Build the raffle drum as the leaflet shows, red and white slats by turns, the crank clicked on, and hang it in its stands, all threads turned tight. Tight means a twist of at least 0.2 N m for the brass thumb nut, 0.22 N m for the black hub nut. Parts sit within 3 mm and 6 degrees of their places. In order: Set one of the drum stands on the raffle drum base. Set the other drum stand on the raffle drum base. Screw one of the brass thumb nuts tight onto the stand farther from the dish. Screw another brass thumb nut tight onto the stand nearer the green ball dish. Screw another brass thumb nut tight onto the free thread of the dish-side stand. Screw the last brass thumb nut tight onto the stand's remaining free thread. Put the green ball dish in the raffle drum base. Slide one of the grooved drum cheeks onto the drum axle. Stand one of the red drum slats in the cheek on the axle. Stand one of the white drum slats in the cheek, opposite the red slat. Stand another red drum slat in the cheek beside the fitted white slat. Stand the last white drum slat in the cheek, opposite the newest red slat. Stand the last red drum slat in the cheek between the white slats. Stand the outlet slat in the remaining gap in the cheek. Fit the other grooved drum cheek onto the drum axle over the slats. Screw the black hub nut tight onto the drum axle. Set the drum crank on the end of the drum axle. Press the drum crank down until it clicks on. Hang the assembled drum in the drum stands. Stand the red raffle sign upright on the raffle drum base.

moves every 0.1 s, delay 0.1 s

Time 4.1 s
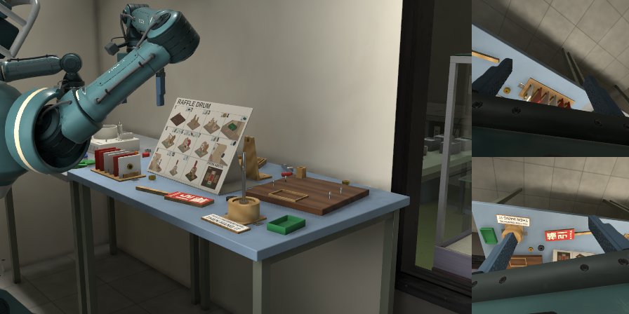C513 R438546599500600500412500548110e468504530 L372578675500600499412500548110e300534656

hold
R500497500 L500497500
R500490500e500491500 L500490500e500491500
R500482500e500482500 L500482500e500482500
R500477500e500477500 L500477500e500477500
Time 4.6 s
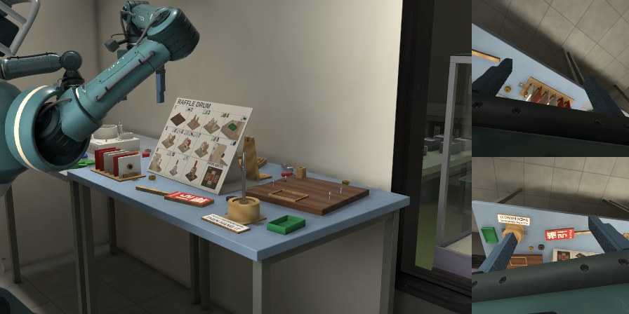C513 R438542599500600500412500548110e468500530 L372574675500600499412500548110e301530656

R500477500e500478500 L500476500e500477500
R500479500e500479500 L500479500e500479500
R500485500e501482500 L500485500e500483500
Re501490500 Le499491500
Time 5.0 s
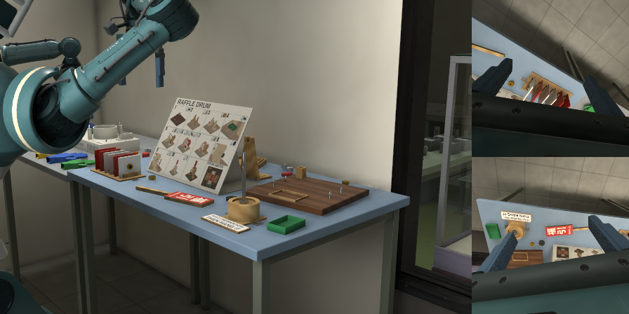C513 R438533599500600500412500548110e468493530 L372566675500600499412500548110e301522656

hold
hold
hold
hold
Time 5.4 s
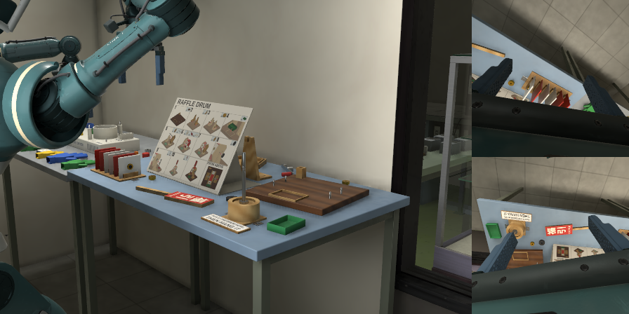C513 R438533599500600500412500548110e468491530 L372565675500600499412500548110e300520656

hold
B504497502
B510492504
B518486507
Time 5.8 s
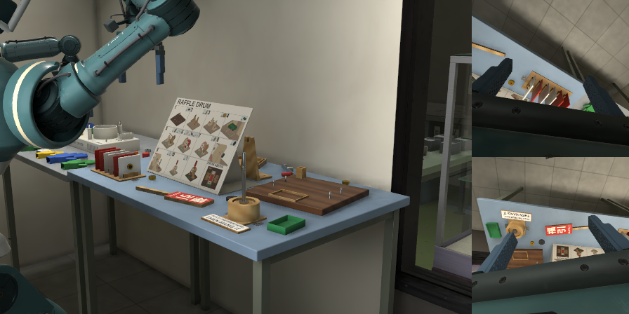C513 R438532599501600500412500548110e469491530 L372565675500600500412500548110e301520656

B524480510
B530476513
B535472515
B539469517
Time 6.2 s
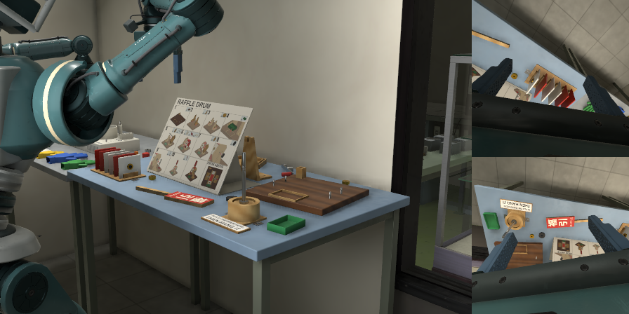C513 R452533609501600500410500544110e485491542 L383565682500600500410500544110e312520661

B542467518
B544465519
B545464519
R500500500 B545464519
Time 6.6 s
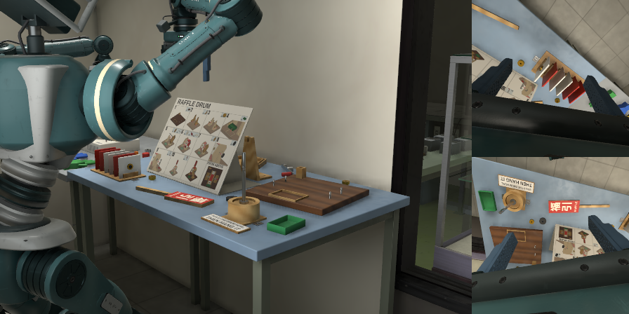C513 R470533625501600500408500539110e507491559 L397565694500600499408500539110e328520668

B544466518
B541468518
B538470516
B533474514
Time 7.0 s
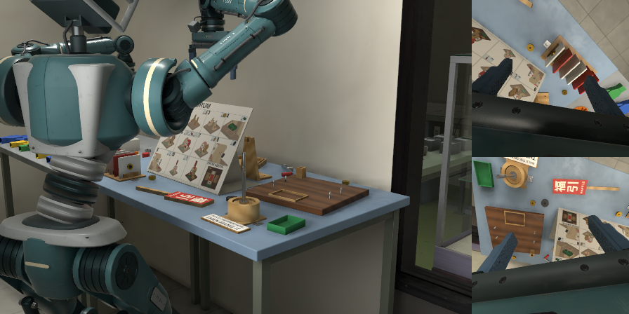C513 R485533638500600500406500535110e522491573 L408565704500600499406500535110e339520674

B528478512
B522482510
B515487507
B508493503
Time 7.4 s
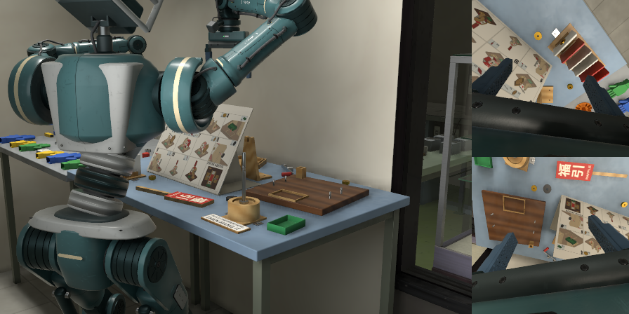C513 R495533649500600500405500532110e536491585 L416565712500600499405500532110e349520680

hold
hold
hold
hold
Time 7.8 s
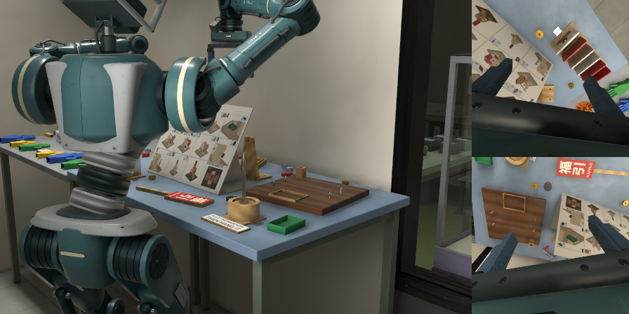C513 R496533649500600500405500532110e538491587 L417565712500600499405500531110e350520681

hold
R503502504500503500460
R507505509499507500460
R514510517499514501460
R521515525499521501460
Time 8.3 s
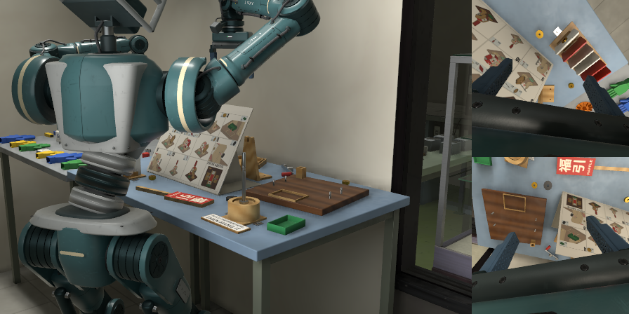C513 R497534651500600500407500536100e538491588 L417565712500600499405500531110e350520681

R527520534498528501460e497503517
R531524540498533500463e494503523
R533527544499535500500e493506528
R533530546499536499500e496516533
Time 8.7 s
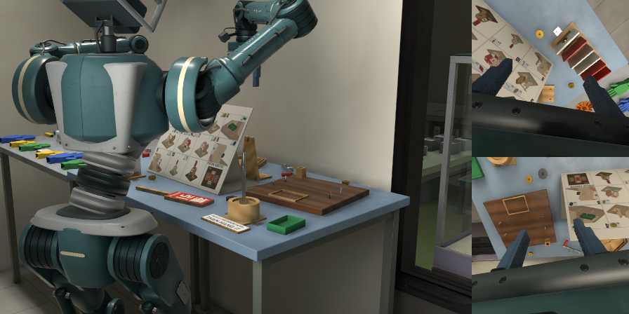C513 R510543667498600497432501574060e536494599 L417565712500600499405500531110e350520681

R530531547500537499500e495520537
R527533547501538498500e494525538
R523535547501539498500
R518537546501539498500
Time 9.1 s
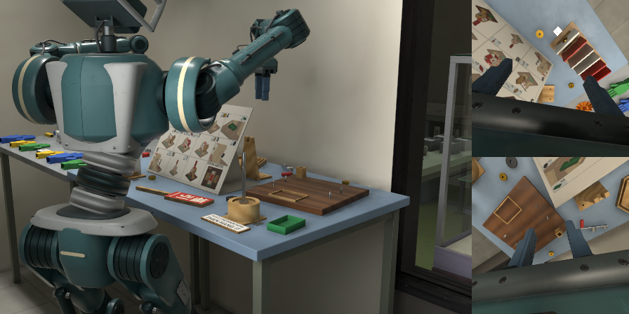C513 R522557687498600498481502598045e533503615 L417565712500600500405500531110e350520681

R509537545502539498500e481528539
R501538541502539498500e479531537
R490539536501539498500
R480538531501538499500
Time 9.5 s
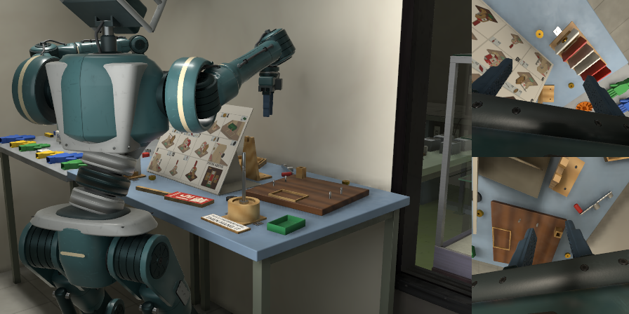C513 R525571703499600500531501595045e526513628 L417565712500600500405500531110e350520681

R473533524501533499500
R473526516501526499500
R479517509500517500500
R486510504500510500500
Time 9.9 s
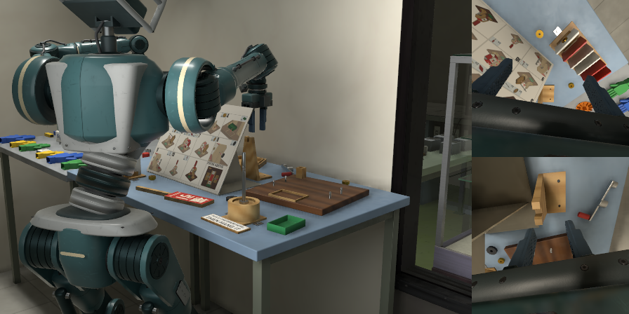C513 R515585714500600500572500569045e516522638 L417565712500600499405500531110e350520681

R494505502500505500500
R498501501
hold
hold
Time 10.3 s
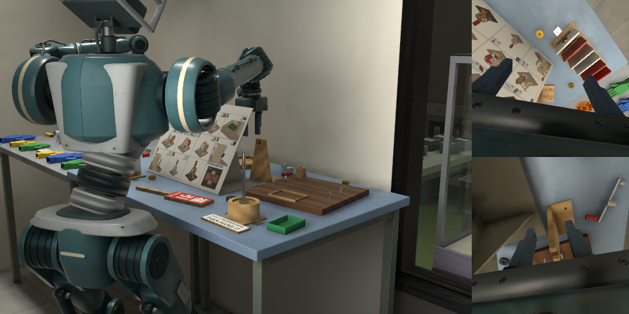C513 R512588715500600500578500562045e513524640 L417565712500600499405500531110e350520681

R503500494
R508500488501499500500
R515499479501498500500
R517500473501497501500e534491474
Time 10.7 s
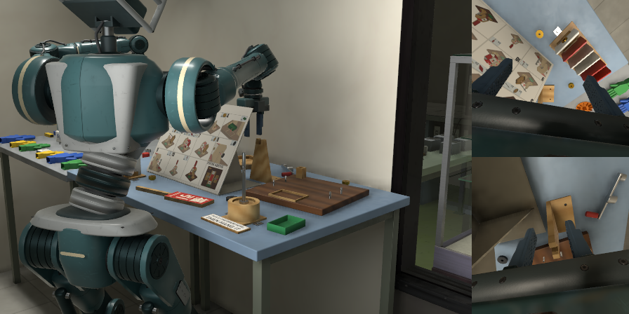C513 R514588711500600501578499563045e517522637 L417565712500600499405500531110e350520681

R514507477
R509516485500498500500
R504523494
R501526498
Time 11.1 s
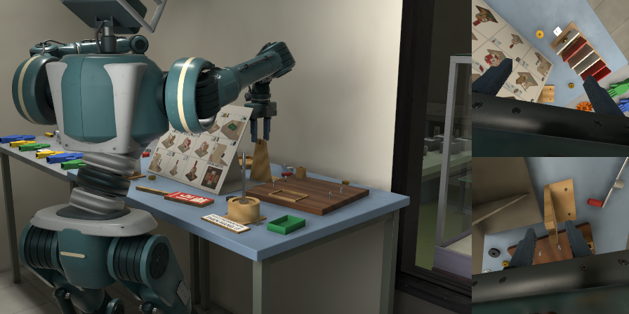C513 R519592703500600501576499565045e528520629 L417565712500600499405500531110e350520681

R500523500
R500517500
R500509500
hold
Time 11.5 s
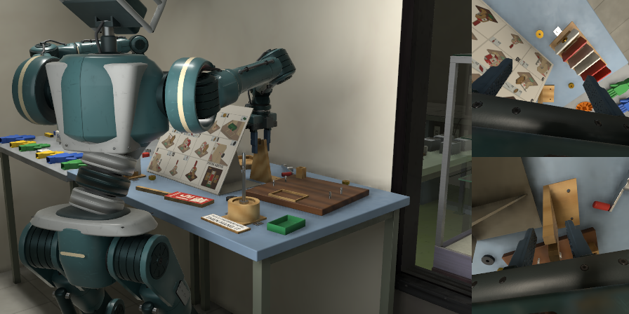C513 R519601703500600501576499566045e528524630 L417565712500600499405500531110e350520681

hold
R500500500500500500460
R500500500500500500460
R500500500500500500460
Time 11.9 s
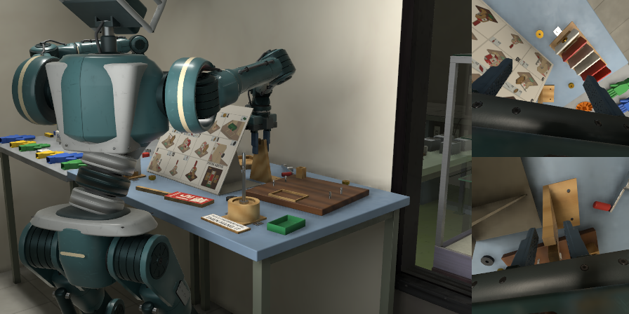C513 R519601703500600501576499566035e528525630 L417565712500600499405500531110e350520681

hold
hold
hold
hold
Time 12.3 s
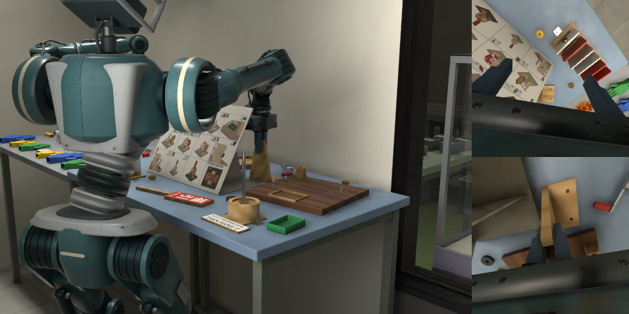C513 R519601703500600501576499566012e528525630 L417565712500600499405500531110e350520681

hold
R500494500
R501487501
R505481502501496502500
R510478503502490503500
R519476502504481504500
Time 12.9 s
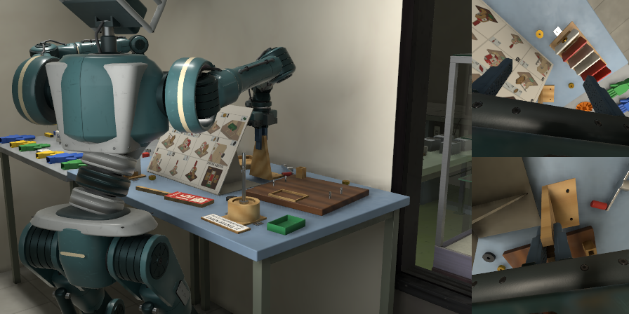C513 R520597703499600501574500567012e529523629 L417565712500600499405500531110e350520681

R524475499505472505500
R525475491505466505500
R521477484504463503500
R517480475502462500500
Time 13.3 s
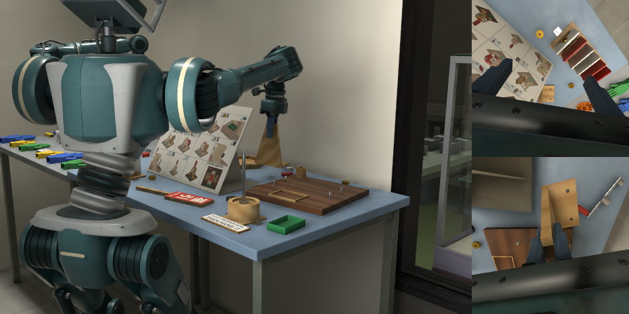C513 R529586702491599506544499590012e534522624 L417565712500600499405500531110e350520681

R513484468501462498500e518491474
R510490462500462497500e518489470
R508497458499462496500
R509505457499462495500
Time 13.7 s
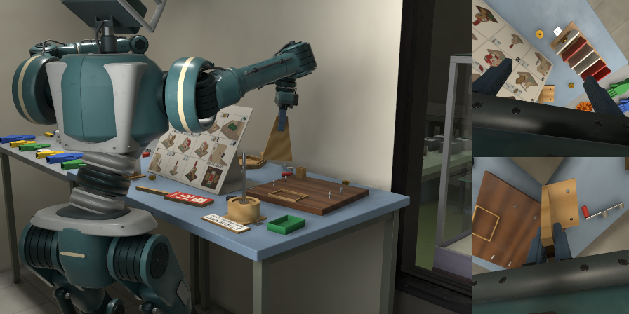C513 R536579687491600502482497598012e544518609 L417565712500600499405500531110e350520681

R511512459499463496500
R512517466500467497500
R512519474501473497500
R510515483501481498500
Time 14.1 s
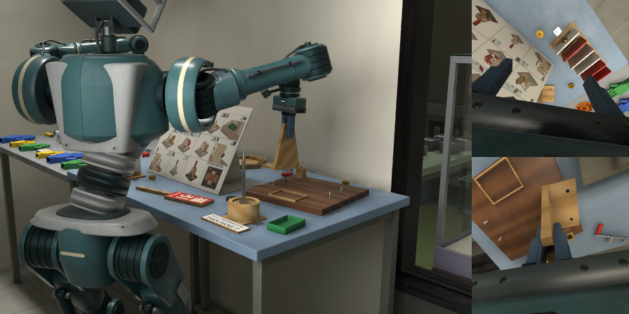C513 R541585671498600499436500577012e551522595 L417565712500600499405500531110e350520681

R507509490501489499500
R503504496500495500500
hold
R500500500500500500500
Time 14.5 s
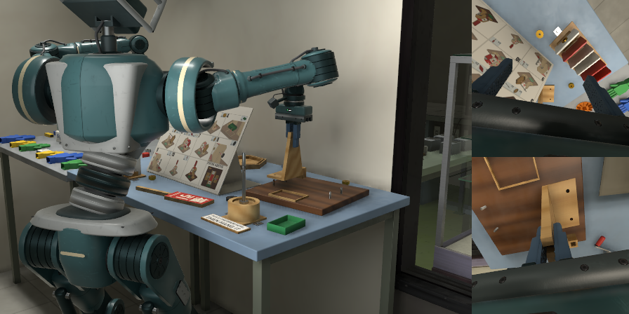C513 R544589667500600499425500566012e552523593 L417565712500600499405500531110e350520681

hold
hold
R498501500
R497503499501501500500
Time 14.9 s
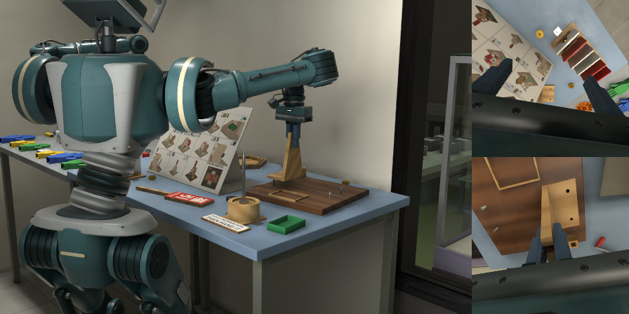C513 R544589667500600500425500566012e552524592 L417565712500600499405500531110e350520681

R497505499
R499505499
R500505500
R500505500
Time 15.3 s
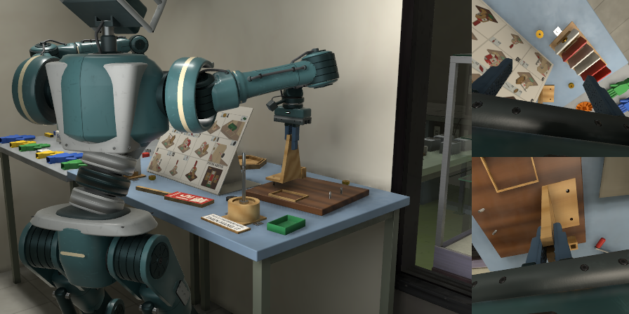C513 R543590667500600500426499567012e552524592 L417565712500600499405500531110e350520681

R500506500
R500506500
R500505500
R500505500
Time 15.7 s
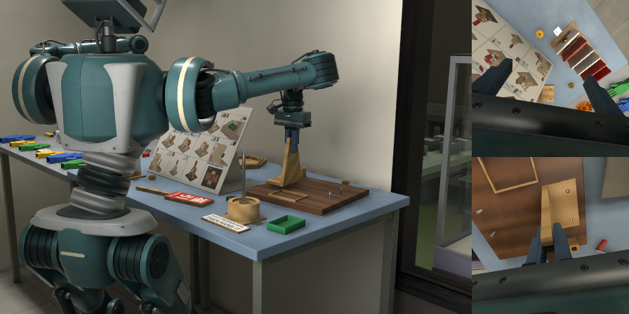C513 R543593667500600500426499567012e552525592 L417565712500600499405500531110e350520681

R500505500
R500505500
hold
hold
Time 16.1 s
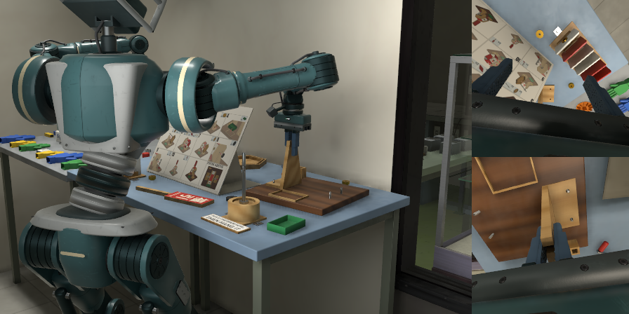C513 R543595667500600500426499567012e552526593 L417565712500600499405500531110e350520681

R500500500500500500533
hold
hold
hold
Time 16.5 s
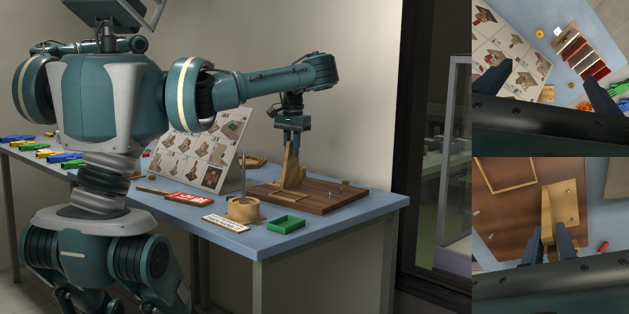C513 R543596667500600500426499567025e552526593 L417565712500600499405500531110e350520681

hold
hold
hold
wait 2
R500496500
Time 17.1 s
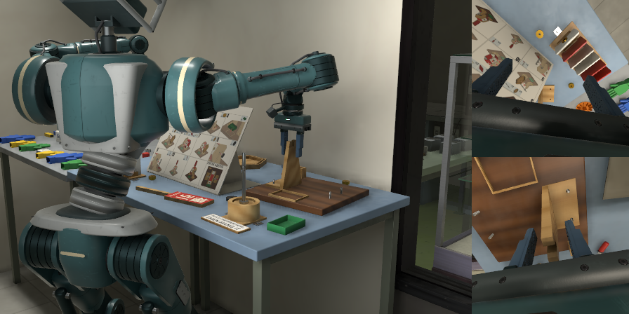C513 R543596667500600500426500567045e552526593 L417565712500600499405500531110e350520681

R500491500
R500481500e499490497
R500470500
R503466500499500501500
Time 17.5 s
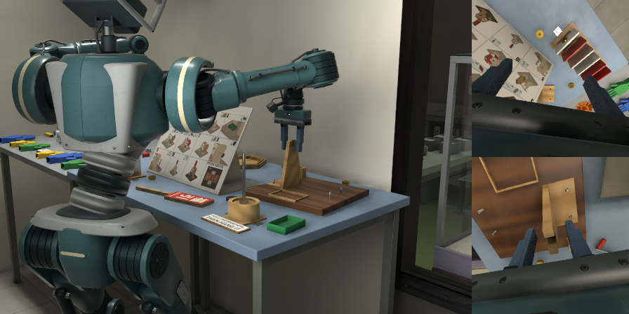C513 R543590667500600501426499567045e552524592 L417565712500600499405500531110e350520681

R510469500498500502500
R523475501496499503500
R536481501493498505500
R542490502493498505500
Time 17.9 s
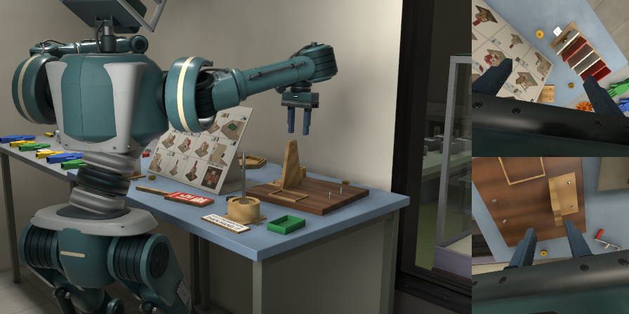C513 R552576667495600494425500566045e551520594 L417565712500600499405500531110e350520681

R540498502496499503500
R531502501498499501500
R520502501499499500500
R510501501499500500500
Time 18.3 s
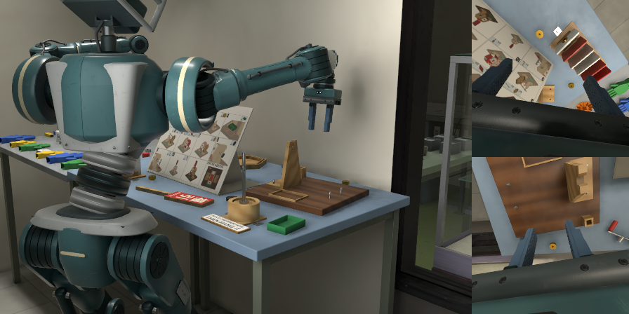C513 R565576668491599490424500565045e549522600 L417565712500600499405500531110e350520681

R504500501
hold
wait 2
B501503503
B504508509
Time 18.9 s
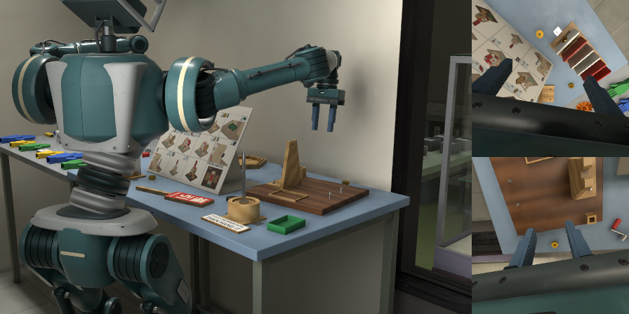C513 R566576668491599490424500565045e548522601 L417565712500600499405500531110e350520681

B508515516
B512521524
B515527530
B518531535
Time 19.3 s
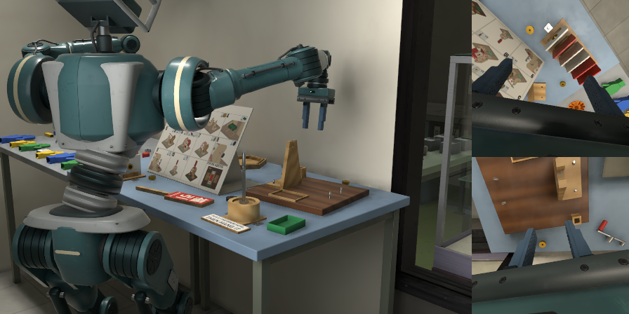C513 R558576679492599489421500562045e543522612 L407565717500600500404500527110e341520682

B519534538
B519535539
B518535538
B517532536
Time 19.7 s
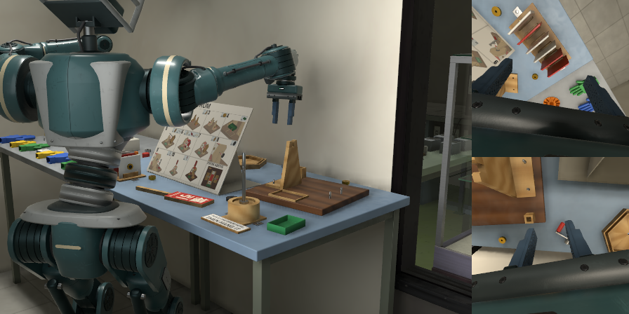C513 R535576706493599488415500552045e527522637 L380565726500600499401500516110e319520685

B516528532
B513523526
B510517519
B506510512
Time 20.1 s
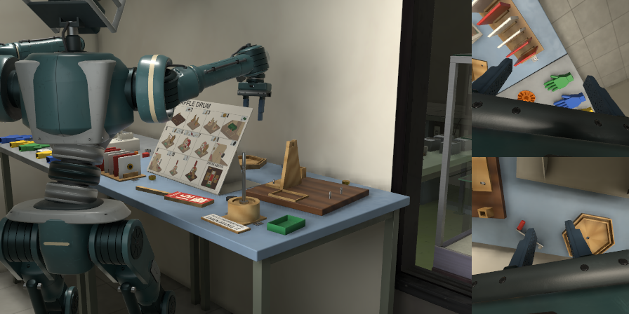C513 R512576726494599488410500544045e511522657 L356565732500600499400500507110e299520685

B503504506
B508506510
B519513522
B531522537
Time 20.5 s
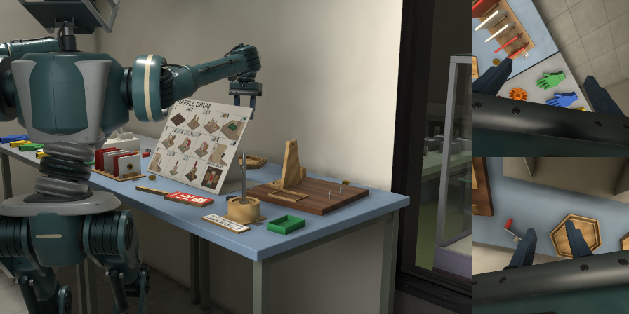C513 R504576734494599488409500541045e503522668 L348564733500600500400500503110e290520685

B539529547
B544533553
B544533553
B541530549
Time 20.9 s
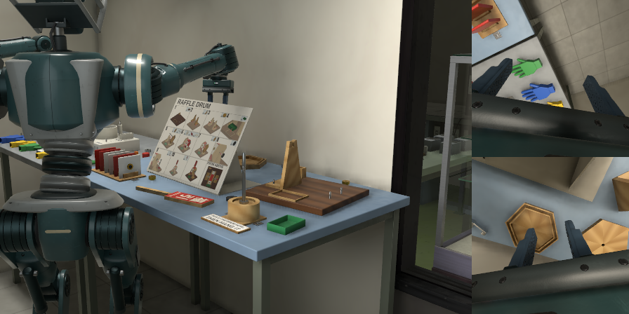C513 R471576766496599487404500527045e479522702 L317565744500600500401500489110e266520687

B534525541
B524518529
B511509514
hold
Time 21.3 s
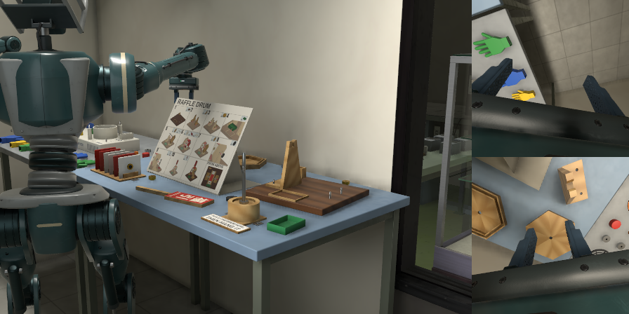C513 R443576788498599486401501516045e462522722 L292565749501600499403501478110e251520687

hold
hold
hold
hold
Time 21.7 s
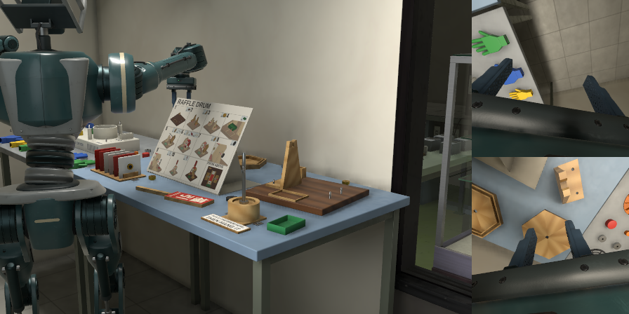C513 R444576787498599487401500517045e463522721 L293565748500600500402500478110e252520687

hold
R498503497499500500500
R494507494497499500500
R489513488493498501500
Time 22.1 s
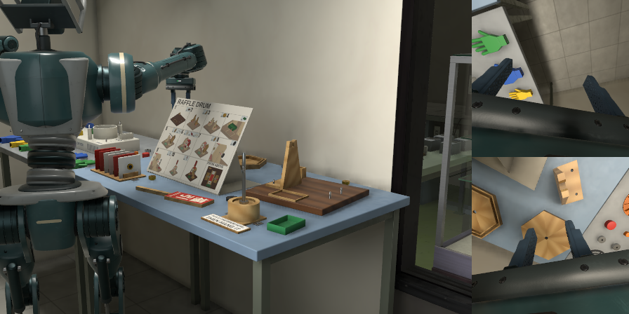C513 R443577786498599485401501516045e463522721 L293565748500600500402500478110e252520687

R484517483490497502500
R481519481489496502500
R482519482490496501500
R487514486492497501500
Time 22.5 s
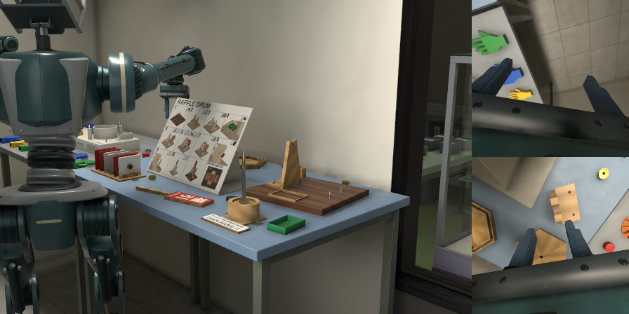C513 R436584780497596472401500511045e461525723 L293565748500600500402500478110e252520687

R492508491495499501500
R496504496
hold
hold
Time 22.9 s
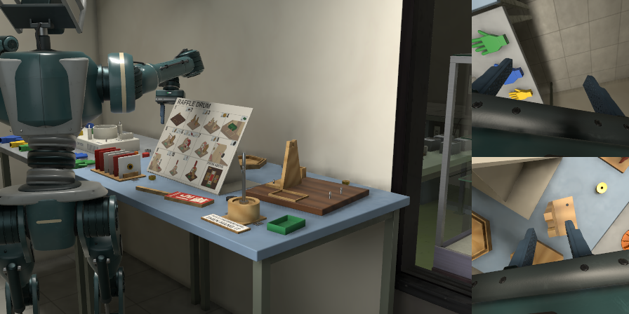C513 R433588776497594466400500510045e460527724 L293565748500600500402500478110e252520687

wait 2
R500504500
R500509500
R500515498
R500519497
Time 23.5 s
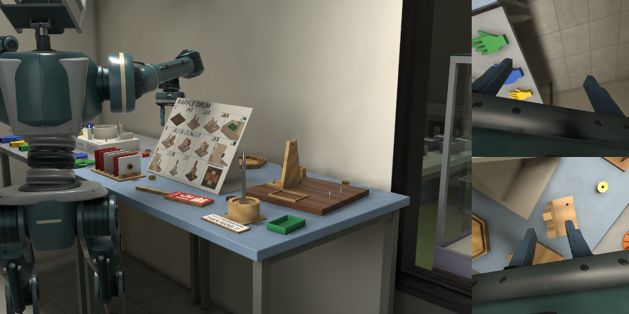C513 R433590776497594466400500510045e460528724 L293565748500600500402500478110e252520687

R500521495
R499520494
R499516494
R499510496
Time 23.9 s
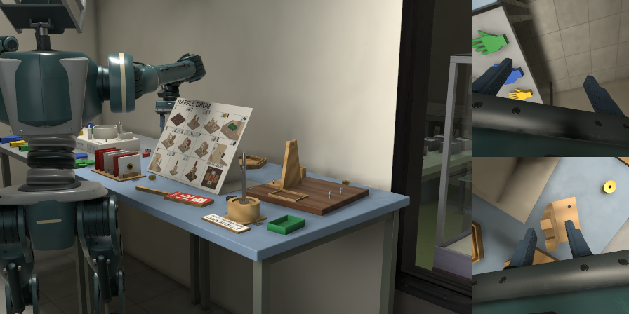C513 R433599774497594466400500510045e461531723 L293565748500600500402500478110e252520687

R500505498
hold
hold
hold
R500500500500499500460
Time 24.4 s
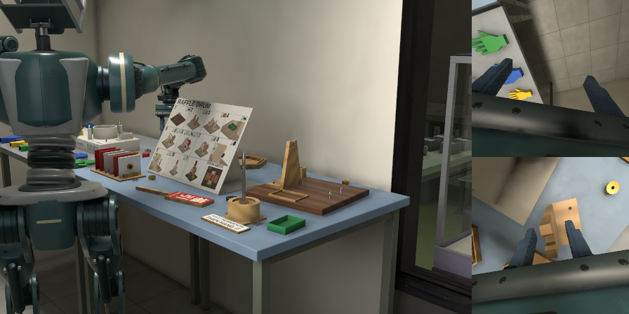C513 R433601773497594466400500510045e462532723 L293565748500600500403500478110e252520687

R500500500500499500460
R500500500500500500460
R500500500500500500467
hold
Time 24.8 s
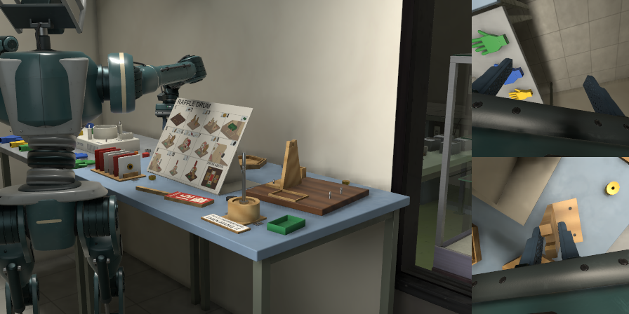C513 R433601773497594466400500509020e462532723 L293565748500600500402500478110e252520687

hold
hold
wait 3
R500494500
R499486500
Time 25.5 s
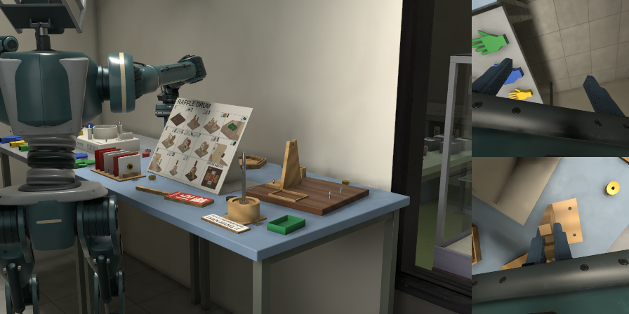C513 R433601773497594466400500509012e462532723 L293565748500600500402500478110e252520687

R495472499502500500500e503485496
R489462497503500500500e504480494
R479456489506500499500
R471455480508500499500
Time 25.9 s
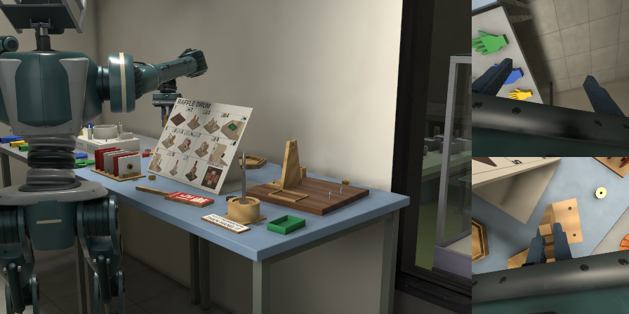C513 R430588772497595469400500509012e463527722 L293565748500600500403500478110e252520687

R470457470509500499500
R473461462509500500500
R478465456508500500500
R482467452508500500500e518490477
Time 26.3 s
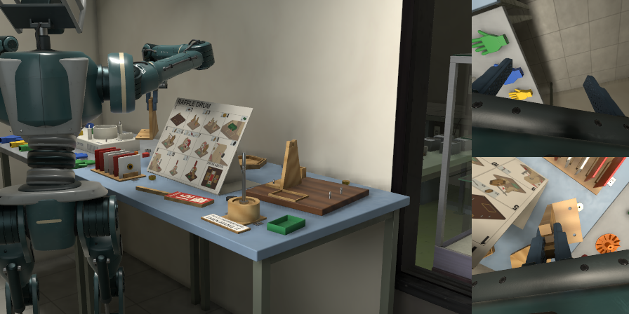C513 R417568756499599485400500509012e472519712 L293565748500600499402500478110e252520687

R485469450507500500500e517491477
R487471449507500500500e513493480
R489475454506500500500e510494484
R490480461505501500500
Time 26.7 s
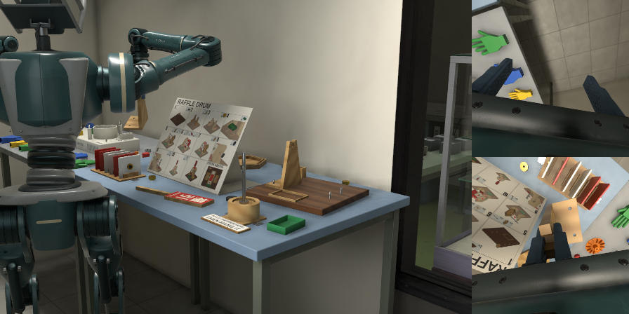C513 R412557737500600495400500509012e477516704 L293565748500600499402500478110e252520687

R492486473504501500500
R495491483502500500500
R497496492
R499499498500500500500
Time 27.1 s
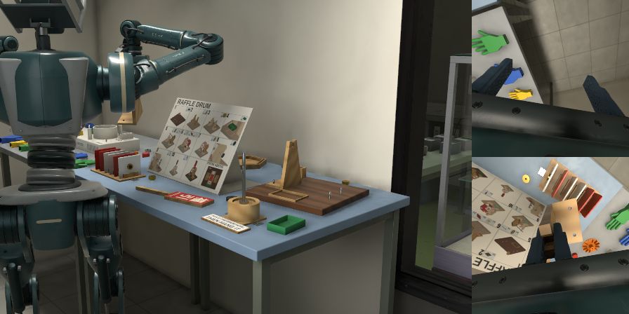C513 R409552726500600500400500509012e479514701 L293565748500600500402500478110e252520687

hold
hold
B499500499
B494499490
B485498473
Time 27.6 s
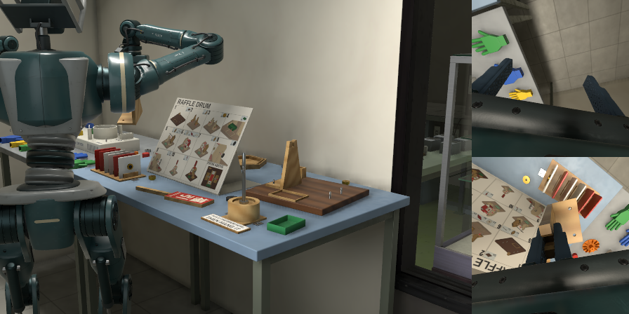C513 R409552726500600500400500510012e479514701 L293565748500600499402500478110e252520687

B476497456
B469496444
B466496438
B467496440
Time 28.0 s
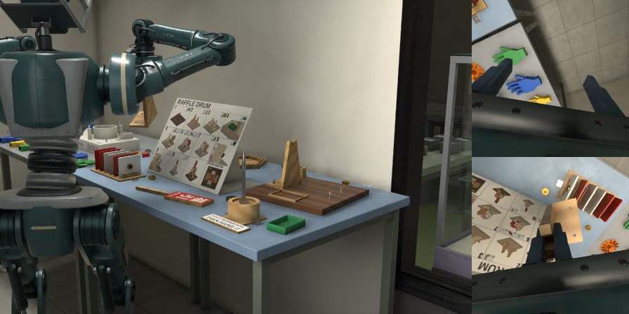C513 R425552709500600500403500523012e489514679 L313565747500600499400500492110e262520691

B472497449
B480498465
B491499483
B498498495
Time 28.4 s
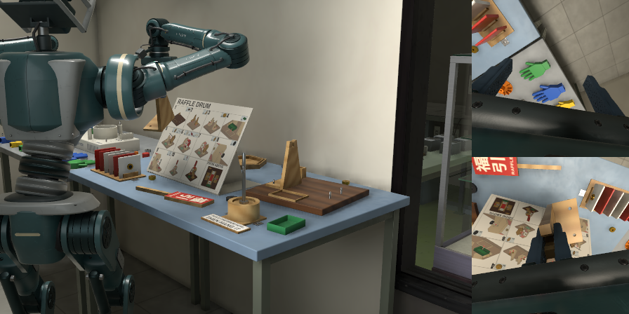C513 R438552689500600501407499536012e498514646 L332565742500600500400500505110e276520694

B498494497
B495488492
B492483487
B489478484
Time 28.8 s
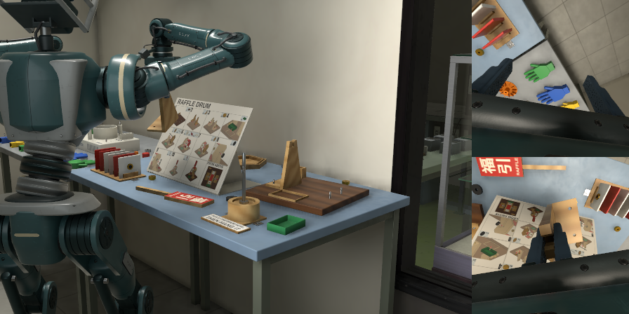C513 R444552686500600500408500538012e503514641 L339565741500600499400500507110e282520694

B487474481
B485470478
B483468475
B482466474
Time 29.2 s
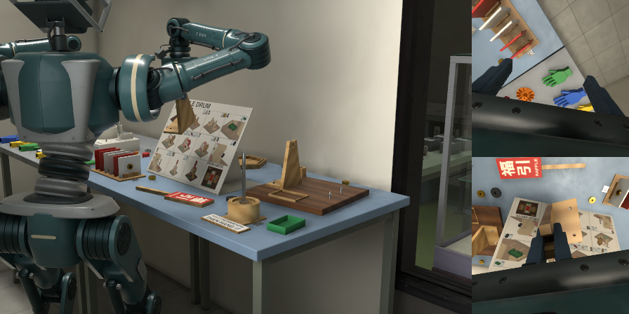C513 R458552676500600500410500543012e513514630 L356565737500600499401500513110e294520693

B482464473
B482463473
B482464473
B482465474
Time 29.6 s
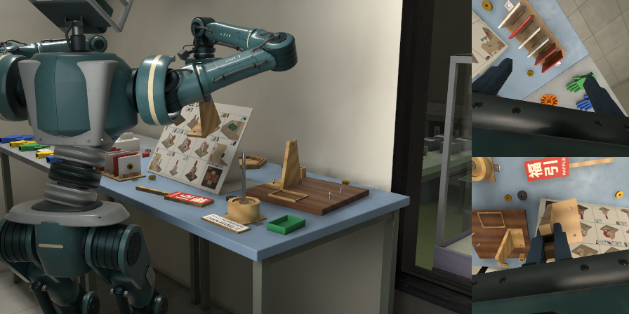C513 R478552660500600500414500550012e528514610 L382565728500600499402500521110e316520690

B483467475
B484469477
B486472479
B489476482
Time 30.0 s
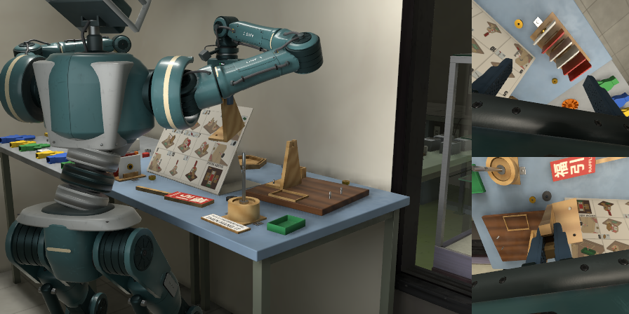C513 R496552642500600500418500557012e544514586 L406565718500600499404500529110e340520685

B491481486
B493486490
B495491493
hold
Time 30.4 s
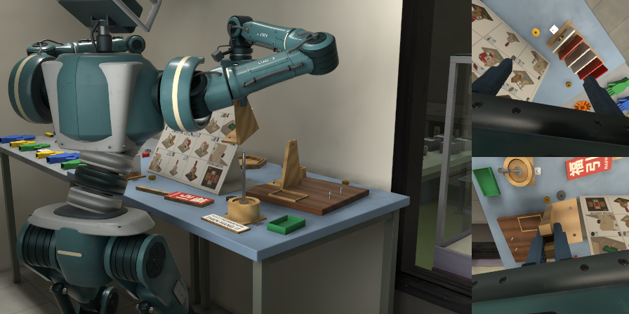C513 R503552635500600500420500560012e549514577 L415565714500600499405500532110e347520683

hold
hold
R503501500500505500500
R508504499500511500500
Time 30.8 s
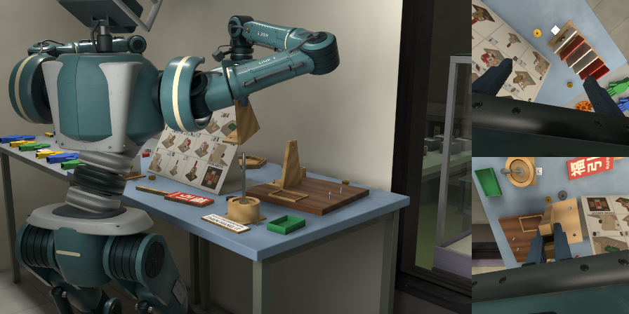C513 R504552634500600500422500562012e550514576 L415565713500600499405500532110e348520682

R514507500501520500500
R519509500501529500500
R523511500501535500500
R525513500502537499500
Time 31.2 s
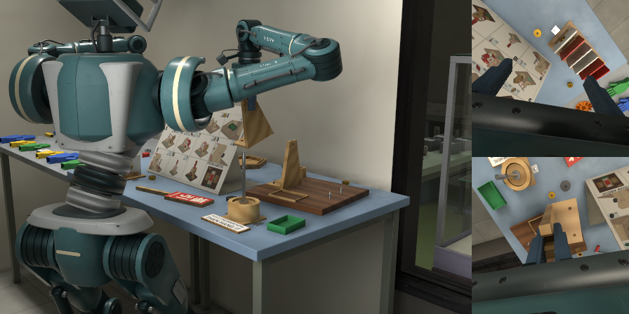C513 R510555634500600501446499584012e551517572 L416565713500600499405500532110e348520682

R526514501503538499500e502513484
R525513502503538499500e501510486
R525513502504538499500
R525514503504538499500
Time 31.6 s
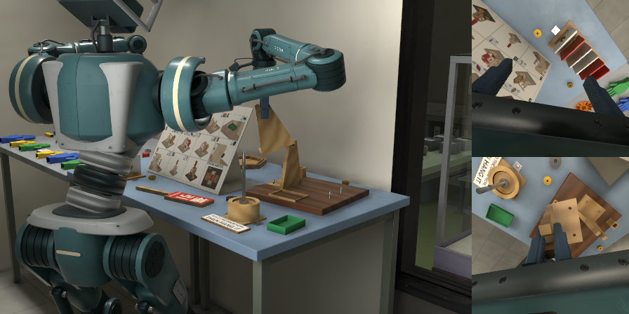C513 R521561635503600504499496600012e552523566 L416565713500600499405500532110e348520682

R526514504505538499500
R526514506506538499500
R525514507507538500500
R525514507508538500500
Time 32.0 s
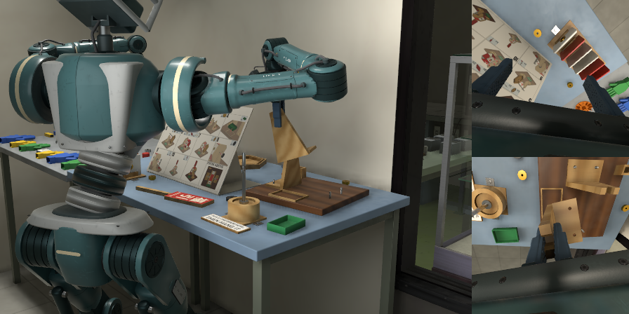C513 R532568637507599510553488584012e552529561 L416565713500600499405500532110e348520682

R525515507509538500500
R525515509509537501500
R525515509509537502500
R525515509509537502500
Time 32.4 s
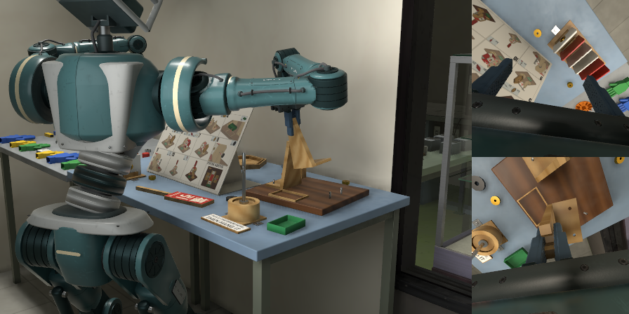C513 R543574640513598517589481541012e552533558 L416565713500600499405500532110e348520682

R526515509510537503500
R526514510510537504500
R525514510510537505500
R525514510510536505500
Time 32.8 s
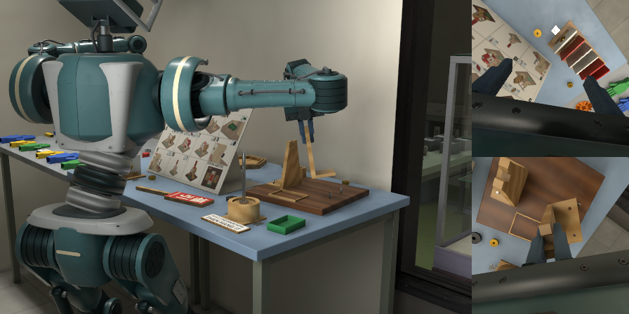C513 R555581645519596522598485485012e552535557 L416565713500600499405500532110e348520682

R524514509510534505500
R522512507509531505500
R516509505507523504500e500496503 Le501500500
R510505504504514503500
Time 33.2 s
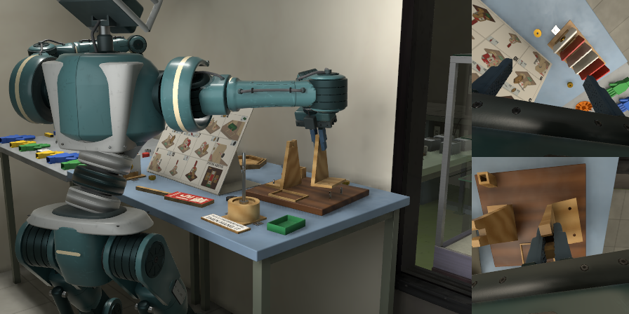C513 R565587648523594525578498438012e552535558 L416565713500600499405500532110e349520682

R504501502502507501500
hold
hold
R500499500
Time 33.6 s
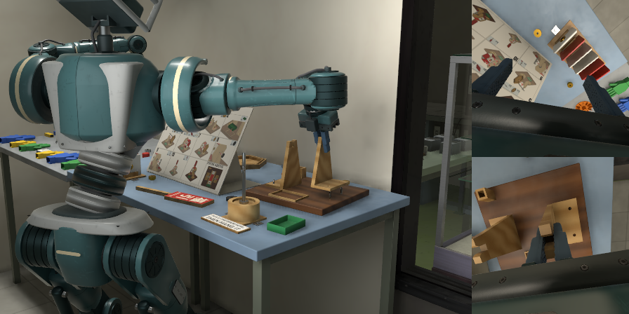C513 R566588649523594526574500433012e552534559 L416565713500600499405500532110e349520682

hold
R501501498
R502502497
R502503496
R501504497
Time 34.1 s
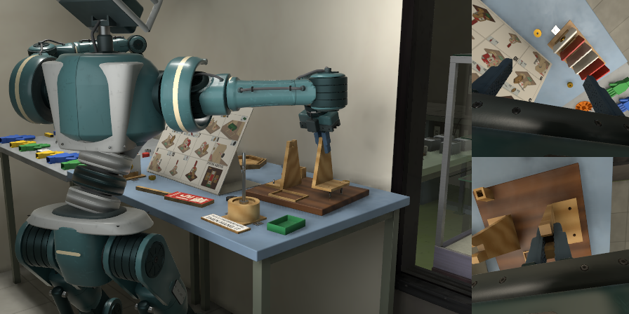C513 R567588648523594526574500433012e552535558 L416565713500600499405500532110e348520682

R500505499
R500505500
R501505500
R500506500
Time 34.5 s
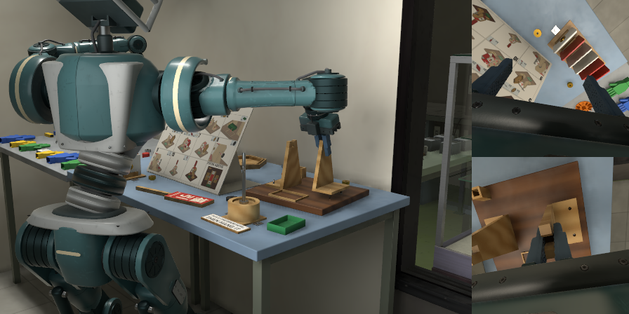C513 R567590648523594526574500433012e552535557 L416565713500600499405500532110e348520682

R500506500
R500505499
R500505499
R500505500
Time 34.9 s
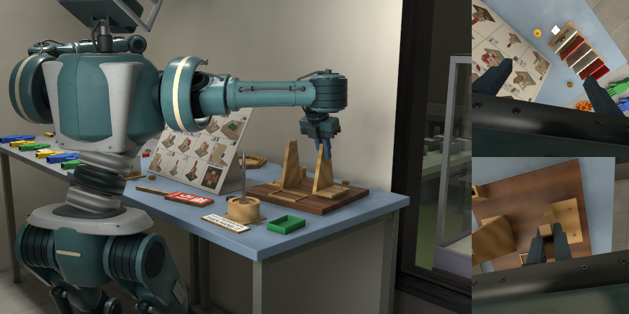C513 R567593647523594526574500433012e552535557 L416565713500600499405500532110e348520682

R500505500
hold
hold
hold
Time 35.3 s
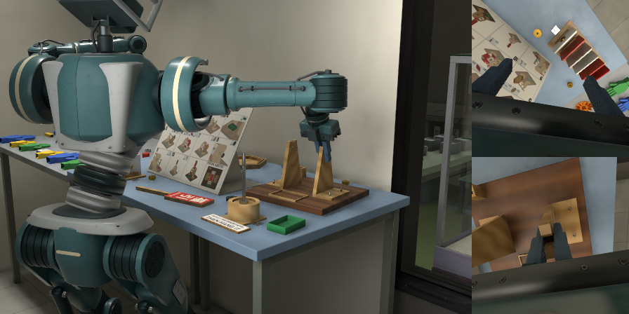C513 R567595647523594526574500433012e552535558 L416565713500600499405500532110e348520682

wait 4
R500500500500500500533
hold
hold
hold
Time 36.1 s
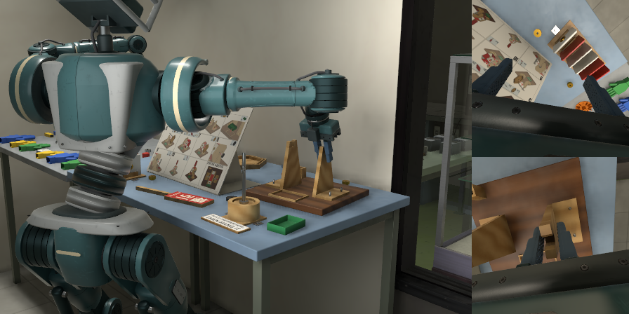C513 R567595647523594526574500433026e552535558 L416565713500600499405500532110e349520682

hold
hold
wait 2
R500498499
R498493498
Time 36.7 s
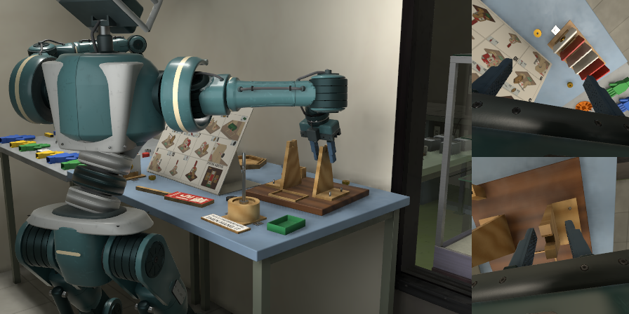C513 R567595647523594526574500433045e552536557 L416565713500600499405500532110e348520682

R496486496
R494475493
R490468491499499500500
R482472490496495500500
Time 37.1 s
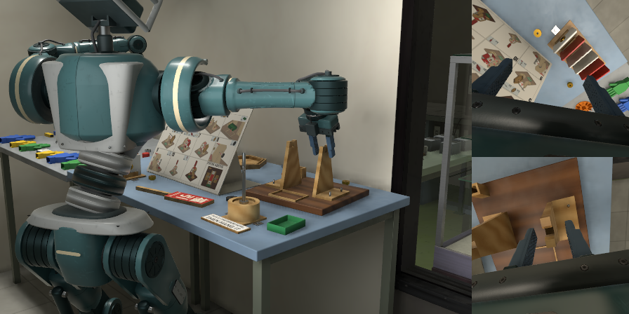C513 R566588645523594526574500433045e551536555 L416565713500600499405500532110e348520682

R472482491492491500500
R461495491487485501500
R451506491482480502500
R447518493479476503500
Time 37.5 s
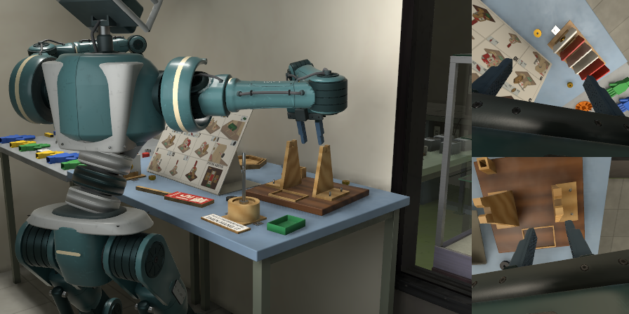C513 R554580641520596518582493444045e552535556 L416565713500600499405500532110e349520682

R447527495479475504500
R450535497480475506500
R454539498482477507500
R457541499484479507500
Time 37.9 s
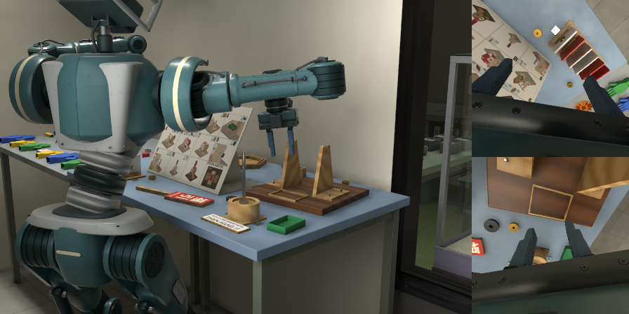C513 R529593639512599491598487485045e553528578 L416565713500600499405500532110e349520682

R460540499486481507500
R466535499489484507500
R473527499492487506500
R482518499494491504500
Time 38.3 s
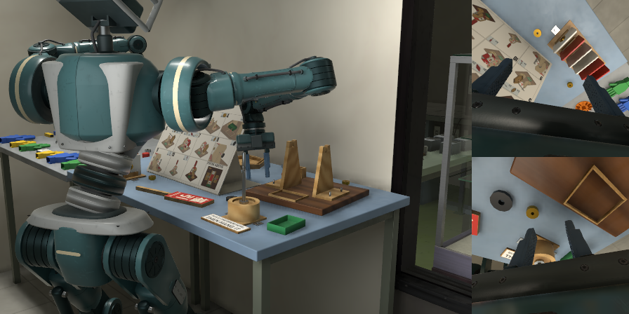C513 R514608638508597475599495511045e550529593 L416565713500600499405500532110e349520682

R489510500497495503500
R496504500e498499505
R499501500
R500500500500500500500
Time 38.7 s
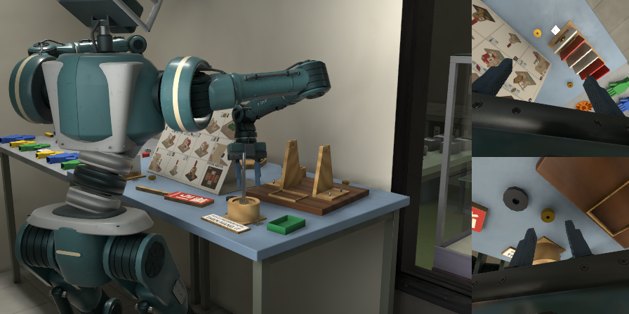C513 R509614638506595470598500520045e548531600 L416565713500600499405500532110e349520682

hold
R500502500
R499507500
R499513498
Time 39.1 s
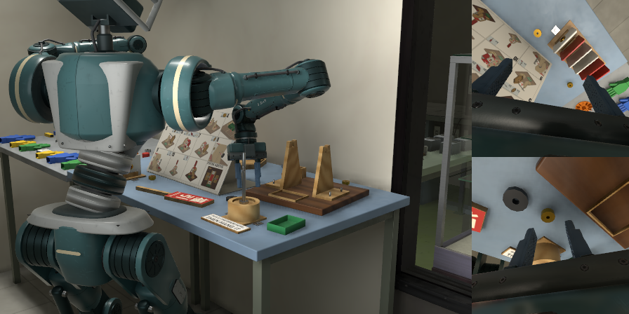C513 R509614638506595470598500520045e548531600 L416565713500600499405500532110e348520682

R499520496
R500523495
R500520495
R501513496
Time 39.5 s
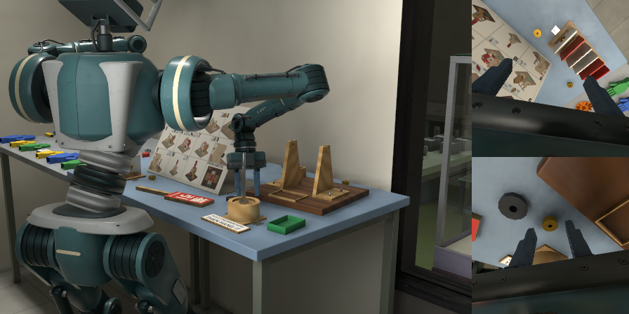C513 R508622637506595470598500520045e548534601 L416565713500600499405500532110e348520682

R501506498499500499500
R500502499
R499500500500500500500
hold
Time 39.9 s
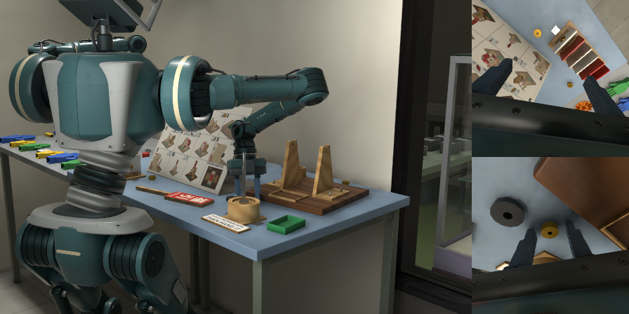C513 R508625636507595469598500520045e548536602 L416565713500600499405500532110e348520682

R500500500500500500460
R500500500500500500460
R500500500500500500460
R500500500500500500465
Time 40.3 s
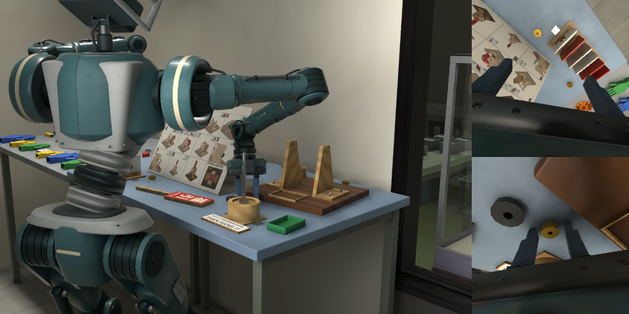C513 R508625636506595469598500520035e548536602 L416565713500600499405500532110e348520682

hold
hold
hold
hold
R500494500
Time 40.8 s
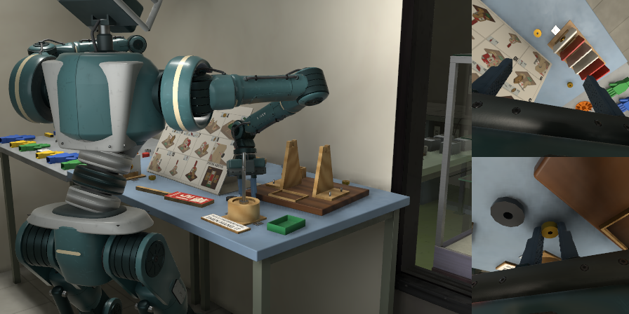C513 R508625636506595469598500520023e548536602 L416565713500600499405500532110e348520682

R501486500
R504475502502499502500
R508465504504497504500
R513455509506494505500e507483472
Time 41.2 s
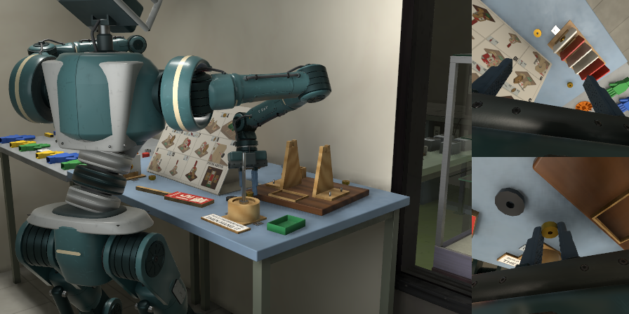C513 R510615636504596472598502522023e550532596 L416565713500600499405500532110e348520682

R518450514508492506500e506484470
R520450521508491507500e504485475
R522452527507490507500
R523457535506489505500
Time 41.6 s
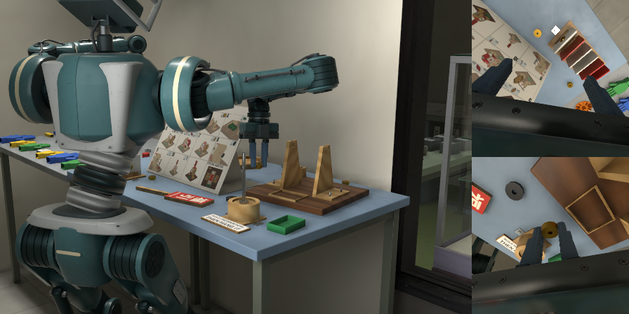C513 R517596643498598483594507533023e551527587 L416565713500600499405500532110e348520682

R523464541505489503500
R523476547503488501500
R524490550501487499500
R524511548498486495500
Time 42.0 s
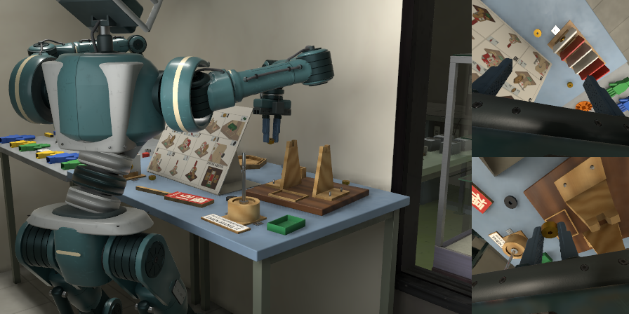C513 R528583664497599487585509552023e548522597 L416565713500600500405500532110e348520682

R523529542496486492500e480505548
R522544530495487490500e481512542
R520550520495488489500e484519532
R517549511496489490500e487519525
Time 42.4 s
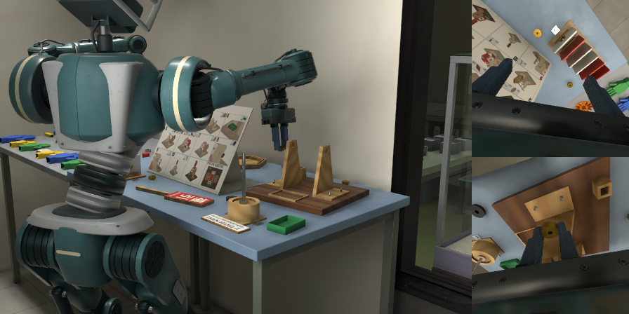C513 R536596677510598482576504565023e542525612 L416565713500600499405500532110e349520682

R514542505496491492500e490519518
R510530502497494494500e493514511
R506519501499496496500
R503508500
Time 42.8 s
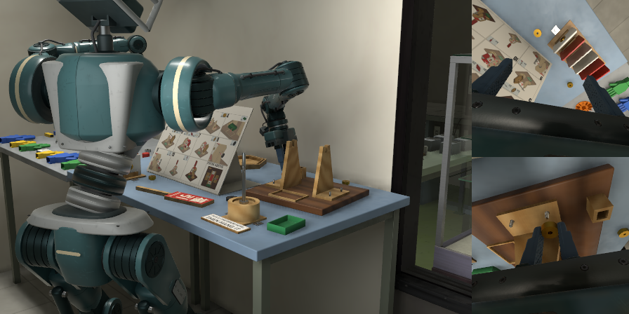C513 R541611680522595479568500573023e537532620 L416565713500600499405500532110e348520682

hold
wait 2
R499501500
R497503499
R496504499500499500500
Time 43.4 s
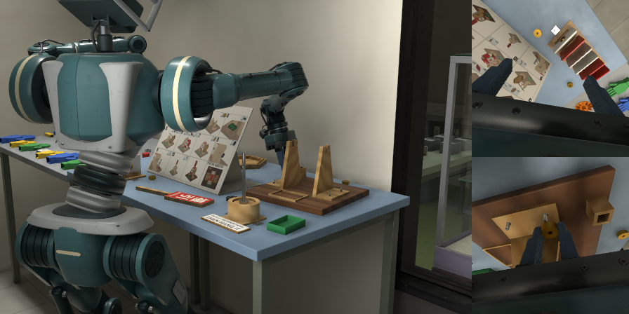C513 R542613680523595479567499574023e537533621 L416565713500600499405500532110e348520682

R496505499
R497505500
R499505500
R500505500
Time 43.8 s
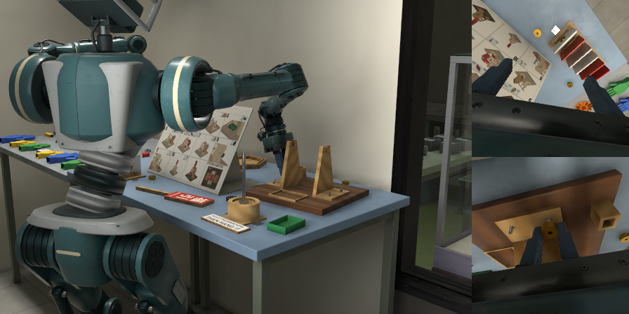C513 R540615680524595479567500574023e536534621 L416565713500600499405500532110e348520682

R500506500
R500505500
hold
hold
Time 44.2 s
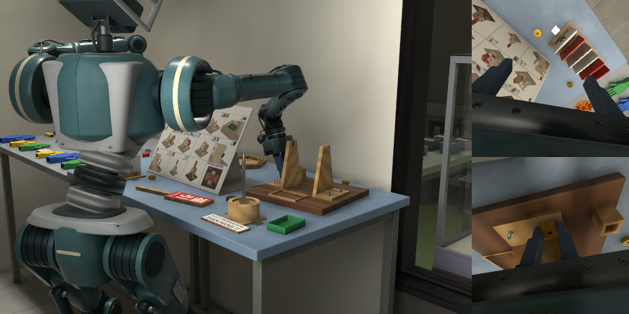C513 R540617680524595480567499574023e536535621 L416565713500600499405500532110e348520682

R500501500500500500510
R500501500500500500504
hold
hold
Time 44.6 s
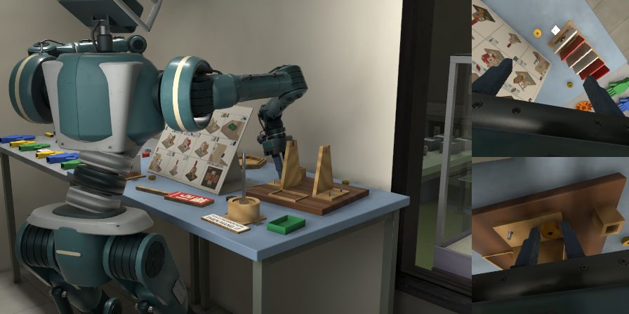C513 R540617680524595480567499574033e536535621 L416565713500600499405500532110e348520682

hold
hold
hold
hold
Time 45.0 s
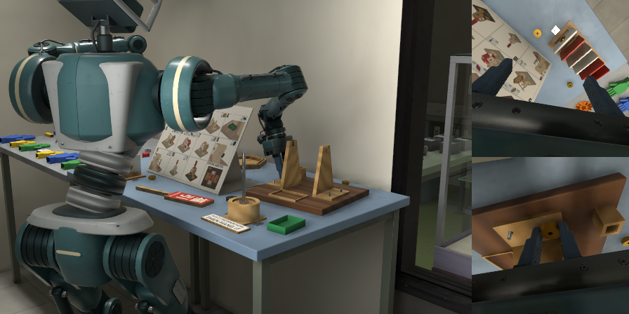C513 R540617680524595480567499574027e536535621 L416565713500600499405500532110e348520682

R495499503
R486499509499498501500
R492499502
R513500483
R524500476
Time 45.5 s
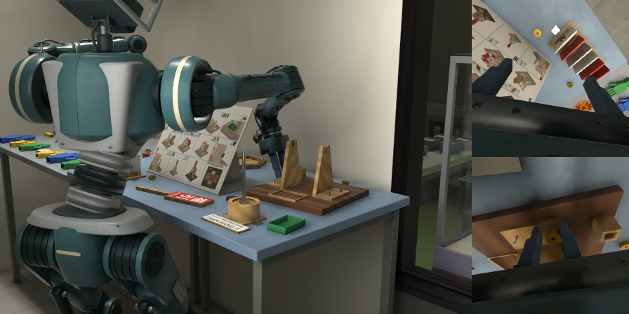C513 R537617682523595479565500576028e535535623 L416565713500600499405500532110e348520682

R519501486
R500500507
R480500525
R474500524
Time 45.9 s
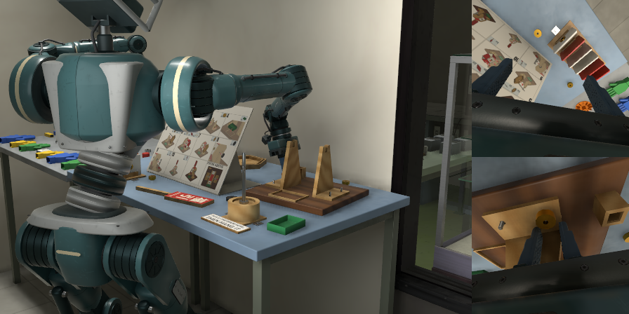C513 R543617677523595479565500576027e538535619 L416565713500600499405500532110e348520682

R482500513
R501500492
R521500475
R527500475
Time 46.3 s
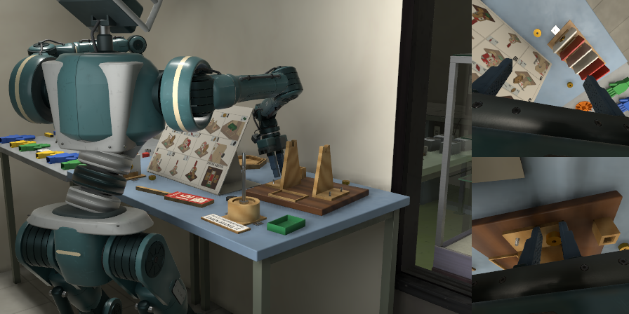C513 R538617681523595480565500576028e537535621 L415565713500600499405500532110e348520682

R518501487
R500500508
R479500525
R473500524e480500523
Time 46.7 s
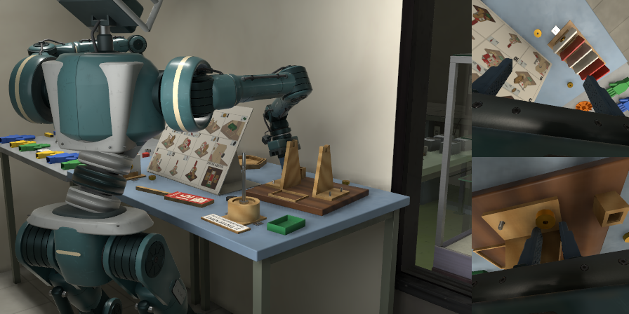C513 R542617678523595478566501575028e536536622 L416565713500600499405500532110e349520682

R482500513
R501500492
R521501475
R527500475
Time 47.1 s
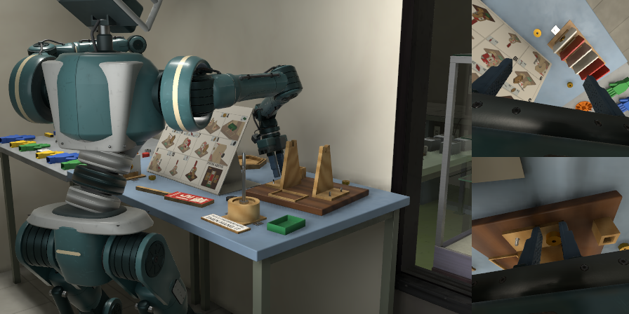C513 R536617682523595479565500576027e534535624 L415565713500600499405500532110e348520682

R518501487
R500500508
R480500525
R473500524
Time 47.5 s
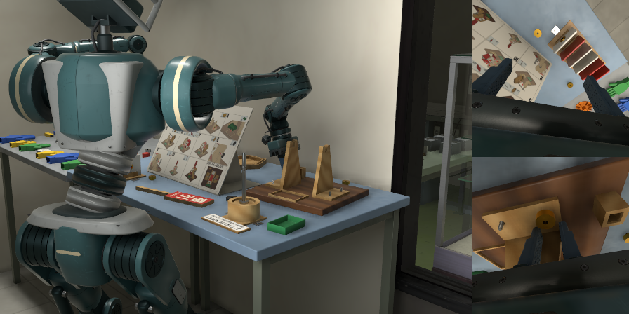C513 R543617677523595479566500576027e538535619 L416565713500600499405500532110e348520682

R481500513
R500500492
R521500475
R527500474
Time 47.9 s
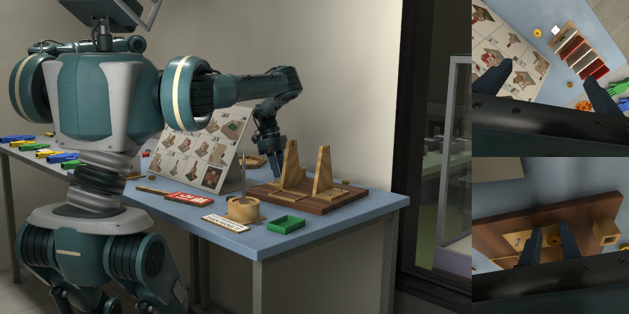C513 R536617682523595479565500576028e534536624 L415565713500600499405500532110e348520682

R519501487
R500500508
R479500525
R473500524
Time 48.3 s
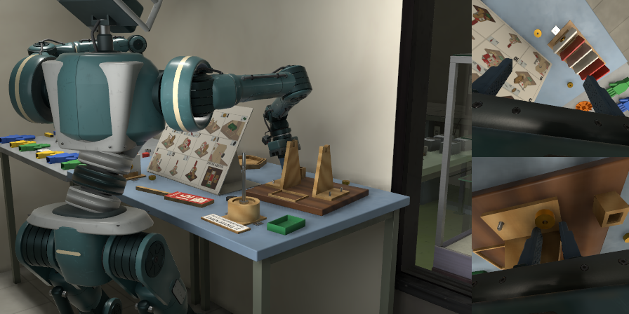C513 R543617677523595479565500576027e538535619 L416565713500600499405500532110e348520682

R482499513
R501500492
R521500475
R527500475e518494476
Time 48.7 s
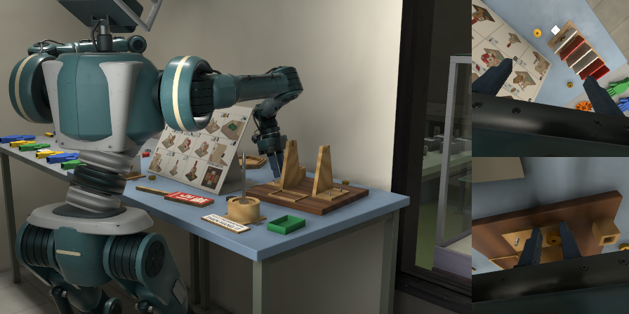C513 R536617682523595479565500576027e534536624 L415565713500600499405500532110e348520682

R518501487e507495490
R499500509e494500507
R480500526
R474501524
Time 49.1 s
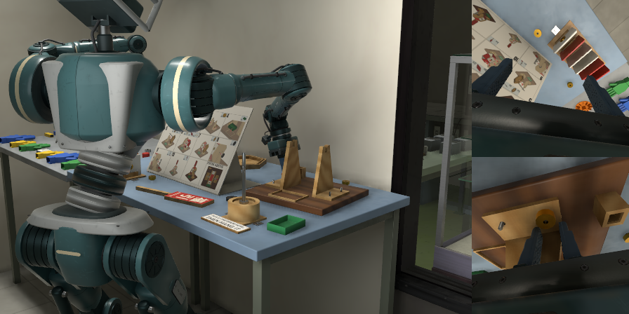C513 R543617678523595479566500576027e538535619 L416565713500600500405500532110e348520682

R482500513
R500500492
R520500475
R527500475
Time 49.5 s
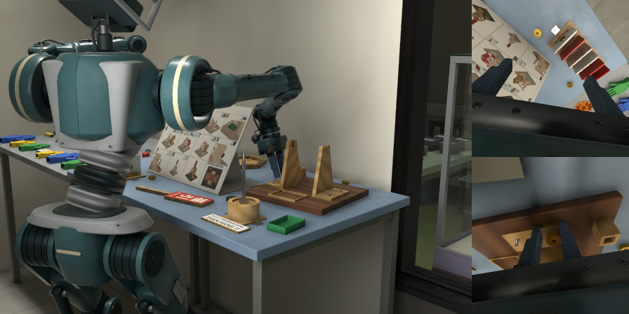C513 R536617682523595479565500576027e534536624 L415565713500600499405500532110e348520682

R518501487
R500500508
R480500525
R473500524
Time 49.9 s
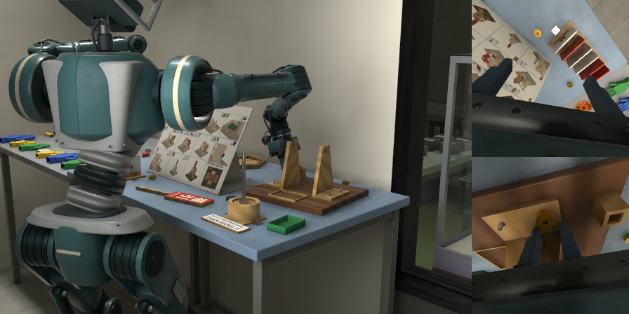C513 R543617677523595479565500576027e538535619 L416565713500600499405500532110e348520682

R481500513
R501501492
R521500475
R527500475
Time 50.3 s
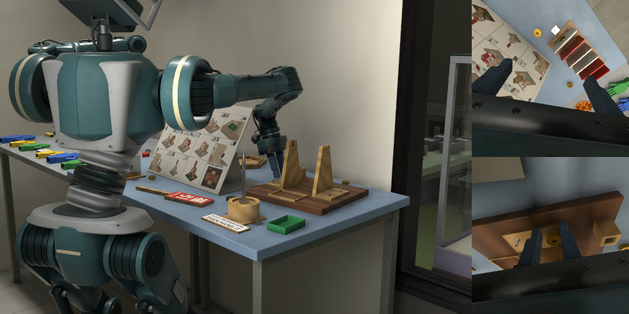C513 R538617681523595480565500576027e537535621 L415565713500600499405500532110e348520682

R518500487
R500500508
R481500525
R473501524
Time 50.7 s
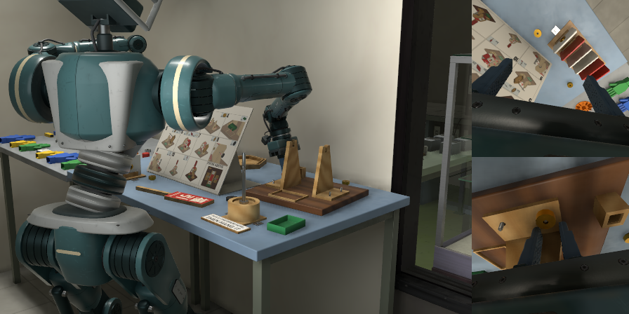C513 R543617677523595479566500576027e538536619 L416565713500600499405500532110e348520682

R481500514e490498512 Le501500500
R500500492e505494494
R521499475e519494477
R527500475e519496475
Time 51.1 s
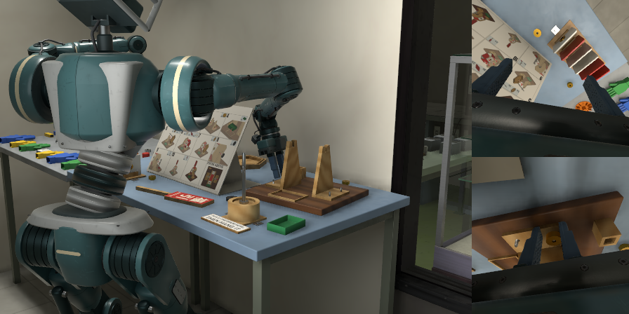C513 R538617681524595480565500576027e537535621 L415565713500600499405500532110e348520682

R518501487e508500490
R500500509e494501507
R482500525
R478500521
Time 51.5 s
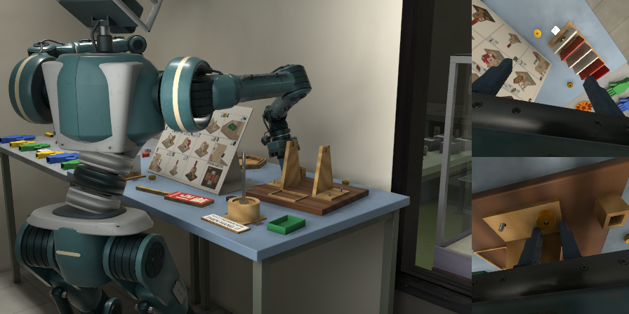C513 R543617677524595479566500576027e538535619 L415565713500600499405500532110e348520682

R494500504
R507500490
hold
R501500498
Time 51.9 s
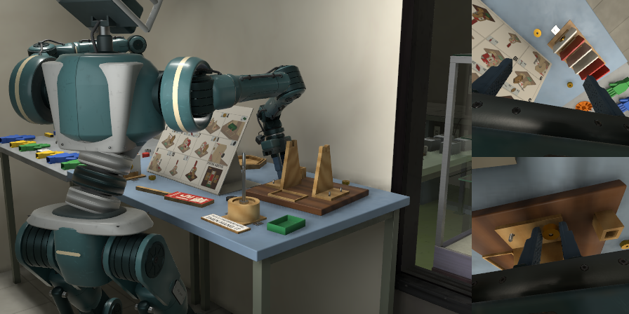C513 R540617680523595479565500576027e536535622 L416565713500600499405500532110e349520682

hold
hold
R499500500500500500473
hold
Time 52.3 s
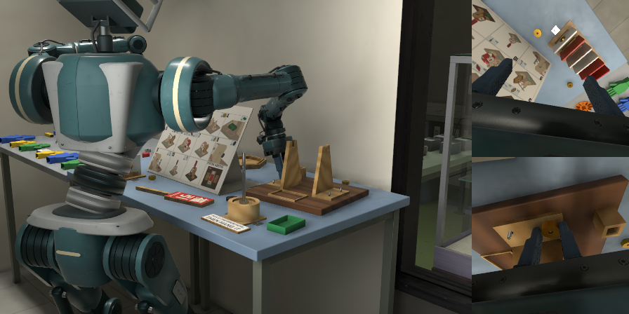C513 R540617680523595479565500576027e536535622 L416565713500600499405500532110e348520682

hold
hold
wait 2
R499500499500507500500
R499500500500515500500
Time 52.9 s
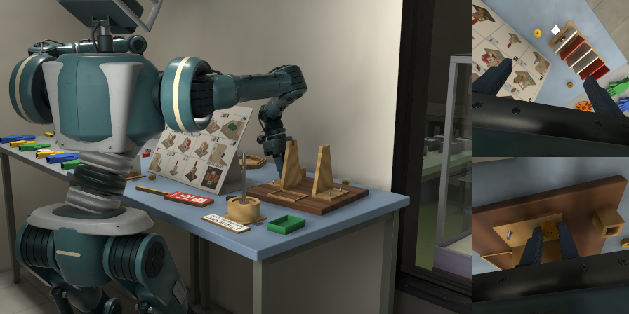C513 R540617680524595479566500575024e536535622 L416565713500600499405500532110e349520682

R499500500500519500500
R499500500500519500500
R499500500500518500500
R499500500500518500500
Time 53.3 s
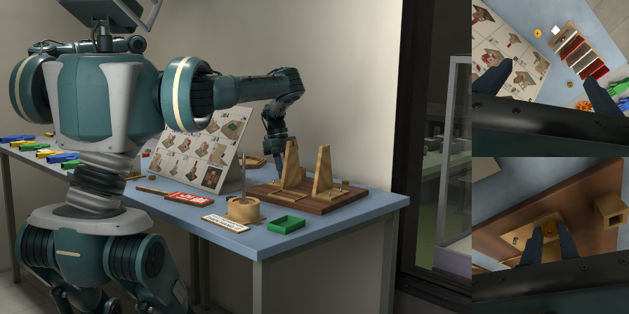C513 R540617680516595473586500552024e534537624 L416565713500600499405500532110e349520682

R499500500500519500500
R499500500500517500500
R499500500500511500500
hold
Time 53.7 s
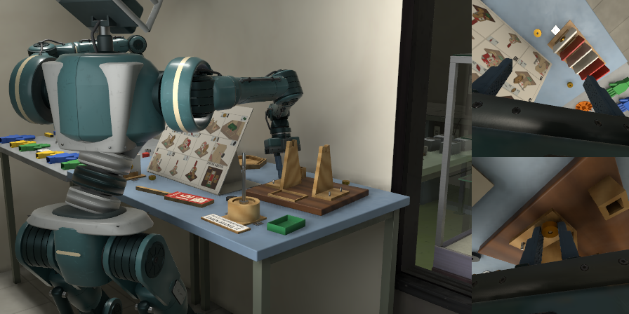C513 R539617680510595471595500532024e534539625 L416565713500600499405500532110e349520682

hold
R500500500500506500500
R499500500500512500500
R499500500500515500500
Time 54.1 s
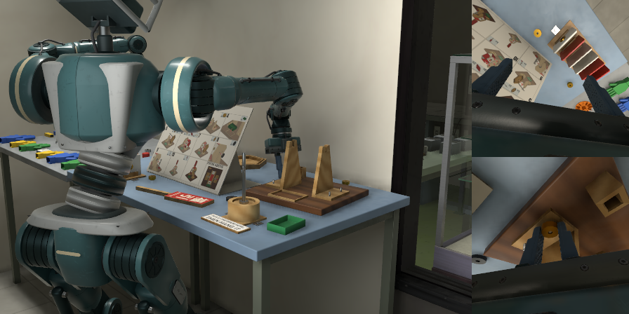C513 R539617680508595470597500524023e533539625 L416565713500600499405500532110e349520682

R499500500500516500500
R499500500500516500500
R499500500500515500500
R500500500500510500500
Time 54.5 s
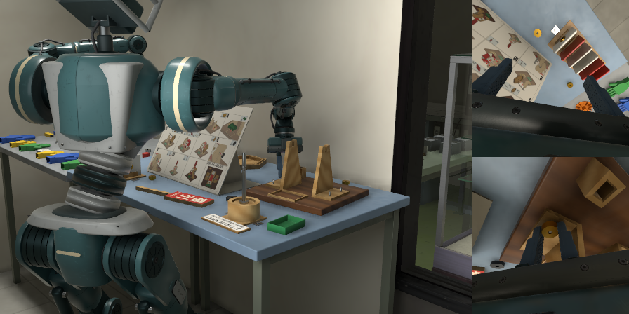C513 R539617680501595469600500502023e533540625 L416565713500600499405500532110e349520682

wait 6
R501500499
hold
hold
R501500499500501500521
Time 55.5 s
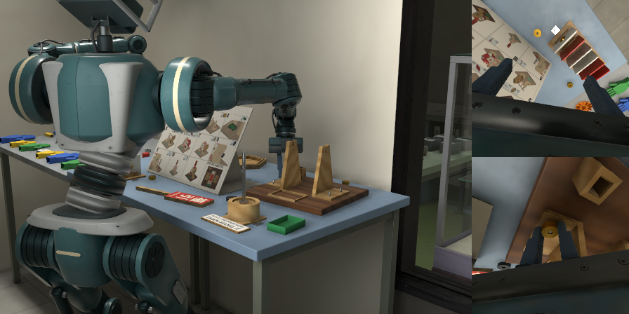C513 R539617680499595469600500496023e533541625 L416565713500600499405500532110e348520682

hold
hold
hold
hold
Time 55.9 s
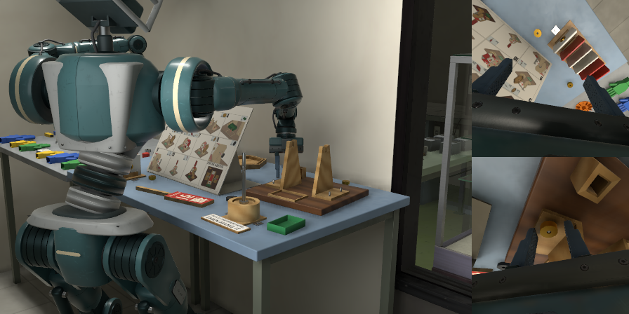C513 R539617679499595469600500496044e533541625 L416565713500600499405500532110e349520682

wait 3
R500497501
R500492503
R501484507501497500500
R504477510502493500500
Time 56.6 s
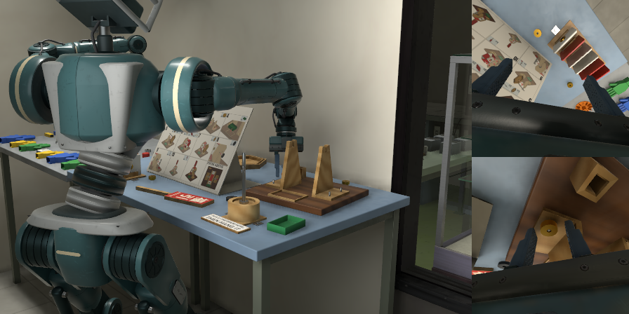C513 R539616680499595469600500496044e533540625 L416565713500600499405500532110e349520682

R511476513503486500500
R519481515505476500500
R526488514505468499500
R529494512505464497500
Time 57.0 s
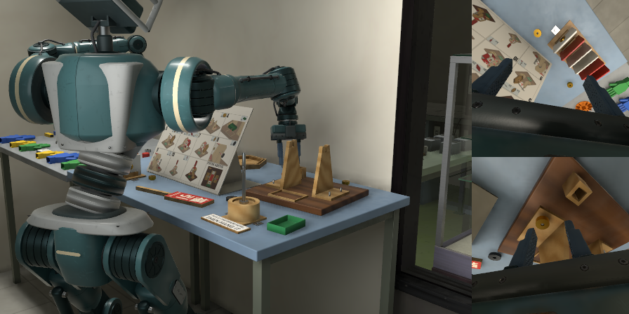C513 R544607685505596474599500517044e532536626 L416565713500600499405500532110e349520682

R530498510503463496500e503494496
R531501508501463496500
R532503507500463495500
R533507503499464494500
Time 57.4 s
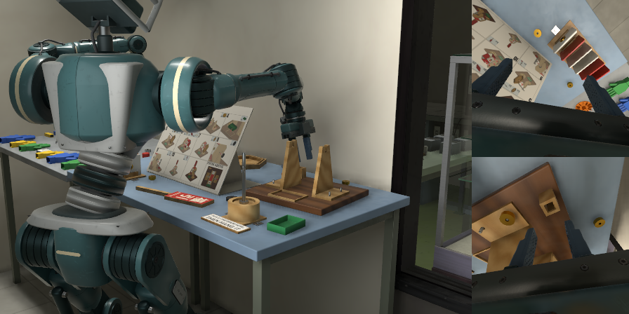C513 R558605690523597487571493570044e534534624 L416565713500600499405500532110e349520682

R532509501498464493500
R532510499497464493500
R531511498496464492500
R530512497495464492500
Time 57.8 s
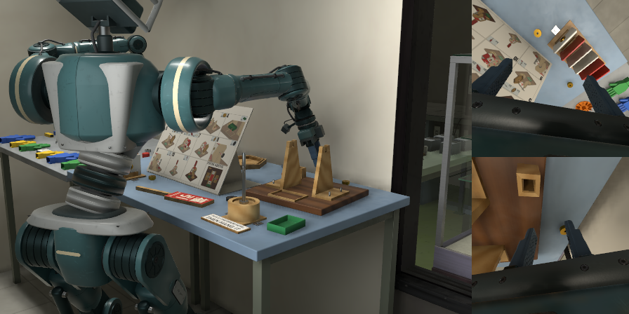C513 R571609691535594498531490595044e537536620 L416565713500600499405500532110e349520682

R528512496495466492500
R525512496496468491500
R519509497497474492500
R513505498498483495500
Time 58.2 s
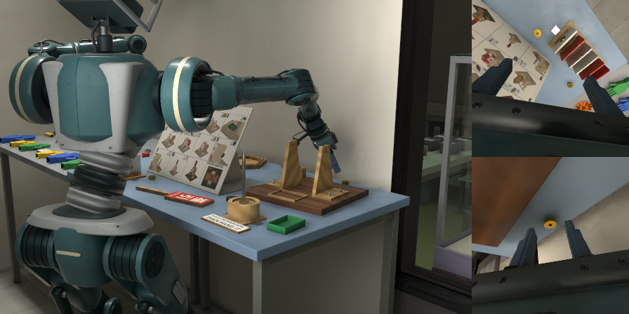C513 R583614689544589512480496598044e542538614 L416565713500600499405500532110e348520682

R507503499499491497500
hold
hold
R500499500500500500500
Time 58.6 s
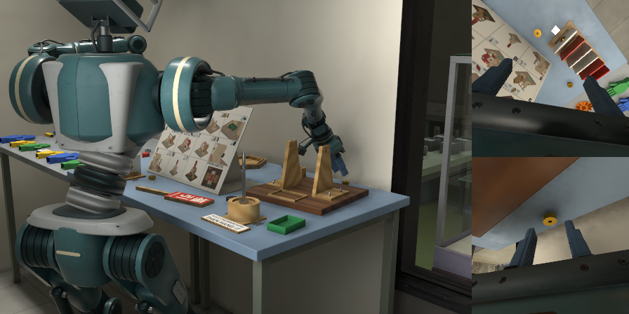C513 R587615689546587518463500593044e543538611 L416565713500600499405500532110e348520682

hold
R500500500
R502503501
R505507501
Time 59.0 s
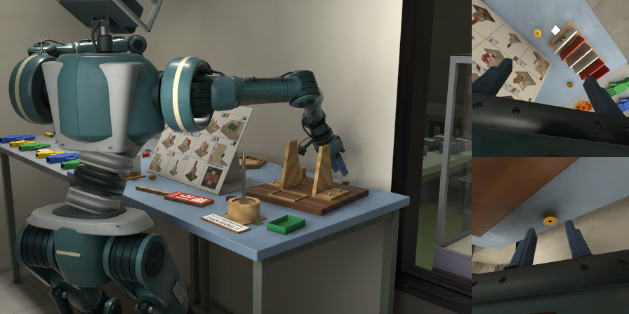C513 R587615689546587518463500593044e543538611 L416565713500600499405500532110e349520682

R507512502
R510517503
R511518504
R509514504
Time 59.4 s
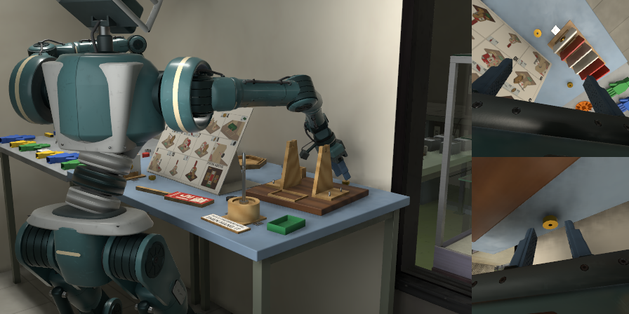C513 R590620690546587518463500593044e542542614 L416565713500600499405500532110e349520682

R505509502
R502504501
hold
hold
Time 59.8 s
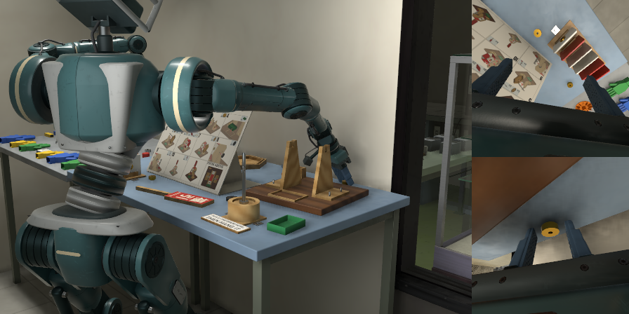C513 R592625691546587518463500593044e539547617 L416565713500600499405500532110e349520682

hold
hold
R500500500500501500460
R500500500500501500460
R500500500500500500460
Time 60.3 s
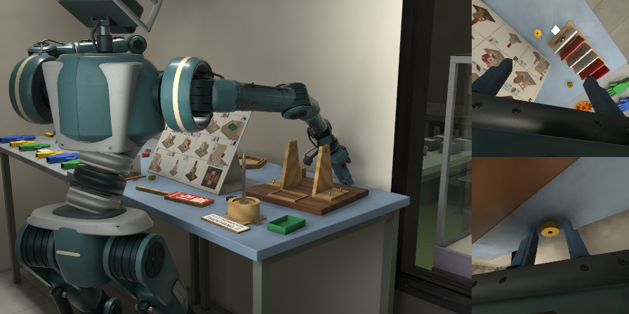C513 R592625691546587518464500593035e539547617 L416565713500600499405500532110e349520682

hold
hold
hold
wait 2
R500493500
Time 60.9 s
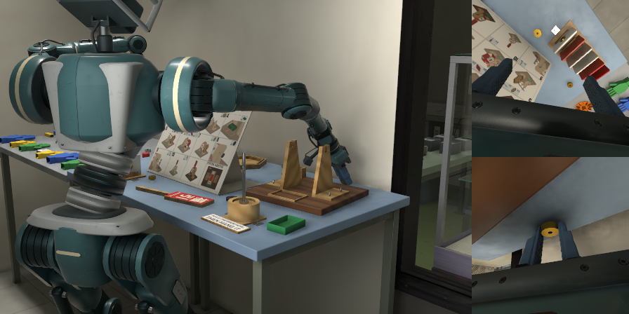C513 R592625691546587518464500593024e539547617 L416565713500600499405500532110e349520682

R500486499501502501500
R500480496504511505500
R500478491508522509500
R500480488511529512500e507485490
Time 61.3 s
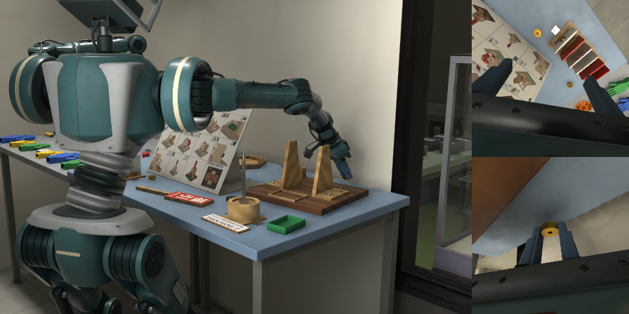C513 R592617689543589516480492598024e541542614 L416565713500600499405500532110e349520682

R500484486512533513500
R500487485511535513500
R500489484510536513500
R500490485509536513500
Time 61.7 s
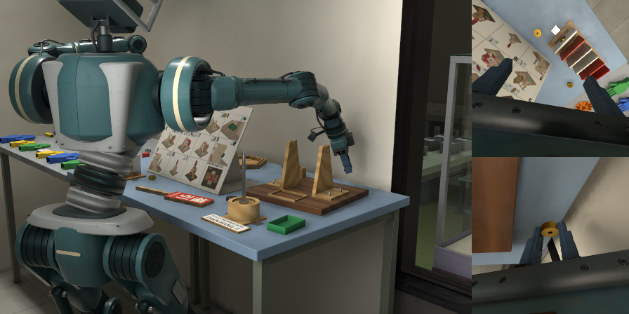C513 R592612683534593513525478594024e544539611 L416565713500600499405500532110e348520682

R501491484508537512500
R500493484507537512500
R500493483507537512500
R500494483505537511500
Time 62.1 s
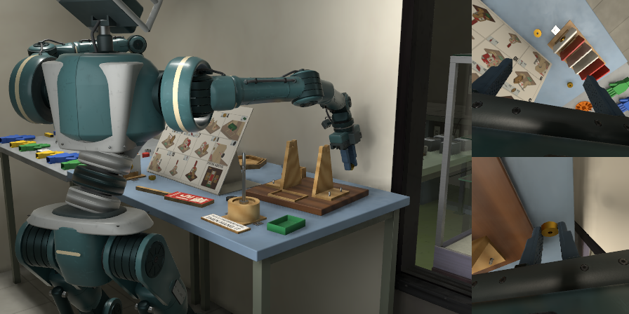C513 R592608676521597509574478563024e545537607 L416565713500600499405500532110e348520682

R500494483504537511500
R499495483503538511500
R499496483502538511500
R499496483501538511500
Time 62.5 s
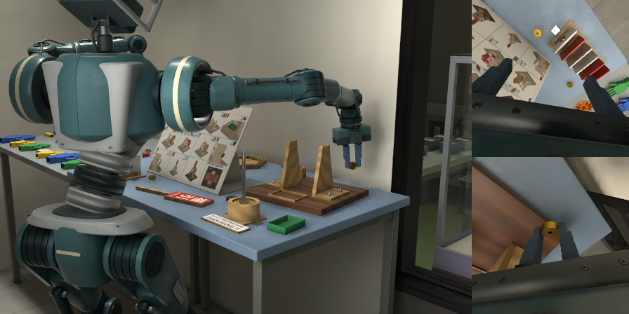C513 R592606669509599506599491512024e547537604 L416565713500600499405500532110e348520682

R498497482500538510500
R498498482499538510500
R497499483499537511500
R496500483498537511500e503498491 Le500500500
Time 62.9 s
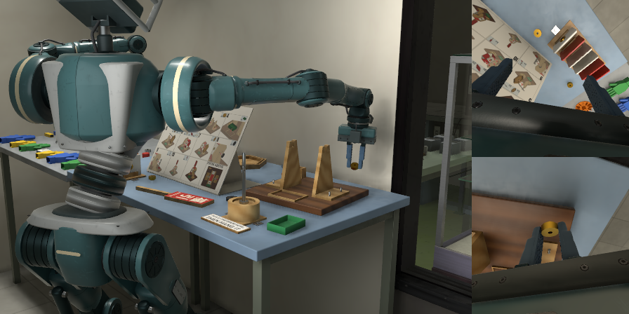C513 R592604662496600505590506457024e548537600 L416565713500600499405500532110e348520682

R495501483497538511500
R493502484496538511500
R492504484496537512500
R490505485496537513500
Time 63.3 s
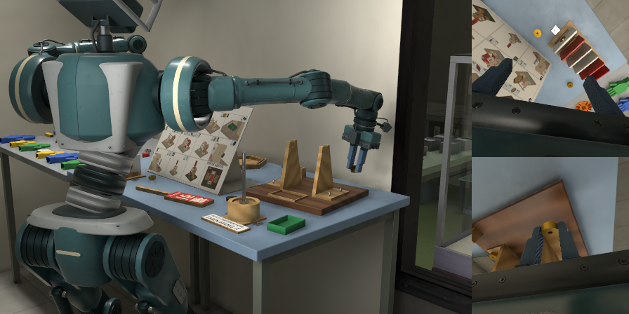C513 R589605654480598507546516412024e551538594 L416565713500600499405500532110e348520682

R489505486495537513500
R486507488494536514500
R484509489494536515500
R482510490495534516500
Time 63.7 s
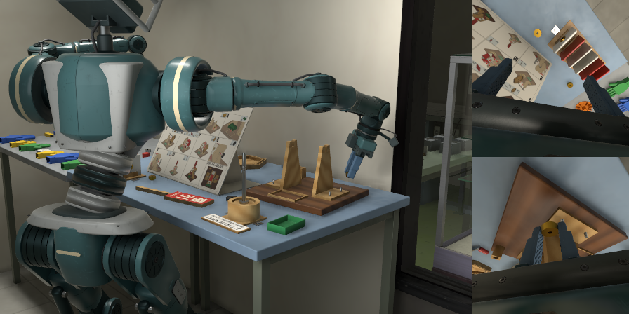C513 R583608648466593515490512401024e552539586 L416565713500600499405500532110e348520682

R482509492495531515500
R486507495496523512500
R491505497497514508500
R496502499498507504500
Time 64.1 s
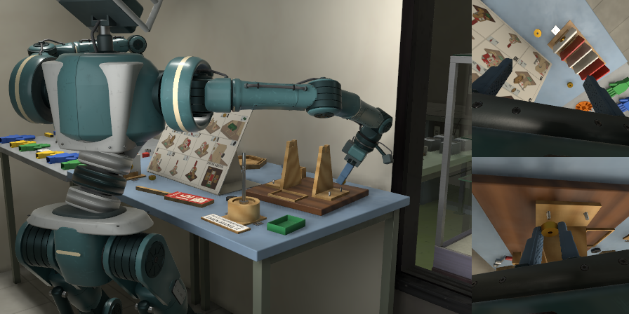C513 R578612646457587523457502410024e553541580 L416565713500600499405500532110e348520682

hold
hold
R500501500
R501503500
R501504500500501499500
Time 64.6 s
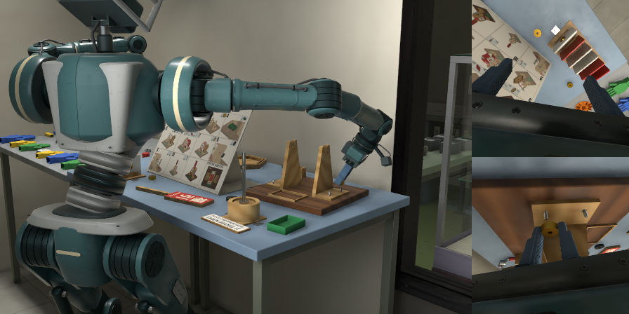C513 R577612646456586523454500411024e553541579 L416565713500600499405500532110e348520682

R502505501
R502505500
R501506501
R500506500
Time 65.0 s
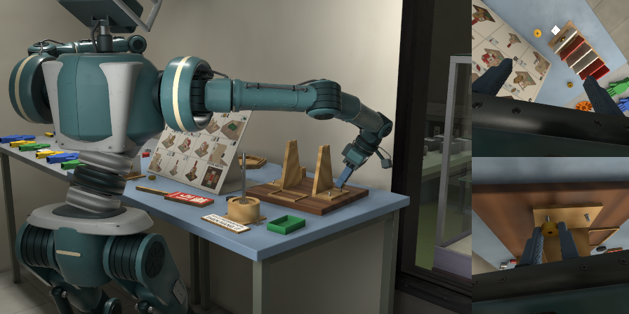C513 R577614646456587524453500412024e553542580 L416565713500600499405500532110e349520682

R500508500
R500509500
R501501500500500500500
hold
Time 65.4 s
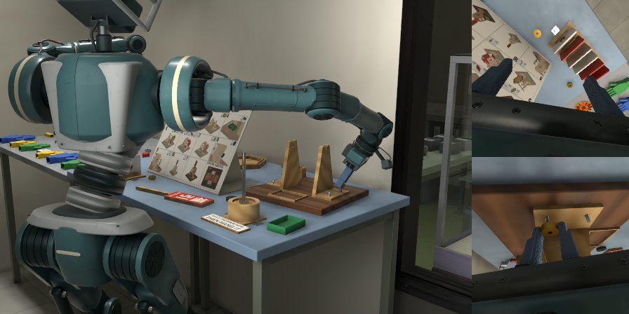C513 R577614646456586524453501412024e553542580 L415565713500600500405500532110e349520682

hold
hold
hold
hold
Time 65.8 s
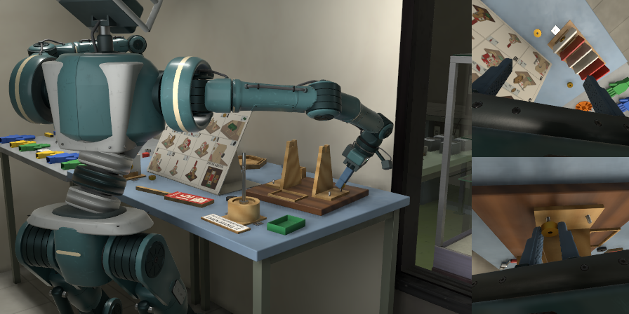C513 R578614646456587524453501412024e553542580 L415565713500600499405500532110e348520682

hold
R500499499499500500500
R501499500498499500500
R501500500
R500503500
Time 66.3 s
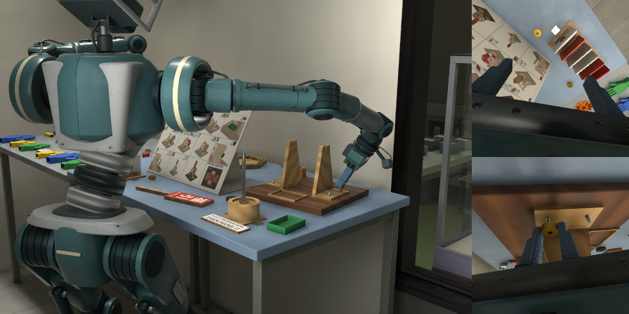C513 R578614646456587522454499411024e553542581 L416565713500600499405500532110e348520682

R500506499
R500507499
hold
hold
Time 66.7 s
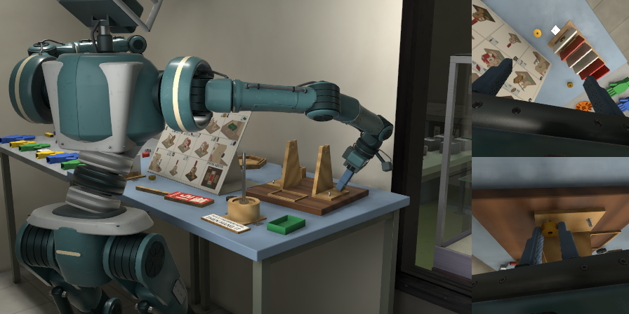C513 R578616646456587523454500411024e553543581 L416565713500600499405500532110e348520682

R500501500500500500510
R500501500500500500503
R500500500
R508499497
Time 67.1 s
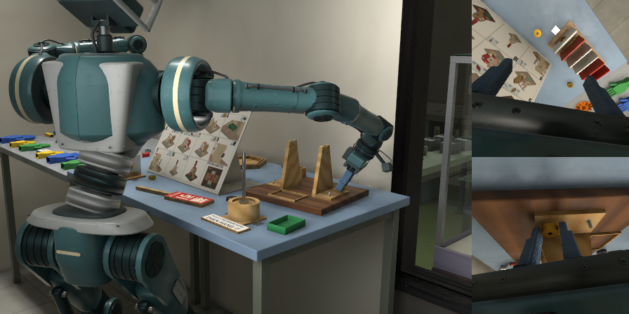C513 R578617646456587523454500411027e553543581 L416565713500600499405500532110e349520682

R518500494
R504501501499500501500
R477500515
R470499515
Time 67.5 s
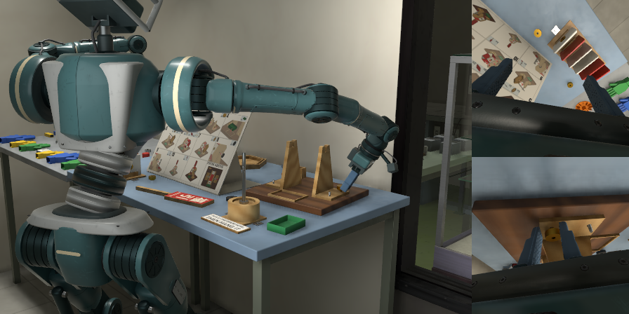C513 R580617645455587522454498411028e552545585 L416565713500600499405500532110e349520682

R482499506
R507500490
R529500480
R530500483500500500500
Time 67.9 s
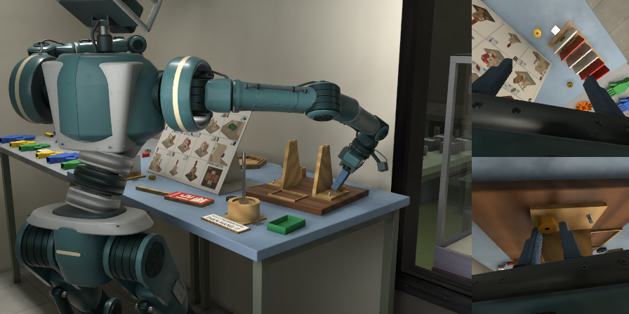C513 R577616646455587522454499411028e553543581 L415565713500600499405500532110e348520682

R517501495
R493500511
R471500521
R469500516
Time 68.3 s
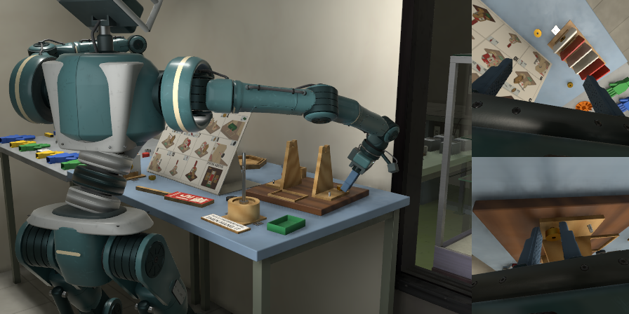C513 R580617645455587522454498411028e552545585 L416565713500600499405500532110e349520682

R482500506
R507500490
R529500480
R530500483
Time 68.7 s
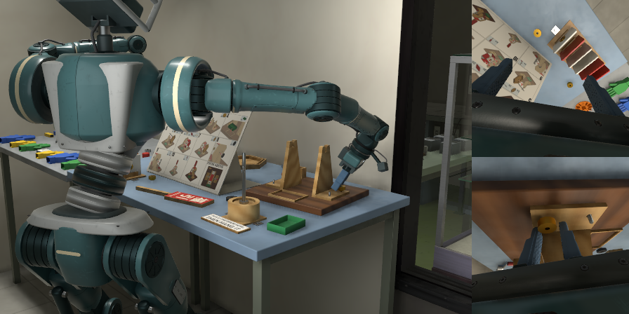C513 R577616646455587523454499411027e553543580 L415565713500600499405500532110e348520682

R517501495
R493500511
R471500521e502490493
R470500516
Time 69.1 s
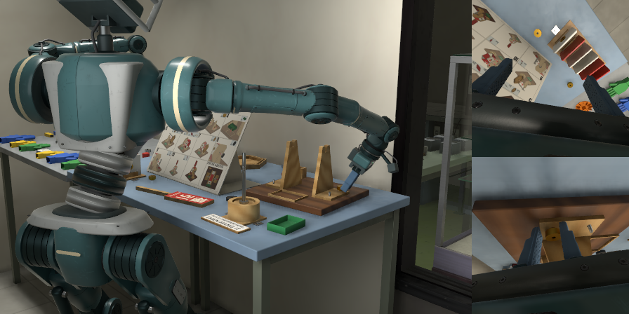C513 R580617645455587522454499411028e552545584 L416565713500600499405500532110e349520682

R482499506
R507500489
R529500480
R531501484
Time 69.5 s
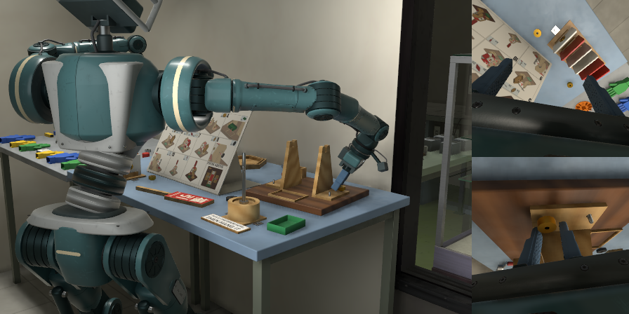C513 R577616646456587523454500411028e553543580 L415565713500600499405500532110e348520682

R517501495
R492500511
R471500520
R469500516
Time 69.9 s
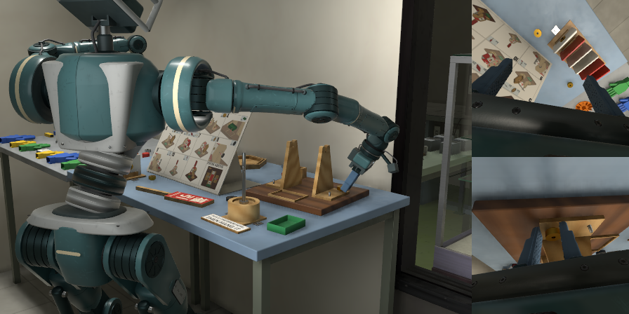C513 R580617645455587522454499411028e552545585 L416565713500600499405500532110e349520682

R482499506
R507500490
R530500480
R531501483
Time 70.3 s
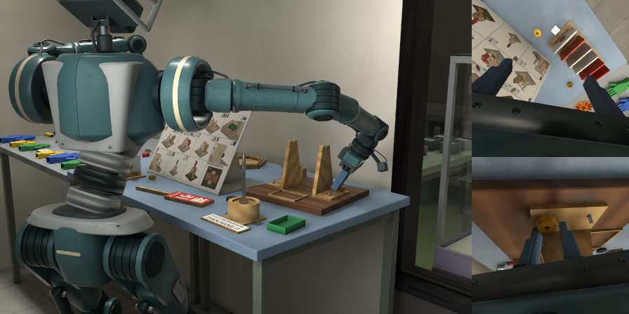C513 R577617646456587523454499411027e553543580 L415565713500600499405500532110e348520682

R517501495
R493500511
R471500521
R469500517
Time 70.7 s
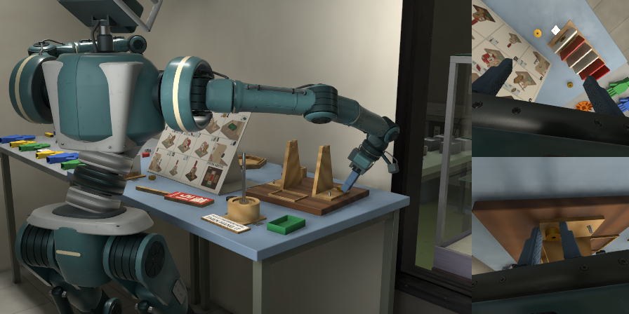C513 R578617646455587522454498411028e552544583 L416565713500600499405500532110e349520682

R482499506
R507500489
R529500479
R531500484
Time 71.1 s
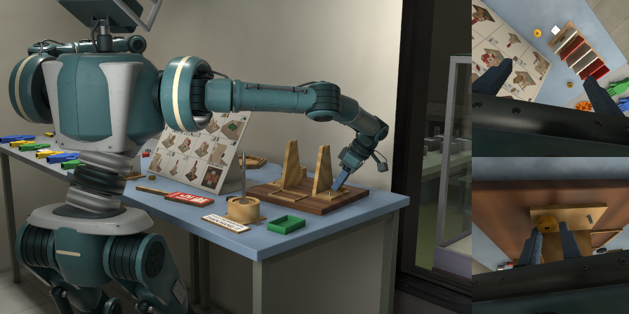C513 R577617646456587523454500411028e553543580 L415565713500600499405500532110e348520682

R517501495
R492500511
R471500521e502491492
R470500517e502489488
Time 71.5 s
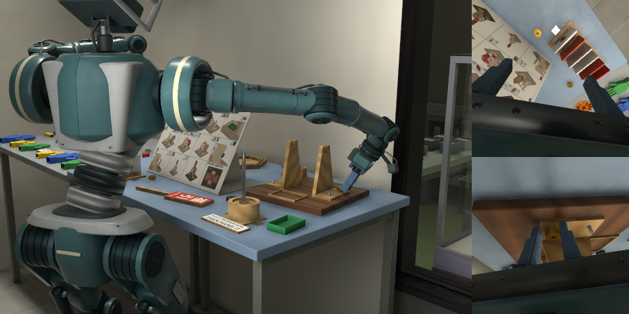C513 R578617646456587522454499411028e553544583 L416565713500600499405500532110e349520682

R482500506
R507500490
R529500479
R530500484
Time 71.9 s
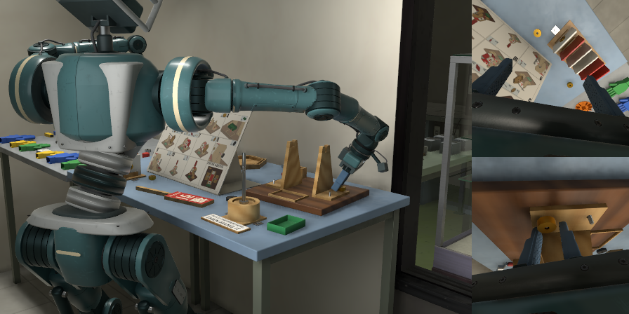C513 R579617645456587523454500411028e553543582 L415565713500600499405500532110e348520682

R517501495
R493500511
R471500521
R469500517
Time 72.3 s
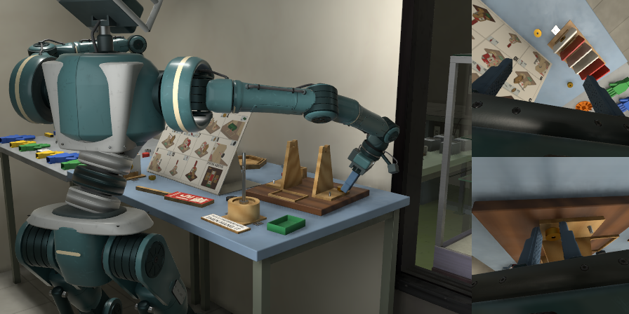C513 R578617646455587522454498411028e552544583 L416565713500600500405500532110e349520682

R482499507
R507500490
R529500479
R530500484
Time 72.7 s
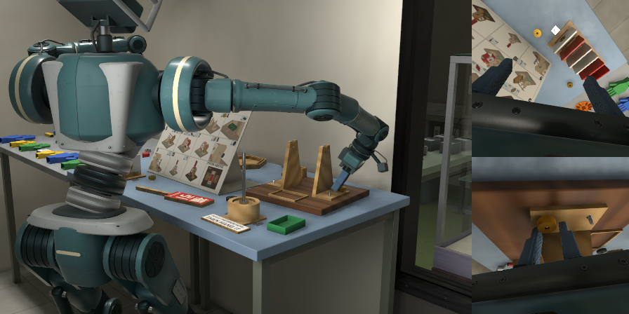C513 R577617646456587523454499411028e553543581 L415565713500600499405500532110e348520682

R517501495
R493500511
R471501520
R469500517
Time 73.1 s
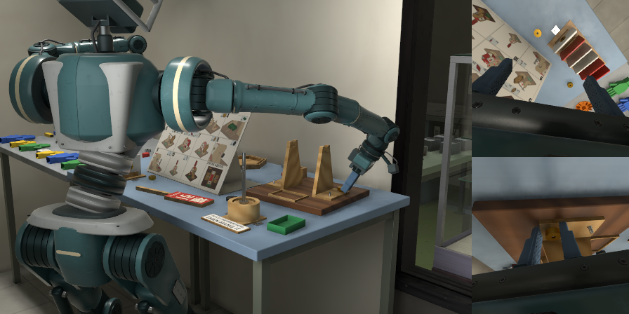C513 R580617645455587522454498411028e552545585 L416565713500600499405500532110e349520682

R482499507
R507500490
R529500479
R523500486
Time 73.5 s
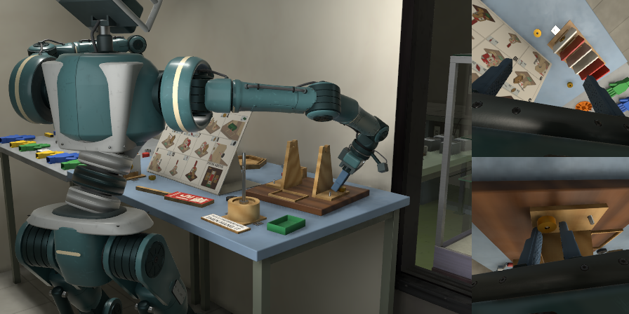C513 R577617646456587523454499411027e553543581 L415565713500600499405500532110e348520682

R500501501
R489500509
hold
hold
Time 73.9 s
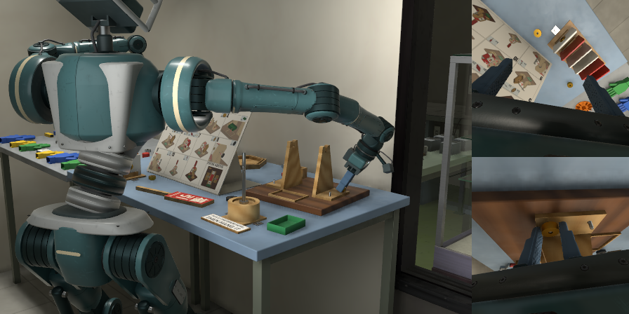C513 R578617646456587522454499411027e553544582 L415565713500600499405500532110e348520682

hold
hold
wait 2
R499500501e500496502
hold
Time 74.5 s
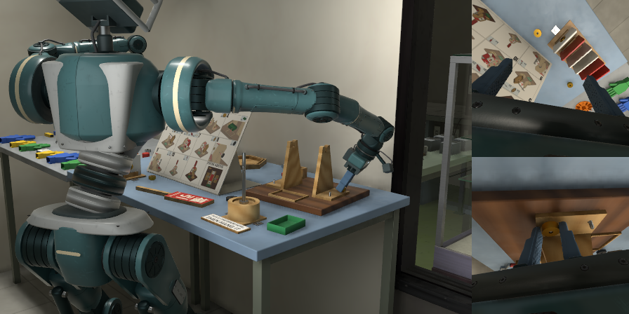C513 R578617646456587522454499411027e553544583 L416565713500600499405500532110e348520682

hold
R500501500
hold
R503500499
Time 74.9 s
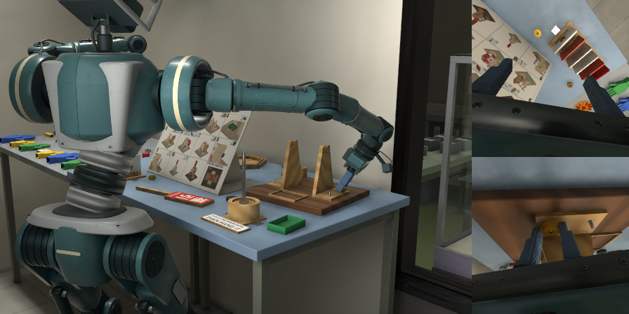C513 R578617646456587522454499411027e553543583 L416565713500600499405500532110e348520682

R514501494501500500500
R515501495
R493501508
R472501517
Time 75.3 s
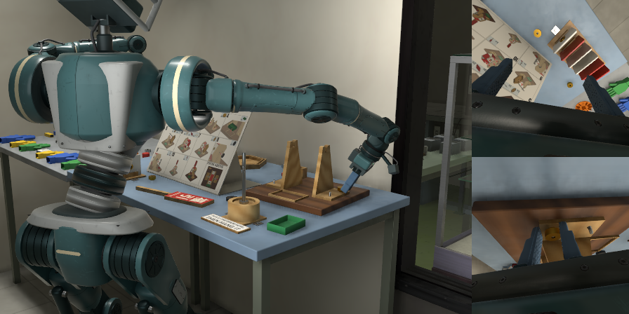C513 R582618644455586523454499411028e552545585 L416565713500600499405500532110e348520682

R474500512
R493500499
R520500484
R533499480
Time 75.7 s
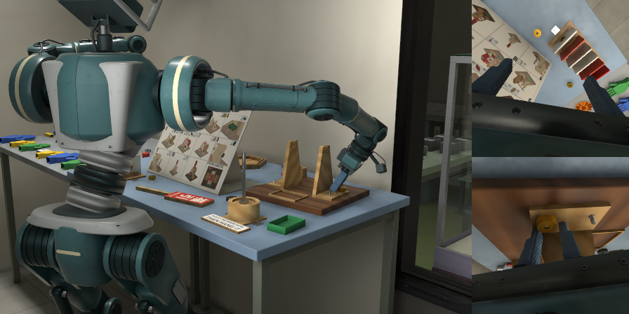C513 R575618647455587523454500411027e553543581 L415565713500600499405500532110e348520682

R526500488
R506501503
R480500518
R467500520
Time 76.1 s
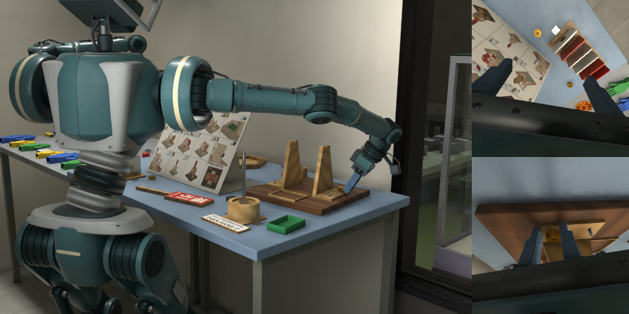C513 R582618644456587523454499411028e552545585 L416565713500600499405500532110e348520682

R472500513
R493500499
R519500484
R529500481
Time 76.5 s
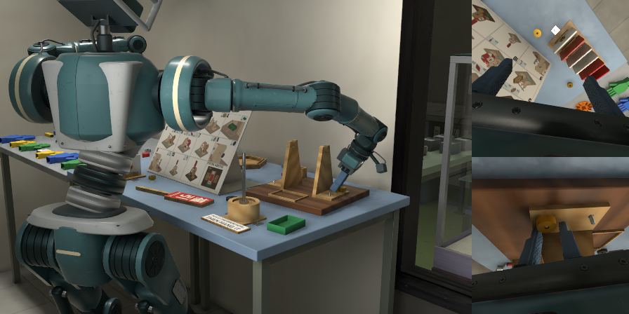C513 R577617646455586523454500411027e553543581 L415565713500600499405500532110e348520682

R513501493
R494500506
R491499508
R497500503
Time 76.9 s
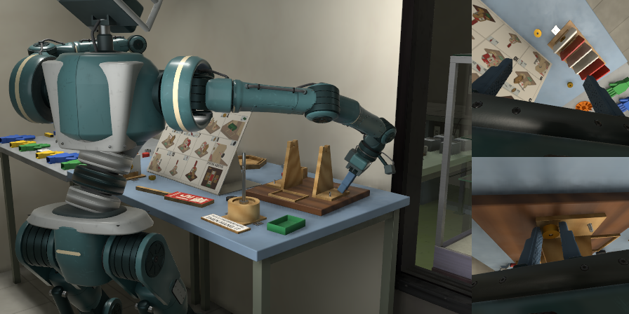C513 R579618645455586523454500411027e553544582 L416565713500600499405500532110e348520682

hold
hold
R500500500500500500473
hold
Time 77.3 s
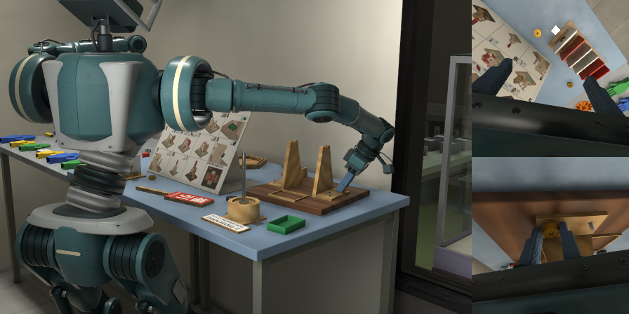C513 R578618645455587523454500411027e553544582 L416565713500600499405500532110e348520682

hold
hold
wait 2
R501499501501508499500
R501499501501515499500
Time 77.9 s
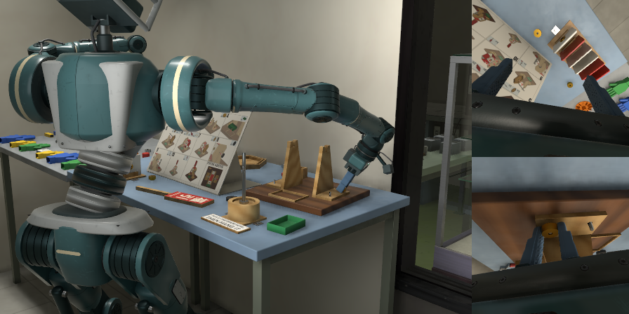C513 R578618645456587523453500412023e553544582 L416565713500600499405500532110e348520682

R501499502501519499500
R501499502501519499500
R501499502501519499500
R501500502500520499500
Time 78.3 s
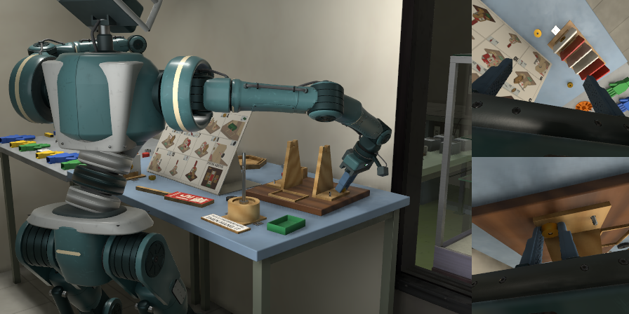C513 R579618645463587534432500427023e553542574 L416565713500600499405500532110e348520682

R501500502500520499500
R500500502501519500500
R500500501501512500500
hold
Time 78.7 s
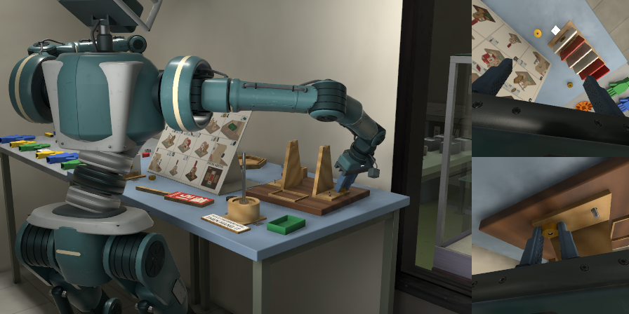C513 R579618645473586543416500446023e553541565 L416565713500600499405500532110e348520682

R500500501500503500500
hold
hold
R500500502500502500522
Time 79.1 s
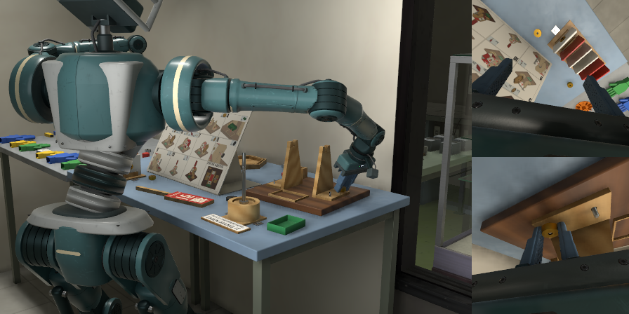C513 R579618645474586543415500447023e553541565 L416565713500600499405500532110e348520682

hold
R500500500
hold
hold
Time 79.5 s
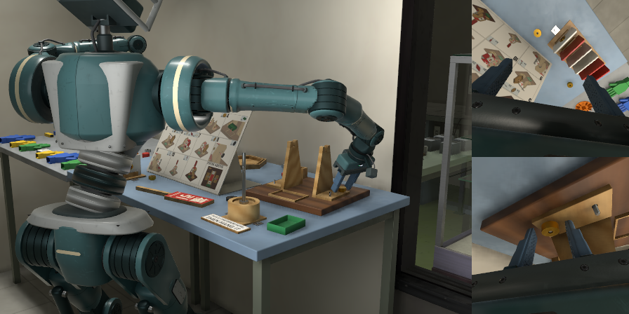C513 R579617646474586543414500448045e553541564 L416565713500600499405500532110e348520682

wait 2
R502495497
R503488494
R505476489
R504464485500499500500
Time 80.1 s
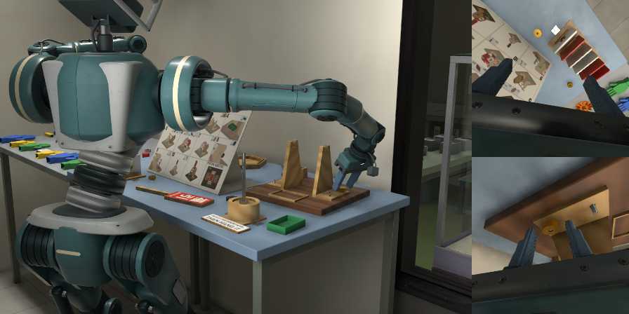C513 R580615645474587543414500449045e553540563 L416565713500600499405500532110e348520682

R497453483499497500500
R487447485498495501500
R474447491497493501500
R464451497497492501500
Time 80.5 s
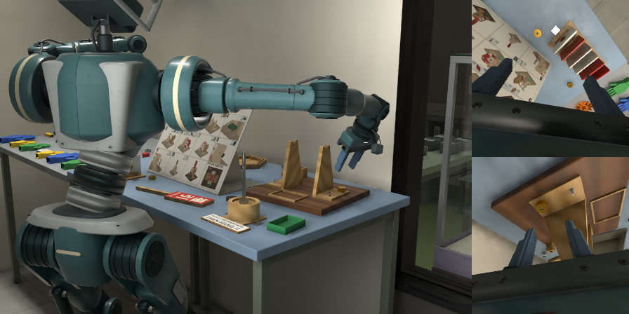C513 R578596638473587541416500445045e551538553 L416565713500600499405500532110e348520682

R456457503497491501500
R451463508497491502500
R447470512498491502500
R445475516499491501500
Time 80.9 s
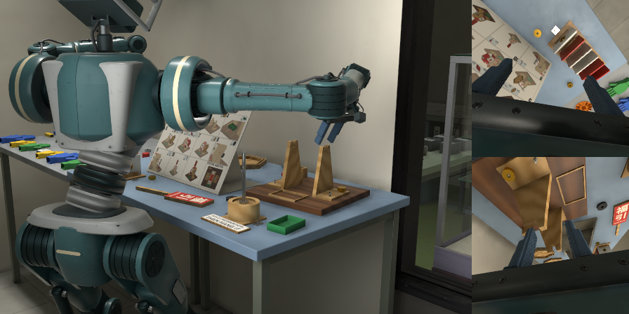C513 R561577638467588534423496436045e550537550 L416565713500600499405500532110e348520682

R443481519499491501500
R442486521499492501500
R442491523499493501500e505490525 Le501500500
R443495524500493501500
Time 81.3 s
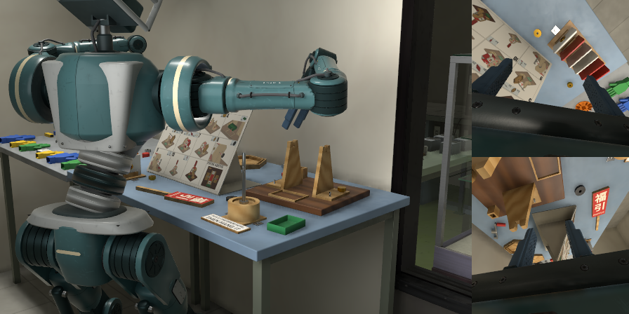C513 R536568646463589528432494427045e552536556 L416565713500600499405500532110e348520682

R445499526500493501500
R445505527500493501500
R445508528501493501500e499488543
R446511528501494501500
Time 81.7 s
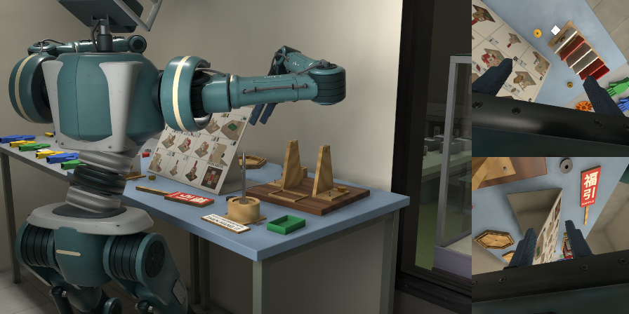C513 R512568657460589523440493420045e553531571 L416565713500600499405500532110e348520682

R448514529501495500500
R449518530502494500500
R450521530502494501500
R452523530502495501500
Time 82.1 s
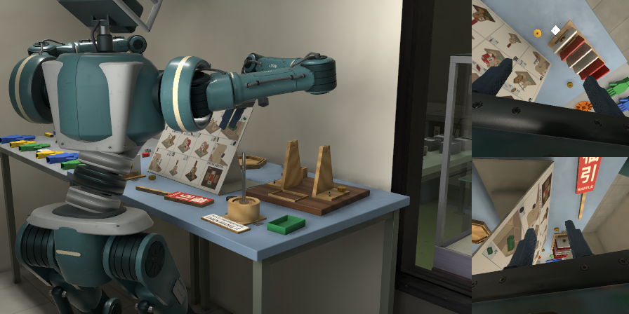C513 R486575670457588520449495414045e549527597 L416565713500600499405500532110e349520682

R453526531502495500500e478502551
R454528531502495500500e473503551
R455530531502496500500
R457531531502496500500
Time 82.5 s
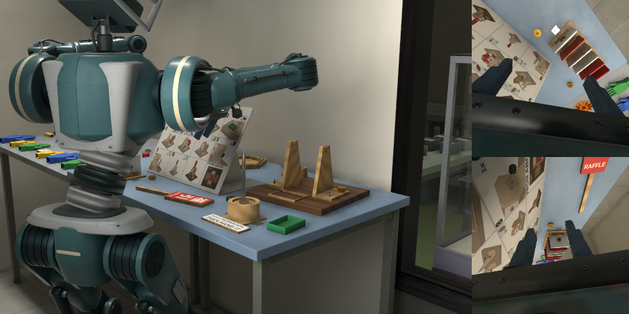C513 R465587683455588518456496411045e538529618 L416565713500600499405500532110e348520682

R458533531502495500500
R459535531502495500500
R459536531503496500500
R460535530503496500500
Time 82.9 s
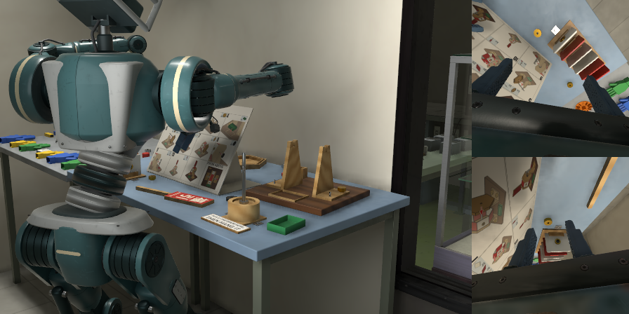C513 R449599694454587516461497408045e527535631 L416565713500600499405500532110e348520682

R465532527502496500500
R471528524502497500500
R480520518502498500500
R489512511
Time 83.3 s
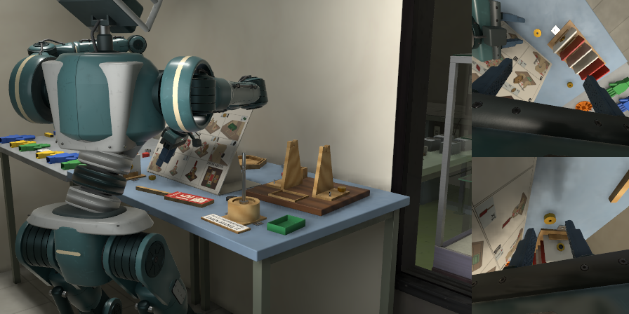C513 R433612704453587516467499406045e509545642 L416565713500600499405500532110e348520682

R496505506
R500502502
hold
hold
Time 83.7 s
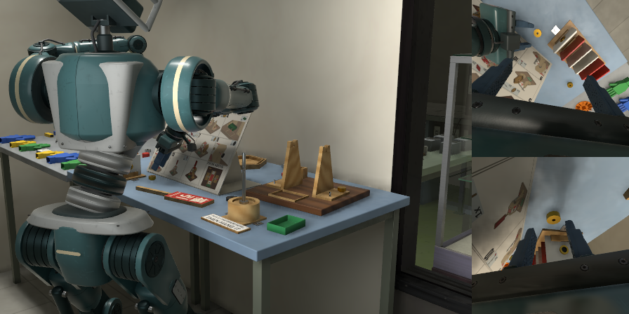C513 R429615707453587516468500405045e505548644 L416565713500600499405500532110e348520682

R497505500500499500500
R494510499
R490516499
R489519501
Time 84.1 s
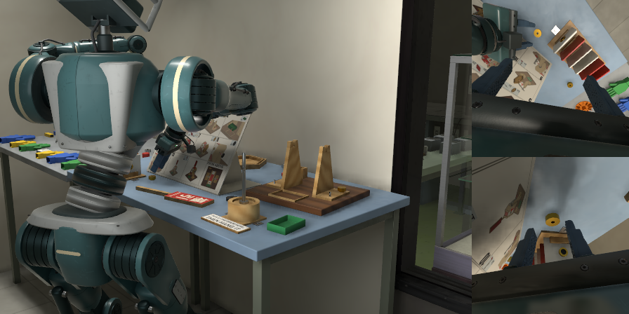C513 R428617707452586516469500405045e504549644 L416565713500600499405500532110e348520682

R490517502
R493513502
R497507501
hold
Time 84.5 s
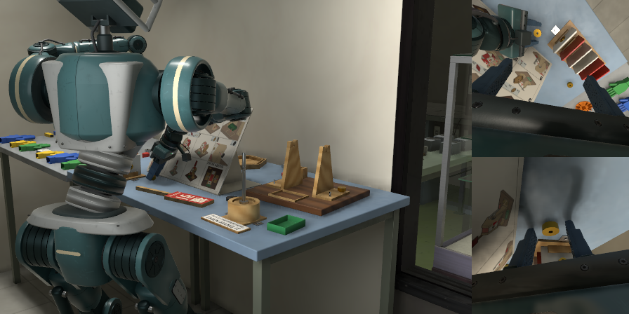C513 R424625707452586516468500405045e499554645 L416565713500600499405500532110e348520682

R500500501
hold
R500500501500500499460
R500500500500500500460
R500500500500500500460
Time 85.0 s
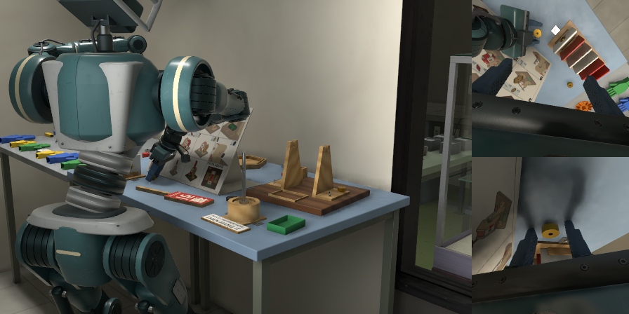C513 R424625708453587516469500405035e498554645 L416565713500600499405500532110e348520682

R500500500500500500465
hold
hold
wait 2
R500494500 L496500499
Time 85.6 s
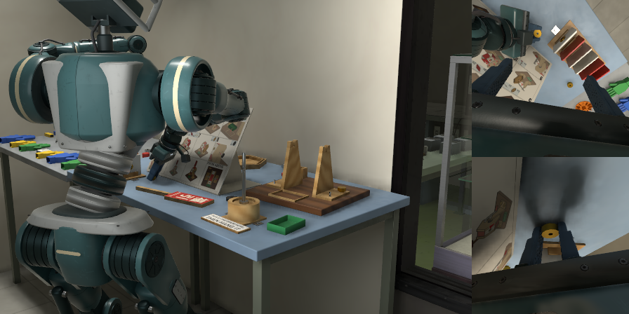C513 R424625708453587516469500405024e498554645 L416565713500600499405500532110e348520682

R501486499 L490501497
R506476495 L483501494
R513468489499499500500 L479502493
R524463481498499501500 L481502494
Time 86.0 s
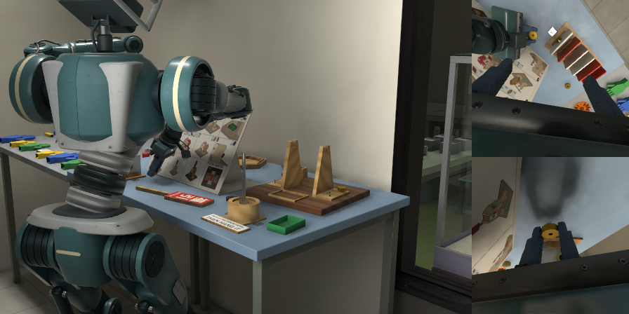C513 R425618706453587516469501405024e504548644 L410565712500600499405500532110e342521680

R533463473497499501500 L487501496
R538466468498499501500 L494500498
R540470465
R541474464
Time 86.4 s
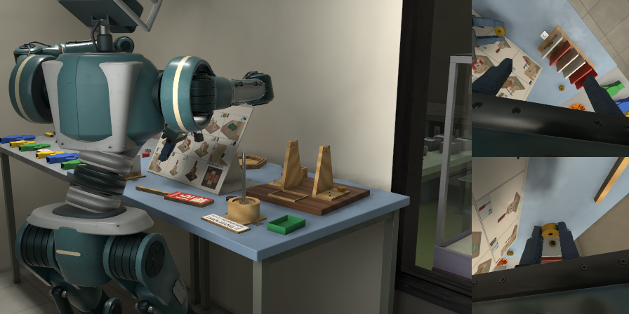C513 R438604697452587514470498405024e518540638 L406566710500600499405500532110e338521679

R540477463
R536480466501500500500
R529484472501501500500
R520489480501501499500
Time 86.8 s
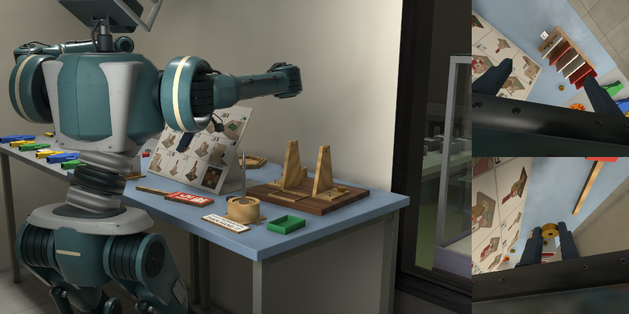C513 R456593680452586515469500405024e538533619 L406566710500600499405500532110e339521679

R512494488
R506498494
hold
hold
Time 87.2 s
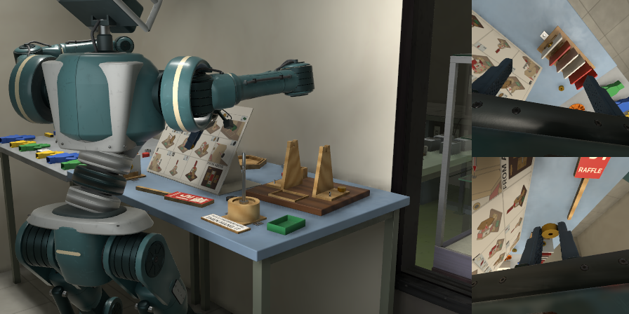C513 R461591676453587516469500405024e541532614 L406566710500600499405500532110e339521679

hold
B500500496
B501501486
B503502472
B505503458
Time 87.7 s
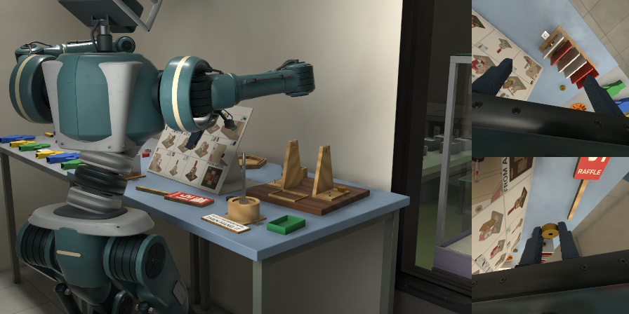C513 R462591675453587516467500406024e541532613 L408566710500600499406500534110e340521681

B506504446
B507504436
B508505429
B508505426
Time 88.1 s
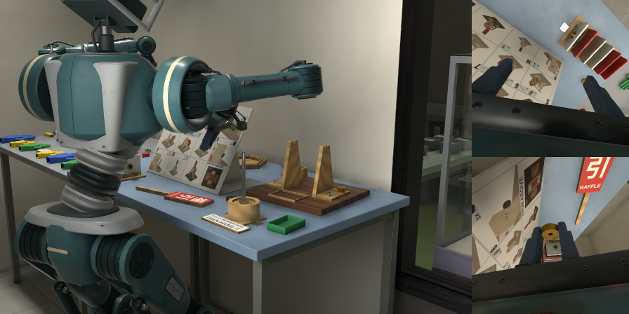C513 R476591670456587523453500412024e545532596 L427566713500600499412500547110e356521694

B508505427
B508504431
B507504437
B506504446
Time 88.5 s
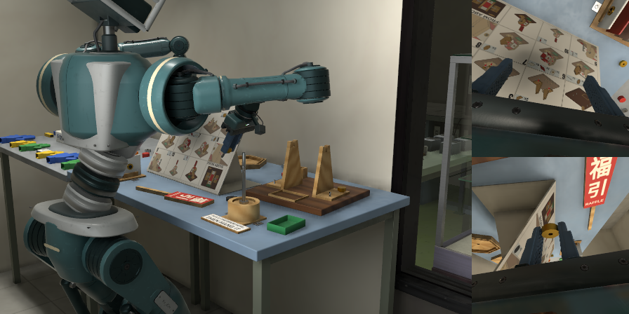C513 R494591659462587532435500424024e545532572 L455566712500600499424500565110e382521709

B504503458
B503502473
B501501487
hold
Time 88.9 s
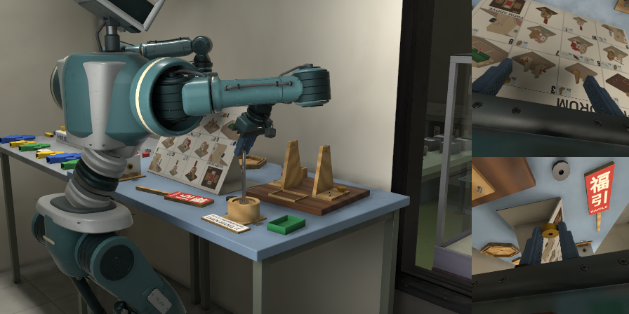C513 R503591651467587537426500433024e542532558 L472566708500600499434500575110e398521715

hold
hold
hold
R505501497499500500500
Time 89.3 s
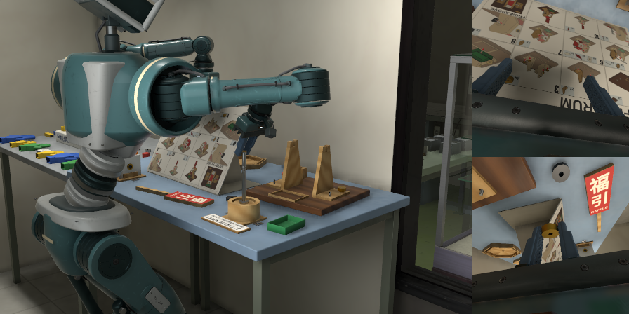C513 R503591651467587537425500433024e542532558 L472566708500600499434500575110e399521715

R511503493498499499500
R522506486497499498500
R533509480496499497500
R543511476496498498500
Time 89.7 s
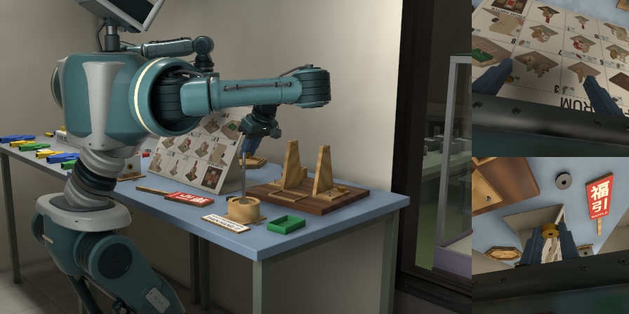C513 R510592646469589534426500433024e542533553 L473566708500600499434500575110e399521715

R549513473496498498500
R553513473496498499500
R554512474497498499500
R554513477498497500500
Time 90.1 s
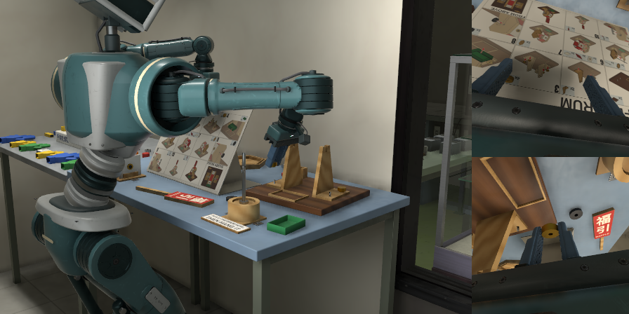C513 R532598635469591528428497430024e542536544 L473566708500600499434500575110e399521715

R554514480500497501500
R555516485502498503500
R553518492503498503500
R544521504505499502500
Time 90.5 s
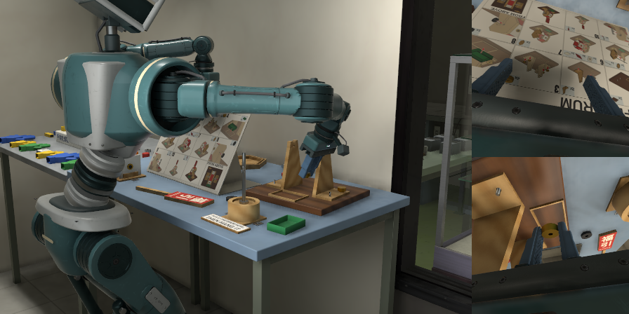C513 R555604628465590528431496428024e542541546 L473566708500600499434500575110e399521715

R533521514506500500500
R520517515505500499500
R510511512503500499500
R504505507
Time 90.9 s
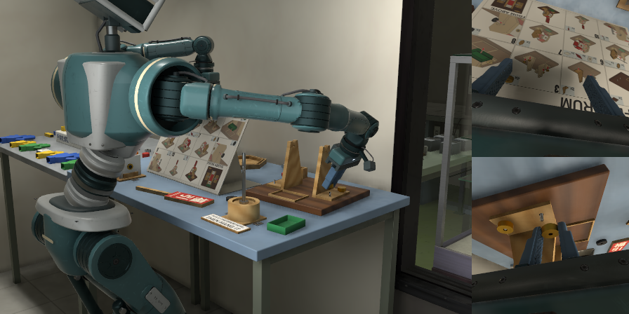C513 R567612632464587534431500427024e542547556 L473566708500600499434500575110e399521715

hold
hold
hold
hold
R499502501
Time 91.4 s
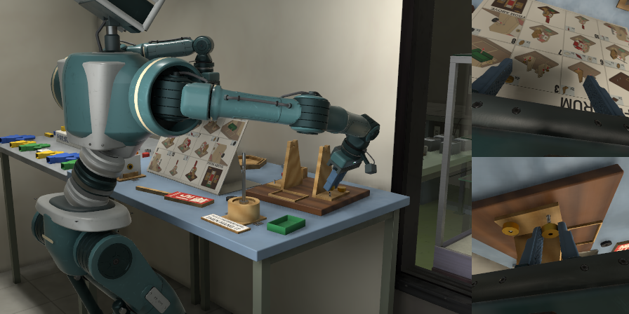C513 R568613633464587534431501427024e541547556 L473566708500600499434500575110e399521715

R498504501501500500500
R498506501
R499505500
R500505501
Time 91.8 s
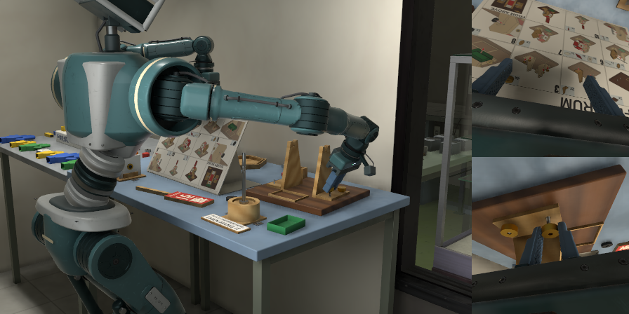C513 R567614634464587535431501427024e541548556 L473566708500600499434500575110e399521715

R500507500
R500509500
hold
R501501500500500500500
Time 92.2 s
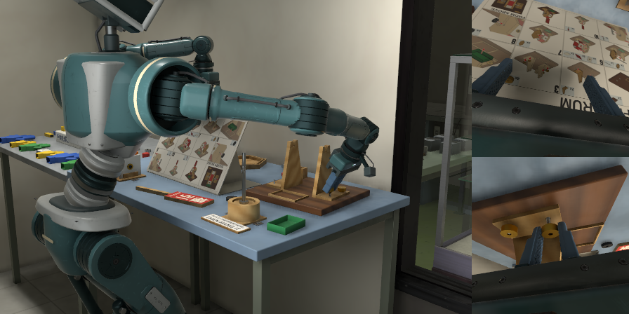C513 R567615634464586536431502427024e541549557 L472566708500600500434500575110e399521715

R500501500
R500501501
hold
hold
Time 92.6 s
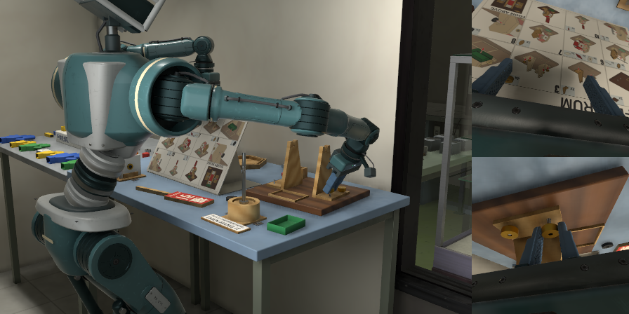C513 R567615634464586536431502427024e541549556 L473566708500600499434500575110e399521715

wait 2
R499498500500499501500
R500497500500498502500
R500499500500498502500
R501503499
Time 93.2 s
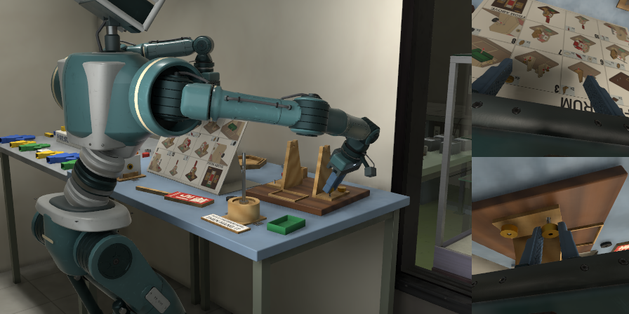C513 R567614634463586535432501426024e541549557 L473566708500600499434500575110e399521715

R501505499
R500506499
R500505500
hold
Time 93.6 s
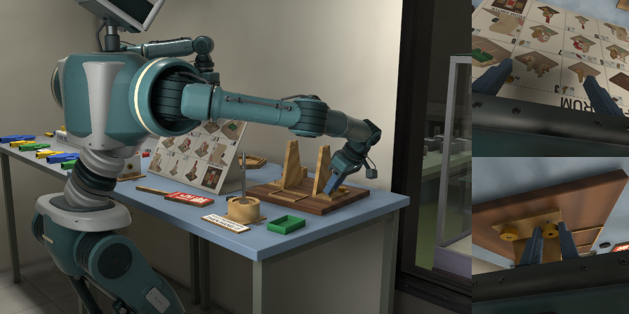C513 R568616634462586535433500426024e541550558 L473566708500600499434500575110e399521715

hold
hold
R500499500500500500510
R500499500500500500503
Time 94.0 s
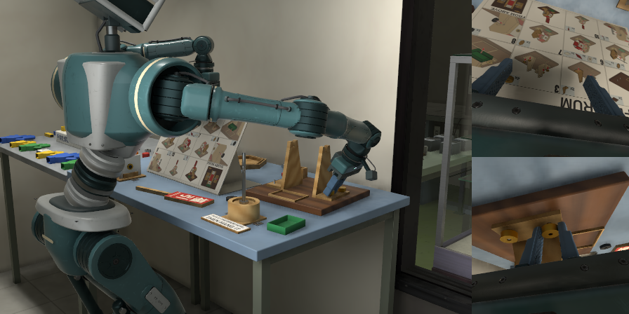C513 R568617634462586535433500426024e541550558 L473566708500600499434500575110e399521715

R505499497
R513499491499500499500
R506499498498500499500
R487500516
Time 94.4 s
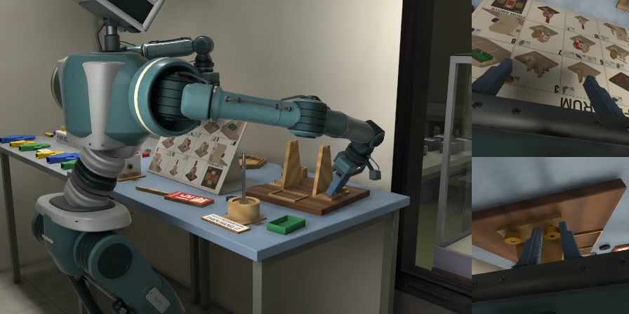C513 R570616632463587534433500426028e541550559 L473566708500600499434500575110e399521715

R476500523
R482500513
R500500493
R520501474
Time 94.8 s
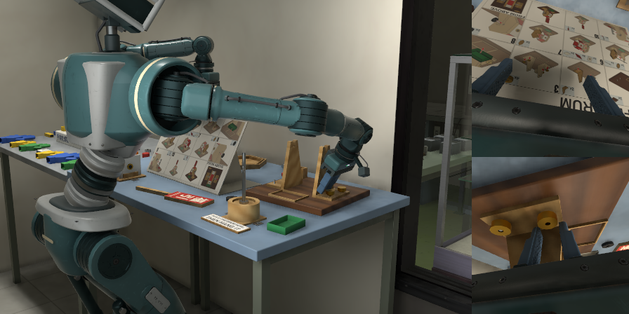C513 R564616636463587533433500426027e541549558 L472566708500600499434500575110e399521715

R525500475
R517501487
R500500508
R480500526
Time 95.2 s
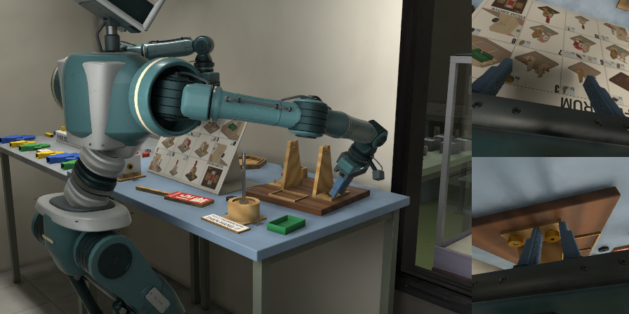C513 R572616630463587534433500426027e541550558 L473566708500600499434500575110e399521715

R474500525
R482500513
R500500492
R520500474
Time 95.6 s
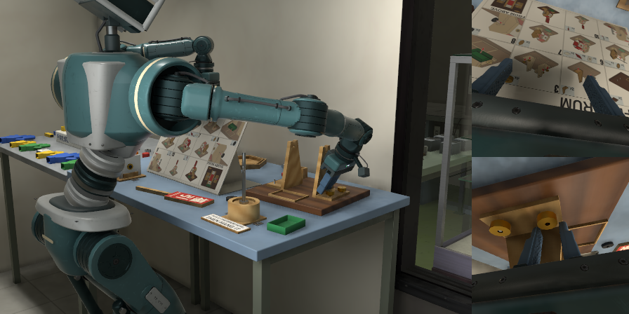C513 R563616637463587533433499426027e541550559 L472566708500600499434500575110e399521715

R526500476
R518501487
R500500508
R480500526
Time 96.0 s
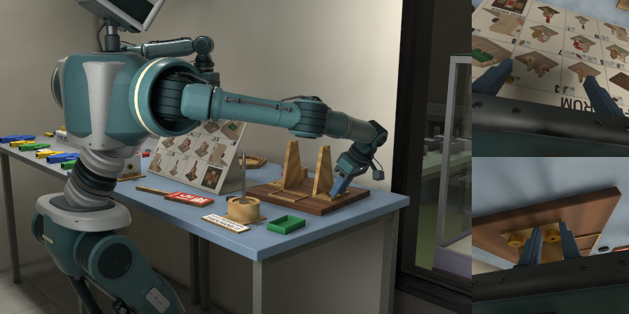C513 R571616631463586533433499426028e541550559 L473566708500600499434500575110e399521715

R474500526
R482499514
R500500493
R520500474
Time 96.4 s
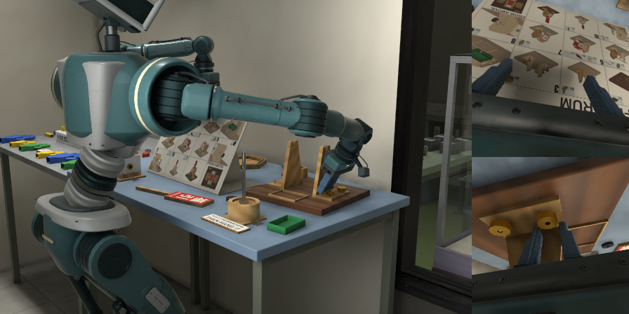C513 R563616637463587533433499426027e541550559 L472566708500600499434500575110e399521715

R526500475
R518501487
R500500508
R480500526
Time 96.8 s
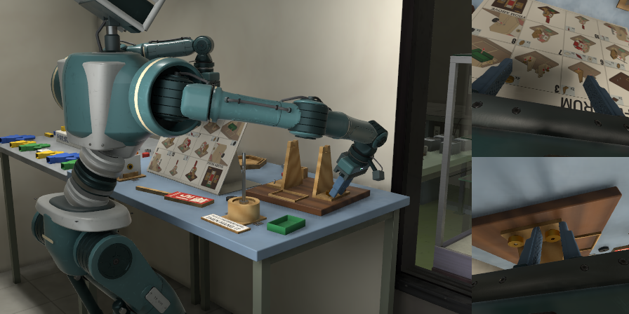C513 R572617630463586534433500426027e541550558 L473566708500600499434500575110e399521715

R474500526
R482499514
R500500493
R520500474
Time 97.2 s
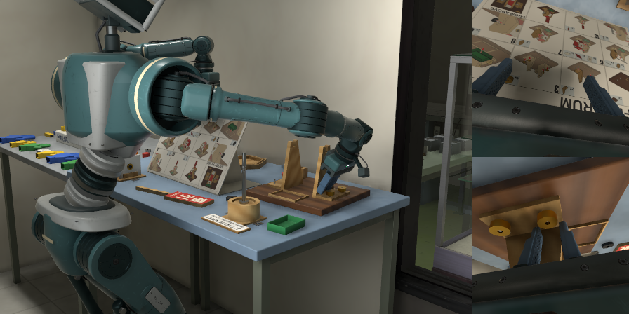C513 R563617637463587533433499426027e541550559 L472566708500600499434500575110e399521715

R526500475
R518501487
R500500508
R480500526e500496510
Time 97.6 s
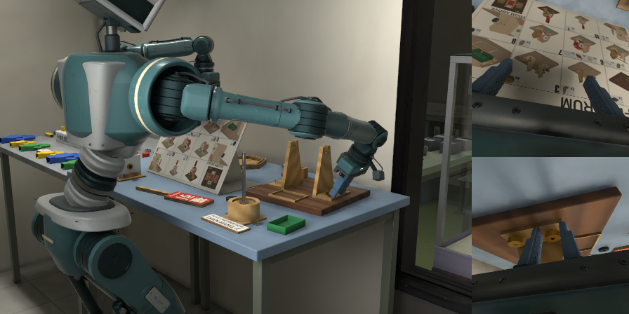C513 R572617630463586534433500426027e541551558 L473566708500600499434500575110e399521715

R474500526
R482499514
R500501492
R520500474
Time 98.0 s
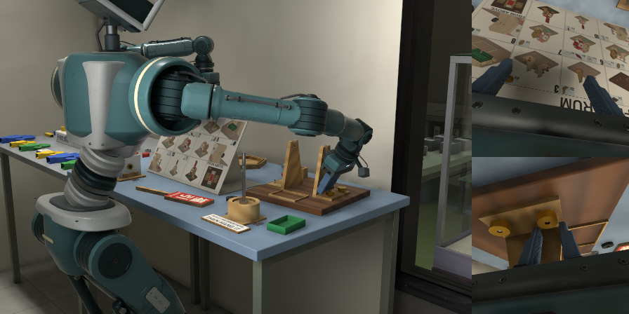C513 R563617637463587533433499426027e541549560 L472566708500600499434500575110e399521715

R526500475
R518501487
R499500509
R480500527
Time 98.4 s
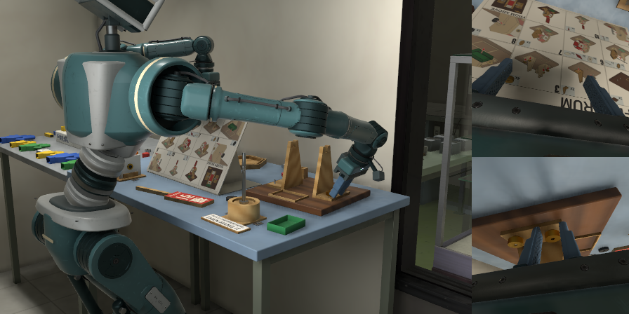C513 R572617630463586534433500426027e541550558 L473566708500600499434500575110e399521715

R475500526
R482499514
R500500493
R520500474
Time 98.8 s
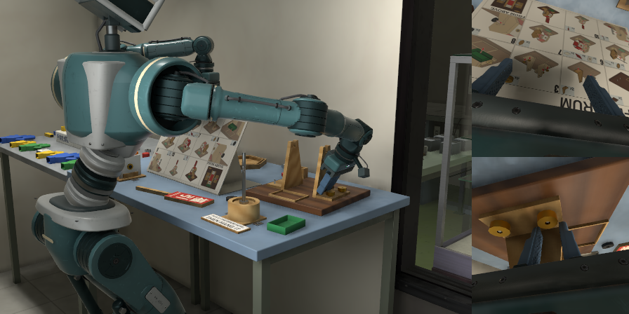C513 R563617637463587533433499426027e541550560 L472566708500600499434500575110e399521715

R526500475
R518501487
R499500509
R480500526
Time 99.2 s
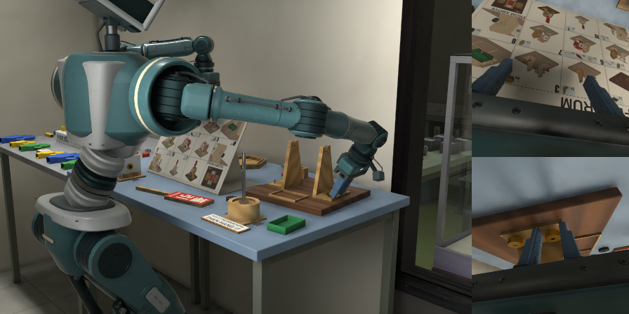C513 R572617630463586534433500426027e541550558 L473566708500600499434500575110e399521715

R475500526
R482499514
R500499493
R520500474
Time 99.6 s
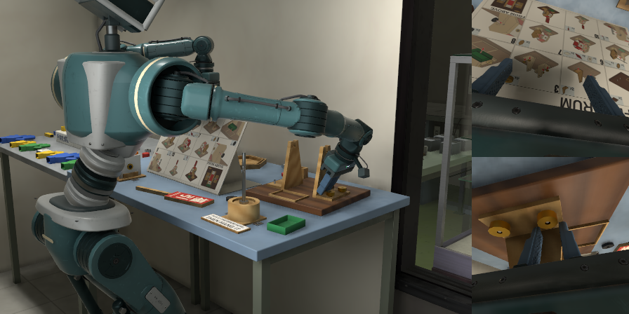C513 R563617637463587533433499426027e541550560 L472566708500600499434500575110e399521715

R526500475
R518501488
R500501508
R479501525
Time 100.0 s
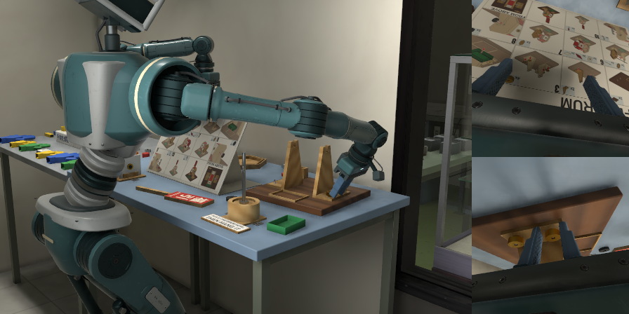C513 R571617631463587533433499426028e541550559 L473566708500600499434500575110e399521715

R474500526
R482499514
R500500493
R520500474
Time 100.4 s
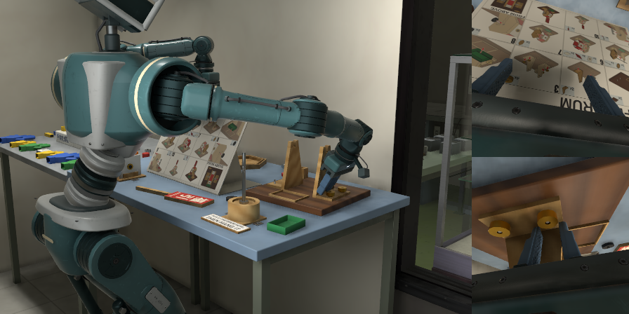C513 R564617636463587533433500426027e541550558 L472566708500600499434500575110e399521715

R521500478
R505501497
R493500510
R494500509
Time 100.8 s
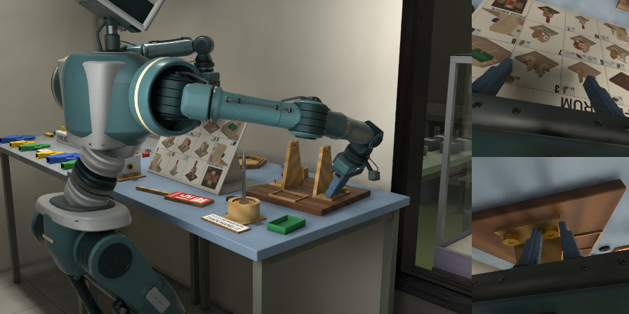C513 R568617633463587533433500426027e541550558 L473566708500600499434500575110e399521715

hold
R500500500
hold
R500500499500500500473
R499501499
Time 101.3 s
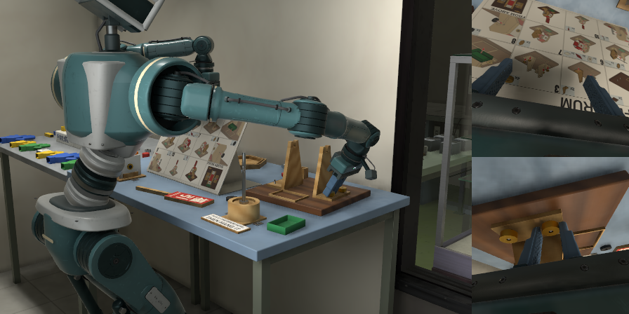C513 R568617634463587533433500426027e541550559 L473566708500600499434500575110e399521715

R500501499501501499500
hold
hold
hold
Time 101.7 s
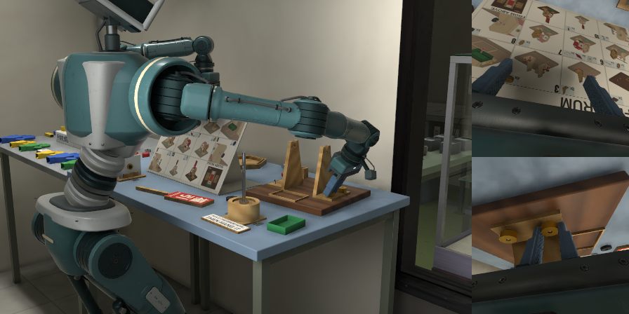C513 R567617633463587534432500426023e541550558 L473566708500600499434500575110e399521715

R499501500500507500500
R499501500500515500500e501494482
R499501500500518500500
R499501500500518500500
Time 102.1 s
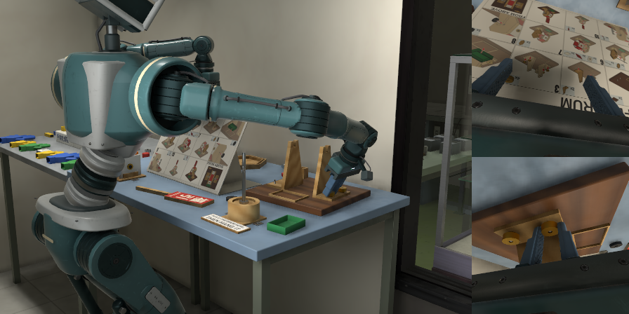C513 R568617633470587540420500439023e541549552 L473566708500600499434500575110e399521715

R499501500500518500500
R499501500500518500500
R499501500500518500500
R499501500500517500500
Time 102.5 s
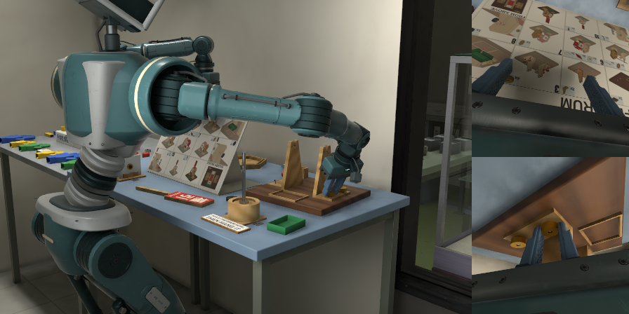C513 R568617634480587546408500460023e541547547 L473566708500600499434500575110e399521715

R498501500500511500500
hold
hold
hold
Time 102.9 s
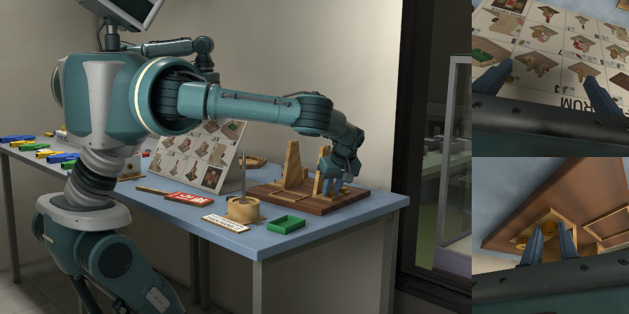C513 R568617634486587548404500472023e541546543 L473566708500600499434500575110e399521715

R498501500500506500500
R498502500500513500500
R498502500500516500500
R498502499500516500500
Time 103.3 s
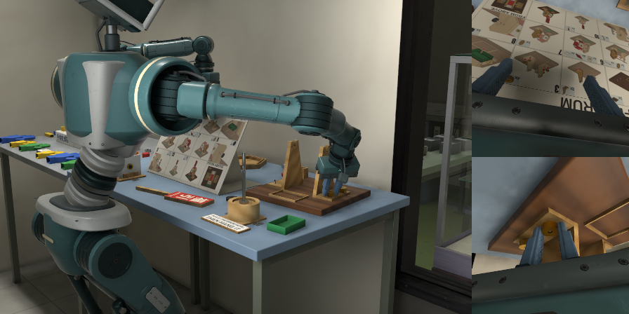C513 R568617634492586550401500484023e541545542 L473566708500600499434500575110e399521715

R498502499500516500500
R498502499500515501500
R498502500500510501500
hold
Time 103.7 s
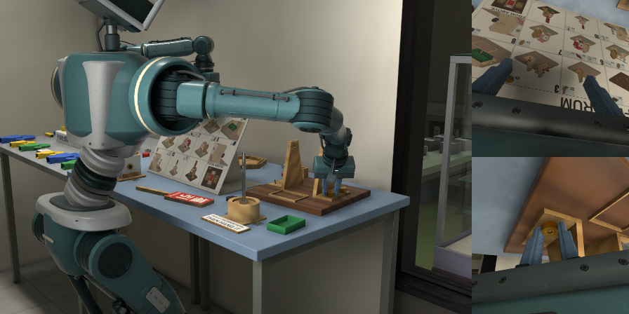C513 R569617634503586551400501505023e541543539 L473566708500600499434500575110e399521715

hold
hold
R500500500500500500500
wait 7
R500500500500500500511 L495501503501498501460
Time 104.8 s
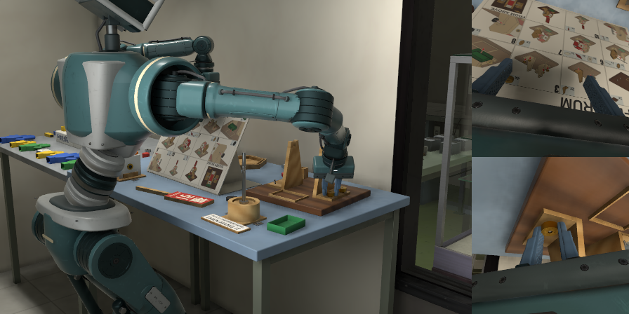C513 R569617634504586551400501505023e541543539 L473566708500600499434500575110e399521715

L489503508502495502460
L479506516504490502460
R500499499 L468508523506485503460
R499495497499501500500 L457508530508480504460
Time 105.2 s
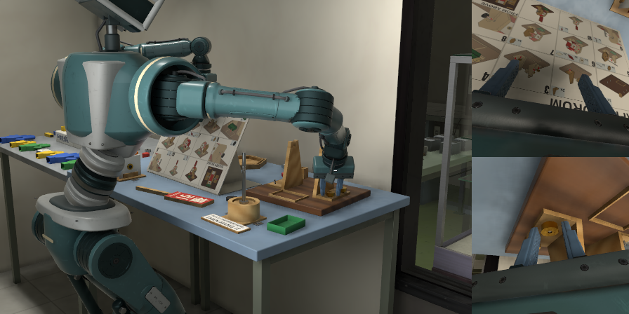C513 R569617634503586551400501505034e541543539 L466568713497600504426495567083e392522716

R498491494 L450509534509478503466
R498489492500501501500 L446510535510477502500e454505497
R498489492 L445510535511476501500
R499493496500500500500 L447512534512476499500
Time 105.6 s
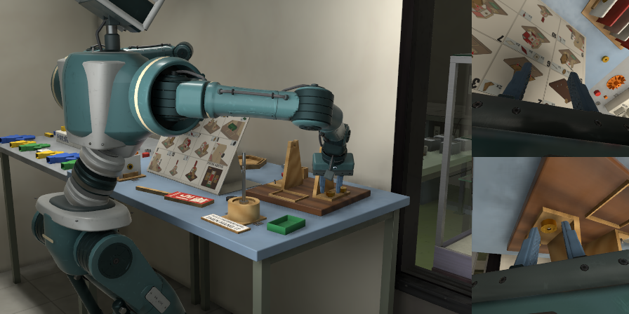C513 R568613631504586550400500507034e540541535 L444572727490598515409485538047e373525715

R500497499 L448517534512476498500
L450525533511476498500
L453531532511476497500
L459537530512477497500
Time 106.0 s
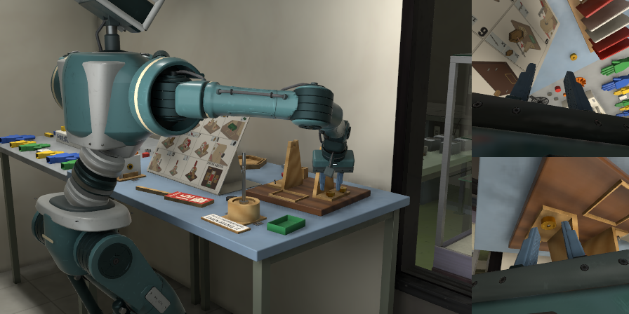C513 R568612630504586550400500507034e540541535 L425579740486596526401484506045e360531711

L463543528512477497500
L468548525512478497500
L473550523511480496500
L479546519510484497500
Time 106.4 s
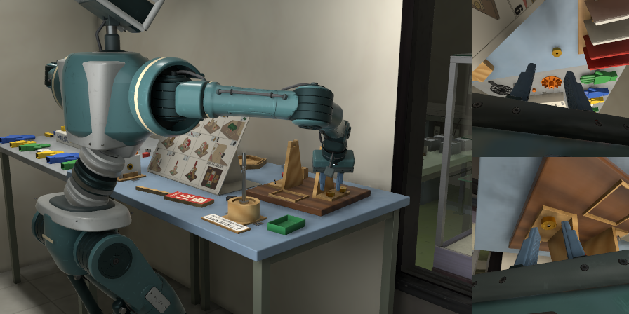C513 R568612630504586550400500507034e540541535 L409597752479591536405491469045e350537707

L484539515508487498500e505504504
L490527510506491498500e506501504
L495516507504495498500
L498508503501498499500
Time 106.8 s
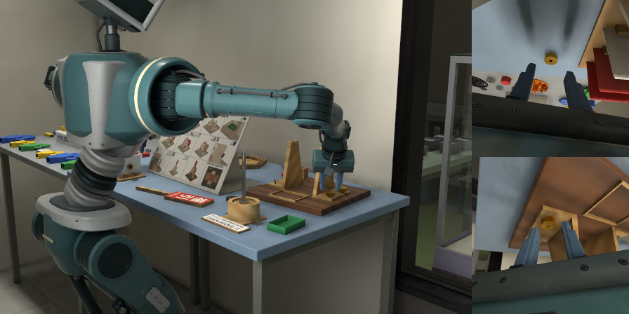C513 R568612630504587550400500507034e540540535 L401614759474587542413499450045e351539708

L499502501500499500500
hold
hold
L499505502
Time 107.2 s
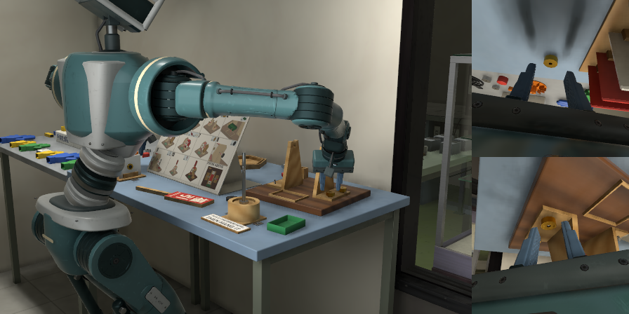C513 R568612630504587550400500507034e540540535 L401616759474587543415500448045e352539708

L497510505
L495516508
L494519509
L494517508
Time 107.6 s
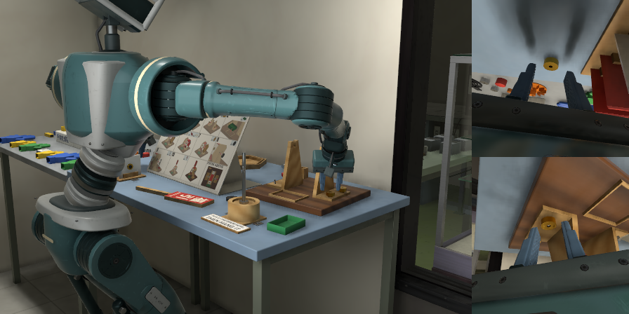C513 R568612630504586550400500507034e540540535 L399619761474587543415500448045e353539709

L496513506
L498507503
hold
hold
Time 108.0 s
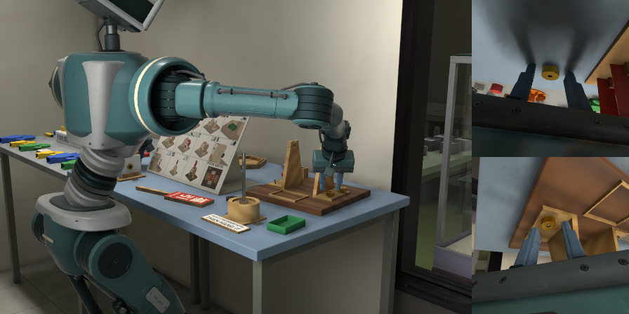C513 R568612630504586550400500507034e540540535 L397625764474587543415500448045e355541709

L500499500500500500460
L500499500500500500460
L500500500500500500460
hold
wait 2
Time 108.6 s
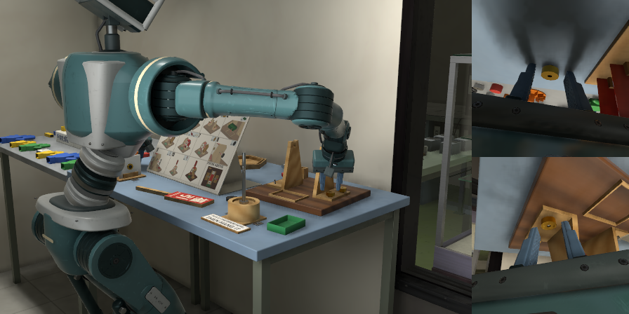C513 R568612630504586550400500507034e540540535 L397625764474587543415500448044e355541709

L501500500500500500461
hold
L500500500
hold
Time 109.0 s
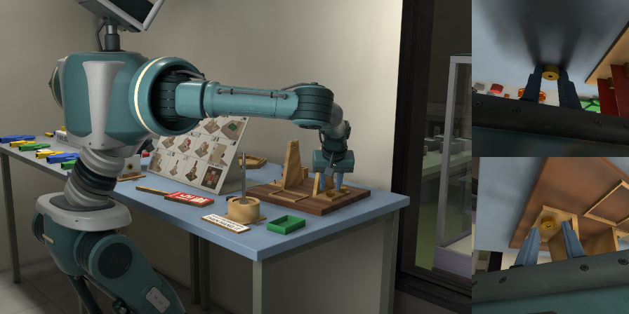C513 R568612630504586550400500507034e540540535 L398625764474587543415500448024e355541710

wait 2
L500493500
L501485499500501500500
L504472495500502499500
L508462489499504499500
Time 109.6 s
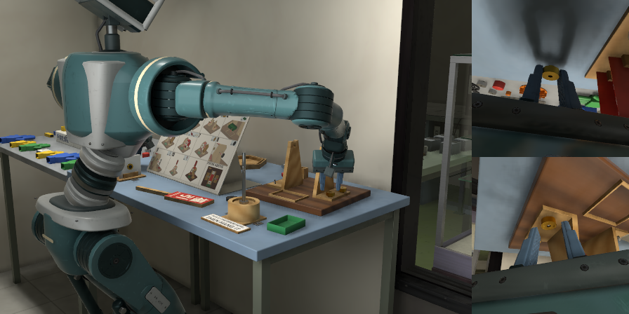C513 R568612630504586550400500507034e540540535 L398621764474587543414500449024e354540709

L517457479498508500500
L526458469498512501500
L533463462498514501500
L536469458497515502500
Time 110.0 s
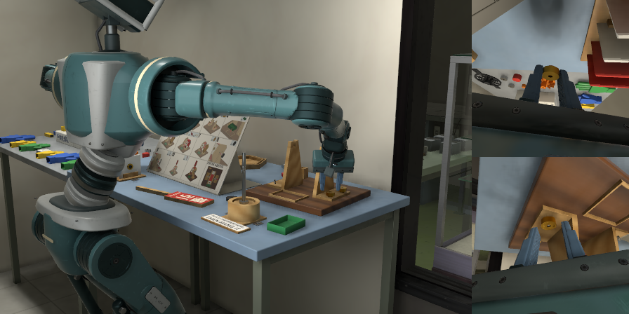C513 R568612630504586550400500507034e540540535 L407603753481588544408499461024e348538706

Re501500500 L538475456497515503500e517491510
L540479454497515504500
L541482454498515504500
L542485453497515504500
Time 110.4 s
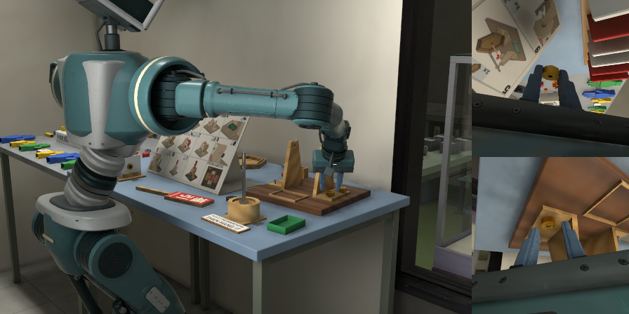C513 R568612630504586550400500507034e540540535 L425591732487589545401493486024e358534711

L543488453497514505500e547487516
L543490453497514505500e554486513
L544492453498515505500e559487509
L544493453498515505500e560488505
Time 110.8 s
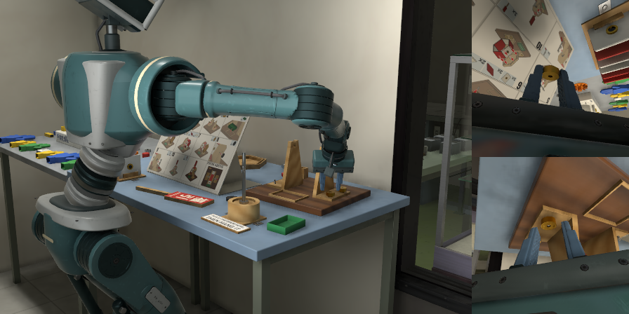C513 R568612630504587550400500507034e540540535 L441587714490589544401486505024e374530716

L545495454497515505500e563489499
L545496455497515505500e562492494
L546498455497515504500e562495488
L547500455497515504500e562497482
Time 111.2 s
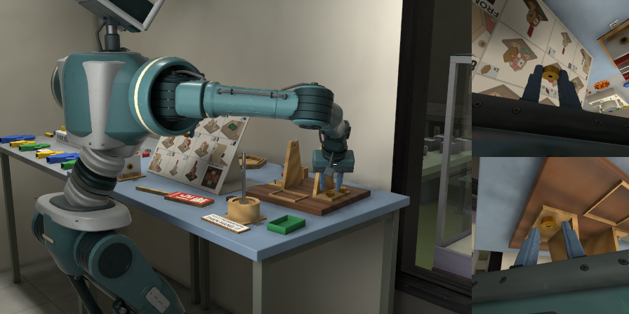C513 R568612630504587550400500507034e540540535 L460585695492590543406479527024e401525715

L548502456497516504500e558499478
L548504457497516504500
L549506459497517503500
L551508461496518502500
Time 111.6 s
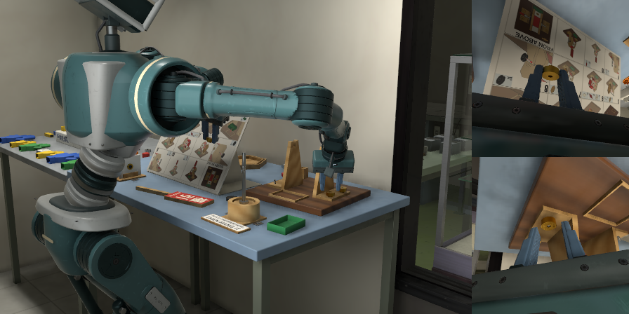C513 R568612630504587550400500507034e540541535 L484586674497592540418475552024e432526703

L553512464496519501500
L555516468496520499500e535509469
L557521476496522496500
L558526486496524492500
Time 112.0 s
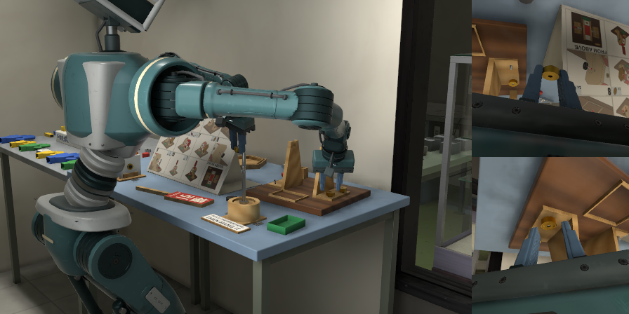C513 R568612630504587550400500507034e540541535 L504592661506594535434477572024e444529693

L554533501495524488500
L548536515495524484500
L536533524496520483500e485524517
L525527526497516484500e481518519
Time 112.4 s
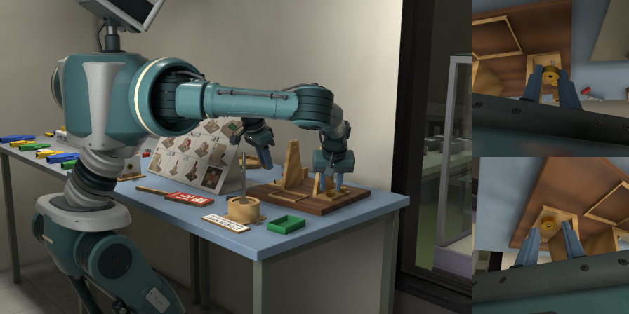C513 R568612630504586550400500507034e540541535 L526606662532592521460493591024e448539690

L515518521498511488500e484514515
L508511515499506493500
L503505509500502496500
hold
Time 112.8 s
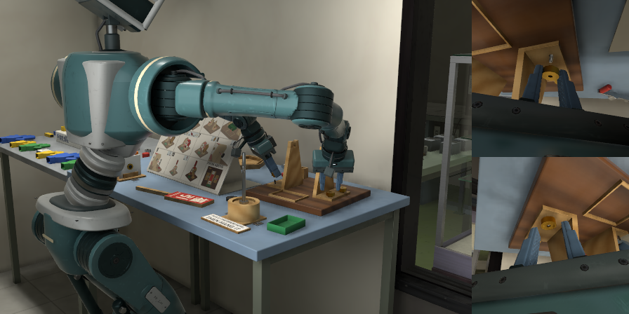C513 R568612630504587550400500507034e540540535 L532612669548587513472500596024e442545695

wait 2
L500500500
L499501499
L499503497
L498504496501499501500
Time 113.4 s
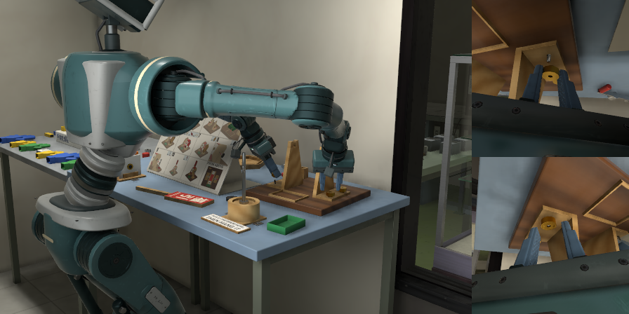C513 R568612630504586550400500507034e540540535 L532613669548586514472500596024e442546696

L499504496
L499504498
L499505500
L500506500
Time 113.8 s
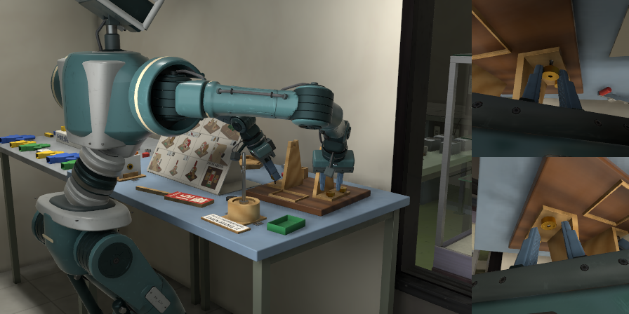C513 R568612630504586550400500507034e540540535 L531615668548587515471499596024e442547695

L500506500
hold
hold
L500500501500500500510
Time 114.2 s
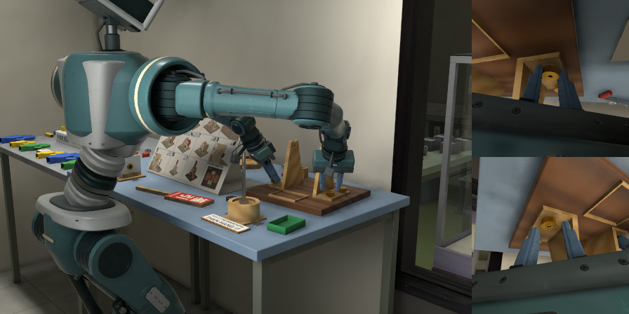C513 R568612630504586550400500507034e540540535 L531617668548587515471499596024e442548695

L500500501500500500503
L499500500
L491499496
L483499493499499500500
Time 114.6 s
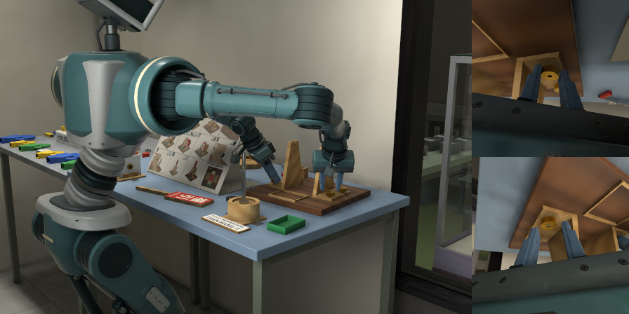C513 R568612630504586550400500507034e540540535 L531617668548587515471499596027e442548695

L501499498
L528500506500499500500
L530501510
L511500509
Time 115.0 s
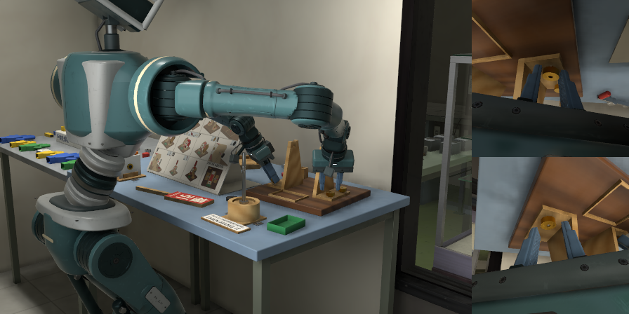C513 R568612630504587550400500507034e540540535 L533616668547587515470500595027e443549694

L484500502e489494512
L464500493
L468501491
L487500493
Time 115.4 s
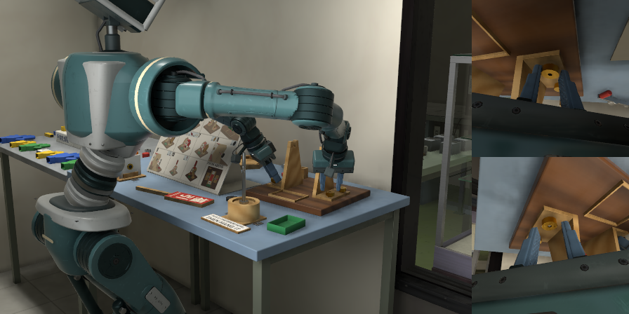C513 R568612630504586550400500507034e540541535 L529616668548587515470500596028e441548696

L515500499
L536501506
L530500510
L511500507
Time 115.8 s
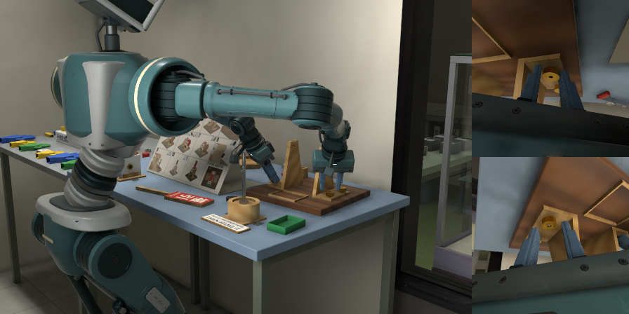C513 R568612630504587550400500507034e540541535 L535617669547587515470500595028e445549692

L485499501e491495510
L464500493e479493521
L468500491e485496515
L487501493e496498504
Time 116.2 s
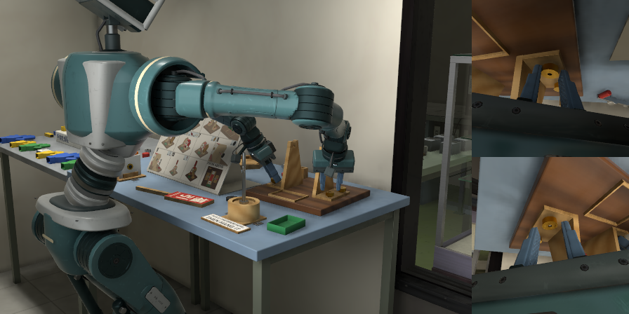C513 R568612630504586550400500507034e540540535 L529616668548587515471500596028e441547696

L516500499
L536500507
L531500509
L511500507
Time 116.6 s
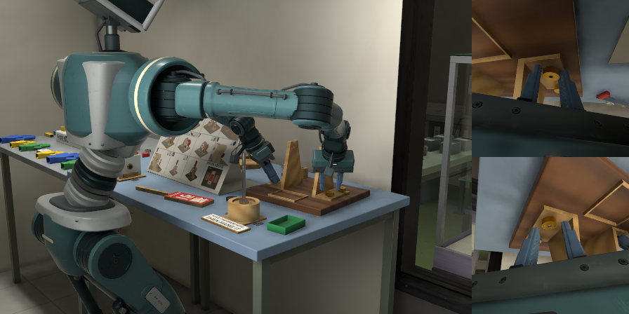C513 R568612630504586550400500507034e540541535 L533617668547587516470499595028e444548694

L484500501
L464499494
L469501491e486496514
L488501493
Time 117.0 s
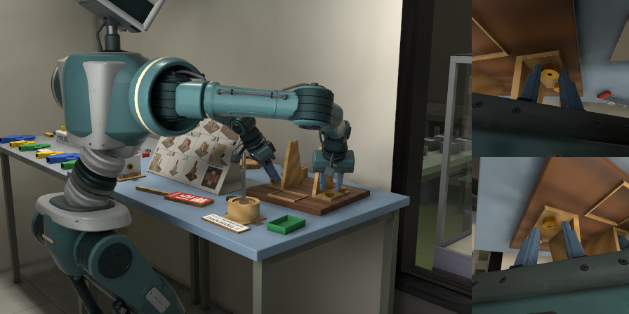C513 R568612630504586550400500507034e540541535 L527616667548587515470500596028e440548697

L515501498
L535500506
L531499509
L512500507
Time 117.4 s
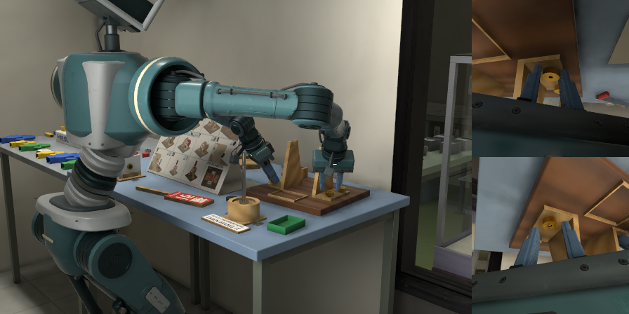C513 R568612630504587550400500507034e540541535 L532617668547587516470499595028e443548694

L485500502
L464500494e481493520
L469500491
L488500492
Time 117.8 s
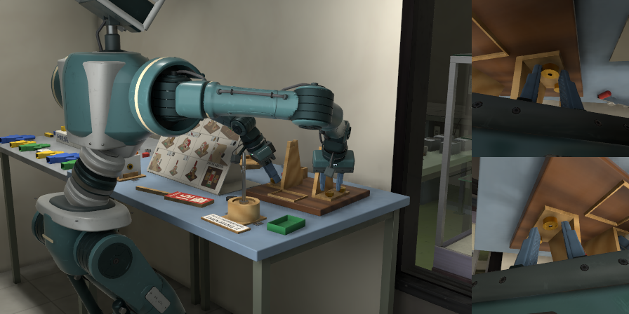C513 R568612630504586550400500507034e540541535 L529617668548587515470500596028e441548696

L516500498
L536501506
L531500509
L511500506
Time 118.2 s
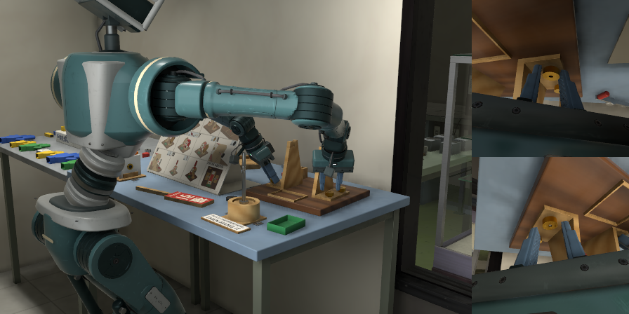C513 R568612630504587550400500507034e540541535 L533617669547587516469499595028e443548694

L485500501
L465500494e480495520
L469500491e485494515
L488500493
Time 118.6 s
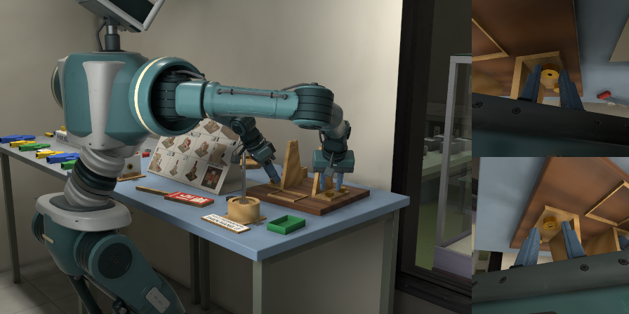C513 R568612630504586550400500507034e540540535 L527617668548587515470500596027e440547697

L516501498
L536501506
L531500509
L512500506
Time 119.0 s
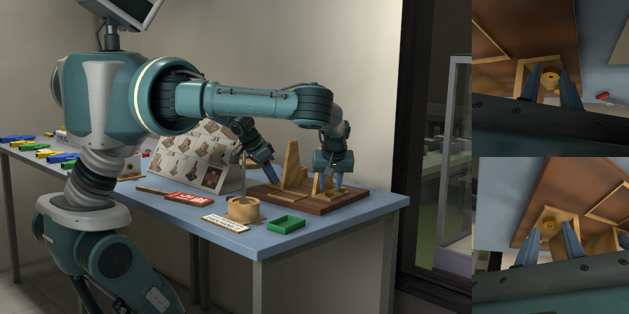C513 R568612630504587550400500507034e540540535 L534617669547587516470499595028e445549692

L485499501
L465499494e479494521
L470500491e485494515
L488500493
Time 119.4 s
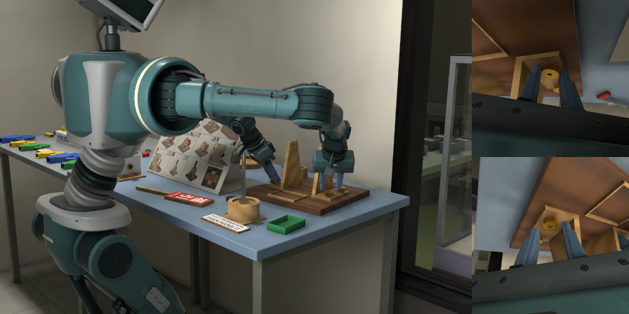C513 R568612630504586550400500507034e540541535 L527617668548587515470500596028e440547697

L515501498
L536501506
L531500508
L512500506
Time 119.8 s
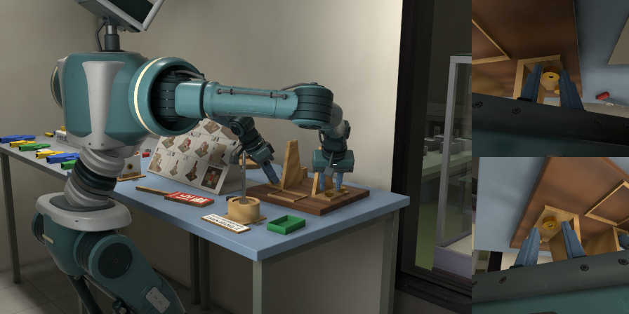C513 R568612630504587550400500507034e540541535 L532617669547587516469499595028e443548694

L485499501
L465500494e479494521
L470500491e485494515
L488501492
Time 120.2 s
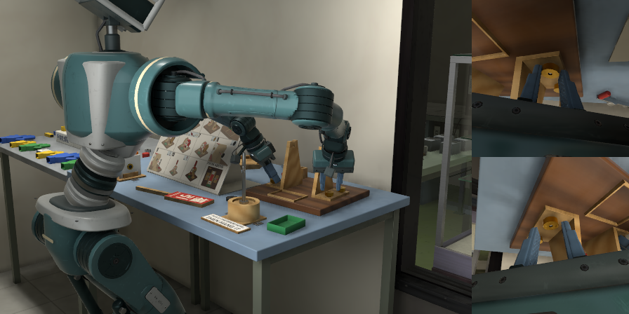C513 R568612630504586550400500507034e540541535 L527617667548587515470500596028e440547697

L516500498
L536501506
L532500509
L512500506
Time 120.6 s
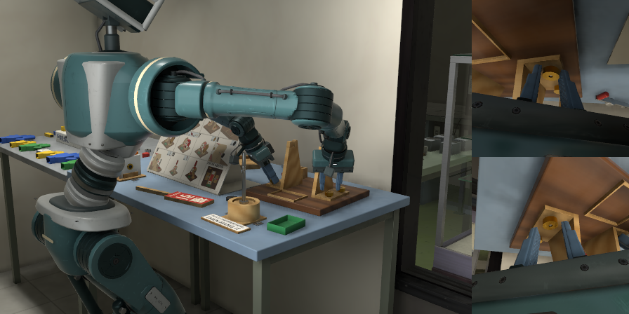C513 R568612630504587550400500507034e540541535 L532617669547587516469499595028e443548694

L485500501
L466500494e480494520
L478500494e488494512
L504500500
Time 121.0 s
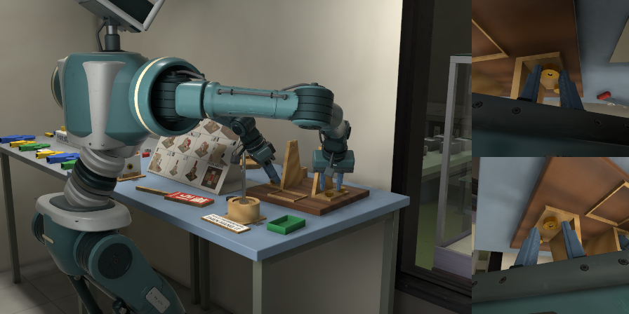C513 R568612630504586550400500507034e540541535 L529617668548587515470500596028e441548696

L514500502
L507500500
hold
hold
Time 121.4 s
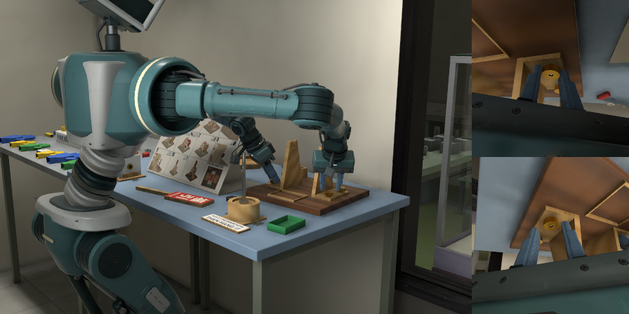C513 R568612630504587550400500507034e540541535 L531617668547587515470500595027e442548695

L500501500500500500505
hold
L500500500
L500500500500495500500
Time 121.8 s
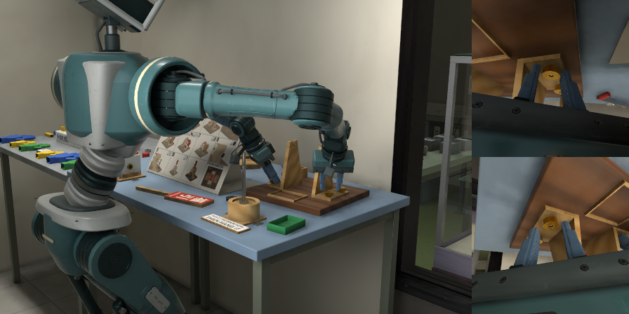C513 R568612630504586550400500507034e540541535 L531617668547587515470500595032e442548695

L500500501500489499500
L500500501500479499500
L499500501499470500500e515503483
L499500500499472500500
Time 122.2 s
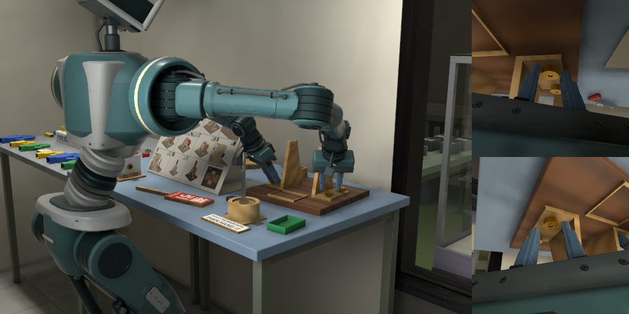C513 R568612630504587550400500507034e540541535 L530617668543586525449500586032e446549690

L499500500500480500500
L499500501500489500500
hold
hold
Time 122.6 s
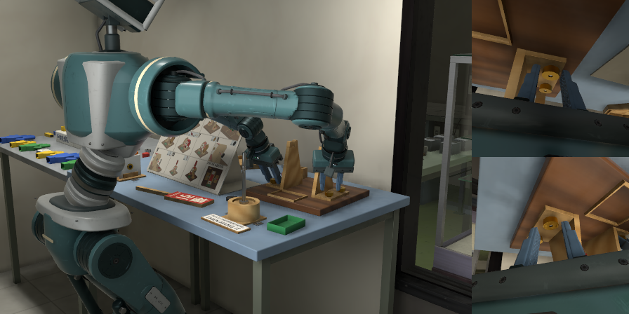C513 R568612630504586550400500507034e540541535 L530617669535587535429501570032e449550687

L500500499500500500468
hold
hold
hold
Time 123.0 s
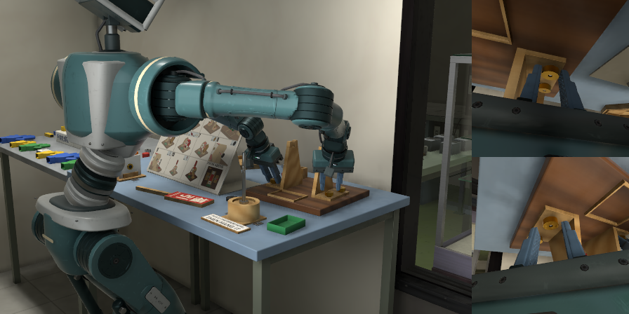C513 R568612630504586550400500507034e540541535 L530617669535587535429501570026e449550687

hold
hold
L500500500501508500500
L500500500501516500500
L500500500501519501500
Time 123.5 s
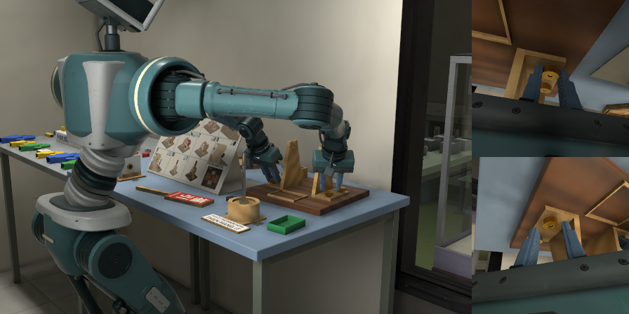C513 R568612630504586550400500507034e540541535 L530617668538586533434501575025e447550689

L500500500501519501500e490494512
L500500500501518500500
L500500500501518500500
L500500500501518500500
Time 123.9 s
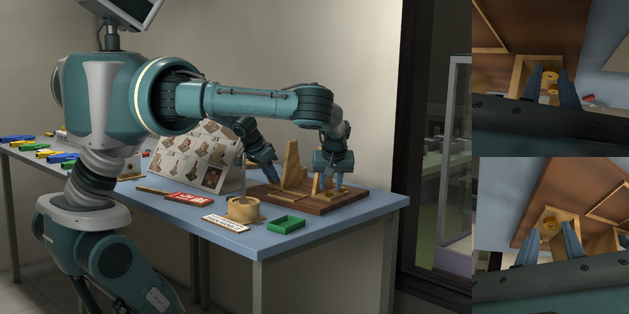C513 R568612630504586550400500507034e540541535 L530617668545586523455500589025e444548693

L500500500501517500500
L500500500501511500500
hold
hold
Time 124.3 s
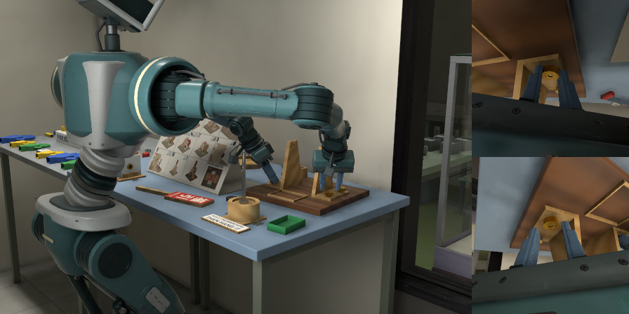C513 R568612630504586550400500507034e540541535 L530617668549586511477500597025e441548696

L500500500500500500510
L500500500500500500506
hold
hold
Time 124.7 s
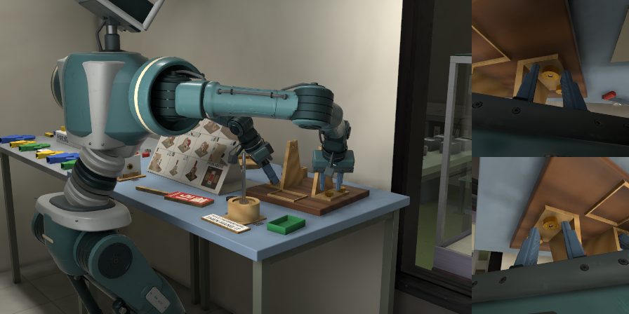C513 R568612630504586550400500507034e540541535 L530617668549586511477501597032e441548696

L500500500501499500500
L500500500501498500500
L500500500500497501500
L500500500500496501500
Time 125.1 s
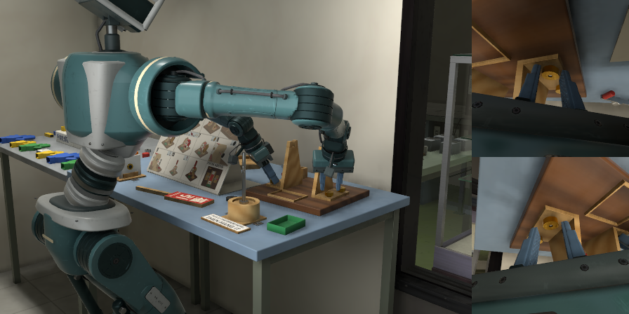C513 R568612630504586550400500507034e540541535 L530617668549586513476500597031e441548696

L500500500500496500500
hold
L500500500500499500500
hold
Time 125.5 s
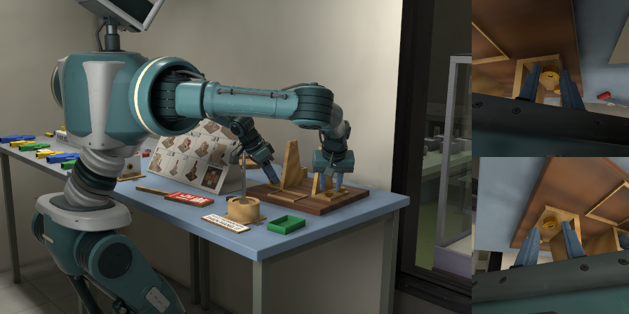C513 R568612630504586550400500507034e540541535 L530617668548586515471500596031e442548695

hold
L490500496500500500497e495496505
L485499494499499500500e493496507
L506499500e503499497
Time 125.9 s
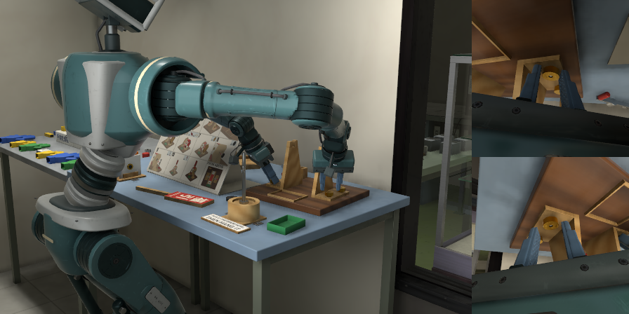C513 R568612630504586550400500507034e540540535 L529617668548587515471500596028e441548696

L531500507500500500500e516501484
L527501509e514502486
L506500506
L479500500
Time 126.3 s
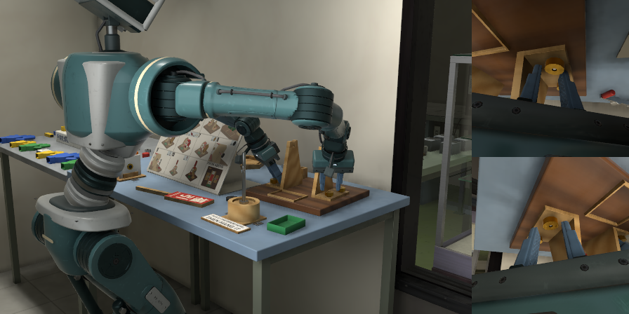C513 R568612630504586550400500507034e540540535 L535617670547587515470500595028e444548693

L463500493
L472500491
L492500494
L520500500
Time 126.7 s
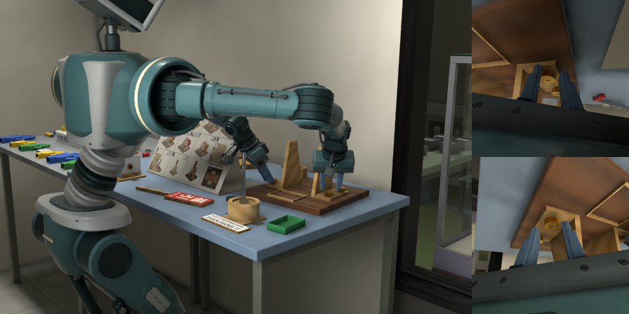C513 R568612630504586550400500507034e540541535 L525617667548586515470500595028e439548698

L536501507
L528500509e514500486
L507500507
L480499500
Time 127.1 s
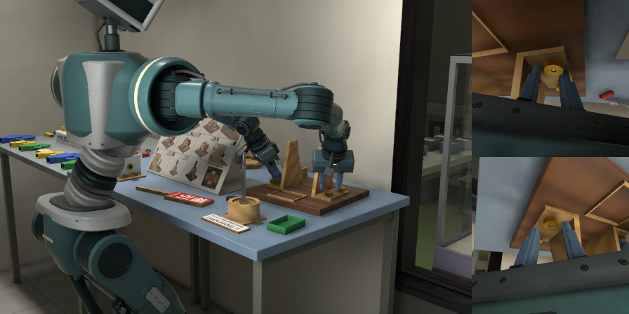C513 R568612630504587550400500507034e540540535 L535617669547587515470500595028e444548693

L465500493
L481500495
L506500500
L513500502
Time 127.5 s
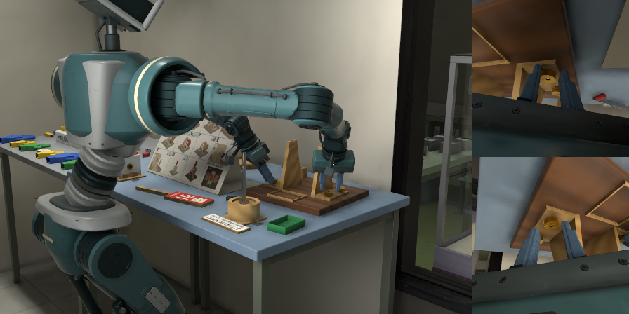C513 R568612630504586550400500507034e540540535 L527617668548586515470500595028e440548697

hold
hold
hold
L501500500500500500505
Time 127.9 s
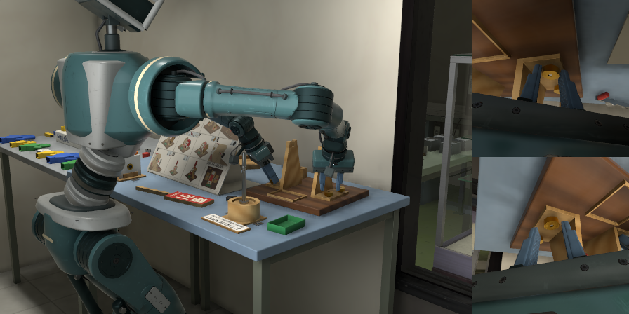C513 R568612630504586550400500507034e540540535 L530617668548587515470500595028e442548695

hold
L500500500
hold
L500500500500499500500
L500500501500494500500
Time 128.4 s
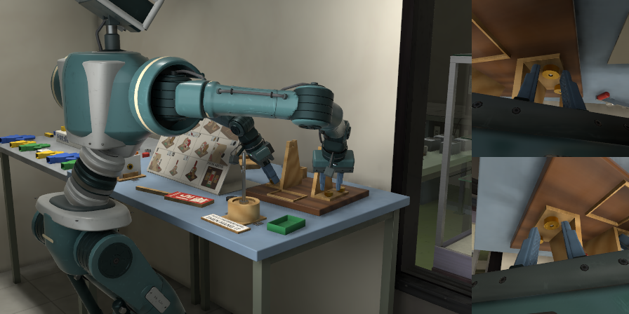C513 R568612630504586550400500507034e540540535 L530617668548587515470500595033e442548695

L500500501500487500500e506499494
L500500501500477500500
L499500500500470500500
L499500500500473500500
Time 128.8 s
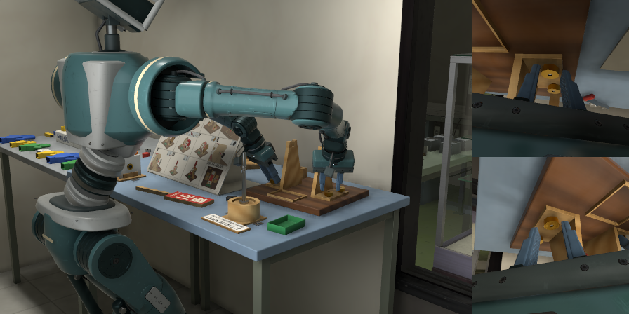C513 R568612630504587550400500507034e540541535 L530617669542587526447500585033e444548693

L499500500500482500500e511500487
L499500500500491500500
hold
L500500500
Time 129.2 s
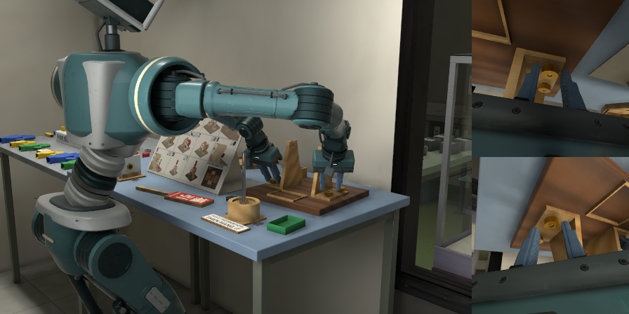C513 R568612630504586550400500507034e540540535 L530617669535587536429500570033e449549687

hold
L500500500500500500468
hold
hold
hold
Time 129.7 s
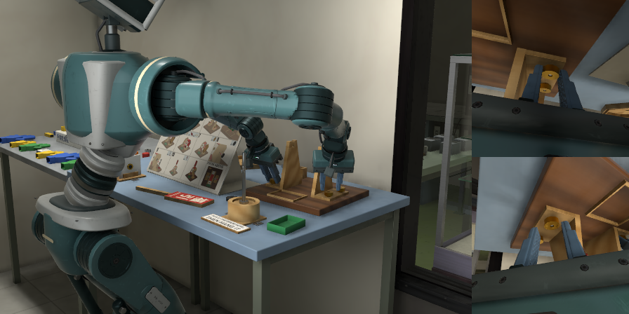C513 R568612630504586550400500507034e540540535 L530617669535587535429500570025e449549687

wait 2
L499500501500508500500
L499500501500515500500
L499500501501519500500
L499500500501520500500
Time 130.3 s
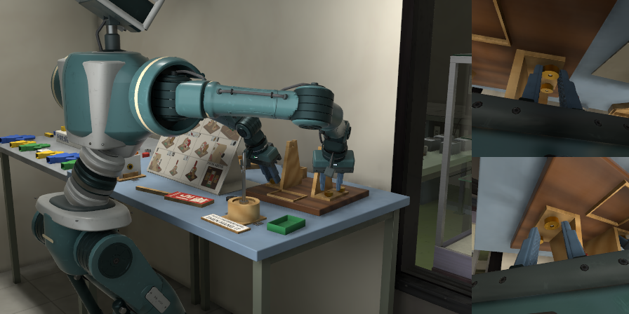C513 R568612630504586550400500507034e540540535 L530617669540587530439501579025e446549690

L499500501501520501500
L499500501500519501500
L500500501500519500500e491496510
L500500501500518500500
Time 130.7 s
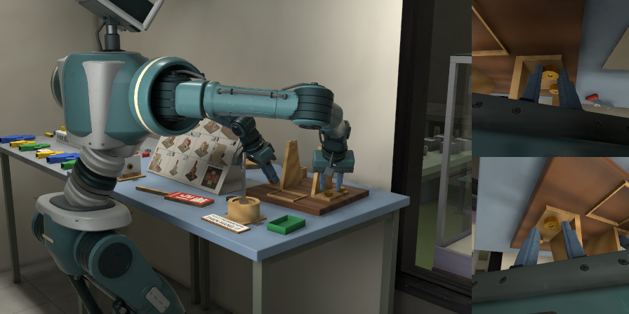C513 R568612630504586550400500507034e540540535 L530617668546587518463500593024e442548695

L499500501500511500500
hold
hold
L500500500500500500500
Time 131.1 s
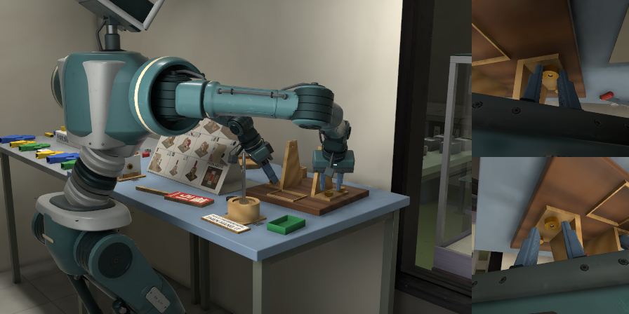C513 R568612630504586550400500507034e540540535 L530617668549587512475501597023e441547696

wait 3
R504495500 L500500500500500500511
R510489500
R520478500500500501500
R529468500 L499499500
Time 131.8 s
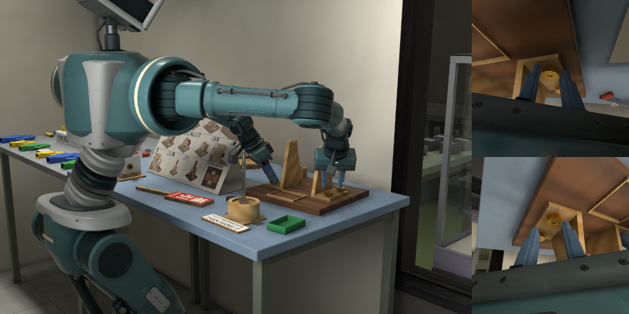C513 R570610630504587550400500507034e540540535 L530617668549587512475501597034e441548696

R537460499 L496495500501501500500
R540455499499500500500 L493489499
R537457499 L491486496500500501500
R532462499500500499500 L490484492499500503500
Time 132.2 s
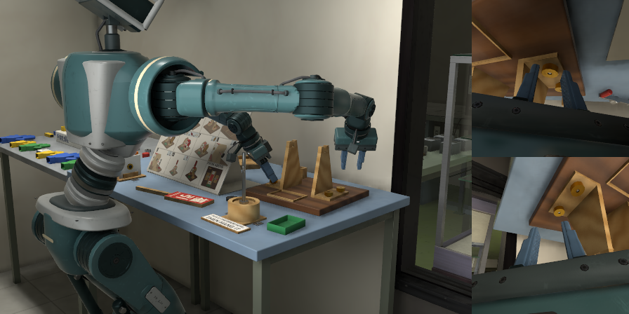C513 R584594630503587550400499507034e541536540 L528615668549586512476500597034e440546697

R523474499 L487484482499500507500
R514484500 L481483474498500511500
R506493500e500498504 L469478474496500513500e501481500
R502497500e499498500 L456474481495500512500e490478511
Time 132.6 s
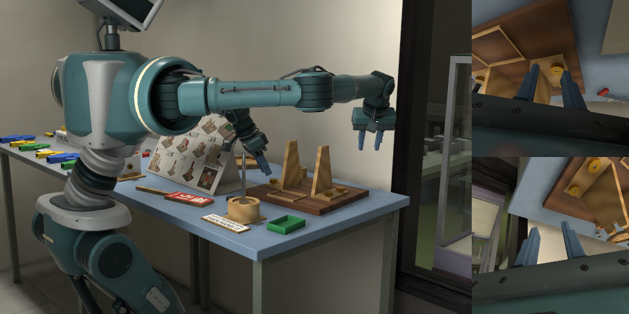C513 R595581630503587550400500506034e542533546 L521607659538592510476499597034e440539698

Re499497499 L448472493494501510500
L444475504494502508500
L444478514496501506500
L444483520497501507500
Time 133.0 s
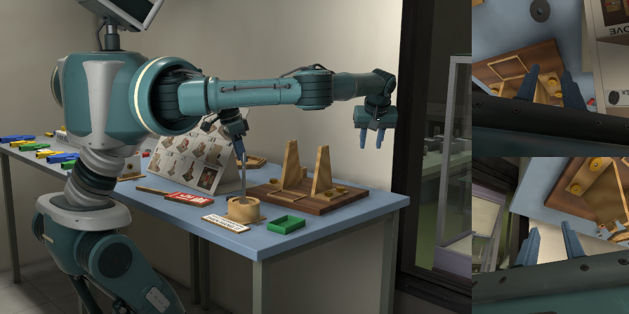C513 R595581630503587550400500507034e542532546 L501597657527596503477504597034e431533704

L450491522499500508500
L458498521501499509500e469493512
L471502516502499508500e482495506
L483503510501499506500e489497504
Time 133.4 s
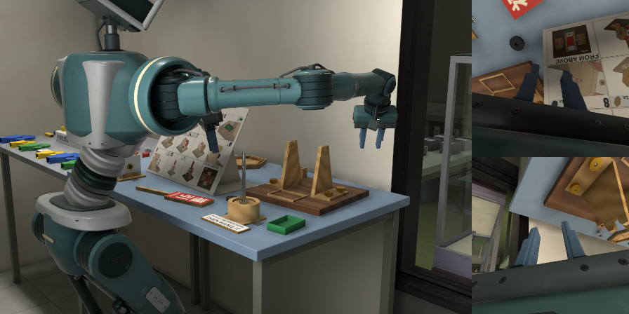C513 R595581630503587550400500507034e542532546 L480592665517599501477503597034e414530713

L492502505501499503500
hold
hold
hold
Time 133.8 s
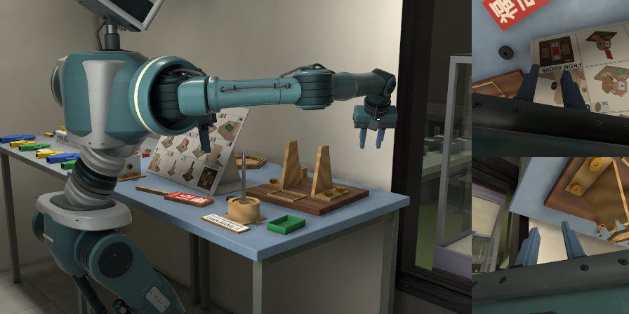C513 R595581630503587550400500507034e542532546 L475593668511599503476500597034e412529713

hold
hold
B501504506
B502511517
B503519529
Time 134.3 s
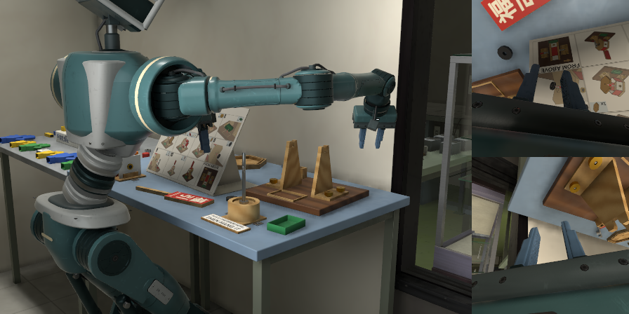C513 R594581632503587550400500505034e542532547 L474592669511599503475500597034e411529714

B503526538
B504531544
B504532548
B504531548
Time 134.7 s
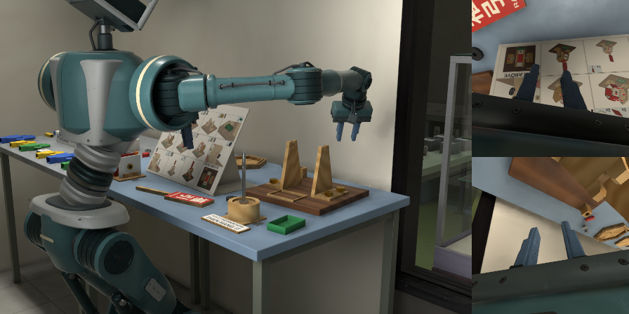C513 R581581662497587550400500494034e539532569 L458593685511599504464500593034e392529721

B504529543
B503525536
L500500500 B502518527
B501510516
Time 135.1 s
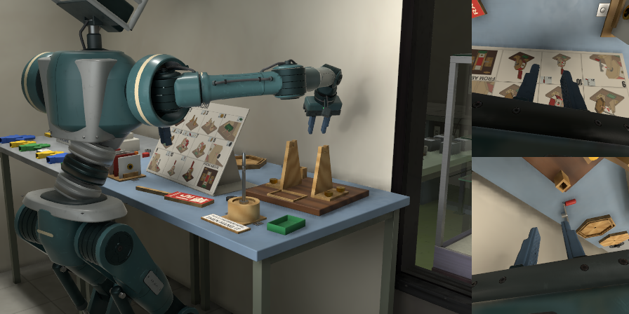C513 R562581694491587549402500481034e532532599 L437593700511599506452500588034e364529727

hold
L501500499
hold
hold
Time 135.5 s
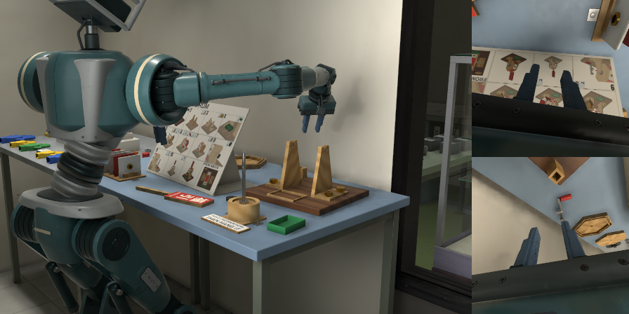C513 R561581695490587549402500480034e532532601 L436593700510599506451500587034e362529727

hold
R499502499499495498500
R497504498498488495500
R495506498498478490500
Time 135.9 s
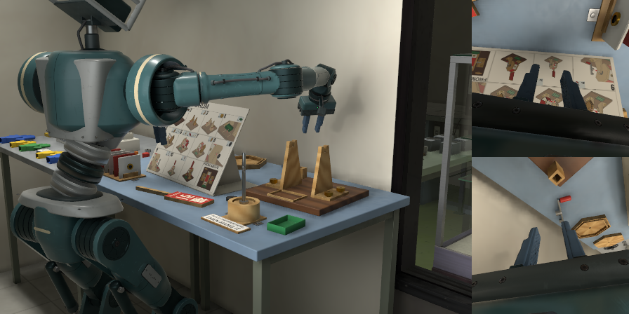C513 R561581695490587547403502475034e532532601 L436593700510599506451500587034e362529727

R493508497497470487500
R493509496496466486500
R492510496496464487500
R491510496496463488500
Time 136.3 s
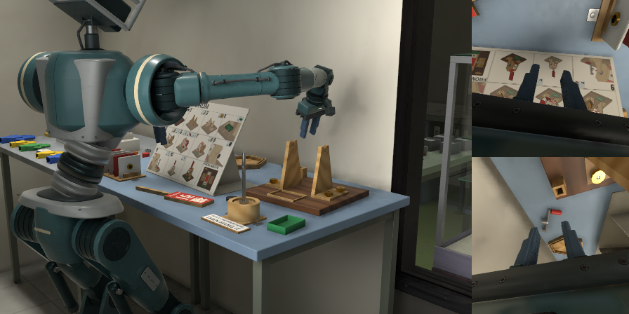C513 R557585694487592537430518430034e531533605 L436593700510599506451500587034e362529727

R492510496496463488500
R492509496496463488500
R492510496495462489500
R492510496495462491500
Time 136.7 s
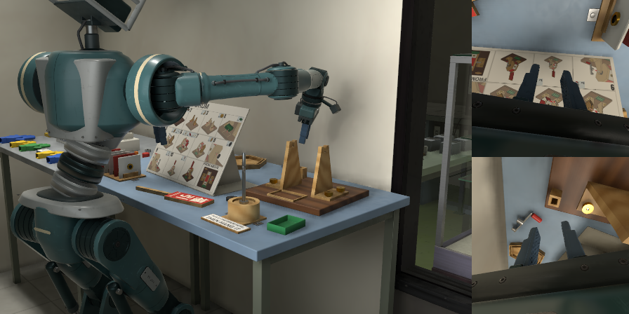C513 R554589692487596525474521406034e530534609 L436593700510599506451500587034e362529727

R493510496495462492500
R492510496494462492500
R492510495494462492500
R491510495494462494500
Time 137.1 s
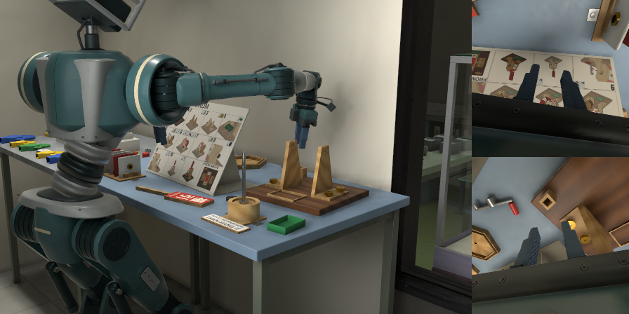C513 R551593690489599509531512406034e528534614 L436593700510599506451500587034e362529727

R492511495493462495500
R491512495492462496500e495500513
R491513495492462497500e495499511
R491512495492462498500
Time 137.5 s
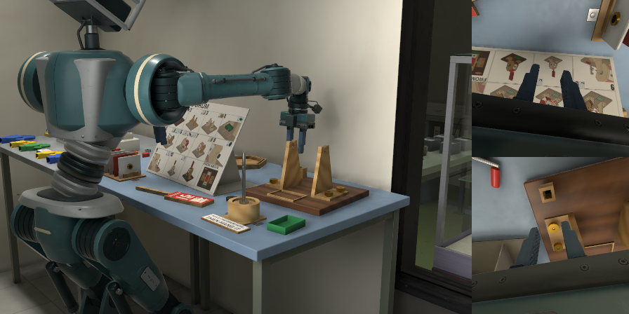C513 R547599688496600492582499443034e526535620 L436593700510599506451500587034e362529727

R491513494492462499500
R490513494491462500500
R490514493490462501500
R490514494490463503500
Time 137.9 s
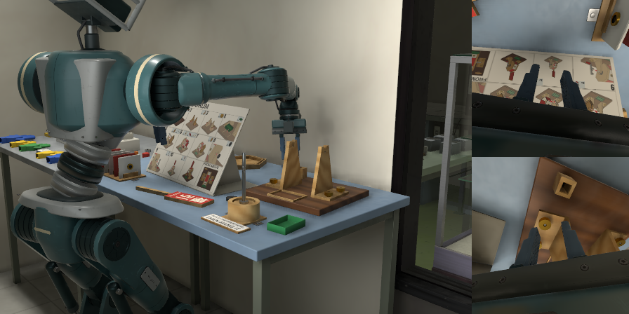C513 R543604685504598481599494489034e525536622 L436593700510599506451500587034e362529727

R491513494490466504500
R493510495492475503500
R495507497495484502500
R497503498498492501500
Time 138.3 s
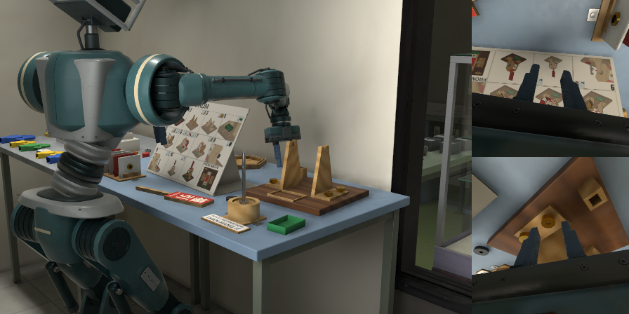C513 R539609683511595471594500535034e523538626 L436593700510599506451500587034e362529727

hold
hold
hold
R501503499
R502508496
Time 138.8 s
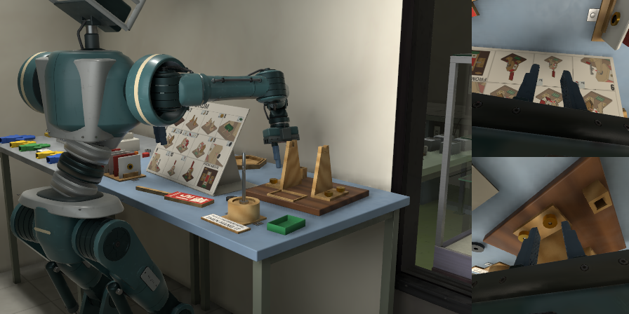C513 R539609683511595471593500537034e523538625 L436593700510599506451500587034e362529727

R502514494
R502517493
R502514494
R501510496
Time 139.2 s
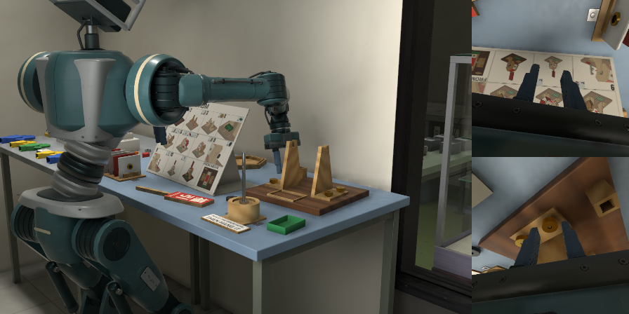C513 R540615681511595471593500537034e524540624 L436593700510599506451500587034e362529727

R500505499
R500502500
hold
hold
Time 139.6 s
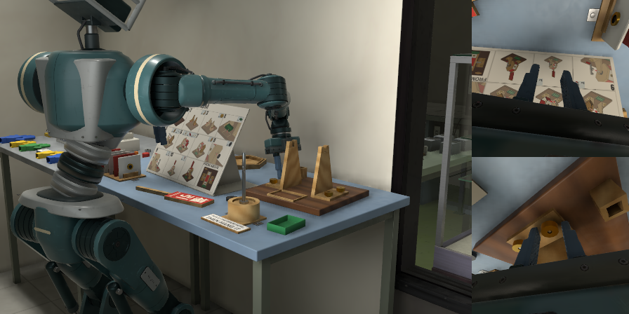C513 R540617680511595471593500537034e524542624 L436593700510599506451500587034e362529727

R500500500500500500466
hold
hold
hold
hold
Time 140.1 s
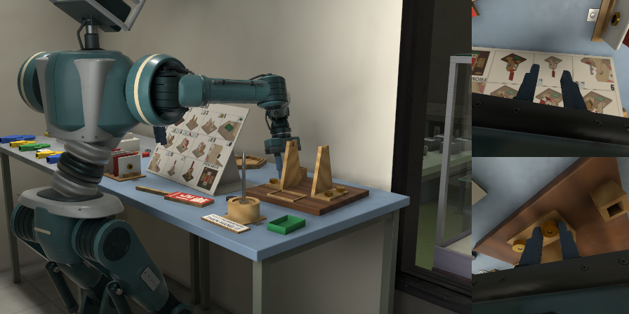C513 R540617680511595471593500537025e524542624 L436593700510599506451500587034e362529727

hold
R500500500500507500500
R500499500500514500500
R500499500500518500500
R500499500500517500500
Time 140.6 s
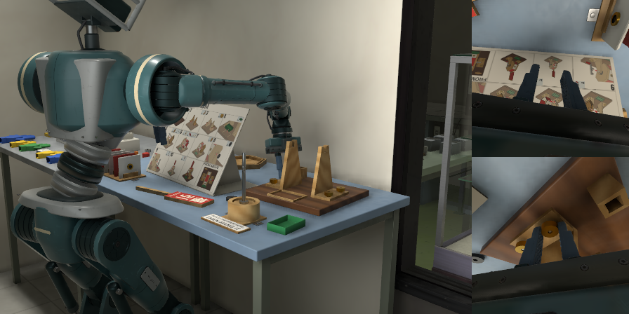C513 R540617679508595470597500525025e524542624 L436593700510599506451500587034e362529727

R500499500500511500500
hold
hold
R500499501500507500500
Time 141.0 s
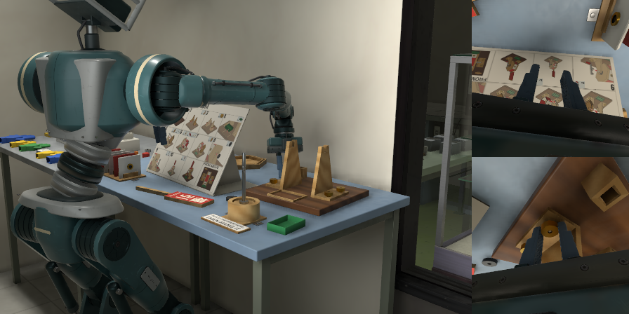C513 R540617679504595469599500513024e523543625 L436593700510599506451500587034e362529727

R500499501500514499500
R500499500500516499500
R500499500500516500500
R500500500500516500500
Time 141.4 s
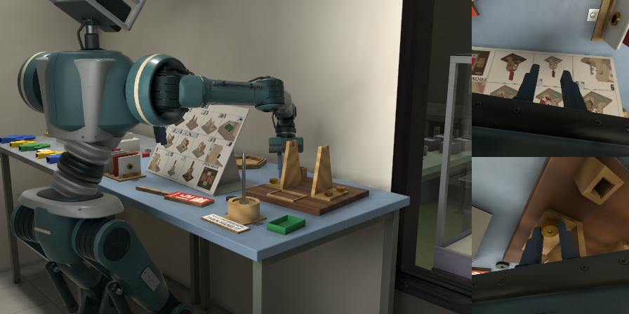C513 R540617679498595469600500495024e523544626 L436593700510599506451500587034e362529727

R500500501500514500500
R500500501500510500500
hold
hold
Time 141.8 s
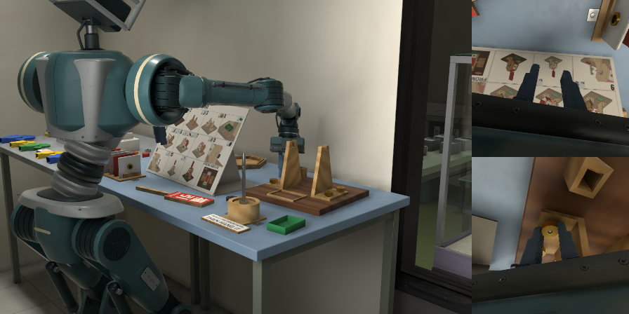C513 R540617680493595470598501479023e522545626 L436593700510599506451500587034e362529727

R501500500500501499511
hold
R500500500500501500500
hold
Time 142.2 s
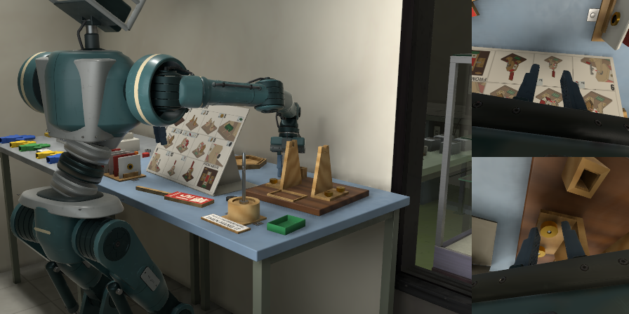C513 R540617680493595470598500478034e522544626 L436593700510599506451500587034e362529727

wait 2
R499499500
R500494502
R501487504
R501475507501500500500
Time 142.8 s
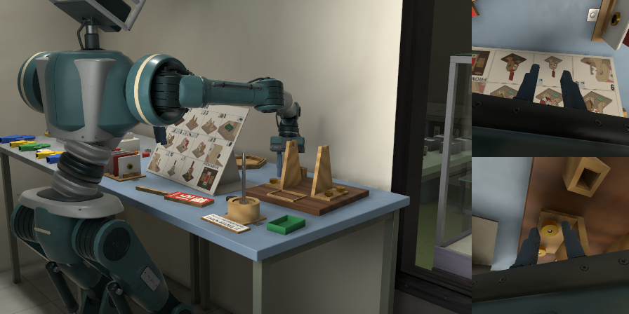C513 R540616680493595470597500478034e522544626 L436593700510599506451500587034e362529727

R500463509501501500500
R495451508502503499500
R490444503504505499500e507468486
R486445491506507499500
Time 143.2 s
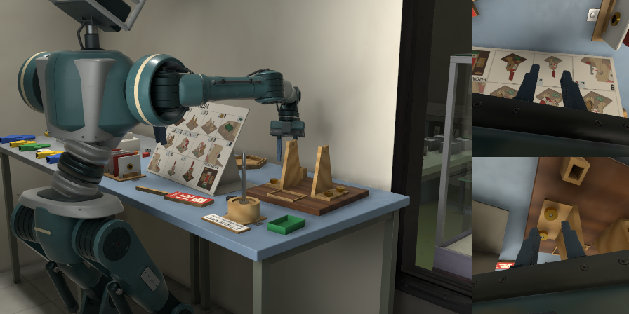C513 R539601683493596472597500476034e523537626 L436593701510599506451500587034e362529727

R484451478506508499500
R485462463506509500500
R487475451507510500500
R491490443506509500500
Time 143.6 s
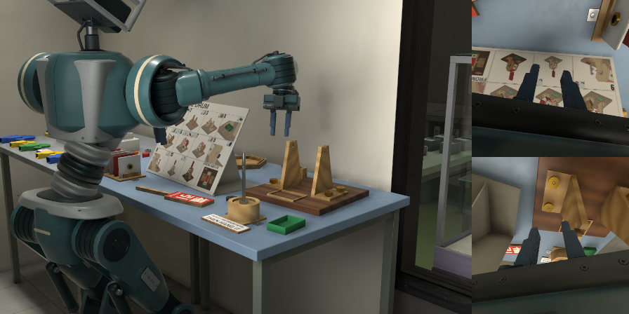C513 R533579672492598483593501463034e531525601 L436593701510599506451500587034e362530727

R494501441505508500500
R497510441504508499500
R499515441503507499500
R500519442502506500500
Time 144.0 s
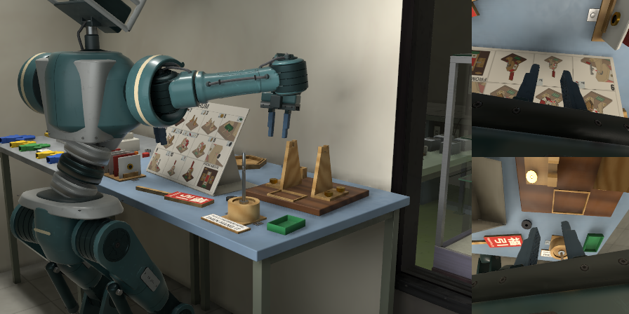C513 R531580647492599492588503453034e531530572 L436593700510599506451500587034e362530727

R501522443502506500500
R501525444502506499500
R501526445501505498500
R501527446501505498500
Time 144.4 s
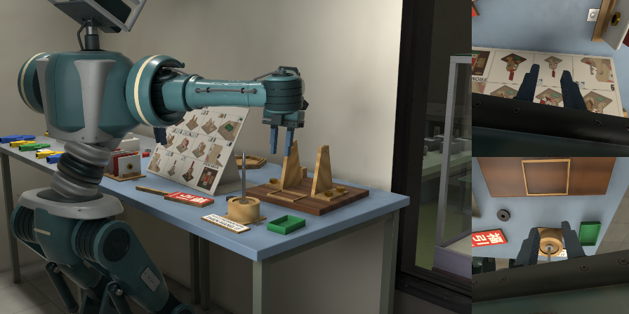C513 R531588625493600496584504446034e525536552 L436593700510599506451500587034e362530727

R501529447501505498500
R500530447501506497500e458513455
R499530449501506497500
R498527455502505497500
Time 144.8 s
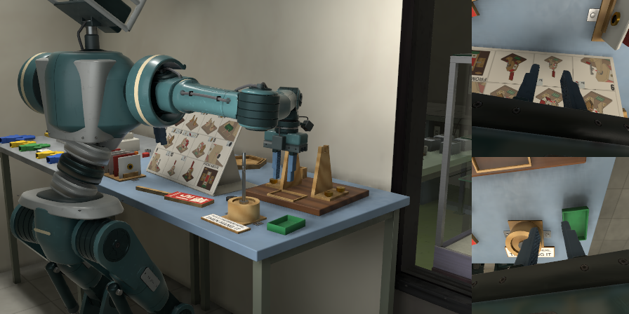C513 R532600602496600498579502439034e509542531 L436593700510599506451500587034e362529727

R499523462501504498500
R500516474501503498500
R500510484500502499500
R499504493
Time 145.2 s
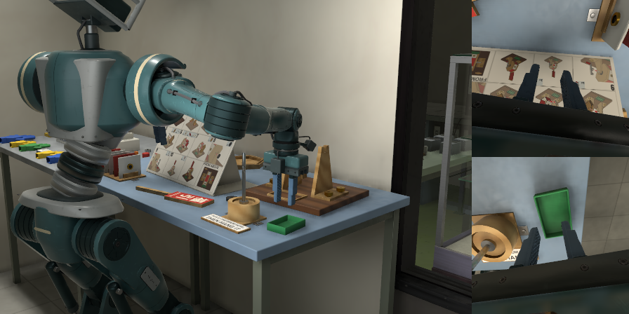C513 R532611585500600501575500434034e493543520 L436593700510599506451500587034e362529727

hold
R500500500
hold
R500500500500500500540
R500500500500500500540
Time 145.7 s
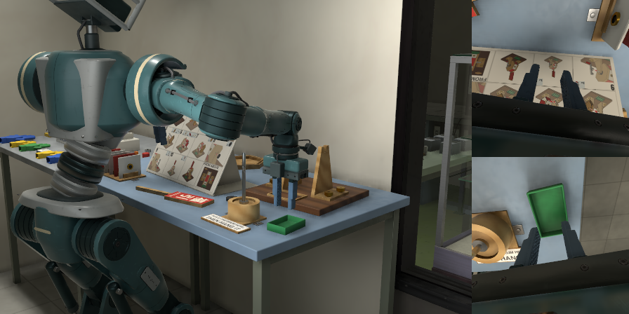C513 R532611584500600500575500434034e493543520 L436593700510599506451500587034e362529727

R500500500500500500540
R500500500500500500537
hold
hold
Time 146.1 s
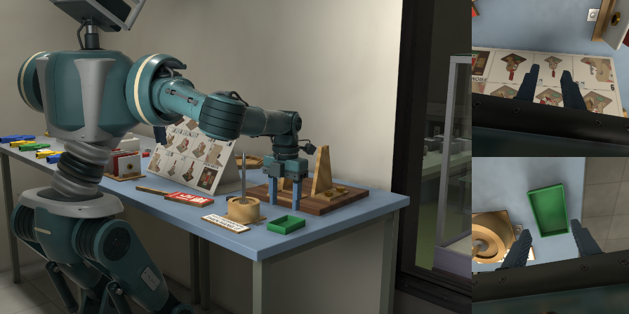C513 R532612584500600500575500434070e493543520 L436593700510599506451500587034e362529727

hold
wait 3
R501501500
R502506501e502503501
R503513503500501500500e506504504
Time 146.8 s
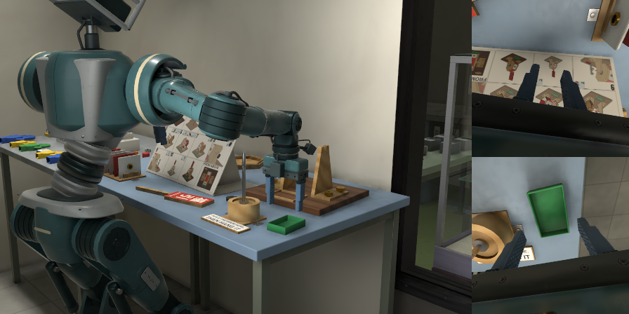C513 R532612584500600500575500434080e493544520 L436593700510599506451500587034e362529727

R504521503e507501503
R503525503501501499500e508500505
R502523501e506501504
R501517500
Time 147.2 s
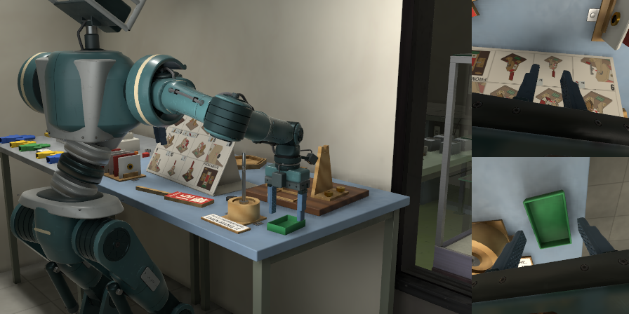C513 R533621585500600501574500433080e496544522 L436593700510599506451500587034e362529727

R500509500500500500500
hold
hold
R500499500500500500476
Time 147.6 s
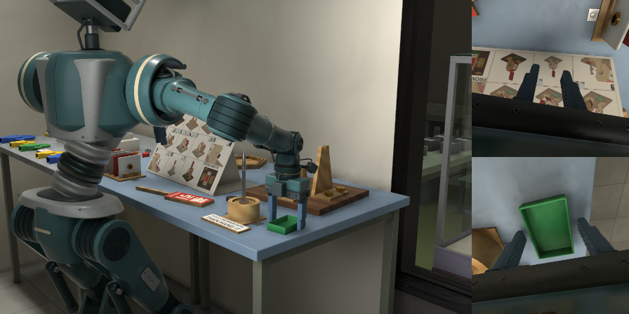C513 R533624585501600501574500433080e497544522 L436593700510599506451500587034e362529727

hold
hold
hold
hold
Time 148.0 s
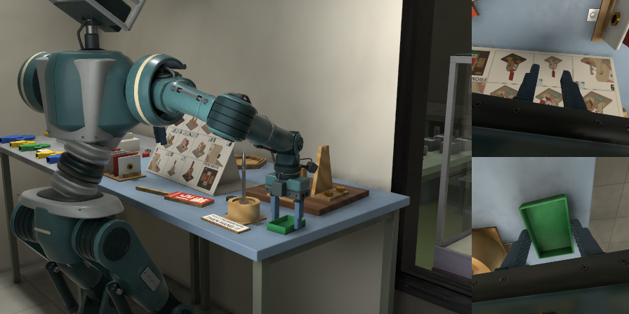C513 R533624585501600501574500433060e497544522 L436593700510599506451500587034e362529727

hold
R500500500500500500496
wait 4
R500494500
R500486501500499500500
R501478506500494500500
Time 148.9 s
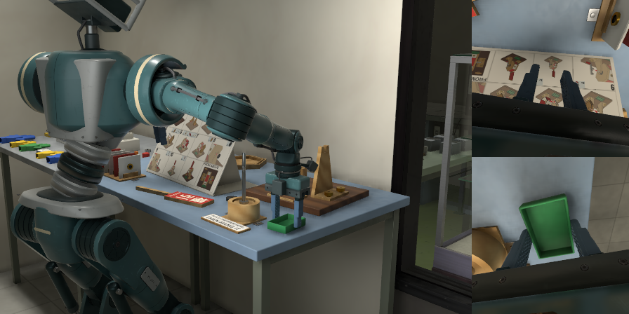C513 R533622585501600501574500433059e497544522 L436593700510599506451500587034e362529727

R502473514500487500500e506500504
R503474526500476500500e518501513
R504477536499467500500
R504483543499462500500
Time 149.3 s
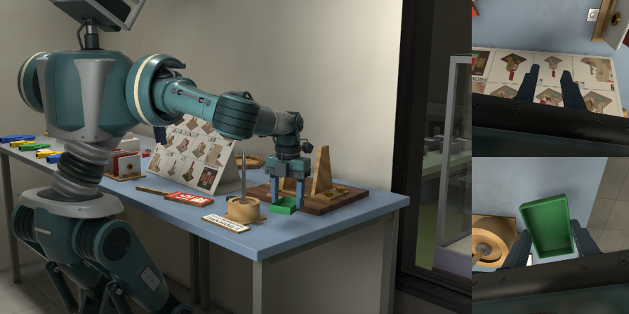C513 R534612593500600501589500455059e500544524 L436593700510599506451500587034e362529727

R504488545499461501500
R504494547499460501500
R504498549500460500500
R504504551500461500500
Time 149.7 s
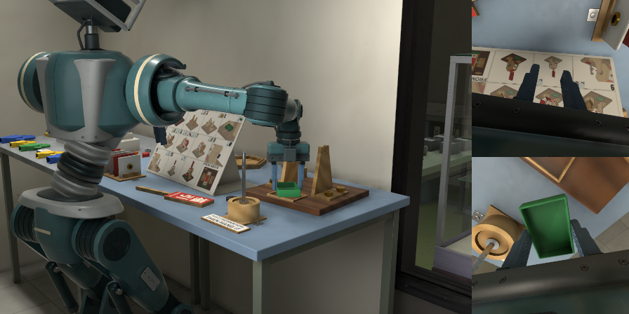C513 R535607613500600499599501512059e516540539 L436593700510599506451500587034e362529727

R504508550500462500500
R504510545501466500500
R503509538501471500500e515494538 Le500501500
R502507526501480500500
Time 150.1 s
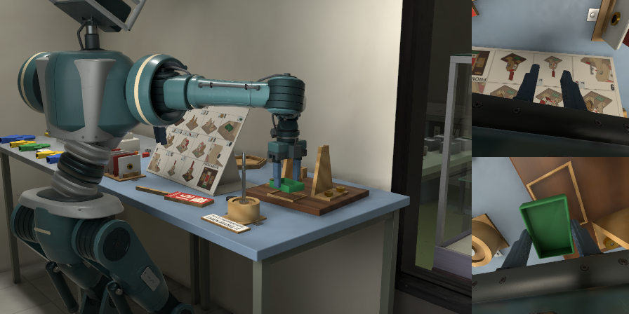C513 R537611634500600499579501561059e528537559 L436593701510599506451500587034e362529727

R502504516501488500500
R501503507
hold
R500500500500500500500
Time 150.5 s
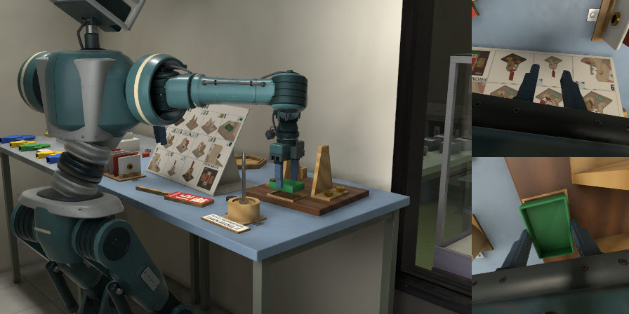C513 R537613640500600499569500573059e530536567 L436593700510599506451500587034e362530728

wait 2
R500502499
R500504499
R501505499
R501506499
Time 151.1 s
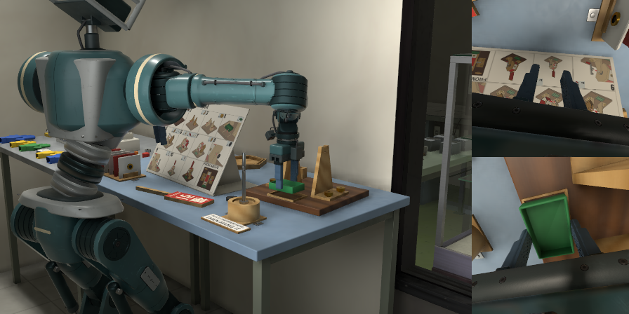C513 R537614640500600499569500573059e530536567 L436593700510599506451500587034e362530728

R501506499
R500506499
R500505500
R500505500
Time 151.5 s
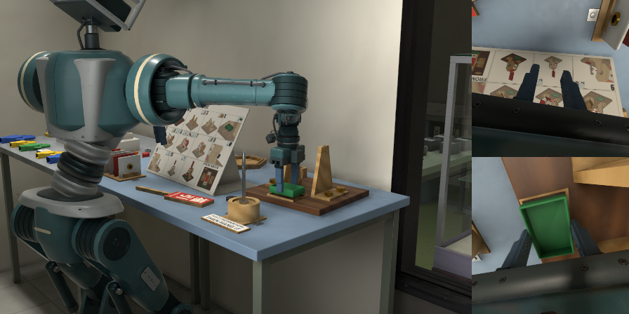C513 R538616639500600499569500573059e531537568 L436593700510599506451500587034e362530728

R501506500
R500505499
R500503499
hold
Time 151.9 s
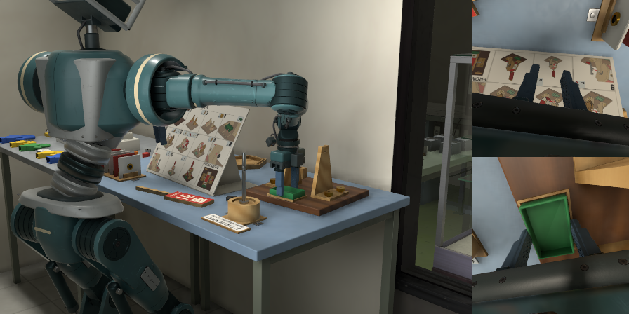C513 R538618639500600499569500573059e531537568 L436593700510599506451500587034e362530728

hold
R500500500500500500517
hold
hold
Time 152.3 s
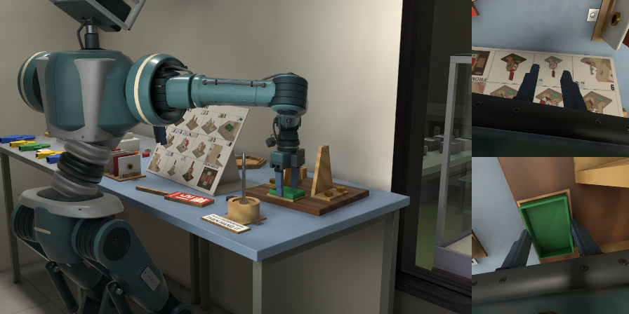C513 R538619639500600500569500572064e531537568 L436593700510599506451500587034e362530728

hold
hold
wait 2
R500495500
R500489500
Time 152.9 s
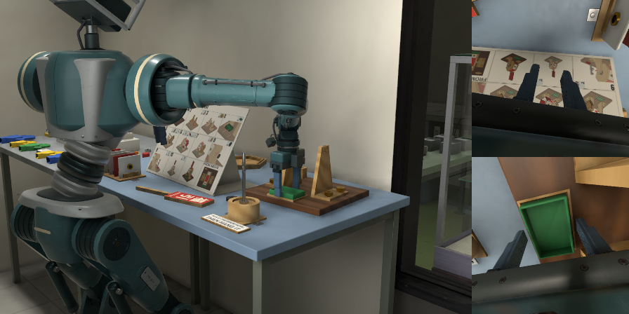C513 R538619639500600500569500573076e531537568 L436593700510599506451500587034e362530727

R500482493501500500500
R500476483503500501500
R500474468506501503500
R499475455508501505500
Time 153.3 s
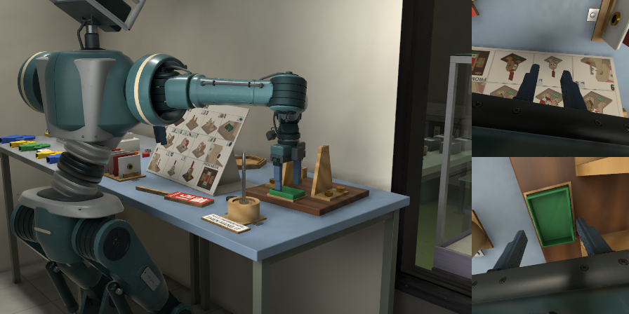C513 R538611636500600502569499572076e529537562 L436593701510599506451500587034e362530728

R500476448509501505500e461513437
R500477445508500504500
R500478445508500504500
R502478444507501504500
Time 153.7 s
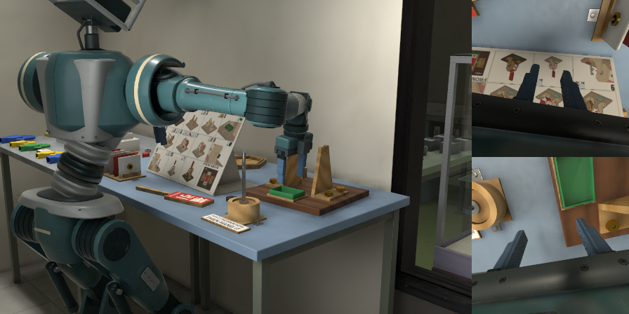C513 R538601614494599514570494571076e513541536 L436593700510599506451500587034e362530727

R504477444506501504500e457515468
R505475444505501503500e461516476
R507474445504502502500
R509473445502502502500
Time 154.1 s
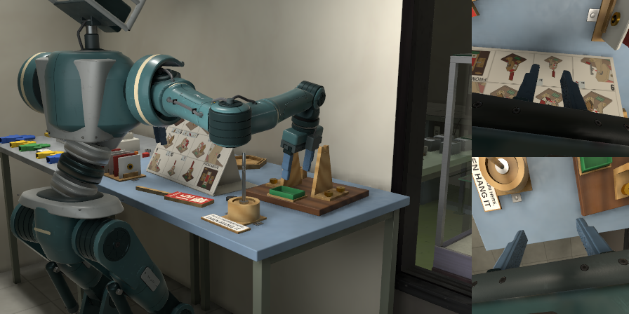C513 R540590590489596524571490570076e494548521 L436593700510599506451500587034e362530727

R514470448499502500500e485482490
R521468453495502498500e494462493
R533469465490502496500e510457502 Le500500500
R544473480486502494500e526464513
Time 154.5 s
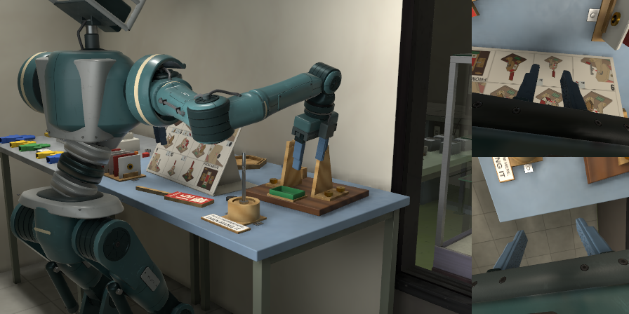C513 R547576566491597523574491567076e488537517 L436593700510599506451500587034e362530727

R549481494485502494500e536477521
R547489502486502495500
R537495504489502496500
R525498503493501497500
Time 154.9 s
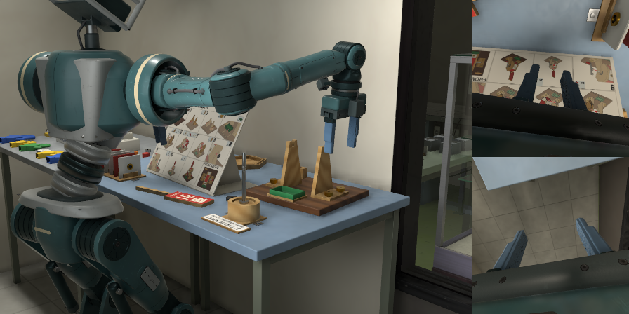C513 R564569563498600506575498567076e500531524 L436593700510599506451500587034e362530728

R513500502
hold
hold
hold
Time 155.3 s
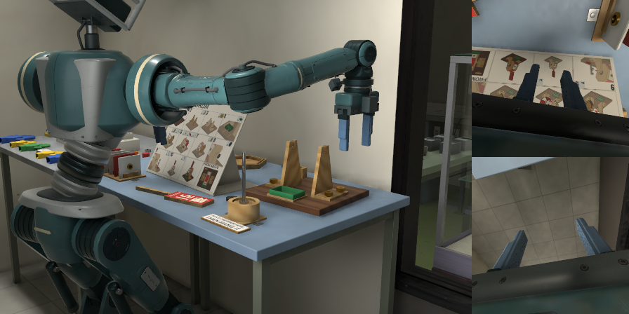C513 R571569564500600500575500566076e505530529 L436593700510599506451500587034e362530728

B500500501
B499502509
B496505522
R500499501 B494508537
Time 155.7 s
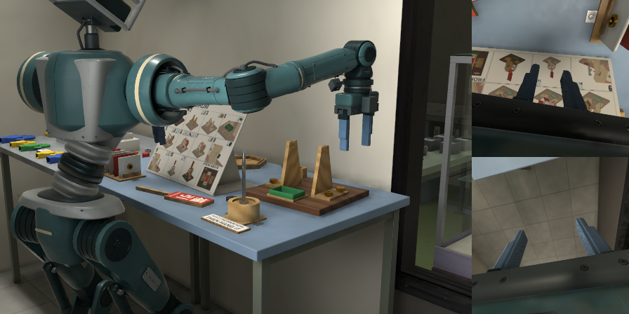C513 R571569567500600500574500567076e506530529 L434593701510599506449500586034e361530727

B492510550
B491512560
B489514567
B489515572
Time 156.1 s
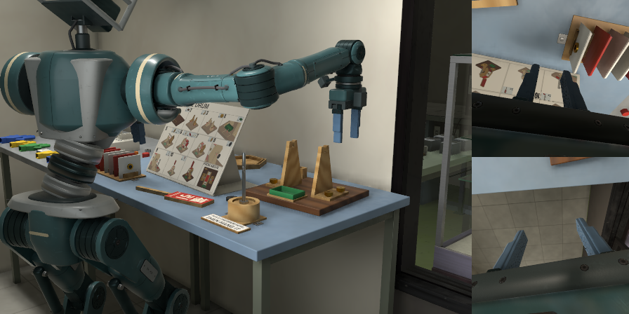C513 R570569594500600500563500578076e511530544 L413593704509599508437500577034e340530720

B488515574
B488515574
B489514570
B490513563
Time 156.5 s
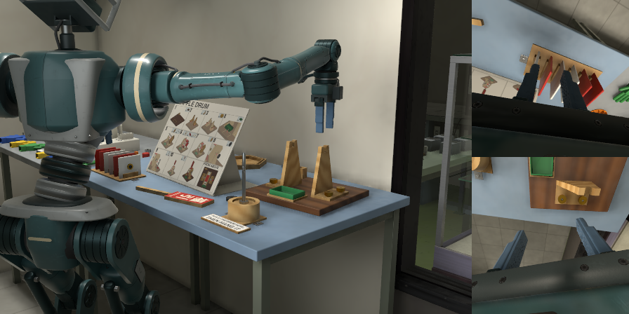C513 R559569634500600500542500591076e514530575 L380593703507599510420500560034e302530698

B492511553
B494509542
B496506529
B498503515
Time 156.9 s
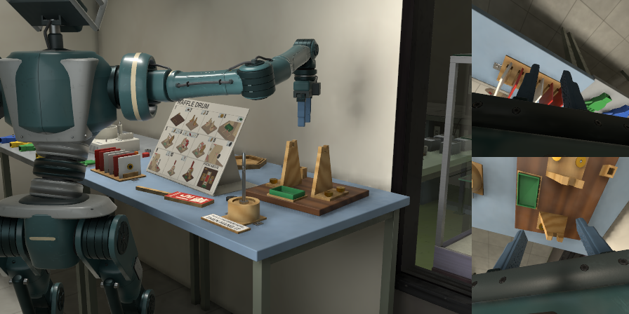C513 R550569653500600500530500595076e513530588 L364593700506599510413500549034e288530686

B499500508
B501498514
B502497528
B503495542
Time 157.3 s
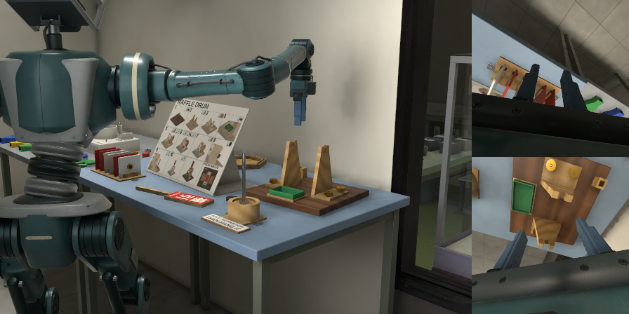C513 R547569663500600500525500597076e513530596 L359593698505599511410500544034e283530679

B503494554
B504493563
B504493570
B505492574
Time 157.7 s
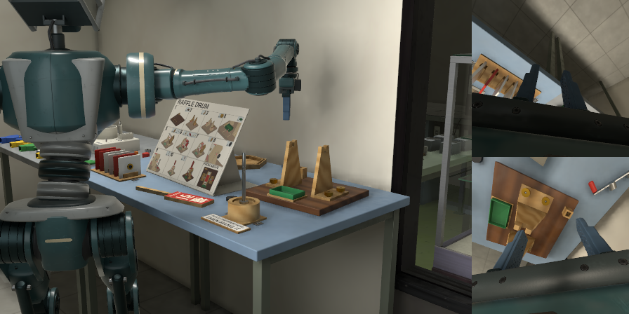C513 R538569689500600500510500600076e515530614 L347593695503599511405500530034e276530667

B505492575
B505492573
B504493568
B503493560
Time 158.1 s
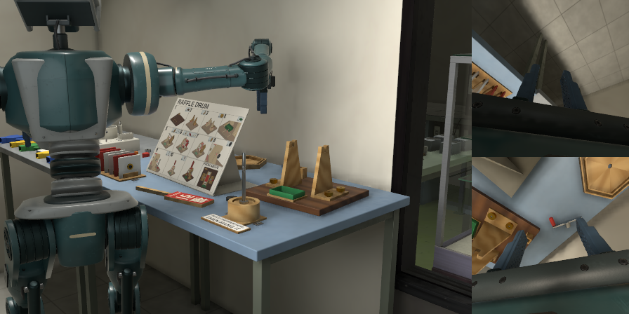C513 R519569724500600500487500599076e513530646 L330593688501599512400500508034e268530645

B503494549
B502496537
B501498524
hold
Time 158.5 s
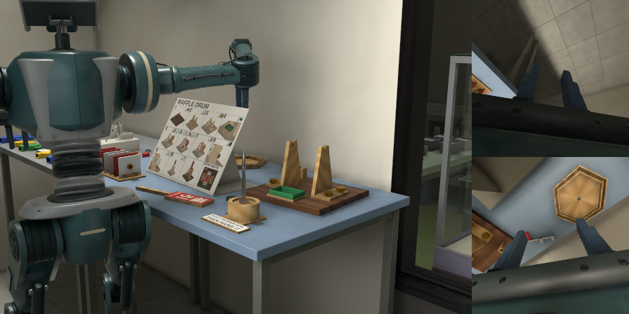C513 R503569742500600500474500597076e507530667 L322593681499599512400500495034e265530628

hold
hold
hold
hold
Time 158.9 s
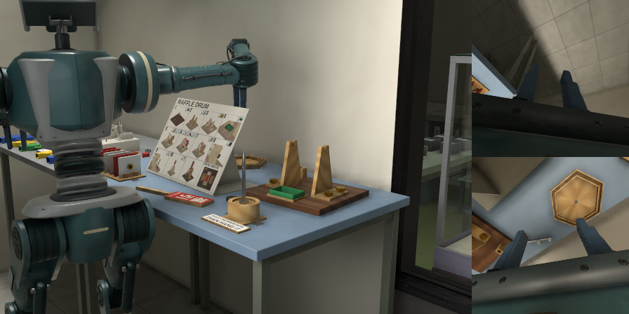C513 R502569743500600500473500596076e506530669 L321593681499599512400500494034e265530626

R501505500500500500464
R502512501
R504523502500501500500
R505533502500502500500
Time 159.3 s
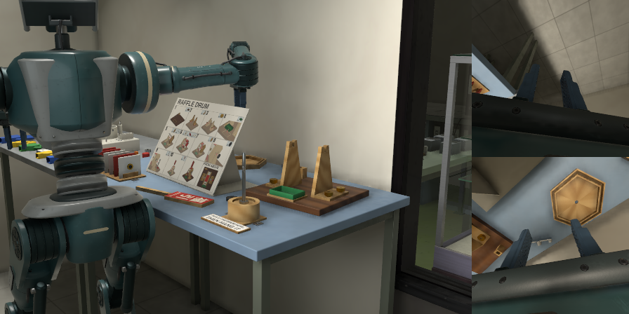C513 R503572743500600500473500596056e506530668 L321593681499599512400500494034e265530626

R507543503500503500500
R508551504500503500500
R509554504500502501500
R509553503500502501500e498506510
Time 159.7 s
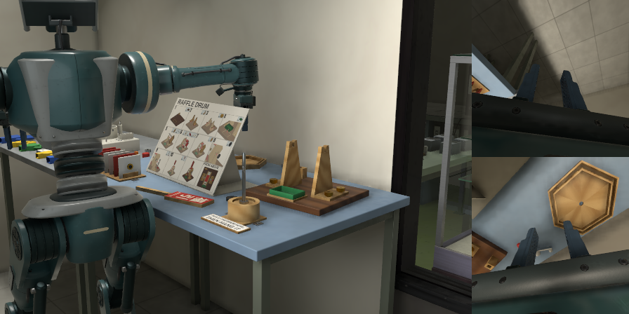C513 R506592745500600500477500597040e506530669 L321593681499599512400500494034e265530626

R508546503500503500500e498508509
R506538503
R504526502
R502516501500501500500
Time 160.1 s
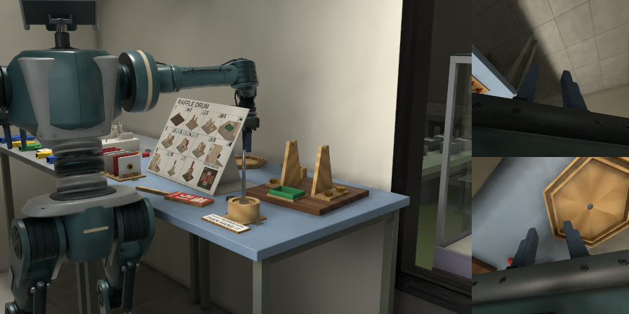C513 R509611746500600500480500598040e505533673 L321593681499599512400500494034e265529626

R501506501
hold
R500500500
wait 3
R499506500501500500500e501508498 Le500504499
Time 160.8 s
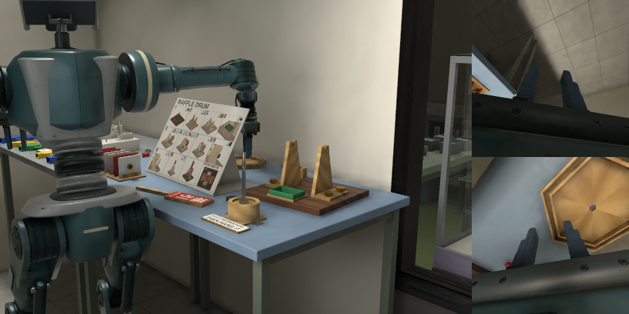C513 R510613746500600500481500598040e505533675 L321593681499599512400500494034e265529626

R499512501
R499519502
R498522502500501500500
R499521501
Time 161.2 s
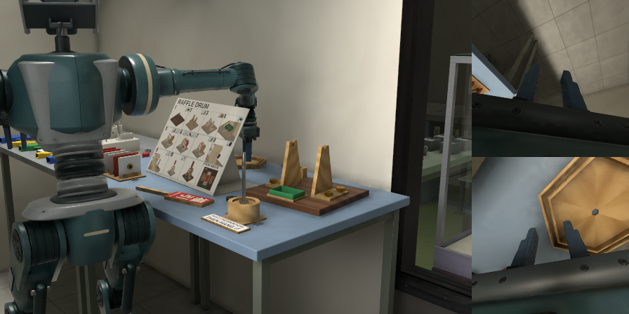C513 R509621747500600500482500598040e504536677 L321592681499599512400500494034e265530626

R500515500
R501508500
R500503500
hold
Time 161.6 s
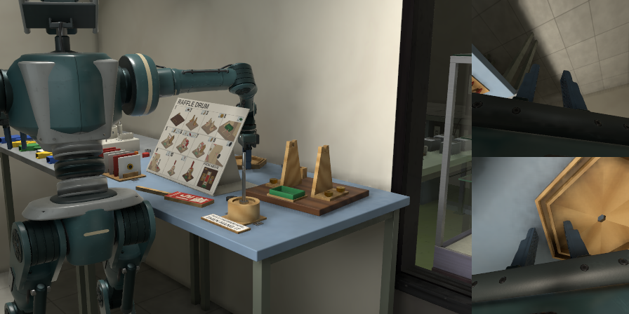C513 R509625747500600501482499598040e503537678 L321593681499599512400500494034e265530626

hold
R500500500500500500460
hold
hold
hold
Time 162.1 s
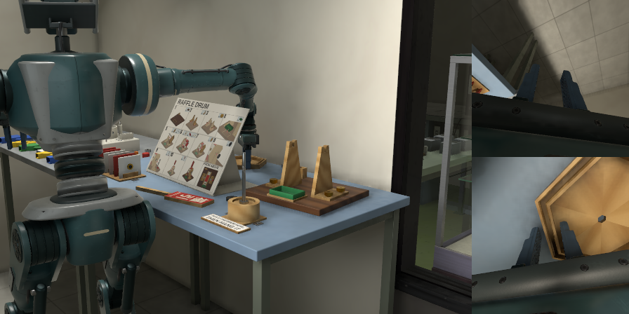C513 R509625747500600501482499598021e503537679 L321593681499599512400500494034e265530626

hold
hold
hold
hold
R500493500
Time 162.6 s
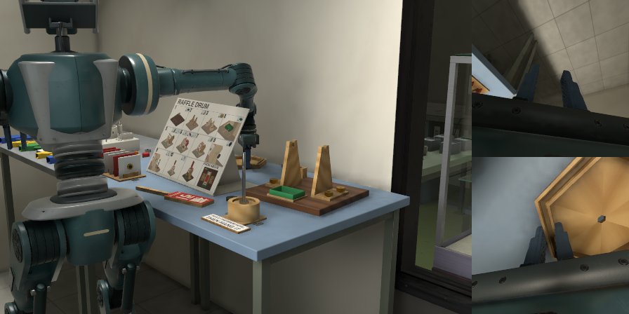C513 R509625747500600501482499598015e503537679 L321593681499599512400500494034e265530626

R500484499
R501471495502500502500
R502458490503500503500
R503449481505500505500e511492459
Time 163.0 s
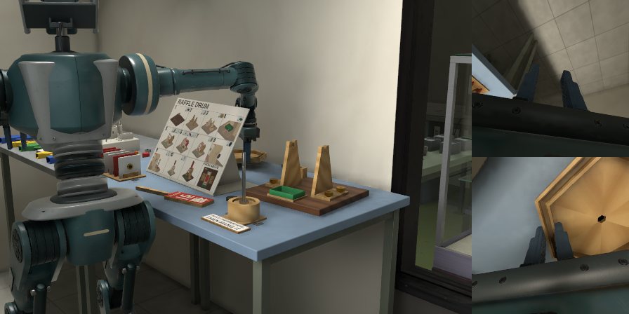C513 R509616746498600502482498598015e504535675 L321593681499599512400500494034e265530626

R503445475506499507500e510495452
R503443471506499508500e507496453
R501443471505500507500e503494457
R498442473505500506500e500492462
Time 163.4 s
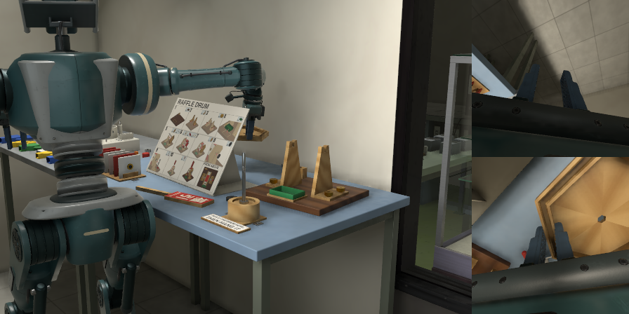C513 R511589733488599511482487597015e509532652 L321593681499599512400500494034e265530626

R495441475504500504500e499494471
R490440478503499503500e498492478
R484441482e498489487
R474444486500500500500
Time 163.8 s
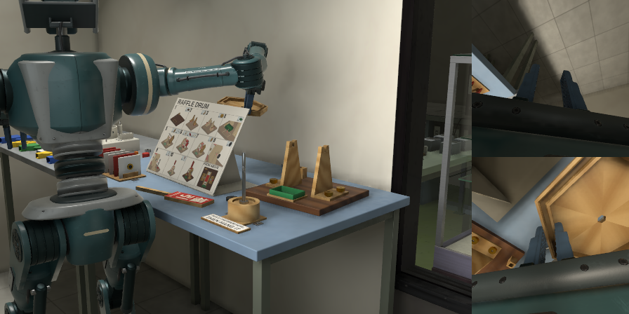C513 R507564724484597515482482597015e508528641 L321593680499599512400500494034e265530626

R465448491499500498500
R456456497497499496500e495472509
R448466502496499495500e493468516
R441477505495499495500e491466519
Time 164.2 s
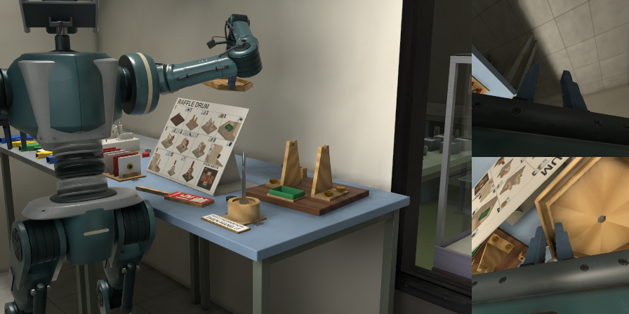C513 R489545721489599511480487597015e506517645 L321593680499599512400500494034e265530626

R439485506496500495500e490469524
R437493507496500496500e490476533
R437498508496499496500e490484540
R443502508497499497500e489488541
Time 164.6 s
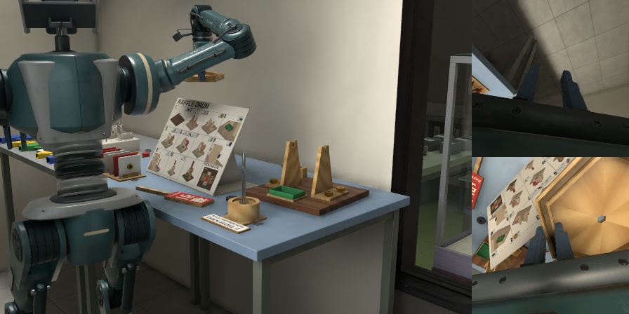C513 R462541723497600504479495598015e501506658 L321593681499599512400500494034e265530626

R451503507497500498500e488489536
R465502505498500499500
R478502503
R490501502
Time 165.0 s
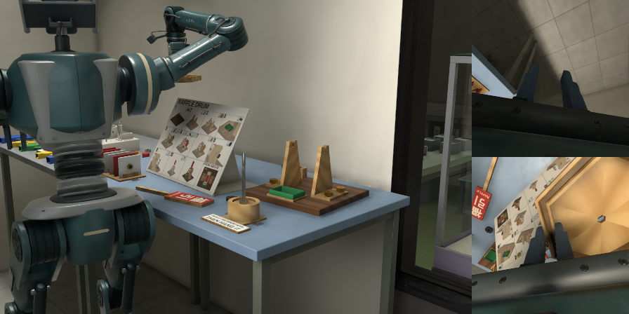C513 R447542725500600500479500598015e497502669 L321593681499599512400500494034e265530626

hold
hold
hold
B500501498
B501503493
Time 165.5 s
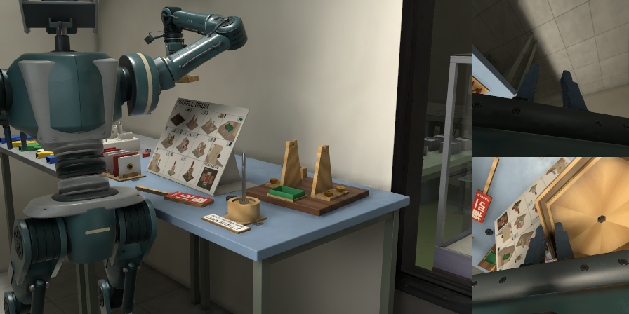C513 R446542725499600501479499598015e496501670 L321593681499599512400500494034e265530626

B502506486
B503509478
B504512471
B504515463
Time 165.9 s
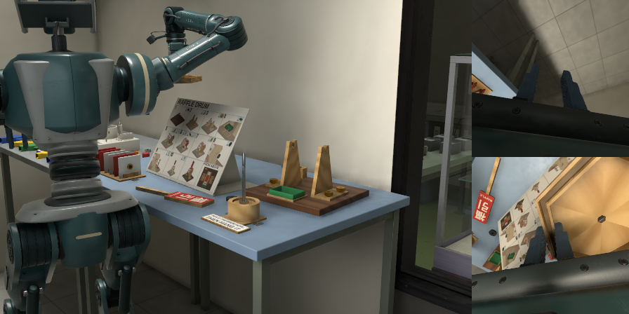C513 R449542722499600501484499599015e496501666 L322593683500599512400500499034e263530630

B505518456
B507520450
B508522445
R500500500500500499500 B509525439
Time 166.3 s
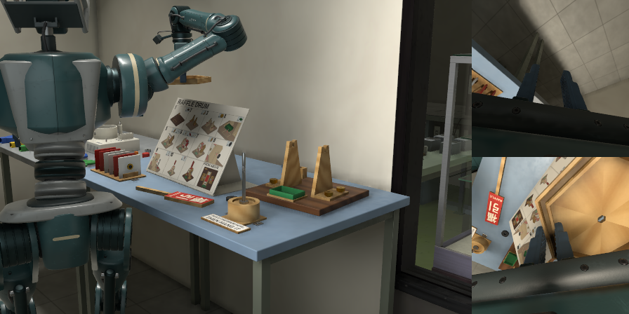C513 R456542709499600501499499600015e494502645 L325593691502599512401500514034e259530649

R500499500 B509527433
B510529429
B511530425
R500500500 B511531422
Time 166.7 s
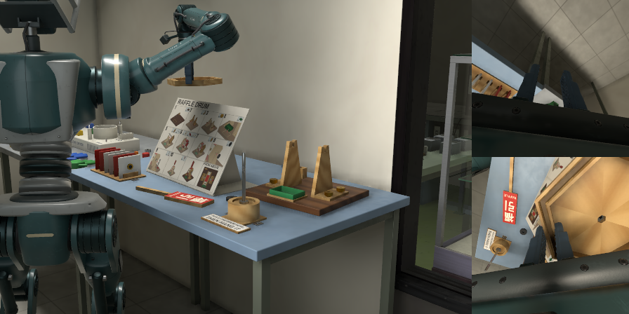C513 R462542693500600501518499598015e489501627 L330593699504599511405500532034e257530667

B512532419
B512533418
B512534416
B512534415
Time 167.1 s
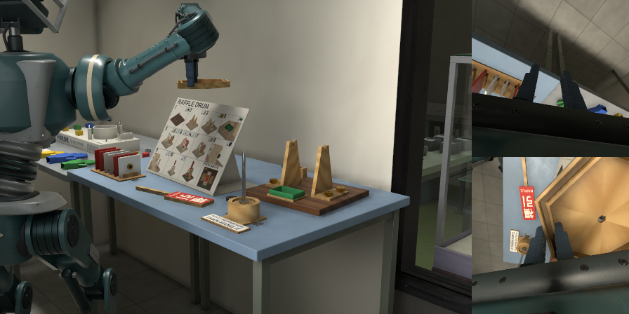C513 R466542668500600500544499590015e471501593 L340593710507599510418500557034e262530701

B513534415
B513534417
B512533418
B511532420
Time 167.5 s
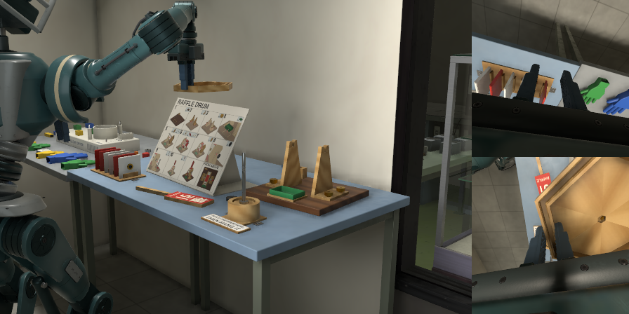C513 R463542647500600500562499578015e455501576 L350593716509599508432500573034e270530722

B511531423
B511530426
B510528430
B509526435
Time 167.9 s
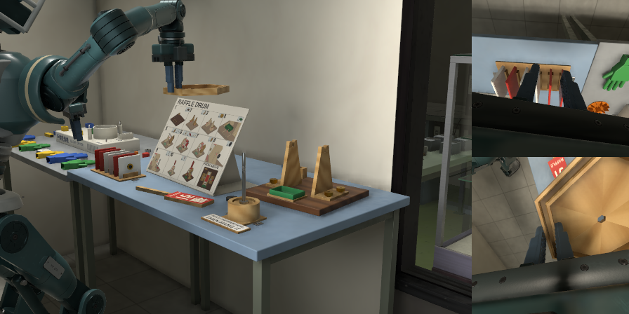C513 R455542625501600500580499560015e426501556 L362593720510599505453500588034e290530749

B508524440
B508522446
B507519452
B505516459
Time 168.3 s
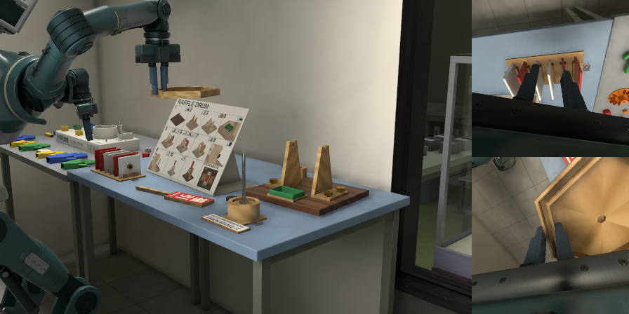C513 R448542613501600500588499547015e411501550 L370593721511599504467500594034e301530759

B504514466
B503511473
B503508480
B502505487
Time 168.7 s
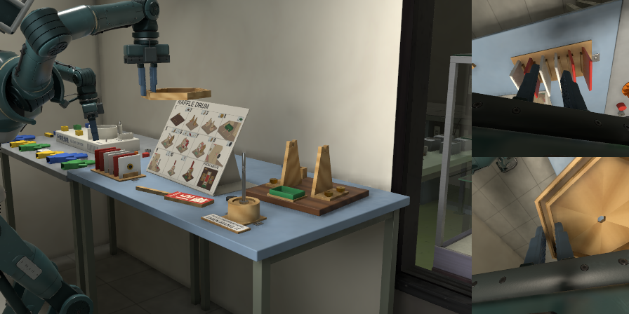C513 R442542606501600500593499538015e397501547 L376593721511599503476500597034e312530767

hold
hold
hold
hold
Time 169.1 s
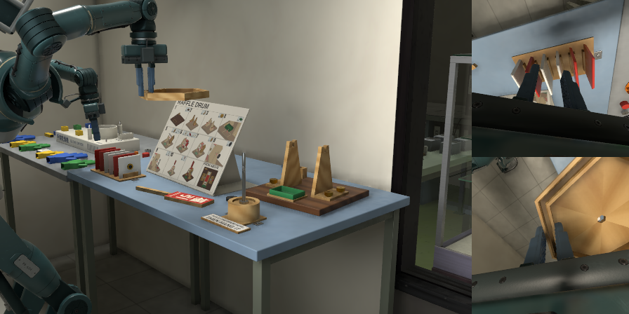C513 R441542605501600500593500537015e396501546 L376593721511599503477500597034e313530767

hold
R505502500500501500500
R513504499500503501500
R525508498500506502500
R536512497500509503500
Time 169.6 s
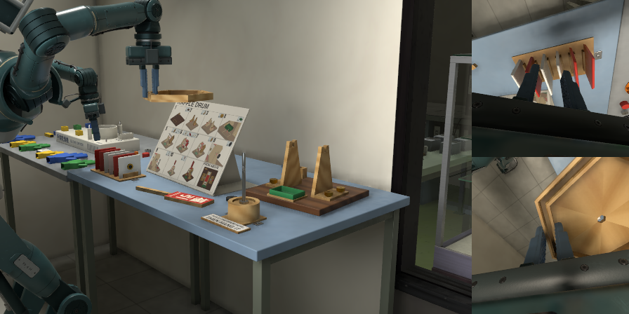C513 R447544604498600500595501533015e399501548 L376593721512599503477500597034e313530767

R547517495500512504500
R554519493500513504500
R557520491500514503500
R558521489500514501500
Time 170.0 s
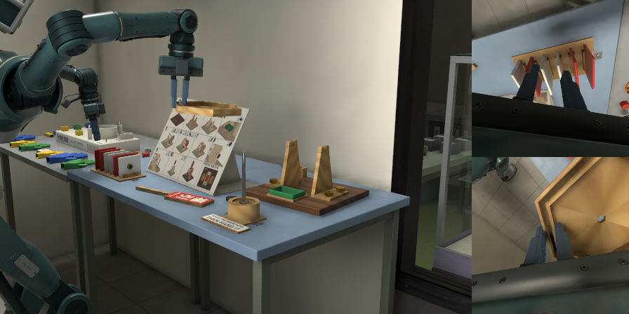C513 R469552601491600501599509514015e412502558 L376593721512599503477500597034e313530767

R558522488500515499500
R557523487499515498500
R556526486499516496500
R554528487499516495500
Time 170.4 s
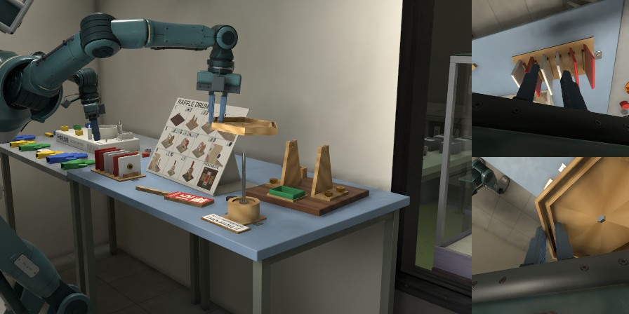C513 R490561595491600501599509493015e422503569 L376593721512599503477500597034e313530767

R548527489499515494500
R540524492499513494500
R528517495499509495500
R517511497499506497500
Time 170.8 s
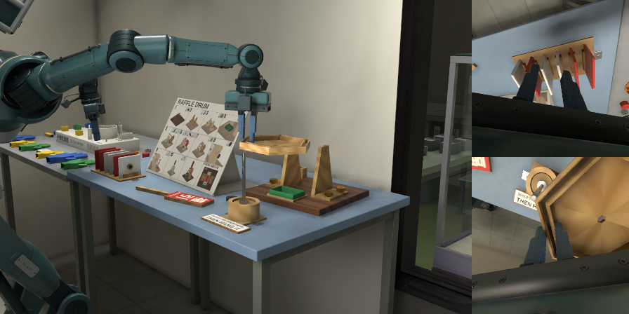C513 R508573589498600500596502472015e433512584 L376593721512599503477500597034e313530767

R508504499
hold
R501499501500500499500
hold
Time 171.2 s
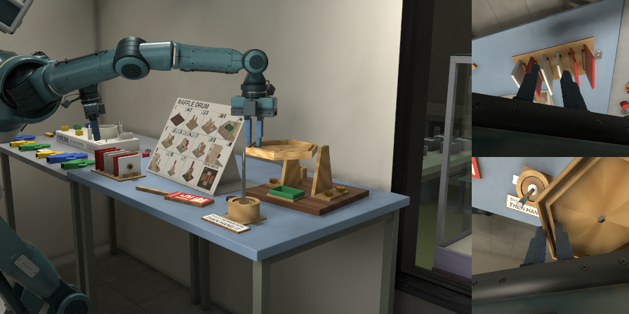C513 R511574589500600500595500469015e436517588 L376593721511599503477500597034e313530767

hold
R495499503
R489499507
R480499514500500499500
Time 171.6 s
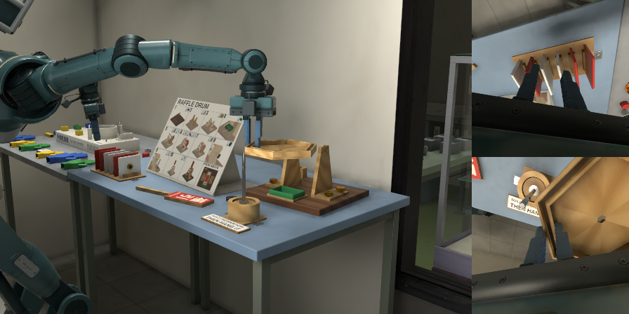C513 R509574591500600500595500468015e434514585 L376593721511599503477500597034e313530767

R472500520
R467500524
R466500524
R468501523
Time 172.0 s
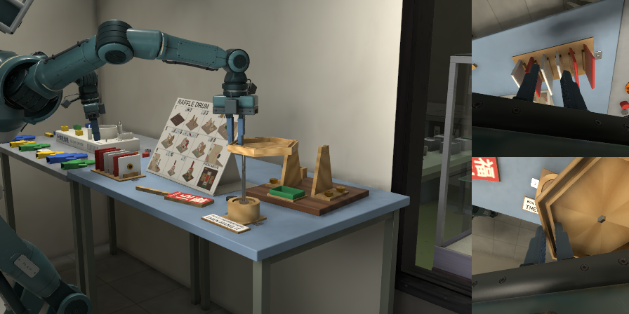C513 R496575601501600500595499469015e427505575 L376593721511599503477500597034e313530767

R471502521500500499500
R481505514
R490506507501500500500
R497505503
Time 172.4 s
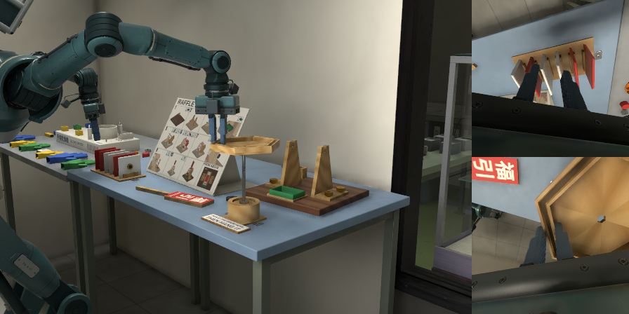C513 R488576607502600500595498469015e423503572 L376593721511599503477500597034e313530767

hold
hold
hold
hold
R501502499499500500500
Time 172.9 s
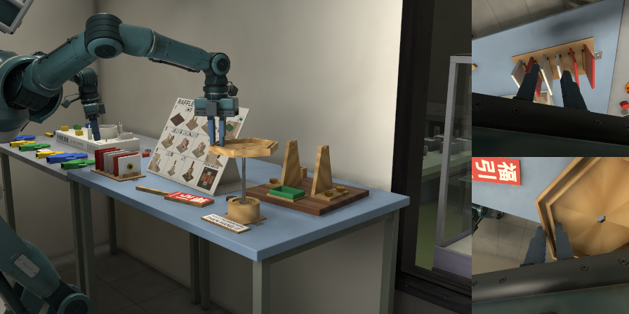C513 R487577608501600501595499469015e423503571 L376593721511599503477500597034e313530767

R501504499
R501505500
R500506500
R500506500
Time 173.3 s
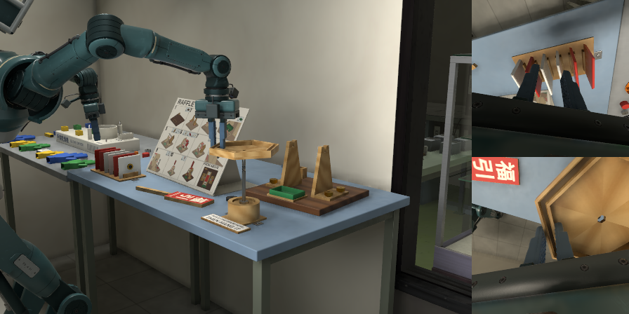C513 R488579607501600500595499469015e424504572 L376593721511599503477500597034e313530767

R500499500
hold
R500499500
hold
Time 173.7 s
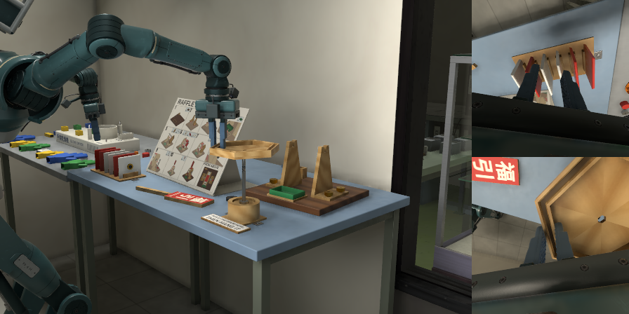C513 R488579608501600500595499469015e424504572 L376593721511599503477500597034e313530767

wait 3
R500499501
hold
R500502501
R500504501
R500500500
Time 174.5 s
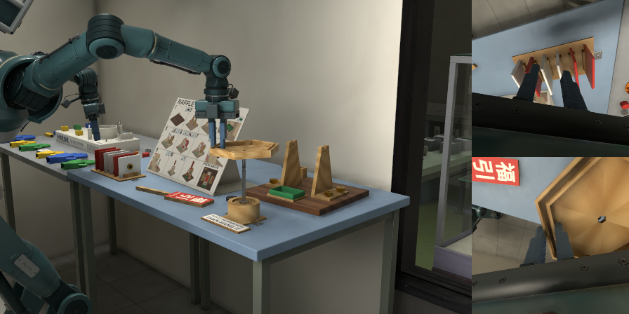C513 R488579608502600500595498469015e424504572 L376593721512599503477500597034e313530767

hold
hold
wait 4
R499499499
R498498498
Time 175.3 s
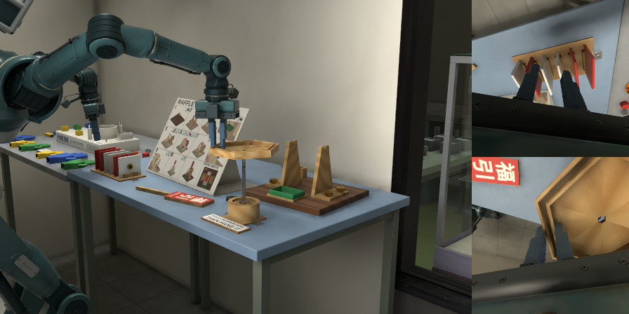C513 R488579608501600500595499469015e424504572 L376593721511599503477500597034e313530767

R498500498
R499503499
R500505500
R500506500
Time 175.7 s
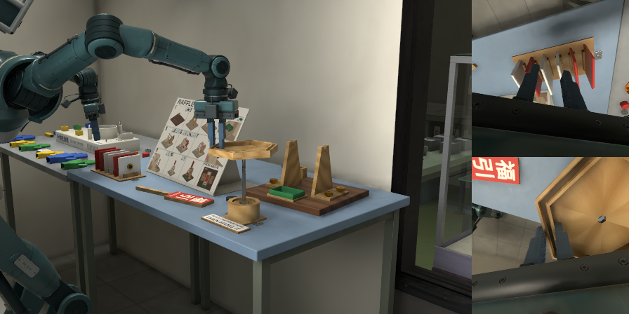C513 R487579607502600500595498469015e424504571 L376593721512599503477500597034e313530767

R500499499
hold
hold
R500500501500500499500
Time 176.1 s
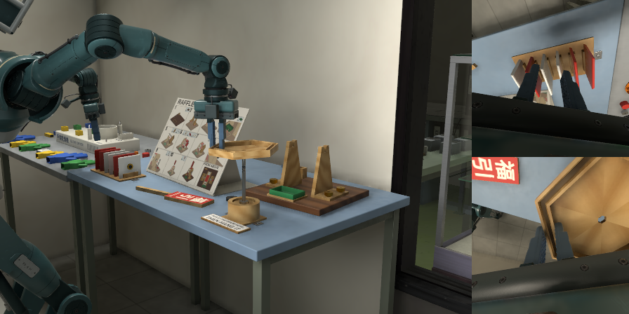C513 R487579607501600500595499469015e424504571 L376593721511599503477500597034e313530767

hold
hold
hold
R500498501
R500498502501500500500
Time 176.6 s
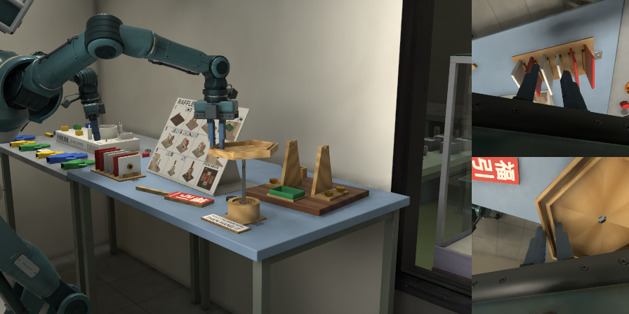C513 R487579607501600500595499469015e424504571 L376593721511599503477500597034e313530767

R500500502
R500503501
R500505501
R500504500
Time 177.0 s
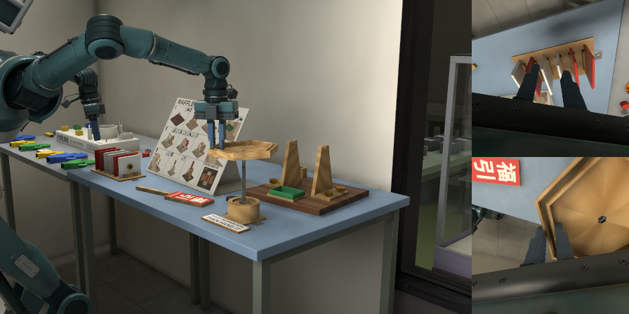C513 R487580608501600501595499469015e424504571 L376593721511599503477500597034e313530767

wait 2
R500500500
hold
R500503500
R500509500
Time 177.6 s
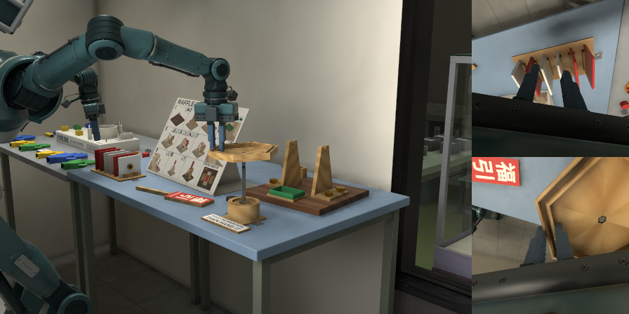C513 R487581608501600501595499469015e424504571 L376593721511599503477500597034e313530767

R500518500
R501527501
R501533501
R500536501
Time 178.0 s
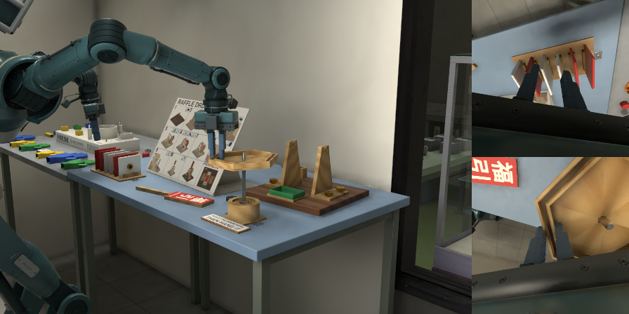C513 R487590608501600501595499469015e427508573 L376593721511599503477500597034e313530767

R500536501500500500500
R501535501
R501531501
R500523500
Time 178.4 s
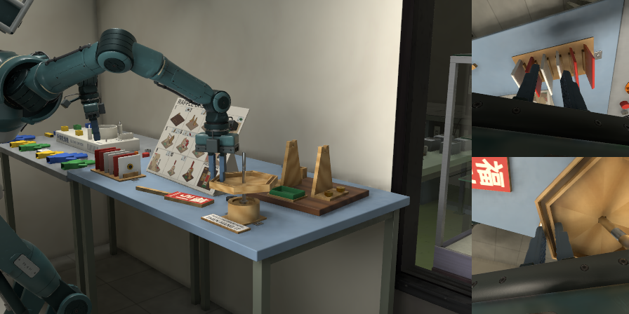C513 R487604608501600501595500468015e430513575 L376593721511599503477500597034e313530767

R500516501
R500511501
R500507501
R500503500
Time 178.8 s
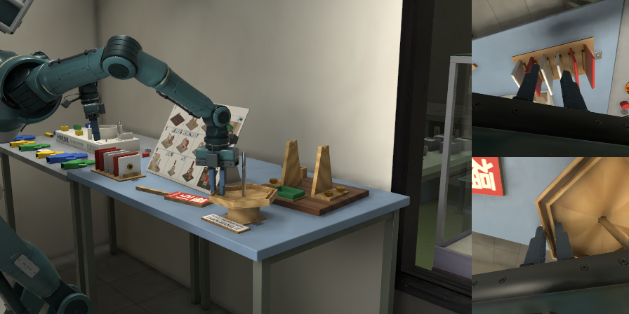C513 R487612608501600501595499468015e432516577 L376593721512599503477500597034e313530767

R500501500500499500500
hold
hold
R501500501500500500521
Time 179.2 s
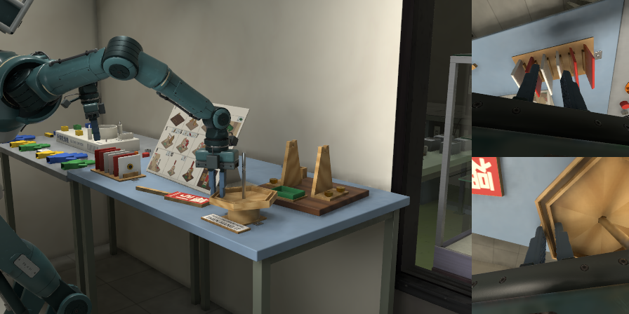C513 R487613608501600500595499468015e432516577 L376593721512599503477500597034e313530767

hold
hold
hold
hold
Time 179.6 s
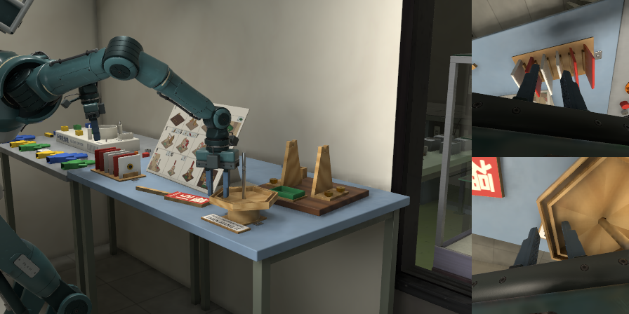C513 R488613608501600500595499468036e432516578 L376593721511599503477500597034e313530767

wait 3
R500499499
R500496499
R500491500
R499485500
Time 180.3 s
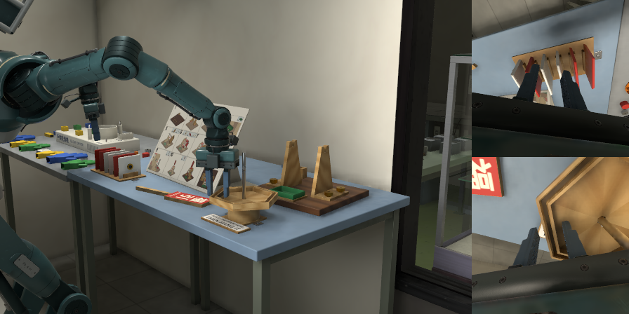C513 R488612608501600501595499468036e432516577 L376593721511599503477500597034e313530767

R499484500
R500487499
R500493499
R500497500
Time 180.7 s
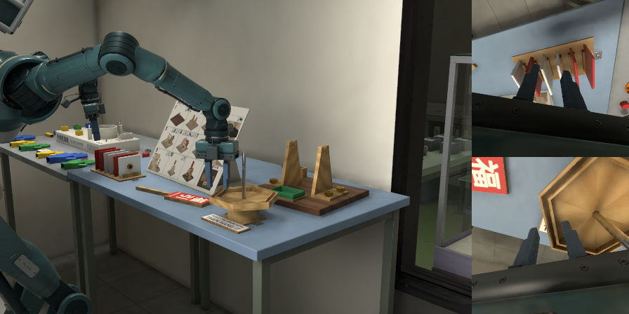C513 R487606608501600501595499468036e430513575 L376593721512599503477500597034e313530767

hold
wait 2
R500499499
R499498498501499500500
R498498496
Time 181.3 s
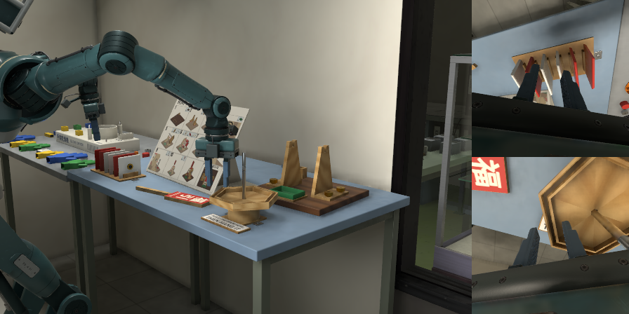C513 R487605608501600501595499469036e430513574 L376593721511599503477500597034e313530767

R496497495502499501500
R495497494504498501500
R494497495505497500500
R492497495505497500500
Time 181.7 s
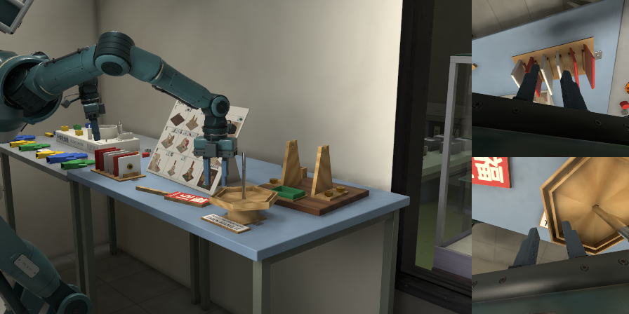C513 R486604606500600504596501471036e428514571 L376593721511599503477500597034e313530767

R490498497506496501500
R488499499507495501500
R487500503509493501500
R485501508510492501500
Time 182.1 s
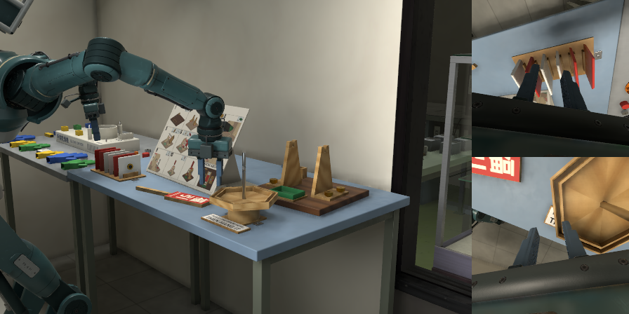C513 R482603605499599513597504477036e424517562 L376593721511599503477500597034e313530767

R483502513511491501500
R482502519512489500500
R480502525513487500500e492524486
R479501532513486499500e495532489
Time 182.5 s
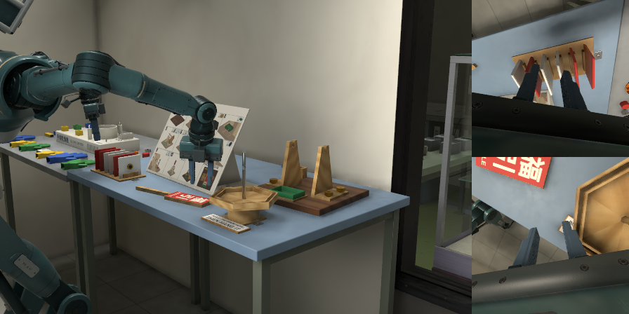C513 R475604611496596529599507492036e419525554 L376593721511599503477500597034e313530767

R478498539514484499500e498533494
R477495544515482498500
R476491548515481496500e502532502
R475486553516479495500e505530507
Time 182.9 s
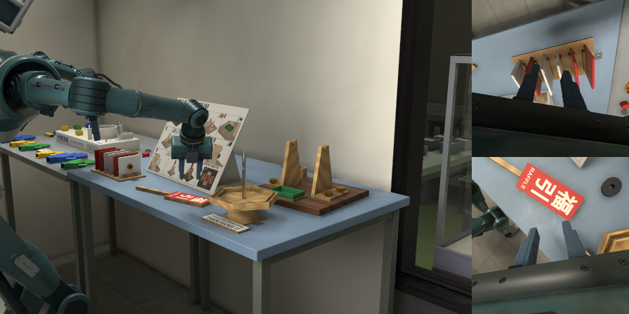C513 R464602630488587549598503520036e418542552 L376593721511599503477500597034e313530767

R473482556516478494500e508529512
R471478556515478492500e509528515
R469474554515477491500e512524520
R468471552514477490500e514520524
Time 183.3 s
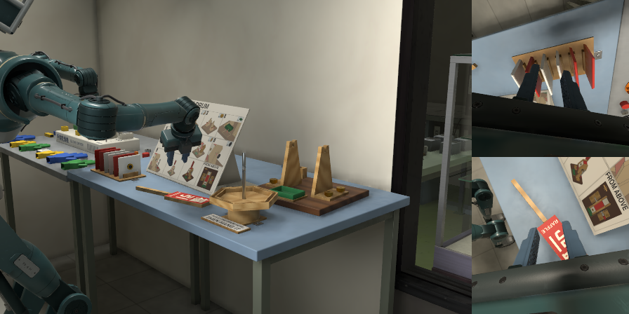C513 R452594654478576561585484550036e423553558 L376593721511599503477500597034e313530767

R467469549514477489500e515515526
R466468544513477488500e515511527
R465468539512478488500e515506528
R465469535511480488500e514504527
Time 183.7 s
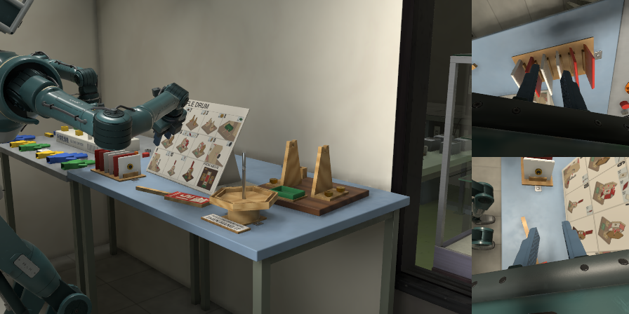C513 R437580674468568566559460570036e429558570 L376593721511599503477500597034e313530767

R467472530510481488500e513501527
R469474525509482488500e512498526
R471476520508484489500e510496523
R473480516507486490500e508496520
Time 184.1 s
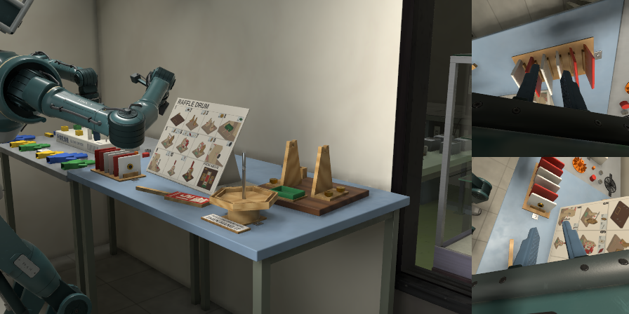C513 R423568687462565566529441575036e434558581 L376593721511599503477500597034e313530767

R477484512505488491500e507495518
R481487509504490493500e506495515
R485489507504492494500e504497511
R489493505503494496500e503497508
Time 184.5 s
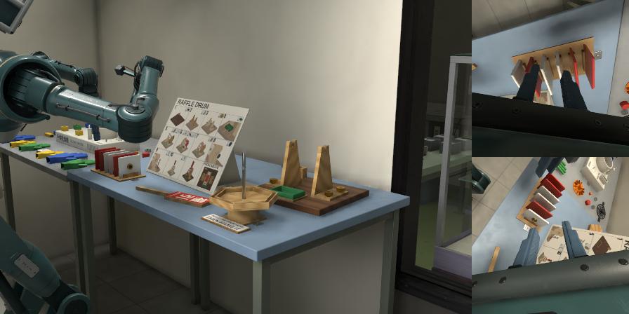C513 R413561692459565564508433574036e437556588 L376593721511599503477500597034e313530767

R494496503501497498500
hold
R500499500
hold
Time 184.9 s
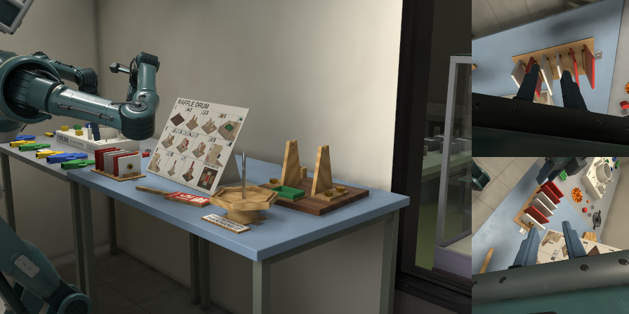C513 R411560693459566563503432573036e437555589 L376593721511599503477500597034e313530767

hold
R499505503499498498500 L497500502
R498512507496496495500 L492501505
R495522514492493490500 L485502509
R492532520489490486500 L479503512
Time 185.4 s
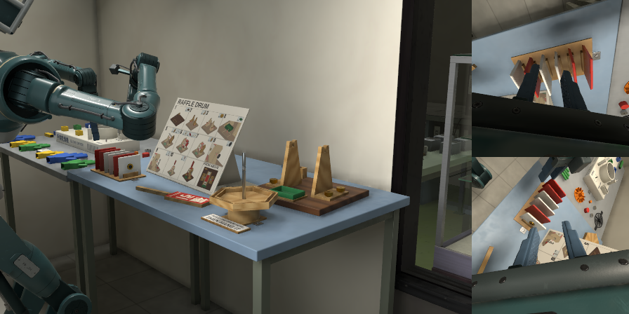C513 R410562694459569560499434575036e438556592 L375593722512599503477500597034e312530768

R490542526485486481500 L476503514
R489548529481483477500 L476503513
R488551531479481475500 L482502510
R488550530480481476500 L489501507
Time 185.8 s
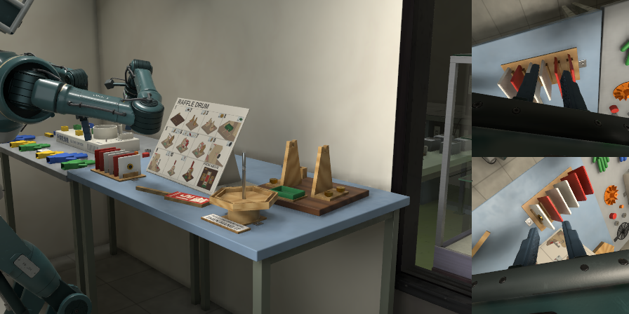C513 R405582706474591531463461584036e438555623 L364594727512599503477500597034e298532771

R490543525483483480500
R492534520486486484500
R494523514490490490500 L500500500
R496514509494494494500
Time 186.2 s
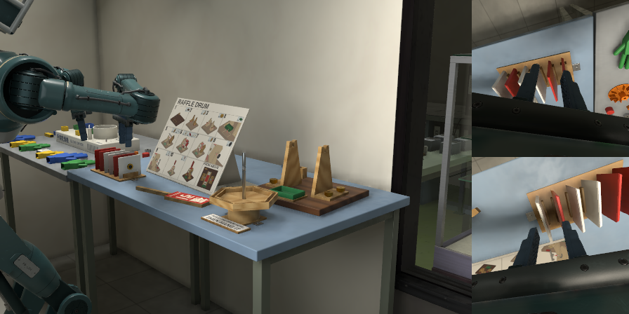C513 R401599716497600504437495577036e430553645 L363594729512599503477500597034e296532771

R498507503497497497500
hold
R500500500
hold
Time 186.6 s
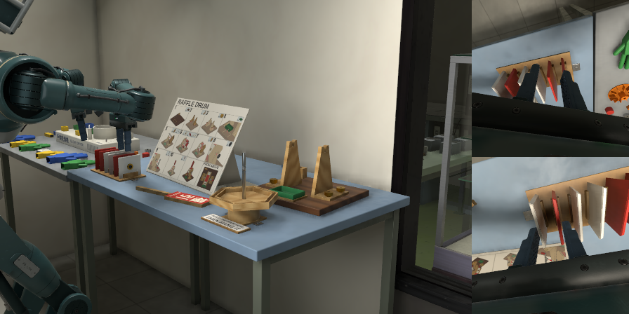C513 R400602717500600500433500575036e428553647 L363594729512599503477500597034e296532771

R500501501501500500488
R498504504501501501500
R496509506
R496517507
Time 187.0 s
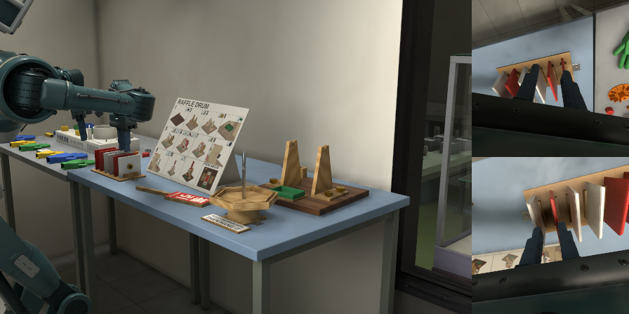C513 R399604719499600501434499575024e428554648 L363594729512599503477500597034e296532771

R497522507500501500500
R498520504
R499515501
R500508500
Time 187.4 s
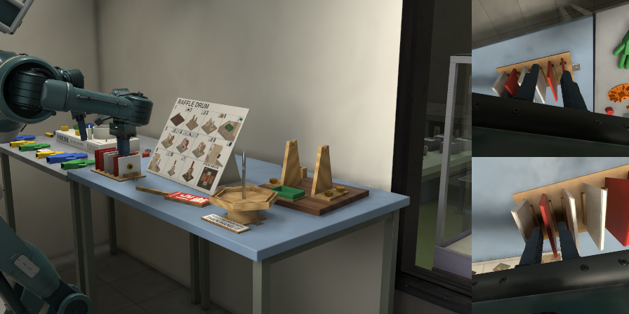C513 R398611721499600500435499576024e426557649 L363594729512599503477500597034e296532771

hold
hold
R500500500500500500476
hold
hold
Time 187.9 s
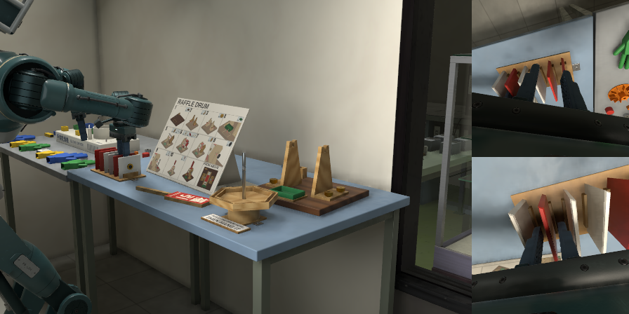C513 R398612721499600501435499576020e426558649 L363594729512599503477500597034e296532771

hold
hold
hold
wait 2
R500493500
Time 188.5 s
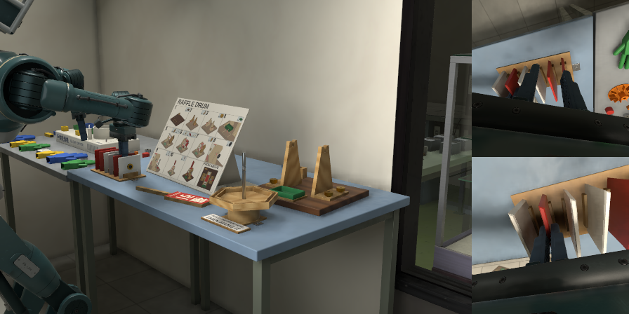C513 R398612721499600501435499576005e426558649 L363594729512599503477500597034e296532771

R500485500
R501472500501501500500
R504460498501504501500
R512451491501511500500
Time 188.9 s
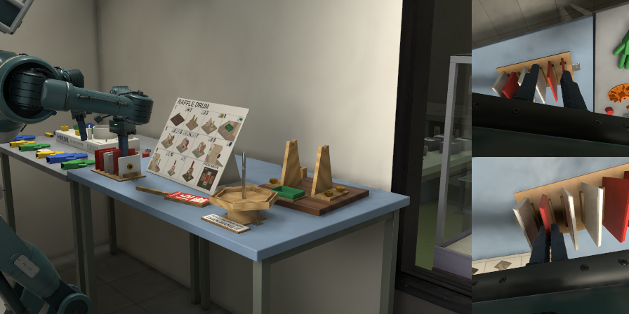C513 R398606721499600501435499576005e427555649 L363594729512599503477500597034e296532771

R520449485501520500500
R529455478501529500500e517477475
R535464473501536500500e519473467
R538474470502538500500
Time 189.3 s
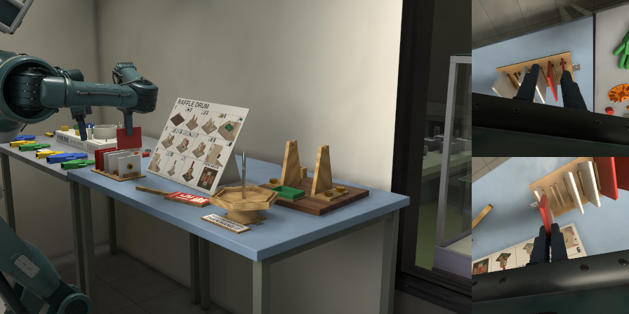C513 R409584713500600503465497594005e434542639 L363594729512599503477500597034e296532771

R539481469502539501500
R539487468501539502500
R540491468501539501500
R540496467501539501500
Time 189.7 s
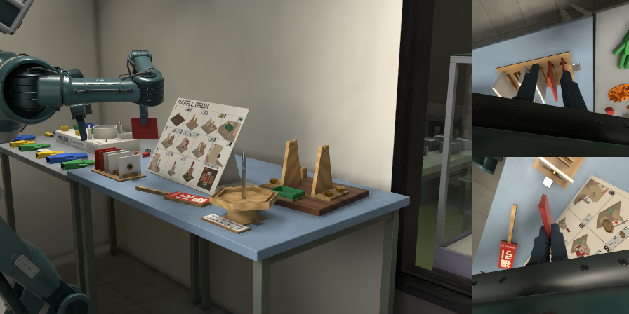C513 R426576700501600505522495597005e440540622 L363594729512599503477500597034e296532771

R540499466501538502500
R539502466500538502500
R539504466500539502500
R539507465500539502500
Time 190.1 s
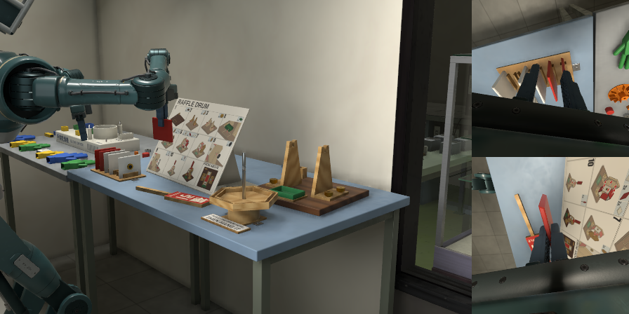C513 R441576687501600506566495575005e441540611 L363594729512599503477500597034e296532771

R539509463500539502500
R539511463499538502500
R539512463499538501500
R538513462499539501500
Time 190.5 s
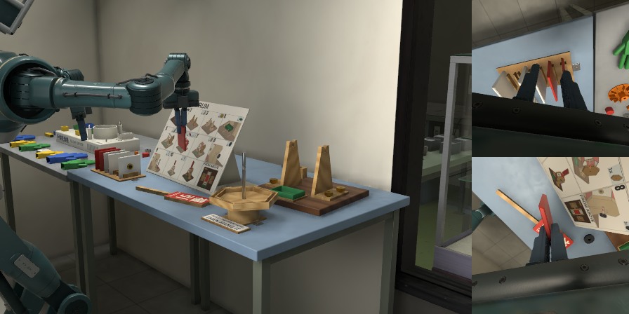C513 R458579672501600505597498526005e441542597 L363594729512599503477500597034e296532771

R537513461499539501500
R536513461499538501500
R536513461499538501500
R535513461499538501500
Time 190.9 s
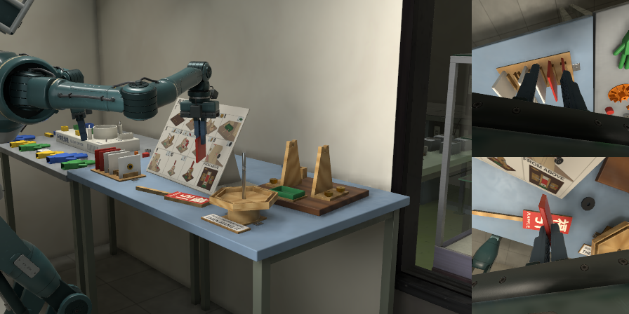C513 R474585655501600503595500468005e439543588 L363594729512599503477500597034e296532771

R534513461498538500500
R534512461498539500500
R532511462499538500500
R528510466499533499500
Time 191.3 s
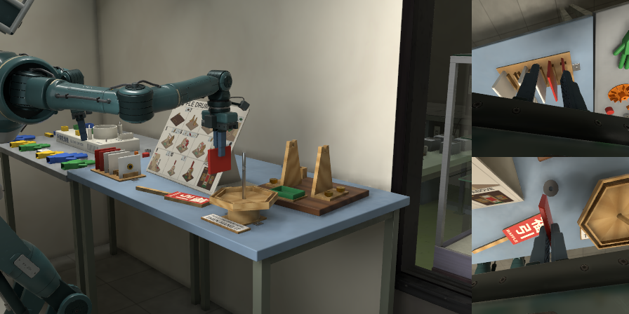C513 R489591639500600500562501422005e438544583 L363594729512599503477500597034e296532771

R523508471499527499500
R516505481499519499500
R510503489499512499500
R505501495
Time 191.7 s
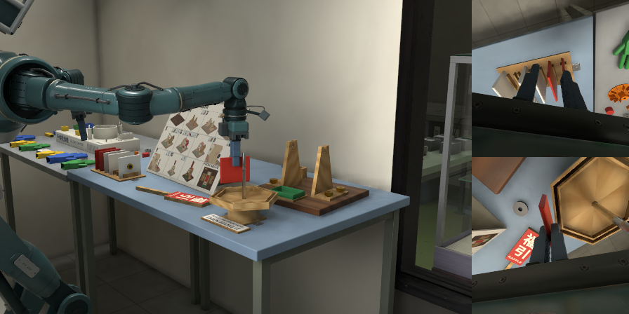C513 R500594626500600500525500403005e437545583 L363594729512599503477500597034e296532771

R501500498500502500500
hold
hold
hold
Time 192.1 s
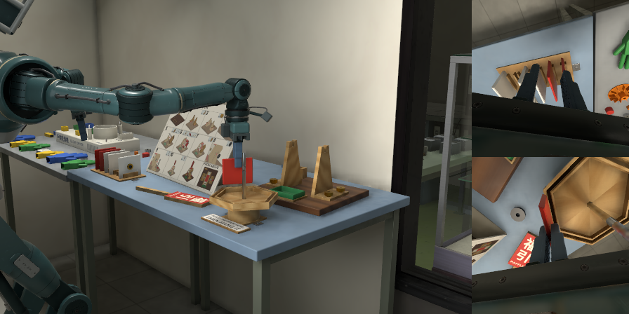C513 R501595625500600499520499402005e437545583 L363594729512599503477500597034e296532771

R500502499
R501504498501501501500
R501505497502501501500
R501505498
R500505498
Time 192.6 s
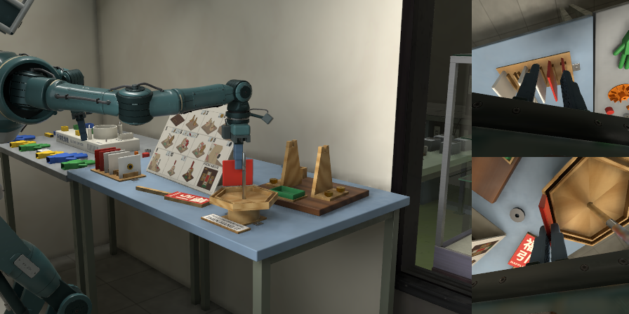C513 R501596624499600500519501402005e437545583 L363594729512599503477500597034e296532771

R500505498
R500505498
R500505499
R500506500
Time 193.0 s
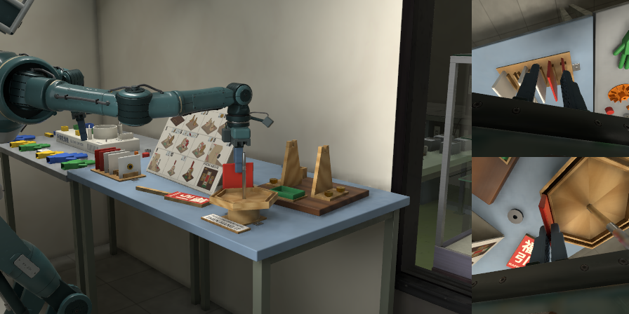C513 R501598623500600501519501402005e437546583 L363594729512599503477500597034e296532771

hold
hold
hold
R500500500500500500510 L499497501
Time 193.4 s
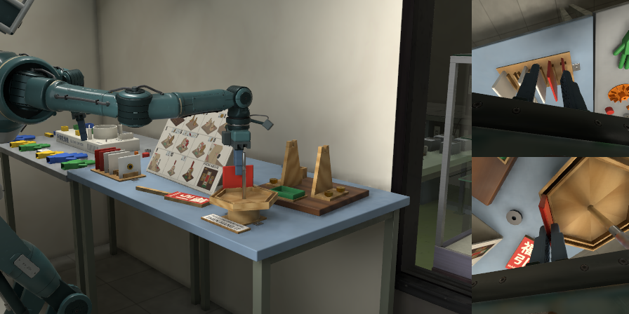C513 R501600623499600501519501402005e437547583 L363594729512599503477500597034e296532771

R500500500500500500507 L498493502
L496488503
R500499500 L495484503e492491500
R500495500 L496486503e492490500
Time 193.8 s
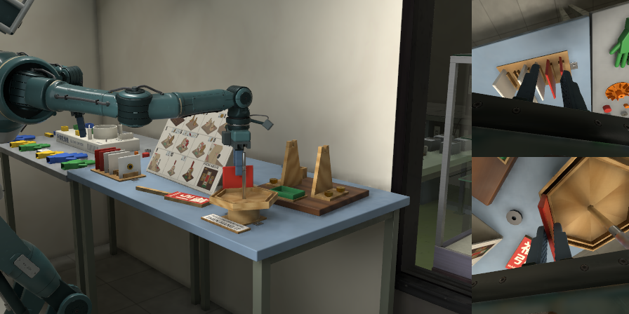C513 R501600623499600501519501402012e437547583 L361590730512599503477500597034e294531771

R500489500 L497491502
R500479500 L498496501
R499471501
R494468508
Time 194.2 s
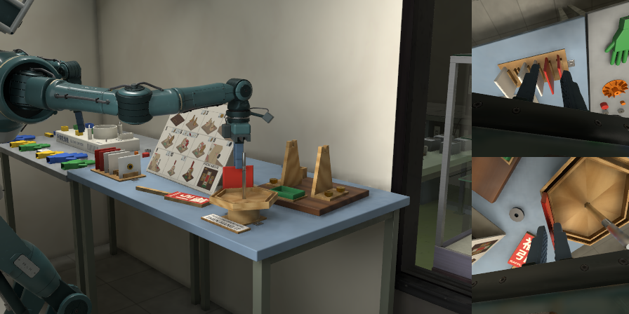C513 R501592624499600501519501402012e437544583 L360587730512599503477500597034e292528771

R487470517500498500500
R478476530499496500500e501492503
R469482540499495500500e502493505
R463489547499493500500
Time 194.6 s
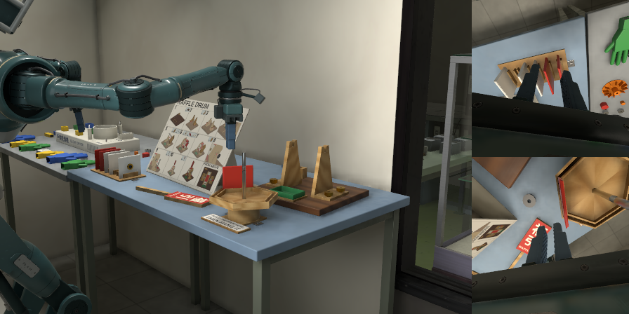C513 R494581633500600500523500403012e438541583 L360587730512599503477500597034e292528771

R461494548499493500500
R460498548499493501500
R459501547499493501500
R458505547499493500500
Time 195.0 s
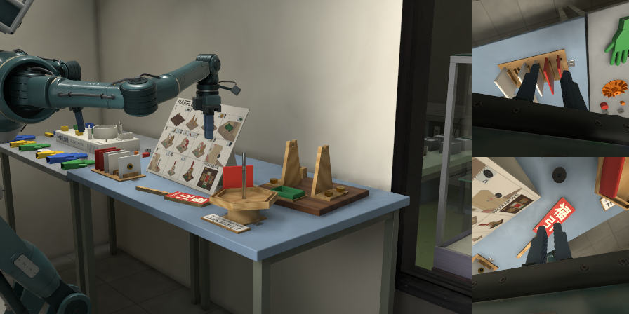C513 R477579653500600498533498406012e439541589 L360587730512599503477500597034e292528771

R458507546499493500500
R458509544499492501500
R457511543499492501500
R455513543500493500500
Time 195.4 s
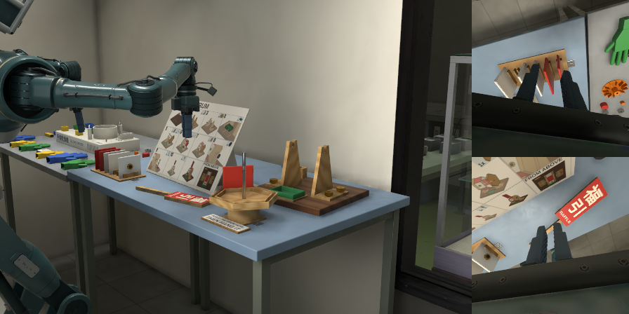C513 R458582672500600496543497410012e441543600 L360587730512599503477500597034e292528771

R455514542500494500500
R455514540500494500500
R455515540501494500500
R454515540501494501500
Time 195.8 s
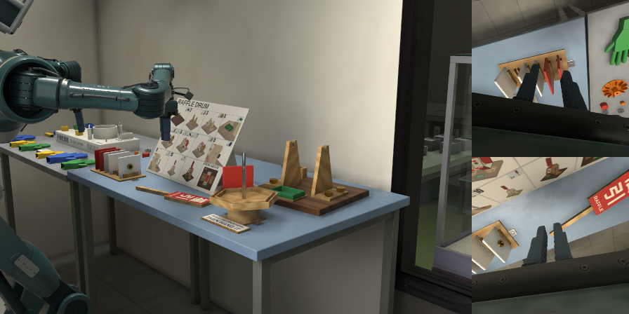C513 R439588690501600496552496414012e441546615 L360587730512599503477500597034e292528771

R453515540501494501500
R453515539501494500500
R453515539501495500500
R454514539502495500500
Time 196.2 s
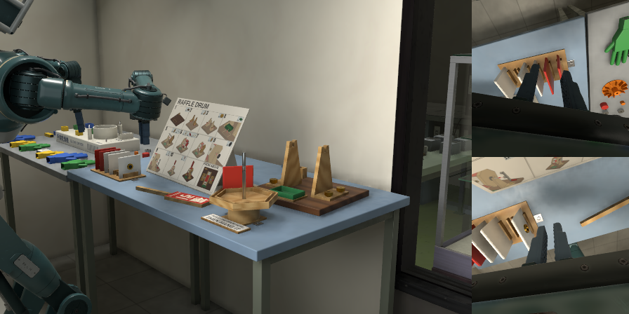C513 R418595707501600497559497419012e436550633 L360587730512599503477500597034e292528771

R454514539502495500500
R458512535502495501500
R465510530502496501500
R476507521
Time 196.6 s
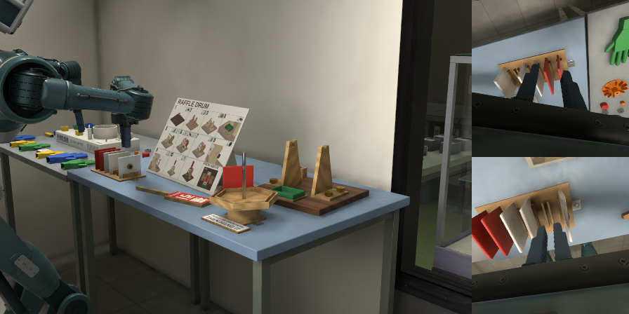C513 R399600723500600499565499424012e426553650 L360587730512599503477500597034e292528771

R485504513501499500500
hold
R498501501
R500500500
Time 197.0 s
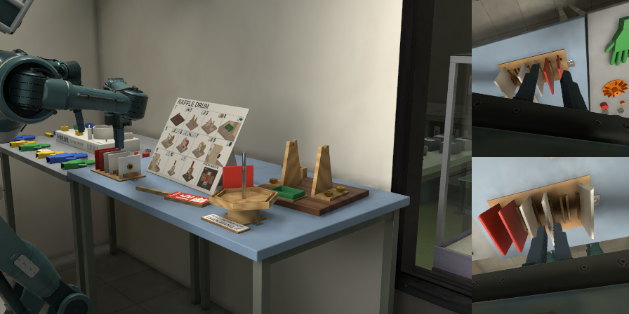C513 R393602727500600500566500425012e421554657 L360587730512599503477500597034e292528771

hold
R500500500500500500512
R499505500
R498511500
R498518500500500501500
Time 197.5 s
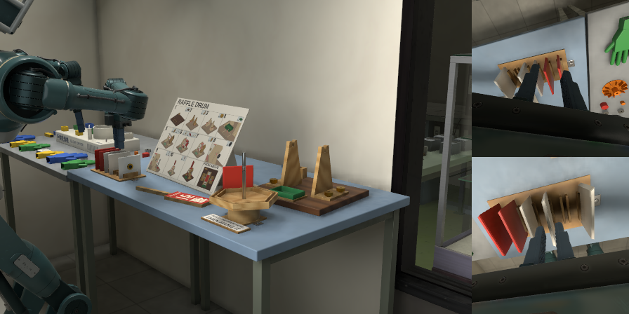C513 R393602727500600500566500425020e421554657 L360587730512599503477500597034e292528771

R498522500
R499520500
R499514500
R500507500
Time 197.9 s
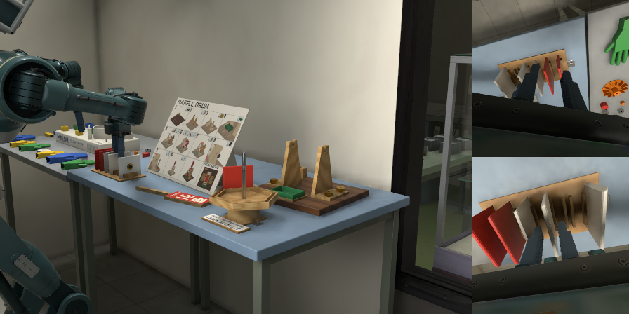C513 R392611727499600500566501425024e420558656 L360587730512599503477500597034e292528771

hold
hold
hold
R500500500500500500476
hold
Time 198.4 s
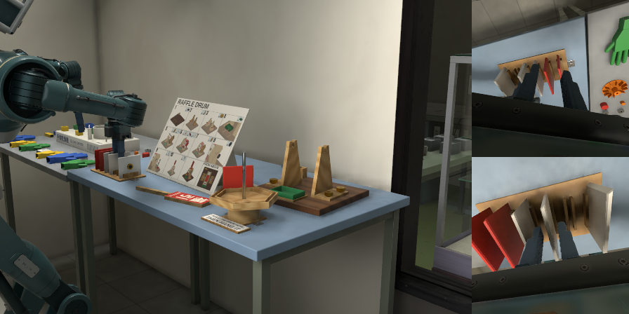C513 R392612727499600500566501425024e420559656 L360587730512599503477500597034e292528771

hold
hold
hold
hold
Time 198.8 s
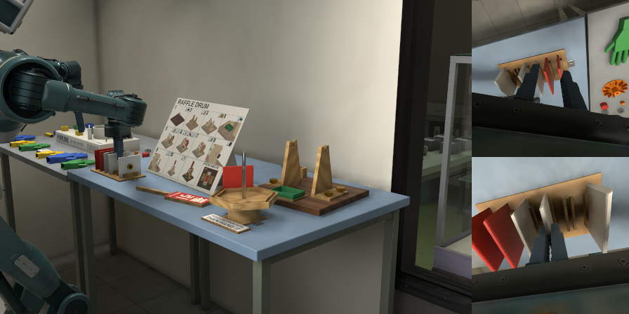C513 R392613727499600500566501425005e420559656 L360587730512599503477500597034e292528771

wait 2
R500494500
R500486500
R501472499
R503462496
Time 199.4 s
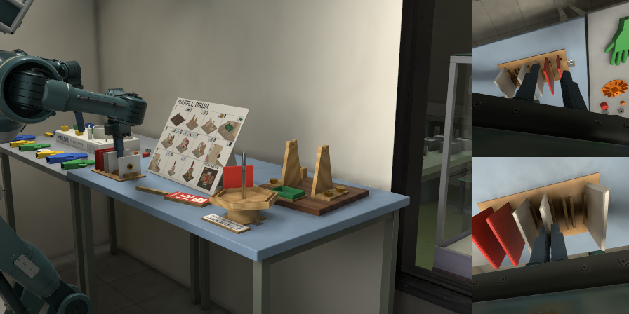C513 R392610727499600500566500425005e420558656 L360587730512599503477500597034e292528771

R511457488500502500500
R520459477500503500500
R529465466500503500500e527475467
R533473459499504501500e528477459
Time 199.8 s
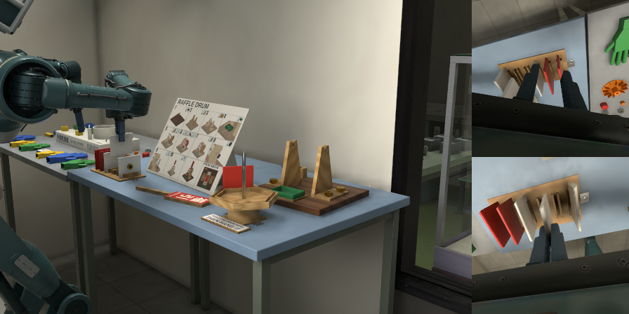C513 R397593722500600501564501423005e426550652 L360587730512599503477500597034e292528771

R534479454499504501500e526484452
R534484452499504501500e523482448
R534487450499505501500e519483445
R534489449499505502500
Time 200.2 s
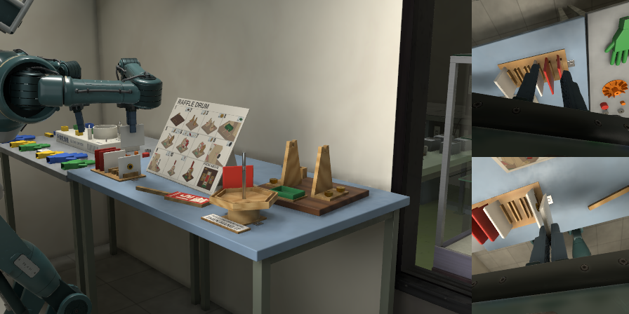C513 R414582701499600501559501419005e439539626 L360587730512599502477500597034e292529771

R533491449499505502500
R532493449499505501500
R532494448499504501500
R532496447500504501500
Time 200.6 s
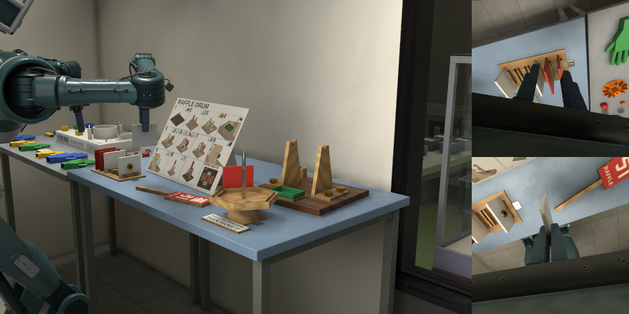C513 R426579682497600501553502415005e441539608 L360587730512599503477500597034e292528771

R531497448500505501500
R530497448499505502500
R530498448499504502500
R531500447500504501500
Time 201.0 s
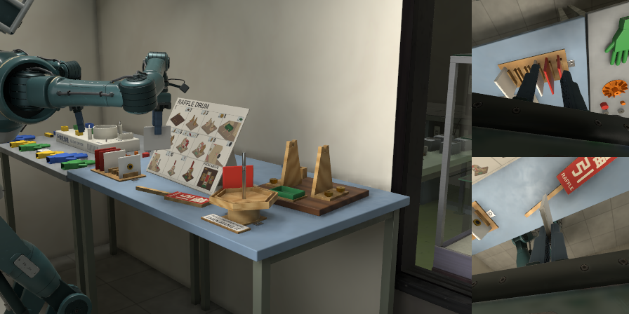C513 R440577659495600501547503412005e438539585 L360587730512599503477500597034e292528771

R531501447500505501500
R531501447500505501500
R531503448500505501500
R532504449500505501500
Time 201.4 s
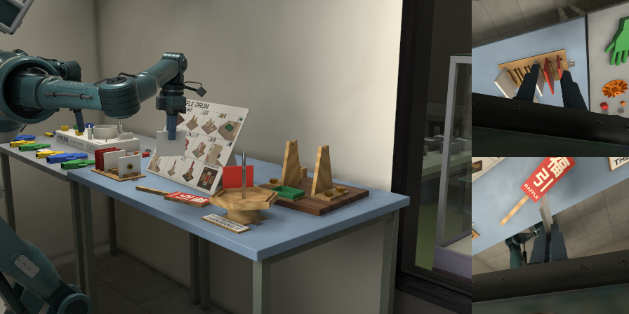C513 R455577634492600502540505409005e428539563 L360587730512599503477500597034e292528771

R533506449499505500500
R534507450499505500500
R536509452499505500500
R538510453500505499500
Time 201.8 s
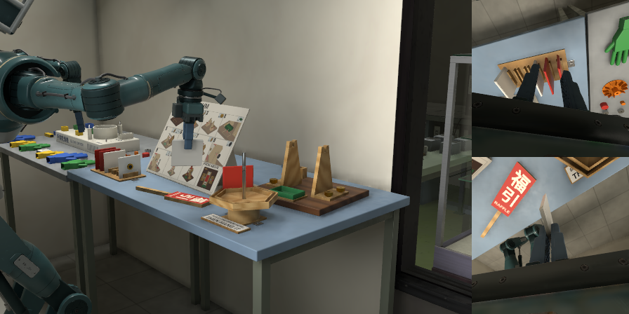C513 R470580612491600502533505406005e422538556 L360587730512599503477500597034e292528771

R541513456499505498500
R544515459499505497500
R546517464499505497500e512502513
R548518468499506496500e517501520
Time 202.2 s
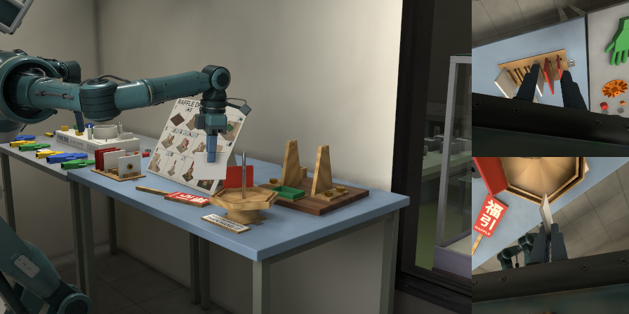C513 R485585595493600502527504404005e423539557 L360587730512599503477500597034e292528771

R546517474498505495500
R540515481498504496500
R528512488499503497500
R517507494
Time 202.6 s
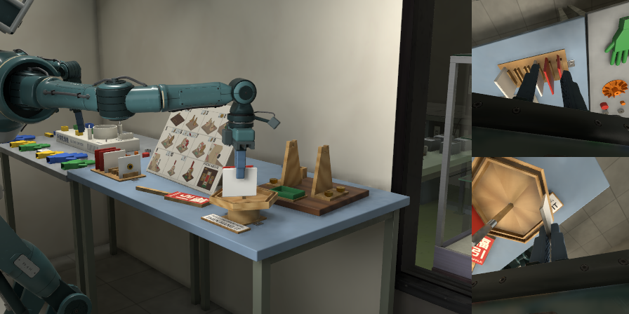C513 R505593582498600501519501402005e432541570 L360587730512599503477500597034e292528771

R508503498499500498500
hold
hold
hold
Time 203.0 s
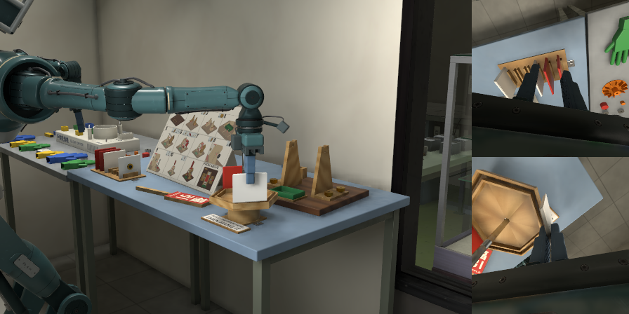C513 R508595581500600500519500402005e433541572 L360587730512599503477500597034e292528771

R501500501
R501500503
R501501505
R501502506
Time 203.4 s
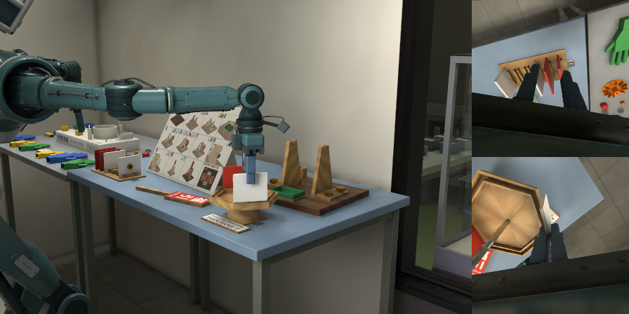C513 R509595582500600500519500402005e433541572 L360587730512599503477500597034e292528771

R501502506
R501502506
R500502505
R500503505
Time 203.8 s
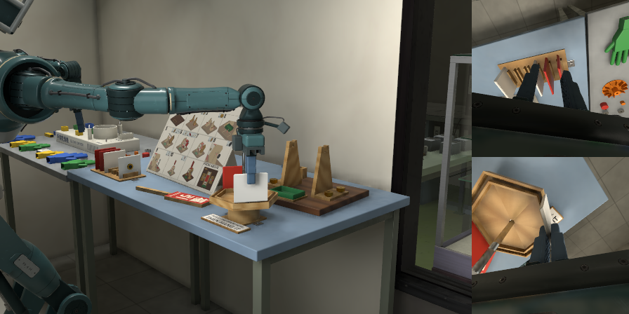C513 R509596585500600500519500402005e434541574 L360587730512599503477500597034e292528771

R500503505
R501503505
R501503504
R500504502
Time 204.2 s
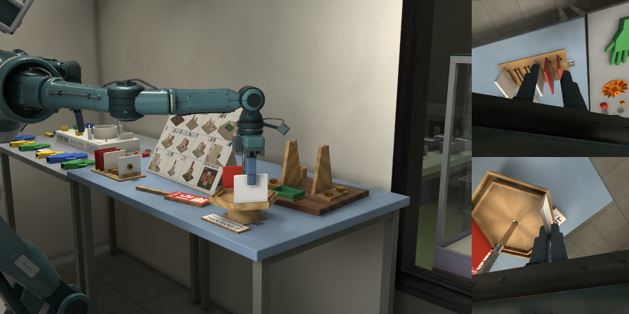C513 R509597587500600500519500402005e434542574 L360587730512599503477500597034e292528771

R500505501
R500506500
R500506501
R500498500
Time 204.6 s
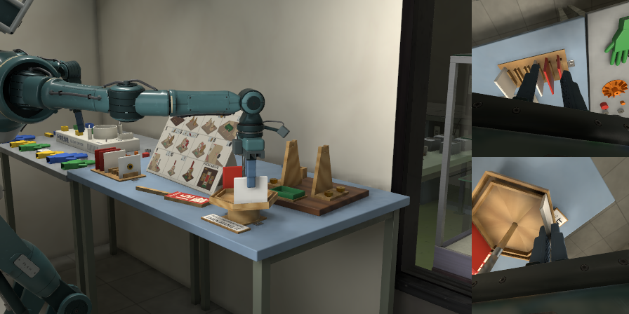C513 R509599587500600500519500402005e434542575 L360587730512599503477500597034e292528771

hold
hold
hold
hold
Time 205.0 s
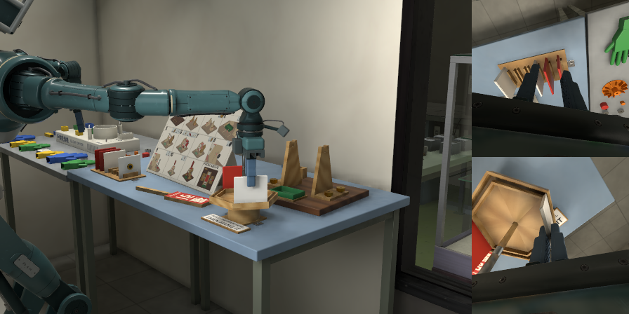C513 R509598587500600500519500402005e434542574 L360587730512599503477500597034e292528771

hold
R500499501
R500497501
R500495500
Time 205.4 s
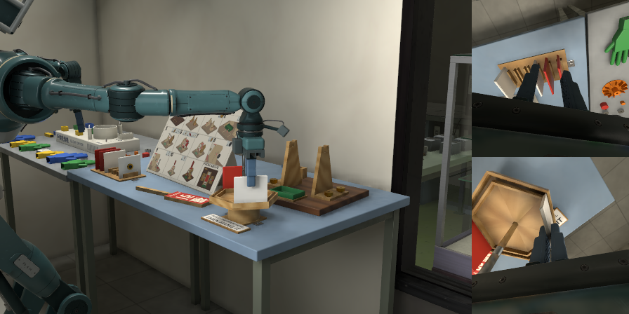C513 R509598587500600500519500402005e434542574 L360587730512599503477500597034e292528771

R500497500500500500500
R500502500499500500500
R499505500
R499506500
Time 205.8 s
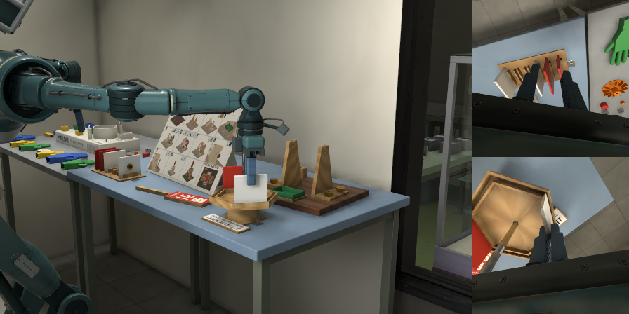C513 R509598587500600499519499402005e434542575 L360587730512599503477500597034e292528771

R500506500
R500505500
hold
R500501500
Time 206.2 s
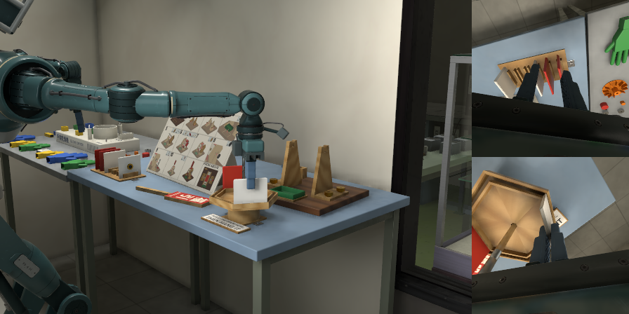C513 R509600587500600499519499402005e434543574 L360587730512599503477500597034e292528771

hold
hold
hold
hold
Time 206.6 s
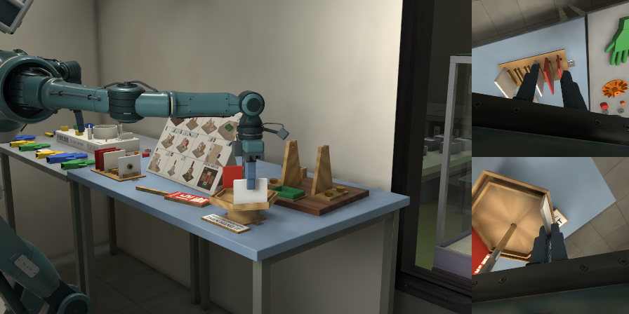C513 R509600587500600499519499402005e434543574 L360587730512599503477500597034e292528771

R500499500500500500510 L503502501500498500490
R500500500499500500507 L507505502499495501500
L514510505498490502500
R500499501 L521515507498486503500
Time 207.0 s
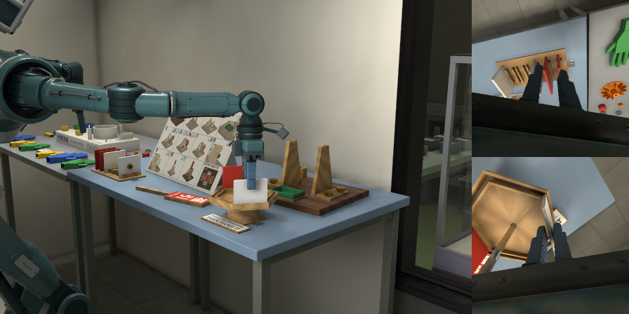C513 R509600587500600498519498402012e434543574 L362588731510599502472501596024e294529771

R500495501 L528519509498481504500
R500490500 L532521510498478505500
R500482500 L530520510498480504500
R500477500 L524517508498484503500
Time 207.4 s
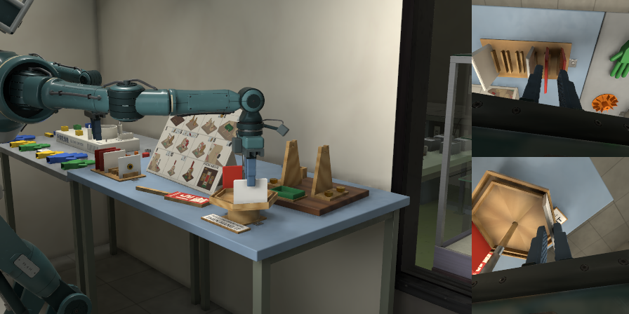C513 R509597587500600498519498402012e434542574 L374597735503600501446501584024e305532770

R500479500 L516512506499488502500
R500485500 L510507503500493501500
R500492500 L505503501500497500500
L502500501500499500500
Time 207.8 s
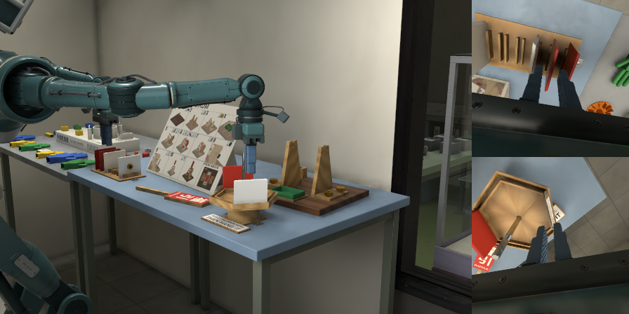C513 R509589587500600498519498402012e434539575 L381601737500600500434500575024e314535768

hold
hold
hold
hold
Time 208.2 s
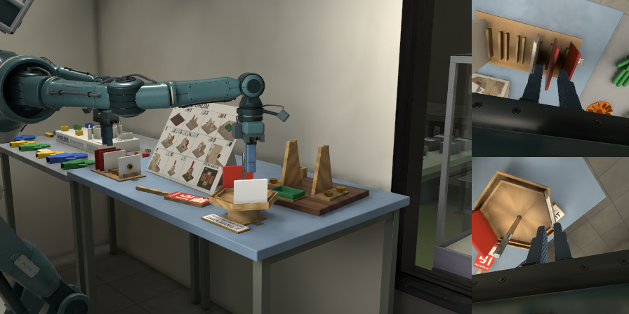C513 R509589587500600498519498402012e434539575 L381601737500600500434500575024e314535767

hold
L501506502e500498500
L501512505e500501500
L502518505500501500500
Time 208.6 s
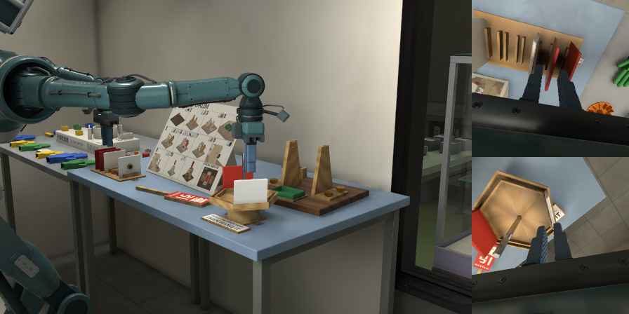C513 R509589587500600498519498402012e434539575 L381603738500600500434500575024e314535767

L502523504
L501521503
L500516501
L500508500500500500500
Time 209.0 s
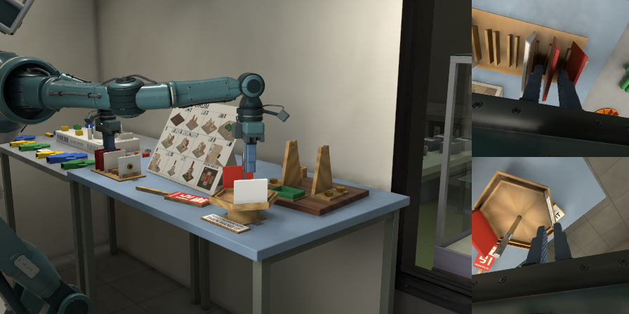C513 R509589587500600498519498402012e435539575 L382611740500600500434500575024e314539767

hold
hold
L500500500500500500476
hold
hold
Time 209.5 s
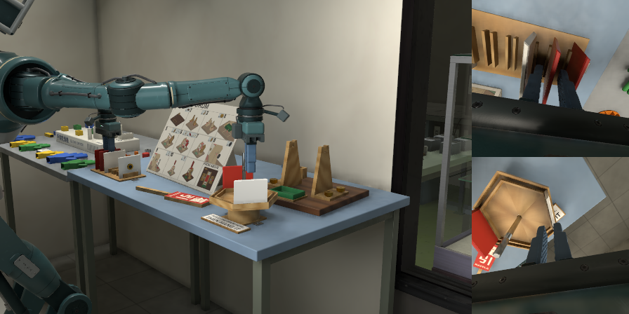C513 R509589587500600498519498402012e434540575 L382613740500600500434500575021e315540767

hold
hold
hold
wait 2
R499497500 L500493500
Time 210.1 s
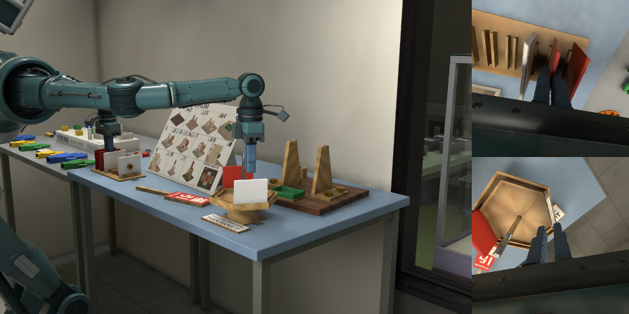C513 R509589587500600498519498402012e434540575 L382613740500600500434500575005e315540767

R499493501 L500485500
R498487502501500500500 L500472500
R498484502 L501462499501503500500
R498486501 L505452495504511501500e505474497
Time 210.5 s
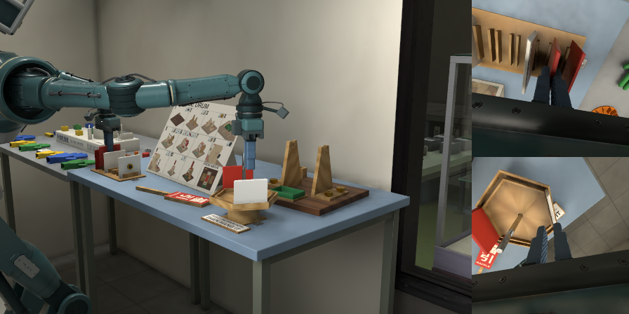C513 R509586588500600499519499402012e434539574 L382606740500600500434500575005e314537767

R499491501 L509450487506520501500e515470492
R500495500 L516459473505527501500
L521474460503531502500
L525487451500532502500
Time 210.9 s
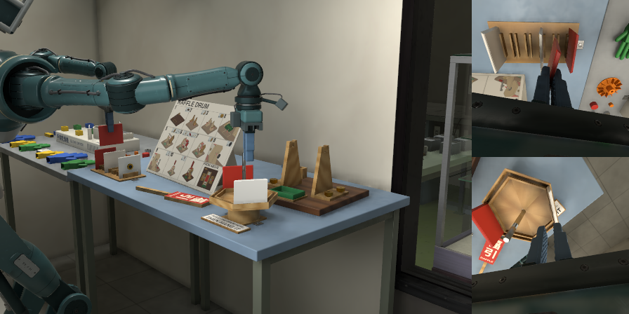C513 R508581588500600499519499402012e434537574 L386587734500600506457494590005e319527764

L527494448497530501500
L524498453495525501500e532500478
L519499461495520500500e525501481
L513500474497514500500
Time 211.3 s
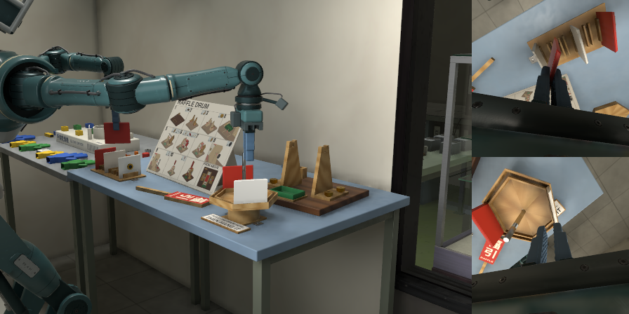C513 R508581588500600499519499402012e434537574 L396583713500600504499496600005e336525755

L508500484498508500500
L504500493499503500500
hold
hold
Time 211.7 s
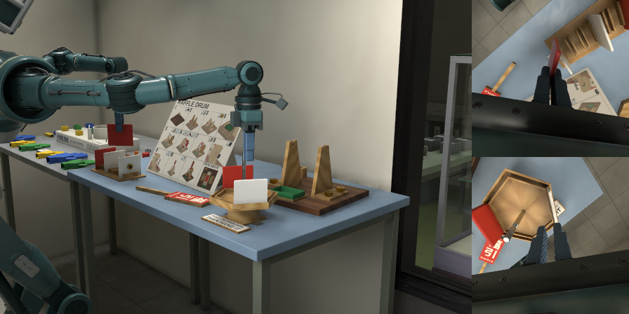C513 R508581588500600499519499402012e434537574 L400583705500600500513500599005e341526750

hold
B500499499
B501496497
B503492493
B505488489
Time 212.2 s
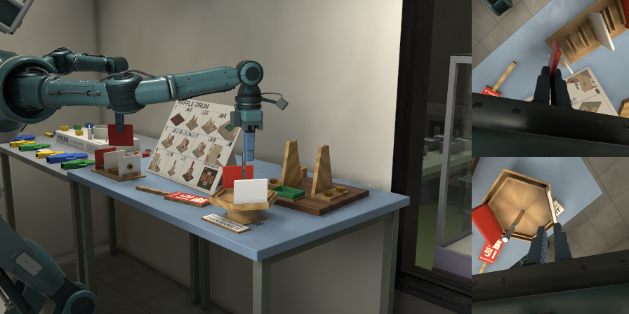C513 R508581587500600499519499402012e435537573 L401583704500600500513500599005e342526750

B506485485
B506481481
B507477478
B509473475
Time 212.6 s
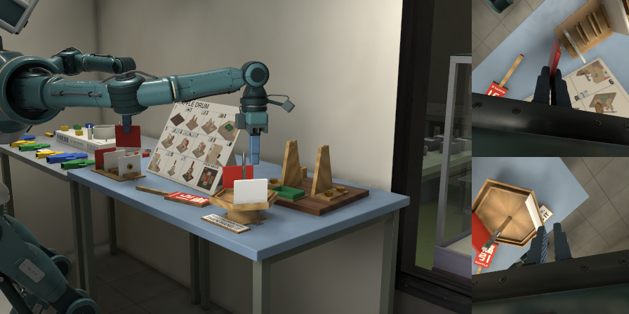C513 R512581576500600499515499401012e437537565 L409583698500600500518500598005e352526745

B510471472
B511468470
B511466468
B512464466
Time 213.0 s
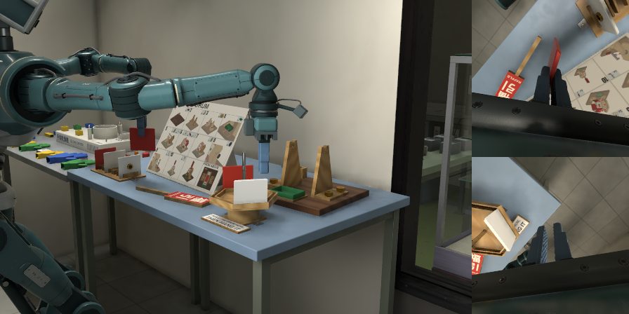C513 R517581550500600499505499400012e443537544 L427583681500600500527500596005e378526732

B512463464
B513462463
B513461463
B513460463
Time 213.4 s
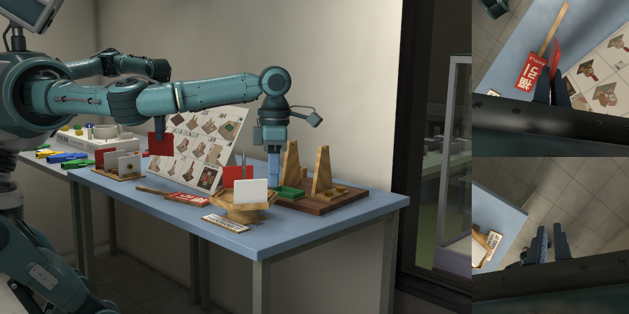C513 R520581519500600499494499400012e446537521 L445583659500600500537500593005e402526716

B513461463
B512462464
B512463465
B512464466
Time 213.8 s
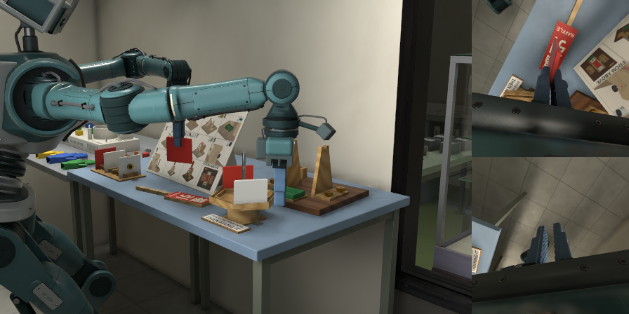C513 R521581492500600499485499401012e447537504 L459583639500600500546500589005e419526701

B511466468
B510469470
B510472473
B509475476
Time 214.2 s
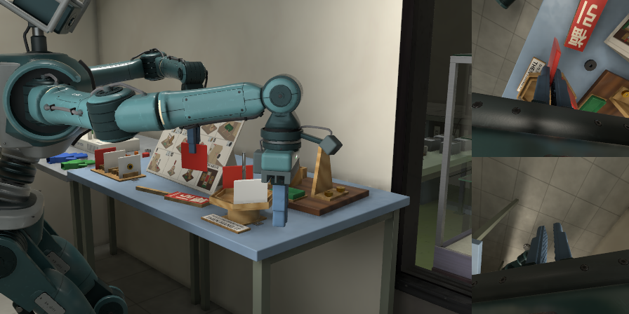C513 R518581465500600499475499403012e446537484 L471583616500600500554500584005e437526683

B508478479
B506481482
B505485486
B504489490
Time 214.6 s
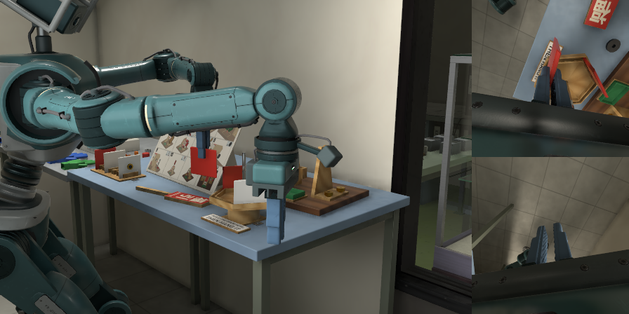C513 R515581445500600499468499405012e444537468 L479583600500600500560500580005e450526667

B503493493
hold
hold
hold
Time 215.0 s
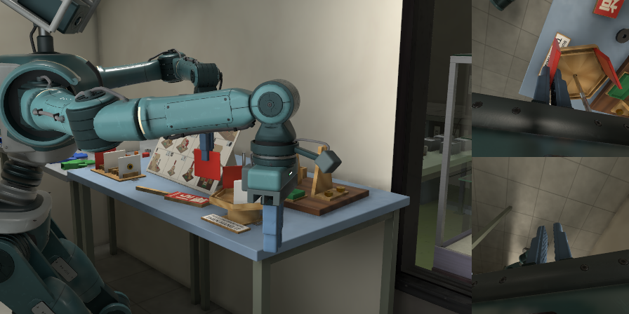C513 R514581440500600499467499406012e443537466 L480583596500600500561500579005e452526665

hold
hold
hold
hold
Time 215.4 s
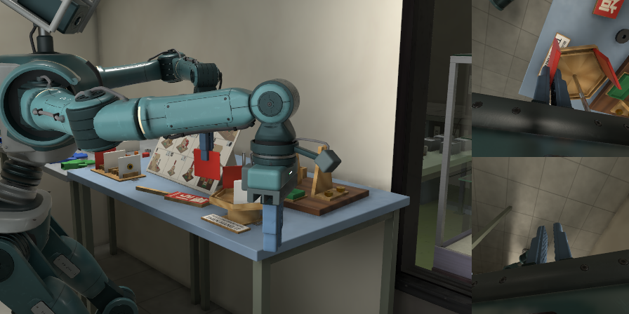C513 R514581441500600499467499406012e443537466 L480583596500600500561500579005e452526665

L500503497499501501500
L501506493499503501500
L503512488499506501500
L505517484499509501500
L509520484500510500500
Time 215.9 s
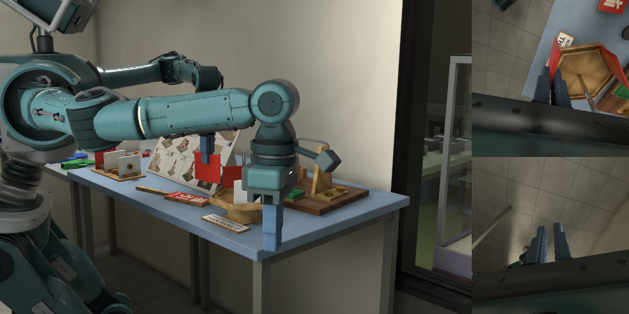C513 R514581441500600499467499406012e443537466 L481586592499600499566502575005e454530661

L512519486501509498500
L511515491501507498500
L507509495500505499500
L504504498500502499500
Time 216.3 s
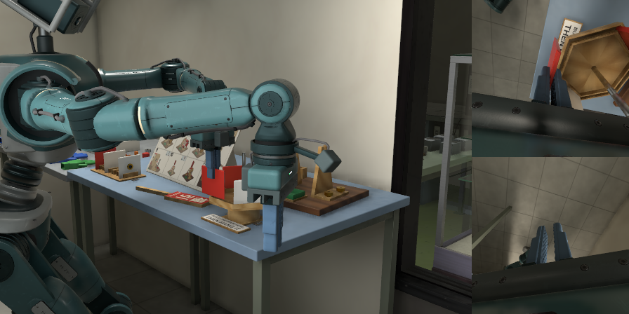C513 R514581441500600499467499406012e443537466 L485593587500600500574500567005e455533656

hold
hold
hold
L500500501
L502501503
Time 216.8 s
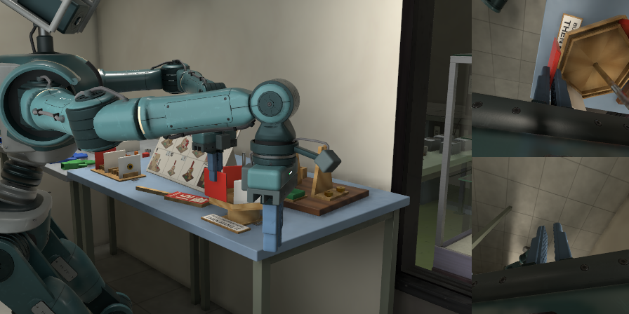C513 R514581441500600499467499406012e443537466 L486594587501600500575500566005e455534655

L503502504
L504502505
L504501505
L504501504
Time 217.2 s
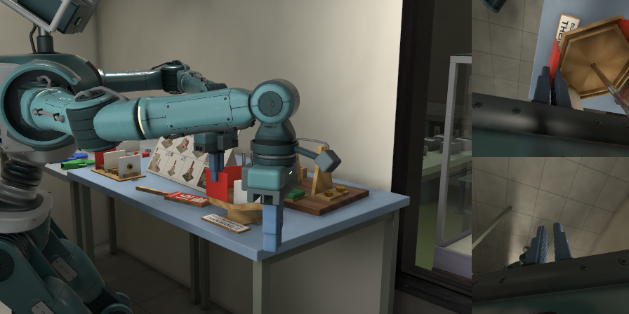C513 R514581441500600499467499406012e443537466 L487595588500600500575500566005e455534656

L504502504
L504503504500500501500
L503502504
L503502503
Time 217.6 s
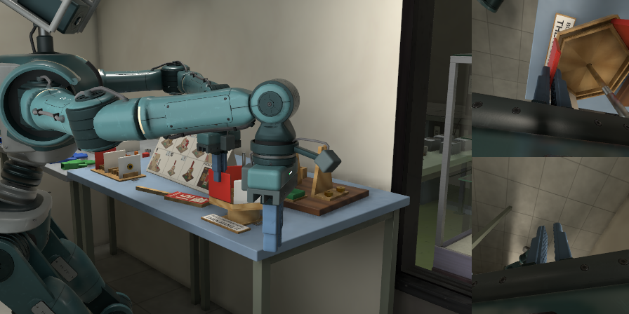C513 R514581441500600499467499406012e443537466 L489596590500600500575500566005e455535656

L504502504
L504503504
L502504502
L500505500
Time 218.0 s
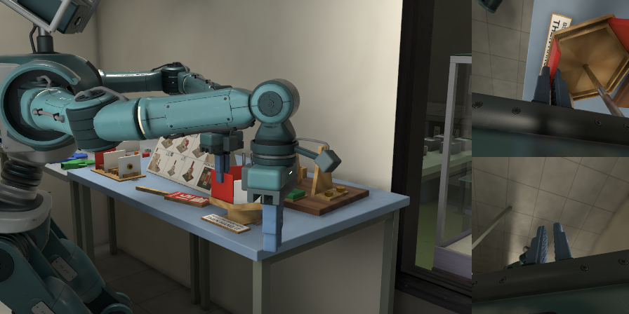C513 R514581441500600499467499406012e443537466 L490597592499600500575501566005e455535657

L500506500
L500506500
L500504500
hold
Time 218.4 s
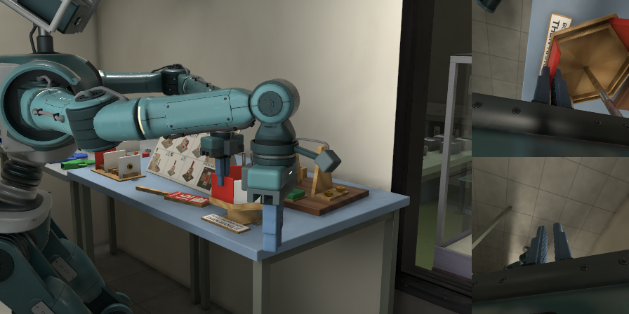C513 R514581441500600499467499406012e443537466 L490599592499600500575501566005e455537657

hold
hold
hold
L500500500500500500510
L500500500500500500507
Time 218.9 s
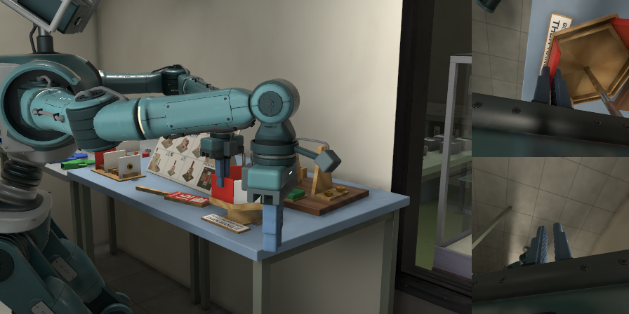C513 R514581441500600499467499406012e443537466 L490600592500600500575501566005e455537657

hold
hold
hold
hold
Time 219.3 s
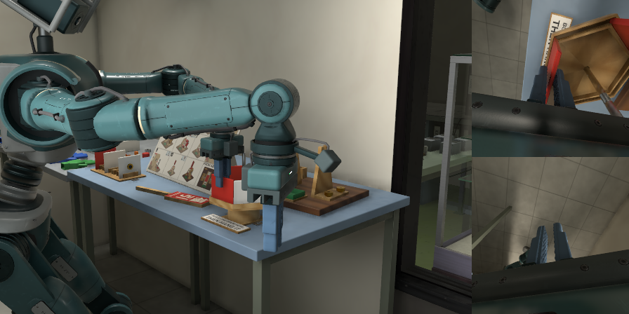C513 R514581441500600499467499406012e443537466 L490600592500600500575501566012e455537657

L500497500
L500492500
L500483500e500487499
L501474500
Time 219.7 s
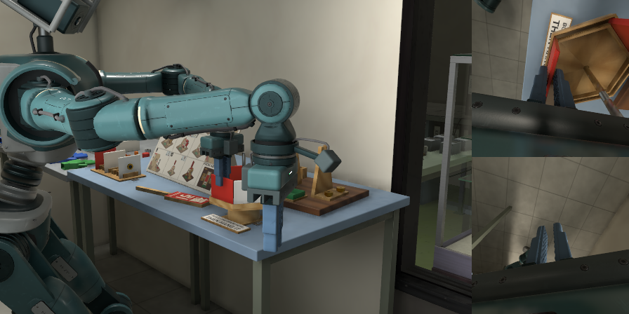C513 R514581441500600499467499406012e443537466 L490598592499600500575501566012e455536657

L498469505
L494469514
L488472528
L481477542500500501500
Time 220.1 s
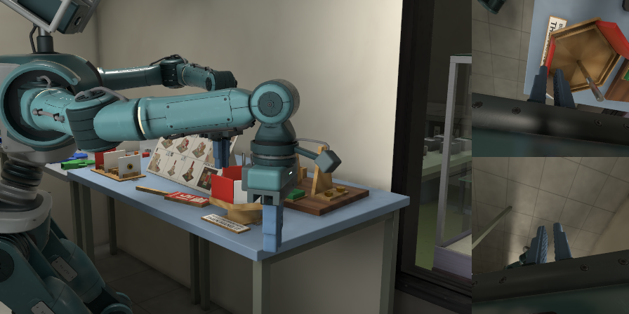C513 R514581440500600499467499406012e443537466 L489586594500600500575500566012e454529660

L476483552e478490552
L473490556500500502500e472493555
L470496557
L470502557
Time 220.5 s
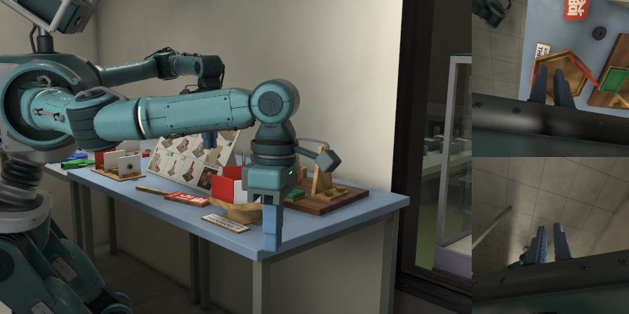C513 R514581441500600499467499406012e443537466 L480578615499600499575501566012e445525681

L469505557500500500500
L469508557501500499500
L471508554e452507539
L474508548e453505532
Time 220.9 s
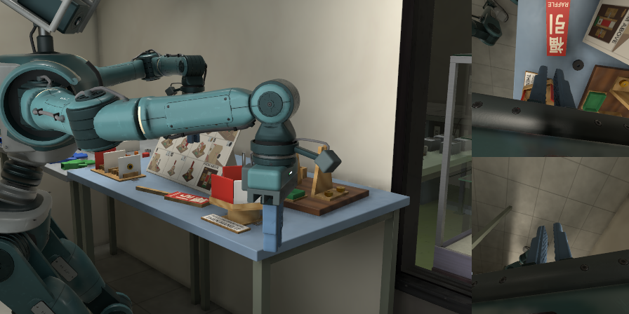C513 R514581441500600499467499406012e443537466 L467580639500600499575501566012e427528702

L480506537501500500500
L487504524
L493502513
hold
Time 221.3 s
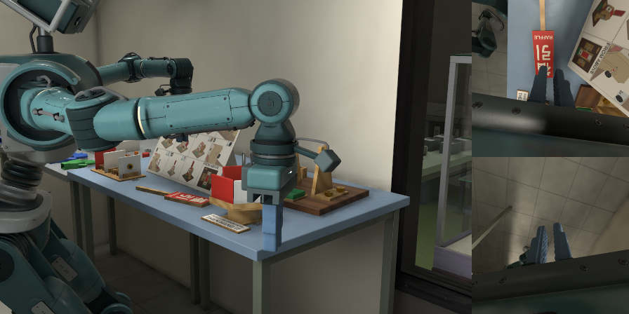C513 R514581441500600499467499406012e443537466 L458582655500600500575500566012e411530713

hold
hold
B500501501
B500504503
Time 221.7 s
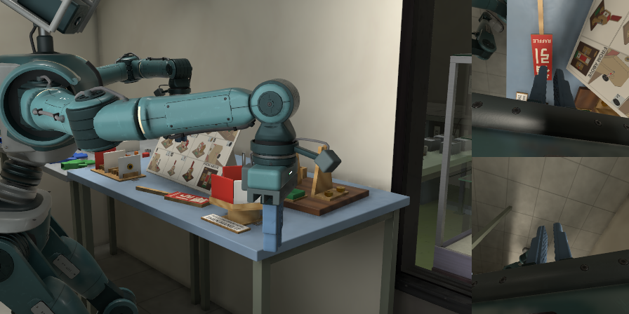C513 R514581441500600499467499406012e443537466 L457582656500600500575500566012e409531713

B500507507
B499511511
L500500501 B499515514
B499519517
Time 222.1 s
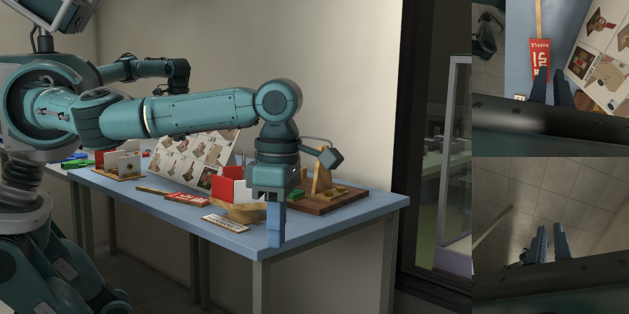C513 R517581447500600499469499405012e446537472 L454582661500600500574500567012e404531719

B499523521
B499526524
B499528526
B499530529
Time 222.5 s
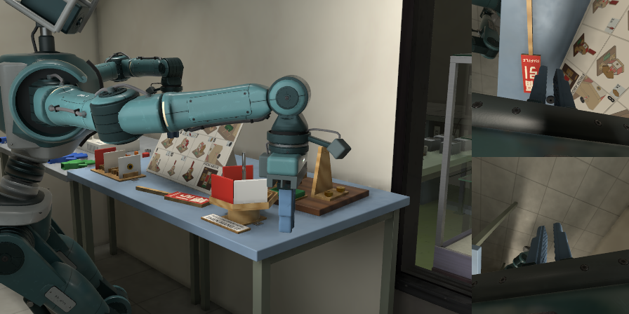C513 R523581467500600499475499403012e451537488 L447582676500600500569500572012e392531731

B498533531
B498535533
B498537534
B498538536
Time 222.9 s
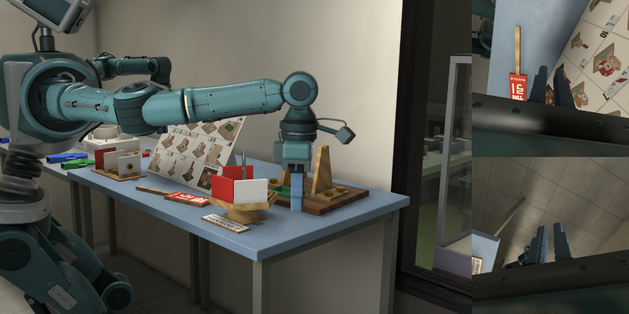C513 R529581491500600499483499401012e455537504 L436582694500600500563500578012e379531742

B497538536
B497539536
B497539536
B498538537
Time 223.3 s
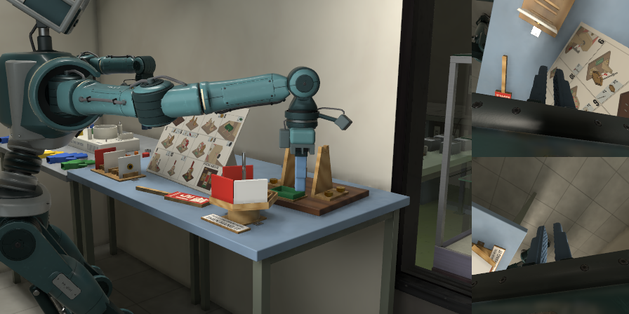C513 R534581528500600499495499400012e459537535 L417582718500600500553500585012e352531761

B498537536
B498537534
B498535533
B498533531
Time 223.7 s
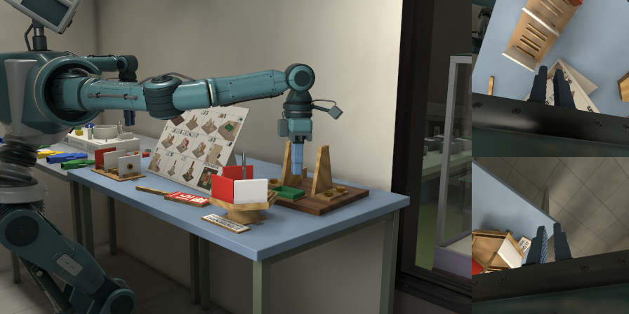C513 R535581561500600499506499400012e460537560 L399582737500600500544500590012e330531773

B498531529
B499528526
B499525524
B499522521
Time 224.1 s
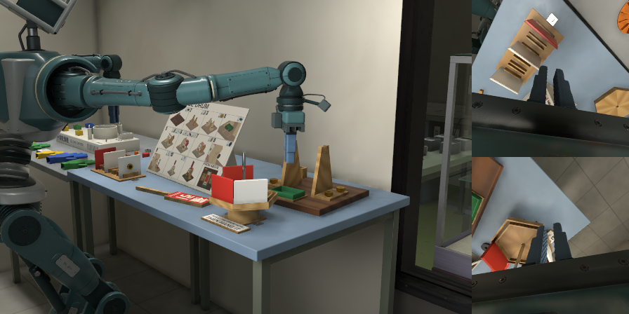C513 R533581584500600499514499401012e459537575 L384582750500600500537500593012e316531779

B499519518
B499515514
B500511510
B500507507
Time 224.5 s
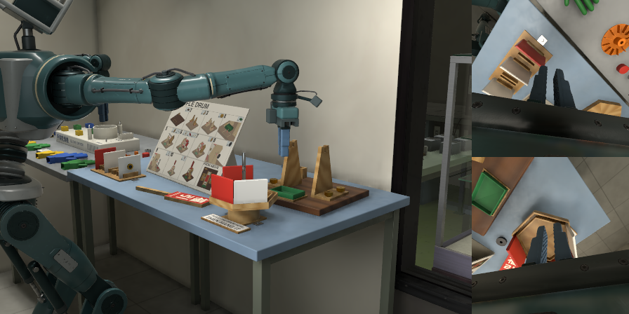C513 R531581601500600499519499402012e457537587 L373582758500600500532500595012e303531783

B500504504
hold
hold
hold
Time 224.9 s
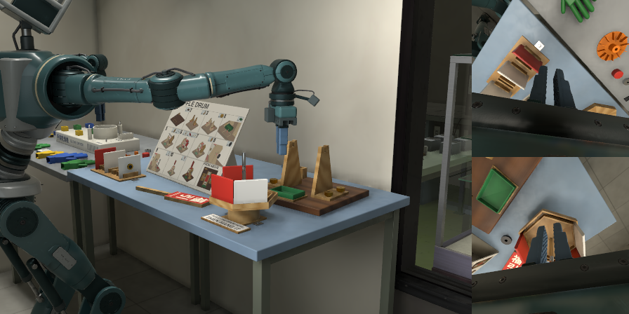C513 R530581605500600499520499402012e457537590 L370582760500600500531500595012e300531784

hold
hold
R496500506500499501512
R491501513
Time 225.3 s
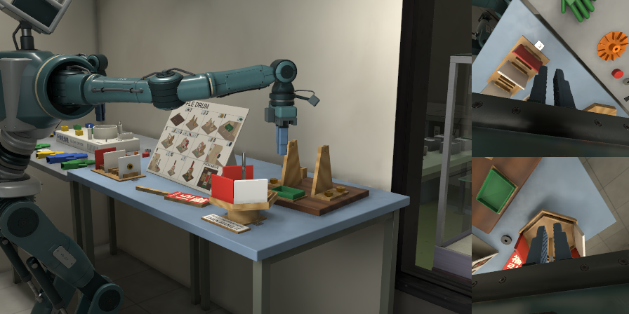C513 R530581606500600499521499402013e457537590 L370582760500600500531500595012e300531784

R483502524500497502500
R475502535500496503500
R468503545500495504500
R463503550500494504500
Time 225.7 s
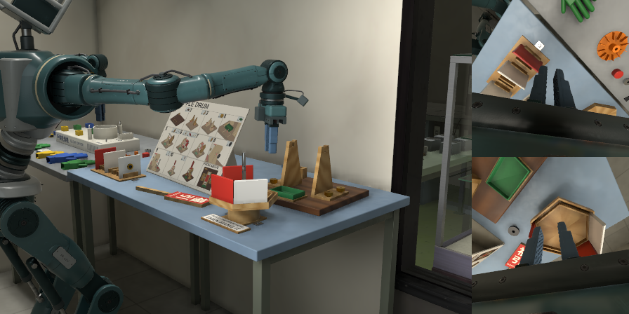C513 R520582620496600499526500403024e455539586 L370582760500600500531500595012e300531784

R460503552500494504500
R459502551500494504500
R458502550500494503500
R457502550500494502500
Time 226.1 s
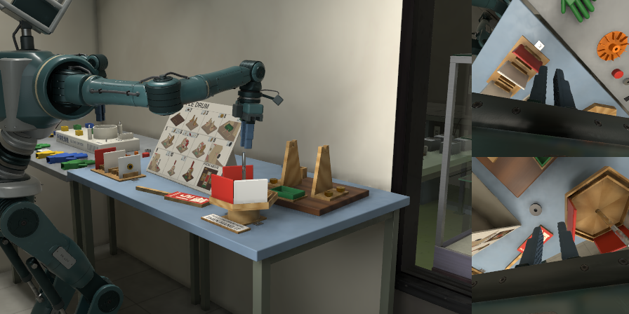C513 R505583639492600498534500406024e455540587 L370582760500600500531500595012e300531784

R456502548500494501500
R455502547500494501500e507499515
R454503545500494501500
R453503545500495500500
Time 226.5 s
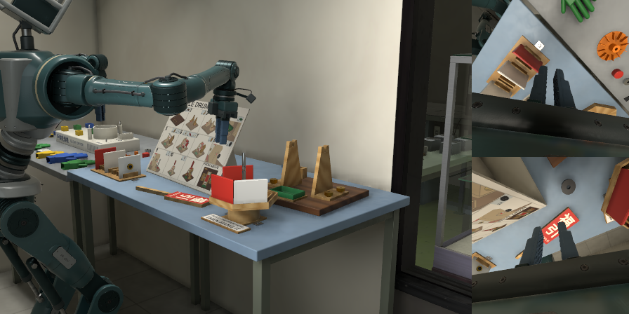C513 R483584661491600496543500410024e458540594 L370582760500600500531500595012e300531785

R452504543500495500500
R452504542500495500500
R452506541500495499500
R451507541500495499500
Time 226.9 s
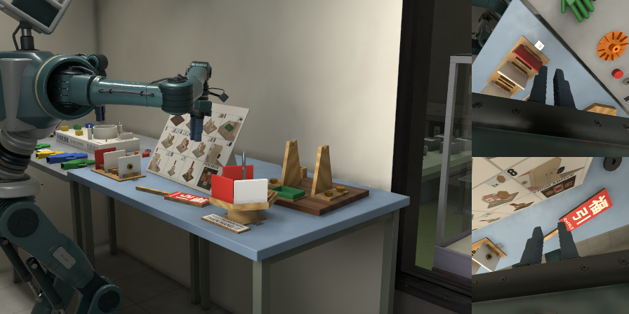C513 R462586679493600495550499413024e462543607 L370582760500600500531500595012e300531785

R451507540501496499500
R450508540501496499500e503502544
R450509539501496499500
R450509539501495499500
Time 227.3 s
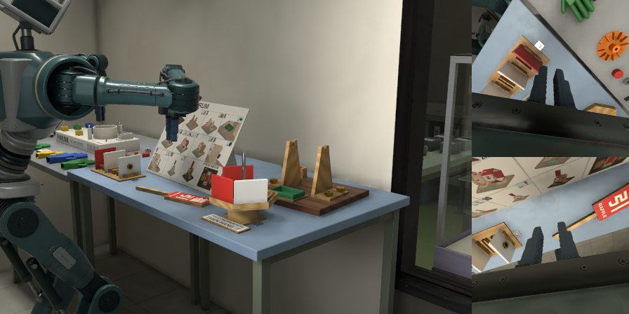C513 R443589694495600495554499416024e463544621 L370582760500600500531500595012e300531785

R450510539501496499500
R450511538501496499500
R450512538502496499500
R450513538502496499500
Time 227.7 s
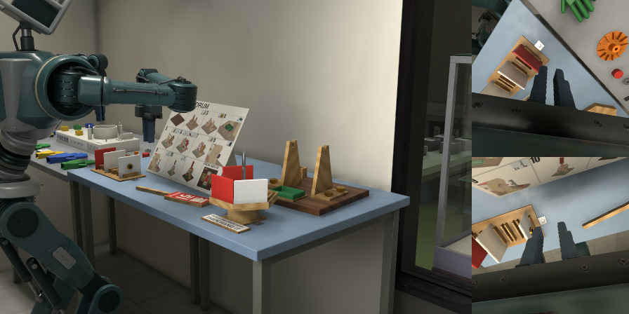C513 R418594713497600496560499420024e458547650 L370582760500600500531500595012e300531784

R449513537502496499500
R450512536502496499500
R455511534502497499500
R462510529502497499500
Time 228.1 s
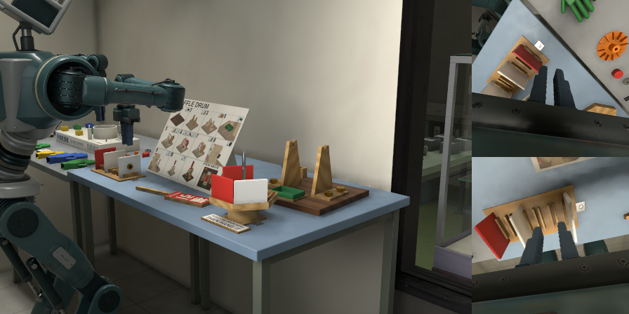C513 R399599726499600498564499423024e449549666 L370582760500600500531500595012e300531784

R473507520502498499500
R483504512
R493502506501499500500
R498501502
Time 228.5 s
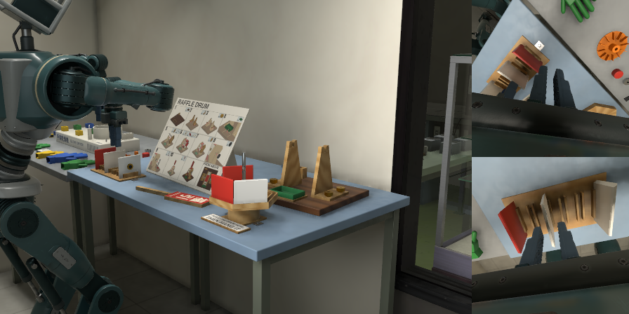C513 R388601734500600500566500425024e439550677 L370582760500600500531500595012e300531784

hold
hold
R499505499
R497511499500501501500
R497518498
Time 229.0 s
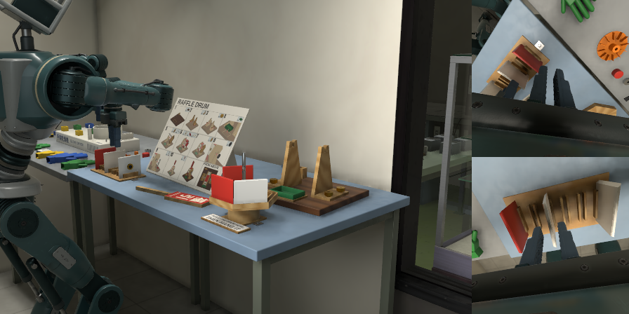C513 R388602734500600500566500425024e439551677 L370582760500600500531500595012e300531784

R498522499
R499520499
R499514500501500500500
R500508500
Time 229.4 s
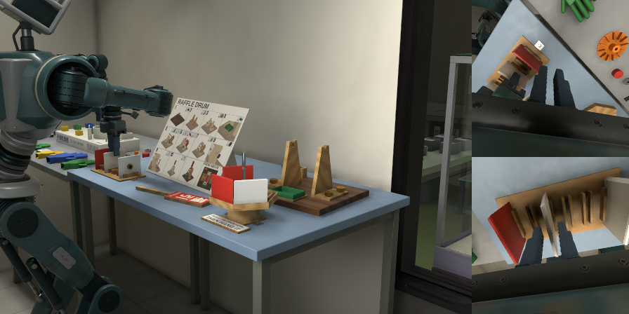C513 R387610734499600500566500425024e438555677 L370582760500600500531500595012e300531784

R500503500
hold
hold
R500500500500500500476
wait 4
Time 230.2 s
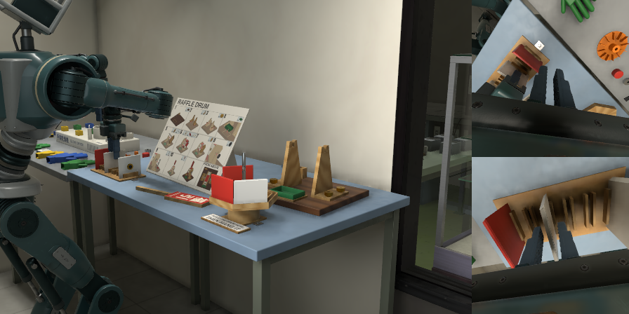C513 R387613734499600501566501425024e438556677 L370582760500600500531500595012e300531784

hold
hold
hold
hold
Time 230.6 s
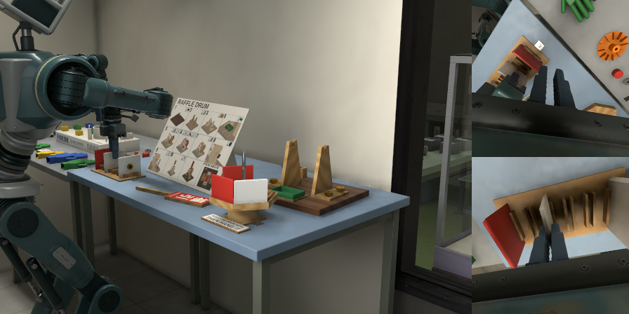C513 R387613734499600501566501425005e438556677 L370582760500600500531500595012e300531784

hold
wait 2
R500493500
R500485500
R502472499
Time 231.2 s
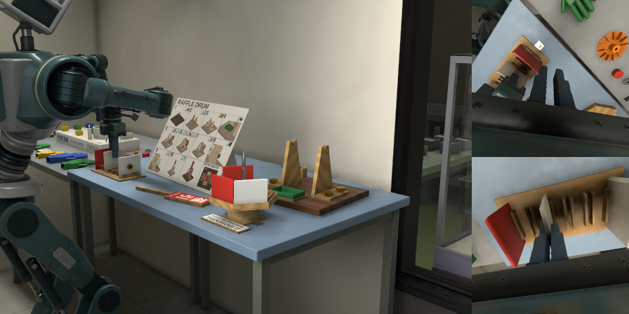C513 R387611734499600501566501425005e438556677 L370582760500600500531500595012e300531784

R504463496500498500500
R514459488499495500500
R525462479499491501500
R535469471499488501500
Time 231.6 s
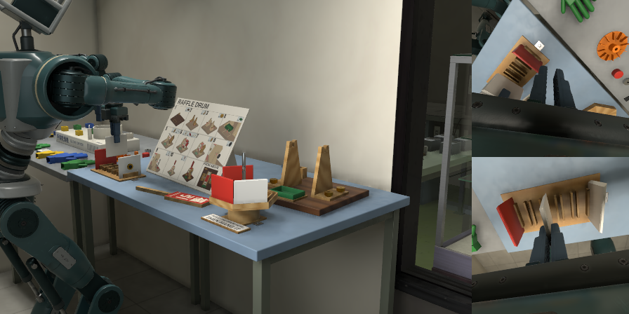C513 R391595730499600500569501428005e442549675 L370582760500600500531500595012e300531784

R542475466499486501500
R546480464499485501500
R548484464499484501500
R549487464499484501500e523484447
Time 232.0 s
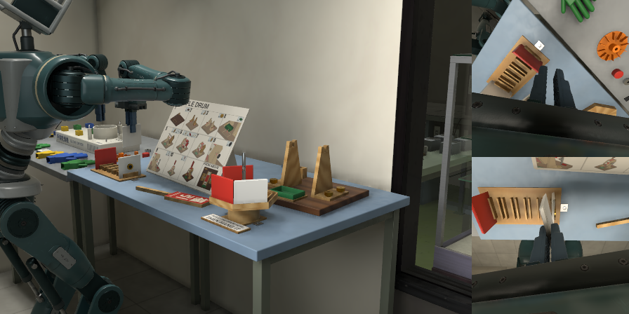C513 R412584714497600500585502447005e457543653 L370582760500600500531500595012e300531784

R549489465500485501500e519483445
R550490465500485500500
R551492465499485500500
R551492466499485500500
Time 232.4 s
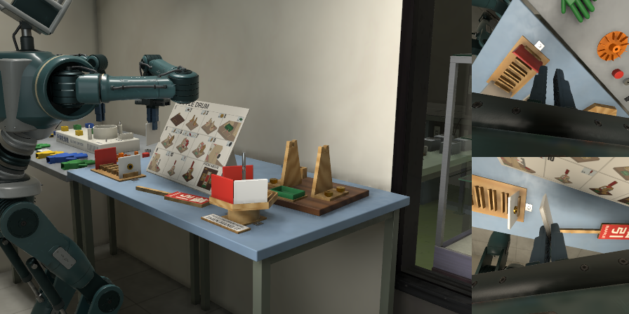C513 R431580701497600499593503465005e463538635 L370582760500600500531500595012e300531784

R551494466500485500500
R552495465500484500500
R552497465500484500500
R551498466500485500500
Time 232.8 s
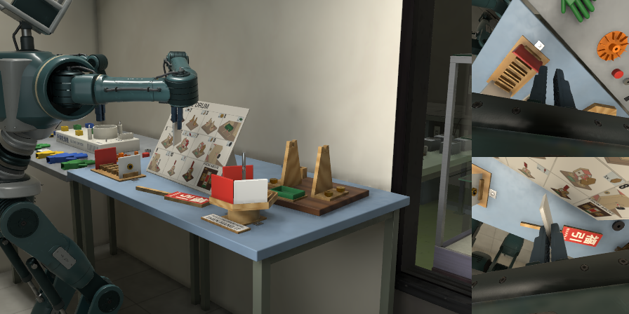C513 R454578686497600499599503487005e463539615 L370582760500600500531500595012e300531784

R551499466500485499500
R551500465501485499500
R551502464501485499500
R550504463500484499500
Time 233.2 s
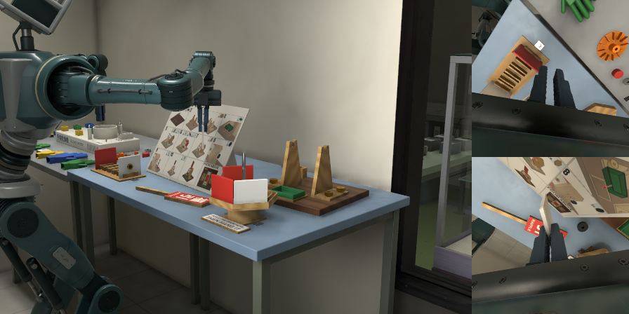C513 R476577671497600499600503508005e461539601 L370582760500600500531500595012e300531784

R548506462500484499500e494497481
R546508460501484499500
R545510459501484499500
R543514457500484499500
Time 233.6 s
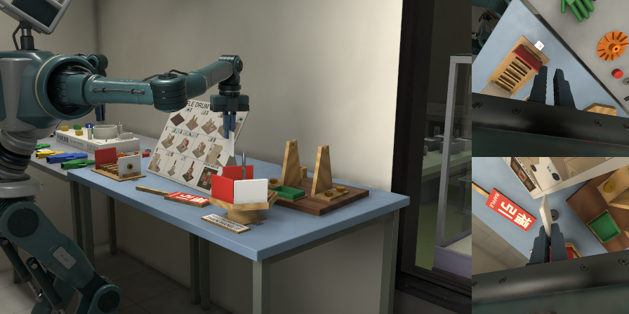C513 R497580654498600500595502531005e458539592 L370582760500600500531500595012e300531784

R540516456500484499500
R537518454500484499500
R534519454500484499500
R528518458500485499500
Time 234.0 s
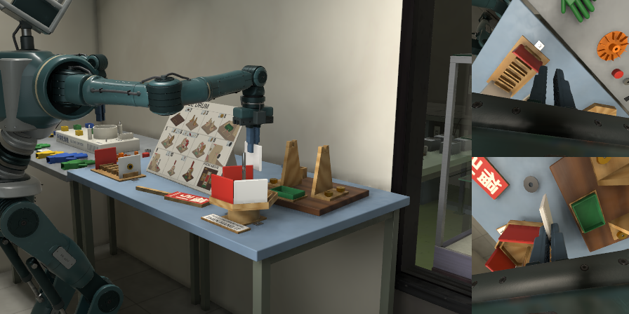C513 R516589633499600500584501554005e455540587 L370582760500600500531500595012e300531784

R522516465500488499500
R515511476500491499500
R509507485500494500500
R504503493
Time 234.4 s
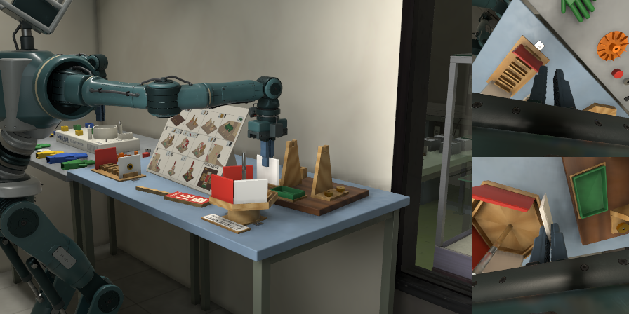C513 R522594622500600501576500565005e455541586 L370582760500600500531500595012e300531784

hold
R500500501
hold
hold
hold
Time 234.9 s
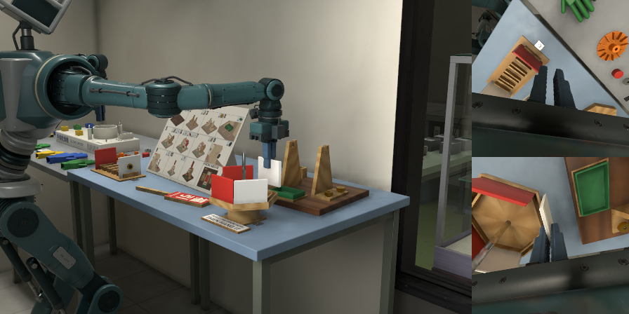C513 R523594621500600501575500566005e455542587 L370582760500600500531500595012e300531784

R499500500
R498501498
R497503497
R496503496
R496503496
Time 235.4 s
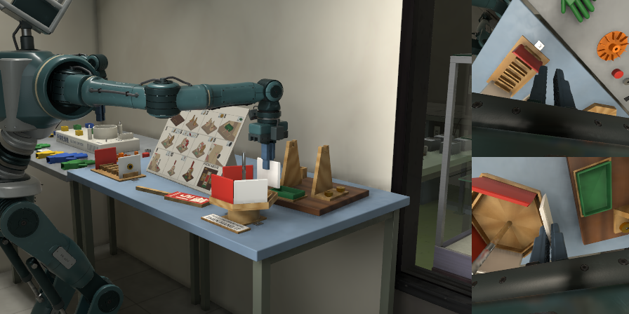C513 R522595620500600500575500566005e454542585 L370582760500600500531500595012e300531785

R496503497
R496503497
R496503497
R497504497
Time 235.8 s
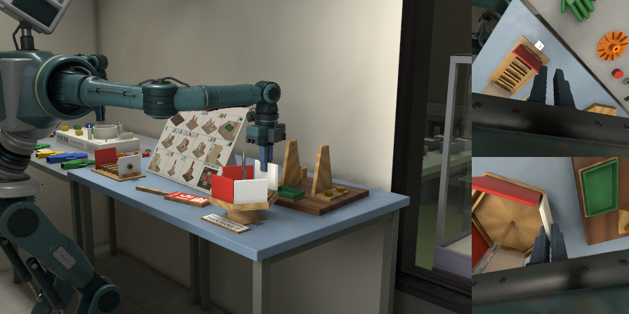C513 R520596619500600500575500566005e453542583 L370582760500600500531500595012e300531785

R497504497500501499500
R498504498
R498506498500500500500
R500506500
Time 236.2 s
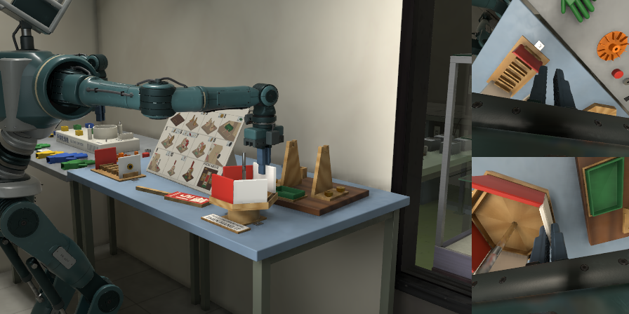C513 R519599617501600501576499565005e452542581 L370582760500600500531500595012e300531784

R500506500
R500504500
hold
hold
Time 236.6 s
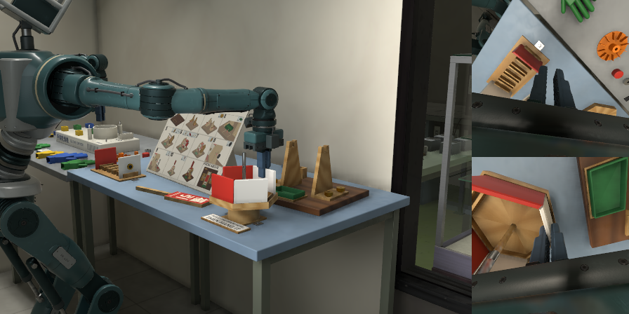C513 R519600617501600501576499565005e452542581 L370582760500600500531500595012e300531784

hold
hold
hold
hold
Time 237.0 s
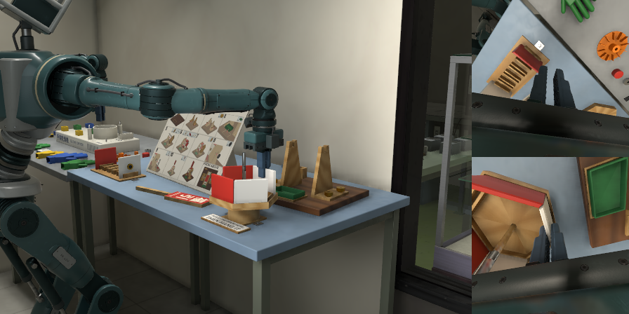C513 R519600617500600501576499565005e452542581 L370582760500600500531500595012e300531784

hold
hold
R500500500500500500510
R500500500500500500507 L496500503
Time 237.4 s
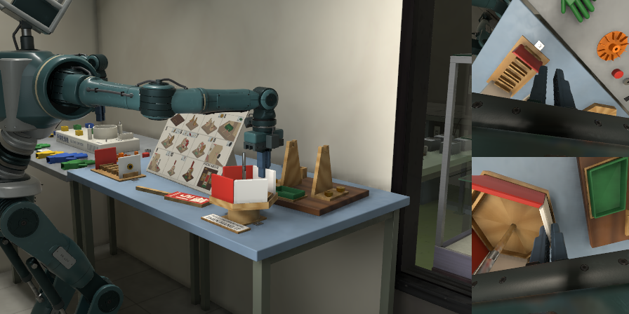C513 R519600617500600501576499565005e452542581 L370582760500600500531500595012e300531784

L491501508
L482502515
R500499500 L475503521
R500494500 L472504523
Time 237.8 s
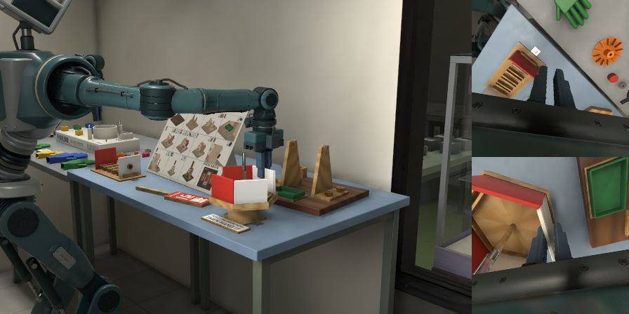C513 R519600617500600501576499565012e452542581 L365583765500600500531500595012e295532784

R500488500 L473504522
R500479500 L480502517
R499471501 L487501511
R494466508500497500500 L494501505
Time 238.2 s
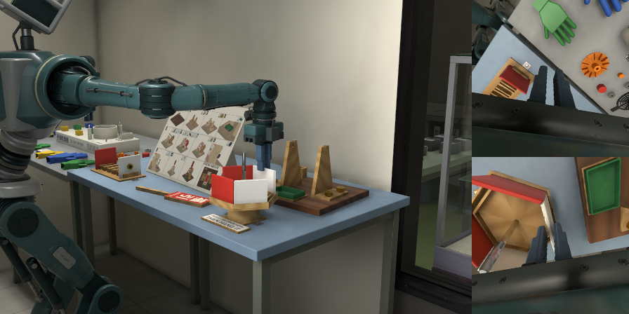C513 R519593617501600501576499565012e452541581 L355584773500600500531500595012e282534780

R487467516500494501500
R477473529499489501500
R468480540499485500500
R462487546500483500500e502496502
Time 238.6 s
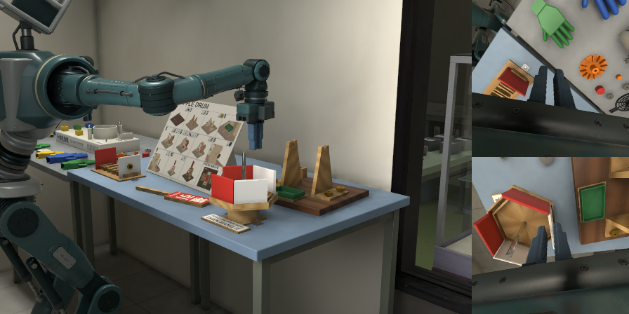C513 R510580629500600500565500576012e452539581 L354584774500600500531500595012e280535779

R460492548500482501500e505497506
R458497549500482501500e507499510
R457500549500482501500e509501514
R457502547500483501500e509501516
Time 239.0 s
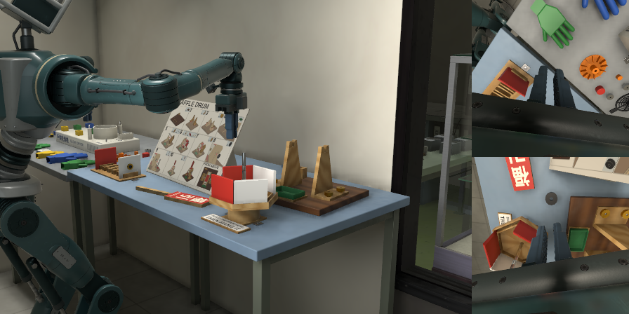C513 R492577649500600500542500591012e454538585 L354584774500600500531500595012e280535779

R457503547501483501500e510501521
R456505547501484501500e512500525
R455507546500484501500e512501530
R455508545500484500500e512503534
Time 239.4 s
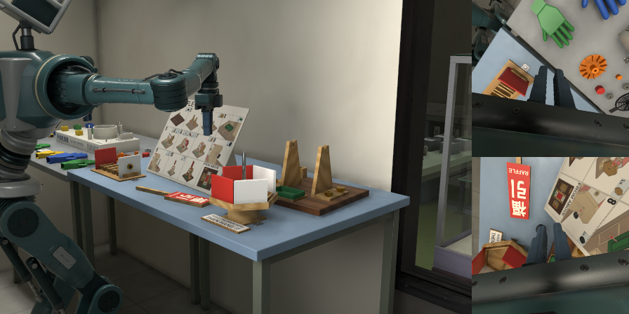C513 R475579667500600500522500598012e458538592 L354584774500600500531500595012e280535779

R455508544501485500500
R455509543501485500500
R454510542501486501500
R453511542500486501500
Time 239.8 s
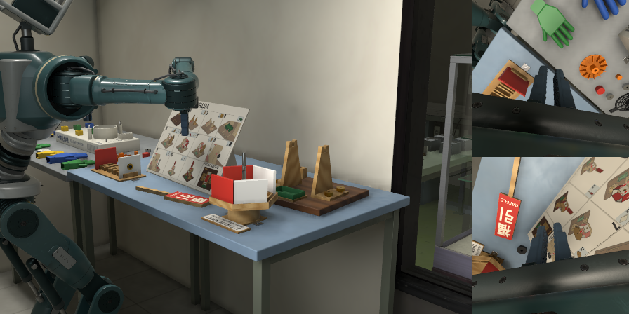C513 R455583686500600500499500600012e462540608 L354584774500600500531500595012e280535779

R453511542500486500500
R453511541501486500500
R453512540501487500500
R453512539500487500500
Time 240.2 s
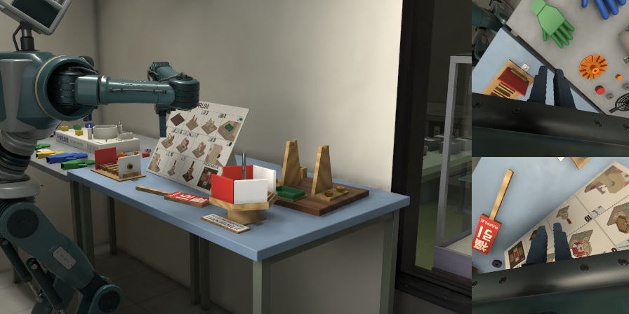C513 R432588705500600500477500597012e462543636 L354584774500600500531500595012e280535779

R452512539500487500500
R451512539501487500500
R451513539501487500500
R451512538500488500500
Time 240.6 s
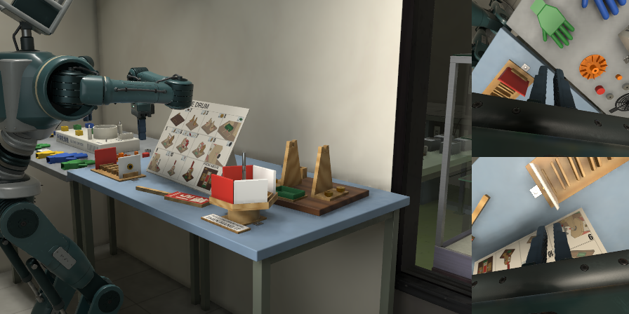C513 R411593722500600500458500591012e454546659 L354584774500600500531500595012e280535779

R451512538500488500500
R450512538500487500500
R451512537501488500500
R456511534501489500500
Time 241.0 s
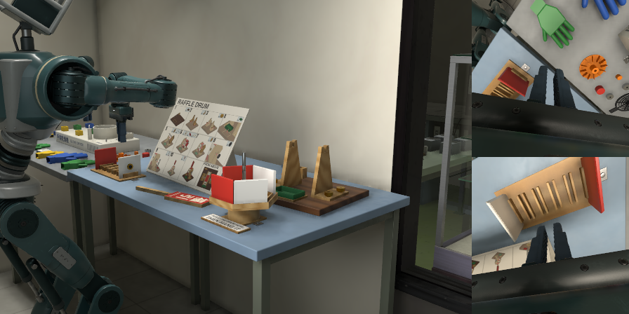C513 R389599738501600500442501582012e438548679 L354584774500600500531500595012e280535779

R463509528500491501500
R475506520500493501500
R485504512501496500500
R493502506501498500500
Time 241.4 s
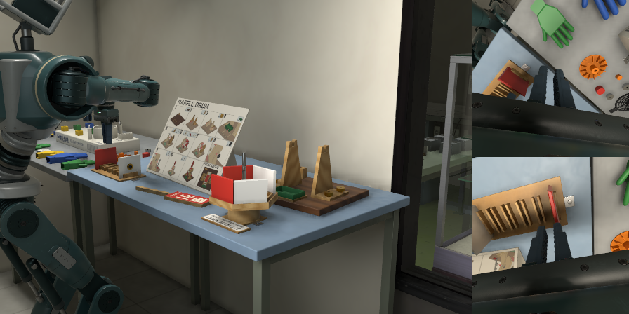C513 R378601746500600499434501575012e427548687 L354584774500600500531500595012e280535779

hold
hold
hold
R499505499500501500512
R497511499
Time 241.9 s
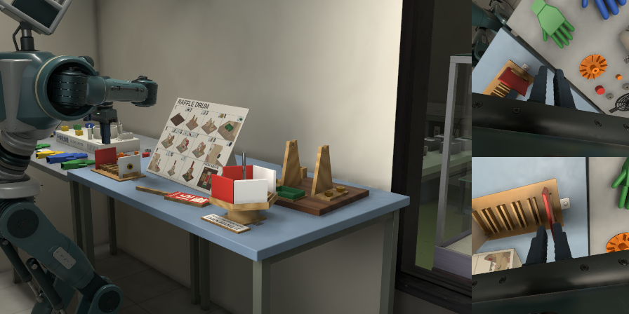C513 R376602747500600500434500575012e425548688 L354584774500600500531500595012e280535779

R497517498
R498521499501500501500
R499519499
R499514500500500500500
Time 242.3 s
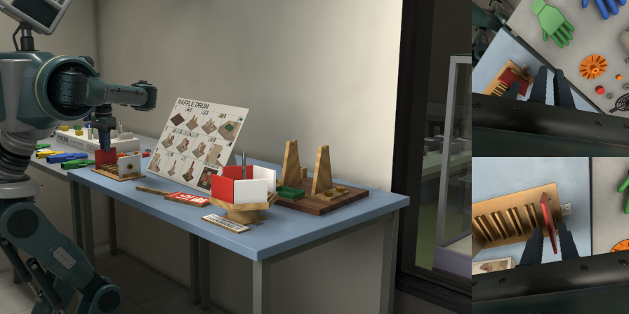C513 R375609747499600501434499575024e425552688 L354584774500600500531500595012e280535779

R499507500
hold
R501500500
hold
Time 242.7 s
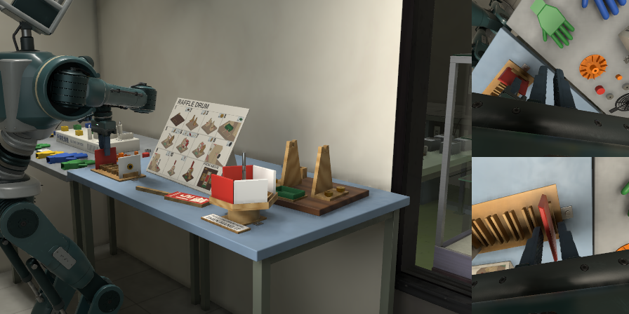C513 R375612747499600500434499575024e424553688 L354584774500600500531500595012e280535779

R500500500
hold
R500500500500500500476
hold
R500500500
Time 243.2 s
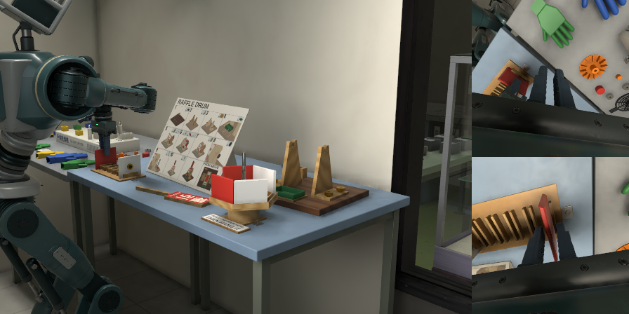C513 R375612747499600500434499575010e424554688 L354584774500600500531500595012e280535779

hold
hold
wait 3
R500493500
R500485500
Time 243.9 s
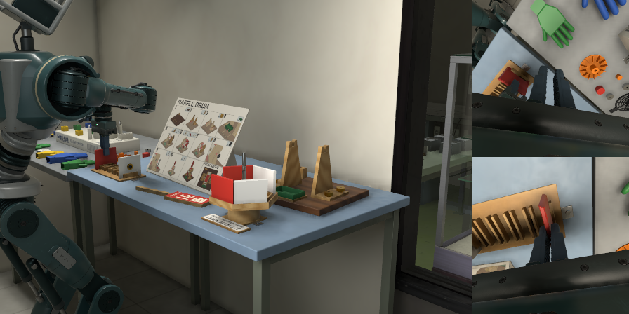C513 R375612747500600500434499575005e424554688 L354584774500600500531500595012e280535779

R502474499500502500500
R505466496500505500500
R515464488500515500500
R526467480500525500500
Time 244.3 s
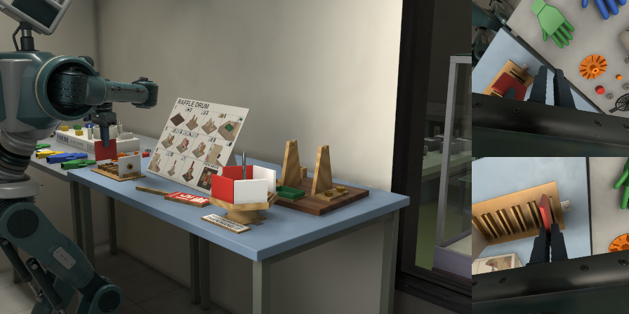C513 R376602746499600500437499578005e426548688 L354584774500600500531500595012e280535779

R535471473501533500500
R540475469501537499500
R542478467500539499500
R542480467500539499500e533488463
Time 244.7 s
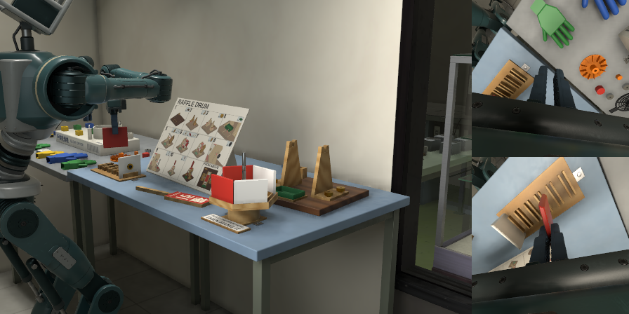C513 R392588734501600502484498599005e444542674 L354584774500600500531500595012e280535779

R542482466500539499500e531483461
R542483466501540499500e528483457 L500500500
R542485466501540499500e524490457 Le501500500
R543486466501539499500
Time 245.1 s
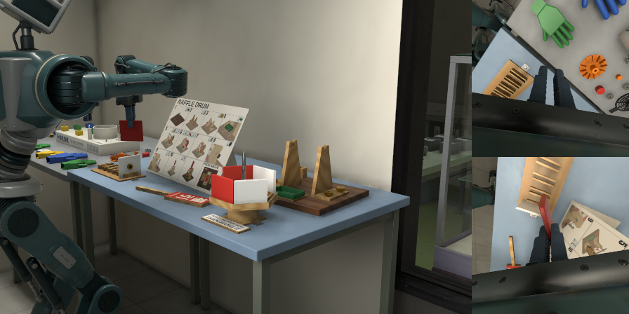C513 R408581721503600502535497594005e453537660 L354584774500600500531500595012e280535779

R543487465501539499500
R543488465502539499500e514484450
R543489465502539499500e510482449
R543489465502539499500e507490449
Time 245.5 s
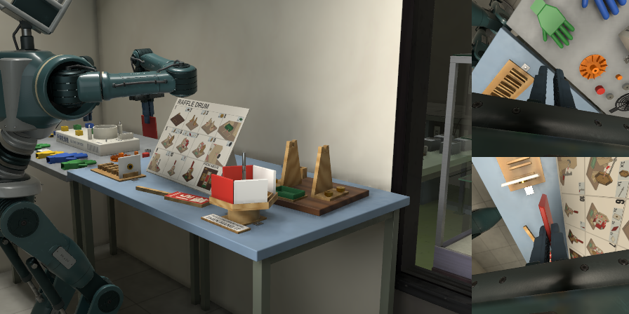C513 R430575705506600503585494553005e462531634 L354584774500600500531500595012e280535779

R543491465502539499500e503496453
R543491465503539499500
R543492465503539499500
R544493464503539499500
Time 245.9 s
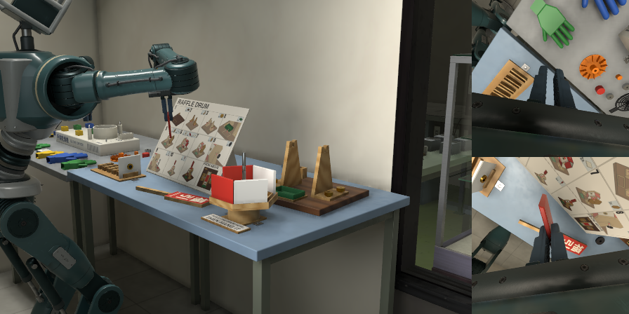C513 R446571691507600503600492505005e463530618 L354584774500600500531500595012e280535779

R544494464503539498500
R543495464503539498500
R543496464504538499500
R543497464504538499500
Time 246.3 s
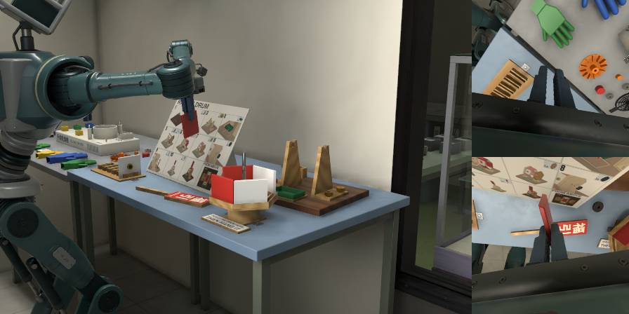C513 R465568676511599502585492448005e460532601 L354584774500600500531500595012e280535779

R543498463504539498500
R543499463504539498500
R542500463505538499500e490501479
R542501463505538499500e491501482
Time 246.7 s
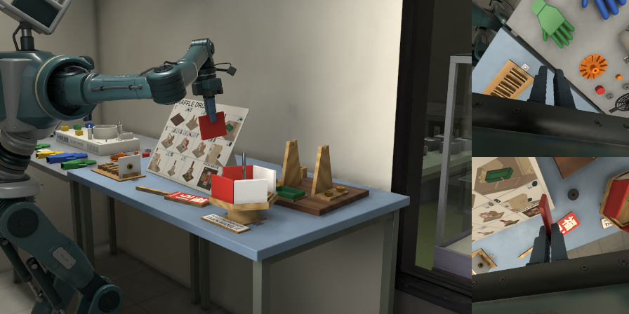C513 R486568658513599502536497407005e455534586 L354584774500600500531500595012e280535779

R542502463505539499500e492500486
R541503463505539499500
R540504462505538498500
R538506462505538499500
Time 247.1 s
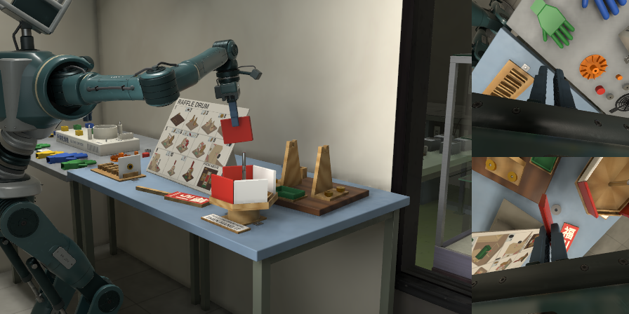C513 R502568644515599502486504401005e453534582 L354584774500600500531500595012e280535779

R537507462506538499500
R536509463506538499500
R534511463505538500500
R531513463505538501500
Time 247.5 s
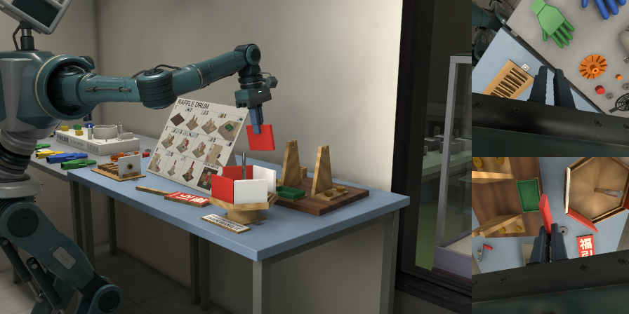C513 R518571628516599501435512425005e452535581 L354584774500600500531500595012e280535779

R527516463505539501500
R522520463505539502500
R514524465504538504500
R506528468503537506500
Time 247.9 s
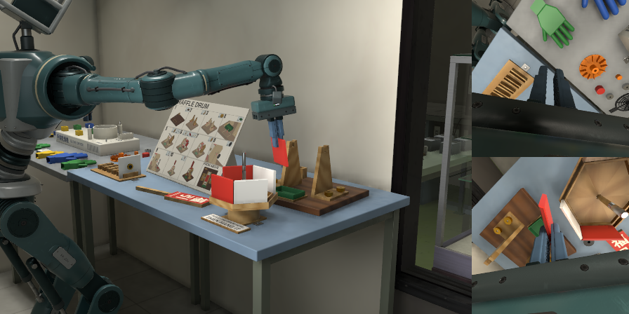C513 R531580610513599500403513482005e454537584 L354584774500600500531500595012e280535779

R496528472502533507500
R489526478501527508500
R488519486500518506500
R491512492500510504500
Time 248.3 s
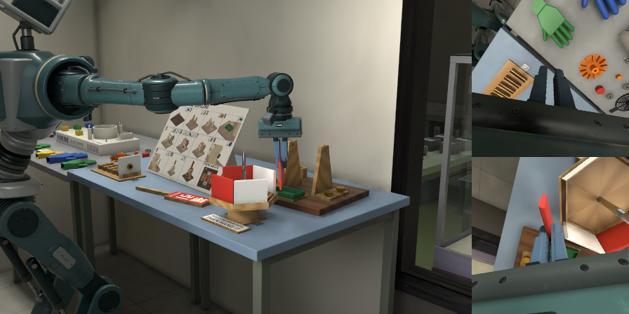C513 R530591600503600500403503523005e454539584 L354584774500600500531500595012e280535779

R496506497500505502500
R499502499
hold
hold
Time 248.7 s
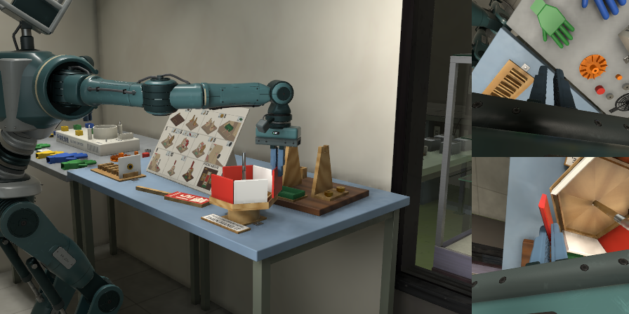C513 R527594597499600499406499533005e453540583 L354584774500600500531500595012e280535779

R499500500
R497501501
R496503502501500500500
R495503503
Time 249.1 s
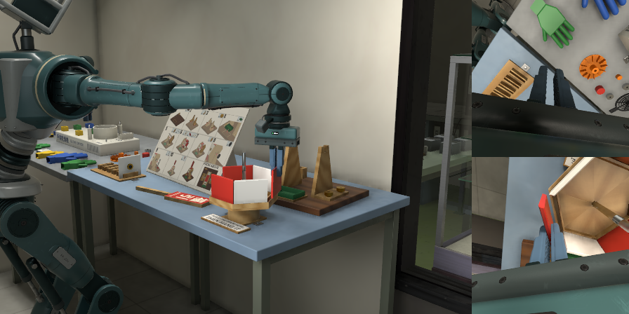C513 R527594598499600499406500533005e453540582 L354584774500600500531500595012e280535779

R495503502
R496503502
R496504502
R496504502
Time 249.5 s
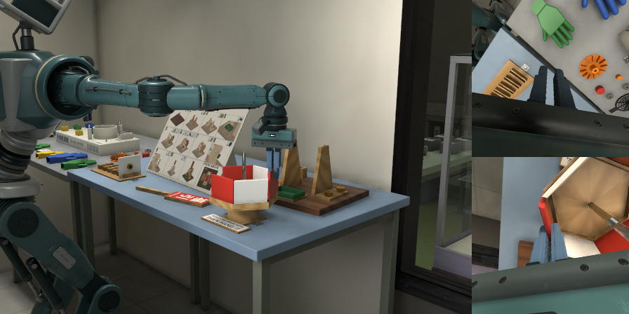C513 R525596599499600500406499533005e451540580 L354584774500600500531500595012e280535779

R496504501
R497504501
R498505501
R500505501
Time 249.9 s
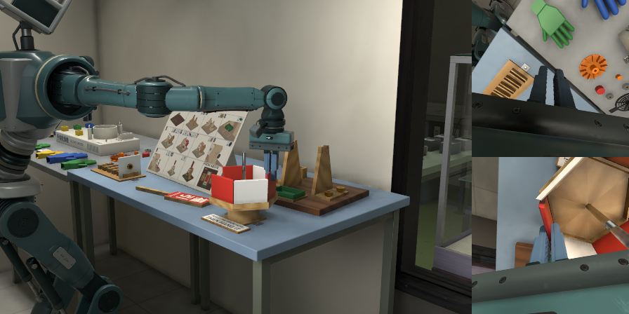C513 R523598599499600500406499533005e450540579 L354584774500600500531500595012e280535779

R500505500501500500500
R500504500
hold
hold
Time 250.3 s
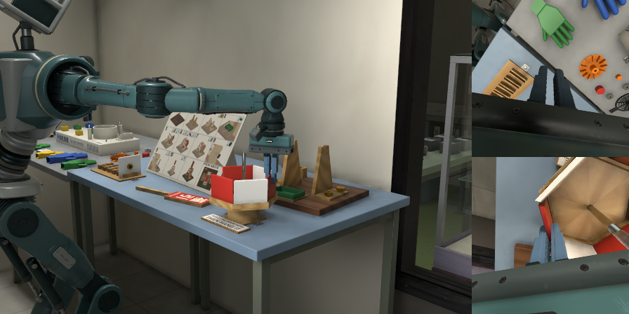C513 R523600599500600501406499533005e450541578 L354584774500600500531500595012e280535779

R500500500500500500510
R500500500500500500507
hold
hold
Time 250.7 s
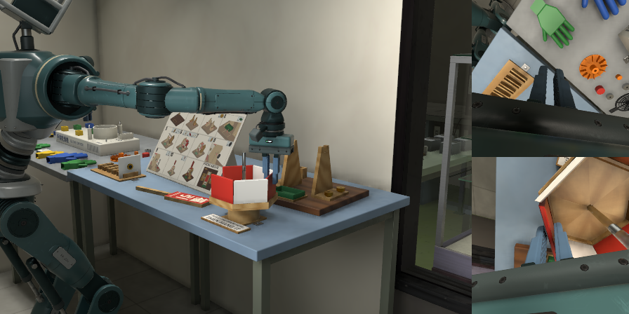C513 R523600599500600501406499533012e450541578 L354584774500600500531500595012e280535779

hold
R500497500
R499492500
R499482500
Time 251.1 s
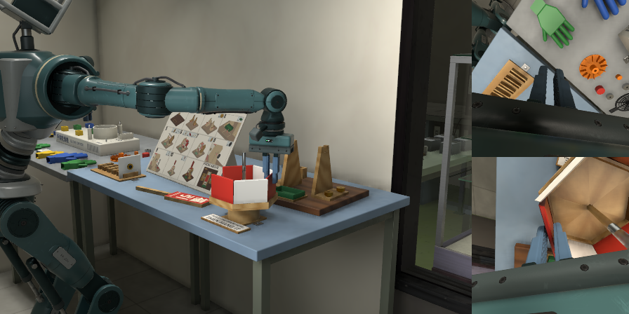C513 R523599599500600501406499533012e450541578 L354584774500600500531500595012e280535779

R500473500
R497467505500493500500
R492465511500484500500
R486469517500474500500
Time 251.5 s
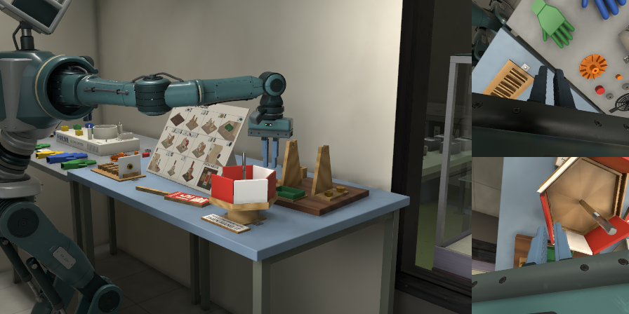C513 R522587601500600501403499526012e450539578 L354584774500600500531500595012e280535779

R482476523500466500500
R479482526500462500500
R478486527501461500500
R478490527501461500500
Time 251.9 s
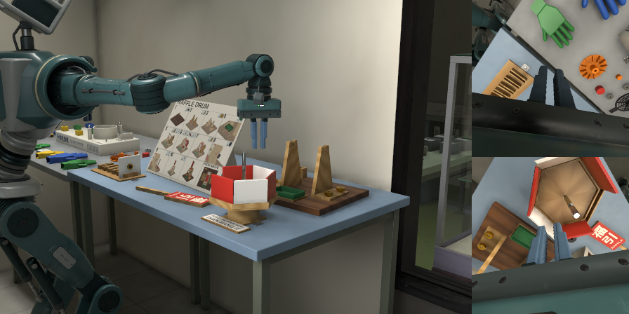C513 R514577610500600501403500476012e448537576 L354584774500600500531500595012e280535779

R478492528501461500500
R478494528500461500500
R477495528500461500500
R476496529501461500500
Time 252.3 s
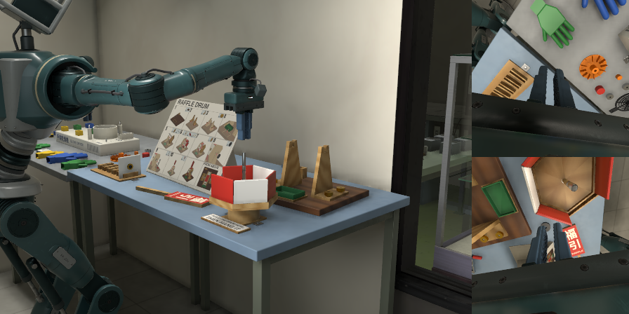C513 R504573622500600501432501426012e447537574 L354584774500600500531500595012e280535779

R476498529501461500500e502498503
R476500529500461500500e503497505
R476500529500461500500e504498506
R475501529500461500500e504500506
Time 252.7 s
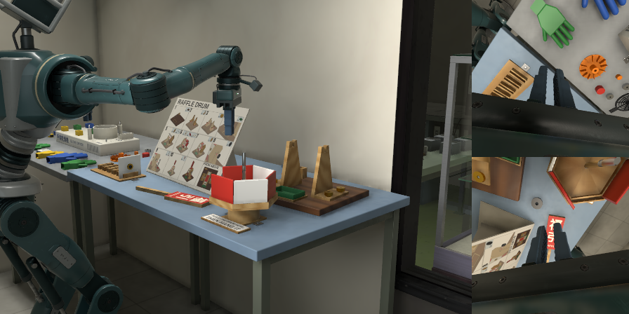C513 R494573635500600501484501401012e448537575 L354584774500600500531500595012e280534779

R474502529500461500500e504499508
R474504529500461500500
R474504530501461500500
R473505530500461500500
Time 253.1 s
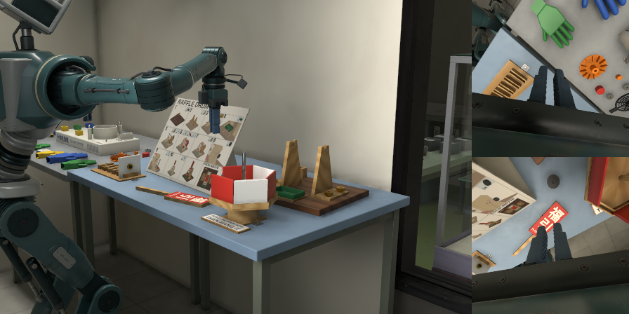C513 R483574647500600501542501409012e451536579 L354584774500600500531500595012e280535779

R473506529500461500500
R472508529500461500500
R472508530500461500500
R472509530500461500500
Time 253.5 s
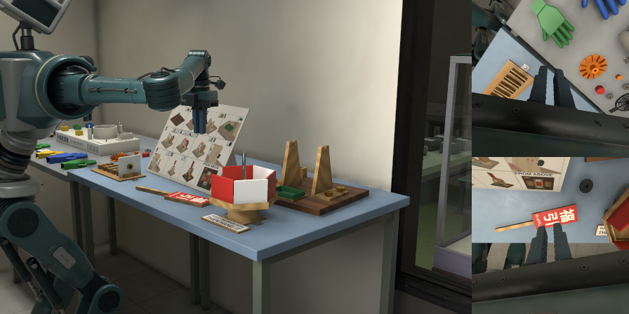C513 R469577661500600501589500454012e456537588 L354584774500600500531500595012e280535779

R471510529500461500500
R470511529500461500500e511501525
R470511529500461500500e510501528
R470512528500461501500e509502530
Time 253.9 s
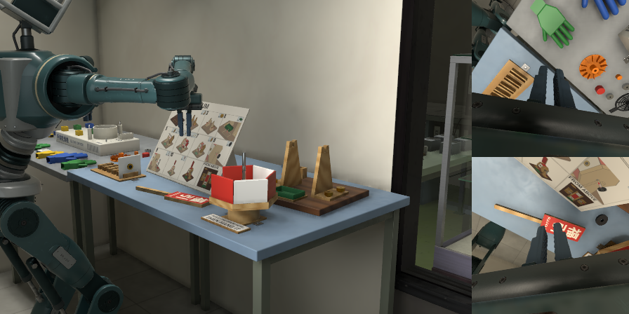C513 R458581673500600500600500503012e459538596 L354584774500600500531500595012e280534779

R470513527499461501500
R469512528500461500500
R469513527500461500500
R469513526500461500500
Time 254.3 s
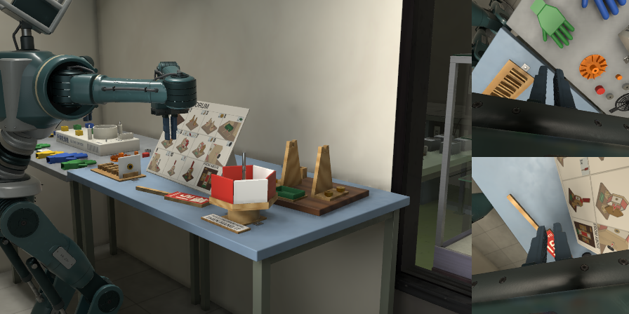C513 R444586684500600500581500558012e463540609 L354584774500600500531500595012e280535779

R469513526500461501500
R469513526500461501500
R470512526500461500500e498504538
R470512525500461500500e496504537
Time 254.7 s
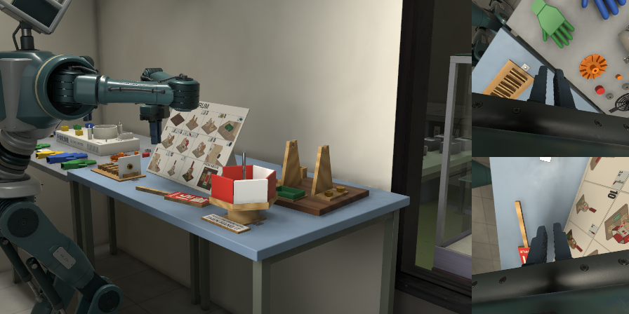C513 R431592696500600499536501593012e463543625 L354584774500600500531500595012e280535779

R469512524500461501500e494505536
R469513524500461501500e491505538
R469513524500461500500
R471511523500463500500
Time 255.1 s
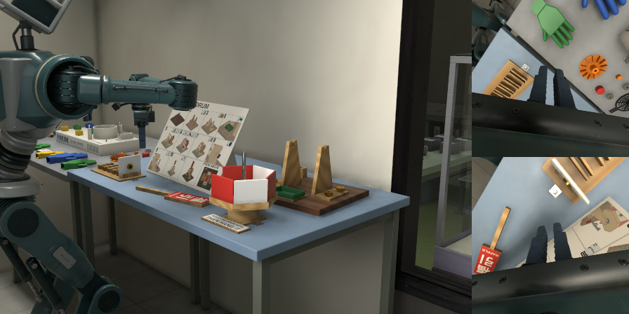C513 R417597706500600499478501598012e461545642 L354584774500600500531500595012e280534779

R474510521500466501500
R480508516501473501500
R487505510501482500500
R493502505500491500500
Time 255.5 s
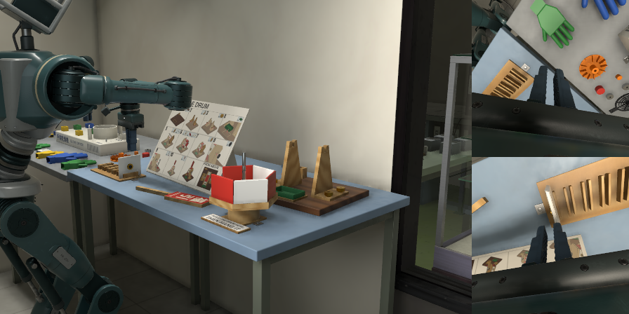C513 R407601714500600499438500578012e456547655 L354584774500600500531500595012e280535779

R497501502500497500500
hold
hold
R500501500500500500512
R499505499
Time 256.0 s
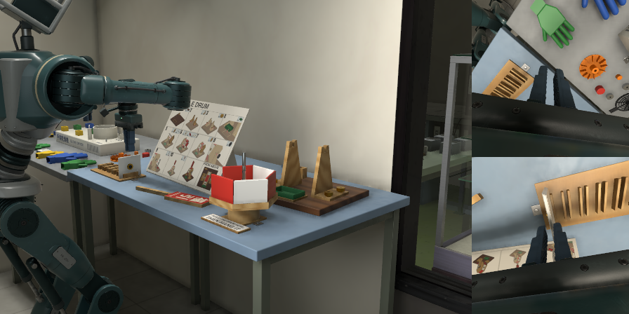C513 R406602715500600500434501575012e455547657 L354584774500600500531500595012e280535779

R497510498500501500500
R497516498
R497521499
R499519500
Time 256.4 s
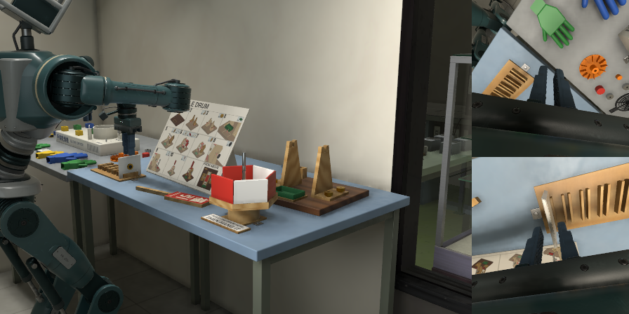C513 R405607714500600500434501575024e454551657 L354584774500600500531500595012e280535779

R500514500
R500507500501500500500
hold
hold
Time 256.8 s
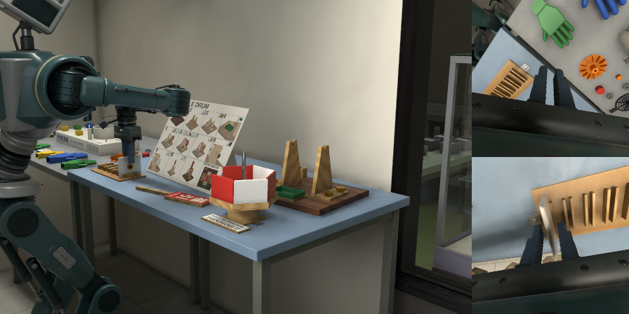C513 R404612714500600500434500575024e454553656 L354584774500600500531500595012e280535779

hold
R500500500500500500476
hold
hold
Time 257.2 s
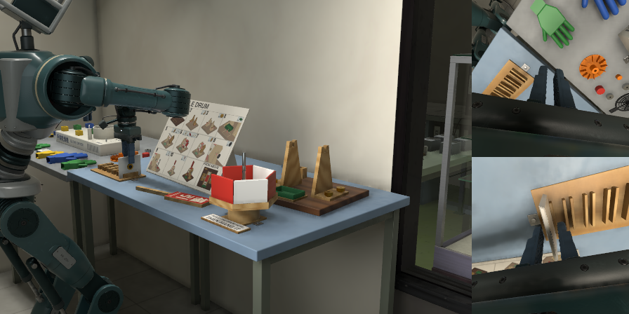C513 R404612714500600500434500575018e454553656 L354584774500600500531500595012e280535779

hold
hold
hold
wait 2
R500493500
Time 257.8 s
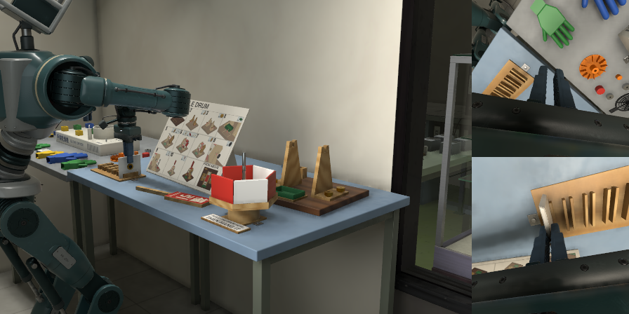C513 R404612714500600500434500575005e454553656 L354584774500600500531500595012e280535779

R500485500
R501474498500502500500
R504466495500504500500
R512466485500511500500
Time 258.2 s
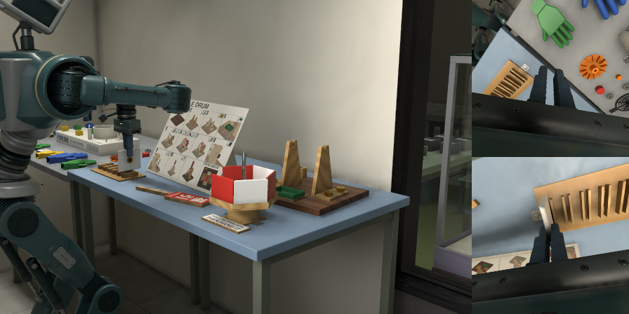C513 R405604713500600500436500577005e455549656 L354584774500600500531500595012e280535779

R521471474499519501500
R529477464499528501500
R535482457499533500500
R538486453499536500500
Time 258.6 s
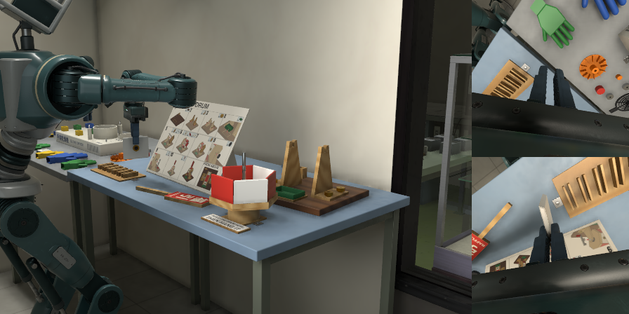C513 R415592701499600500463500593005e460543644 L354584774500600500531500595012e280535779

R539489452499537501500
R539492451498537500500
R539495451498538500500
R539497452498538500500
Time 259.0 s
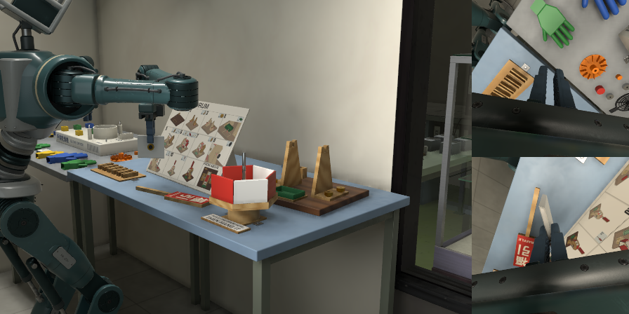C513 R434588678498600499525502597005e462541608 L354584774500600500531500595012e280535779

R540500452498538500500
R540502451498538499500
R539503451498537499500
R538505450498537499500
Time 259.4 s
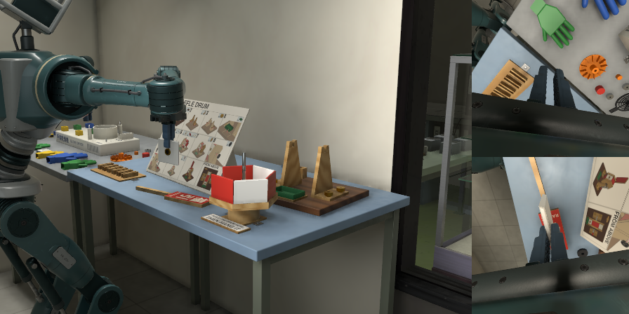C513 R449588660497600498568503573005e456540588 L354584774500600500531500595012e280535779

R538506450499537498500
R537507450499537498500
R536506450499536498500
R535507450500535498500
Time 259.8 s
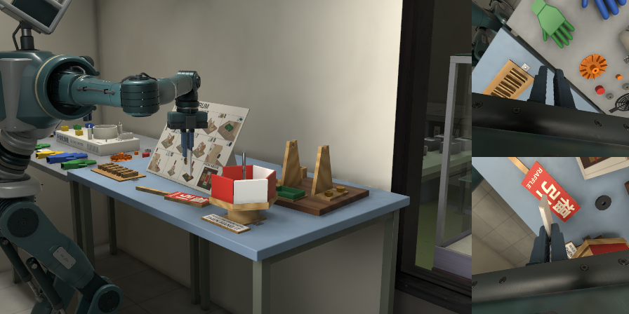C513 R466591638498600498597503526005e443538569 L354584774500600500531500595012e280535779

R533506451501534498500
R528505457501530498500e481499484
R523504465500524498500
R515503476500516499500
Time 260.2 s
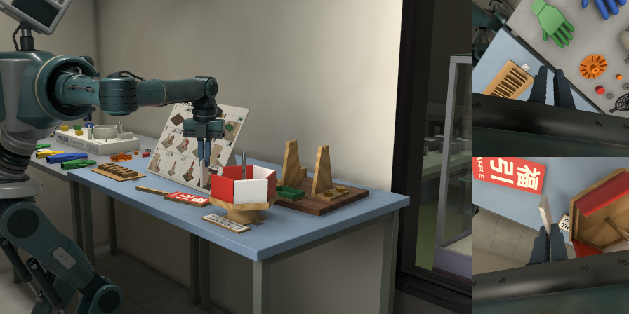C513 R479593618499600500598501479005e432536560 L354584774500600500531500595012e280535779

R509502486500509500500
R504501494500504500500
hold
hold
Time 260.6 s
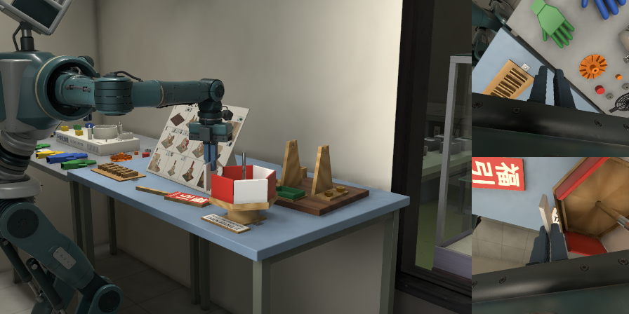C513 R483594613500600500594500467005e430536558 L354584774500600500531500595012e280535779

hold
R501500500
R503501499
R505502498
R505503497
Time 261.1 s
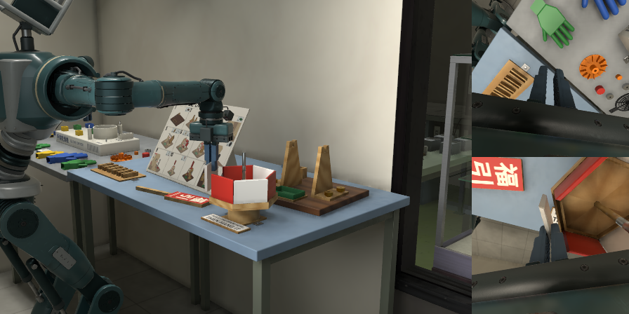C513 R484594613500600500594500467005e430536558 L354584774500600500531500595012e280535779

R505503497
R504502498
R504502498500500499500
R505503498
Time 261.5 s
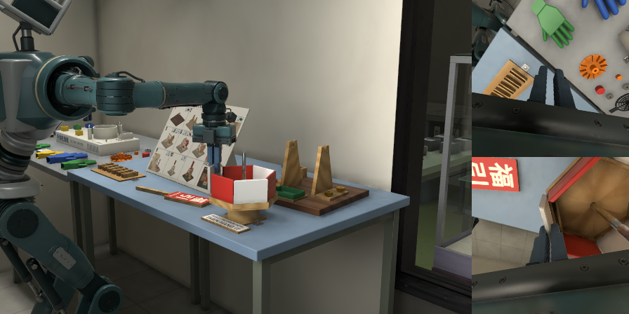C513 R486595612500600500594500467005e431536559 L354584774500600500531500595012e280535779

R505503498
R504503498
R503504498
R502505499
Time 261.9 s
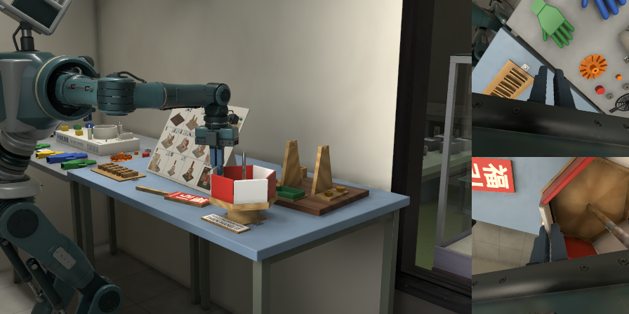C513 R487597611500600500594500467005e431536559 L354584774500600500531500595012e280535779

R501505500
R500505500
R500505500
hold
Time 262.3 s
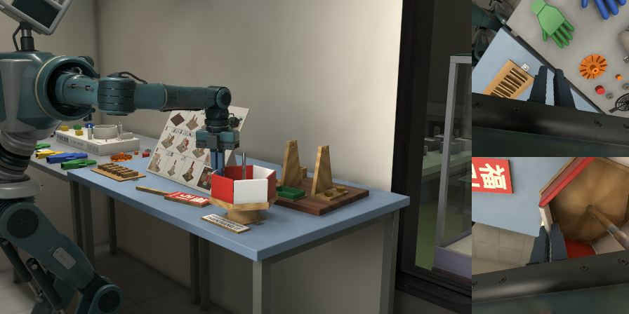C513 R488599611500600500594500467005e432537559 L354584774500600500531500595012e280535779

hold
hold
hold
R500500500500500500510
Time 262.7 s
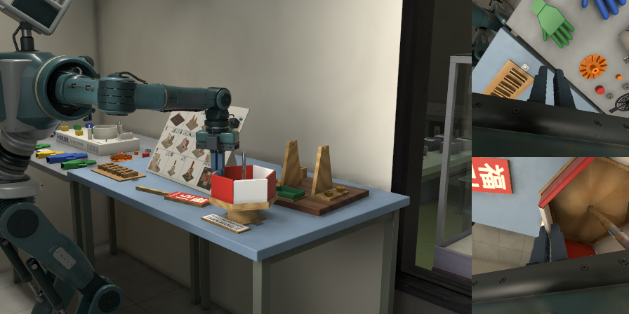C513 R488600611500600500594500467005e432537559 L354584774500600500531500595012e280535779

R500500500500500500507
hold
hold
hold
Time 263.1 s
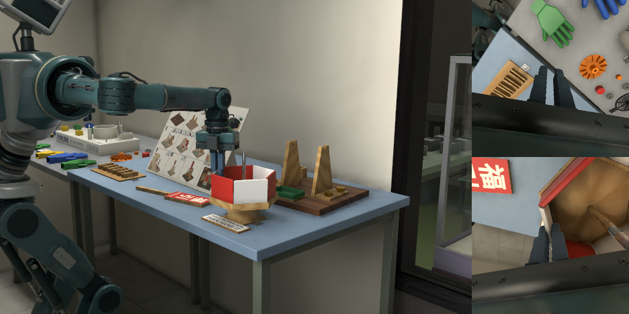C513 R488599611500600500594500467011e432537559 L354584774500600500531500595012e280535779

hold
hold
hold
R500499500
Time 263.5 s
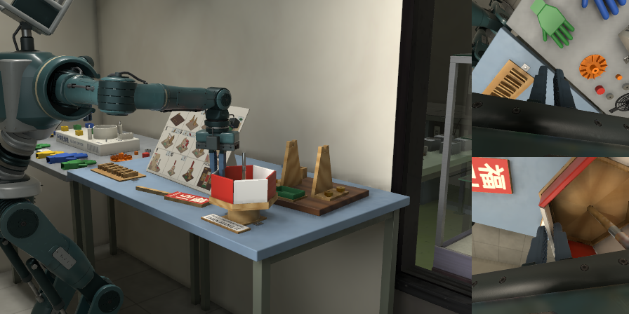C513 R488600611500600500594500467012e432537559 L354584774500600500531500595012e280535779

R500494500
R500487500
R500480500
R500477500
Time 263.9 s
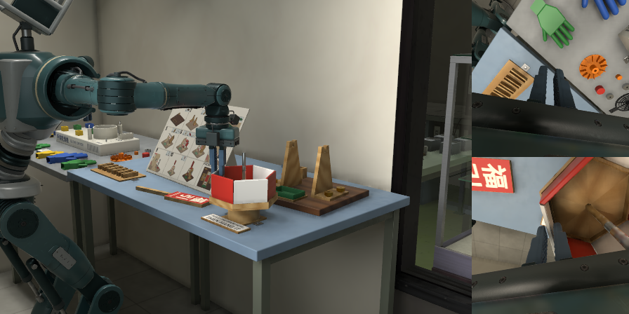C513 R488596611500600500594500467012e432536559 L354584774500600500531500595012e280535779

R500480500
R500487500
R500494500
hold
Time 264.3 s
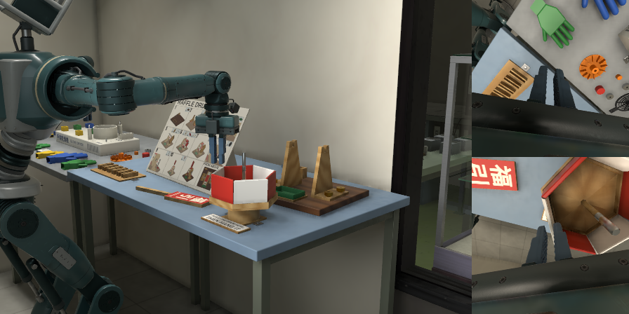C513 R488588611500600500594500467012e431536559 L354584774500600500531500595012e280535779

hold
R501499496500503500512
R502497491500507501500
R504493482500514501500
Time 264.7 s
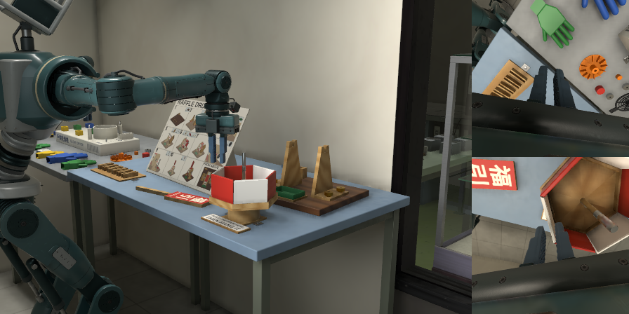C513 R488588610500600500593500464020e431536559 L354584774500600500531500595012e280535779

R508491475501521501500e494501495
R514492468502529501500e495503495
R521494465502533501500
R527499466501535500500
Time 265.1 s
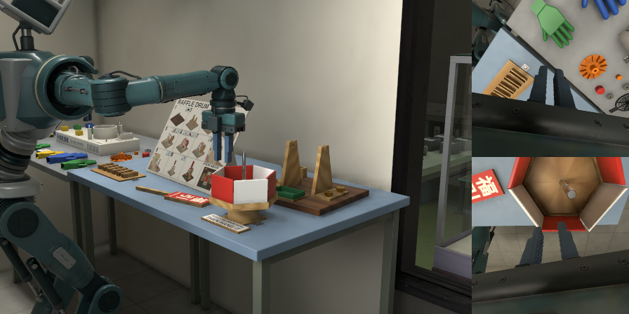C513 R494584596498600503571503430024e429537557 L354584774500600500531500595012e280534779

R530504472500536499500
R530507481498533499500
R526508488497528500500
R519506494497520500500
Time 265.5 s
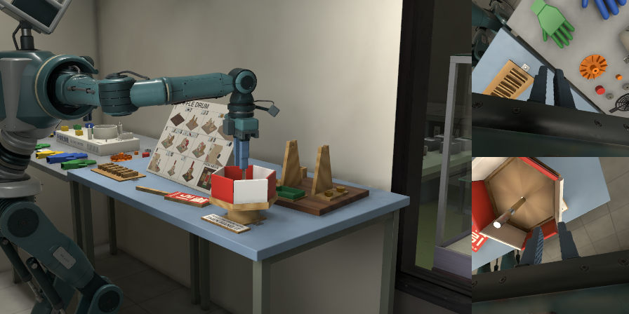C513 R505586587500600502534502406024e433537560 L354584774500600500531500595012e280535779

R511504497498512500500
R505502499499505500500
hold
hold
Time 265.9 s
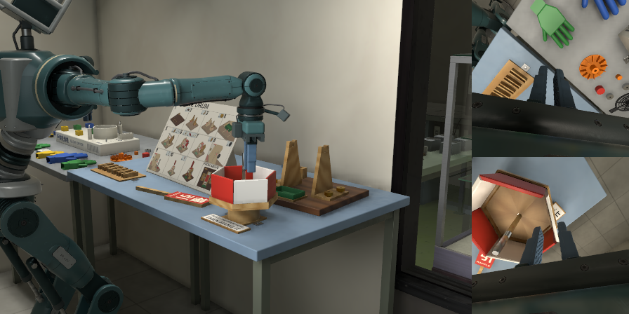C513 R509588586499600500519500402024e437537563 L354584774500600500531500595012e280535779

hold
R500506500500500499500
R500512500
R500517500
R500518501500500499500
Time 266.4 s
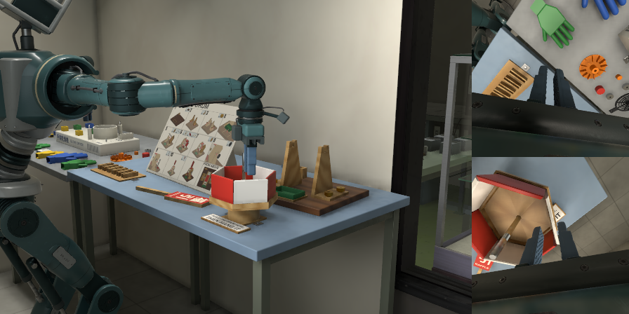C513 R509590586500600500519500402024e437537563 L354584774500600500531500595012e280534779

R500514503
R499508504
R499503505
R499501504
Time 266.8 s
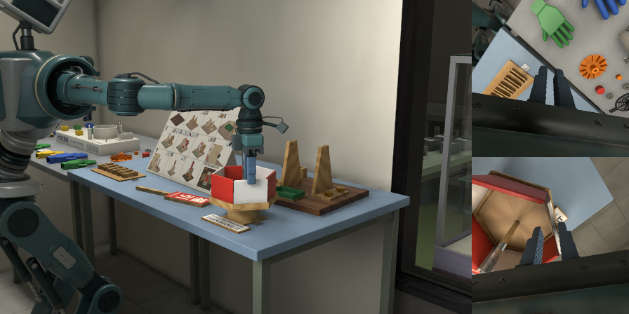C513 R509596588501600500519500402024e436537563 L354584774500600500531500595012e280534779

R500499501
R501496498
R501488496
R500481497
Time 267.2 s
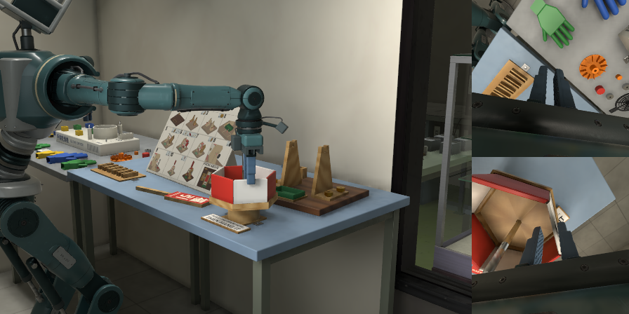C513 R509596588501600500519500402024e437537563 L354584774500600500531500595012e280534779

R500481498
R500485499
R500492500
R500497500
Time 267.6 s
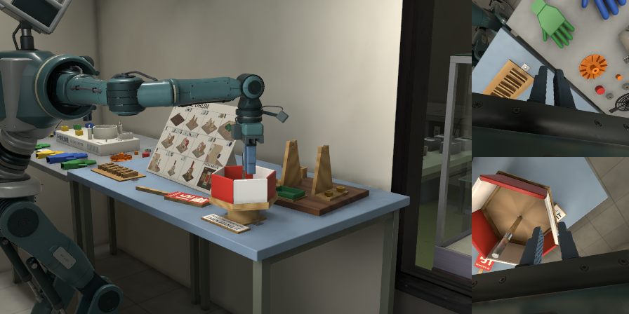C513 R509588587501600500519500402024e436537563 L354584774500600500531500595012e280534779

hold
hold
hold
hold
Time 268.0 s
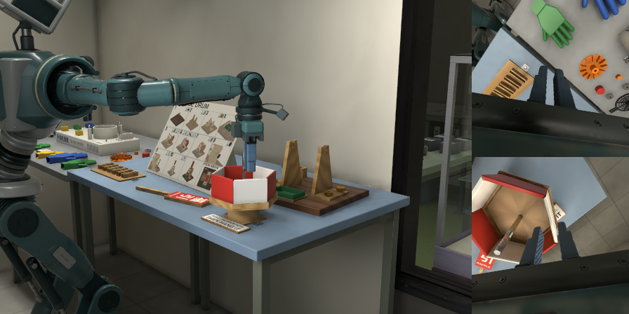C513 R509588587501600500519500402024e436537563 L354584774500600500531500595012e280534779

hold
hold
L505501503501502500540
L512503506502505500540
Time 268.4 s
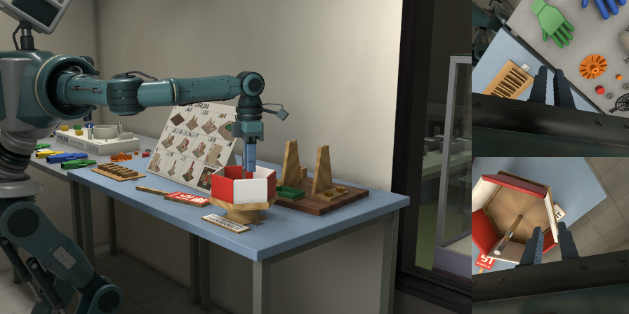C513 R509588587501600500519500402024e436537563 L354584774500600500531500595012e280534779

L523507511504510500540
L533510516506515500540
L543513521508520500540e540499511
L551515525510524500540e547497509
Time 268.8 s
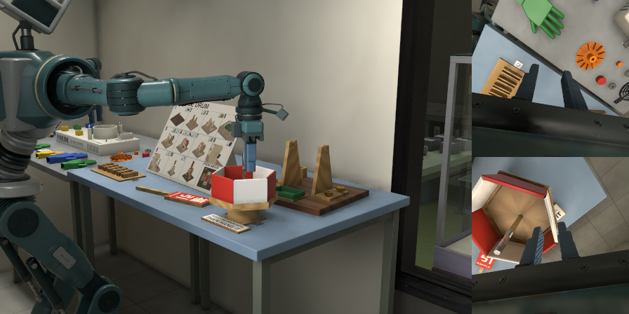C513 R509588587501600500519500402024e436537563 L366588779500600507547494588045e294534784

L555516527511525502539
L556515528511526503500
L556516527512526503500
L555517527513526503500
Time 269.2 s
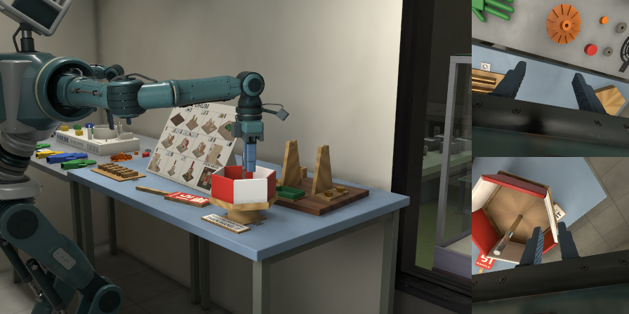C513 R509588587501600500519500402024e436538563 L386593789502598519573486567077e311534785

L556517526513526504500
L557517525514526504500e549505489
L558518524516526504500e549505486
L558518523519527504500
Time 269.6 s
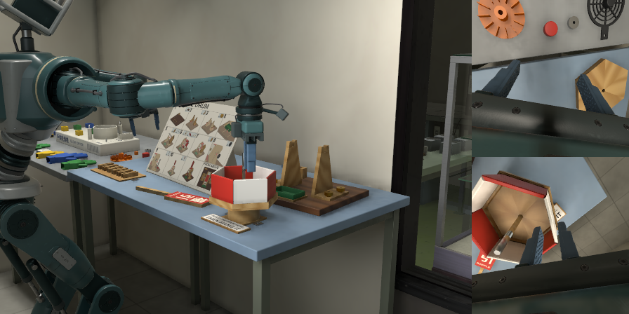C513 R509587587501600500519500402024e436537563 L413602802508592538595481527089e338538780

L558518522520527505500
L556516520521525505500
L549513516519521504500
L540511512517517504500
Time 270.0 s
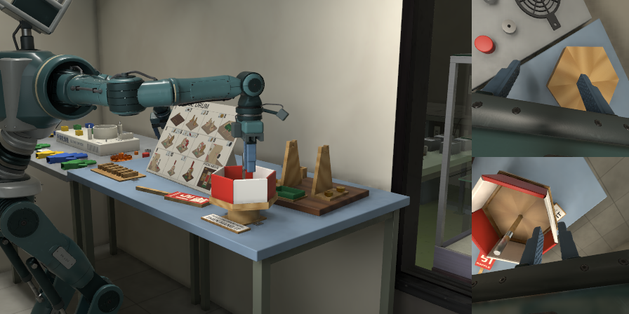C513 R509588587501600500519500402024e436537563 L434608810517581555598486490089e353543773

L528507508512512502500
L517504505508507501500
L507501504504503500500
L502501501
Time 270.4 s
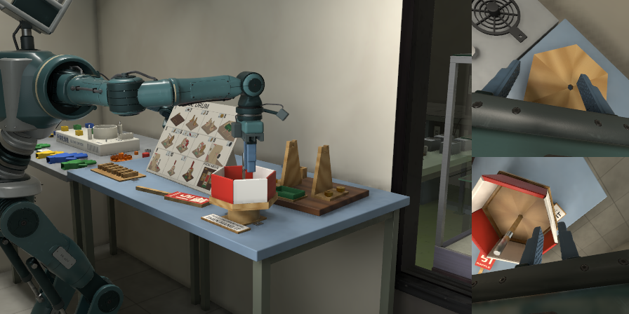C513 R509588587501600500519500402024e436537563 L447612814525571566595495469089e364550763

hold
L500500500500500500500
hold
L500501500
L500506499
L500512497
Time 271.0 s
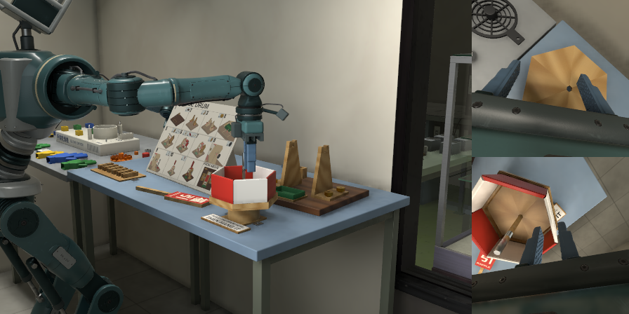C513 R509588587501600500519500402024e436537563 L448612814526571566595495469089e364550763

L500516497
L499518499
L499516500
L500512500
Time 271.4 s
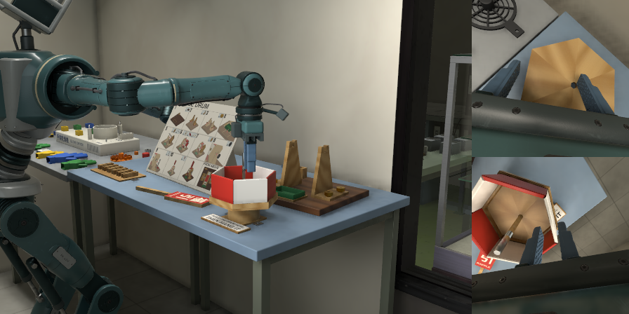C513 R509588587501600500519500402024e436537563 L447618813526571566595495469089e365554761

L500507499
hold
hold
L500502499500500501460
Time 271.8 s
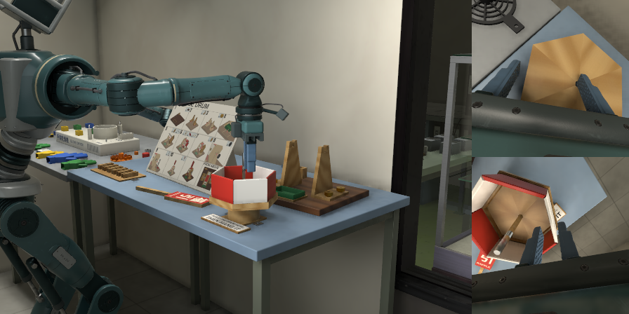C513 R509588587501600500519500402024e436537563 L447621814526570566595494469089e365556760

L500502499500500501460
L499502500499500501460
L499502500499500501490
L499502500500500501490
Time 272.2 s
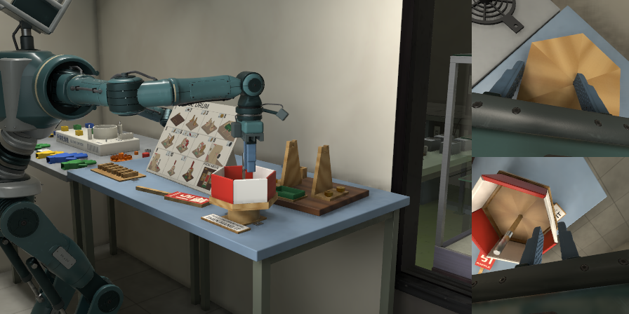C513 R509588587501600500519500402024e436537563 L448621813526570566595494469077e366556759

L499502500500500501490
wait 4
L499496501
L498490500
L495482499499502500500e489481516
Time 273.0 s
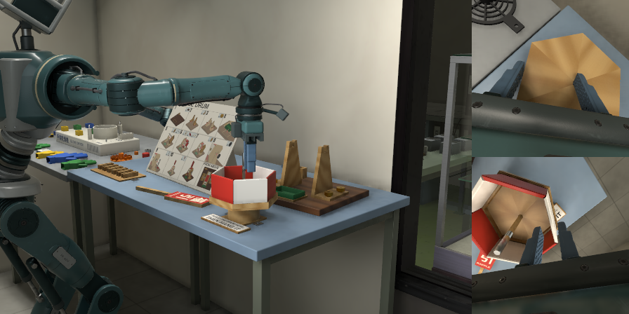C513 R509588587501600500519500402024e436537563 L447620813525571566595495469077e366555760

L489479496497505499500
L478481492496509499500
L470485487495513500500
L462490480496516499500
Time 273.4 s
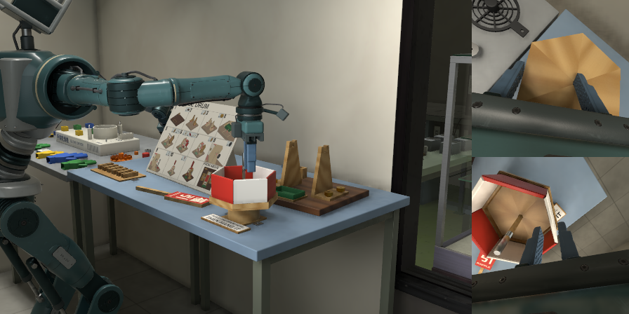C513 R509588587501600500519500402024e436537563 L441613810532573560591493460077e356546770

L457494472499518498500
L455501466502517498500
L455508463504515499500
L458512464504513500500e461501509
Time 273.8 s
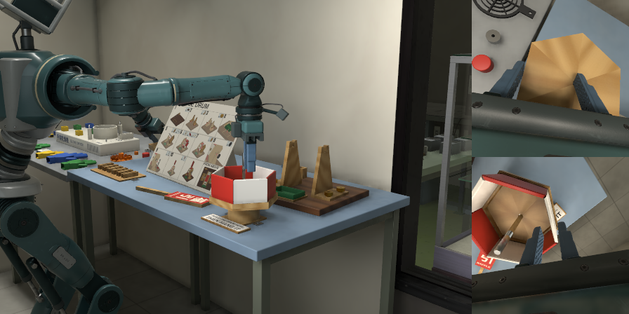C513 R509588587501600500519500402024e436537563 L422612798547572550578492439077e332540782

L462512469503510500500
L471509477502507500500
L481506485501505500500
L490503493500503500500
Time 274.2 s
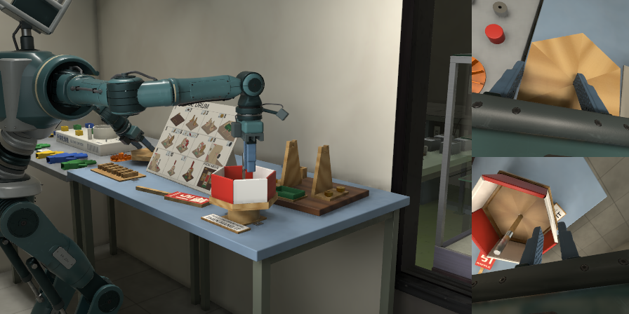C513 R509588587501600500519500402024e436537563 L408616786554570547569495428077e318542785

L496502497
hold
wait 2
L500501500
L500503500
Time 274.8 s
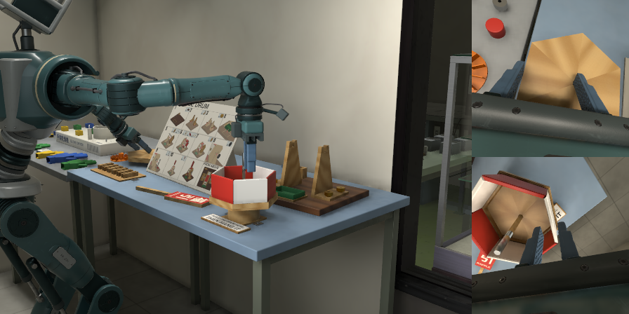C513 R509588587501600500519500402024e436537563 L406617785554571546568495427077e316543785

L500505500
L500506500
L500506500
L500505500
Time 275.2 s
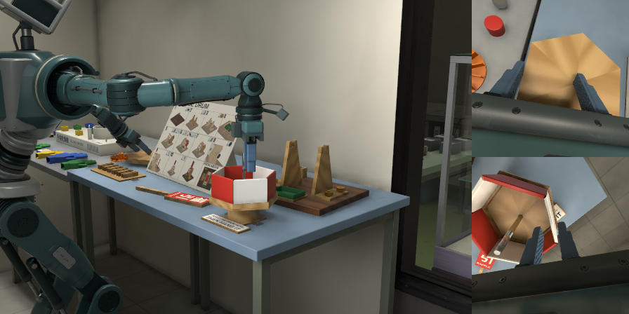C513 R509588587501600500519500402024e436537563 L406619785554570546568495427077e316544785

L500505500
L500505500
L500505500
L500506499
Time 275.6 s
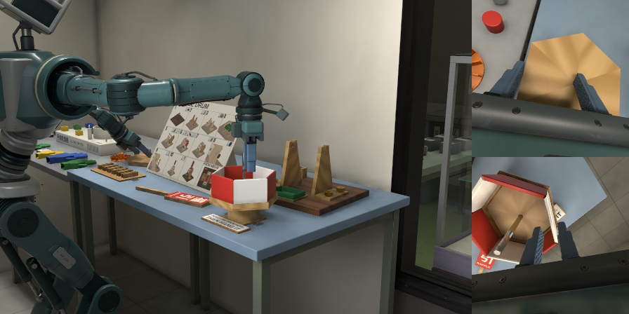C513 R509588587501600500519500402024e436537563 L406621785554570546568495427077e317545785

L500500500500500500500
hold
L500500500
hold
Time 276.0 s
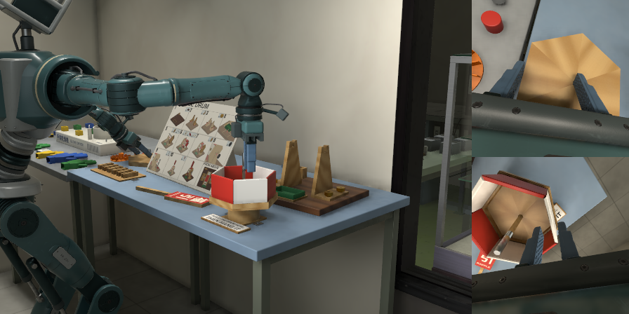C513 R509588587501600500519500402024e436537563 L407621785555570546568494427077e317545785

hold
hold
R495499498500497500518 L499500499500500500511
R489498497500493501500
R479496499500486501500
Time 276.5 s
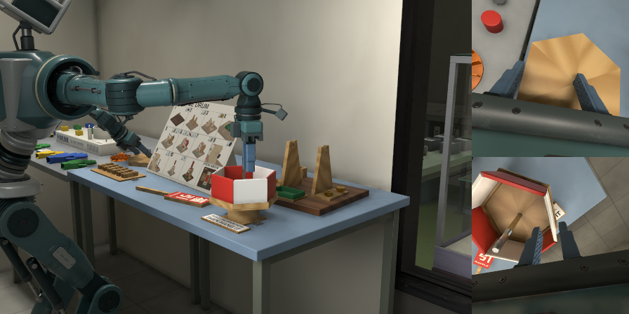C513 R507587586501600500524500403035e435537561 L406621785555570546568494427087e317545785

R469494505500478502500 L500499501
R462494518500470503500 L500494501
R459495530500465503500 L500488501
R459497540500463503500 L501482501499500500500
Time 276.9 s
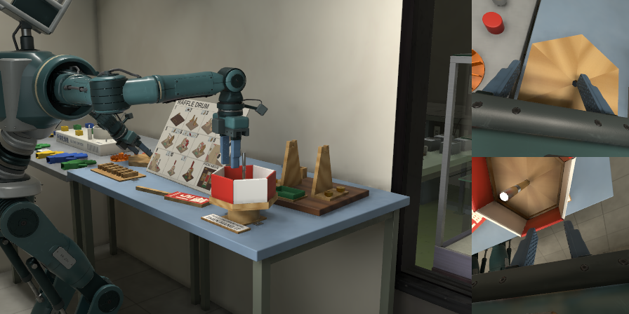C513 R494585591498600499555500417042e428535557 L406620785555570546568494427088e316545785

R459498545500463504500 L502479504498499500500
R461499549501463504500e506504503 L507484511493498499500
R463500551502463504500 L513492519488496500500
R465501552502463503500 L519497527483491505500
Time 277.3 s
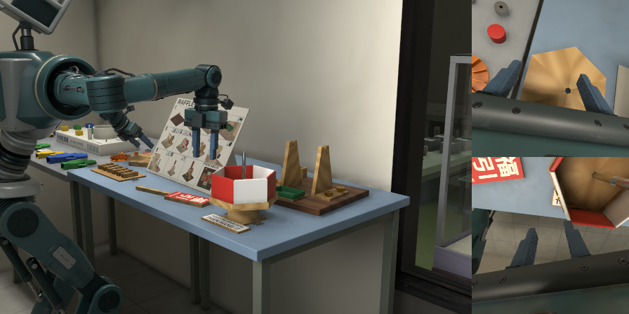C513 R477584610495600498591504458042e427535556 L408613788554573542570489429088e314540785

R466502552502464503500 L523499529480486511500
R468503552502464503500 L522500523479482517500e546496492
R469503552502465503500 L517502514479482521500e550507488
R471503548503468503500 L511503507480486521500e549509485
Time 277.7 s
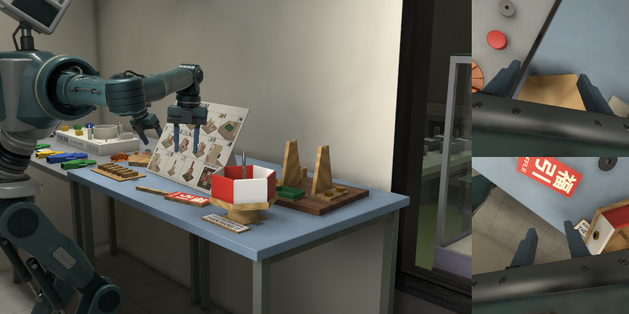C513 R462585632493600496599508511042e436537562 L417612799531591527585486450088e327536784

R474503544503471503500 L508501505481489518500
R475504544502472502500 L505500504484491515500
R474505549503469502500 L503500503488493511500
R472506552503466502500e530507550 L502500503492496507500
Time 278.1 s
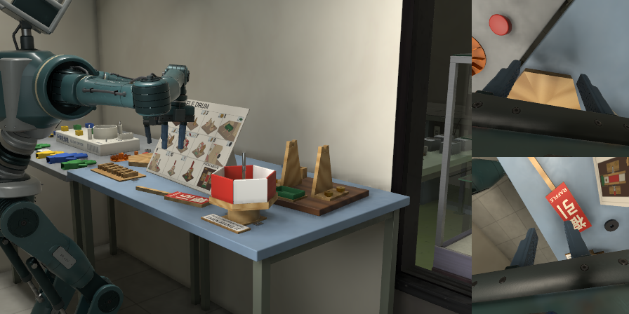C513 R450587652491600496584510553042e449539576 L421612801504600504594497466088e347541776

R472507553503465502500e527507558 L500500502
R473508554504465502500e522507561
R473509555504465502500e517509561
R473509555504465501500e511508564
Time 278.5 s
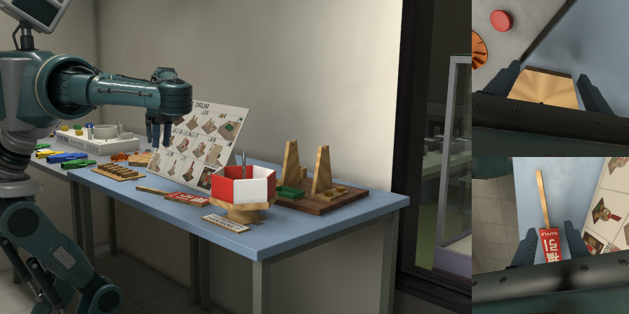C513 R437590678491599496540508591042e462544607 L421612801500600499595500468088e354543772

R474510555504466501500
R475512554503465501500
R476513555504465500500
R476514555504465500500
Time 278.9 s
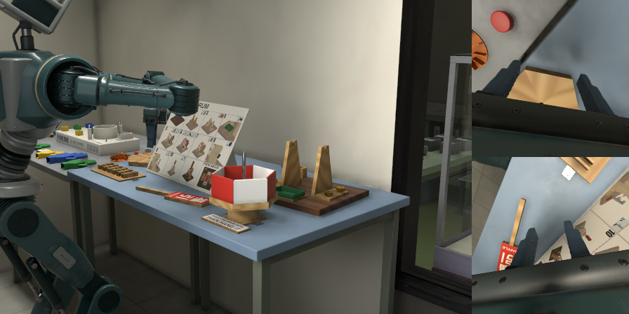C513 R427594698492600495495504600042e463547628 L421612801500600500595500468088e354543772

R477516555504465500500
R478517555504465499500
R480518555504465499500
R481518555503465499500
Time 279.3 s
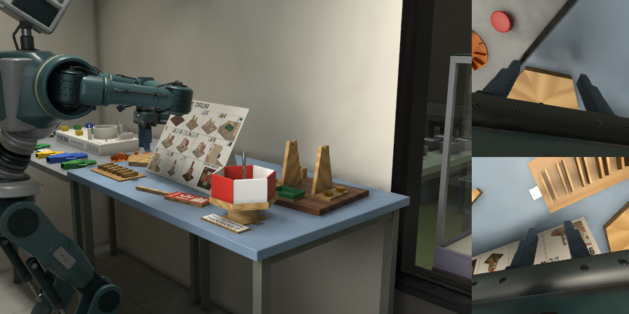C513 R415602725495600497440499580042e453550659 L421612801500600500595500468088e354543772

R481520554503465498500
R483519550503468497500
R487516542503473498500
R491512531502480498500
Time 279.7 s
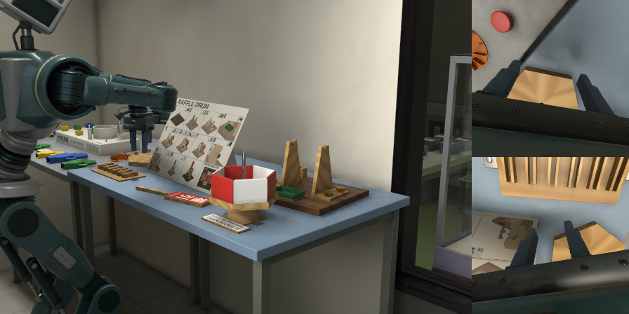C513 R407610746499600499410499544042e439552677 L421612802500600500595500468088e354543772

R495508520501487499500
R498505511501493499500
R500503505
hold
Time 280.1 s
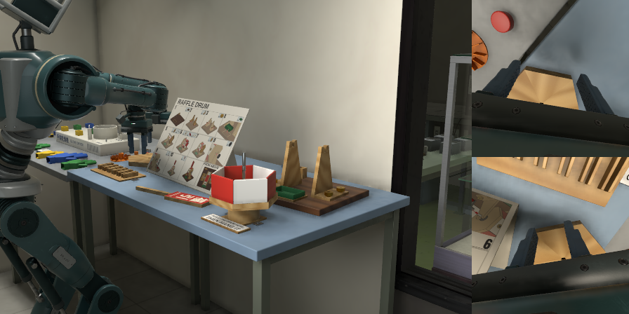C513 R405612751500600500405500532042e434552681 L421612802500600500595500468088e354543772

hold
R499505500 L500505499500500501460
R498511500 L501512498500500501460
R496519501 L502519497500500500460
R496523502500501500500 L501523497500500500465
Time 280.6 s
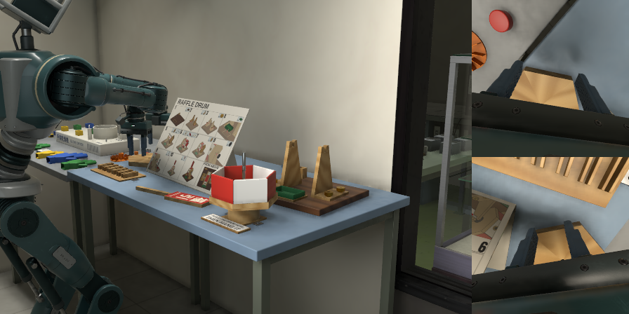C513 R405616752500600500405500532042e433554682 L421616801499600500595500468073e355545771

R498522503 L500521496
R501517504 L499517495
R502510505 L498510495
R502504505 L497504495
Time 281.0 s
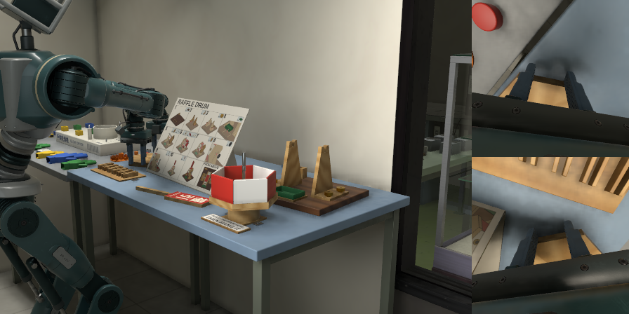C513 R404623753500600500406500533042e431557683 L421623799499600500595500468042e356549770

L499501496
R500500501
L500500500
hold
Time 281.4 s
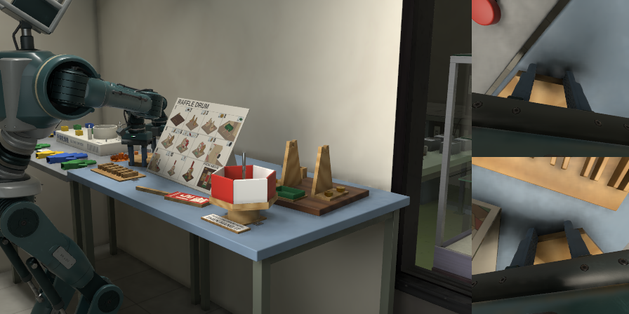C513 R404625754500600500406500533042e429558683 L421624798499600500595501468042e354549771

R500500501
R501500503 L499500498
R502500505 L498500495
R503500507 L498500491500501500500
R504499509 L498501489
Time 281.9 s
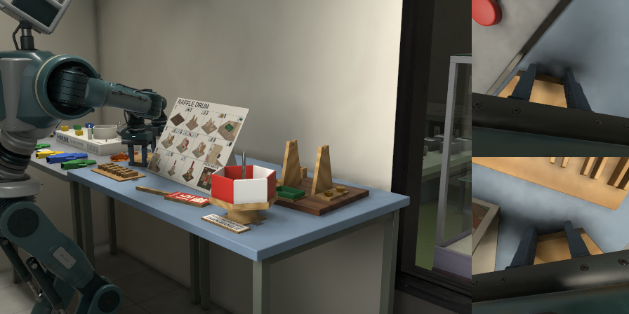C513 R404625755500600499405500532042e428558684 L420624798500600501595500468042e353548772

L499502488
R505499509 L499503487
L499503486
hold
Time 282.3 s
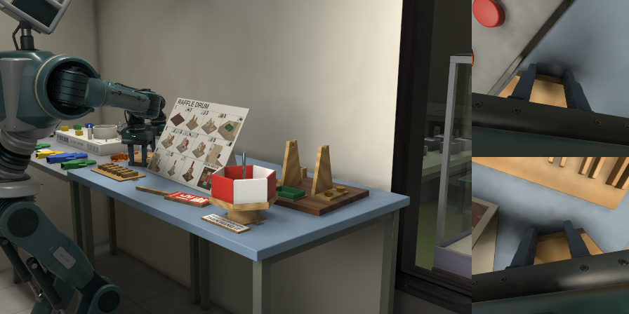C513 R404625755499600497405500532042e427558685 L420624798501600504595500468042e352548773

hold
R506493509 L499497486
R505485508 L499489486
R503471507 L497476484
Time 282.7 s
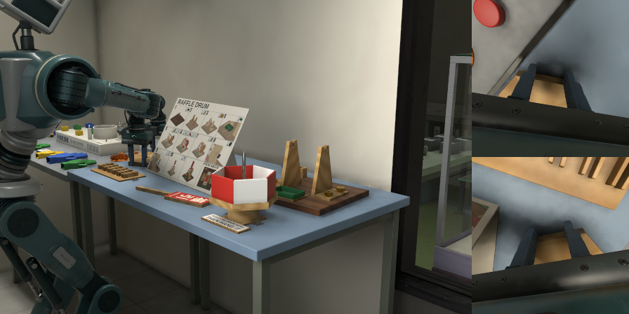C513 R404623755499600497405500532042e428557685 L420622799501600504595500468042e351546774

R500461503 L494466480
R495456499 L489463476
R491457493 L485464471
R487460489 L481466466e476475510
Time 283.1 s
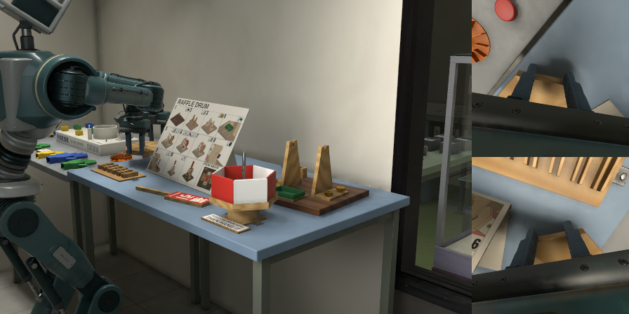C513 R402611753499600497405500532042e431551684 L418609796501600504595500468042e346540777

R485464485 L479468463
R484465484 L478469461
R484464484 L478469461
R485465483 L479470461
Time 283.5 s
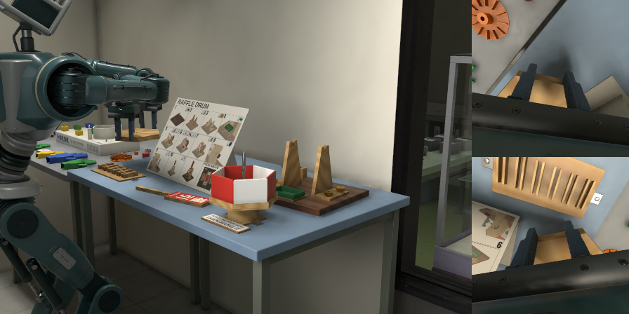C513 R394596743499600497405500532042e436545681 L410595787501600504595500468042e335530781

R488467482504501499500 L483471459
R500471478 L495474455
R514475475e522483478 L508479452e516486493
R524479474503501500500e526480470 L519484451e525488490
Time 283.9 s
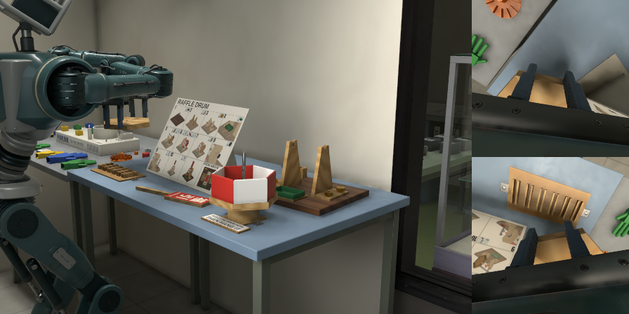C513 R388583731500600497406501533042e440539678 L404582775501600504595501468042e330524782

R528483474e526485467 L523487451e531491487
R530485474e525492464 L525489451495501501500e532493485
R530486474 L525489452
R529486475e521491461 L525488452
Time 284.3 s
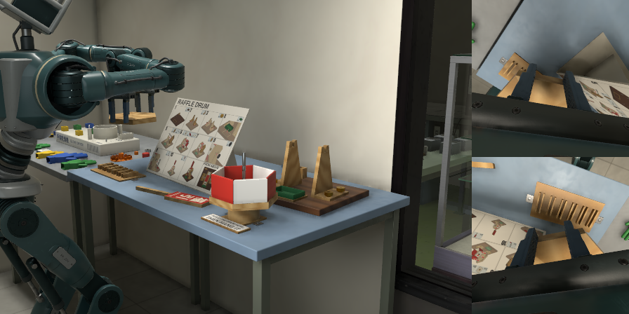C513 R400576715499600497406500533042e453533660 L415575758500600503594501467042e345518775

R527486477e517483461 L523489455
R521489484e512484468 L517492462
R515492493e507494480 L510495471
R509495502e503499491 L504498479
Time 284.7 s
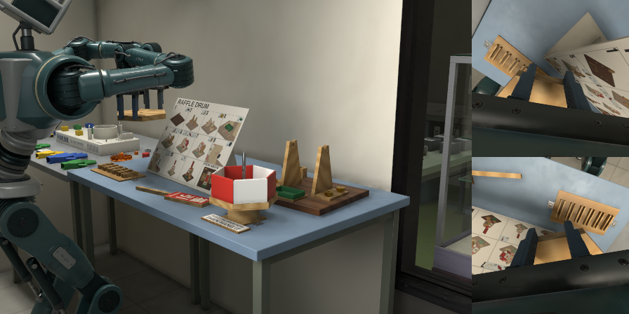C513 R408572704499600497406500533042e458528649 L424571747500600503594501467043e353517769

hold
hold
hold
R502498509 B500499499
B500497497
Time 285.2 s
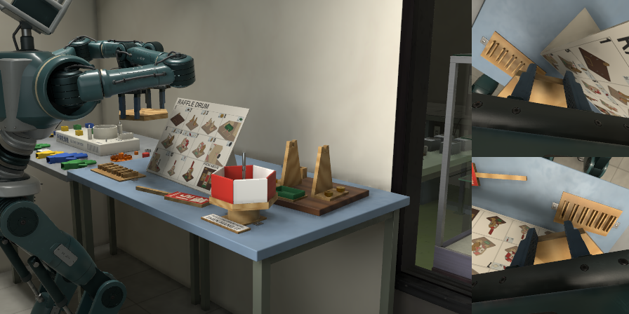C513 R410571702499600496406501533042e459528647 L425571745500600503594501467043e355516768

B500493495
B501489492
B501486489
B501483486
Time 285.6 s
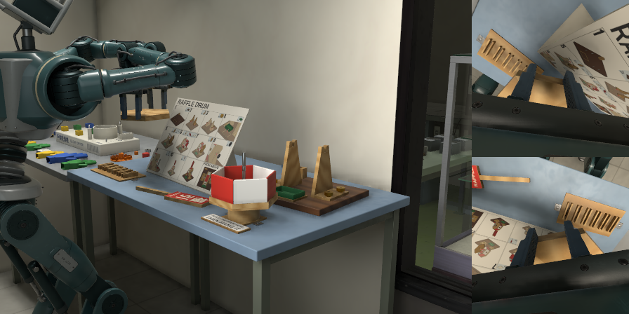C513 R412571699500600496406501535042e461528643 L428571742500600503594501465043e358516766

B501479483
L498499486 B501476480
B501473478
B501471477
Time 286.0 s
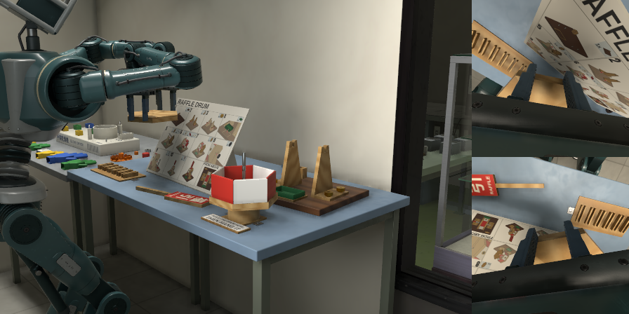C513 R420571689499600496408501539042e466528631 L438571731500600503592501461043e369516758

B501468475
B501466473
B501465471
R504498508504501499500 B501464470
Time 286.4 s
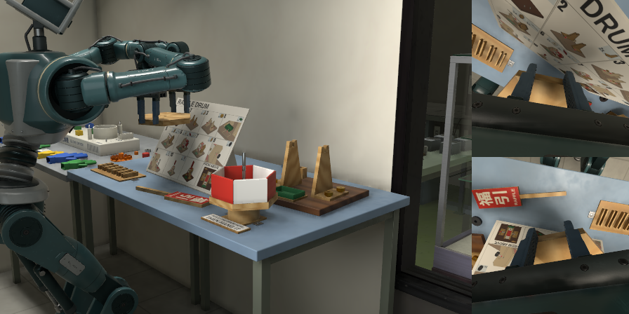C513 R433571670499600496412501547042e474528606 L455570711501600503588501453043e391516742

B501462469
B501461469
B501460468
B501461468
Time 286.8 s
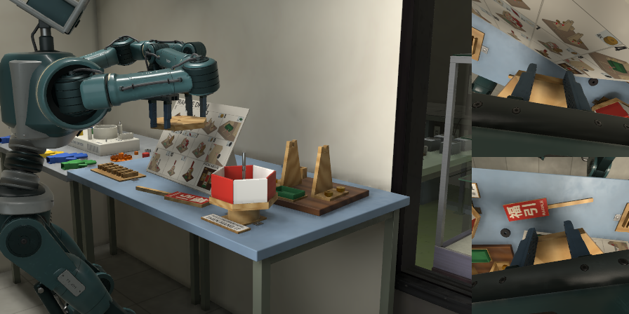C513 R445571649499600497417501555042e480528581 L470570688501600503584501445043e410516724

B501461468
B501461469
R506498508 B501462470
B501464470
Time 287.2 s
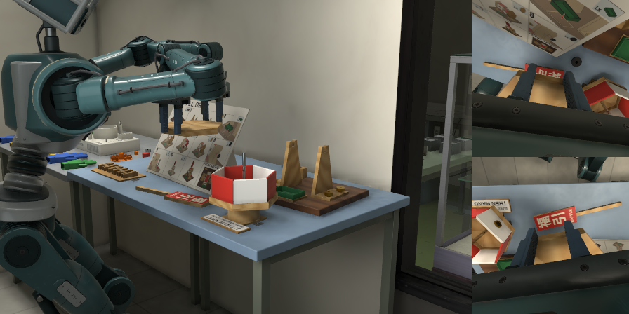C513 R454571630498600497422501562042e483528562 L482570666501600503579501438043e423516710

B501465471
B501467473
B501469475
B501472477
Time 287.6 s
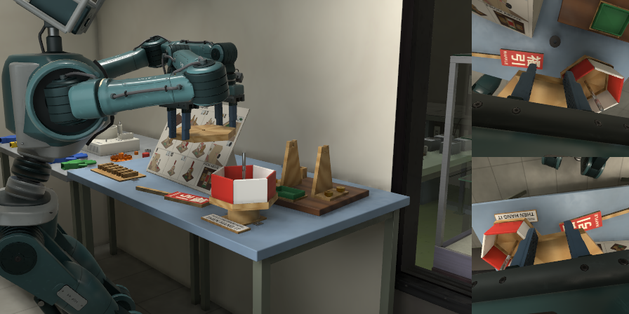C513 R461571608498600497427501568042e484528538 L493570642501600503573501432043e437516691

B501474479
B500477482
B500480484
B501484487
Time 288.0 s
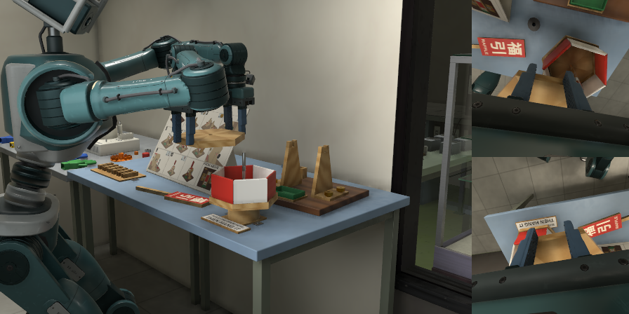C513 R465571592498600497432501573042e484528521 L499570624502600503569501427043e447516676

B501487489
B501491492
B500494495
hold
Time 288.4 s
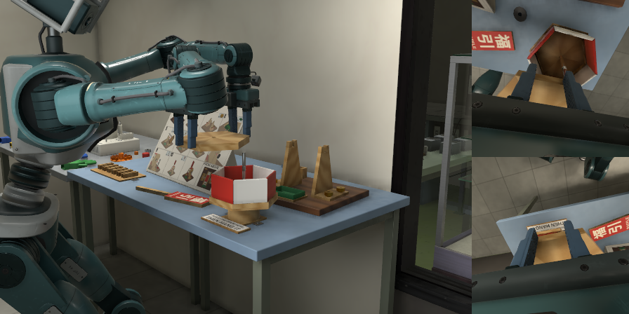C513 R467571584498600497434501575042e483528512 L502570614502600503566501425043e452516668

hold
hold
hold
hold
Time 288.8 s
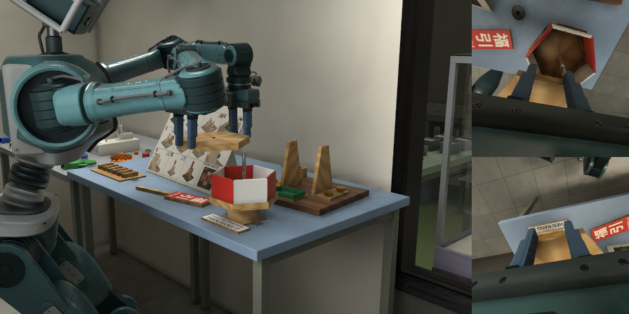C513 R467571583498600497434501575042e483528511 L502570613502600503566501425043e452516668

R510494508 L495497490
R515491509 L500494492
R525490511 L510492495
R535491514 L520493497
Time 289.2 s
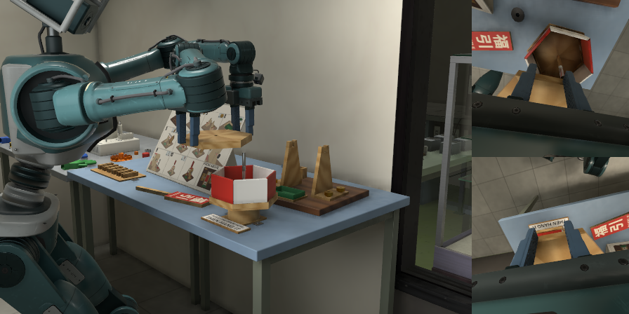C513 R471569584498600497434501575042e483527512 L506568614502600503566501425043e453516666

R541495515 L526498499
R542501516 L527505499497501502500
R536513514 L521516497
R528522512503502497500 L514524494
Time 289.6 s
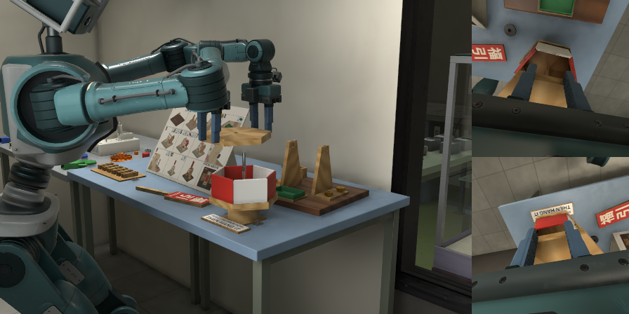C513 R483569588498600497434501575042e484528514 L518569618502600502566501425043e456519660

R519521509 L504524491
R512514507 L497517490e504505495
R508506506 L493509489e502500497
Le501501498
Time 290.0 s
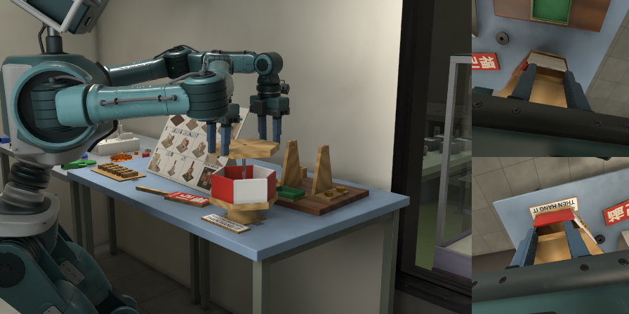C513 R488578589498600497434501576042e484533515 L523577619502600502566500425043e458523657

hold
hold
R506500506503502498500 L492504488498502504500
R505504506503502499500 L491508488
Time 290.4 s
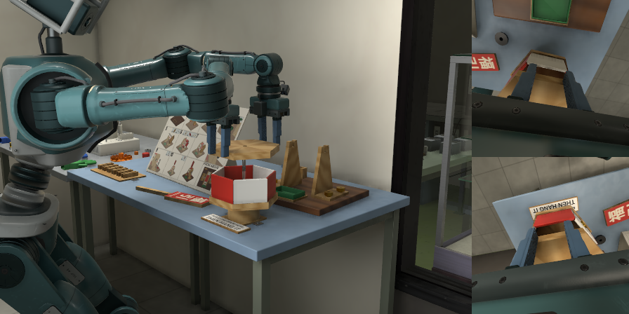C513 R487578589497600497435500576042e484533515 L523578619502600503565501424043e458524656

R505506505 L490511488497501504500
R506506505 L491510489
R507505506 L492508489
R507504506 L492507489
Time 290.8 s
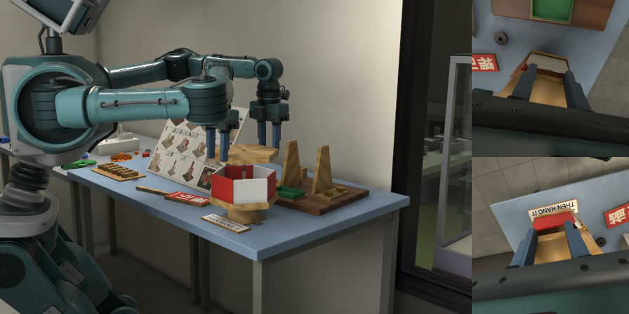C513 R487581589496600497435500576042e485535515 L522581619501600502565501424042e458525656

L492505488
R507499505
hold
hold
R507498506
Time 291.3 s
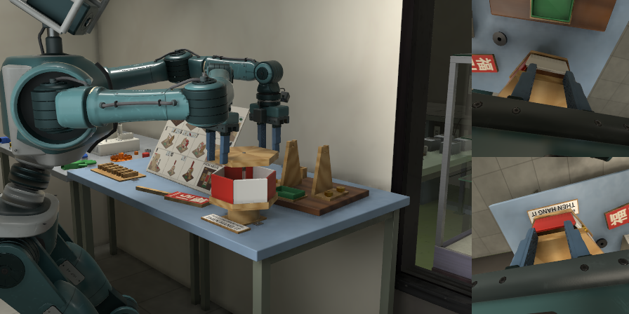C513 R487583589496600497435500576042e485536515 L522582619501600502565501424042e458526656

L492501489
R507502506 L492505489
R507507506 L492510489
R507512506 L492515489
R507513506 L492517489
R507512506 L492515489
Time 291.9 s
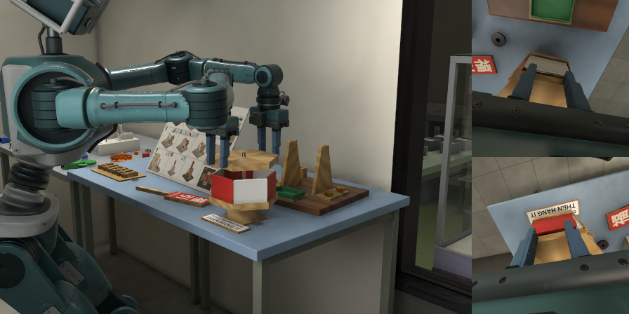C513 R487586589496600497435500576042e485537515 L522585619501600503565501424042e458528657

R507509506e500501500 L492512489
R507504506 L492508489
hold
hold
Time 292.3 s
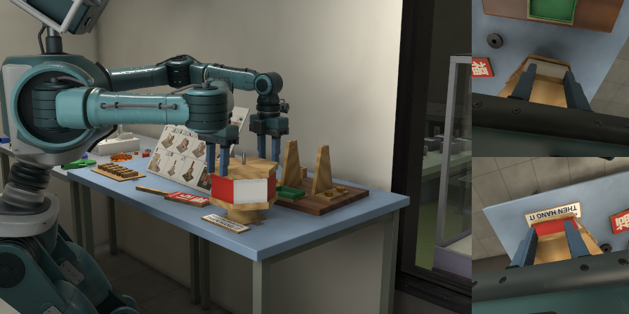C513 R487591589496600497435500576042e485539515 L522590619501600502565501424042e458530657

hold
R507498505 L492502489
R507501505 L492504489
R508503506 L493506489
R508504506 L493507489
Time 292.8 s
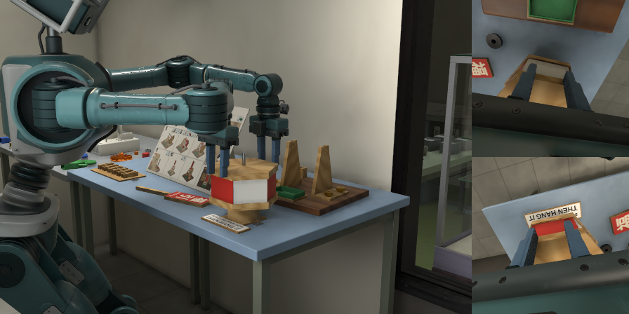C513 R487592589497600497435500576042e485539515 L522591619501600502565501424042e458530657

R507503506 L492507489
R507503505 L492507488
R507503505 L492507489
R507502506 L492506489
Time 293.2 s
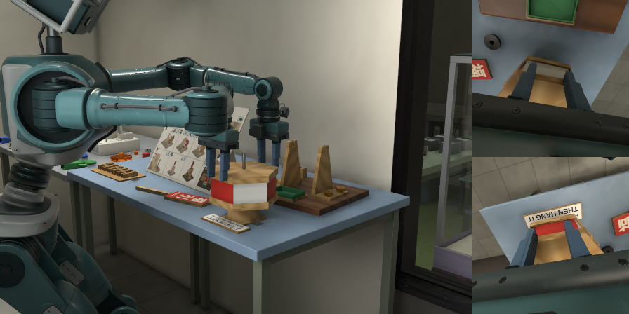C513 R487594589496600497435500576042e485541515 L522594619501600502565501424042e459532657

hold
hold
R504499502 L496503492
R500499499 L500503495
R496499496 L503502499
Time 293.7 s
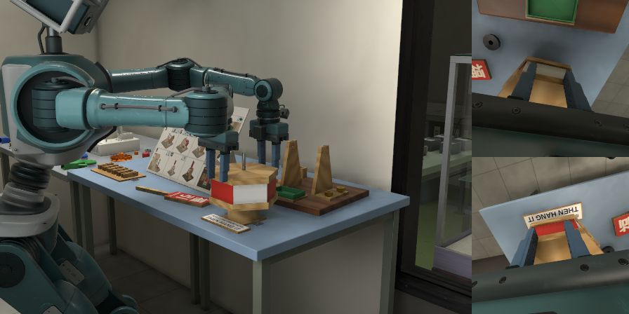C513 R487595589497600498435500576042e484541514 L522594619500600502565501424042e459532657

R493500494 L506501503
R495500496 L505500504
hold
hold
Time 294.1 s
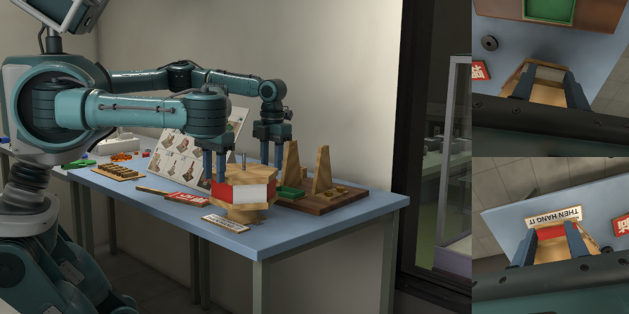C513 R485594588499600500436499577042e484541512 L524594619498600500565501424042e459534655

hold
R499494499 L501494501500500500510
R499488499 L501487502
R499485499 L500478505
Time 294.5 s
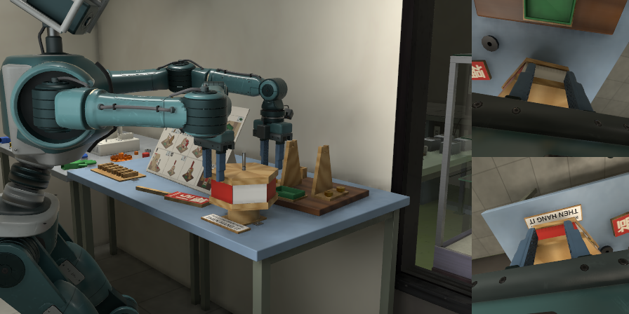C513 R485592587499600500436499577042e484540511 L524592620498600500565501424052e459533655

R499486499 L497476511501500499500e496483510
R499491499 L490484523
L482498534502499500500
L475517540501499501500
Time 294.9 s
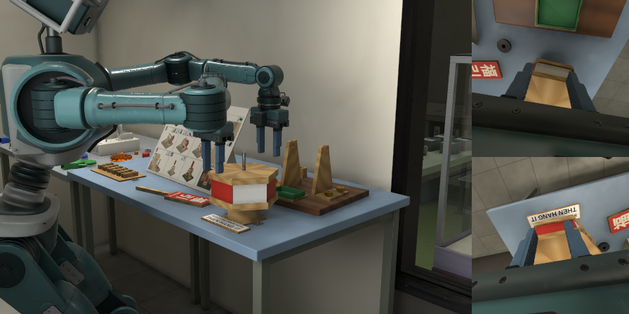C513 R484588587499600500436499577042e484538511 L521585627499600501565501424052e457528660

L470531537499499501500
L466541529e477514543
L464544522499500500500e478514536
L466541515499500499500e480514529
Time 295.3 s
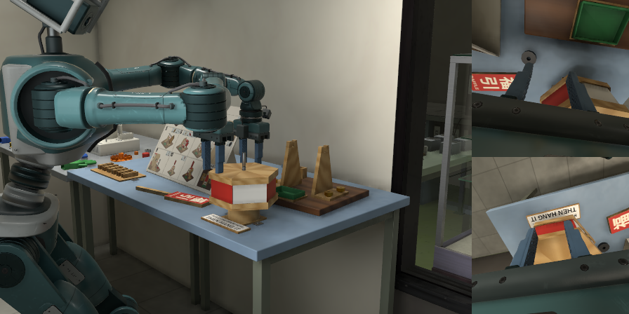C513 R484588587499600500436499577042e484538511 L508599641499600501566501425052e449532679

L471535511e484512521
L479525507
L487515504500500499500
L495507502
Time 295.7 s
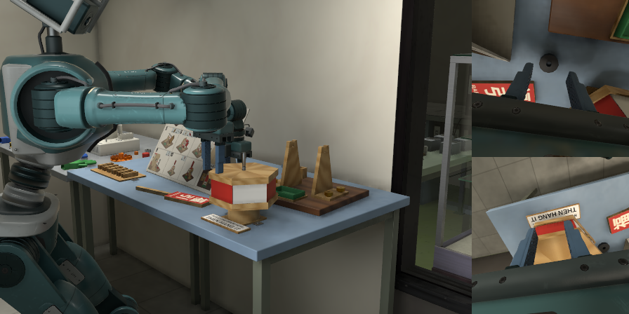C513 R484588587499600500436499577042e484538511 L497613645500600500566500425052e441537689

hold
L500500500
hold
L500501500
L500505499500500501500
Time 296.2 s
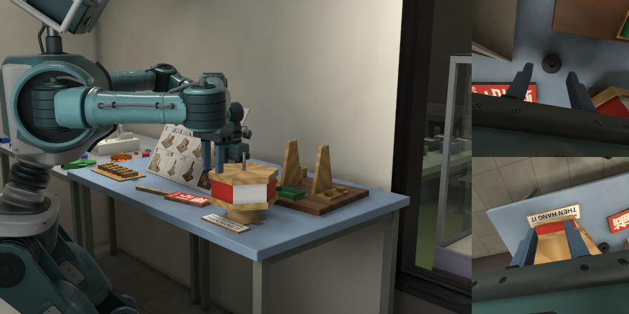C513 R484588587499600500436499577042e484538511 L496614645501600500566500425052e440537691

L500511497
L499518496
L500523497
L500521499
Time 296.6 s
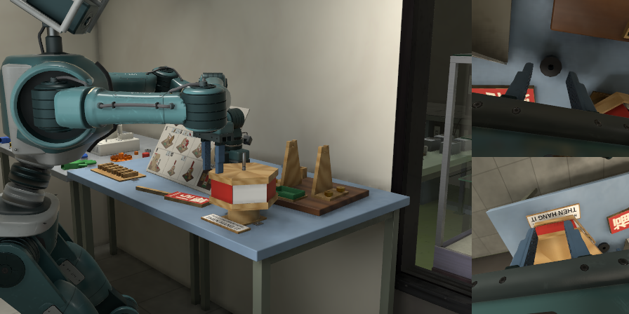C513 R484588587499600500436499577042e484538511 L496621644500600500566500425052e442541689

L500515500
hold
L500502500
hold
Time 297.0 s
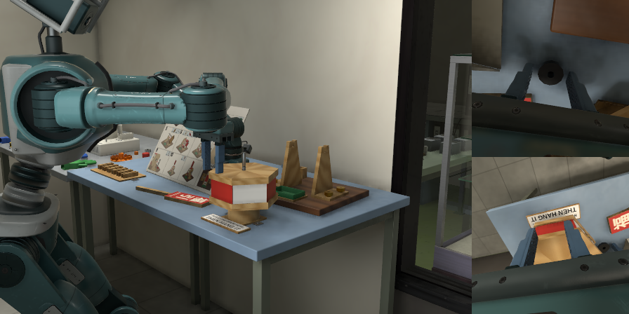C513 R484588587499600500436499577042e484538511 L496625644500600500566500425052e442543688

hold
L500500500500500500460
L500500500500500500460
L500500500500500500460
L500500500500500500460
hold
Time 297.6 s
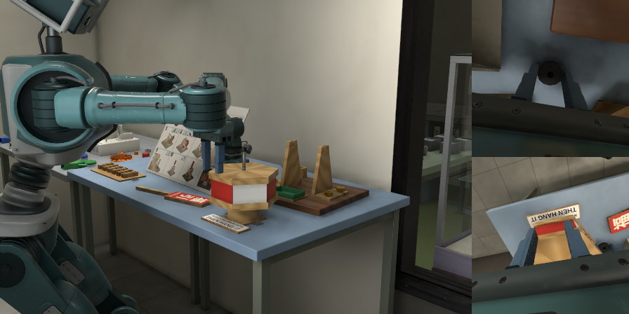C513 R484588587499600500436499577042e484538511 L496625644500600500566500425037e442543688

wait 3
R499500496 L500494500
R498500492 L500486500500499500500e500490501
R496499484 L501473498500496500500
R494499477 L502462496500492500500
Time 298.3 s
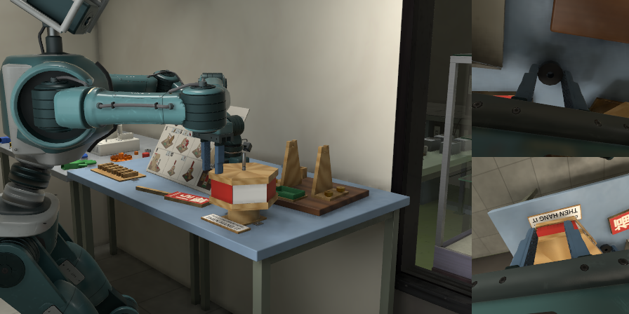C513 R484588585499600500436499577042e484538509 L496622644500600500566500425036e442542689

R493499473500500499500 L504452491500484500500
R493499474 L506446486500477499500e504474494
R495499480 L507444480500474499500e507470488
R497500488 L509446474500473499500
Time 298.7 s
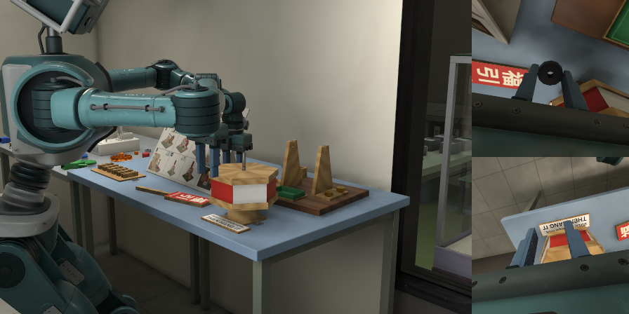C513 R481587574500600500436500577042e480538497 L498600639501600500584499446036e443529687

R499500494 L510450468499473499500
L510454462498473499500
L509463455498473500500e516479467
L508472451499474501500e517482461
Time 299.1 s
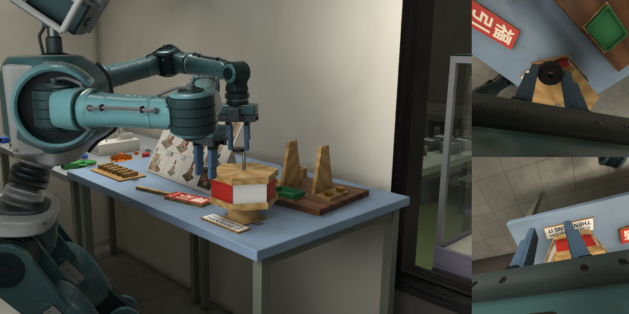C513 R481587571500600500436500577042e479538495 L501581627502600500598498478036e447522679

L506484454500477501500e516490462
L504493461500481501500e513496467
L502498472499486501500e509498476
L501500483499492501500e504498486
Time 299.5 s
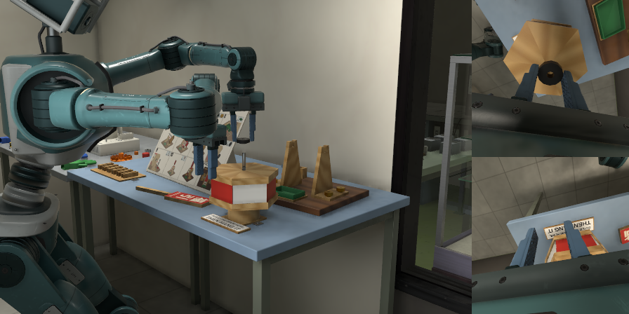C513 R481587571500600500436500577042e479538496 L504573608501600500599499512036e454517663

L501500493500496500500e502499493
L500500498500499500500
hold
L500500500
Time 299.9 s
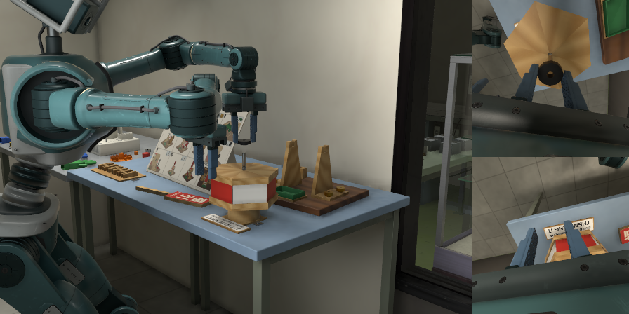C513 R481588571500600500436500577042e479538496 L504573603500600500598500520036e455516659

hold
L500502500
L500505500
L500506500
L500506500500501500500
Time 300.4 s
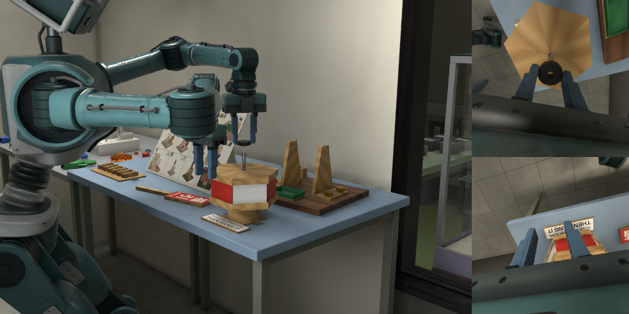C513 R481587571500600500436500577042e479538496 L505574603500600500598500520036e455517659

L500506500
L500506500
L500506500
L500506501
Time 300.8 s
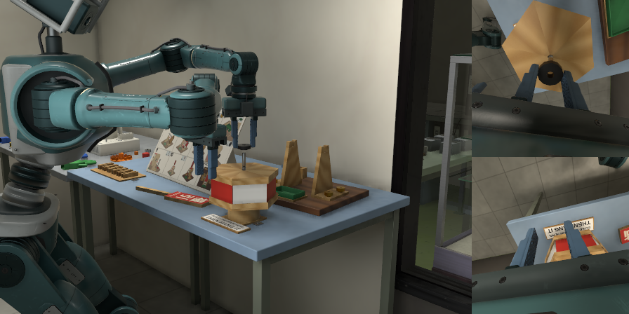C513 R481588571500600500436500577042e479538496 L504576603500600499598500519036e455518660

L500506501501501501500
L499506500
L499506499500500500500
L500504500
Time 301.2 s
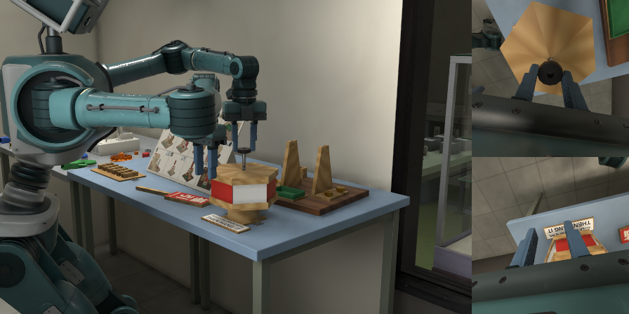C513 R481588571500600500436500577042e479538496 L504579603499600500598501518036e456520659

hold
hold
L500505499
L499512499
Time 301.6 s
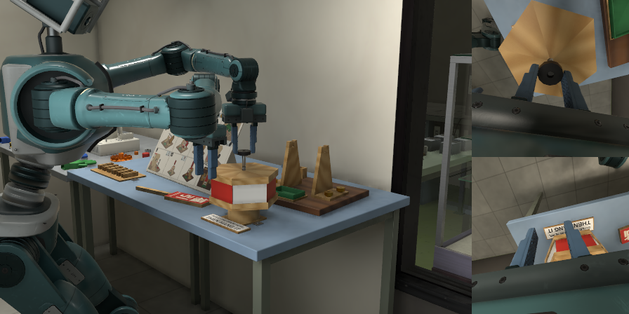C513 R481588571500600500436500577042e479538496 L504580603499600500598501519036e456520660

L499517499
L500518500
L499515500
L500510500e501502499
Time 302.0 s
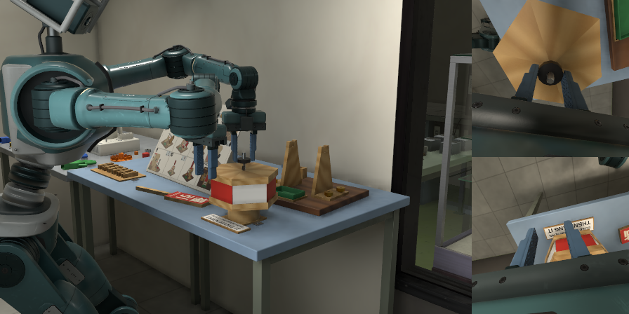C513 R481588571500600500436500577042e479538496 L504586603499600500598501518036e457523660

L500505500
hold
hold
R501500500502505501540 L500500499500500501510
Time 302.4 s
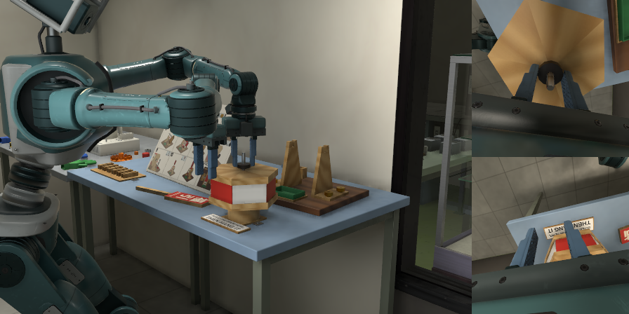C513 R481587571500600500436500577042e479538496 L504589603500600500598500519036e457524660

R503500499504511503540
R506500496507520506540
R508500495509528509540
R509500496510532511540 L500501501499500499500
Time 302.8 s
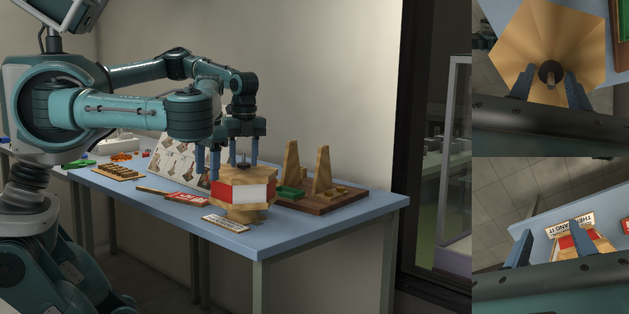C513 R482587571494599508454490588065e477540489 L504589603499600500598501518046e457524659

R509500496510533513540 L499501501499500499492
R509501496509533515500
R509501496509533517500
R509501497508532518500e488506484
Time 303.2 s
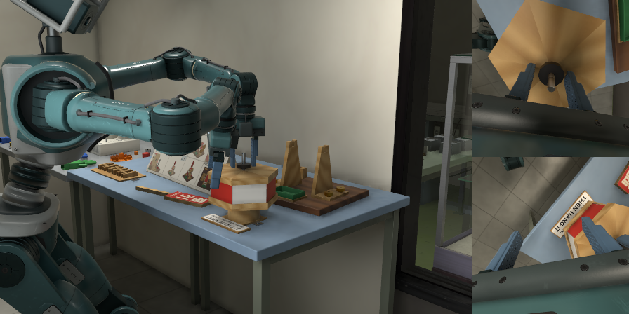C513 R486588569482594528505473596101e471544481 L504589603500600499598501519046e457524660

R509501498507531520500e489505486
R509502499506530521500e490507488
R510503499506529522500e491508490
R510503499506529523500 L500500499
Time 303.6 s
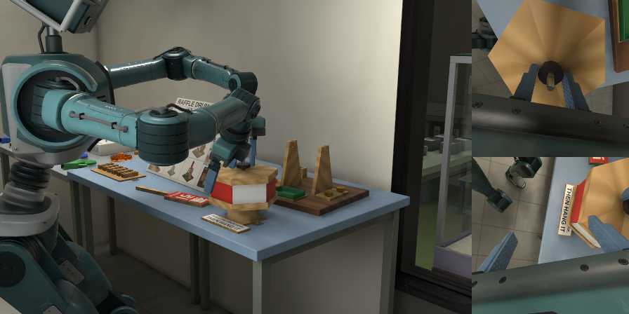C513 R490588568472584547555473579109e467547476 L504589603500600499598500519039e457524660

R509503500505528525500
R509504501505526526500
R510505502505526526500
R510506502504525527500
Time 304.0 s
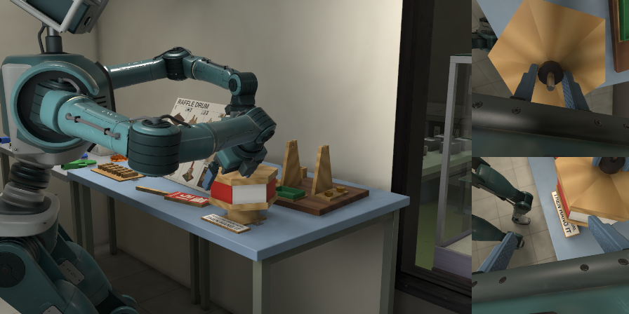C513 R495590568467567566588497548109e464551473 L504589603500600499598500519039e457524660

R509506503504524529500 L500500500
R510507504504522530500
R510507504504521530500
R510508504504520530500
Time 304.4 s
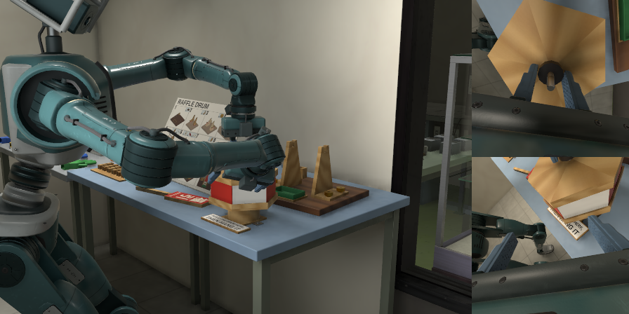C513 R499593569467548581592536516109e462556473 L504589603500600499598500518039e457524660

R510508504504519531500
R510509505504518533500e500510504
R510510506505516534500
R510510506505514534500
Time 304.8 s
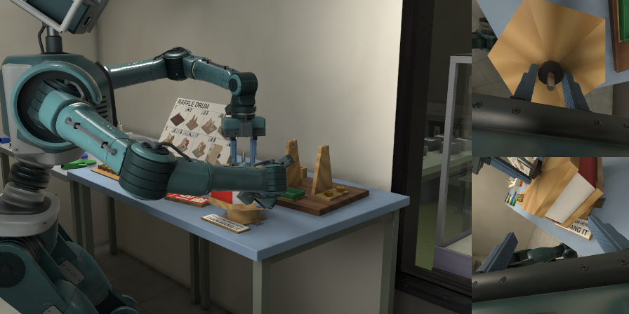C513 R503596571472531591571571498109e462560474 L504589603500600499598500519039e457524660

R510510506506512534500
R510510506506510534500
R509510505506508532500
R507507504504506524500
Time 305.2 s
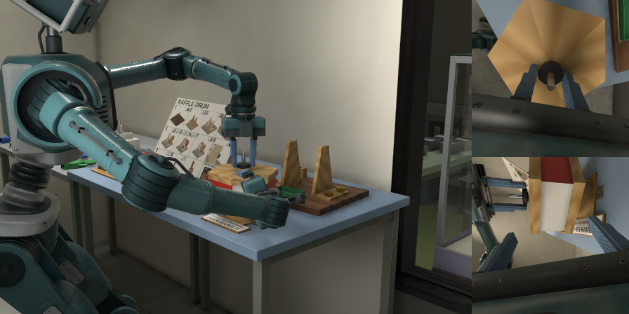C513 R508601574479507598520598497109e462569479 L504589603500600499598500519039e457524660

R504505502503504515500
R502502501
R500501501500500502500
hold
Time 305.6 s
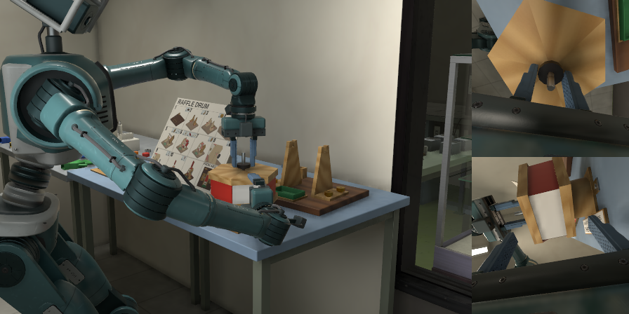C513 R509603575483500599500600500109e462571481 L504589603500600499598500519039e457524660

R500500500
hold
R500500504
R499500510
R497500519501500499500
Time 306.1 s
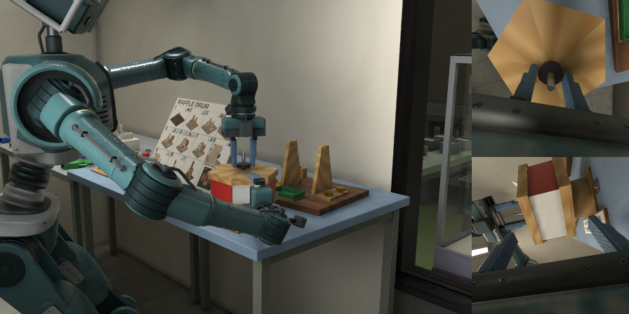C513 R510603575483500599500600500109e462571481 L504589603500600499598500519039e457524660

R496500524
R496500527
R496500526e507501511
R496500521
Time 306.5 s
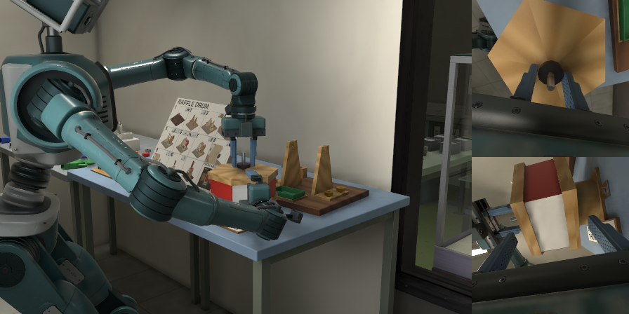C513 R508603586483499598500600501109e465573487 L504589603500600499598500519039e457524660

R498500513
R499500507
hold
hold
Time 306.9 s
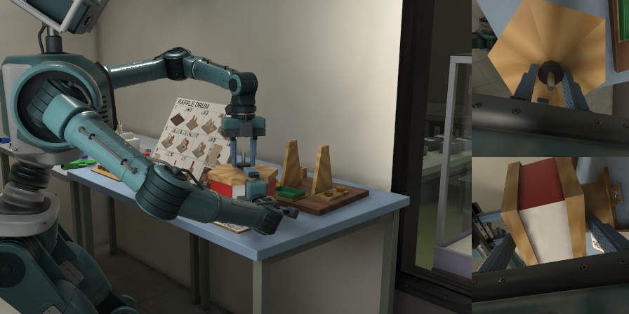C513 R507603591483500598501600500109e466573488 L504589603500600499598500518039e457524660

R500500499
R500500499500500500474
hold
hold
hold
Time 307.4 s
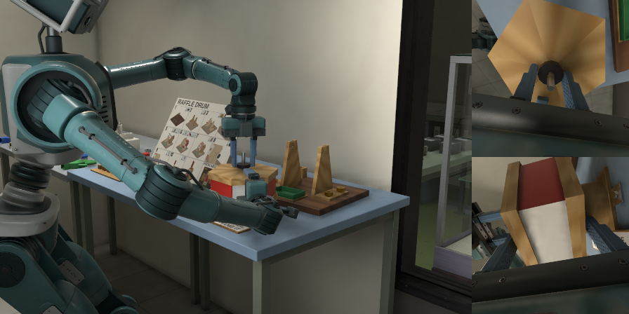C513 R507603591483500598501600500097e466573488 L504589603500600499598500518039e457524660

hold
hold
L499500502
L496500511
R500500500500500500506 L494500515501500500500
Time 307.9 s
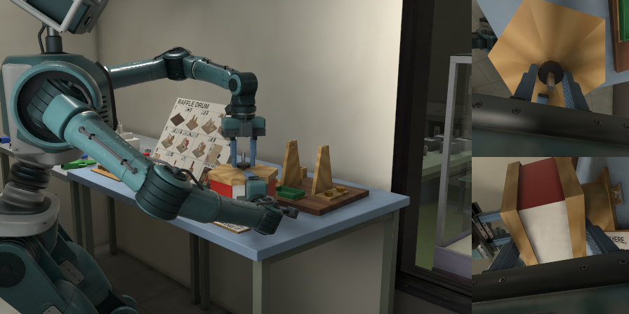C513 R507603591483500598501600501087e466573488 L504589603500600499598500518039e457524661

L497500494
L503500469
L507500470
L508500491
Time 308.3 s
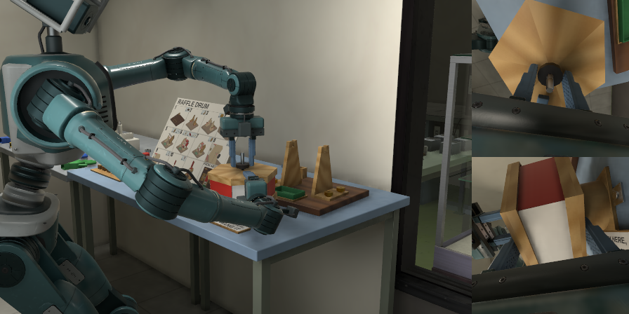C513 R507603591483499598501600501087e466574488 L504589599500600500598500518039e458525656

L504500522e495496514
L497500538
L493500531
L492500508
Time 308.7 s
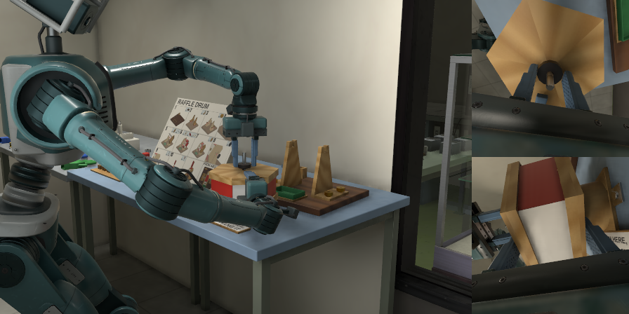C513 R507602592484500599500600500087e466573488 L504589606499600500598501518039e456524662

L497500479
L503500462
L507500469500501500500
L507500490
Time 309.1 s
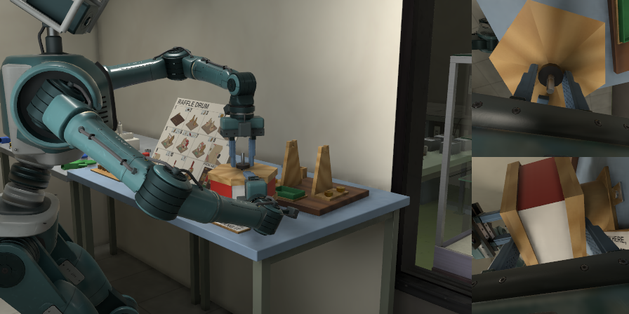C513 R507603591482499598501600501087e466574488 L504589602500600501598500519039e457524659

L503500521e496498514
L497501538e490496531
R500500500500500499500 L493501531
L492500508
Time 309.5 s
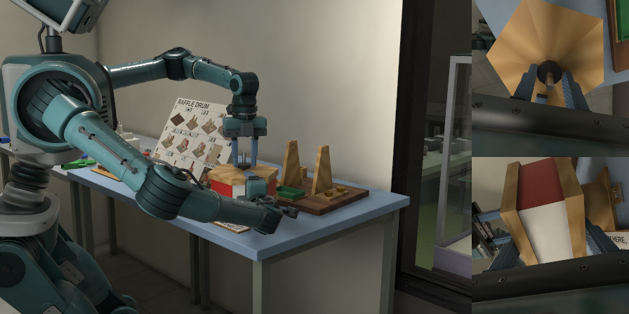C513 R507602592483500599500600500087e466573488 L504589606500600500598500518039e456524662

L497500479
L504500462
L507500469
L507500490
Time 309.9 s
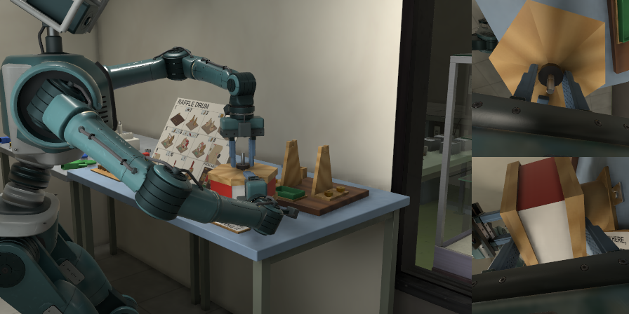C513 R507603591482499598501600501087e466574488 L504589602500600501598499518039e457524659

L503500521e496499514
L497501538e490496531
L493501531
L492500508
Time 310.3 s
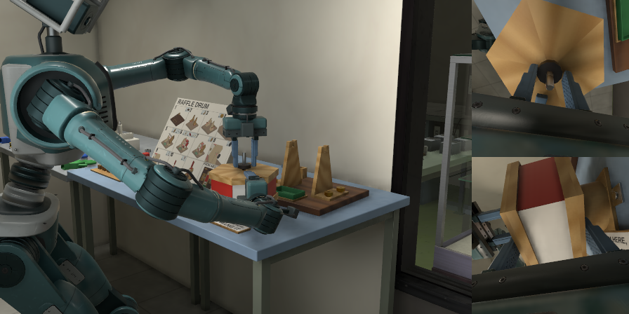C513 R507602592483500599500600500087e466573488 L504589606500600500598500518039e456524662

L496500478
L503500462
L507501470
L507501491
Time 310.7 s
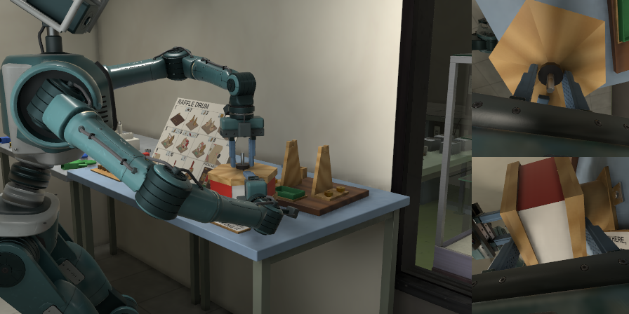C513 R507603591482499598501600501087e466573488 L504589601500600501598499518039e457524659

L504500521e496498513
L497500538e490495530
L493500531
L492500508
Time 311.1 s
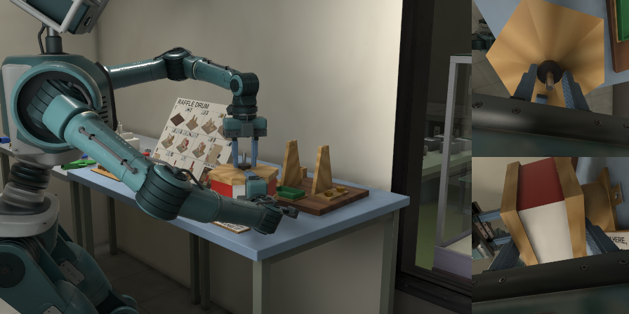C513 R507602592483500599500600500087e466573488 L504589606499600500598501518039e456524662

L497500479
L503500462
L507500469
L507500490
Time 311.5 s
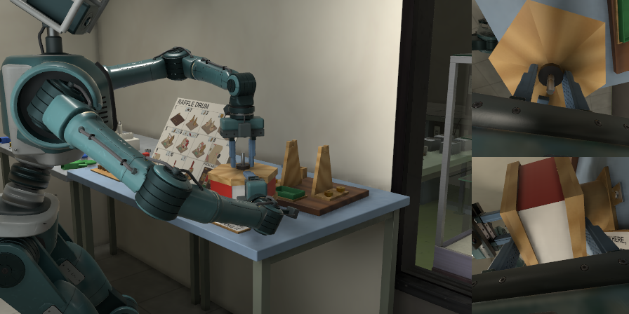C513 R507603591482499598501600501087e466574488 L504589602500600501598499519039e457524659

R500500501 L503500521
L497501538e490496531
L493501531
L492500509
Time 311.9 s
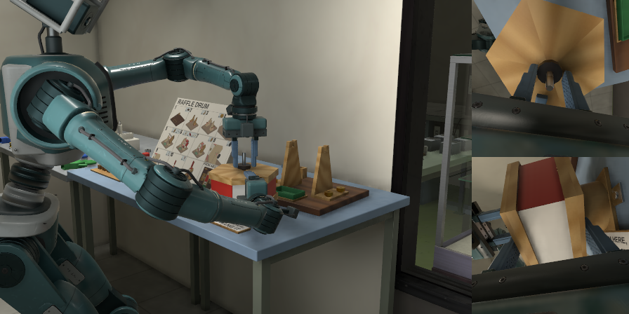C513 R507602592484500599500600500087e466573488 L504589608500600500598500518039e455524664

L497500479
L503500462
L507500469
L507500490
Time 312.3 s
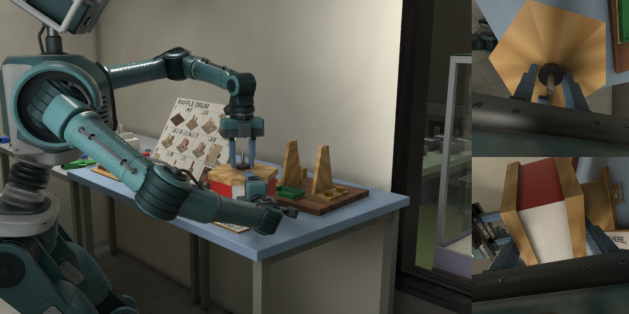C513 R507603591482499598501600501087e466574488 L504589602500600501598499518039e457524659

L504500521
L497501538e490496531
L493501531
L492500508
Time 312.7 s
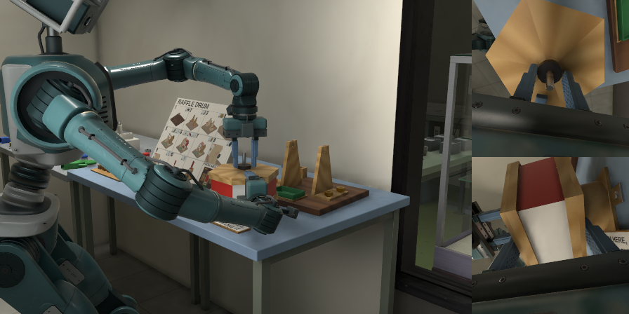C513 R507602592483500599500600500087e466573488 L504589608500600500598500518039e455524664

L496500479
L503500462
L507500469
L507500490
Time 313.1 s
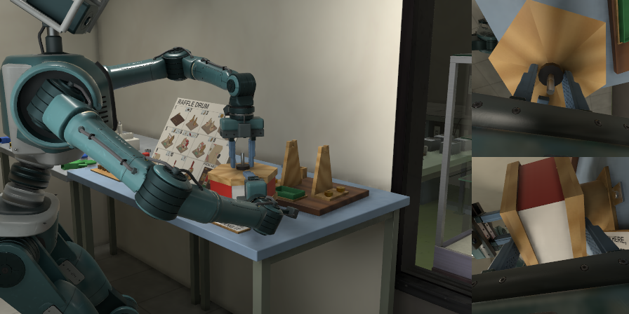C513 R507603591482499598501600501087e466574488 L504589602500600501598499518039e457524659

L504500521e496499514
L497501538e490496531
L493500531
L492500509
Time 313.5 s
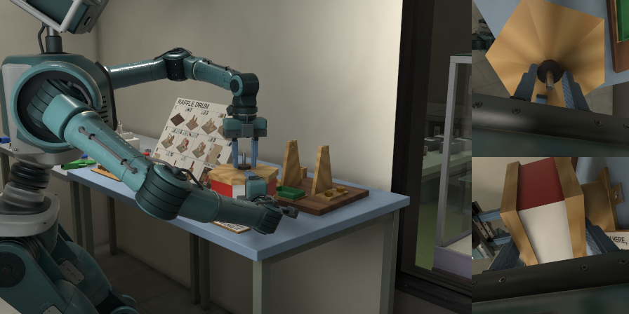C513 R507602592483500599500600500087e466573488 L504590608500600500598500518039e455524664

L497500479
L503500462
L507500468
L507501491
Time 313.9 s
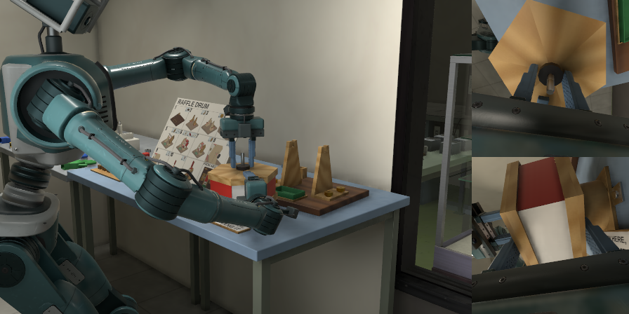C513 R507603591482499598501600501087e466574488 L504589599500600501598500518039e458525656

L503500521e496499514
L498500536e490496530
L497500519e494497517
L498500494e501499496
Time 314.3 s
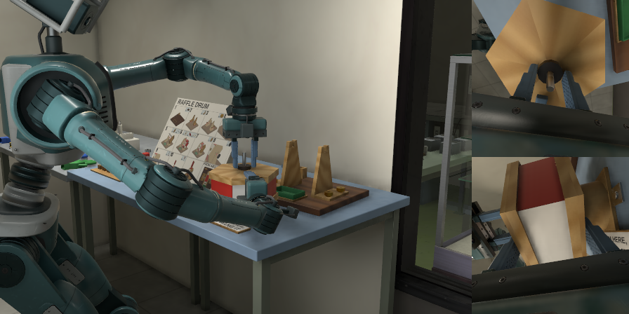C513 R507602592483500599500600500087e466573488 L505590606500600500598500518039e456524661

L499500486e503499490
L500500494
hold
hold
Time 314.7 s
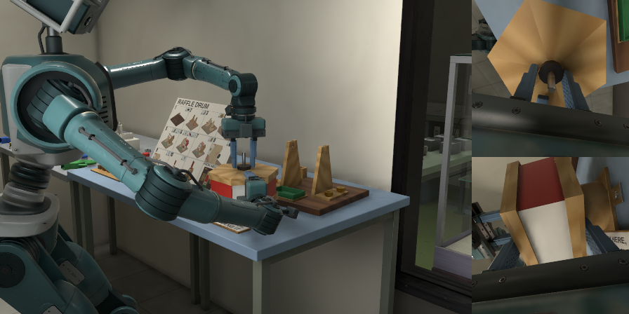C513 R507603591483500599501600501087e466574488 L504590603500600500598500518038e457524660

L497501510
L494501515
L498501495
L504501469
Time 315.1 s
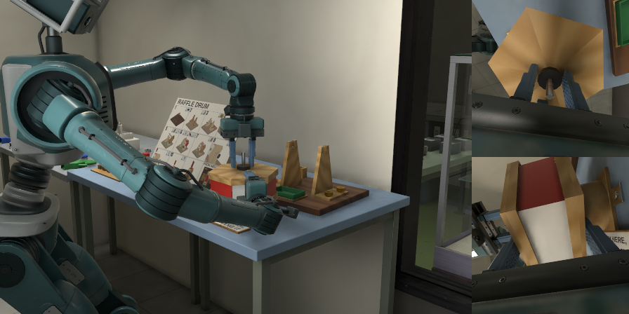C513 R507603591483500599501600500087e466573488 L503590607500600500598500518039e456524663

L508501470
L508501491499500501500
L504500521e495498515
L497500537e490494530
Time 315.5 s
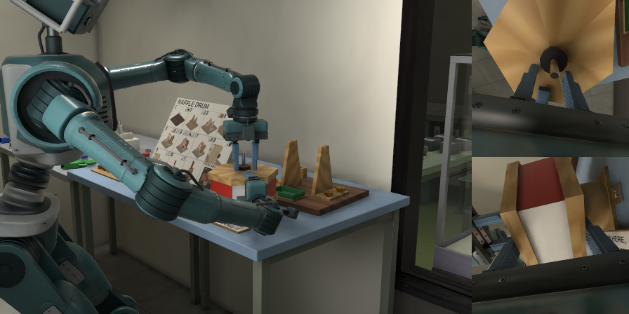C513 R507603591483500599500600500087e466573488 L506590599499600500598501518039e458525658

L493500531e490496528
L493500510
L497500480
L503499462
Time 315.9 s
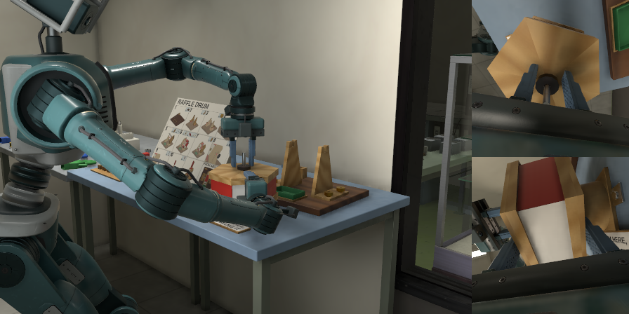C513 R507603592483500599501600500087e466574488 L503590608499600500598501519039e456525662

L507500469
L508500491
L504500521
L498500536e490496530
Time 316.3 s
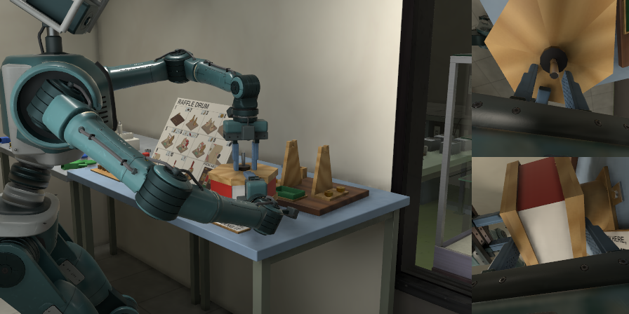C513 R507603591483500598500600500087e466573488 L506590599499600500598501518038e458526655

L497500522e494495517
L499500496501500499500
L500500486
hold
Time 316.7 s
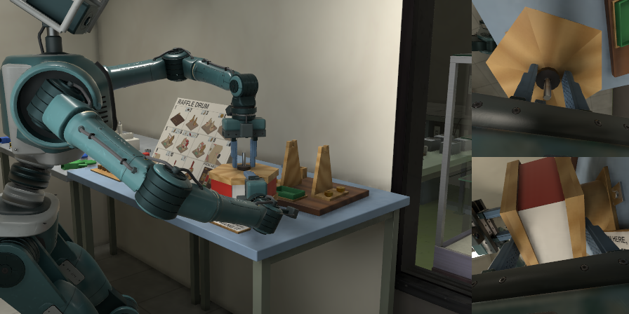C513 R507603591483499599500600501087e466574488 L504590605499600500598501518039e456525661

hold
hold
L500500500500500500508
hold
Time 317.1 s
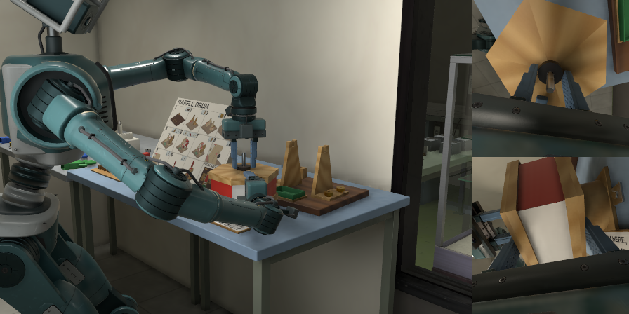C513 R507603592483500599500600500087e466574488 L504590604500600500598500518039e457525660

hold
hold
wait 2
L500500500500496500500
L500501500500478500500
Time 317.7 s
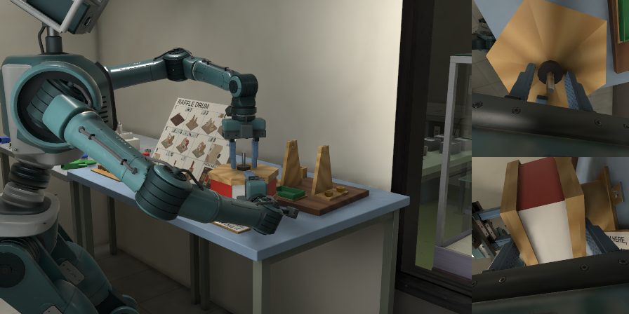C513 R507603592483500599500600500086e466574488 L504590604500600500598500518046e457525660

L500501501500459500500e499494499
L500500500500450500500
L500500500500452500500
L500500500499469500500
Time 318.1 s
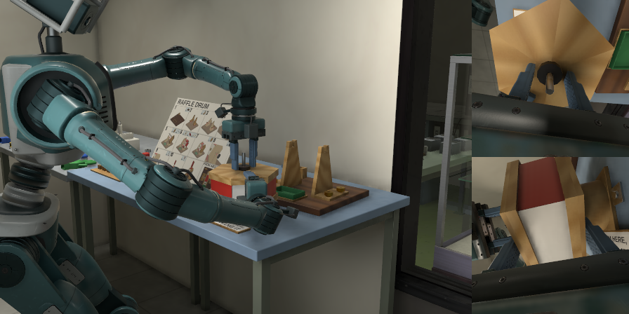C513 R507603592483500599500600500086e466574488 L504590604500600500577500563046e457523660

hold
L500500500500498500500
hold
hold
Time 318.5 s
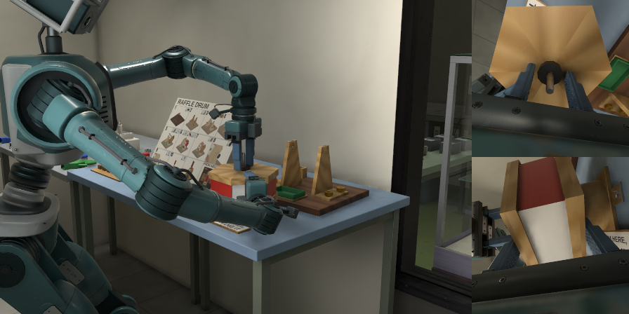C513 R507603592483500599500600500087e466574488 L504590604500600500557501582046e457523660

L500500501500500500460
L500500500500500500460
L500500500500500500460
L500500500500500500463
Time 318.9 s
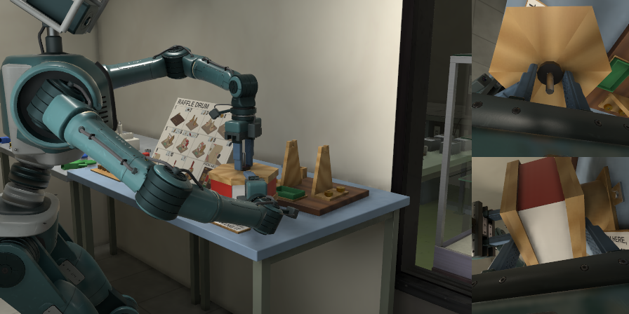C513 R507603592483500599500600500086e466574488 L504590604500600500557500582037e457523660

hold
hold
L500500500500517500500e500500500
L500500500500533500500
L500500500500540500500
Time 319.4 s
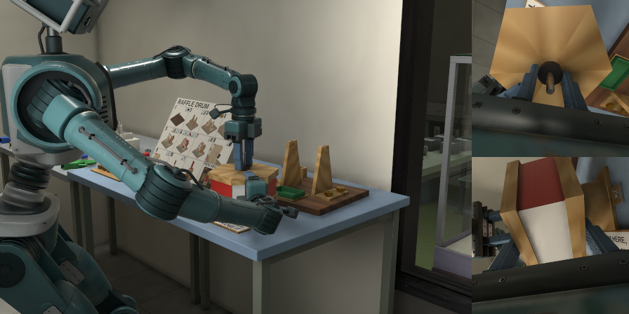C513 R507603592483500599500600500086e466573488 L504590604500600500564500577036e457523660

L500500500500541500500e500502501
L500500500500541500500
L500500500500539500500
L500500500500529500500
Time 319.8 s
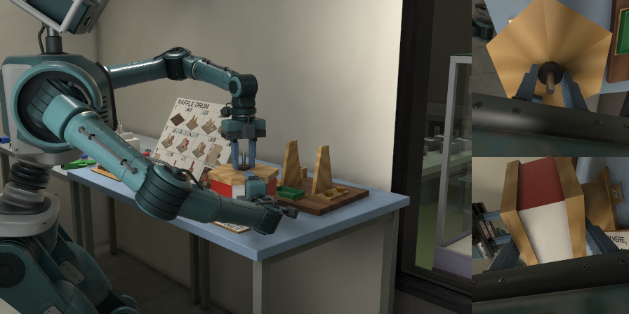C513 R507603591483500599500600500086e466574488 L504590604500600500598500521035e457525660

L500500500500519500500
L500500500500515500500
L500500500500514500500
L500500500500514500500
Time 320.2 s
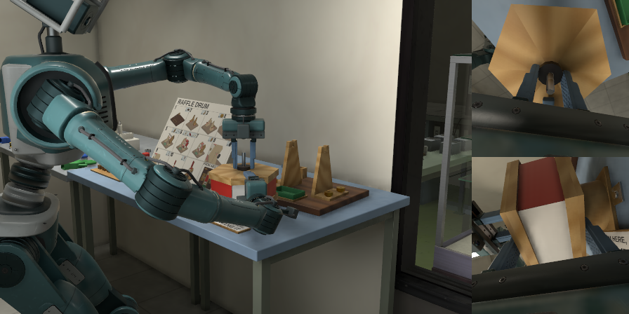C513 R507603591483500599500600500086e466574488 L504590604500600500600500495034e457526661

L500500500500514500500
L500500500500514500500e500497499
L500500500500514500500
L500500500500514500500
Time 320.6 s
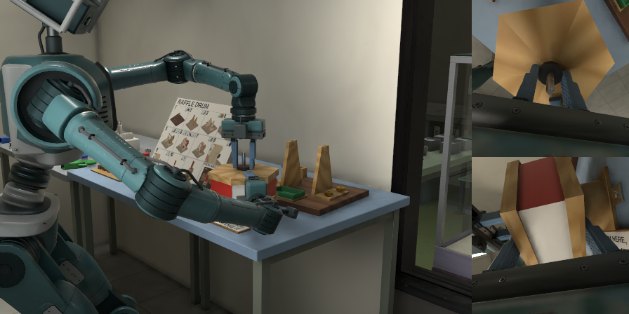C513 R507603591483500599500600500086e466573488 L504590604500600500597500475034e457526661

L500500500500514500500
L500500500500514500500
L500500500500514500500
L500500500500514500500
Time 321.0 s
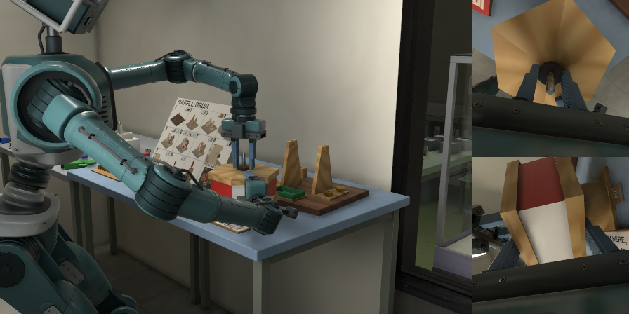C513 R507603591483500599500600500086e466573488 L504590604500600500590500457034e457526661

L500500500500514500500
L500500500500514500500
L500500500500514500500
L500500500500514500500
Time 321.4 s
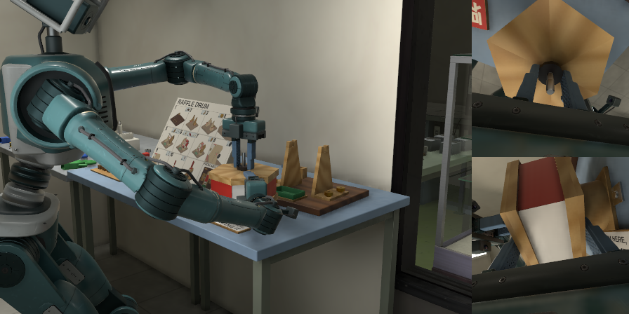C513 R507603591483500599500600500086e466573488 L504590604500600500578500438034e457528661

R500500500500500500500 L500500500500500500500
hold
hold
hold
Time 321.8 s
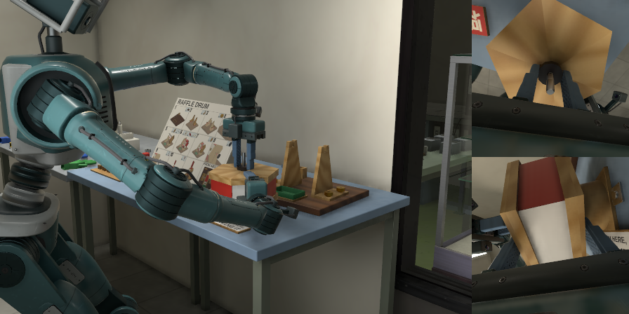C513 R507603592483500599500600500086e466573488 L504590604500600500576500435034e457528661

hold
L500500500500500500500
L500500500500506500500
L500500500500514500500
L500500500500519500500
L500500500500518500500
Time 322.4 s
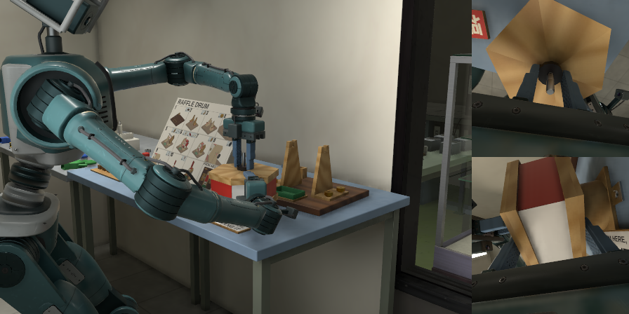C513 R507603591484500599500600500086e466574488 L504590604500600500570500429034e457528661

L500500500500512500500
hold
hold
R501500500500499500524 L500500500500501500516
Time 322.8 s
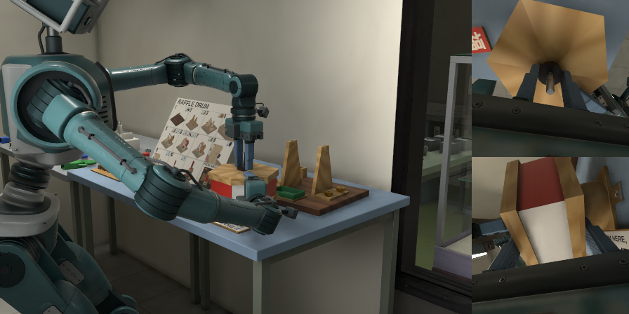C513 R507603591484500599500600500086e466573488 L505590604500600500558500418034e457529661

hold
R500500500
hold
hold
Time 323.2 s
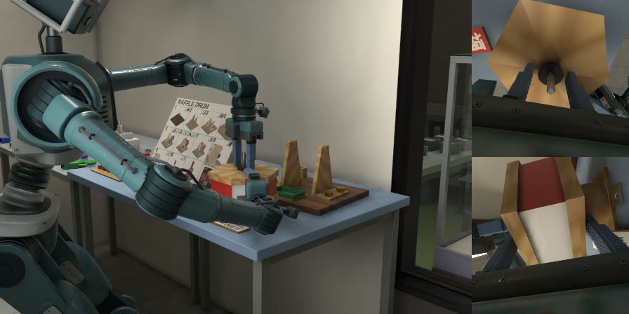C513 R507603591483500599500600500105e466573488 L505590604500600500557500418050e457529661

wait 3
R500500499 L500499500
R501500493 L500495500
R502500485 L500488500e499490499
R505500471 L500478500
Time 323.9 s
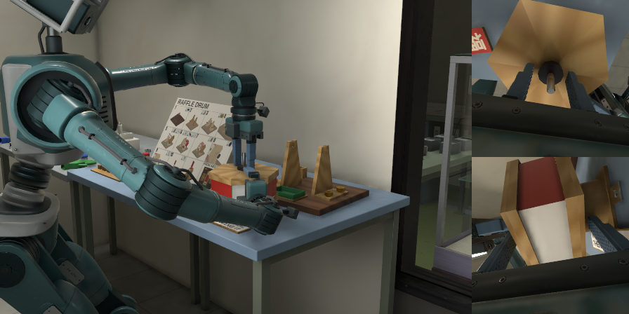C513 R507603589483500598500600500110e465573486 L505589604500600500557500418050e457527661

R508498460500500499500 L500469501
R513493454496500496500 L498469504
R518485456492499492500 L495472509500500499500
R525475459487497486500 L487481522
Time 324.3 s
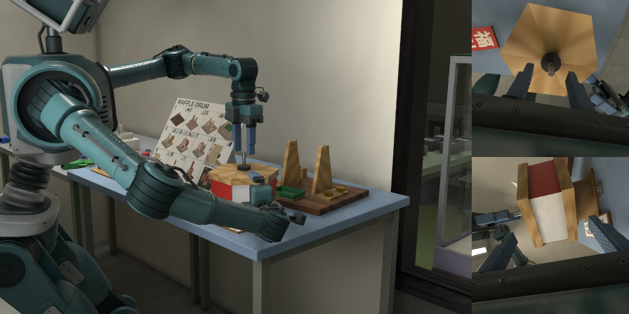C513 R512601572483504598504600496110e463567479 L504577605500600500557500418050e455521663

R530468462483496481500 L480489533501500501500e483491533
R533464464481495478500 L479497537
R534462466481494477500 L482502532500500501500
R535460468481493477500e513463507 L488504523
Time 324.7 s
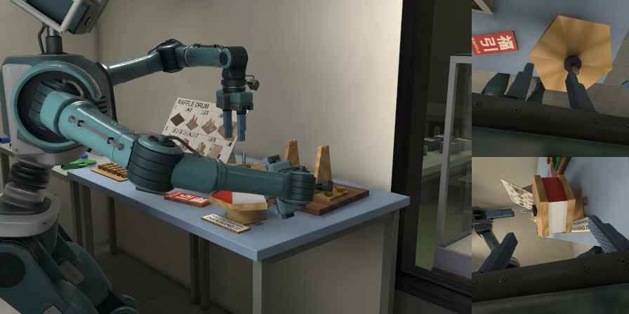C513 R525587556482533593533591474110e466552476 L496573618500600500557500418050e448520677

R534459471482493478500e514462511 L493503515
R529463475483494481500e513468513 L497502507500500500500
R524469479486495485500
R517478486490496490500
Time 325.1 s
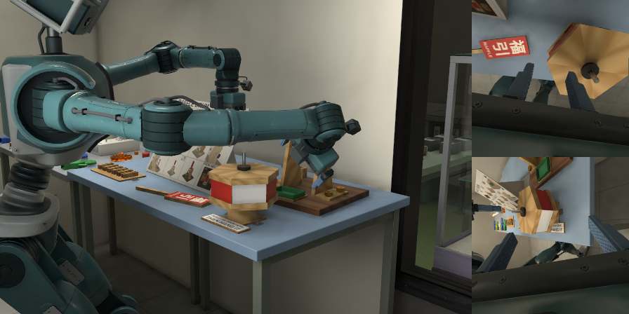C513 R537572545488558580559570459110e471541480 L493574624500600500557500418050e446520681

R510487492494497494500
R505494497497498497500 L500500500
hold
hold
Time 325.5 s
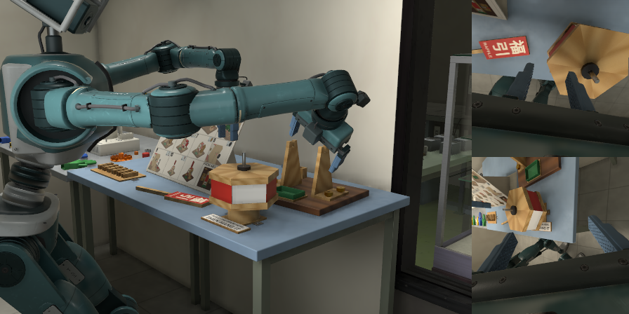C513 R542565541491568573568558455110e473535484 L493574624500600500557500418050e446520681

hold
B501501503
B503503511
B506507522
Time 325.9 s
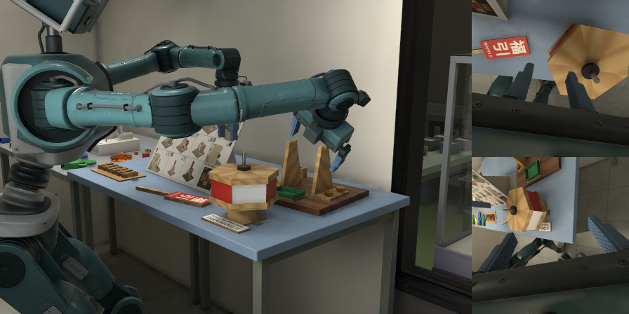C513 R542565542490567573568558455110e474535484 L493574624500600500557500418050e445520681

B509511534
B512515545
B514518555
B516520563
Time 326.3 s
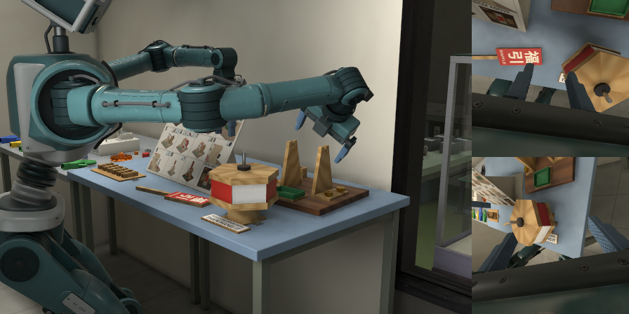C513 R549565571481567571573558465110e489535505 L490574646500600500568500427050e434520696

B517522569
B518524574
B519526577
B520526579
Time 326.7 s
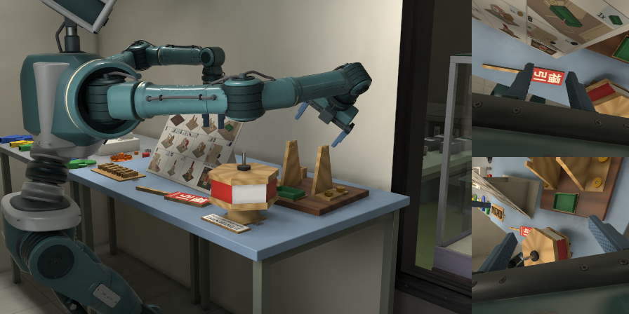C513 R552565619466567565579558482110e508535541 L477574679500600500582500443050e413520716

B519526578
B518525576
B518524572
B517521566
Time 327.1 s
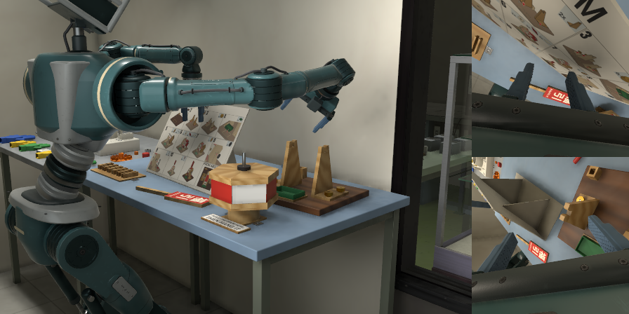C513 R543565669452567556581558500110e518535583 L457574710500600500593500463050e386520732

B515519558
B512516549
B509512539
B507508527
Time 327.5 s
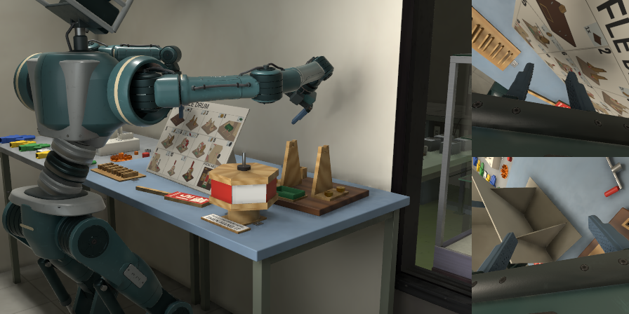C513 R531565700444568548580558512110e519535612 L440574728500600500598500478050e366520738

B504505515
hold
hold
hold
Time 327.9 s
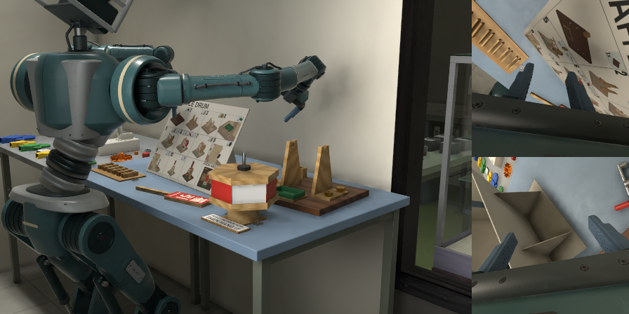C513 R529565706443568546580558514110e519535617 L437574731500600500598500480050e362520739

hold
hold
hold
hold
R502506501500500498460
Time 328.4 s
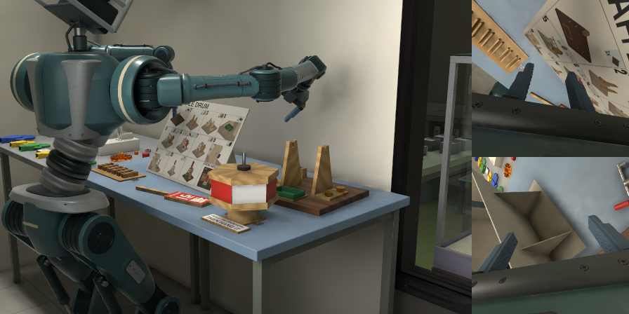C513 R529565705443567546580558514110e519535616 L437574731500600500598500480050e363520739

R505513503501499495460
R509526505502498491460
R514538507502498487467
R518549509502497482500
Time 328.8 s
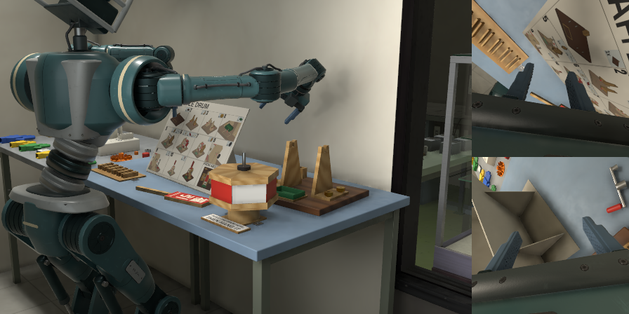C513 R531571706447571547584552516089e519537617 L437574731500600500598500480050e363520739

R521556510502496479500
R522559511502496478500
R523559511502496478500
R520552509501496481500
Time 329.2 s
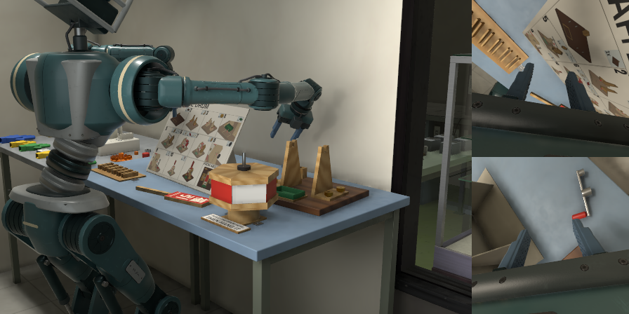C513 R540594711467582547594526522065e518543620 L437574731500600500598500480050e363520739

R517542507500496484500
R512529506499497488500
R507517504499498493500
R504507501500500497500
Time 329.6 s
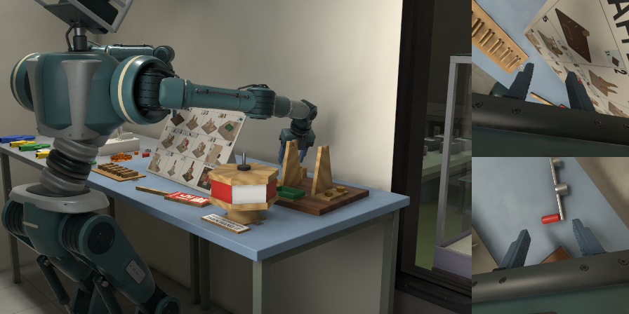C513 R547613714485588545596502529065e515550627 L437574731500600500598500480050e363520739

R501502500
hold
hold
R498505503
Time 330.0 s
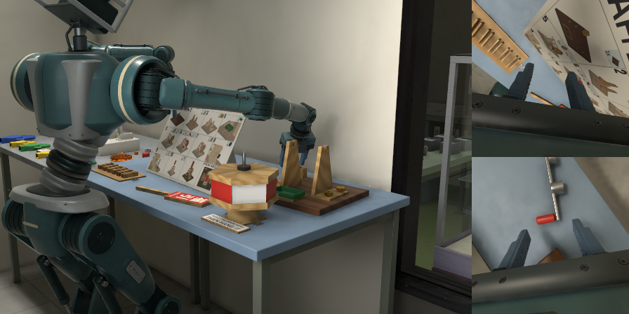C513 R548614714486588546596500528065e515550627 L437574731500600500598500480050e363520739

R495512505500501499500
R493519509
R494521510
R495519510
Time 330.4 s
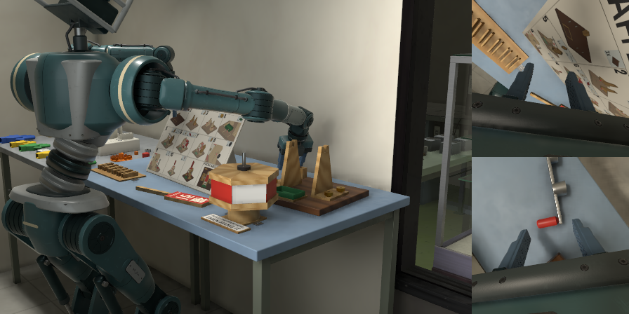C513 R546619716487588546596499527065e514552629 L437574731500600500598500480050e363520739

R498514508
R499508504
hold
R500500500
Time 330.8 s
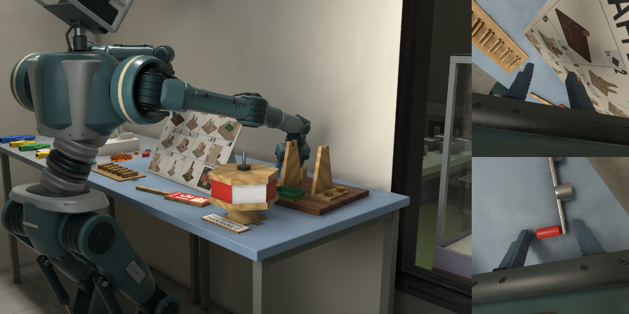C513 R544625720487588546596500527065e511556634 L437574731500600500598500480050e363520739

hold
R500500500500500500460
R500500500500500500460
R500500500500500500460
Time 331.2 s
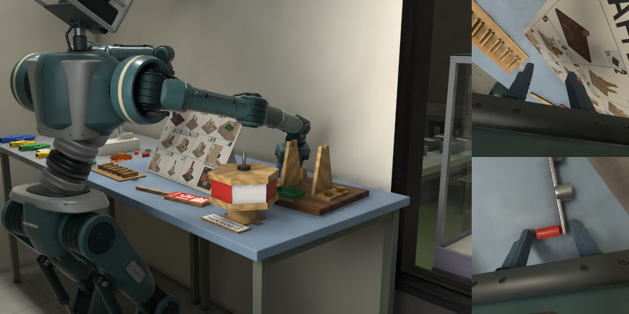C513 R544625720487588546596500527055e511556634 L437574731500600500598500480050e363520739

R500500500500500500460
R500500500500500500490
R500500500500500500490
R500500500500500500490
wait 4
R500494500 L493500500
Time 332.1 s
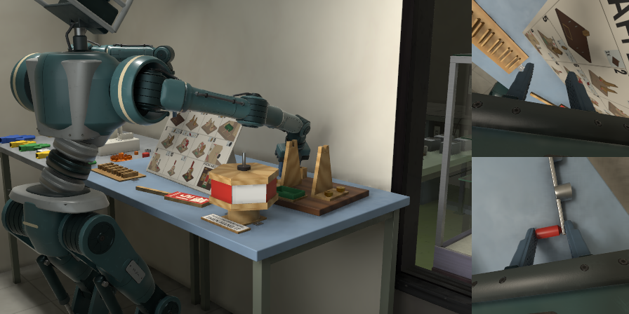C513 R544625720487588546596500527043e511556634 L437574731500600500598500480050e363520739

R500487500 L485501500
R498474499500500501500 L471501500
R494463498500500503500 L459501499499500500500
R487452495499499507500e510474486 L452501499
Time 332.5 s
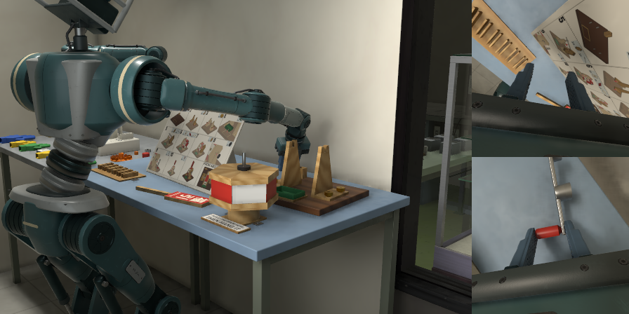C513 R544618719486588545596501527043e513553632 L428574731500600500598500480050e356521740

R481446492498498510500e509472486 L454501499500500500500
R476445489497497513500 L465501498
R473446487497497514500 L479501498
R471446486496497515500 L491501500500500501500
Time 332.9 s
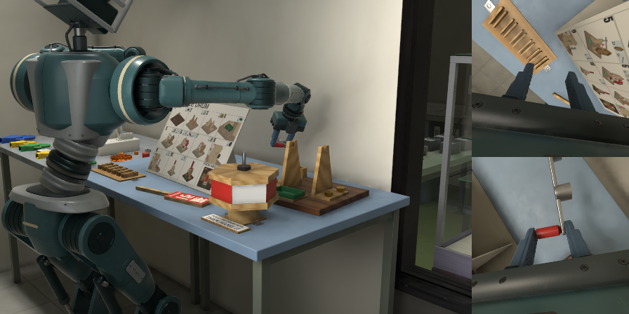C513 R535595716472586542594516530043e517542626 L411575730501600500598499480050e338522740

R470447485496496516500
R468448484496496517500 L499500500
R467448483496496517500
R465449481495496517500
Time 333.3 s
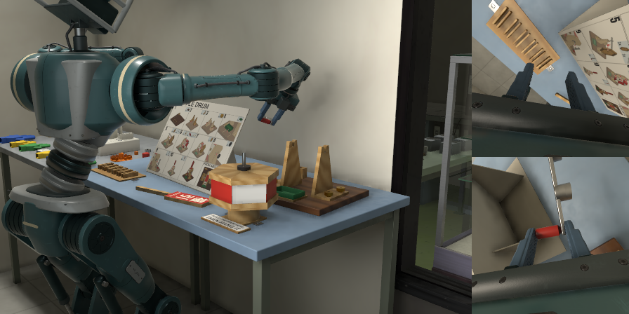C513 R521570708448579534585541533043e518534620 L409575730500600500598500480050e335523740

R463451479494495517500
R460455476493494517500e501488489
R457460472491493518500
R454470468487491518500
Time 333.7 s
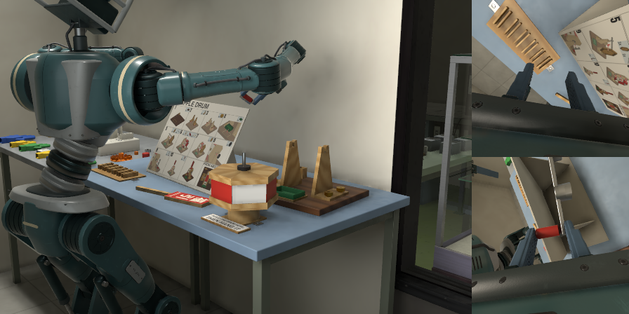C513 R506552699431568523572561534043e519530617 L409575730500600500598500480050e335523740

R454482466485489518500
R459494469484489516500
R467501474486491512500
R477504482490493508500
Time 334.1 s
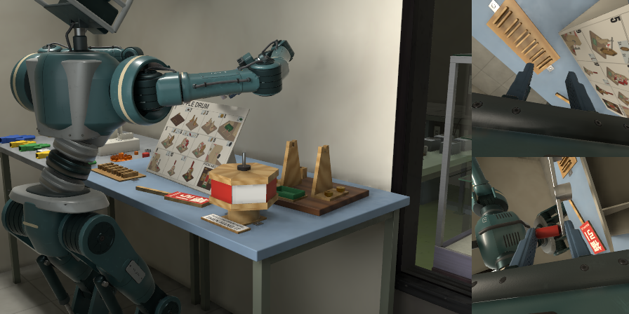C513 R488546685415553499551582527043e520531613 L409575730500600500598500480050e336523740

R486503489494496505500
R494502495497498503500
hold
hold
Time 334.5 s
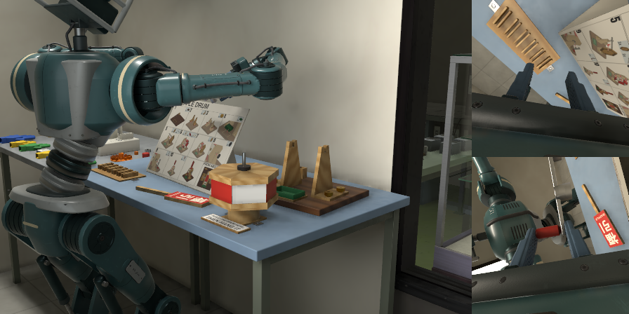C513 R483547681412547490544587523043e520533612 L409575730500600500598500480050e336523740

R500500501500500500500
hold
B500497495
B500492486
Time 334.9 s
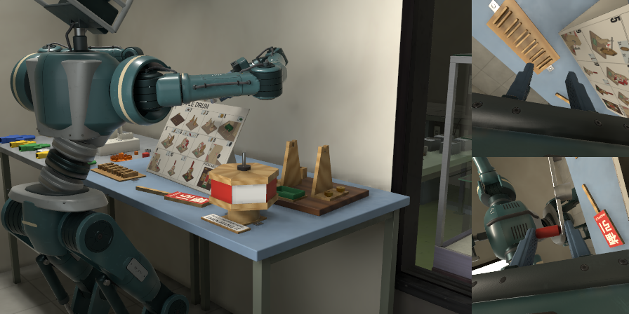C513 R483547681412547490544587523043e520533612 L410575730500600500598500480050e336523740

R501500499 B500485476
B499479467
B499475460
B499471453
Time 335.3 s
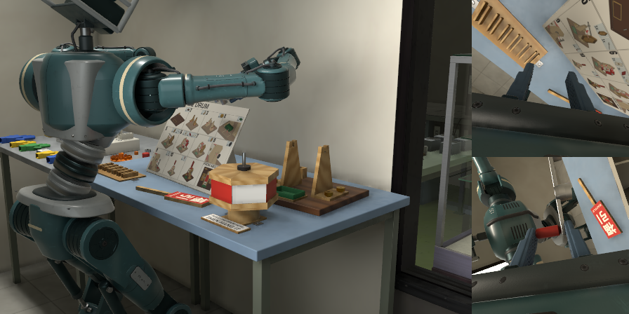C513 R493547670412547497546587519043e524533601 L424575724500600500596500473050e348523740

B499468447
B498465443
B498464442
B498464442
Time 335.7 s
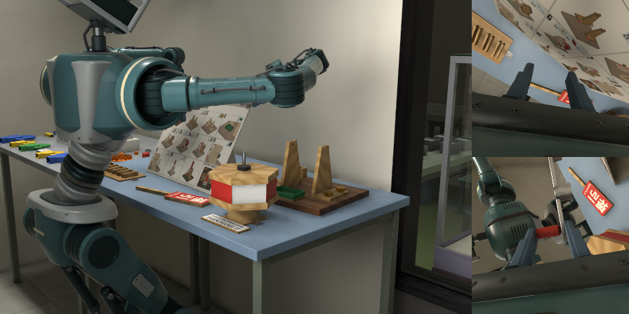C513 R513547639413547513548587511043e530533563 L454575706500600500590500456050e385523734

L500500500 B498465443
B498467446
B498470451
B499474457
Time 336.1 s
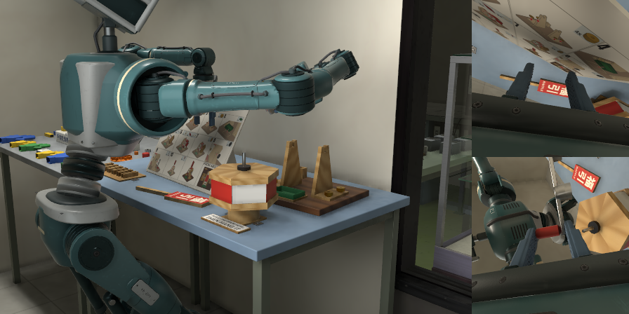C513 R524547613416547526549587504043e530533539 L476575687500600500582500443050e408523727

B500479465
B500484474
B500490483
hold
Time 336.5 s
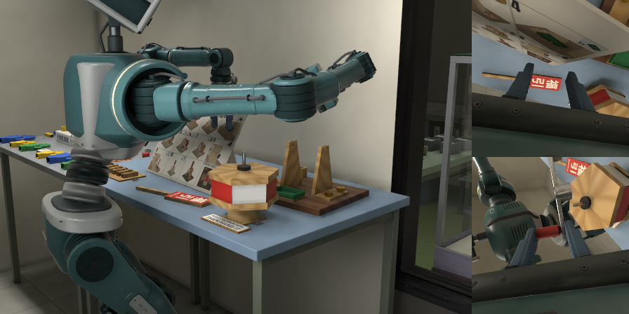C513 R529547594419547534549587499043e528533516 L489575673500600500576500435050e429523718

hold
hold
hold
hold
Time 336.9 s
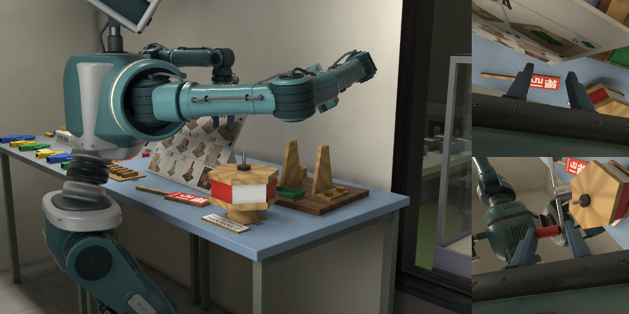C513 R529547595419547534549587499043e528533516 L489575673500600500576500435050e429523718

hold
hold
R496503500500499502500
R491507499500499505500
R484513499500498511500
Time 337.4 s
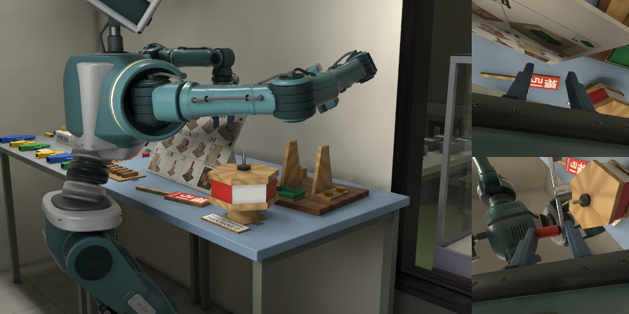C513 R529548594418546534549587499043e528534516 L489575673500600500576500435050e429523718

R477519498500497516500
R469525497500495520500
R464528497500494522500
R467526497500495521500
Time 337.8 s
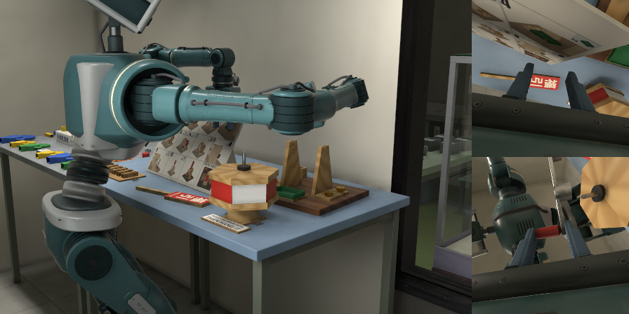C513 R517557593407523528525597501043e527544514 L489575673500600500576500435050e429523718

R474522497500496518500
R482515498500497512500
R489509499500497507500
R495504500
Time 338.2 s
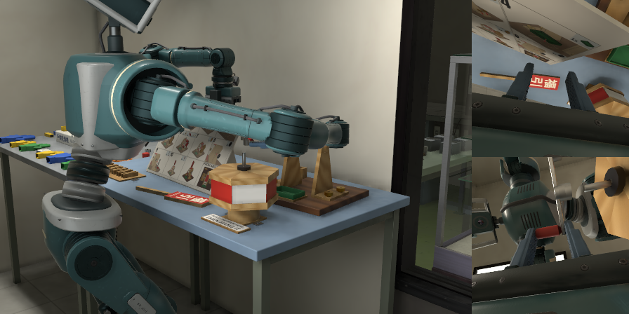C513 R507565592403502523503600501043e526550513 L489575673500600500576500435050e429523718

R499501500500500501500
R500500500
R500500500500500500500
hold
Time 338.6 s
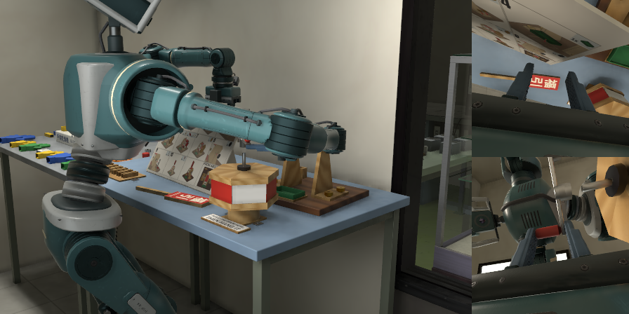C513 R506566592403500522500600501043e525552513 L489575673500600500576500435050e429523718

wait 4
R500501501
R499503500500502500500
R499505500500503501500
R499506499500503501500
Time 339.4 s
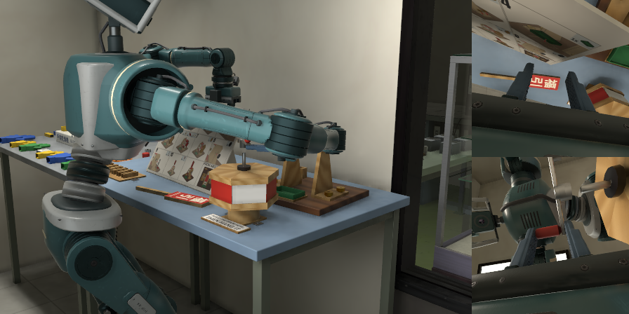C513 R506567593403500523500600501043e525552513 L489575673500600500576500435050e429523718

R500506500500502500500
R500506500500502500500
R500505500
R499505499500501500500
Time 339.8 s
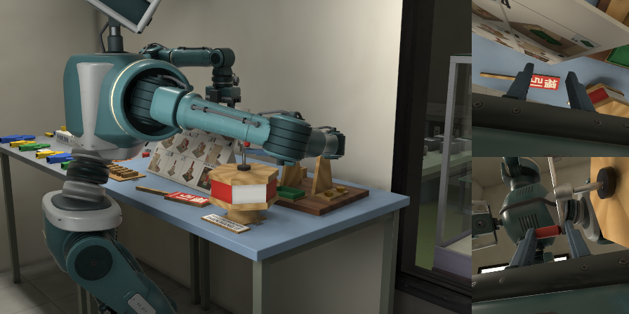C513 R506570592404499527499600501043e524553512 L489575673500600500576500435050e429523718

R499506500500501500500
R500506500
R500506500e501500502
R500505500e501498501
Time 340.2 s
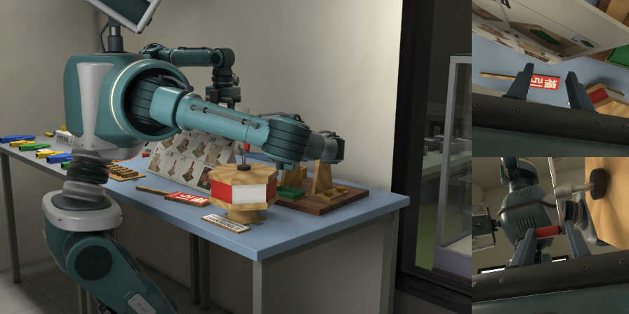C513 R506572592404499528499600501043e524554511 L489575673500600500576500435050e429523718

R500503500
hold
hold
R500500500500500500522 L501499495500500500460
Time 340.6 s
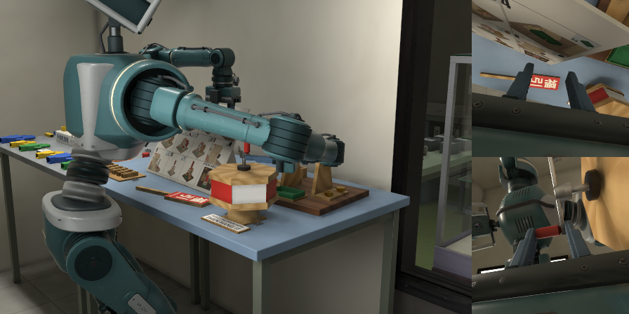C513 R506573592404499528499600501043e524553512 L489575673500600500576500435050e429523718

L503499488500501500460
L505498476500502500460
L507497466500502500461
R504500499 L510495455500502500500e534491481
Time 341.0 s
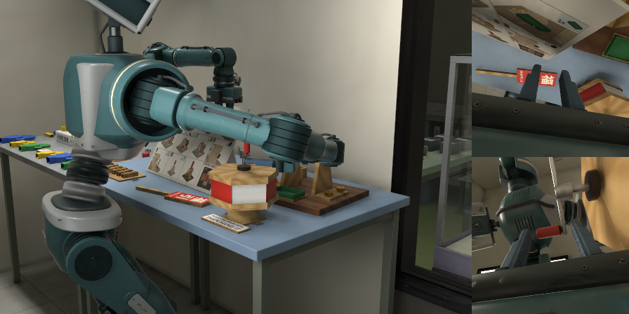C513 R506573592404499528499600501065e524553512 L490574666500600500575500434025e433522716

R509500497 L512494447500503500500e539488475
R517500495 L512494444500503500500e540488470
R521500493 L512494443499503500500e539490466
R518500495 L512494444499503499500e537491462
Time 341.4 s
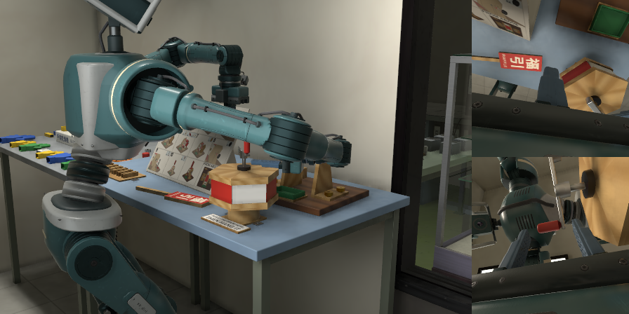C513 R512574590404499528499600501065e525553513 L496572640499600500572501430000e453517701

R512500496 L512494444500503499500e534492460
R506500498 L512494444500503500500e532493457
L512495445499503500500e528494456
L510495452499503500500
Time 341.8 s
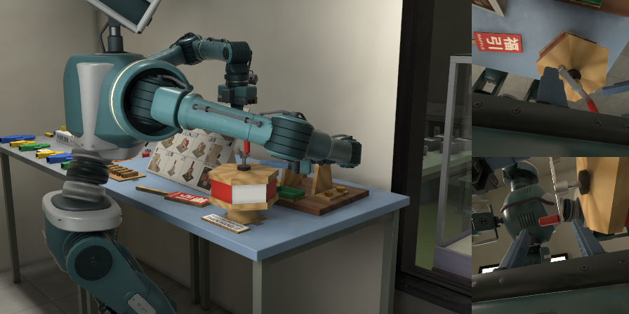C513 R516573589404499528499600501065e526553514 L501569619500600501569501427000e465514688

L508496461499503499500
L506497473500502499500
L504499484
L502499493
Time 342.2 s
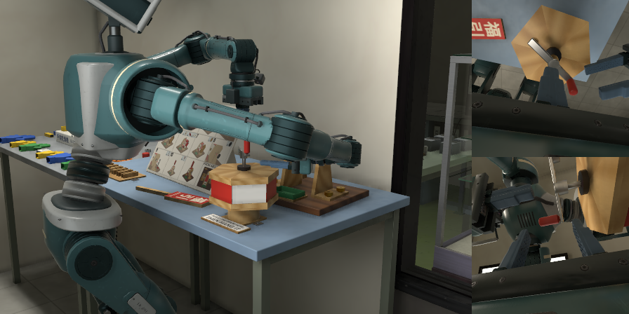C513 R515574589404499528499600501065e526553514 L504568604500600501566500425000e472513673

hold
hold
L500500500
L500501500
L500506500
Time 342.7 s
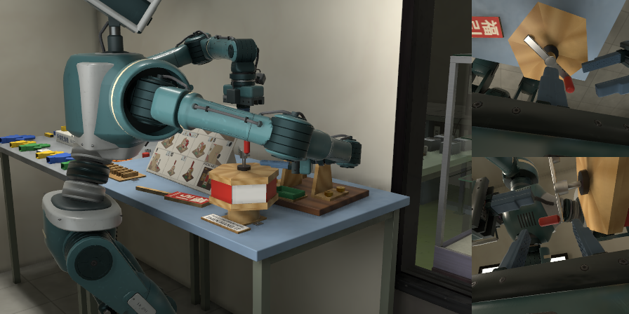C513 R515574589404499528499600501065e526553514 L504568603500600500566500425000e473513671

L500511501
L501514501499500501500
L501515501
L501513501
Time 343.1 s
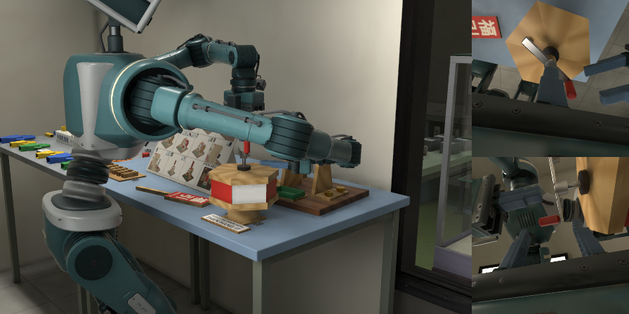C513 R515574589404499528499600501065e526553514 L504572604500600499566500425000e473515672

L500510500
L500509500e500500500
L500509500
L500508500
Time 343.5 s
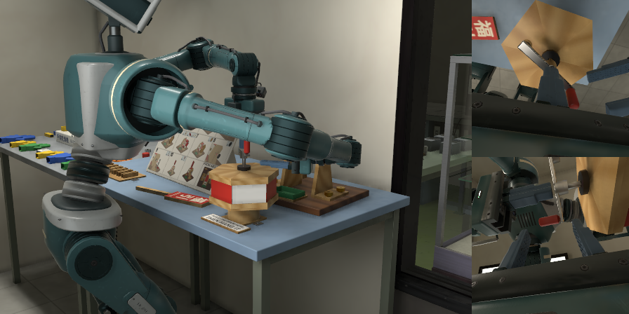C513 R515574589404499528499600501065e526553514 L505577604499600500566500425000e474517672

L500508500
L500510500
L500511500
hold
hold
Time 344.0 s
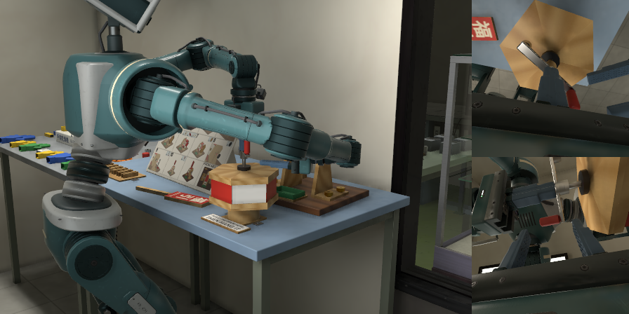C513 R515574589404499528499600501065e526553514 L505578604500600499566499425000e474518672

R501499497499500496500 L499506500500501500540
R502497493498500492500 L499500500500501500540
R503494488496501485500 L499489501500500501540
R504493485494500481500 L500477502499499501540
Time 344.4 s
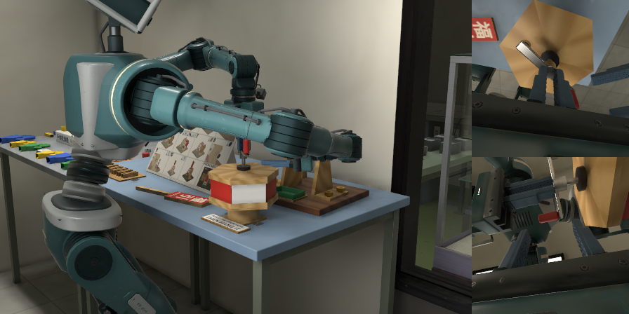C513 R516573587405512528511599498065e525549511 L504576604500600500566500425021e474517672

R503494487495500483500 L499474505497495503540
R502496491496500488500 L497479509494490506540
L495482511492487510540
R501500499 L493484510491486512540e493503517
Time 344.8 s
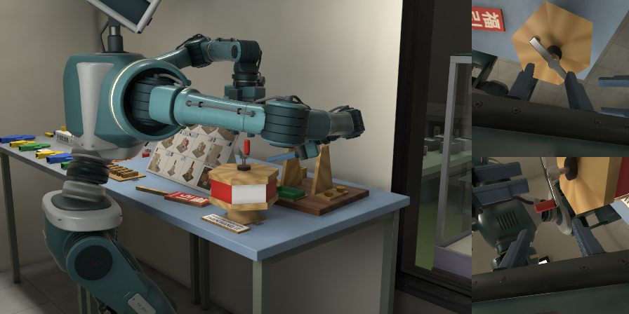C513 R517570582409531527530595492065e523544506 L503567607492599491575500434057e471516677

L493489508492488511540e494502514
L494493505495492507540e496502509
L497497502498497503535
hold
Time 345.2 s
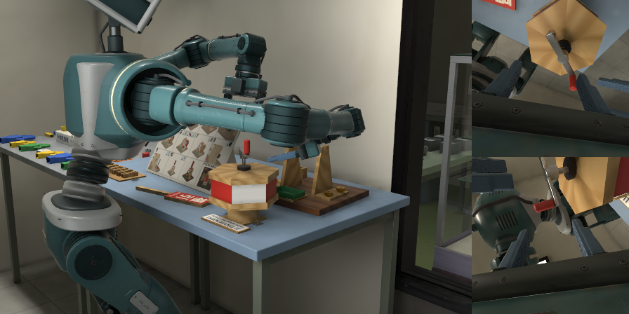C513 R517571582409531527529595492065e523544506 L501563609483597482582504443089e470516681

L500500500
hold
hold
B501495500
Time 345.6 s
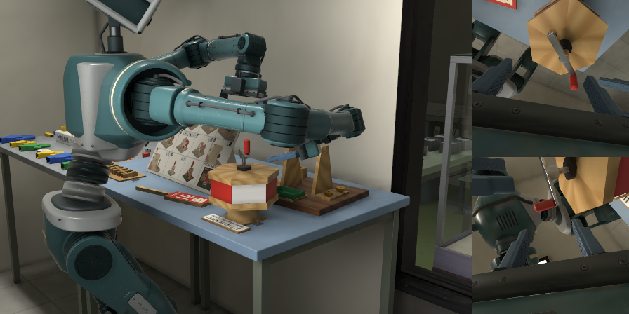C513 R517571582409530527529595492065e523544506 L501563609483597482582504443110e469517681

B503487500
B505481499
B506480499
B504485499
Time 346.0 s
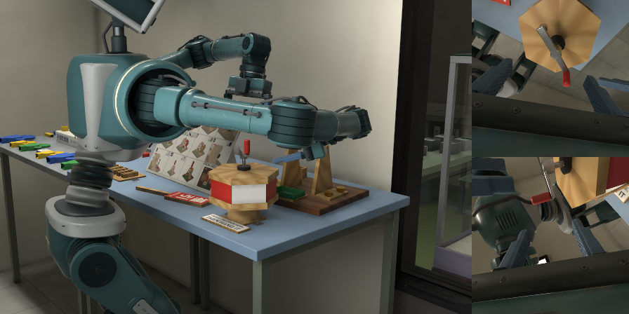C513 R522571577409530527529595492065e527544501 L506563604483597482582504443110e474517676

hold
hold
hold
R500500500
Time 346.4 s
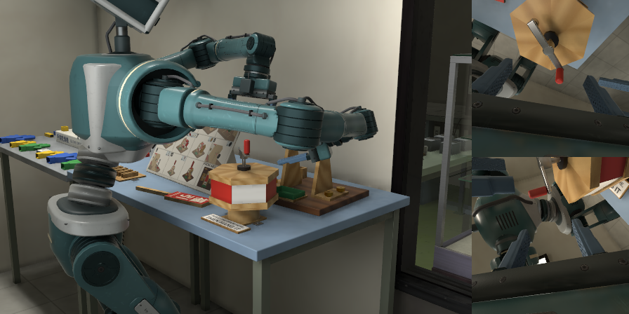C513 R523571576409531527529595492065e528544500 L506563603483597482582504443110e475517675

hold
hold
L500500500500499500500
L501501501497496499500
L502502503494490498500
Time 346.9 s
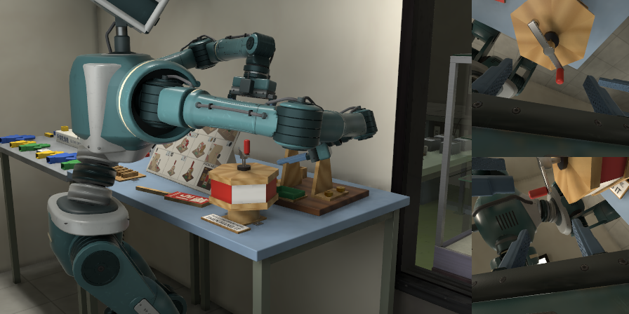C513 R523571576409530527529595492065e528544499 L506563602483597481583504444110e475517676

L503504506489482498500
L504506507484475498500
L505507509481471499500e473518541
L505506510479469500500e469520540
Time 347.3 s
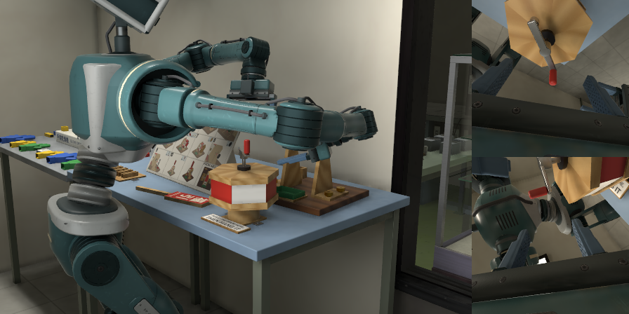C513 R523571576409530527529595492065e528544499 L508565604493593464594494465110e470521685

L505506510478469502500e467523537
L504506511478470504500e466525533
L504507512477471505500e464523529
L503507512476472506500
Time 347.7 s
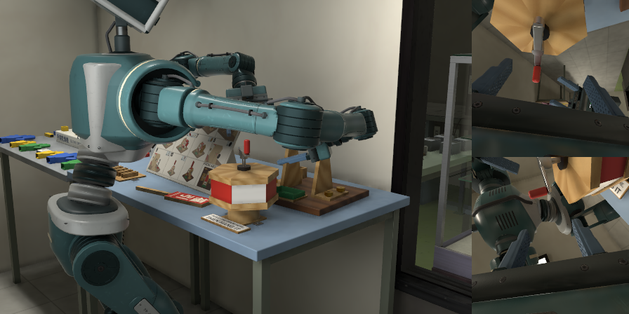C513 R523571576409530527529595492065e528544499 L510568609516575436598495519110e452533704

L502507513475473508500
L501507514474475509500
L500509515473476509500
L498510515472477510500
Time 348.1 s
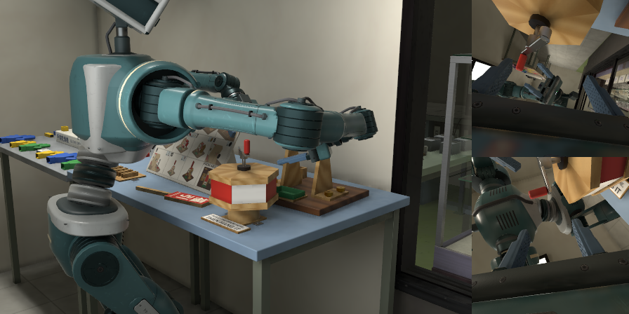C513 R523571576409530527529595492065e528545499 L511571614535554423585516550110e440541711

L496511515471480511500
L495513516470482511500
L494514515472485511500e463537498
L492514513475488511500
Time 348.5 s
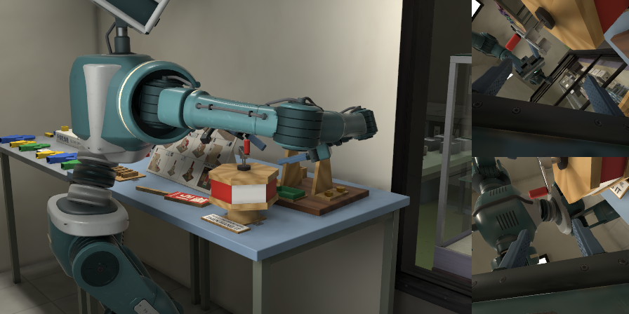C513 R523571576409530527529595492065e528545499 L509576622555524420559557557110e420559714

L491515512476491511500
L487519511476494513500
L484522511476495514500
L478528508475497517500
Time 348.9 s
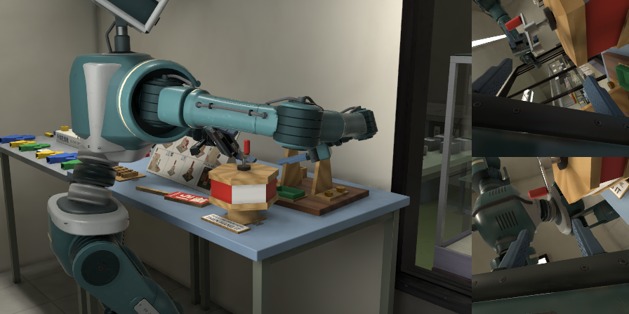C513 R523571576409530527529595492065e528544499 L505582627561508422543580542110e408572709

L471535506475501521500e461526478
L469536503479504522500e467518482
L471532500485505520500e476509487
L479523499490505515500e485504492
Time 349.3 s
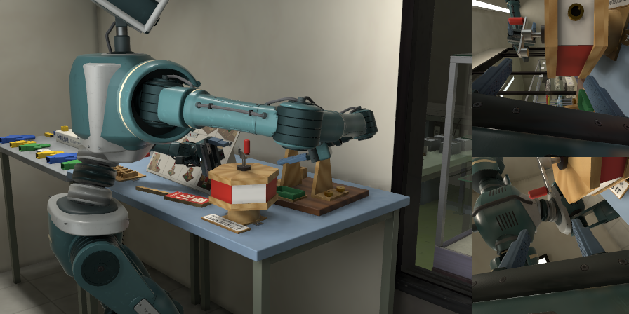C513 R523571576409530527529595492065e528545499 L494595630561498421516598511110e392582701

L486515499495504510500e492502496
L493508499498502505500
L498503499
hold
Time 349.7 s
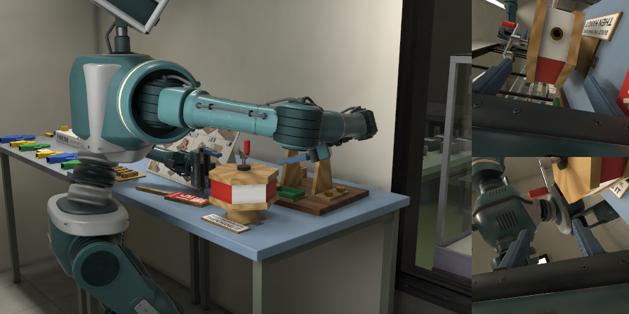C513 R523571576409530527529595492065e528545499 L487602629557500418500600500110e388584699

hold
L503500495
L506500490e506509495
L511500483e511515491
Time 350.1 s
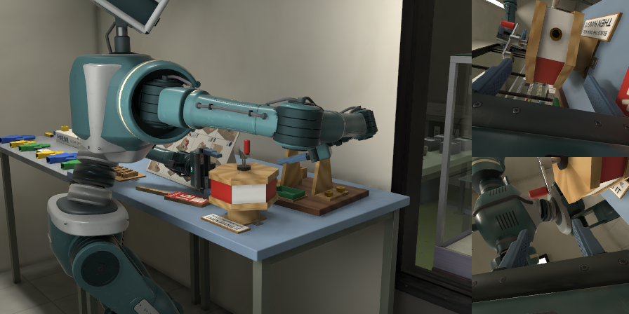C513 R523571576409530527529595492065e528545499 L488603628557500418500600500110e388584698

L514500478e517516491
L515500477499501501500
L514500479
L511500484500500500500
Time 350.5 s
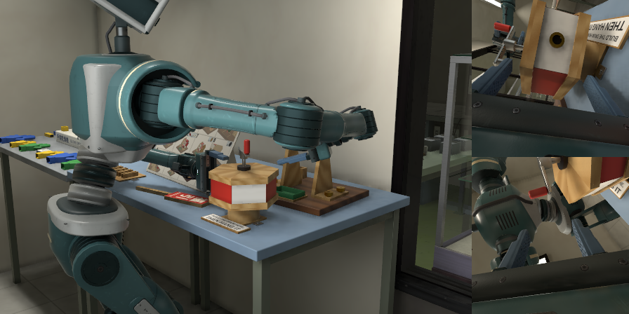C513 R523571576409530527529595492065e528545499 L493603620556500417500600500110e395591695

L508499488
L504500493
hold
hold
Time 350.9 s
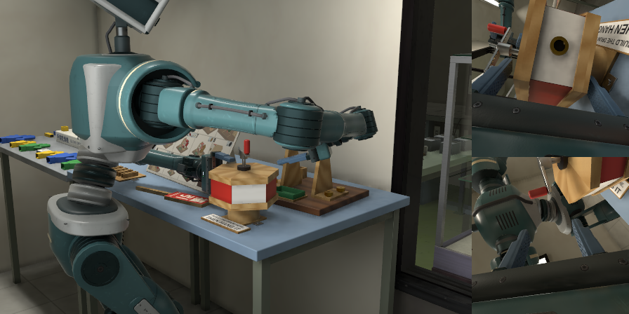C513 R523571576409530527529595492065e528545499 L497603614556500417500600500110e400593693

hold
hold
L501499500500500500460
L502499499500500500460
L501499499500500500460
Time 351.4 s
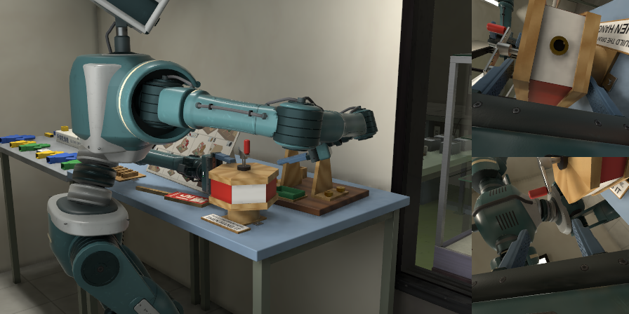C513 R523571576409530527529595492065e528545499 L497602614556500417500600500101e400593694

L500500499500500500460
L500500500500500500460
L500500500500500500460
L500500500500500500460
L500500500500500500460
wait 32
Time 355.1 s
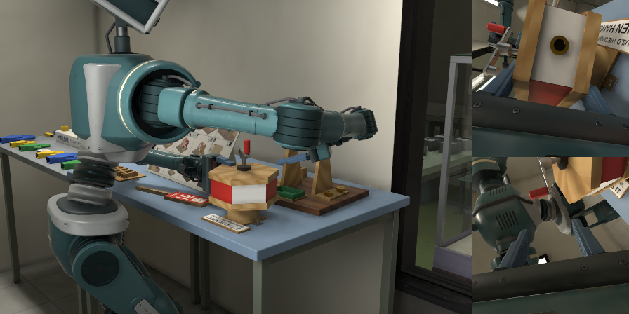C513 R523571576409530527529595492065e528545499 L497602614556500417500600500086e400593693

R501502496499500496500 L500497500498500499500
R503504491497500492500 L500493500496500497500
R505507484495500484500 L500484500
R507511477493500478500 L500475500
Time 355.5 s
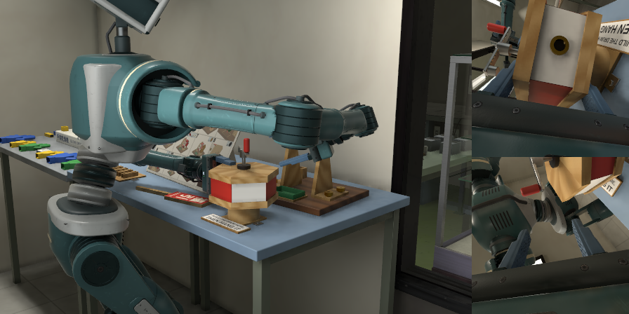C513 R524572573412539526537592489065e528544498 L497601614556498417501600498086e399594693

R508512474493500475500 L500471499
R509512474493500475500 L500470500
R507509481494500481500 L502466504499500499500
R505505488496500488500 L504463510500500500500e510475520
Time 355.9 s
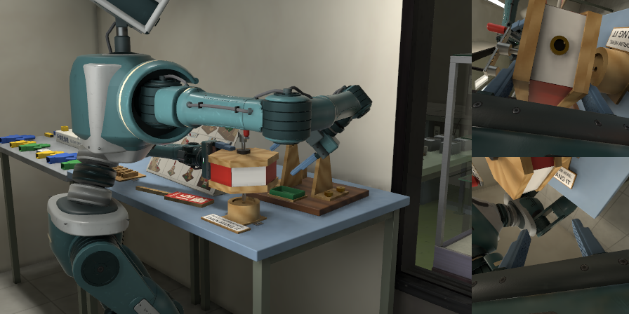C513 R527577562432570521567572480065e522539489 L497590615556498417501600498086e401590697

R502503494 L510461522503500504500
L516461533507500507500
R500500500 L523460538511499508500e516452524
L528459537514498509500e520463515
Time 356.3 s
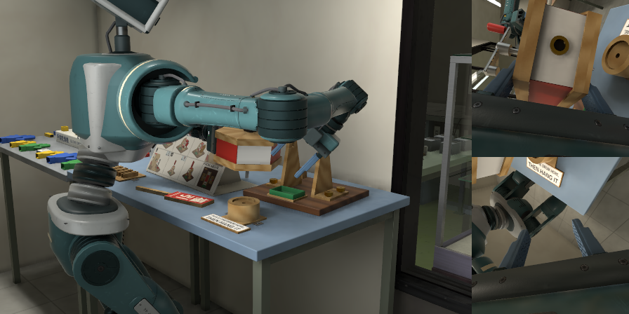C513 R528578560436575519572566479065e520538487 L503573628556515418490599511086e409566712

L534459533516497510500e530470509
L538459529518495510500e539470505
R500500500500500499500 L540461522520495509500e548466500
L540464516521494509500e553460494
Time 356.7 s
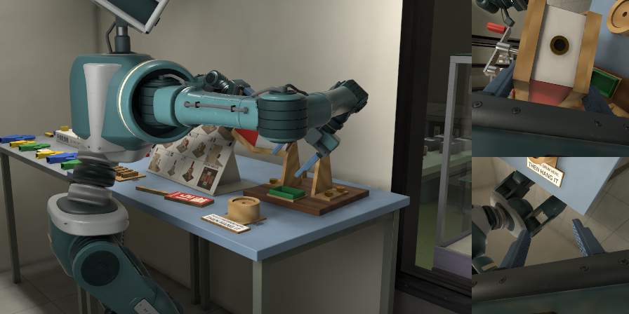C513 R528578560437575519572566479065e520538487 L518557641554548431472587539086e426551714

R499500500500500500500 L540467510522493508500
L540470505523493507500
L539474499523493507500
R500500499 L538478494523493507500
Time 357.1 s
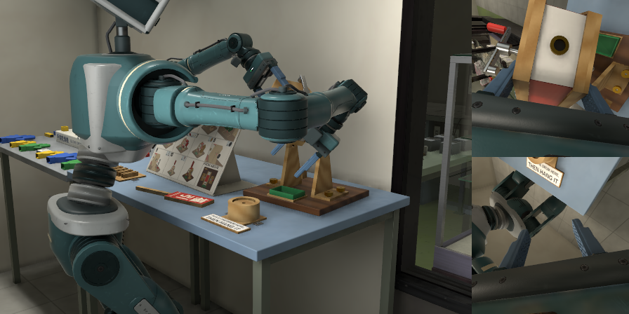C513 R528578561437575519572566479065e520538487 L535545644551577461455562564086e450531705

L537483490523492507500
L537488488524492507500
L536495485524491507500
L534501483523491506500
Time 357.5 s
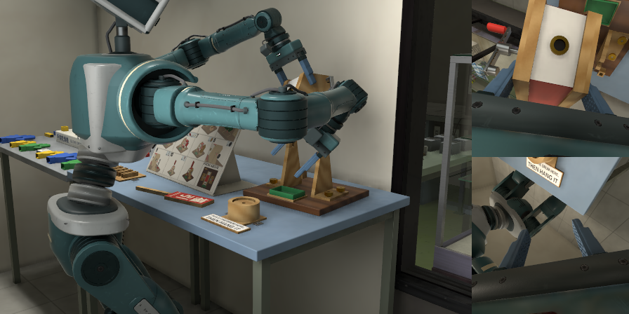C513 R528578560437575519572566479065e520538487 L551541639542591499439529574086e470514682

L530507482521491506500
L525510484519491506500
L518509488514494504500
L511506492509497502500
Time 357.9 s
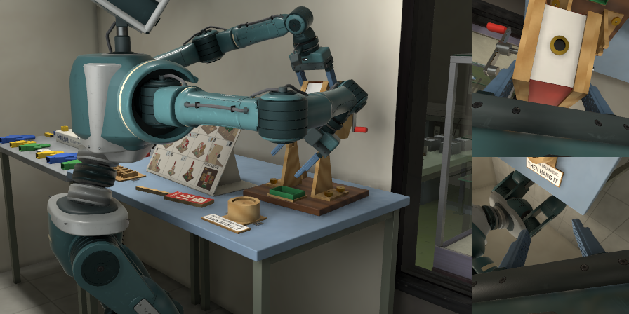C513 R528578560437575519572566479065e520538487 L561544633532591527429504570086e480511659

L505503497
L502500499501500499500
hold
hold
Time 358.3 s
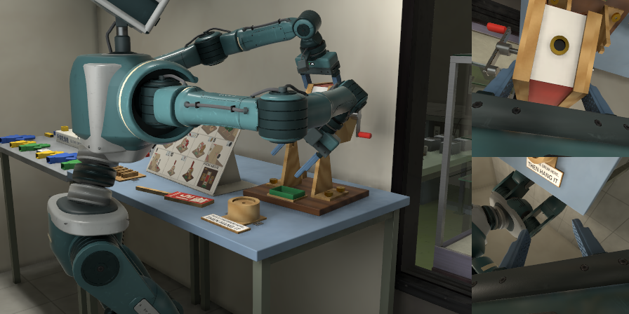C513 R528578560437575519572566479065e520538487 L563546632530590532428500569086e482512649

hold
hold
R499500500
hold
R499500499
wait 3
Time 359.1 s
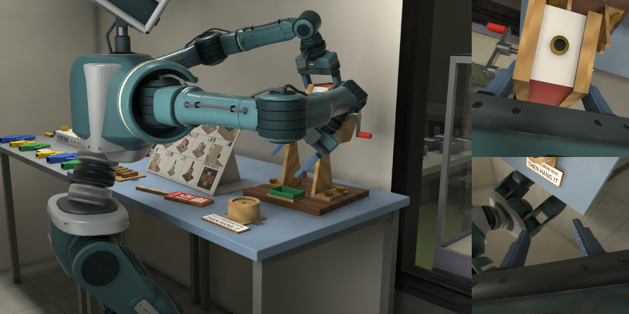C513 R528578560437575519572566479065e520538487 L563546632530590532428500569086e482512649

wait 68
L497498504
L493498510e495494516
L487498520501499499500e491492529
L482498528e488494538
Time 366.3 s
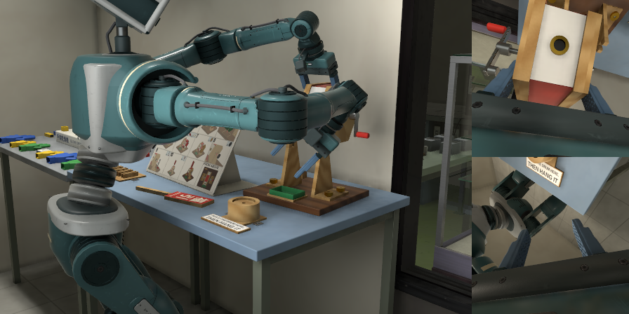C513 R528578560437575519572566479065e520538487 L561546635530590532428500569086e481512653

L478499533e485496543
L478501533e483498541
L482508527500499499500e486501533
L487516519
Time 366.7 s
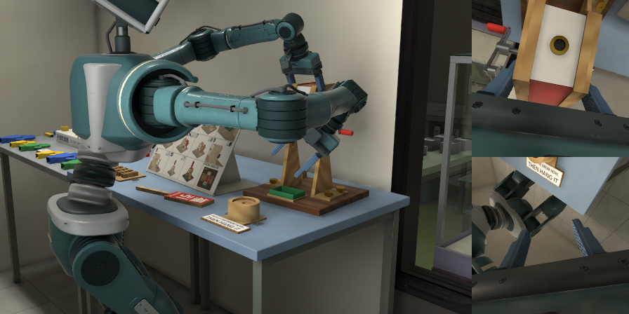C513 R528578560437575519572566479065e520538487 L552547649530590532427500568086e475510670

L493523510
L497525503
L499526499
L499525499
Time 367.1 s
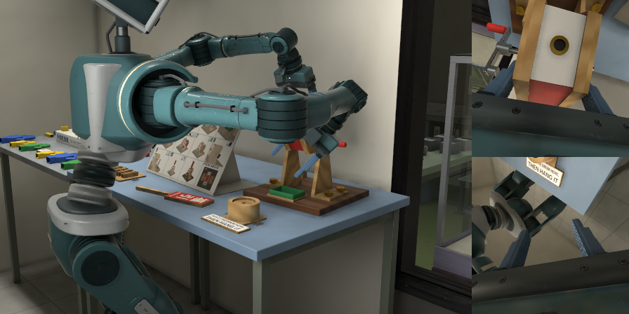C513 R528578560437575519572566479065e520538487 L550558652530590532427500568086e473514678

L500520500
L500513500
L500504499
hold
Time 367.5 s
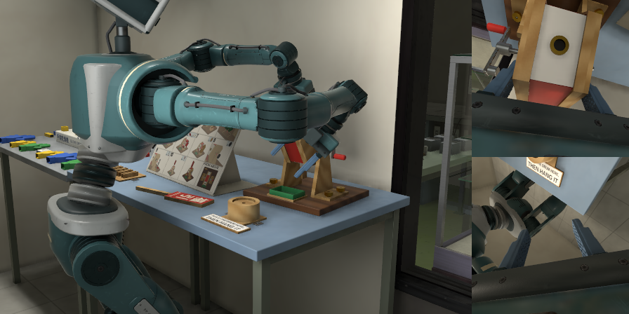C513 R528578560437575519572566479065e520538487 L550566652530590532427500568086e473519679

hold
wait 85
L499499500
L499501499
L499503499500501499500
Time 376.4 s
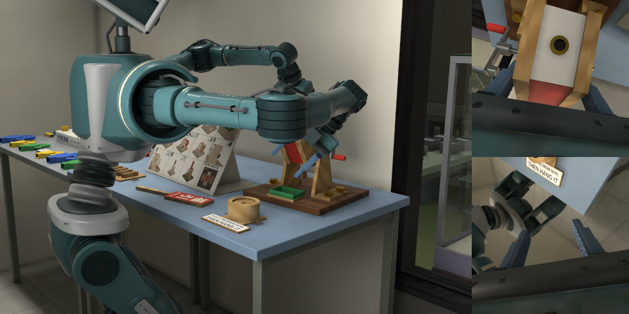C513 R528578560437575519572566479065e520538487 L550567652530590532427500568086e473520680

L499504498
L499504499500501499500
L499503499
L499503500
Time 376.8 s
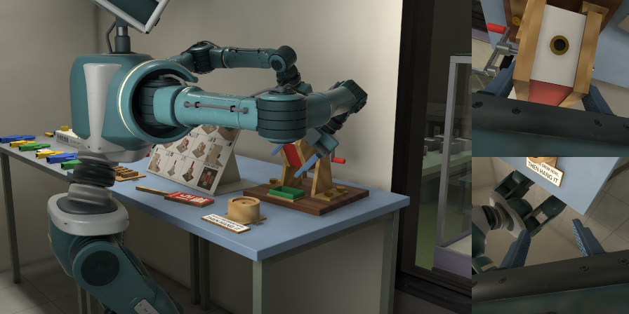C513 R528578560437575519572566479065e520538487 L549569652531590532427501569086e473521680

L500504500
L500504500e499497500
L500503500e499497500
L499502499
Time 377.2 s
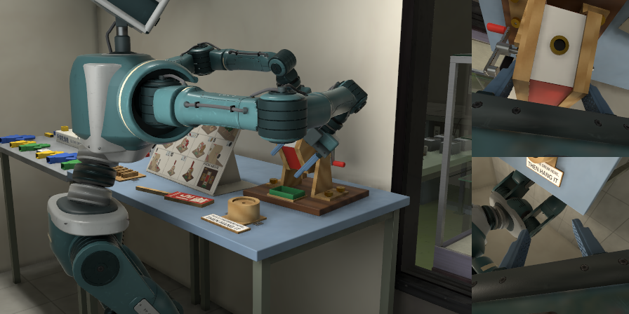C513 R528578560437575519572566479065e520538487 L549572652531590531428501569086e473521680

L499504499
L500504500
L499505500
L499504499
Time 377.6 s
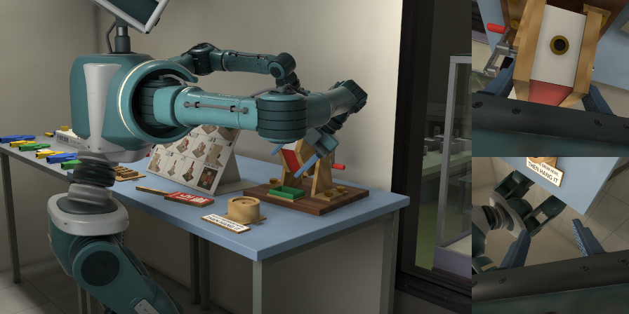C513 R528578560437575519572566479065e520538487 L549574652531590532428501569086e473522681

L499503499
L500502499
L500502499
hold
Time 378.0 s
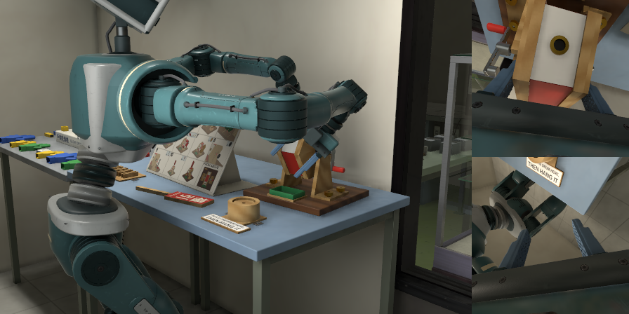C513 R528578560437575519572566479065e520538487 L549575652531589532428500569086e474523681

hold
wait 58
L499501500499499500524
hold
hold
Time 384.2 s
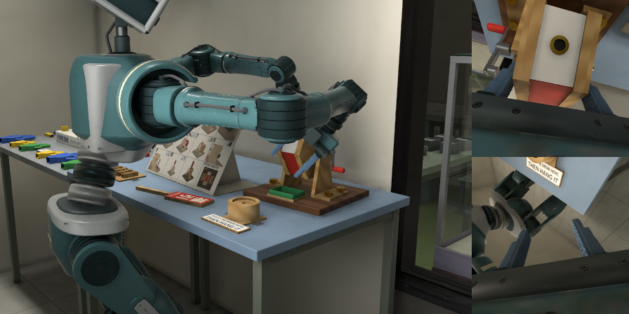C513 R528578560437575519572566479065e520538487 L549575652531589533428500569087e474523680

hold
hold
hold
hold
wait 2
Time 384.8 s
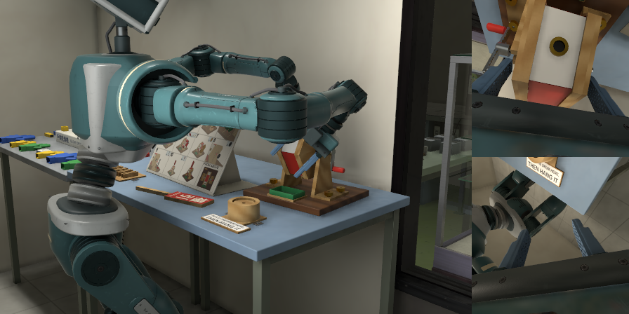C513 R528578560437575519572566479065e520538487 L549576652531589532427501569110e474523681

hold
L499497499
L498492497
L494481493
L489469489
L485462486501502501500
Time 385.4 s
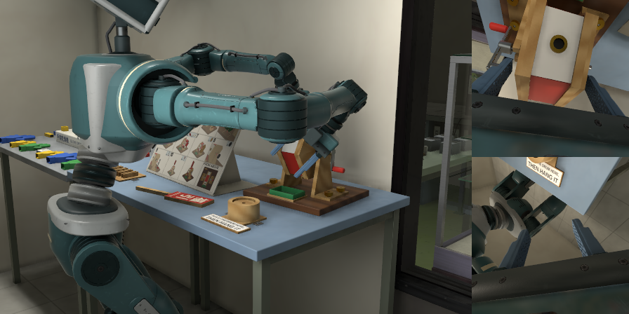C513 R528578560437575519572566479065e520538487 L547570650531589532427501569110e473519680

L482461485502506503500e494477497
L479470487505514507500e494479497
L475484490508524513500e494486500
L473496491509530517500
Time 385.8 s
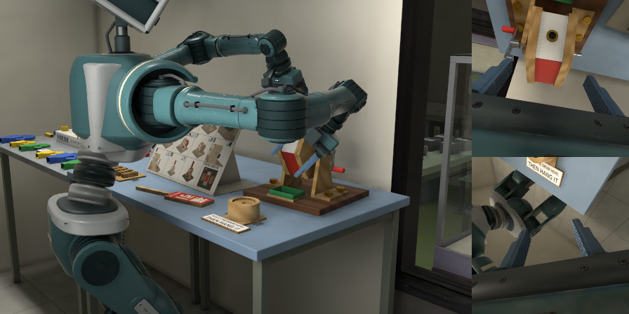C513 R528578560437575519572566479065e520538487 L540557644530590532435495576110e471512679

L473501493509533518500
L473504494509533518500
L474506495509533518500
L474508495507534519500e497498503
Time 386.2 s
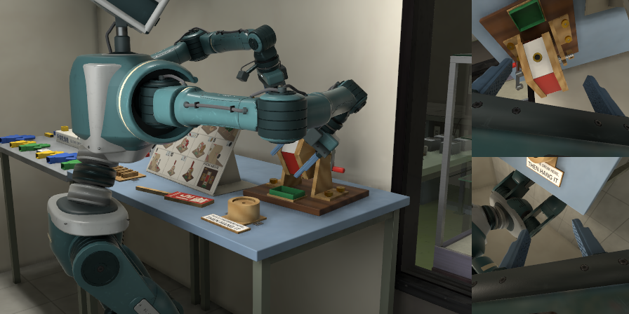C513 R528578560437575519572566479065e520538487 L528556641522592532481472594110e469511681

L475509496506534519500e494491502
L475510496505534519500e495492502
L475512496504534519500e498500503
L476514497503534519500e499504504
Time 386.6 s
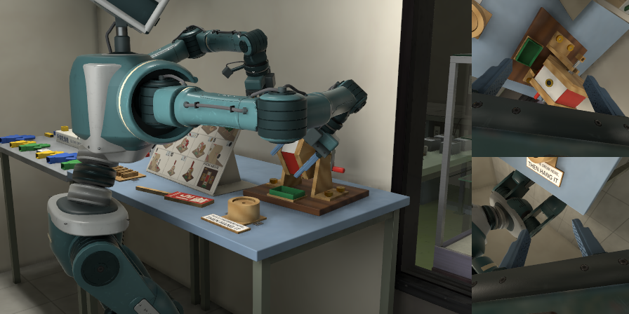C513 R528578560437575519572566479065e520538487 L518560639513594532537466586110e467508682

L476515498503534519500e497498502
L476515498502534519500e498499502
L477516498500534519500e500507504
L478518499499534520500e502510504
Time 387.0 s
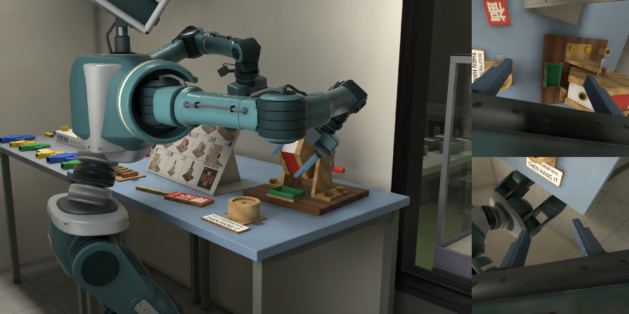C513 R528578560437575519572566479065e520538487 L507566638502595532582480554110e466509684

L478519500499534520500e500503502
L478520500498534520500e501505502
L478521500496533519500e503513503
L479522501495533520500e504519505
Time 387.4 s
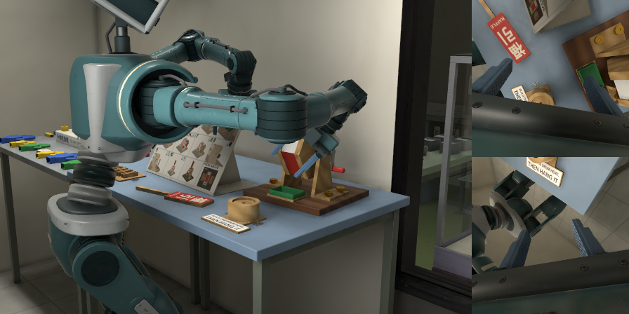C513 R528578560437575519572566479065e520538487 L497574638490594532599508507110e467512685

L480523502495533520500e504520505
L480524502494533520500e504512500
L480524502493533520500e503508500
L480524502492533520500e504514500
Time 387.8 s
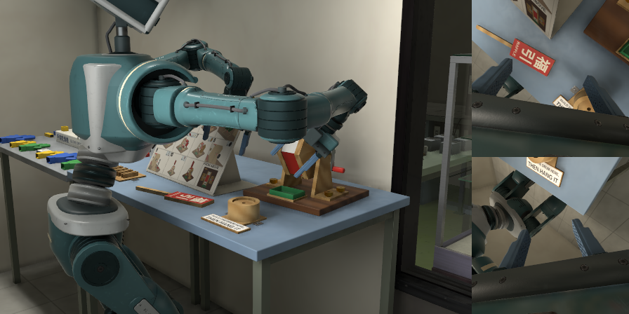C513 R528578560437575519572566479065e520538487 L489584638478592532584535459110e468519686

L481524502491532521500
L482524502490531521500
L482524502490531521500e505519499
L482524503489531521500e506510494
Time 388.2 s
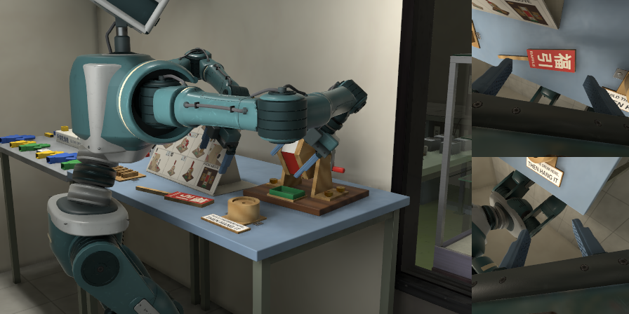C513 R528578560437575519572566479065e520538487 L479596639464587534536546419110e470529687

L482524502488531521500e505513496
L482523502487530522500e504521498
L482523502486529522500
L483521502486528522500e504518496
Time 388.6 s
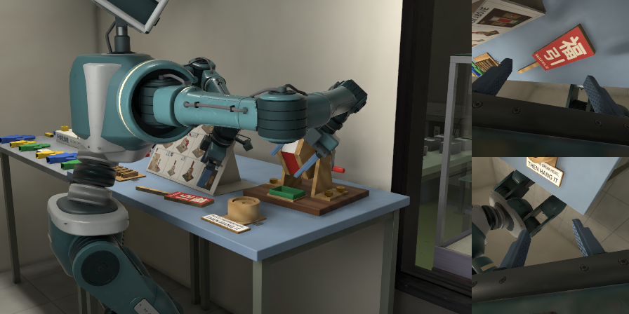C513 R528578560437575519572566479065e520538487 L472605640454581537488535407110e472534685

L483520502486526521500e506511491
L486516501488521517500e504509494
L491511501491514512500
L495506500495508507500
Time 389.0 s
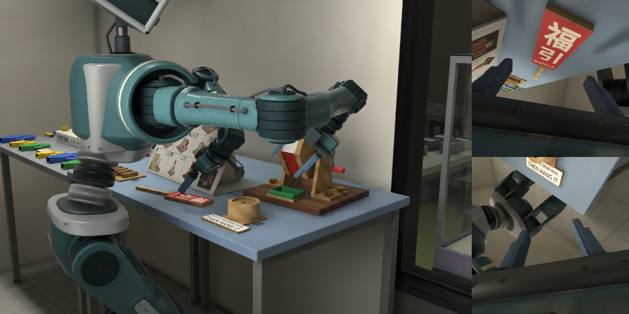C513 R528578560437575519572566479065e520538487 L465613641444573540446505416110e474542683

hold
hold
hold
L499503503500500500475
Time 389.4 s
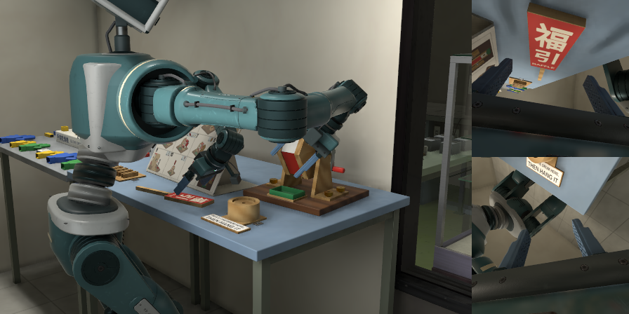C513 R528578560437575519572566479065e520538487 L464614641443571541442500419110e474542682

L497506507
L493511511500501500500
L491514513
L489516512
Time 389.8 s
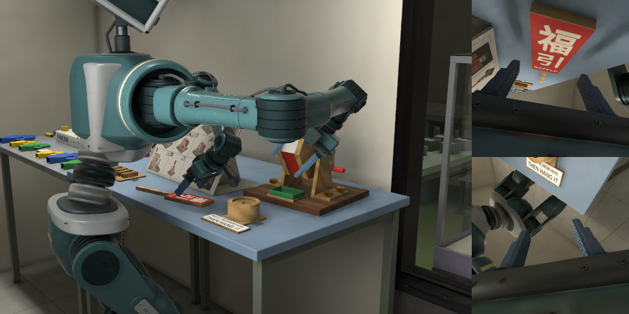C513 R528578560437575519572566479065e520538487 L462619645443571541441500419085e472544685

L489515510
L491512508500500501500
L494508505
L497504502
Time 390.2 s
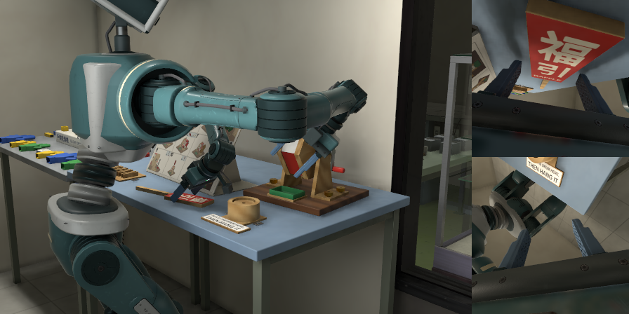C513 R528578560437575519572566479065e520538487 L458624649443571541441500419085e470547687

hold
hold
L500500500500500500460
L500500500500500500460
L500500500500500500460
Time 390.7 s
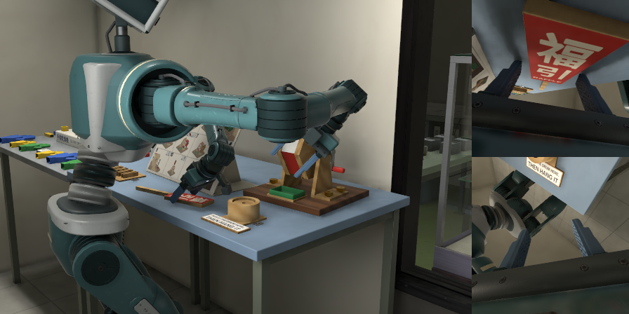C513 R528578560437575519572566479065e520538487 L457624649443571541441500419076e470548688

L500500500500500500460
L500500500500500500460
L500500500500500500490
L500500500500500500490
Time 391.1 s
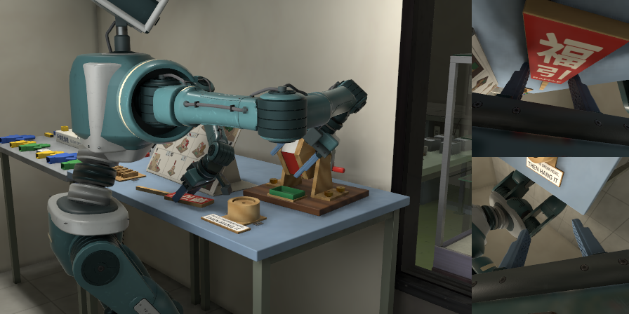C513 R528578560437575519572566479065e520538487 L457624649443571541441500419059e470548688

L500500500500500500490
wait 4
L500493500
L502486500500500499500
L509475499501498496500e500479503
L518466499502496493500e500471503
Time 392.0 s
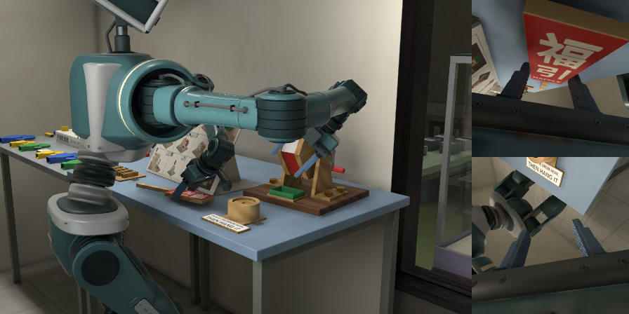C513 R528578560437575519572566479065e520538487 L458620649444572541441500419059e469546688

L531461498504492487500e498468503
L542459499505488481500e497465501
L547459500505484478500e494462502
L548459501505482476500
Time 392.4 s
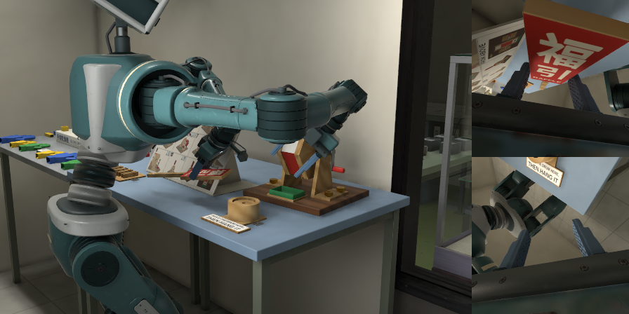C513 R528578560437575519572566479065e520538487 L475601648458582538459520411059e468528690

L548459503504479475500
L548457506503477474500
L546457510502475474500
L545457514502474474500e484474505
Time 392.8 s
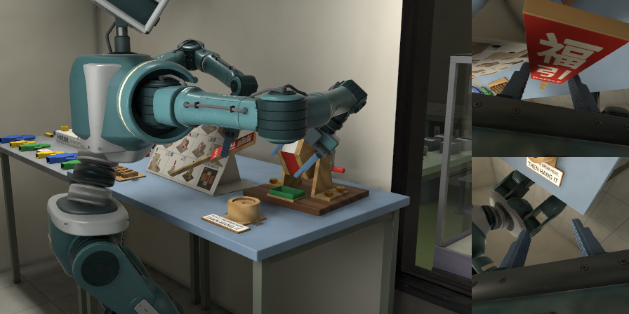C513 R528578560437575519572566479065e520538487 L496583651480593531501532405059e463516691

L544459520502473473500e483476505
L544461525502473472500e483480505
L545466532502476473500e485486506
L546472537503479473500e489491505
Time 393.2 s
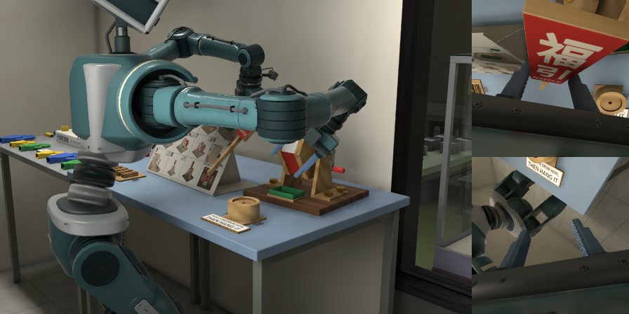C513 R528578560437575519572566479065e520538487 L515566661506595531549524416059e456507693

L548479541505483474500e493496504
L550485542507488476500e499501501
L552491542509493478500e504505499
L551496540510496479500e507509499
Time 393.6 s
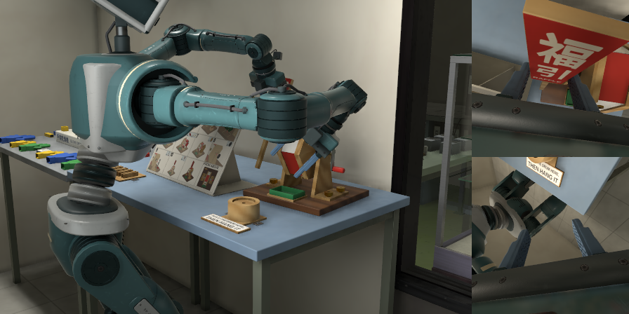C513 R528578560437575519572566479065e520538487 L533559677528587541570510429059e454506694

L546499535509499483500e508510498
L538500528507501487500e508510498
L527501519506502491500e506508499
L517501511504502494500e504505499
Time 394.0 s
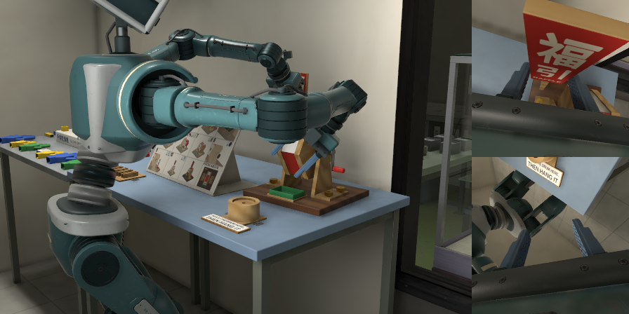C513 R528578560437575519572566479065e520538487 L552558692547572551573501431059e458511693

L508502504
hold
hold
hold
hold
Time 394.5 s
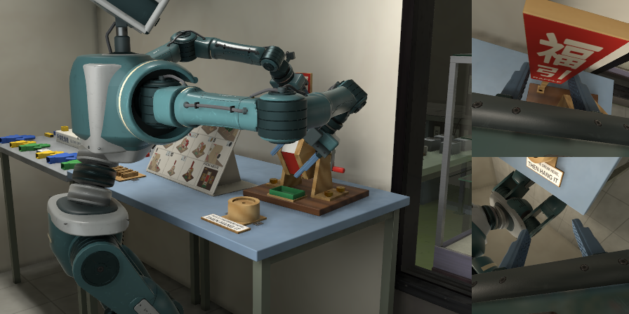C513 R528578560437575519572566479065e520538487 L554559693549570552572501430059e459512693

hold
L499503499
L499505499
L500506499500499500500
L500505499
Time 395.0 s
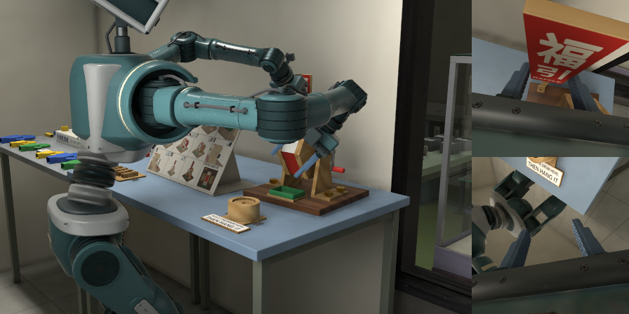C513 R528578560437575519572566479065e520538487 L554560693549570552572501430059e459512693

L500505499
L499506500
L499506500
L500506500
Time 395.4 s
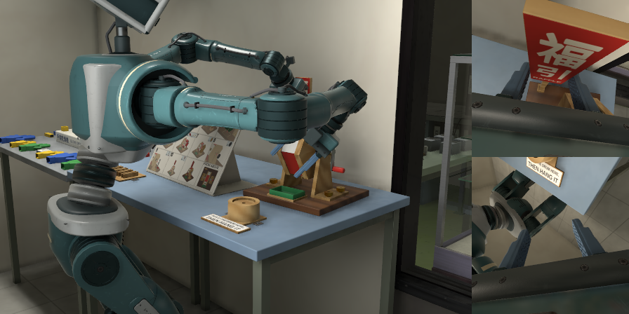C513 R528578560437575519572566479065e520538487 L554563692549570552572501431059e459513693

L500506499
L500506499
L500505499
L500503500
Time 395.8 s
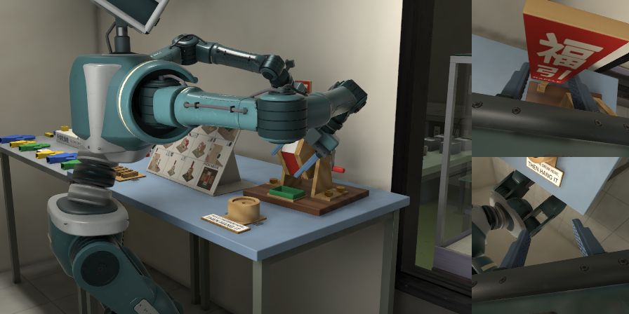C513 R528578560437575519572566479065e520538487 L554565692549570552572501431059e460514693

L499501500
hold
hold
L500505500
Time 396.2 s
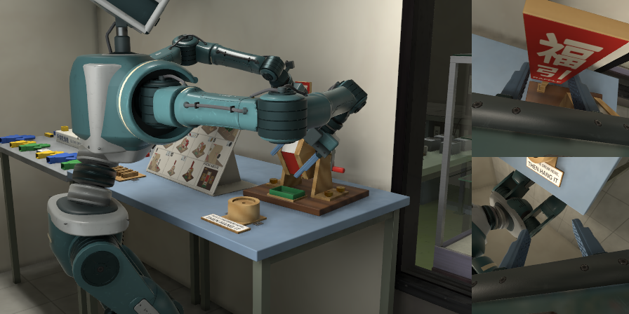C513 R528578560437575519572566479065e520538487 L554566692549570552572501431059e460515694

L500510500
L500514499
L500513499
L499508500499500501500
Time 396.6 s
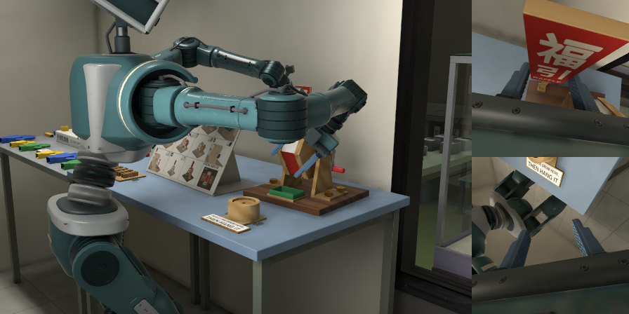C513 R528578560437575519572566479065e520538487 L554571692549570552572501431059e461517694

hold
L499500500
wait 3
L500500499500500500526
hold
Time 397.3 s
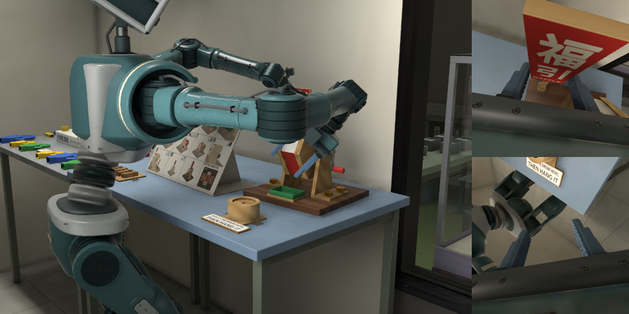C513 R528578560437575519572566479065e520538487 L554571693549570552573501431059e461517694

hold
hold
hold
hold
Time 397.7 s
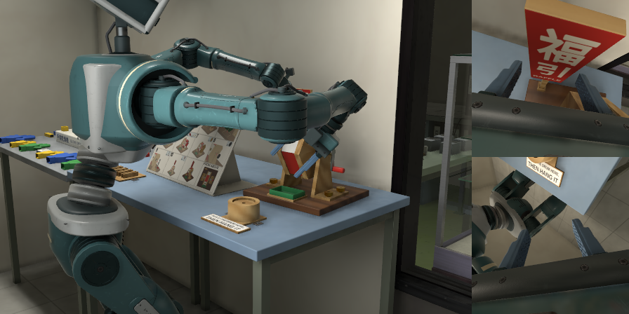C513 R528578560437575519572566479065e520538487 L554571692549570552573501431085e461517694

hold
hold
L498498499
L496494496
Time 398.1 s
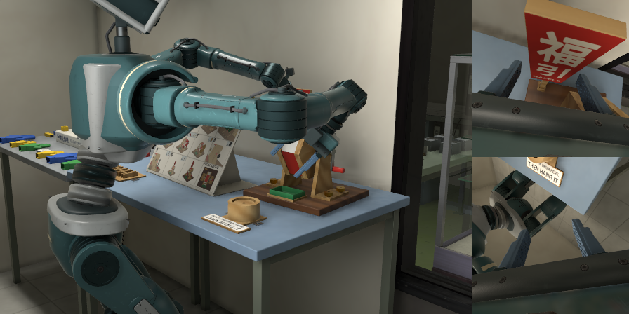C513 R528578560437575519572566479065e520538487 L554571692549570552573501431085e461517694

L492487492
L487480486
L483470481e490479499
L480461479e488474498
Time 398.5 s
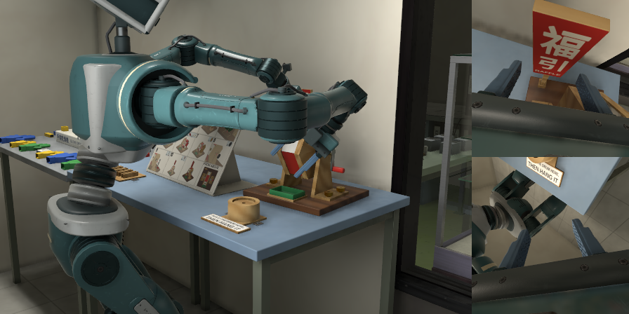C513 R528578560437575519572566479065e520538487 L551566689549570552572500431085e459514694

L481459480
L484463484
L488472488
L492481492
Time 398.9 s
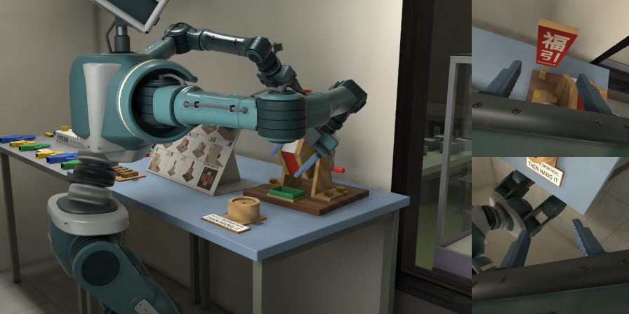C513 R528578560437575519572566479065e520538487 L543550680549570552572500431085e454504693

L496490496
L499496498
hold
hold
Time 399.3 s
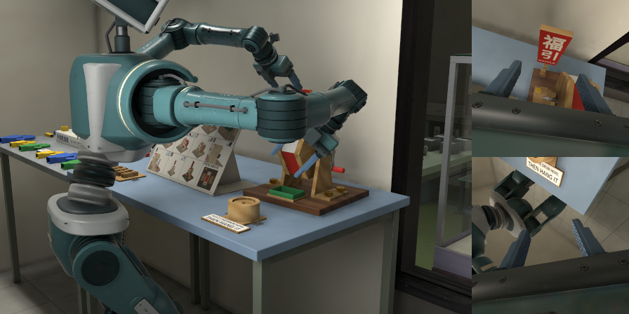C513 R528578560437575519572566479065e520538487 L540544678549570552572501431085e453502693

hold
hold
hold
hold
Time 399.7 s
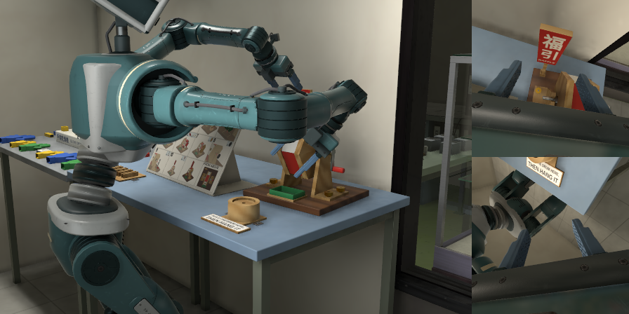C513 R528578560437575519572566479065e520538487 L540544678549570552572501431085e453502693

hold
hold
hold
hold
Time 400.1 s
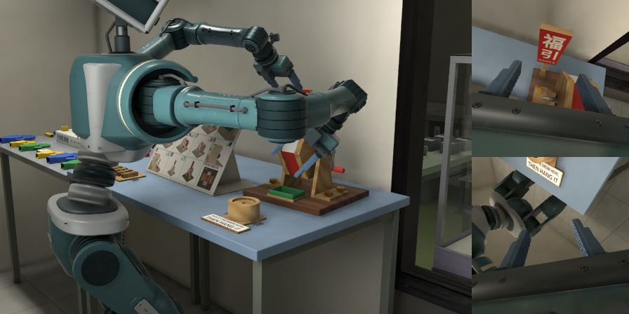C513 R528578560437575519572566479065e520538487 L541544678549570552572501431085e453502693

hold
hold
hold
hold
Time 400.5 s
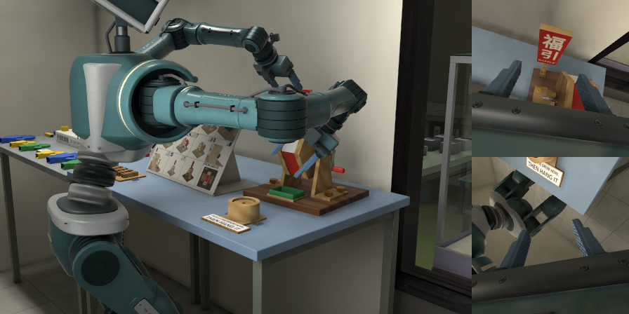C513 R528578560437575519572566479065e520538487 L541544678549570552572501431085e453502693

done
